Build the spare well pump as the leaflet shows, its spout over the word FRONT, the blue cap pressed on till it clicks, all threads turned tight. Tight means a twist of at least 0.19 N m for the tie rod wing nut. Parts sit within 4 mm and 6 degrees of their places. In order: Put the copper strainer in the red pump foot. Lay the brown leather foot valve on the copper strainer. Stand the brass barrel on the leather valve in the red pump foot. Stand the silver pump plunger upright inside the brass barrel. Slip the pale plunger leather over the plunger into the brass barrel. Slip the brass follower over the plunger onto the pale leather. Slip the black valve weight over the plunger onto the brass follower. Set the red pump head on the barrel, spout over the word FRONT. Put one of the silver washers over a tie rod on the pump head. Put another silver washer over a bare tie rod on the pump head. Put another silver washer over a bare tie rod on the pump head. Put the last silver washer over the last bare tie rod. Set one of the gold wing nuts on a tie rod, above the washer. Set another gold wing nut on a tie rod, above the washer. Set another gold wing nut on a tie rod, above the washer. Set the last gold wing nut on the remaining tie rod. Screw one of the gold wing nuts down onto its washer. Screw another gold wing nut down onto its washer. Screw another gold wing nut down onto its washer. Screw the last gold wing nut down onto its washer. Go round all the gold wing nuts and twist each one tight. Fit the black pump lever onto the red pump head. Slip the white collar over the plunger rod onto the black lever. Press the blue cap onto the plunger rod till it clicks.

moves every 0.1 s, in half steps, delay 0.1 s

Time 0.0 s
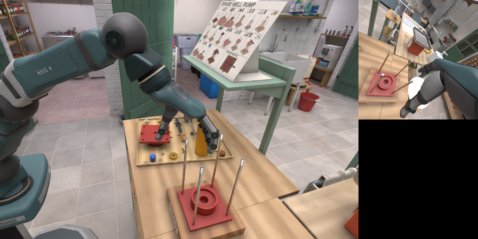C531 R507566337500600500597500477096t515488623i521606624m504606625e402557358

hold
R500498500
R500490500e500492500
R500482500e500480500
R500474500e498470500
R500466500e498464500
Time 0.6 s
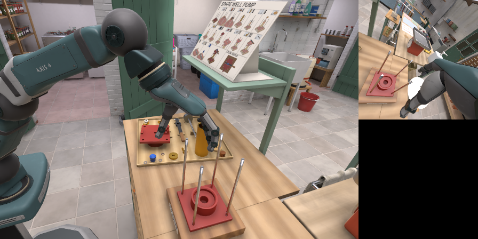C531 R506563337500600500597500477096t515488623i521606624m504606625e402554358

R500456500e502462500
R500450500e508464498
R500450500e510466498
R500456500e504462500
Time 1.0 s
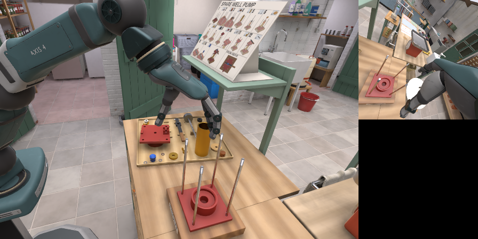C531 R506553337500600500597500477096t515488623i521606624m504606625e404546358

R500456500e502460500
R500456500e502460500
R500462500e498458500
R500462500e500460500
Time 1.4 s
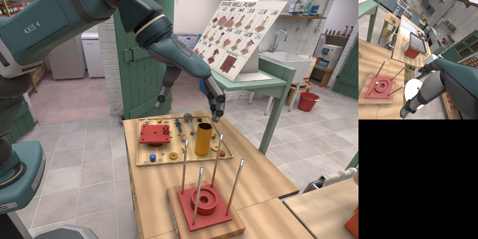C531 R506543337500600500597500477096t515488623i521606624m504606625e404537357

R500460500e500460500
R500460500e498458500
R500458500e500458500
R500458500e500458500
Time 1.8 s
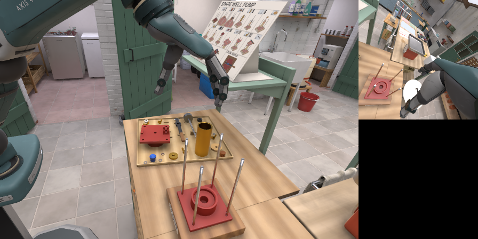C531 R506535337500600500597500477096t515488623i521606624m504606625e404528357

R500458500e500458500
R500460500e498458500
R500458500e500460500
R500460500e498458500
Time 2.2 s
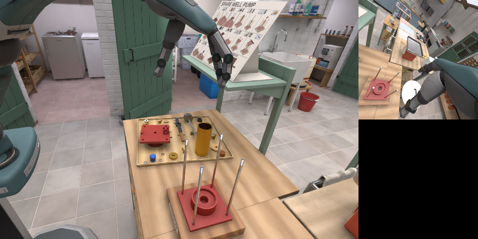C531 R506526337500600500597500477096t515488623i521606624m504606625e404519357

R500460500e500458500
R500458500e500460500
R500458500e500460500
R500460500e498458500
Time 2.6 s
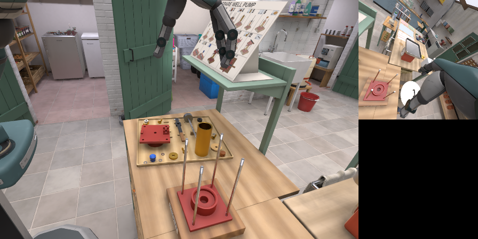C531 R506517337500600500597500477096t515488623i521606624m504606625e404510357

R500460500e500458500
R500460500e500458500
R500458500e500460500
R500460500e498458500
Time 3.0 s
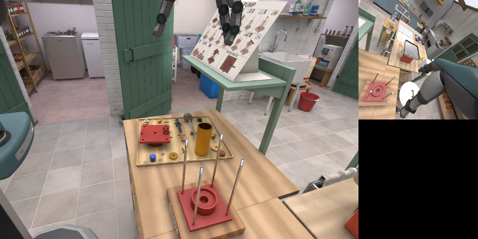C531 R506508337500600500597500477096t515488623i521606624m504606625e404501357

R500460500e498458500
R500464500e494454502
R500472500e488450502
R500480500e492464502
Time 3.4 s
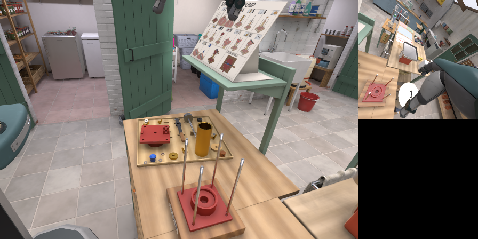C531 R507500337500600500597500477096t515488623i521606624m504606625e402491358

R500488500e498484500
hold
hold
hold
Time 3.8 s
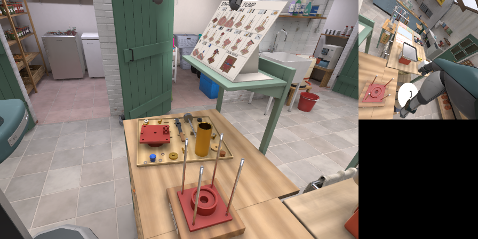C531 R507498337500600500597500477096t515488623i521606624m504606625e402489358

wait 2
Ri501500500
Ri502500500m501500500
Rm502500500
Rm502500500
hold
Ri501500500
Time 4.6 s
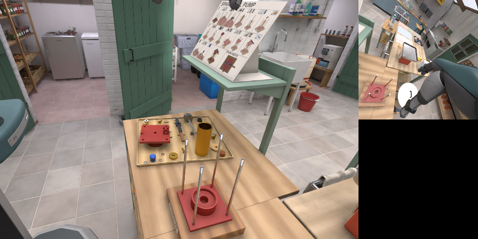C531 R507498337500600500597500477096t515488623i524605624m506606625e402489358

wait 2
R501504520502498500500t500511501i500485501m500488500
R502510540502496498500
R502528554502494498500t500514501i500487500m500488500
R502550560504494498500t500512500i500490500m500488500
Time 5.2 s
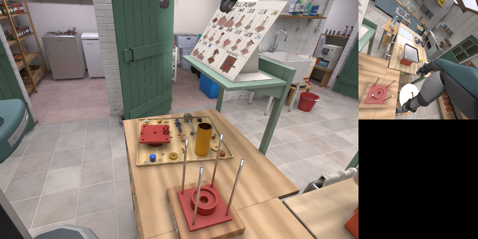C531 R507501344501600501598499480078t515499624i524590625m506595625e398486361

R505568562506496498500t500512500i500488500m500488500
R505576562506496498500t500512500i500488500m500488500
R502582558506498498500t500511500i500496500m500488500
R502584556506498498500t500503500i500495500m500495500
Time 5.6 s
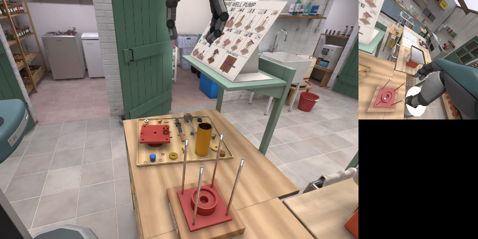C531 R508517357502600505598499482051t515513625i524578625m506580625e391482365

R504586554506498498500t500502500i500497500m500495500
R504588552506498498500t500503500
R504588550506498498500t500499500i500499500m500499500
R502588550506498498500t500507499i500496499m500496499
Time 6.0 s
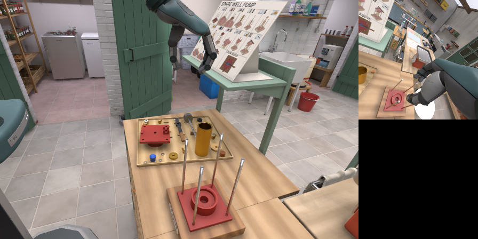C531 R509536368504600509599498484044t515516625i524575625m506576625e389481368

R502588548506498498500t500501500i500499500m500499500
R502588546506498498500t500508499i500497499m500496499
R504580542506500498500t500499500i500502500m500502500
R501570536t500499500
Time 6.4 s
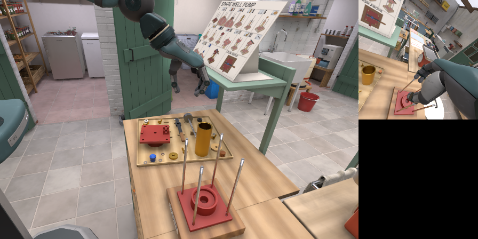C531 R509555377505599513599497484037t515521624i524573625m506573625e392482370

R501552528504500500500
R501536520
R500518510
hold
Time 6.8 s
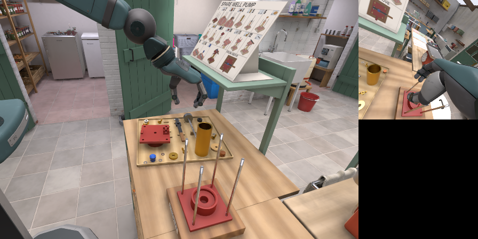C531 R510563382505599515599497484042t515519624i524575625m506576625e394484371

hold
hold
R500500500500500500500 B500500497
B500500490
B500500478
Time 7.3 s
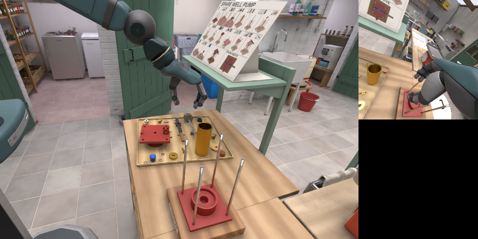C531 R510564381505599515599497484042t515519624i524575625m506576625e395484370

R500498498 B500500466
B500500455
R500500498 B500500446
B500500438
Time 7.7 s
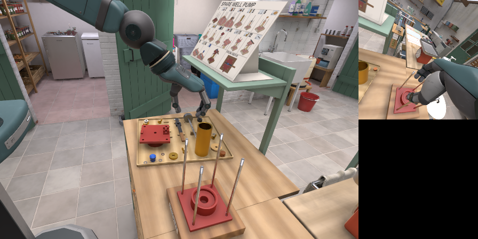C531 R510563362507599514596497473042t515519624i524575625m506576625e395484363

R500500498 B500500431
B500500426
B500500423
R499500498 B500500422
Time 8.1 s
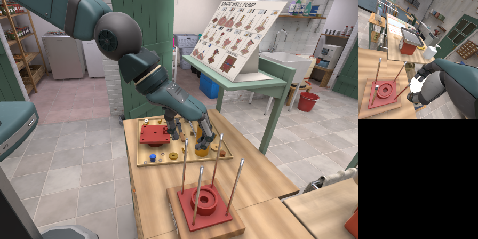C531 R506563326510599512588497453042t515519624i524575625m506576625e393484352

B500500422
B500500424
B500500428
B500500434
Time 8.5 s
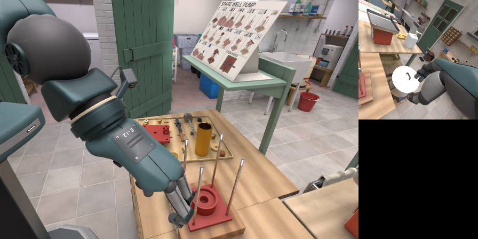C531 R493563288512599510575497434042t515519624i524575625m506576625e389484340

R500500500 B500500440
B500500449
R501500502 B500500459
B500500470
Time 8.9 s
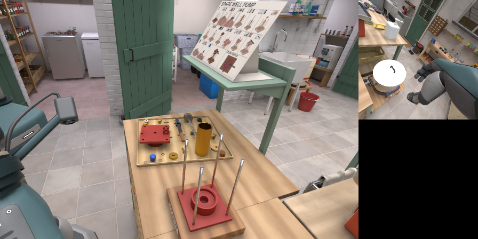C531 R478564263514599508563497422042t515519624i524575625m506576625e385484332

B500500481
B501500492
R501500501 B509500499
R501500501 B523500501
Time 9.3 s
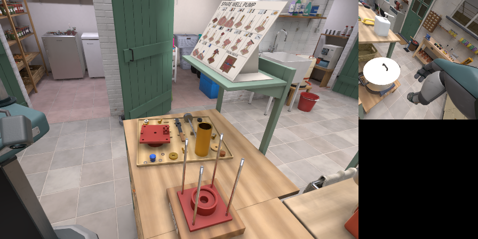C531 R473563257514599507559497419042t515519624i524575625m506576625e385484330

B538500500
B549500500
B554500500
B553500500
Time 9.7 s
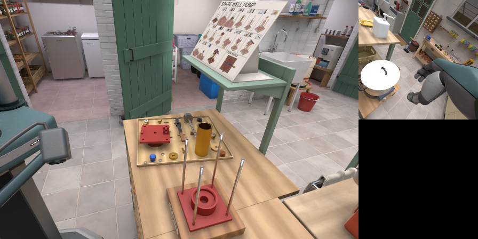C531 R489564250514599507559497419042t515518624i524575625m506576625e403484322

B545500500
B533500500
B517500500
B504500504
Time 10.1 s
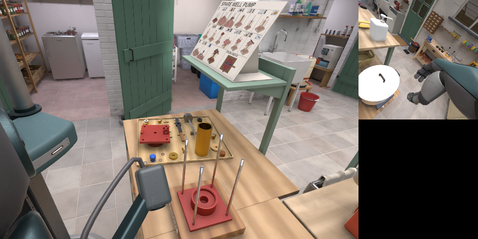C531 R506564243514599507559498419042t515518624i524575625m506576625e416484317

B499500513
B499500526
R504502501 B500500538
B500500548
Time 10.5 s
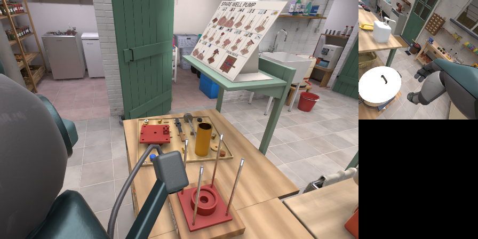C531 R510563250514599508563497423042t515518624i524575625m506576625e418484320

R500498503 B500500557
B500500565
B500500571
R501500502 B500500576
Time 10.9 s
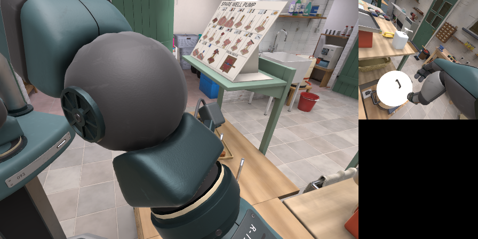C531 R526563277512599510576497435042t515518624i524575625m506576625e423484329

B500500577
B500500577
B500500575
B500500572
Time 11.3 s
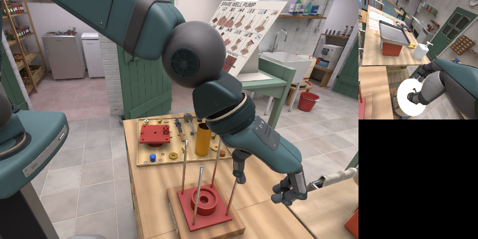C531 R539563315509599513589497455042t515518624i524575625m506576625e427484341

R500500500 B500500566
B500500559
B500500550
R500500498 B500500540
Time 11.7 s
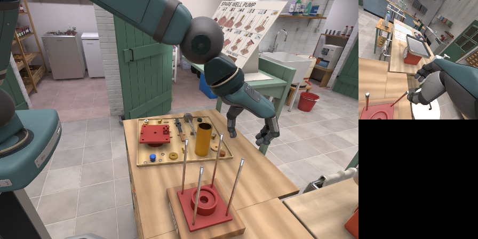C531 R543563347507599514596497473042t515518624i524575625m506576625e427484351

B500500528
B500500516
R502500498 B502500506
B511500500
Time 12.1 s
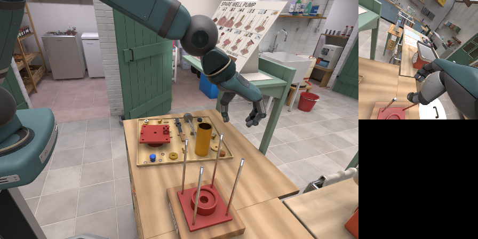C531 R542563359506599515598497480042t515518624i524575625m506576625e427484354

B521500499
B524500499
B515500500
hold
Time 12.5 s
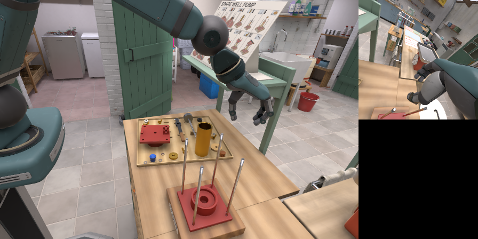C531 R551564362505599515598498479042t515518624i524575625m506576625e435484357

hold
hold
R504504502
hold
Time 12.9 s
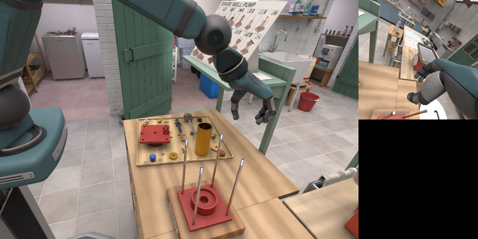C531 R550563362506599515598497480042t515518624i524575625m506576625e435484357

hold
hold
hold
R504506518500496500500
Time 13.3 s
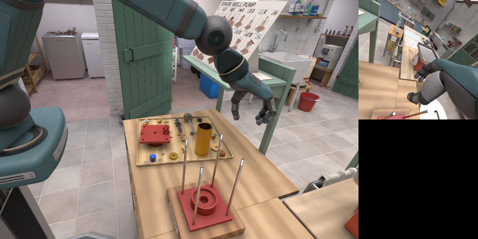C531 R550563362506599515598497480042t515518624i524575625m506576625e435484357

R505514538500494500500
R509534553500490500500
R512552563500488500500
R512566567500488500500
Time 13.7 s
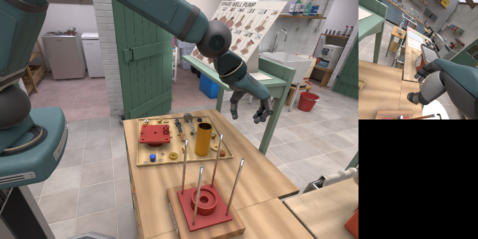C531 R552569370505599515599497485042t515518624i524575625m506576625e439486360

R510574565500488500500
R508578564500490498500
R510580563502490498500
R510582561500490500500
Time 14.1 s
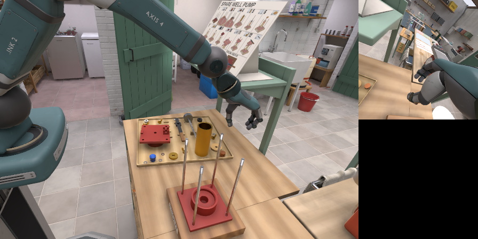C531 R554585384504599515600497494042t515518624i524575625m506576625e448492365

R509584559500490500500
R509584557502492498500
R507584558502492498500
R507584558500490500500
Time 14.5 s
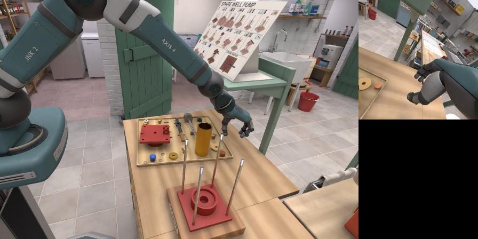C531 R556603396503599516600497501042t515518624i524575625m506576625e457502371

R509584555500490500500
R509584557500492500500
R509580557502492498500
R507572556502492498500
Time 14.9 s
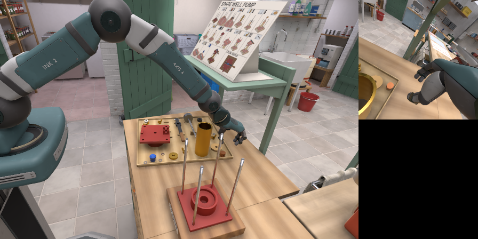C531 R558621409501599515600498508042t515518624i524575625m506576625e465515377

R506562548500492498500
R505544538500494500500
R503528528
R499514514
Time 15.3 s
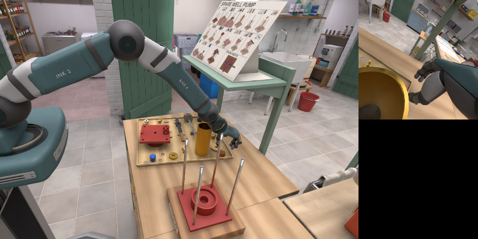C531 R559633418500599515599498513042t515518624i524575625m506576625e469525382

R500504504500500498500
R500500500
hold
R500500500500500500500
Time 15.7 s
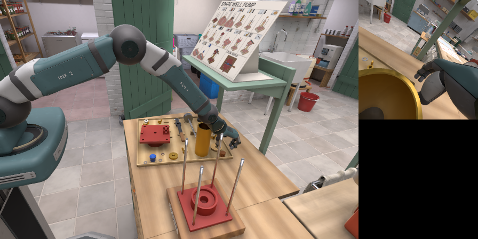C531 R559634419501599516599497513042t515518624i524575625m506576625e469525382

hold
hold
R505500486500502500500
R511500471500504500500
R514500461500506500500
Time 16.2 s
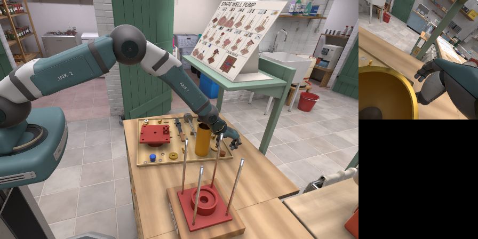C531 R561635416501599516599497511042t515518624i524575625m506576625e469525381

R516500458500508500500
R515500463500506500500
R510500473500504500500
R507498483
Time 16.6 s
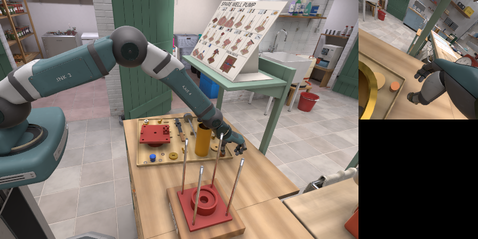C531 R563635409502599516600497507042t515518624i524575625m506576625e470526378

hold
hold
R500500500
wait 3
R492506519500498500500t500503500m500499500
R484512540500494500500t500507499i500497500m500497500
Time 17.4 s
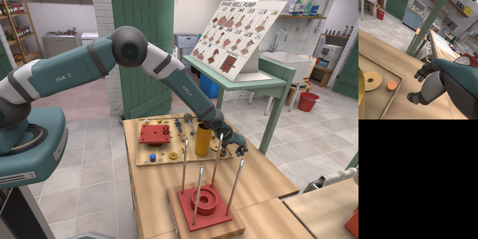C531 R564635408502599515600497507042t515518624i524575625m506576625e470526378

R479518552500492500500t500503500i500499500m500499500
R479522554500492500500t500507499i500496500m500497499
R486530539500494502500t500497500i500500501m501500500
R492534523t500496501m500500501
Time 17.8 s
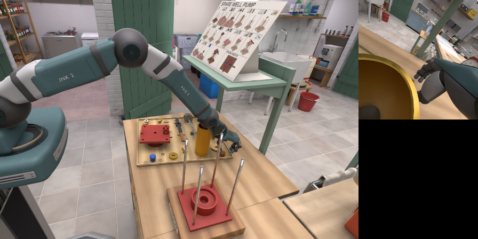C531 R559639419501599516599497513033t515524624i524572625m506573624e470529383

R497530508500498500500t500495501m500501501
R498520502i500501500
R500508500
hold
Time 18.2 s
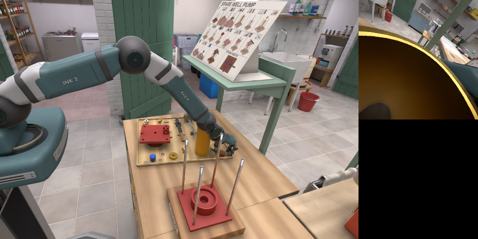C531 R559644421500599516599498514039t515520625i524574626m506574625e471532384

hold
Rt500506500i500494500m500495500
hold
Ri500493500m500495500
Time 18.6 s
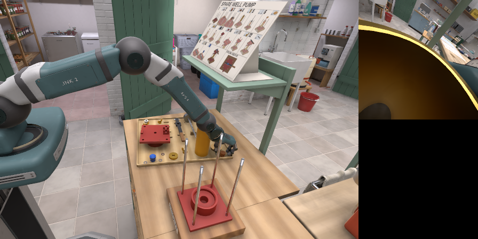C531 R559645420500599516599498514031t515524625i524570626m506570625e471532384

Rt500505500i500493500m500495500
Rt500504500i500493500m500495500
Rt500505500i500493500m500495500
Rt500505500i500493500m500495500
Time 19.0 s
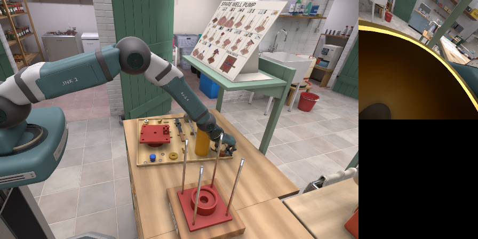C531 R559645420500599516599498514021t515528625i524563626m506565625e471532384

Rt500500499i500498499m500495500
Rm500494500
Rt500507498i499494498m500499499
Rt501514497i499492498m500498498
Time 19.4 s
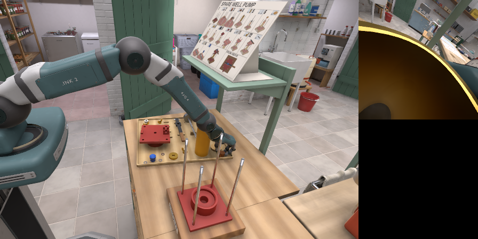C531 R559644420500599516599498514019t515526624i524561625m506561626e471532384

Rt501515497m500498498
Rm500496498
R500494500i498492498
R500484500m500495498
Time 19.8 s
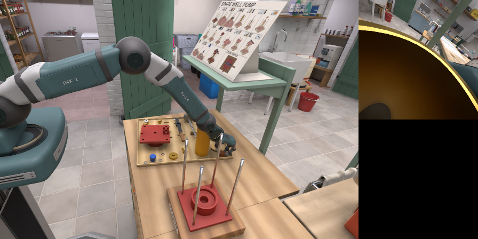C531 R559644420500599516599498514018t514529624i525561626m506562625e471532384

R500474500t502513497i498491498
R500468500
R500470500i498491497
R500474500t503514497
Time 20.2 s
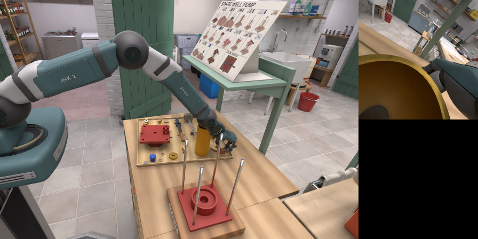C531 R559638421500599516599498514018t514529624i525561627m507562625e470528383

R500484500m499494498
Rt503515496
R500498500i498491497
hold
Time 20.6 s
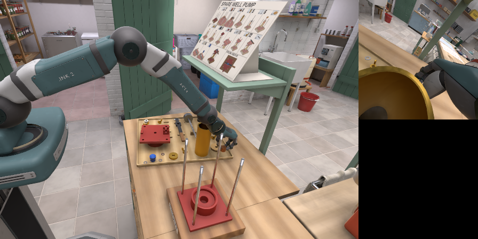C531 R559636421500599516599498514017t515529625i524561626m506562625e469526383

Ri498490497
hold
Rt503516495m500494497
hold
hold
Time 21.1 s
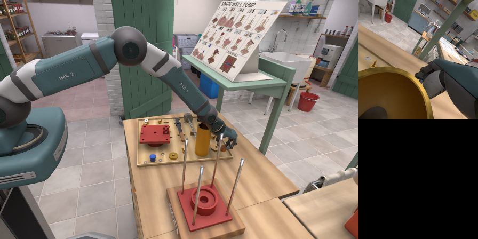C531 R559636421500599516599498514017t515529625i524561626m506561625e469526383

R491482491500502500500i498489496
R482464480
R473444466500504500500
R466430459500506500500
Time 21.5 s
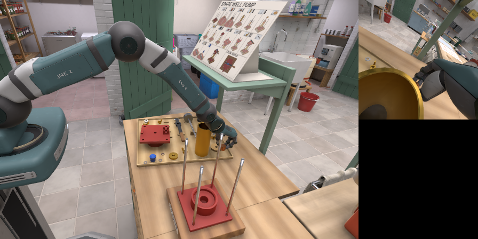C531 R556631418501599516599497513017t515529625i525560626m506561625e466518381

R462420453500506500500
R459416448500506502500
R459416444498506502500
R461418443498508502500
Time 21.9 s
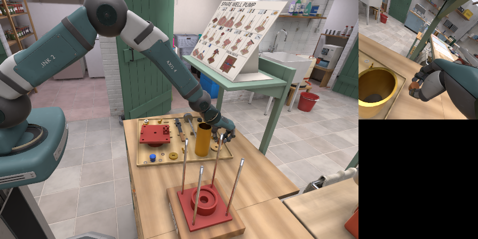C531 R548614407502599516600497508017t515529625i525560626m506561625e455501374

R460418441500508502500
R460420439500510502500
R462420437500510502500
R464422433498510502500
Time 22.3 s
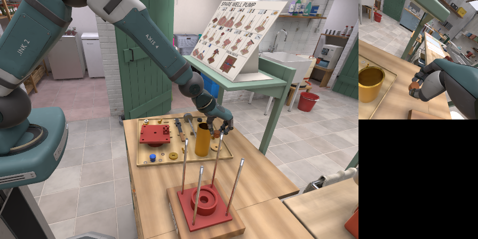C531 R539596395503599516600497501017t515529625i525560626m506561625e441488367

R463424429498510500500
R463426427500512500500
R467430423500514502500
R468436419500516502500
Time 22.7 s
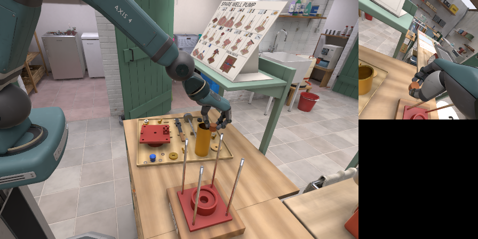C531 R532580380505599516600497492017t515529625i525560626m506561625e426480361

R472444410500518502500
R477452406498520502500
R485470407498518502500
R494486412498518500500
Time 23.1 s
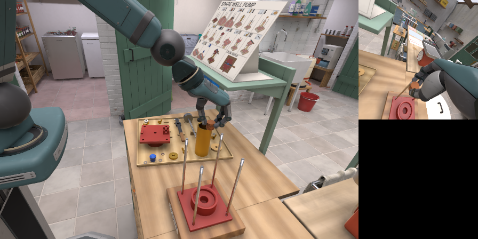C531 R526569362506599515598497479017t515529625i525560626m506561625e416476357

R500500430500514500500
R504508451500510500500
R503508472
hold
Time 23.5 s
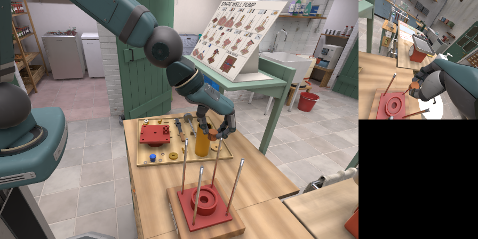C531 R526569349508599515595497470017t515529625i525560626m506561625e417476355

hold
hold
R500500498500500500500
hold
hold
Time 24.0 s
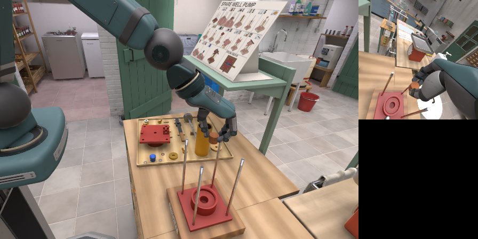C531 R526569348508599514595497470017t515529625i525560626m506561625e417476355

R500520500
R500544500
R502564500
R500574500
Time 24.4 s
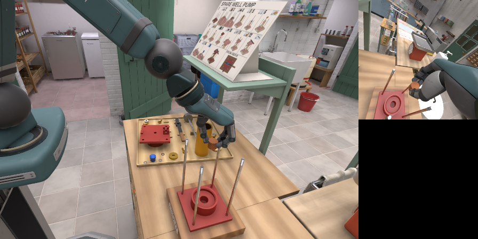C531 R526577348507599514595497470017t515529625i525560626m506561625e421478354

R500576500
R500576500
R500576500
R500578498500500502500
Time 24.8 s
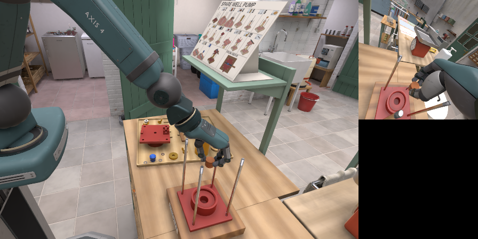C531 R526594349507599514595497470017t515529625i525560626m506561625e431482353

R500576498
R500572500
R500566500
R500558500
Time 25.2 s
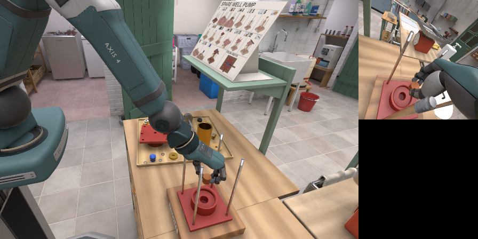C531 R526610349506599514595498470017t515529625i525560626m506561625e442488352

R500550498
R500546498
R500540500
R500534500
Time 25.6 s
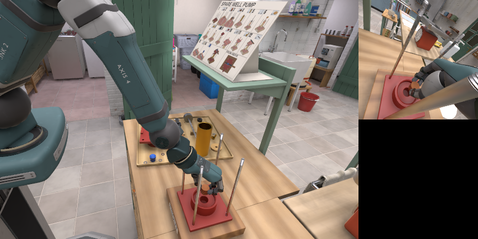C531 R526620348506599514595498470017t515529625i525560626m506561625e449494351

R498520500
hold
R500500500
hold
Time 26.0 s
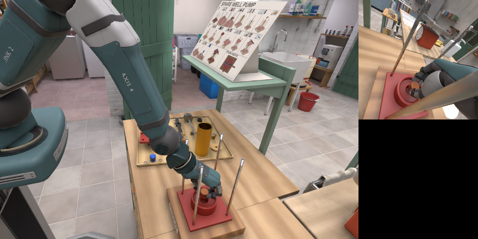C531 R526623348507599514595498470017t515529625i525560626m506561625e451495351

Rt503517495m500495498
hold
hold
R502498500500500498500
R504498500
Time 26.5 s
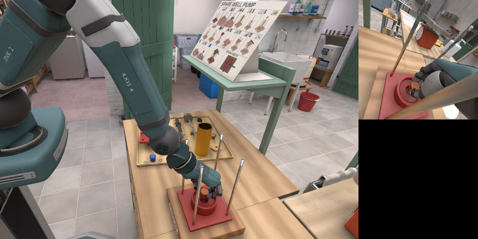C531 R527623348507599514595498470017t515529625i525560626m506561625e451495351

hold
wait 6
R502502500
R502506500
R500510500498498500500
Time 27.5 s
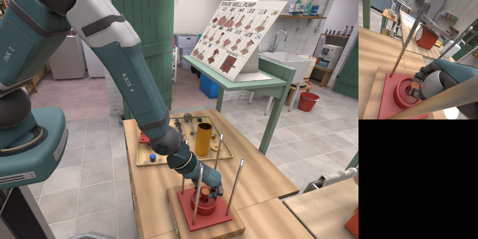C531 R527623348507599514595497470017t515529625i525560626m506561625e452496351

R500512500
R500512500500500500500
R500512500
R500510500
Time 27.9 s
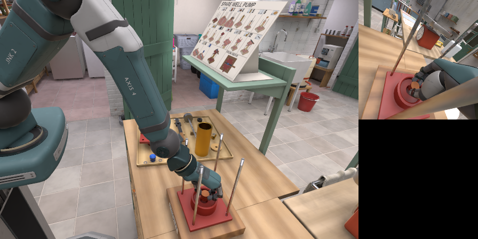C531 R527626348507599514595497470017t515529625i525560626m506561625e454498351

R500510500
R500510500
R500510500
R500506500
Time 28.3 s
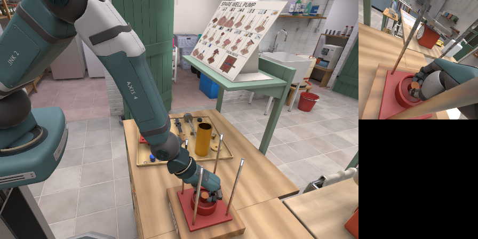C531 R527628348507599514595497470017t515529625i525560626m506561625e455499351

hold
hold
Rt501510498i499494498m500498499
Rt500501500i500499500m500499500
Rt500498500i500502500m500502500
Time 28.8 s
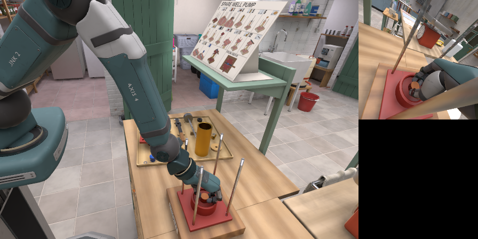C531 R527628348507599514595497470018t515528625i525561626m506562625e455499351

Rt500496500i500504500m500504500
Rt500495500i500509500m500506500
Ri499507499
Rt500500499i499504499
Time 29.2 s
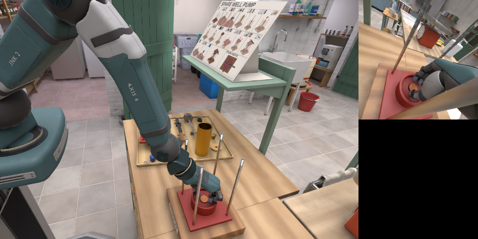C531 R527628348507599514595497470028t515524625i525567626m506566625e455499351

hold
R500492500t501502500i500499500
R500476500
R500460500t500501500
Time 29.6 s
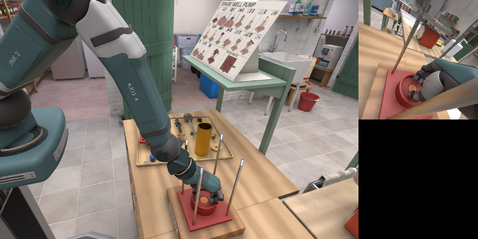C531 R527627348507599514595497470029t515525624i524569625m506568625e454498351

R500444500t500501500
R500436500
R500432500
R500438500
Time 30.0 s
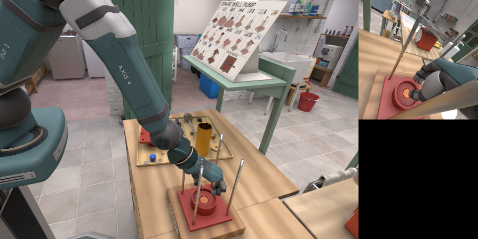C531 R527615348507599514595497470027t515526624i524568625m506568625e445490352

R500452500
R500470500
hold
R500498500
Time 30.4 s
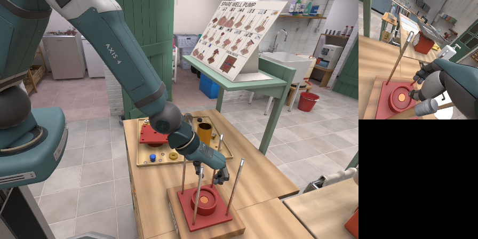C531 R527606348507599514595497470027t515526624i524568625m506568625e440487352

hold
hold
R500478500
R500454500
R498432500
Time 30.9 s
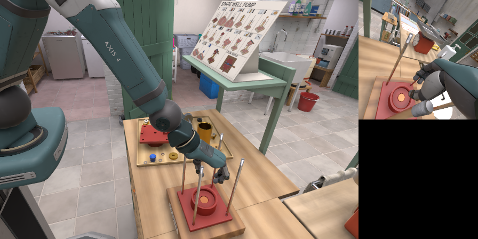C531 R527603348507599514595497470027t515526624i524568625m506568625e436485353

R500422500
R500418500
R500418500
R500416500
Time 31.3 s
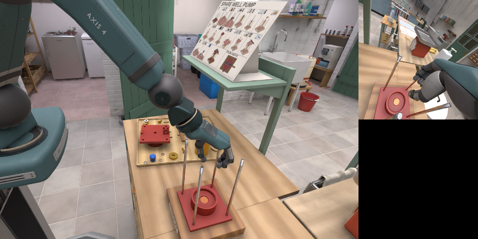C531 R527586348507599514595497470027t515526624i524568625m506568625e425479354

R496420502t500494500i500506500m500506500
R471436515498496502500
R442456529498492502500
R431480555498486500500
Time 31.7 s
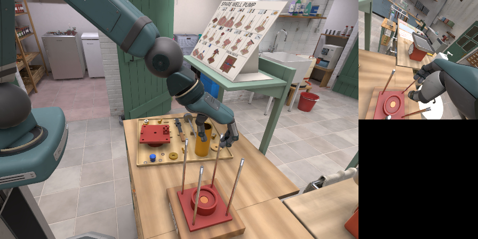C531 R523571350507599513596497472037t515521624i524573625m506573625e412475356

R435504578498478500500t500499500
R450524593496474502500
R465534602498472502500
R475542605498470502500
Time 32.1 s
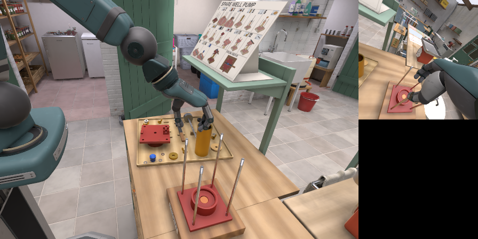C531 R510572366505599512599497488039t515520624i524574625m506574625e404474358

R484548606498470502500
R492552607498472502500
R498552607498472500500
R502554606498472500500
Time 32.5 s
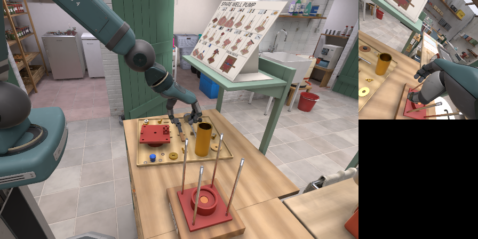C531 R507582387501600510600498509039t515520624i524574625m506574625e413476362

R504554606498474500500
R510556606498476500500
R514556605498476500500
R519556603498478498500
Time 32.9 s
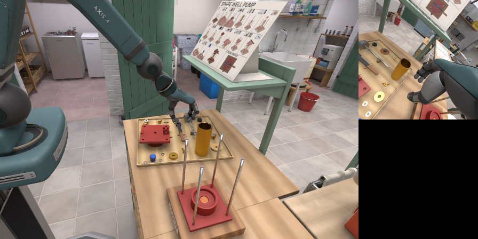C531 R509594408499600507596499528039t515520624i524574625m506574625e426481371

R523558602500480498500
R527558600500482498500
R529556598498482498500
R535556595498484498500
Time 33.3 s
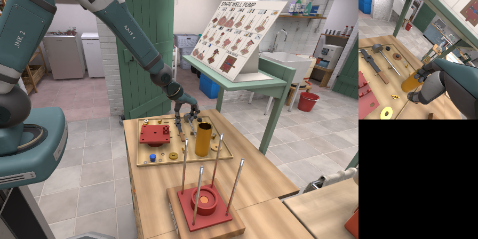C531 R514605429498600505591499542039t515520624i524574625m506574625e439491383

R539556593498486498500
R544556590498486498500
R548554590498488498500
R552554588500490498500
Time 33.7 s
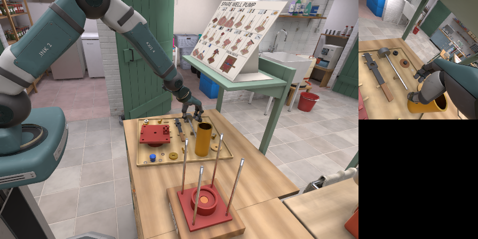C531 R523617448498600502586501552039t515520624i524574625m506574625e450505394

R556552583500490496500
R562550581500490496500
R565548576500492498500
R565546568500494498500
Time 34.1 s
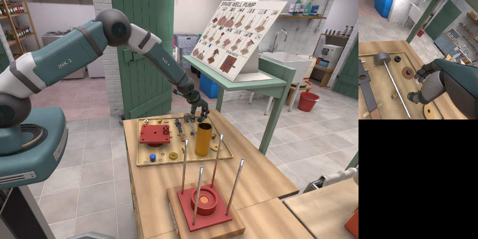C531 R536627465499600500582501558039t515520624i524574625m506574625e458526404

R560540561500496498500
R548528544500496498500
R535520527
R517512512
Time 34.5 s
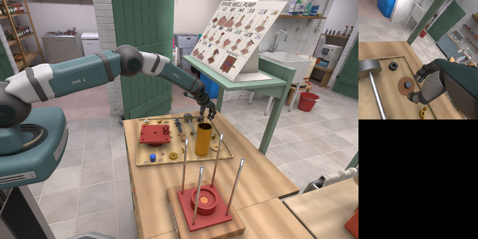C531 R547634476499600499580502560039t515520624i524574625m506574625e462548408

R506504503502500498500
R502500502
hold
hold
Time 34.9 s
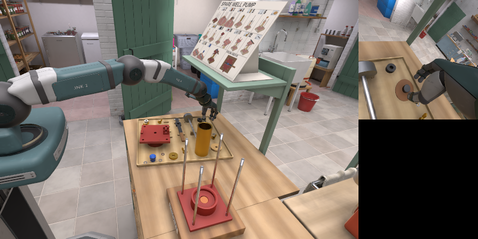C531 R549635478500600499580501560039t515520624i524574625m506574625e462550408

hold
hold
R500514500
R498530502
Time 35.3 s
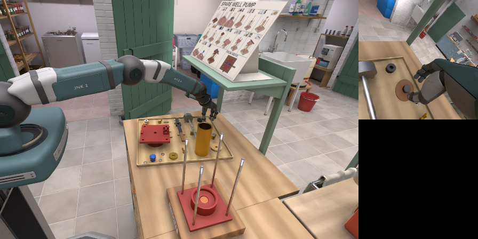C531 R549636478500600500580500560039t515520624i524574625m506574625e462551408

R498538502
R498536502
R498530500
R500522500
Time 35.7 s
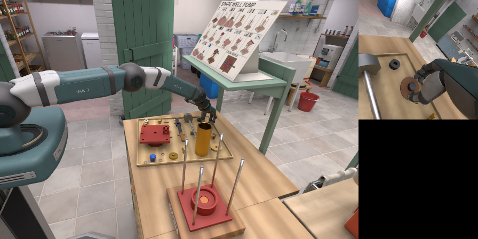C531 R548644478500600500580501560039t515520624i524574625m506574625e463557409

R500516500
R500510500
hold
R500502500
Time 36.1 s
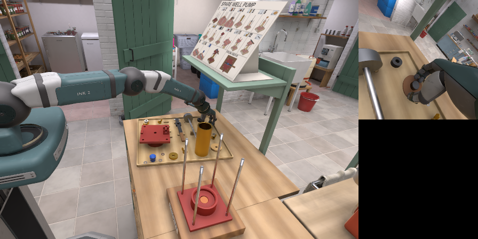C531 R548646478500600500580500560039t515520624i524574625m506574625e463559409

hold
hold
Ri499501500
hold
hold
R500504500m501501500
R500506500
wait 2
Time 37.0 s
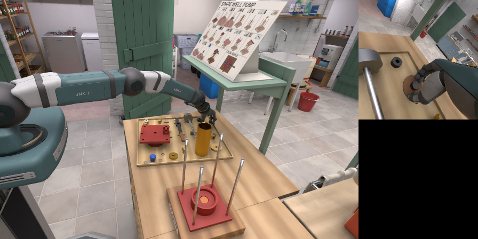C531 R548646478500600500580500560040t515519624i524573626m507575625e463560409

Ri501501501
Ri501502501
Rm499501501
R500506498m499500500
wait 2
R500502500
R500498500t500505500i500495500m500495500
Ri500494500
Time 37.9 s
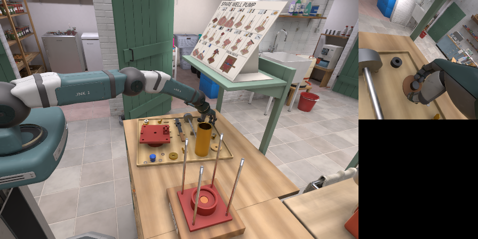C531 R548646478500600500580500560040t515519624i524574626m506574625e463559409

Rt500505500i500493499
Rt500504500i500493500m500495500
Rt500504500i500494500m500495500
Rt500504500i500495500
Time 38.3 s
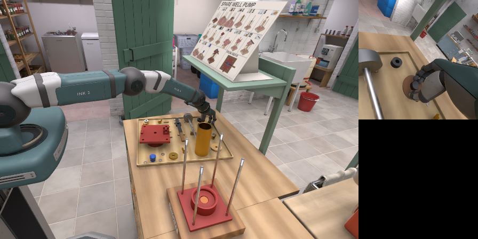C531 R548646478500600500580500560027t515525624i524566626m506568625e463560409

Rt500505500i500494500m500495500
Rt500505500i500494500m500495500
Rt499500500i500499500m500495500
Rt500502499i499498499m501500500
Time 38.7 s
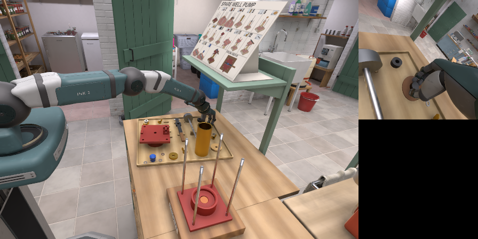C531 R548646478500600500580500560018t515528625i524561626m506563625e463559409

Rt501508498i499495498m500498499
Rt501515496i499492498m500496498
R500498498t501513497
R500492498
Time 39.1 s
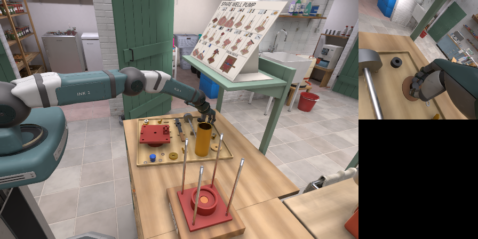C531 R548646478500600500580500560017t515530624i525560626m506562625e463559409

R500484500t502512497m500495498
R500476500
R500470500
R500468500
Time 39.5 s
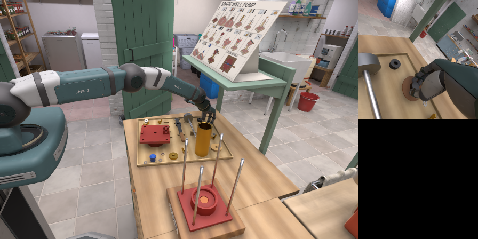C531 R548641478500600500580500560017t515530624i525560626m507562625e463555409

R500472500
R500482500
hold
hold
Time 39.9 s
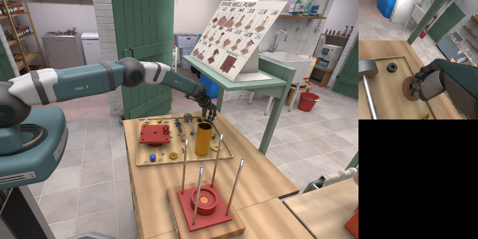C531 R548637478500600500580500560017t515530624i525560626m507562625e462552408

hold
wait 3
R485492487
R467484473
R450474456t503513496i498492497
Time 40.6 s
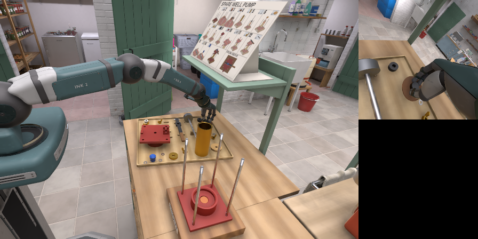C531 R545636476500600500580500560017t515530624i525560626m507562625e461543408

R439470443
R432468434498502502500t503515496i498491497m499494497
R431468428498504502500t502516495m499493497
R433470424i498490497
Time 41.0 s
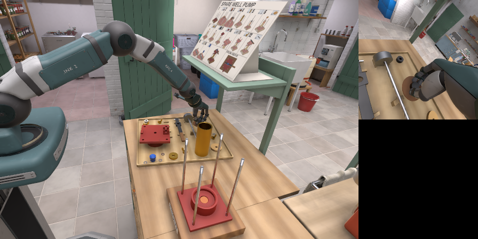C531 R531629462500600500581500559016t516530624i524560626m506562625e456520402

R434472420498504502500
R440474415500506502500
R448478410500508502500
R453484406498510502500
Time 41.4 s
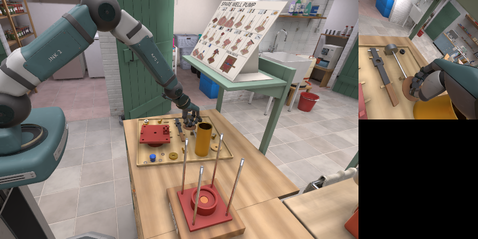C531 R518624444500600500583499555016t516530624i524560626m506562625e449504393

R459488403498512502500
R469492398498514502500
R478496396498516502500
R490504392500518500500
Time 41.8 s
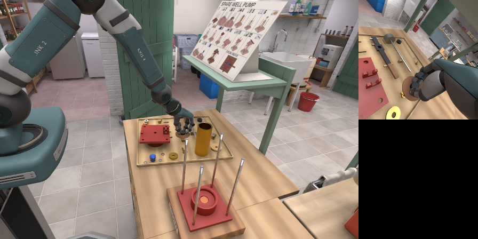C531 R510622423500600500588500547016t516530624i524560626m506562625e445495384

R500510394500520500500
R509514401498520502500
R516516414498518502500
R518514434500514500500
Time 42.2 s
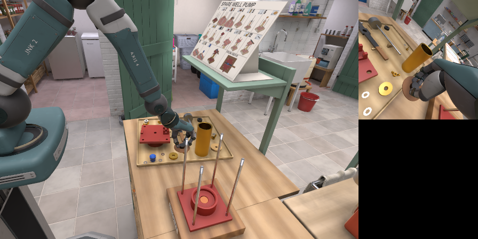C531 R511625402499600500594501533016t516530624i524560626m506562625e447494376

R516510454500510500500
R510506475
hold
hold
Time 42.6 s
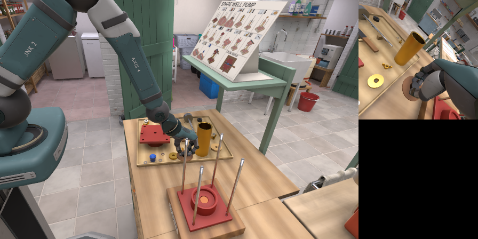C531 R513626397499600500596501529016t516530624i524560626m506562625e449495373

R502500498500500500500
hold
hold
B496500500
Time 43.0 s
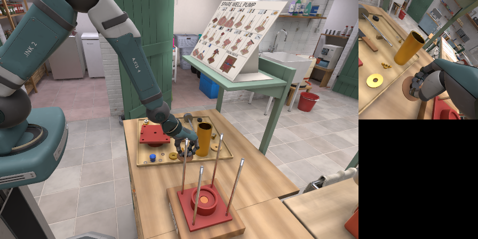C531 R513626396499600500596501529016t516530624i524560626m506562625e449495373

B486500500
B471500500
B457500500
B447500500
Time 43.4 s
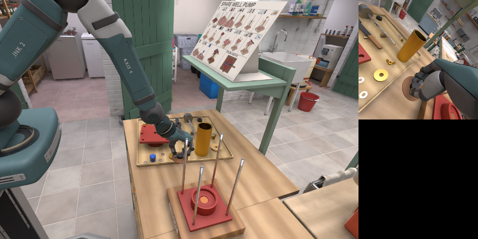C531 R503626393499600499596501529016t516530624i524560626m506562625e438495370

B443500500
B443500500
B447500500
B456500500
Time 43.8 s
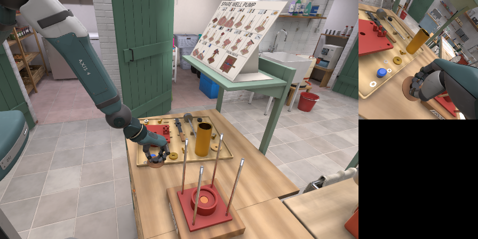C531 R479626385499600500596501529016t516530624i524560626m506562625e415495362

B469500500
R504502502 B485500500
hold
hold
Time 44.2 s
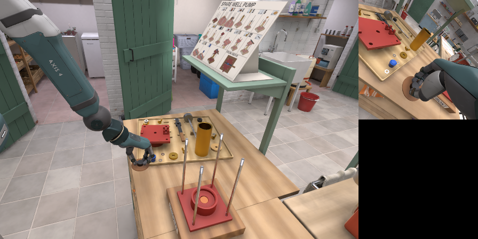C531 R471626383500600500596501529016t516530624i524560626m506562625e407495360

hold
hold
hold
hold
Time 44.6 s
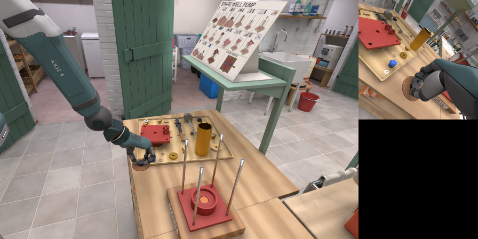C531 R472626383499600500596501529016t516530624i524560626m506562625e407495360

R510498483500504500500
R523496462500510500500
R535494443500514500500
R544490428500518500500
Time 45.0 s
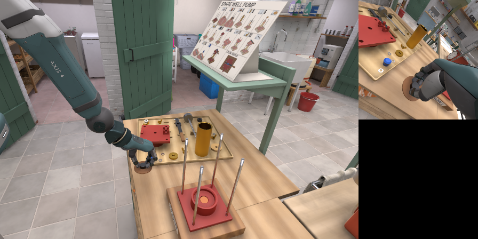C531 R476626376499600500597501523016t516530624i524560626m506562625e409495356

R549486417500520500500
R552482413500520500500t501515496
R554482409500520498500
R552484411500518498500
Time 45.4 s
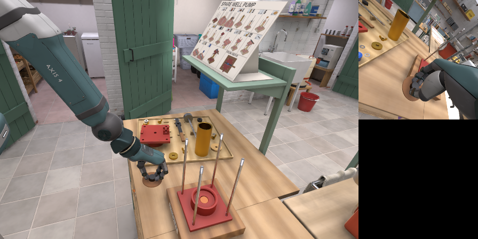C531 R487622358499600500600501508016t515530624i524560626m506562625e411496348

R549486417500516500500
R541490426500514500500
R531494443500510500500
R520496460500506498500
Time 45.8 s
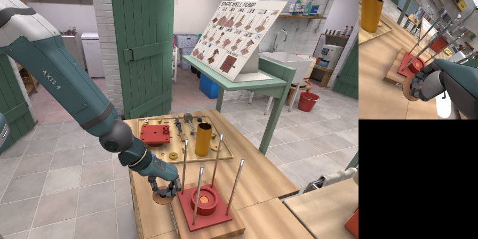C531 R496620343499600500600501497016t515530624i524560626m506562625e413498342

R510498479500504498500
hold
hold
R500500498
hold
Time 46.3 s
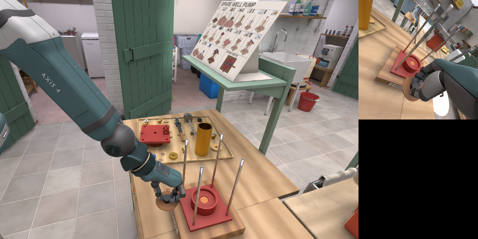C531 R498620341500600500600500495016t515530624i524560626m506562625e414499341

hold
hold
R518500504500498500500
R537502511
R554504515500496500500
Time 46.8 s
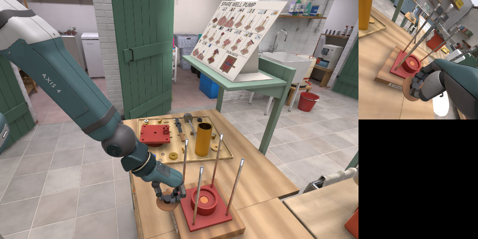C531 R500620341500600500600500496016t515530624i524560626m506562625e415501341

R564504518500496500500
R568504520500496500500
R568504520500496500500
R566504518500496500500
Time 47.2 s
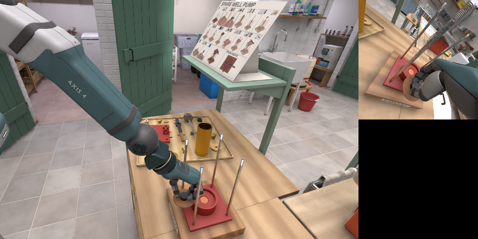C531 R514621345499600500600501499016t515530624i524560626m506562625e422509343

R562504516
R547506514500498498500
R533506511500498498500
R517504507
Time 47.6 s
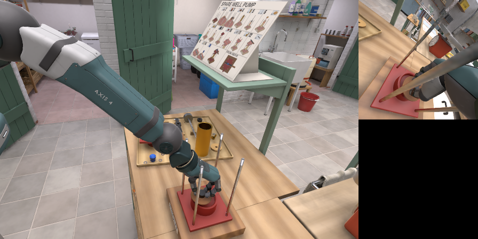C531 R526623348499600500600501501016t515530624i524560626m506562625e427517344

hold
R500500500
hold
hold
hold
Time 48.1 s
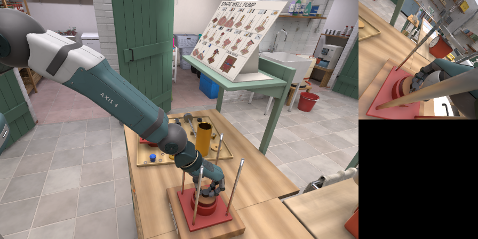C531 R527623349499600500600501501016t515530624i524560626m506562625e428518344

hold
R500502500
R498506500t503516495i498490496m500494498
R498510500
R498512500
R500510502
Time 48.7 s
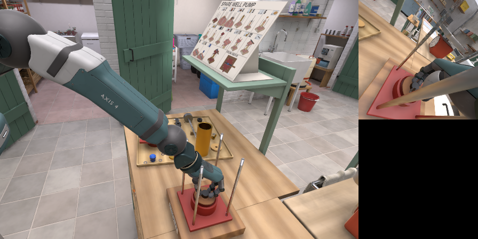C531 R527625349499600500600501501016t515530624i524560626m506562625e428519344

R500510502
R500510500
R500510498
R500510500
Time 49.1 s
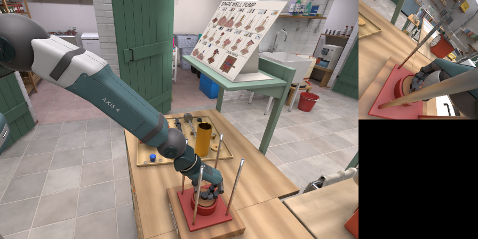C531 R527627349499600500600501501016t515530624i524560626m506562625e429520344

R500508500
hold
hold
hold
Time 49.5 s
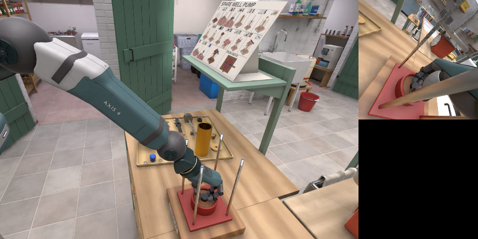C531 R527628349499600500600501501016t515530624i524560626m506562625e429521344

R500500500t501508498i499495499m500497499
Rt500499500i500499500m500499500
Rt500498500i500502500m500502500
Rt500496500i500504500m500504500
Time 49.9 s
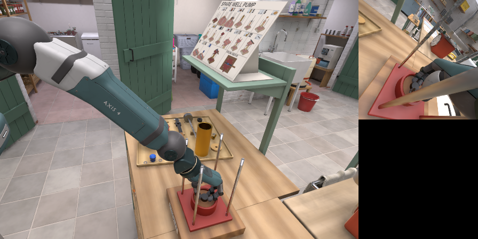C531 R527628349499600500600501501018t515528625i525560626m506562625e429521344

Rt500496500i500505500m500505500
Rt500497500
Rt501500500i500505500
Rt500501500m500501500
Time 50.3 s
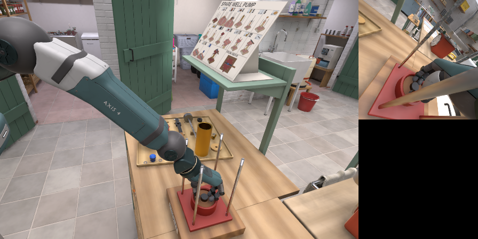C531 R527628349499600500600501501027t515524624i525565626m506567625e429521344

R498490500i499502500
R498474500
R484468495
R459474488500502500500
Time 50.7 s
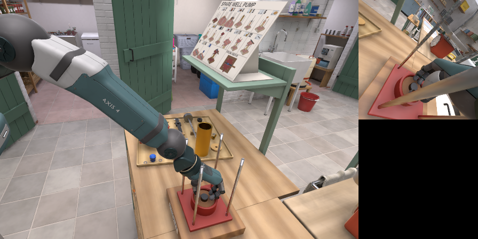C531 R526625349499600500600501501027t515525624i524568626m506568625e427517344

R440482481
R432488480500504500500
R432492480500504500500
R432494480500504500500
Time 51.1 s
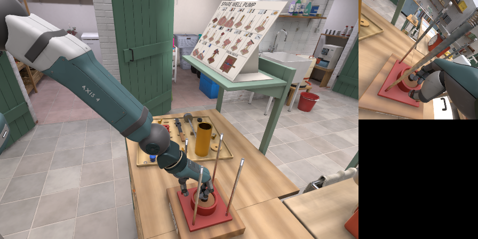C531 R514621345500600500600500499027t515525624i524568626m506568625e420506342

R430494478500504502500t500489500i500511500m500512500
R430494478500504502500t500477500i500523500m500523500
R428490478500504502500t500473500i500527499m500525500
R422484477500506502500m500518499
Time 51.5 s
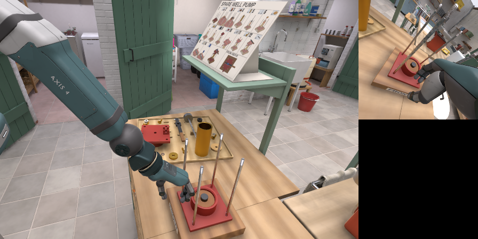C531 R498620341500600500600500496057t515511625i524583626m506583626e413498341

R421478475500506500500i500508499
R428474478500506500500i500502500m500504500
R442478483500504502500
R459486486
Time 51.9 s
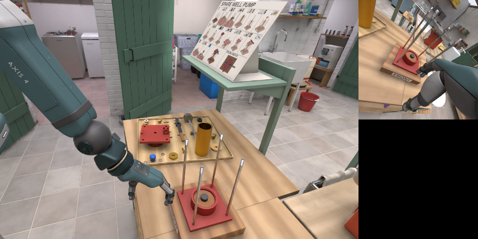C531 R482615336501600500600499491084t515497625i524596625m506596625e402489339

R475494490500502502500
hold
hold
hold
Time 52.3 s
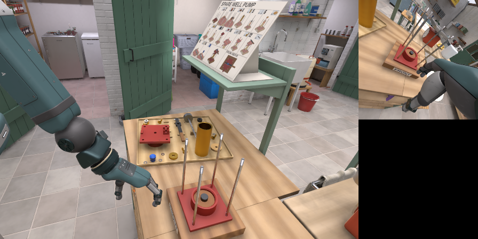C531 R478614335500600500599500490085t515497625i524596625m506597625e400488339

B500500504
B500500516
B500500533
R500500502 B500500548
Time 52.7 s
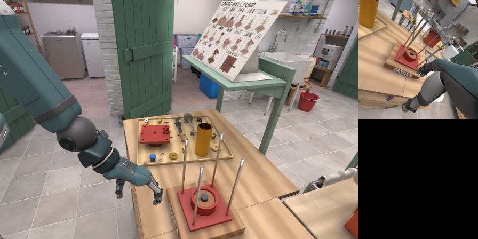C531 R478614339500600500600500493085t515497625i524596625m506597625e400488342

B500500559
R498498502 B500500566
B500500568
R500500502 B500500564
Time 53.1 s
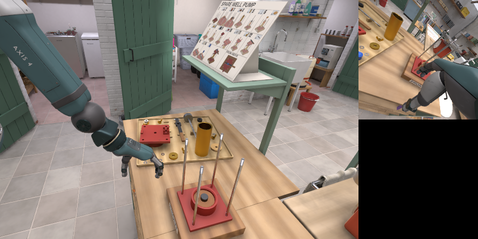C531 R475614364500600500599500511085t515497625i524596625m506597625e398488353

B500500556
B500500543
R500500498 B500500527
B501500511
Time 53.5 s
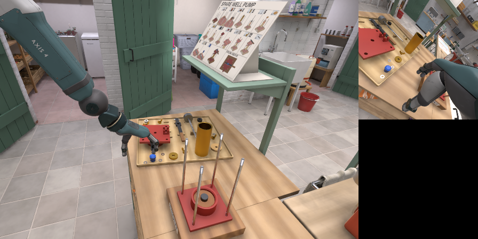C531 R470614385500600500596500526085t515497625i524596625m506597625e396488361

R501500496 B510500501
B524500498
B539500499
B550500500
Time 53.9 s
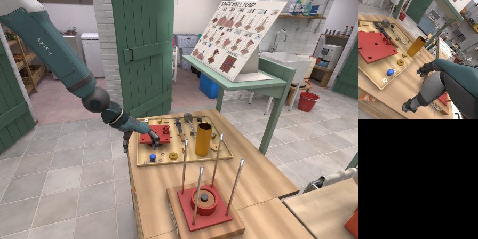C531 R474613390500600500596500527085t515497625i524596625m506597625e403488367

B555500500
B554500500
B548500500
B537500500
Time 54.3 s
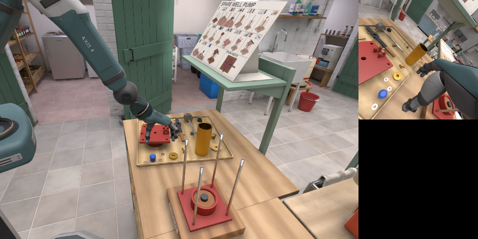C531 R493614405500600500596500527085t515497625i524596625m506597625e420488382

B521500500
B507500503
R495496496 B500500513
B499500523
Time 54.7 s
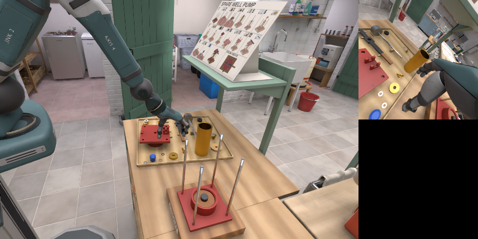C531 R498614411500600500596500528085t515497625i524596625m506597625e424488386

R501500504 B500500523
R501502503 B501500512
R501500498 B508500502
B516500499
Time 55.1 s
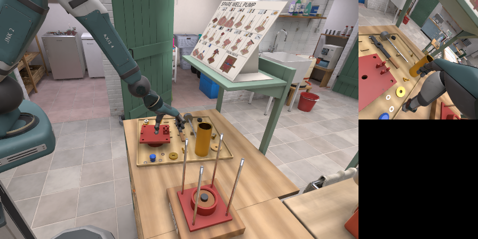C531 R496614418500600500595500533085t515497625i524596625m506597625e424488389

B518500499
B511500499
hold
hold
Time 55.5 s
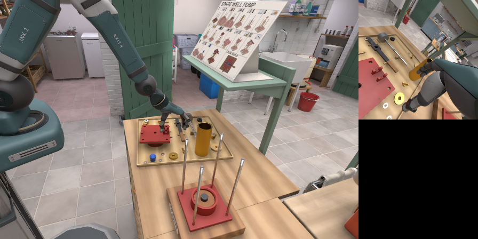C531 R501614422499600500595501532085t515497625i524596625m506597625e428488393

hold
hold
hold
hold
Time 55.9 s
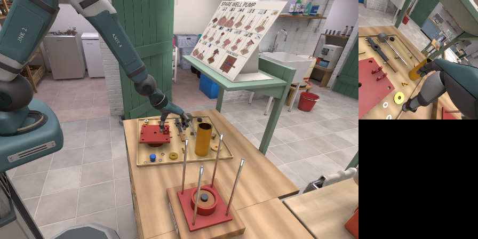C531 R500614421500600500595500532085t515497625i524596625m506597625e428488392

R515486501
R532474505500502500500
R554466508
R573462511500502500500
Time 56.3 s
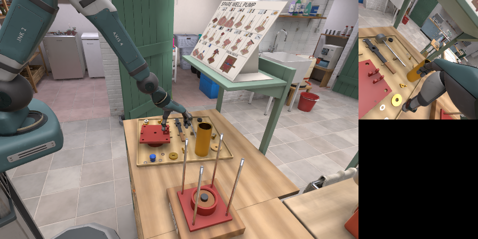C531 R505610422500600500595500532085t515497625i524596625m506597625e428488392

R588470514500502500500
R595482514500504500500
R589494512
R577502510
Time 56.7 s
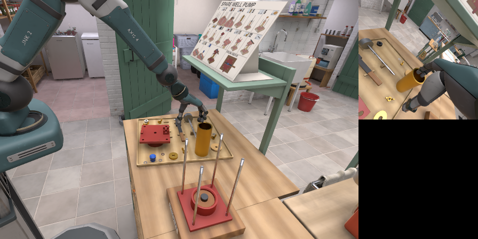C531 R524604425499600500596501529085t515497625i524596625m506597625e436494394

R559508508501502498500
R540508506
R520506503
hold
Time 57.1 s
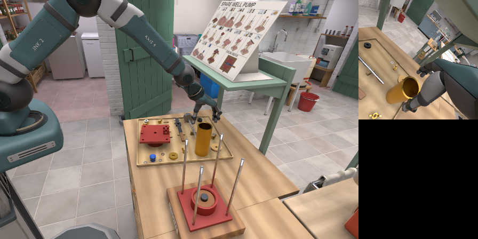C531 R535606427499600500596501529085t515497625i524596625m506597625e442500395

hold
hold
hold
hold
hold
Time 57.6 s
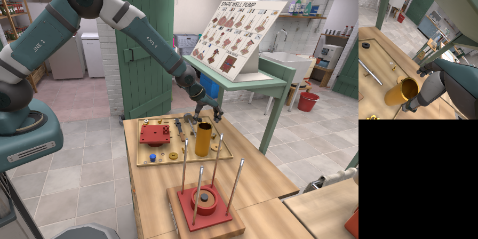C531 R535606427500600500596500529085t515497625i524596625m506597625e442500395

R498516499
R498534499
R498542499
R498538499
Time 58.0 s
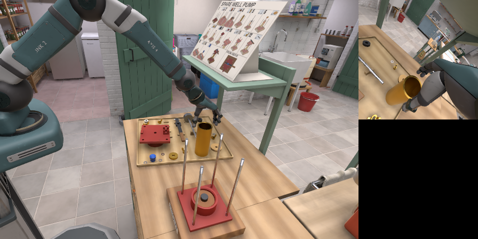C531 R535612426500600500596500529085t515497625i524596625m506597625e444502395

R498528499
R500516500
R500508500
hold
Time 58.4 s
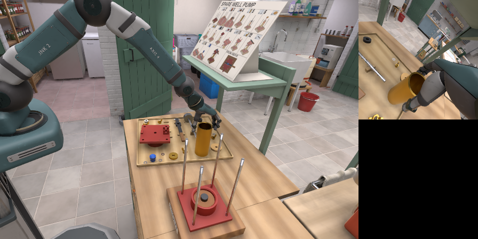C531 R535616426500600500596500529085t515497625i524596625m506597625e446504396

R500500500
Rt500505500i500494500m500494500
Rt500511500i500488500m500488500
Rt500511500i500488500m500488500
Rt500510500i500489500m500488500
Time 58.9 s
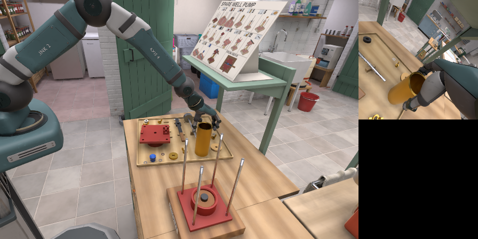C531 R535616426500600500596500529070t515504625i524588626m506589625e446504396

Rt500510500i500501500m500496500
Rt500505500m500502500
Rt501509500i499494500m500495499
Rt501520497i499485499m500487497
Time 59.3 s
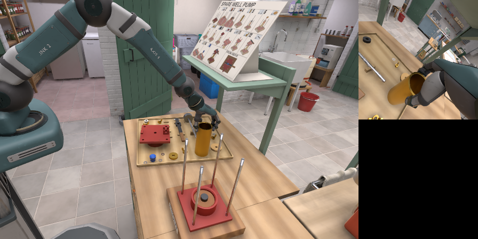C531 R535616426500600500596500529062t515510625i524587626m506587626e446504396

Rt502530495i498480498m500480496
R500492500t502530494m500482496
R498484499t502532493i498481497m500481496
R500472500t502533493
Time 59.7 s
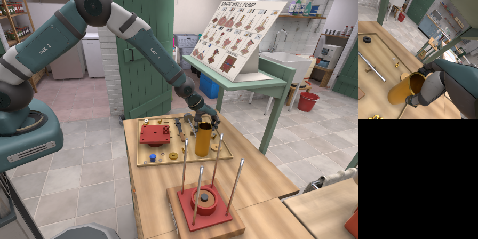C531 R535616426499600500596501529058t515511625i524584626m506584625e446504396

R501458498
R501454498i498483498
R500456500
R500468500
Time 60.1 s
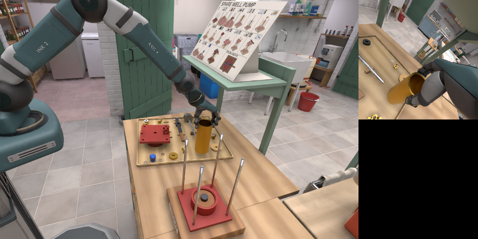C531 R535610426499600500596501528058t515510625i524583625m506583625e443501395

hold
hold
hold
hold
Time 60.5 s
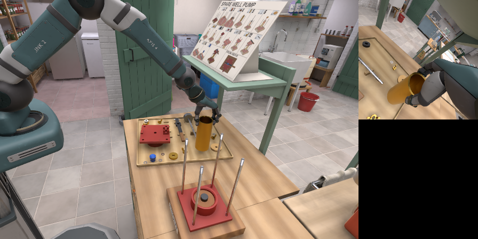C531 R535608426499600500596501528058t515510625i524583625m506583625e442500395

hold
hold
hold
hold
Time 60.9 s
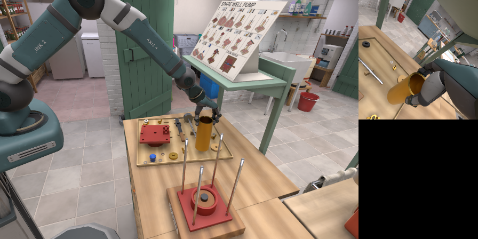C531 R535608426499600500596501528058t515510625i524583625m506583625e442500395

R498490499
hold
hold
hold
R484488484500502500500
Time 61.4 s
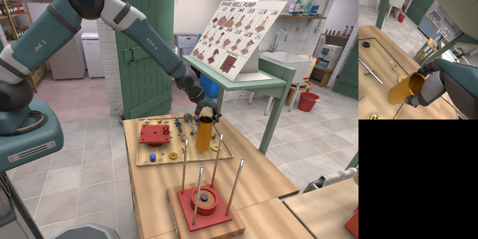C531 R535608426499600500596501528058t515510625i524583625m506583625e442500395

R471484469500504500500
R456478451500506500500
R445474438500508500500
R438472429499510502500
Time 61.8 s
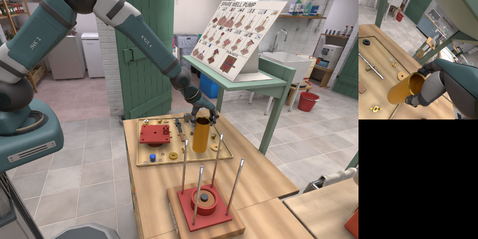C531 R528606419500600500597500525058t515510625i524583625m506583625e436493390

R435468426499512502500
R435464424499512502500
R436462422499512502500
R439462421499514502500
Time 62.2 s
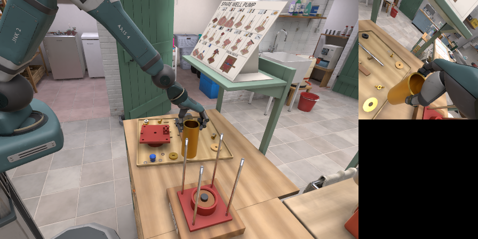C531 R515600403499600500599501516058t515510625i524583625m506583625e424484383

R441462420499516502500
R444462417499518502500
R448462414499518502500
R451462411499520502500
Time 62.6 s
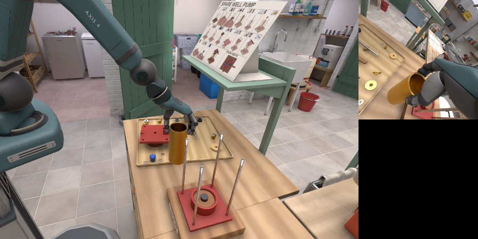C531 R502594387499600500600501504058t515510625i524583625m506583625e410478378

R457464406499522502500
R465468401497524501500
R473474397498524499500
R484480395500526500500
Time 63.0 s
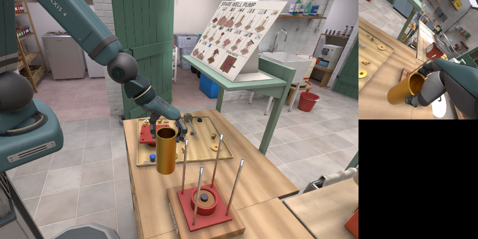C531 R494588367499600500599501487058t515510625i524583625m506583625e400475375

R497488395499526502500
R509496401499522502500
R517502415497516501500
R516504436498510499500
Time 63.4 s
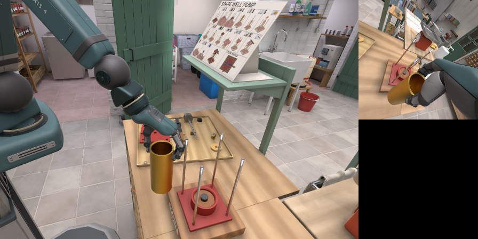C531 R494587347498600501596502471058t515510625i524583625m506583625e404476371

R513502458498508499500
R508498477
R501494490
hold
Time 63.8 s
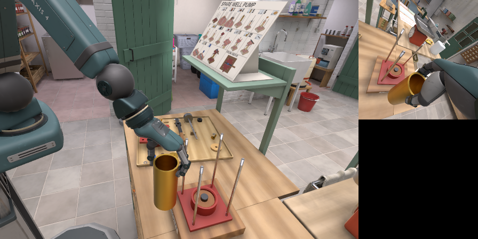C531 R497589340498600500594502466058t515510625i524583625m506583625e407477368

hold
hold
hold
hold
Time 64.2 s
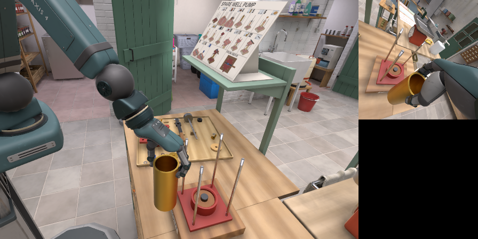C531 R497589340498600500594502466058t515510625i524583625m506583625e407477368

R519494507500498500500
R540496512500494500500
R555498517500492500500
R565498521500492500500
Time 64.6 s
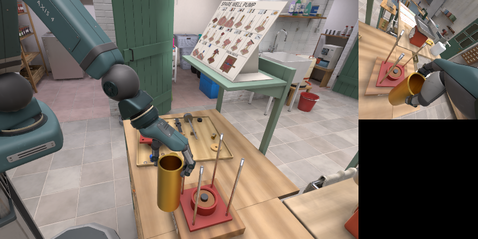C531 R502590341498600500595502469058t515510625i524583625m506583625e412479368

R569496522501492498500
R569496522501492498500
R567496521501492498500
R563496520501494498500
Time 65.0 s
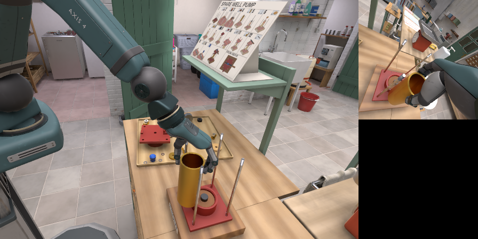C531 R517591345498600500597502475058t515510625i524583625m506583625e423484367

R549498517501496498500
R534500512501496498500
R516496508
hold
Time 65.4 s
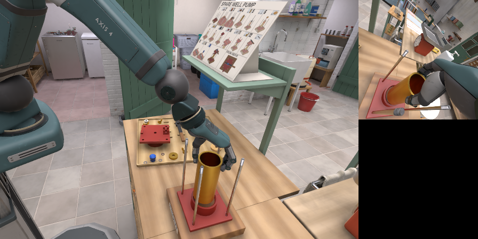C531 R527592348498600500598502478058t515510625i524583625m506583625e429488367

hold
hold
hold
hold
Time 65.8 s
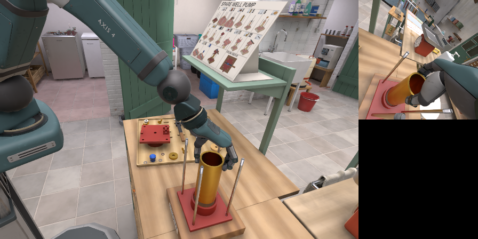C531 R527592349498600500598502478058t515510625i524583625m506583625e429488367

R498492499
hold
hold
R498494499
R498498499
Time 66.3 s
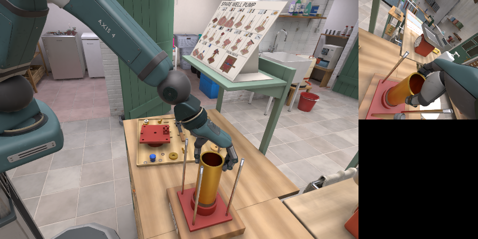C531 R527593349498600500598502478058t515510625i524583625m506583625e429488367

R497502501
R499504502500498500500
R499504502
R498502499
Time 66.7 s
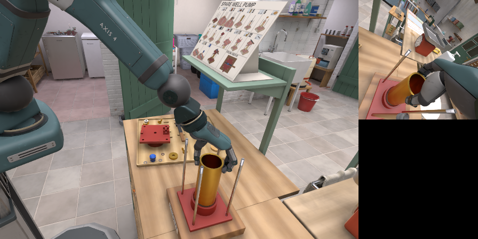C531 R527595349498600500598502479058t515510625i524583625m506583625e430489367

R498502499500500500500t501534493i498482498m500483496
R498500499
R498500499
R498500499
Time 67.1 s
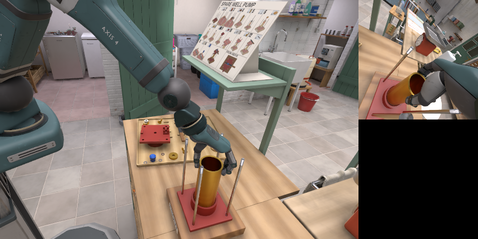C531 R527597349498600500598502479058t515510625i524583626m506583625e431489366

hold
hold
R497500501t500519497i499490499m500490498
Rt500502500i500499500m500499500
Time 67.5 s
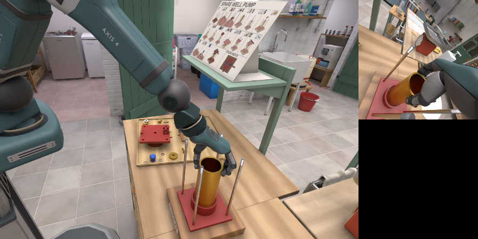C531 R527598349499600500598501479058t515510625i524583626m506583625e432489366

Rt500498500i500502500m500502500
Rt500497500i500504500m500504500
Rt500491500i500509500m500509500
R500500500i499510500m500509500
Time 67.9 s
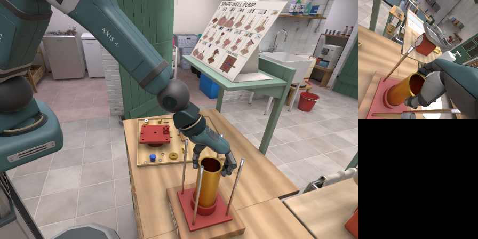C531 R527597349499600500598501479067t515505625i525587626m506588626e432489366

Rt501495500i499504500m500504500
Rt501500500
Rt500502500
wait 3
R500492500
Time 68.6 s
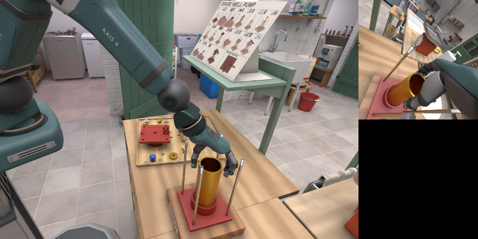C531 R527597349498600500598502479075t515502625i524592626m506592626e432490366

R500478500
R500466500
R498458499
R498452499
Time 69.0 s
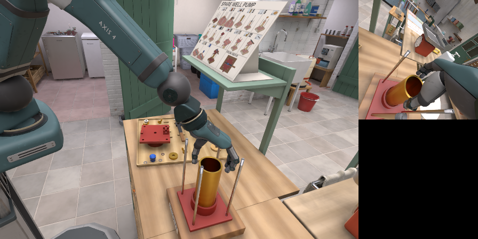C531 R527591349498600500598502479075t515502625i524592626m506592626e429487367

R500444500
R500440500
R500436500
R500444500
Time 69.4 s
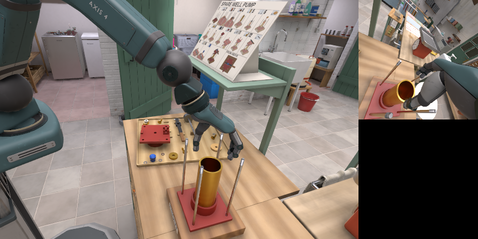C531 R527578349498600500598501479075t515502625i524592626m506592626e423484368

R500458500
R502474501
R502488501
hold
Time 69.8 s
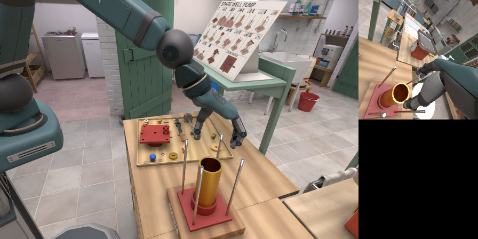C531 R527572349498600500598502479075t515502625i524592626m506592626e421483369

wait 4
R500502500
hold
hold
hold
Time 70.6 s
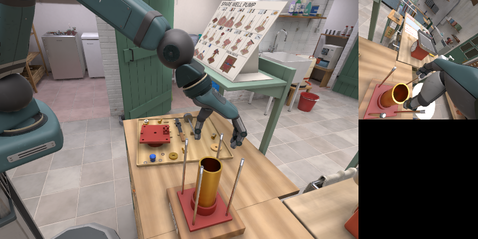C531 R527572349498600500598502479075t515502625i524592626m506592626e421483369

Rm500499500
Rt500498500i498504500m500490499
Rt500493500i495509500m499468485
Rt500488499i493511499m499455461
Rt501489498i494509498m500465454
Ri496505498m501484468
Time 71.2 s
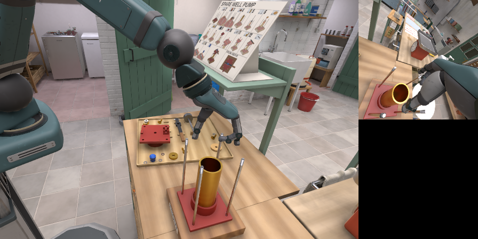C531 R527572349498600500598502479069t515491624i517604625m505547591e421483369

Rt500497499
Rm501499494
Rt500499500
hold
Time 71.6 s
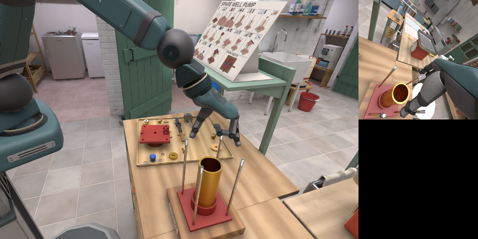C531 R527572349498600500598502479070t515488623i515603625m506544576e421483369

Rm500500499
R497498508t500515502i500490501
R491498525501498498500t500517502i500487501
R483498547501496496500
R479498571504494495500t500509499i500491499
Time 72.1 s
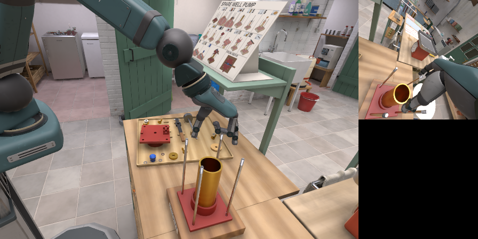C531 R526572352499600501598501480051t515501625i515592626m506544575e418481370

R478502588506492494500t500509499i500490499
R483508598507490492500t500511500i500489500
R485514603507490492500t500512500i500487500
R489520604508488494500t500511500i500488500
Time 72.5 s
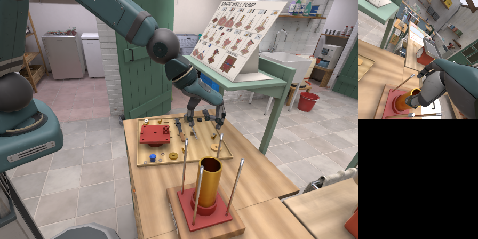C531 R522573371505600505599496486034t515513624i515580625m506544575e413479375

R493524606508488494500t500509500i500488500
R495528604509488493500t500509500i500495500
R497532605509488493500t500508500i500496500
R498534603510490495500t500503500i500497500
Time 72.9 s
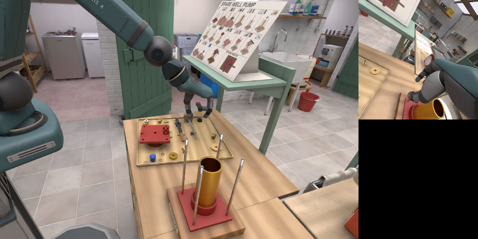C531 R521578392509599511599492494017t515524625i515568625m506544575e415480380

R498538601510490495500i500498500
R498540601510490495500t500510497i501489497m500500498
R499542599510490495500t500504499i500497499m500500499
R502546598510490495500t501512497i501490497m500500498
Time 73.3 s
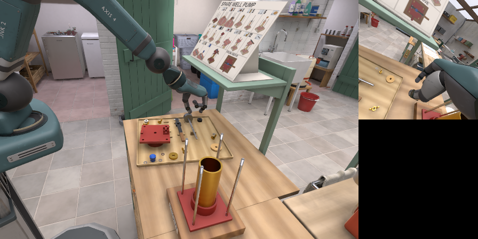C531 R521587414511598518599489501007t515531623i516562624m506544574e421483386

R502548598510490495500t500498501i499503501m500500501
R500548596512492496500t500504499i500496499m500500499
R499550593512492496500t499493502i499507502m500500501
R499552593512492496500
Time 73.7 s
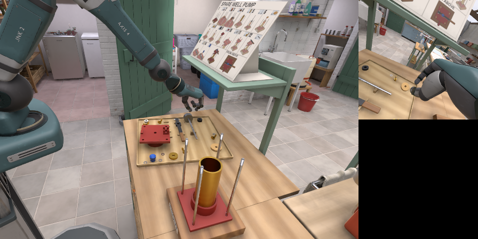C531 R521597434512596526599485507002t516534623i516560624m507544573e430490395

R501554594512492496500
R502554592511494498500
R500556589511494498500
R501558587514494496500
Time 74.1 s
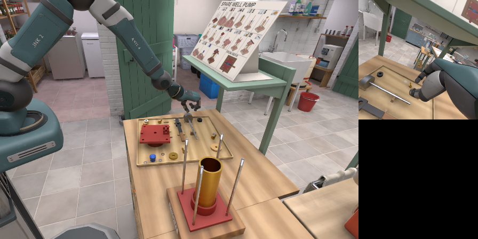C531 R521608454512593535598483511011t515529624i515565625m507544574e438499405

R502560585513494498500
R504560586513496498500
R503558582513496498500
R504556573511496500500
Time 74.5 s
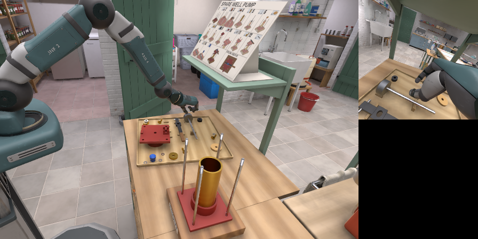C531 R522621473512589543597481513011t515528624i515565625m507544574e444513416

R504546561509496499500
R504534544507498498500
R501522526
R500510511503500499500
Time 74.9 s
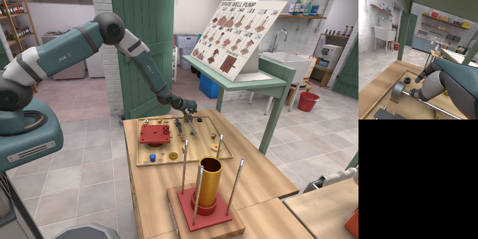C531 R522630485511587548597480514011t515528624i515565625m507544574e446522422

hold
hold
hold
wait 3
R501516503501498496500
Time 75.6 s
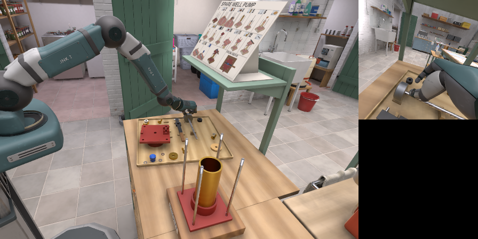C531 R522631485512586549597479514011t515528624i515565625m507544574e446523422

R502532507503498492500
R501538509502498494500
R501536509501498496500
R502532507
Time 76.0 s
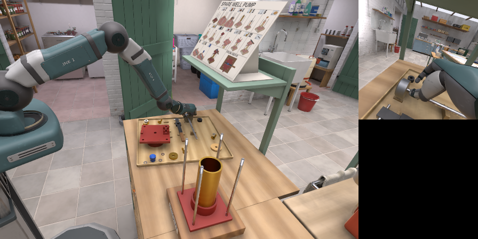C531 R523637487514585550596475515011t515528624i515565625m507544574e448530424

R502526507
R502518505
R501512503
hold
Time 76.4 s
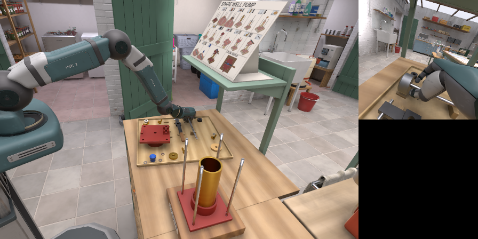C531 R523642488514585551595475516011t515528624i515565625m507544574e449534425

R500502500
Rt500506500i500496500
hold
Rt500506500i500496500
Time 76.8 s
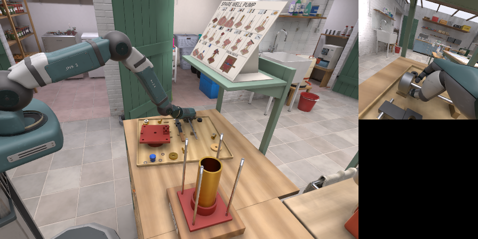C531 R523643488514585551595475516008t515531625i515564625m507544574e449534425

Rt500505500i500496500
Rt500505500i500496500
Rt500505500i500495500
Rt500500499i500495500
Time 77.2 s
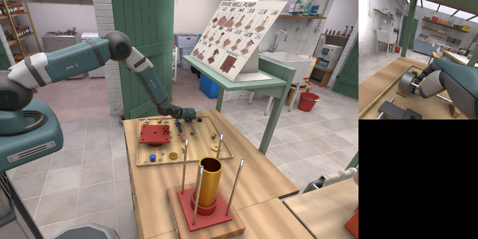C531 R523643488514585551595475516000t515536625i516559625m507544574e449534425

Rt500504499i500497499
Rt501510497i501492497m500500498
Rt502517495i502487495m500500497
R500498500t502517493i503486494m500500497
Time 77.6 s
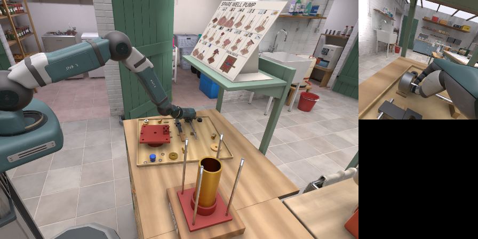C531 R523643488514585551595475516000t515537625i516557625m507544572e449534425

R500492500t502517494i503485494m500500497
R500482500m500500497
R500470500m500500497
R500464500m500500497
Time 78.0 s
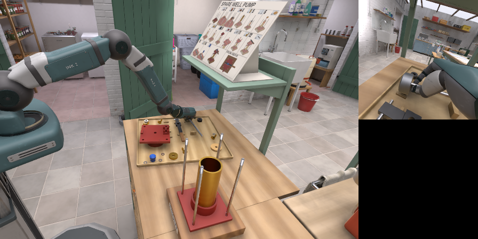C531 R523640488514585551595475516000t514538624i517557625m507544569e449532425

R500462500
R500466500t504516494m500500497
R498478499
hold
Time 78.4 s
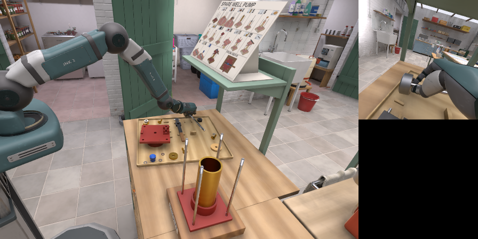C531 R523634488514585551595475516000t514538624i517557625m507544565e447527424

Rt505516494m500501497
hold
hold
hold
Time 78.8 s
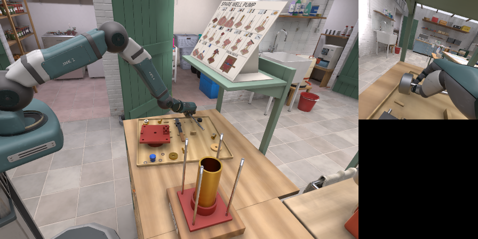C531 R523634488514585551595475516000t514538624i517557625m507545563e447527424

hold
R502488484
R504478470499502497500
R506472460493500491500
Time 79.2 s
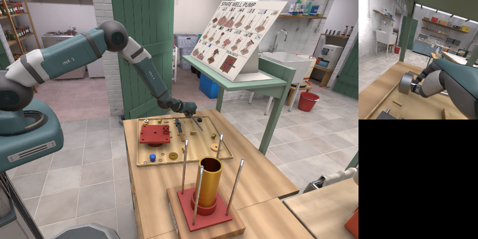C531 R524632485516585550595474515000t514538624i517557625m507545563e447525422

R505474455486494486500
R507474450481490483500
R507474445476490479500
R507476439474488476500
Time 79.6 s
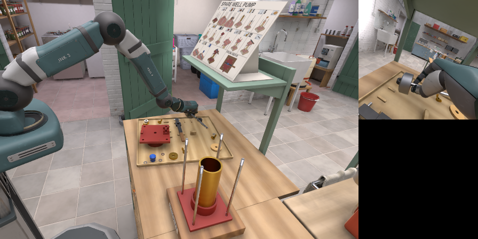C531 R526627474524589539590465525000t515538624i517557625m507545563e447518417

R507480437474490476500
R507484437472490477500
R509486438472490477500t505517494
R508490435471492479500
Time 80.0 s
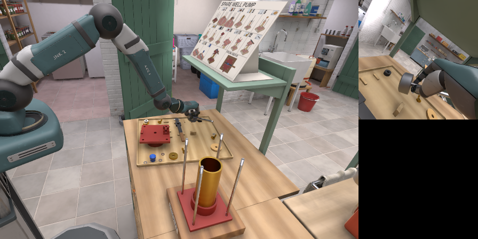C531 R528624460538590523580456540000t515538624i517557625m507545563e447514412

R509494433471492479500
R508496435469492479500
R508498435469492479500
R509500433469494479500
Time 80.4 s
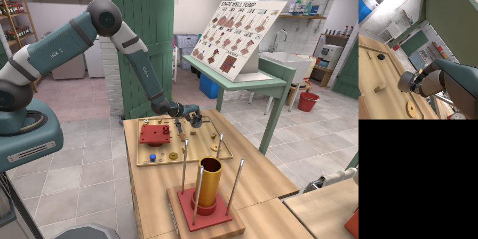C531 R530623445551586506570454555000t518538625i517557625m507545563e448512407

R508502435469494481500
R508504435468494482500
R508506435468494482500
R508510435469496481500
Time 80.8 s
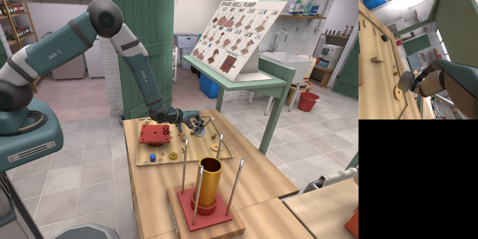C531 R532624431563577489561460568000t518538625i517557625m507545563e450512402

R510512436468496482500t501516494
R510514436465496484500
R508514435465496484500
R507516437465498484500
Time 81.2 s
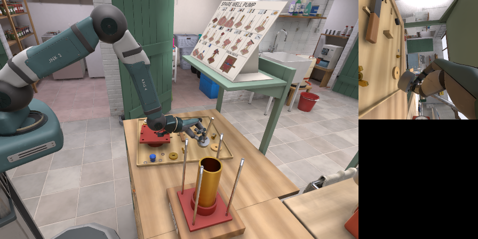C531 R535627417573563474554471579000t518538624i517557625m507545563e454516398

R508520435467498484500
R511522434474502489500
R512524430483506494500
R511524434491510497500
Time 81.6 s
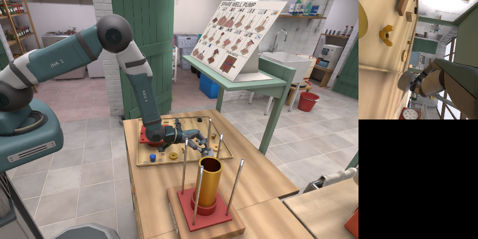C531 R537631402577551461553482583000t518538624i517557625m507545563e459522392

R510522442499510497500t499516494
R507518456500508500500
R502514469500506500500
R500506483
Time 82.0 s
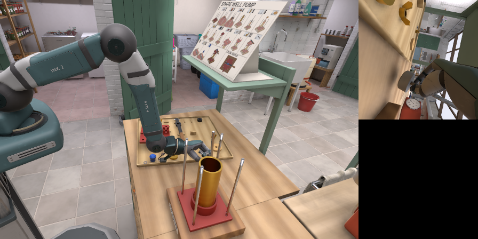C531 R539636393575550456558482580000t517538624i517557625m507545563e461526388

hold
hold
hold
hold
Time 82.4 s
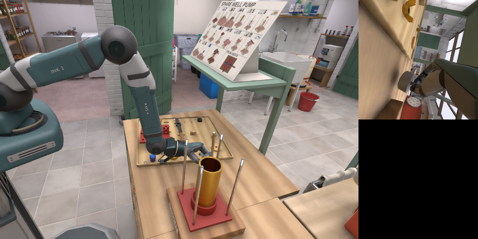C531 R539636392575550456558482579000t517538624i517557625m507545563e461526387

R500498500
hold
hold
R498500499497500501500
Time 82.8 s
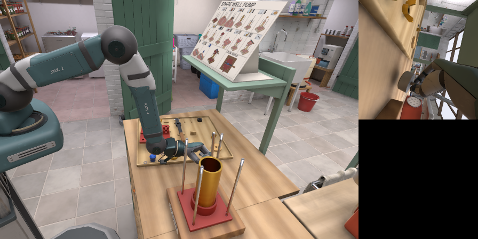C531 R539636392575550456558482579000t517538624i517557625m507545563e461526387

R500502500494498504500
R500502500492498504500
R499500502492498504500
R497502501492498504500
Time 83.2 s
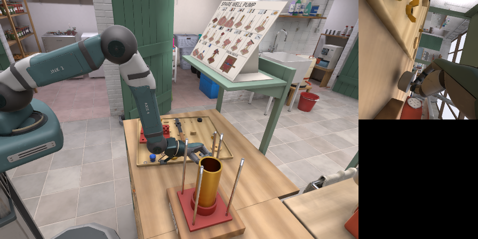C531 R539637392574549455558488581000t517538624i517557625m507545563e461526388

R498502499492498504500
R500502500492498504500
R500502500492498504500
R497502501492498504500
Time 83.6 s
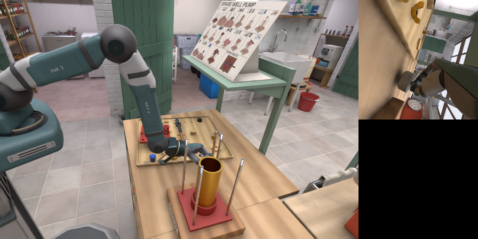C531 R539638392574549453556494583000t517538624i517557625m507545563e461526388

R497502501492498504500
R500502500492498504500
R500502500493498502500
R500502500493498502500
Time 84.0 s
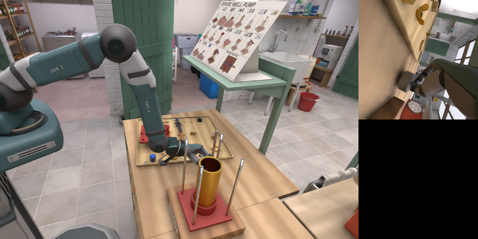C531 R539639392574548452554500584000t517538624i517557625m507545563e461526388

R497504501492498504500
R497504501494498504500t499516494i502484494
R500504500497498503500
R500504500
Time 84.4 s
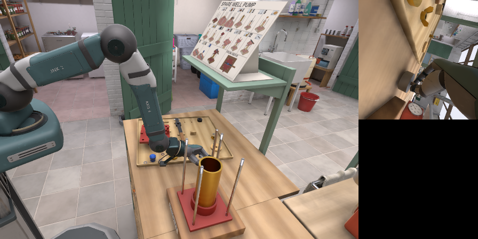C531 R539640392573548452553505585000t517538624i517557625m507545563e461526388

R500506500
hold
hold
hold
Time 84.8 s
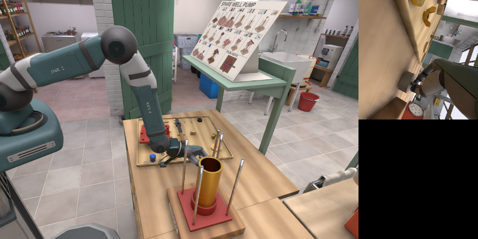C531 R539641392573548452553505585000t516538624i517557625m507545563e461527388

hold
hold
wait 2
R500500500498500499500t500508497i501492497
Rt499500500i500499500
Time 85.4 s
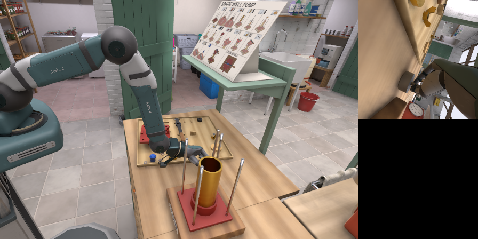C531 R539641392573548452553505585000t516538624i517557625m507545563e461527388

R498500499500500500500t500498500i500502500
Rt500496500i500504500
Rt500489499i500510499m500500502
R500500500t499487499i498513499m500499507
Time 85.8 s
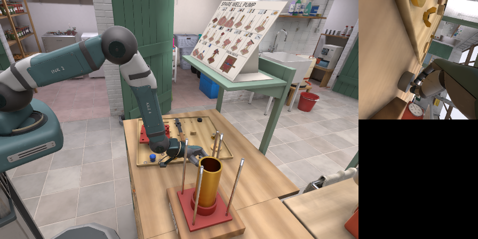C531 R539641392574548452553505585005t516533624i517562625m507545563e461527388

Rt499491500i498508500m500499508
Rm500499508
R492496504
R481488512500498500500i500499500
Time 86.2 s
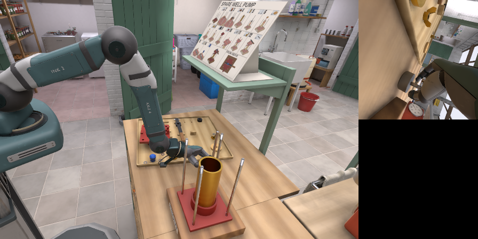C531 R539641392574548452552505585018t515524624i515570625m507543572e461526388

R470480519500496500500m499500502
R465476522500494500500
R465464522500494500500
R465448522500494500500m500500501
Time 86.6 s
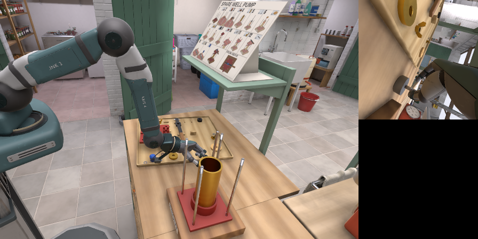C531 R532635397575548455549505587018t515524624i516570625m506543574e458520391

R467430520500494500500
R471416517500496500500
R476414515500496500500
R481424512500496500500
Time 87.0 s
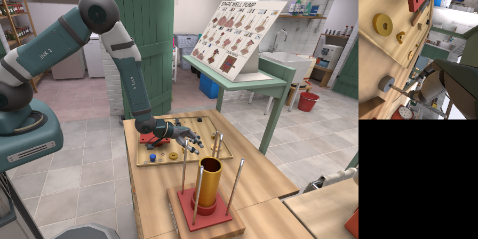C531 R525618401577547457546505589017t515524624i516570625m506543574e447504391

R486440510
R489456507500498500500
R493472502
hold
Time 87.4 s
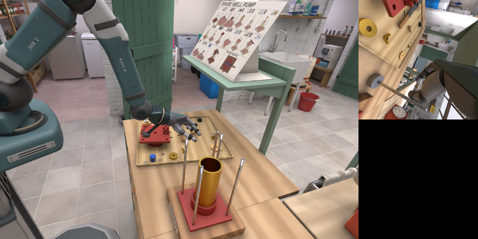C531 R522608402578547459545505589017t515524624i516570625m506543574e439496390

hold
R502500501
hold
Rt500499500i500501500
Rt500492502i501510502m500501510
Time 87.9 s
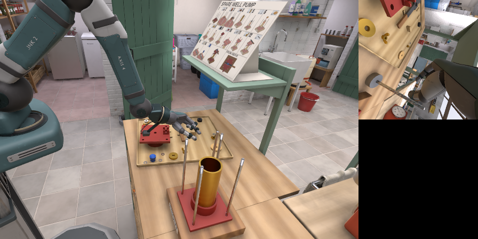C531 R522608403578548459545505589017t515524624i516570625m506543574e439496390

Rt500479502i503521502m499515535
Rt500471500i505527500m499537547
Rt500472497i506525497m500558538
Ri506516497m501544518
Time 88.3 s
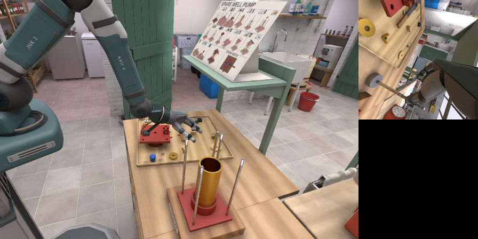C531 R523608402578547459545505589063t515501626i519594627m505565616e439496390

Rm501527503
Ri502503499m501513500
hold
R501498498503502503500t500511501i500487501m500488500
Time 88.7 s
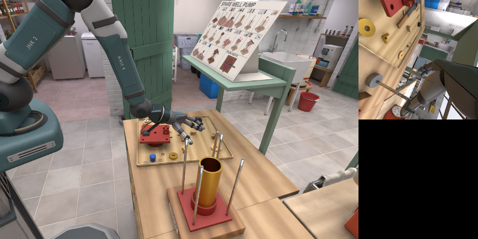C531 R523608403578547459545505589096t515488623i524605625m506604626e439496390

R505494498508506507500m500489499
R510488495514510509500t500514501i500490500m500489500
R513484492519514513500t500512500i500491499m500488500
R516480491524516517500t500512500i500489500m500488500
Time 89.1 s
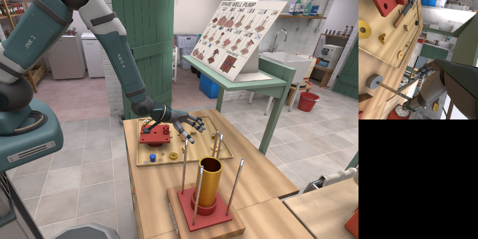C531 R524607402573555459549501587076t515501625i524592626m506593625e437494389

R515478493525520519500t500512500i500489500m500488500
R515478493525520519500t500511500i500488500m500488500
R516476491526520517500t500510500i500488500m500488500
R516476491526522517500t500509500i500488500m500488500
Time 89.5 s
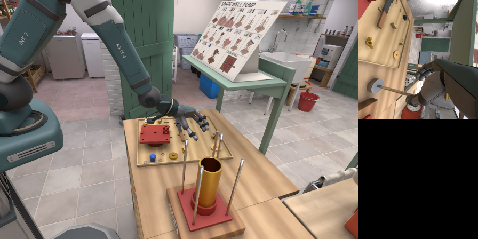C531 R527603400558571461562493579047t515515625i524578626m506577626e433490387

R516476491524522517500t500509500m500495500
R516478491524522517500t500509500i500494500m500495500
R517480489524524517500t500503499i500497499m500497499
R517480489524524517500t501513496i499491498m500490497
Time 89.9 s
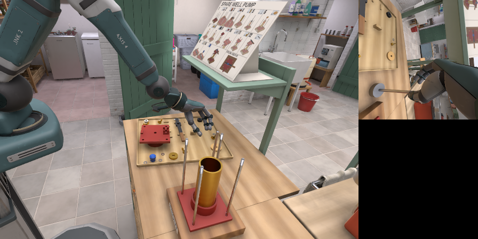C531 R529598398542585467575488565027t515526625i524567626m506568626e431488385

R517478489522524516500t500504499i500497499m500498499
R517478489522526516500t501514497i499494499m500495499
R517480489522526516500t499496502i501503501m500503502
R519482488523526514500t500503500i500499500m500498500
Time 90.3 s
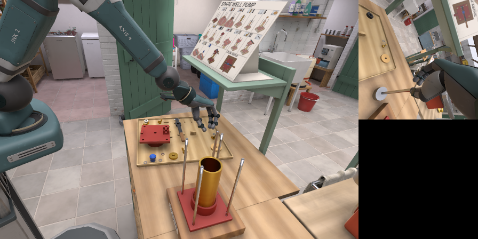C531 R532594396525594476587489547011t516535622i523561624m506562624e431488383

R519484488521528514500t499492502i501504501m500503501
R517484487521528514500t500495501
R517486487520528516500
R520490486519526513500
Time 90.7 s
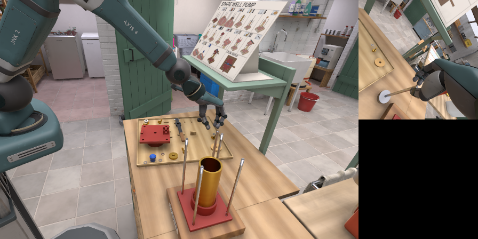C531 R536591394510599488596493527020t515530624i524564625m506565625e432489382

R520494486517524512500
R515498488514520509500
R510502491510516508500
R506504494505510504500
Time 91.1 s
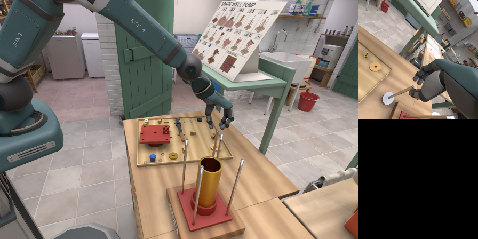C531 R539590392501600498600499510022t515528624i524565625m506565625e435491381

hold
R501500498500500500500
hold
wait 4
R500518500
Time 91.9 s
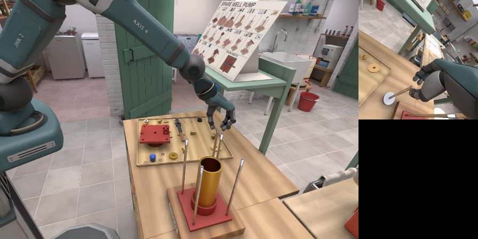C531 R540590391500600500600500507022t515528624i524565625m506565625e436492381

R501536498
R503542499
R500538500
R500528500
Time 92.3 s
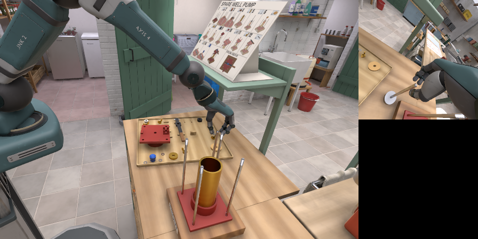C531 R540597391499600500600501507022t515528624i524565625m506565625e439495381

R500518500
R500508500
hold
hold
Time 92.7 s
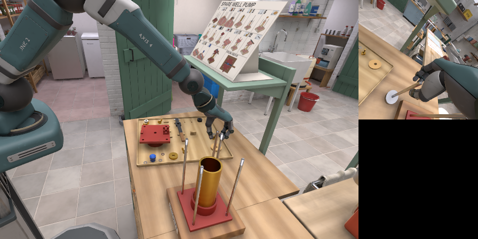C531 R540601391499600500600501507022t515528624i524565625m506565625e441496381

Rt500505500i500496500m500496500
hold
Rt500505500i500495500m500495500
Rt500504500i500495500m500495500
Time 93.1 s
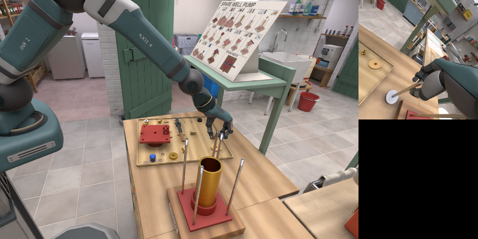C531 R540601391500600500600500507013t515533624i524561625m506561625e441496381

Rt500504500i500495500m500495500
Rt500504500i500495500m500495500
Rt500504500i500495500m500495500
Rt500504500i500495500m500495500
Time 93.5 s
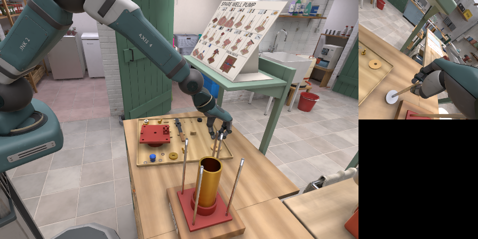C531 R540601391500600500600500507004t515537624i524555626m506556625e440496381

Rt500501500i499497500m500499500
Rt500505498i499498499m500498498
Rt501510496i498497498m500497497
Rt501511496i499496498m500496497
Rt501508497i499497498m500497498
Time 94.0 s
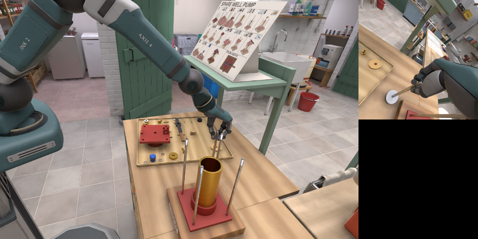C531 R540601391499600500600501507001t515539624i524554625m506555625e441496381

R500490500i499496499m500496499
R500482500
R500472500t500508498
R500466500t500509498i499494498m499495498
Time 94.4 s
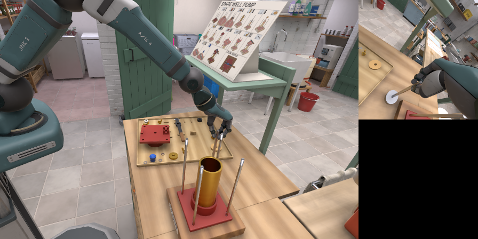C531 R540598391499600500600501507001t516539624i524555626m507555625e439495381

R500464500t501510496m499494497
R500468500t501511496i498494497
R500480500t501512496i498493497m500494497
hold
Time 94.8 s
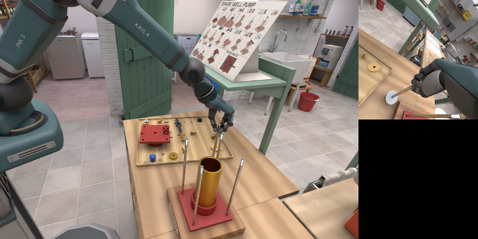C531 R540592391500600500600500507000t516540624i524554625m506554625e437493381

hold
hold
hold
hold
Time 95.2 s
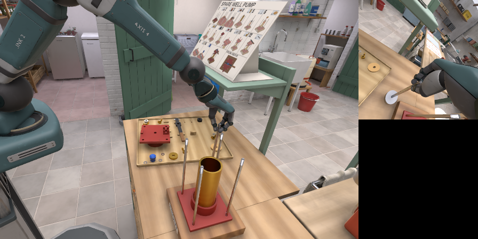C531 R540592391499600500600501507000t516540624i524554625m506554625e437493381

hold
R498494499
R496490499
R492482497
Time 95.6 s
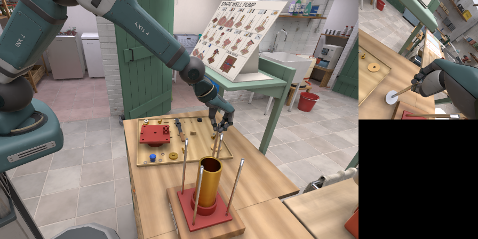C531 R540592391499600500600501507000t516540624i524554625m506554625e436492381

R489474496
R484462497
R480452495500502500500
R475440491
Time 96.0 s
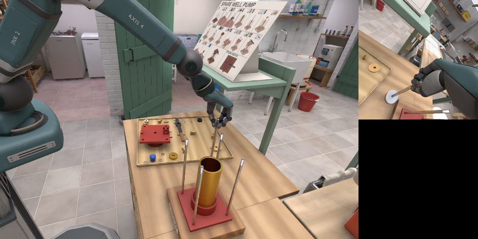C531 R536585390500600500600500506000t516540624i524554625m506554625e431488380

R470432488500502500500
R469424487500502500500
R467420484500504500500
R469418481
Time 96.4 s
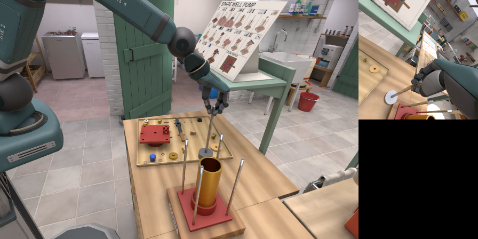C531 R530569388500600500600500504000t516540624i524554625m506554625e420482379

R470418477499504502500
R471418475499504502500
R473422474500506500500
R477428475500506500500
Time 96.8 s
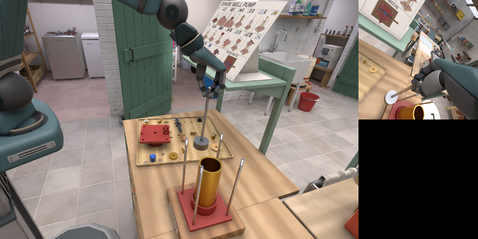C531 R524552383500600500600500501000t516540624i524554625m506554625e409477377

R478436478499504502500
R482446479499504502500
R487456483500504500500
R492468487
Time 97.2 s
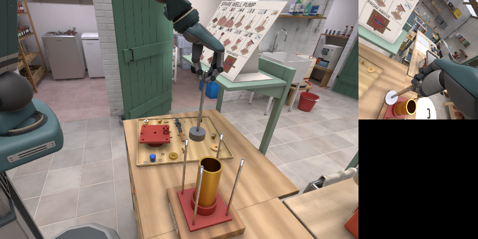C531 R520541378500600500600500498000t516540624i524554625m506554625e403476377

R493476491500502500500
R496484494
R498490495
hold
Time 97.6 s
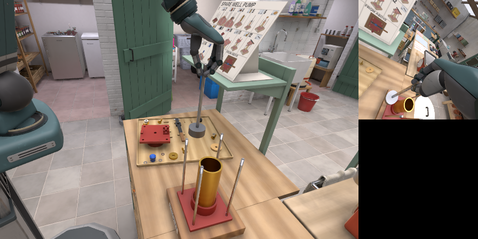C531 R519538377500600500600500497000t516540624i524554625m506554625e402476377

hold
hold
hold
hold
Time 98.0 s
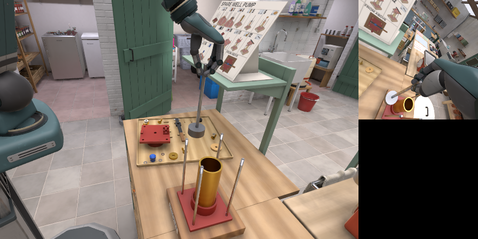C531 R519538377500600500600500497000t516540624i524554625m506554625e402476377

R501498498
R502498494500502500500
R503498486
R506498477500504500500
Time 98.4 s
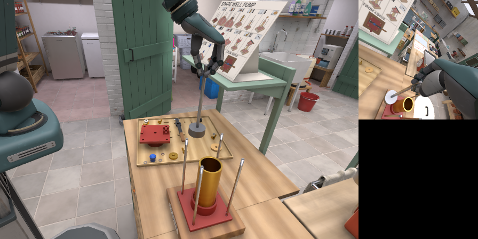C531 R519538375500600500600500496000t516540624i524554625m506554625e402476376

R510500465500508500500
R511502455500510500500
R515502446500510500500
R517502438500512500500
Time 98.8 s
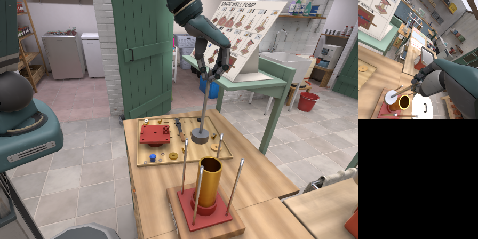C531 R522539367500600500599500489000t516540624i524554625m506554625e406476375

R516502436500512500500
R516502438500510500500
R512502447498508499500
R511502457500508500500
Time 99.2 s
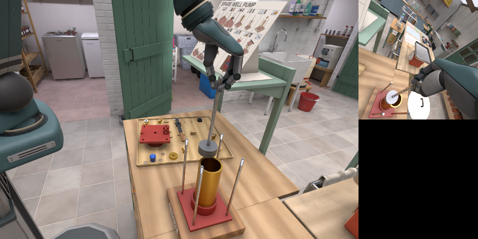C531 R526540354499600500598501481000t516540624i524554625m506554625e410478372

R508502467500506500500
R504502476
R501500485498502499500
R501498492
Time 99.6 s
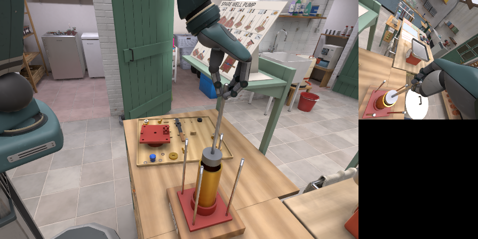C531 R527541349499600500598501478000t516540624i524554625m506554625e412479371

hold
hold
hold
hold
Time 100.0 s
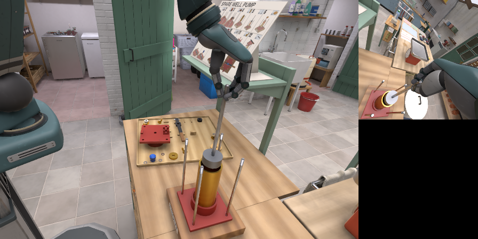C531 R527541348499600500598501478000t516540624i524554625m506554625e413479371

hold
hold
hold
hold
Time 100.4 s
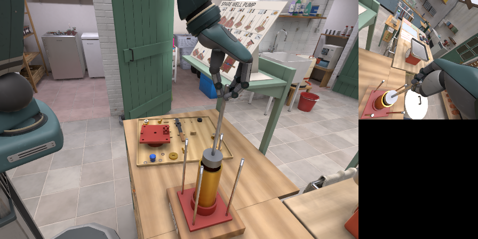C531 R527541348499600500598501478000t516540624i524554625m506554625e413479371

hold
R498500499
R498504499
R496506501500502500500
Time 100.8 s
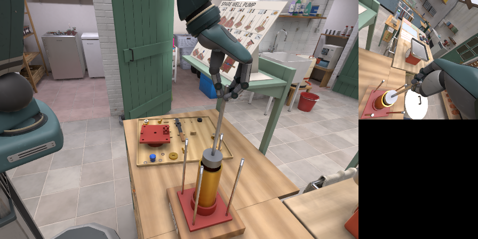C531 R527541348499600500598501478000t516540624i524554625m506554625e413479371

R497508501
R498508499
R500508500500500500500
R500508500
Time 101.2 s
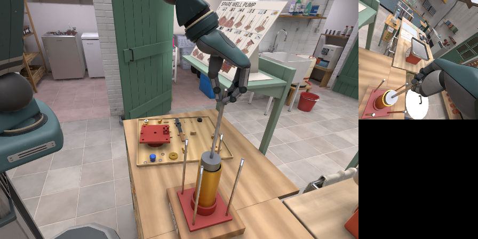C531 R527544348499600500597501478000t516540624i524554625m506554625e413479370

R497508501
R497508501
R500504500
R500500500
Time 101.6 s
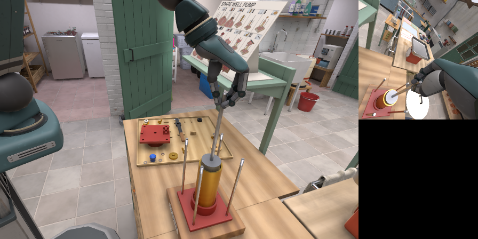C531 R527546348499600500597501478000t516540624i524554625m506554625e413479370

hold
hold
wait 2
R500500500
R500506500
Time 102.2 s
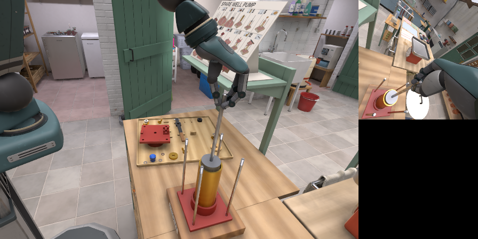C531 R527546348499600500597501478000t516540624i524554625m506554625e413479370

R500514500
R498522499
R498534499
R499546502
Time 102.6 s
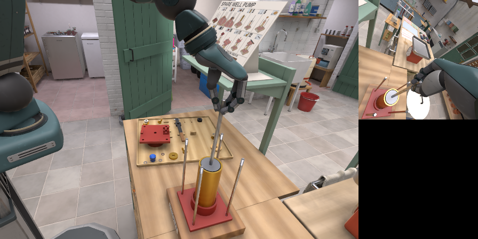C531 R527552348499600500597501478000t516540624i524554625m506554625e414479370

R500556500
R500560500
R498560499
R497558501
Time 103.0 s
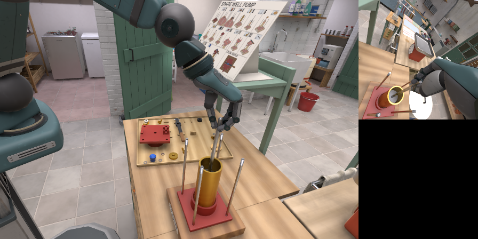C531 R527565348499600500597501478000t516540624i524554625m506554625e417481369

R500550500
R500542500
R498532499
R497524501
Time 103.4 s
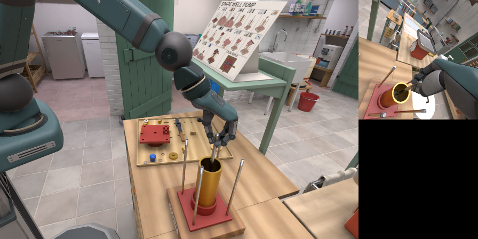C531 R527575348499600500597501478000t516540624i524554625m506554625e421483369

R499514502
R500506500
R498502499
R498500499
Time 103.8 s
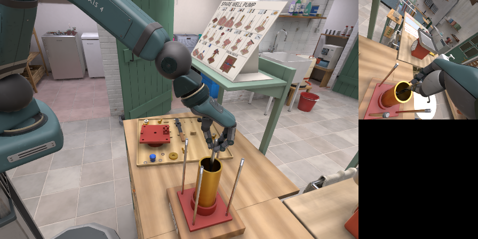C531 R527578348499600500597501478000t516540624i524554625m506554625e422483368

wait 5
R500500500t501509497i498495498m500496498
Rt500500498i499501499m500503499
Rt500491500i500509500m500510500
Rt499488500i500511500m500512500
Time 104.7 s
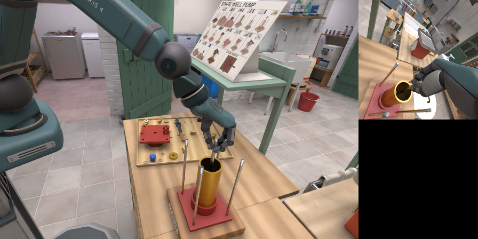C531 R527578348499600500597501478001t516539623i524556625m506555625e422483368

Rt499487501i500511500m500511501
Rt500493500i500505500m500505500
Rt500498500m500501500
hold
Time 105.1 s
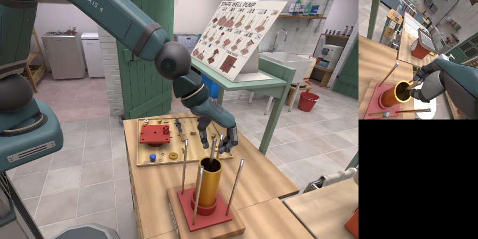C531 R527578348499600500597501478025t515527624i524567625m506567625e422483368

R500492500
R500474500
R500460500
R499454502
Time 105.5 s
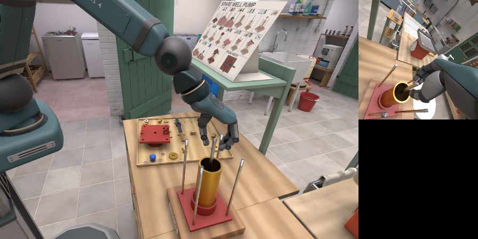C531 R527573348500600500597500478024t515527624i524566625m506566625e420482369

R503460510500498500500t500487500i500513500m500513500
R508470526500494500500t500481500i500518500m500519500
R515488548500490500500i500516500
R522510569500486500500t500491500
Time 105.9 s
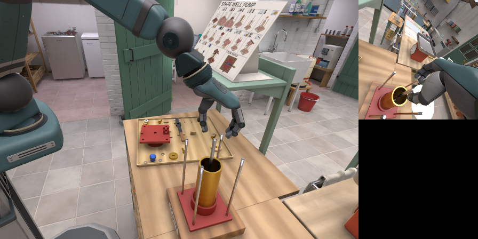C531 R528567354500600500598500482055t515512624i524582625m506583625e419482370

R526530583500484500500
R528546588500484500500
R527556586500484500500
R526560583500486500500
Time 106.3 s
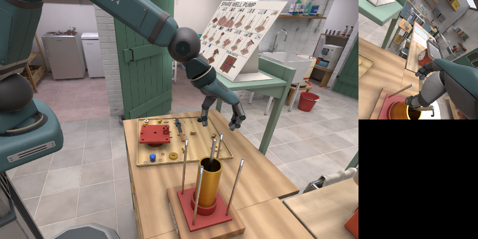C531 R534576371499600500600501494061t515509624i524584625m506585625e426485374

R525564581501486498500
R523568578501486498500
R522570576500488500500
R521572573500488500500
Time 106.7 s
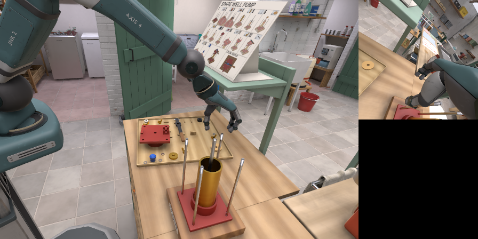C531 R539590387499600500600501504061t515509624i524584625m506585625e436492379

R521572573501488498500
R522572571501488498500
R520572571500488500500
R522574571500490500500
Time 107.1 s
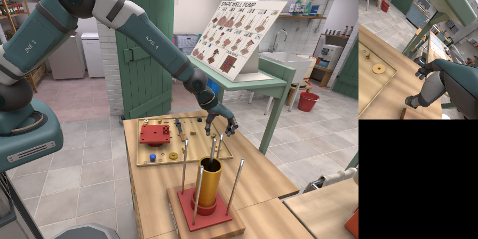C531 R544606402499600500599501513061t515509624i524584625m506585625e446501385

R522574571501490498500
R522574571501490498500
R522572571501490498500
R522570571501490498500
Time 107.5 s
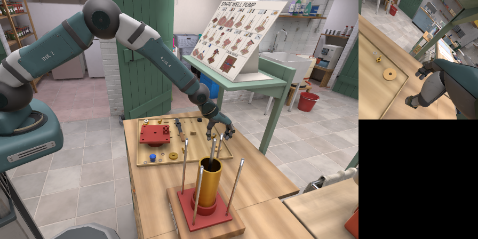C531 R549622417499600500598501521061t515509624i524584625m506585625e454515393

R520564571501490498500
R518556564501490498500
R515544554501492498500
R511530540501494498500
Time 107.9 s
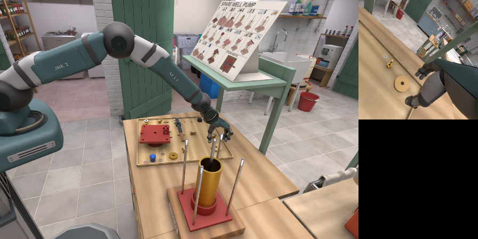C531 R553634431499600500596501528061t515509624i524584625m506585625e459528400

R507516524
R503506510
R501502504500500500500
R499500502
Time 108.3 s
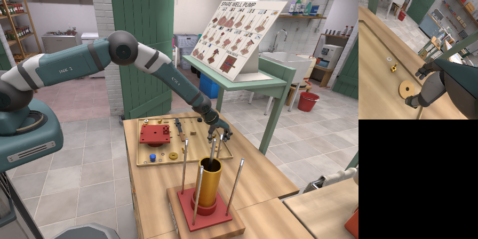C531 R554637434500600500596500529061t515509624i524584625m506585625e460531401

hold
hold
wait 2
R500518500
R503536499
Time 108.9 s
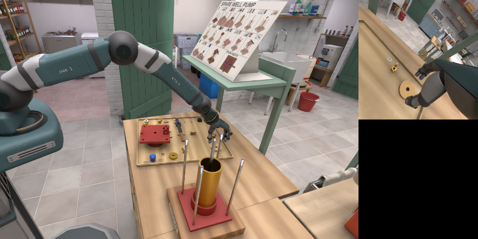C531 R554637434500600500596500529061t515509624i524584625m506585625e461532401

R503542499
R500538500
R498528499
R500516500
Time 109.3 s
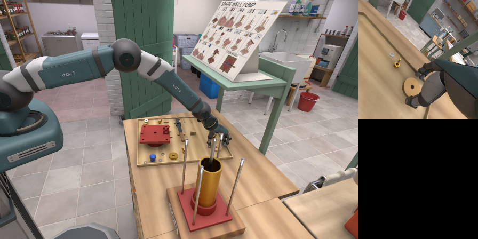C531 R554646434499600500596501529061t515509624i524584625m506585625e462538402

R500508500
hold
R500500500
Rt500513500i500488500m500488500
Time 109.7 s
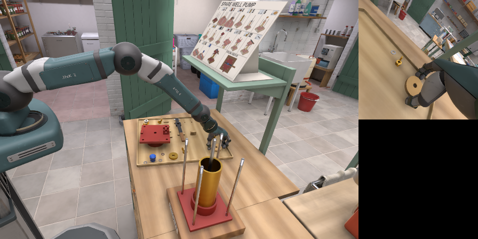C531 R554647434500600500596500529061t515509624i524584625m506585625e462539402

hold
Ri500489500m500489500
Rt500502500i499500500m500501500
Rt501509499i499499499m500500499
Rt501515498i499496499m500497499
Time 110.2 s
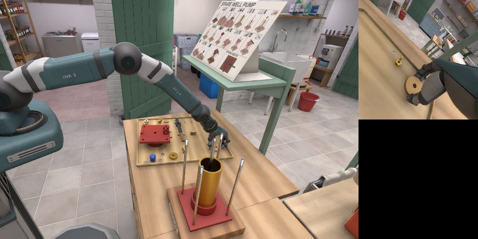C531 R554647434500600500596500529047t515515625i524577626m506577625e462539402

R500498500m500495499
R500490500t501514497i499491499m500492498
R500480500m500491498
R500472500
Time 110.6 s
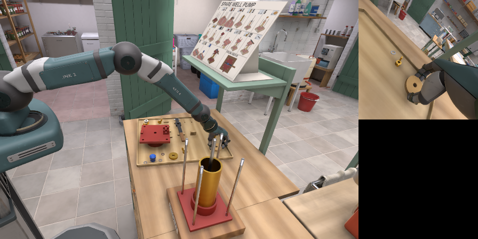C531 R554646434500600500596500529044t515518624i524578625m506578625e462537402

R500468500t501514498m500493499
R500468500
R500478500
hold
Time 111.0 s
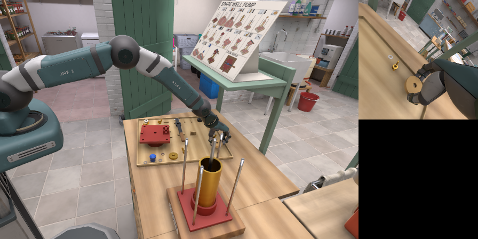C531 R554639434500600500596500529044t515517624i524577625m506577625e461533401

R500498500
hold
hold
hold
hold
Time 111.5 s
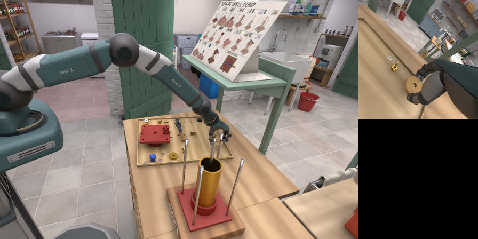C531 R554639434500600500596500529044t515517624i524577625m506577625e461533401

hold
R493482489
R485464478500502500500
R475444464500504500500
R470432453500506500500
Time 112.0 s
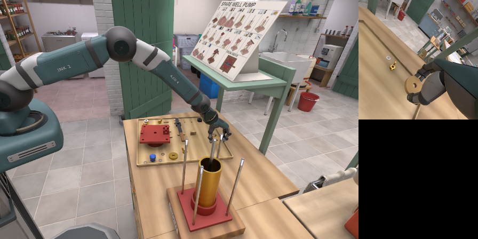C531 R551632430500600500596500528044t515517624i524577625m506577625e458524399

R465422448499508502500
R465420443499508502500
R464420439499508502500
R465420437499510502500
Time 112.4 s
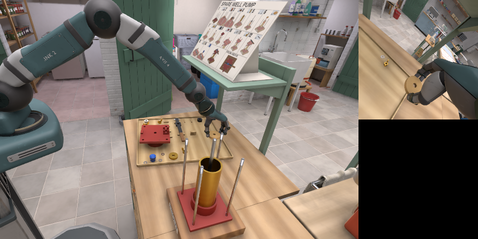C531 R544615418500600500597500522044t515517624i524577625m506577625e449507392

R468420434499510502500
R469422432499510502500
R468424427499512502500
R469424425499512502500
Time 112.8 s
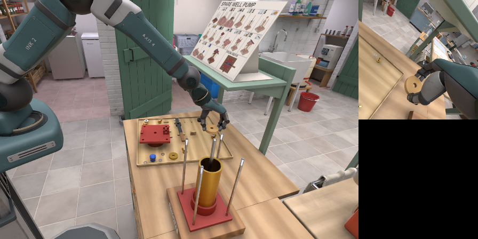C531 R537598404500600500599500514044t515517624i524577625m506577625e438494385

R472426424499512502500
R472428422499514502500
R475432419499514502500
R477434415500516500500
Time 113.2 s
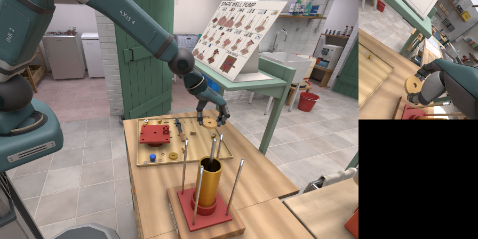C531 R531583388500600500600500504044t515517624i524577625m506577625e426485379

R478438412500516500500
R481442409499518502500
R487450404499518502500
R493458400499518502500
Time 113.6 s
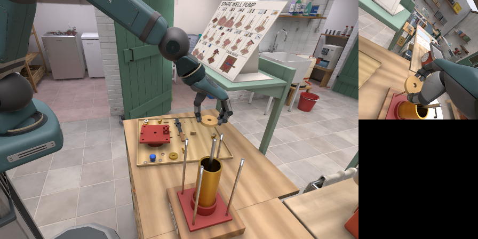C531 R527570369500600500600500491044t515517624i524577625m506577625e418481374

R498470404500518500500
R501482413500516500500
R503492431498512499500
R505500451500508500500
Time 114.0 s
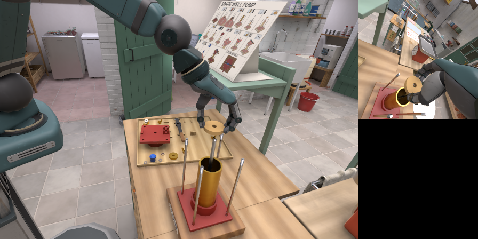C531 R527566351500600500598500479044t515517624i524577625m506577625e417481370

R503500473
hold
R499500497
hold
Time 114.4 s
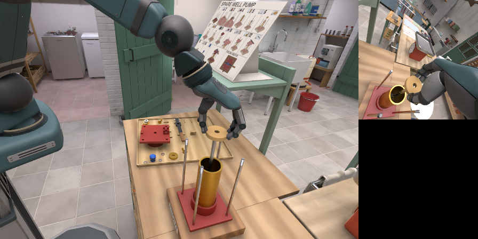C531 R527566348500600500597500477044t515517624i524577625m506577625e418481369

R501502498500500500500
hold
hold
hold
R499508502
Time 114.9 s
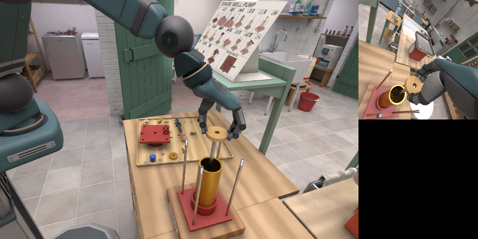C531 R527566348500600500597500477044t515517624i524577625m506577625e418481369

R499516502500498500500
R499518502
R500516500
R500516500500500500500
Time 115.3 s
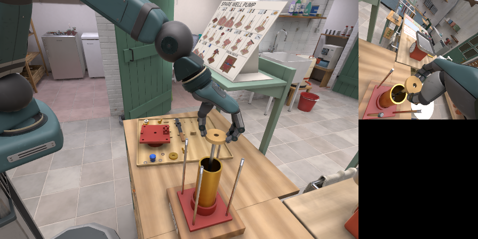C531 R527569348500600500598500478044t515517624i524577625m506577625e419482369

R500520500
R500536500
R500552500
R500564500
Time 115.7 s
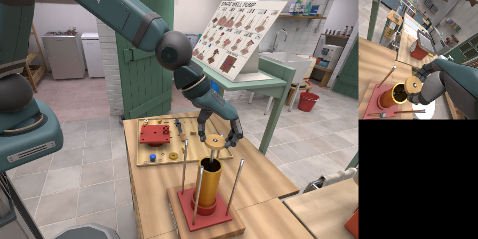C531 R527576348499600500598501478044t515517624i524577625m506577625e422483368

R500566500
R498556499
R498540499
R498520499
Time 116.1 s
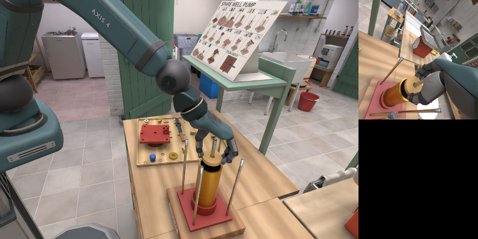C531 R527589348499600500598501478044t515517624i524577625m506577625e427487367

R500506500
hold
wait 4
Rt500510499i500495500m500495499
Rt500502500i500499500m500499500
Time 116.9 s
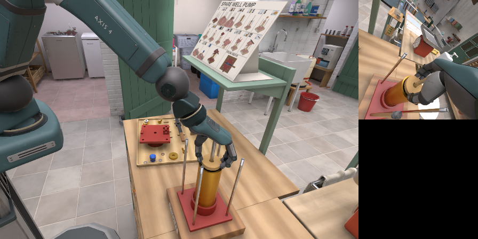C531 R527590348499600500598500478044t515517624i524577625m506577625e428487367

Rt500498500i500502500m500502500
Rt500497500i500504500m500504500
Rt500493500i500507500m500507500
Rt501493500i500506500m500506500
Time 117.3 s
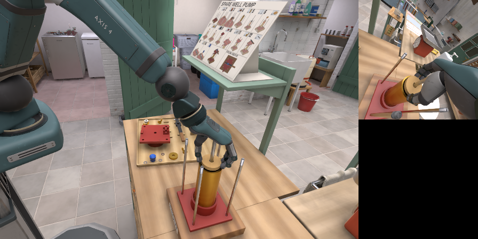C531 R527590348499600500598500478050t514515624i524580626m506580625e428487367

Rt501495500
Ri500501500m500501500
R500494500
R500476500
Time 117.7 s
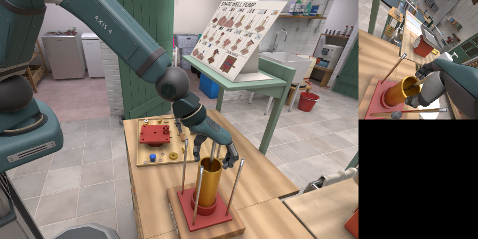C531 R527590348499600500598501478061t515509624i524585626m506585625e428487367

R500452500
R500432500
R500420500t500502500m500499500
R499414502t500509500i499496500m500496500
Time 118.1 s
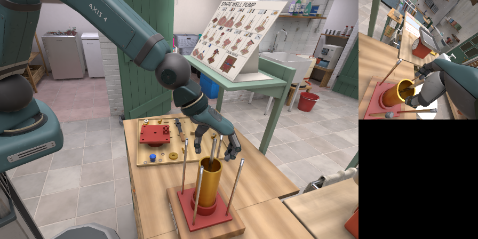C531 R527579348500600500598500478061t515509624i524584626m506585625e422483368

R495426515500498500500t500502500i500499500m500499500
R480464550500490500500t500511499i499494500m500494499
R470504579499486502500t500497500i500500499m501500500
R469534589499484502500t500497500i500500499m500501500
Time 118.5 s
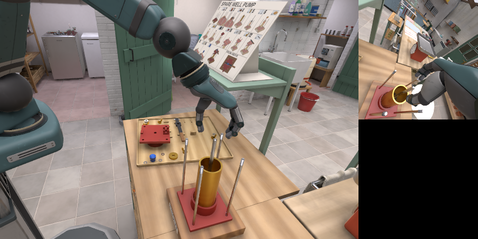C531 R524567355500600500598500483049t515516624i524581626m506580625e415480372

R471552587500484500500i500502500
R473564584500484500500m500501500
R472570579502484501500
R473574575502486501500
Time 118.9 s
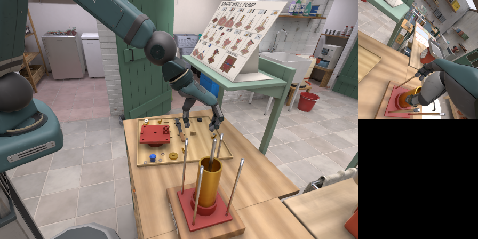C531 R518579373500600499600500495056t515512624i524582625m506582625e415479376

R475578572502486501500
R477580570500486500500
R475580570500486500500
R476580568500486500500
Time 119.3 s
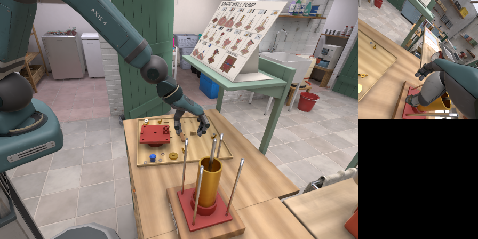C531 R512596387499600500600501506056t515511624i523582625m507582625e422483380

R477582566500486500500
R477584564500486500500
R477584564500486500500
R477584564500486500500
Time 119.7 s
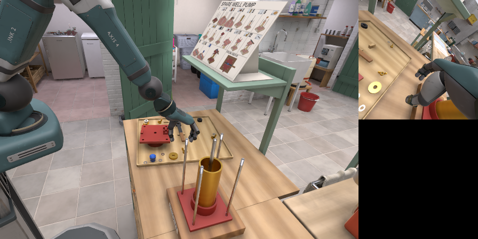C531 R508614401499600499599501516056t515511624i523582625m507582625e432489386

R479582560501486498500
R481576555501488498500
R483566547502490501500
R486548535502492501500
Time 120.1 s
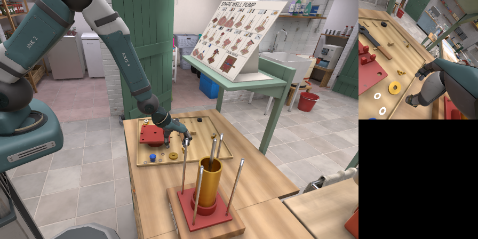C531 R503631413499600499597501526056t515511624i523582625m507582625e442499393

R489530524
R495514513500498500500
R499504504
hold
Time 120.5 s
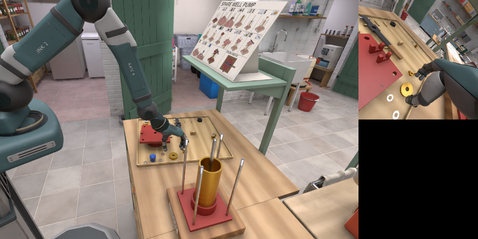C531 R502637417499600500596501529056t515511624i523582625m507582625e444502396

hold
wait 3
R500518500
R500536500501500498500
R502542501
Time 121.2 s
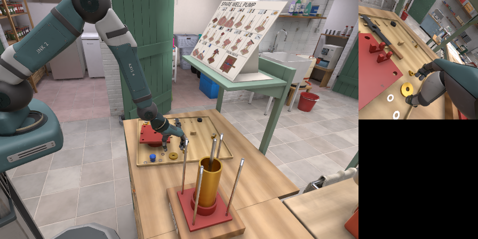C531 R502639417499600500596501529056t515511624i523582625m507582625e447505396

R500538500
R498528499
R500518500
hold
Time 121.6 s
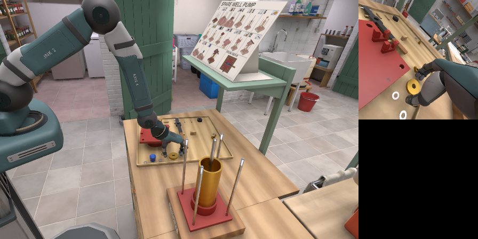C531 R502647417500600500596500529056t515511624i523582625m507582625e450510397

R500502500
Rt500506500i500494500m500494500
Rt500512500i500488500m500488500
Rt500512500m500488500
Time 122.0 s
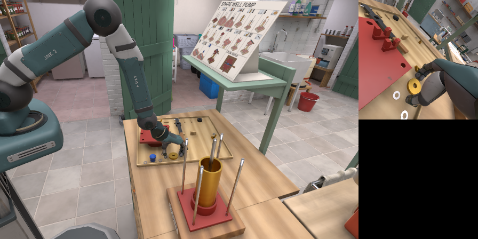C531 R502647417500600500596500529047t515515625i524577626m507577625e450510397

Rt500511500i500488500m500489500
Rt500506500i500499500m500495500
Rt500502499i500499499m500500499
Rt501508498i500498499m500498499
Rt501512497i499494499m500496498
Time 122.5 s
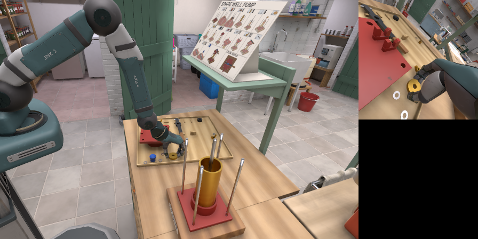C531 R502647417500600500596500529035t515521624i524571625m507571625e450510397

Rt501513497m500495498
R500494500t501513498i499492499m500493498
R500486500
R501476498
R501468498t500511498i499494499m499494499
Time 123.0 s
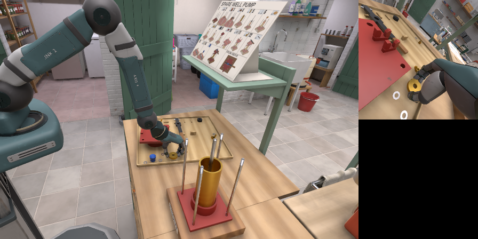C531 R502645417500600500596500529033t515521624i524570626m507570625e449508397

R500468500t500510498i499495499m499495499
R500472500t501512498
R500482500t501513497i499494498m500494498
Ri499493498
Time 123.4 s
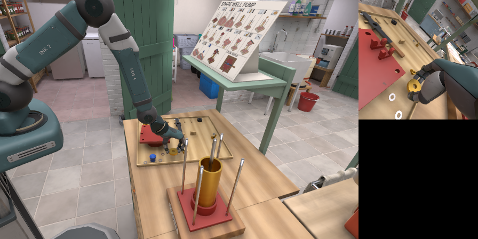C531 R502639417500600500596500529034t515521624i524570626m506570625e446504396

hold
hold
hold
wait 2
R504484489500504500500
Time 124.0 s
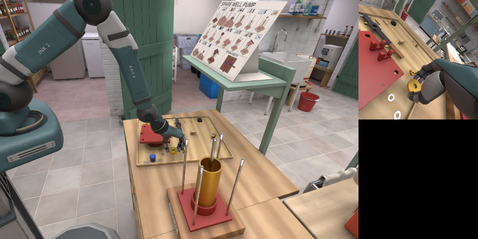C531 R502639417500600500596500529033t515521624i523570625m506570625e445504396

R510464478500506500500
R513444464500508500500
R516432455500510500500
R519424447499512502500
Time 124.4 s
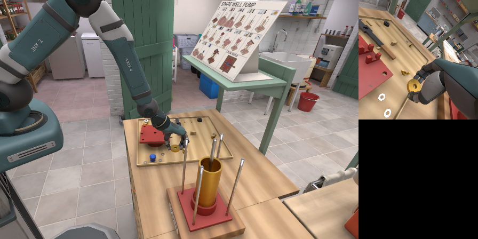C531 R504628410500600500597500523033t515521624i523570625m506570625e440496391

R522418444499514502500
R523416440500514500500
R524418438500514500500
R522420438500514500500
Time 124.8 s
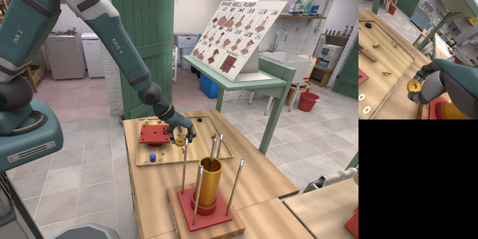C531 R509610398500600500599500513033t515521624i523570625m506570625e429487383

R522420438500514500500
R523420436500514500500
R525420435500514500500
R526422433499514502500
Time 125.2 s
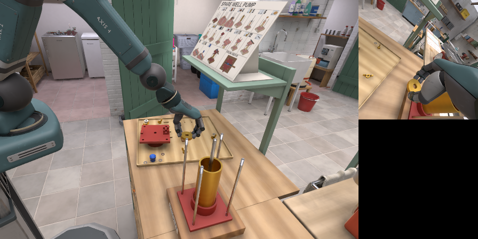C531 R514593385500600501600500502033t515521624i523570625m506570625e420482378

R526424431497514501500
R525428428498514499500
R526430426500514500500
R527434423500514500500
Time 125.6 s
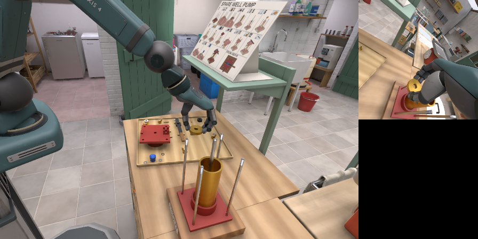C531 R520577370499600501600501491033t515521624i523570625m506570625e415480375

R528440421500514500500
R527454423500514500500
R525468428500512500500
R521484442498510499500
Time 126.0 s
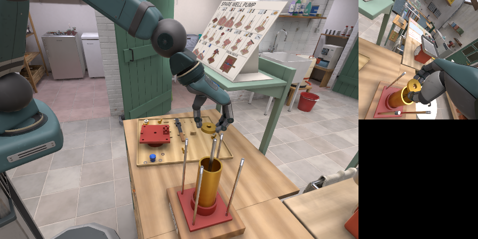C531 R526567355499600501598501481033t515521624i523570625m506570625e417480371

R513496458498506499500
R505498479
R501498492500502500500
hold
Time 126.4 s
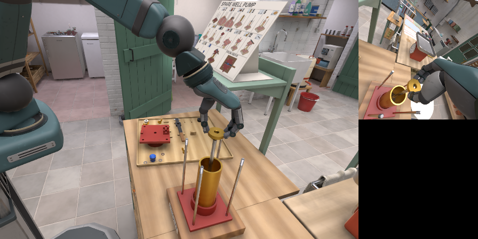C531 R527566349499600500598501478033t515521624i523570625m506570625e418481369

hold
hold
R500500500
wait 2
R497508501
R497516501499500497500
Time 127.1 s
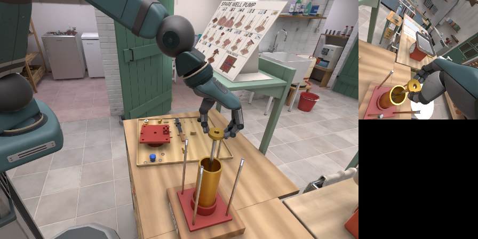C531 R527566349499600500598501478033t515521624i523570625m506570625e418481369

R499518502
R500516500
R500516500
R500520500
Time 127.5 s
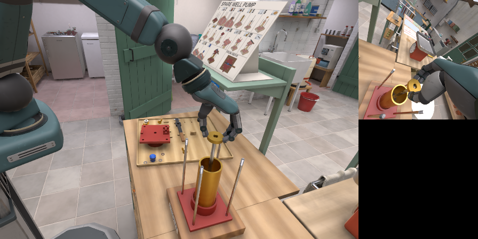C531 R527570349500600500598500478033t515521624i523570625m506570625e419482369

R500534500
R500550500
R500564500
R500568500m500493498
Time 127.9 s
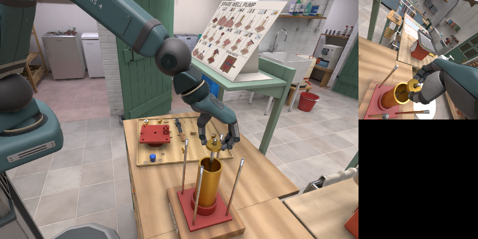C531 R527579349500600500598500478033t515521624i523570625m506570625e424484368

R500556500
R498538499
R497520501
hold
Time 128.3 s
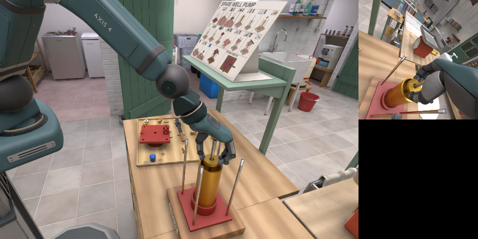C531 R527590349500600500598500478033t515521624i523570625m506570625e428487367

hold
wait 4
Rt500507499i500497499m500496499
Rt500501500i500499500m500499500
Rt500498500i500502500m500502500
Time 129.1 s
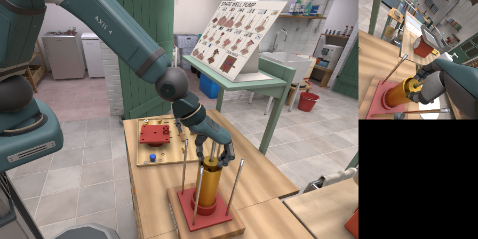C531 R527590349500600500598500478034t515521624i524570625m506570625e428487367

Rt500496500i500504500m500504500
Rt500494500i500508500m500509500
Rt500496500m500507500
hold
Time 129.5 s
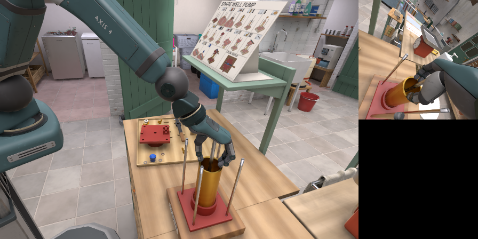C531 R527590349500600500598500478045t515516624i524576625m506576626e428487367

hold
R500488500
R500468500
R500444500
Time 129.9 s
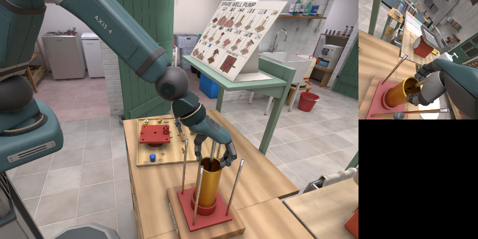C531 R527588349500600500598500478048t515515624i524578625m506578625e426486368

R500426500
R499418502499498502500t500504500i500499500m500498500
R498416506t501509499i500496500m500496499
R495436532500494500500t500504500i500498500m500498500
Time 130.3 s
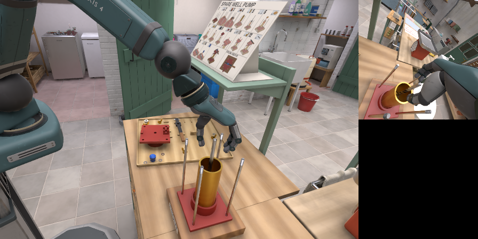C531 R527572349500600500598500479046t515517624i524578625m506578625e419482369

R490470571501488498500t500499500
R491504597501482498500
R497524605501480498500
R503536605500480500500
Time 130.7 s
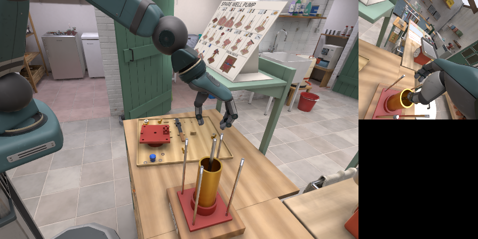C531 R525568365501600500599499489043t515518624i524576625m506576625e416480374

R507542602501480498500
R511548601501480498500
R511552601501480498500
R512556598501482498500
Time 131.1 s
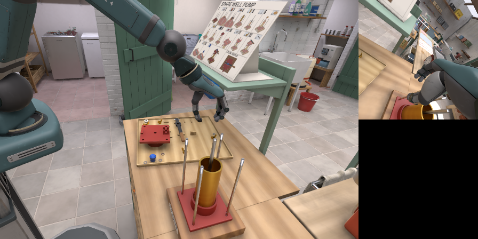C531 R527577386502600500600498504043t515518624i524576625m506576625e421483379

R513556596501482498500
R513556596501484496500
R513558596501484496500
R511560595501484498500
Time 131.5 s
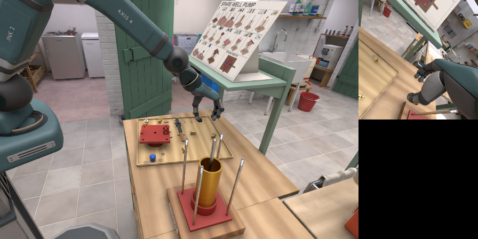C531 R530589405504600500598496517043t515518624i524576625m506576625e430488386

R511558595501484498500
R511558595501484496500
R511556595501486496500
R511556595503486497500
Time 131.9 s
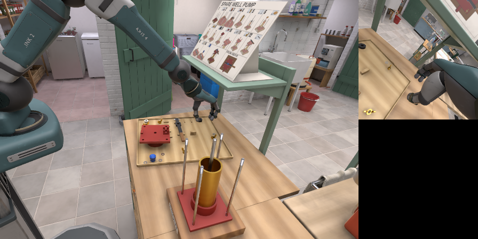C531 R533602425505600501596495529043t515518624i524576625m506576625e439497395

R511556595501486498500
R511554595501486498500
R509552594501486496500
R509552596501486496500
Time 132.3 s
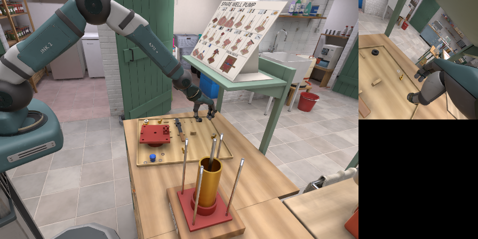C531 R535614445506600502592494539043t515518624i524576625m506576625e446508405

R508550598503486497500
R507548600503488497500
R508546598503488499500
R508544598501488498500
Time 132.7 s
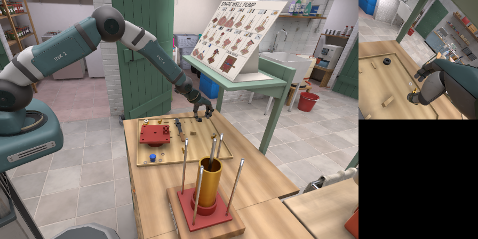C531 R537625466507600504587492548043t515518624i524576625m506576625e450522415

R509540601501486496500
R508536598501488496500
R506530591503490497500
R506522574503492497500
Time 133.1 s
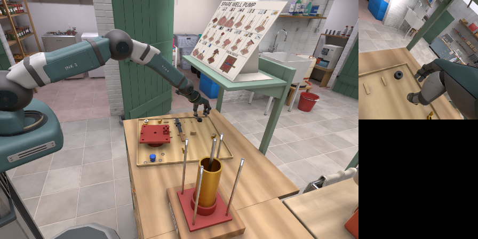C531 R539633487507600505582491556043t515518624i524576625m506576625e451539424

R507514553503494499500
R503506533
R501502515
hold
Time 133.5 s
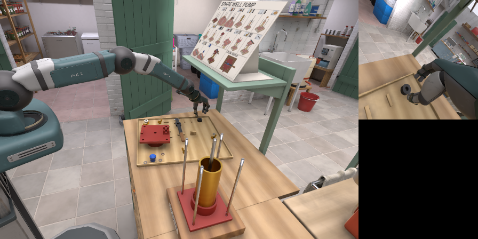C531 R540636497508600506580490559043t515518624i524576625m506576625e451548427

hold
hold
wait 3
R501518498
R503536499498498499500
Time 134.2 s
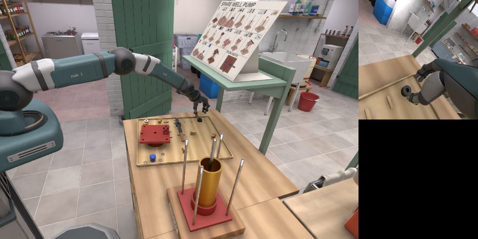C531 R540636498508599506580490559043t515518624i524576625m506576625e451549427

R503542499
R500538500
R500528500
R500518500
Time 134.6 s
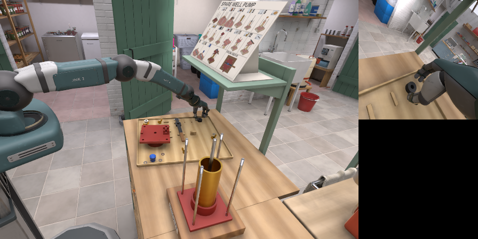C531 R540645497508600505580490560043t515518624i524576625m506576625e452556428

hold
hold
Rt500504500i500495500m500495500
hold
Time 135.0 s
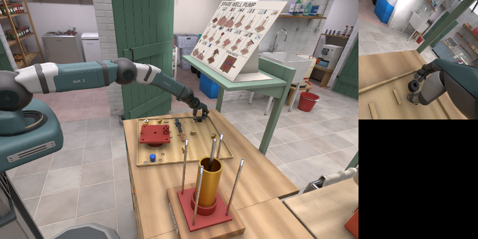C531 R540646497508600505580490560042t515518624i524575625m506575625e452557428

Rt500504500i500495500m500495500
Rt500504500i500495500m500495500
Rt500504500i500495500m500495500
Ri500495500m500495500
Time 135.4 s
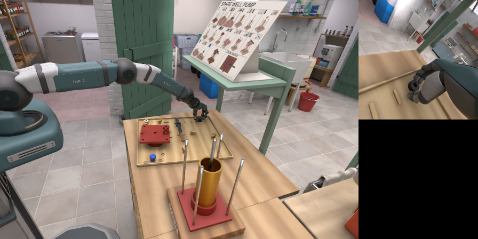C531 R540646497508600505580490560031t515523624i524568625m506568625e452557428

Rt500504500i500495500m500495500
Rt500504500i500495500m500495500
Rt500504500i500494500m500495500
Rt500502499i500498499m500498499
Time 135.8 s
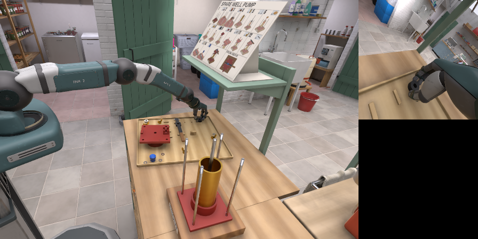C531 R540646497508600505580490559024t515525625i524564626m506564626e452557428

Rt501510498i499496498m500496498
Rt501517495i498493497m500493496
Rt502519495i498492498
R500494500i499491498m499492497
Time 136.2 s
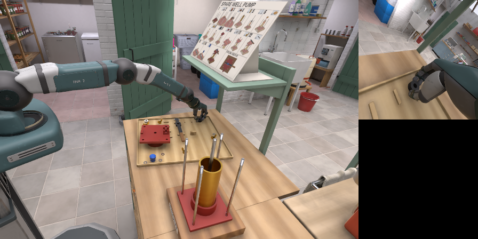C531 R540646497508600505580490560022t515526624i524564625m507563625e452557428

R500484500
R500474500
R500470500t501518495m500492497
R500468500
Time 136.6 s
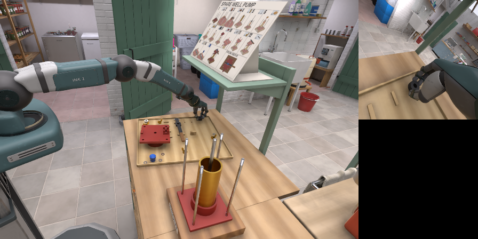C531 R540642498508599506580490559022t515526624i524563625m506563625e452553428

R500472500
R500482500
hold
hold
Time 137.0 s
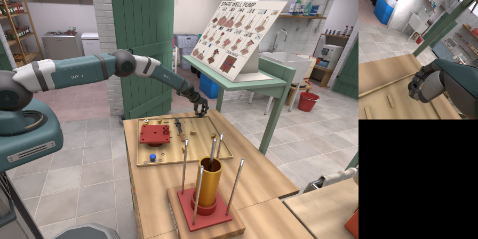C531 R540638498508600505580490560022t515526624i524563625m506563625e451550427

hold
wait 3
R499494478500502500500
R496486456500506500500
R493478434502508501500
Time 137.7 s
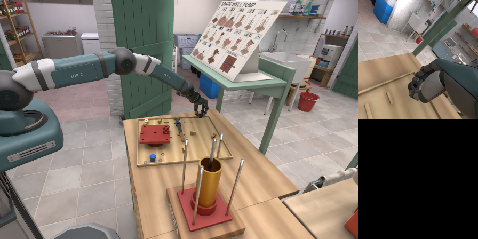C531 R540637493508599505581490558022t515526624i524563625m506563625e452544426

R491474418500510500500
R491466406500510500500
R490462401500512500500
R491458399499512502500
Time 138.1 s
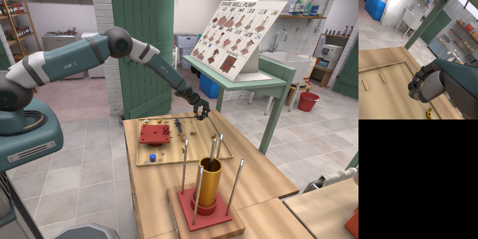C531 R538630474510599506585489551022t515526624i524563625m506563625e451526418

R493456400499512502500
R494452402499514502500
R492452402499514502500
R491450404499514502500
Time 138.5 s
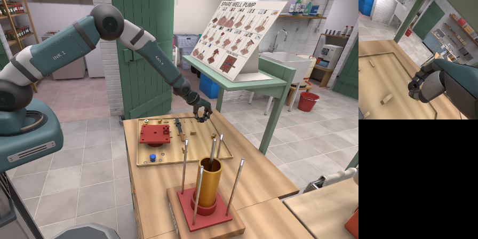C531 R536620453510599505590489542022t515526624i524563625m506563625e447511407

R491448404497514501500
R491446406497514501500
R491444406499514502500
R491444406499514502500
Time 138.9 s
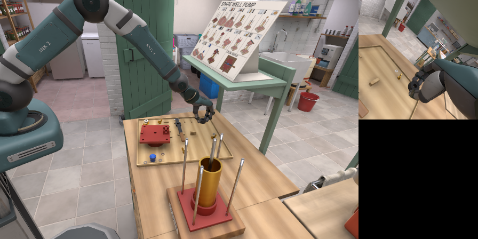C531 R534609433510599504594489532022t515526624i524563625m506563625e441500397

R491444406499514502500
R490442407500516500500
R490440407500516500500
R488440407499516502500
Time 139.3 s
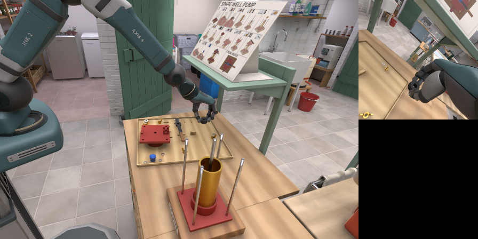C531 R531596414511599503597489521022t515526624i524563625m506563625e433490388

R488440407499516502500
R488442407498516499500
R488442407498516499500
R488442407499518502500
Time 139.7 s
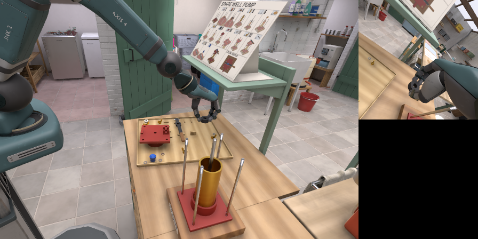C531 R528584395511599501599489509022t515526624i524563625m506563625e423483381

R489444405499518502500
R490446403499518502500
R492448402500518500500
R495452399500520500500
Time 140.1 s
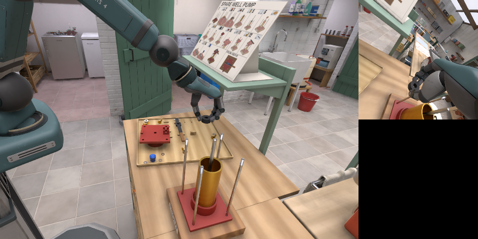C531 R526572375511599500599489495022t515526624i524563625m506563625e414479376

R498458397500520500500
R502470403499518502500
R506482411498516499500
R507492431498512499500
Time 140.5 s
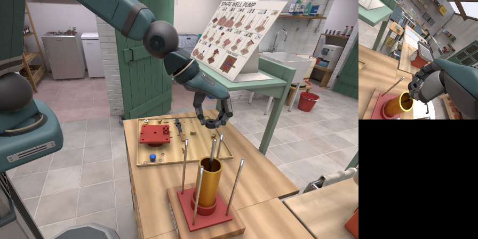C531 R526566355510599499598490482022t515526624i524563625m506563625e413479372

R508498452500508500500
R505500474
hold
R497500497498500499500t502518495i498491497m500493497
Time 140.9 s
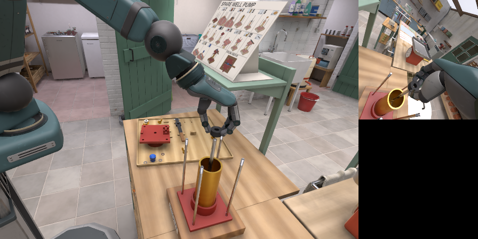C531 R527565349510599498597490478022t515526624i524563625m506563625e414480370

hold
hold
hold
hold
R500508500
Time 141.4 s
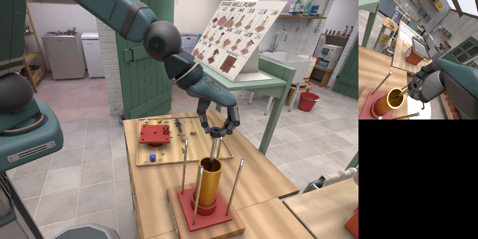C531 R527565349510599498597489478022t515526624i524563625m507563625e414480370

R499516502501500503500
R501518503
R502514501
R500516500
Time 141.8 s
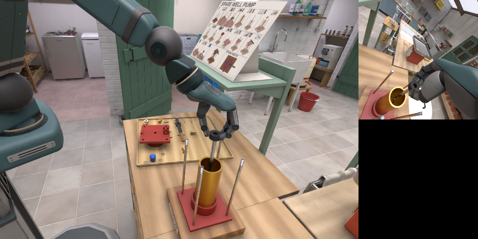C531 R527569349509600498597491478022t515526624i524563625m507563625e416480370

R498520499
R500536500
R500552500
R500562500
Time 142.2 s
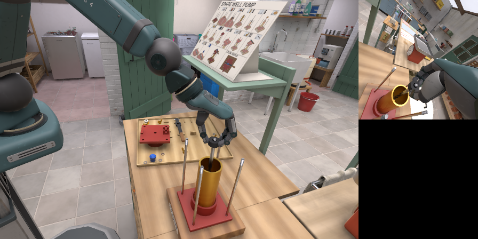C531 R527576349509600498597491478022t515526624i524563625m507563625e419482369

R500566500
R500554500
R500538500
R497520501
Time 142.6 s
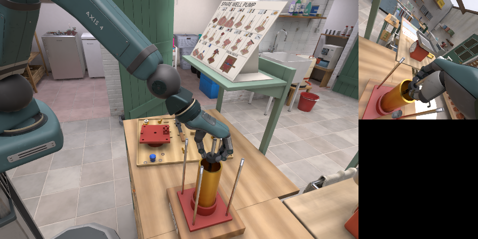C531 R527588349509600498597491478022t515526624i524563625m507563625e425485368

hold
hold
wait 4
R500500500t501509498i499495499m500496499
Rt499500500i500499500m500499500
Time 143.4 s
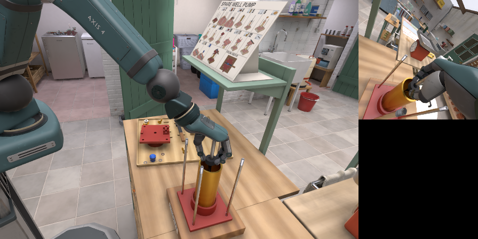C531 R527589349509600498597490478022t515526624i524563625m507563625e425485368

Rt500498500i500502500m500502500
Rt500496500i500504500m500504500
Rt500494500i500509500m500509500
Rm500508500
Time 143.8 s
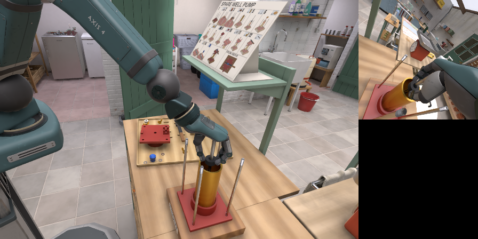C531 R527589349509600498597490478028t515523624i524566626m507566625e425485368

Rt500499500m500505500
Ri500501500
R500490500
R500472500
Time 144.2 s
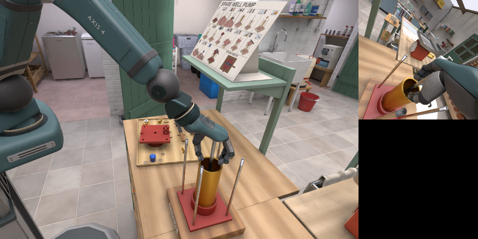C531 R527589349509600498597491478037t515520624i524573626m507572625e425485368

R500452500
R500436500
R500428500
R500428500
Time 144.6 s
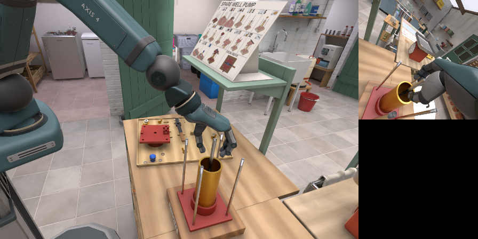C531 R527578349510600498597490478036t515521624i524572626m507572625e419482369

R500438500
R500454500
R500474500
hold
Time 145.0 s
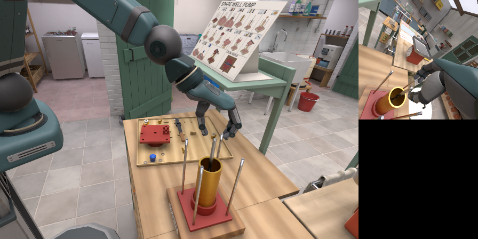C531 R527566349509600498597490478036t515521624i524572626m507572625e414480370

hold
R500500500
hold
Rt505502501i500504500m500501500
Rt529516498i501523499m500512502
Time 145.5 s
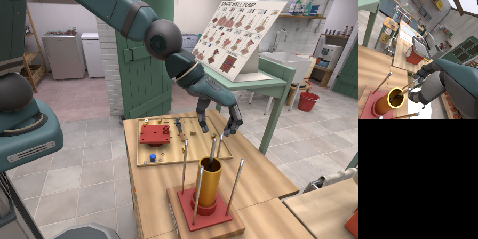C531 R527565349509600498597490478036t516521624i524573626m507572625e414480370

Rt548536485i502545492m500532503
Rt548555468i502561475m499565488
Rt522563456m498565477
Rt496552460i500523483m498546475
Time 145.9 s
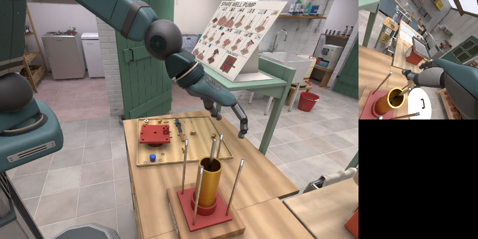C531 R527565349509600498597490478045t572572597i526632608m506633619e414480370

Rt485531477i500509492
Rt493510492i499500500m499505495
Rt497495505i494478517m499480514
Rt493479512i490445528m499432520
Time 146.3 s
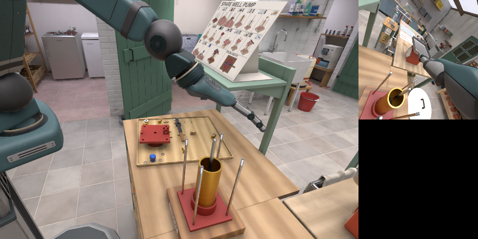C531 R527565349509600498597490478026t560600576i525635605m504647607e414480370

Rt482465513i493420521m501401489
Rt470455502i497431508m502418459
Rt471462494i500461498m504458452
Rt481476495m502490473
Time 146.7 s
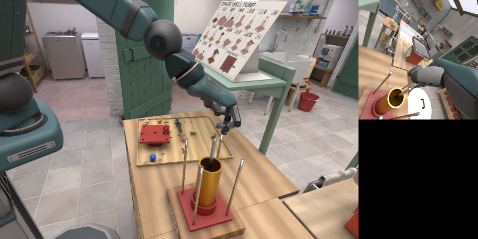C531 R527565349509600498597490478000t533557585i517555626m506546584e414480370

Rt489489496i500495499
Rt496495499i500495499m500499497
R497500509500498500500t497497498
R488500528499494497500
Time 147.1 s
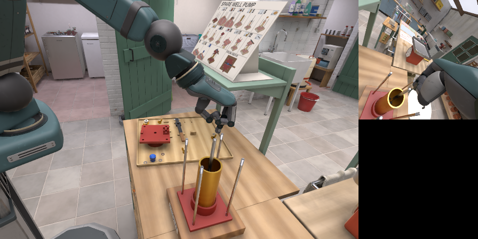C531 R526565350509600498597491479000t522545581i517549625m506543575e414479370

R479508548499492496500
R470522566499488496500
R466538577499486496500
R467550582499484496500
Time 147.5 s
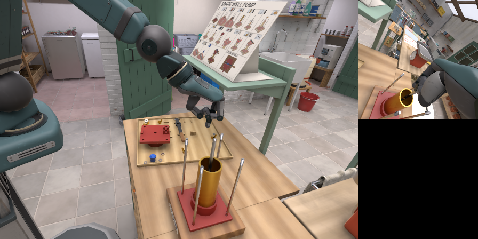C531 R521570362513599498598487487000t521544580i517547624m506543574e409478374

R467558582499484496500
R466564579500484494500
R466568577500484494500
R468570578502484494500
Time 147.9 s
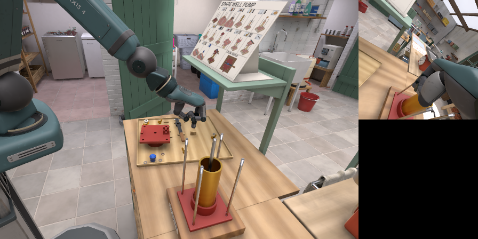C531 R514583379518598499598482499000t521544580i517547624m506543574e410478377

R470566572502484494500
R472558567501486496500
R478546556501488496500
R484534541501492496500
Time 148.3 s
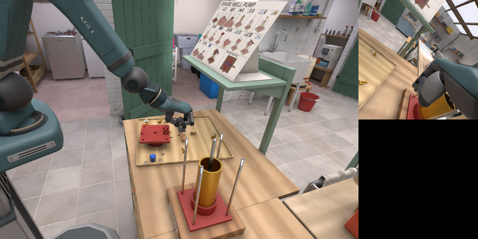C531 R508596392521598502597479509000t521544580i517547624m506543574e416480380

R489522526501494498500
hold
hold
hold
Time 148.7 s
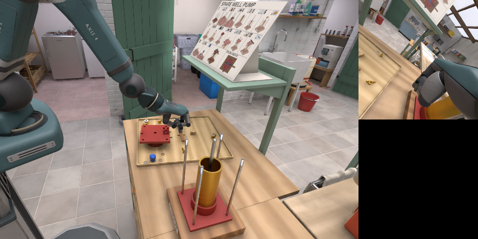C531 R507599395522598502597478511000t521544580i517547624m506543574e418481381

hold
B496500500
B485500500
R498498499 B473500500
B471500500
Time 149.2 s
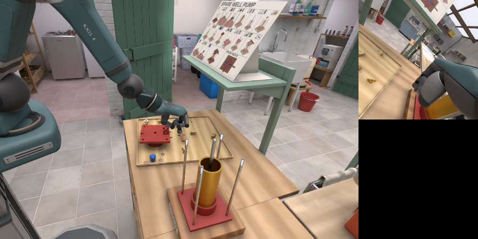C531 R503599392522598502597478512000t521544580i517547624m506543574e414481377

B481500500
hold
hold
hold
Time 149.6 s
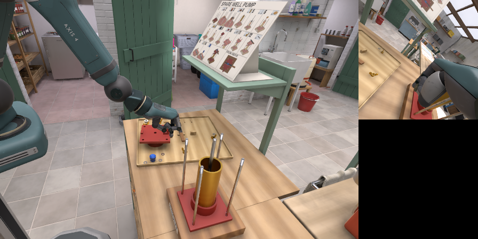C531 R499599389522598502597478512000t521544580i517547624m506543574e410481374

hold
hold
hold
hold
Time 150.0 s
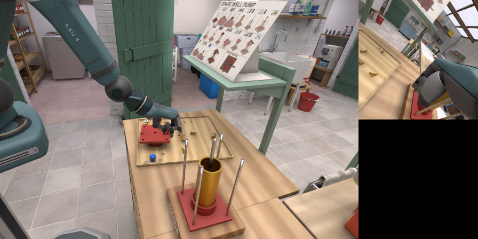C531 R499599388522598503597478512000t521544580i517547624m506543574e410481374

hold
hold
R499500504
R492504516500496500500
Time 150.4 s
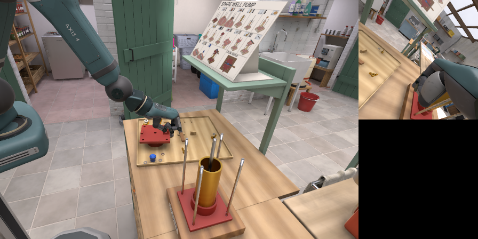C531 R499599389522598503597478512000t521544580i517547624m506543574e410481374

R484510535500492500500
R475524553500486500500
R470538566500484500500
R468548573500482500500
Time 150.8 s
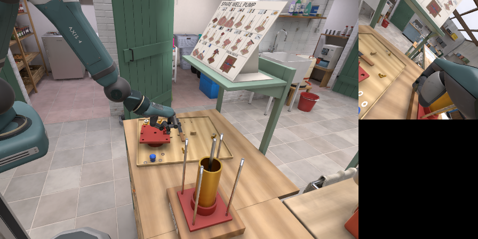C531 R494603399522598504595478520000t521544580i517547624m506543574e413482378

R465556577500480500500
R464558578500480500500
R466558579502480501500
R468552573502482501500
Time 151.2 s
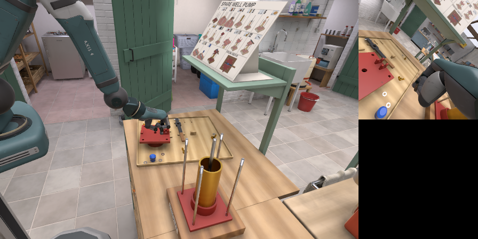C531 R487616415521598507591478534000t521544580i517547624m506543574e421489387

R471542564502484501500
R476530549503488499500
R483518536502492501500
R491508520500494500500
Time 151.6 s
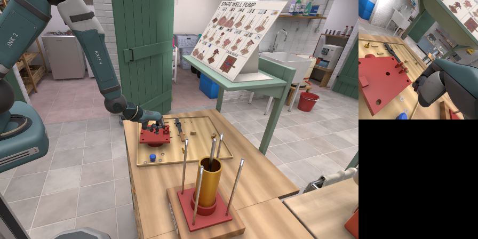C531 R482623425520598510588478542000t521544580i517547624m506543574e425493394

R495502507500498500500
hold
R499500502
hold
hold
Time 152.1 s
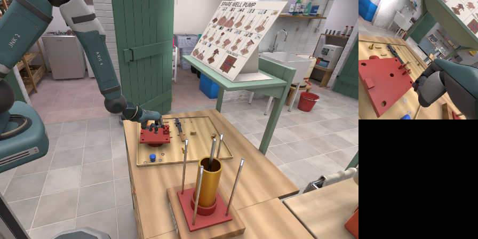C531 R481623426520598510588478543000t521544580i517547624m506543574e425494394

hold
R500516500
R501534503
R503540503
R501534503
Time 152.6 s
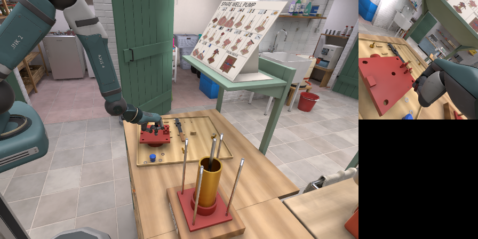C531 R482628427520598510588478543000t521544580i517547624m506543574e429498396

R500526500
R500522500
R500522500
R500520500
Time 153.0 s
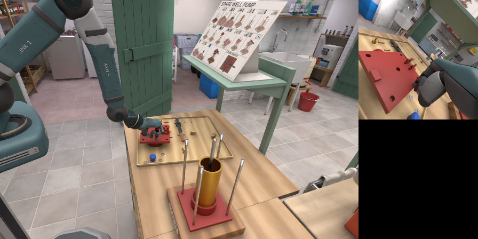C531 R482633427520598510588478543000t521544580i517547624m506543574e433502398

R498524499
R498528499500500500500
R498530499i500502501
R499530497498500499500
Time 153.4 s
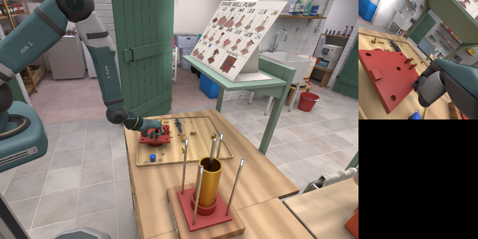C531 R482634427522597512587475542000t521544580i517546624m506543574e433503399

R499530497499500497500i499503501
R499530497
R499530496498500499500i499503501
R499532496501500498500i499504501
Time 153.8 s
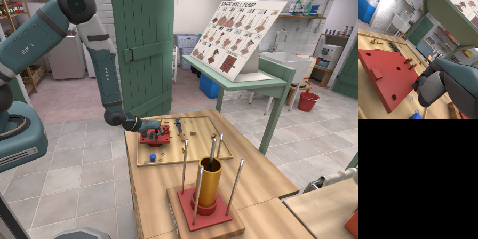C531 R482634427525596513586472542000t521544580i517547624m506543574e434505399

hold
R501530496498500499500
hold
hold
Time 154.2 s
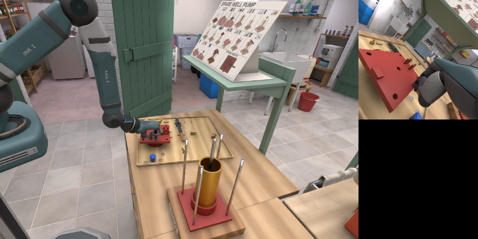C531 R481634426529595515585467541000t521544580i517547624m506543574e435506400

R501530496497500503500
R501530496497500501500
R502530494500500500500
R502530494501500498500
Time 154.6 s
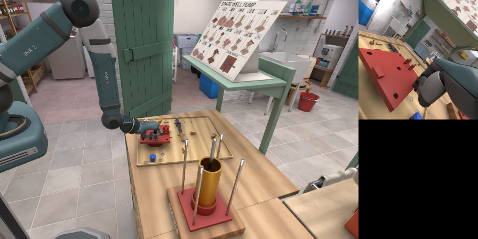C531 R481634426531594515584466541000t521544580i517547624m506543574e436507400

Ri499504501
R503530497498500499500
R504530495498500499500i499504501
R504530495500500500500
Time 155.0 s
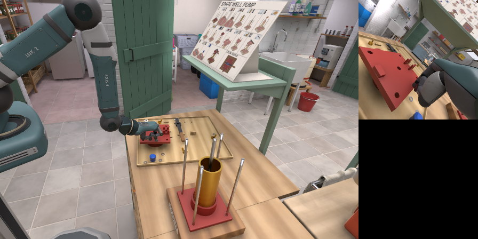C531 R481634426534592517583462540000t521544580i517548624m506543574e437509400

R503530497500500500500
R503530497498500499500i499505501
R503530497499500497500
hold
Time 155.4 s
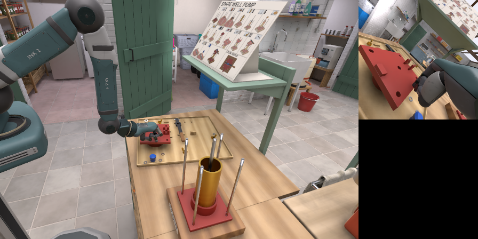C531 R481635425538591518582458539000t521544580i517548625m506543574e439511401

R505528498500500500500
R505528498501500498500
R505528498
R505528498498500499500
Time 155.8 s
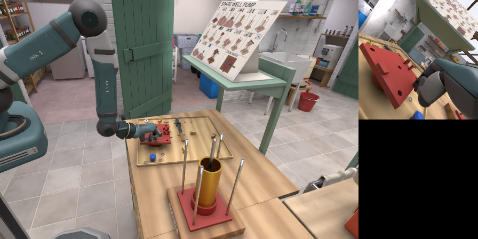C531 R481635425541589520580454538000t521544580i517549625m506543574e440513401

R505528498501500498500
R505528498501500498500i500503500
R507526498500500500500
R507526498498500499500
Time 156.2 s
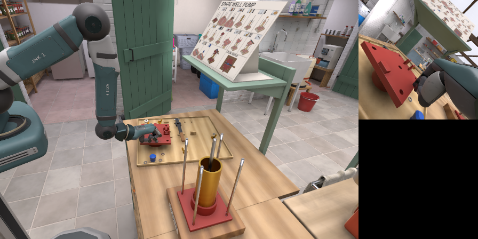C531 R481635425545587522579450537000t521544580i517550625m506543574e442516402

R506526500498500499500i500503500
R504526499500500500500i499504500
R504526499501500498500
R506526500501500498500
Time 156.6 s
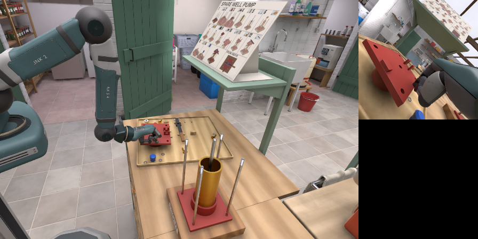C531 R481636424547585523577448536000t521544580i517550625m506543574e443518402

R506524500501500498500
R506524500501500498500
R506524500
R506524500498500499500
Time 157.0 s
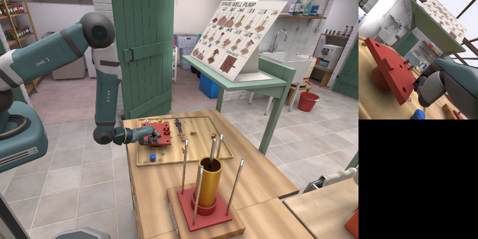C531 R481636424551583524575444535000t521544580i517551625m506543574e445521402

R506522502499500497500i500502500
R506522502501500498500
R506522502501500498500i500501500
R506522500501500498500
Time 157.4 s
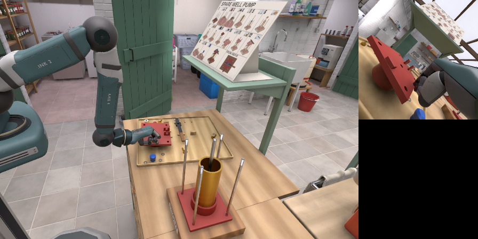C531 R481636423553581525573441534000t521544580i517552626m506543574e446524403

R506520502501500498500
R506520502501500498500i500500499
R506520502501500498500
R506520500501500498500
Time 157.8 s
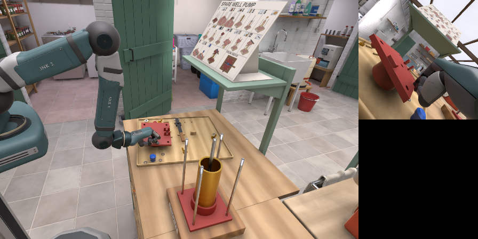C531 R482637423556578526571438533000t521544580i517552626m506543574e447526403

R508522496500502500500i500500499
R509524493i500500499
Ri500500499
R504516499
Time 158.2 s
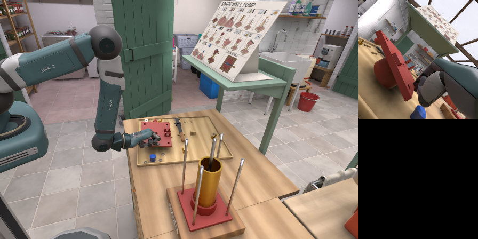C531 R482638421558577526571437531000t521544580i517551625m506543574e448529402

R504512501497500501500i500500499
Ri500500499
R503512503499500502500
R503512503i500500499
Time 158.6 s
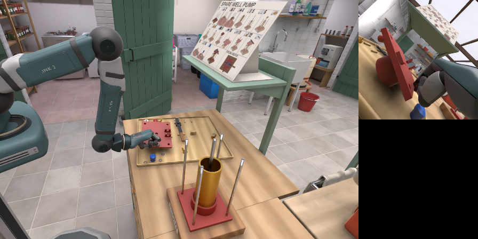C531 R482638421558577525571437531000t521544580i517551625m506543574e448529402

Ri500500499
R509512505
R513512507
R514512507498500506500
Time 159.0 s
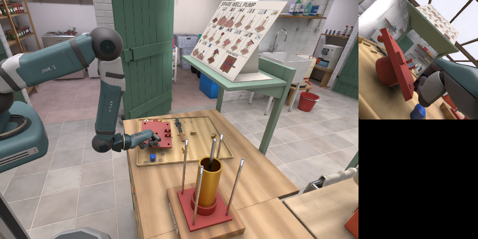C531 R483638421558577526571437531000t521544580i517550625m506543574e448529402

R512512508495500507500
R508512507495500507500
R507512505
R509512505498500506500
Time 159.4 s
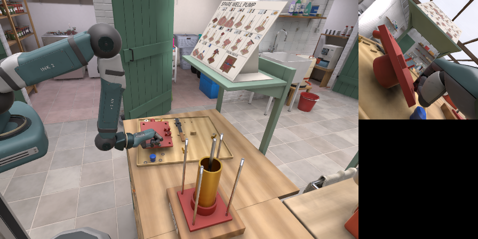C531 R485639422555580524573440532000t521544580i517550625m506543574e447526402

R508510507497500508500i500501500
R506510506495500507500
R504510506495500507500i500502500
R505510504497500508500
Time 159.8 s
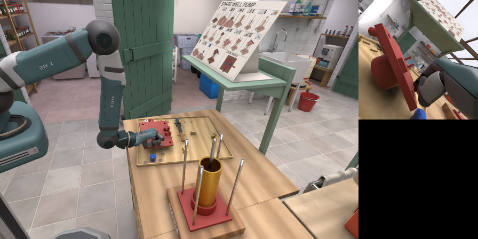C531 R486639423553582523575442533000t521544580i517550625m506543574e446524401

R505510504497500508500
R505510504495500507500
R504510506i500502500
R506510506498500506500i500502500
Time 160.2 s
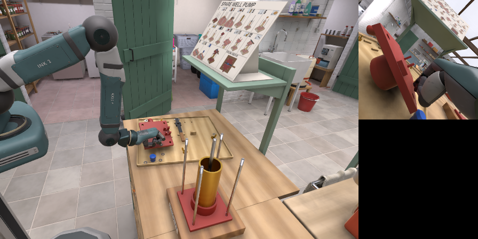C531 R486638423549584522577446534000t521544580i517550625m506543574e445521401

R506512506497500508500
R504512506495500507500i500503500
R504510506495500507500
R504510506497500508500
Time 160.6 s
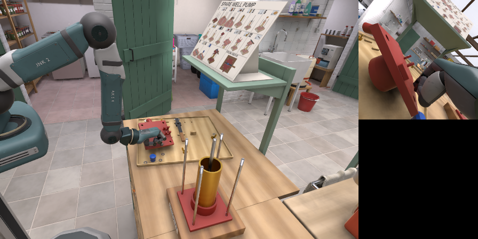C531 R487639424546586521579449535000t521544580i517551625m506543574e444519401

R504510506498500506500i500502500
R504510506496500505500i500502500
R502510505495500507500i500502500
Ri500502500
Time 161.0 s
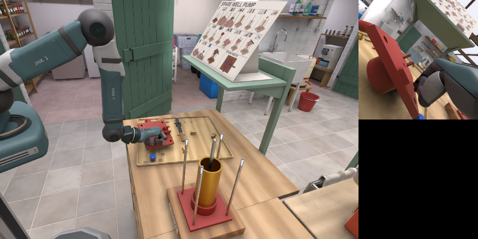C531 R488639424543588519580453536000t521544580i517551625m506543574e443517400

R501510503i500502500
Ri500502500
hold
Ri500502500
R501510503499500504500i500502500
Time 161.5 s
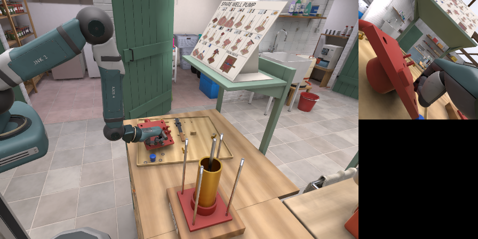C531 R488639424542589519581454536000t521544580i517551625m506543574e443517400

R502510505498500506500i500502500
R504510506496500505500
R504508506495498507500i500502500
R502510505497500508500i500502500
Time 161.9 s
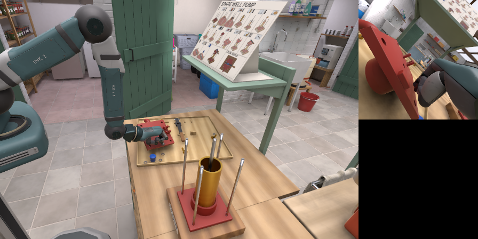C531 R488639425539590518582457537000t521544580i517550625m506543574e442515400

R502510505497500508500i500502500
R502510505i500502500
R502510507495498507500
R502508507495498507500
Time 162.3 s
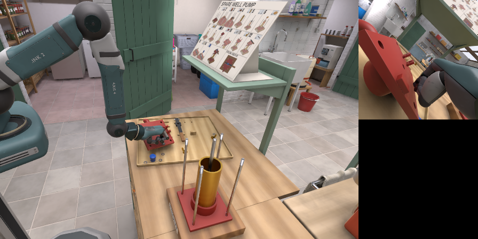C531 R489639425536592516584460538000t521544580i517550625m506543574e441514400

R502508507497500508500
R502510507497500508500
Ri500503500
R502510507495498507500
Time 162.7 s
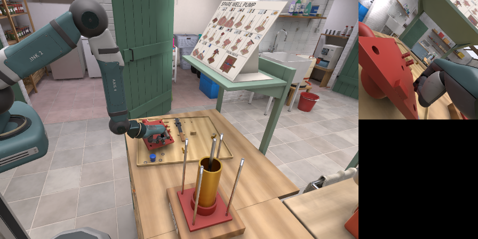C531 R489638426533593515585464539000t521544580i517550625m506543574e440512400

R502510507
R502510507497500508500
R501510504497500508500i499503500
R500510506497500508500
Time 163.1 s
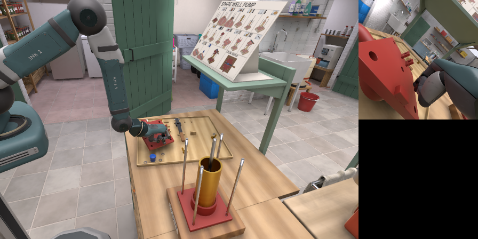C531 R490638427529595513586468540000t521544580i517550625m506543574e439510399

R502510507495498507500
R502510507495498507500i500503500
R500510506497500508500
R500510506497500508500
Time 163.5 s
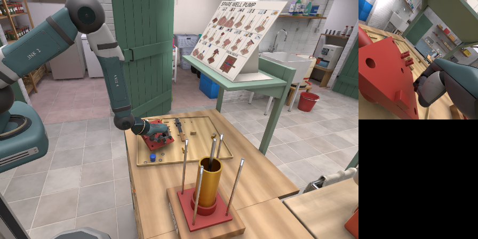C531 R490638428525596512587472541000t521544580i517550625m506543574e438509399

R500510506i500503500
R500510506495498507500
R500510506
R500510506497500508500
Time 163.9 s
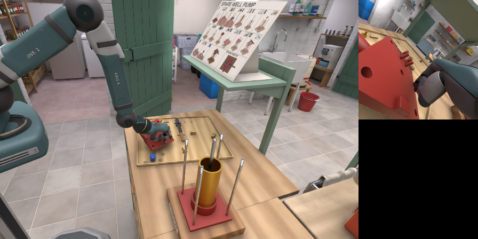C531 R491638428522597510588476542000t521544580i517550625m506543574e438508399

R499510508497500508500
R499510508495498507500
R498510506495498507500i500503500
R498510506497500508500
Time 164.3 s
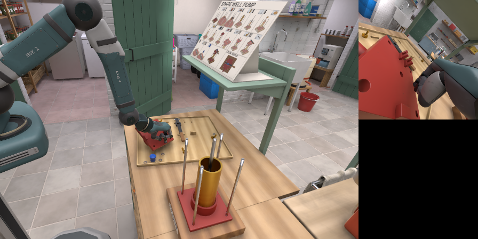C531 R491638429518598508588480543000t521544580i517551625m506543574e437507399

R499510508497500508500
R499510508495498507500
R497512508495498507500
R497512508
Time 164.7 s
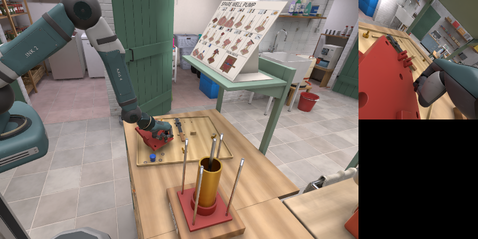C531 R492638430514599507589484543000t521544580i517551625m506543574e436507399

R497510508497500508500
R497510508497498508500
R495510507495498507500i500502500
R495512507495498507500i500502500
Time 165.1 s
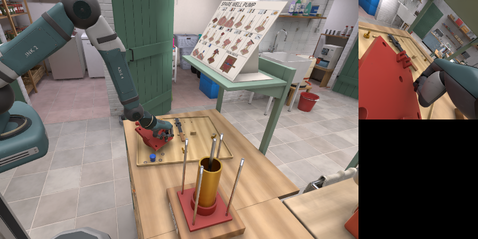C531 R492638431511599505589488544000t521544580i517551625m506543574e436506400

R495512509497498508500i500502500
Ri500502500
hold
Ri500501500
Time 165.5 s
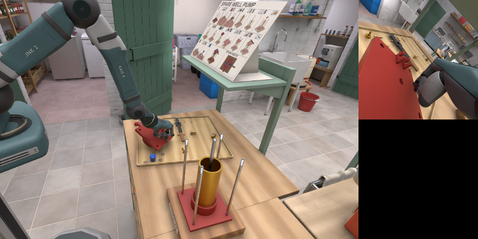C531 R492638432509599504589490545000t521544580i517552626m506543574e435506400

hold
R495512502
hold
Ri500501499
R494512500500500500500
R496512499501500498500
R497512497501500498500
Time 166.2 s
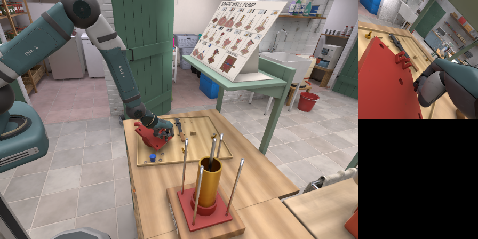C531 R492638432510599505589489544000t521544580i517551625m506543574e436507400

R497512497501500498500i500501500
R497510497501500498500
R498510495501502498500
R498510495501502496500i500501500
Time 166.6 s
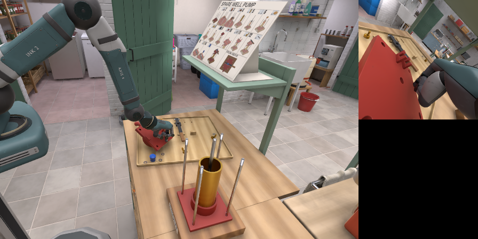C531 R492638432513599506589486544000t521544580i517550625m506543574e436507400

R498508495501500496500i500502500
R497508497501500496500i500502500
R495506496501500496500
R494508498501500498500
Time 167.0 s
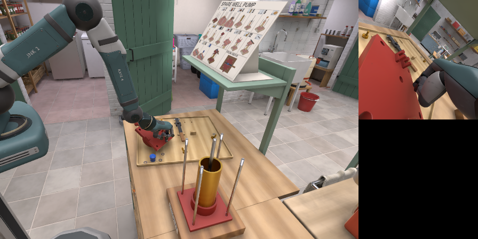C531 R492639431517598508588481543000t521544580i517549625m506543574e437508400

R496508501i499503500
R497508501i499503500
R497508501498500506500
R499508504i499503500
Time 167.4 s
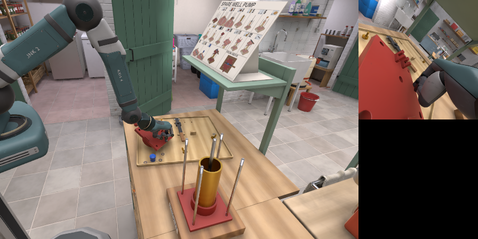C531 R492638432517598508588481543000t521544580i517550625m506543574e437508400

R499508504496498505500i499503500
R500508506495498507500i499504500
hold
R497508508498500506500
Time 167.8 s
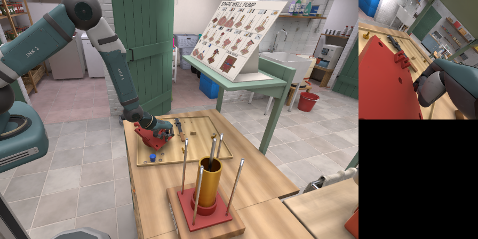C531 R493638432514599507588485544000t521544580i517549625m506543574e436507400

R497510508497498508500
R499510508495498507500i499504500
R497510508495498507500i499504500
R497508508i499504500
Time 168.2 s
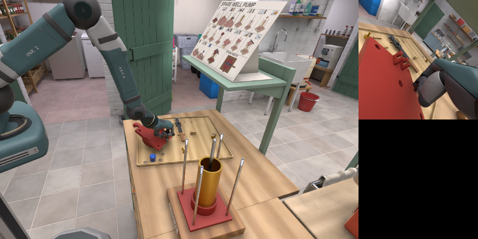C531 R493638433510599505589489545000t521544580i517550625m506543574e436507401

R497508508498498506500i499504500
R497508508497498508500
R497510509497498508500
R495510509497498508500
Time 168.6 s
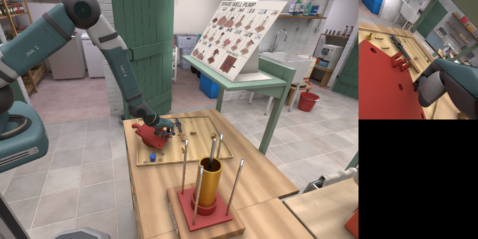C531 R493638435507600503589493546000t521544580i517551625m506543574e435507401

R495510509
R495508509496498505500
R494510511495498507500
R493510514495498507500
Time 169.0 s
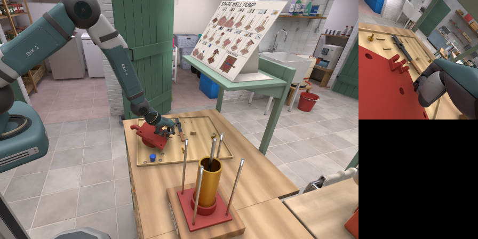C531 R493638437503600502588496547000t521544580i517551625m506543574e435507402

R491510514496496505500i500502500
R488510515
R486510514499496504500i500501500
R485510514
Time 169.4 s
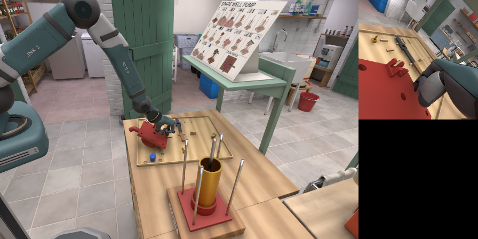C531 R492638440501600501587498549000t521544580i517552626m506543574e434507403

R485512512499496502500
R483512511
R481512510500496500500i500500499
R480512508501496498500
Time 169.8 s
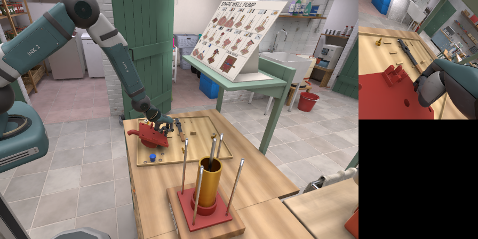C531 R490638442502600501586498551000t521544580i517552626m506543574e433507404

R481514506501498498500
R484514503500498500500
R484516503500498500500i500499499
Ri500499499
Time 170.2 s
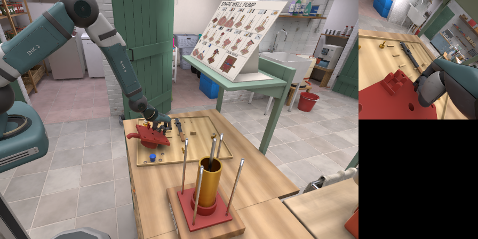C531 R488638444505600503585494553000t521544580i517552626m506543574e433506405

R490514499499500502500i500499499
R491514497
Ri500498499
hold
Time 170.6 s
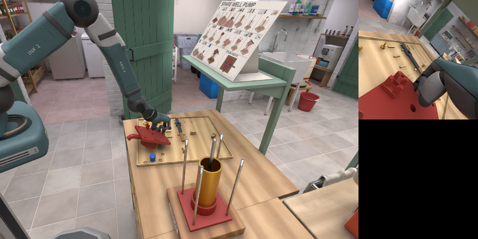C531 R488637444506600504585493553000t521544580i517552626m506543574e432506405

hold
R492516497499500502500
R491516497500500500500
R491516497i500498499
R492516497
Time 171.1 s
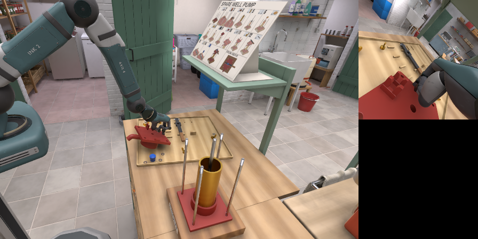C531 R488637444507600505585492553000t521544580i517551625m506543574e432506406

R494516498496500505500
R494516500495500507500
R494516500495500507500
R492516499495500507500
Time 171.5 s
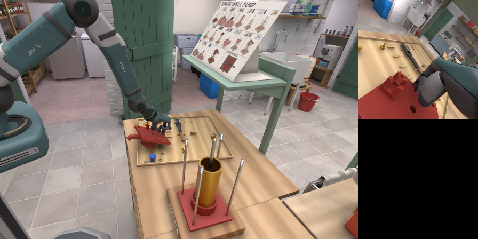C531 R488638445505600503585494553000t521544580i517550625m506543574e433507406

R492516497495500507500i500499499
R494516498495498507500
R494516498495498509500
R494516500495500509500i500500499
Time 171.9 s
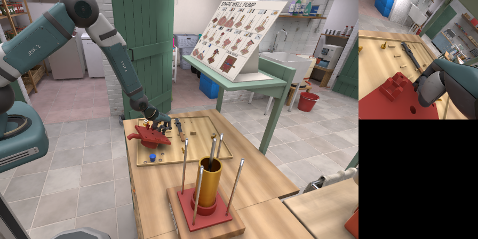C531 R488638445501600501585498553000t521544580i517550625m506543574e433507406

R492514497495500507500i500500499
R492514497495500507500
R492514497495500507500
R494516498495500507500
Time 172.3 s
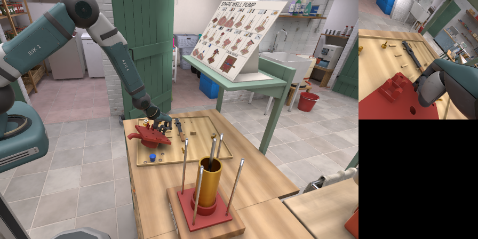C531 R489638445498600499585502553000t521544580i517550625m506543574e433507406

R494516498495500507500i500500499
R492514497495500507500
R492514497495500507500i500500499
R492514497495500507500i500500499
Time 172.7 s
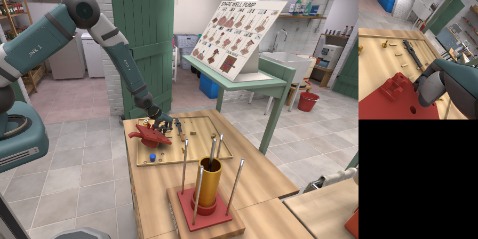C531 R489639446495600497585506553000t521544580i517550625m506543574e433507406

R492514497495500509500
R492514497495498509500i500500499
R492514497495498507500i500500499
R492516497495500507500
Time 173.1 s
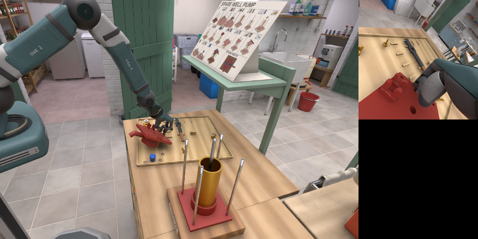C531 R489639446491599494584511553000t521544580i517551625m506543574e433508407

R492516497495500507500
R492516497495500507500
R492518499495500507500
R494518500495500507500
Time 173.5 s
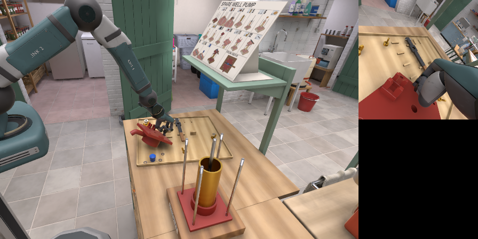C531 R489641447487599492583515553000t521544580i517551625m506543574e434510407

R496518499495500507500
R497516497495500507500
R498516495495500507500
R498518495
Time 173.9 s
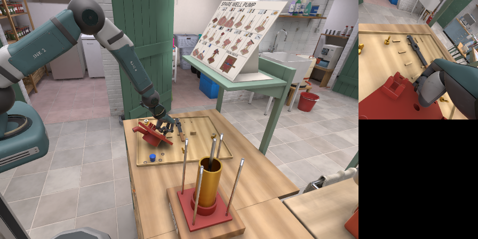C531 R490642447484598490583519553000t521544580i517550625m506543574e435512408

R498520495495500507500
R498520495495500507500
R496520494496500505500i500501500
R494514494499500504500i500501500
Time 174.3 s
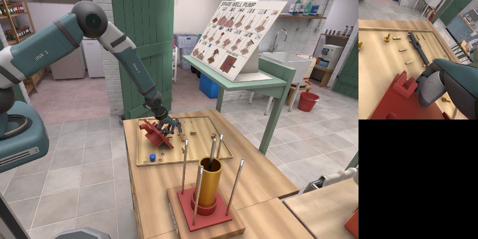C531 R490645447480597487582523552000t521544580i517549625m506543574e437514409

Ri500503500
hold
R496508494499500502500i499504500
hold
hold
R494508494i499505501
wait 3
R500504500i499505501
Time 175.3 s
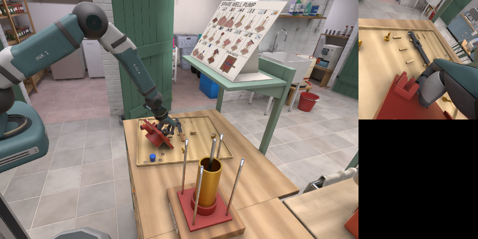C531 R490645447480597487582524552000t521544580i517550625m506543574e437514409

R504498508
R509490512
R512480513500498500500i499503500
R509466510i500499500
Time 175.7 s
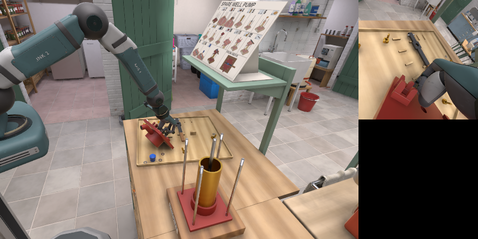C531 R492643449479597487582524552000t521544580i517550625m506543574e437514409

R502454505i500498500
R501448503
R500448500
R500458500
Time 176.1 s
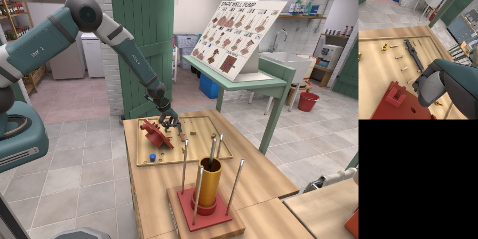C531 R492633450480597487582524553000t521544580i517547624m506543574e433508407

R500470500
R500484500
hold
hold
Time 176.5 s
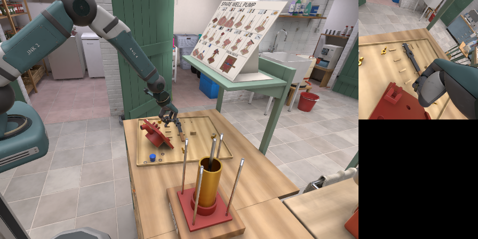C531 R492629450480597487581524553000t521544580i517547624m506543574e431505406

hold
Rt500500502i499504501
Rt499498518i499514504m499501512
Rt497481538i499537504m498513533
Rt494458541i504549501m499544547
Rt495448525i506545497m499558538
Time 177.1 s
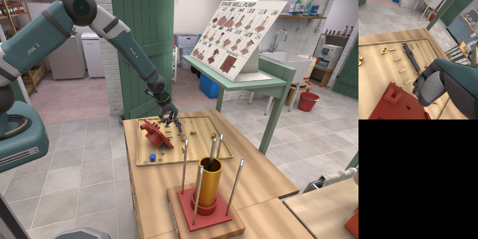C531 R492629450480597487581524553005t519537607i516567629m505548597e431505406

Rt497460508i506529496m500550518
Rt500481499i504515496m502523502
Rt500493499i502508497m502510499
Rt500497499
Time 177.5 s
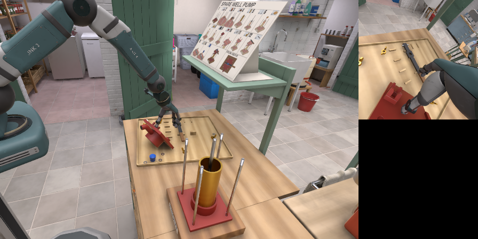C531 R492629450480597487581524553096t515491624i523603625m505602625e431505406

Ri501502500
Ri500499501
R501498496500504500500t500503501i500496501m500496500
R505496491504510501500i500496501
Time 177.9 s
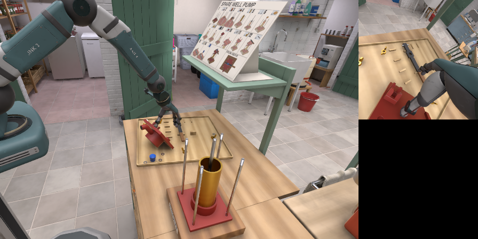C531 R492629450479597487582524552096t515488623i524605625m506606625e431505406

R509494482506518502500
R511494474508526503500
R513492470510530501500
R514490467512534502500
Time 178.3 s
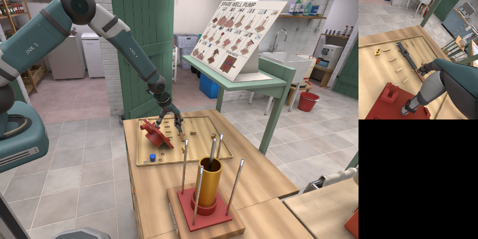C531 R494627446477597495588523540095t515492624i524602625m506602625e432504403

R515490465512536502500
R515490465512536502500
R513490464512534502500
R515488465512534502500
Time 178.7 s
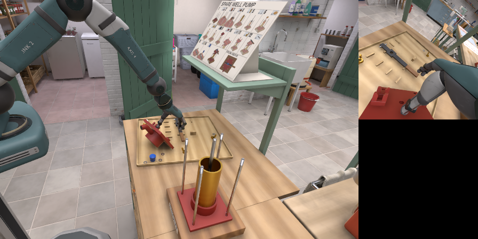C531 R497625439476596511596522518095t515492624i524602625m506602625e431501398

R515488463515536501500
R513490462515536501500
R513490464514534503500
R515490465515534501500
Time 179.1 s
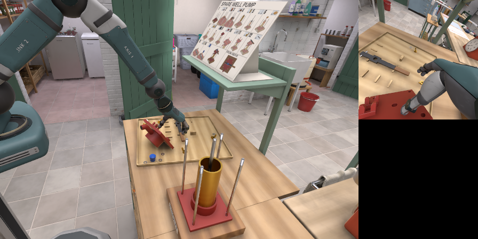C531 R500623432480594527597523494095t515492624i524602625m506602625e431499394

R513490464515534501500
R513490462515534501500
R513490462515534501500
R513490464515534501500
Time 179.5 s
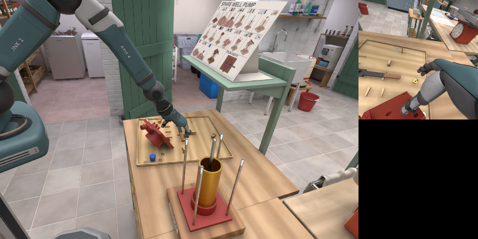C531 R503620425488590542593525472095t515492624i524602625m506602625e431497389

R511490463515534501500
R511492463515534501500
R513492464516534502500
R513492464517534500500
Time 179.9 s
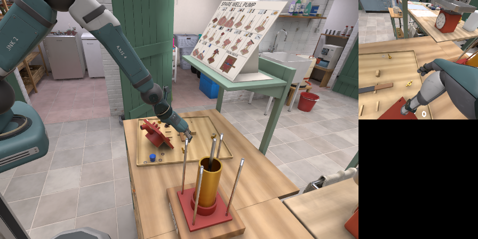C531 R506618419499584554583531453095t515492624i524602625m506602625e430495386

R513490464517532500500
R513492464517532500500
R513494462517532500500
R511494463517532500500
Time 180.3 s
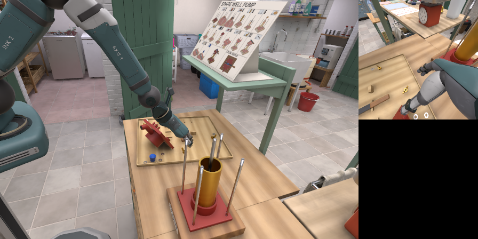C531 R509616411515577563569538438095t515492624i524602625m506602625e430494383

R511494463517534500500
R511496463517534500500
R513496464518532498500
R512498466516528497500
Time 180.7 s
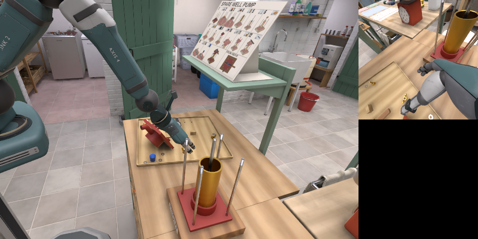C531 R512614404531568567552547429095t515492624i524602625m506602625e430494380

R510500472513524498500
R507500479511518500500
R505500487506512500500
hold
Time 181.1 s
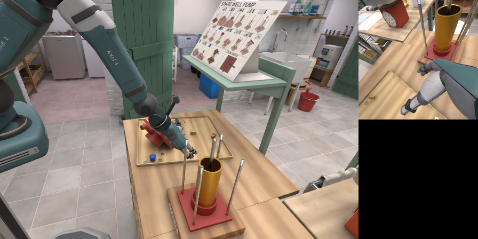C531 R514614399543561567541553426095t515492624i524602625m506602625e431494378

hold
hold
B500500502
B500500509
B500500520
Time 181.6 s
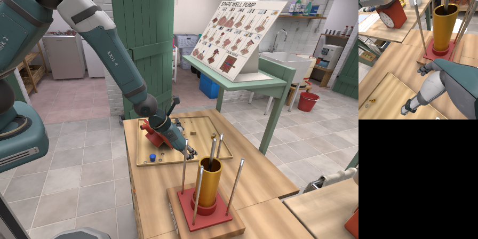C531 R514614399543561567540553426095t515492624i524602625m506602625e430494379

B500500531
R499500502 B500500542
R499500502 B500500551
B500500559
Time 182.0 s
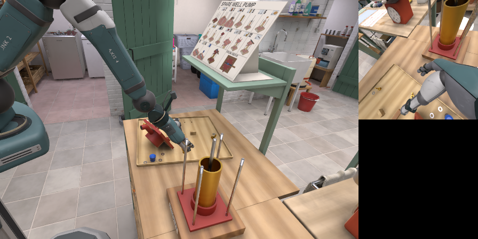C531 R510614415536561571548554430095t515492624i524602625m506602625e428494387

R497500501 B500500566
R497500501500500500500 B500500572
B500500576
B500500578
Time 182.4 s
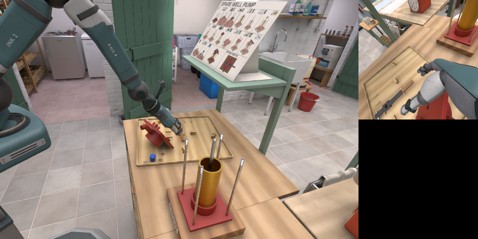C531 R495614443520560577561554442095t515492624i524602625m506602625e420494399

B500500579
B500500579
B500500576
B500500572
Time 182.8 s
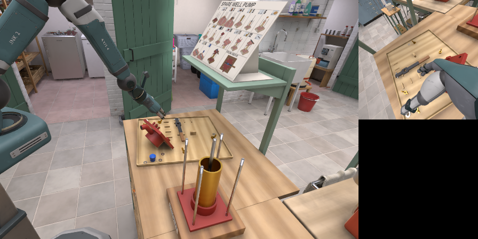C531 R472614472502561580573554458095t515492624i524602625m506602625e410494411

B500500567
B500500561
B500500553
B500500543
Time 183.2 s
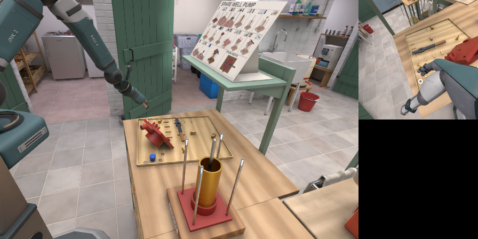C531 R448614490486561578580554473095t515492624i524602625m506602625e399494419

B500500533
R503500501 B500500523
B500500512
R502500499 B497500503
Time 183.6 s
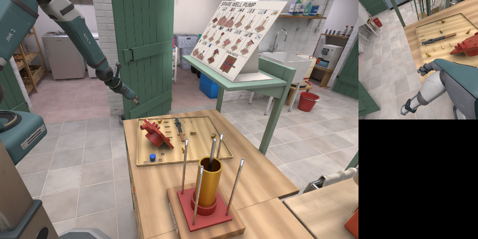C531 R436614498479561577582553480095t515492624i524602625m506602625e395494421

B490500499
B481500499
B471500499
B462500500
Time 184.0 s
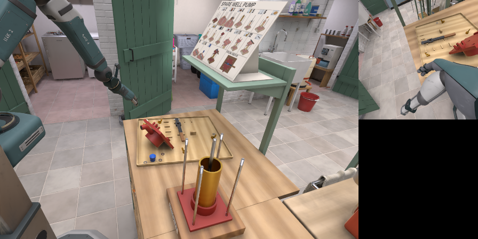C531 R436614492479561577582553480095t515492624i524602625m506602625e395494414

B454500500
B447500500
B441500500
B436500500
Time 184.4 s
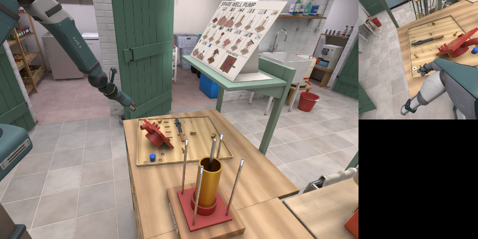C531 R436614471479561577582553480095t515492624i524602625m506602625e395494391

B433500500
B431500500
B431500500
B433500500
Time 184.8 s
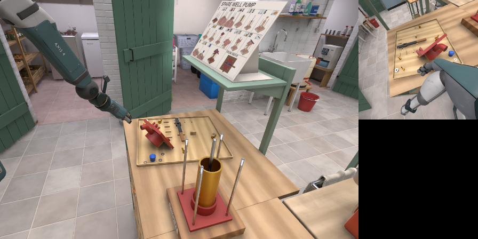C531 R437614442479561577582553480095t515492624i524602625m506602625e396494362

B435500500
B439500500
B444500500
B451500500
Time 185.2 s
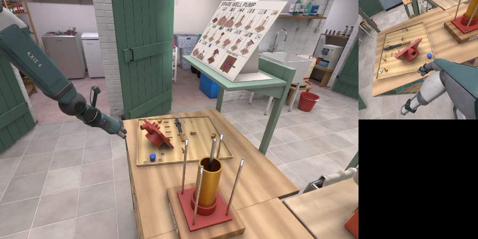C531 R437614414479560577582553480095t515492624i524602625m506602625e396494335

B458500500
B467500500
B476500500
B486500500
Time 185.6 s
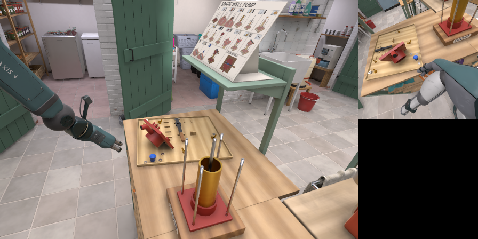C531 R437614397479560577582553480095t515492624i524602625m506602625e397494320

B495500498
B500500490
B501500480
B500500478
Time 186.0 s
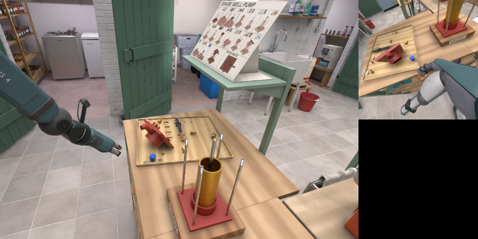C531 R440614394481561577582553479095t515492624i524602625m506602625e398494318

B500500487
hold
hold
hold
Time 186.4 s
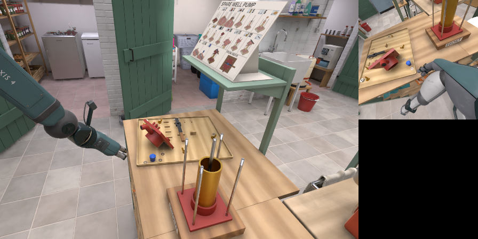C531 R445614391483561578581553476095t515492624i524602625m506602625e400494317

hold
R520502508500502500500
R541504520500504500500
R563512530500508500500
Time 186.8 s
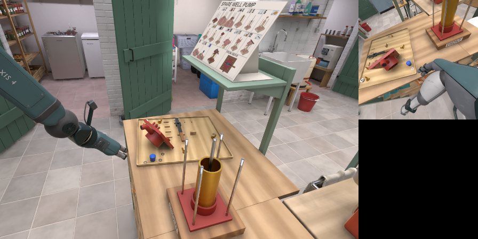C531 R447614393484561578581553475095t515492624i524602625m506602625e402496318

R582516536501510502500
R592520540501510502500
R595522541502510499500
R591520537502510499500
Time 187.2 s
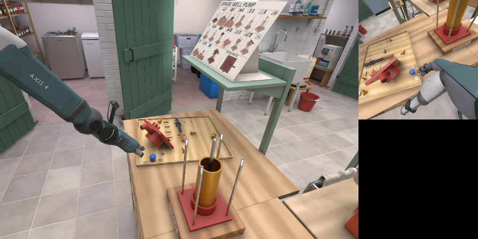C531 R465618401488560579578554470095t515492624i524602625m506602625e410507324

R582516532502508499500
R562508524500506500500
R543504515500504500500
R523500507
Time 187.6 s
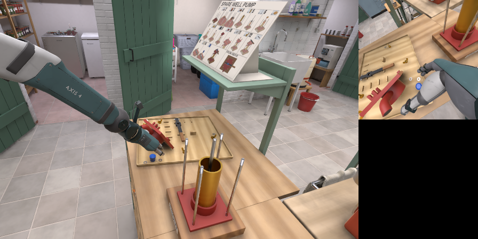C531 R480621408492560580577555467095t515492624i524602625m506602625e416516327

hold
hold
R501500497
hold
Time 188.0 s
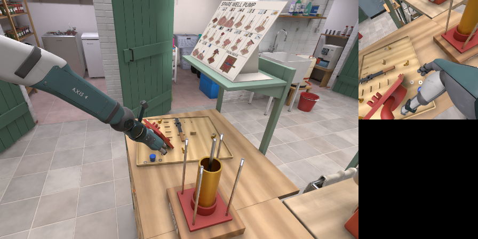C531 R482621408492560580577555466095t515492624i524602625m506602625e417516327

hold
hold
R498510514
R496522529500498500500
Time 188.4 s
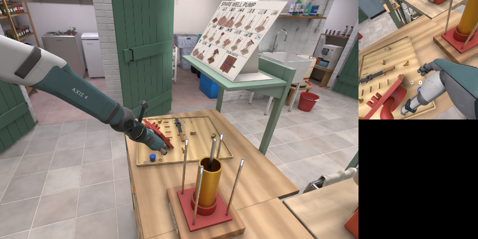C531 R482622409492560580577555466095t515492624i524602625m506602625e417517327

R495528536500496500500
R494528538500496500500
R493526537500496500500
R494526534500496500500
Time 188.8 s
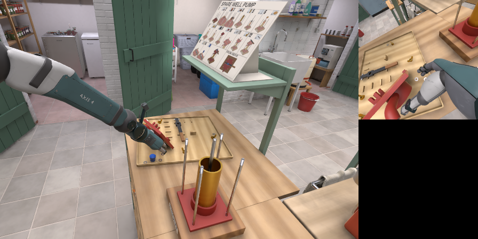C531 R480628417490560579577555469095t515492624i524602625m506602625e417525332

R494526534502496499500
R493526537502496499500
R493526537500496500500
R494526534500496500500
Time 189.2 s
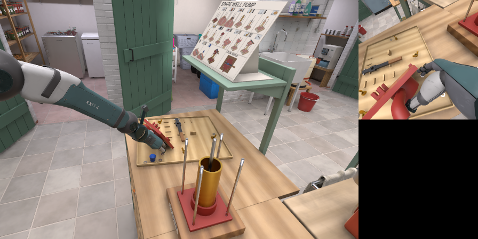C531 R479634425487560579578555471095t515492624i524602625m506602625e417534336

R495526531500496500500
R496522529
R499516521502498499500
R502510513
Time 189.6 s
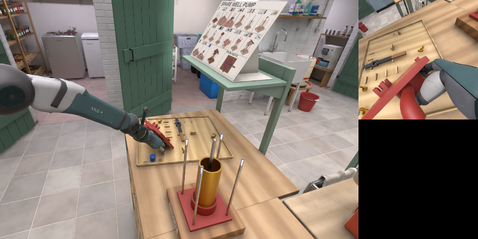C531 R478638431485560579579555473095t515492624i524602625m506602625e417541339

hold
R501502502
hold
Rt501507501i500493500m500493500
Rt501513500i500487500m500487500
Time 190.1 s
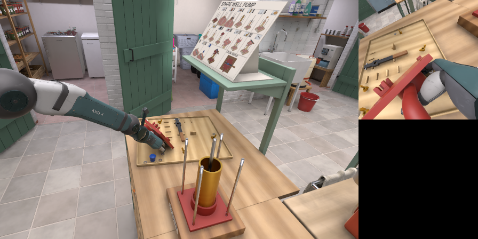C531 R478639432485559579579555474095t515492624i524602625m506601625e417543339

Rm500487500
Rt500504500i500489500m500488500
Rt500506501i500497500m500498500
Rt501522501i499490501m500492500
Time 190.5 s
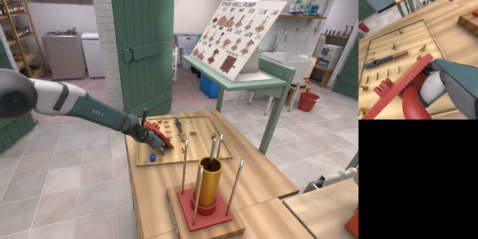C531 R478639432485559579579555474078t515498624i524591625m506590625e417543339

Rt502538498i499485500m500486498
Rt502542496i499481500m500483498
Ri499480499m499482497
R501500497i499479499
Rm499481497
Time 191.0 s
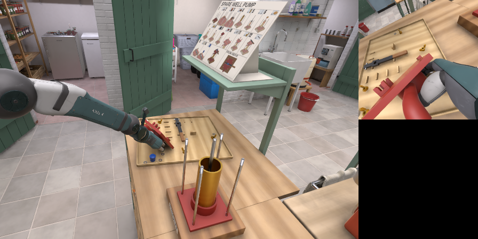C531 R478639432485559579579555474075t515501625i524591625m506590625e417543339

hold
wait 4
R501500497503498496500
R498502496505496493500
R496502495508496489500
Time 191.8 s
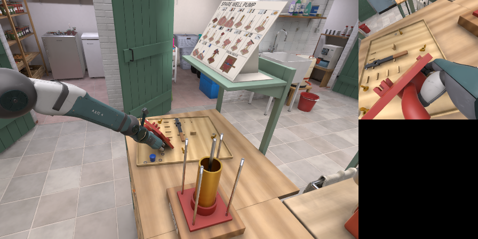C531 R478639432486558580581553476075t516500625i524591625m506590625e417542339

R495502494511496486500
R494504492511496486500
R495504494509496487500
R497504495509496487500
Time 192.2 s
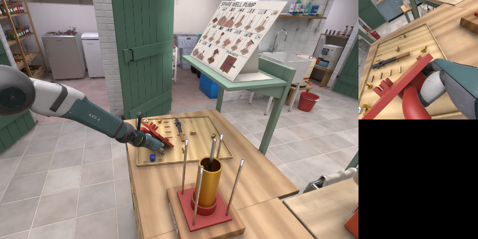C531 R477640431489553584587547482075t515500625i524591625m506590625e417541339

R497504493511496486500
R495504494511496486500
R496504495510498489500
R497502495510498489500
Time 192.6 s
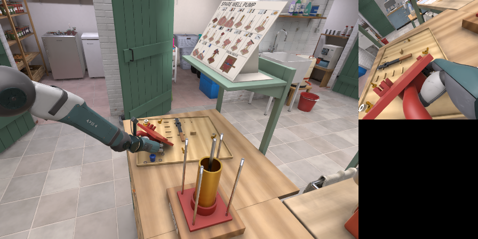C531 R476641430491547588591539488075t514501625i524591625m506590625e417542339

R497502495510498489500
R498500496510500493500
R499498498511504499500
R501496497510504502500
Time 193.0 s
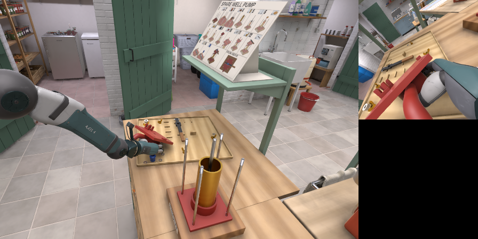C531 R475641429494540591593535491075t513501624i524591625m506590625e417543339

R501496497510504502500
R502494499512504501500
R501492497511504499500t507540495m500481497
R502490499513504498500
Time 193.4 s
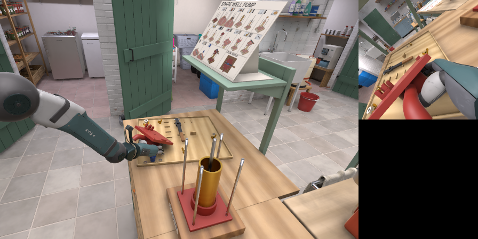C531 R475641429496533594593536491075t510501624i523591625m506591625e417545339

R500488500513504498500
R499486498513504498500
R497484499513502498500t510538496i499478500
R497484499513502498500
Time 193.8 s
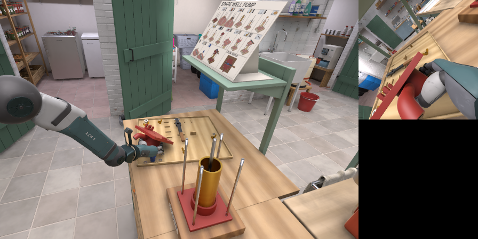C531 R475640429499526597593536492075t510502624i523592625m505592625e417546340

R499484498514502498500
R498486496514502498500
R498484496513502498500
R496486497513502500500t510538496m501479497
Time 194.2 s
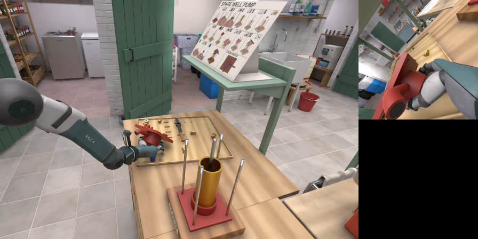C531 R476638429500517598593536493075t511502624i522592626m505592625e417548340

R496486497513502500500
R497480499513502498500
R497480499514502498500
R497484499514502498500
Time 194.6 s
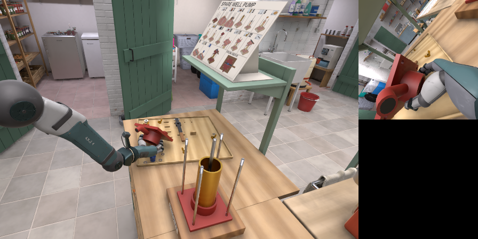C531 R476635429502508600593536495074t513503625i523592626m505592625e418549340

R495490498513502498500
R496488500513502498500
R497488499513502500500
R497486499513502500500
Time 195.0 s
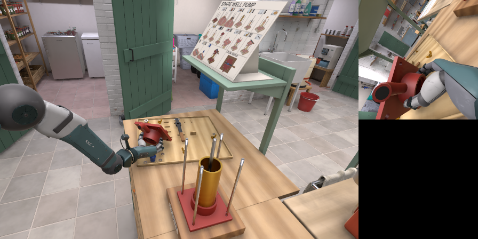C531 R476634429503499600593537497072t515504625i523589626m504593625e418551340

R497486499513500498500i498481499m502477497
R496484500512500501500
R496484500511500504500
R496484500507500505500
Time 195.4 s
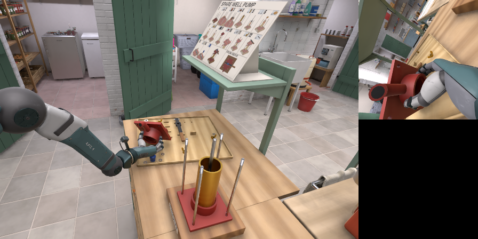C531 R476632429504492600592538499071t514504625i523588626m504593625e417552340

R497484499505500506500
hold
R497490499503500501500
hold
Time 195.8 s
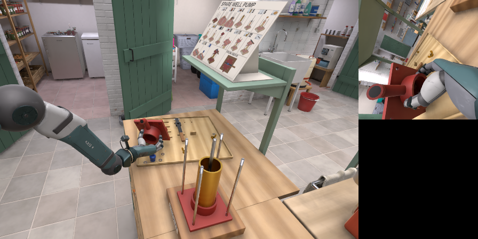C531 R476630429505490599591541499071t515504625i523588626m504593625e417551340

R496494500
hold
Rt505536495i498484499m503476496
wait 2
R495494503498500501500
R494494505494498501500
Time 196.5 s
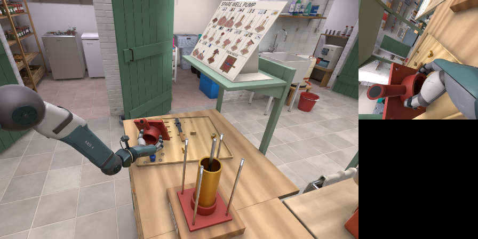C531 R476630429505491599591542499071t515505625i522588626m504594625e417551340

R493496508494498501500
R491496509494498501500
R491496509494498501500t503535495m503475496
R493496508494498501500
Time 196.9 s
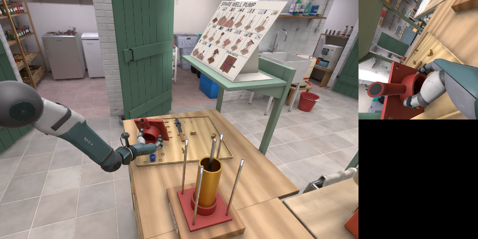C531 R475630431504496600590543498071t517505625i522588626m504594625e417549341

R493498508494498501500
R493500508494498501500t501535495
R495500507493498499500
R494500505491498500500t499535495
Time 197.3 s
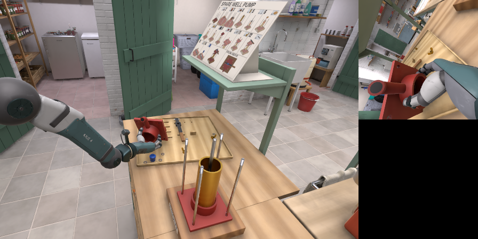C531 R474631432503501600590544497071t518505625i523589626m504593625e416547341

R494498505491498500500
R495500507493498499500t497534495
R496500506493498499500
R496502506491498500500
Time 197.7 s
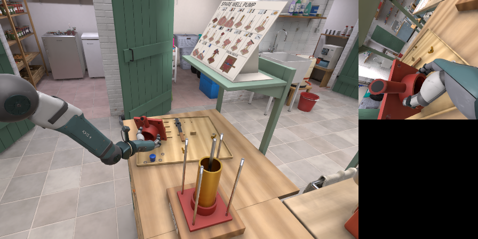C531 R473631434501506600589545496064t515508625i522584626m507591625e415546341

R494504505492498502500t500536493i500482498m500473496
R497502508492498502500t509534491i501483496m497470494
R495506509491498504500t511533490i500483496m496470493
R492508511491498504500t512533491i499486497m496471493
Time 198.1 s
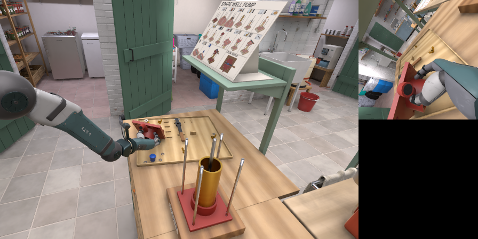C531 R473631434500512599589544495045t507518624i523571625m510583626e415544341

R488508512491498504500t513531492i499490498m496477495
R485510516491496504500t514527493i499493498m496479495
R484510519492496506500t515522496i499495499m496482496
R484512517491498509500t516516498i499497500m496484497
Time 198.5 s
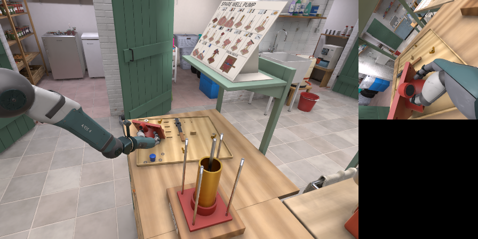C531 R472631435498517599590544494045t507517624i524571625m510583626e415543341

R484512517491498509500t516514498i499499500m496485497
R482514518490496507500t514513499i499500500m496486498
R481512520491496509500t513512499
R479512521491498509500t514516498i499499500m496485497
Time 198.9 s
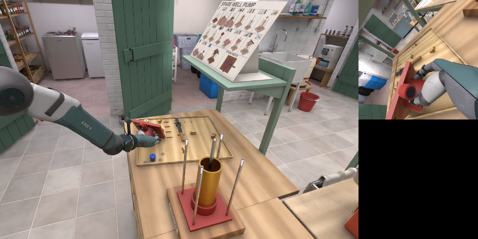C531 R472631436497523597589544493048t509514624i523572625m510583626e414542341

R477512522491496509500t516524495i499495499m496480495
R477512522491496509500t517528494i499493499m495478494
R475514523491498509500t517530493m495477494
R475514523492498511500t518531493i498493499
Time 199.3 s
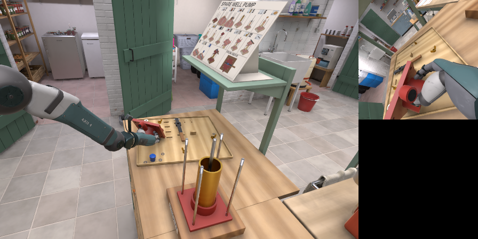C531 R472631438495528596589544492048t510514624i524571625m510582626e414541341

R474514524492498511500m495479495
R472516525490496511500t519530493m495480495
R471516527490496511500t518529494i498494499
R469518528490496511500t517528494m495481496
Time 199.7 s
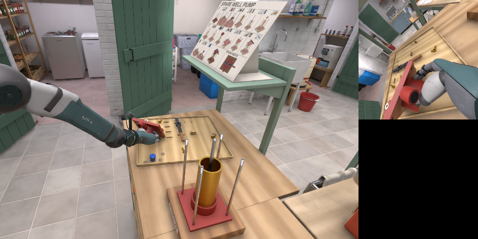C531 R472632438493533594589545491049t511513625i524572625m509582625e414541341

R467516529490496511500t516527494i498494499
R466516527491498513500t516527494i498495499m496482496
R465516530491498513500t515527495
R464516531490496511500t516528494
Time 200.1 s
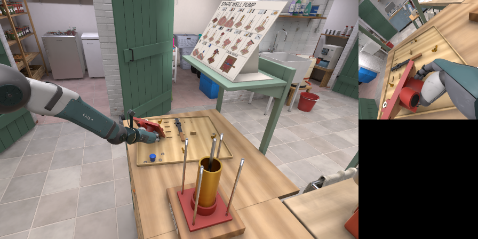C531 R471632440491537592589545490050t511512625i523572625m509581625e413541341

R464516531490496511500t517531493i498493499m496481496
R467512529492498511500t504526495i500492499m498484497
R475510523491498509500t494507499i501499500m500495500
R484510512492498506500t490482504i502509501m501510504
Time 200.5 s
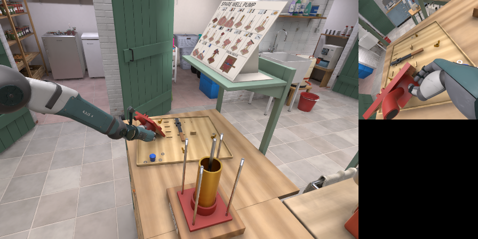C531 R468633443487542590587549489015t523536621i522565624m506566622e412542343

Rt489478504m501511504
Rt491478503i501507501
Rt495489501m500502500
Rm500499499
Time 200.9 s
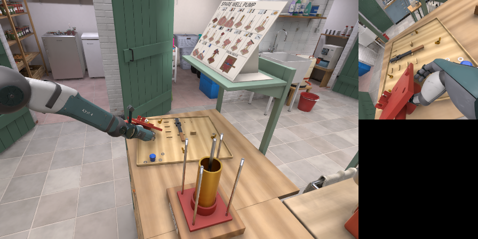C531 R466635445486544589586550489048t511512625i524574625m507576626e411543343

Rt502501500
R501500502500500500500t503503500m500499500
R500500500t503504500
R499504498502500499500t504504500
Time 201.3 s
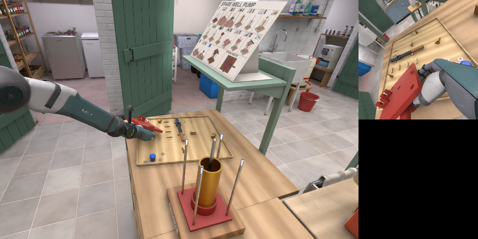C531 R466635445486544589586550489046t512513625i524574625m506575625e411542343

R499506494t504505500
R499508494503502501500t504505500
R500506496504502500500t504506500
R502506495t504506500
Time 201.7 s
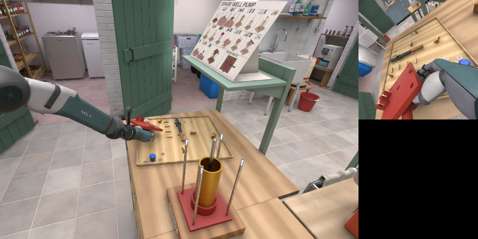C531 R465636444487541590586550490043t513516625i524574625m506575625e411542343

R503506496502502499500
R505506496503502501500t504505499
R505508496504502500500t504505499
R505506496
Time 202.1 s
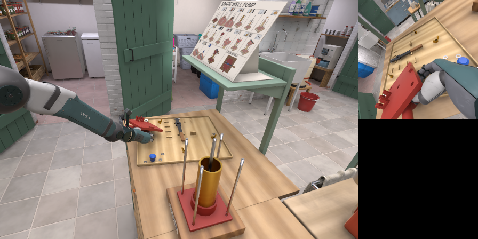C531 R464636443488539591586549491041t515519624i524574625m506575625e411543343

R505506496502502499500
R505506497504502498500t503504500
R505506496504502500500m500499500
R505506497
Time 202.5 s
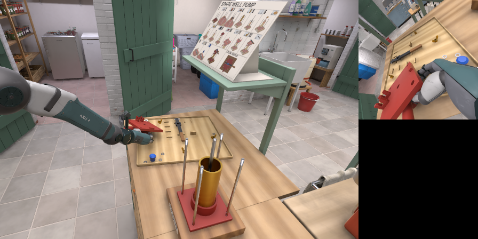C531 R464637442489536593587549492040t515520624i524574625m506575625e411543343

R505506497503502501500
R503506496
R503506496503502501500
R505504497504502500500
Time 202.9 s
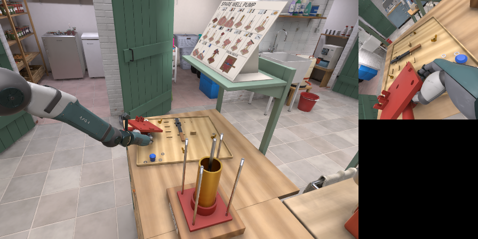C531 R464638442489534593587549492040t516519624i524574625m507575626e411544343

R505504497
R504504498502502499500t502503500
R503504496504502500500t501503500
R503504496
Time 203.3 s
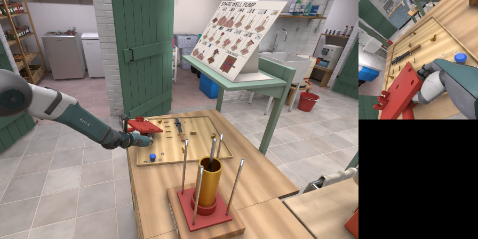C531 R464638441490531595587549493040t516520624i524574625m507575626e411545344

R504504498503502501500
R504504498503502501500
R504504498502502499500
R503506496502502499500
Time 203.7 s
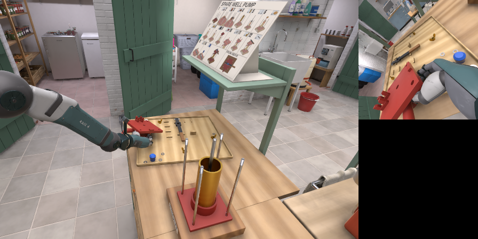C531 R464639441491529595587549493040t515520624i524574625m507575626e411545344

R503506496504502500500
Rt501503500
R504504498503502501500
R504504498503502501500
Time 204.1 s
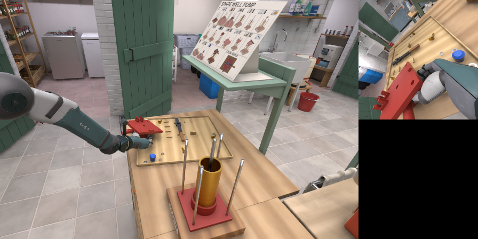C531 R464639441492526596587549494039t515520624i524574625m507574626e411546344

R504504498502502499500t501502500
R504502500502500499500
hold
R504500500
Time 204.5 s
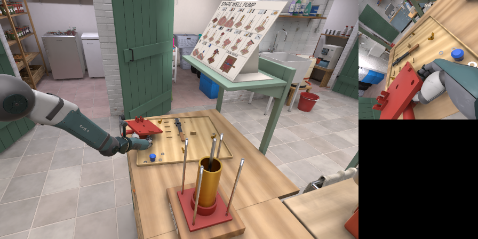C531 R464640441493524597587549495039t515520625i524574625m507574626e411547344

hold
Rt501501500
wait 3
R504500498499500498500
R505500497501500497500t501500500
R505502497
R504502498501500497500
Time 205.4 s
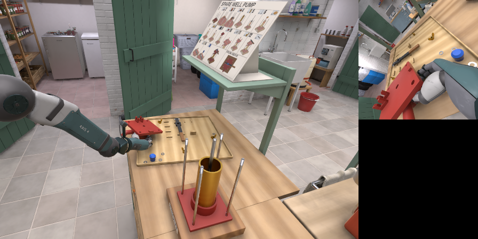C531 R464640440493523597588548495040t515520625i524574625m507574626e411548344

R504500498
R504500498501500497500
R504500498
R504500498502500499500
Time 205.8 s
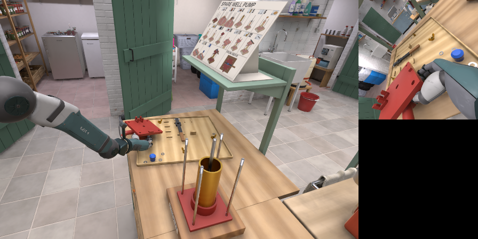C531 R464640440493522597589546496040t515519624i524574625m507574626e412549344

R504500498502500499500t502500499
R504500498501500497500
R504500498501500497500
Rt503501500
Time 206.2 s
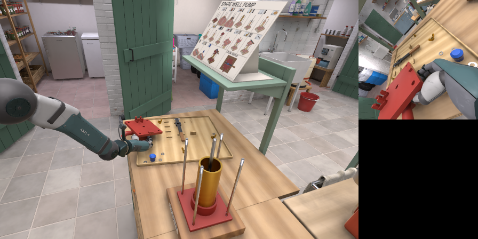C531 R464641440493521598590544497040t514519624i524574625m507574626e412550344

R501498497502500499500
R501498497501500497500
R501500497501500497500
Rt504501501
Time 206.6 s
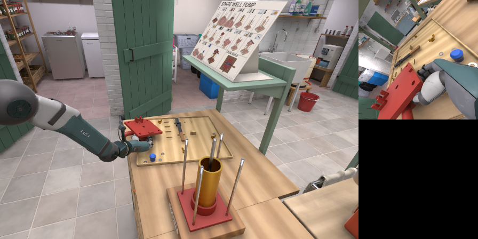C531 R464641439493520598590543498040t514519624i524574625m507574626e412550344

R499500498502500499500
R499500498501500497500
Rt504500500
R500500500499500498500
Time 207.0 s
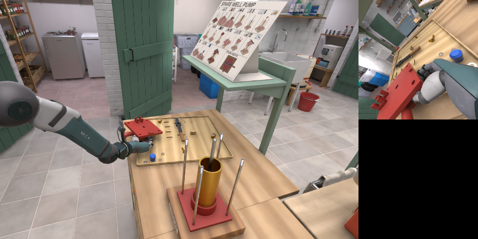C531 R464641439493519598591541499039t515520625i524574625m507574626e412551344

R499500498501500497500
Rt503500500
R499500498502500499500
R499500498501500497500t502500500
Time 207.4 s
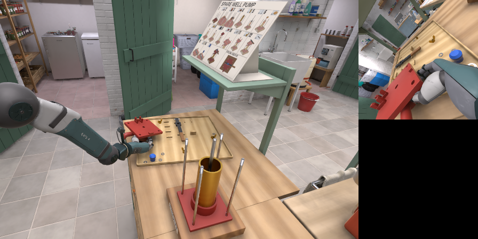C531 R464641439493518598592539499040t516520624i524574625m507574626e412552344

hold
R500498500501500497500
R499498498t502500500
R499500498501500497500
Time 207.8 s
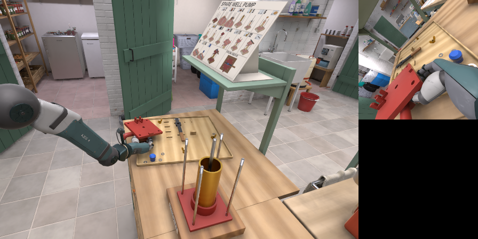C531 R465642438493517598593537500040t516519624i524574625m507574626e413553344

hold
R497500499502500499500t501500500
R497498499502500499500
hold
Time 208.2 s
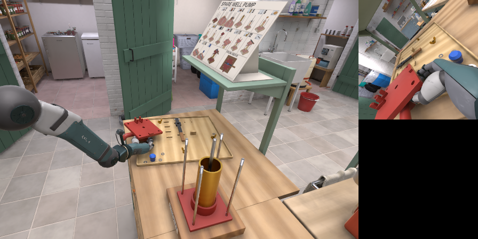C531 R465642438493516598593536500040t515519624i524574625m507574626e413554344

hold
hold
R497500499499500498500
Rt503499501
R499500498501500497500
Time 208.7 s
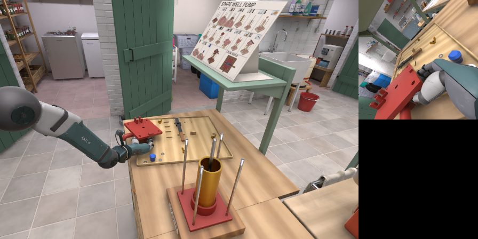C531 R464642438493516598594534501040t515519624i524574625m507574626e413554344

hold
R499500498501500497500
R498498496
R498500496499500498500t502501499
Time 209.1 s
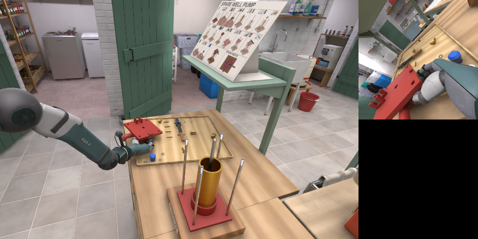C531 R465642437493515599595532501041t516518625i524574625m507574626e413555344

R498500496501500497500
R498500496501500497500
R498500496501500497500
R498500496501500497500
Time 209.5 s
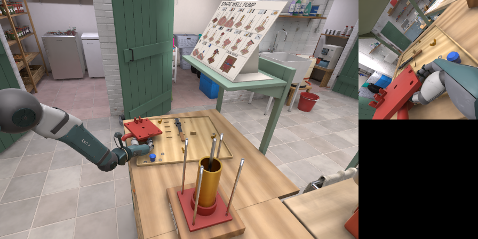C531 R465642437494515599595530502040t516519624i524574625m507574626e413555344

R498502496501500497500
R499502498501500497500t499500500
R499502498501500497500t498500500
R498500496501500497500
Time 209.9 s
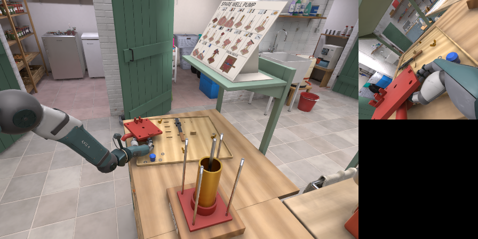C531 R464642436494514599596528502040t516519624i524574625m507574626e413556344

R500500496501500497500
R500500496501500497500
R498502496501500497500
R497502495
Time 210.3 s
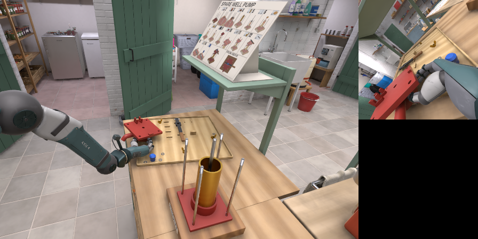C531 R464642435494513599596526503040t515519624i524574625m507574626e413556344

R497500490499500498500
R496498482
R493496477498502501500
R494494474495502504500
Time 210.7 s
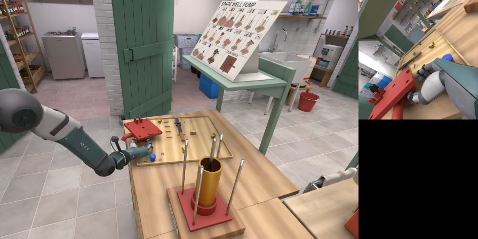C531 R463642432494514599597526502040t515519624i524574625m507574626e414553343

R494494474494502505500
R495490476494502505500
R498488477495502507500
R499486479493502508500
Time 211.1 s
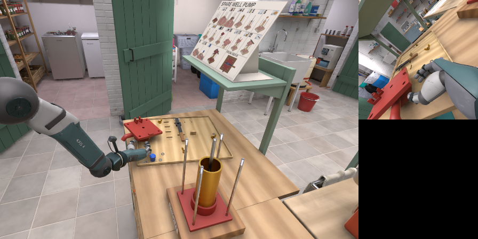C531 R463640426495518598595530499040t515519624i524574625m507574626e414546342

R499486479491502509500
R500480476492504511500
R501474475490504511500
R503468474488504512500
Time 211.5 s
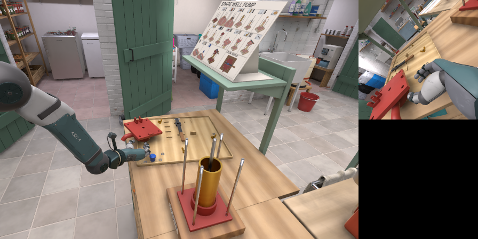C531 R463636421496525597593537494040t515519624i524574625m506574626e414536339

R506464475486504513500
R507458483485502510500
R509454491482498504500
R509456496481496502500
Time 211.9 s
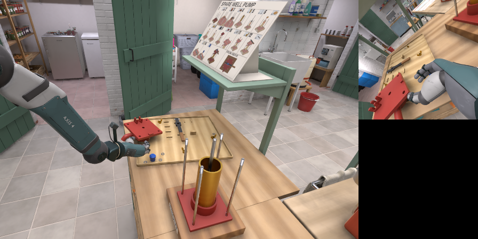C531 R464628416496535594590542488040t515519624i524574625m506574626e413524335

R510460497484496503500
R507468497486496502500
R505478497490498503500
R504488498
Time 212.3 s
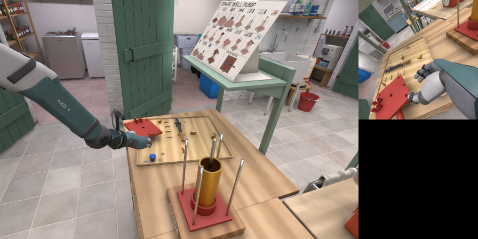C531 R466621416493544589589543486040t515519624i524574625m506574626e411516331

hold
hold
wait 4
Rt504502501i501504500m500501500
Rt528515499i502520500m500512502
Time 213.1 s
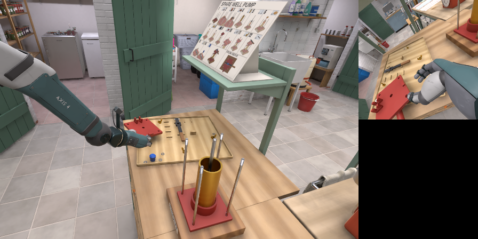C531 R466621416493545589589543486040t516520624i524575625m506574626e411516331

Rt548536486i502543492m500532502
Rt549556469i502556479m499564488
Rt523565456i501544476m498563477
Rt496554460i500525482m498539481
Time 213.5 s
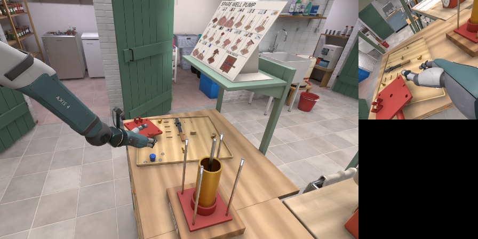C531 R466621416493545589589543486046t573571598i526631609m506634619e411516331

Rt484532476m499514489
Rt490511492i499500501m499501499
Rt495495505i494479517m499478513
Rt494479513i490446527m499431514
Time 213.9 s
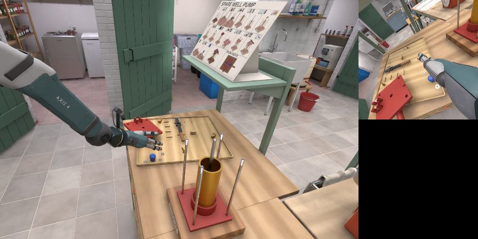C531 R466621416493545589589543486023t559601576i525635606m504643612e411516331

Rt484466513i492422521m501404482
Rt472456503i497431508m502422455
Rt470461494i500461498m502463454
Ri501487498
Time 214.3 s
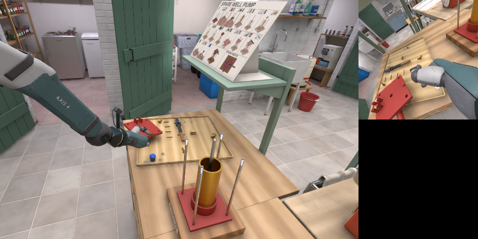C531 R466621416493545589589543486000t534558585i517555627m506544583e411516331

Rt490488497i500496499m501499492
Rt496496498i500496499
R500498500496496497500t498498499i500495498m500500498
R500496500494492492500
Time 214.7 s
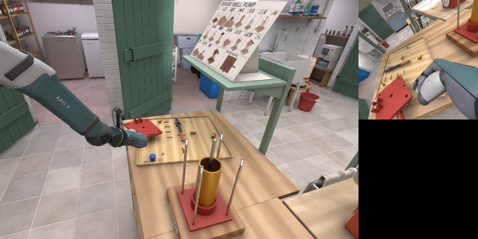C531 R466621416492546589590542486000t522546581i517550625m506544575e411516331

R503494501491488486500
R504494500487484482500i500497499
R505494497483480479500
R505494497482478476500
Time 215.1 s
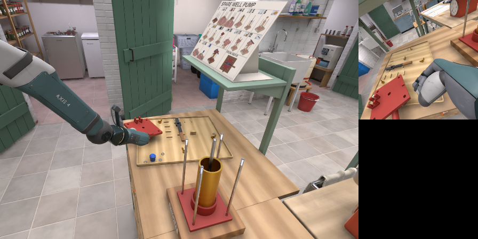C531 R467620415489555583596529494000t521545581i517546624m506544574e412515330

R505492497482478476500i500499500
R506492499482478476500
R506494499482478476500i500502501
R505496497482478476500
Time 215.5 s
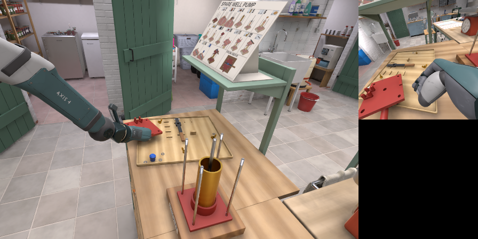C531 R468619414487568572599510507000t521545581i517546624m506544574e412514329

R505498497482478476500
R505498497482478476500
R505500497483478477500
R506500499483478477500
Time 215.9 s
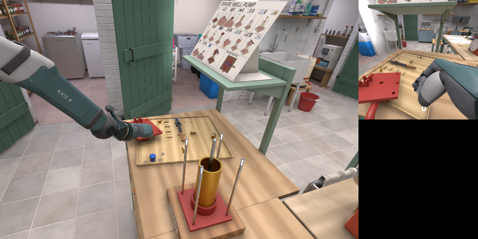C531 R469619413490579560597495524000t521545581i518548625m506544574e412513328

R506500499482478476500
R505500497480478476500
R505500497480478476500
R504500498483478477500
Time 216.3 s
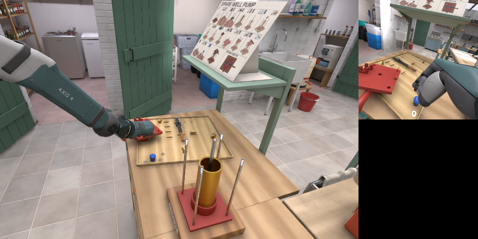C531 R471620412496588546589482541000t521545581i518548625m506544574e412513328

R504502498483478477500
R504502498482478476500
R504502498482478476500
R504502498482478476500
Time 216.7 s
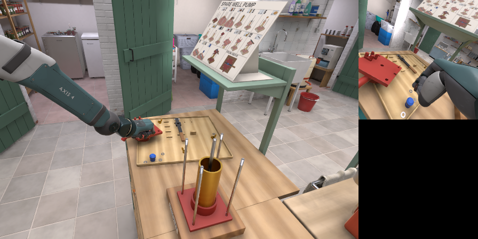C531 R472620411506594534577474558000t521545581i518548625m506544574e412514328

R502502499483478477500
R502500499483480479500
R502500499488484484500
R502500499492488488500
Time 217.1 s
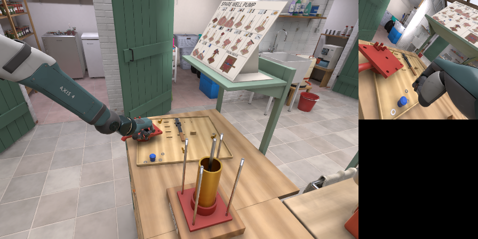C531 R473621411516596524563471572000t521545581i518548625m506544574e412514329

R502500499495494494500
R500500500496498497500
hold
R500500500500500500500
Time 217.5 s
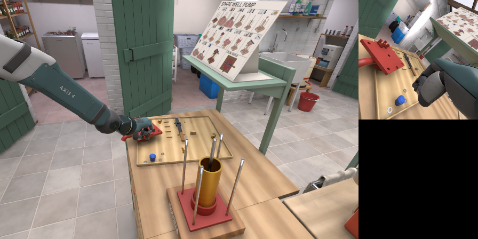C531 R474621411519596522560471575000t521545581i518548625m506544574e412514329

hold
hold
hold
R498498501
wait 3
B504500500
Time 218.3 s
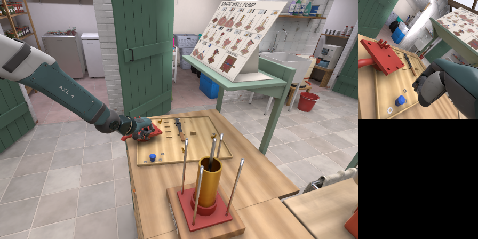C531 R473621411518596522560471575000t521545581i518548625m506544574e412514329

B514500500
B528500500
B541500500
B551500500
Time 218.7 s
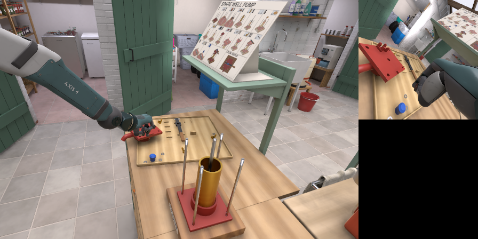C531 R474620421518596523560471575000t521545581i518548625m506544574e412514340

B557500500
B560500500
B558500500
B553500500
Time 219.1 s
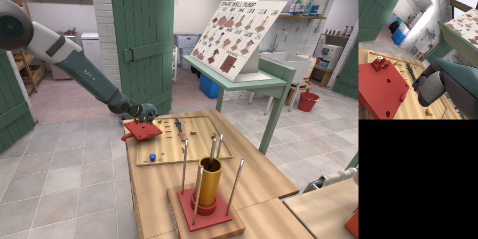C531 R475621447518596522560471575000t521545581i518548625m506544574e413514365

B543500500
B530500499
B516500500
hold
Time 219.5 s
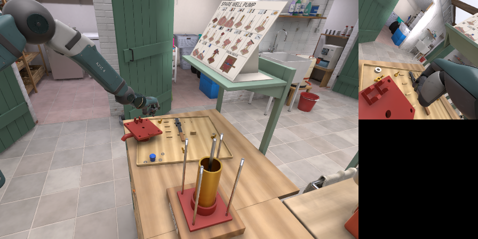C531 R475621461518596522560471575000t521545581i518548625m506544574e414514378

hold
hold
hold
hold
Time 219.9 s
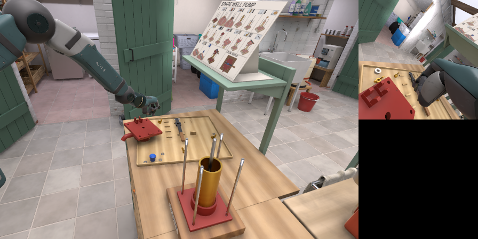C531 R475621461518596522560471575000t521545581i518548625m506544574e414514378

hold
hold
R500508500
R502518499
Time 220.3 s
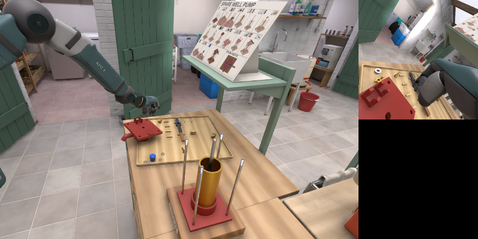C531 R475621460518596522560471575000t521545581i518548625m506544574e414514379

R502518499
R502514499
R500508500
hold
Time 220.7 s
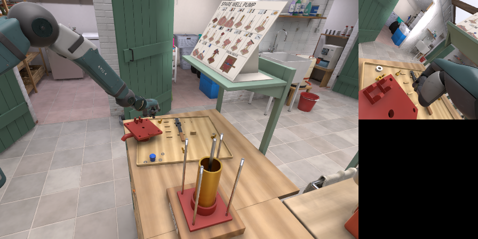C531 R475624460519596522560471575000t521545581i518548625m506544574e415516380

R500500500
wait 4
R500516500501502502500
R500534500
R500540500
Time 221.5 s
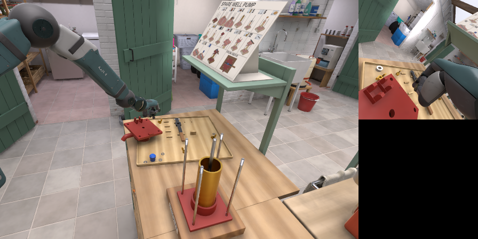C531 R475627460518596523561471574000t521545581i518548625m506544574e416519381

R497536499
R497526499
R500520500500500500500
R500520500
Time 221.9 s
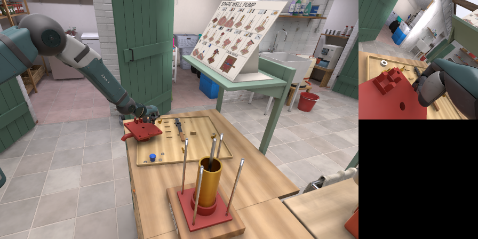C531 R475634460518596523561471574000t521545581i518548625m506544574e417523382

R500520500
R499524498
R499528498
R501524497496500502500i500498499
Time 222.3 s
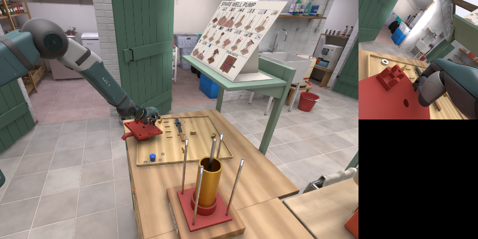C531 R475635461518595524561470574000t521545581i517550625m506544574e417525383

R501524497494500505500
R502522499i500496499
R502522499494500505500i501493498
R502520499494500505500
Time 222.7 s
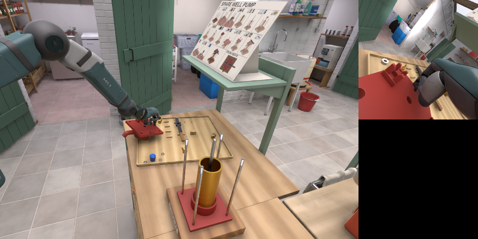C531 R476636461517596522561472574000t521545581i517552626m506544574e418525383

R501518497494500505500i500496499
R501518497494500505500i501495498
R501520497494500505500
R501520497494500505500
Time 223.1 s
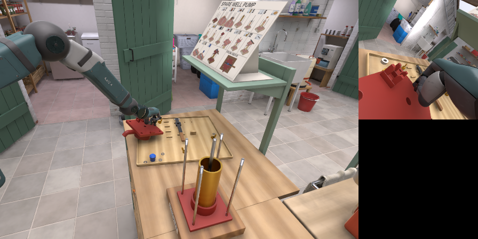C531 R476636462515597520562475575000t521544581i517548624m506544574e418526383

R501520497491500504500
R501522497491500504500
R500522496494500505500
R500522496494500505500
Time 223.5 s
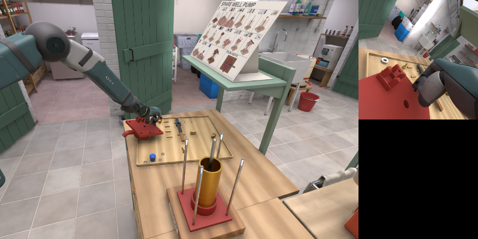C531 R477636462513598516562479575000t521544580i518546624m506544574e418526383

R500520496
R500520496493500503500
R502520495494500505500
R503520496494500505500
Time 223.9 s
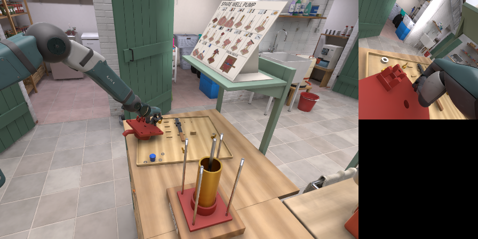C531 R477636462511598514563483576000t521544580i518546624m506544574e418527383

R501520497494500505500
R500520496494500505500
R500518496493500503500i499500500
R500518496493500503500
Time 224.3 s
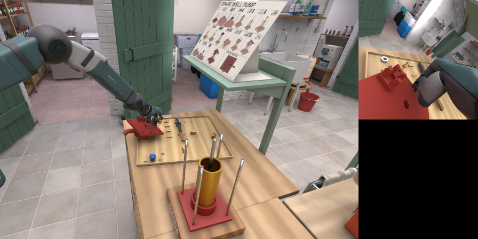C531 R478637463508599511563486576000t521544580i518546624m506544574e418528384

R500518496494500505500
R500518496i499500500
R500518496495500503500i499501500
R500516496494500505500
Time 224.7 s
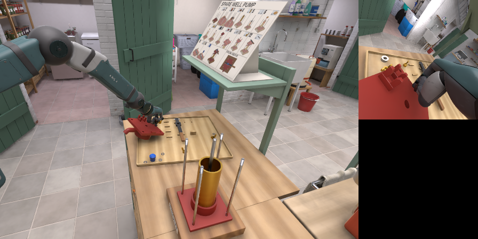C531 R478637463506599509564489576000t521544581i517547624m506544574e419529384

R501516497494500505500
Ri499501500
R500514496495500503500
R500514496
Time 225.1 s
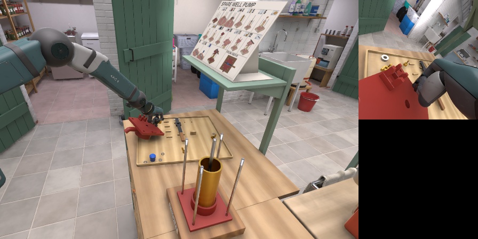C531 R479638463504600506564493577000t521544581i517547624m506544574e419530384

hold
hold
hold
hold
R498514496496500502500i499503500
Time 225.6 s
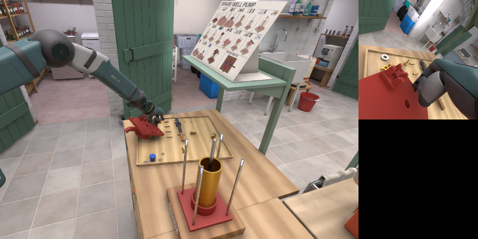C531 R479638463504600505564494577000t521544581i517547624m506544574e419530384

R497514499
R496514502495500504500i499504501
R495512504494498505500
R495512504494498505500i499505501
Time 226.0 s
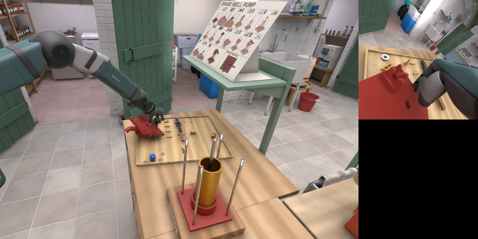C531 R479638463502600503564497577000t521544581i517547624m506544574e419531385

R498512501495500504500i498505501
R500512500495500504500i498506501
R500512500494500505500i498507501
R500510500
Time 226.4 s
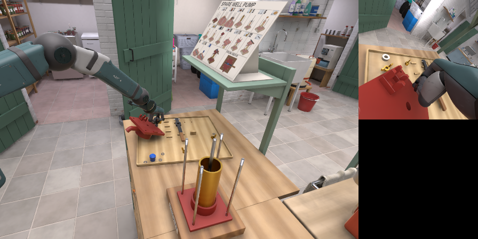C531 R479639464499600500564501577000t521544581i517548624m506544574e420533385

R500510500495500504500i498507501
R500510500494500505500i498507501
R500510500
R500510500495500503500
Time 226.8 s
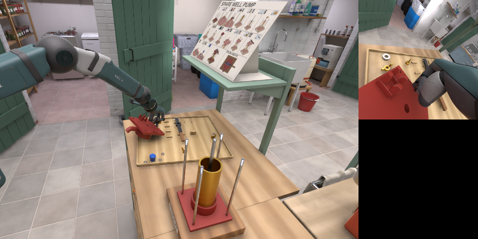C531 R479639464496600497564505577000t521544581i517548625m506544574e420534386

R500510500494500505500i498508501
R500510500494500505500
R500512500495500504500
R500512500495500503500i498508501
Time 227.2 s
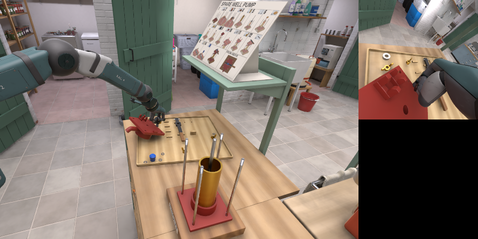C531 R479639464494600493564509577000t521544581i517549625m506544574e420537386

R500512500495500504500
R500510500495500504500
R500510500494500505500
R502510499
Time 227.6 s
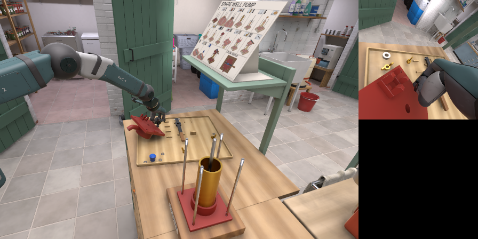C531 R480640465491599490563514576000t521545581i517551625m506544574e421540387

R502512499495500503500
R502514499494500505500
R503514501
R501516502495500504500i499504500
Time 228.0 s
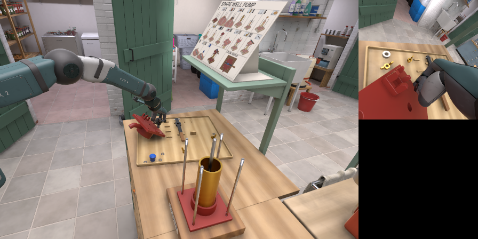C531 R481641465488598487563518576000t521545581i516552626m506544574e422544387

R501514502495500504500
R499514503495498504500
R500516504495498504500i499503500
R500518504495500504500i499503500
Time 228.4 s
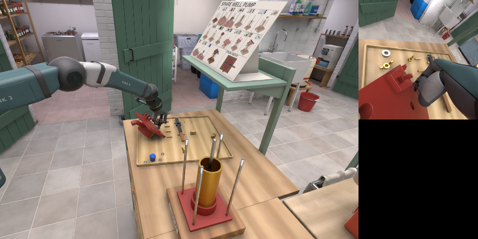C531 R481643466486598484562522575000t521545581i517552626m506544574e422550388

R499516503495500504500
R496512500495500504500i499501499
R495510498
Ri499500499
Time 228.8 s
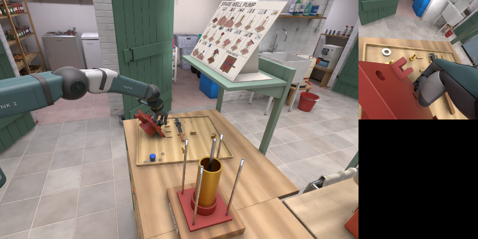C531 R481645466484597481562525574000t521545581i516552626m506544574e422556388

R495508498498498501500i500500499
Ri500500499
Ri500500499
Ri500499499
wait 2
R500498500i500499499
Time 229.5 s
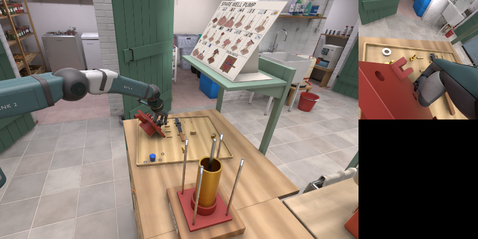C531 R481645466484597481561525575000t521545581i517551625m506544574e422556388

R504488505
R505470506
R505454506
R504442503i500501500
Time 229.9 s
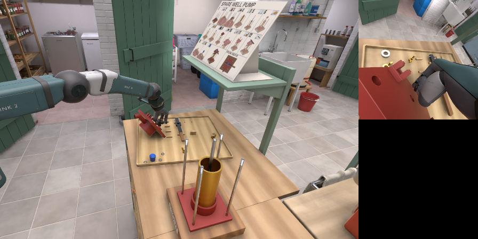C531 R482641467484597480561526575000t521544581i517547624m506544574e422556388

R500440500
R500446500i500501500
R500460500i500501500
R500478500
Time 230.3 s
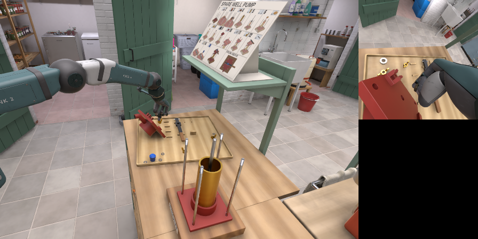C531 R482629468484597480561525575000t521544580i518546624m506544574e422548388

Ri500501500
hold
Ri500501500
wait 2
R502500499i500501500
hold
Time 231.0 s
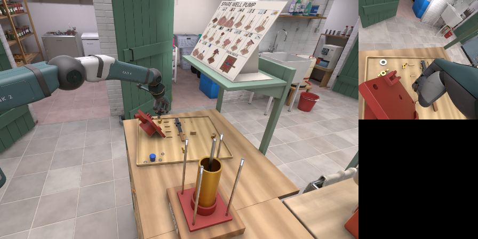C531 R482627468484597480561526575000t521544580i518545624m506544574e422547388

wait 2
Rt500501502i499504501m500500501
Rt499498518i499513504m500501512
Rt497481538i499538505m499510532
Rt494458541i504552501m499539546
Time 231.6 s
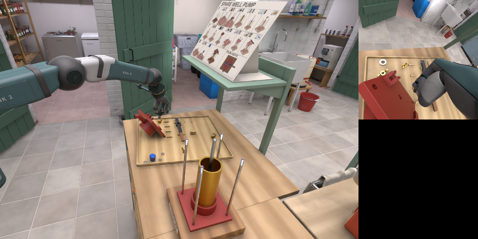C531 R483628468484597480561526575000t520542598i517558627m506544588e422547388

Rt495448526i506543499m501559538
Rt497460507i504524497m502552519
Rt500481499i504513497m501528504
Rt500493498i502508498m500511499
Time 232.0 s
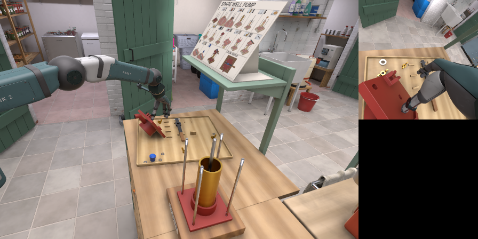C531 R483627468484597480561526575095t515491624i522600626m506602626e422547388

Rt501496499
Rt500496499
R499498498501504502500t500504501i500499500m500498500
R499492494504510503500t500511503i500496501m500495501
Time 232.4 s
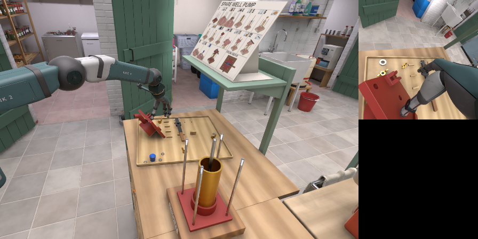C531 R482627468483597480562526574096t515490624i523603625m506606625e422547388

R498482492508518503500t500517504i500493502m500491501
R498474487511524504500t500517503i500495501m500491501
R497472484510528506500t500511501m500495500
R497472484511532508500t500488497i501507498m500504499
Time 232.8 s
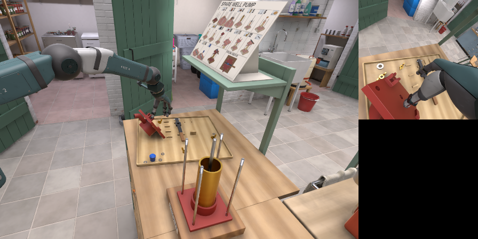C531 R482623465477597490573524564071t515508627i523592628m506596626e421536385

R496470482512532507500
R494470478512532507500
R495472476512532507500
R495476476512532507500
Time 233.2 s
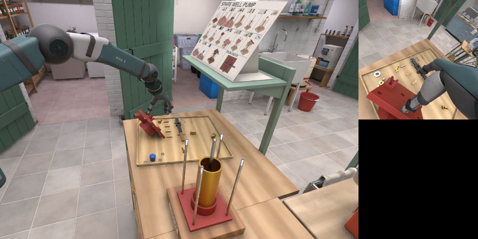C531 R480617462472596506585523547092t515493624i524598627m506602625e419524381

R494478474512532507500
R492480470513532509500
R490484469513532509500
R489488468513532509500
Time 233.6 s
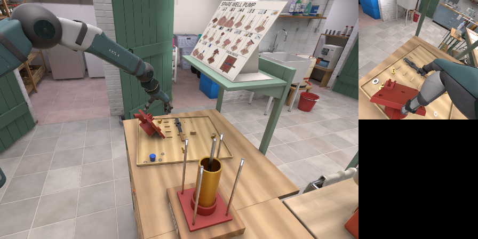C531 R479612456469592523593524527093t515492624i524599627m506602625e417514376

R490492465515532508500
R490494465515530508500
R490498465513530509500
R488502466513530509500
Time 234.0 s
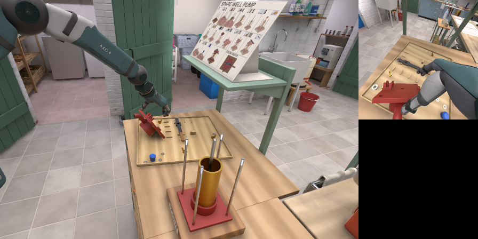C531 R476611449471587540596528508093t515492624i524599627m506602625e415506371

R488506466515530508500
R487510464515530508500
R488512466516530510500
R489514468516530510500
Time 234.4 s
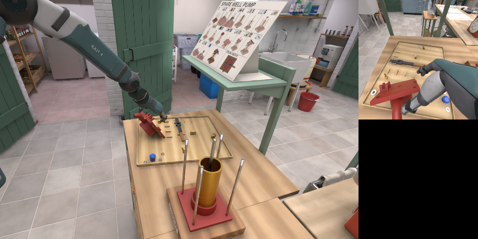C531 R474612443477579556593535489093t515492624i524599627m506602625e413502367

R489518468516530510500
R489520468516530510500
R490520469516530510500
R488522470518530509500
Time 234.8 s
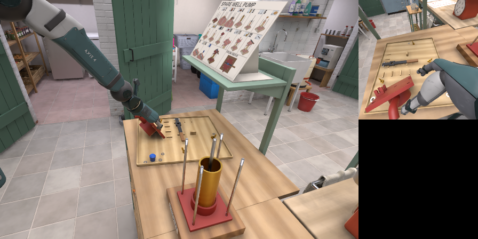C531 R472616436486570570586544473093t515492624i524599627m506602625e413500366

R490522474518528509500
R491522476515524508500
R493520481512520507500
R496514487509514505500
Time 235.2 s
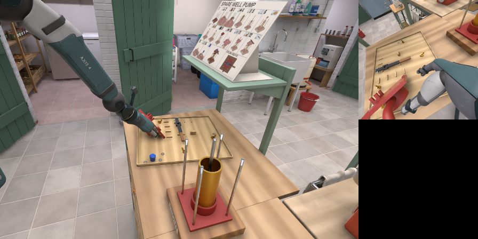C531 R470620432496561579577552464093t515492624i524599627m506602625e413501366

R497508493504508505500
R498502496
hold
R502500499500500500500
hold
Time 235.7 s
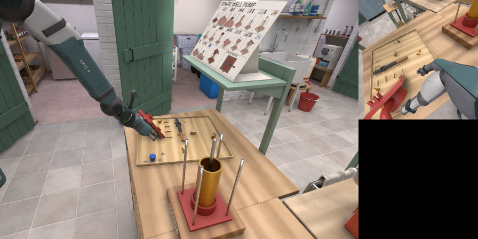C531 R470621431498559581575555462093t515492624i524599627m506602625e414501366

R500500500
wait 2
R495512513503502501500
R491524527504502503500
R492530535502500504500
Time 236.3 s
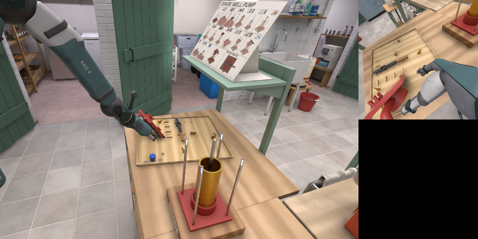C531 R469623433498558582574556462093t515492624i524599627m506602625e414503368

R493528537501498502500
R495526536500496500500
R495526536500494500500
R496526537500494500500
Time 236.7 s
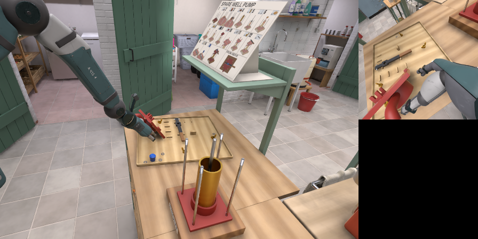C531 R468629441495558582574557465093t515492624i524599627m506602625e415510373

R496526537
R495526536500496500500
R495526536502494499500
R497524535
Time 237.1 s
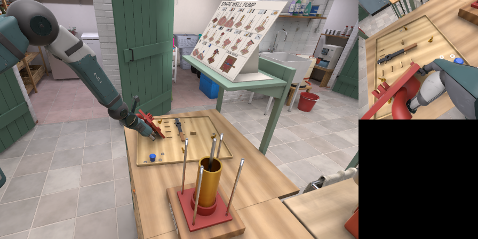C531 R467635450492557581576557468093t515492624i524599627m506602625e416516379

R499520529500496500500
R499516521
R502510513
R501506506i500504499
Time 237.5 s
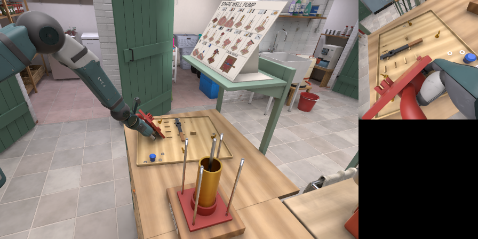C531 R466639454490557581576557469093t515492624i524599626m506601625e417521381

hold
hold
Rt501508501i500497499m500494500
Rt501514501i500490500m500488501
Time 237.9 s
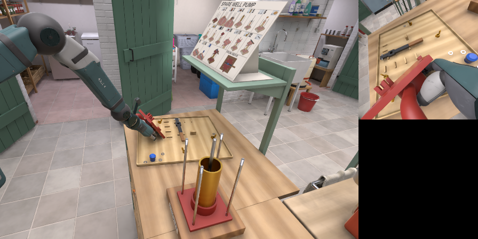C531 R467639454490557581576557469092t515493624i524601626m506600625e417521381

Ri500489499m500488500
Rt500498500i500489500m500488500
Rt500505501i500498501m500498500
Rt501521500i499492501m500492499
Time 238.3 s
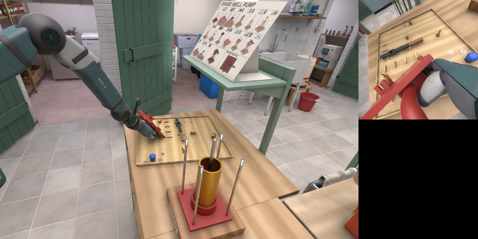C531 R467639455490557581576557469079t515497625i524592625m506591626e417521382

Rt502538497i499487501m500486498
Rt502540496i499482500m500482497
Rt502539495i499480500m500480497
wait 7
R499500498505500496500
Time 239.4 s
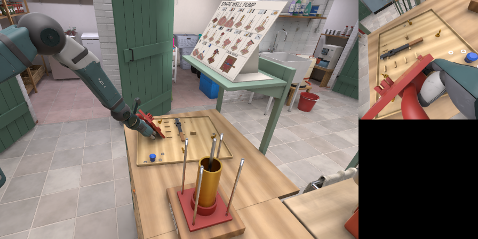C531 R466639455490557581576557469075t515502625i524593626m507591625e417521381

R496502497507498492500
R495504494511498490500
R494504492513500489500
R494504492513500489500
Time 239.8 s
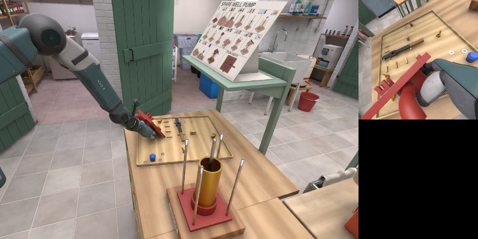C531 R466639454492553585579554473075t516502625i524593626m507591625e417522382

R495504494512498488500
R497504493514498487500
R497504493514500487500
R496504495513500489500
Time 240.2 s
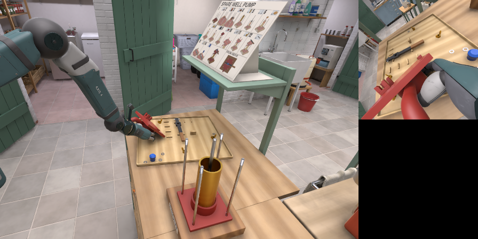C531 R465640453496545589584549479075t515502625i524593626m507591625e418525383

R496504495512500488500
R497504495512498488500
R497504495512500488500
R496504495513500489500
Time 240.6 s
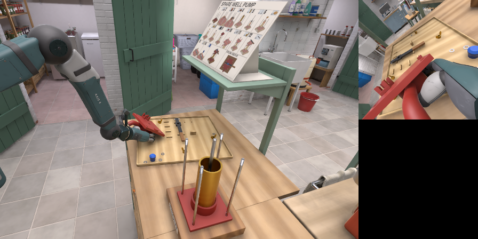C531 R464641452499537593589543484075t514502625i524593626m507591625e419529384

R496504495513500489500
R497504495512500488500
R498502496511500490500
R498502496509500491500
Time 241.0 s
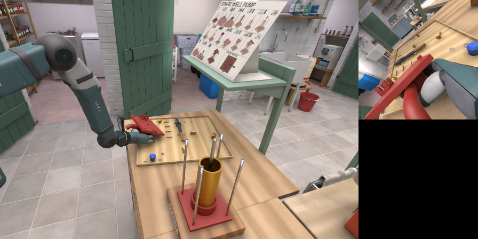C531 R463642451501528596592537488075t513502625i524593626m507592625e420535386

R499500498506500495500
R499500498503500496500t506538496m499480497
hold
hold
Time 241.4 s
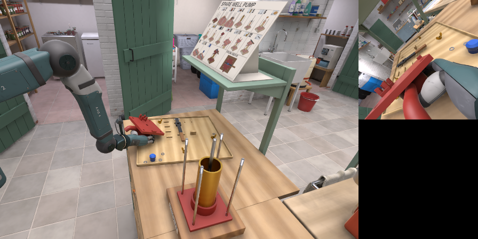C531 R463642451502524597594534490075t513502624i524593626m506592625e420537386

hold
hold
R500496500503502501500
R500496500505502502500
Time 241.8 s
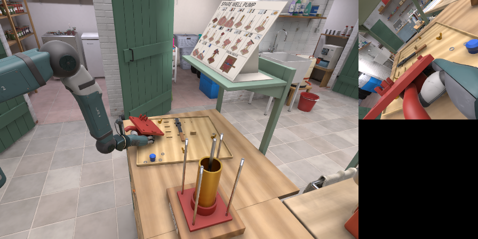C531 R463642451502523597593534490075t514502625i523593626m506592625e420537386

R500496500508502503500
R499496498510502502500
R500494500509502500500t507538496
R500494500509502500500
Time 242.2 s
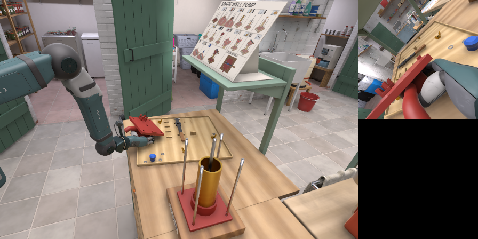C531 R463642451504518598593535490075t512502624i523593626m506592625e421539387

R498494501511502499500
R498494501511502499500t510538496
R498492501511502499500
R496490502511502499500
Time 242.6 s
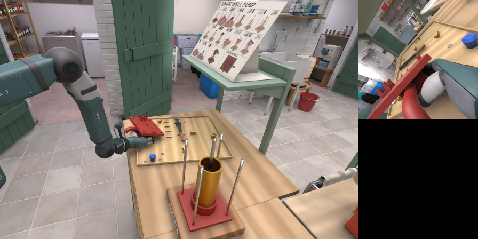C531 R463642450505511599593536491075t512502624i522593625m505592625e421542387

R496490502511500499500
R496490502511500499500
R497490499511502499500
R499488498511502499500
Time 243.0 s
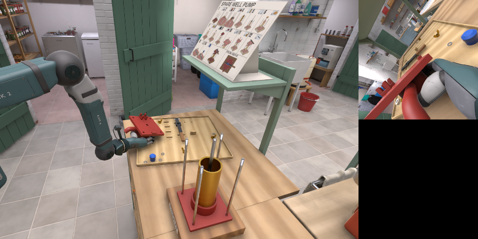C531 R463641451506504600593536493075t513503625i522593625m505592625e421545388

R499488498510502497500
R499488498510500497500
R499488498510500497500
R499486498510500497500
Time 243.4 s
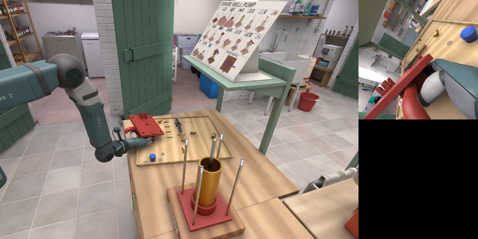C531 R463640451507497600593536495075t514503625i522594625m505592625e421547388

R499484498509500500500
R499482498509500500500
R499468498507500501500
R499460498504500505500
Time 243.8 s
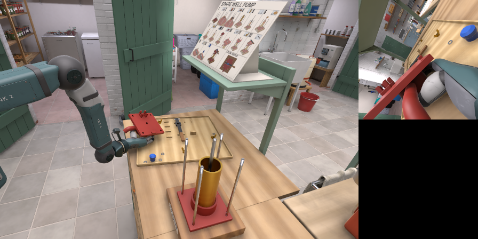C531 R463637451507491599593537496075t514503625i522594625m505592625e421546388

R500460500503500505500t503538495
R497472499503500505500
R498482501
R499488498
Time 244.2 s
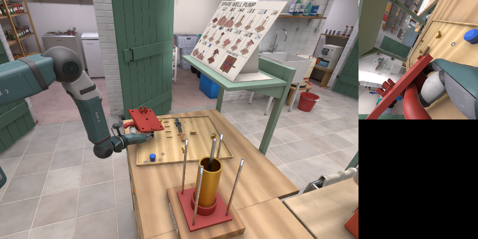C531 R463631451508490599591541497075t510503624i522594625m505593625e420541387

Rt508537496
hold
Rt510537496
R500494500
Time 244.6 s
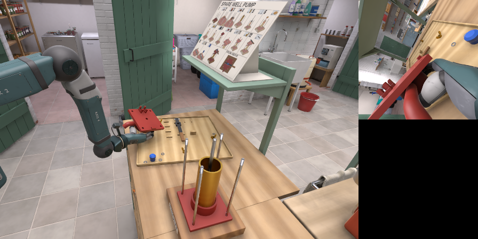C531 R463631451508490599591541497075t510503624i522594625m505593625e420541387

hold
hold
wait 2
Rt509537495i500479500
R500490496499500498500
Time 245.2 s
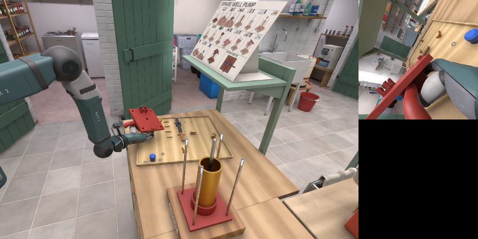C531 R463631451508490599591541497075t512503625i522594625m505593625e420541387

hold
R498490496
hold
R499492498501500497500
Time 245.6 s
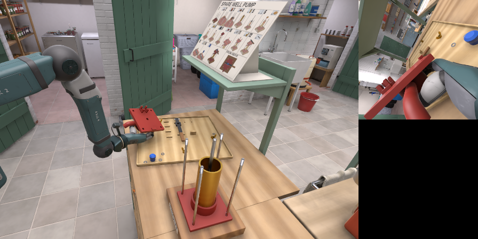C531 R463631451508490599591541496075t515504625i521595625m504593625e420540387

hold
R499484498
R499476498
R499474498t502537495
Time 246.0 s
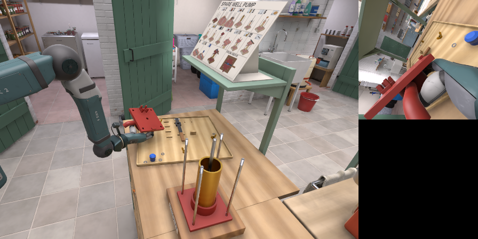C531 R463629451508490599591541497075t515504625i521595625m504593625e420539387

R499476498
hold
Rt506536495
R499492498
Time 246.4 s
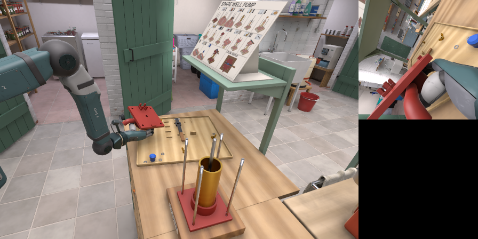C531 R463627451508490599591541496075t510504624i521595625m504594625e420537387

Rt509536496
hold
B494500500
B483500500
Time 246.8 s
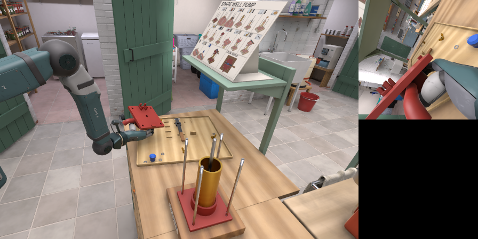C531 R463627450508490599591541496075t512504625i521595625m504594625e420537386

Rt509537495 B471500500
B459500501
B450500501
B443500501
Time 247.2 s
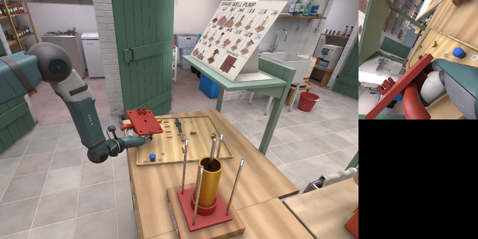C531 R462627434508490599591541497075t514504625i521595625m504593625e419537369

B438500500
B436500500
B437500501
B442500501
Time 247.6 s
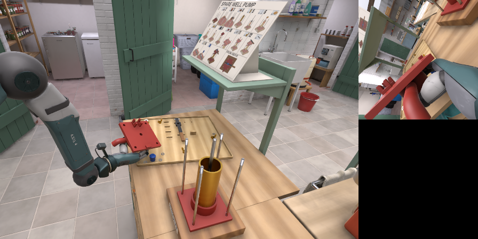C531 R461627406508490599591541497075t515504625i521595625m504593625e418537342

B448500501
B457500500
B467500500
B480500500
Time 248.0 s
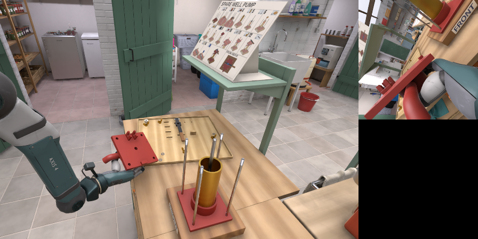C531 R460627387508489599591541497075t515504625i521595625m504593625e417537323

B492500500
hold
hold
hold
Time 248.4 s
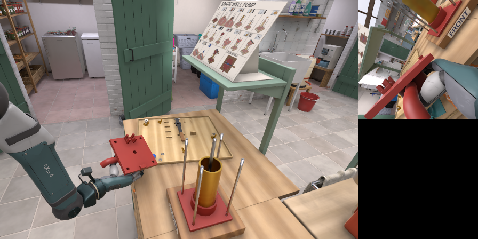C531 R460627386508490599591541497075t515504625i521595625m504593625e417537321

hold
hold
hold
R503480492
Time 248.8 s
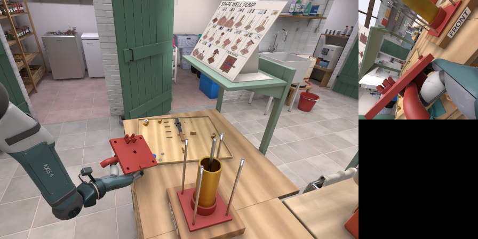C531 R460627385508490599591541497075t515504625i521595625m504593625e417537321

R508468483499502498500
R511456477499504498500t503536495
R512450474500504500500
R514440473502506499500
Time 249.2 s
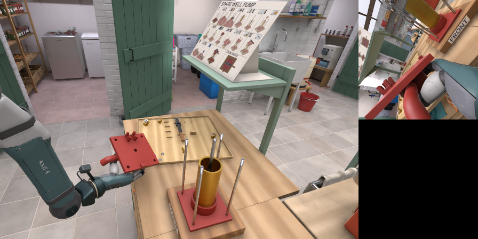C531 R463620381511490599591541494075t512504624i521595625m504594625e418529318

R515434471501506497500
R516430468501506497500
R515428466500506500500t508536496i501479501
R515428466500506500500
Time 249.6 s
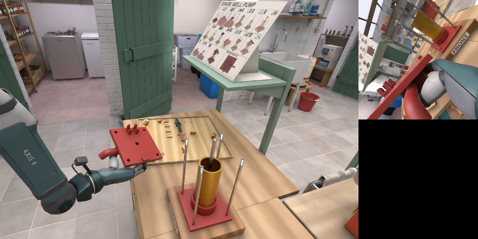C531 R466607375515490598591541490075t511504624i521595625m504594625e416517311

R518428467501506497500t506536496
R520430466501508497500
R519430465501508497500
R519436465499508498500
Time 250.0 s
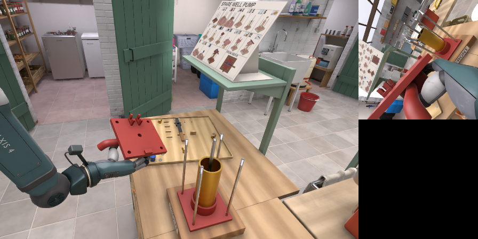C531 R470593368520490597590541485075t510504624i522595625m504594625e413505303

R517446465500508500500
R516458468502506499500
R515468471501506497500
R512480474499506498500
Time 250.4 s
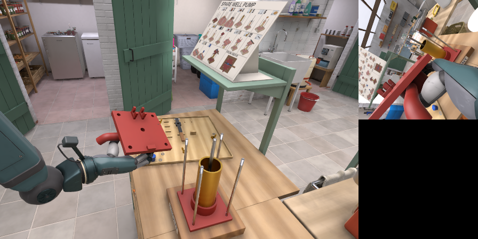C531 R474585361525490596589541481075t510504624i522595625m504594625e411498296

R510488480
R506492488
hold
hold
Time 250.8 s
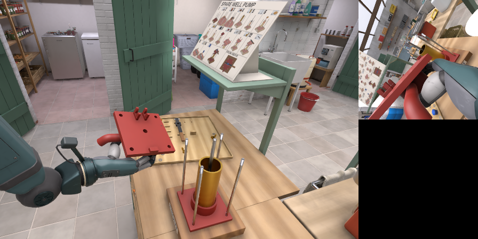C531 R476584358527490596589541479075t510504624i522595625m504594625e411497295

hold
hold
Rt508536495
hold
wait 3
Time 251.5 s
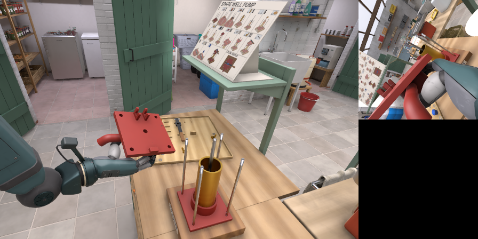C531 R476584358527490596589541479075t511504624i522595625m504594625e411497295

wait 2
R509480496502502499500
R519466493502504499500
R531456490499506498500t506536496
R539452488499506498500
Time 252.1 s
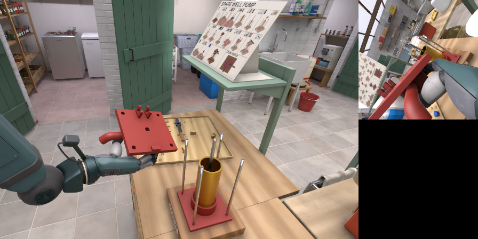C531 R479581358529490595588541478075t511504624i522595625m504594625e410495292

R548448488499508498500
R555450485499508498500
R560450483496508491500
R562454482494508483500
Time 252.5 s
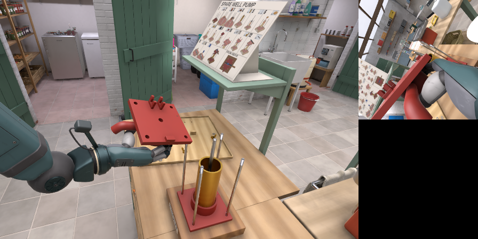C531 R490571356534490594588540473075t508504624i522595625m504594625e409492288

R565460483492508477500
R565466483489508477500
R567472482489508477500
R568478479489508477500
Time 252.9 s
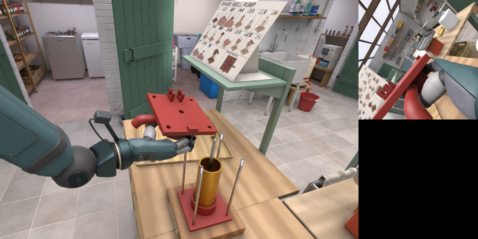C531 R504565353537491592591524466075t507504624i522594626m505594625e414495286

R566488480490508478500
R562494482490508478500t511537496
R554502483491508482500
R543506484493506486500t513537496
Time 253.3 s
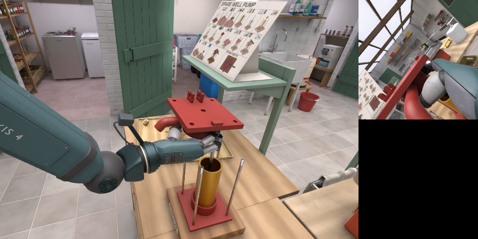C531 R519564350541493591591506459075t505504624i522594626m505594625e422502287

R530506488495504489500
R520504491496504491500
R509500491t515537496
hold
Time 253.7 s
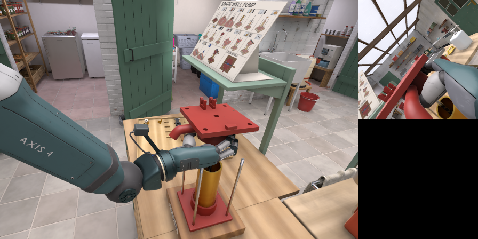C531 R525567348543494590590497456075t505504624i522593626m505594625e426507287

hold
hold
R497492499
hold
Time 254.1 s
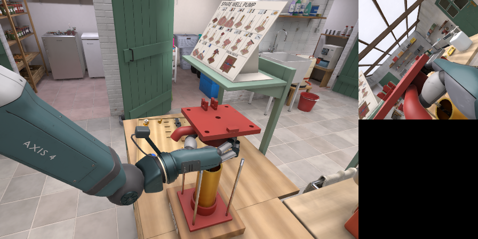C531 R526567348544494590590497456075t507503624i522593626m505593625e426507287

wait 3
Rt514538496i499481500m500479498
R496490500
hold
hold
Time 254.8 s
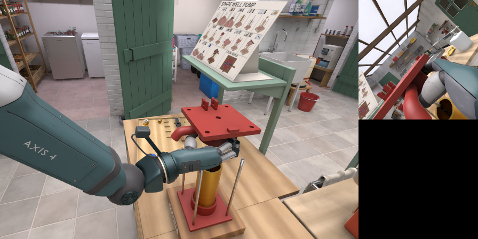C531 R525567348543494590590497456075t509503624i521593626m504593625e426507287

hold
R498506496503500501500
R500520496504500500500
R500528496504500500500
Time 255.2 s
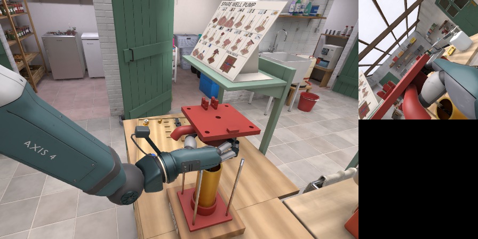C531 R525569348543493590590498456075t510503624i521593626m504593625e427509288

R499528498
R496528497
R496526497t510538496
R497522499
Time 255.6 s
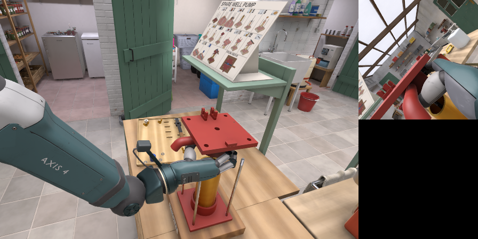C531 R526577347543492590590498456075t510503624i521593626m504593625e431514290

R497518499
R497508499
hold
Rt507538496i501480500m502479497
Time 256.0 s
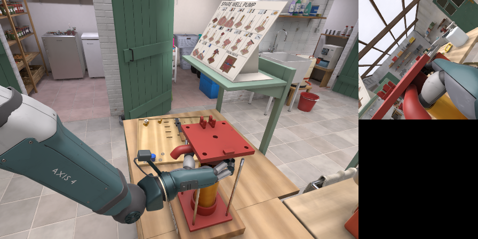C531 R526582348543492590590498456075t509503624i521593626m504593625e432517290

hold
hold
Rt512538496i500481500
hold
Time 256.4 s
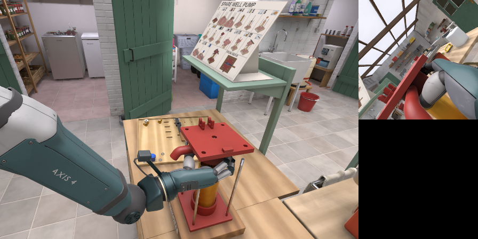C531 R526581347543492590590498456074t504503623i522592626m505593625e432517290

Rt516538497
hold
hold
R498502496504500500500t516538496
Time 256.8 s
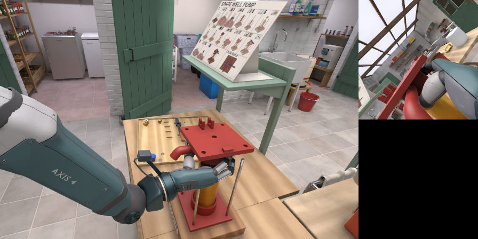C531 R526581347543492590590498456075t506503624i522592626m505593625e432517290

R498512496510500502500
R498518496
R498516496505500502500
R498512496
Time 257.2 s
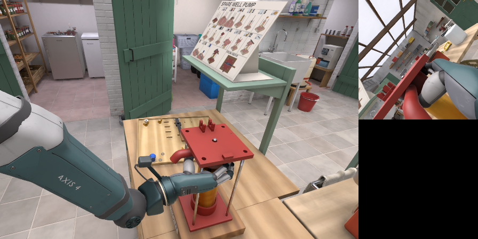C531 R526585347543488589590501457075t509502624i522592626m505592625e434521291

R498510496503500501500
hold
R497498499
hold
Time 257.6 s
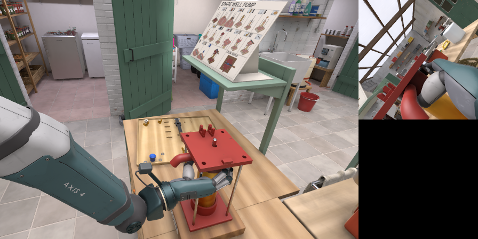C531 R526588347543487589590502457075t510502624i522592626m505592625e435522292

hold
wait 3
R498502501
R498508501
R498512501
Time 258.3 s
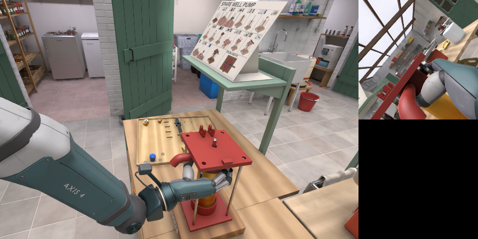C531 R525589347543487589590502457075t513502624i523592626m505591625e435524292

R500514500i499482500m500482498
R500514500
R496510500
hold
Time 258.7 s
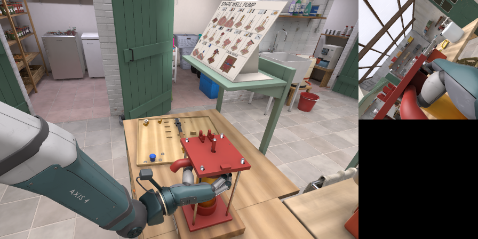C531 R526593347544487589590502456075t511502624i522592626m505592625e437527292

hold
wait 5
R499494498500500500500
Rt509539496
hold
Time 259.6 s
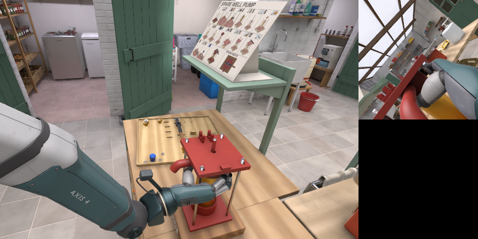C531 R526593346544487589590501456075t510501624i522591626m504590625e437527292

R497494499
R497498499t508536497i500486500m501484498
Rt504517501i500494501m500493500
Rt501500500i500501500m500501500
Rt501498500i500503500m500503500
Rt502497500i500505500m500505500
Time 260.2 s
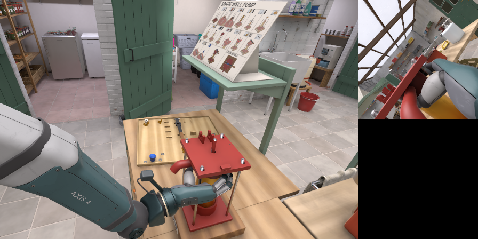C531 R527593346544487589590501456078t508497623i522591626m504591625e437527292

Rt503499501i500504500
hold
R493502503t505502501
R493502503t507500501i500502500m500505500
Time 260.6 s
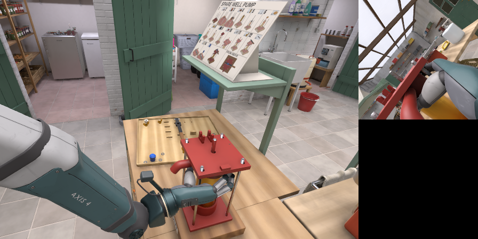C531 R527593346544486589590500456086t506494623i522595626m504595625e437527292

R494506505t510498501i501504499m501505500
R494514505t512497501
R495518503t512497501i501503500m502502500
R496518502t509498500i501502500
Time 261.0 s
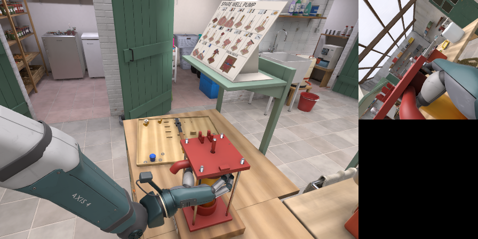C531 R526595347543487589590501456091t515493624i523599625m505600625e437529293

R500518500501500502500
R499518498501500502500t497501500
R497514488t495501500
R490508478500502500500t495501500
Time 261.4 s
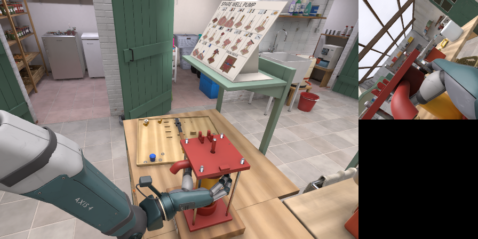C531 R525598347543487589590502457093t519493624i524600625m506600625e438531293

R483506464500504500500
R476502454500506500500
R473500448500506500500t499500500
R473500447500506500500
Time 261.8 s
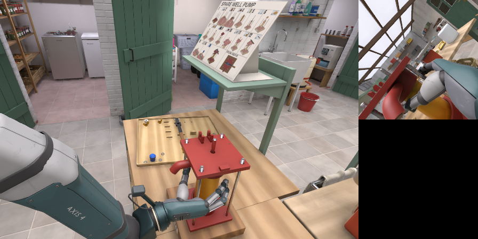C531 R521599338546487588589502454092t516493624i524600625m506600625e438528290

R473498447500506500500
R472500445500506500500
R473500447500506500500
R473500447500508500500
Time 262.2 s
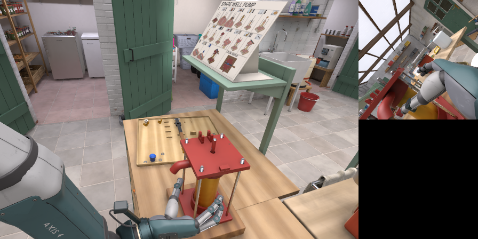C531 R515599326551487585586502449092t515493624i524600625m506600625e439524285

R476500454
R482500467502504499500
R491500480
R497500493500502500500
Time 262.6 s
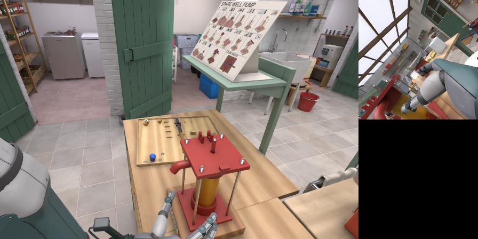C531 R511600317554487583584502446092t515493624i524600625m506600625e439523283

hold
R500500500
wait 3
R502502504
hold
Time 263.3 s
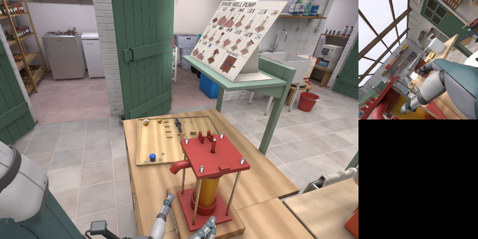C531 R511600317554487583584502445092t515493624i524600625m506600625e439523283

R501502502500500500500
hold
hold
R500498500
Rt514508502i500506498m500503500
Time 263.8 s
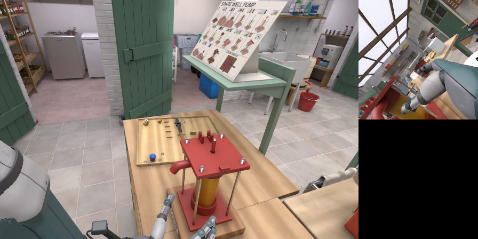C531 R511600317554487583584502446092t515493624i524600625m506600625e439523283

Rt544534496i501518493m500516499
Rt558563480i502534480m499529494
Rt542583460i502534476m498540484
Rt505580453i502523482m498536480
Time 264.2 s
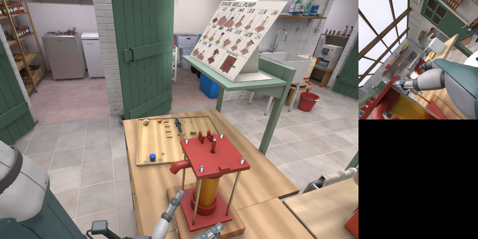C531 R511600317554487583584502446066t575549609i526631609m506629620e439523283

Rt483553467m499519487
Rt482524486i501505495m499507494
Rt491505500i497493506m499495503
Rt495489509i491466523m499466517
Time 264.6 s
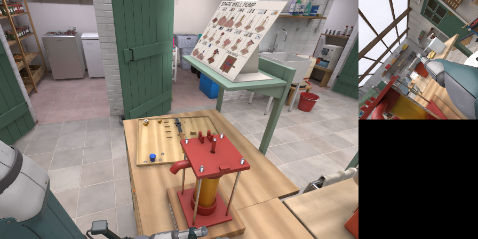C531 R511600317554487583584502446029t561600577i526641600m504648607e439523283

Rt489474512i490433529m500415507
Rt477461508i494425517m502405472
Rt466454495i498444503m502434454
Rm502475463
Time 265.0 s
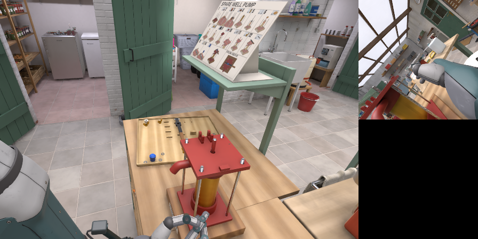C531 R511600317554487583584502445000t538565587i516563628m505549592e439523283

Ri500490498
Rt495495498i501496499m500499496
Rt498498499i501496499m500499495
R491498509493498499500t499499499i501496499
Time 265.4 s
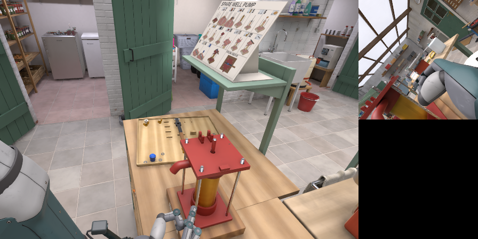C531 R511600317554487583584502445000t523546582i517551626m506544577e439523283

R479496521486496498500
R465498534478494500500
R460502546471492498500
R458508555467490496500
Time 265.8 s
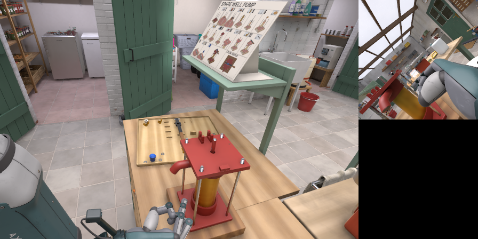C531 R505600324551500586586493449000t521545581i517548625m506543574e436519286

R459512559467488496500
R463518562464486495500
R466520565464486495500
R469524566466486494500
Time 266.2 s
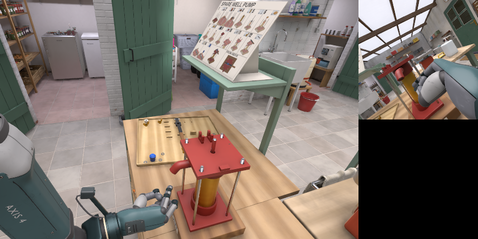C531 R497605336543521588590478462000t521545580i517548625m506543574e432517291

R471526565465486492500
R473526564467484491500
R473526564467484491500
R474528563467484491500
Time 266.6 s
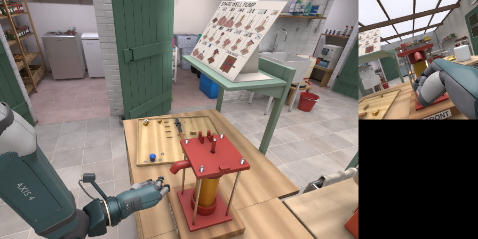C531 R491611350535541584591464479000t521545580i517548625m506543574e428517298

R477530564467484491500
R477530564469484490500
R479530563468482489500
R479530563468482489500
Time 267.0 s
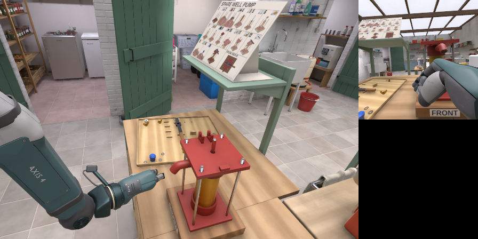C531 R486619363529558576589454500000t521545580i517548625m506543574e425520304

R479530563470482488500
R479530563472482487500
R481530562472482487500
R479530563472480487500
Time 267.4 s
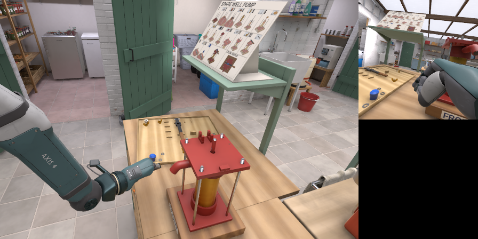C531 R482626376526571566583448523000t521545580i517548625m506543574e422523310

R479528563472480487500
R479526563471480485500
R478528561473480484500
R477526564473480484500
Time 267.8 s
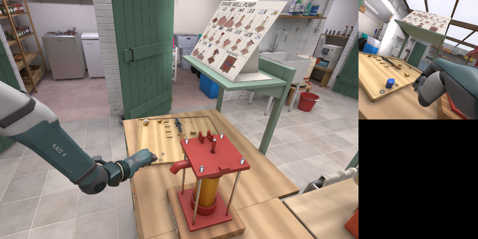C531 R477633389525581553571447546000t521545580i517548625m506543574e419528316

R477524564473478486500
R477518559478480486500
R478516552481482487500
R484510541484486490500
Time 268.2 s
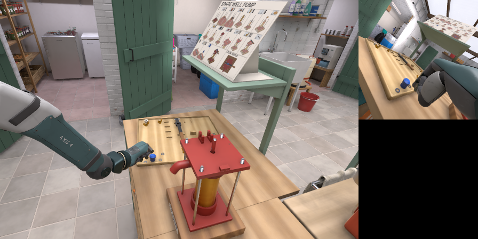C531 R473638401527586542558450565000t521545580i517548625m506543574e416532321

R487506528489490492500
R492502515494494496500
hold
R498498501
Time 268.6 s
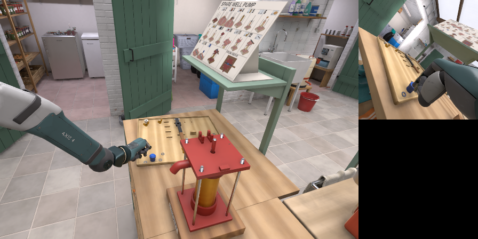C531 R471638405528588538552452570000t521545580i517548625m506543574e415534322

hold
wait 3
R498512501
R498522501
R499526503
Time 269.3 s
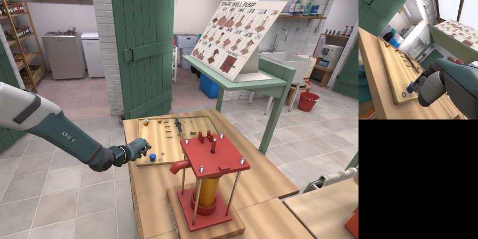C531 R471640405528588539553452570000t521545580i517548625m506543574e415535323

R501524502
R500520500
R500516500
R500512500
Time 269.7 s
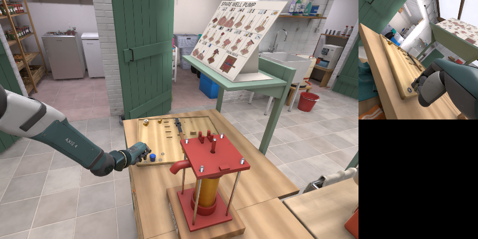C531 R471645405528588539552452570000t521545580i517548625m506543574e415539323

R500512500
R499514498
R500512500
R500506500
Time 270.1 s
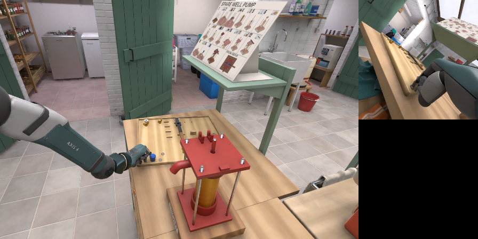C531 R471648405528588539552452570000t521545580i517548625m506543574e416542324

R499504503
R501502511500498500500
R503502521i500499500
R504504527
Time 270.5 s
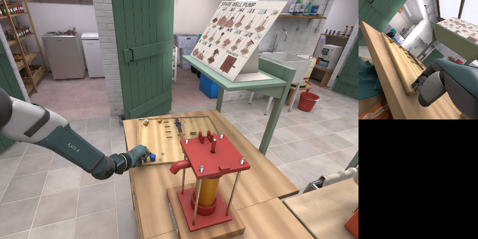C531 R471648407528588539552452571000t521545580i517548625m506543574e415543324

R504504527500498500500
R504504527
R505504529500498500500i499499500
R504504527498498501500
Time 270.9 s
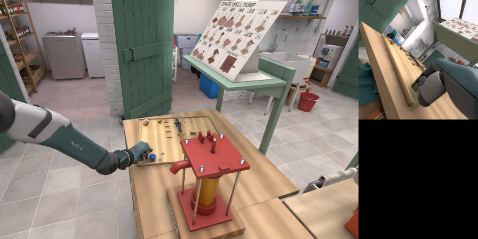C531 R472648413528588539551452571000t521545580i517548624m506543574e415546326

R504504527
R504504527500498500500
R502504528i499501500
R503504525500498500500
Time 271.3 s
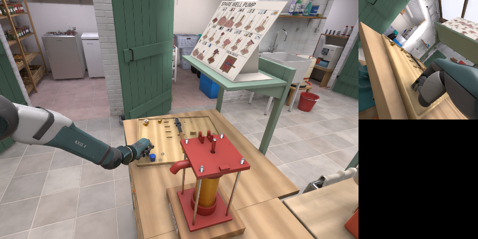C531 R473648419527588539550452572000t521544580i517546624m506543574e414550327

R502504523i499502501
hold
R500504504
R501504502i499502501
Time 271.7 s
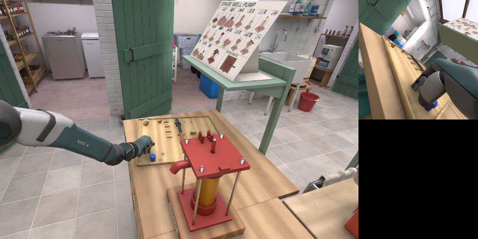C531 R473648422526588540550452573000t521544580i517548624m506543574e414553327

hold
R500504500499500498500
hold
R500502500500500500500
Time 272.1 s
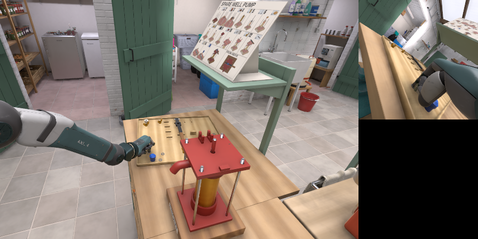C531 R473648422527588540549452573000t521544580i517548625m506543574e414553327

R502500499
R502486499i499500500
R502470499
R503458496i499500500
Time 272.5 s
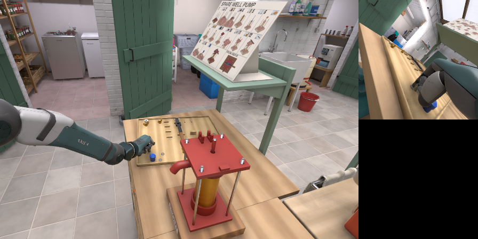C531 R473645422527588540549452573000t521544580i517548625m506543574e414550327

R508458489500502500500i500499500
R526458476500506500500
R540464463500508500500
R547480455500510500500i500501500
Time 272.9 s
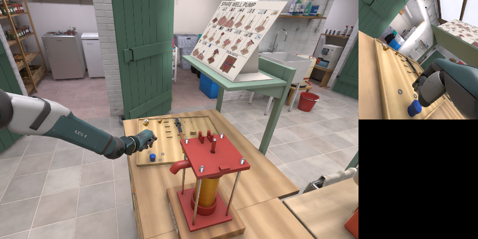C531 R478636418528588539552452571000t521544580i517547624m506543574e415542324

R547498455498510501500
R537508467498508501500
R525512477
R514508487
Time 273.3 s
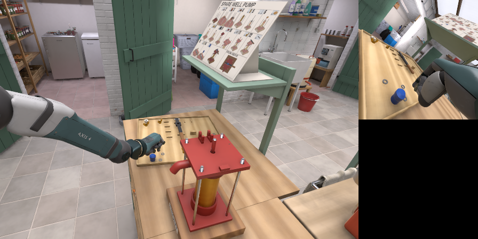C531 R486637410530588537556453568000t521544580i517548624m506543574e419541321

hold
R502500499
R500500500500500500500
hold
R500500500
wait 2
R501512502
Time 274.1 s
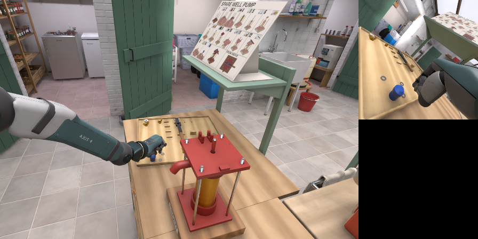C531 R487638410530588537556453568000t521544580i517548624m506543574e419541321

R501524502502500499500
R501530502
R500528500
R500522500
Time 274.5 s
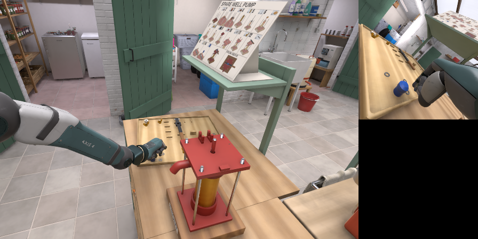C531 R487643410530588537556452568000t521544580i517548624m506543574e420547322

R500516500
R500514500
R500514500
R500514500
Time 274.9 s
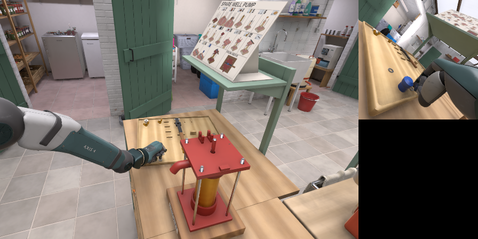C531 R487647410530588537556452568000t521544580i517548624m506543574e420550322

R500512500
R500508500
Ri499503501
R509504505
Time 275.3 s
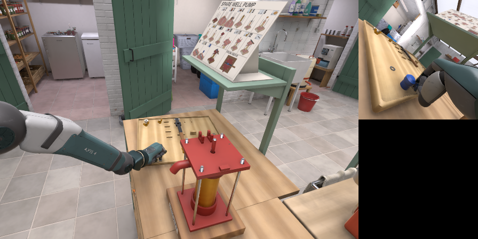C531 R487648410531587537556452567000t521544580i517549624m506543574e420551322

R519504507
R522504509500502500500
R522504509
R522504509
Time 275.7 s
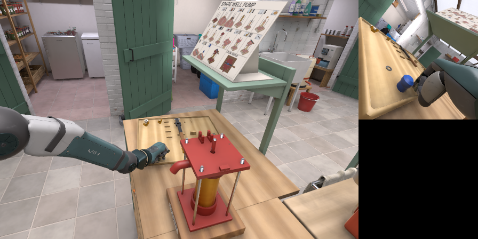C531 R491648412531587537556452567000t521544580i517551625m506543574e421555322

R524504509498502501500
R524504509
R522504509500502500500i500499500
R521504508
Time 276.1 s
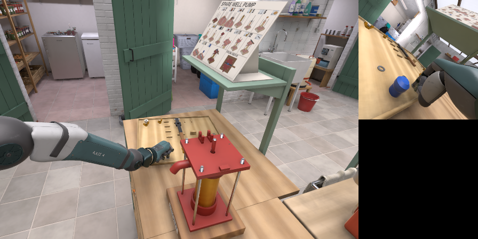C531 R496648414531588536557452567000t521544580i517551625m506543574e421560321

R518504505i500497499
R512502503i501494498
Ri501494498
R502504499i501494498
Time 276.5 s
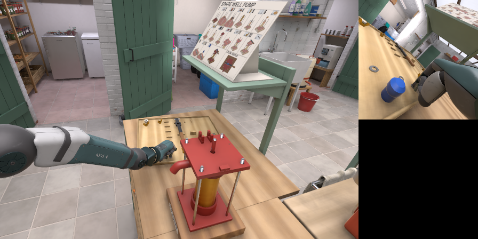C531 R499648415532588536557452566000t521544580i517547624m506543574e422563321

Ri501496498
hold
hold
R500486500
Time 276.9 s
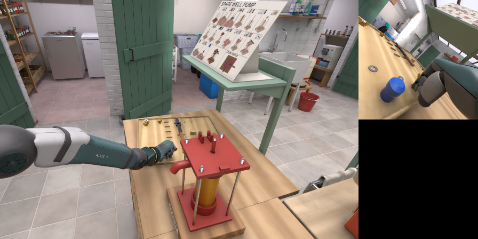C531 R499648415532588536557452566000t521544580i518545623m506543574e422563321

R499466498i500501500
R495452494i499503501
R486448484i499504502
R473440471502500499500
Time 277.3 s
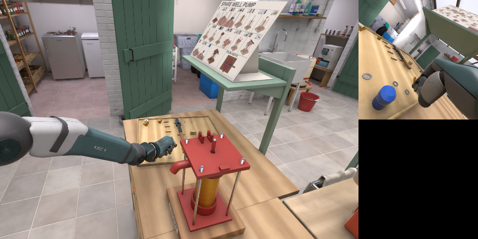C531 R497639413532588536557452566000t521544580i518546624m506543574e422552321

R461432459504500498500i500502501
R451426452
R447426450501498497500
R444428447501498497500
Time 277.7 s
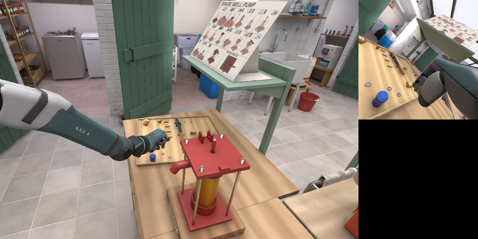C531 R488624404533586539556449565000t521544580i518547624m506543574e418528317

R441428446502498499500
R439430447502498499500
R440432449504498498500
R444438451
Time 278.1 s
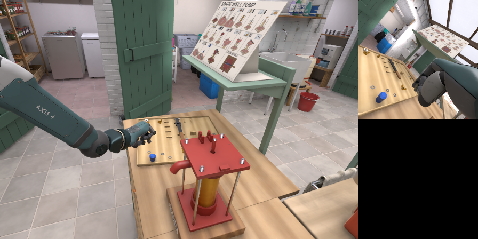C531 R475608392535584541554446564000t521544580i518547624m506543574e410508309

R449446458502498499500
R461460470
R473474480
R487488491
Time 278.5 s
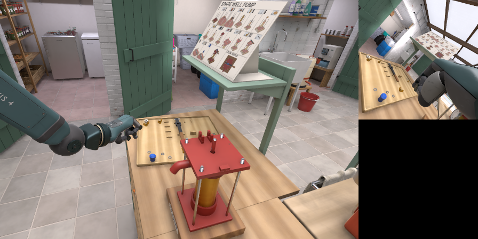C531 R466599385535584542553445564000t521544580i518547624m506543574e404498303

R496496497500500500500
hold
hold
B500500505
B500500519
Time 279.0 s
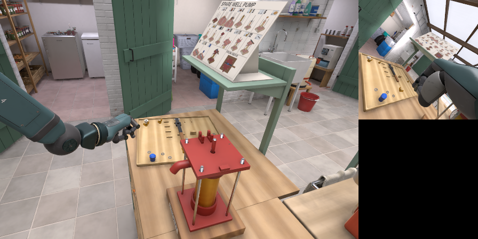C531 R465599385534584543553445565000t521544580i518547624m506543574e403498303

R498500501 B500500535
R496500502 B500500542
B500500535
B500500518
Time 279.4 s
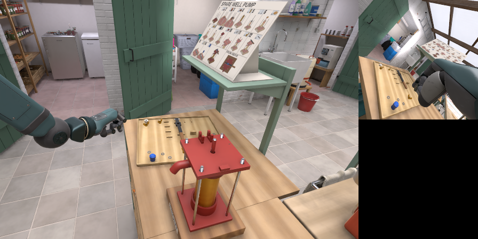C531 R449599395530584546546445570000t521544580i518547624m506543574e397498306

R504500499 B503500504
B508500498
B515500498
B522500499
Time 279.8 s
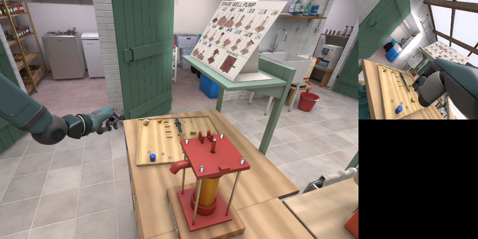C531 R448599398529584546546445570000t521544580i518547624m506543574e396498310

B528500500
B533500500
B539500500
B545500500
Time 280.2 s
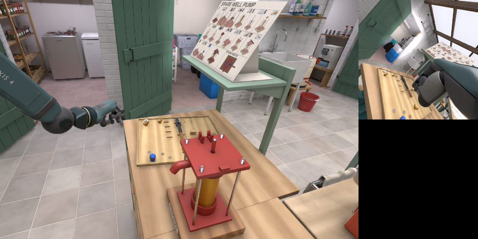C531 R447599412529584546546445570000t521544580i518547624m506543574e395498324

B550500500
B554500500
B559500500
B562500500
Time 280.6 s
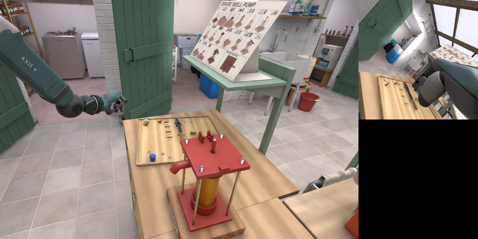C531 R445599435529584546546445570000t521544580i518547624m506543574e393498347

B565500500
B568500500
B571500500
B572500500
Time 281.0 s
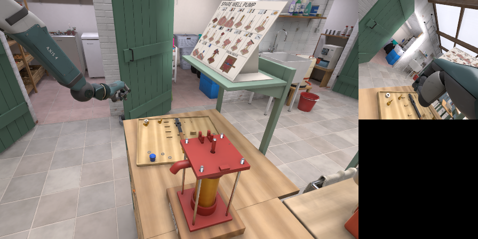C531 R443599465529584546546445570000t521544580i518547624m506543574e390498376

B573500500
B573500500
B574500500
B573500500
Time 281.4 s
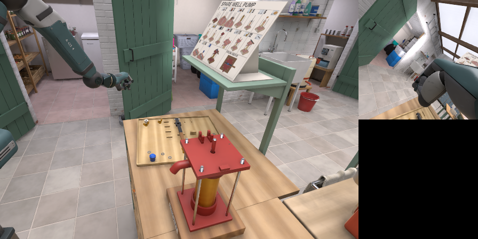C531 R440599496529584546546445570000t521544580i518547624m506543574e388498408

B571500500
B569500500
B567500500
B564500500
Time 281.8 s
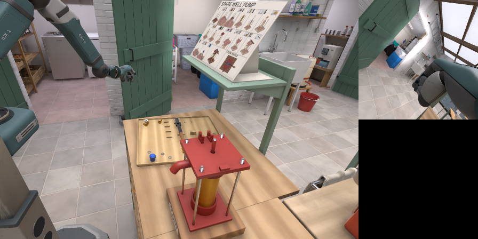C531 R437599527529584546546445570000t521544580i518547624m506543574e385498438

B560500500
B556500500
B552500500
B547500500
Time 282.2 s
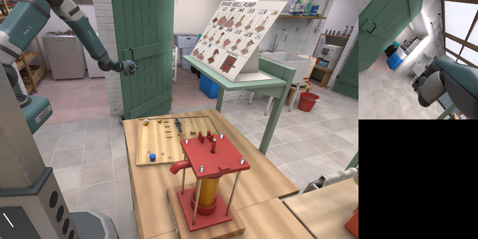C531 R435599551529584546546445570000t521544580i518547624m506543574e383498463

B541500500
B536500500
B530500500
B524500500
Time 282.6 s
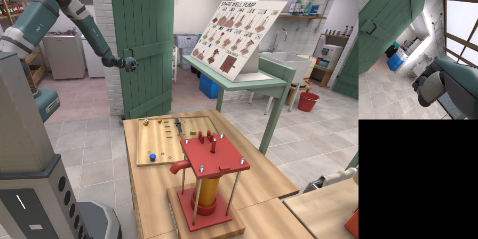C531 R434599567529584546546445570000t521544580i518547624m506543574e382498479

B518500501
B511500501
B505500500
B501500495
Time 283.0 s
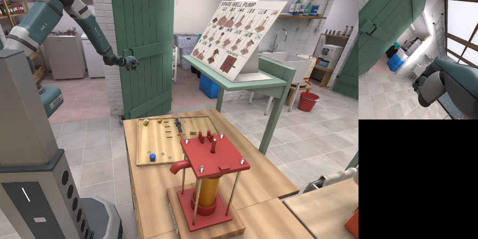C531 R433599573529584546545445570000t521544580i518547624m506543574e381498484

B499500486
B499500475
R502500499 B500500465
B500500455
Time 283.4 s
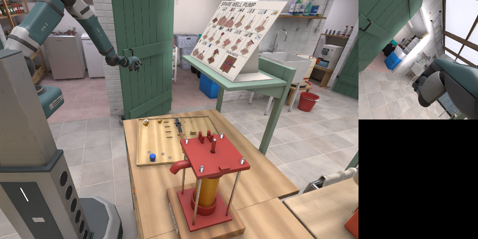C531 R443599567532584544550445567000t521544580i518547624m506543574e386498482

R502500499 B500500446
B500500439
B500500433
R500500500 B500500427
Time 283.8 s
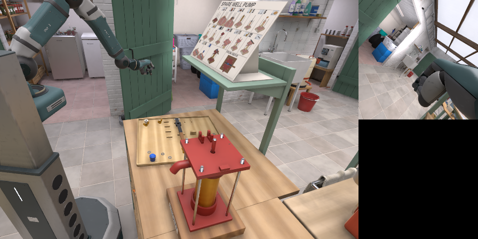C531 R469599547540584538561445557000t521544580i518547624m506543574e396498475

B500500423
R502500499 B500500421
B500500420
B500500420
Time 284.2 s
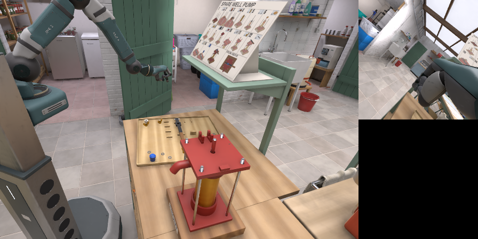C531 R496599516548584527573445541000t521544580i518547624m506543574e408498462

B500500422
B500500426
B500500431
B500500436
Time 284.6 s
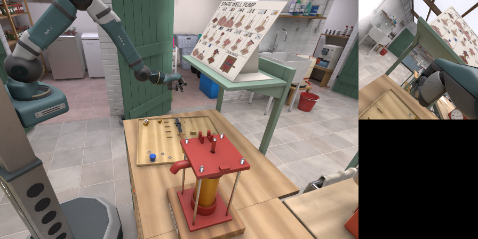C531 R514599481552584516580445523000t521544580i518547624m506543574e416498448

B500500443
R500500500 B500500452
B500500461
R499500502 B500500471
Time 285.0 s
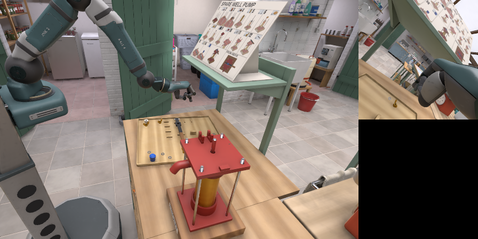C531 R521599456554584508583445511000t521544580i518547624m506543574e420498438

B500500482
B500500492
R499500502 B506500499
B515500501
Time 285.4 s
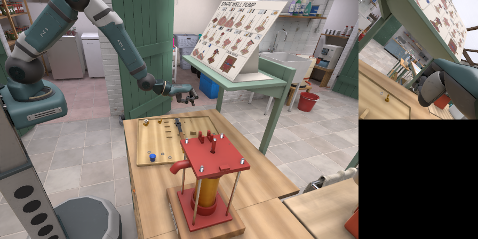C531 R522599451555584506583445508000t521544580i518547624m506543574e421498436

B519500501
B513500500
R497498497
hold
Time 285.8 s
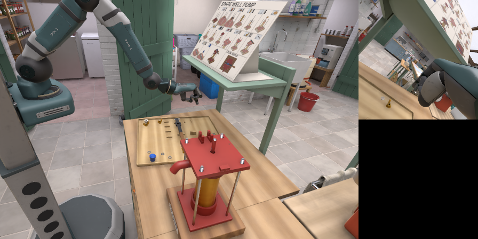C531 R527599455554584506583445509000t521544580i518547624m506543574e425498440

hold
R503502503
hold
hold
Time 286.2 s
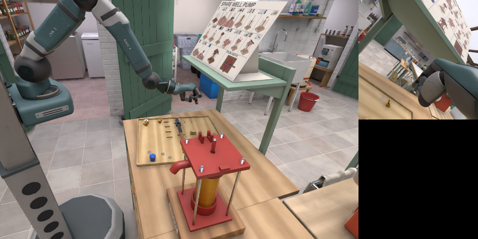C531 R527599455554584506583445509000t521544580i518547624m506543574e425498440

R509514503
R524534511500498500500
R539554516
R547566517500498500500
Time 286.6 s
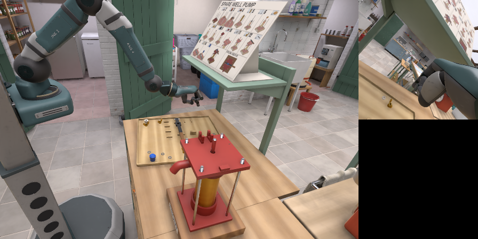C531 R531605457554584507583445509000t521544580i518547624m506543574e430504441

R554574520500498500500
R558580521500498500500
R558580521500498500500
R559578519
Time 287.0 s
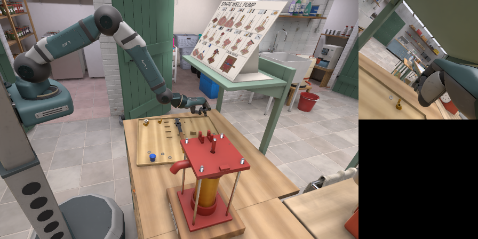C531 R543622461553584507584446511000t521544580i518547624m506543574e442521444

R556570516499498497500
R548562513
R537546509
R526530505500500500500
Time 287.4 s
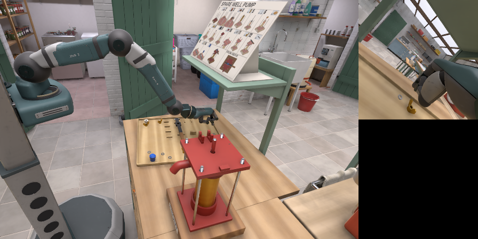C531 R554636464554584507583446512000t521544580i518547624m506543574e448538445

R514514503
hold
hold
hold
hold
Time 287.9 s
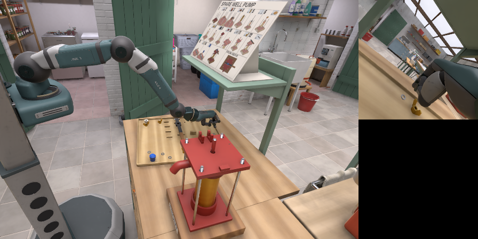C531 R556638464554584507583446512000t521544580i518547624m506543574e448541445

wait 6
R501512498
R501524498
R501530498
R500528500
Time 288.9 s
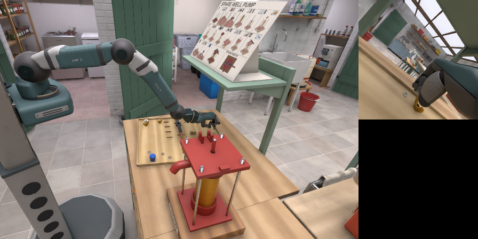C531 R556642464554584507583446512000t521544580i518547624m506543574e449545445

R500522500
R500518500
R500512500
R498514499
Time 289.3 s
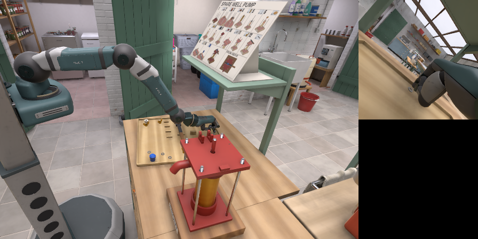C531 R556646464554584507583446512000t521544580i518547624m506543574e450548445

R498514499
R500512500
hold
R498504499
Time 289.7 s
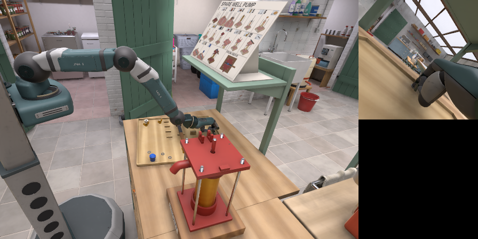C531 R556648464554584507583446512000t521544580i518547624m506543574e450550445

R489502502
R478502507i499501500
R474502507500498500500
R474502507
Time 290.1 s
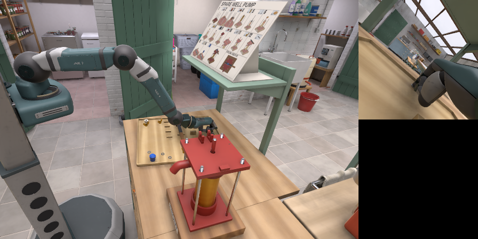C531 R552648465554584508583445512000t521544580i517547624m506543574e449548446

R476502508
R480502508500498500500i499502501
R488502504
Ri499501500
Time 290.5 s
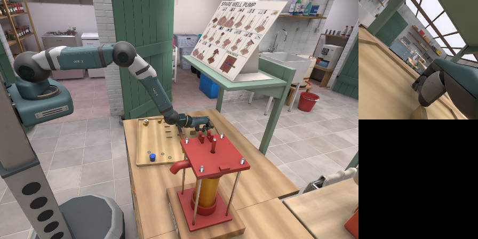C531 R548648466554584508583445513000t521545580i517549625m506543574e449546447

R496504501
Rt500498501i500499500
Ri500499500
hold
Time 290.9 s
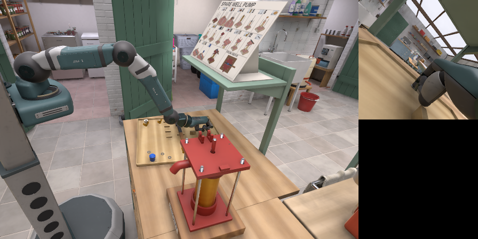C531 R548648467554584508583446513000t521545580i517548625m506543574e449545447

R497500497t500497501
R497488497
R497476497
R501468498t500499500
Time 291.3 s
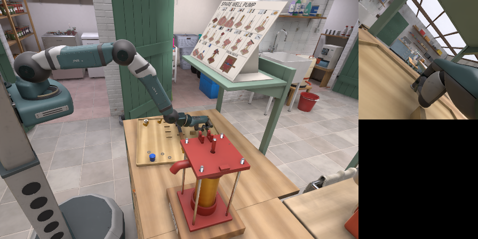C531 R548645466554584508583446513000t521543581i517548624m506543574e448543447

R501470498t500501499
R502482501
hold
R500500500
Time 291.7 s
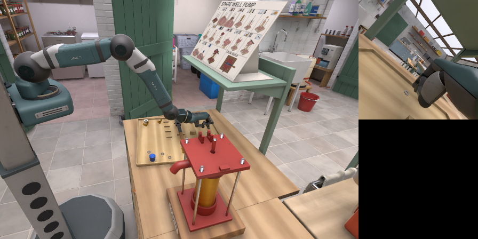C531 R548641466554584508583445513000t521544580i517547624m506543574e448540447

hold
Ri500501500
Rt500501507i499509502
Rt498494527i497526505
Rt495471543i496546503
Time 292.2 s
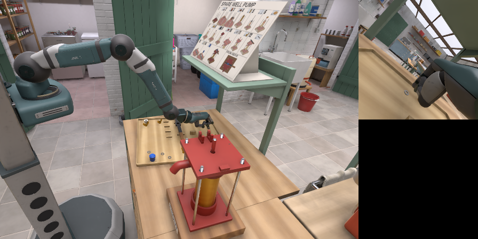C531 R548641466554584508583445513000t521544589i517554626m506543574e448540447

Rt495447535i499546499
Ri500537495
Rt499469501
Rt499485498
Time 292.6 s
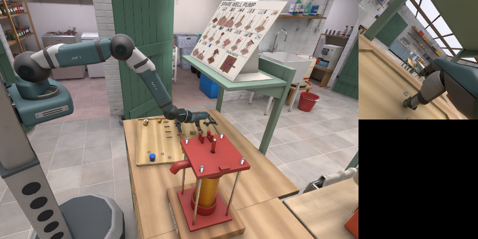C531 R548640466554584509582445513057t516500625i515600625m506543574e448539447

Rt499485496
Rt499484496
R498508499501500504500t499502499i500490501
R498508499499500508500t499507499i500487501
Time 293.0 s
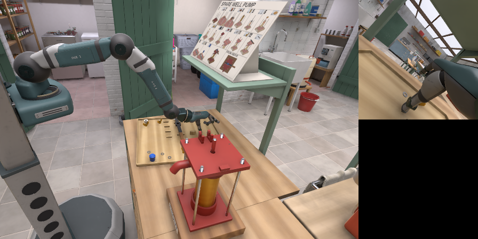C531 R548640466553584509583446513062t515496625i515602625m506543574e448539447

R500502500497500514500t500508498i500488500
R506494500496500522500t500509495i500490491
R506488500496500528500t500510489i500488484
R506488500495500532500t501512484i501489484
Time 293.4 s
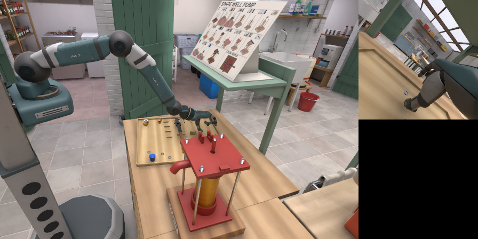C531 R548640466539592506591460514040t515508620i515583618m506543574e447535446

R508494503494500534500t501510486i502491490
R508502503494500534500t501511491i502490496
R506506500494500534500t501510497i501491499
R504508499495500530500t500505499i500495500
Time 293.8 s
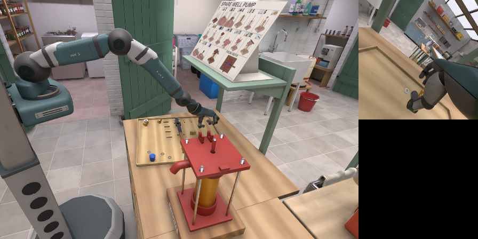C531 R549640466515599502598485515021t517521606i517570608m506543574e447536447

R504506499497500525500i500496500
R504504501498500518500
R502504501498500512500
R500502500498500506500t501503500
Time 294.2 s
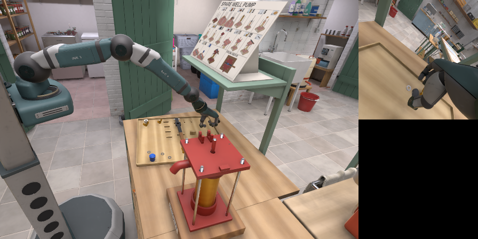C531 R549642467500600500599500515017t516523606i517567608m506543574e448540447

R500500500499500502500t501504500
Rt501502500i501497499m500500499
R500500500t500499500i500499500m500501500
Rt500502499i500497499
Rt500502500i500501500m500500501
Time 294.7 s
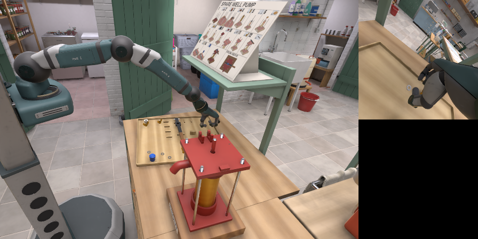C531 R549642466500600500599500515014t517525606i517565607m506544574e448541447

Ri500501500
hold
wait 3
R502518501
R504536501
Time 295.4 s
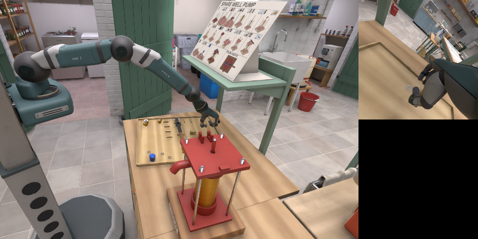C531 R549642466500600500599500515012t517527606i518566607m506543575e448542447

R504544501
R500540500
R498528499
R500516500
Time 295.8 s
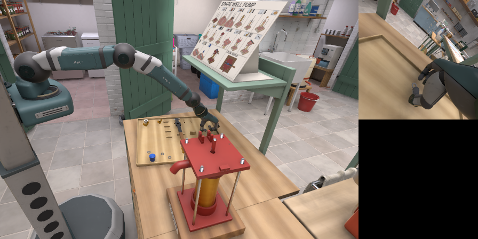C531 R549651467499600500599501515012t517527606i518566607m506543575e449549447

R502508501
hold
hold
Rt500504500i500496501
hold
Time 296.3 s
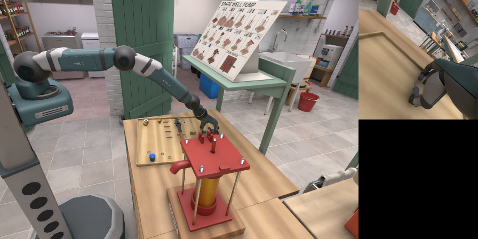C531 R550652467500600500599500515012t517528606i518566607m506543575e450550447

Rt500504500i500496501
Rt500503500i500495500
hold
Rt500502500i500495500
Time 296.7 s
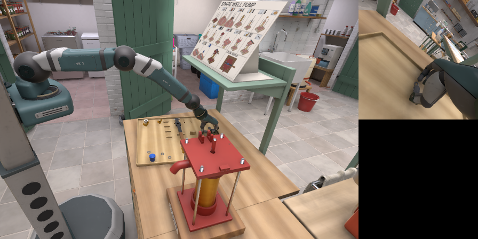C531 R550652467500600500599500515005t517532606i518561607m506543574e450550447

Rt500502500i500496500
Rt501500500i500500501
Rt500500499i500499499m500500499
Rt501502498i501497498m500500497
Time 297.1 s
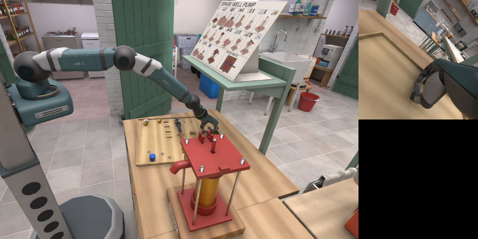C531 R550652467500600500599500515003t518533607i518559608m506543574e450550447

Rt501503498i501496498
Rm500500497
R498502499t500503499i500496499m500500497
R498496499m500500497
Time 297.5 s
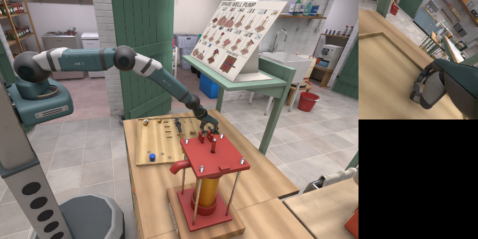C531 R550652467500600500599500515003t518533606i519559607m506543571e450550447

R498488499m500500497
R500476500m500500497
R500468500t499502499i500497499m500500497
R500470500m500501499
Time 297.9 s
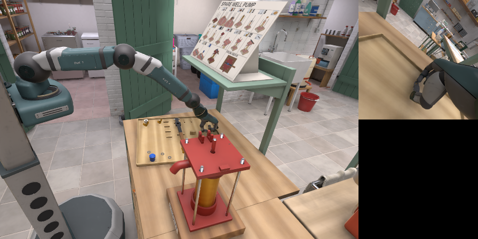C531 R549648467500600500599500515003t518533607i518559608m506543567e449546447

R500472500
R500484500m500501501
Rm500500501
hold
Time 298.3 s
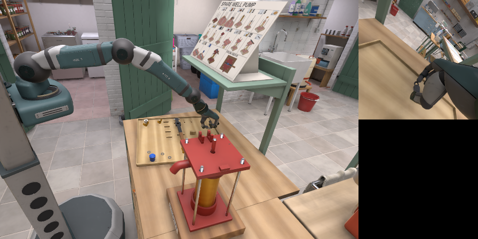C531 R549644467500600500599500515003t517533607i518559608m506544567e449543447

hold
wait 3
R489490483500502500500
R480478463500504500500
R473460441500508500500
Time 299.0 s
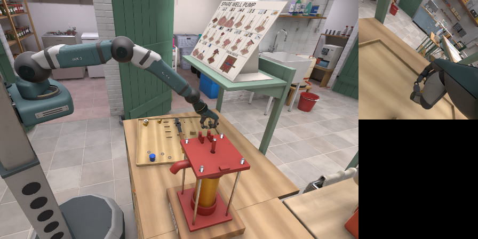C531 R547642463500600500599500514003t517533607i518559608m506544567e448538445

R469450429500510500500
R469440423499512502500
R471434417499514502500
R472430415499514502500
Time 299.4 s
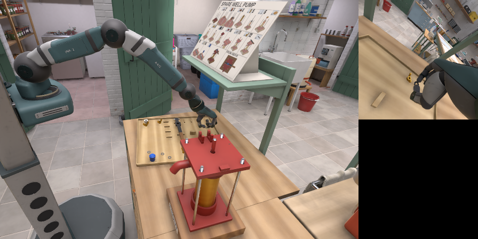C531 R541629447500600500600500505003t517533607i518559608m506544567e443522438

R475430416499514502500i501497498
R480428416499514502500t500503499i501495498m500500499
R482426415499514502500
R484426415499514502500m500501498
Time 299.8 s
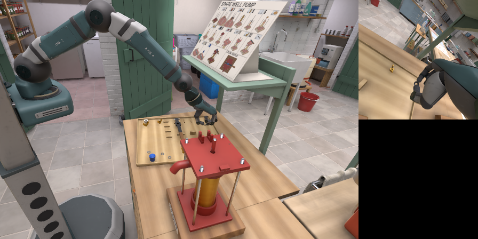C531 R536614429500600500600500495003t517533607i518558608m506544566e435510430

R484428415500514500500
R487428414500514500500t501504498
R489428413499514502500
R494430411499514502500i500497498
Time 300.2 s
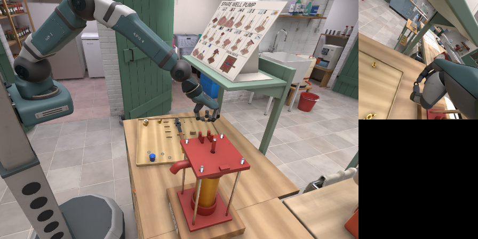C531 R533598411500600500599500484004t518533607i518558608m506545565e428502424

R497434409500514500500t500503498
R498436408500514500500m500499501
R498440406500514500500m500499502
R502444401500514500500
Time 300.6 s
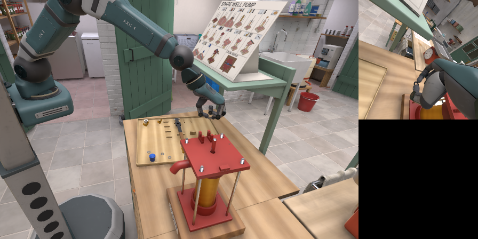C531 R533584392500600500596501473003t518533607i518558608m506544566e425499418

R507452398500514500500m500500502
R511466402500514500500
R513480413500512500500
R512490432498508499500
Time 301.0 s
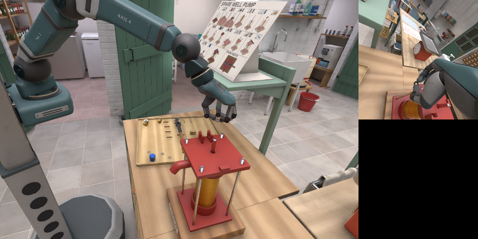C531 R535576372499600501593501463003t518533607i518558608m506544568e427504410

R509498452498506499500
R503500475
R499500491
hold
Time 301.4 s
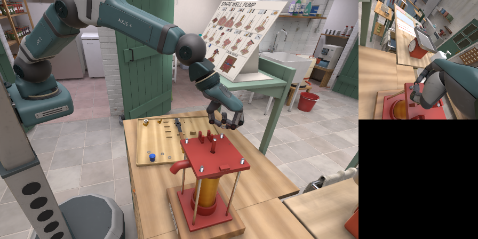C531 R536576365499600500592501461003t518533607i518558608m506544568e428507407

R500500500
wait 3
R503498499
R503498497
R501500496
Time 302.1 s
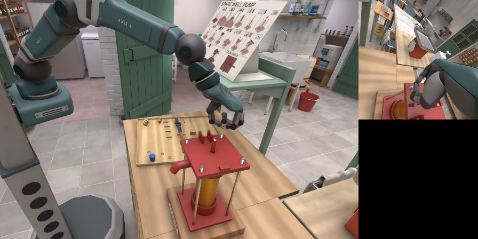C531 R536576365500600500592500461003t518533607i518558608m506544568e429508407

hold
R500500500
hold
Rt499502499
hold
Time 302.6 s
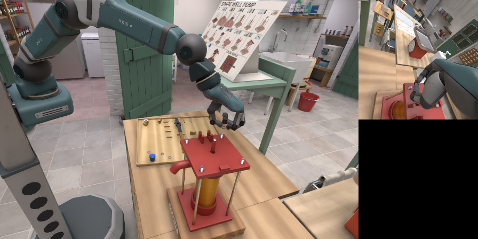C531 R537576365500600500592500461003t518533607i518558608m506544568e429508407

hold
R500502500
R500508500
R500510500
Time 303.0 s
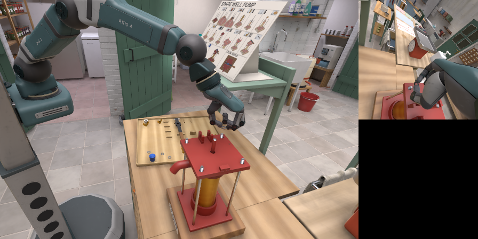C531 R537577365500600500592500461003t517533607i518558608m506544568e429508407

R500512500
R498512499
R498512499
R500510500502502501500
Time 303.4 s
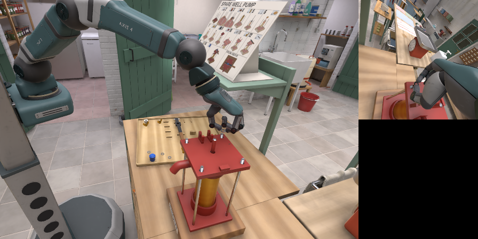C531 R536579365499600500592500461003t517533607i518558608m506544568e429508407

R500510500
R500512500500500500500
R500512500
R499510502
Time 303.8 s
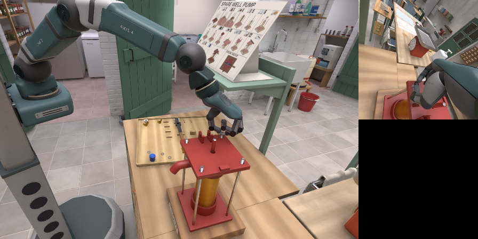C531 R536582365499600500592501460003t517533607i518558608m506544568e430509406

hold
R502504501
hold
hold
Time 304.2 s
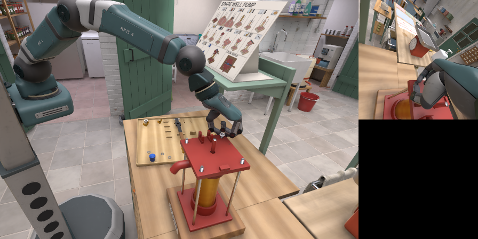C531 R536583365499600501592501460003t517533607i518558608m506544568e430509406

Rt500502499
Rt500501500i500499500
Rt500499500i500501500
Rt500497500i500503500
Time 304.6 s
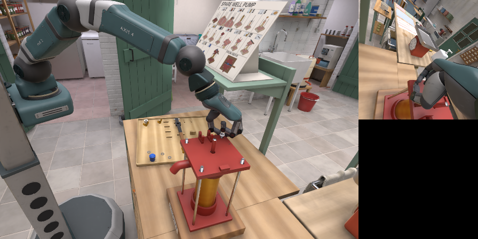C531 R537583365499600501592501460003t517533607i518558608m506544568e430509406

Rt500496500i500504500
Rt500499500i499504500m500500502
R498498499m500500504
R498484499m500500505
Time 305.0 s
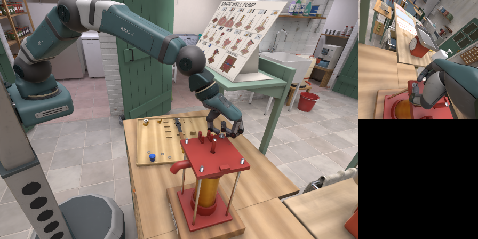C531 R537583365499600500592501460008t517530607i518563608m506544570e430509406

R497466501t500497500i500504500m500499503
R486466514m500500502
R471478528500498500500t500497499m500500502
R452500544500496500500
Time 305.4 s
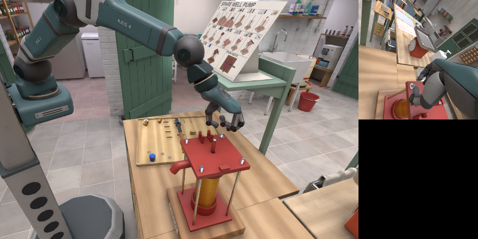C531 R533577368500600501592501461012t517528607i518566608m506543573e426504408

R438522558500494500500
R432540563500494500500
R433552561499494502500
R438562558501494503500
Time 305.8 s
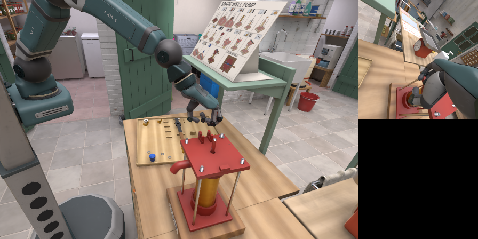C531 R519584380500600500594500465013t517527606i518567608m506543574e417493415

R441566557501494503500
R441568555502494501500
R443572556500494500500
R444574554500494500500
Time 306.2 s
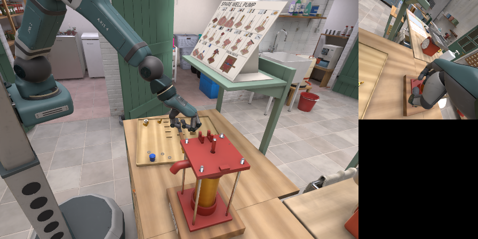C531 R507599392500600500595500469013t517527606i518567608m506543574e414490418

R445574552502494501500
R447574553501494503500
R447574553499492502500
R447576553500492500500
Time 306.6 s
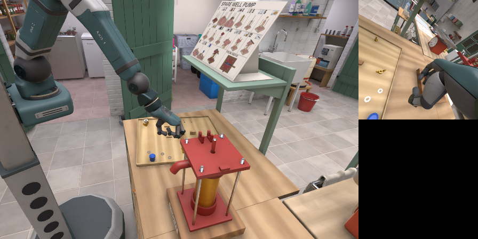C531 R495615403499600500597501474013t517527606i518567608m506543574e416491420

R445576552500492500500
R445574552500492500500
R447574553500492500500
R449566552500492500500
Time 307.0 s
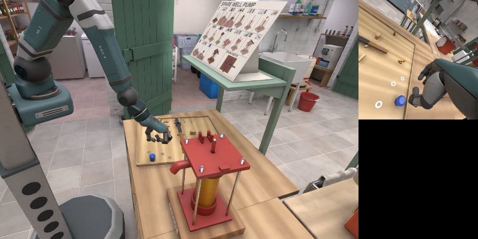C531 R483632414500600500598500480013t517527606i518567608m506543574e423497422

R453556547500492500500
R463542537500492500500
R473528526
R486514516502498501500
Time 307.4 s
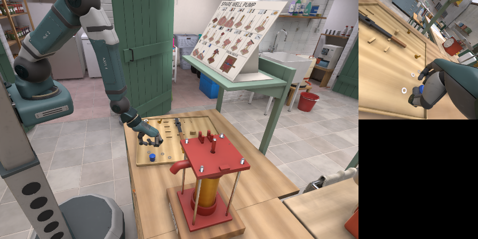C531 R474641422500600500599500486013t517527606i518567608m506543574e429502425

hold
hold
hold
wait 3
R500518500500498500500
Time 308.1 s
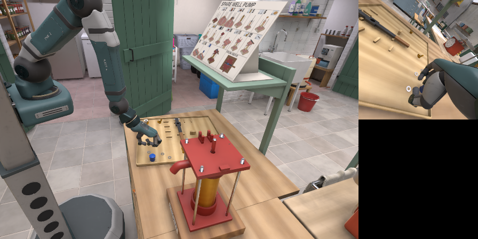C531 R474642423499600501599501486013t517527606i518567608m506543574e429502425

R498536499498498499500
R500542500
R500538500
R497528501
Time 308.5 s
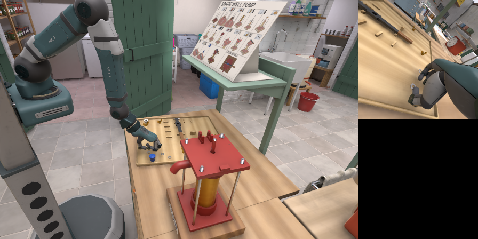C531 R474650423500600500599500487013t517527606i518567608m506543574e435510424

R500516500
R500508500
hold
Ri499501501
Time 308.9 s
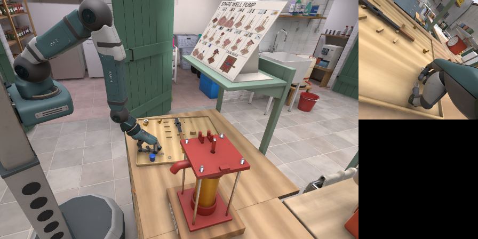C531 R474652423500600500599500487012t517527606i518566607m506543574e436512424

Rt500505501i500496501
hold
Rt500504500
Rt500503500i500495501
hold
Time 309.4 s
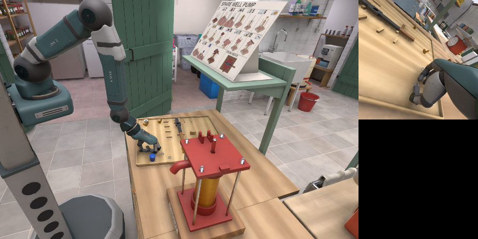C531 R474652423500600500599500487006t517532606i518562607m506543574e436512424

Ri500495500
Rt500502500i500495500
Rt500502500
Rt500499499i500499499
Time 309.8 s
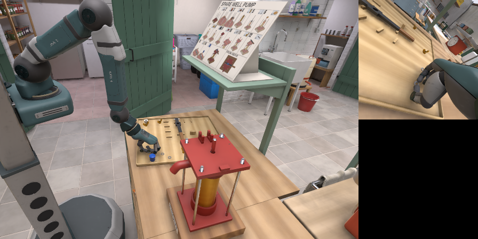C531 R474652423500600500599500487003t517533607i518559608m506543574e436511424

Rt501501498i501497498m500500498
Rt501502498m500500497
Rm500500497
Rm500500497
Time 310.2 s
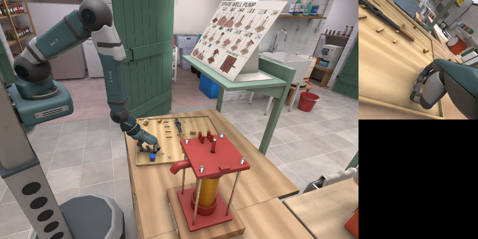C531 R474652423500600500599500487003t518533606i519559607m506544572e436512424

R500496500m500500497
R500488500m500500497
R500476500
R498470499t500502499m500500497
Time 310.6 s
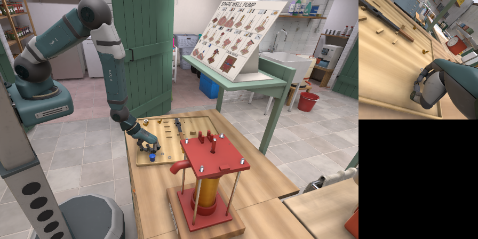C531 R474649423500600500599500487003t518533606i519559607m506544568e434509424

R498468499
R500472500t500501499i500497499m500501498
R500484500i500498499
Rm500500501
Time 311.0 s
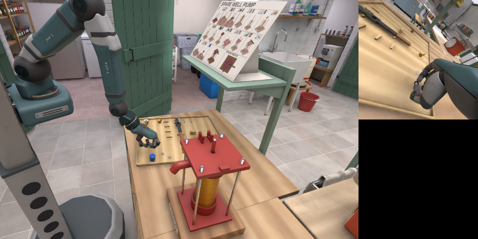C531 R473644423500600500599500487003t518533606i518559608m506544566e431504425

hold
hold
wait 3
R507482492500502500500
R515462482500504500500
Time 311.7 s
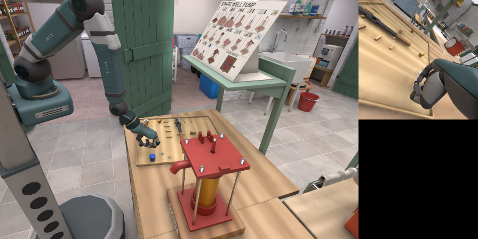C531 R474644422500600500599500487003t518533606i518559608m506544567e430503425

R524442470501506498500
R532430460499508497500
R535422455499510497500
R537418452501510498500
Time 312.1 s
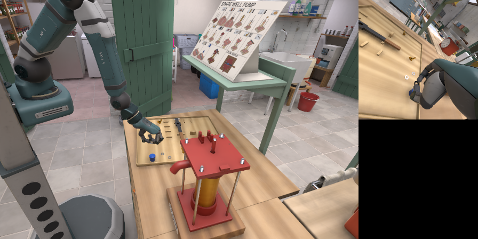C531 R480630416501600500598499481003t518533606i518559608m506544567e420494423

R538416448499510497500
R539416446499510497500
R540418444498510499500
R541420445498508499500
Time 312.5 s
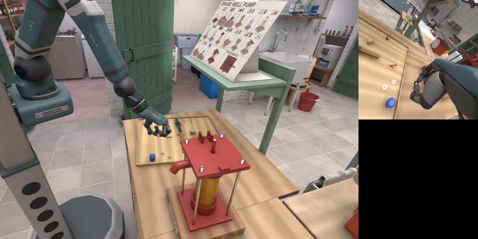C531 R488612405503600499596497474003t518533606i518559608m506544567e409487422

R542422443499508497500
R543424441499510497500
R544426437499510497500t499500500m500500501
R547428436499508497500
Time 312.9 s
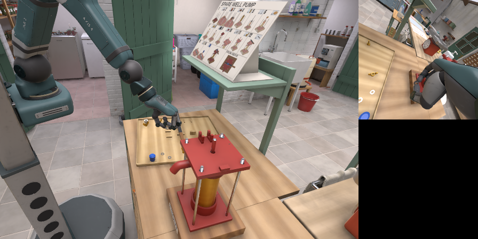C531 R497595393504600499594496468003t518533606i518559608m506544567e405484420

R547432436499508497500
R550436433499508497500
R551440431497508497500
R554446428497508497500
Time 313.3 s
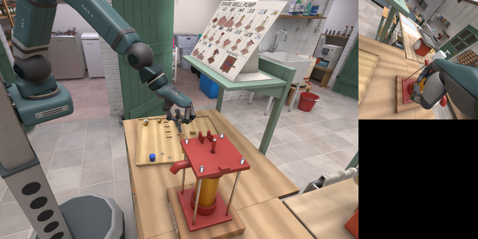C531 R508581379505600498592494462003t517533606i518558607m506544568e407486416

R559452426499508497500
R562460425499508497500
R564470423498508495500
R567482422498506495500
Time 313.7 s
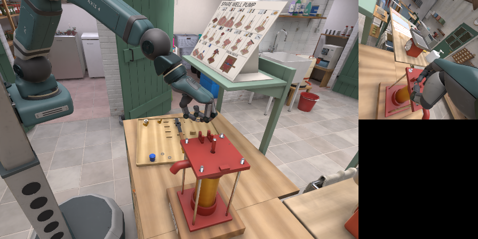C531 R521571363507600497590492457003t517533606i518558607m506544568e416494409

R567498422497506497500t500502499i500497499
R568510425497506497500
R563522432t500503499m500500499
R555530443497504497500i501496498m500501498
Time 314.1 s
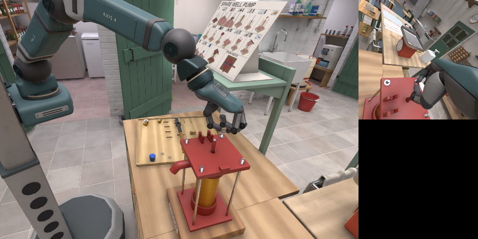C531 R536571347508600496588491453003t517533607i518558608m506544568e429512400

R540528459
R527522474m500501498
R513510488499502497500t500504498
hold
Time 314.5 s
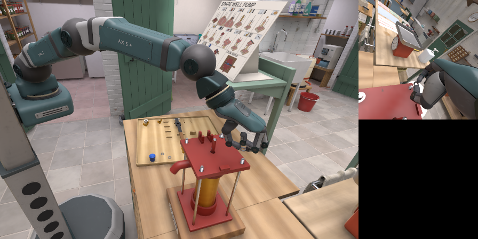C531 R544576339509599495587490452003t517533607i519558607m506545565e435526395

R500498500499500497500
R500500500
hold
hold
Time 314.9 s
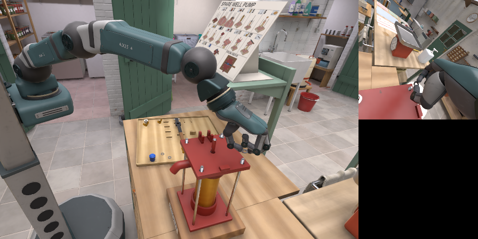C531 R544576339510599494587488452003t517533607i519558607m506545565e434526395

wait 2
R500502500
R500508500
R501510498
R501510498
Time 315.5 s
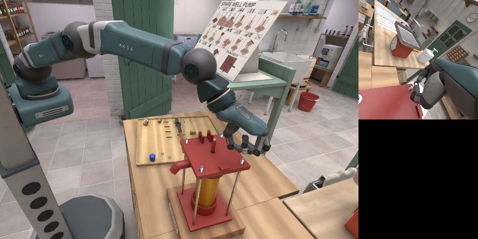C531 R544577339510599494587488452003t517533607i519558607m506545565e435526395

R501510498
R500512500
R500512500
R500512500
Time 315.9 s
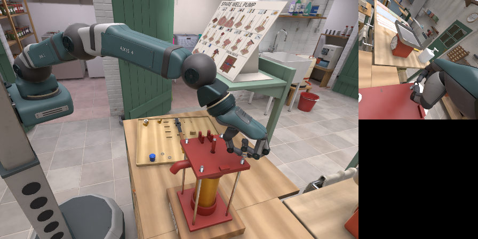C531 R544580338510599494587488452003t517533607i519558607m506545565e435527395

R500512500
R500512500
R500510500
hold
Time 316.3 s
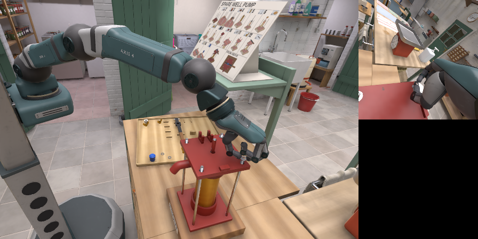C531 R544582338510599494587488452003t517533607i519558607m506545565e435527395

hold
hold
Rt501503498i500498499
Rt500501500i500499500
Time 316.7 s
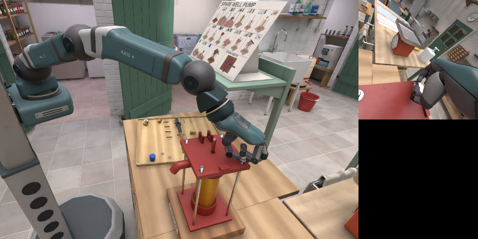C531 R544583338510599494587488452003t517533607i519558607m506545565e435527395

Rt500498500i500502500
Rt500496501i500504500
hold
Rt500499499i499503500m500499504
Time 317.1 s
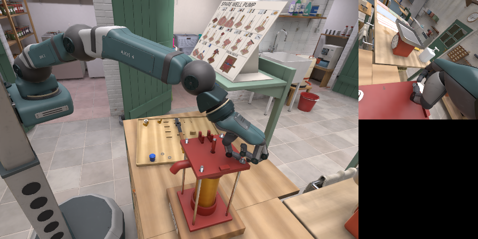C531 R544582338510599494587488452007t517530607i519560607m506545565e435527395

R500494500m500499506
R500478500m500500506
R496464505t500497500i499504500m500500505
R484456515t500497500m500500502
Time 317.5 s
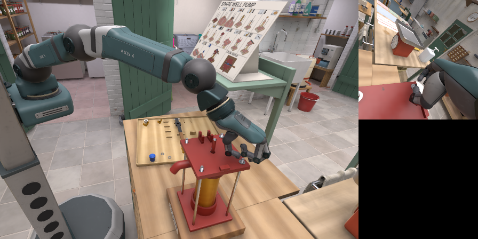C531 R544580338510599494587488452008t517530606i518563607m506544571e434526395

R471456532501498503500m500500502
R455456552501496503500m500500502
R445462567501494503500
R437474579501494503500
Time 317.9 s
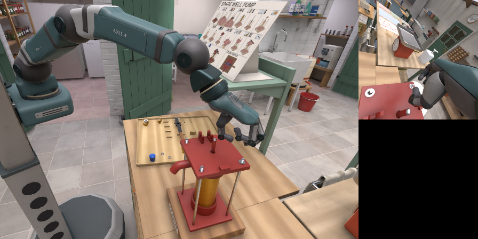C531 R537570347510599495588489453013t517527606i517566608m506544574e426507402

R437492584503494503500
R441512585502492505500
R444530584502490505500
R446544583502492505500
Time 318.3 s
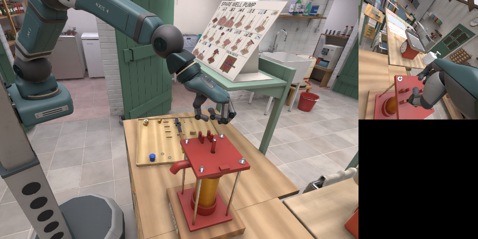C531 R523570364508600496590491458013t517527606i517566608m506544574e414492412

R451552580503492503500
R457560576501490503500
R461568573501490504500
R462574569502490505500
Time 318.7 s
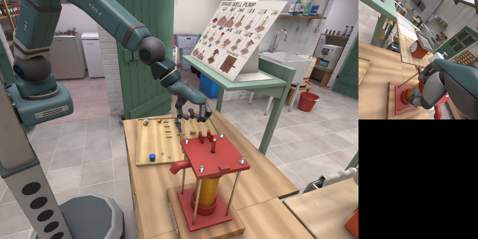C531 R513582381507600497593493464013t517527606i517566608m506544574e410488417

R463576567502492505500
R463578565503492503500
R467580562501490503500
R469584561501490503500
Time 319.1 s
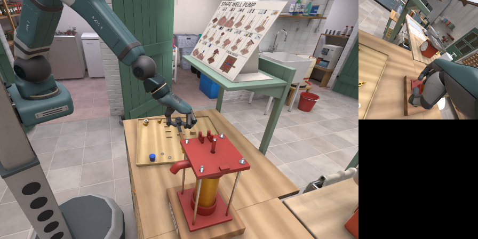C531 R505599395504600499595496470013t517527606i517566608m506544574e412489420

R470586557501490503500
R469586557501490503500
R469586555501490503500
R470588553501492503500
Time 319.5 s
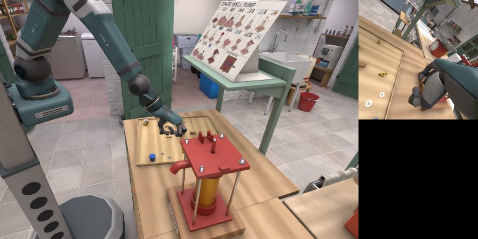C531 R498618407502600499597497478013t517527606i517566608m506544574e420494422

R473588552501492503500
R474580548501492503500
R477568540501492503500
R483552528501494503500
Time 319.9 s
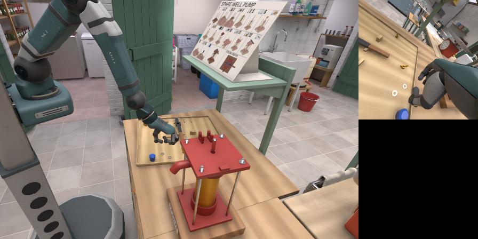C531 R492636417500600500599500484013t517527606i517566608m506544574e429503424

R489534519
R494516511
hold
hold
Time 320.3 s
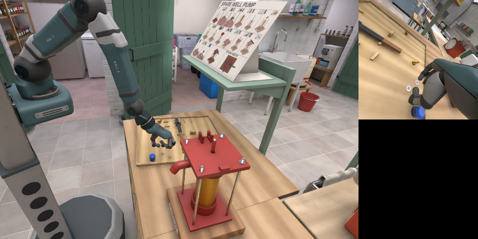C531 R489642420499600500599501486013t517527606i517566608m506544574e432506424

hold
hold
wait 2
R501518498
R501536498498498499500
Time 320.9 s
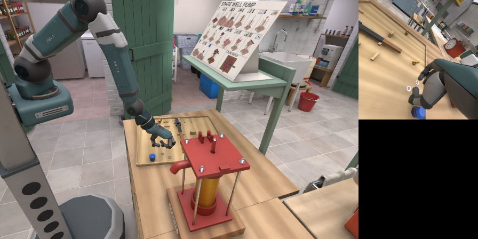C531 R490643420500600500599500486013t517527606i517566608m506544574e433507424

R500542500
R500538500
R500528500
R500518500
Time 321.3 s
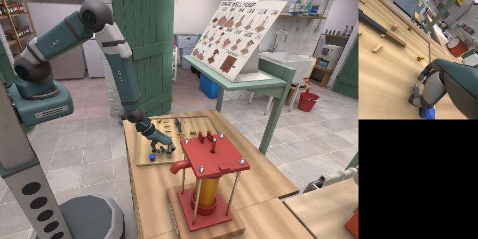C531 R490651420500600500599500487013t517527606i517566608m506544574e437513424

hold
hold
Rt500505500i500496501
hold
Ri500496501
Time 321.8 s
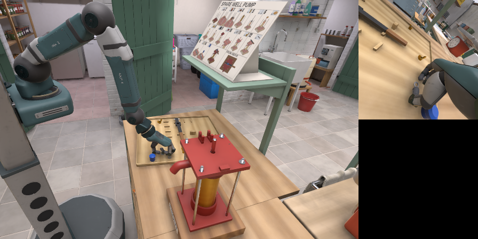C531 R490652420500600500599500487010t517529606i518565607m506544574e438514424

Ri500496500
Rt500501500i500495500
Rt500502500
Rt500503500i500496501
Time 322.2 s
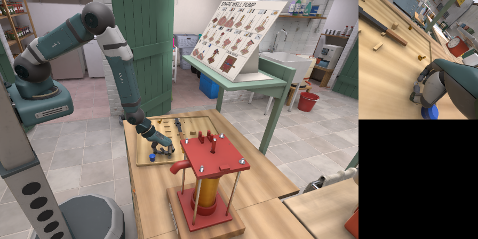C531 R490652420500600500599500487004t517532606i518560607m506544574e438514424

Ri500496501
Rt501499500i500500501
Rt501501498i501498498m500500499
Rt501502498i501497498m500500497
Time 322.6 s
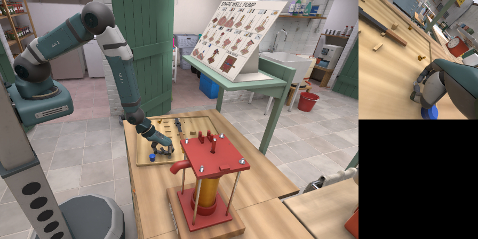C531 R490652420500600500599500487003t518533607i518558608m506544574e438514424

Rt500504498i500496498
Ri500496499m500500497
R500496500m500500497
R498488499m500500497
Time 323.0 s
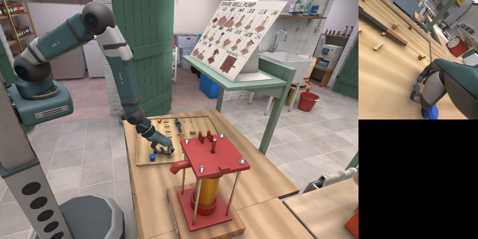C531 R490652420500600500599500487003t518533606i518558608m507544571e438514424

R500476500m500500497
R500470500t500502499i500497499m500500497
R500468500
R500472500
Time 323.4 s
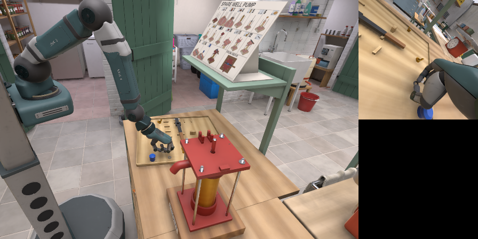C531 R490647420500600500599500487003t518533606i518558608m507544567e434509424

R500484500m500500501
hold
hold
hold
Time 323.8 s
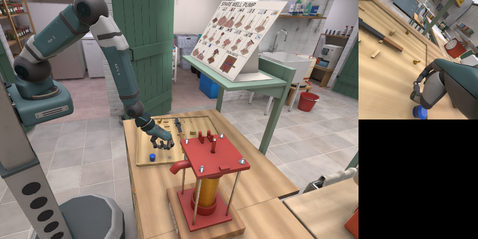C531 R490644420500600500599500487003t518533606i518558608m507544567e433507424

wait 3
R504482489500502500500
R506460477500506500500
R509442463500508500500
R515428454500510500500
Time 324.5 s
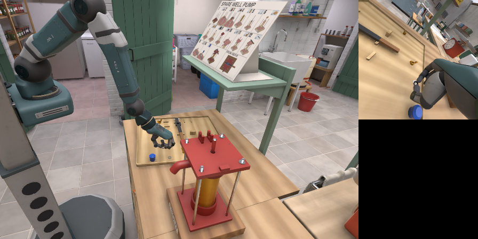C531 R491638417500600500599500484003t518533606i518558608m507544567e429502423

R517418447500512500500
R517416442499512502500
R518414439499512502500
R521414437500512500500
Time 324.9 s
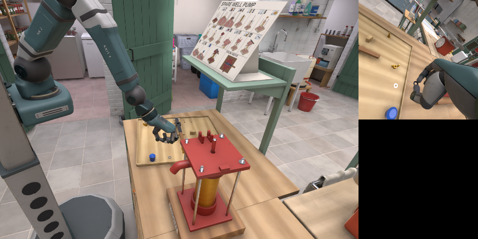C531 R494621406500600500597500476003t518533606i518558608m507544567e418493420

R519416437500512500500
R520418435500510500500
R520418433500510500500
R521420431500512500500
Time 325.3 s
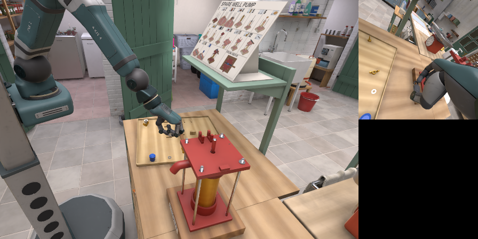C531 R499602392500600500595500468003t518533606i518558608m507544567e410488418

R521424427500512500500
R521426425500510500500
R522430423500510500500
R523436419500512500500
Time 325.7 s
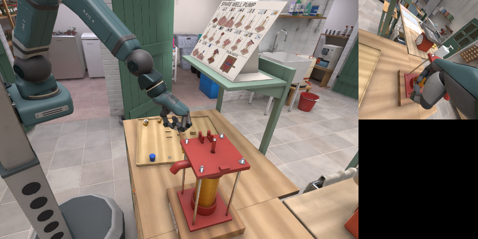C531 R504586377500600500591501459003t518533606i518558608m507544567e407487415

R523450419500512500500
R522464427500510500500
R517482442500506500500
R511494457498504499500
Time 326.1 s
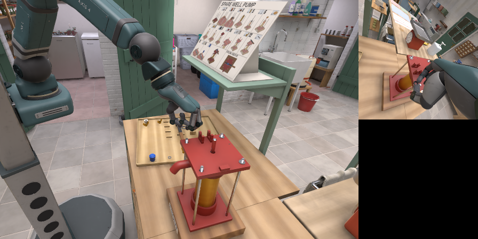C531 R509576361499600501588501452003t518533606i518558608m507544567e410490409

R504500478
R501500492
hold
hold
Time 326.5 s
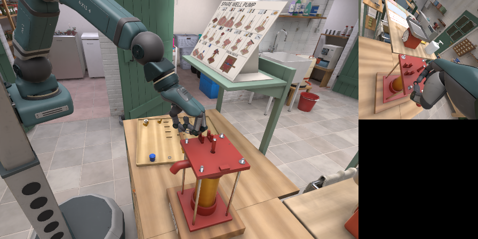C531 R510576357499600500587501451003t518533606i518558608m507544567e411491408

hold
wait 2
R500502500
R500508500
R498512499500502500500
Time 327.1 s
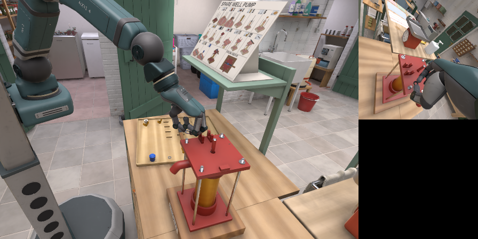C531 R510577357499600500587501451003t518533606i518558608m507544567e411491408

R498512499
R500510500
R500510500500500500500
R500512500
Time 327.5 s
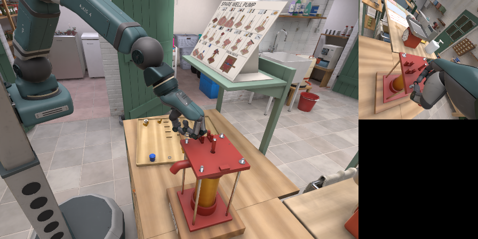C531 R510579357500600501587501451003t518533606i518558608m507544567e412492408

R500512500
R500510500
R500510500
R500512500
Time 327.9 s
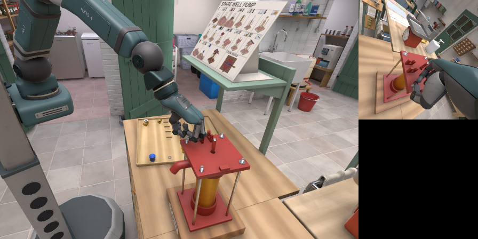C531 R510581357500600500587501451003t518533606i518558608m507544567e413493407

hold
hold
hold
Rt500501500i500498499
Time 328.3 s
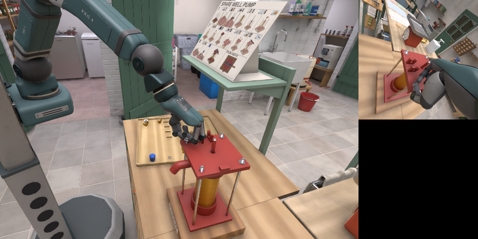C531 R510582357500600500587501451003t518533606i518558608m507544567e413493407

Rt500501500i500499500
Rt500498500i500502500
Rt500496500i499504500
Ri499505500
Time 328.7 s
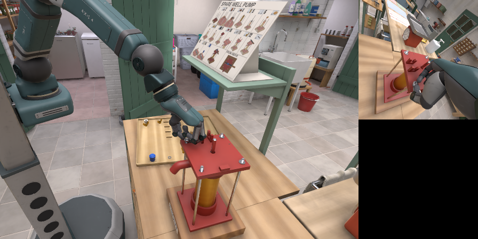C531 R510582357500600500587501451005t518532607i518560608m507544568e413493407

Rt500499500m500500502
Rm500500505
Rm500500505
R500494500i500500499m500500504
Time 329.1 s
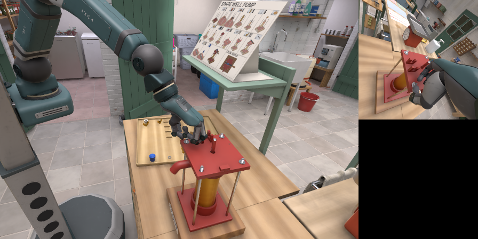C531 R510582357500600500587501451008t518531607i518563609m507544572e413493407

R500478500
R496468505t500497500i500503499m500500502
R487470519500498500500
R477484539500496500500
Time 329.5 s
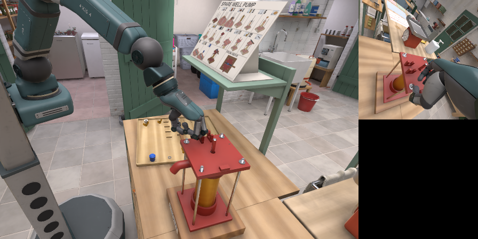C531 R509577358500600500587500451011t518529606i518565607m507544574e410491409

R469506561500494500500
R468530576500490500500
R474550578500490500500
R479566573502490501500
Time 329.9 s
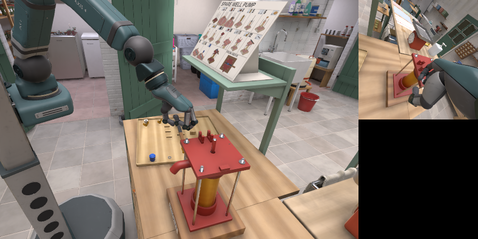C531 R502583373500600500590500457012t518528607i518566607m507544574e406486415

R486574567502490501500
R491578565500488500500
R494582562500488500500
R496584558502490501500
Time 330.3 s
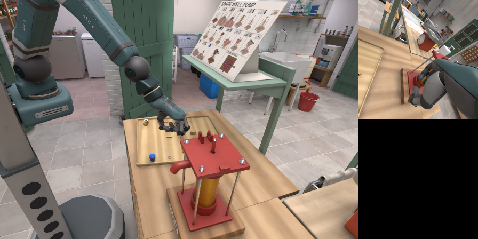C531 R500599386500600500593500464012t518528607i518566607m507544574e410488417

R498586557502490501500
R498586557500490500500
R498586557500490500500
R499586555500490500500
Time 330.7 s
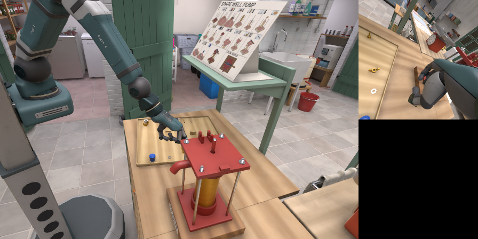C531 R499618398499600500596501471012t518528607i518566607m507544574e420495418

R499586555500490500500
R497582554500490500500
R496572552501490498500
R496556545501492498500
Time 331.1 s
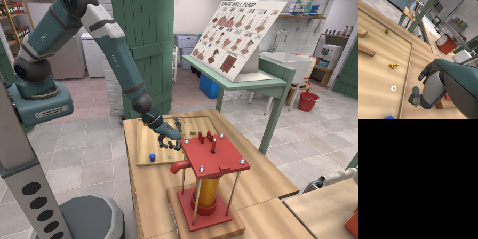C531 R498636409499600500598501479012t518528607i518566607m507544574e430505420

R497540537500492500500
R497524525
R498510512
hold
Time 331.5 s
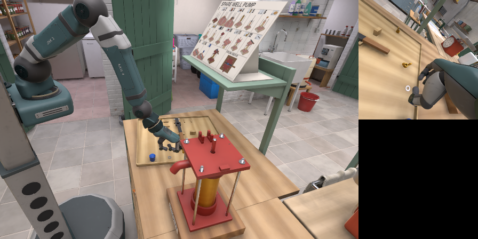C531 R498642414499600500598501482012t518528607i518566607m507544574e434508422

R499500502
hold
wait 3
R500518500
R502536501498498499500
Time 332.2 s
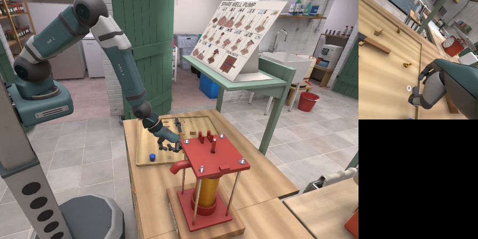C531 R498642415500600501598501482012t518528607i518566607m507544574e434510422

R502542501
R500538500
R500528500
R500516500
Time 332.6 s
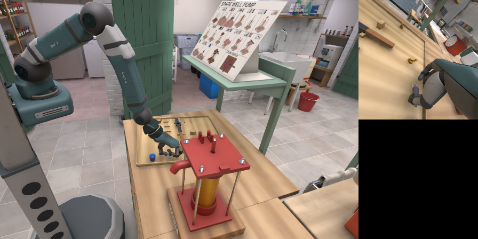C531 R498651415500600500599500483012t518528607i518566607m507544574e438516421

R498508499
hold
Rt499499500
Rt500505500i500496501
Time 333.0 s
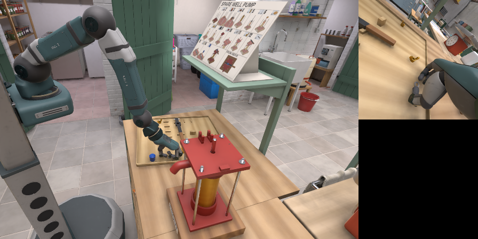C531 R498652415500600500599500483012t518528606i518566607m507544574e439517421

R500502500
Rt500504500i500496501
Rt500502500i501496500
Rt500501500i501495500
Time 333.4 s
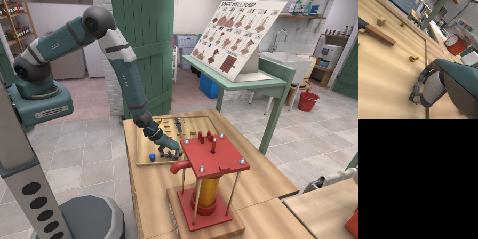C531 R498652415500600500599500483005t518532606i518562607m507544574e439517421

Rt500502500
Rt500502500i500496501
Rt500499500i499500500
Rt500501499i500498499m500500498
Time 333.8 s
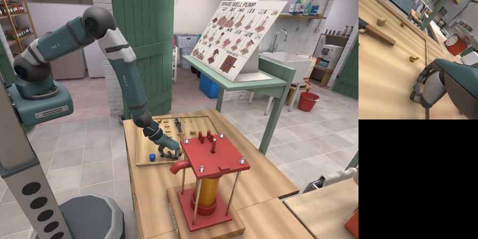C531 R498652415500600500599500483003t518533607i518559608m507544574e439517421

Rt500502498m500500497
Rt500503499i500497499
Rm500500497
Rm500500497
R498496499m500500497
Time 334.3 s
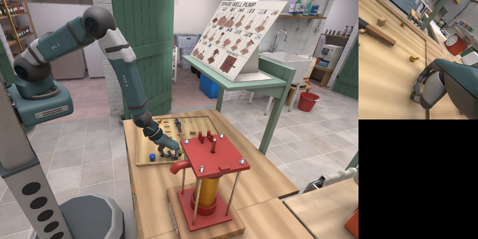C531 R498652415500600500599500483003t518533606i518559607m507544571e439517421

R498488499m500500497
R500476500
R500468500m500500497
R500468500t500502499m500500499
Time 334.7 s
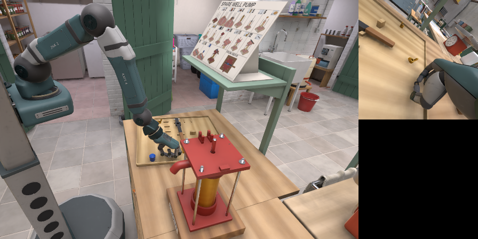C531 R498648415500600500599500483003t518533607i518559608m507544567e437513421

R500474500
R500484500m500500501
Ri500498499
hold
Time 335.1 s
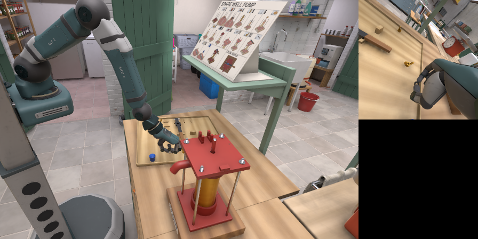C531 R498644415500600500599500483003t518533607i518559608m507544567e435510422

hold
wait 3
R501480492500502500500
R504456484500504500500
R505432474500506500500
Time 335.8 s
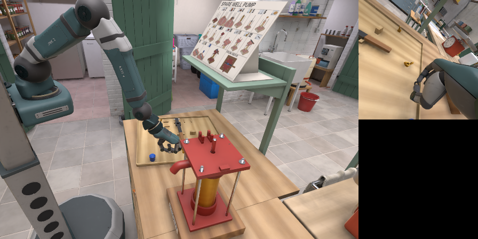C531 R498641413500600500598500482003t518533607i518559608m507544567e432507421

R506418466500506500500
R507408458500508500500
R508404454500510500500
R508404450499510502500
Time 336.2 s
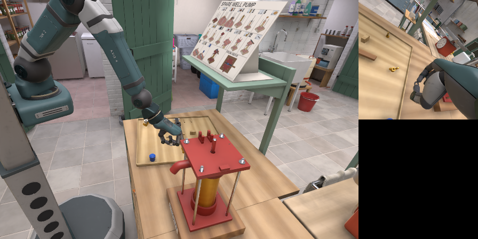C531 R500623406500600500597500477003t518533607i518559608m507544567e421496420

R507408445499510502500
R509410441500510500500
R508412437500512500500
R508414431500512500500
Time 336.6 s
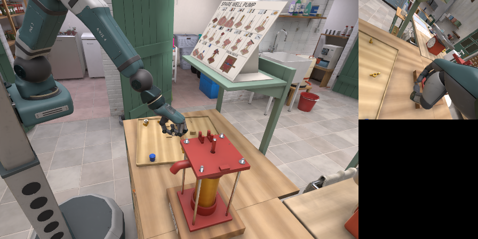C531 R502603394500600500595500469003t518533607i518559608m507544567e411488419

R509418429499512502500
R509424422499512502500
R511428417500514500500
R513436411500514500500
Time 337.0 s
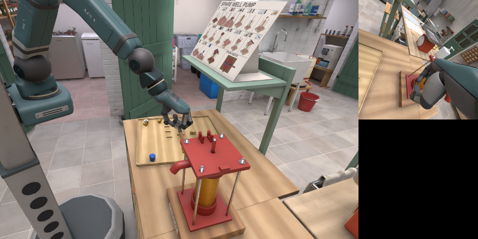C531 R504585379499600500592501461003t518533607i518559608m507544567e407486416

R515444407500514500500
R519456402500514500500
R523466398498514499500
R528482395498512499500
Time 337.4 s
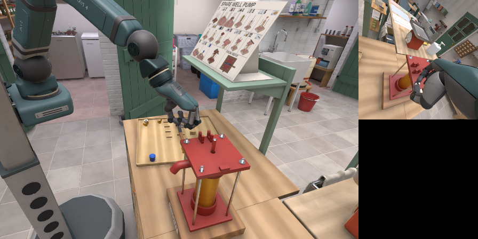C531 R508574359499600501587501451003t518533607i518559608m507544567e410490408

R529496398498512499500
R532508407500510500500
R531516420498508499500t500503499i500497499
R525518439
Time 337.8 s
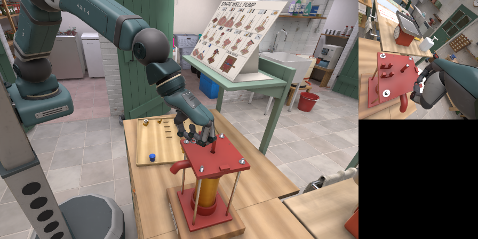C531 R514573338499600501583502444003t518533607i518559608m507544567e418502398

R517514459498504499500t500503498i500496498m500500499
R508508479
R502502494t500502499i500497499
Rm500500501
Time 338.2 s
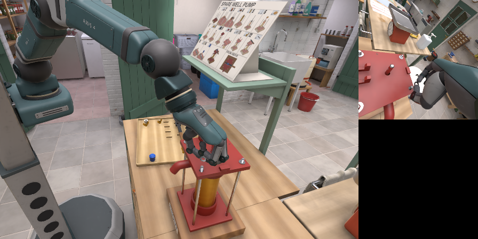C531 R518576331499600501582501442003t518533607i518558608m507544566e421507394

hold
hold
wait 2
R500502500
R500506500
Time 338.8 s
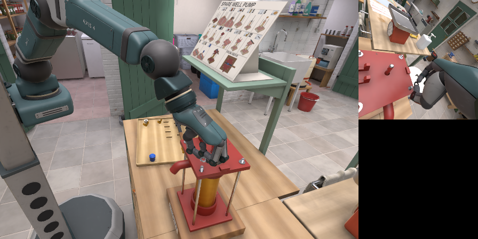C531 R518576331499600501582501442003t518533607i518558608m507544567e421507394

R500510500
R500512500
R500512500
R500512500498500499500
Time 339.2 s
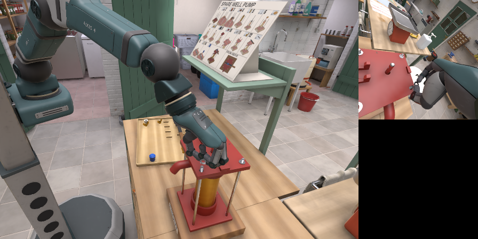C531 R518578331499600500582501442003t518533607i518558608m507544567e422508394

R500512500
R500510500
R500510500
R500512500
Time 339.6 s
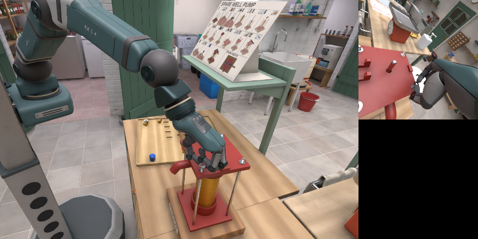C531 R518581331500600500582500442003t518533607i518558608m507544567e422508394

R500512500
hold
R501498498
hold
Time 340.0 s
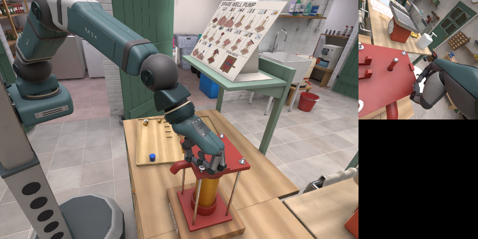C531 R518582331500600500582500442003t518533607i518558608m507544567e422508394

R500496500
hold
hold
hold
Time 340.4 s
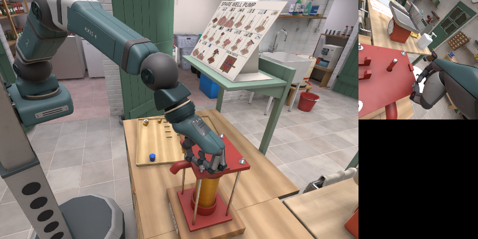C531 R518582331500600500582500442003t518533607i518558608m507544567e422508394

hold
R502500501502502501500
hold
R502500501500500500500
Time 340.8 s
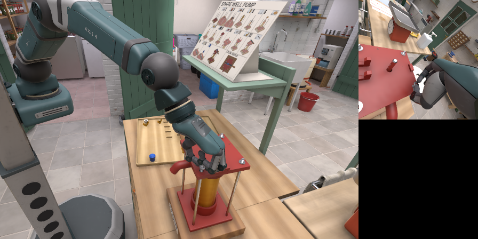C531 R518582331500600501581501442003t517533607i518558608m507544567e422509394

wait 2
R500500500t501503498i501497498
Rt501504498
R498500499t501503498m500500499
Ri500498499
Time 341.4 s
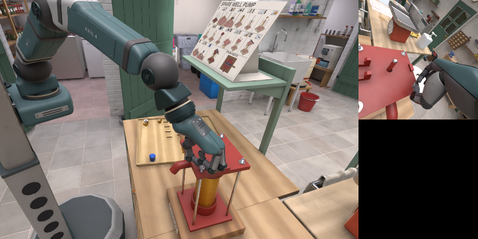C531 R518582331500600501581501442003t517533607i519558608m507544567e422508394

R501500498m499500500
hold
R503500499t500502499m500500501
R504500499
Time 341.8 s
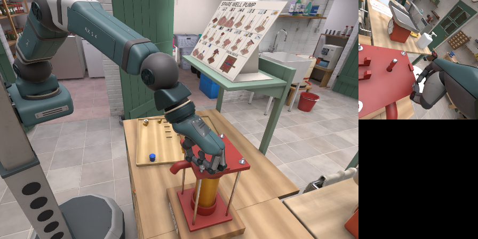C531 R518582331500600500581501442003t518533607i518558608m506544567e422509394

hold
R504500501t500503498
R501502503t500504498i500497499
Rm500500499
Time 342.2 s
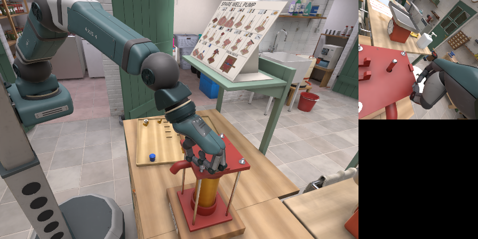C531 R518582331500600501581500442003t517532607i518557608m507544567e422509394

R499500502t501505497i501497498m500500498
R497500501t501504498
R496500499
R499500496t501503499i500498499m500500501
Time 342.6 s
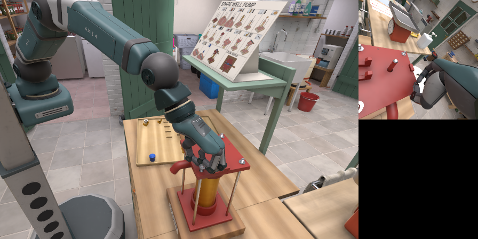C531 R518582331500600501581501442003t517533607i519558608m507544566e422508394

hold
R501500496m500500502
R503500499t500503498
R504500499
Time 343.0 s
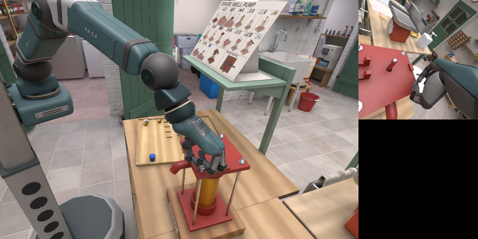C531 R518582330500600500581501442003t518532607i518557608m507544567e422509394

R506500502
R505500504
R502502501i500499500
Rt501504497i500498499m500500499
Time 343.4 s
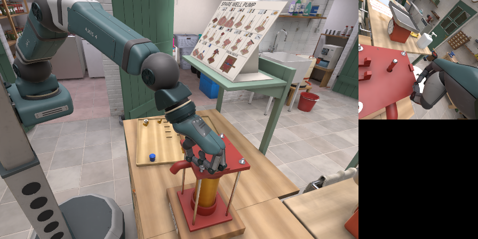C531 R518582331500600501581501442002t517533607i519556607m507544567e422509394

R501502498m500500498
R501502498m500501498
hold
Rm500501499
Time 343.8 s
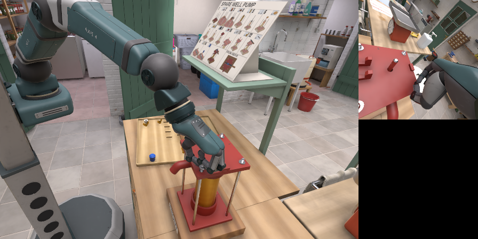C531 R518582331500600501581501442001t518534606i519555606m507544566e422508394

R503500499
hold
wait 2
R503504497
hold
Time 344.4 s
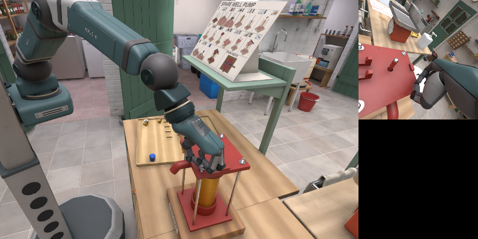C531 R517582331500600500581500442001t518534606i519555606m507545565e422508394

R504504495
hold
hold
R503496497
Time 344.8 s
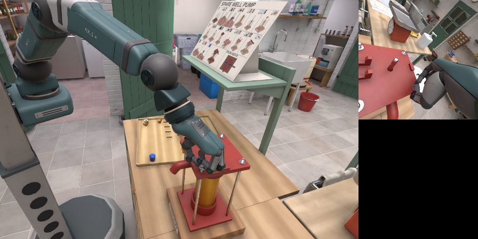C531 R517582331500600500581500442001t518534606i519554606m507545565e422509394

R503486497
R505480498
R503476499t500503498
R500482500t500503500i500499500
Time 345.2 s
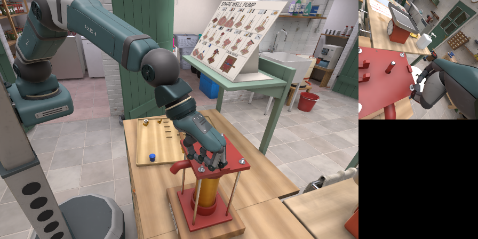C531 R518579331500600501581501442000t518536605i519554606m507545565e422508394

R500486500t499504502i500497502m499499509
hold
R500500500t500503501i500497501
R500500500t500504500m500500502
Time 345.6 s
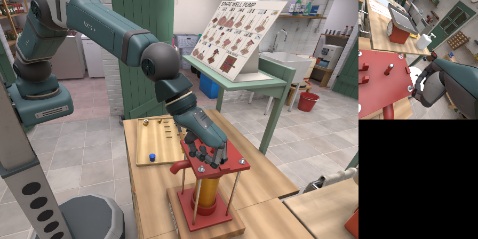C531 R518577331500600501581501442000t517540607i519553608m506544573e422508394

Rt501501502i500501502m500500501
Rt500491511i497514513m500500501
Rt499470518i495535518
Rt496455515i496544513
Rt498462507i498537502
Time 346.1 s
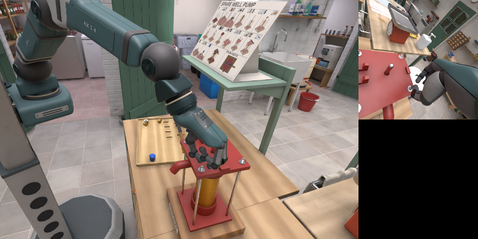C531 R518577330500600501581501442021t517523622i515576626m506543574e422508394

Rt499474499i501520497
Rt500488497i501508497
hold
Rt500497499
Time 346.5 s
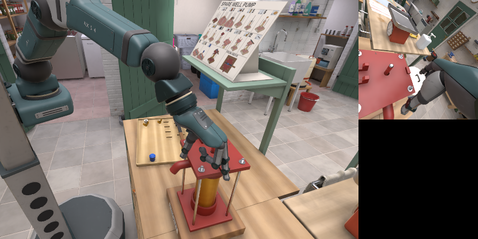C531 R518577331500600501581501442068t515490624i515603625m506544574e422508394

hold
hold
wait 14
R503484514501500498500t500510501i500495500
R509468529t500517501i500489500
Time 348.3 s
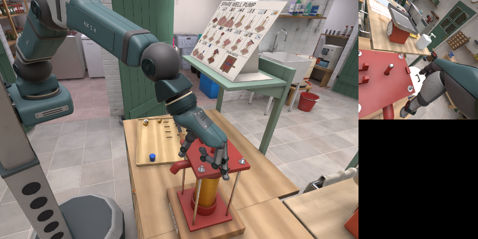C531 R518576332500600501581500442067t515490623i515600626m506544574e421507395

R512454549503500497500t500516501
R518452568504498495500t500513500
R523460583504496495500t500514500i500493499
R527474595506496496500t500514500i500488500
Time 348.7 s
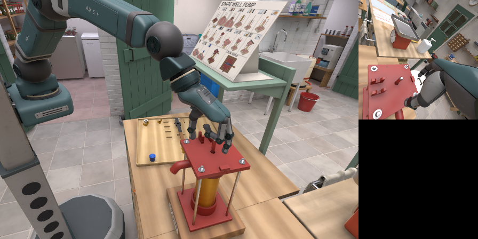C531 R522567345504600503582499443042t515509624i515589625m506544574e419501402

R529494600507496494500i500488500
R529512600507494494500t500503500i500494500
R528526598506494496500t500501500i500495500
R527536595508494496500t500497500i500499500
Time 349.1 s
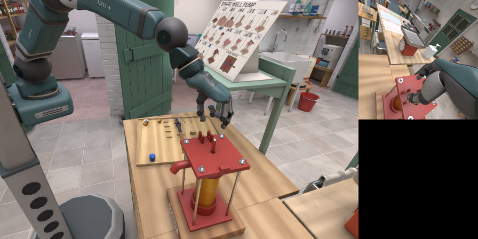C531 R528568366507599508585498447028t515518624i515577625m506544574e419497410

R527546595508494496500t501507499i501491499m500500499
R526552593507494494500t500502500i500498500m500500501
R525556588507496494500t501511498i501489498m500500499
R524558585508496496500t499498500i499502500m500500501
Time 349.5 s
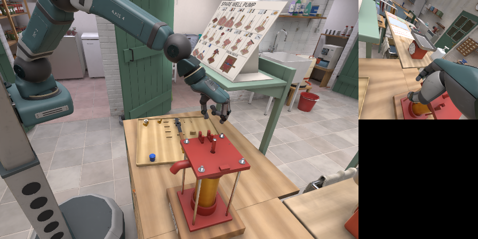C531 R534579386510599513586498450021t516522624i516572625m506543574e423498415

R523562583508496496500
R524566581508496496500t499495501
R524566581508498495500
R522568578508498495500
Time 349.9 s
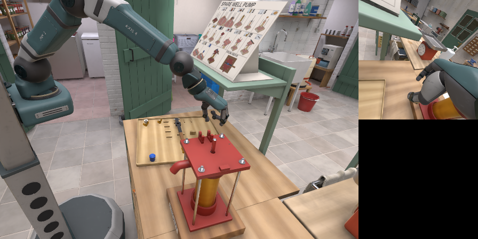C531 R539593403513597519588498452024t515519624i515574625m506543574e428503420

R520570578508496496500
R521570576508496496500
R521570576508498496500
R519572575508498495500
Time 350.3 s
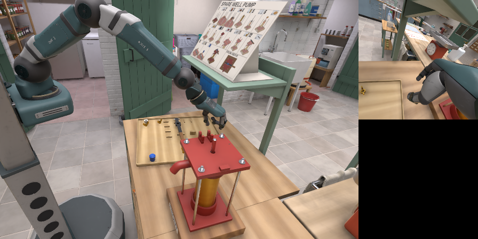C531 R543608419514596525589499454025t515519624i515574625m506543575e436511425

R520572573508498495500
R520572573508498496500
R522572574510498497500
R520570573510498497500
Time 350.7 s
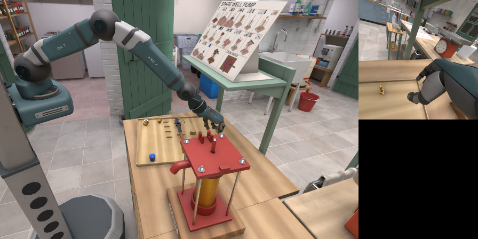C531 R548624435516594531589500455025t515519624i515574625m506543575e443522431

R518564566508498496500
R515556559507498498500
R513542545505498498500
R508528531503500497500
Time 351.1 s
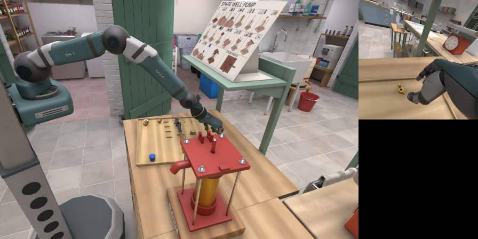C531 R551636448517592536590501456025t515519624i515574625m506543575e447533436

R503514516503500499500
hold
hold
R500500500
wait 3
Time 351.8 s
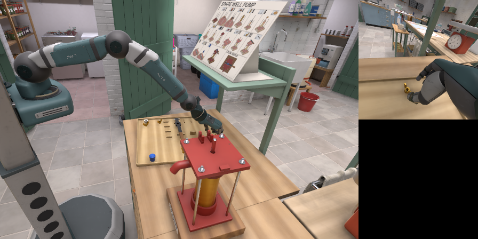C531 R552638450517591537590501456025t515519624i515574625m506543575e448535437

R506512513500498500500
R510526525500496500500
R508534520
R503534510
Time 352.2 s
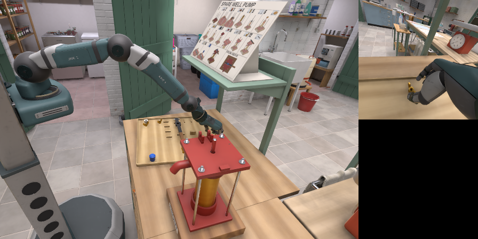C531 R553643454516592537591501458025t515519624i515574625m506543575e449540439

R501526503
R500518500
R500510500
hold
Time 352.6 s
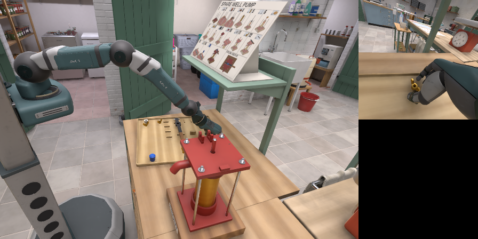C531 R553647454516591537591501458025t515519624i515574625m506543575e450544439

Rt500505500i500496500
hold
Rt500505500
Rt500505500i500496500
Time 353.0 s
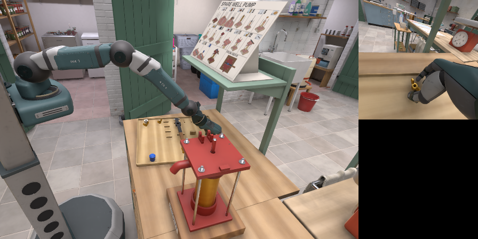C531 R553647454516591537591501458020t515523624i515571625m506543574e450544439

Rt500504500
Rt499504500i500496500
Rt499504500i500496500
Rt499505500i500496500
Rt499505500i500496500
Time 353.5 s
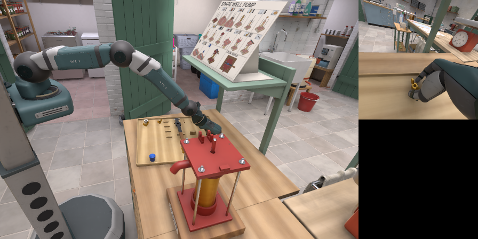C531 R553647454516591537591501458013t516527625i515566625m506543574e450544439

Rt499505500i500496500
Rt499505500i500496500
Rt499506499i500496500
Rt499506499i500496500
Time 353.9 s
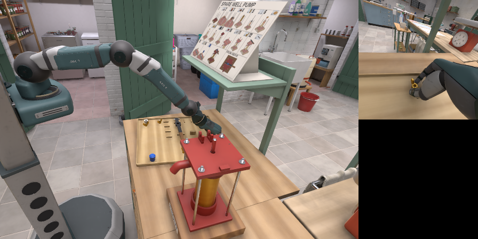C531 R553647454516591537591501458006t516531625i515562625m506543574e450544439

Rt500506499i501496500
Rt500503499i500497499m500500499
Rt500506498i501494498m500500497
Rt500508497i501492497
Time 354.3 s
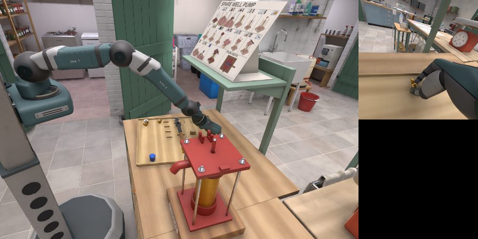C531 R553647454516591537591501458003t515534625i516560626m506543574e450544439

Rt500505498i501496498m500500497
Rt500504499i500497499m500500497
Rm500500497
R500498500m500500497
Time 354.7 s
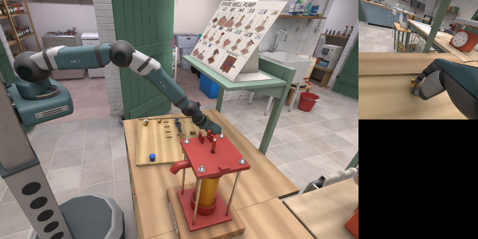C531 R553647454516591537591501458003t515534624i516560625m506544570e450544439

R500494500m500500497
R500486500
R500476500
R500470500
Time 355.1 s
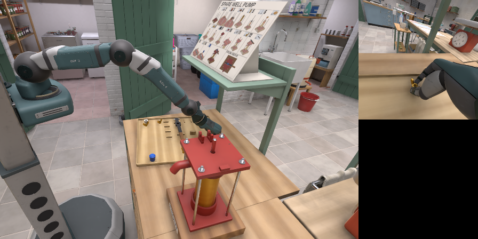C531 R554645454517591537591501458003t515534624i516560625m506544567e449542439

R500468500
R500472500
R499482502
hold
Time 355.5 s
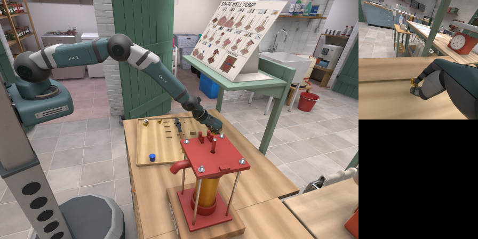C531 R554639454517591537591501458003t515534624i516560625m506544567e448537439

R500500500
hold
hold
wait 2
R491486488500502500500
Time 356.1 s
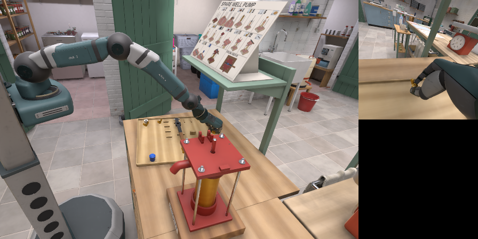C531 R553639454516591537591501458003t515534624i516560625m506544567e448537439

R484472475500504500500
R477454459500506500500
R472442447500508500500
R471434438500510500500t501504499i501495499
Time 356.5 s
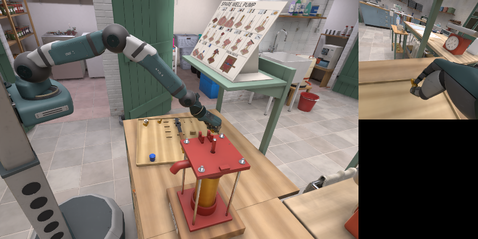C531 R549630446518591536589500454003t515534624i516560625m506544567e445526435

R473430435500510500500t501505499m500500499
R476428432499510502500t501506498i501493498m500501498
R479428429499510502500t501507498m500501497
R482430427499512502500t501508498i501492497
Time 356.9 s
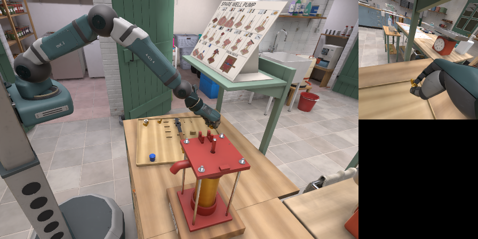C531 R544614431521591535585500447003t515534624i516560625m506545565e437513429

R484430426500512500500t501507498i501493498m500500498
R485432424500512500500t501508498i501492498
R487432425499512502500t501507498i501494498m500500499
R490434424499512502500t501504499i500496499
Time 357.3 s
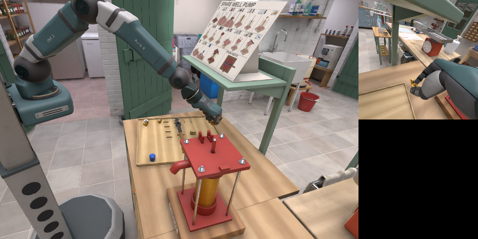C531 R541599415524591533580500440003t515534624i516560625m506545563e430504424

R491434420500512500500t501505498i501495498m500500501
R492436418500512500500t501503499i500497499m500500502
R492438418500512500500
R492444416500514500500m500499502
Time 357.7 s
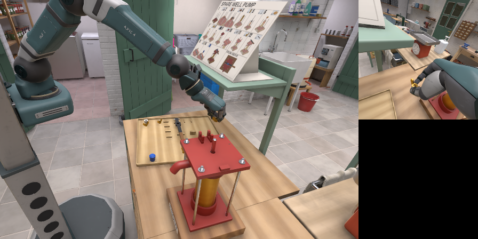C531 R539586398527591530574500432004t516534624i516560625m506545565e425499419

R494444412500514500500
R493450410500514500500
R491458409500514500500
R491470414500512500500
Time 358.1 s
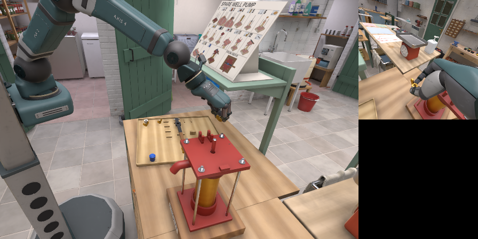C531 R538575379530591527566501425003t516534624i516560625m506544566e422498413

R490480422500510500500
R492492440500508500500
R492498459500506500500
R495500479
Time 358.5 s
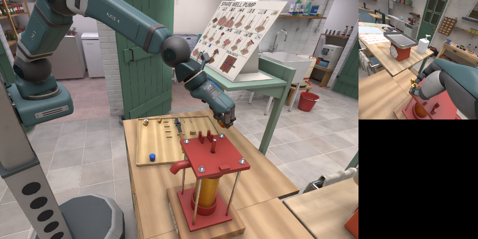C531 R536572366532591525561501421003t516534624i516560625m506544566e422500409

R497500490
R499500497498500499500
hold
hold
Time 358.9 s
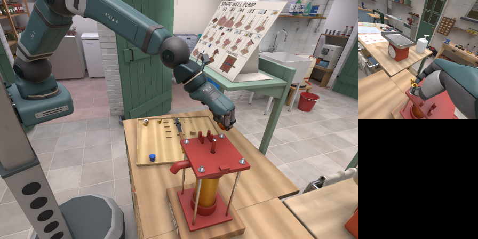C531 R536572365532591525561500421003t516534624i516560625m506544566e422500408

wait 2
R500502500
R500508500
R500512500
R498512499
R498510499502502501500
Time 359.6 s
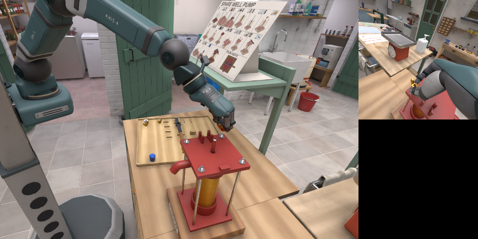C531 R536574365532591525561500421003t516534624i516560625m506544566e422500408

R500510500
R500512500500500500500
R500512500
R500510500
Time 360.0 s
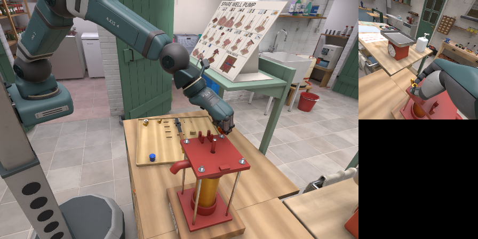C531 R536577365532591525560501420003t516534624i516560625m506544566e423501408

R500510500
R500508500
hold
hold
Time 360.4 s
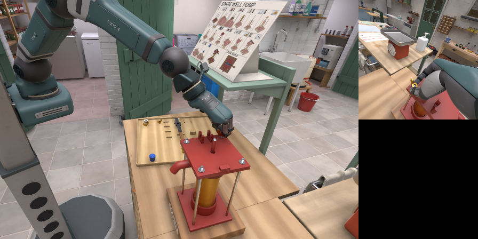C531 R536578365532591525560501420003t516533624i516560625m506544566e423501408

R500502500t500502500i500498500
Rt499500500i500501500
Rt500498500i500502500
Rt500496500i500504500
Rt500496500i500504500
Rm500500501
Rt500498500m500500502
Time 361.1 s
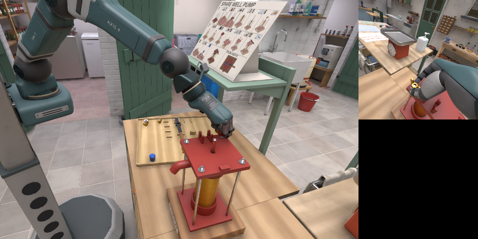C531 R536579365532591525560501420009t516529624i516564625m506544566e423501408

Ri500501500
R500490500i499501500m500500502
R500472500t499499500m500500502
R498462506499498502500t500491500i500509500m500500502
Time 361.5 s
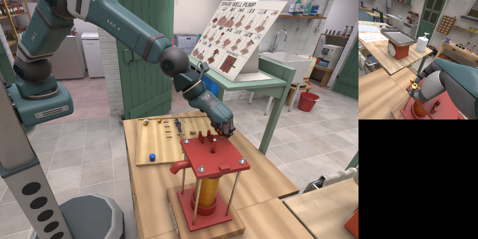C531 R536576365532591525560501420011t516528624i515566625m506544568e423501408

R494462515497494501500m500500502
R488478532494488504500t500493500i500507500m500500502
R482500555489480507500m500500505
R479522569486474508500
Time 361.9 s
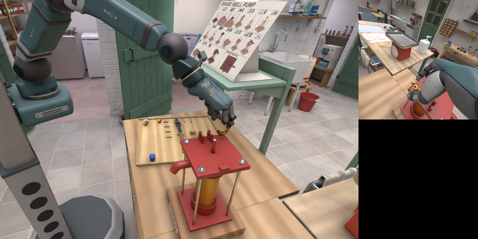C531 R533572372527593523567499426024t515520624i515574625m506543572e419496411

R477540575484470509500
R478552573484468509500
R478562571484470509500
R482566568484470509500
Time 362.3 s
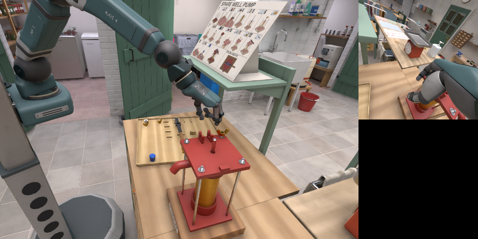C531 R528582387517597516582495444024t515520624i515574625m506544575e418494416

R482568566484468509500
R483572564482468508500
R482574561483468506500
R481574559485470507500
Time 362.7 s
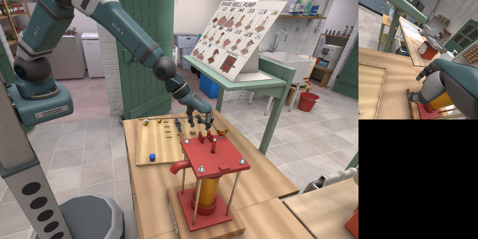C531 R523598400508599506594494466024t515520624i515574625m506544575e421496420

R482574560485470507500
R483576558483468506500
R484578556483468505500
R482580555483470505500
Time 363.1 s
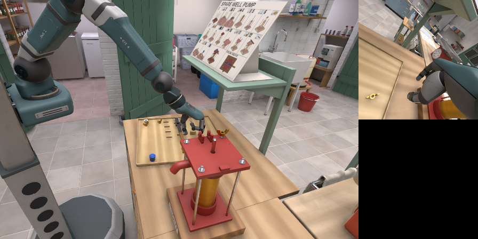C531 R519615411504600495599496489024t515520624i515574625m506544575e427500423

R483578553483468505500
R484574550483470505500
R485566546486474503500
R488554538489478502500
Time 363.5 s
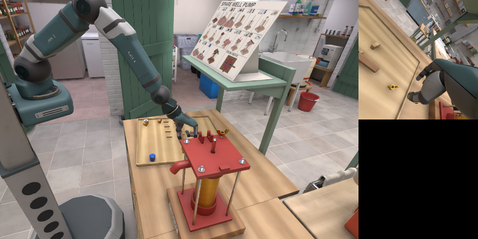C531 R516631421503599484599499512024t515520624i515574625m506544575e434508427

R492540527491484501500
R494524517496490501500
R497510508
hold
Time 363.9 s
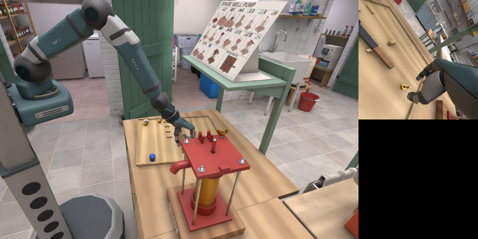C531 R514636424504598480598500520024t515520624i515574625m506544575e436511429

hold
hold
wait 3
R499518502
R501536504
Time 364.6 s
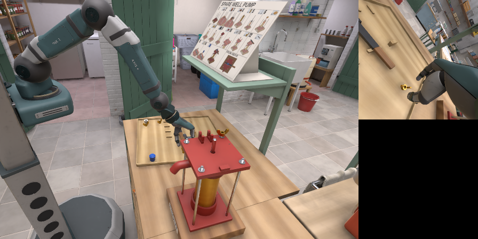C531 R514638425504598480598500520024t515520624i515574625m506544575e437512429

R501542503
R502538501
R500528500
R497518501
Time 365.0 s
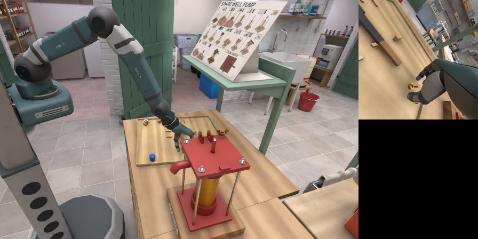C531 R514646425503598480598501520024t515520624i515574625m506544575e440518429

hold
R500502500
hold
Rt500506500i500495500
hold
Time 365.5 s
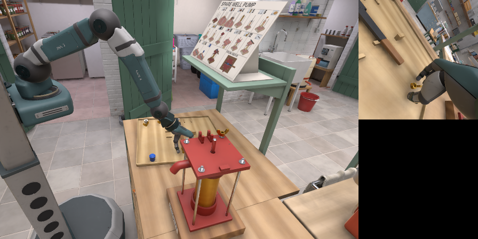C531 R514647425504598480598500520024t515520624i515574625m506544575e441518429

hold
Rt500504500i500495500
Rt500504500i500495500
Rt500504500i500495500
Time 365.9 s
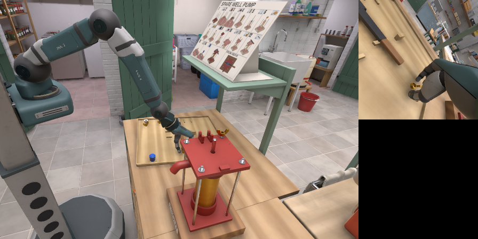C531 R514647425504598480598500520015t515526624i515569625m507544575e441518429

Rt500504500i501494500
Rt500504500i501494500
Rt500504500i501494500
Rt500504500i501494500
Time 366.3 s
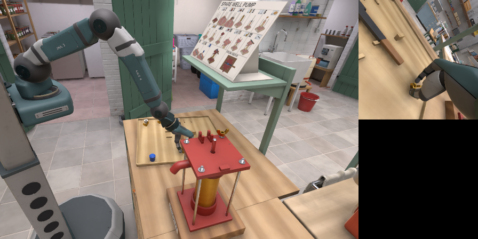C531 R514647425504598480598500520008t515531624i515564626m507544575e441518429

Rt500504500i501493500
Rt500504500i501493500
Rt500501500i500496499
Rt500504498i501493497m500500499
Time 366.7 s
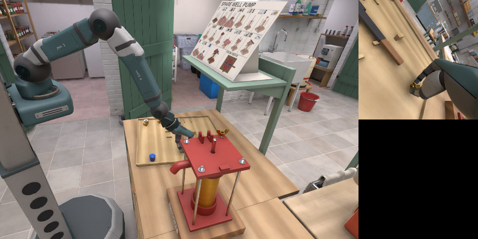C531 R515647425504598480598500520004t516533625i516560627m507544575e441518429

Rt500509497i501490496m500500497
Rt501511496i502488496
Ri502489497m500500497
Rm500500497
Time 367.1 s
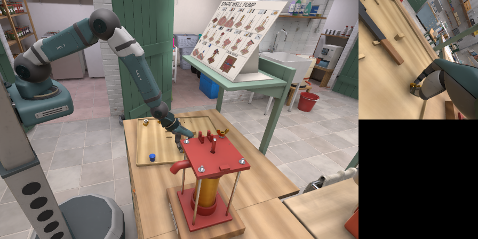C531 R514647425504598480598500520002t515534624i516559626m507544572e441518429

R500498500m500500497
R500492500m500500497
R500480500t501508498i501491497m500500497
R500470500t500505499i500494498m500500497
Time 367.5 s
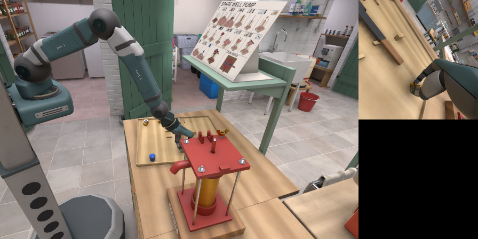C531 R514646425504598480598500520002t515534624i516559626m507544569e440517429

R500468500t500504499i500495498m500500497
R500470500
R500478500m499500500
R500490500m500500501
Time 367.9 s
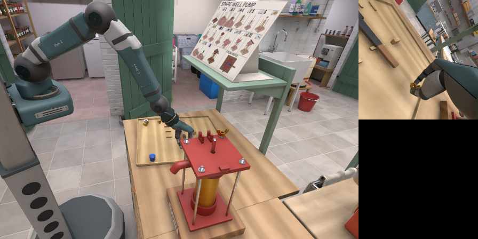C531 R514639425504598480598500520003t515533624i516559626m507544565e437512429

hold
hold
hold
hold
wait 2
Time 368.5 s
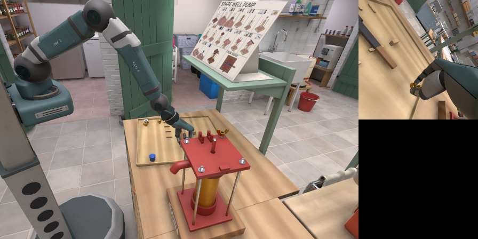C531 R514639425504598480598500520003t515533624i516559626m507544566e437512429

R499480491
R497460480500504500500
R495440468500506500500
R496426458501508498500
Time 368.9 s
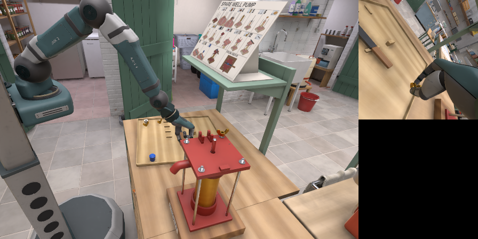C531 R514631421503598480598500518003t515533624i516559626m507544566e433507428

R498416452499508497500
R500414447498510499500
R504412444500510500500t501506499
R506412443501510498500t501505499
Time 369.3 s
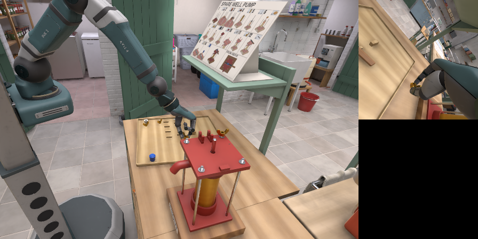C531 R514612411503598479599499511003t515533624i516559626m507544566e424497424

R509414440499510497500
R512416438498510499500t500505499
R515418435500510500500
R516422433501512498500
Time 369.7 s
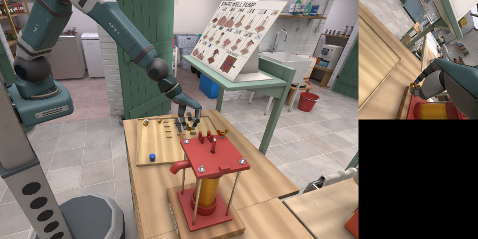C531 R516594398503598479600498503003t516533625i516559626m507544566e416491421

R519424430499512497500
R522426429499510497500
R527430427499510497500
R529436421499510497500
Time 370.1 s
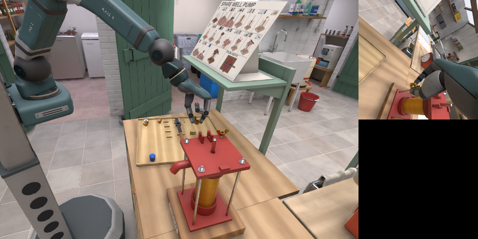C531 R521578383503598478600496495003t516533625i516559626m507544566e415491418

R532442418498510499500
R535450415499510497500t500507498i501493498
R541460413499510497500t500508498i501492498m500500499
R543472411499510497500t500509497m500501498
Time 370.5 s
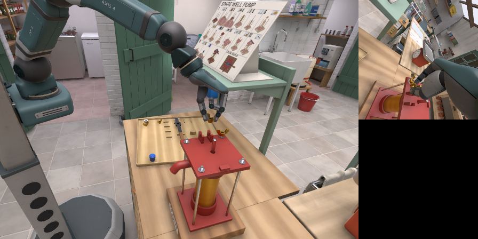C531 R529567365502597477599495487003t515534624i516559626m507544566e420497411

R548490409499510497500t501510497i502490497
R550506410499508497500t501511496i502489496m500501498
R546520421497506497500t501510497m500500498
R539528435497506497500
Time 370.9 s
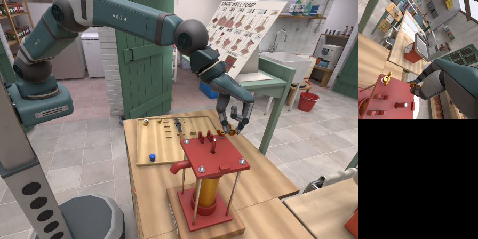C531 R540567347501597477598494481003t515534624i516559626m507545564e431514401

R527526455
R518522468499502497500
R508512484499502497500t501509497i501491497
R502502494t501505499i501495499
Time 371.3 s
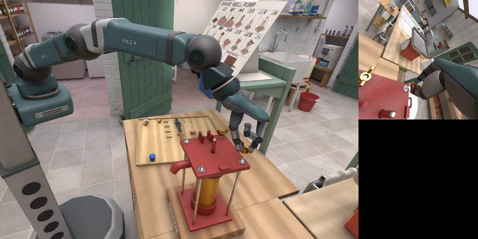C531 R544572339502597476597493478003t515534624i516559625m507545563e436528396

Ri500496499m500500502
Rt500505499
Rm500499503
hold
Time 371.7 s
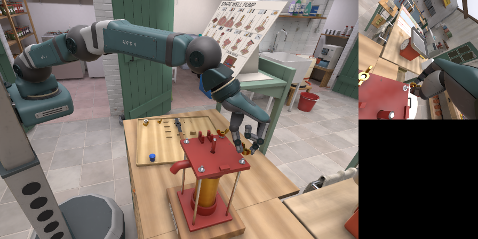C531 R544572339502597476597493478003t515534624i516560626m507544565e436528396

hold
R500502500
R500508500
R500512500
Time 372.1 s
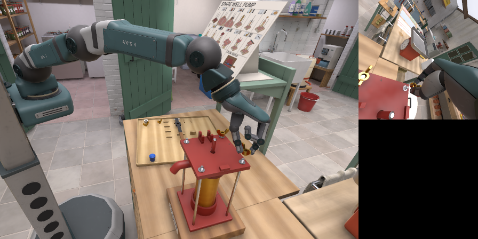C531 R544573339502597476597493478003t515534624i516560626m507544566e436528396

R500510500
R500510500
R500512500
R500512500
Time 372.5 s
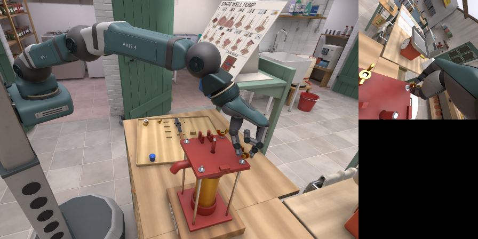C531 R544575339502597476597493478003t515534624i516560626m507544566e436528396

R500510500
R500510500
R500510500
R500510500
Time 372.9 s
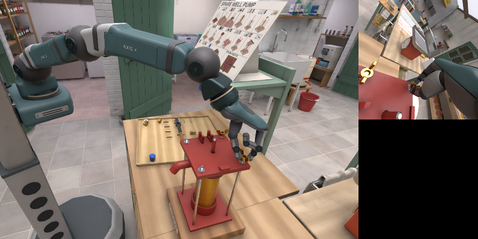C531 R544578339502597476597493478003t515534624i516560626m507544566e436528396

hold
Rt501506498i501495498
Rt501507498i501493498
Rt501508498m500501499
Rt500504499i500496499
Rt500500501i500501500m500499500
Rt500498500i500502500m500499501
Rt500496500i500504500
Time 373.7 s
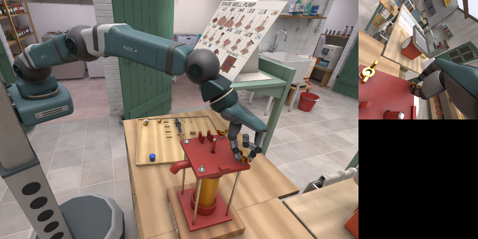C531 R544578339502597476597493478004t515533625i516560626m507544566e436528396

Rt500494500i499507500m500500502
Rt500494500
Rt500497500i499503500m500500502
Ri500501500m499500502
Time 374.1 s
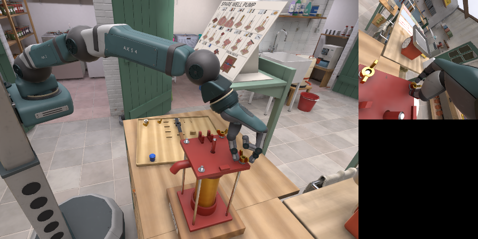C531 R544578339502597476597493478013t515527625i515566626m507544568e436528396

Rt500501500m499500502
Rm500500502
R500490500m500500502
R500472500m500500502
R497460508501500498500t500492500i500507500m500500502
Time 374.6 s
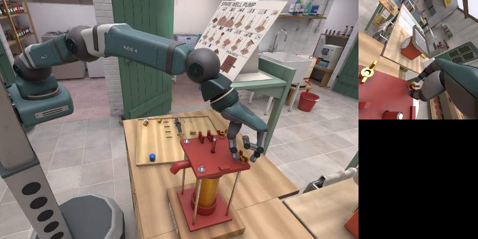C531 R544576339502597476597493478013t515527625i515567626m506543571e436528396

R492462521m500500502
R486468544506502496500m500500502
R476476570508504495500m500500502
R470482589511504493500
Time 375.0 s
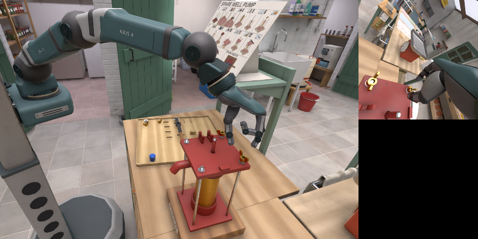C531 R541569348505598479597490477024t515520625i515574626m506543573e431514402

R467486601513504494500
R468492603513502494500
R468498605513502494500
R467504607515502495500
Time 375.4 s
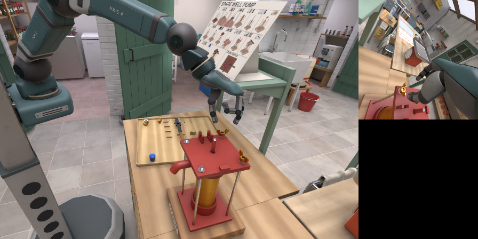C531 R534567370510599488596487474024t515520625i515574626m507543574e421497412

R466510605514502497500
R467514603514500497500
R467518603514500497500
R467524603514500497500
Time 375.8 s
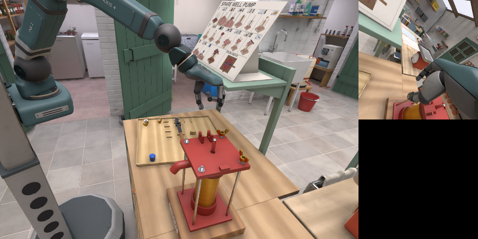C531 R527570392514599498595486471024t515520625i515574626m507543574e412489421

R465528602514500497500
R463534601514500497500
R462538599514500497500
R462540597514498497500
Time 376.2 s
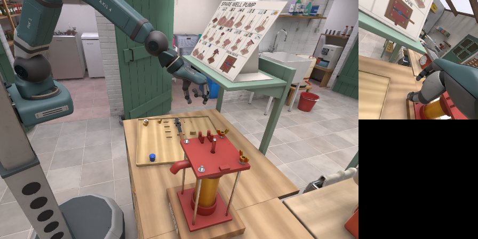C531 R519577414517598508594486470024t515519625i515574626m507543574e407484427

R461544594516498497500
R460550592515500499500
R459552589515498499500
R458554587515498499500
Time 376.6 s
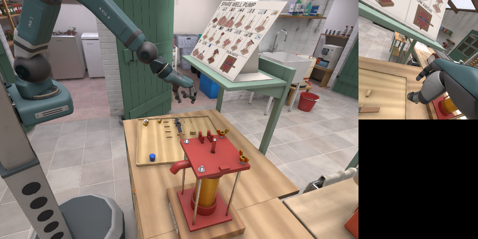C531 R510587433519596519594487470024t515519625i515574626m507543574e405483432

R458558585516498497500
R457564582515498499500
R456566580515498499500
R457568578515498499500
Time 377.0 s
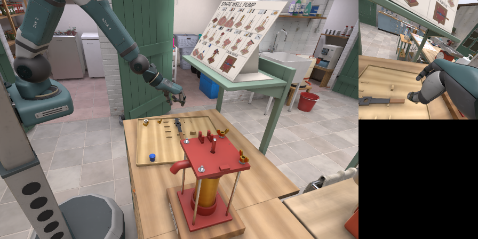C531 R501601451520593529595490470024t515519625i515574626m507543574e409485437

R455570575516498502500
R454574573516498502500
R456576569515498501500
R455580564515498501500
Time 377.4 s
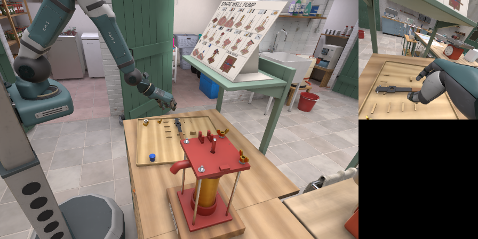C531 R491616466519590540595494470024t515519625i515574626m507543574e418492444

R456582563516500502500
R458580557516500502500
R462574550514500503500
R470562540510500502500
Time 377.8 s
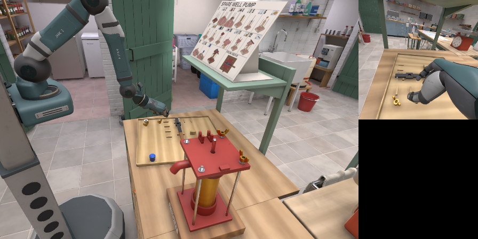C531 R482633478517585550595499470024t515519625i515574626m507543574e429504453

R479546528508500501500
R487528519
R493512508502500501500
hold
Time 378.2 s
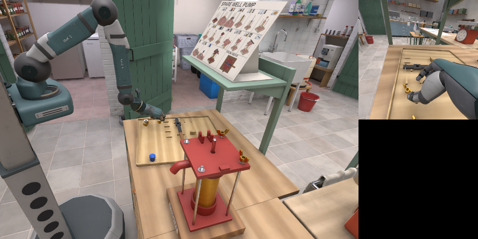C531 R479640483516583553595500470024t515519625i515574626m507543574e432511457

R500500500
hold
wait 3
R505506517500496500500
R508514531500494500500
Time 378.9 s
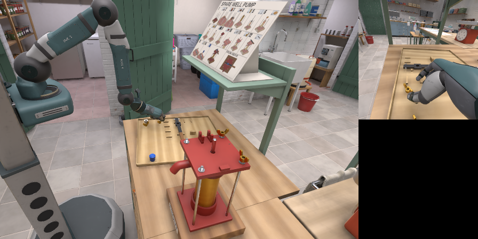C531 R479640483516583553595500470024t515519625i515574626m507543574e432511458

R507524526500494500500
R504530512
R501526503
R500518500
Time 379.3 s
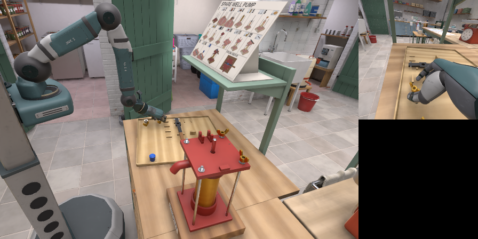C531 R481646487514583554596500473024t515519625i515574626m507543574e435517460

hold
hold
hold
Rt500506500i500494500
hold
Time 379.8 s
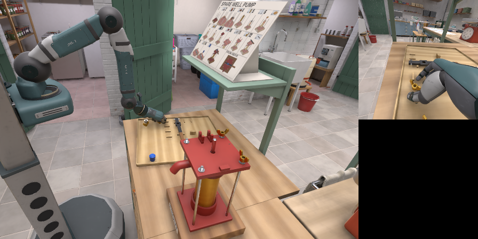C531 R481647487515583554596500473024t515520625i515574626m507543574e435517461

Rt500507500i500493500
Rt499506500i500493500
Rt499505500i500493500
Rt499505499i500493499
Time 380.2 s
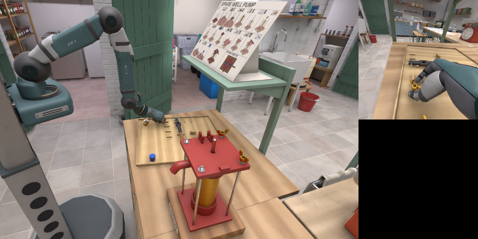C531 R481647487515583554596500473013t516527625i515566626m507543574e435517461

R500502500t499506499i500492499
Ri500493500
hold
Rt499500500i500499500
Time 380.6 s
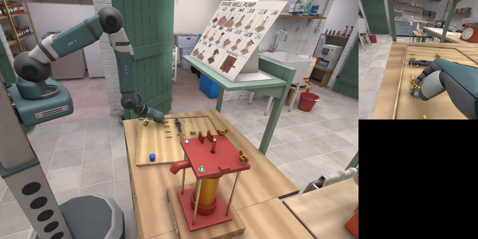C531 R480647487515583554596500473005t515531624i516559626m507543574e435517461

Rt501504499i501496498m500500499
Rt501508497i502492496m500500497
Rt501510497i502490496
Rt500508498i501493498m500500497
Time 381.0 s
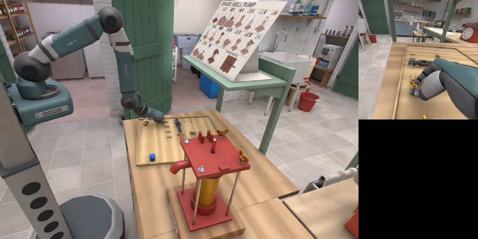C531 R480647487515583554596500473003t516532624i516557625m507543572e435518461

Rt500505499i500496499m500500497
Rt500504499i500497499m500500497
R500496500m500500497
R500490500
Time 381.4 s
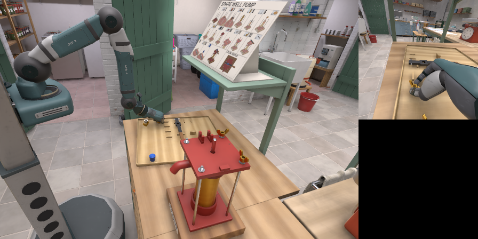C531 R480647487514583554596500473004t516532624i516558625m507543569e435517461

R500480500
R501472498
R501470498
R500470500
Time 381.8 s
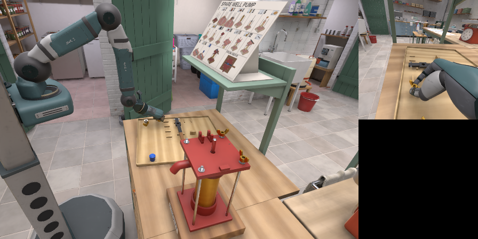C531 R480642487515583554596500473004t516532624i516558625m507544567e433513459

R499478502
R500488500
R500498500
hold
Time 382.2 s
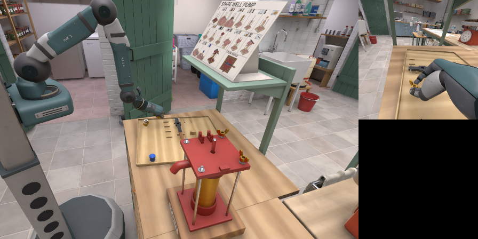C531 R480639487515583554596500473004t516532624i516558625m507544567e431510459

hold
hold
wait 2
R506490483500504500500
R511478464500508500500
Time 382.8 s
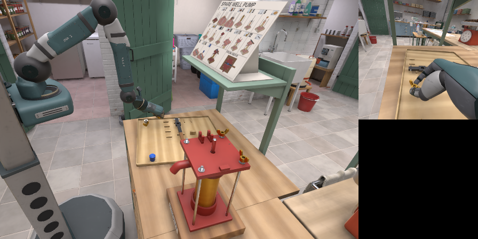C531 R481638486515583553596500472004t516532624i516558625m507544567e431509458

R516466444500514500500
R521458431500516500500
R522450423500518500500
R522444416500520500500t501505499i501495499
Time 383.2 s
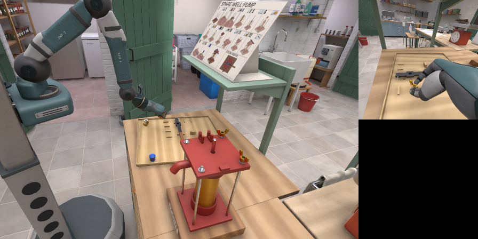C531 R485629472521583552592500461004t516532624i516558625m507544567e427501449

R523440415500520500500
R522440417499518502500t501506499m500501499
R520440416497518501500t501507499i501493498m500501498
R518440415498518499500t501508498i501492497m500501498
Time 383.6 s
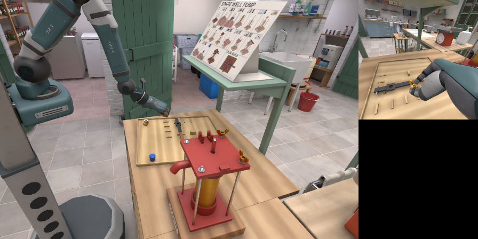C531 R490616455528583548586501448004t516532624i516558626m507544566e418492439

R518440415500520500500i501491497m500500497
R518440415500520500500t501509497i501490496m500500498
R516440414500518500500t501510497m500500498
R515442412500518500500
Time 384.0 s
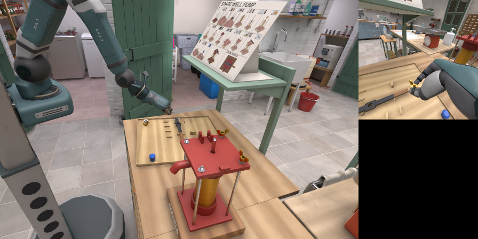C531 R494603437535583544577501437004t516532624i516557625m507545564e408485432

R515442412500518500500i501491497
R515444412500518500500
R514446409500518500500
R515448407498518499500
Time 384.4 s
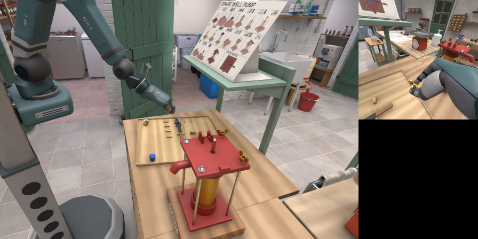C531 R498591418540583538568501427004t516532624i516557625m507545563e400481427

R514450405498518499500
R512454404500518500500
R514456405500518500500
R514460403500518500500
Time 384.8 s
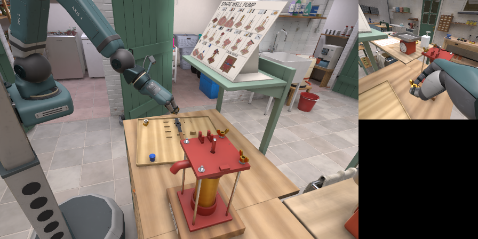C531 R501581398545583533557501418004t516532624i516557625m507545563e396480424

R513464400500516500500t501508498i501492498
R514468399498516499500t501509497
R516476397498516499500t501510497i502491497
R518482398500516500500t501511497i502489496
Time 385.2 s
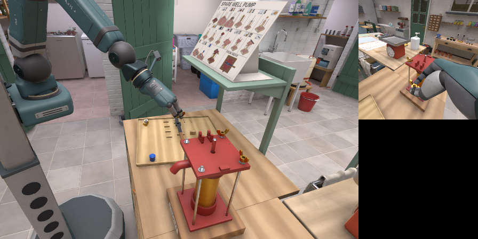C531 R505574377549583527547501412003t516533624i516558626m507545563e398481418

R517488406500514500500
R515494418498512499500
R510498438498508499500
R508500456498506499500
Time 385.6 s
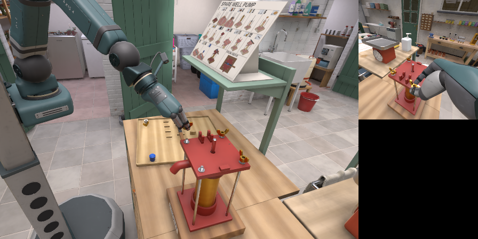C531 R509572360551583522539501408003t516533624i516557625m507545563e403485412

R505500476t500509498i501491497
Rt500506499i500494499
Rt500505499i500495499m500500502
hold
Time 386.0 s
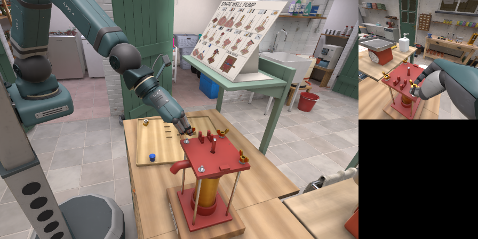C531 R509572357551583521538500408004t516532624i516558626m507545563e404486411

Ri501494498m500500503
hold
hold
R500502500
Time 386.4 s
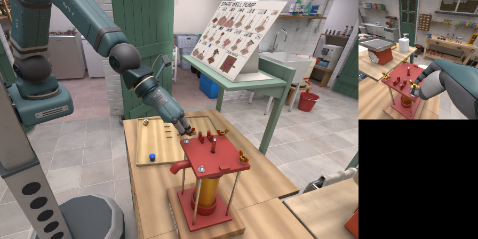C531 R509572357551583521538500408004t516532625i516558626m507545566e403486411

R500508500
R498510499
R498510499
R498512499
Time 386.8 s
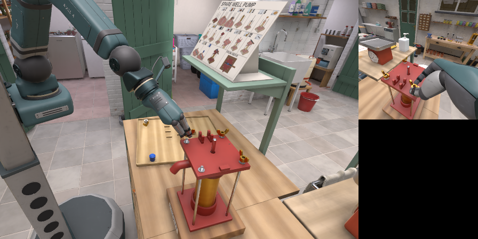C531 R509574357551583521538500408004t516532625i516558626m507545566e404486410

R500512500
R500512500502502501500
R500512500
R498512499500500500500
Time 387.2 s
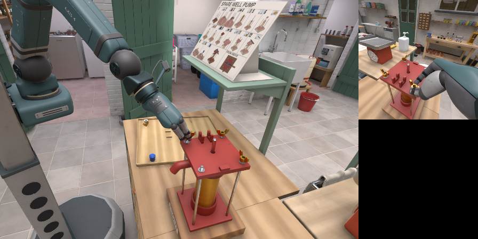C531 R509577357551583522537501407004t516532625i516558626m507545566e405487410

R498512499
R500508500
R500504500t501506498
Rt501508498i501494498
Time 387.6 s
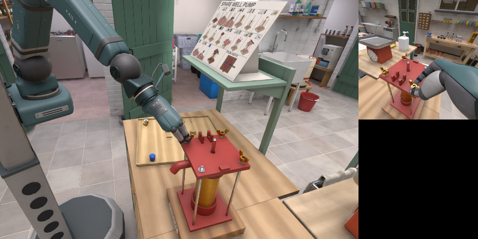C531 R509578357551583521538501407004t516532624i516557626m507545566e406487409

Ri501493498m500500499
Rt500510497i501492497m500500498
Rt500506499i500495499m500500499
Rt500501500i500499500m500500501
Rt500498500i500502500
Rt500496500i500504500
Rt500493499i500509499m500500502
Rt499494500i499508500m500498504
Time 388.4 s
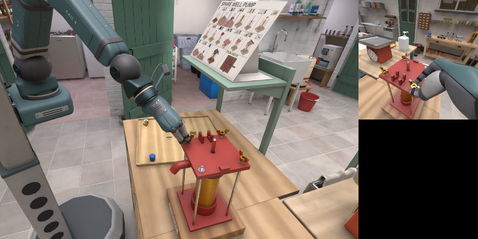C531 R509579357551583521538501407008t516529625i516560626m507545566e406487409

Rt499499500
Ri499502500m499499504
R500492500
R500474500m500500502
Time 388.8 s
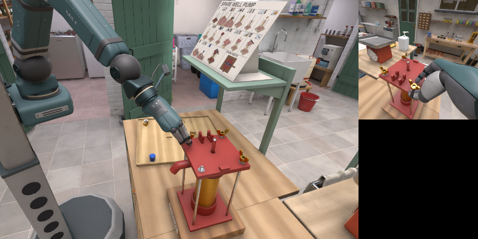C531 R509579357551583521538501407013t515526625i515567625m506543571e406487410

R498462506t500493500i500508500m500500502
R494464517500498500500m500500502
R486474538499494502500i500506500
R478488566499490502500m500501501
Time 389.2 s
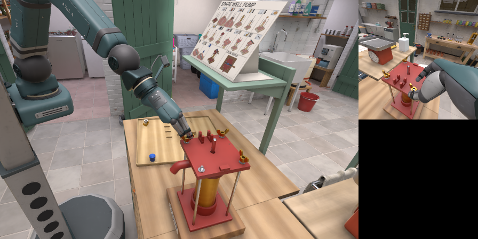C531 R508572359551583522539501408022t515521625i515573625m506543573e401484413

R471498590499486502500
R468508599499482504500
R468516603499480504500
R470524604499480504500
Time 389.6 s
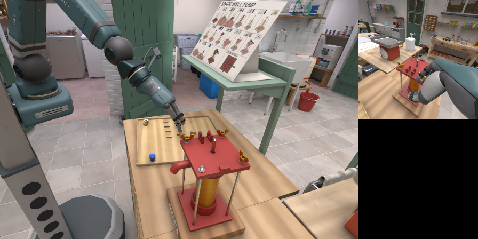C531 R501572378547585526548500412024t515520624i515574625m506544574e393479421

R470530604499480504500
R470536604499480504500
R471542602499478504500
R472548599499478504500
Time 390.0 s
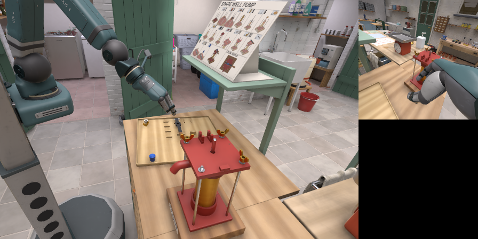C531 R494579400541586531561500421024t515520625i515574625m506544574e390477426

R473552597499478504500
R471556596499478504500
R470560593499478504500
R471562592499478502500
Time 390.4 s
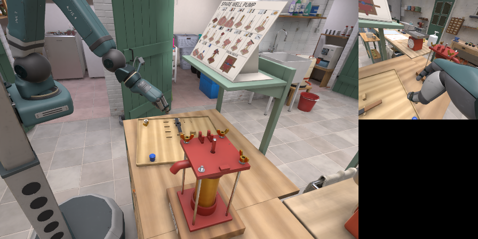C531 R487590419533588535573500431024t515520625i515574625m506544574e393478429

R470564589497478501500
R468566586497476503500
R469568584497476503500
R467570584499478502500
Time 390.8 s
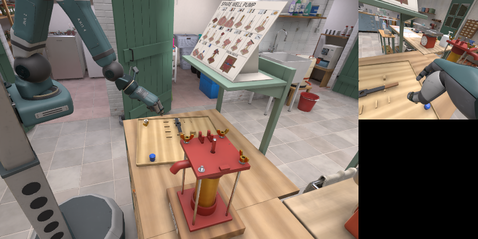C531 R480605437525589538583500445024t515520625i515574625m506544574e402482433

R466572581499478502500
R466572581497476501500
R464572581497474501500
R462570580497476501500
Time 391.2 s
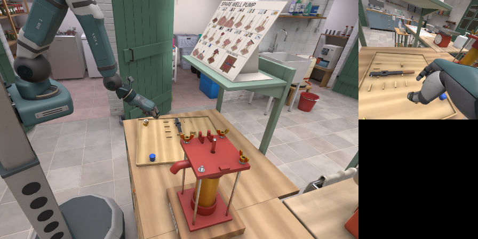C531 R472620454517590540592500460024t515520625i515574625m506544574e416490440

R463568578497476501500
R464562574497476501500
R468552563499480502500
R476536549499486502500
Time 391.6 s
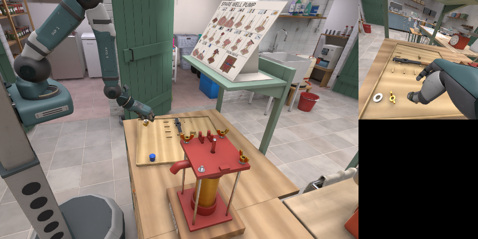C531 R464634469509591540597500477024t515520625i515574625m506544574e426501451

R484520532499490502500
R492508516500494500500
hold
hold
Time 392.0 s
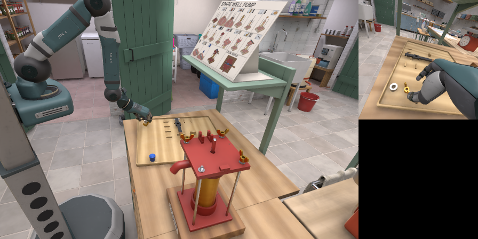C531 R461638475506591540599500484024t515520625i515574625m506544574e427503455

hold
hold
R500500500
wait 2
R502512513500496500500
R504524525500494500500
R505534521
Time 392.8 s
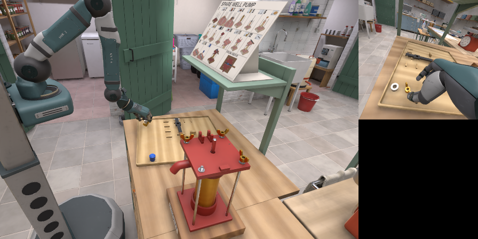C531 R461640477506591540599500485024t515520625i515574625m506544574e429506457

R502534511500498500500
R499526502
R500516500
R500510500
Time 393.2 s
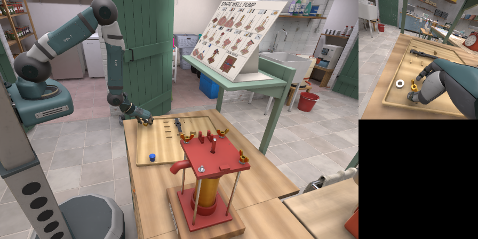C531 R462646479505591540599501487024t515520625i515574625m506544574e432512459

hold
hold
Rt500506500i500495500
hold
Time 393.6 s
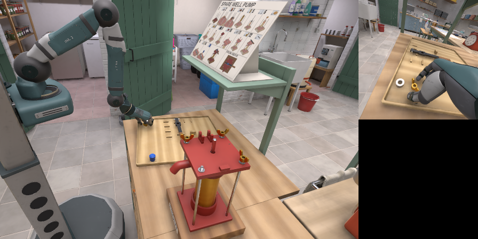C531 R462647479505591540599501487024t516520625i515574625m506544574e432512459

hold
Rt499505500i500494500
Rt499505500
Ri500494500
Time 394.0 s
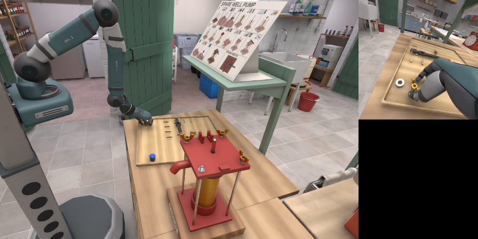C531 R462647479505591540599500487015t516526625i515569626m506544574e432512459

Rt499505500i500494500
Rt499505500i500494500
Rt499505500i500493500
Rt499506499i500492499
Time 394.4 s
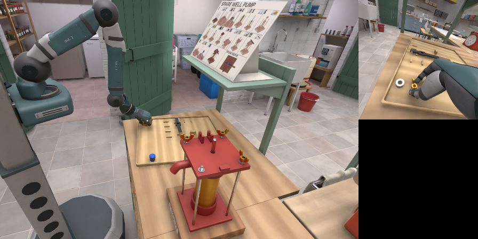C531 R462647479505591540599500487008t516531625i515563626m506544574e432512459

Rt500506499i501492499
R500502500t499502499i500497499
Rt500506498i501495498
Rt500510497i501491497m500500497
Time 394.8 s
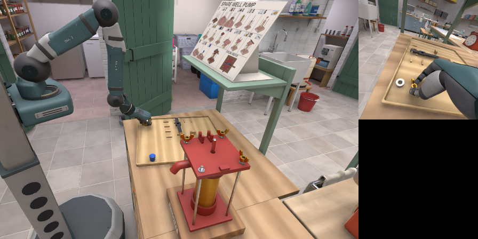C531 R462647479505591540599501487005t516532625i516559626m506544574e432512459

Rt500512496i502489496
Rm500500497
Rt500510497i501491497m500500497
R500494500t500506499i501495499m500500497
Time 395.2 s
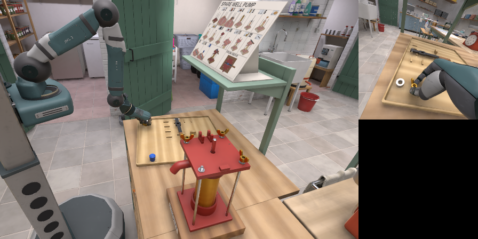C531 R462647479505591540599501487003t516533624i516558625m506544570e432512459

R500484500t500505499i501496499m500500497
R500476500m500500497
R500470500
R500468500
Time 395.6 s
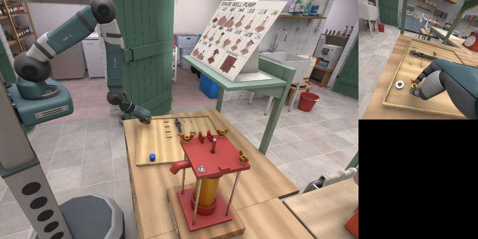C531 R462642479505591540599501487004t515533624i516559626m507544567e429507458

R500472500
R498484499
hold
hold
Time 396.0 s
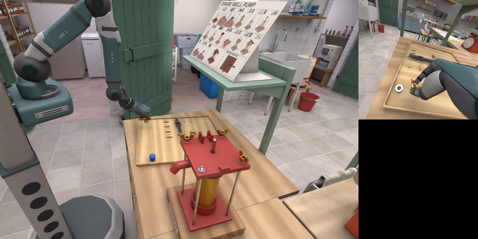C531 R462639479505591540599501487004t515533624i516559626m507544567e426504457

hold
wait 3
R512490485500504500500
R524476468500510500500t502505499
R532460452500514500500
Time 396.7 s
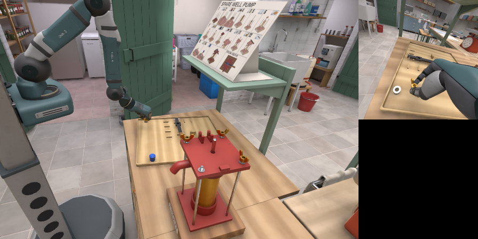C531 R464636476506591540599501483004t515533624i516559626m507544567e425501454

R535448438500518500500
R539440429500520500500
R538434425500520500500t501506498i500494498
R535430423500520500500t501507498
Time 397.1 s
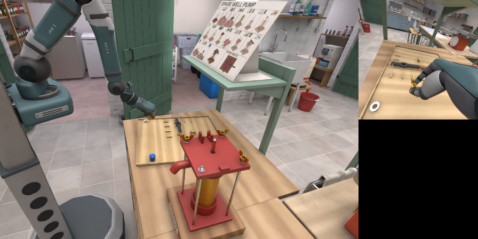C531 R473624462512591539595501469004t516533625i516559626m507544567e417491443

R533430423500520500500t501508498i501492498m500500499
R533430423500520500500t501509498m500501498
R531430420498520499500t501510497i502490497m500500497
R530430419498520499500t501511497i502489496m500501497
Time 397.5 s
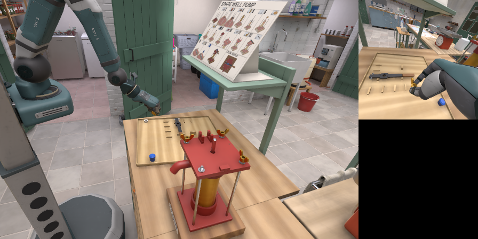C531 R480608446518591537589501455003t517534624i516559626m507545565e404483435

R528432419500518500500
R528434419499518502500
R528434417500518500500
R528436412498518499500
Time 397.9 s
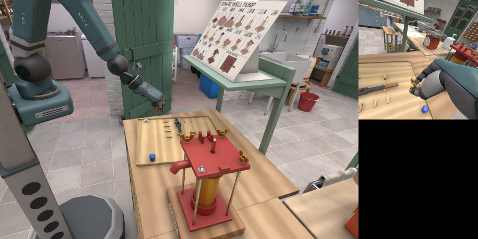C531 R486594429523591534582501443003t517534624i516559625m507545563e394478431

R526440412498518499500
R527442410500518500500
R527446408500518500500
R526450405500518500500
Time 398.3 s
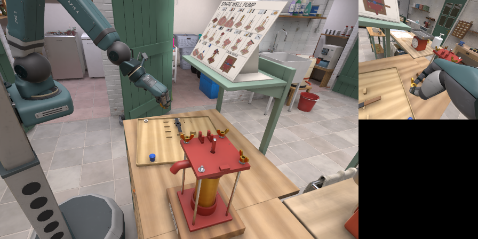C531 R492581410527591530574501432003t517534624i516559625m507545563e389477428

R525454403498518499500
R526458401498518499500
R526462399500518500500
R527470397500516500500
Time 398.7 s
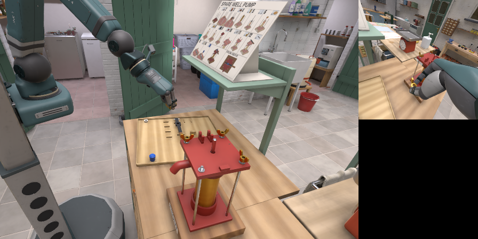C531 R498572390531591527564501423003t517533624i516559625m507545563e392478423

R528474395498516499500
R528482395498516499500
R528488395498514499500
R530496396498514499500
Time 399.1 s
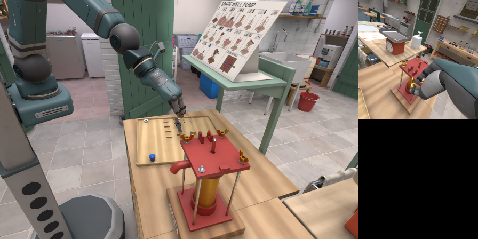C531 R505567368533592523555501416003t517533624i516559625m507545563e399482416

R530502394498514499500
R530508394498512499500
R529514398498512499500
R527518408500510500500
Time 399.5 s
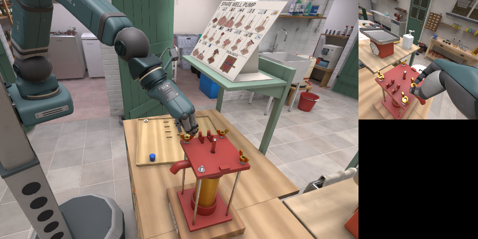C531 R512569346535592520547501412003t517533624i516559625m507545563e408491405

R526520418498508499500
R520516439499506497500
R513512458499504497500
R506506479t501509497i501491497
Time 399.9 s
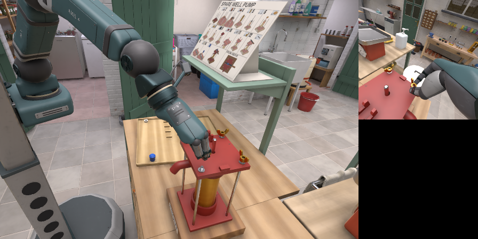C531 R517572332536592518543501410003t517533624i516559625m507545563e415499398

Rt500506498i500495498
Rt500505499i500496499m500499502
Rm500499503
Rt500505499
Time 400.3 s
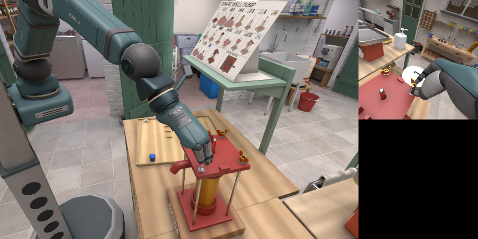C531 R517572331536592517543500410004t516533625i516560626m507544564e415499397

hold
hold
R500502500
R498506499500502500500
R498510499
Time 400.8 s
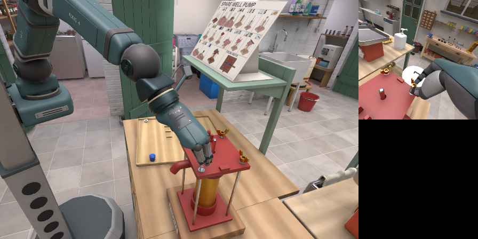C531 R517573331537591517542500409004t516533625i515560626m507544566e415499397

R498512499
R500512500500500500500
R500510500
R498510499
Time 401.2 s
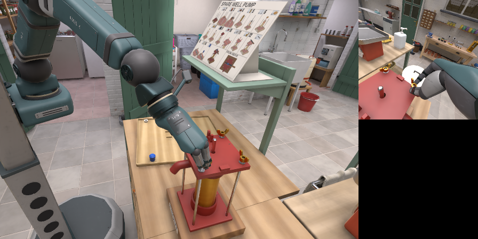C531 R517576331537591517542500409004t516533625i515560626m507544566e415500397

R498512499
R500512500
R499512502
R499510502
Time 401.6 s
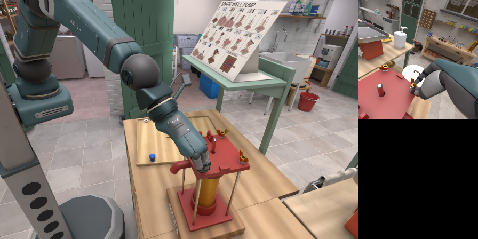C531 R516578331537591517542500409004t516533625i516560626m507544566e416501396

hold
Ri501494498m500500501
R501502498502502501500t500506498i501493498
Rt500508498i501492498m500500499
R500502500500500500500t500509497
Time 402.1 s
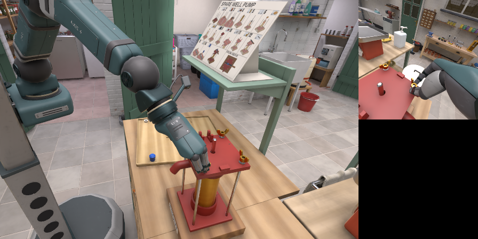C531 R516578331537591518541501409004t516533625i516559625m507544566e416501396

Rt501511497i502491497m500501497
Ri502490497
Rt501507498i501494498m500500499
R502502501t500501500i500499500m500499501
Rt500498500i499502500
Rt500496500i499504500
Rt500493500i499508500m500500502
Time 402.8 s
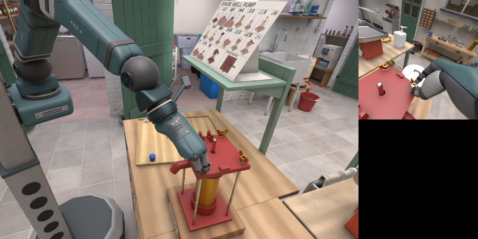C531 R516579331537591518542501409005t516532625i516560626m507544565e416501396

Rt499494500i499508500m500499505
Rt499498500i500504500m500500504
hold
R500494500m499500502
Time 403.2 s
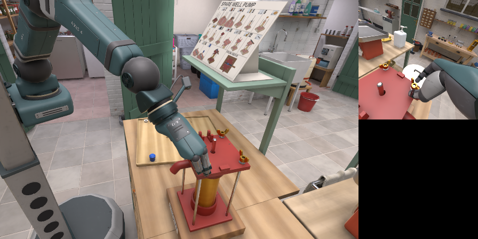C531 R517579331537591518542501409014t515526625i515567626m507544569e416501396

R500478500
R500466500m500500502
R498466499m500500502
R500472500m500500502
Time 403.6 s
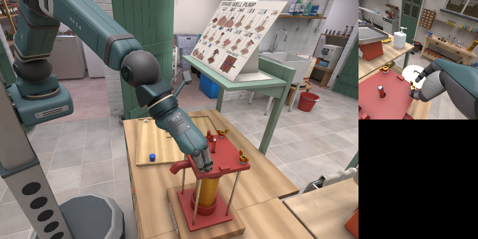C531 R516574331537591518542501409013t515527625i515567626m506544570e415499397

Rm500500502
Rm500500502
R500500500m500500502
hold
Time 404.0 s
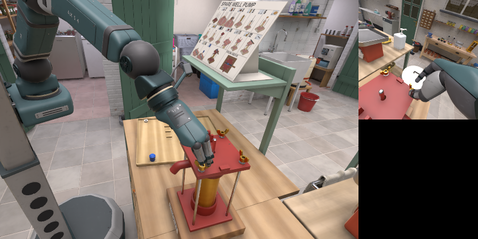C531 R517571331537591518542501409013t515527625i515567626m506543574e414499397

Rt502501500i500502500m500500501
Rt522511498i500515501m499501512
Rt544529488i500543494m498520541
Rt549547472i504564480m496569549
Rt529558458i507557474m498602520
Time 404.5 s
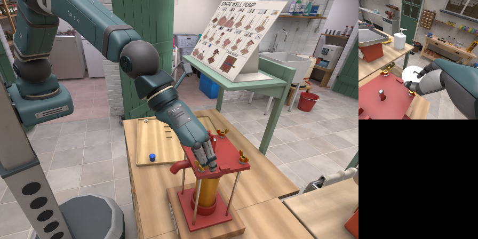C531 R517571331537591518542501409018t557551615i516607622m504562615e414499397

Rt500553458i509534478m500586492
Rt486534474i508514487
Rt492512490i504503496m501512491
Rt499496504i497485514m500487509
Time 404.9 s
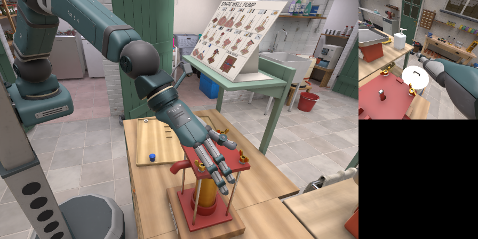C531 R517571331537591518542501409027t559602575i525641599m504647608e414499397

Rt497480512i491452528m499442517
Rt485468514i492421525m501406491
Rt471458505i496427512m502416457
Rt469461494i500455500m502454452
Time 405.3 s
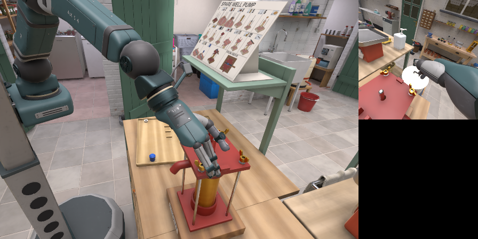C531 R517571331537591518542501409000t545573589i516570629m505556605e414499397

Rt478473493i501482497
Rt488487494i500496499
Rt496495498m500499496
R500500500497498501500t497497498i500495499
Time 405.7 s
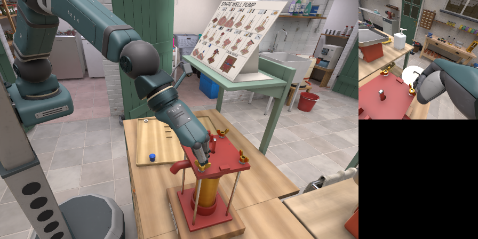C531 R517571331537591518542501409000t523547581i517553626m506544576e414499397

R501496503495494502500
R501492504492490504500t498498499
R502490505487484506500
R504490506482478508500i500499500
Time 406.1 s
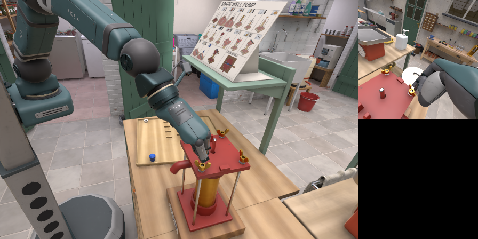C531 R517570331533593514549496413000t521544580i517549625m506543574e414498398

R504488508479476510500
R505488510479476510500
R504490512479476510500
R505492515479476510500
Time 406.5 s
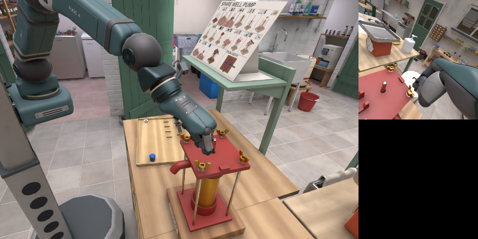C531 R517568333524597505564488424000t521544580i517547624m506543574e414497399

R505498515480476508500
R506502513480478508500
R505506510482480508500
R504508508485484507500
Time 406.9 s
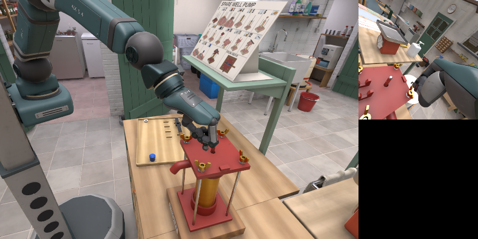C531 R518568335518598494577482439000t521544580i517547624m506543574e414497401

R502508507490488505500
R501504504492492504500
hold
hold
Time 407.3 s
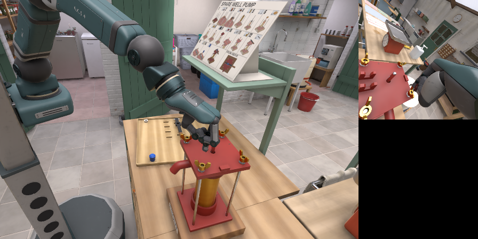C531 R518569336516598489581481445000t521544580i517547624m506543574e414497401

hold
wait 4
R502518501
R502534501
R502538501
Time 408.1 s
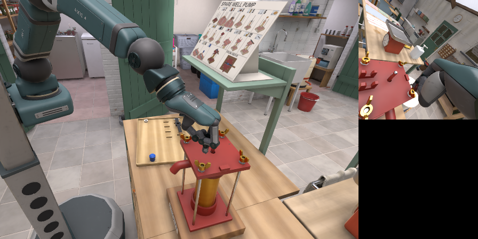C531 R518573336516598490581481445000t521544580i517547624m506543574e415498400

R503530499
R510516489
R519504477
R512500468500502500500
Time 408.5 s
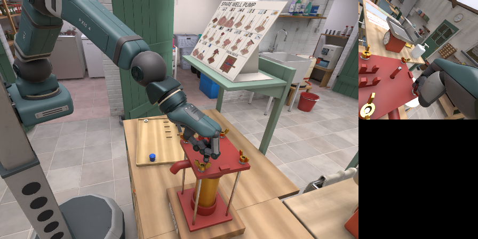C531 R521577333516598489581481445000t521544580i517547624m506543574e418501398

R498500465500504500500
R479498471499506497500
R466500483
R463500501500502500500
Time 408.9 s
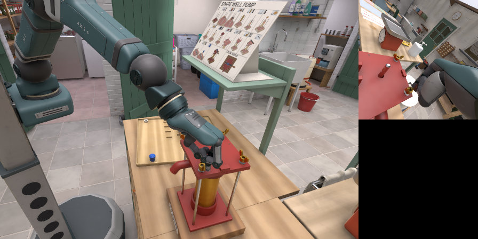C531 R517577328516598488579480442000t521544580i517548624m506543574e417501397

R468500518i500501500
R482500532500498500500
R500500536500496500500
R519500530500494500500i500502501
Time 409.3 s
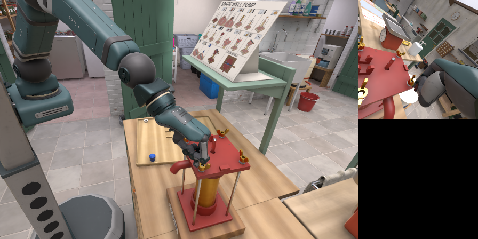C531 R513577333516598488580480443000t521544580i518546624m506543574e413497400

R533502521
R538502501502496501500i499503501
R534500483i499503501
R519500471500502500500
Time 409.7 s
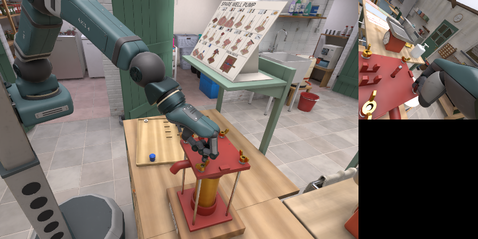C531 R520577334516598489581481445000t521544580i517547624m506543574e418501399

R500500464500504500500
R482500468500506500500
R470500478
R465500498498504499500
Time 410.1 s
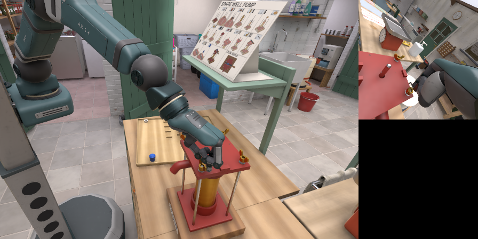C531 R518577328515598489579481442000t521544580i517550625m506543574e417502396

R465500515
R477500528500498500500
R493500536500496500500i500498499
R515500533500494500500i500497499
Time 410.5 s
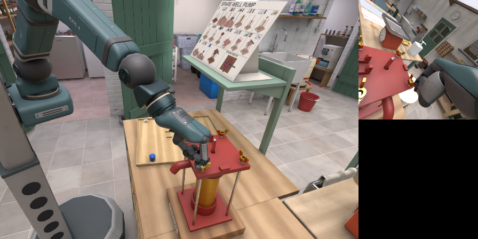C531 R513577332516598488580480443000t521544580i517551625m506543574e413497399

R533500527502494501500
R538502507i500498499
R536502490500498500500i500498499
R522500474500500500500i500498499
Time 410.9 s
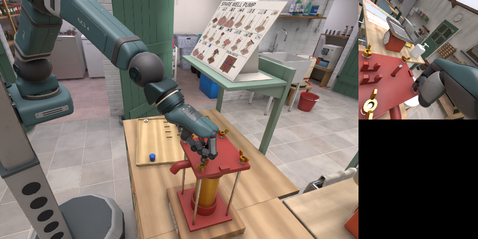C531 R520577334516598489581481445000t521544580i518545623m506543574e417501399

R509500465500504500500
R489500466500506500500i500501501
R473500475498506499500
R463498491
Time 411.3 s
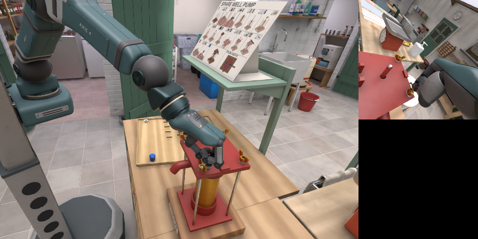C531 R519578328516598489579481442000t521544580i518546624m506543574e418502396

R462500510500502500500i499502501
R475500527500500500500
R489500534500496500500
R509500533500494500500i500501500
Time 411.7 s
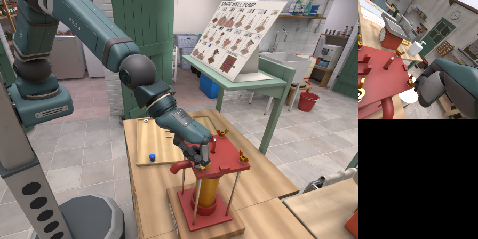C531 R513577332516598488579480443000t521544580i517548625m506543574e414497399

R526500529502494501500
R536502511
R537502492500498500500
R527500478i499503501
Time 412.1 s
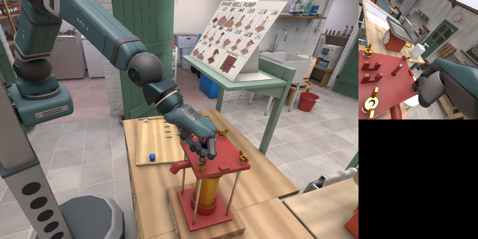C531 R519578334516598489581481445000t521544580i518545623m506543574e417500399

R512500468500502500500
R493500466500506500500i499504501
R477500470500506500500i499504501
R465500485498504499500i499504501
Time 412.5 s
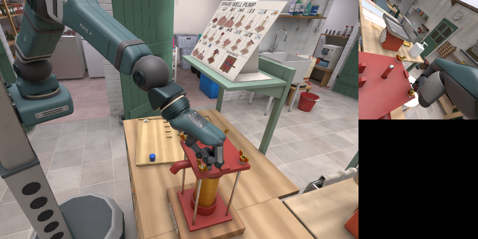C531 R519578328515598489580481442000t521544580i517546624m506543574e418503396

R463500501i499505502
R475500506500502500500
R490500503
Ri500501500
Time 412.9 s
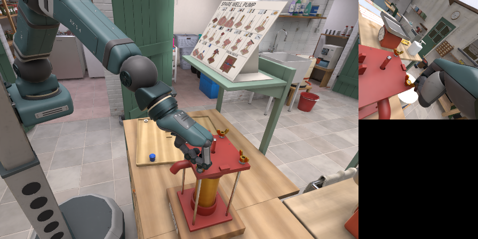C531 R514578328516598488579480441000t521544580i517552626m506543574e415499397

Ri500501500
R499498504
R494498517500498500500i500498500
R493500530i500497499
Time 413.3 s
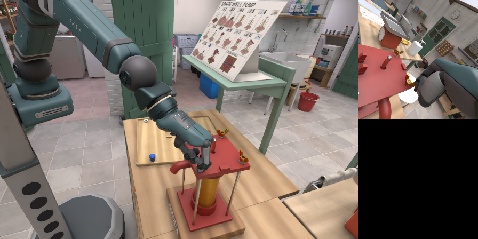C531 R514578329516598488579481442000t521544580i516554626m506543574e414499398

R506500536500496500500
R522500534500494500500
R537500520500494500500i501496499
R540502500i501495499
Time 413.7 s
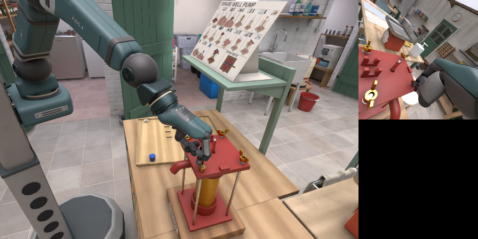C531 R517578335516598489581480445000t521544580i517548624m506543574e415498400

R530502481i501496499
R519500471500502500500
R510500478i499502500
hold
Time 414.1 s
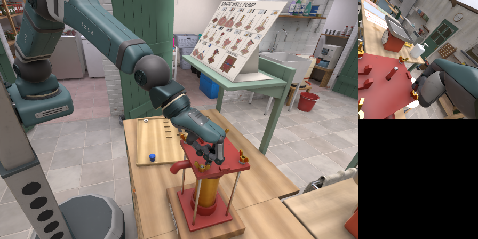C531 R522578331516598489581481444000t521544580i518544623m506543574e419503397

R499500502
R498500506i499505502
hold
Ri500502501
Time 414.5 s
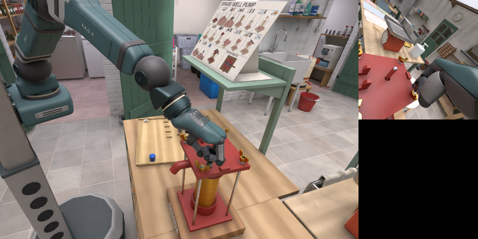C531 R522578331516598489581481444000t521544580i517547624m506543574e419503397

Ri500501500
hold
hold
R501482504i499500500
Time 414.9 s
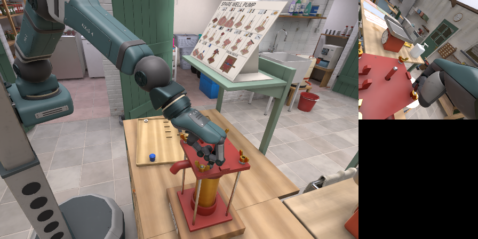C531 R522578331516598489581481444000t521544580i517547624m506543574e419503397

R500464513500498500500i499503501
R494462528499496502500i500500501
R490468545499494502500
R498474570500492500500
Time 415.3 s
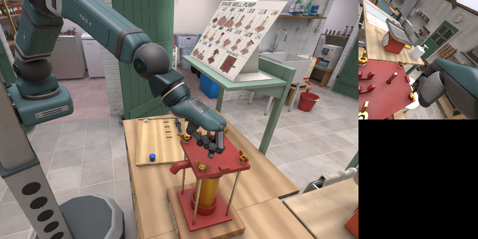C531 R520571337516598489582481447000t521544580i517549625m506543574e416498401

R510480589500488500500
R531490596500484500500
R547500592500484500500
R558510587502484501500
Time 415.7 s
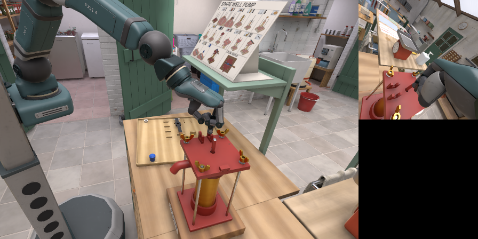C531 R526568356518598491588480456000t521544580i517547624m506543574e415494408

R556516580502486501500
R540522559500488500500
R522524538
R510528521
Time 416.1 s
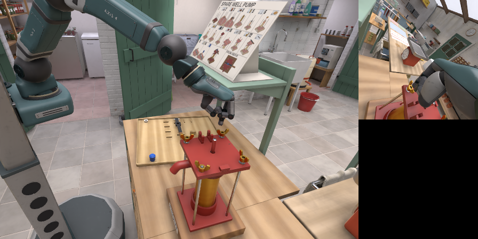C531 R535573369518598492591481463000t521544580i517547624m506543574e421497411

R506526507
R517516495500500500500
R528506487
R523502477500502500500
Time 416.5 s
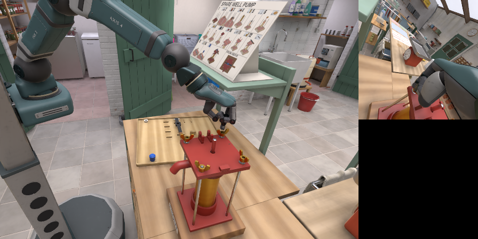C531 R538576368518598493591481463000t521544580i517547624m506543574e424501410

R510500467500504500500
R492498465500506500500
R477500470i499503501
R466500488498504499500
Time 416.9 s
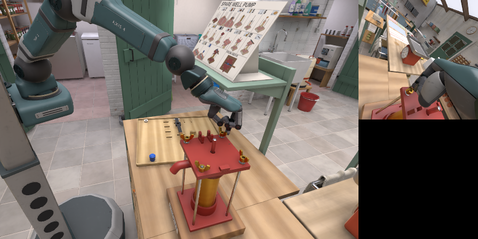C531 R538577362517598492590481460000t521544580i517547624m506543574e424502408

R462500505
R470498523500498500500
R486500533500496500500
R507502534500494500500i500498499
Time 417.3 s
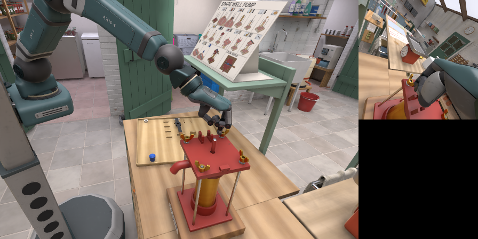C531 R532577365518598492590480461000t521544580i517550625m506543574e420497410

R523500530500494500500i500497499
R532500516
R537500499i500498499
R530502481
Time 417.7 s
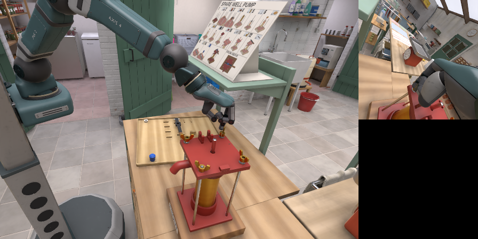C531 R537577369518598493591481464000t521544580i518545623m506543574e423500410

R518500468500504500500
R498500465500506500500
R479500469500506500500
R468500484i500502501
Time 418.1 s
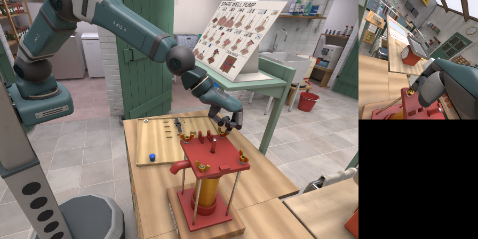C531 R538577362517598492590481461000t521544580i518546624m506543574e425503408

R462500499500502500500i500502501
R468500518500500500500i500502501
R480500531500496500500
R500500536500494500500i500499500
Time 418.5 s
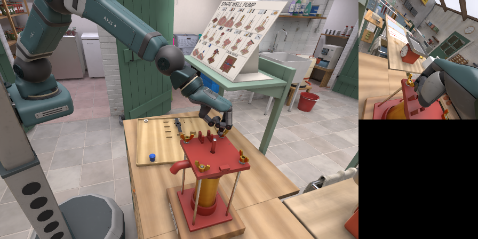C531 R532577365518598492590480461000t521544580i517552626m506543574e420498410

R517500534500494500500i500499499
R533500521i500498499
R539502504i500498499
R533502485
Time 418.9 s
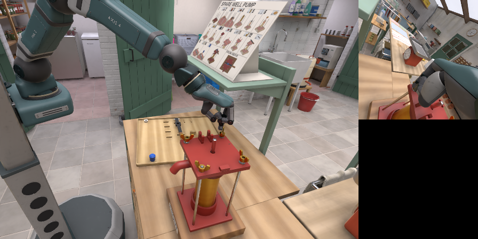C531 R537577369518598493591481463000t521544580i518545623m506543574e423500411

R521500472500502500500i499502501
R502500465500504500500
R485500467500506500500i499503501
R470498478i499504501
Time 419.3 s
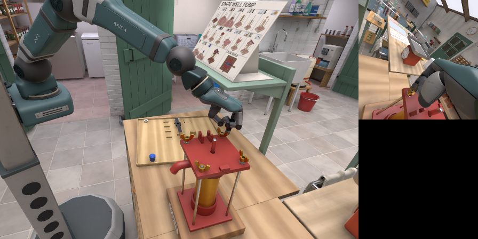C531 R538577363517598492590481461000t521544580i517547624m506543574e425503408

R462500494500502500500i499503501
R465500513
R476500525500498500500
R488500521i500499500
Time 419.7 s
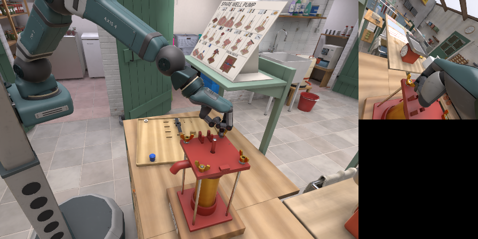C531 R532577364518598492590481460000t521544580i516552626m506543574e420498410

Ri500498499
R499500502i500497499
Ri500497499
hold
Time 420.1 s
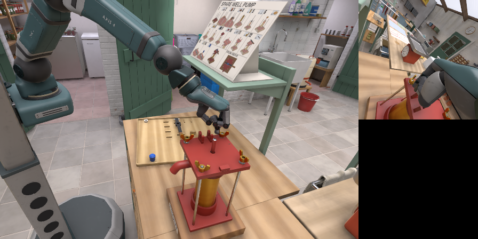C531 R531577365517598492590481461000t521544580i517548624m506543574e420497410

hold
hold
R501500503
hold
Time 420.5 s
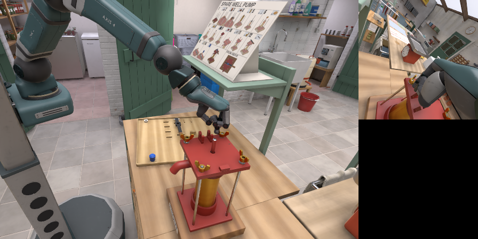C531 R531577365517598492590481461000t521544580i517547624m506543574e420497410

R499498502
hold
hold
R507500515500498500500
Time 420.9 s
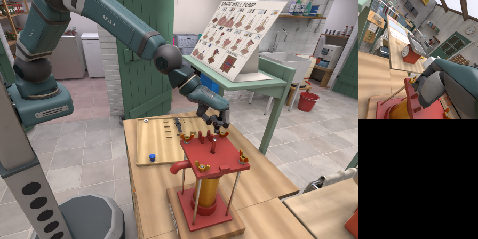C531 R531577365517598492590481461000t521544580i517547624m506543574e420497410

R518500528500494500500
R530500524
R537500509i499502501
R534502489
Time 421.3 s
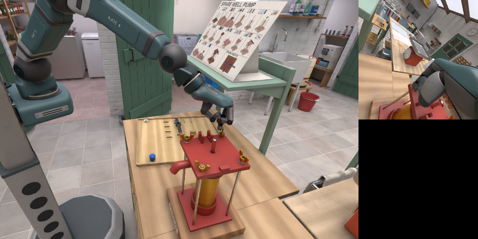C531 R537577370517598493591481463000t521544580i518546624m506543574e423500411

R525502473i499504501
R508502467500504500500
R489500466501506498500i500502501
R473498475499506497500i500502501
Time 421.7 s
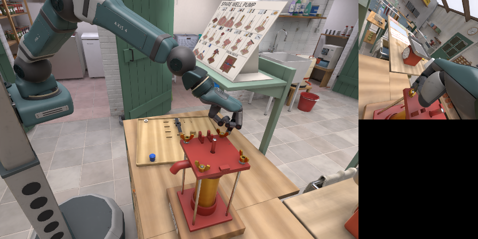C531 R539578363517598493590481461000t521544580i517549625m506543574e425503408

R464498489
R465500508
R472500524500498500500
R489502534501496503500i500497499
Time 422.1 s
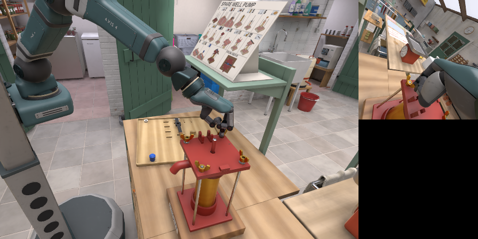C531 R532577364518598492590480460000t521544580i517551626m506543574e420498410

R506500536501494503500
R526500529500494500500i500497499
R538500514
R536502494i500499500
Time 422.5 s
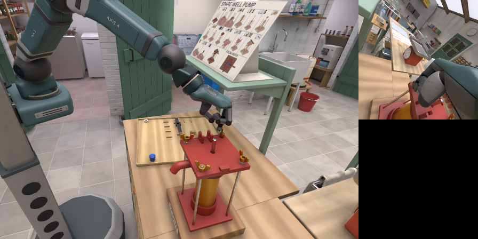C531 R536577369518598493591481463000t521544580i518546624m506543574e423500411

R530502481i500501500
R517500483i499504501
R505500493i499503501
R498500499i499503501
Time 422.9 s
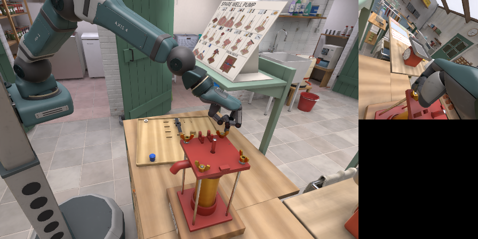C531 R540578367518598493591481463000t521543580i518544623m506543574e426503409

R499500504i499503501
Ri499504501
R499500502i499503501
Ri500502501
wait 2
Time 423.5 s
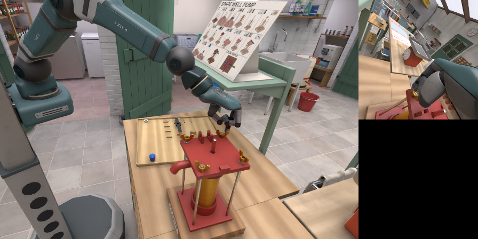C531 R540578367518598493591480463000t521544580i518547624m506543574e425503410

R499482504
R492466505
R474460501500502500500
R455462494500504500500
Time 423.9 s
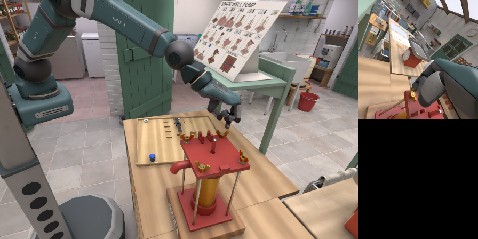C531 R537572368518598493591480463000t521544580i518547624m506543574e422499411

R428474486502506501500
R407486481501508503500
R401502481499510502500
R408514479500510500500
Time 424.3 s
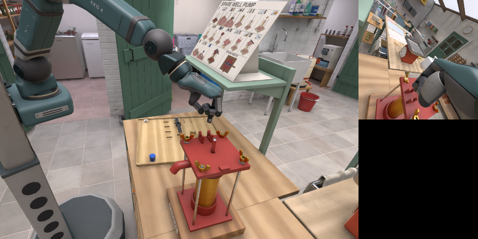C531 R519569365518598492588480458000t521544580i518547624m506543574e410489413

R433524484500508500500
R459528489501504503500
R481530493501502503500
R496528494
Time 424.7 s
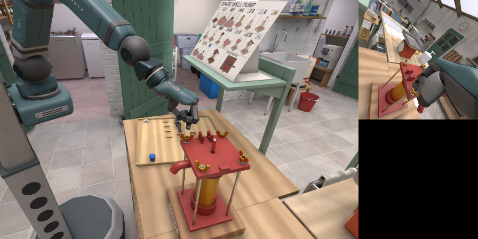C531 R509574362517598491587481454000t521544580i518547624m506543574e405486413

R512518490
R526504482
R521500472500502500500
R507500464500504500500
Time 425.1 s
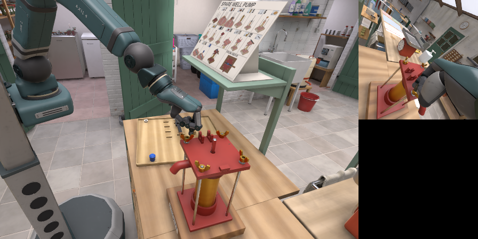C531 R513577359517598491586481453000t521544580i518547624m506543574e409489410

R486500467500506500500
R473500475500506500500i499502501
R464500493
R464500510
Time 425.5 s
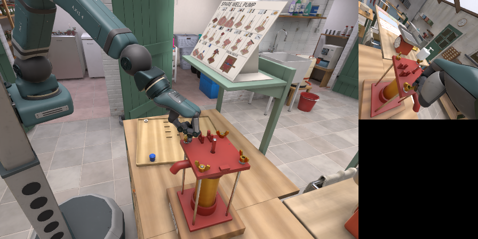C531 R509577354516598491585481450000t521544580i517549625m506543574e407488410

R473500526500498500500
R489500534500496500500
R511500534500494500500i500499500
R526500527500494500500
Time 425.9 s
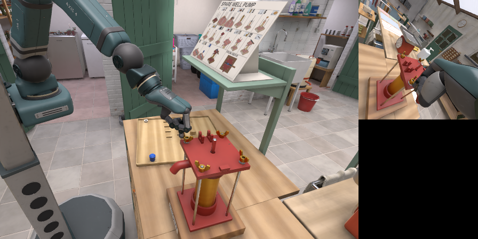C531 R506577360517598491586481452000t521544580i517548625m506543574e404486412

R534500511500496500500
R538500495
R528502476500502500500
R513502464500504500500
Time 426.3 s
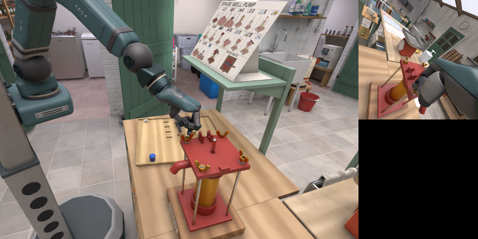C531 R513577359517598491586481453000t521544580i518546624m506543574e409489411

R492500465500506500500
R476498472500506500500
R466500489i499502501
R462500505500502500500
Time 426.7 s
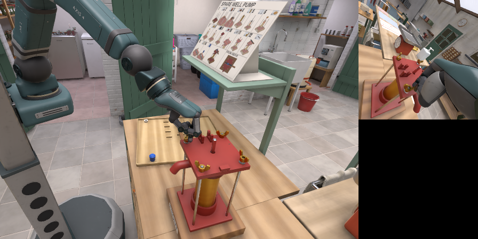C531 R509577354516598491585481450000t521544580i517549625m506543574e407488409

R471500521500500500500
R486500533500496500500
R506500536500494500500i500499500
R521500529500494500500i500499500
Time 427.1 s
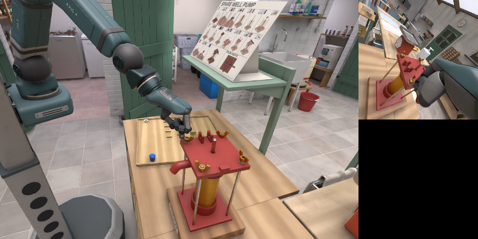C531 R506577360517598491586481452000t521544580i517549625m506543574e404486412

R533500514500494500500i500499500
R539502499
R530502481500500500500
R518500468500504500500
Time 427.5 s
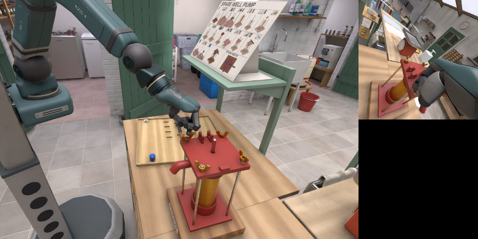C531 R512577360517598491587481454000t521544580i518545624m506543574e409489411

R498500465500506500500
R479500469500506500500
R466500483500506500500
R462500499i500501500
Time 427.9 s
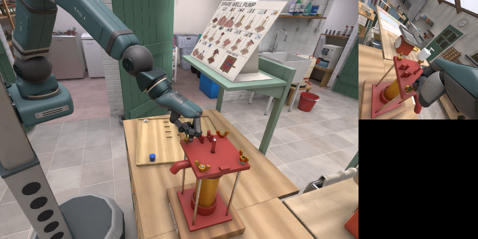C531 R509577354516598491585481450000t521544580i517548625m506543574e408489409

R470500519
R480500531500496500500i500499500
R500500534500494500500
R514500533500494500500
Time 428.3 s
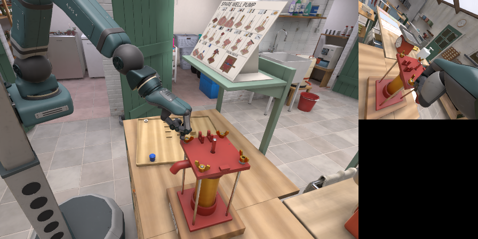C531 R505577359517598491585481452000t521544580i517550625m506543574e404486412

R514500520500496500500
R507500509i500498499
hold
Ri500499500
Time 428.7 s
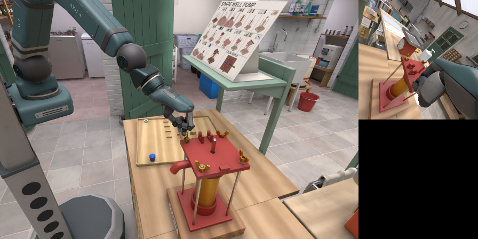C531 R507577362517598491586481453000t521544580i517547624m506543574e405486413

R504500501
R517500500500498500500
R532500495
R532502482500500500500i500502501
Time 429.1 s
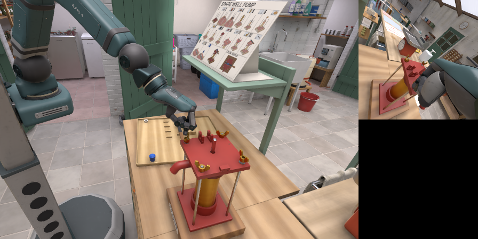C531 R511577361517598491587481454000t521544580i518545623m506543574e407488412

R522502470500502500500
R500500464500506500500i499504501
R485500467500506500500i499504501
R471500481500506500500
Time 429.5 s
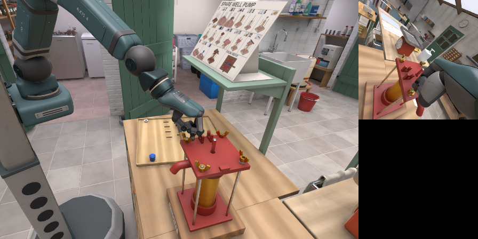C531 R512578355516598491585481451000t521544580i517546624m506543574e409490409

R462500494
R465500513i499504501
R475500527500498500500i499504501
R493500536500494500500
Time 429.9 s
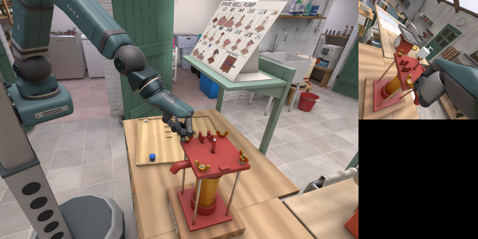C531 R505578357517598491585481450000t521544580i517548625m506543574e405486411

R512500536500494500500i499504501
R528500523500494500500
R538500507500496500500
R536502490
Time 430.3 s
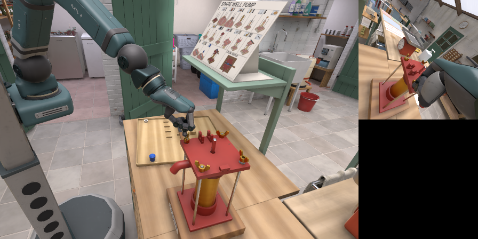C531 R510578361517598491587481454000t521544580i517547624m506543574e407487412

R527502478500502500500
R513500481
hold
R499500502
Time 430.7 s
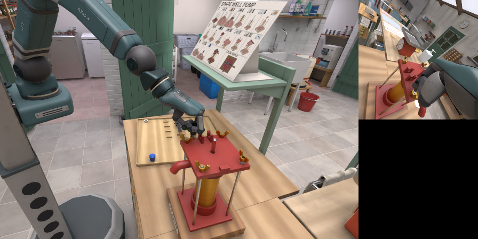C531 R513578358517598491586481453000t521544580i517547624m506543574e410490410

R499500504
Ri499505501
R499500502i500501500
hold
hold
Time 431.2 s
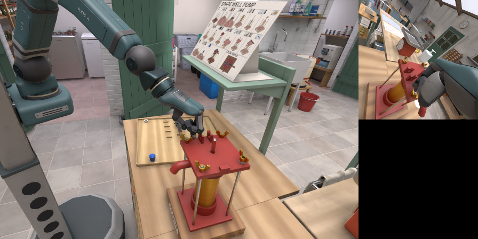C531 R513578359517598491586481453000t521544580i517547624m506543574e409489410

Ri500502501
Ri500502501
hold
hold
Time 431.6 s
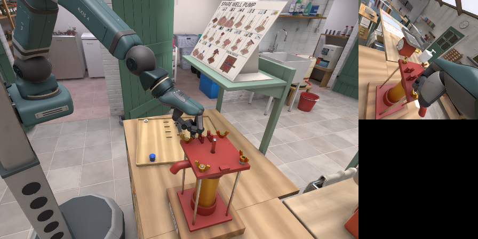C531 R513578359517598491586481453000t521544580i518548625m506543574e409489410

R501482504500498500500
R502466507498498499500
R515458499
R533456485
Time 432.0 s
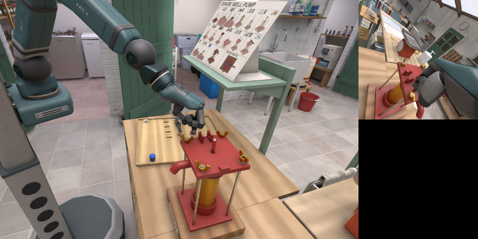C531 R514572359517598491587480454000t521544580i518548625m506543574e408488411

R557458468
R576464455
R587482449
R590502446
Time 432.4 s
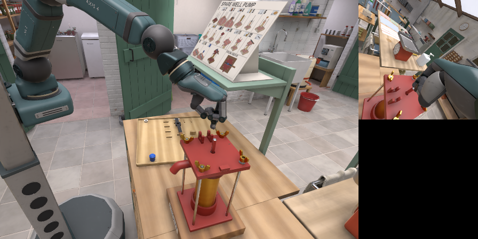C531 R530565351517598491587481454000t521544580i518548625m506543574e418498406

R588522447
R581534453
R559538468
R535536481
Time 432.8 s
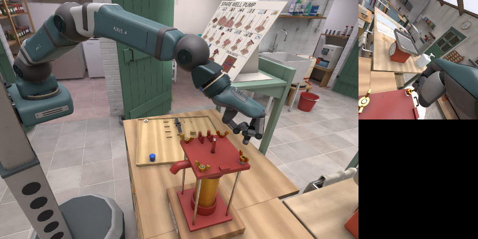C531 R546571341516598491587482454000t521544580i518548625m506543574e433520398

R514532492
R504528495501502498500
R495516483
R489506471500504500500
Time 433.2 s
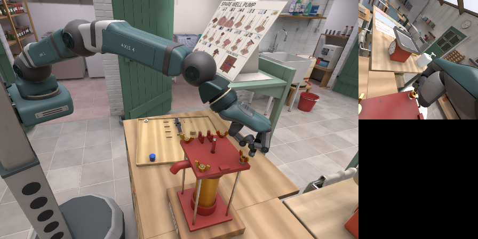C531 R547576339517598491586481453000t521544580i518548625m506543574e434525396

R477500475500504500500
R467500486500504500500
R462498505
R467500520
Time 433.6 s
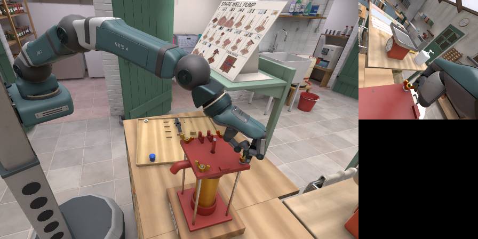C531 R542577336517598490585481451000t521544580i517550625m506543574e431518396

R486500533500496500500i500498499
R503500537500494500500i500497499
R521500531i500497499
R534500517500496500500i500497499
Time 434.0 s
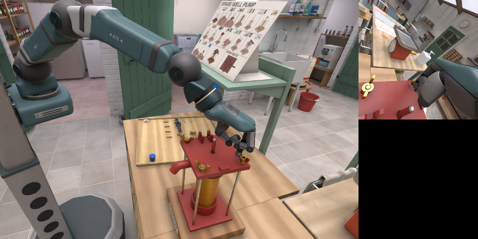C531 R541577342517598491586481453000t521544580i517547624m506543574e429514399

R537502499i500499500
R532502482i499501500
R518500468500502500500i499503501
R500500464500504500500i499502501
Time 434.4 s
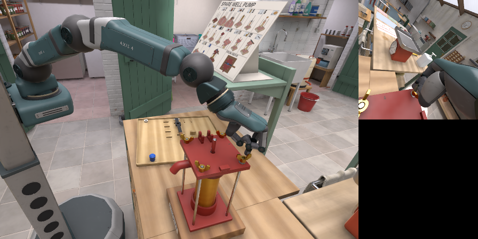C531 R548577339517598491586481454000t521544580i518544623m506543574e434525396

R481500470501506498500
R467500479i499503501
R462498499500502500500i499503501
R466500517500500500500
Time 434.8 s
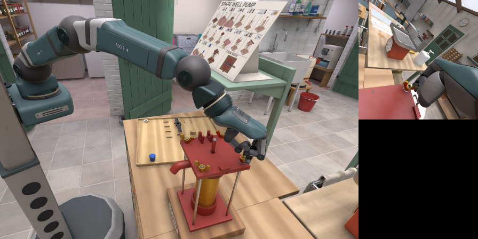C531 R542577335517598490585481451000t521544580i517549625m506543574e431519396

R480500531500498500500
R497500537500496500500i500498499
R516500531500494500500i500497499
R532500522499494502500
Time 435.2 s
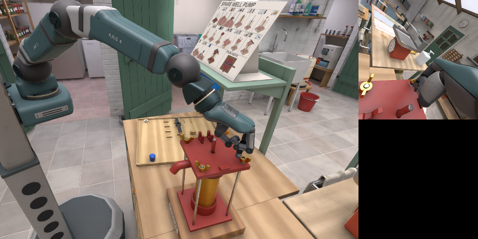C531 R541577342518598490586480453000t521544580i517548625m506543574e429514399

R538502506i500498499
R536502488
R521502472501502498500i500499500
R505500463501504498500
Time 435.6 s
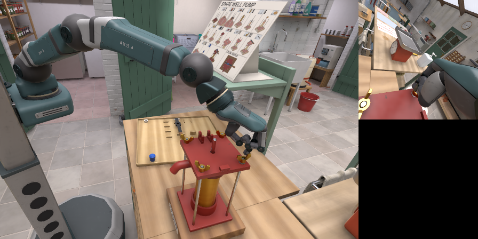C531 R547577340517598491587481454000t521544580i518544623m506543574e434524397

R486500467500506500500i499501501
R470500476i499503501
R463498495500504500500i499504501
R464498512
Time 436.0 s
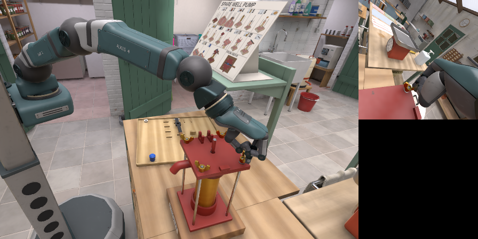C531 R543577335517598490585481451000t521544580i517547624m506543574e432520396

R475500527500498500500i499503501
R491500535500496500500i499504501
R511500534500494500500i499503501
R524500528500494500500
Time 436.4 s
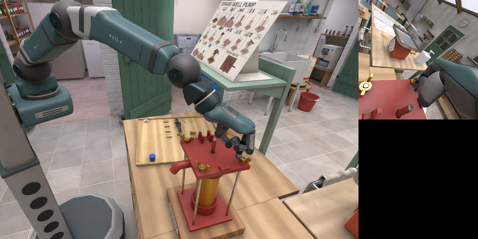C531 R540577341517598490586480453000t521544580i517549625m506543574e429514399

R520502516i499501500
hold
R502500501
Ri499500500
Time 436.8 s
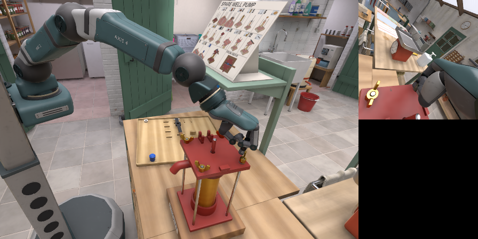C531 R543577343517598491587480454000t521544580i517548624m506543574e430515399

R504500499i500499500
R517500494i500501500
R528500487i499500500
R524502475500502500500i499503501
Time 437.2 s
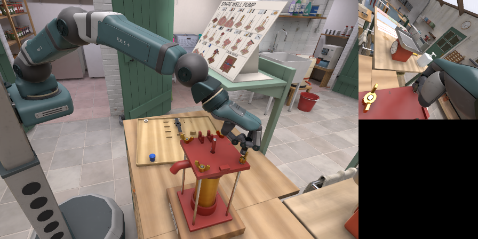C531 R546577342517598491587481454000t521544580i518545624m506543574e433520398

R511502464500504500500i499503501
R490500464500504500500i499504501
R474500473498504499500
R466498489
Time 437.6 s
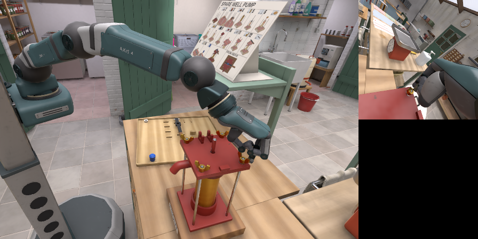C531 R545578336517598490585481452000t521544580i517548624m506543574e433524395

R464498506500502500500i499503501
R472500524
R485500535500498500500
R506500536500494500500i500499500
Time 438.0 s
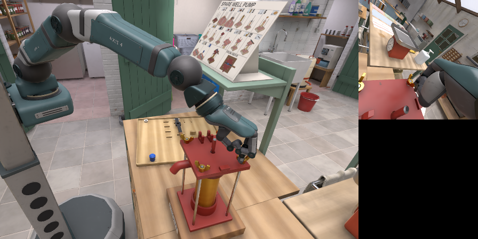C531 R539578339517598490585480452000t521544580i516552626m506543574e429514398

R524500532
R539502516501496503500i500499500
R540502500i500499500
R529502479500500500500
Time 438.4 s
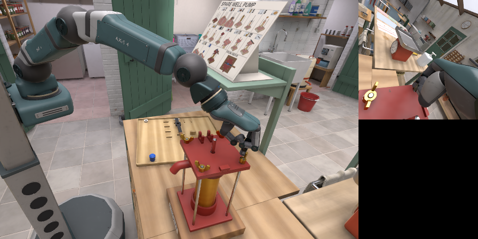C531 R546578343516598491587481454000t521544580i517547624m506543574e433520398

R514500467499504497500i500501500
R496500464
R483500470500504500500i500501500
R483500481500504500500
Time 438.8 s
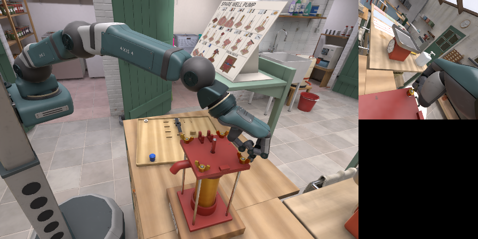C531 R546578336517598490585481452000t521544580i517548624m506543574e434525395

hold
R500500500
R503500503
hold
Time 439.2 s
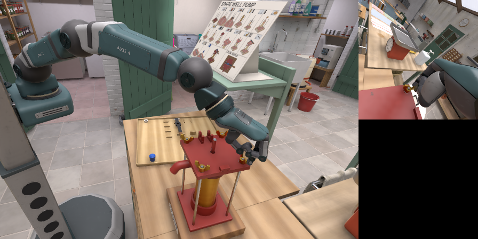C531 R545578335517598490585481451000t521544580i517548624m506543574e434525395

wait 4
R498500499
R494500498
R491500497
R488500498
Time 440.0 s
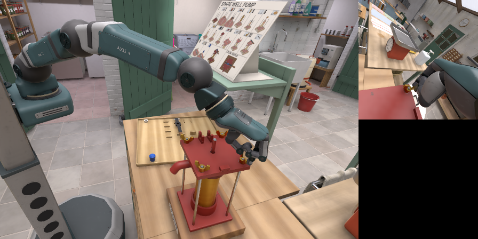C531 R545578335517598490585480451000t521544580i517549624m506543574e433524395

R485498499
R487498501i500498500
R487500501
R488500504
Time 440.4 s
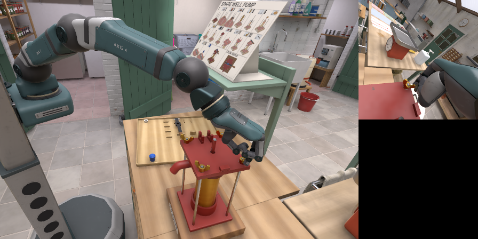C531 R543578335517598490585480451000t521544580i517551626m506543574e431520395

R487500506i500497499
R488500509i501495498
R490500509
R501498498500500500500i501491497
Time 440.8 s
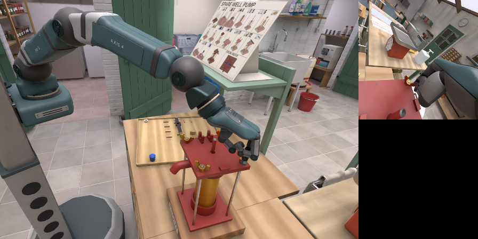C531 R540578336517598490585480451000t521544580i516553626m506543574e430517396

hold
Ri501491497
hold
Ri501495498
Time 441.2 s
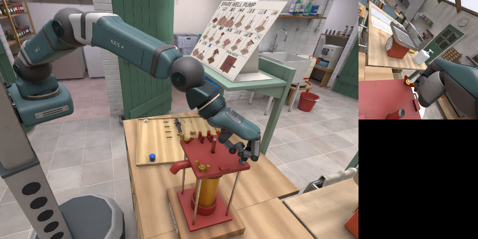C531 R541578335517598490585480451000t521544580i517549625m506543574e430518396

hold
R497500503
R496500505i501496498
R495502509502500501500
R494502511i500496498
R494500511i502489496
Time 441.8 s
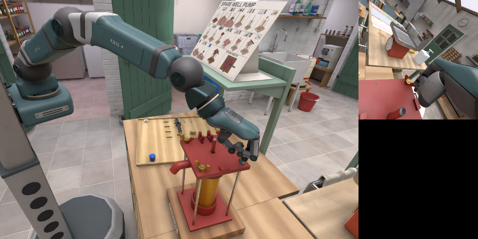C531 R540578336517598490585481450000t521544580i517552625m506543574e430517396

Ri502487495
Ri503485494
Ri502486494
Ri501491497
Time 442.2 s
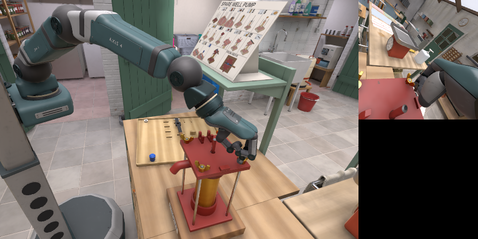C531 R540578336517598490585481450000t521544580i518548624m506543574e429516396

Ri502486494
Ri502489495
Ri503486493
hold
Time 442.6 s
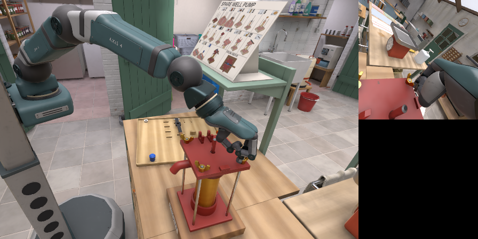C531 R540578336517598490585481450000t521544580i518546624m506543574e430516396

hold
R497498509
R498498512
R498498512
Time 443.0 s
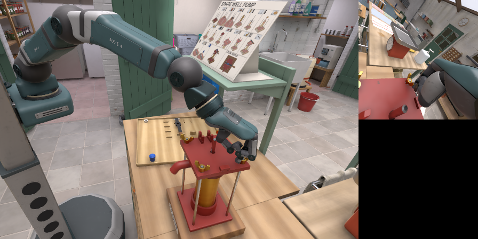C531 R540578336517598490585481450000t521544580i518544623m506543574e429516397

hold
hold
hold
hold
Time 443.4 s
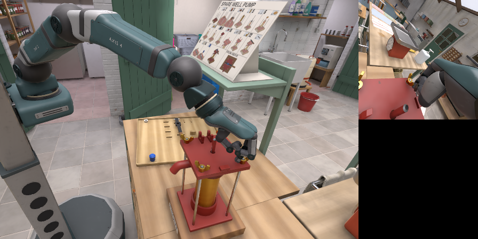C531 R540578337517598490585481450000t521544580i518544623m506543574e429516397

hold
hold
hold
hold
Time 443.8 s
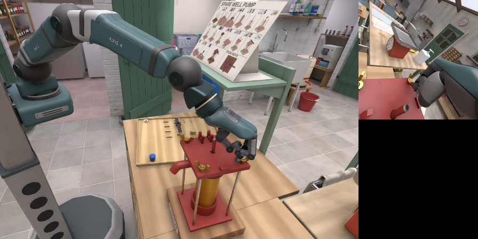C531 R540578337517598491585481450000t521544580i518544623m506543574e429516397

R499488502
R501476498
R497466501
R490462509i499503502
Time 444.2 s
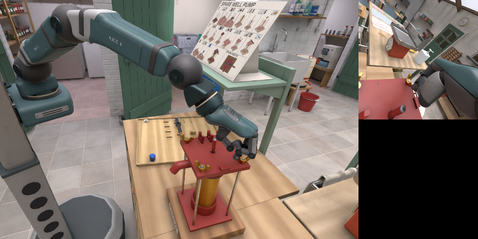C531 R540575336517598490585481451000t521544580i520535618m506543574e429515397

R474462525i498509505
R455462541500498500500i498511505
R439468554
R433476561500496500500i499505502
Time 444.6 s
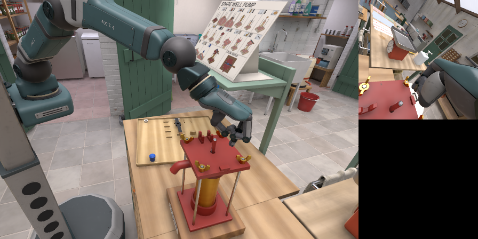C531 R533567343517598490585480451000t521544580i518544623m506543574e420501403

R432490562
R433504561501496503500
R441518555
R454528545501498503500
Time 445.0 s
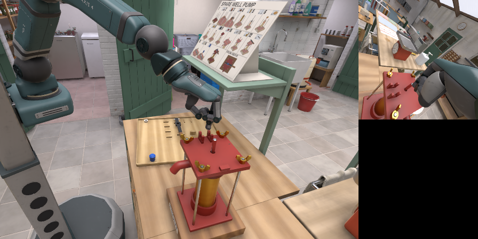C531 R518566356517598490586480454000t521544580i517548625m506543574e408489411

R467530531501498503500
R480524518
R490514509
hold
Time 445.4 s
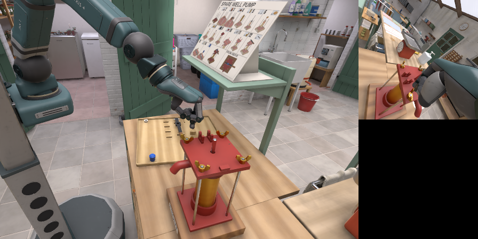C531 R512572362517598491587481455000t521544580i517548625m506543574e406486413

hold
hold
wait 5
R501500498
hold
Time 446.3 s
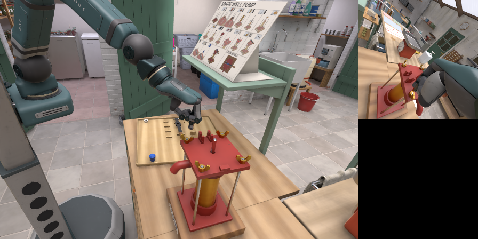C531 R512572362517598491587481454000t521544580i517548625m506543574e406486413

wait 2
R500502500
R500506500
R502510501
R502512501
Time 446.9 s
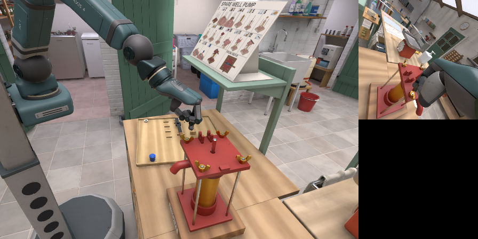C531 R512573361517598491587481454000t521544580i517548625m506543574e406487412

R501512498
R501512498
R500512500499500497500
R500510500
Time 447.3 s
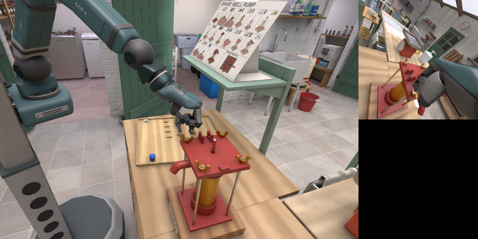C531 R512575361517598491587481454000t521544580i517548625m506543574e407488412

R501510498
R503510497
R506508496
R506504496
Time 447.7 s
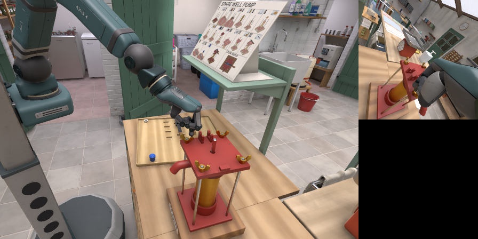C531 R512578361518598491587480454000t521544580i517548625m506543574e409489411

R505502493
R505500491500502500500
R504500489
R504500489
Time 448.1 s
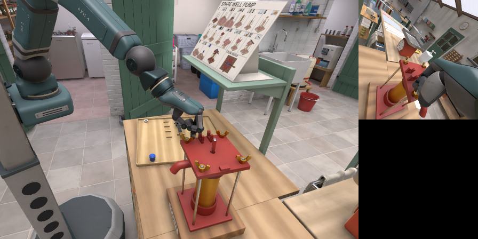C531 R514578359518598491586480454000t521544580i517548625m506543574e410490410

R502500490500502500500
R500500489
R498500487500502500500
R500500500500500500500
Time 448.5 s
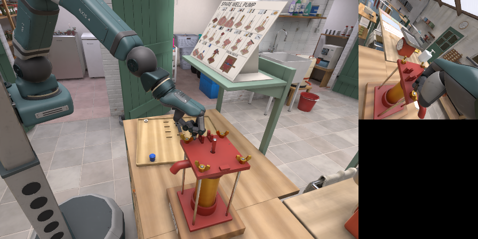C531 R514578358517598491586480453000t521544580i518546624m506543574e410490409

hold
Ri499504501
hold
hold
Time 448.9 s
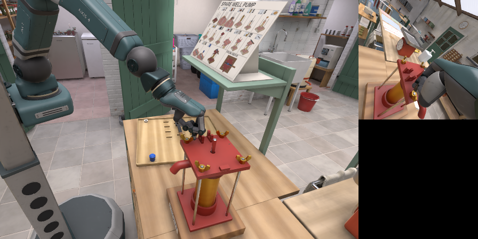C531 R514578358517598491586480453000t521544580i517546624m506543574e410490410

Ri499504501
R499498496
R497498490
R495498485500502500500
R492498480
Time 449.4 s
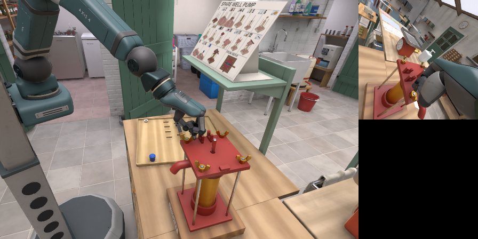C531 R514578357517598491586480453000t521544580i518545624m506543574e410490409

R491498479500502500500
R490498481500502500500i499508503
R490498481i498509503
Ri499507502
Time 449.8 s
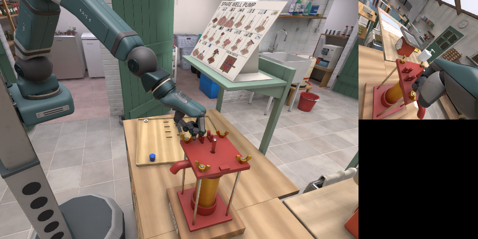C531 R514578357517598491586481452000t521544580i518545623m506543574e410490409

Ri498508502
hold
Ri498509503
Ri497511504
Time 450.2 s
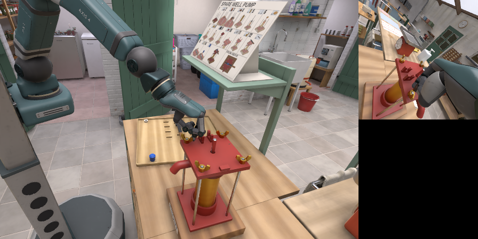C531 R514578356517598490586481452000t521544580i518546623m506543574e410490409

R494498487
Ri497509502
hold
R496498488
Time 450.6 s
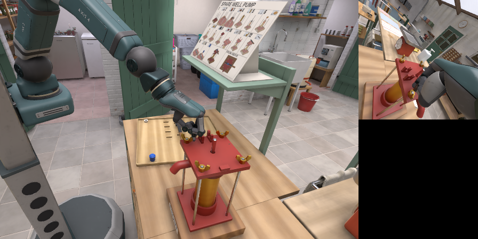C531 R514578356517598491586481452000t521544580i518546624m506543574e410490409

R498498495500500500500
R499492504500498500500
R500480506i497510503
R505468508500498500500i497510503
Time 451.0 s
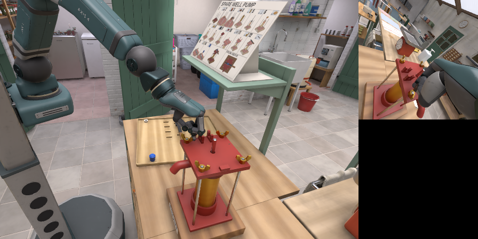C531 R514576357517598491586481453000t521544580i517550625m506543574e409490410

R514460509500496500500
R526464511i500498499
R552474510500494500500
R569488508500494500500i501495499
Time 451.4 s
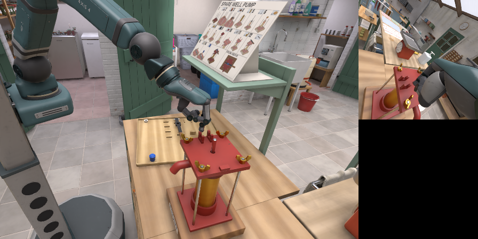C531 R520569359517598491587481455000t521544580i516553626m506543574e411490410

R570504506500494500500i501496499
R559514507498494499500
R543514505i500497499
R528510504501498498500i500498500
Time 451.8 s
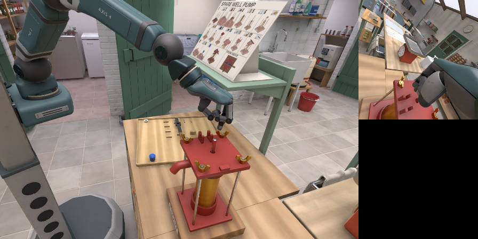C531 R533571360517598492589481459000t521544580i517549625m506543574e420498408

R513504500
hold
R500498500
hold
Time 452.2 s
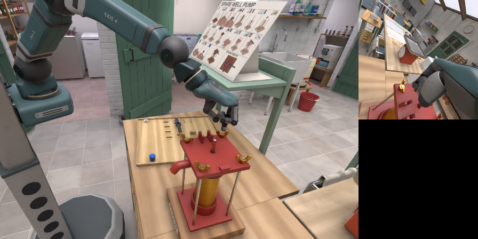C531 R535571360518598492589481459000t521544580i517546624m506543574e421499408

hold
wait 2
R498502499
R500506500
R499510502
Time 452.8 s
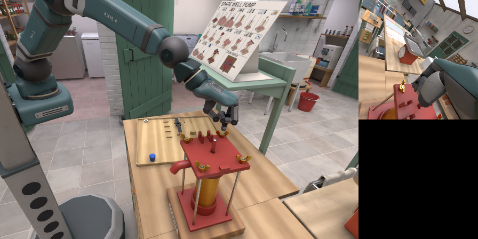C531 R535572360518598492589481459000t521544580i517546624m506543574e421500408

R499510502
R499510502
R499512502
R499512502
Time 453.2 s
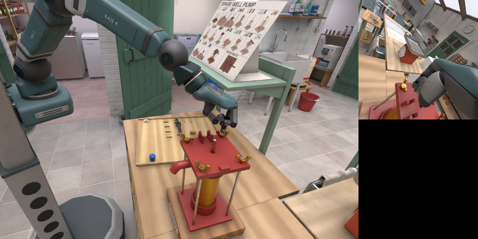C531 R534574361518598492589481459000t521544580i517546624m506543574e422500408

R500510500
R498510499
R497512501
R497512503
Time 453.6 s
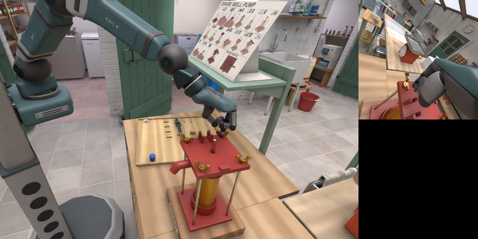C531 R534576361518598492589481459000t521544580i517546624m506543574e422500408

R494508504
R492502504
R492500505
R491500507
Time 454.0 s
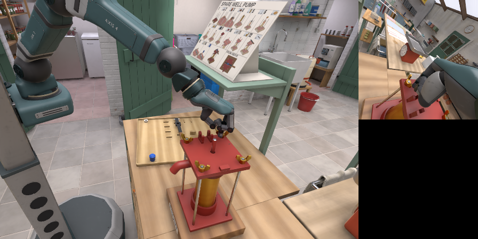C531 R533578362518598492589481459000t521544580i517546624m506543574e422499408

R493498508500498500500
R492498510
R494500511
R496500511500498500500
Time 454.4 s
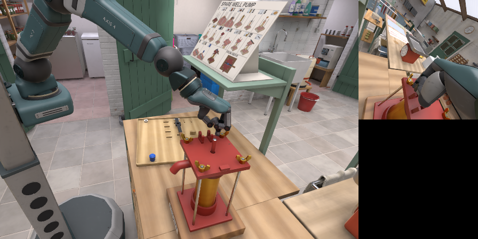C531 R531578364518598492589480460000t521544580i517547624m506543574e420498409

R498500512
R500500513500498500500i500502501
R502500513
R504500512500498500500
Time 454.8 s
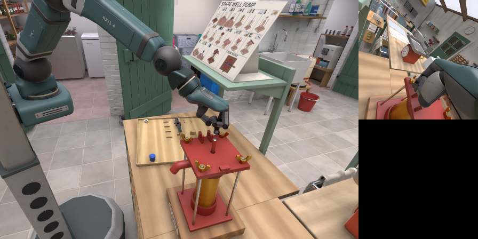C531 R531578366518598492590480461000t521544580i517548625m506543574e420497410

R506500513
R507500511500498500500
R500500500500500500500
R498500499
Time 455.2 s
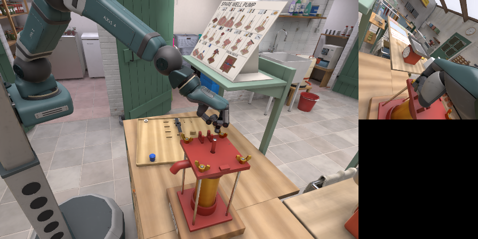C531 R532578367518598492590480462000t521544580i517548625m506543574e420497411

hold
hold
Ri500499500
hold
hold
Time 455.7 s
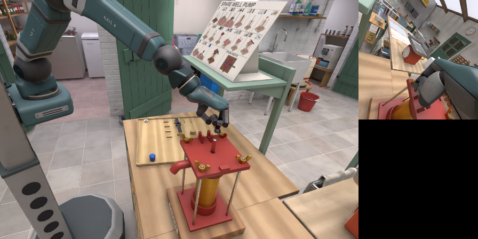C531 R531578367518598492590480462000t521544580i517548625m506543574e420497411

R497492497499500502500
R495484490
R498472489
R505462493
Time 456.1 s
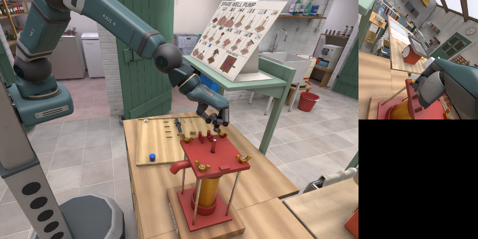C531 R531576366517598492590481462000t521544580i518547624m506543574e419496411

R521466501
R538478507500496500500
R541500511
R533512510500496500500
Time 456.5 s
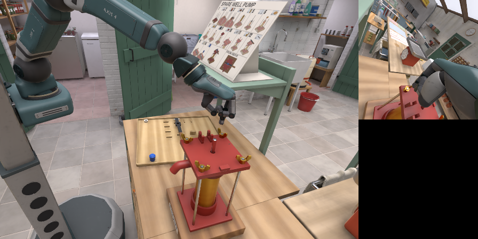C531 R536570367517598492591481463000t521544580i518547624m506543574e422499410

R517512506
hold
hold
hold
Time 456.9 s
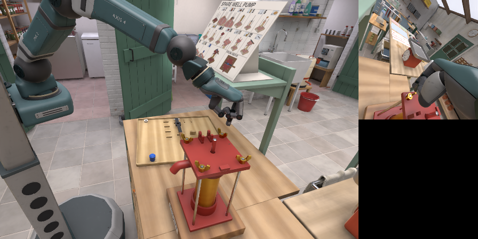C531 R540572368517598492591481464000t521544580i518547624m506543574e424501410

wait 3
R500502500
R501506496501502498500
R502508494
R501510496
R501510496
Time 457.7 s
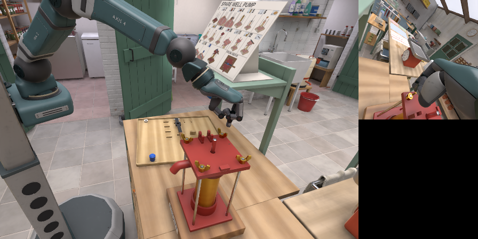C531 R540573367518598493591481463000t521544580i518547624m506543574e425502410

R501512498501500498500
R500512500
R500512500500500500500
R500512500
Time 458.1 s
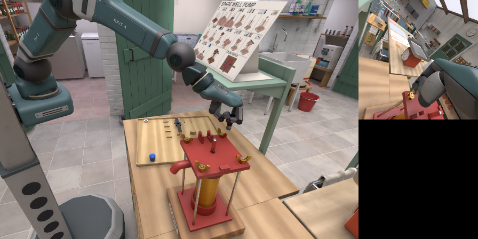C531 R540575367519598493591480463000t521544580i518547624m506543574e425503410

R499510497
R499510496
R500506494
R501502492500502500500
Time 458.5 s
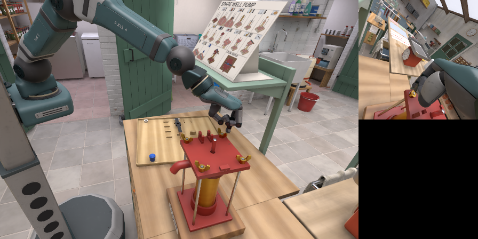C531 R540578366518598492591480463000t521544580i518547624m506543574e426503409

R500500489
R498500489500502500500
R497500490
R495500490500502500500
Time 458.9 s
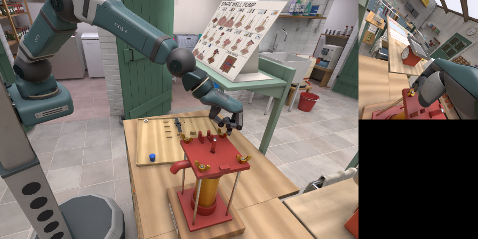C531 R540578364518598492590480462000t521544580i518547624m506543574e426504408

R495500492
R493500491500502500500
R491500490
R502500501500500500500i499502500
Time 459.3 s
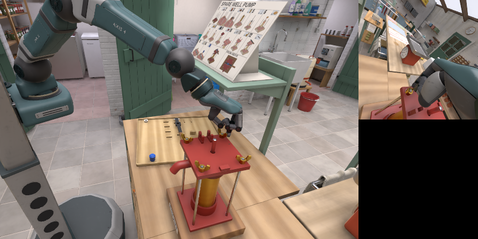C531 R539578362518598492590480461000t521544580i518547624m506543574e425504408

hold
hold
Ri500502501
hold
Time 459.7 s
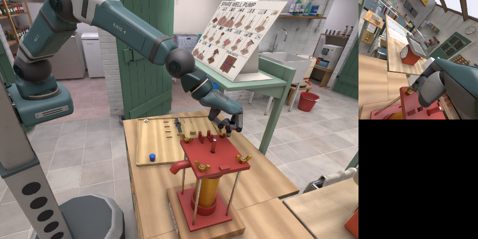C531 R539578362518598492590480461000t521544580i517546624m506543574e426504408

hold
R496498494
R492498493500502500500
R488500493
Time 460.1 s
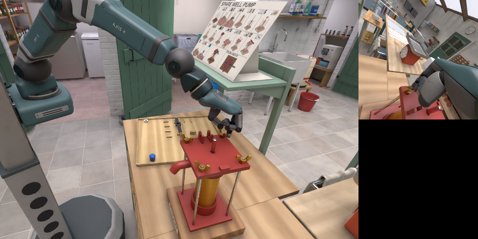C531 R539578362518598492590480460000t521544580i517549625m506543574e425504408

R488500493
R489500494i500498499
hold
Ri500497499
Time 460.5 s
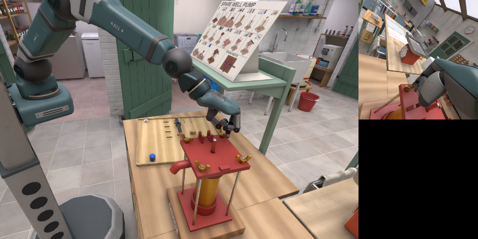C531 R538578361518598492589480460000t521544580i517550625m506543574e424503408

hold
Ri500497499
hold
Ri500495498
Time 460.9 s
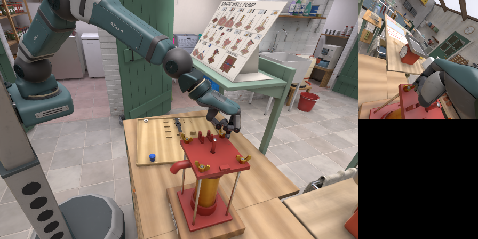C531 R538578361518598492589480460000t521544580i517551625m506543574e424503408

hold
hold
R491500501i501494498
R490500505
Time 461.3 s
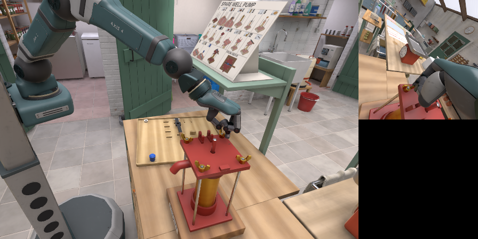C531 R538578361518598492589480460000t521544580i517550625m506543574e424503408

hold
hold
Ri501493497
Ri501492497
Ri501493498
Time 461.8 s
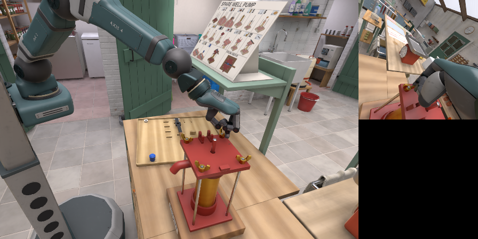C531 R537578362518598492589480460000t521544580i517550625m506543574e424502408

hold
hold
R504498501i501492497
R512492502500498500500
R511478504i501492497
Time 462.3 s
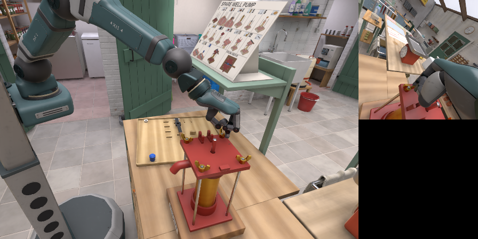C531 R538578362518598492590480460000t521544580i517547624m506543574e425503408

R504464501i501495498
R490458486500502500500i500497499
R478460468500506500500i500501500
R466464447500510500500
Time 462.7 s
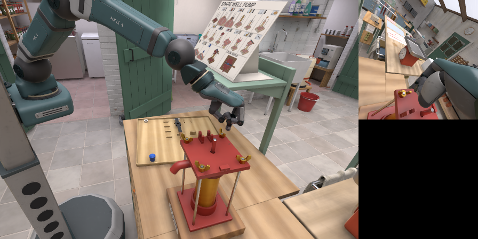C531 R538570360518598492589480460000t521543580i518543623m506543574e423501407

R456468433500512500500i499504501
R449482424500514500500
R447498423500514500500i500502501
R453516432500512500500
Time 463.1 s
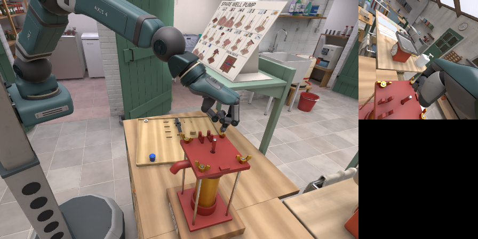C531 R528565345518598490585480451000t521544580i518546623m506543574e418498403

R461528443500510500500
R475530459499508502500i500501500
R484524475i499501501
R492514486500502500500
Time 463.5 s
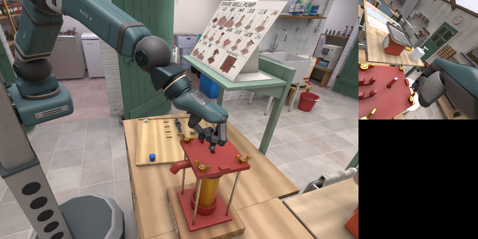C531 R521570335516598489582480446000t521544580i518546624m506543574e417499400

R495504496
R498500499
hold
hold
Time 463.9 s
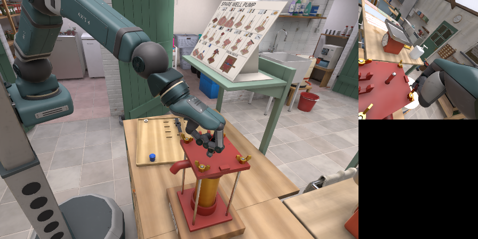C531 R521572334517598489581480445000t521544580i517547624m506543574e417499400

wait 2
R499502502
R499506504
R499508504
R499510504
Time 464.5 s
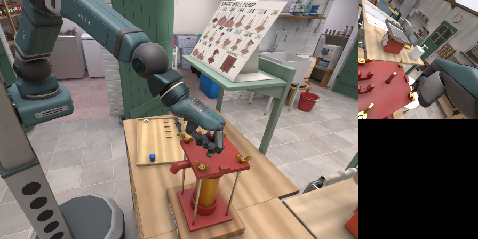C531 R520573334517598489581480445000t521544580i517547624m506543574e417499400

R499512502
R500512500
R500510500
R498510499
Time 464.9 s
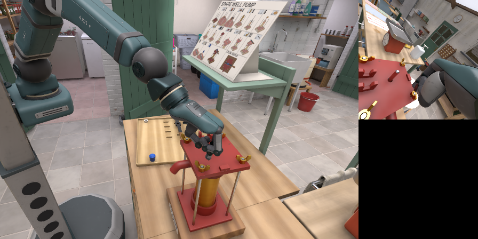C531 R520575335517598489581480445000t521544580i517547624m506543574e417500399

R498512499
R500512500
R503510499
R504506495
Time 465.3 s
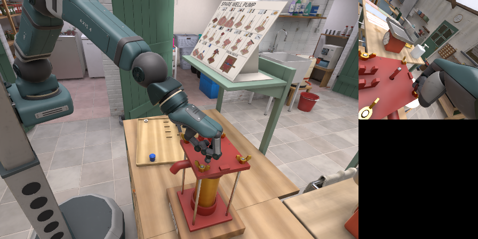C531 R520577335517598489581480445000t521544580i517547624m506543574e418501399

R505502491
R506500489
R504500489500500500500
R502500490
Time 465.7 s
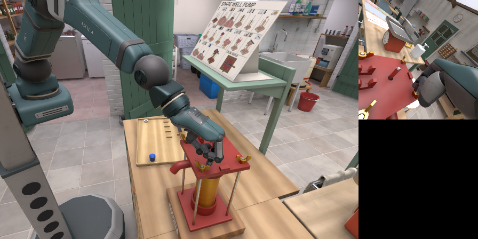C531 R522578333516598489581480445000t521544580i517547624m506543574e419502398

R500500489502502501500
R498498489
R498500489500502500500i500501500
R494500487
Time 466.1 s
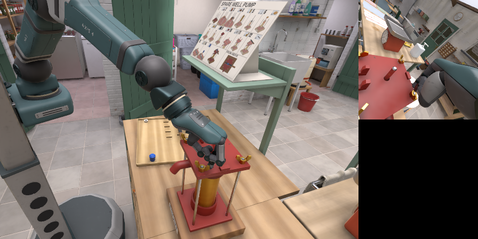C531 R522578331516598489581481444000t521544580i517546624m506543574e419504397

R492498486
R490498486500502500500i499504502
R500500500500500500500i499505502
Ri499504502
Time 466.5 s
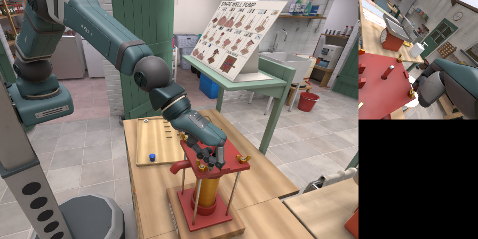C531 R521578329515598489580481443000t521544580i518547624m506543574e419504396

Ri500501500
hold
Ri500498499
Ri499501500
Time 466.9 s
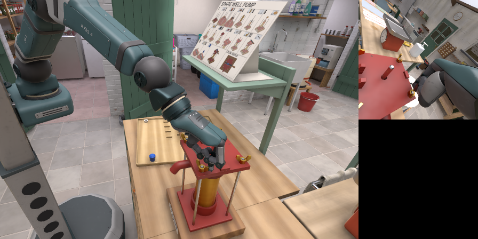C531 R521578330516598489580481444000t521544580i518546624m506543574e419504396

R501498498
R498498495
R492498493499502497500
R488498491
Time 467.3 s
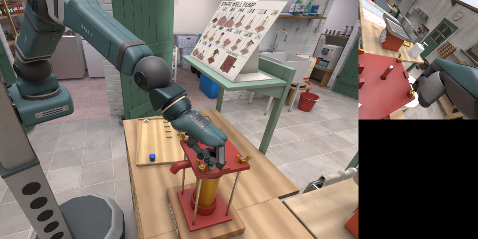C531 R521578329516598489580480443000t521544580i518546624m506543574e419504396

R485498488500502500500i499503501
R483498489i499503501
R484498490500502500500i499504501
hold
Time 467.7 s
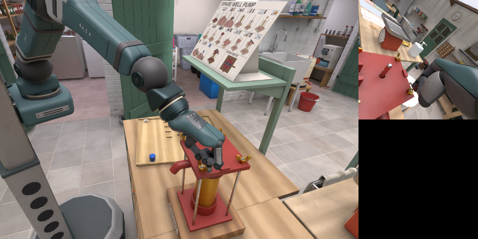C531 R520578329516598488579480443000t521544580i517548625m506543574e418503396

R490500492
hold
hold
Ri499503501
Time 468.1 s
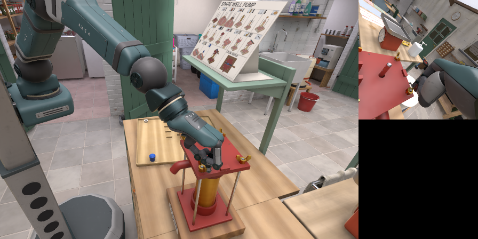C531 R520578328516598488579480442000t521544580i517548625m506543574e418503396

hold
hold
R487498489i500501500
R484500486
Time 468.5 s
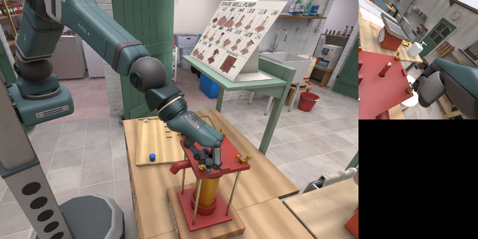C531 R519578328516598488579480442000t521544580i517550625m506543574e418502396

R486500486500502500500
Ri499498499
Ri500496499
R502500505
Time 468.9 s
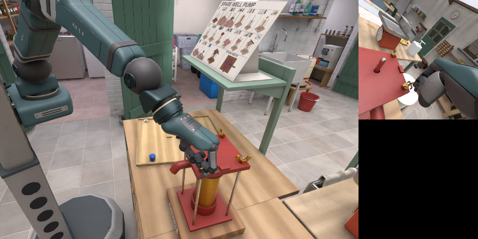C531 R517578326516598488578480441000t521544580i517550625m506543574e417502396

R502500505
hold
Ri501497499
Ri501496499
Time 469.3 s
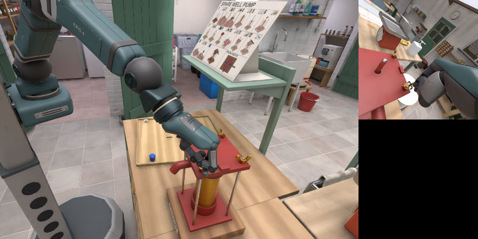C531 R517578326516598488579480442000t521544580i517551625m506543574e417502396

hold
hold
R497500508i501494498
R493502512
R490502516i501493498
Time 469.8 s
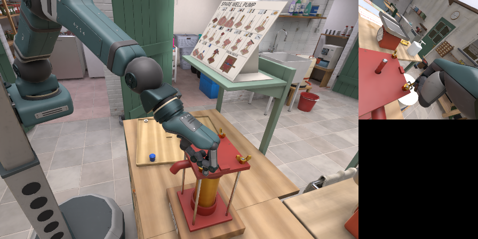C531 R517578327516598488579480442000t521544580i517552626m506543574e416501396

R488500515
R489500517
R491500514i500499500
R492500510
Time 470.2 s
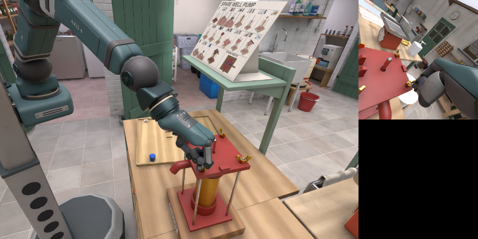C531 R515578330516598488579480442000t521544580i518545623m506543574e415499398

R495500509500498500500i500502501
R497500508i499503501
hold
hold
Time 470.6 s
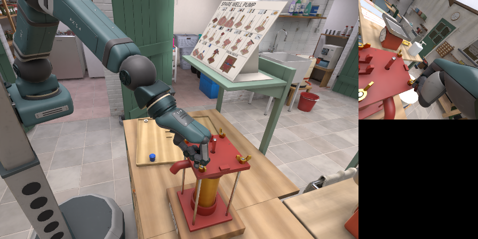C531 R514578331516598488579480442000t521544580i517548624m506543574e414498399

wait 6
R499500502
hold
hold
hold
R498490495
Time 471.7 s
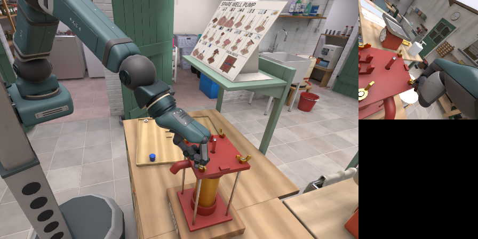C531 R513578331516598488579480442000t521544580i517548625m506543574e414498399

R497478490500502500500
R499466491
R507460498500500500500
R521470512500496500500
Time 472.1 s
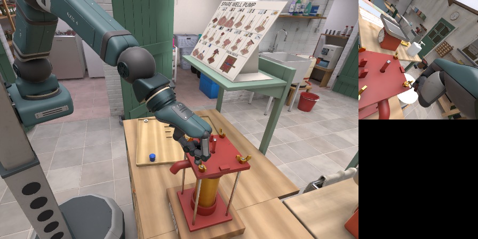C531 R514571330516598488579480442000t521544580i517548625m506543574e413497399

R534484523500494500500
R532504522500494500500
R524514517500496500500
R511510510
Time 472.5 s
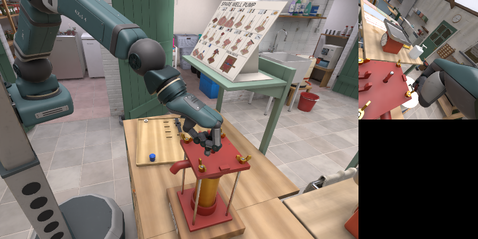C531 R520571334517598489581480445000t521544580i517548625m506543574e416499400

hold
R501500503
hold
hold
hold
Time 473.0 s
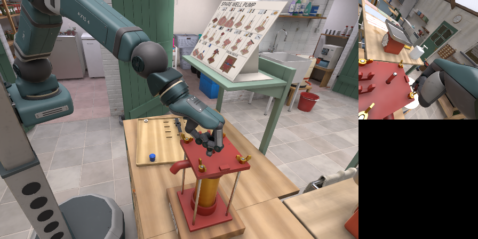C531 R520572335517598489581480445000t521544580i517548625m506543574e416499400

hold
R501500498
R503502492
R503504491499500502500
R503506491
R503506491
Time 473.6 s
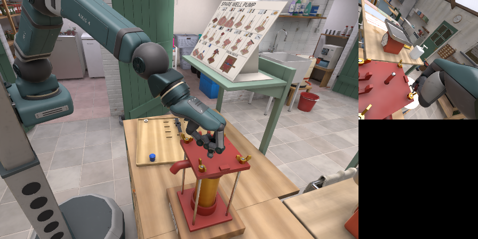C531 R521572333516598489581480445000t521544580i517548625m506543574e417500399

R503508492
R502508494
R501510496
R501510498
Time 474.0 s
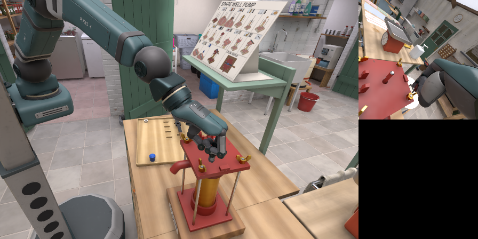C531 R522574332516598489581481445000t521544580i517548625m506543574e418502398

R500512500502500501500
R500512500
R501512498500500500500
R499510497
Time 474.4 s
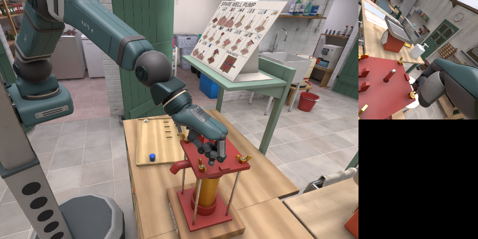C531 R522576331515598489581481445000t521544580i517548625m506543574e419503397

R499506497
hold
R500500500
hold
hold
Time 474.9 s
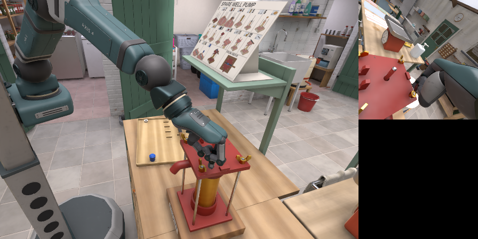C531 R522578331516598489581481445000t521544580i517548625m506543574e419503397

R499500497
R498500493500502500500
R497502490
R495500490500502500500
R493500489500502500500
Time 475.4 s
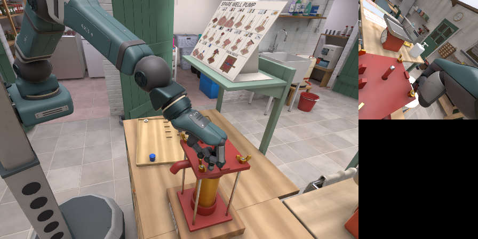C531 R521578329515598489581481444000t521544580i517548625m506543574e419504396

R493500491500502500500
R493500491500502500500
R492498493
R489498494500502500500
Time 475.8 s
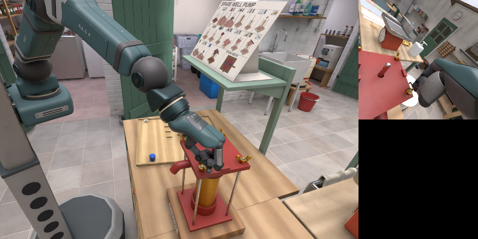C531 R520578328515598489580481443000t521544580i517548625m506543574e418503396

R487500495
R502500501500500500500
Ri500498499
Ri500498499
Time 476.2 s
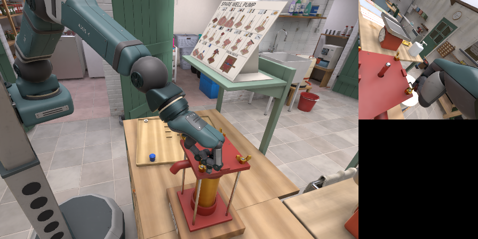C531 R520578328515598489580481443000t521544580i517548625m506543574e419504396

hold
Ri500501500
Ri500499500
R494500500i500500501
R487500500i500501500
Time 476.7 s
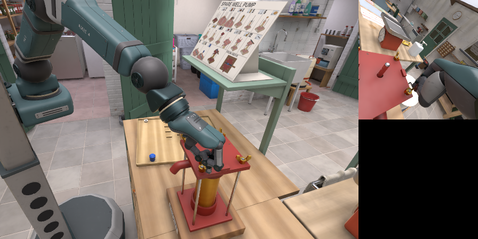C531 R520578327515598489580481443000t521544580i517548625m506543574e418503396

R483498500
R479500499
R480500497500502500500i500497499
hold
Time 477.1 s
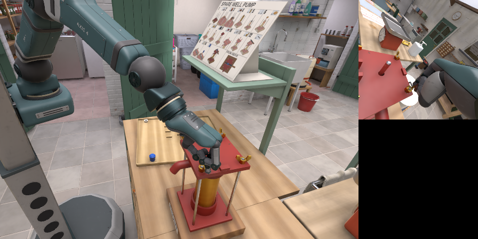C531 R518578328516598488579480442000t521544580i517553626m506543574e417502396

Ri500494498
Ri500492497
R487500495i501491497
Ri501491497
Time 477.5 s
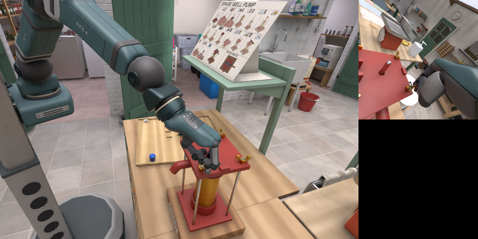C531 R518578328516598488579480442000t521544580i517553626m506543574e417502396

Ri501490497
Ri501490496
Ri501489496
hold
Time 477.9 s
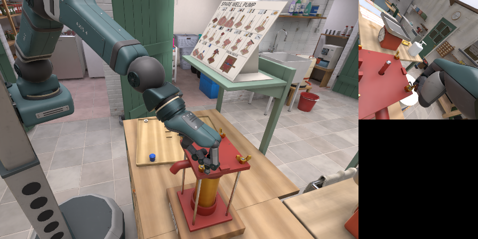C531 R518578328516598488579480442000t521544580i516553626m506543574e417502396

Ri502486494
R492500497i503485494
R503500499500498500500i503484494
R508492501i502487495
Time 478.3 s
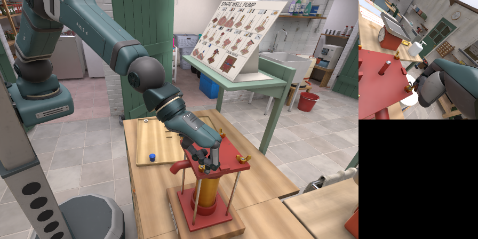C531 R519578328516598488579480443000t521544580i518549625m506543574e417502396

R509480505i500492497
R514468509499498502500i501491496
R517460511499496502500
R533466514500496500500i499503501
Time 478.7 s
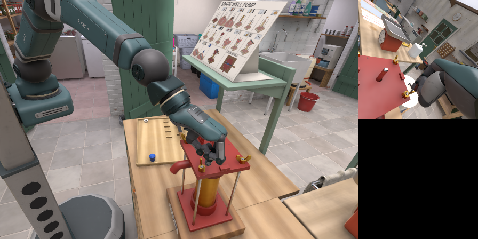C531 R522572329515598489581481444000t521544580i519539621m506543574e418503397

R559476519500494500500i499508503
R573490520500492500500i498508504
R573506520500492500500i499505502
R562514516500494500500
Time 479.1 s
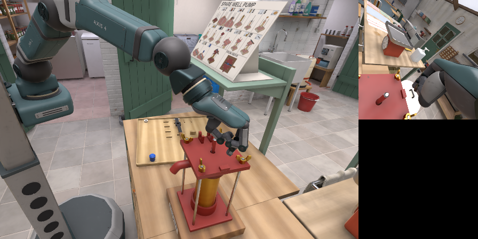C531 R535569333516598490584481449000t521544580i517547624m506543574e426512396

R545514512500496500500
R525508507499498497500i500499500
R511502504499498497500
Ri500500501
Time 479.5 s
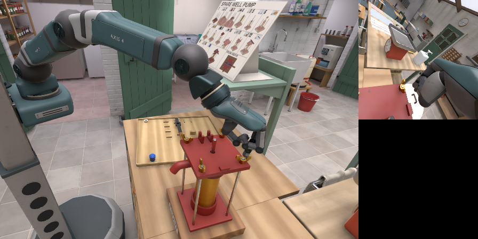C531 R542572335516598490585481451000t521544580i517548624m506543574e431519396

hold
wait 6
R498500499500500500500
hold
hold
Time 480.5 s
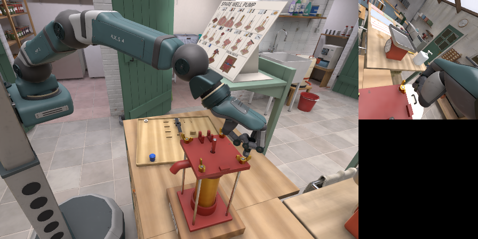C531 R542572335516598490585481451000t521544580i517547624m506543574e431519396

hold
R500502500
R500506500
R500510500
R500512500
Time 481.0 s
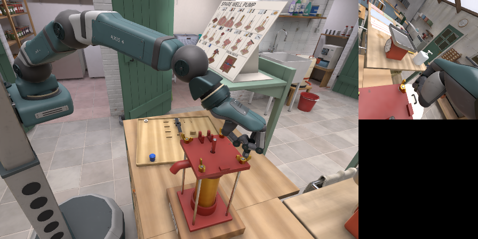C531 R542573335517598490585481451000t521544580i517547624m506543574e431519395

R500512500
R500512500
R500512500
R500512500
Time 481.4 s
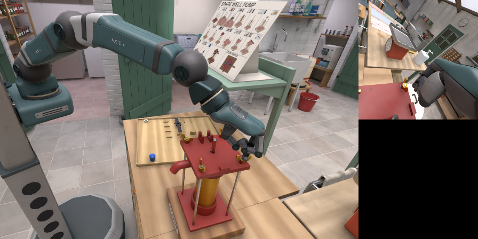C531 R542575335516598490585481451000t521544580i517547624m506543574e431520395

R500512500
R497510501
R495508502
R492504504
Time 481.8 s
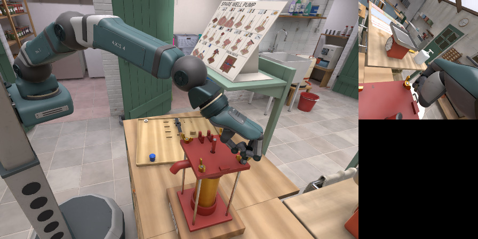C531 R542578335516598490585481451000t521544580i517547624m506543574e431519395

R492502504501502498500
R492500505
R491500507500500500500
R492500510
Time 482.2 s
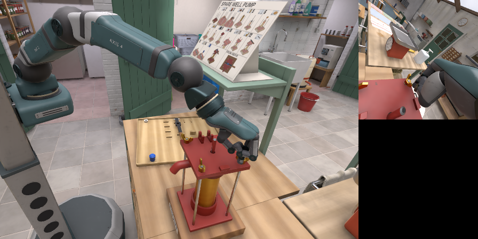C531 R540578336517598490584480450000t521544580i517547624m506543574e430516396

R494500511
R496498511
R498500512500498500500
R499500515
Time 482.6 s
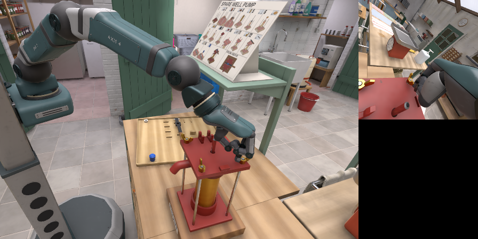C531 R539578338517598490585480451000t521544580i517549625m506543574e428514397

R501500515
R500500500
R501500498i501496499
Ri501496499
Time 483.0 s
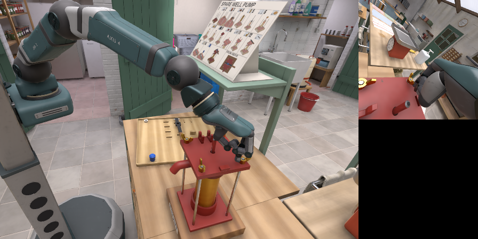C531 R539578338517598490585480451000t521544580i517550625m506543574e428514397

hold
Ri500496499
hold
R500500506i501495498
R498500510501498503500
R499500515
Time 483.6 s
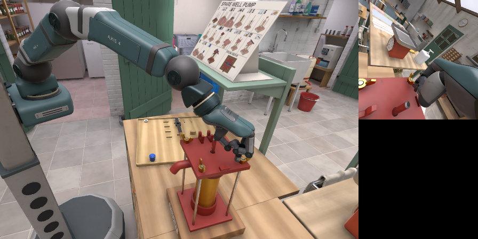C531 R539578338517598490585480451000t521544580i517549625m506543574e428514397

R501502520
R501500522500498500500
Ri501494498
R502502518
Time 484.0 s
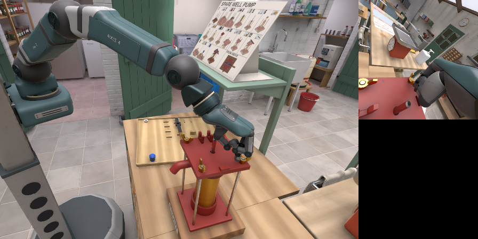C531 R538578338517598491585481451000t521544580i517551625m506543574e428513398

Ri501492497
hold
R503502516499498502500
hold
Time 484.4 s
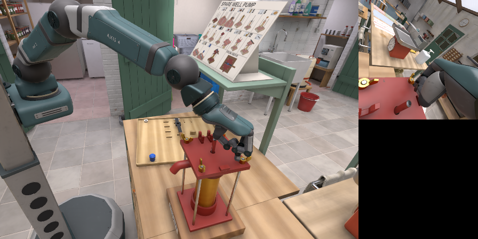C531 R538578339517598491585481451000t521544580i517551625m506543574e428513398

hold
Ri501491497
hold
Ri502490496
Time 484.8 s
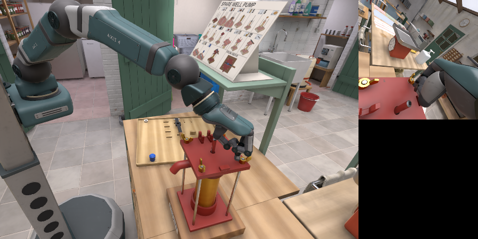C531 R538578339516598491585481452000t521544580i517550625m506543574e428513398

Ri502489495
hold
Ri502490496
hold
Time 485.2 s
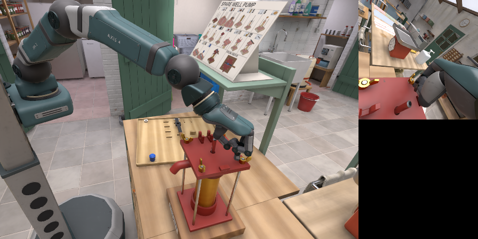C531 R539578339516598491585481452000t521544580i517549625m506543574e428513398

R502500513
R503500503500500500500
R502496494500502500500
R502480494
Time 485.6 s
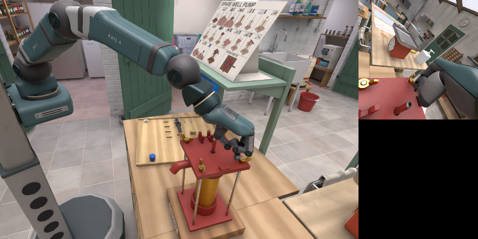C531 R539578338516598491585481451000t521544580i518546624m506543574e429514397

R497462497i501494497
R484454509i501495497
R468458524i500499500
R448462543500498500500i499502501
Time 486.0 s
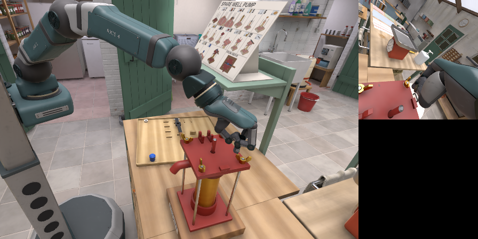C531 R537571339516598490585481451000t521543581i518542622m506543574e425508400

R435466555i499503501
R427480565500496500500
R428498567501496503500i500502501
R437516560501496503500i499504501
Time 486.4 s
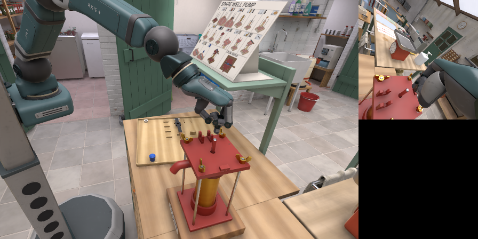C531 R523565351517598490586480453000t521543580i518544623m506543574e412492408

R450528550i500502501
R466532534501498503500
R479526522501498503500i500502501
R492514510
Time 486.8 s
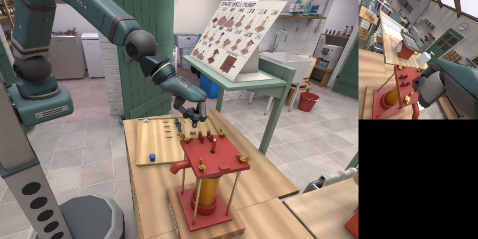C531 R513571360517598491587481455000t521544580i518546624m506543574e406487412

hold
hold
R500500500
hold
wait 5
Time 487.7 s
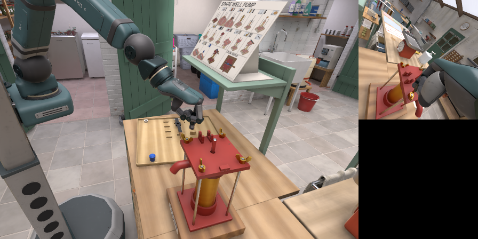C531 R512572361516598491587481455000t521544580i518547624m506543574e406487412

R498500499
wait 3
R501502498
R501508496501500498500
R503510497
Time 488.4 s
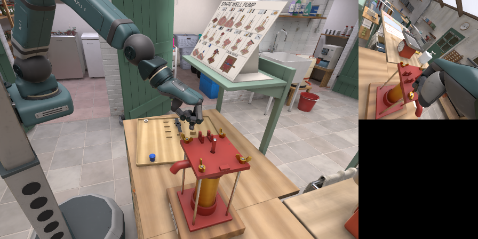C531 R512572361517598491587481454000t521544580i518547624m506543574e407487412

R503510499501500498500
R500510500
R498512499
R500512500500500500500
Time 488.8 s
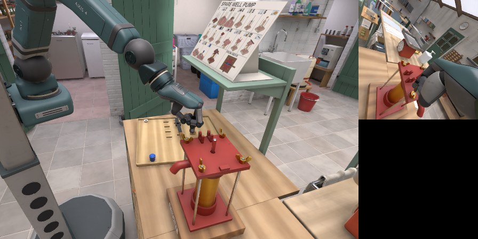C531 R513575361517598491587481454000t521544580i518547624m506543574e408488412

R501512498
R501510498
R501510498
R503508497
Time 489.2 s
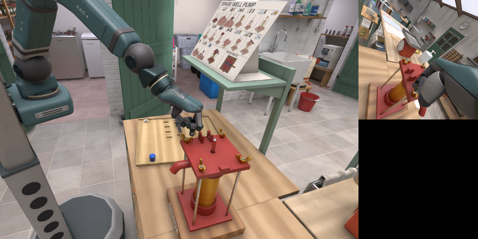C531 R513577360517598491587481454000t521544580i518547624m506543574e409489411

R504506495
R503502491
R502500490500502500500
R502500490
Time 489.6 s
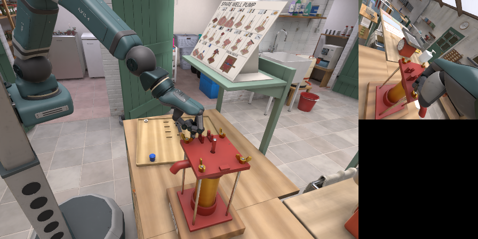C531 R514578359517598491586481454000t521544580i518547624m506543574e410490410

R502500490
R500500489500502500500
R498500489
R496500488500502500500
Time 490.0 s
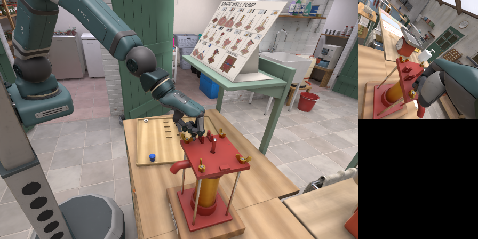C531 R514578357517598491586481453000t521544580i518546624m506543574e410490409

R500500500500500500500i499502501
hold
Ri499503501
hold
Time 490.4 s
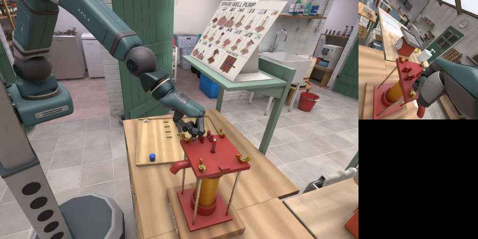C531 R514578357517598491586481453000t521544580i517547624m506543574e410490409

hold
hold
R500498494
R497498490499502497500i499503501
R496498488
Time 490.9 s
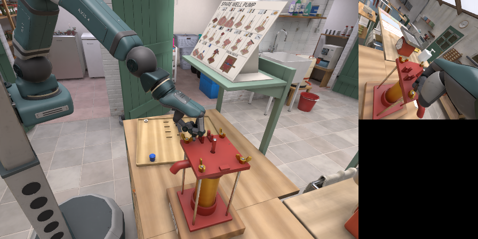C531 R514578356517598491586480452000t521544580i517546624m506543574e410490409

R494498487500502500500
hold
R493498489i499505501
hold
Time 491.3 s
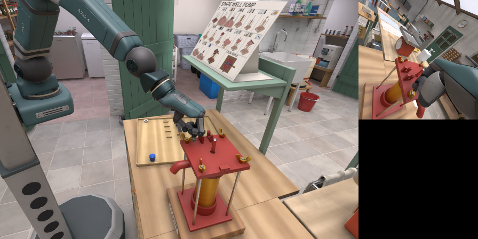C531 R514578356517598491585480452000t521544580i517546624m506543574e410490409

hold
Ri498506502
hold
hold
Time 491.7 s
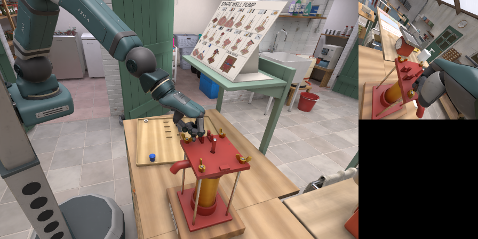C531 R514578356517598491585480452000t521544580i517547624m506543574e410490409

hold
Ri498506502
hold
hold
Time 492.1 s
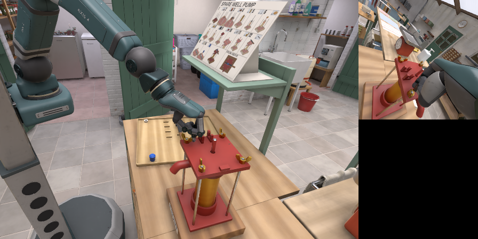C531 R514578356517598491585480452000t521544580i517547624m506543574e410490409

R500496500500498500500
R504492508
R503478510500498500500i499505502
R505464510500498500500i499500500
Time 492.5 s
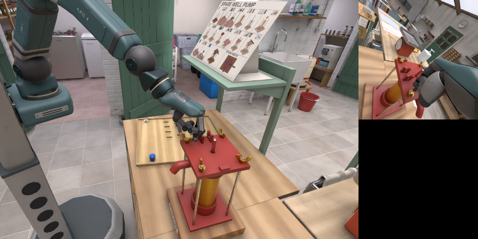C531 R514576357517598491586480452000t521544580i516553626m506543574e409489410

R522460516498496499500i501496499
R544466518500494500500i501495499
R568480518500492500500
R584494520500490500500
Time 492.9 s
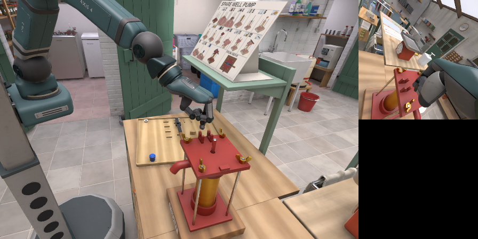C531 R523569360518598491588480456000t521544580i517548625m506543574e413491411

R584506522500492500500
R572512518500494500500
R553512511499496497500
R535510509499496497500
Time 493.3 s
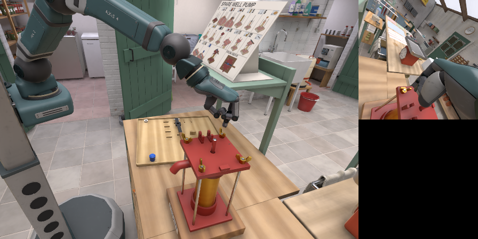C531 R538571364518598492590481461000t521544580i517548625m506543574e423501409

R517506506
R505502504
hold
hold
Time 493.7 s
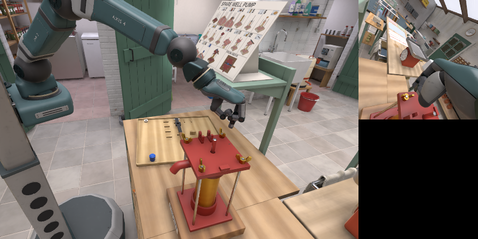C531 R540572365519598492590480462000t521544580i517548625m506543574e425502409

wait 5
R502500501
hold
hold
hold
R499502502
R499506502
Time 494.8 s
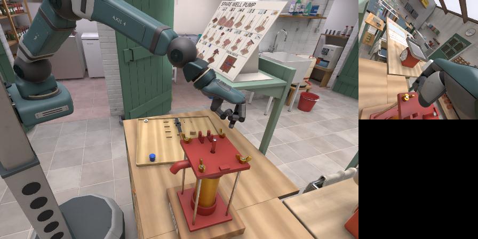C531 R541572365519598492590480462000t521544580i517548625m506543574e425502409

R500510500
R500512500
R500512500
R499510502
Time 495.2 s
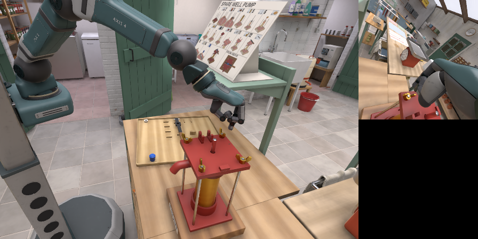C531 R541574365519598492590480462000t521544580i517548625m506543574e425503409

R499510502
R499512502501500503500
R500512500
R499510497500500500500
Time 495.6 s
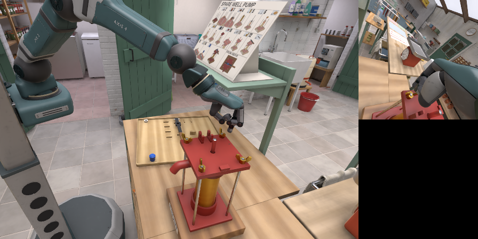C531 R540576365518598493591481462000t521544580i517548625m506543574e426504409

R498506495
R496504492
R497502490500502500500
R495502490
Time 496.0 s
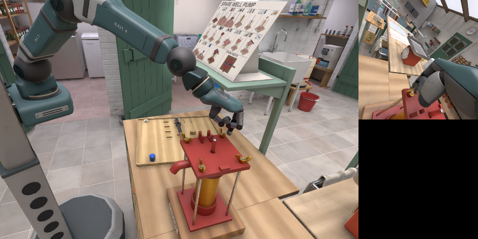C531 R540578364518598492590481462000t521544580i517548625m506543574e426504408

R493500491
R492498493500502500500
R492498493
R489500494
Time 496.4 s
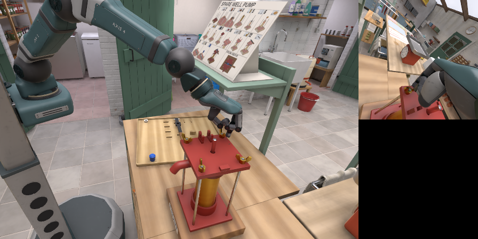C531 R539578362518598492590481460000t521544580i517548625m506543574e425503408

R489500496
R500500500i500498499
R503500499i500498499
Ri500499500
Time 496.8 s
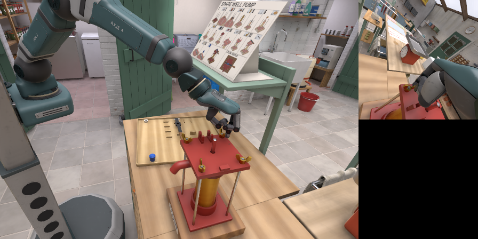C531 R538578362518598492590481460000t521544580i517549625m506543574e425503408

Ri500501501
hold
Ri500497499
Ri500496499
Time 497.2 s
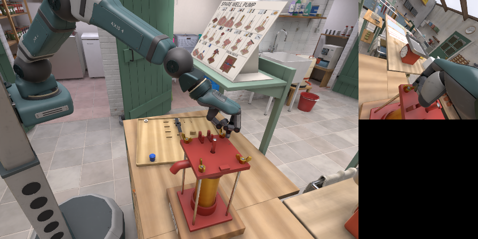C531 R538578361518598492590481460000t521544580i517549625m506543574e425503407

R496500499
R489500500
R485500501
R483500500500502500500i501495498
R485502499i501494498
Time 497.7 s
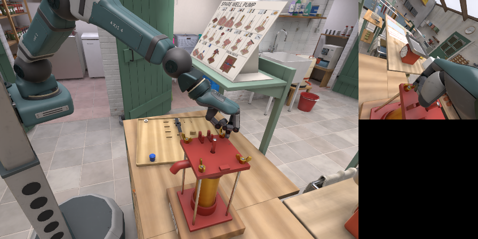C531 R537578362518598492590480460000t521544580i516553626m506543574e424502408

Ri501493498
Ri501490497
hold
Ri501490497
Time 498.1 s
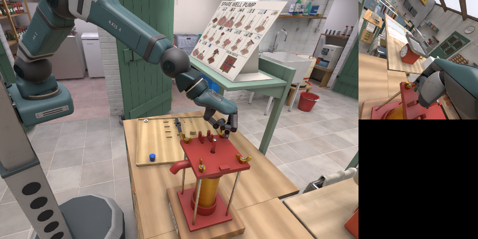C531 R536578362518598492589480460000t521544580i516555627m506543574e423501408

Ri502489496
Ri502488496
Ri502487496
hold
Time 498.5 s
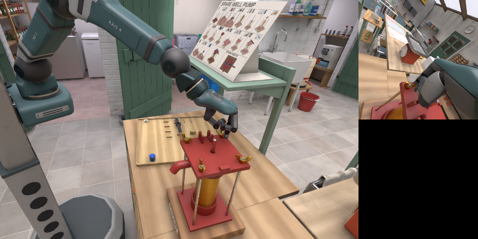C531 R536578362518598492589480460000t521544580i516553626m506543574e423501408

Ri502486495
Ri503484494
hold
Ri503483494
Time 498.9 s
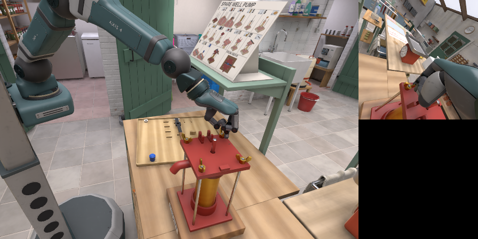C531 R537578362518598492589480460000t521544580i517552626m506543574e423502408

hold
hold
R485498499i503482493
R483498500i504481492
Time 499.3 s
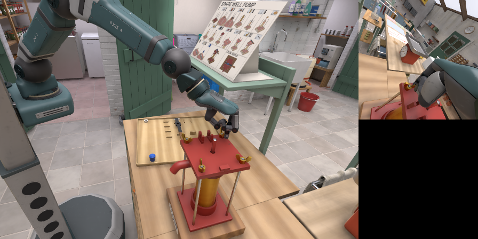C531 R537578362518598492589480460000t521544580i517552626m506543574e423501408

R481498499
R483500500i503480492
Ri504479491
Ri504478491
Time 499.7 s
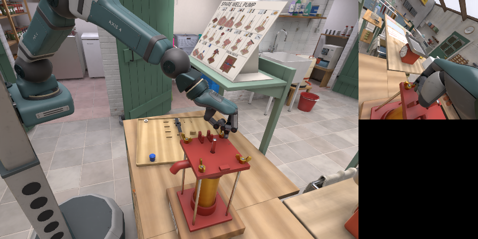C531 R536578362518598492589480460000t521544580i516552626m506543574e423501408

Ri505477490
hold
hold
Ri505477490
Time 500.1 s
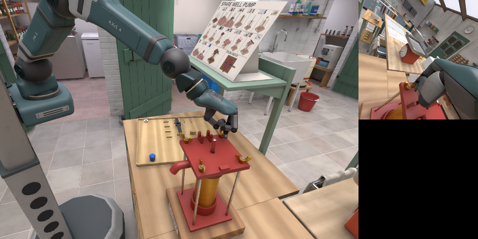C531 R536578362518598492589480460000t521544580i517550625m506543574e423501408

Ri505476489
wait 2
R485498501
R494498500
R504496499i505476489
R508484501500500500500
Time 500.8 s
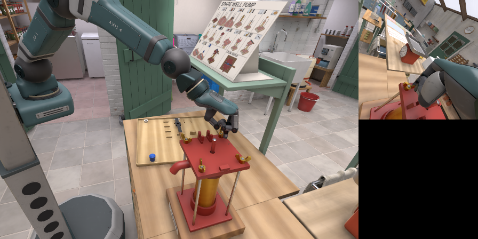C531 R537578361518598492589480460000t521544580i517546624m506543574e424502407

R506470500i505480489
R497458490i504484491
R486454476500504500500i502491495
R475458451500508500500i498508504
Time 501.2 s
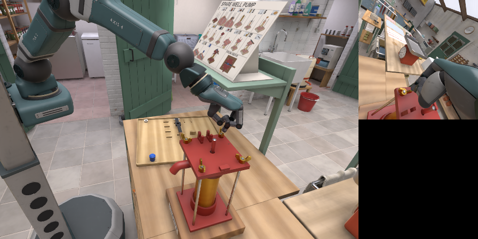C531 R538572359518598492589480459000t521542581i520534618m506543574e423502407

R466464430500512500500i498512506
R456474418500514500500i498511504
R449490411500516500500
R454512417500514500500i500502501
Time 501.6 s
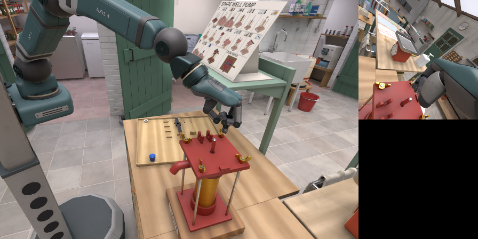C531 R530565344517598490585480451000t521543580i518545624m506543574e419500402

R462528429500512500500
R472532449500508500500
R482526468500506500500i499502501
R491514484
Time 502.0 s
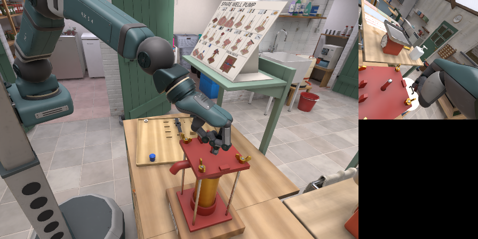C531 R523571331516598489581480444000t521544580i518547624m506543574e418502398

hold
hold
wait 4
R499502502
R499506504499498502500
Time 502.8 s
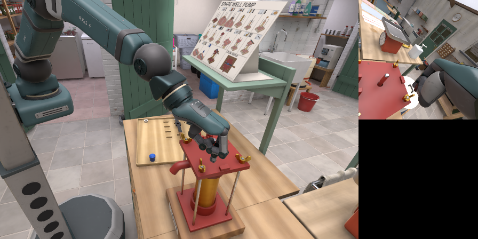C531 R522572330516598489580480444000t521544580i517548625m506543574e418502397

R499510504
R499512504
R499512502
R500510500
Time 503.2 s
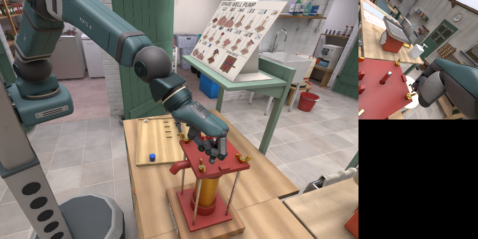C531 R522574331516598489581481444000t521544580i517548625m506543574e418502397

R500510500
R500512500
R500512500
R499510497
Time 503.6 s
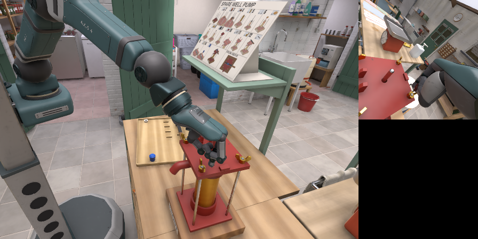C531 R522577331516598489581481444000t521544580i517548625m506543574e419503397

R498506495
R496504492
R497502490500502500500
R495500490
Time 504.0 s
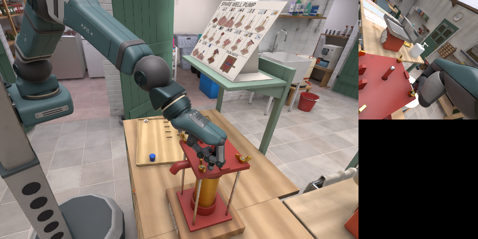C531 R521578329515598489581481444000t521544580i517548625m506543574e419504396

R493500491500502500500
R492500493
R491498495500502500500
R489498494
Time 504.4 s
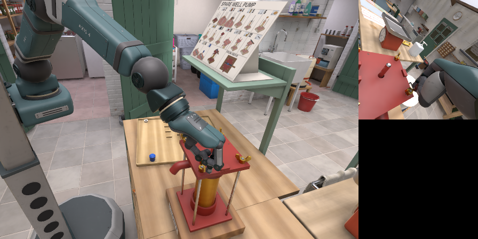C531 R520578328515598489580481443000t521544580i517548625m506543574e418503396

R489500496500502500500i500499500
R486500497
R498498499500500500500
hold
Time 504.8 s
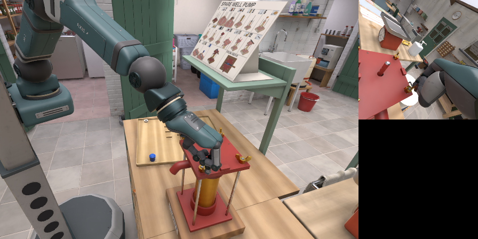C531 R519578328516598488579481442000t521544580i517551625m506543574e418503396

Ri501496499
hold
hold
Ri500497499
hold
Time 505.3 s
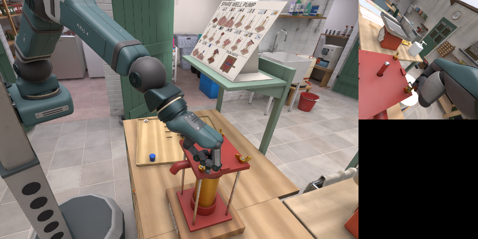C531 R519578327516598489579481442000t521544580i517549625m506543574e418503396

R494500500
R489502500i500496499
R485502501
R481500499500502500500
R482502498
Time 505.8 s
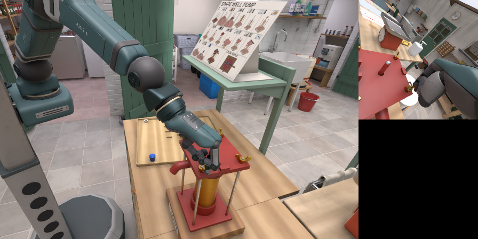C531 R518578328516598488579480442000t521544580i516553626m506543574e417502396

Ri501493498
hold
Ri501490497
Ri501489496
Ri502488496
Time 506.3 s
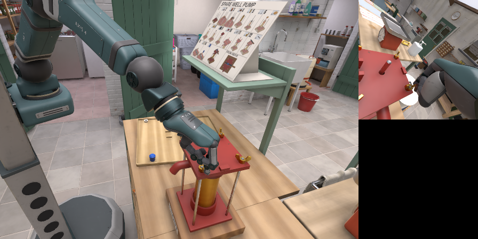C531 R518578328516598488579480442000t521544580i516555626m506543574e417501397

Ri502487496
Ri502486495
hold
Ri502485495
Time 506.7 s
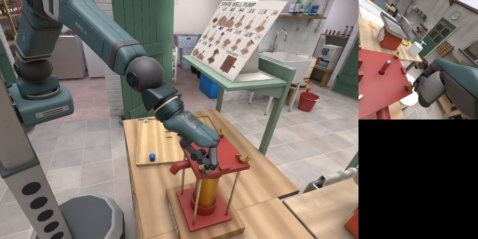C531 R518578328516598488579480442000t521544580i516553626m506543574e417501397

hold
Ri503485494
Ri503482493
Ri503482493
hold
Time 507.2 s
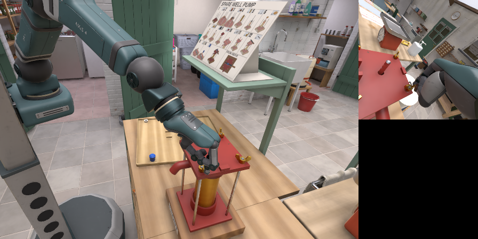C531 R517578327516598488579480442000t521544580i521552626m506543574e417501396

hold
R485502499i502480492
R482500496i504479491
hold
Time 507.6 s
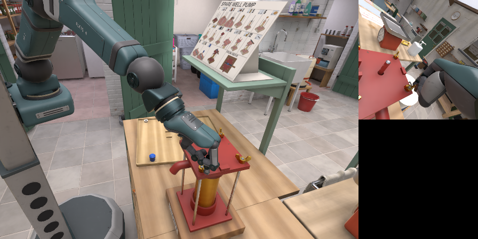C531 R518578328516598488579480442000t521544580i517552626m506543574e417501396

hold
R482500498i505479491
Ri505478490
hold
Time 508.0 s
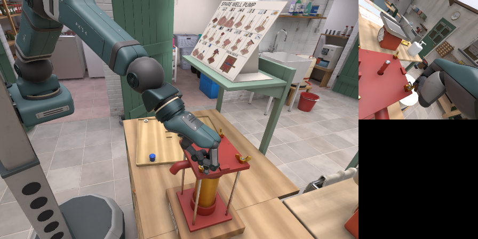C531 R518578327516598488579480442000t521544580i517550625m506543574e417501396

hold
Ri505479490
hold
hold
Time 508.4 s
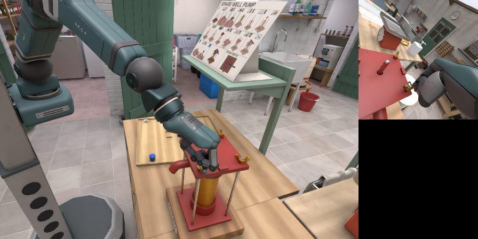C531 R518578327516598488579480442000t521544580i517547624m506543574e417501396

hold
R496498499
R505492498
R504476499501498503500
R506458507i504484491
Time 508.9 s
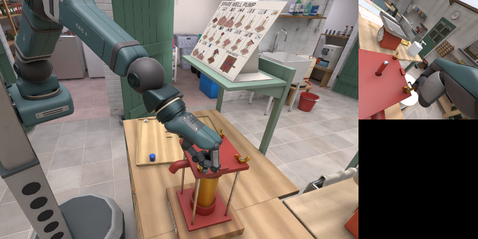C531 R519577326516598489579481442000t521544580i518542622m506543574e418503396

R522454521500496500500i503489494
R548466532500492500500i499503501
R572484543500488500500i498512506
R582496549500486500500i498508504
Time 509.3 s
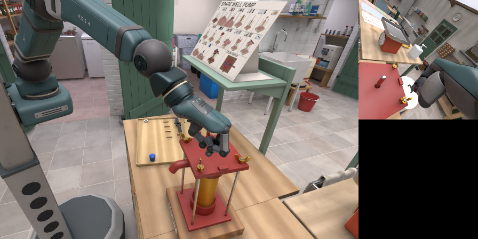C531 R526569331516598490582481445000t521543581i519537620m506543574e421505398

R578506550498488499500i499508503
R571512545499490497500
R553514534501492498500i500502501
R536510524
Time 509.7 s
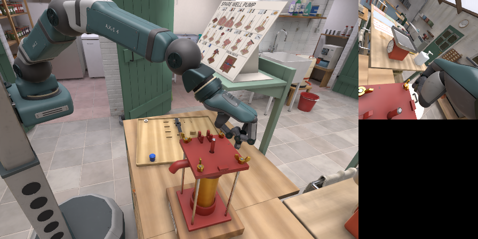C531 R542571341517598491586481453000t521544580i518545624m506543574e430515399

R519504513
Ri499502501
hold
hold
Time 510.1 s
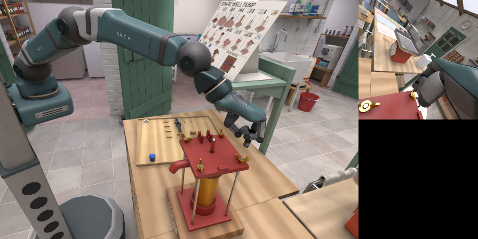C531 R545572343517598491587481454000t521544580i517547624m506543574e432517399

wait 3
R500502500
R501506498
R501510498
R499512497
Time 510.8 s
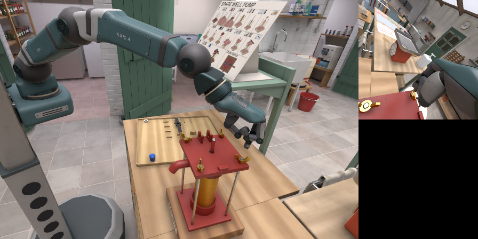C531 R545573343517598491587481454000t521544580i517548624m506543574e432518399

R498512499498498499500
R500510500
R500512500
R500512500
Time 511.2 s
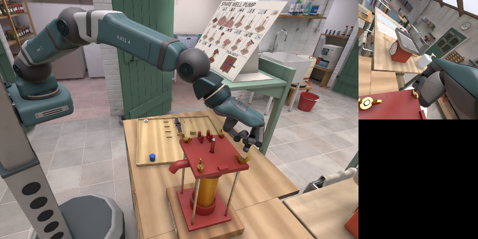C531 R545575343517598490587480455000t521544580i517548624m506543574e432518399

R501512498
R501510498
R503508497
R506504496500500500500
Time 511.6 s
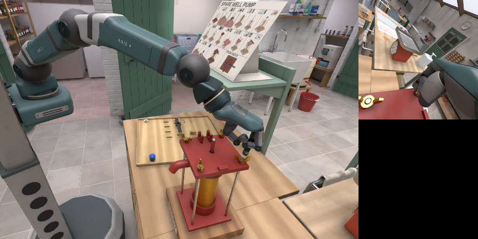C531 R546578343517598490587480455000t521544580i517548624m506543574e432519398

R507502494
R505500491
R506500489
R504498489500502500500
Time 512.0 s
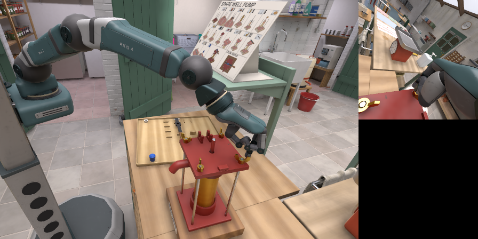C531 R547578341517598490587480454000t521544580i517548624m506543574e434522397

R502500490
R502500490
R500500487500502500500i500499500
R500500500500500500500i500502501
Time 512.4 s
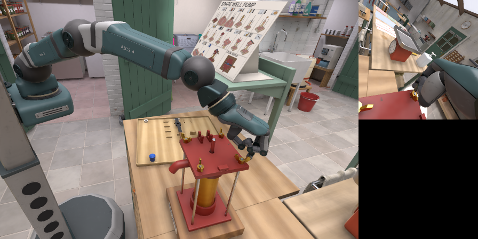C531 R548578339517598490586481454000t521544580i518545623m506543574e435525396

hold
Ri499504501
R500500500i499503501
Ri499503501
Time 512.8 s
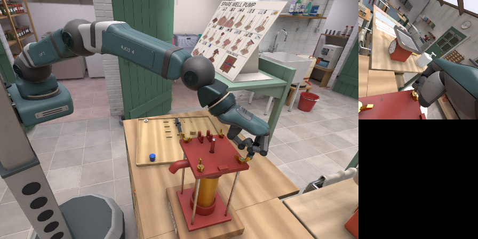C531 R548578340517598490587480454000t521544580i517547624m506543574e434524397

hold
hold
R500500494502502501500i499503501
R499500491i499504501
R498500489501502498500
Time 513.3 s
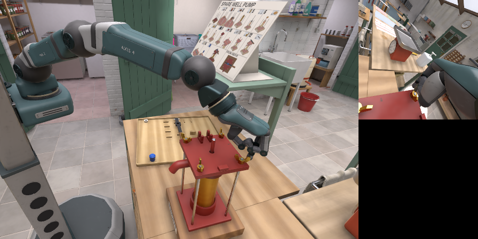C531 R548578339516598491586481453000t521544580i518546624m506543574e435525396

R495500485501502498500
R495500485
hold
hold
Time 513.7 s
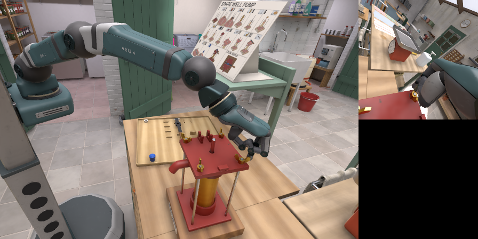C531 R548578339517598491586481452000t521544580i518545623m506543574e435526396

R494500487
hold
hold
Ri499507502
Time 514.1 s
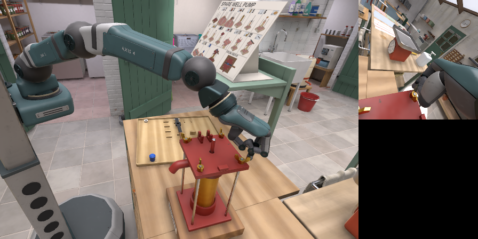C531 R548578339517598491586481452000t521544580i518544623m506543574e435526396

R495500490
hold
Ri498508502
hold
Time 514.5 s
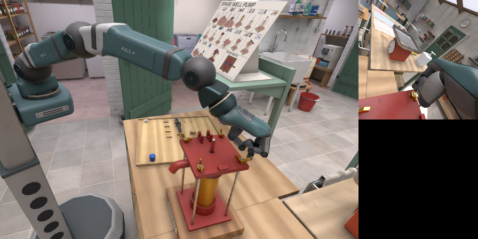C531 R548578339517598491586481452000t521544580i518545623m506543574e435526396

hold
R494498500i498509503
R495496509500498500500
R496480511i498509503
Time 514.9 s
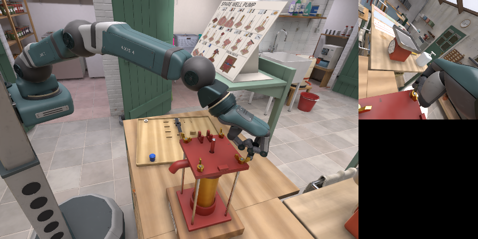C531 R547578340517598491586481453000t521544580i517548625m506543574e434524397

R496464511i498507502
R482456519500498500500
R462460529i500497499
R437460539i501493498
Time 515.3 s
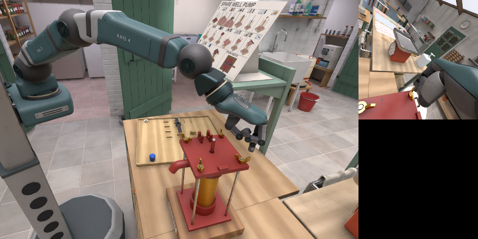C531 R543570343517598491586480453000t521544580i516555626m506543574e430514400

R420466545
R410478548
R408494547
R416514544i500499500
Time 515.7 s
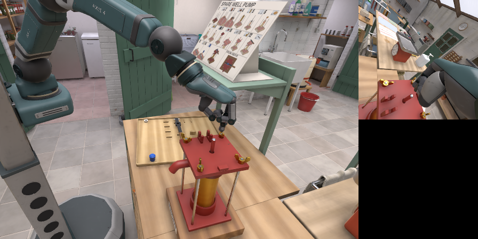C531 R525565354518598491586480454000t521544580i517548625m506543574e414493408

R429528536
R451532524
R471528515
R487516506
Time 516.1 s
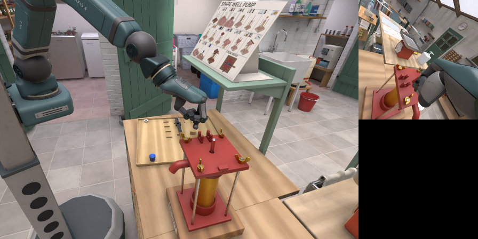C531 R513571360518598491586480454000t521544580i517547624m506543574e407487412

hold
hold
R500500500
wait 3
R500502500
R499508502
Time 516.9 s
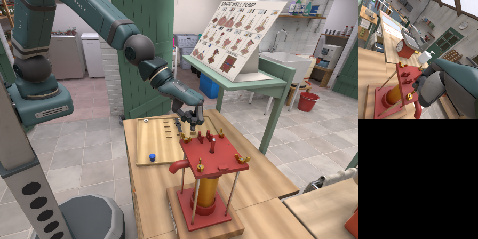C531 R513572360517598491586481454000t521544580i517547624m506543574e407487412

R499510502
R499512502
R499512502
R499512502
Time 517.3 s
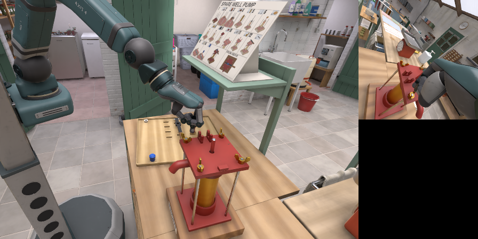C531 R513574360517598491586481454000t521544580i517547624m506543574e408488411

R499512502
R500512500
R502510501
R503510499
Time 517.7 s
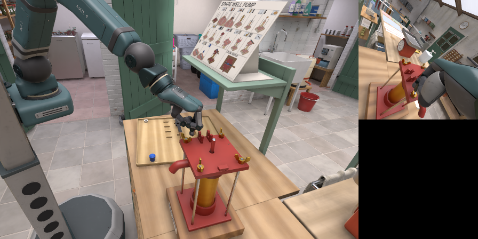C531 R513577360517598491587481454000t521544580i517547624m506543574e409489411

R501508496
R501504492498500499500
R502500490
R502500488500502500500
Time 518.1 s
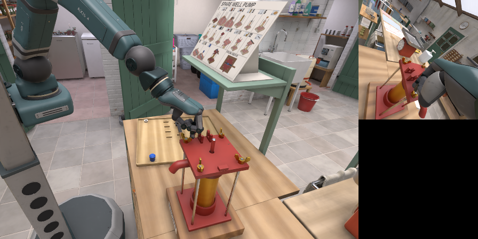C531 R513578359517598491586480454000t521544580i517547624m506543574e409489410

R500500489
R500500489
R497500490500502500500
R495500490
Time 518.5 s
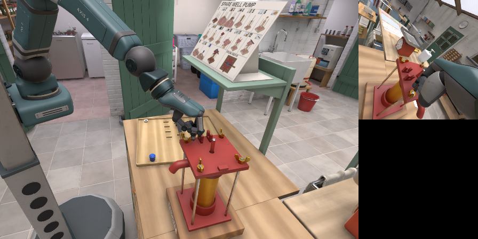C531 R513578357517598491586481452000t521544580i517547624m506543574e410490409

R493500489500502500500
R500500500500500500500
hold
Ri500502501
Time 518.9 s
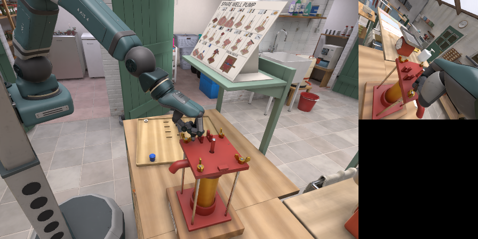C531 R513578356517598491586481452000t521544580i517547624m506543574e410490409

hold
hold
hold
R498500493
R495500490500502500500
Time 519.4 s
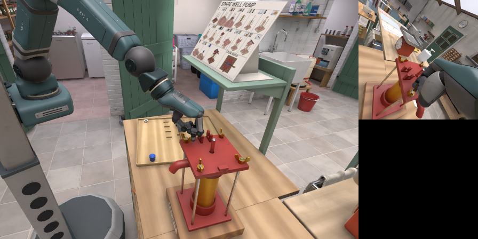C531 R513578356517598491586481452000t521544580i518548625m506543574e410490409

R491500488i499501500
R490500488500502500500
R490500488i499500500
hold
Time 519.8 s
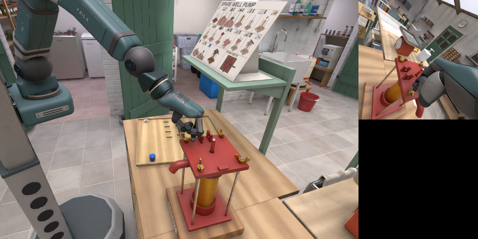C531 R513578356517598491585480452000t521544580i517548624m506543574e409490409

R492500488
R492500486i499500500
hold
hold
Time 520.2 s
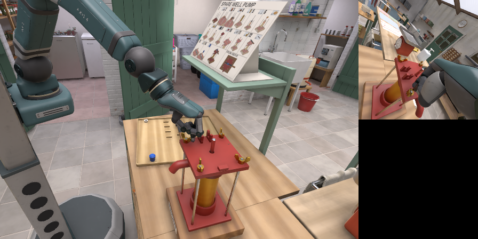C531 R513578356517598490585480451000t521544580i517547624m506543574e410490409

hold
hold
R491500490
hold
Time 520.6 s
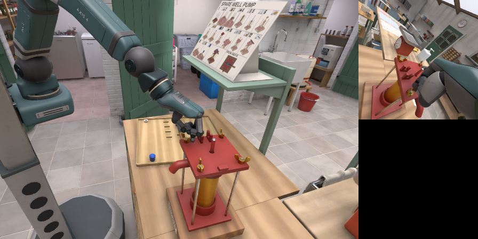C531 R513578356517598490585480451000t521544580i517547624m506543574e409490409

Ri499501500
hold
hold
R497498497i499502501
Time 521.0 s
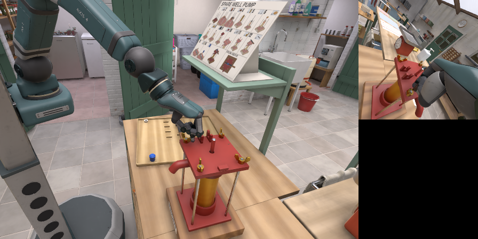C531 R513578355517598490585480451000t521544580i517547624m506543574e409490409

R501496504500498500500i499503501
R502488507
R504478508500498500500
R505474508
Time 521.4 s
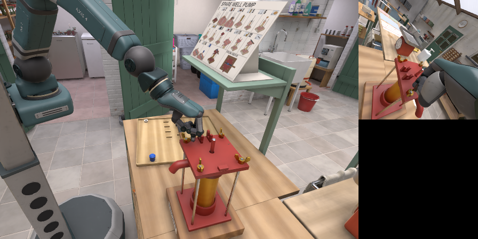C531 R513576356517598491586481452000t521544580i517550625m506543574e409489410

R504476508500498500500i500499500
R501486504i500498499
hold
R500500500
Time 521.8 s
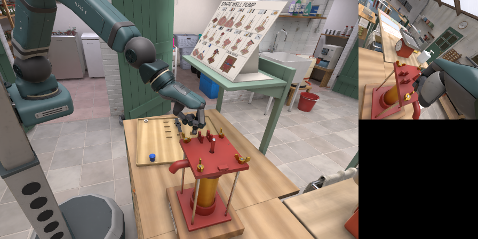C531 R514572357517598491586481453000t521544580i517548624m506543574e408488411

Ri500499500
Ri500501500
R499500497t500500507i499509502m500500504
Rt498493527i500526504m499504521
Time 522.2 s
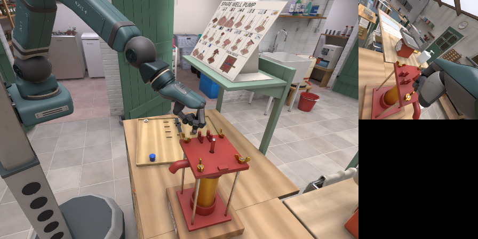C531 R514572358517598491586481453000t521544580i517547624m506543574e408488411

R500500500500500500500t495470543i500542504m499527544
R500500500t495448535i504546500m500552545
Rt496453518i505537496m501553529
Rt498469502i504518497m501535509
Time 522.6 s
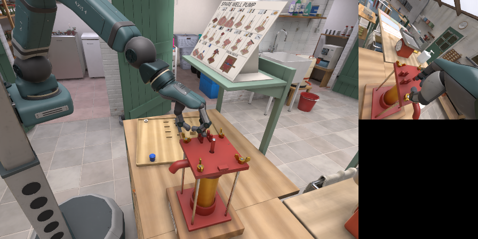C531 R514573357517598491586481453059t516509625i519590628m505577622e408488411

Ri504512497m501517500
Rt500495499m501510500
hold
hold
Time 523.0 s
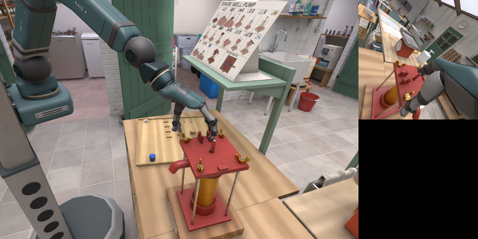C531 R514572357517598491586481453096t515489623i523604625m506604626e408488411

hold
Rm500503499
R501500503t500510501i500494500m500496499
R501494520501496503500t500516501i500488500m500490499
R499490542501494503500t500515501i500488500m500488500
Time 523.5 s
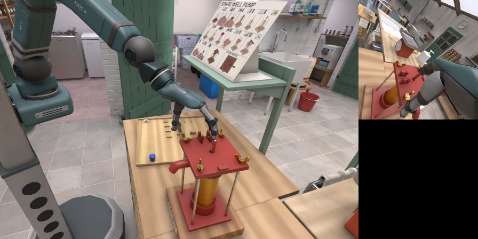C531 R513572358517598491586481453094t515493624i524601625m507603625e408488411

R496492569501490503500t500512500i500488500m500487500
R496500586501486503500t500513500i500487500m500488500
R498516597502484505500t500513500i500487500m500488500
R500528600502484505500t500512500i500488500m500488500
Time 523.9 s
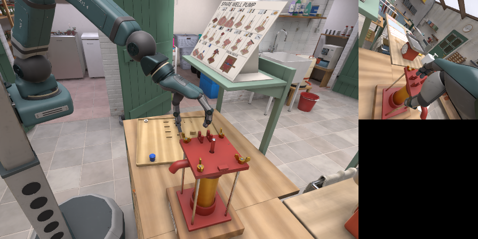C531 R513572373516598493590483461060t515510624i523584625m506587625e405485417

R500540600502484505500t500510500i500488500m500488500
R498546599502484505500t500507500i500495500m500489500
R498552597502484505500t500502500i500495500m500495500
R497556595501484504500t500499500i501500500m500499500
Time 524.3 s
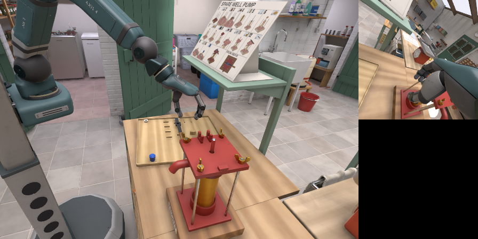C531 R512581394513599496595487472036t515522625i524572625m506573625e406485422

R498558593501484504500t500507498i500495499m500497499
R499560591501484504500t500502500i500499500m500498500
R499564589501484504500t501509498i499496499m500495499
R499564591502484505500t500498501i500502501m500501501
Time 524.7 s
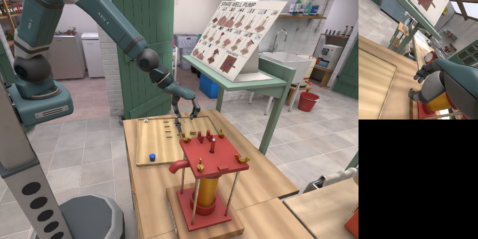C531 R511593413510599498598490484030t515525624i524570625m506570625e412487427

R499564591502484505500i500501501m500500501
R497564589501484504500
R498566587501484504500
R498566587501484504500
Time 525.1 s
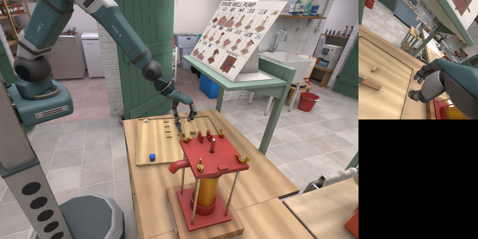C531 R511608431506600499600494496032t515524625i524571626m506570626e420493432

R497566589501484504500
R497564589501482503500
R497564589501482503500
R497562589501484504500
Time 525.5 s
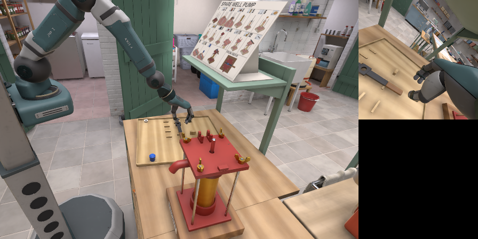C531 R510622450503600500600497509032t515523625i524570626m506570626e428501440

R497556584501484504500
R496546575499486502500
R496532558499490502500
R497520542499494502500
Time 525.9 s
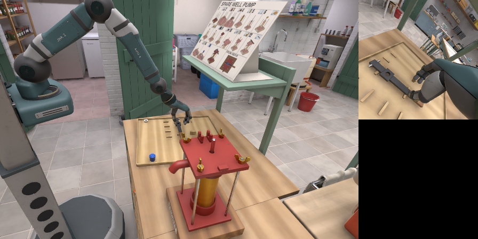C531 R509633466500600500598500520032t515523625i524570626m506570626e433509448

R498510523500496500500
hold
hold
hold
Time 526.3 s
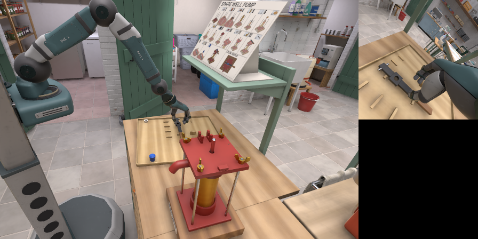C531 R509635470500600500597500522032t515523625i524570626m506570626e434510449

hold
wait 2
R501518503
R501536504
R501542503501500503500
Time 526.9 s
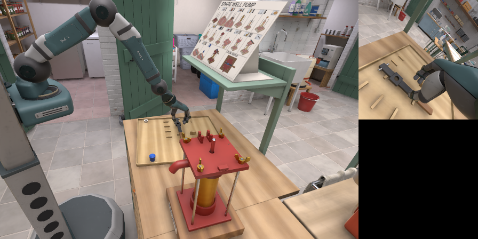C531 R509638470500600500597500522032t515523625i524570626m506570626e436512450

R502538501
R500528500
R498518499
R500508500501500498500
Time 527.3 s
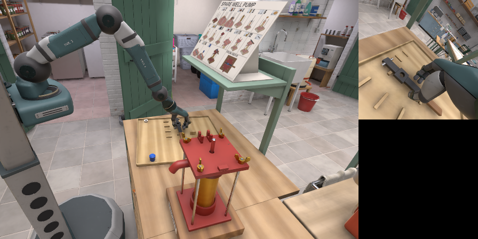C531 R509645471499600500598501522032t515523625i524570626m506570626e438517450

R500502500
hold
Rt500506500i500493500m500494500
hold
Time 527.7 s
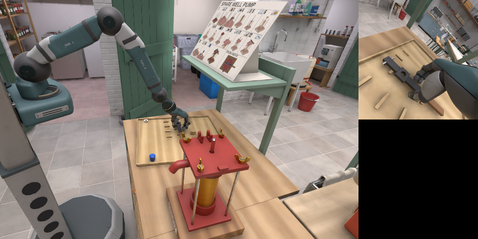C531 R509646471499600500598501522030t515524625i524569626m506569626e438517450

Rt500506500i500493500m500494500
Rt500505500i500493500m500494500
Rt500505500i500493500m500494500
Rt500505499i500493499m500494499
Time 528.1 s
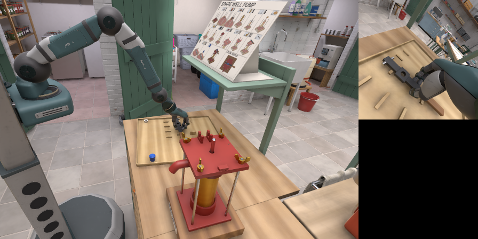C531 R509646471500600500598500522016t515530625i524561626m506561626e438517450

Rt500502499i500496499m500498499
Rt500508498i499494498m500497498
Rt501515495i498492497m499494497
Rt502520494i498490497m499492497
R500498500
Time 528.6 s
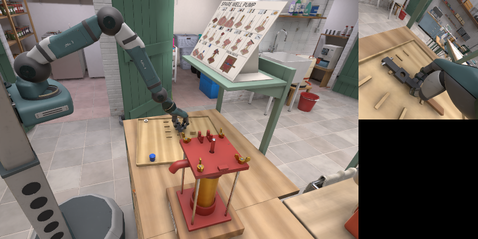C531 R509646471499600500598501522013t515531624i524559626m506559625e438517450

R500490500i498490496
R500482500
R500470500m500492496
R500462500
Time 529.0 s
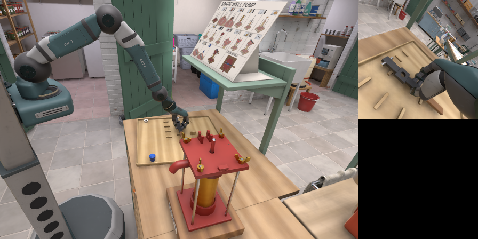C531 R509642471500600500598500522013t515531624i524559626m506559626e437515450

R500460500
R500464500
R500480500
hold
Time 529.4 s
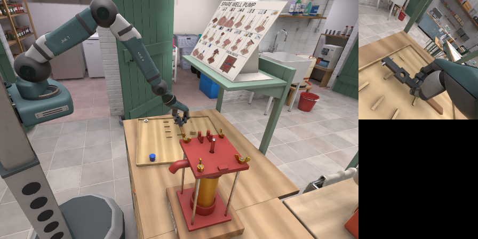C531 R509636471500600500598500522013t515531625i524559626m507559625e434510449

R500498500
hold
hold
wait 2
R496488488500502500500
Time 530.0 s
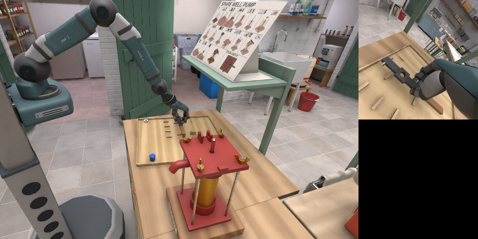C531 R509636471499600500598501522013t515531625i524559626m507559625e434510449

R491478471500504500500
R486466457500508500500
R481460446499510502500
R479454435500512500500
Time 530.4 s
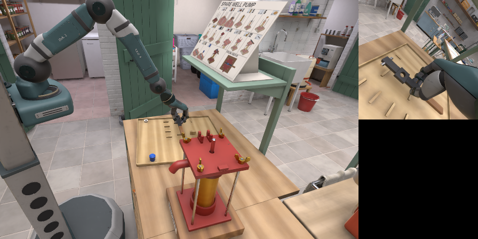C531 R507631464499600500598500518013t515531625i524559626m507559625e430504445

R476448425500514500500
R474446420500516500500
R475446418499516502500
R473448416499516502500
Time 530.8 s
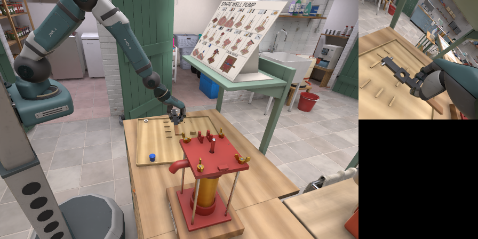C531 R502620448500600501600500507013t515531625i524559626m507559625e421494437

R472450413499518502500
R473452411500518500500
R473452411500518500500
R472456409499520502500
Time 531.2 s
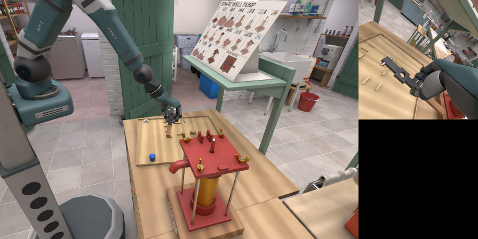C531 R496609431500600501600500494013t515531625i524559626m507559625e411487430

R470460408499520502500
R473464411500520500500
R473470416500518500500
R476478425499516502500
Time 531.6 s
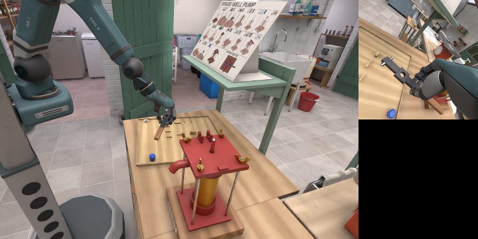C531 R490601412500600501598501479013t515531625i524559626m507559625e403482426

R481484436499514502500
R486490450498510499500
R490496464498508499500
R492498480
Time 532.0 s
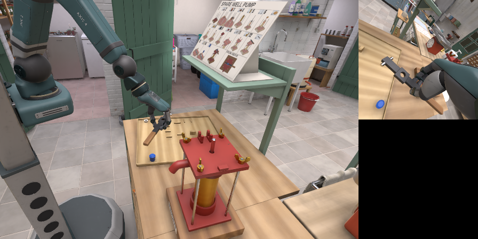C531 R486599401500600501595501470013t515531625i524559626m507559625e400481423

hold
hold
hold
B497500500
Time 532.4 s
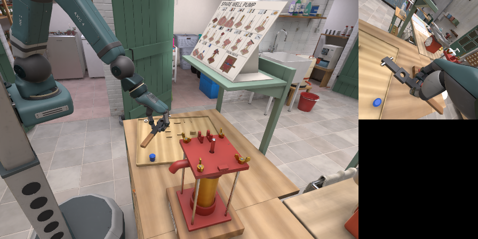C531 R486598399499600501595501469013t515531625i524559626m507559625e400481423

B488500500
B481500500
B484500500
B493500501
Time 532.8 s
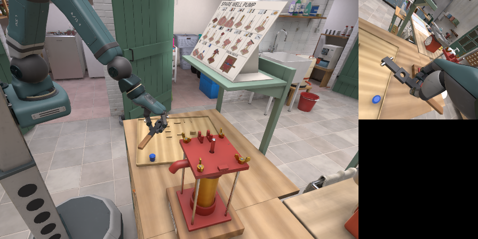C531 R482598395499600501595501469013t515531625i524559626m507559625e396481419

B499500507
B501500516
B500500526
B500500535
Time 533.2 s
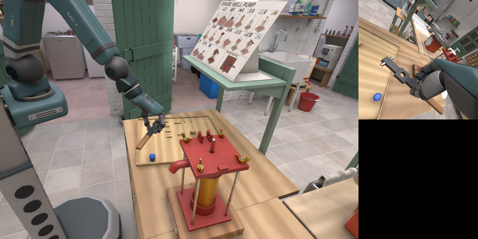C531 R482599399499600500596501472013t515531625i524559626m507559625e396481420

R501498503 B500500543
B500500550
B500500557
R497498501500500500500 B500500563
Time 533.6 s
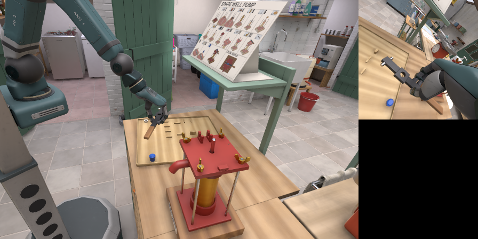C531 R484599417499600500599501485013t515531625i524559626m507559625e395481427

B500500569
B500500573
Rt503519494i499491497 B500500577
B500500580
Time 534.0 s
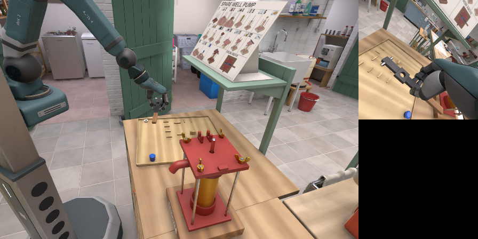C531 R481599445499600500600501507013t515531625i524559626m507559625e392481437

B500500582
B500500582
B500500582
B500500581
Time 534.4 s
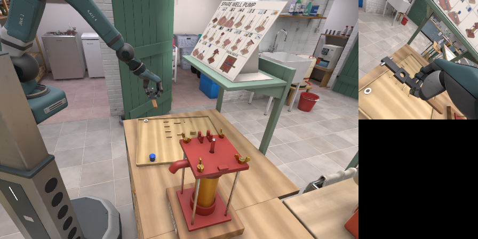C531 R471599477499600500595501531013t515531625i524559626m507559625e387481446

B500500578
B500500575
B500500571
B500500566
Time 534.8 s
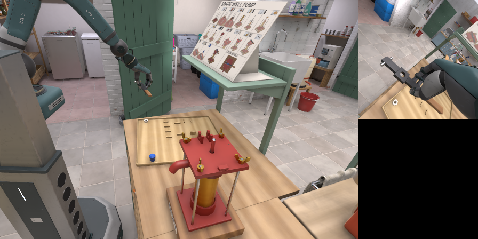C531 R454599503499600500585501552013t515531625i524559626m507559625e379481454

B500500559
R500498500 B500500553
B500500545
B500500537
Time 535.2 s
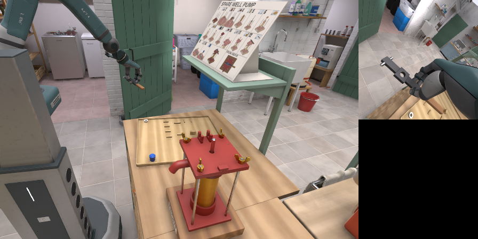C531 R438599519499600500575501566013t515531625i524559626m507559625e373481458

R500498500 B500500529
B500500520
B500500511
R502498498 B499500503
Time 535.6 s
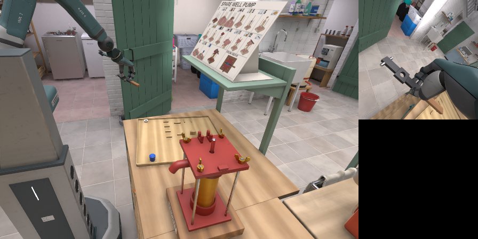C531 R430598526499600500570501572013t515531625i524559626m507559625e371481459

B494500500
B487500499
R500498498 B479500499
B471500499
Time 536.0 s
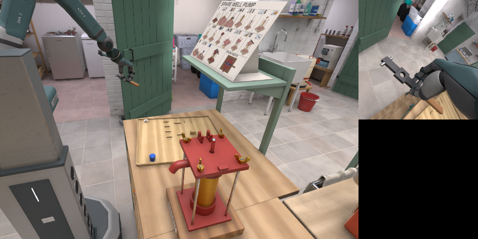C531 R431599523499600499570501572013t515531625i524559626m507559625e372481454

B464500500
Rt504519493m499493497 B458500500
B452500500
B447500500
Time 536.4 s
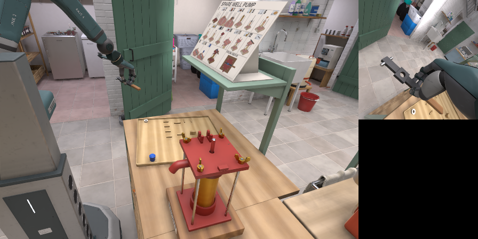C531 R436599507499600499570501572013t516532624i525559626m506559625e378481438

B442500500
B438500500
B434500500
B431500500
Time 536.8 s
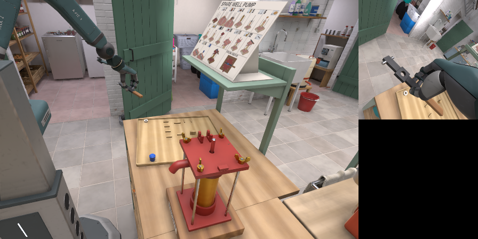C531 R444599482499600500570501572013t516532624i525560626m506559625e386481412

B429500500
B428500500
B428500500
B428500500
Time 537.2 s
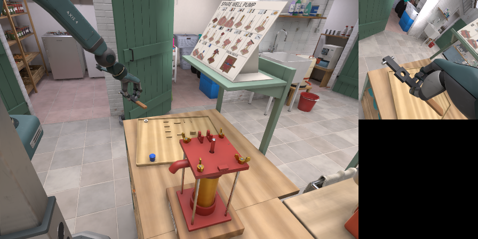C531 R453599453499600500570501572013t516532624i525560626m506559625e395481382

Rt502518494i498489497 B430500500
B432500500
B435500500
B439500500
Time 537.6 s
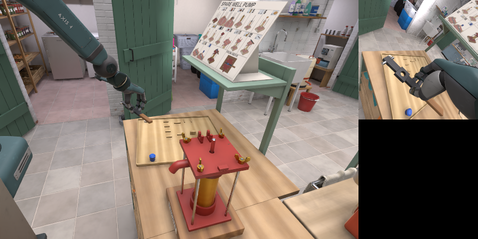C531 R462599424499600500570501572013t516532624i525560626m506559625e404481354

B443500500
B448500500
B454500500
B460500500
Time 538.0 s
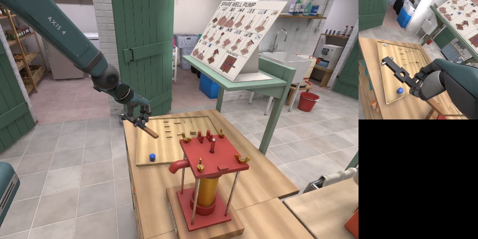C531 R469598401499600500570501572013t516532624i525560626m506559626e411481332

B466500500
B473500500
B481500499
B489500500
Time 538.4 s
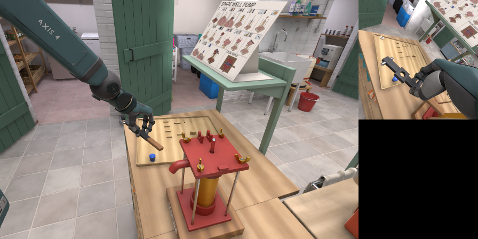C531 R473598388499600500570501572013t516532624i525560626m506559626e415481321

hold
hold
hold
hold
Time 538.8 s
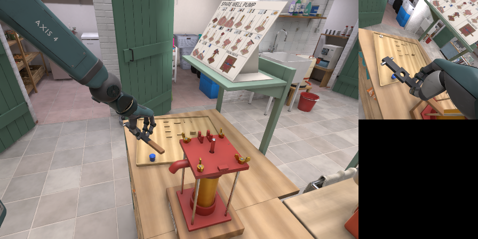C531 R474599387499600500570501572013t516532624i525560626m506559626e415481320

R500496498t501518494i497489496
R503484492500502500500
R506468481500504500500
R511452471500506500500
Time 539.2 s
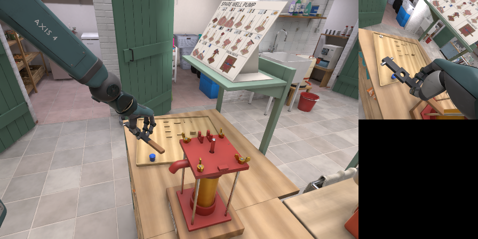C531 R474597385499600500570501571013t515532624i524560626m506559626e413480317

R516440462500508500500
R527432453498512500500
R539428446498514500500
R548430443500516500500
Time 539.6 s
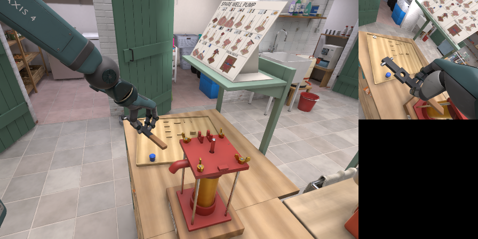C531 R479584377499600499575501566013t515532624i524560626m506559626e407476308

R558436440500518500500
R568444439498520500500
R574452438498520500500
R582462437498520500500
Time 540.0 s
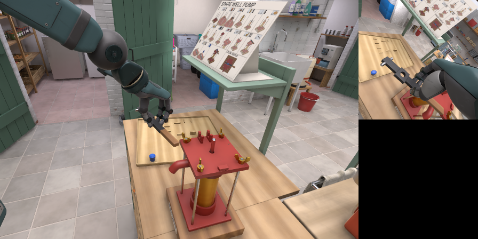C531 R491571365499600499584501555013t515532624i524560626m506559626e405475303

R586472437498520498500
R588482439498518498500
R590488440500518498500
R588496441500518500500
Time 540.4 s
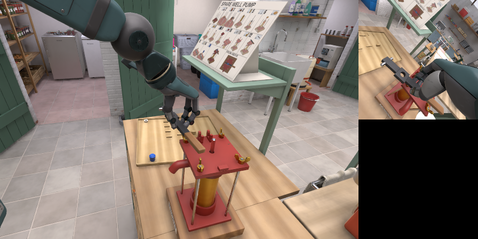C531 R509565353499600499590502543013t515532624i524560626m506559626e413477304

R583502443500516500500
R569506451500512498500
R556506458500510498500
R541506468500508498500
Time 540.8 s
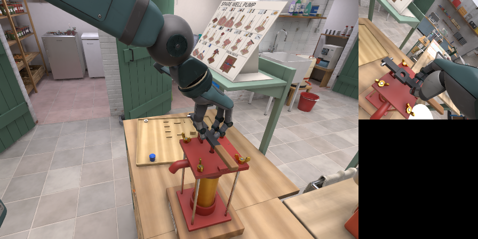C531 R525566342499600499595502532013t515532624i524560626m506559626e422480304

R528504475
R515502486500502500500
hold
hold
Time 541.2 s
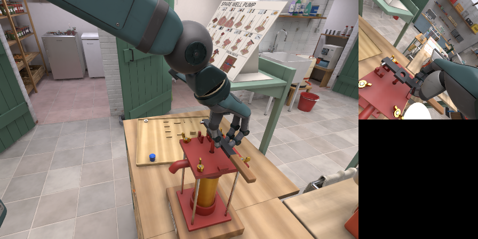C531 R530567338499600499596502529013t515532624i524560626m506559626e425482304

hold
hold
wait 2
R500500498500500498500
R498506498
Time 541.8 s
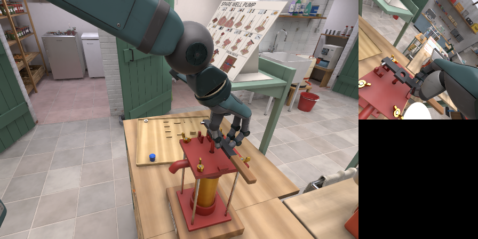C531 R530567338499600499596501529013t515532624i524560626m506559626e425482304

R498508498500500498500
R498510498
R500510498502502498500
R500510498
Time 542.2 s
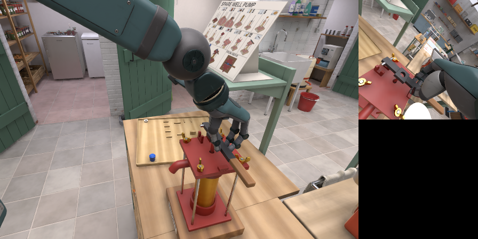C531 R530570338501600499596500529013t515532624i524560626m506559626e425482304

R498510498
R498510498
R500510500
R500506500
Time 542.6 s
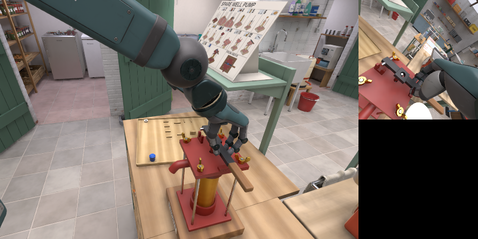C531 R530572337501600499596499528013t515532624i524560626m506559626e426482304

hold
hold
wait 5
R500500500
R500504500502500498500
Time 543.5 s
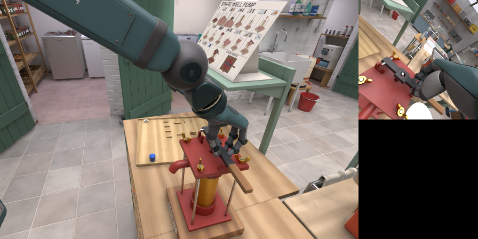C531 R530572337501600499596499528013t515532624i524560626m506559626e426482304

R498508500502502498500
R498508500
R498508500
R500508500
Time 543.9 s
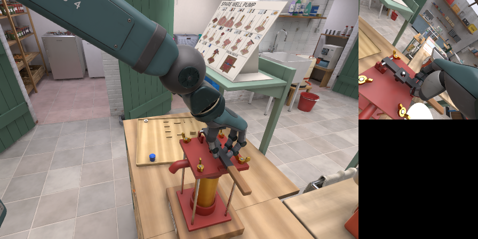C531 R529574337502600500596498528013t515532624i524560626m506559626e426482304

R500508500
R500508500
R500510500
R500510500
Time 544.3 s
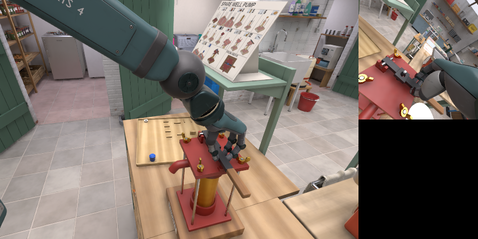C531 R530577337502600500596498528013t515532624i524560626m506559626e427483304

R498506500
R498502500
hold
hold
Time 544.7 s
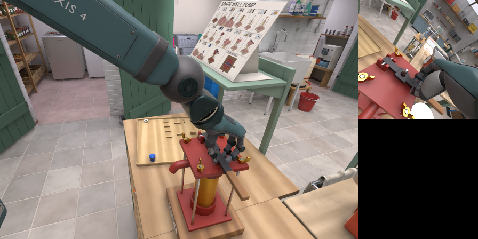C531 R529578337502600500596498528013t515532624i524560626m506559626e428483305

R500500500t501509498i499494498m500496499
Rt500501500i500499500m500500501
Rt500498500i500502500m500502500
Rt500497500i500505500m500505500
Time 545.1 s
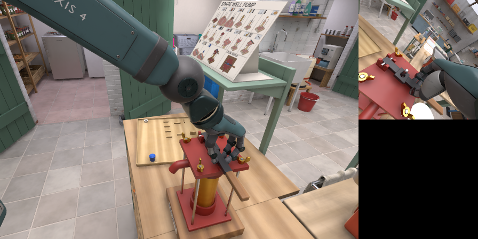C531 R529578337502600500596498528015t515529625i524560626m506560626e428483305

R500502500t500493499i500511499m500510499
Rt500493499i500509499
Rt500497500i500505500m500505500
Rt500501500m500501500
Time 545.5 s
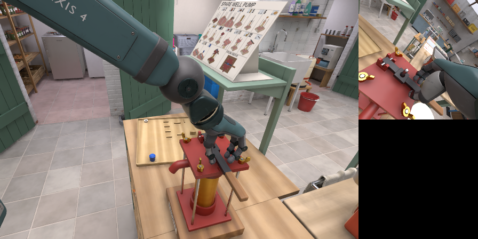C531 R529578337502600500596498528031t515523624i524570625m506569625e428483305

R500490500i500499500
R500472500
R500456500
R500450500
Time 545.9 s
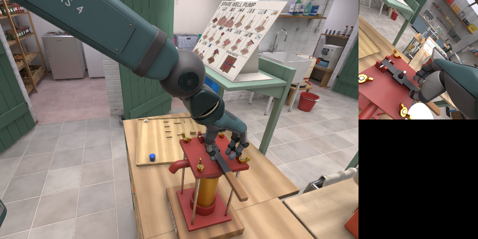C531 R529573337502600500596498528028t515525624i524569626m506569625e426482304

R492448497t500496500i500504500m500504500
R479450492
R460462486500502502500i500503500
R441486478500502504500
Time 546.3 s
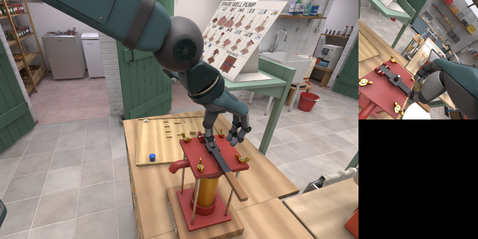C531 R525563336501600500596499527035t515522624i524572626m506572625e418479302

R441500476
R454506483498500502500
R471506489
hold
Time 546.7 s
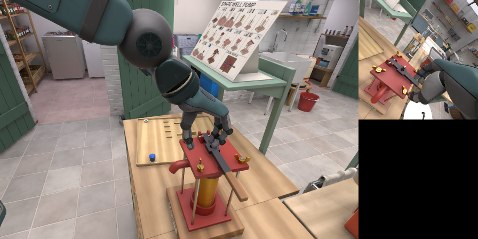C531 R515563332500600500596500527036t515521624i524572626m506573625e410476299

hold
hold
B501500500
B505500500
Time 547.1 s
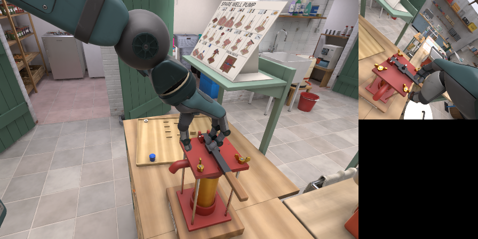C531 R514564332500600500596500527036t515521624i524572626m506573625e409476299

B511500500
B518500500
B524500500
B530500500
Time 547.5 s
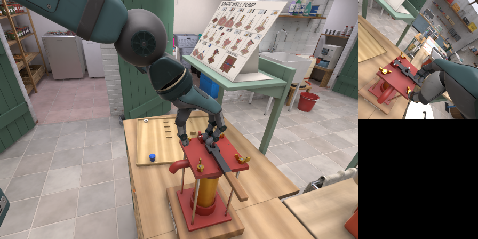C531 R512564338500600500596500527036t515521624i524572626m506573625e407476306

B536500500
B541500501
B546500501
B550500500
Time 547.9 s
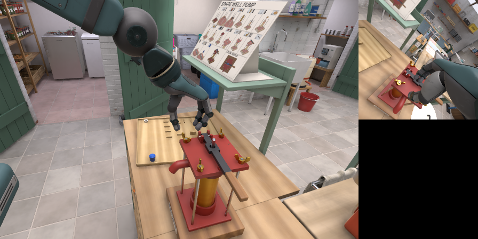C531 R507564355500600500596500527036t515521624i524572626m506573625e402476323

B554500500
B559500500
B563500500
B566500500
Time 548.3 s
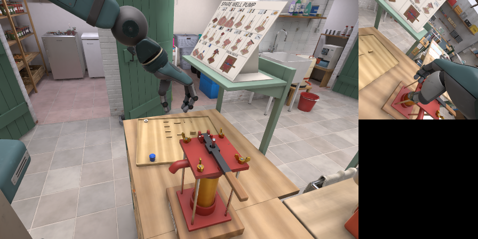C531 R499564379500600500596500527036t515521624i524572626m506573625e394476347

B568500501
B570500501
B572500501
B573500500
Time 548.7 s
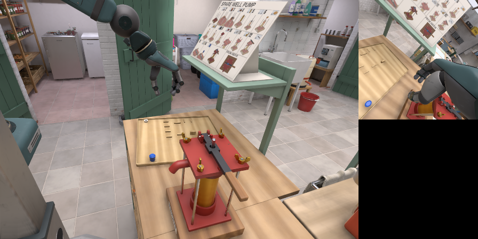C531 R490564408500600500596500527036t515521624i524572626m506573625e385476376

B574500500
B574500500
B574500501
B572500501
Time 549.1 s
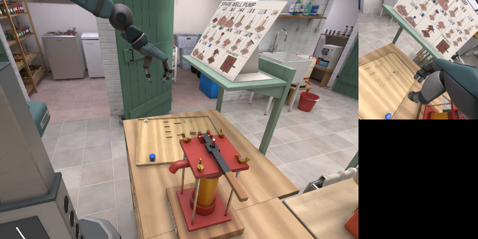C531 R480564439500600500596500527036t515521624i524572626m506573625e375476406

B571500500
B569500500
B567500500
B564500500
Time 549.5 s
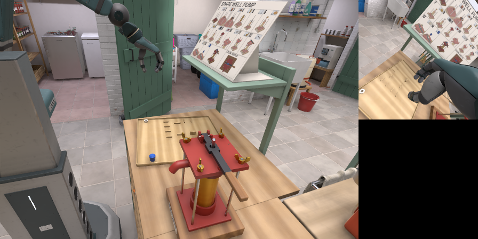C531 R471564468500600500596500527036t515521624i524572626m506573625e366476435

B560500500
B556500501
B552500501
B548500500
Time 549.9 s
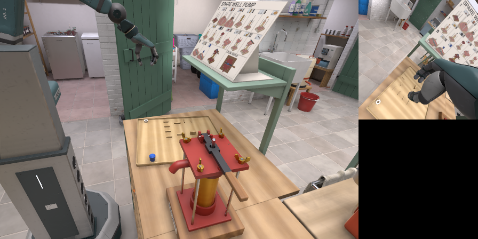C531 R463564492500600500596500527036t515521624i524572626m506573625e359476459

B543500500
B538500500
B532500500
B526500500
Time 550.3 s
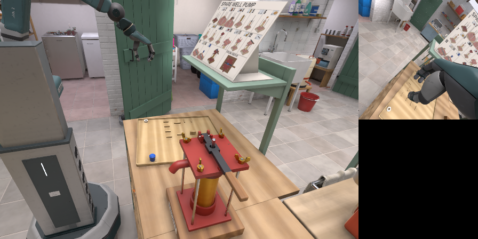C531 R458564508500600500596500527036t515521624i524572626m506573625e353476475

B520500500
B514500500
B508500500
hold
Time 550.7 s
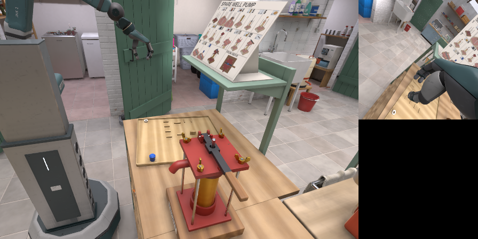C531 R456564514500600500596500527036t515521624i524572626m506573625e351476481

hold
hold
hold
hold
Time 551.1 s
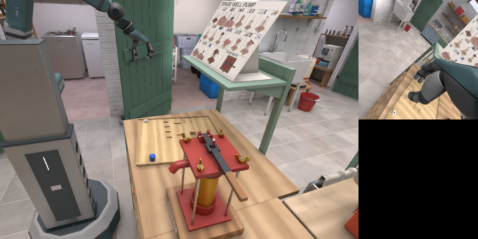C531 R456564514500600500596500527036t515521624i524572626m506573625e351476481

hold
hold
E490502
E471507
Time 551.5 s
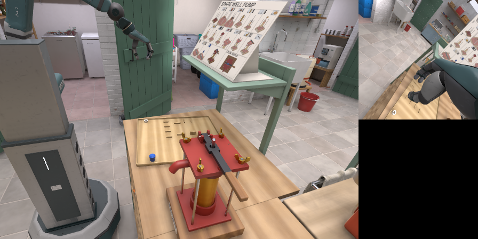C531 R456564514500600500596500527036t515521624i524572626m506573625e351476481

E443514
E413521
E386527
E363533
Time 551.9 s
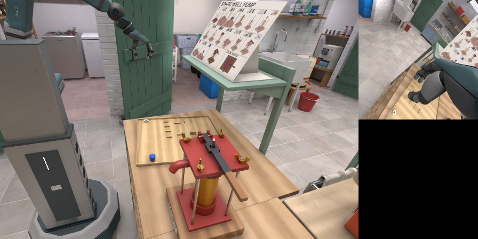C531 R456564514500600500596500527036t515521624i524572626m506573625e351476481

E347537
E337540
E334540
E338539
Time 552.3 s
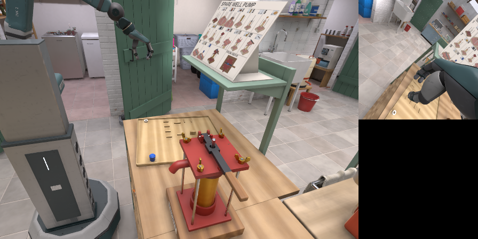C531 R456564514500600500596500527036t515521624i524572626m506573625e351476481

E349536
E368532
E392526
E422519
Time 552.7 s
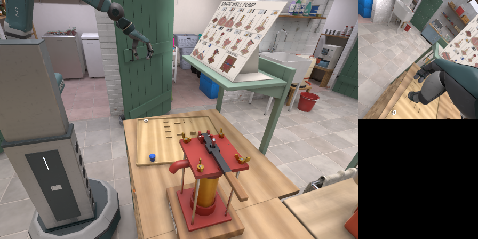C531 R456564514500600500596500527036t515521624i524572626m506573625e351476481

E453511
hold
hold
hold
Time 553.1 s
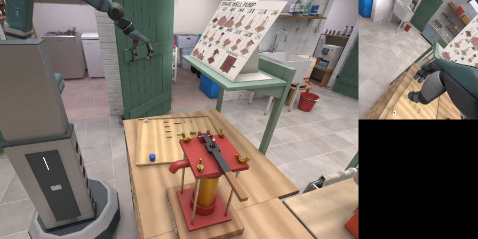C531 R456564514500600500596500527036t515521624i524572626m506573625e351476481

hold
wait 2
R504514486500504500500
R507534470500506500500
R509560462500508500500
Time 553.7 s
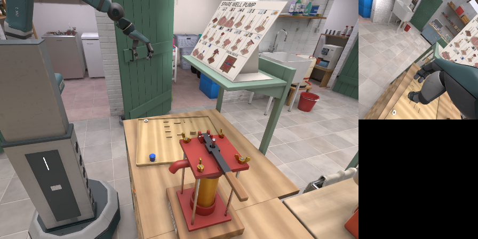C531 R457566512500600500597500525036t515521624i524572626m506573625e353476481

R508582460500510500500
R509594462500510500500
R509602462500508500500
R507604462500508500500
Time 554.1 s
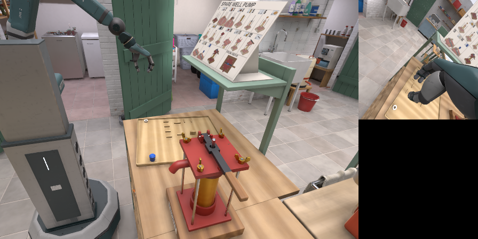C531 R458584504499600500598501519036t515521624i524572626m506573625e363480481

R507604464499506498500
R506604467499506498500
R507604468500506500500
R507606470500506500500
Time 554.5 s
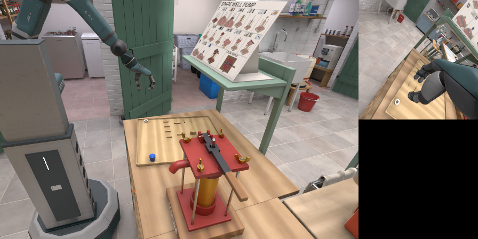C531 R460607497499600500599501514036t515521624i524572626m506573625e378487482

R507604470500506500500
R506596473499506498500
R505586475499506498500
R502566480
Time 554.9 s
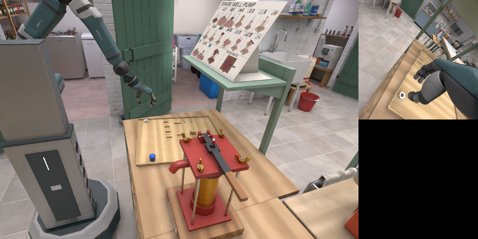C531 R461628491499600500600501509036t515521624i524572626m506573625e393500481

R500544487500502500500
R500520494
hold
hold
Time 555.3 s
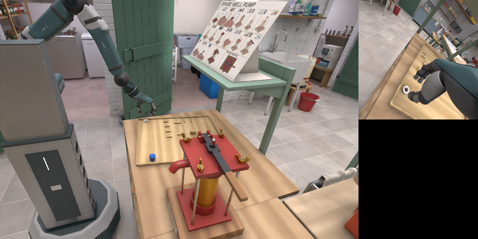C531 R462636489499600500600501508036t515521624i524572626m506573625e397504480

R500500500
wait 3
R496518501
R493536504
R494542506
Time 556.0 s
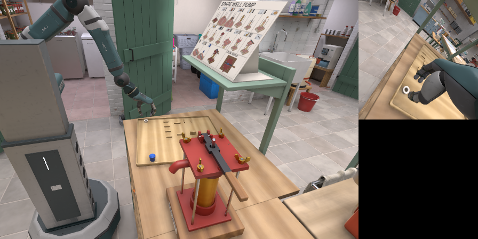C531 R461639489499600500600501508036t515521624i524572626m506573625e399506481

R497536503
R498528501
R500518500
R500508500
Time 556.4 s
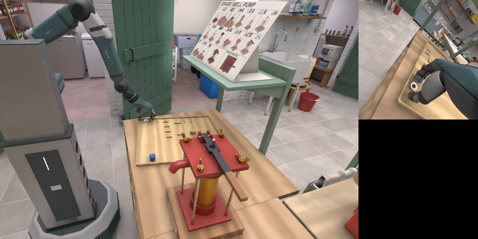C531 R461646490499600500600501508036t515521624i524572626m506573625e402511481

hold
hold
Rt500505500i500494500m500495500
hold
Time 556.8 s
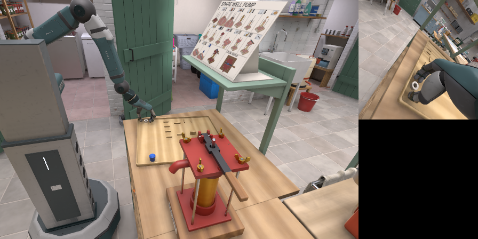C531 R461647490499600500600501508035t515522624i524571626m506572625e402511481

Rt500505500i500494500m500495500
Rt500504500i500494500m500495500
Rt500504500i500494500m500495500
Ri500494500m500495500
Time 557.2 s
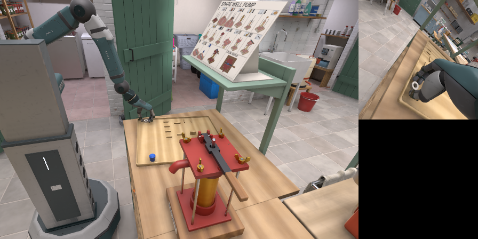C531 R461647490499600500600501508021t515528624i524563626m506565625e402511481

Rt500504500i500494500m500495500
Rt500504500i500494500m500495500
Rt500499500m500495500
Rt500503499i499497499m500499499
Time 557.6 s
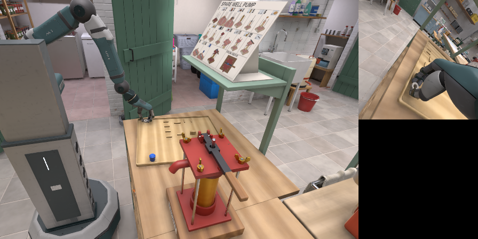C531 R461647490499600500600501508015t515529625i524558626m506560626e402511481

Rt501510497i499496498m500498498
Rt502516495i499495497m500496497
Rt502516496i499494498
R500492500i498493497m500494497
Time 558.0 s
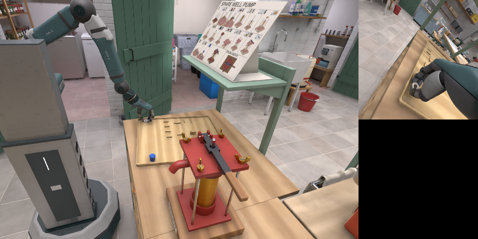C531 R461647490499600500600501508013t515531624i524558625m506561625e402511481

R500484500t502513497
R500476500i498492497m500493497
R500470500
R500470500
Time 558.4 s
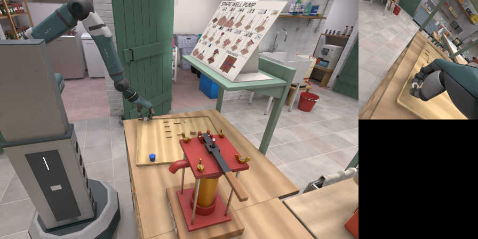C531 R461642490499600500600501508013t515531624i524558625m507561624e400507481

R498474501
R498484501
hold
hold
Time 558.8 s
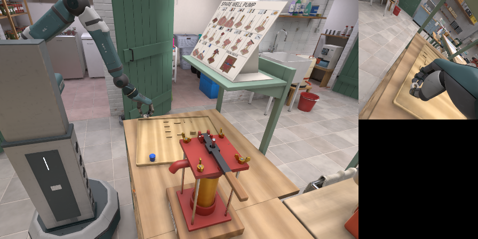C531 R460638490499600500600501508013t515531624i524558625m507561624e398505481

hold
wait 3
R500480500
R500456500
R500432500
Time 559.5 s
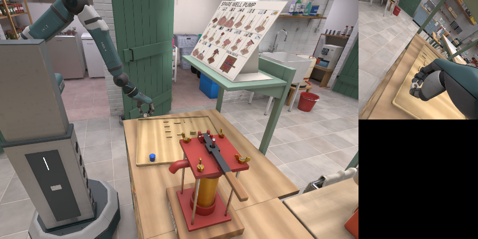C531 R461634490500600500600500508013t515531624i524558625m507561624e395501481

R500416500
R500404500
R500398500
R500398500
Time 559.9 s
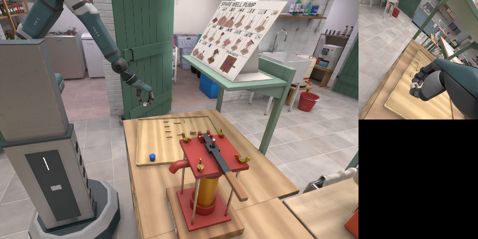C531 R461614490500600500600500508013t515531624i524558625m507560624e381489480

R500398500
R500396500
R500396500
R500398500
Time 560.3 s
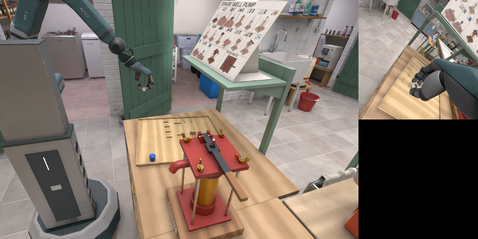C531 R461591490500600500600500508013t515531624i524558625m507560624e366481478

R501398502
R501406502t501514495i499493498m499494498
R500418500
R500440500
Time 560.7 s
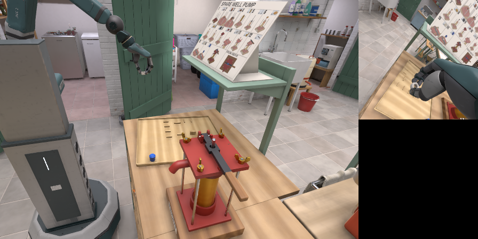C531 R460571490500600500600500508013t515532624i525558626m506561625e355477477

R500460500
R503480501
hold
hold
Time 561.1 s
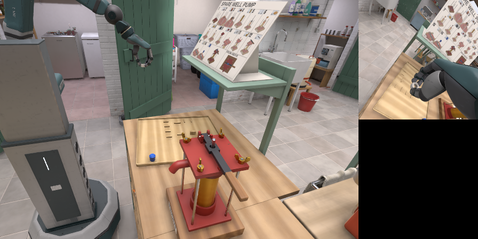C531 R461566490499600500600501508013t515532623i525558626m506561625e353476477

R500500500
hold
B496500500
B490500500
B482500500
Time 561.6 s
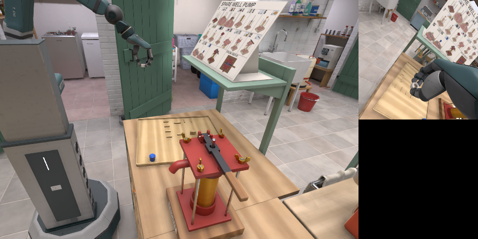C531 R461566489499600500600501508013t515532623i525558626m506561625e353476475

Rt503513496 B475500500
B467500501
B461500501
B455500500
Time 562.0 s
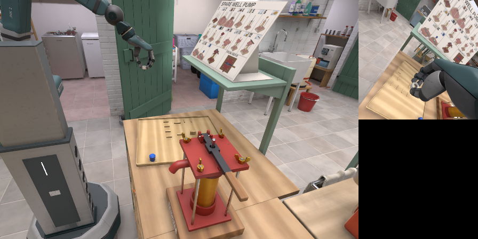C531 R464566478499600500600501508013t516532624i525558626m506561625e357476463

B449500500
B444500501
B439500501
B436500501
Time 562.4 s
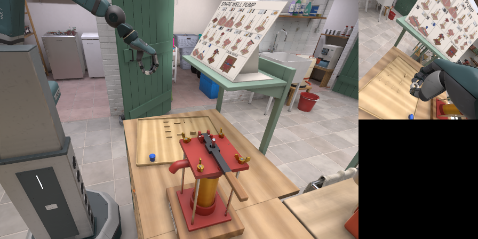C531 R472566456499600500600501508013t516532624i525558626m506561625e365476440

B433500501
B430500501
B428500501
B428500501
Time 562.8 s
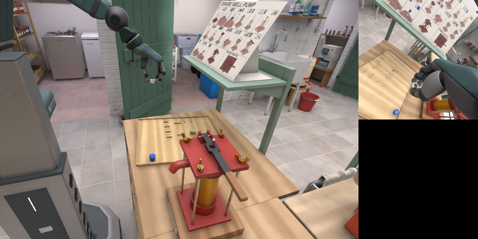C531 R481566429499600500600501509013t516532624i525558626m506561625e374476411

B428500501
B429500500
B430500500
B433500501
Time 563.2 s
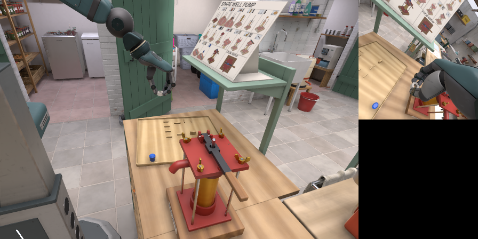C531 R490566399499600500600501509013t516532624i525558626m506561625e384476382

B436500501
Rt501513496i498492497 B440500501
B444500501
B449500501
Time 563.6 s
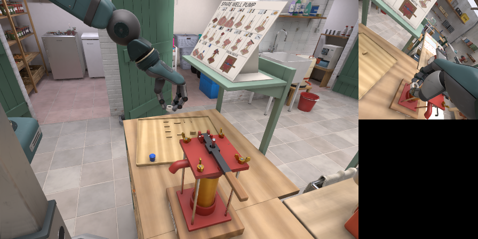C531 R499566373499600500600501509013t515532624i525558626m506561625e392476357

B455500500
B462500500
B469500500
B475500500
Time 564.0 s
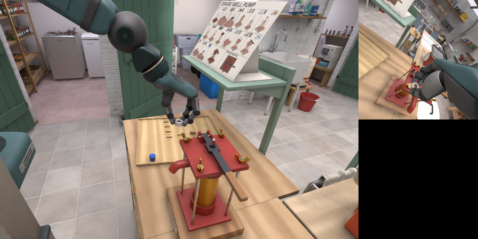C531 R505566356499600500600501509012t515532624i525558625m506561625e397476341

B482500500
B490500500
hold
hold
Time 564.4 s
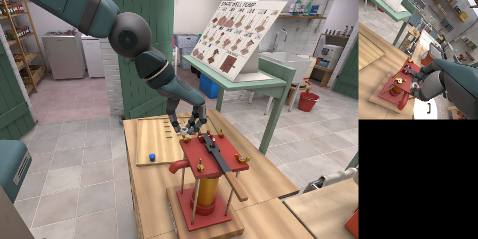C531 R507566349499600500600501509012t515532624i525558625m506561625e399476336

hold
hold
R516498497
R532496501
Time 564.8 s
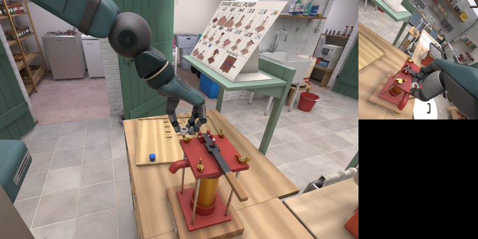C531 R507566350499600500600501509012t515532624i525558625m506561625e400476336

R550494499
R560494498500502500500
R561496496
R556500498
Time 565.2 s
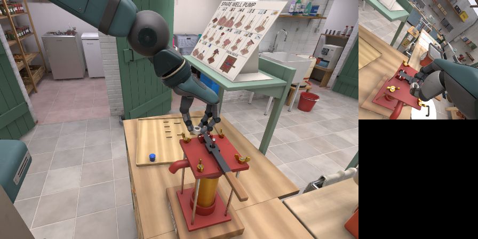C531 R518565350499600500600501508012t515532624i525558625m506561625e410480337

R541506498
R527510498
R512506498
R504502499
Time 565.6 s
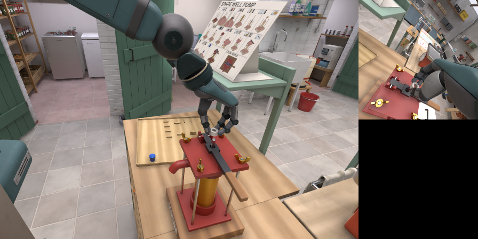C531 R526566349499600500600501508012t515532624i525558625m506561625e416482337

hold
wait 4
R500502500
R500506500502502499500
R500510500
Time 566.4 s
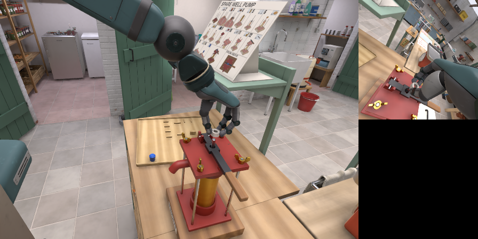C531 R527566349499600500600501508012t515532624i525558625m506561625e416482337

R500512500
R500512500
R498512501
R498512501
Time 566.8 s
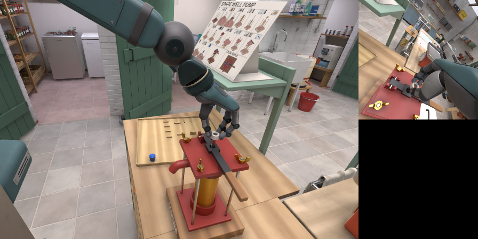C531 R527569349500600500600500507012t515532624i525558625m506561625e417483337

R500510500
R502510499
R500510500
R500510500
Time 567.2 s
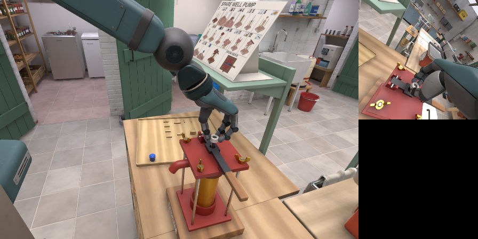C531 R527571349500600500600500507012t515532624i525558625m506561625e418483337

R500510500
R499510498
R499510498
R500510500
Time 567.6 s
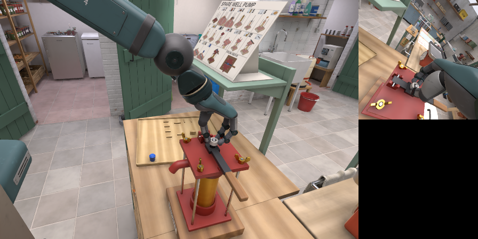C531 R527573349500600500600500507012t515532624i525558625m506561625e418484337

R500508500
hold
hold
R498500501t502512497i497492497m500493497
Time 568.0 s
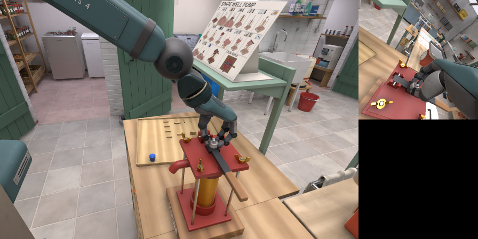C531 R527575349500600500600500507012t515532624i525558625m506561625e419484337

hold
Rt501507498i499495498m500496498
Rt500501499i501500500m499500500
Rt500499499i501502500m500503500
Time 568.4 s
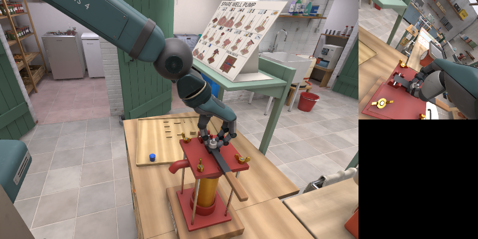C531 R526575349500600500600500507014t515530624i524558625m506561625e419484337

Rt500497500i501504500m500505500
Rt500494500i501511500m500508500
Rt500493501i500511500
Rt500497501i499508500
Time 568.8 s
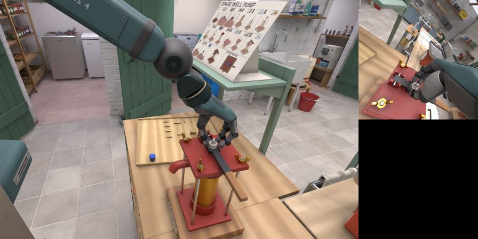C531 R526575349500600500600500507028t515525624i525567625m506568625e419484337

Ri499502500
R500492500i499500500
R500474500
R500460500t500493500i500507500m501507500
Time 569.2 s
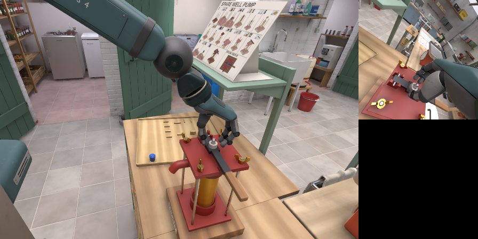C531 R526572349500600500600500507030t515524625i524570625m506569625e418483337

R498456501
R486462509500498500500
R464476526500494500500m500502500
R444492542500490500500
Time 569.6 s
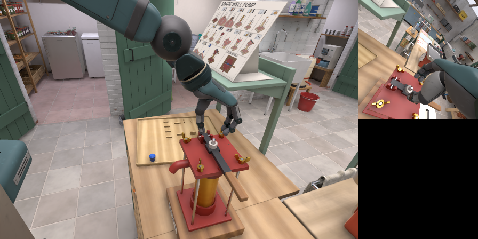C531 R523565352500600500600500509044t515518625i524576625m507576625e412481337

R432506558500486500500
R429520568501484502500
R434534572501484502500
R441546574501482502500
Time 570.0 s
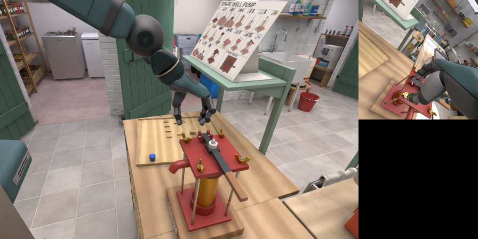C531 R508569365500600500598500520044t515517625i524577625m507576625e403477339

R446556575500482500500
R449562574500482500500
R455566570501484502500
R458572569501484502500
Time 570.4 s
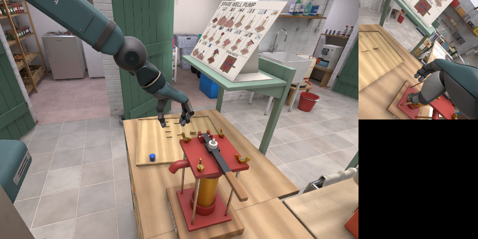C531 R498582379500600500594501533044t515517625i524577625m507576625e404478343

R460576567500484500500
R463578564502484499500
R465580563502486499500
R466584561500486500500
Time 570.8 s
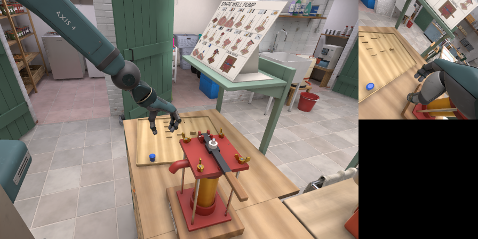C531 R490599392500600500590500544044t515517625i524577625m507576625e412482350

R467584556500486500500
R468586554500488500500
R469588549502488499500
R470586545502488499500
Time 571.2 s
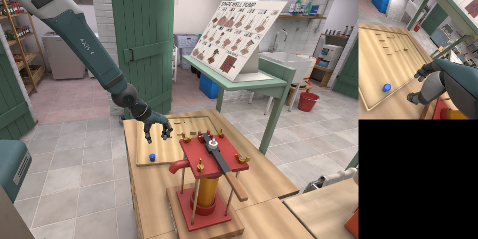C531 R483618403499600500585501552044t515517625i524577625m507576625e421490361

R472578540500490500500
R478564532500492500500
R484548522502494499500
R490530514
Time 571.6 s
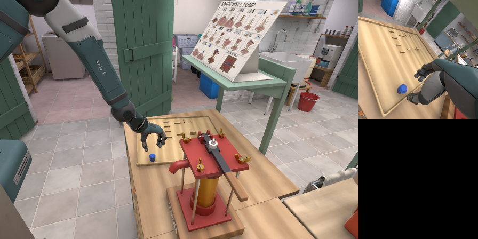C531 R479632410500600500582501558044t515517625i524577625m507576625e428499369

R495512506
R499502502
hold
hold
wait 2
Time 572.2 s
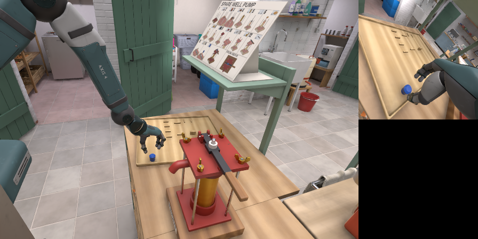C531 R478634411500600500581500558044t515517625i524577625m507576625e429500370

hold
R500518500
R499536498498498501500
R499542498
R500538500
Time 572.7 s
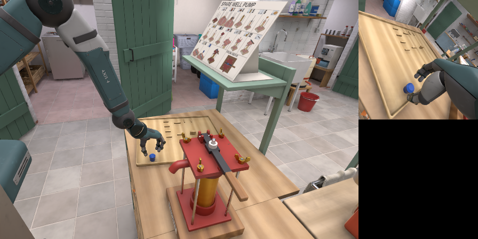C531 R478640411499600499581501559044t515517625i524577625m507576625e432505373

R500528500
R500518500
hold
R500502500
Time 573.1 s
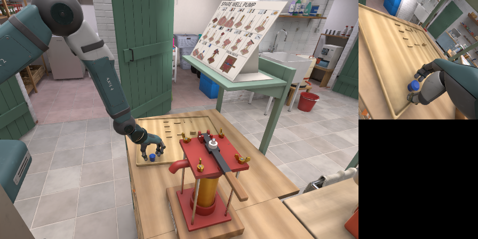C531 R478644411499600499581501559044t515517625i524577625m507576625e434508374

Rt500506500i499495500m500495500
hold
Rt500506500i500495500
Rt500505500i500495500m500495500
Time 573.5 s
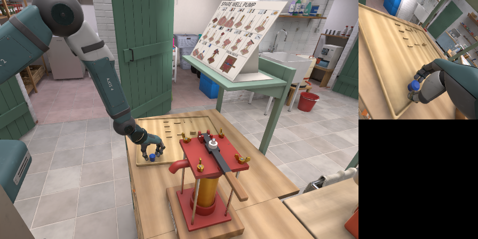C531 R478644411499600499581501559034t515523625i524572625m507572625e434508374

Rt500505500i500495500
Rt500505500i500495500m500495500
Rt500505500i500495500m500495500
Rt500505500i500495500m500495500
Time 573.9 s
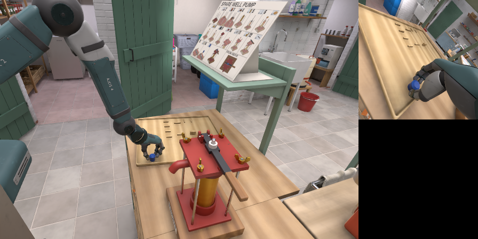C531 R478644411499600499581501559024t515528625i524567626m507567625e434508374

Rt500501500i500499500m499500500
Rt501512496i499495498m500496498
Rt502524491i498489496m499491495
Rt504531487i498484495m500486494
R500498500t503529488
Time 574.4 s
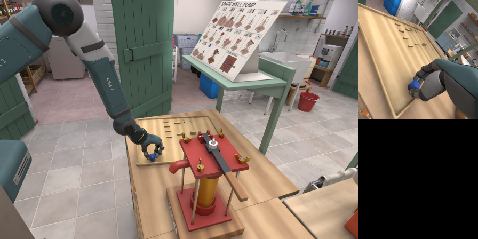C531 R478644411499600499581501559020t515530624i524566625m506565624e434508374

R500492500i498483495
R500486500t503528489
R500476500m499486494
R500470500
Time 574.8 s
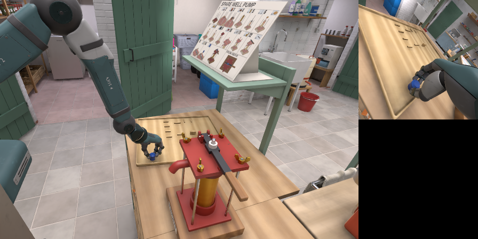C531 R478642411499600499581501559019t515531624i525565626m507565625e432506373

R500468500
R500472500
R499484498
hold
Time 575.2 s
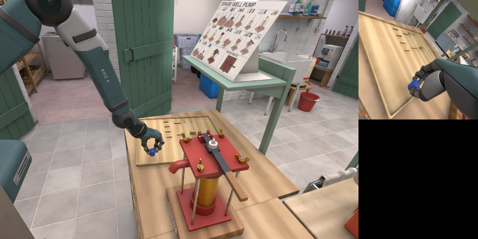C531 R478636411500600499581501559019t515531624i525565626m507565625e430502371

hold
R501500502
hold
hold
hold
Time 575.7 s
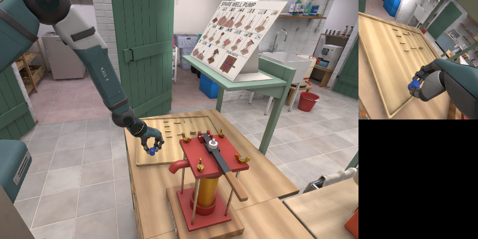C531 R478636411499600499581501559019t515531624i525565626m507565625e430502371

R506480492500502500500
R514456483500506500500
R521432473500508500500
R525418465500510500500
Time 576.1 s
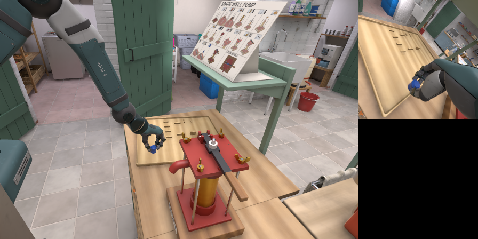C531 R481627407499600500583501556019t515531624i525565626m507565625e426496366

R531410457500512500500
R536408453500512500500
R537408451500512500500t505528489i496483494
R539408450500514500500
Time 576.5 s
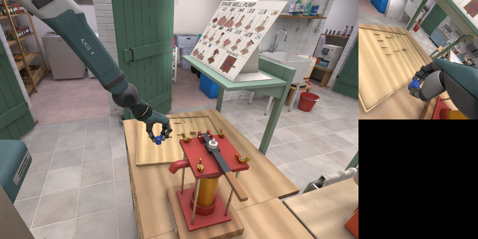C531 R488607398500600500588500548019t515531624i525565626m507565625e417486355

R541410448500514500500
R543412443498514501500
R544414440498514501500
R546418440500516500500
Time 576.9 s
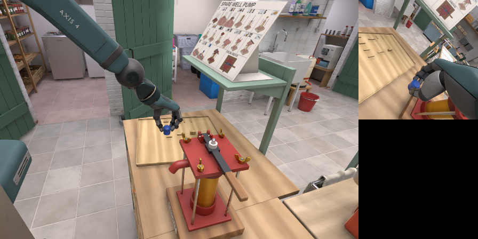C531 R497588387500600500592500538019t516531624i523565626m506564624e408480346

R548420437500516500500
R549422435500516500500
R552426432500516500500
R555434427500516500500t502528488m499488495
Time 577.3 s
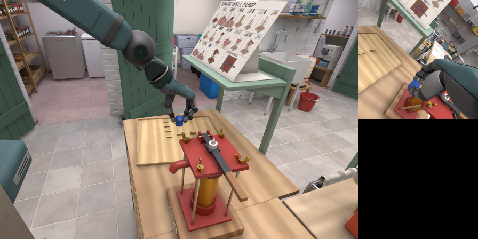C531 R507571374500600500597500526019t516531624i523565626m506564624e405478341

R558442422500518500500
R561452419500518500500
R559474419500516500500
R555494427499514498500
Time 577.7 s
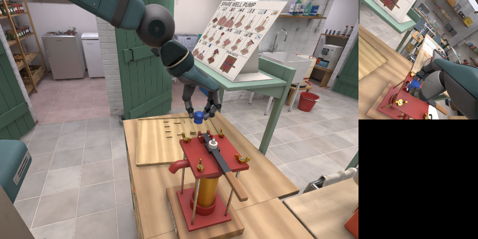C531 R520561358499600500599501513019t516531624i523565626m506564624e409479338

R541506443499510498500
R526512461500508500500
R513510479
hold
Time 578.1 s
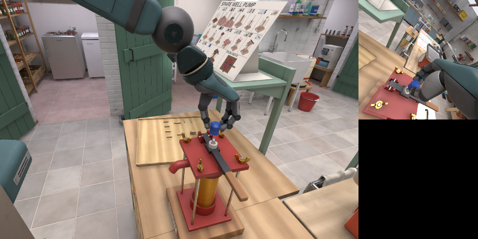C531 R526563349499600500600501507019t516531624i523565626m506564624e415482337

hold
R499500498499500498500
R499500498t502528489
hold
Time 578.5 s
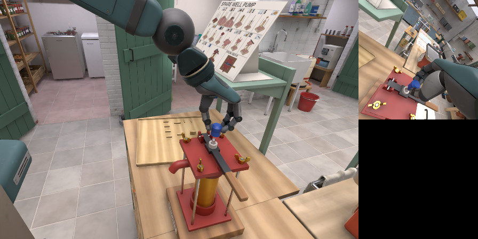C531 R526563349500600500600500507019t516531624i523565626m506564624e414482337

hold
R500502500
R500506500
R500510500
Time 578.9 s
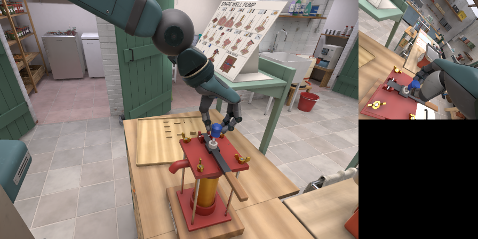C531 R526564349500600500600500507019t515531624i523565626m506564624e415482337

R500512500
R500512500499498502500
R500512500
R500512500500500500500
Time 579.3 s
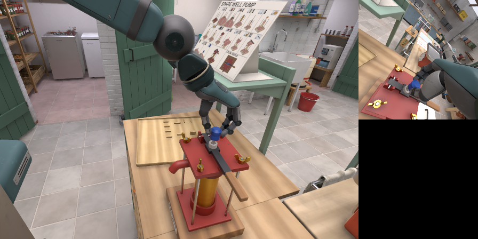C531 R526566349499600499600501508019t515531624i523565626m506564624e416482337

R500510500
R500510500
R500512500t501528489
R500512500
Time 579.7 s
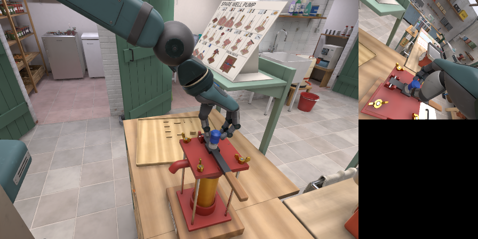C531 R526569349499600500600501508019t515531624i523565626m506564624e417483337

R500512500
R498512501
R498516501
R500516500
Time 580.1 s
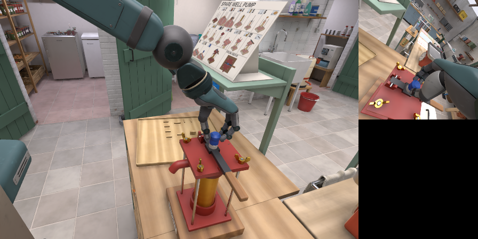C531 R526570349500600500600500507019t514531624i523565625m506565624e417483337

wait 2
R500510500
R500504500
R500498500
R500494500
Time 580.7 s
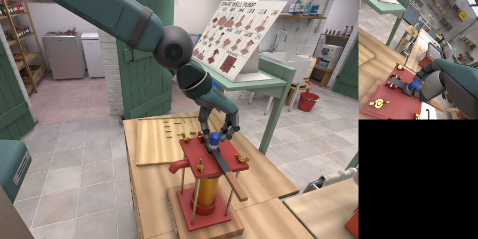C531 R526570349500600500600500507019t514530624i523565625m506564624e417483337

hold
hold
hold
hold
hold
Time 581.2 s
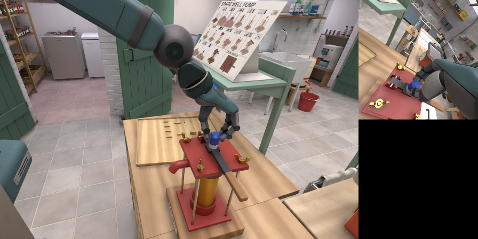C531 R526569349499600500600501508019t513530624i523565625m506565625e417483337

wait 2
Rt502515496i499491498m500494498
Rt501500500i500499500m500499500
R499480498t500498500i500502500m500502500
R498462499t500501500i500501500m500501500
R485454498t500499500i500502500m500502500
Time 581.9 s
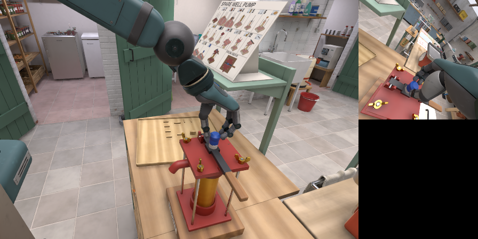C531 R526565349500600500600500508022t514528624i523566626m506566625e415482337

R470458497t500488500i500511500m500512500
R448464495t501476500i500523500m500523501
R427472493t501478500
R416474492m501513500
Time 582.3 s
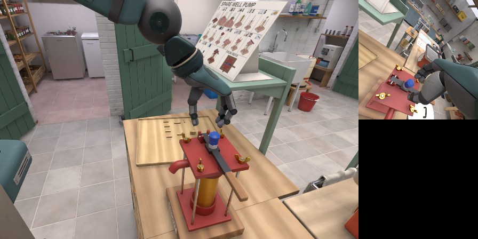C531 R516557348500600500600500507060t514510625i524585626m506585626e403477336

R415474490
R418476492
R418476492501502502500
R419478494
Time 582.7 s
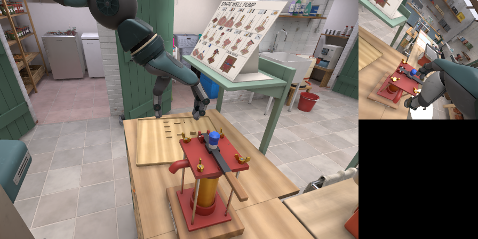C531 R498552346500600500600500507070t514504624i524589626m507590625e385474334

R425478494
R442484495
R461488495
R480494498
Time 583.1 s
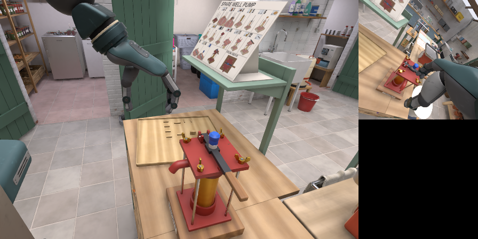C531 R485548345500600500600500506070t514504624i524589626m507590625e371474334

hold
hold
hold
hold
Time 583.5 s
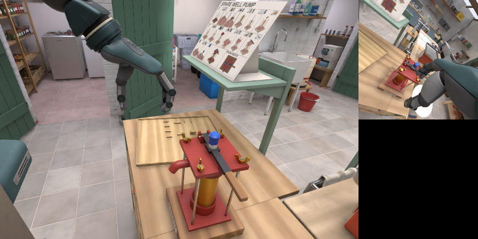C531 R484548345499600500600501506070t514504624i524589626m507590625e370474334

hold
hold
hold
hold
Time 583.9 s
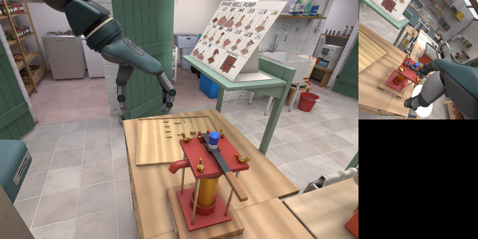C531 R484548345499600500600501506070t514504624i524589626m507590625e370474334

hold
hold
hold
hold
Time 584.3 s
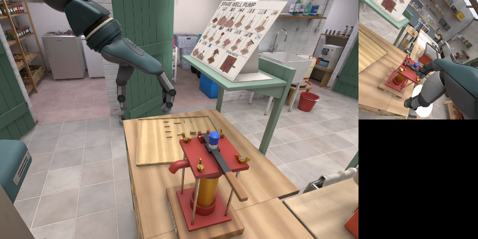C531 R484548345499600500600501506070t514504624i524589626m507590625e370474334

done
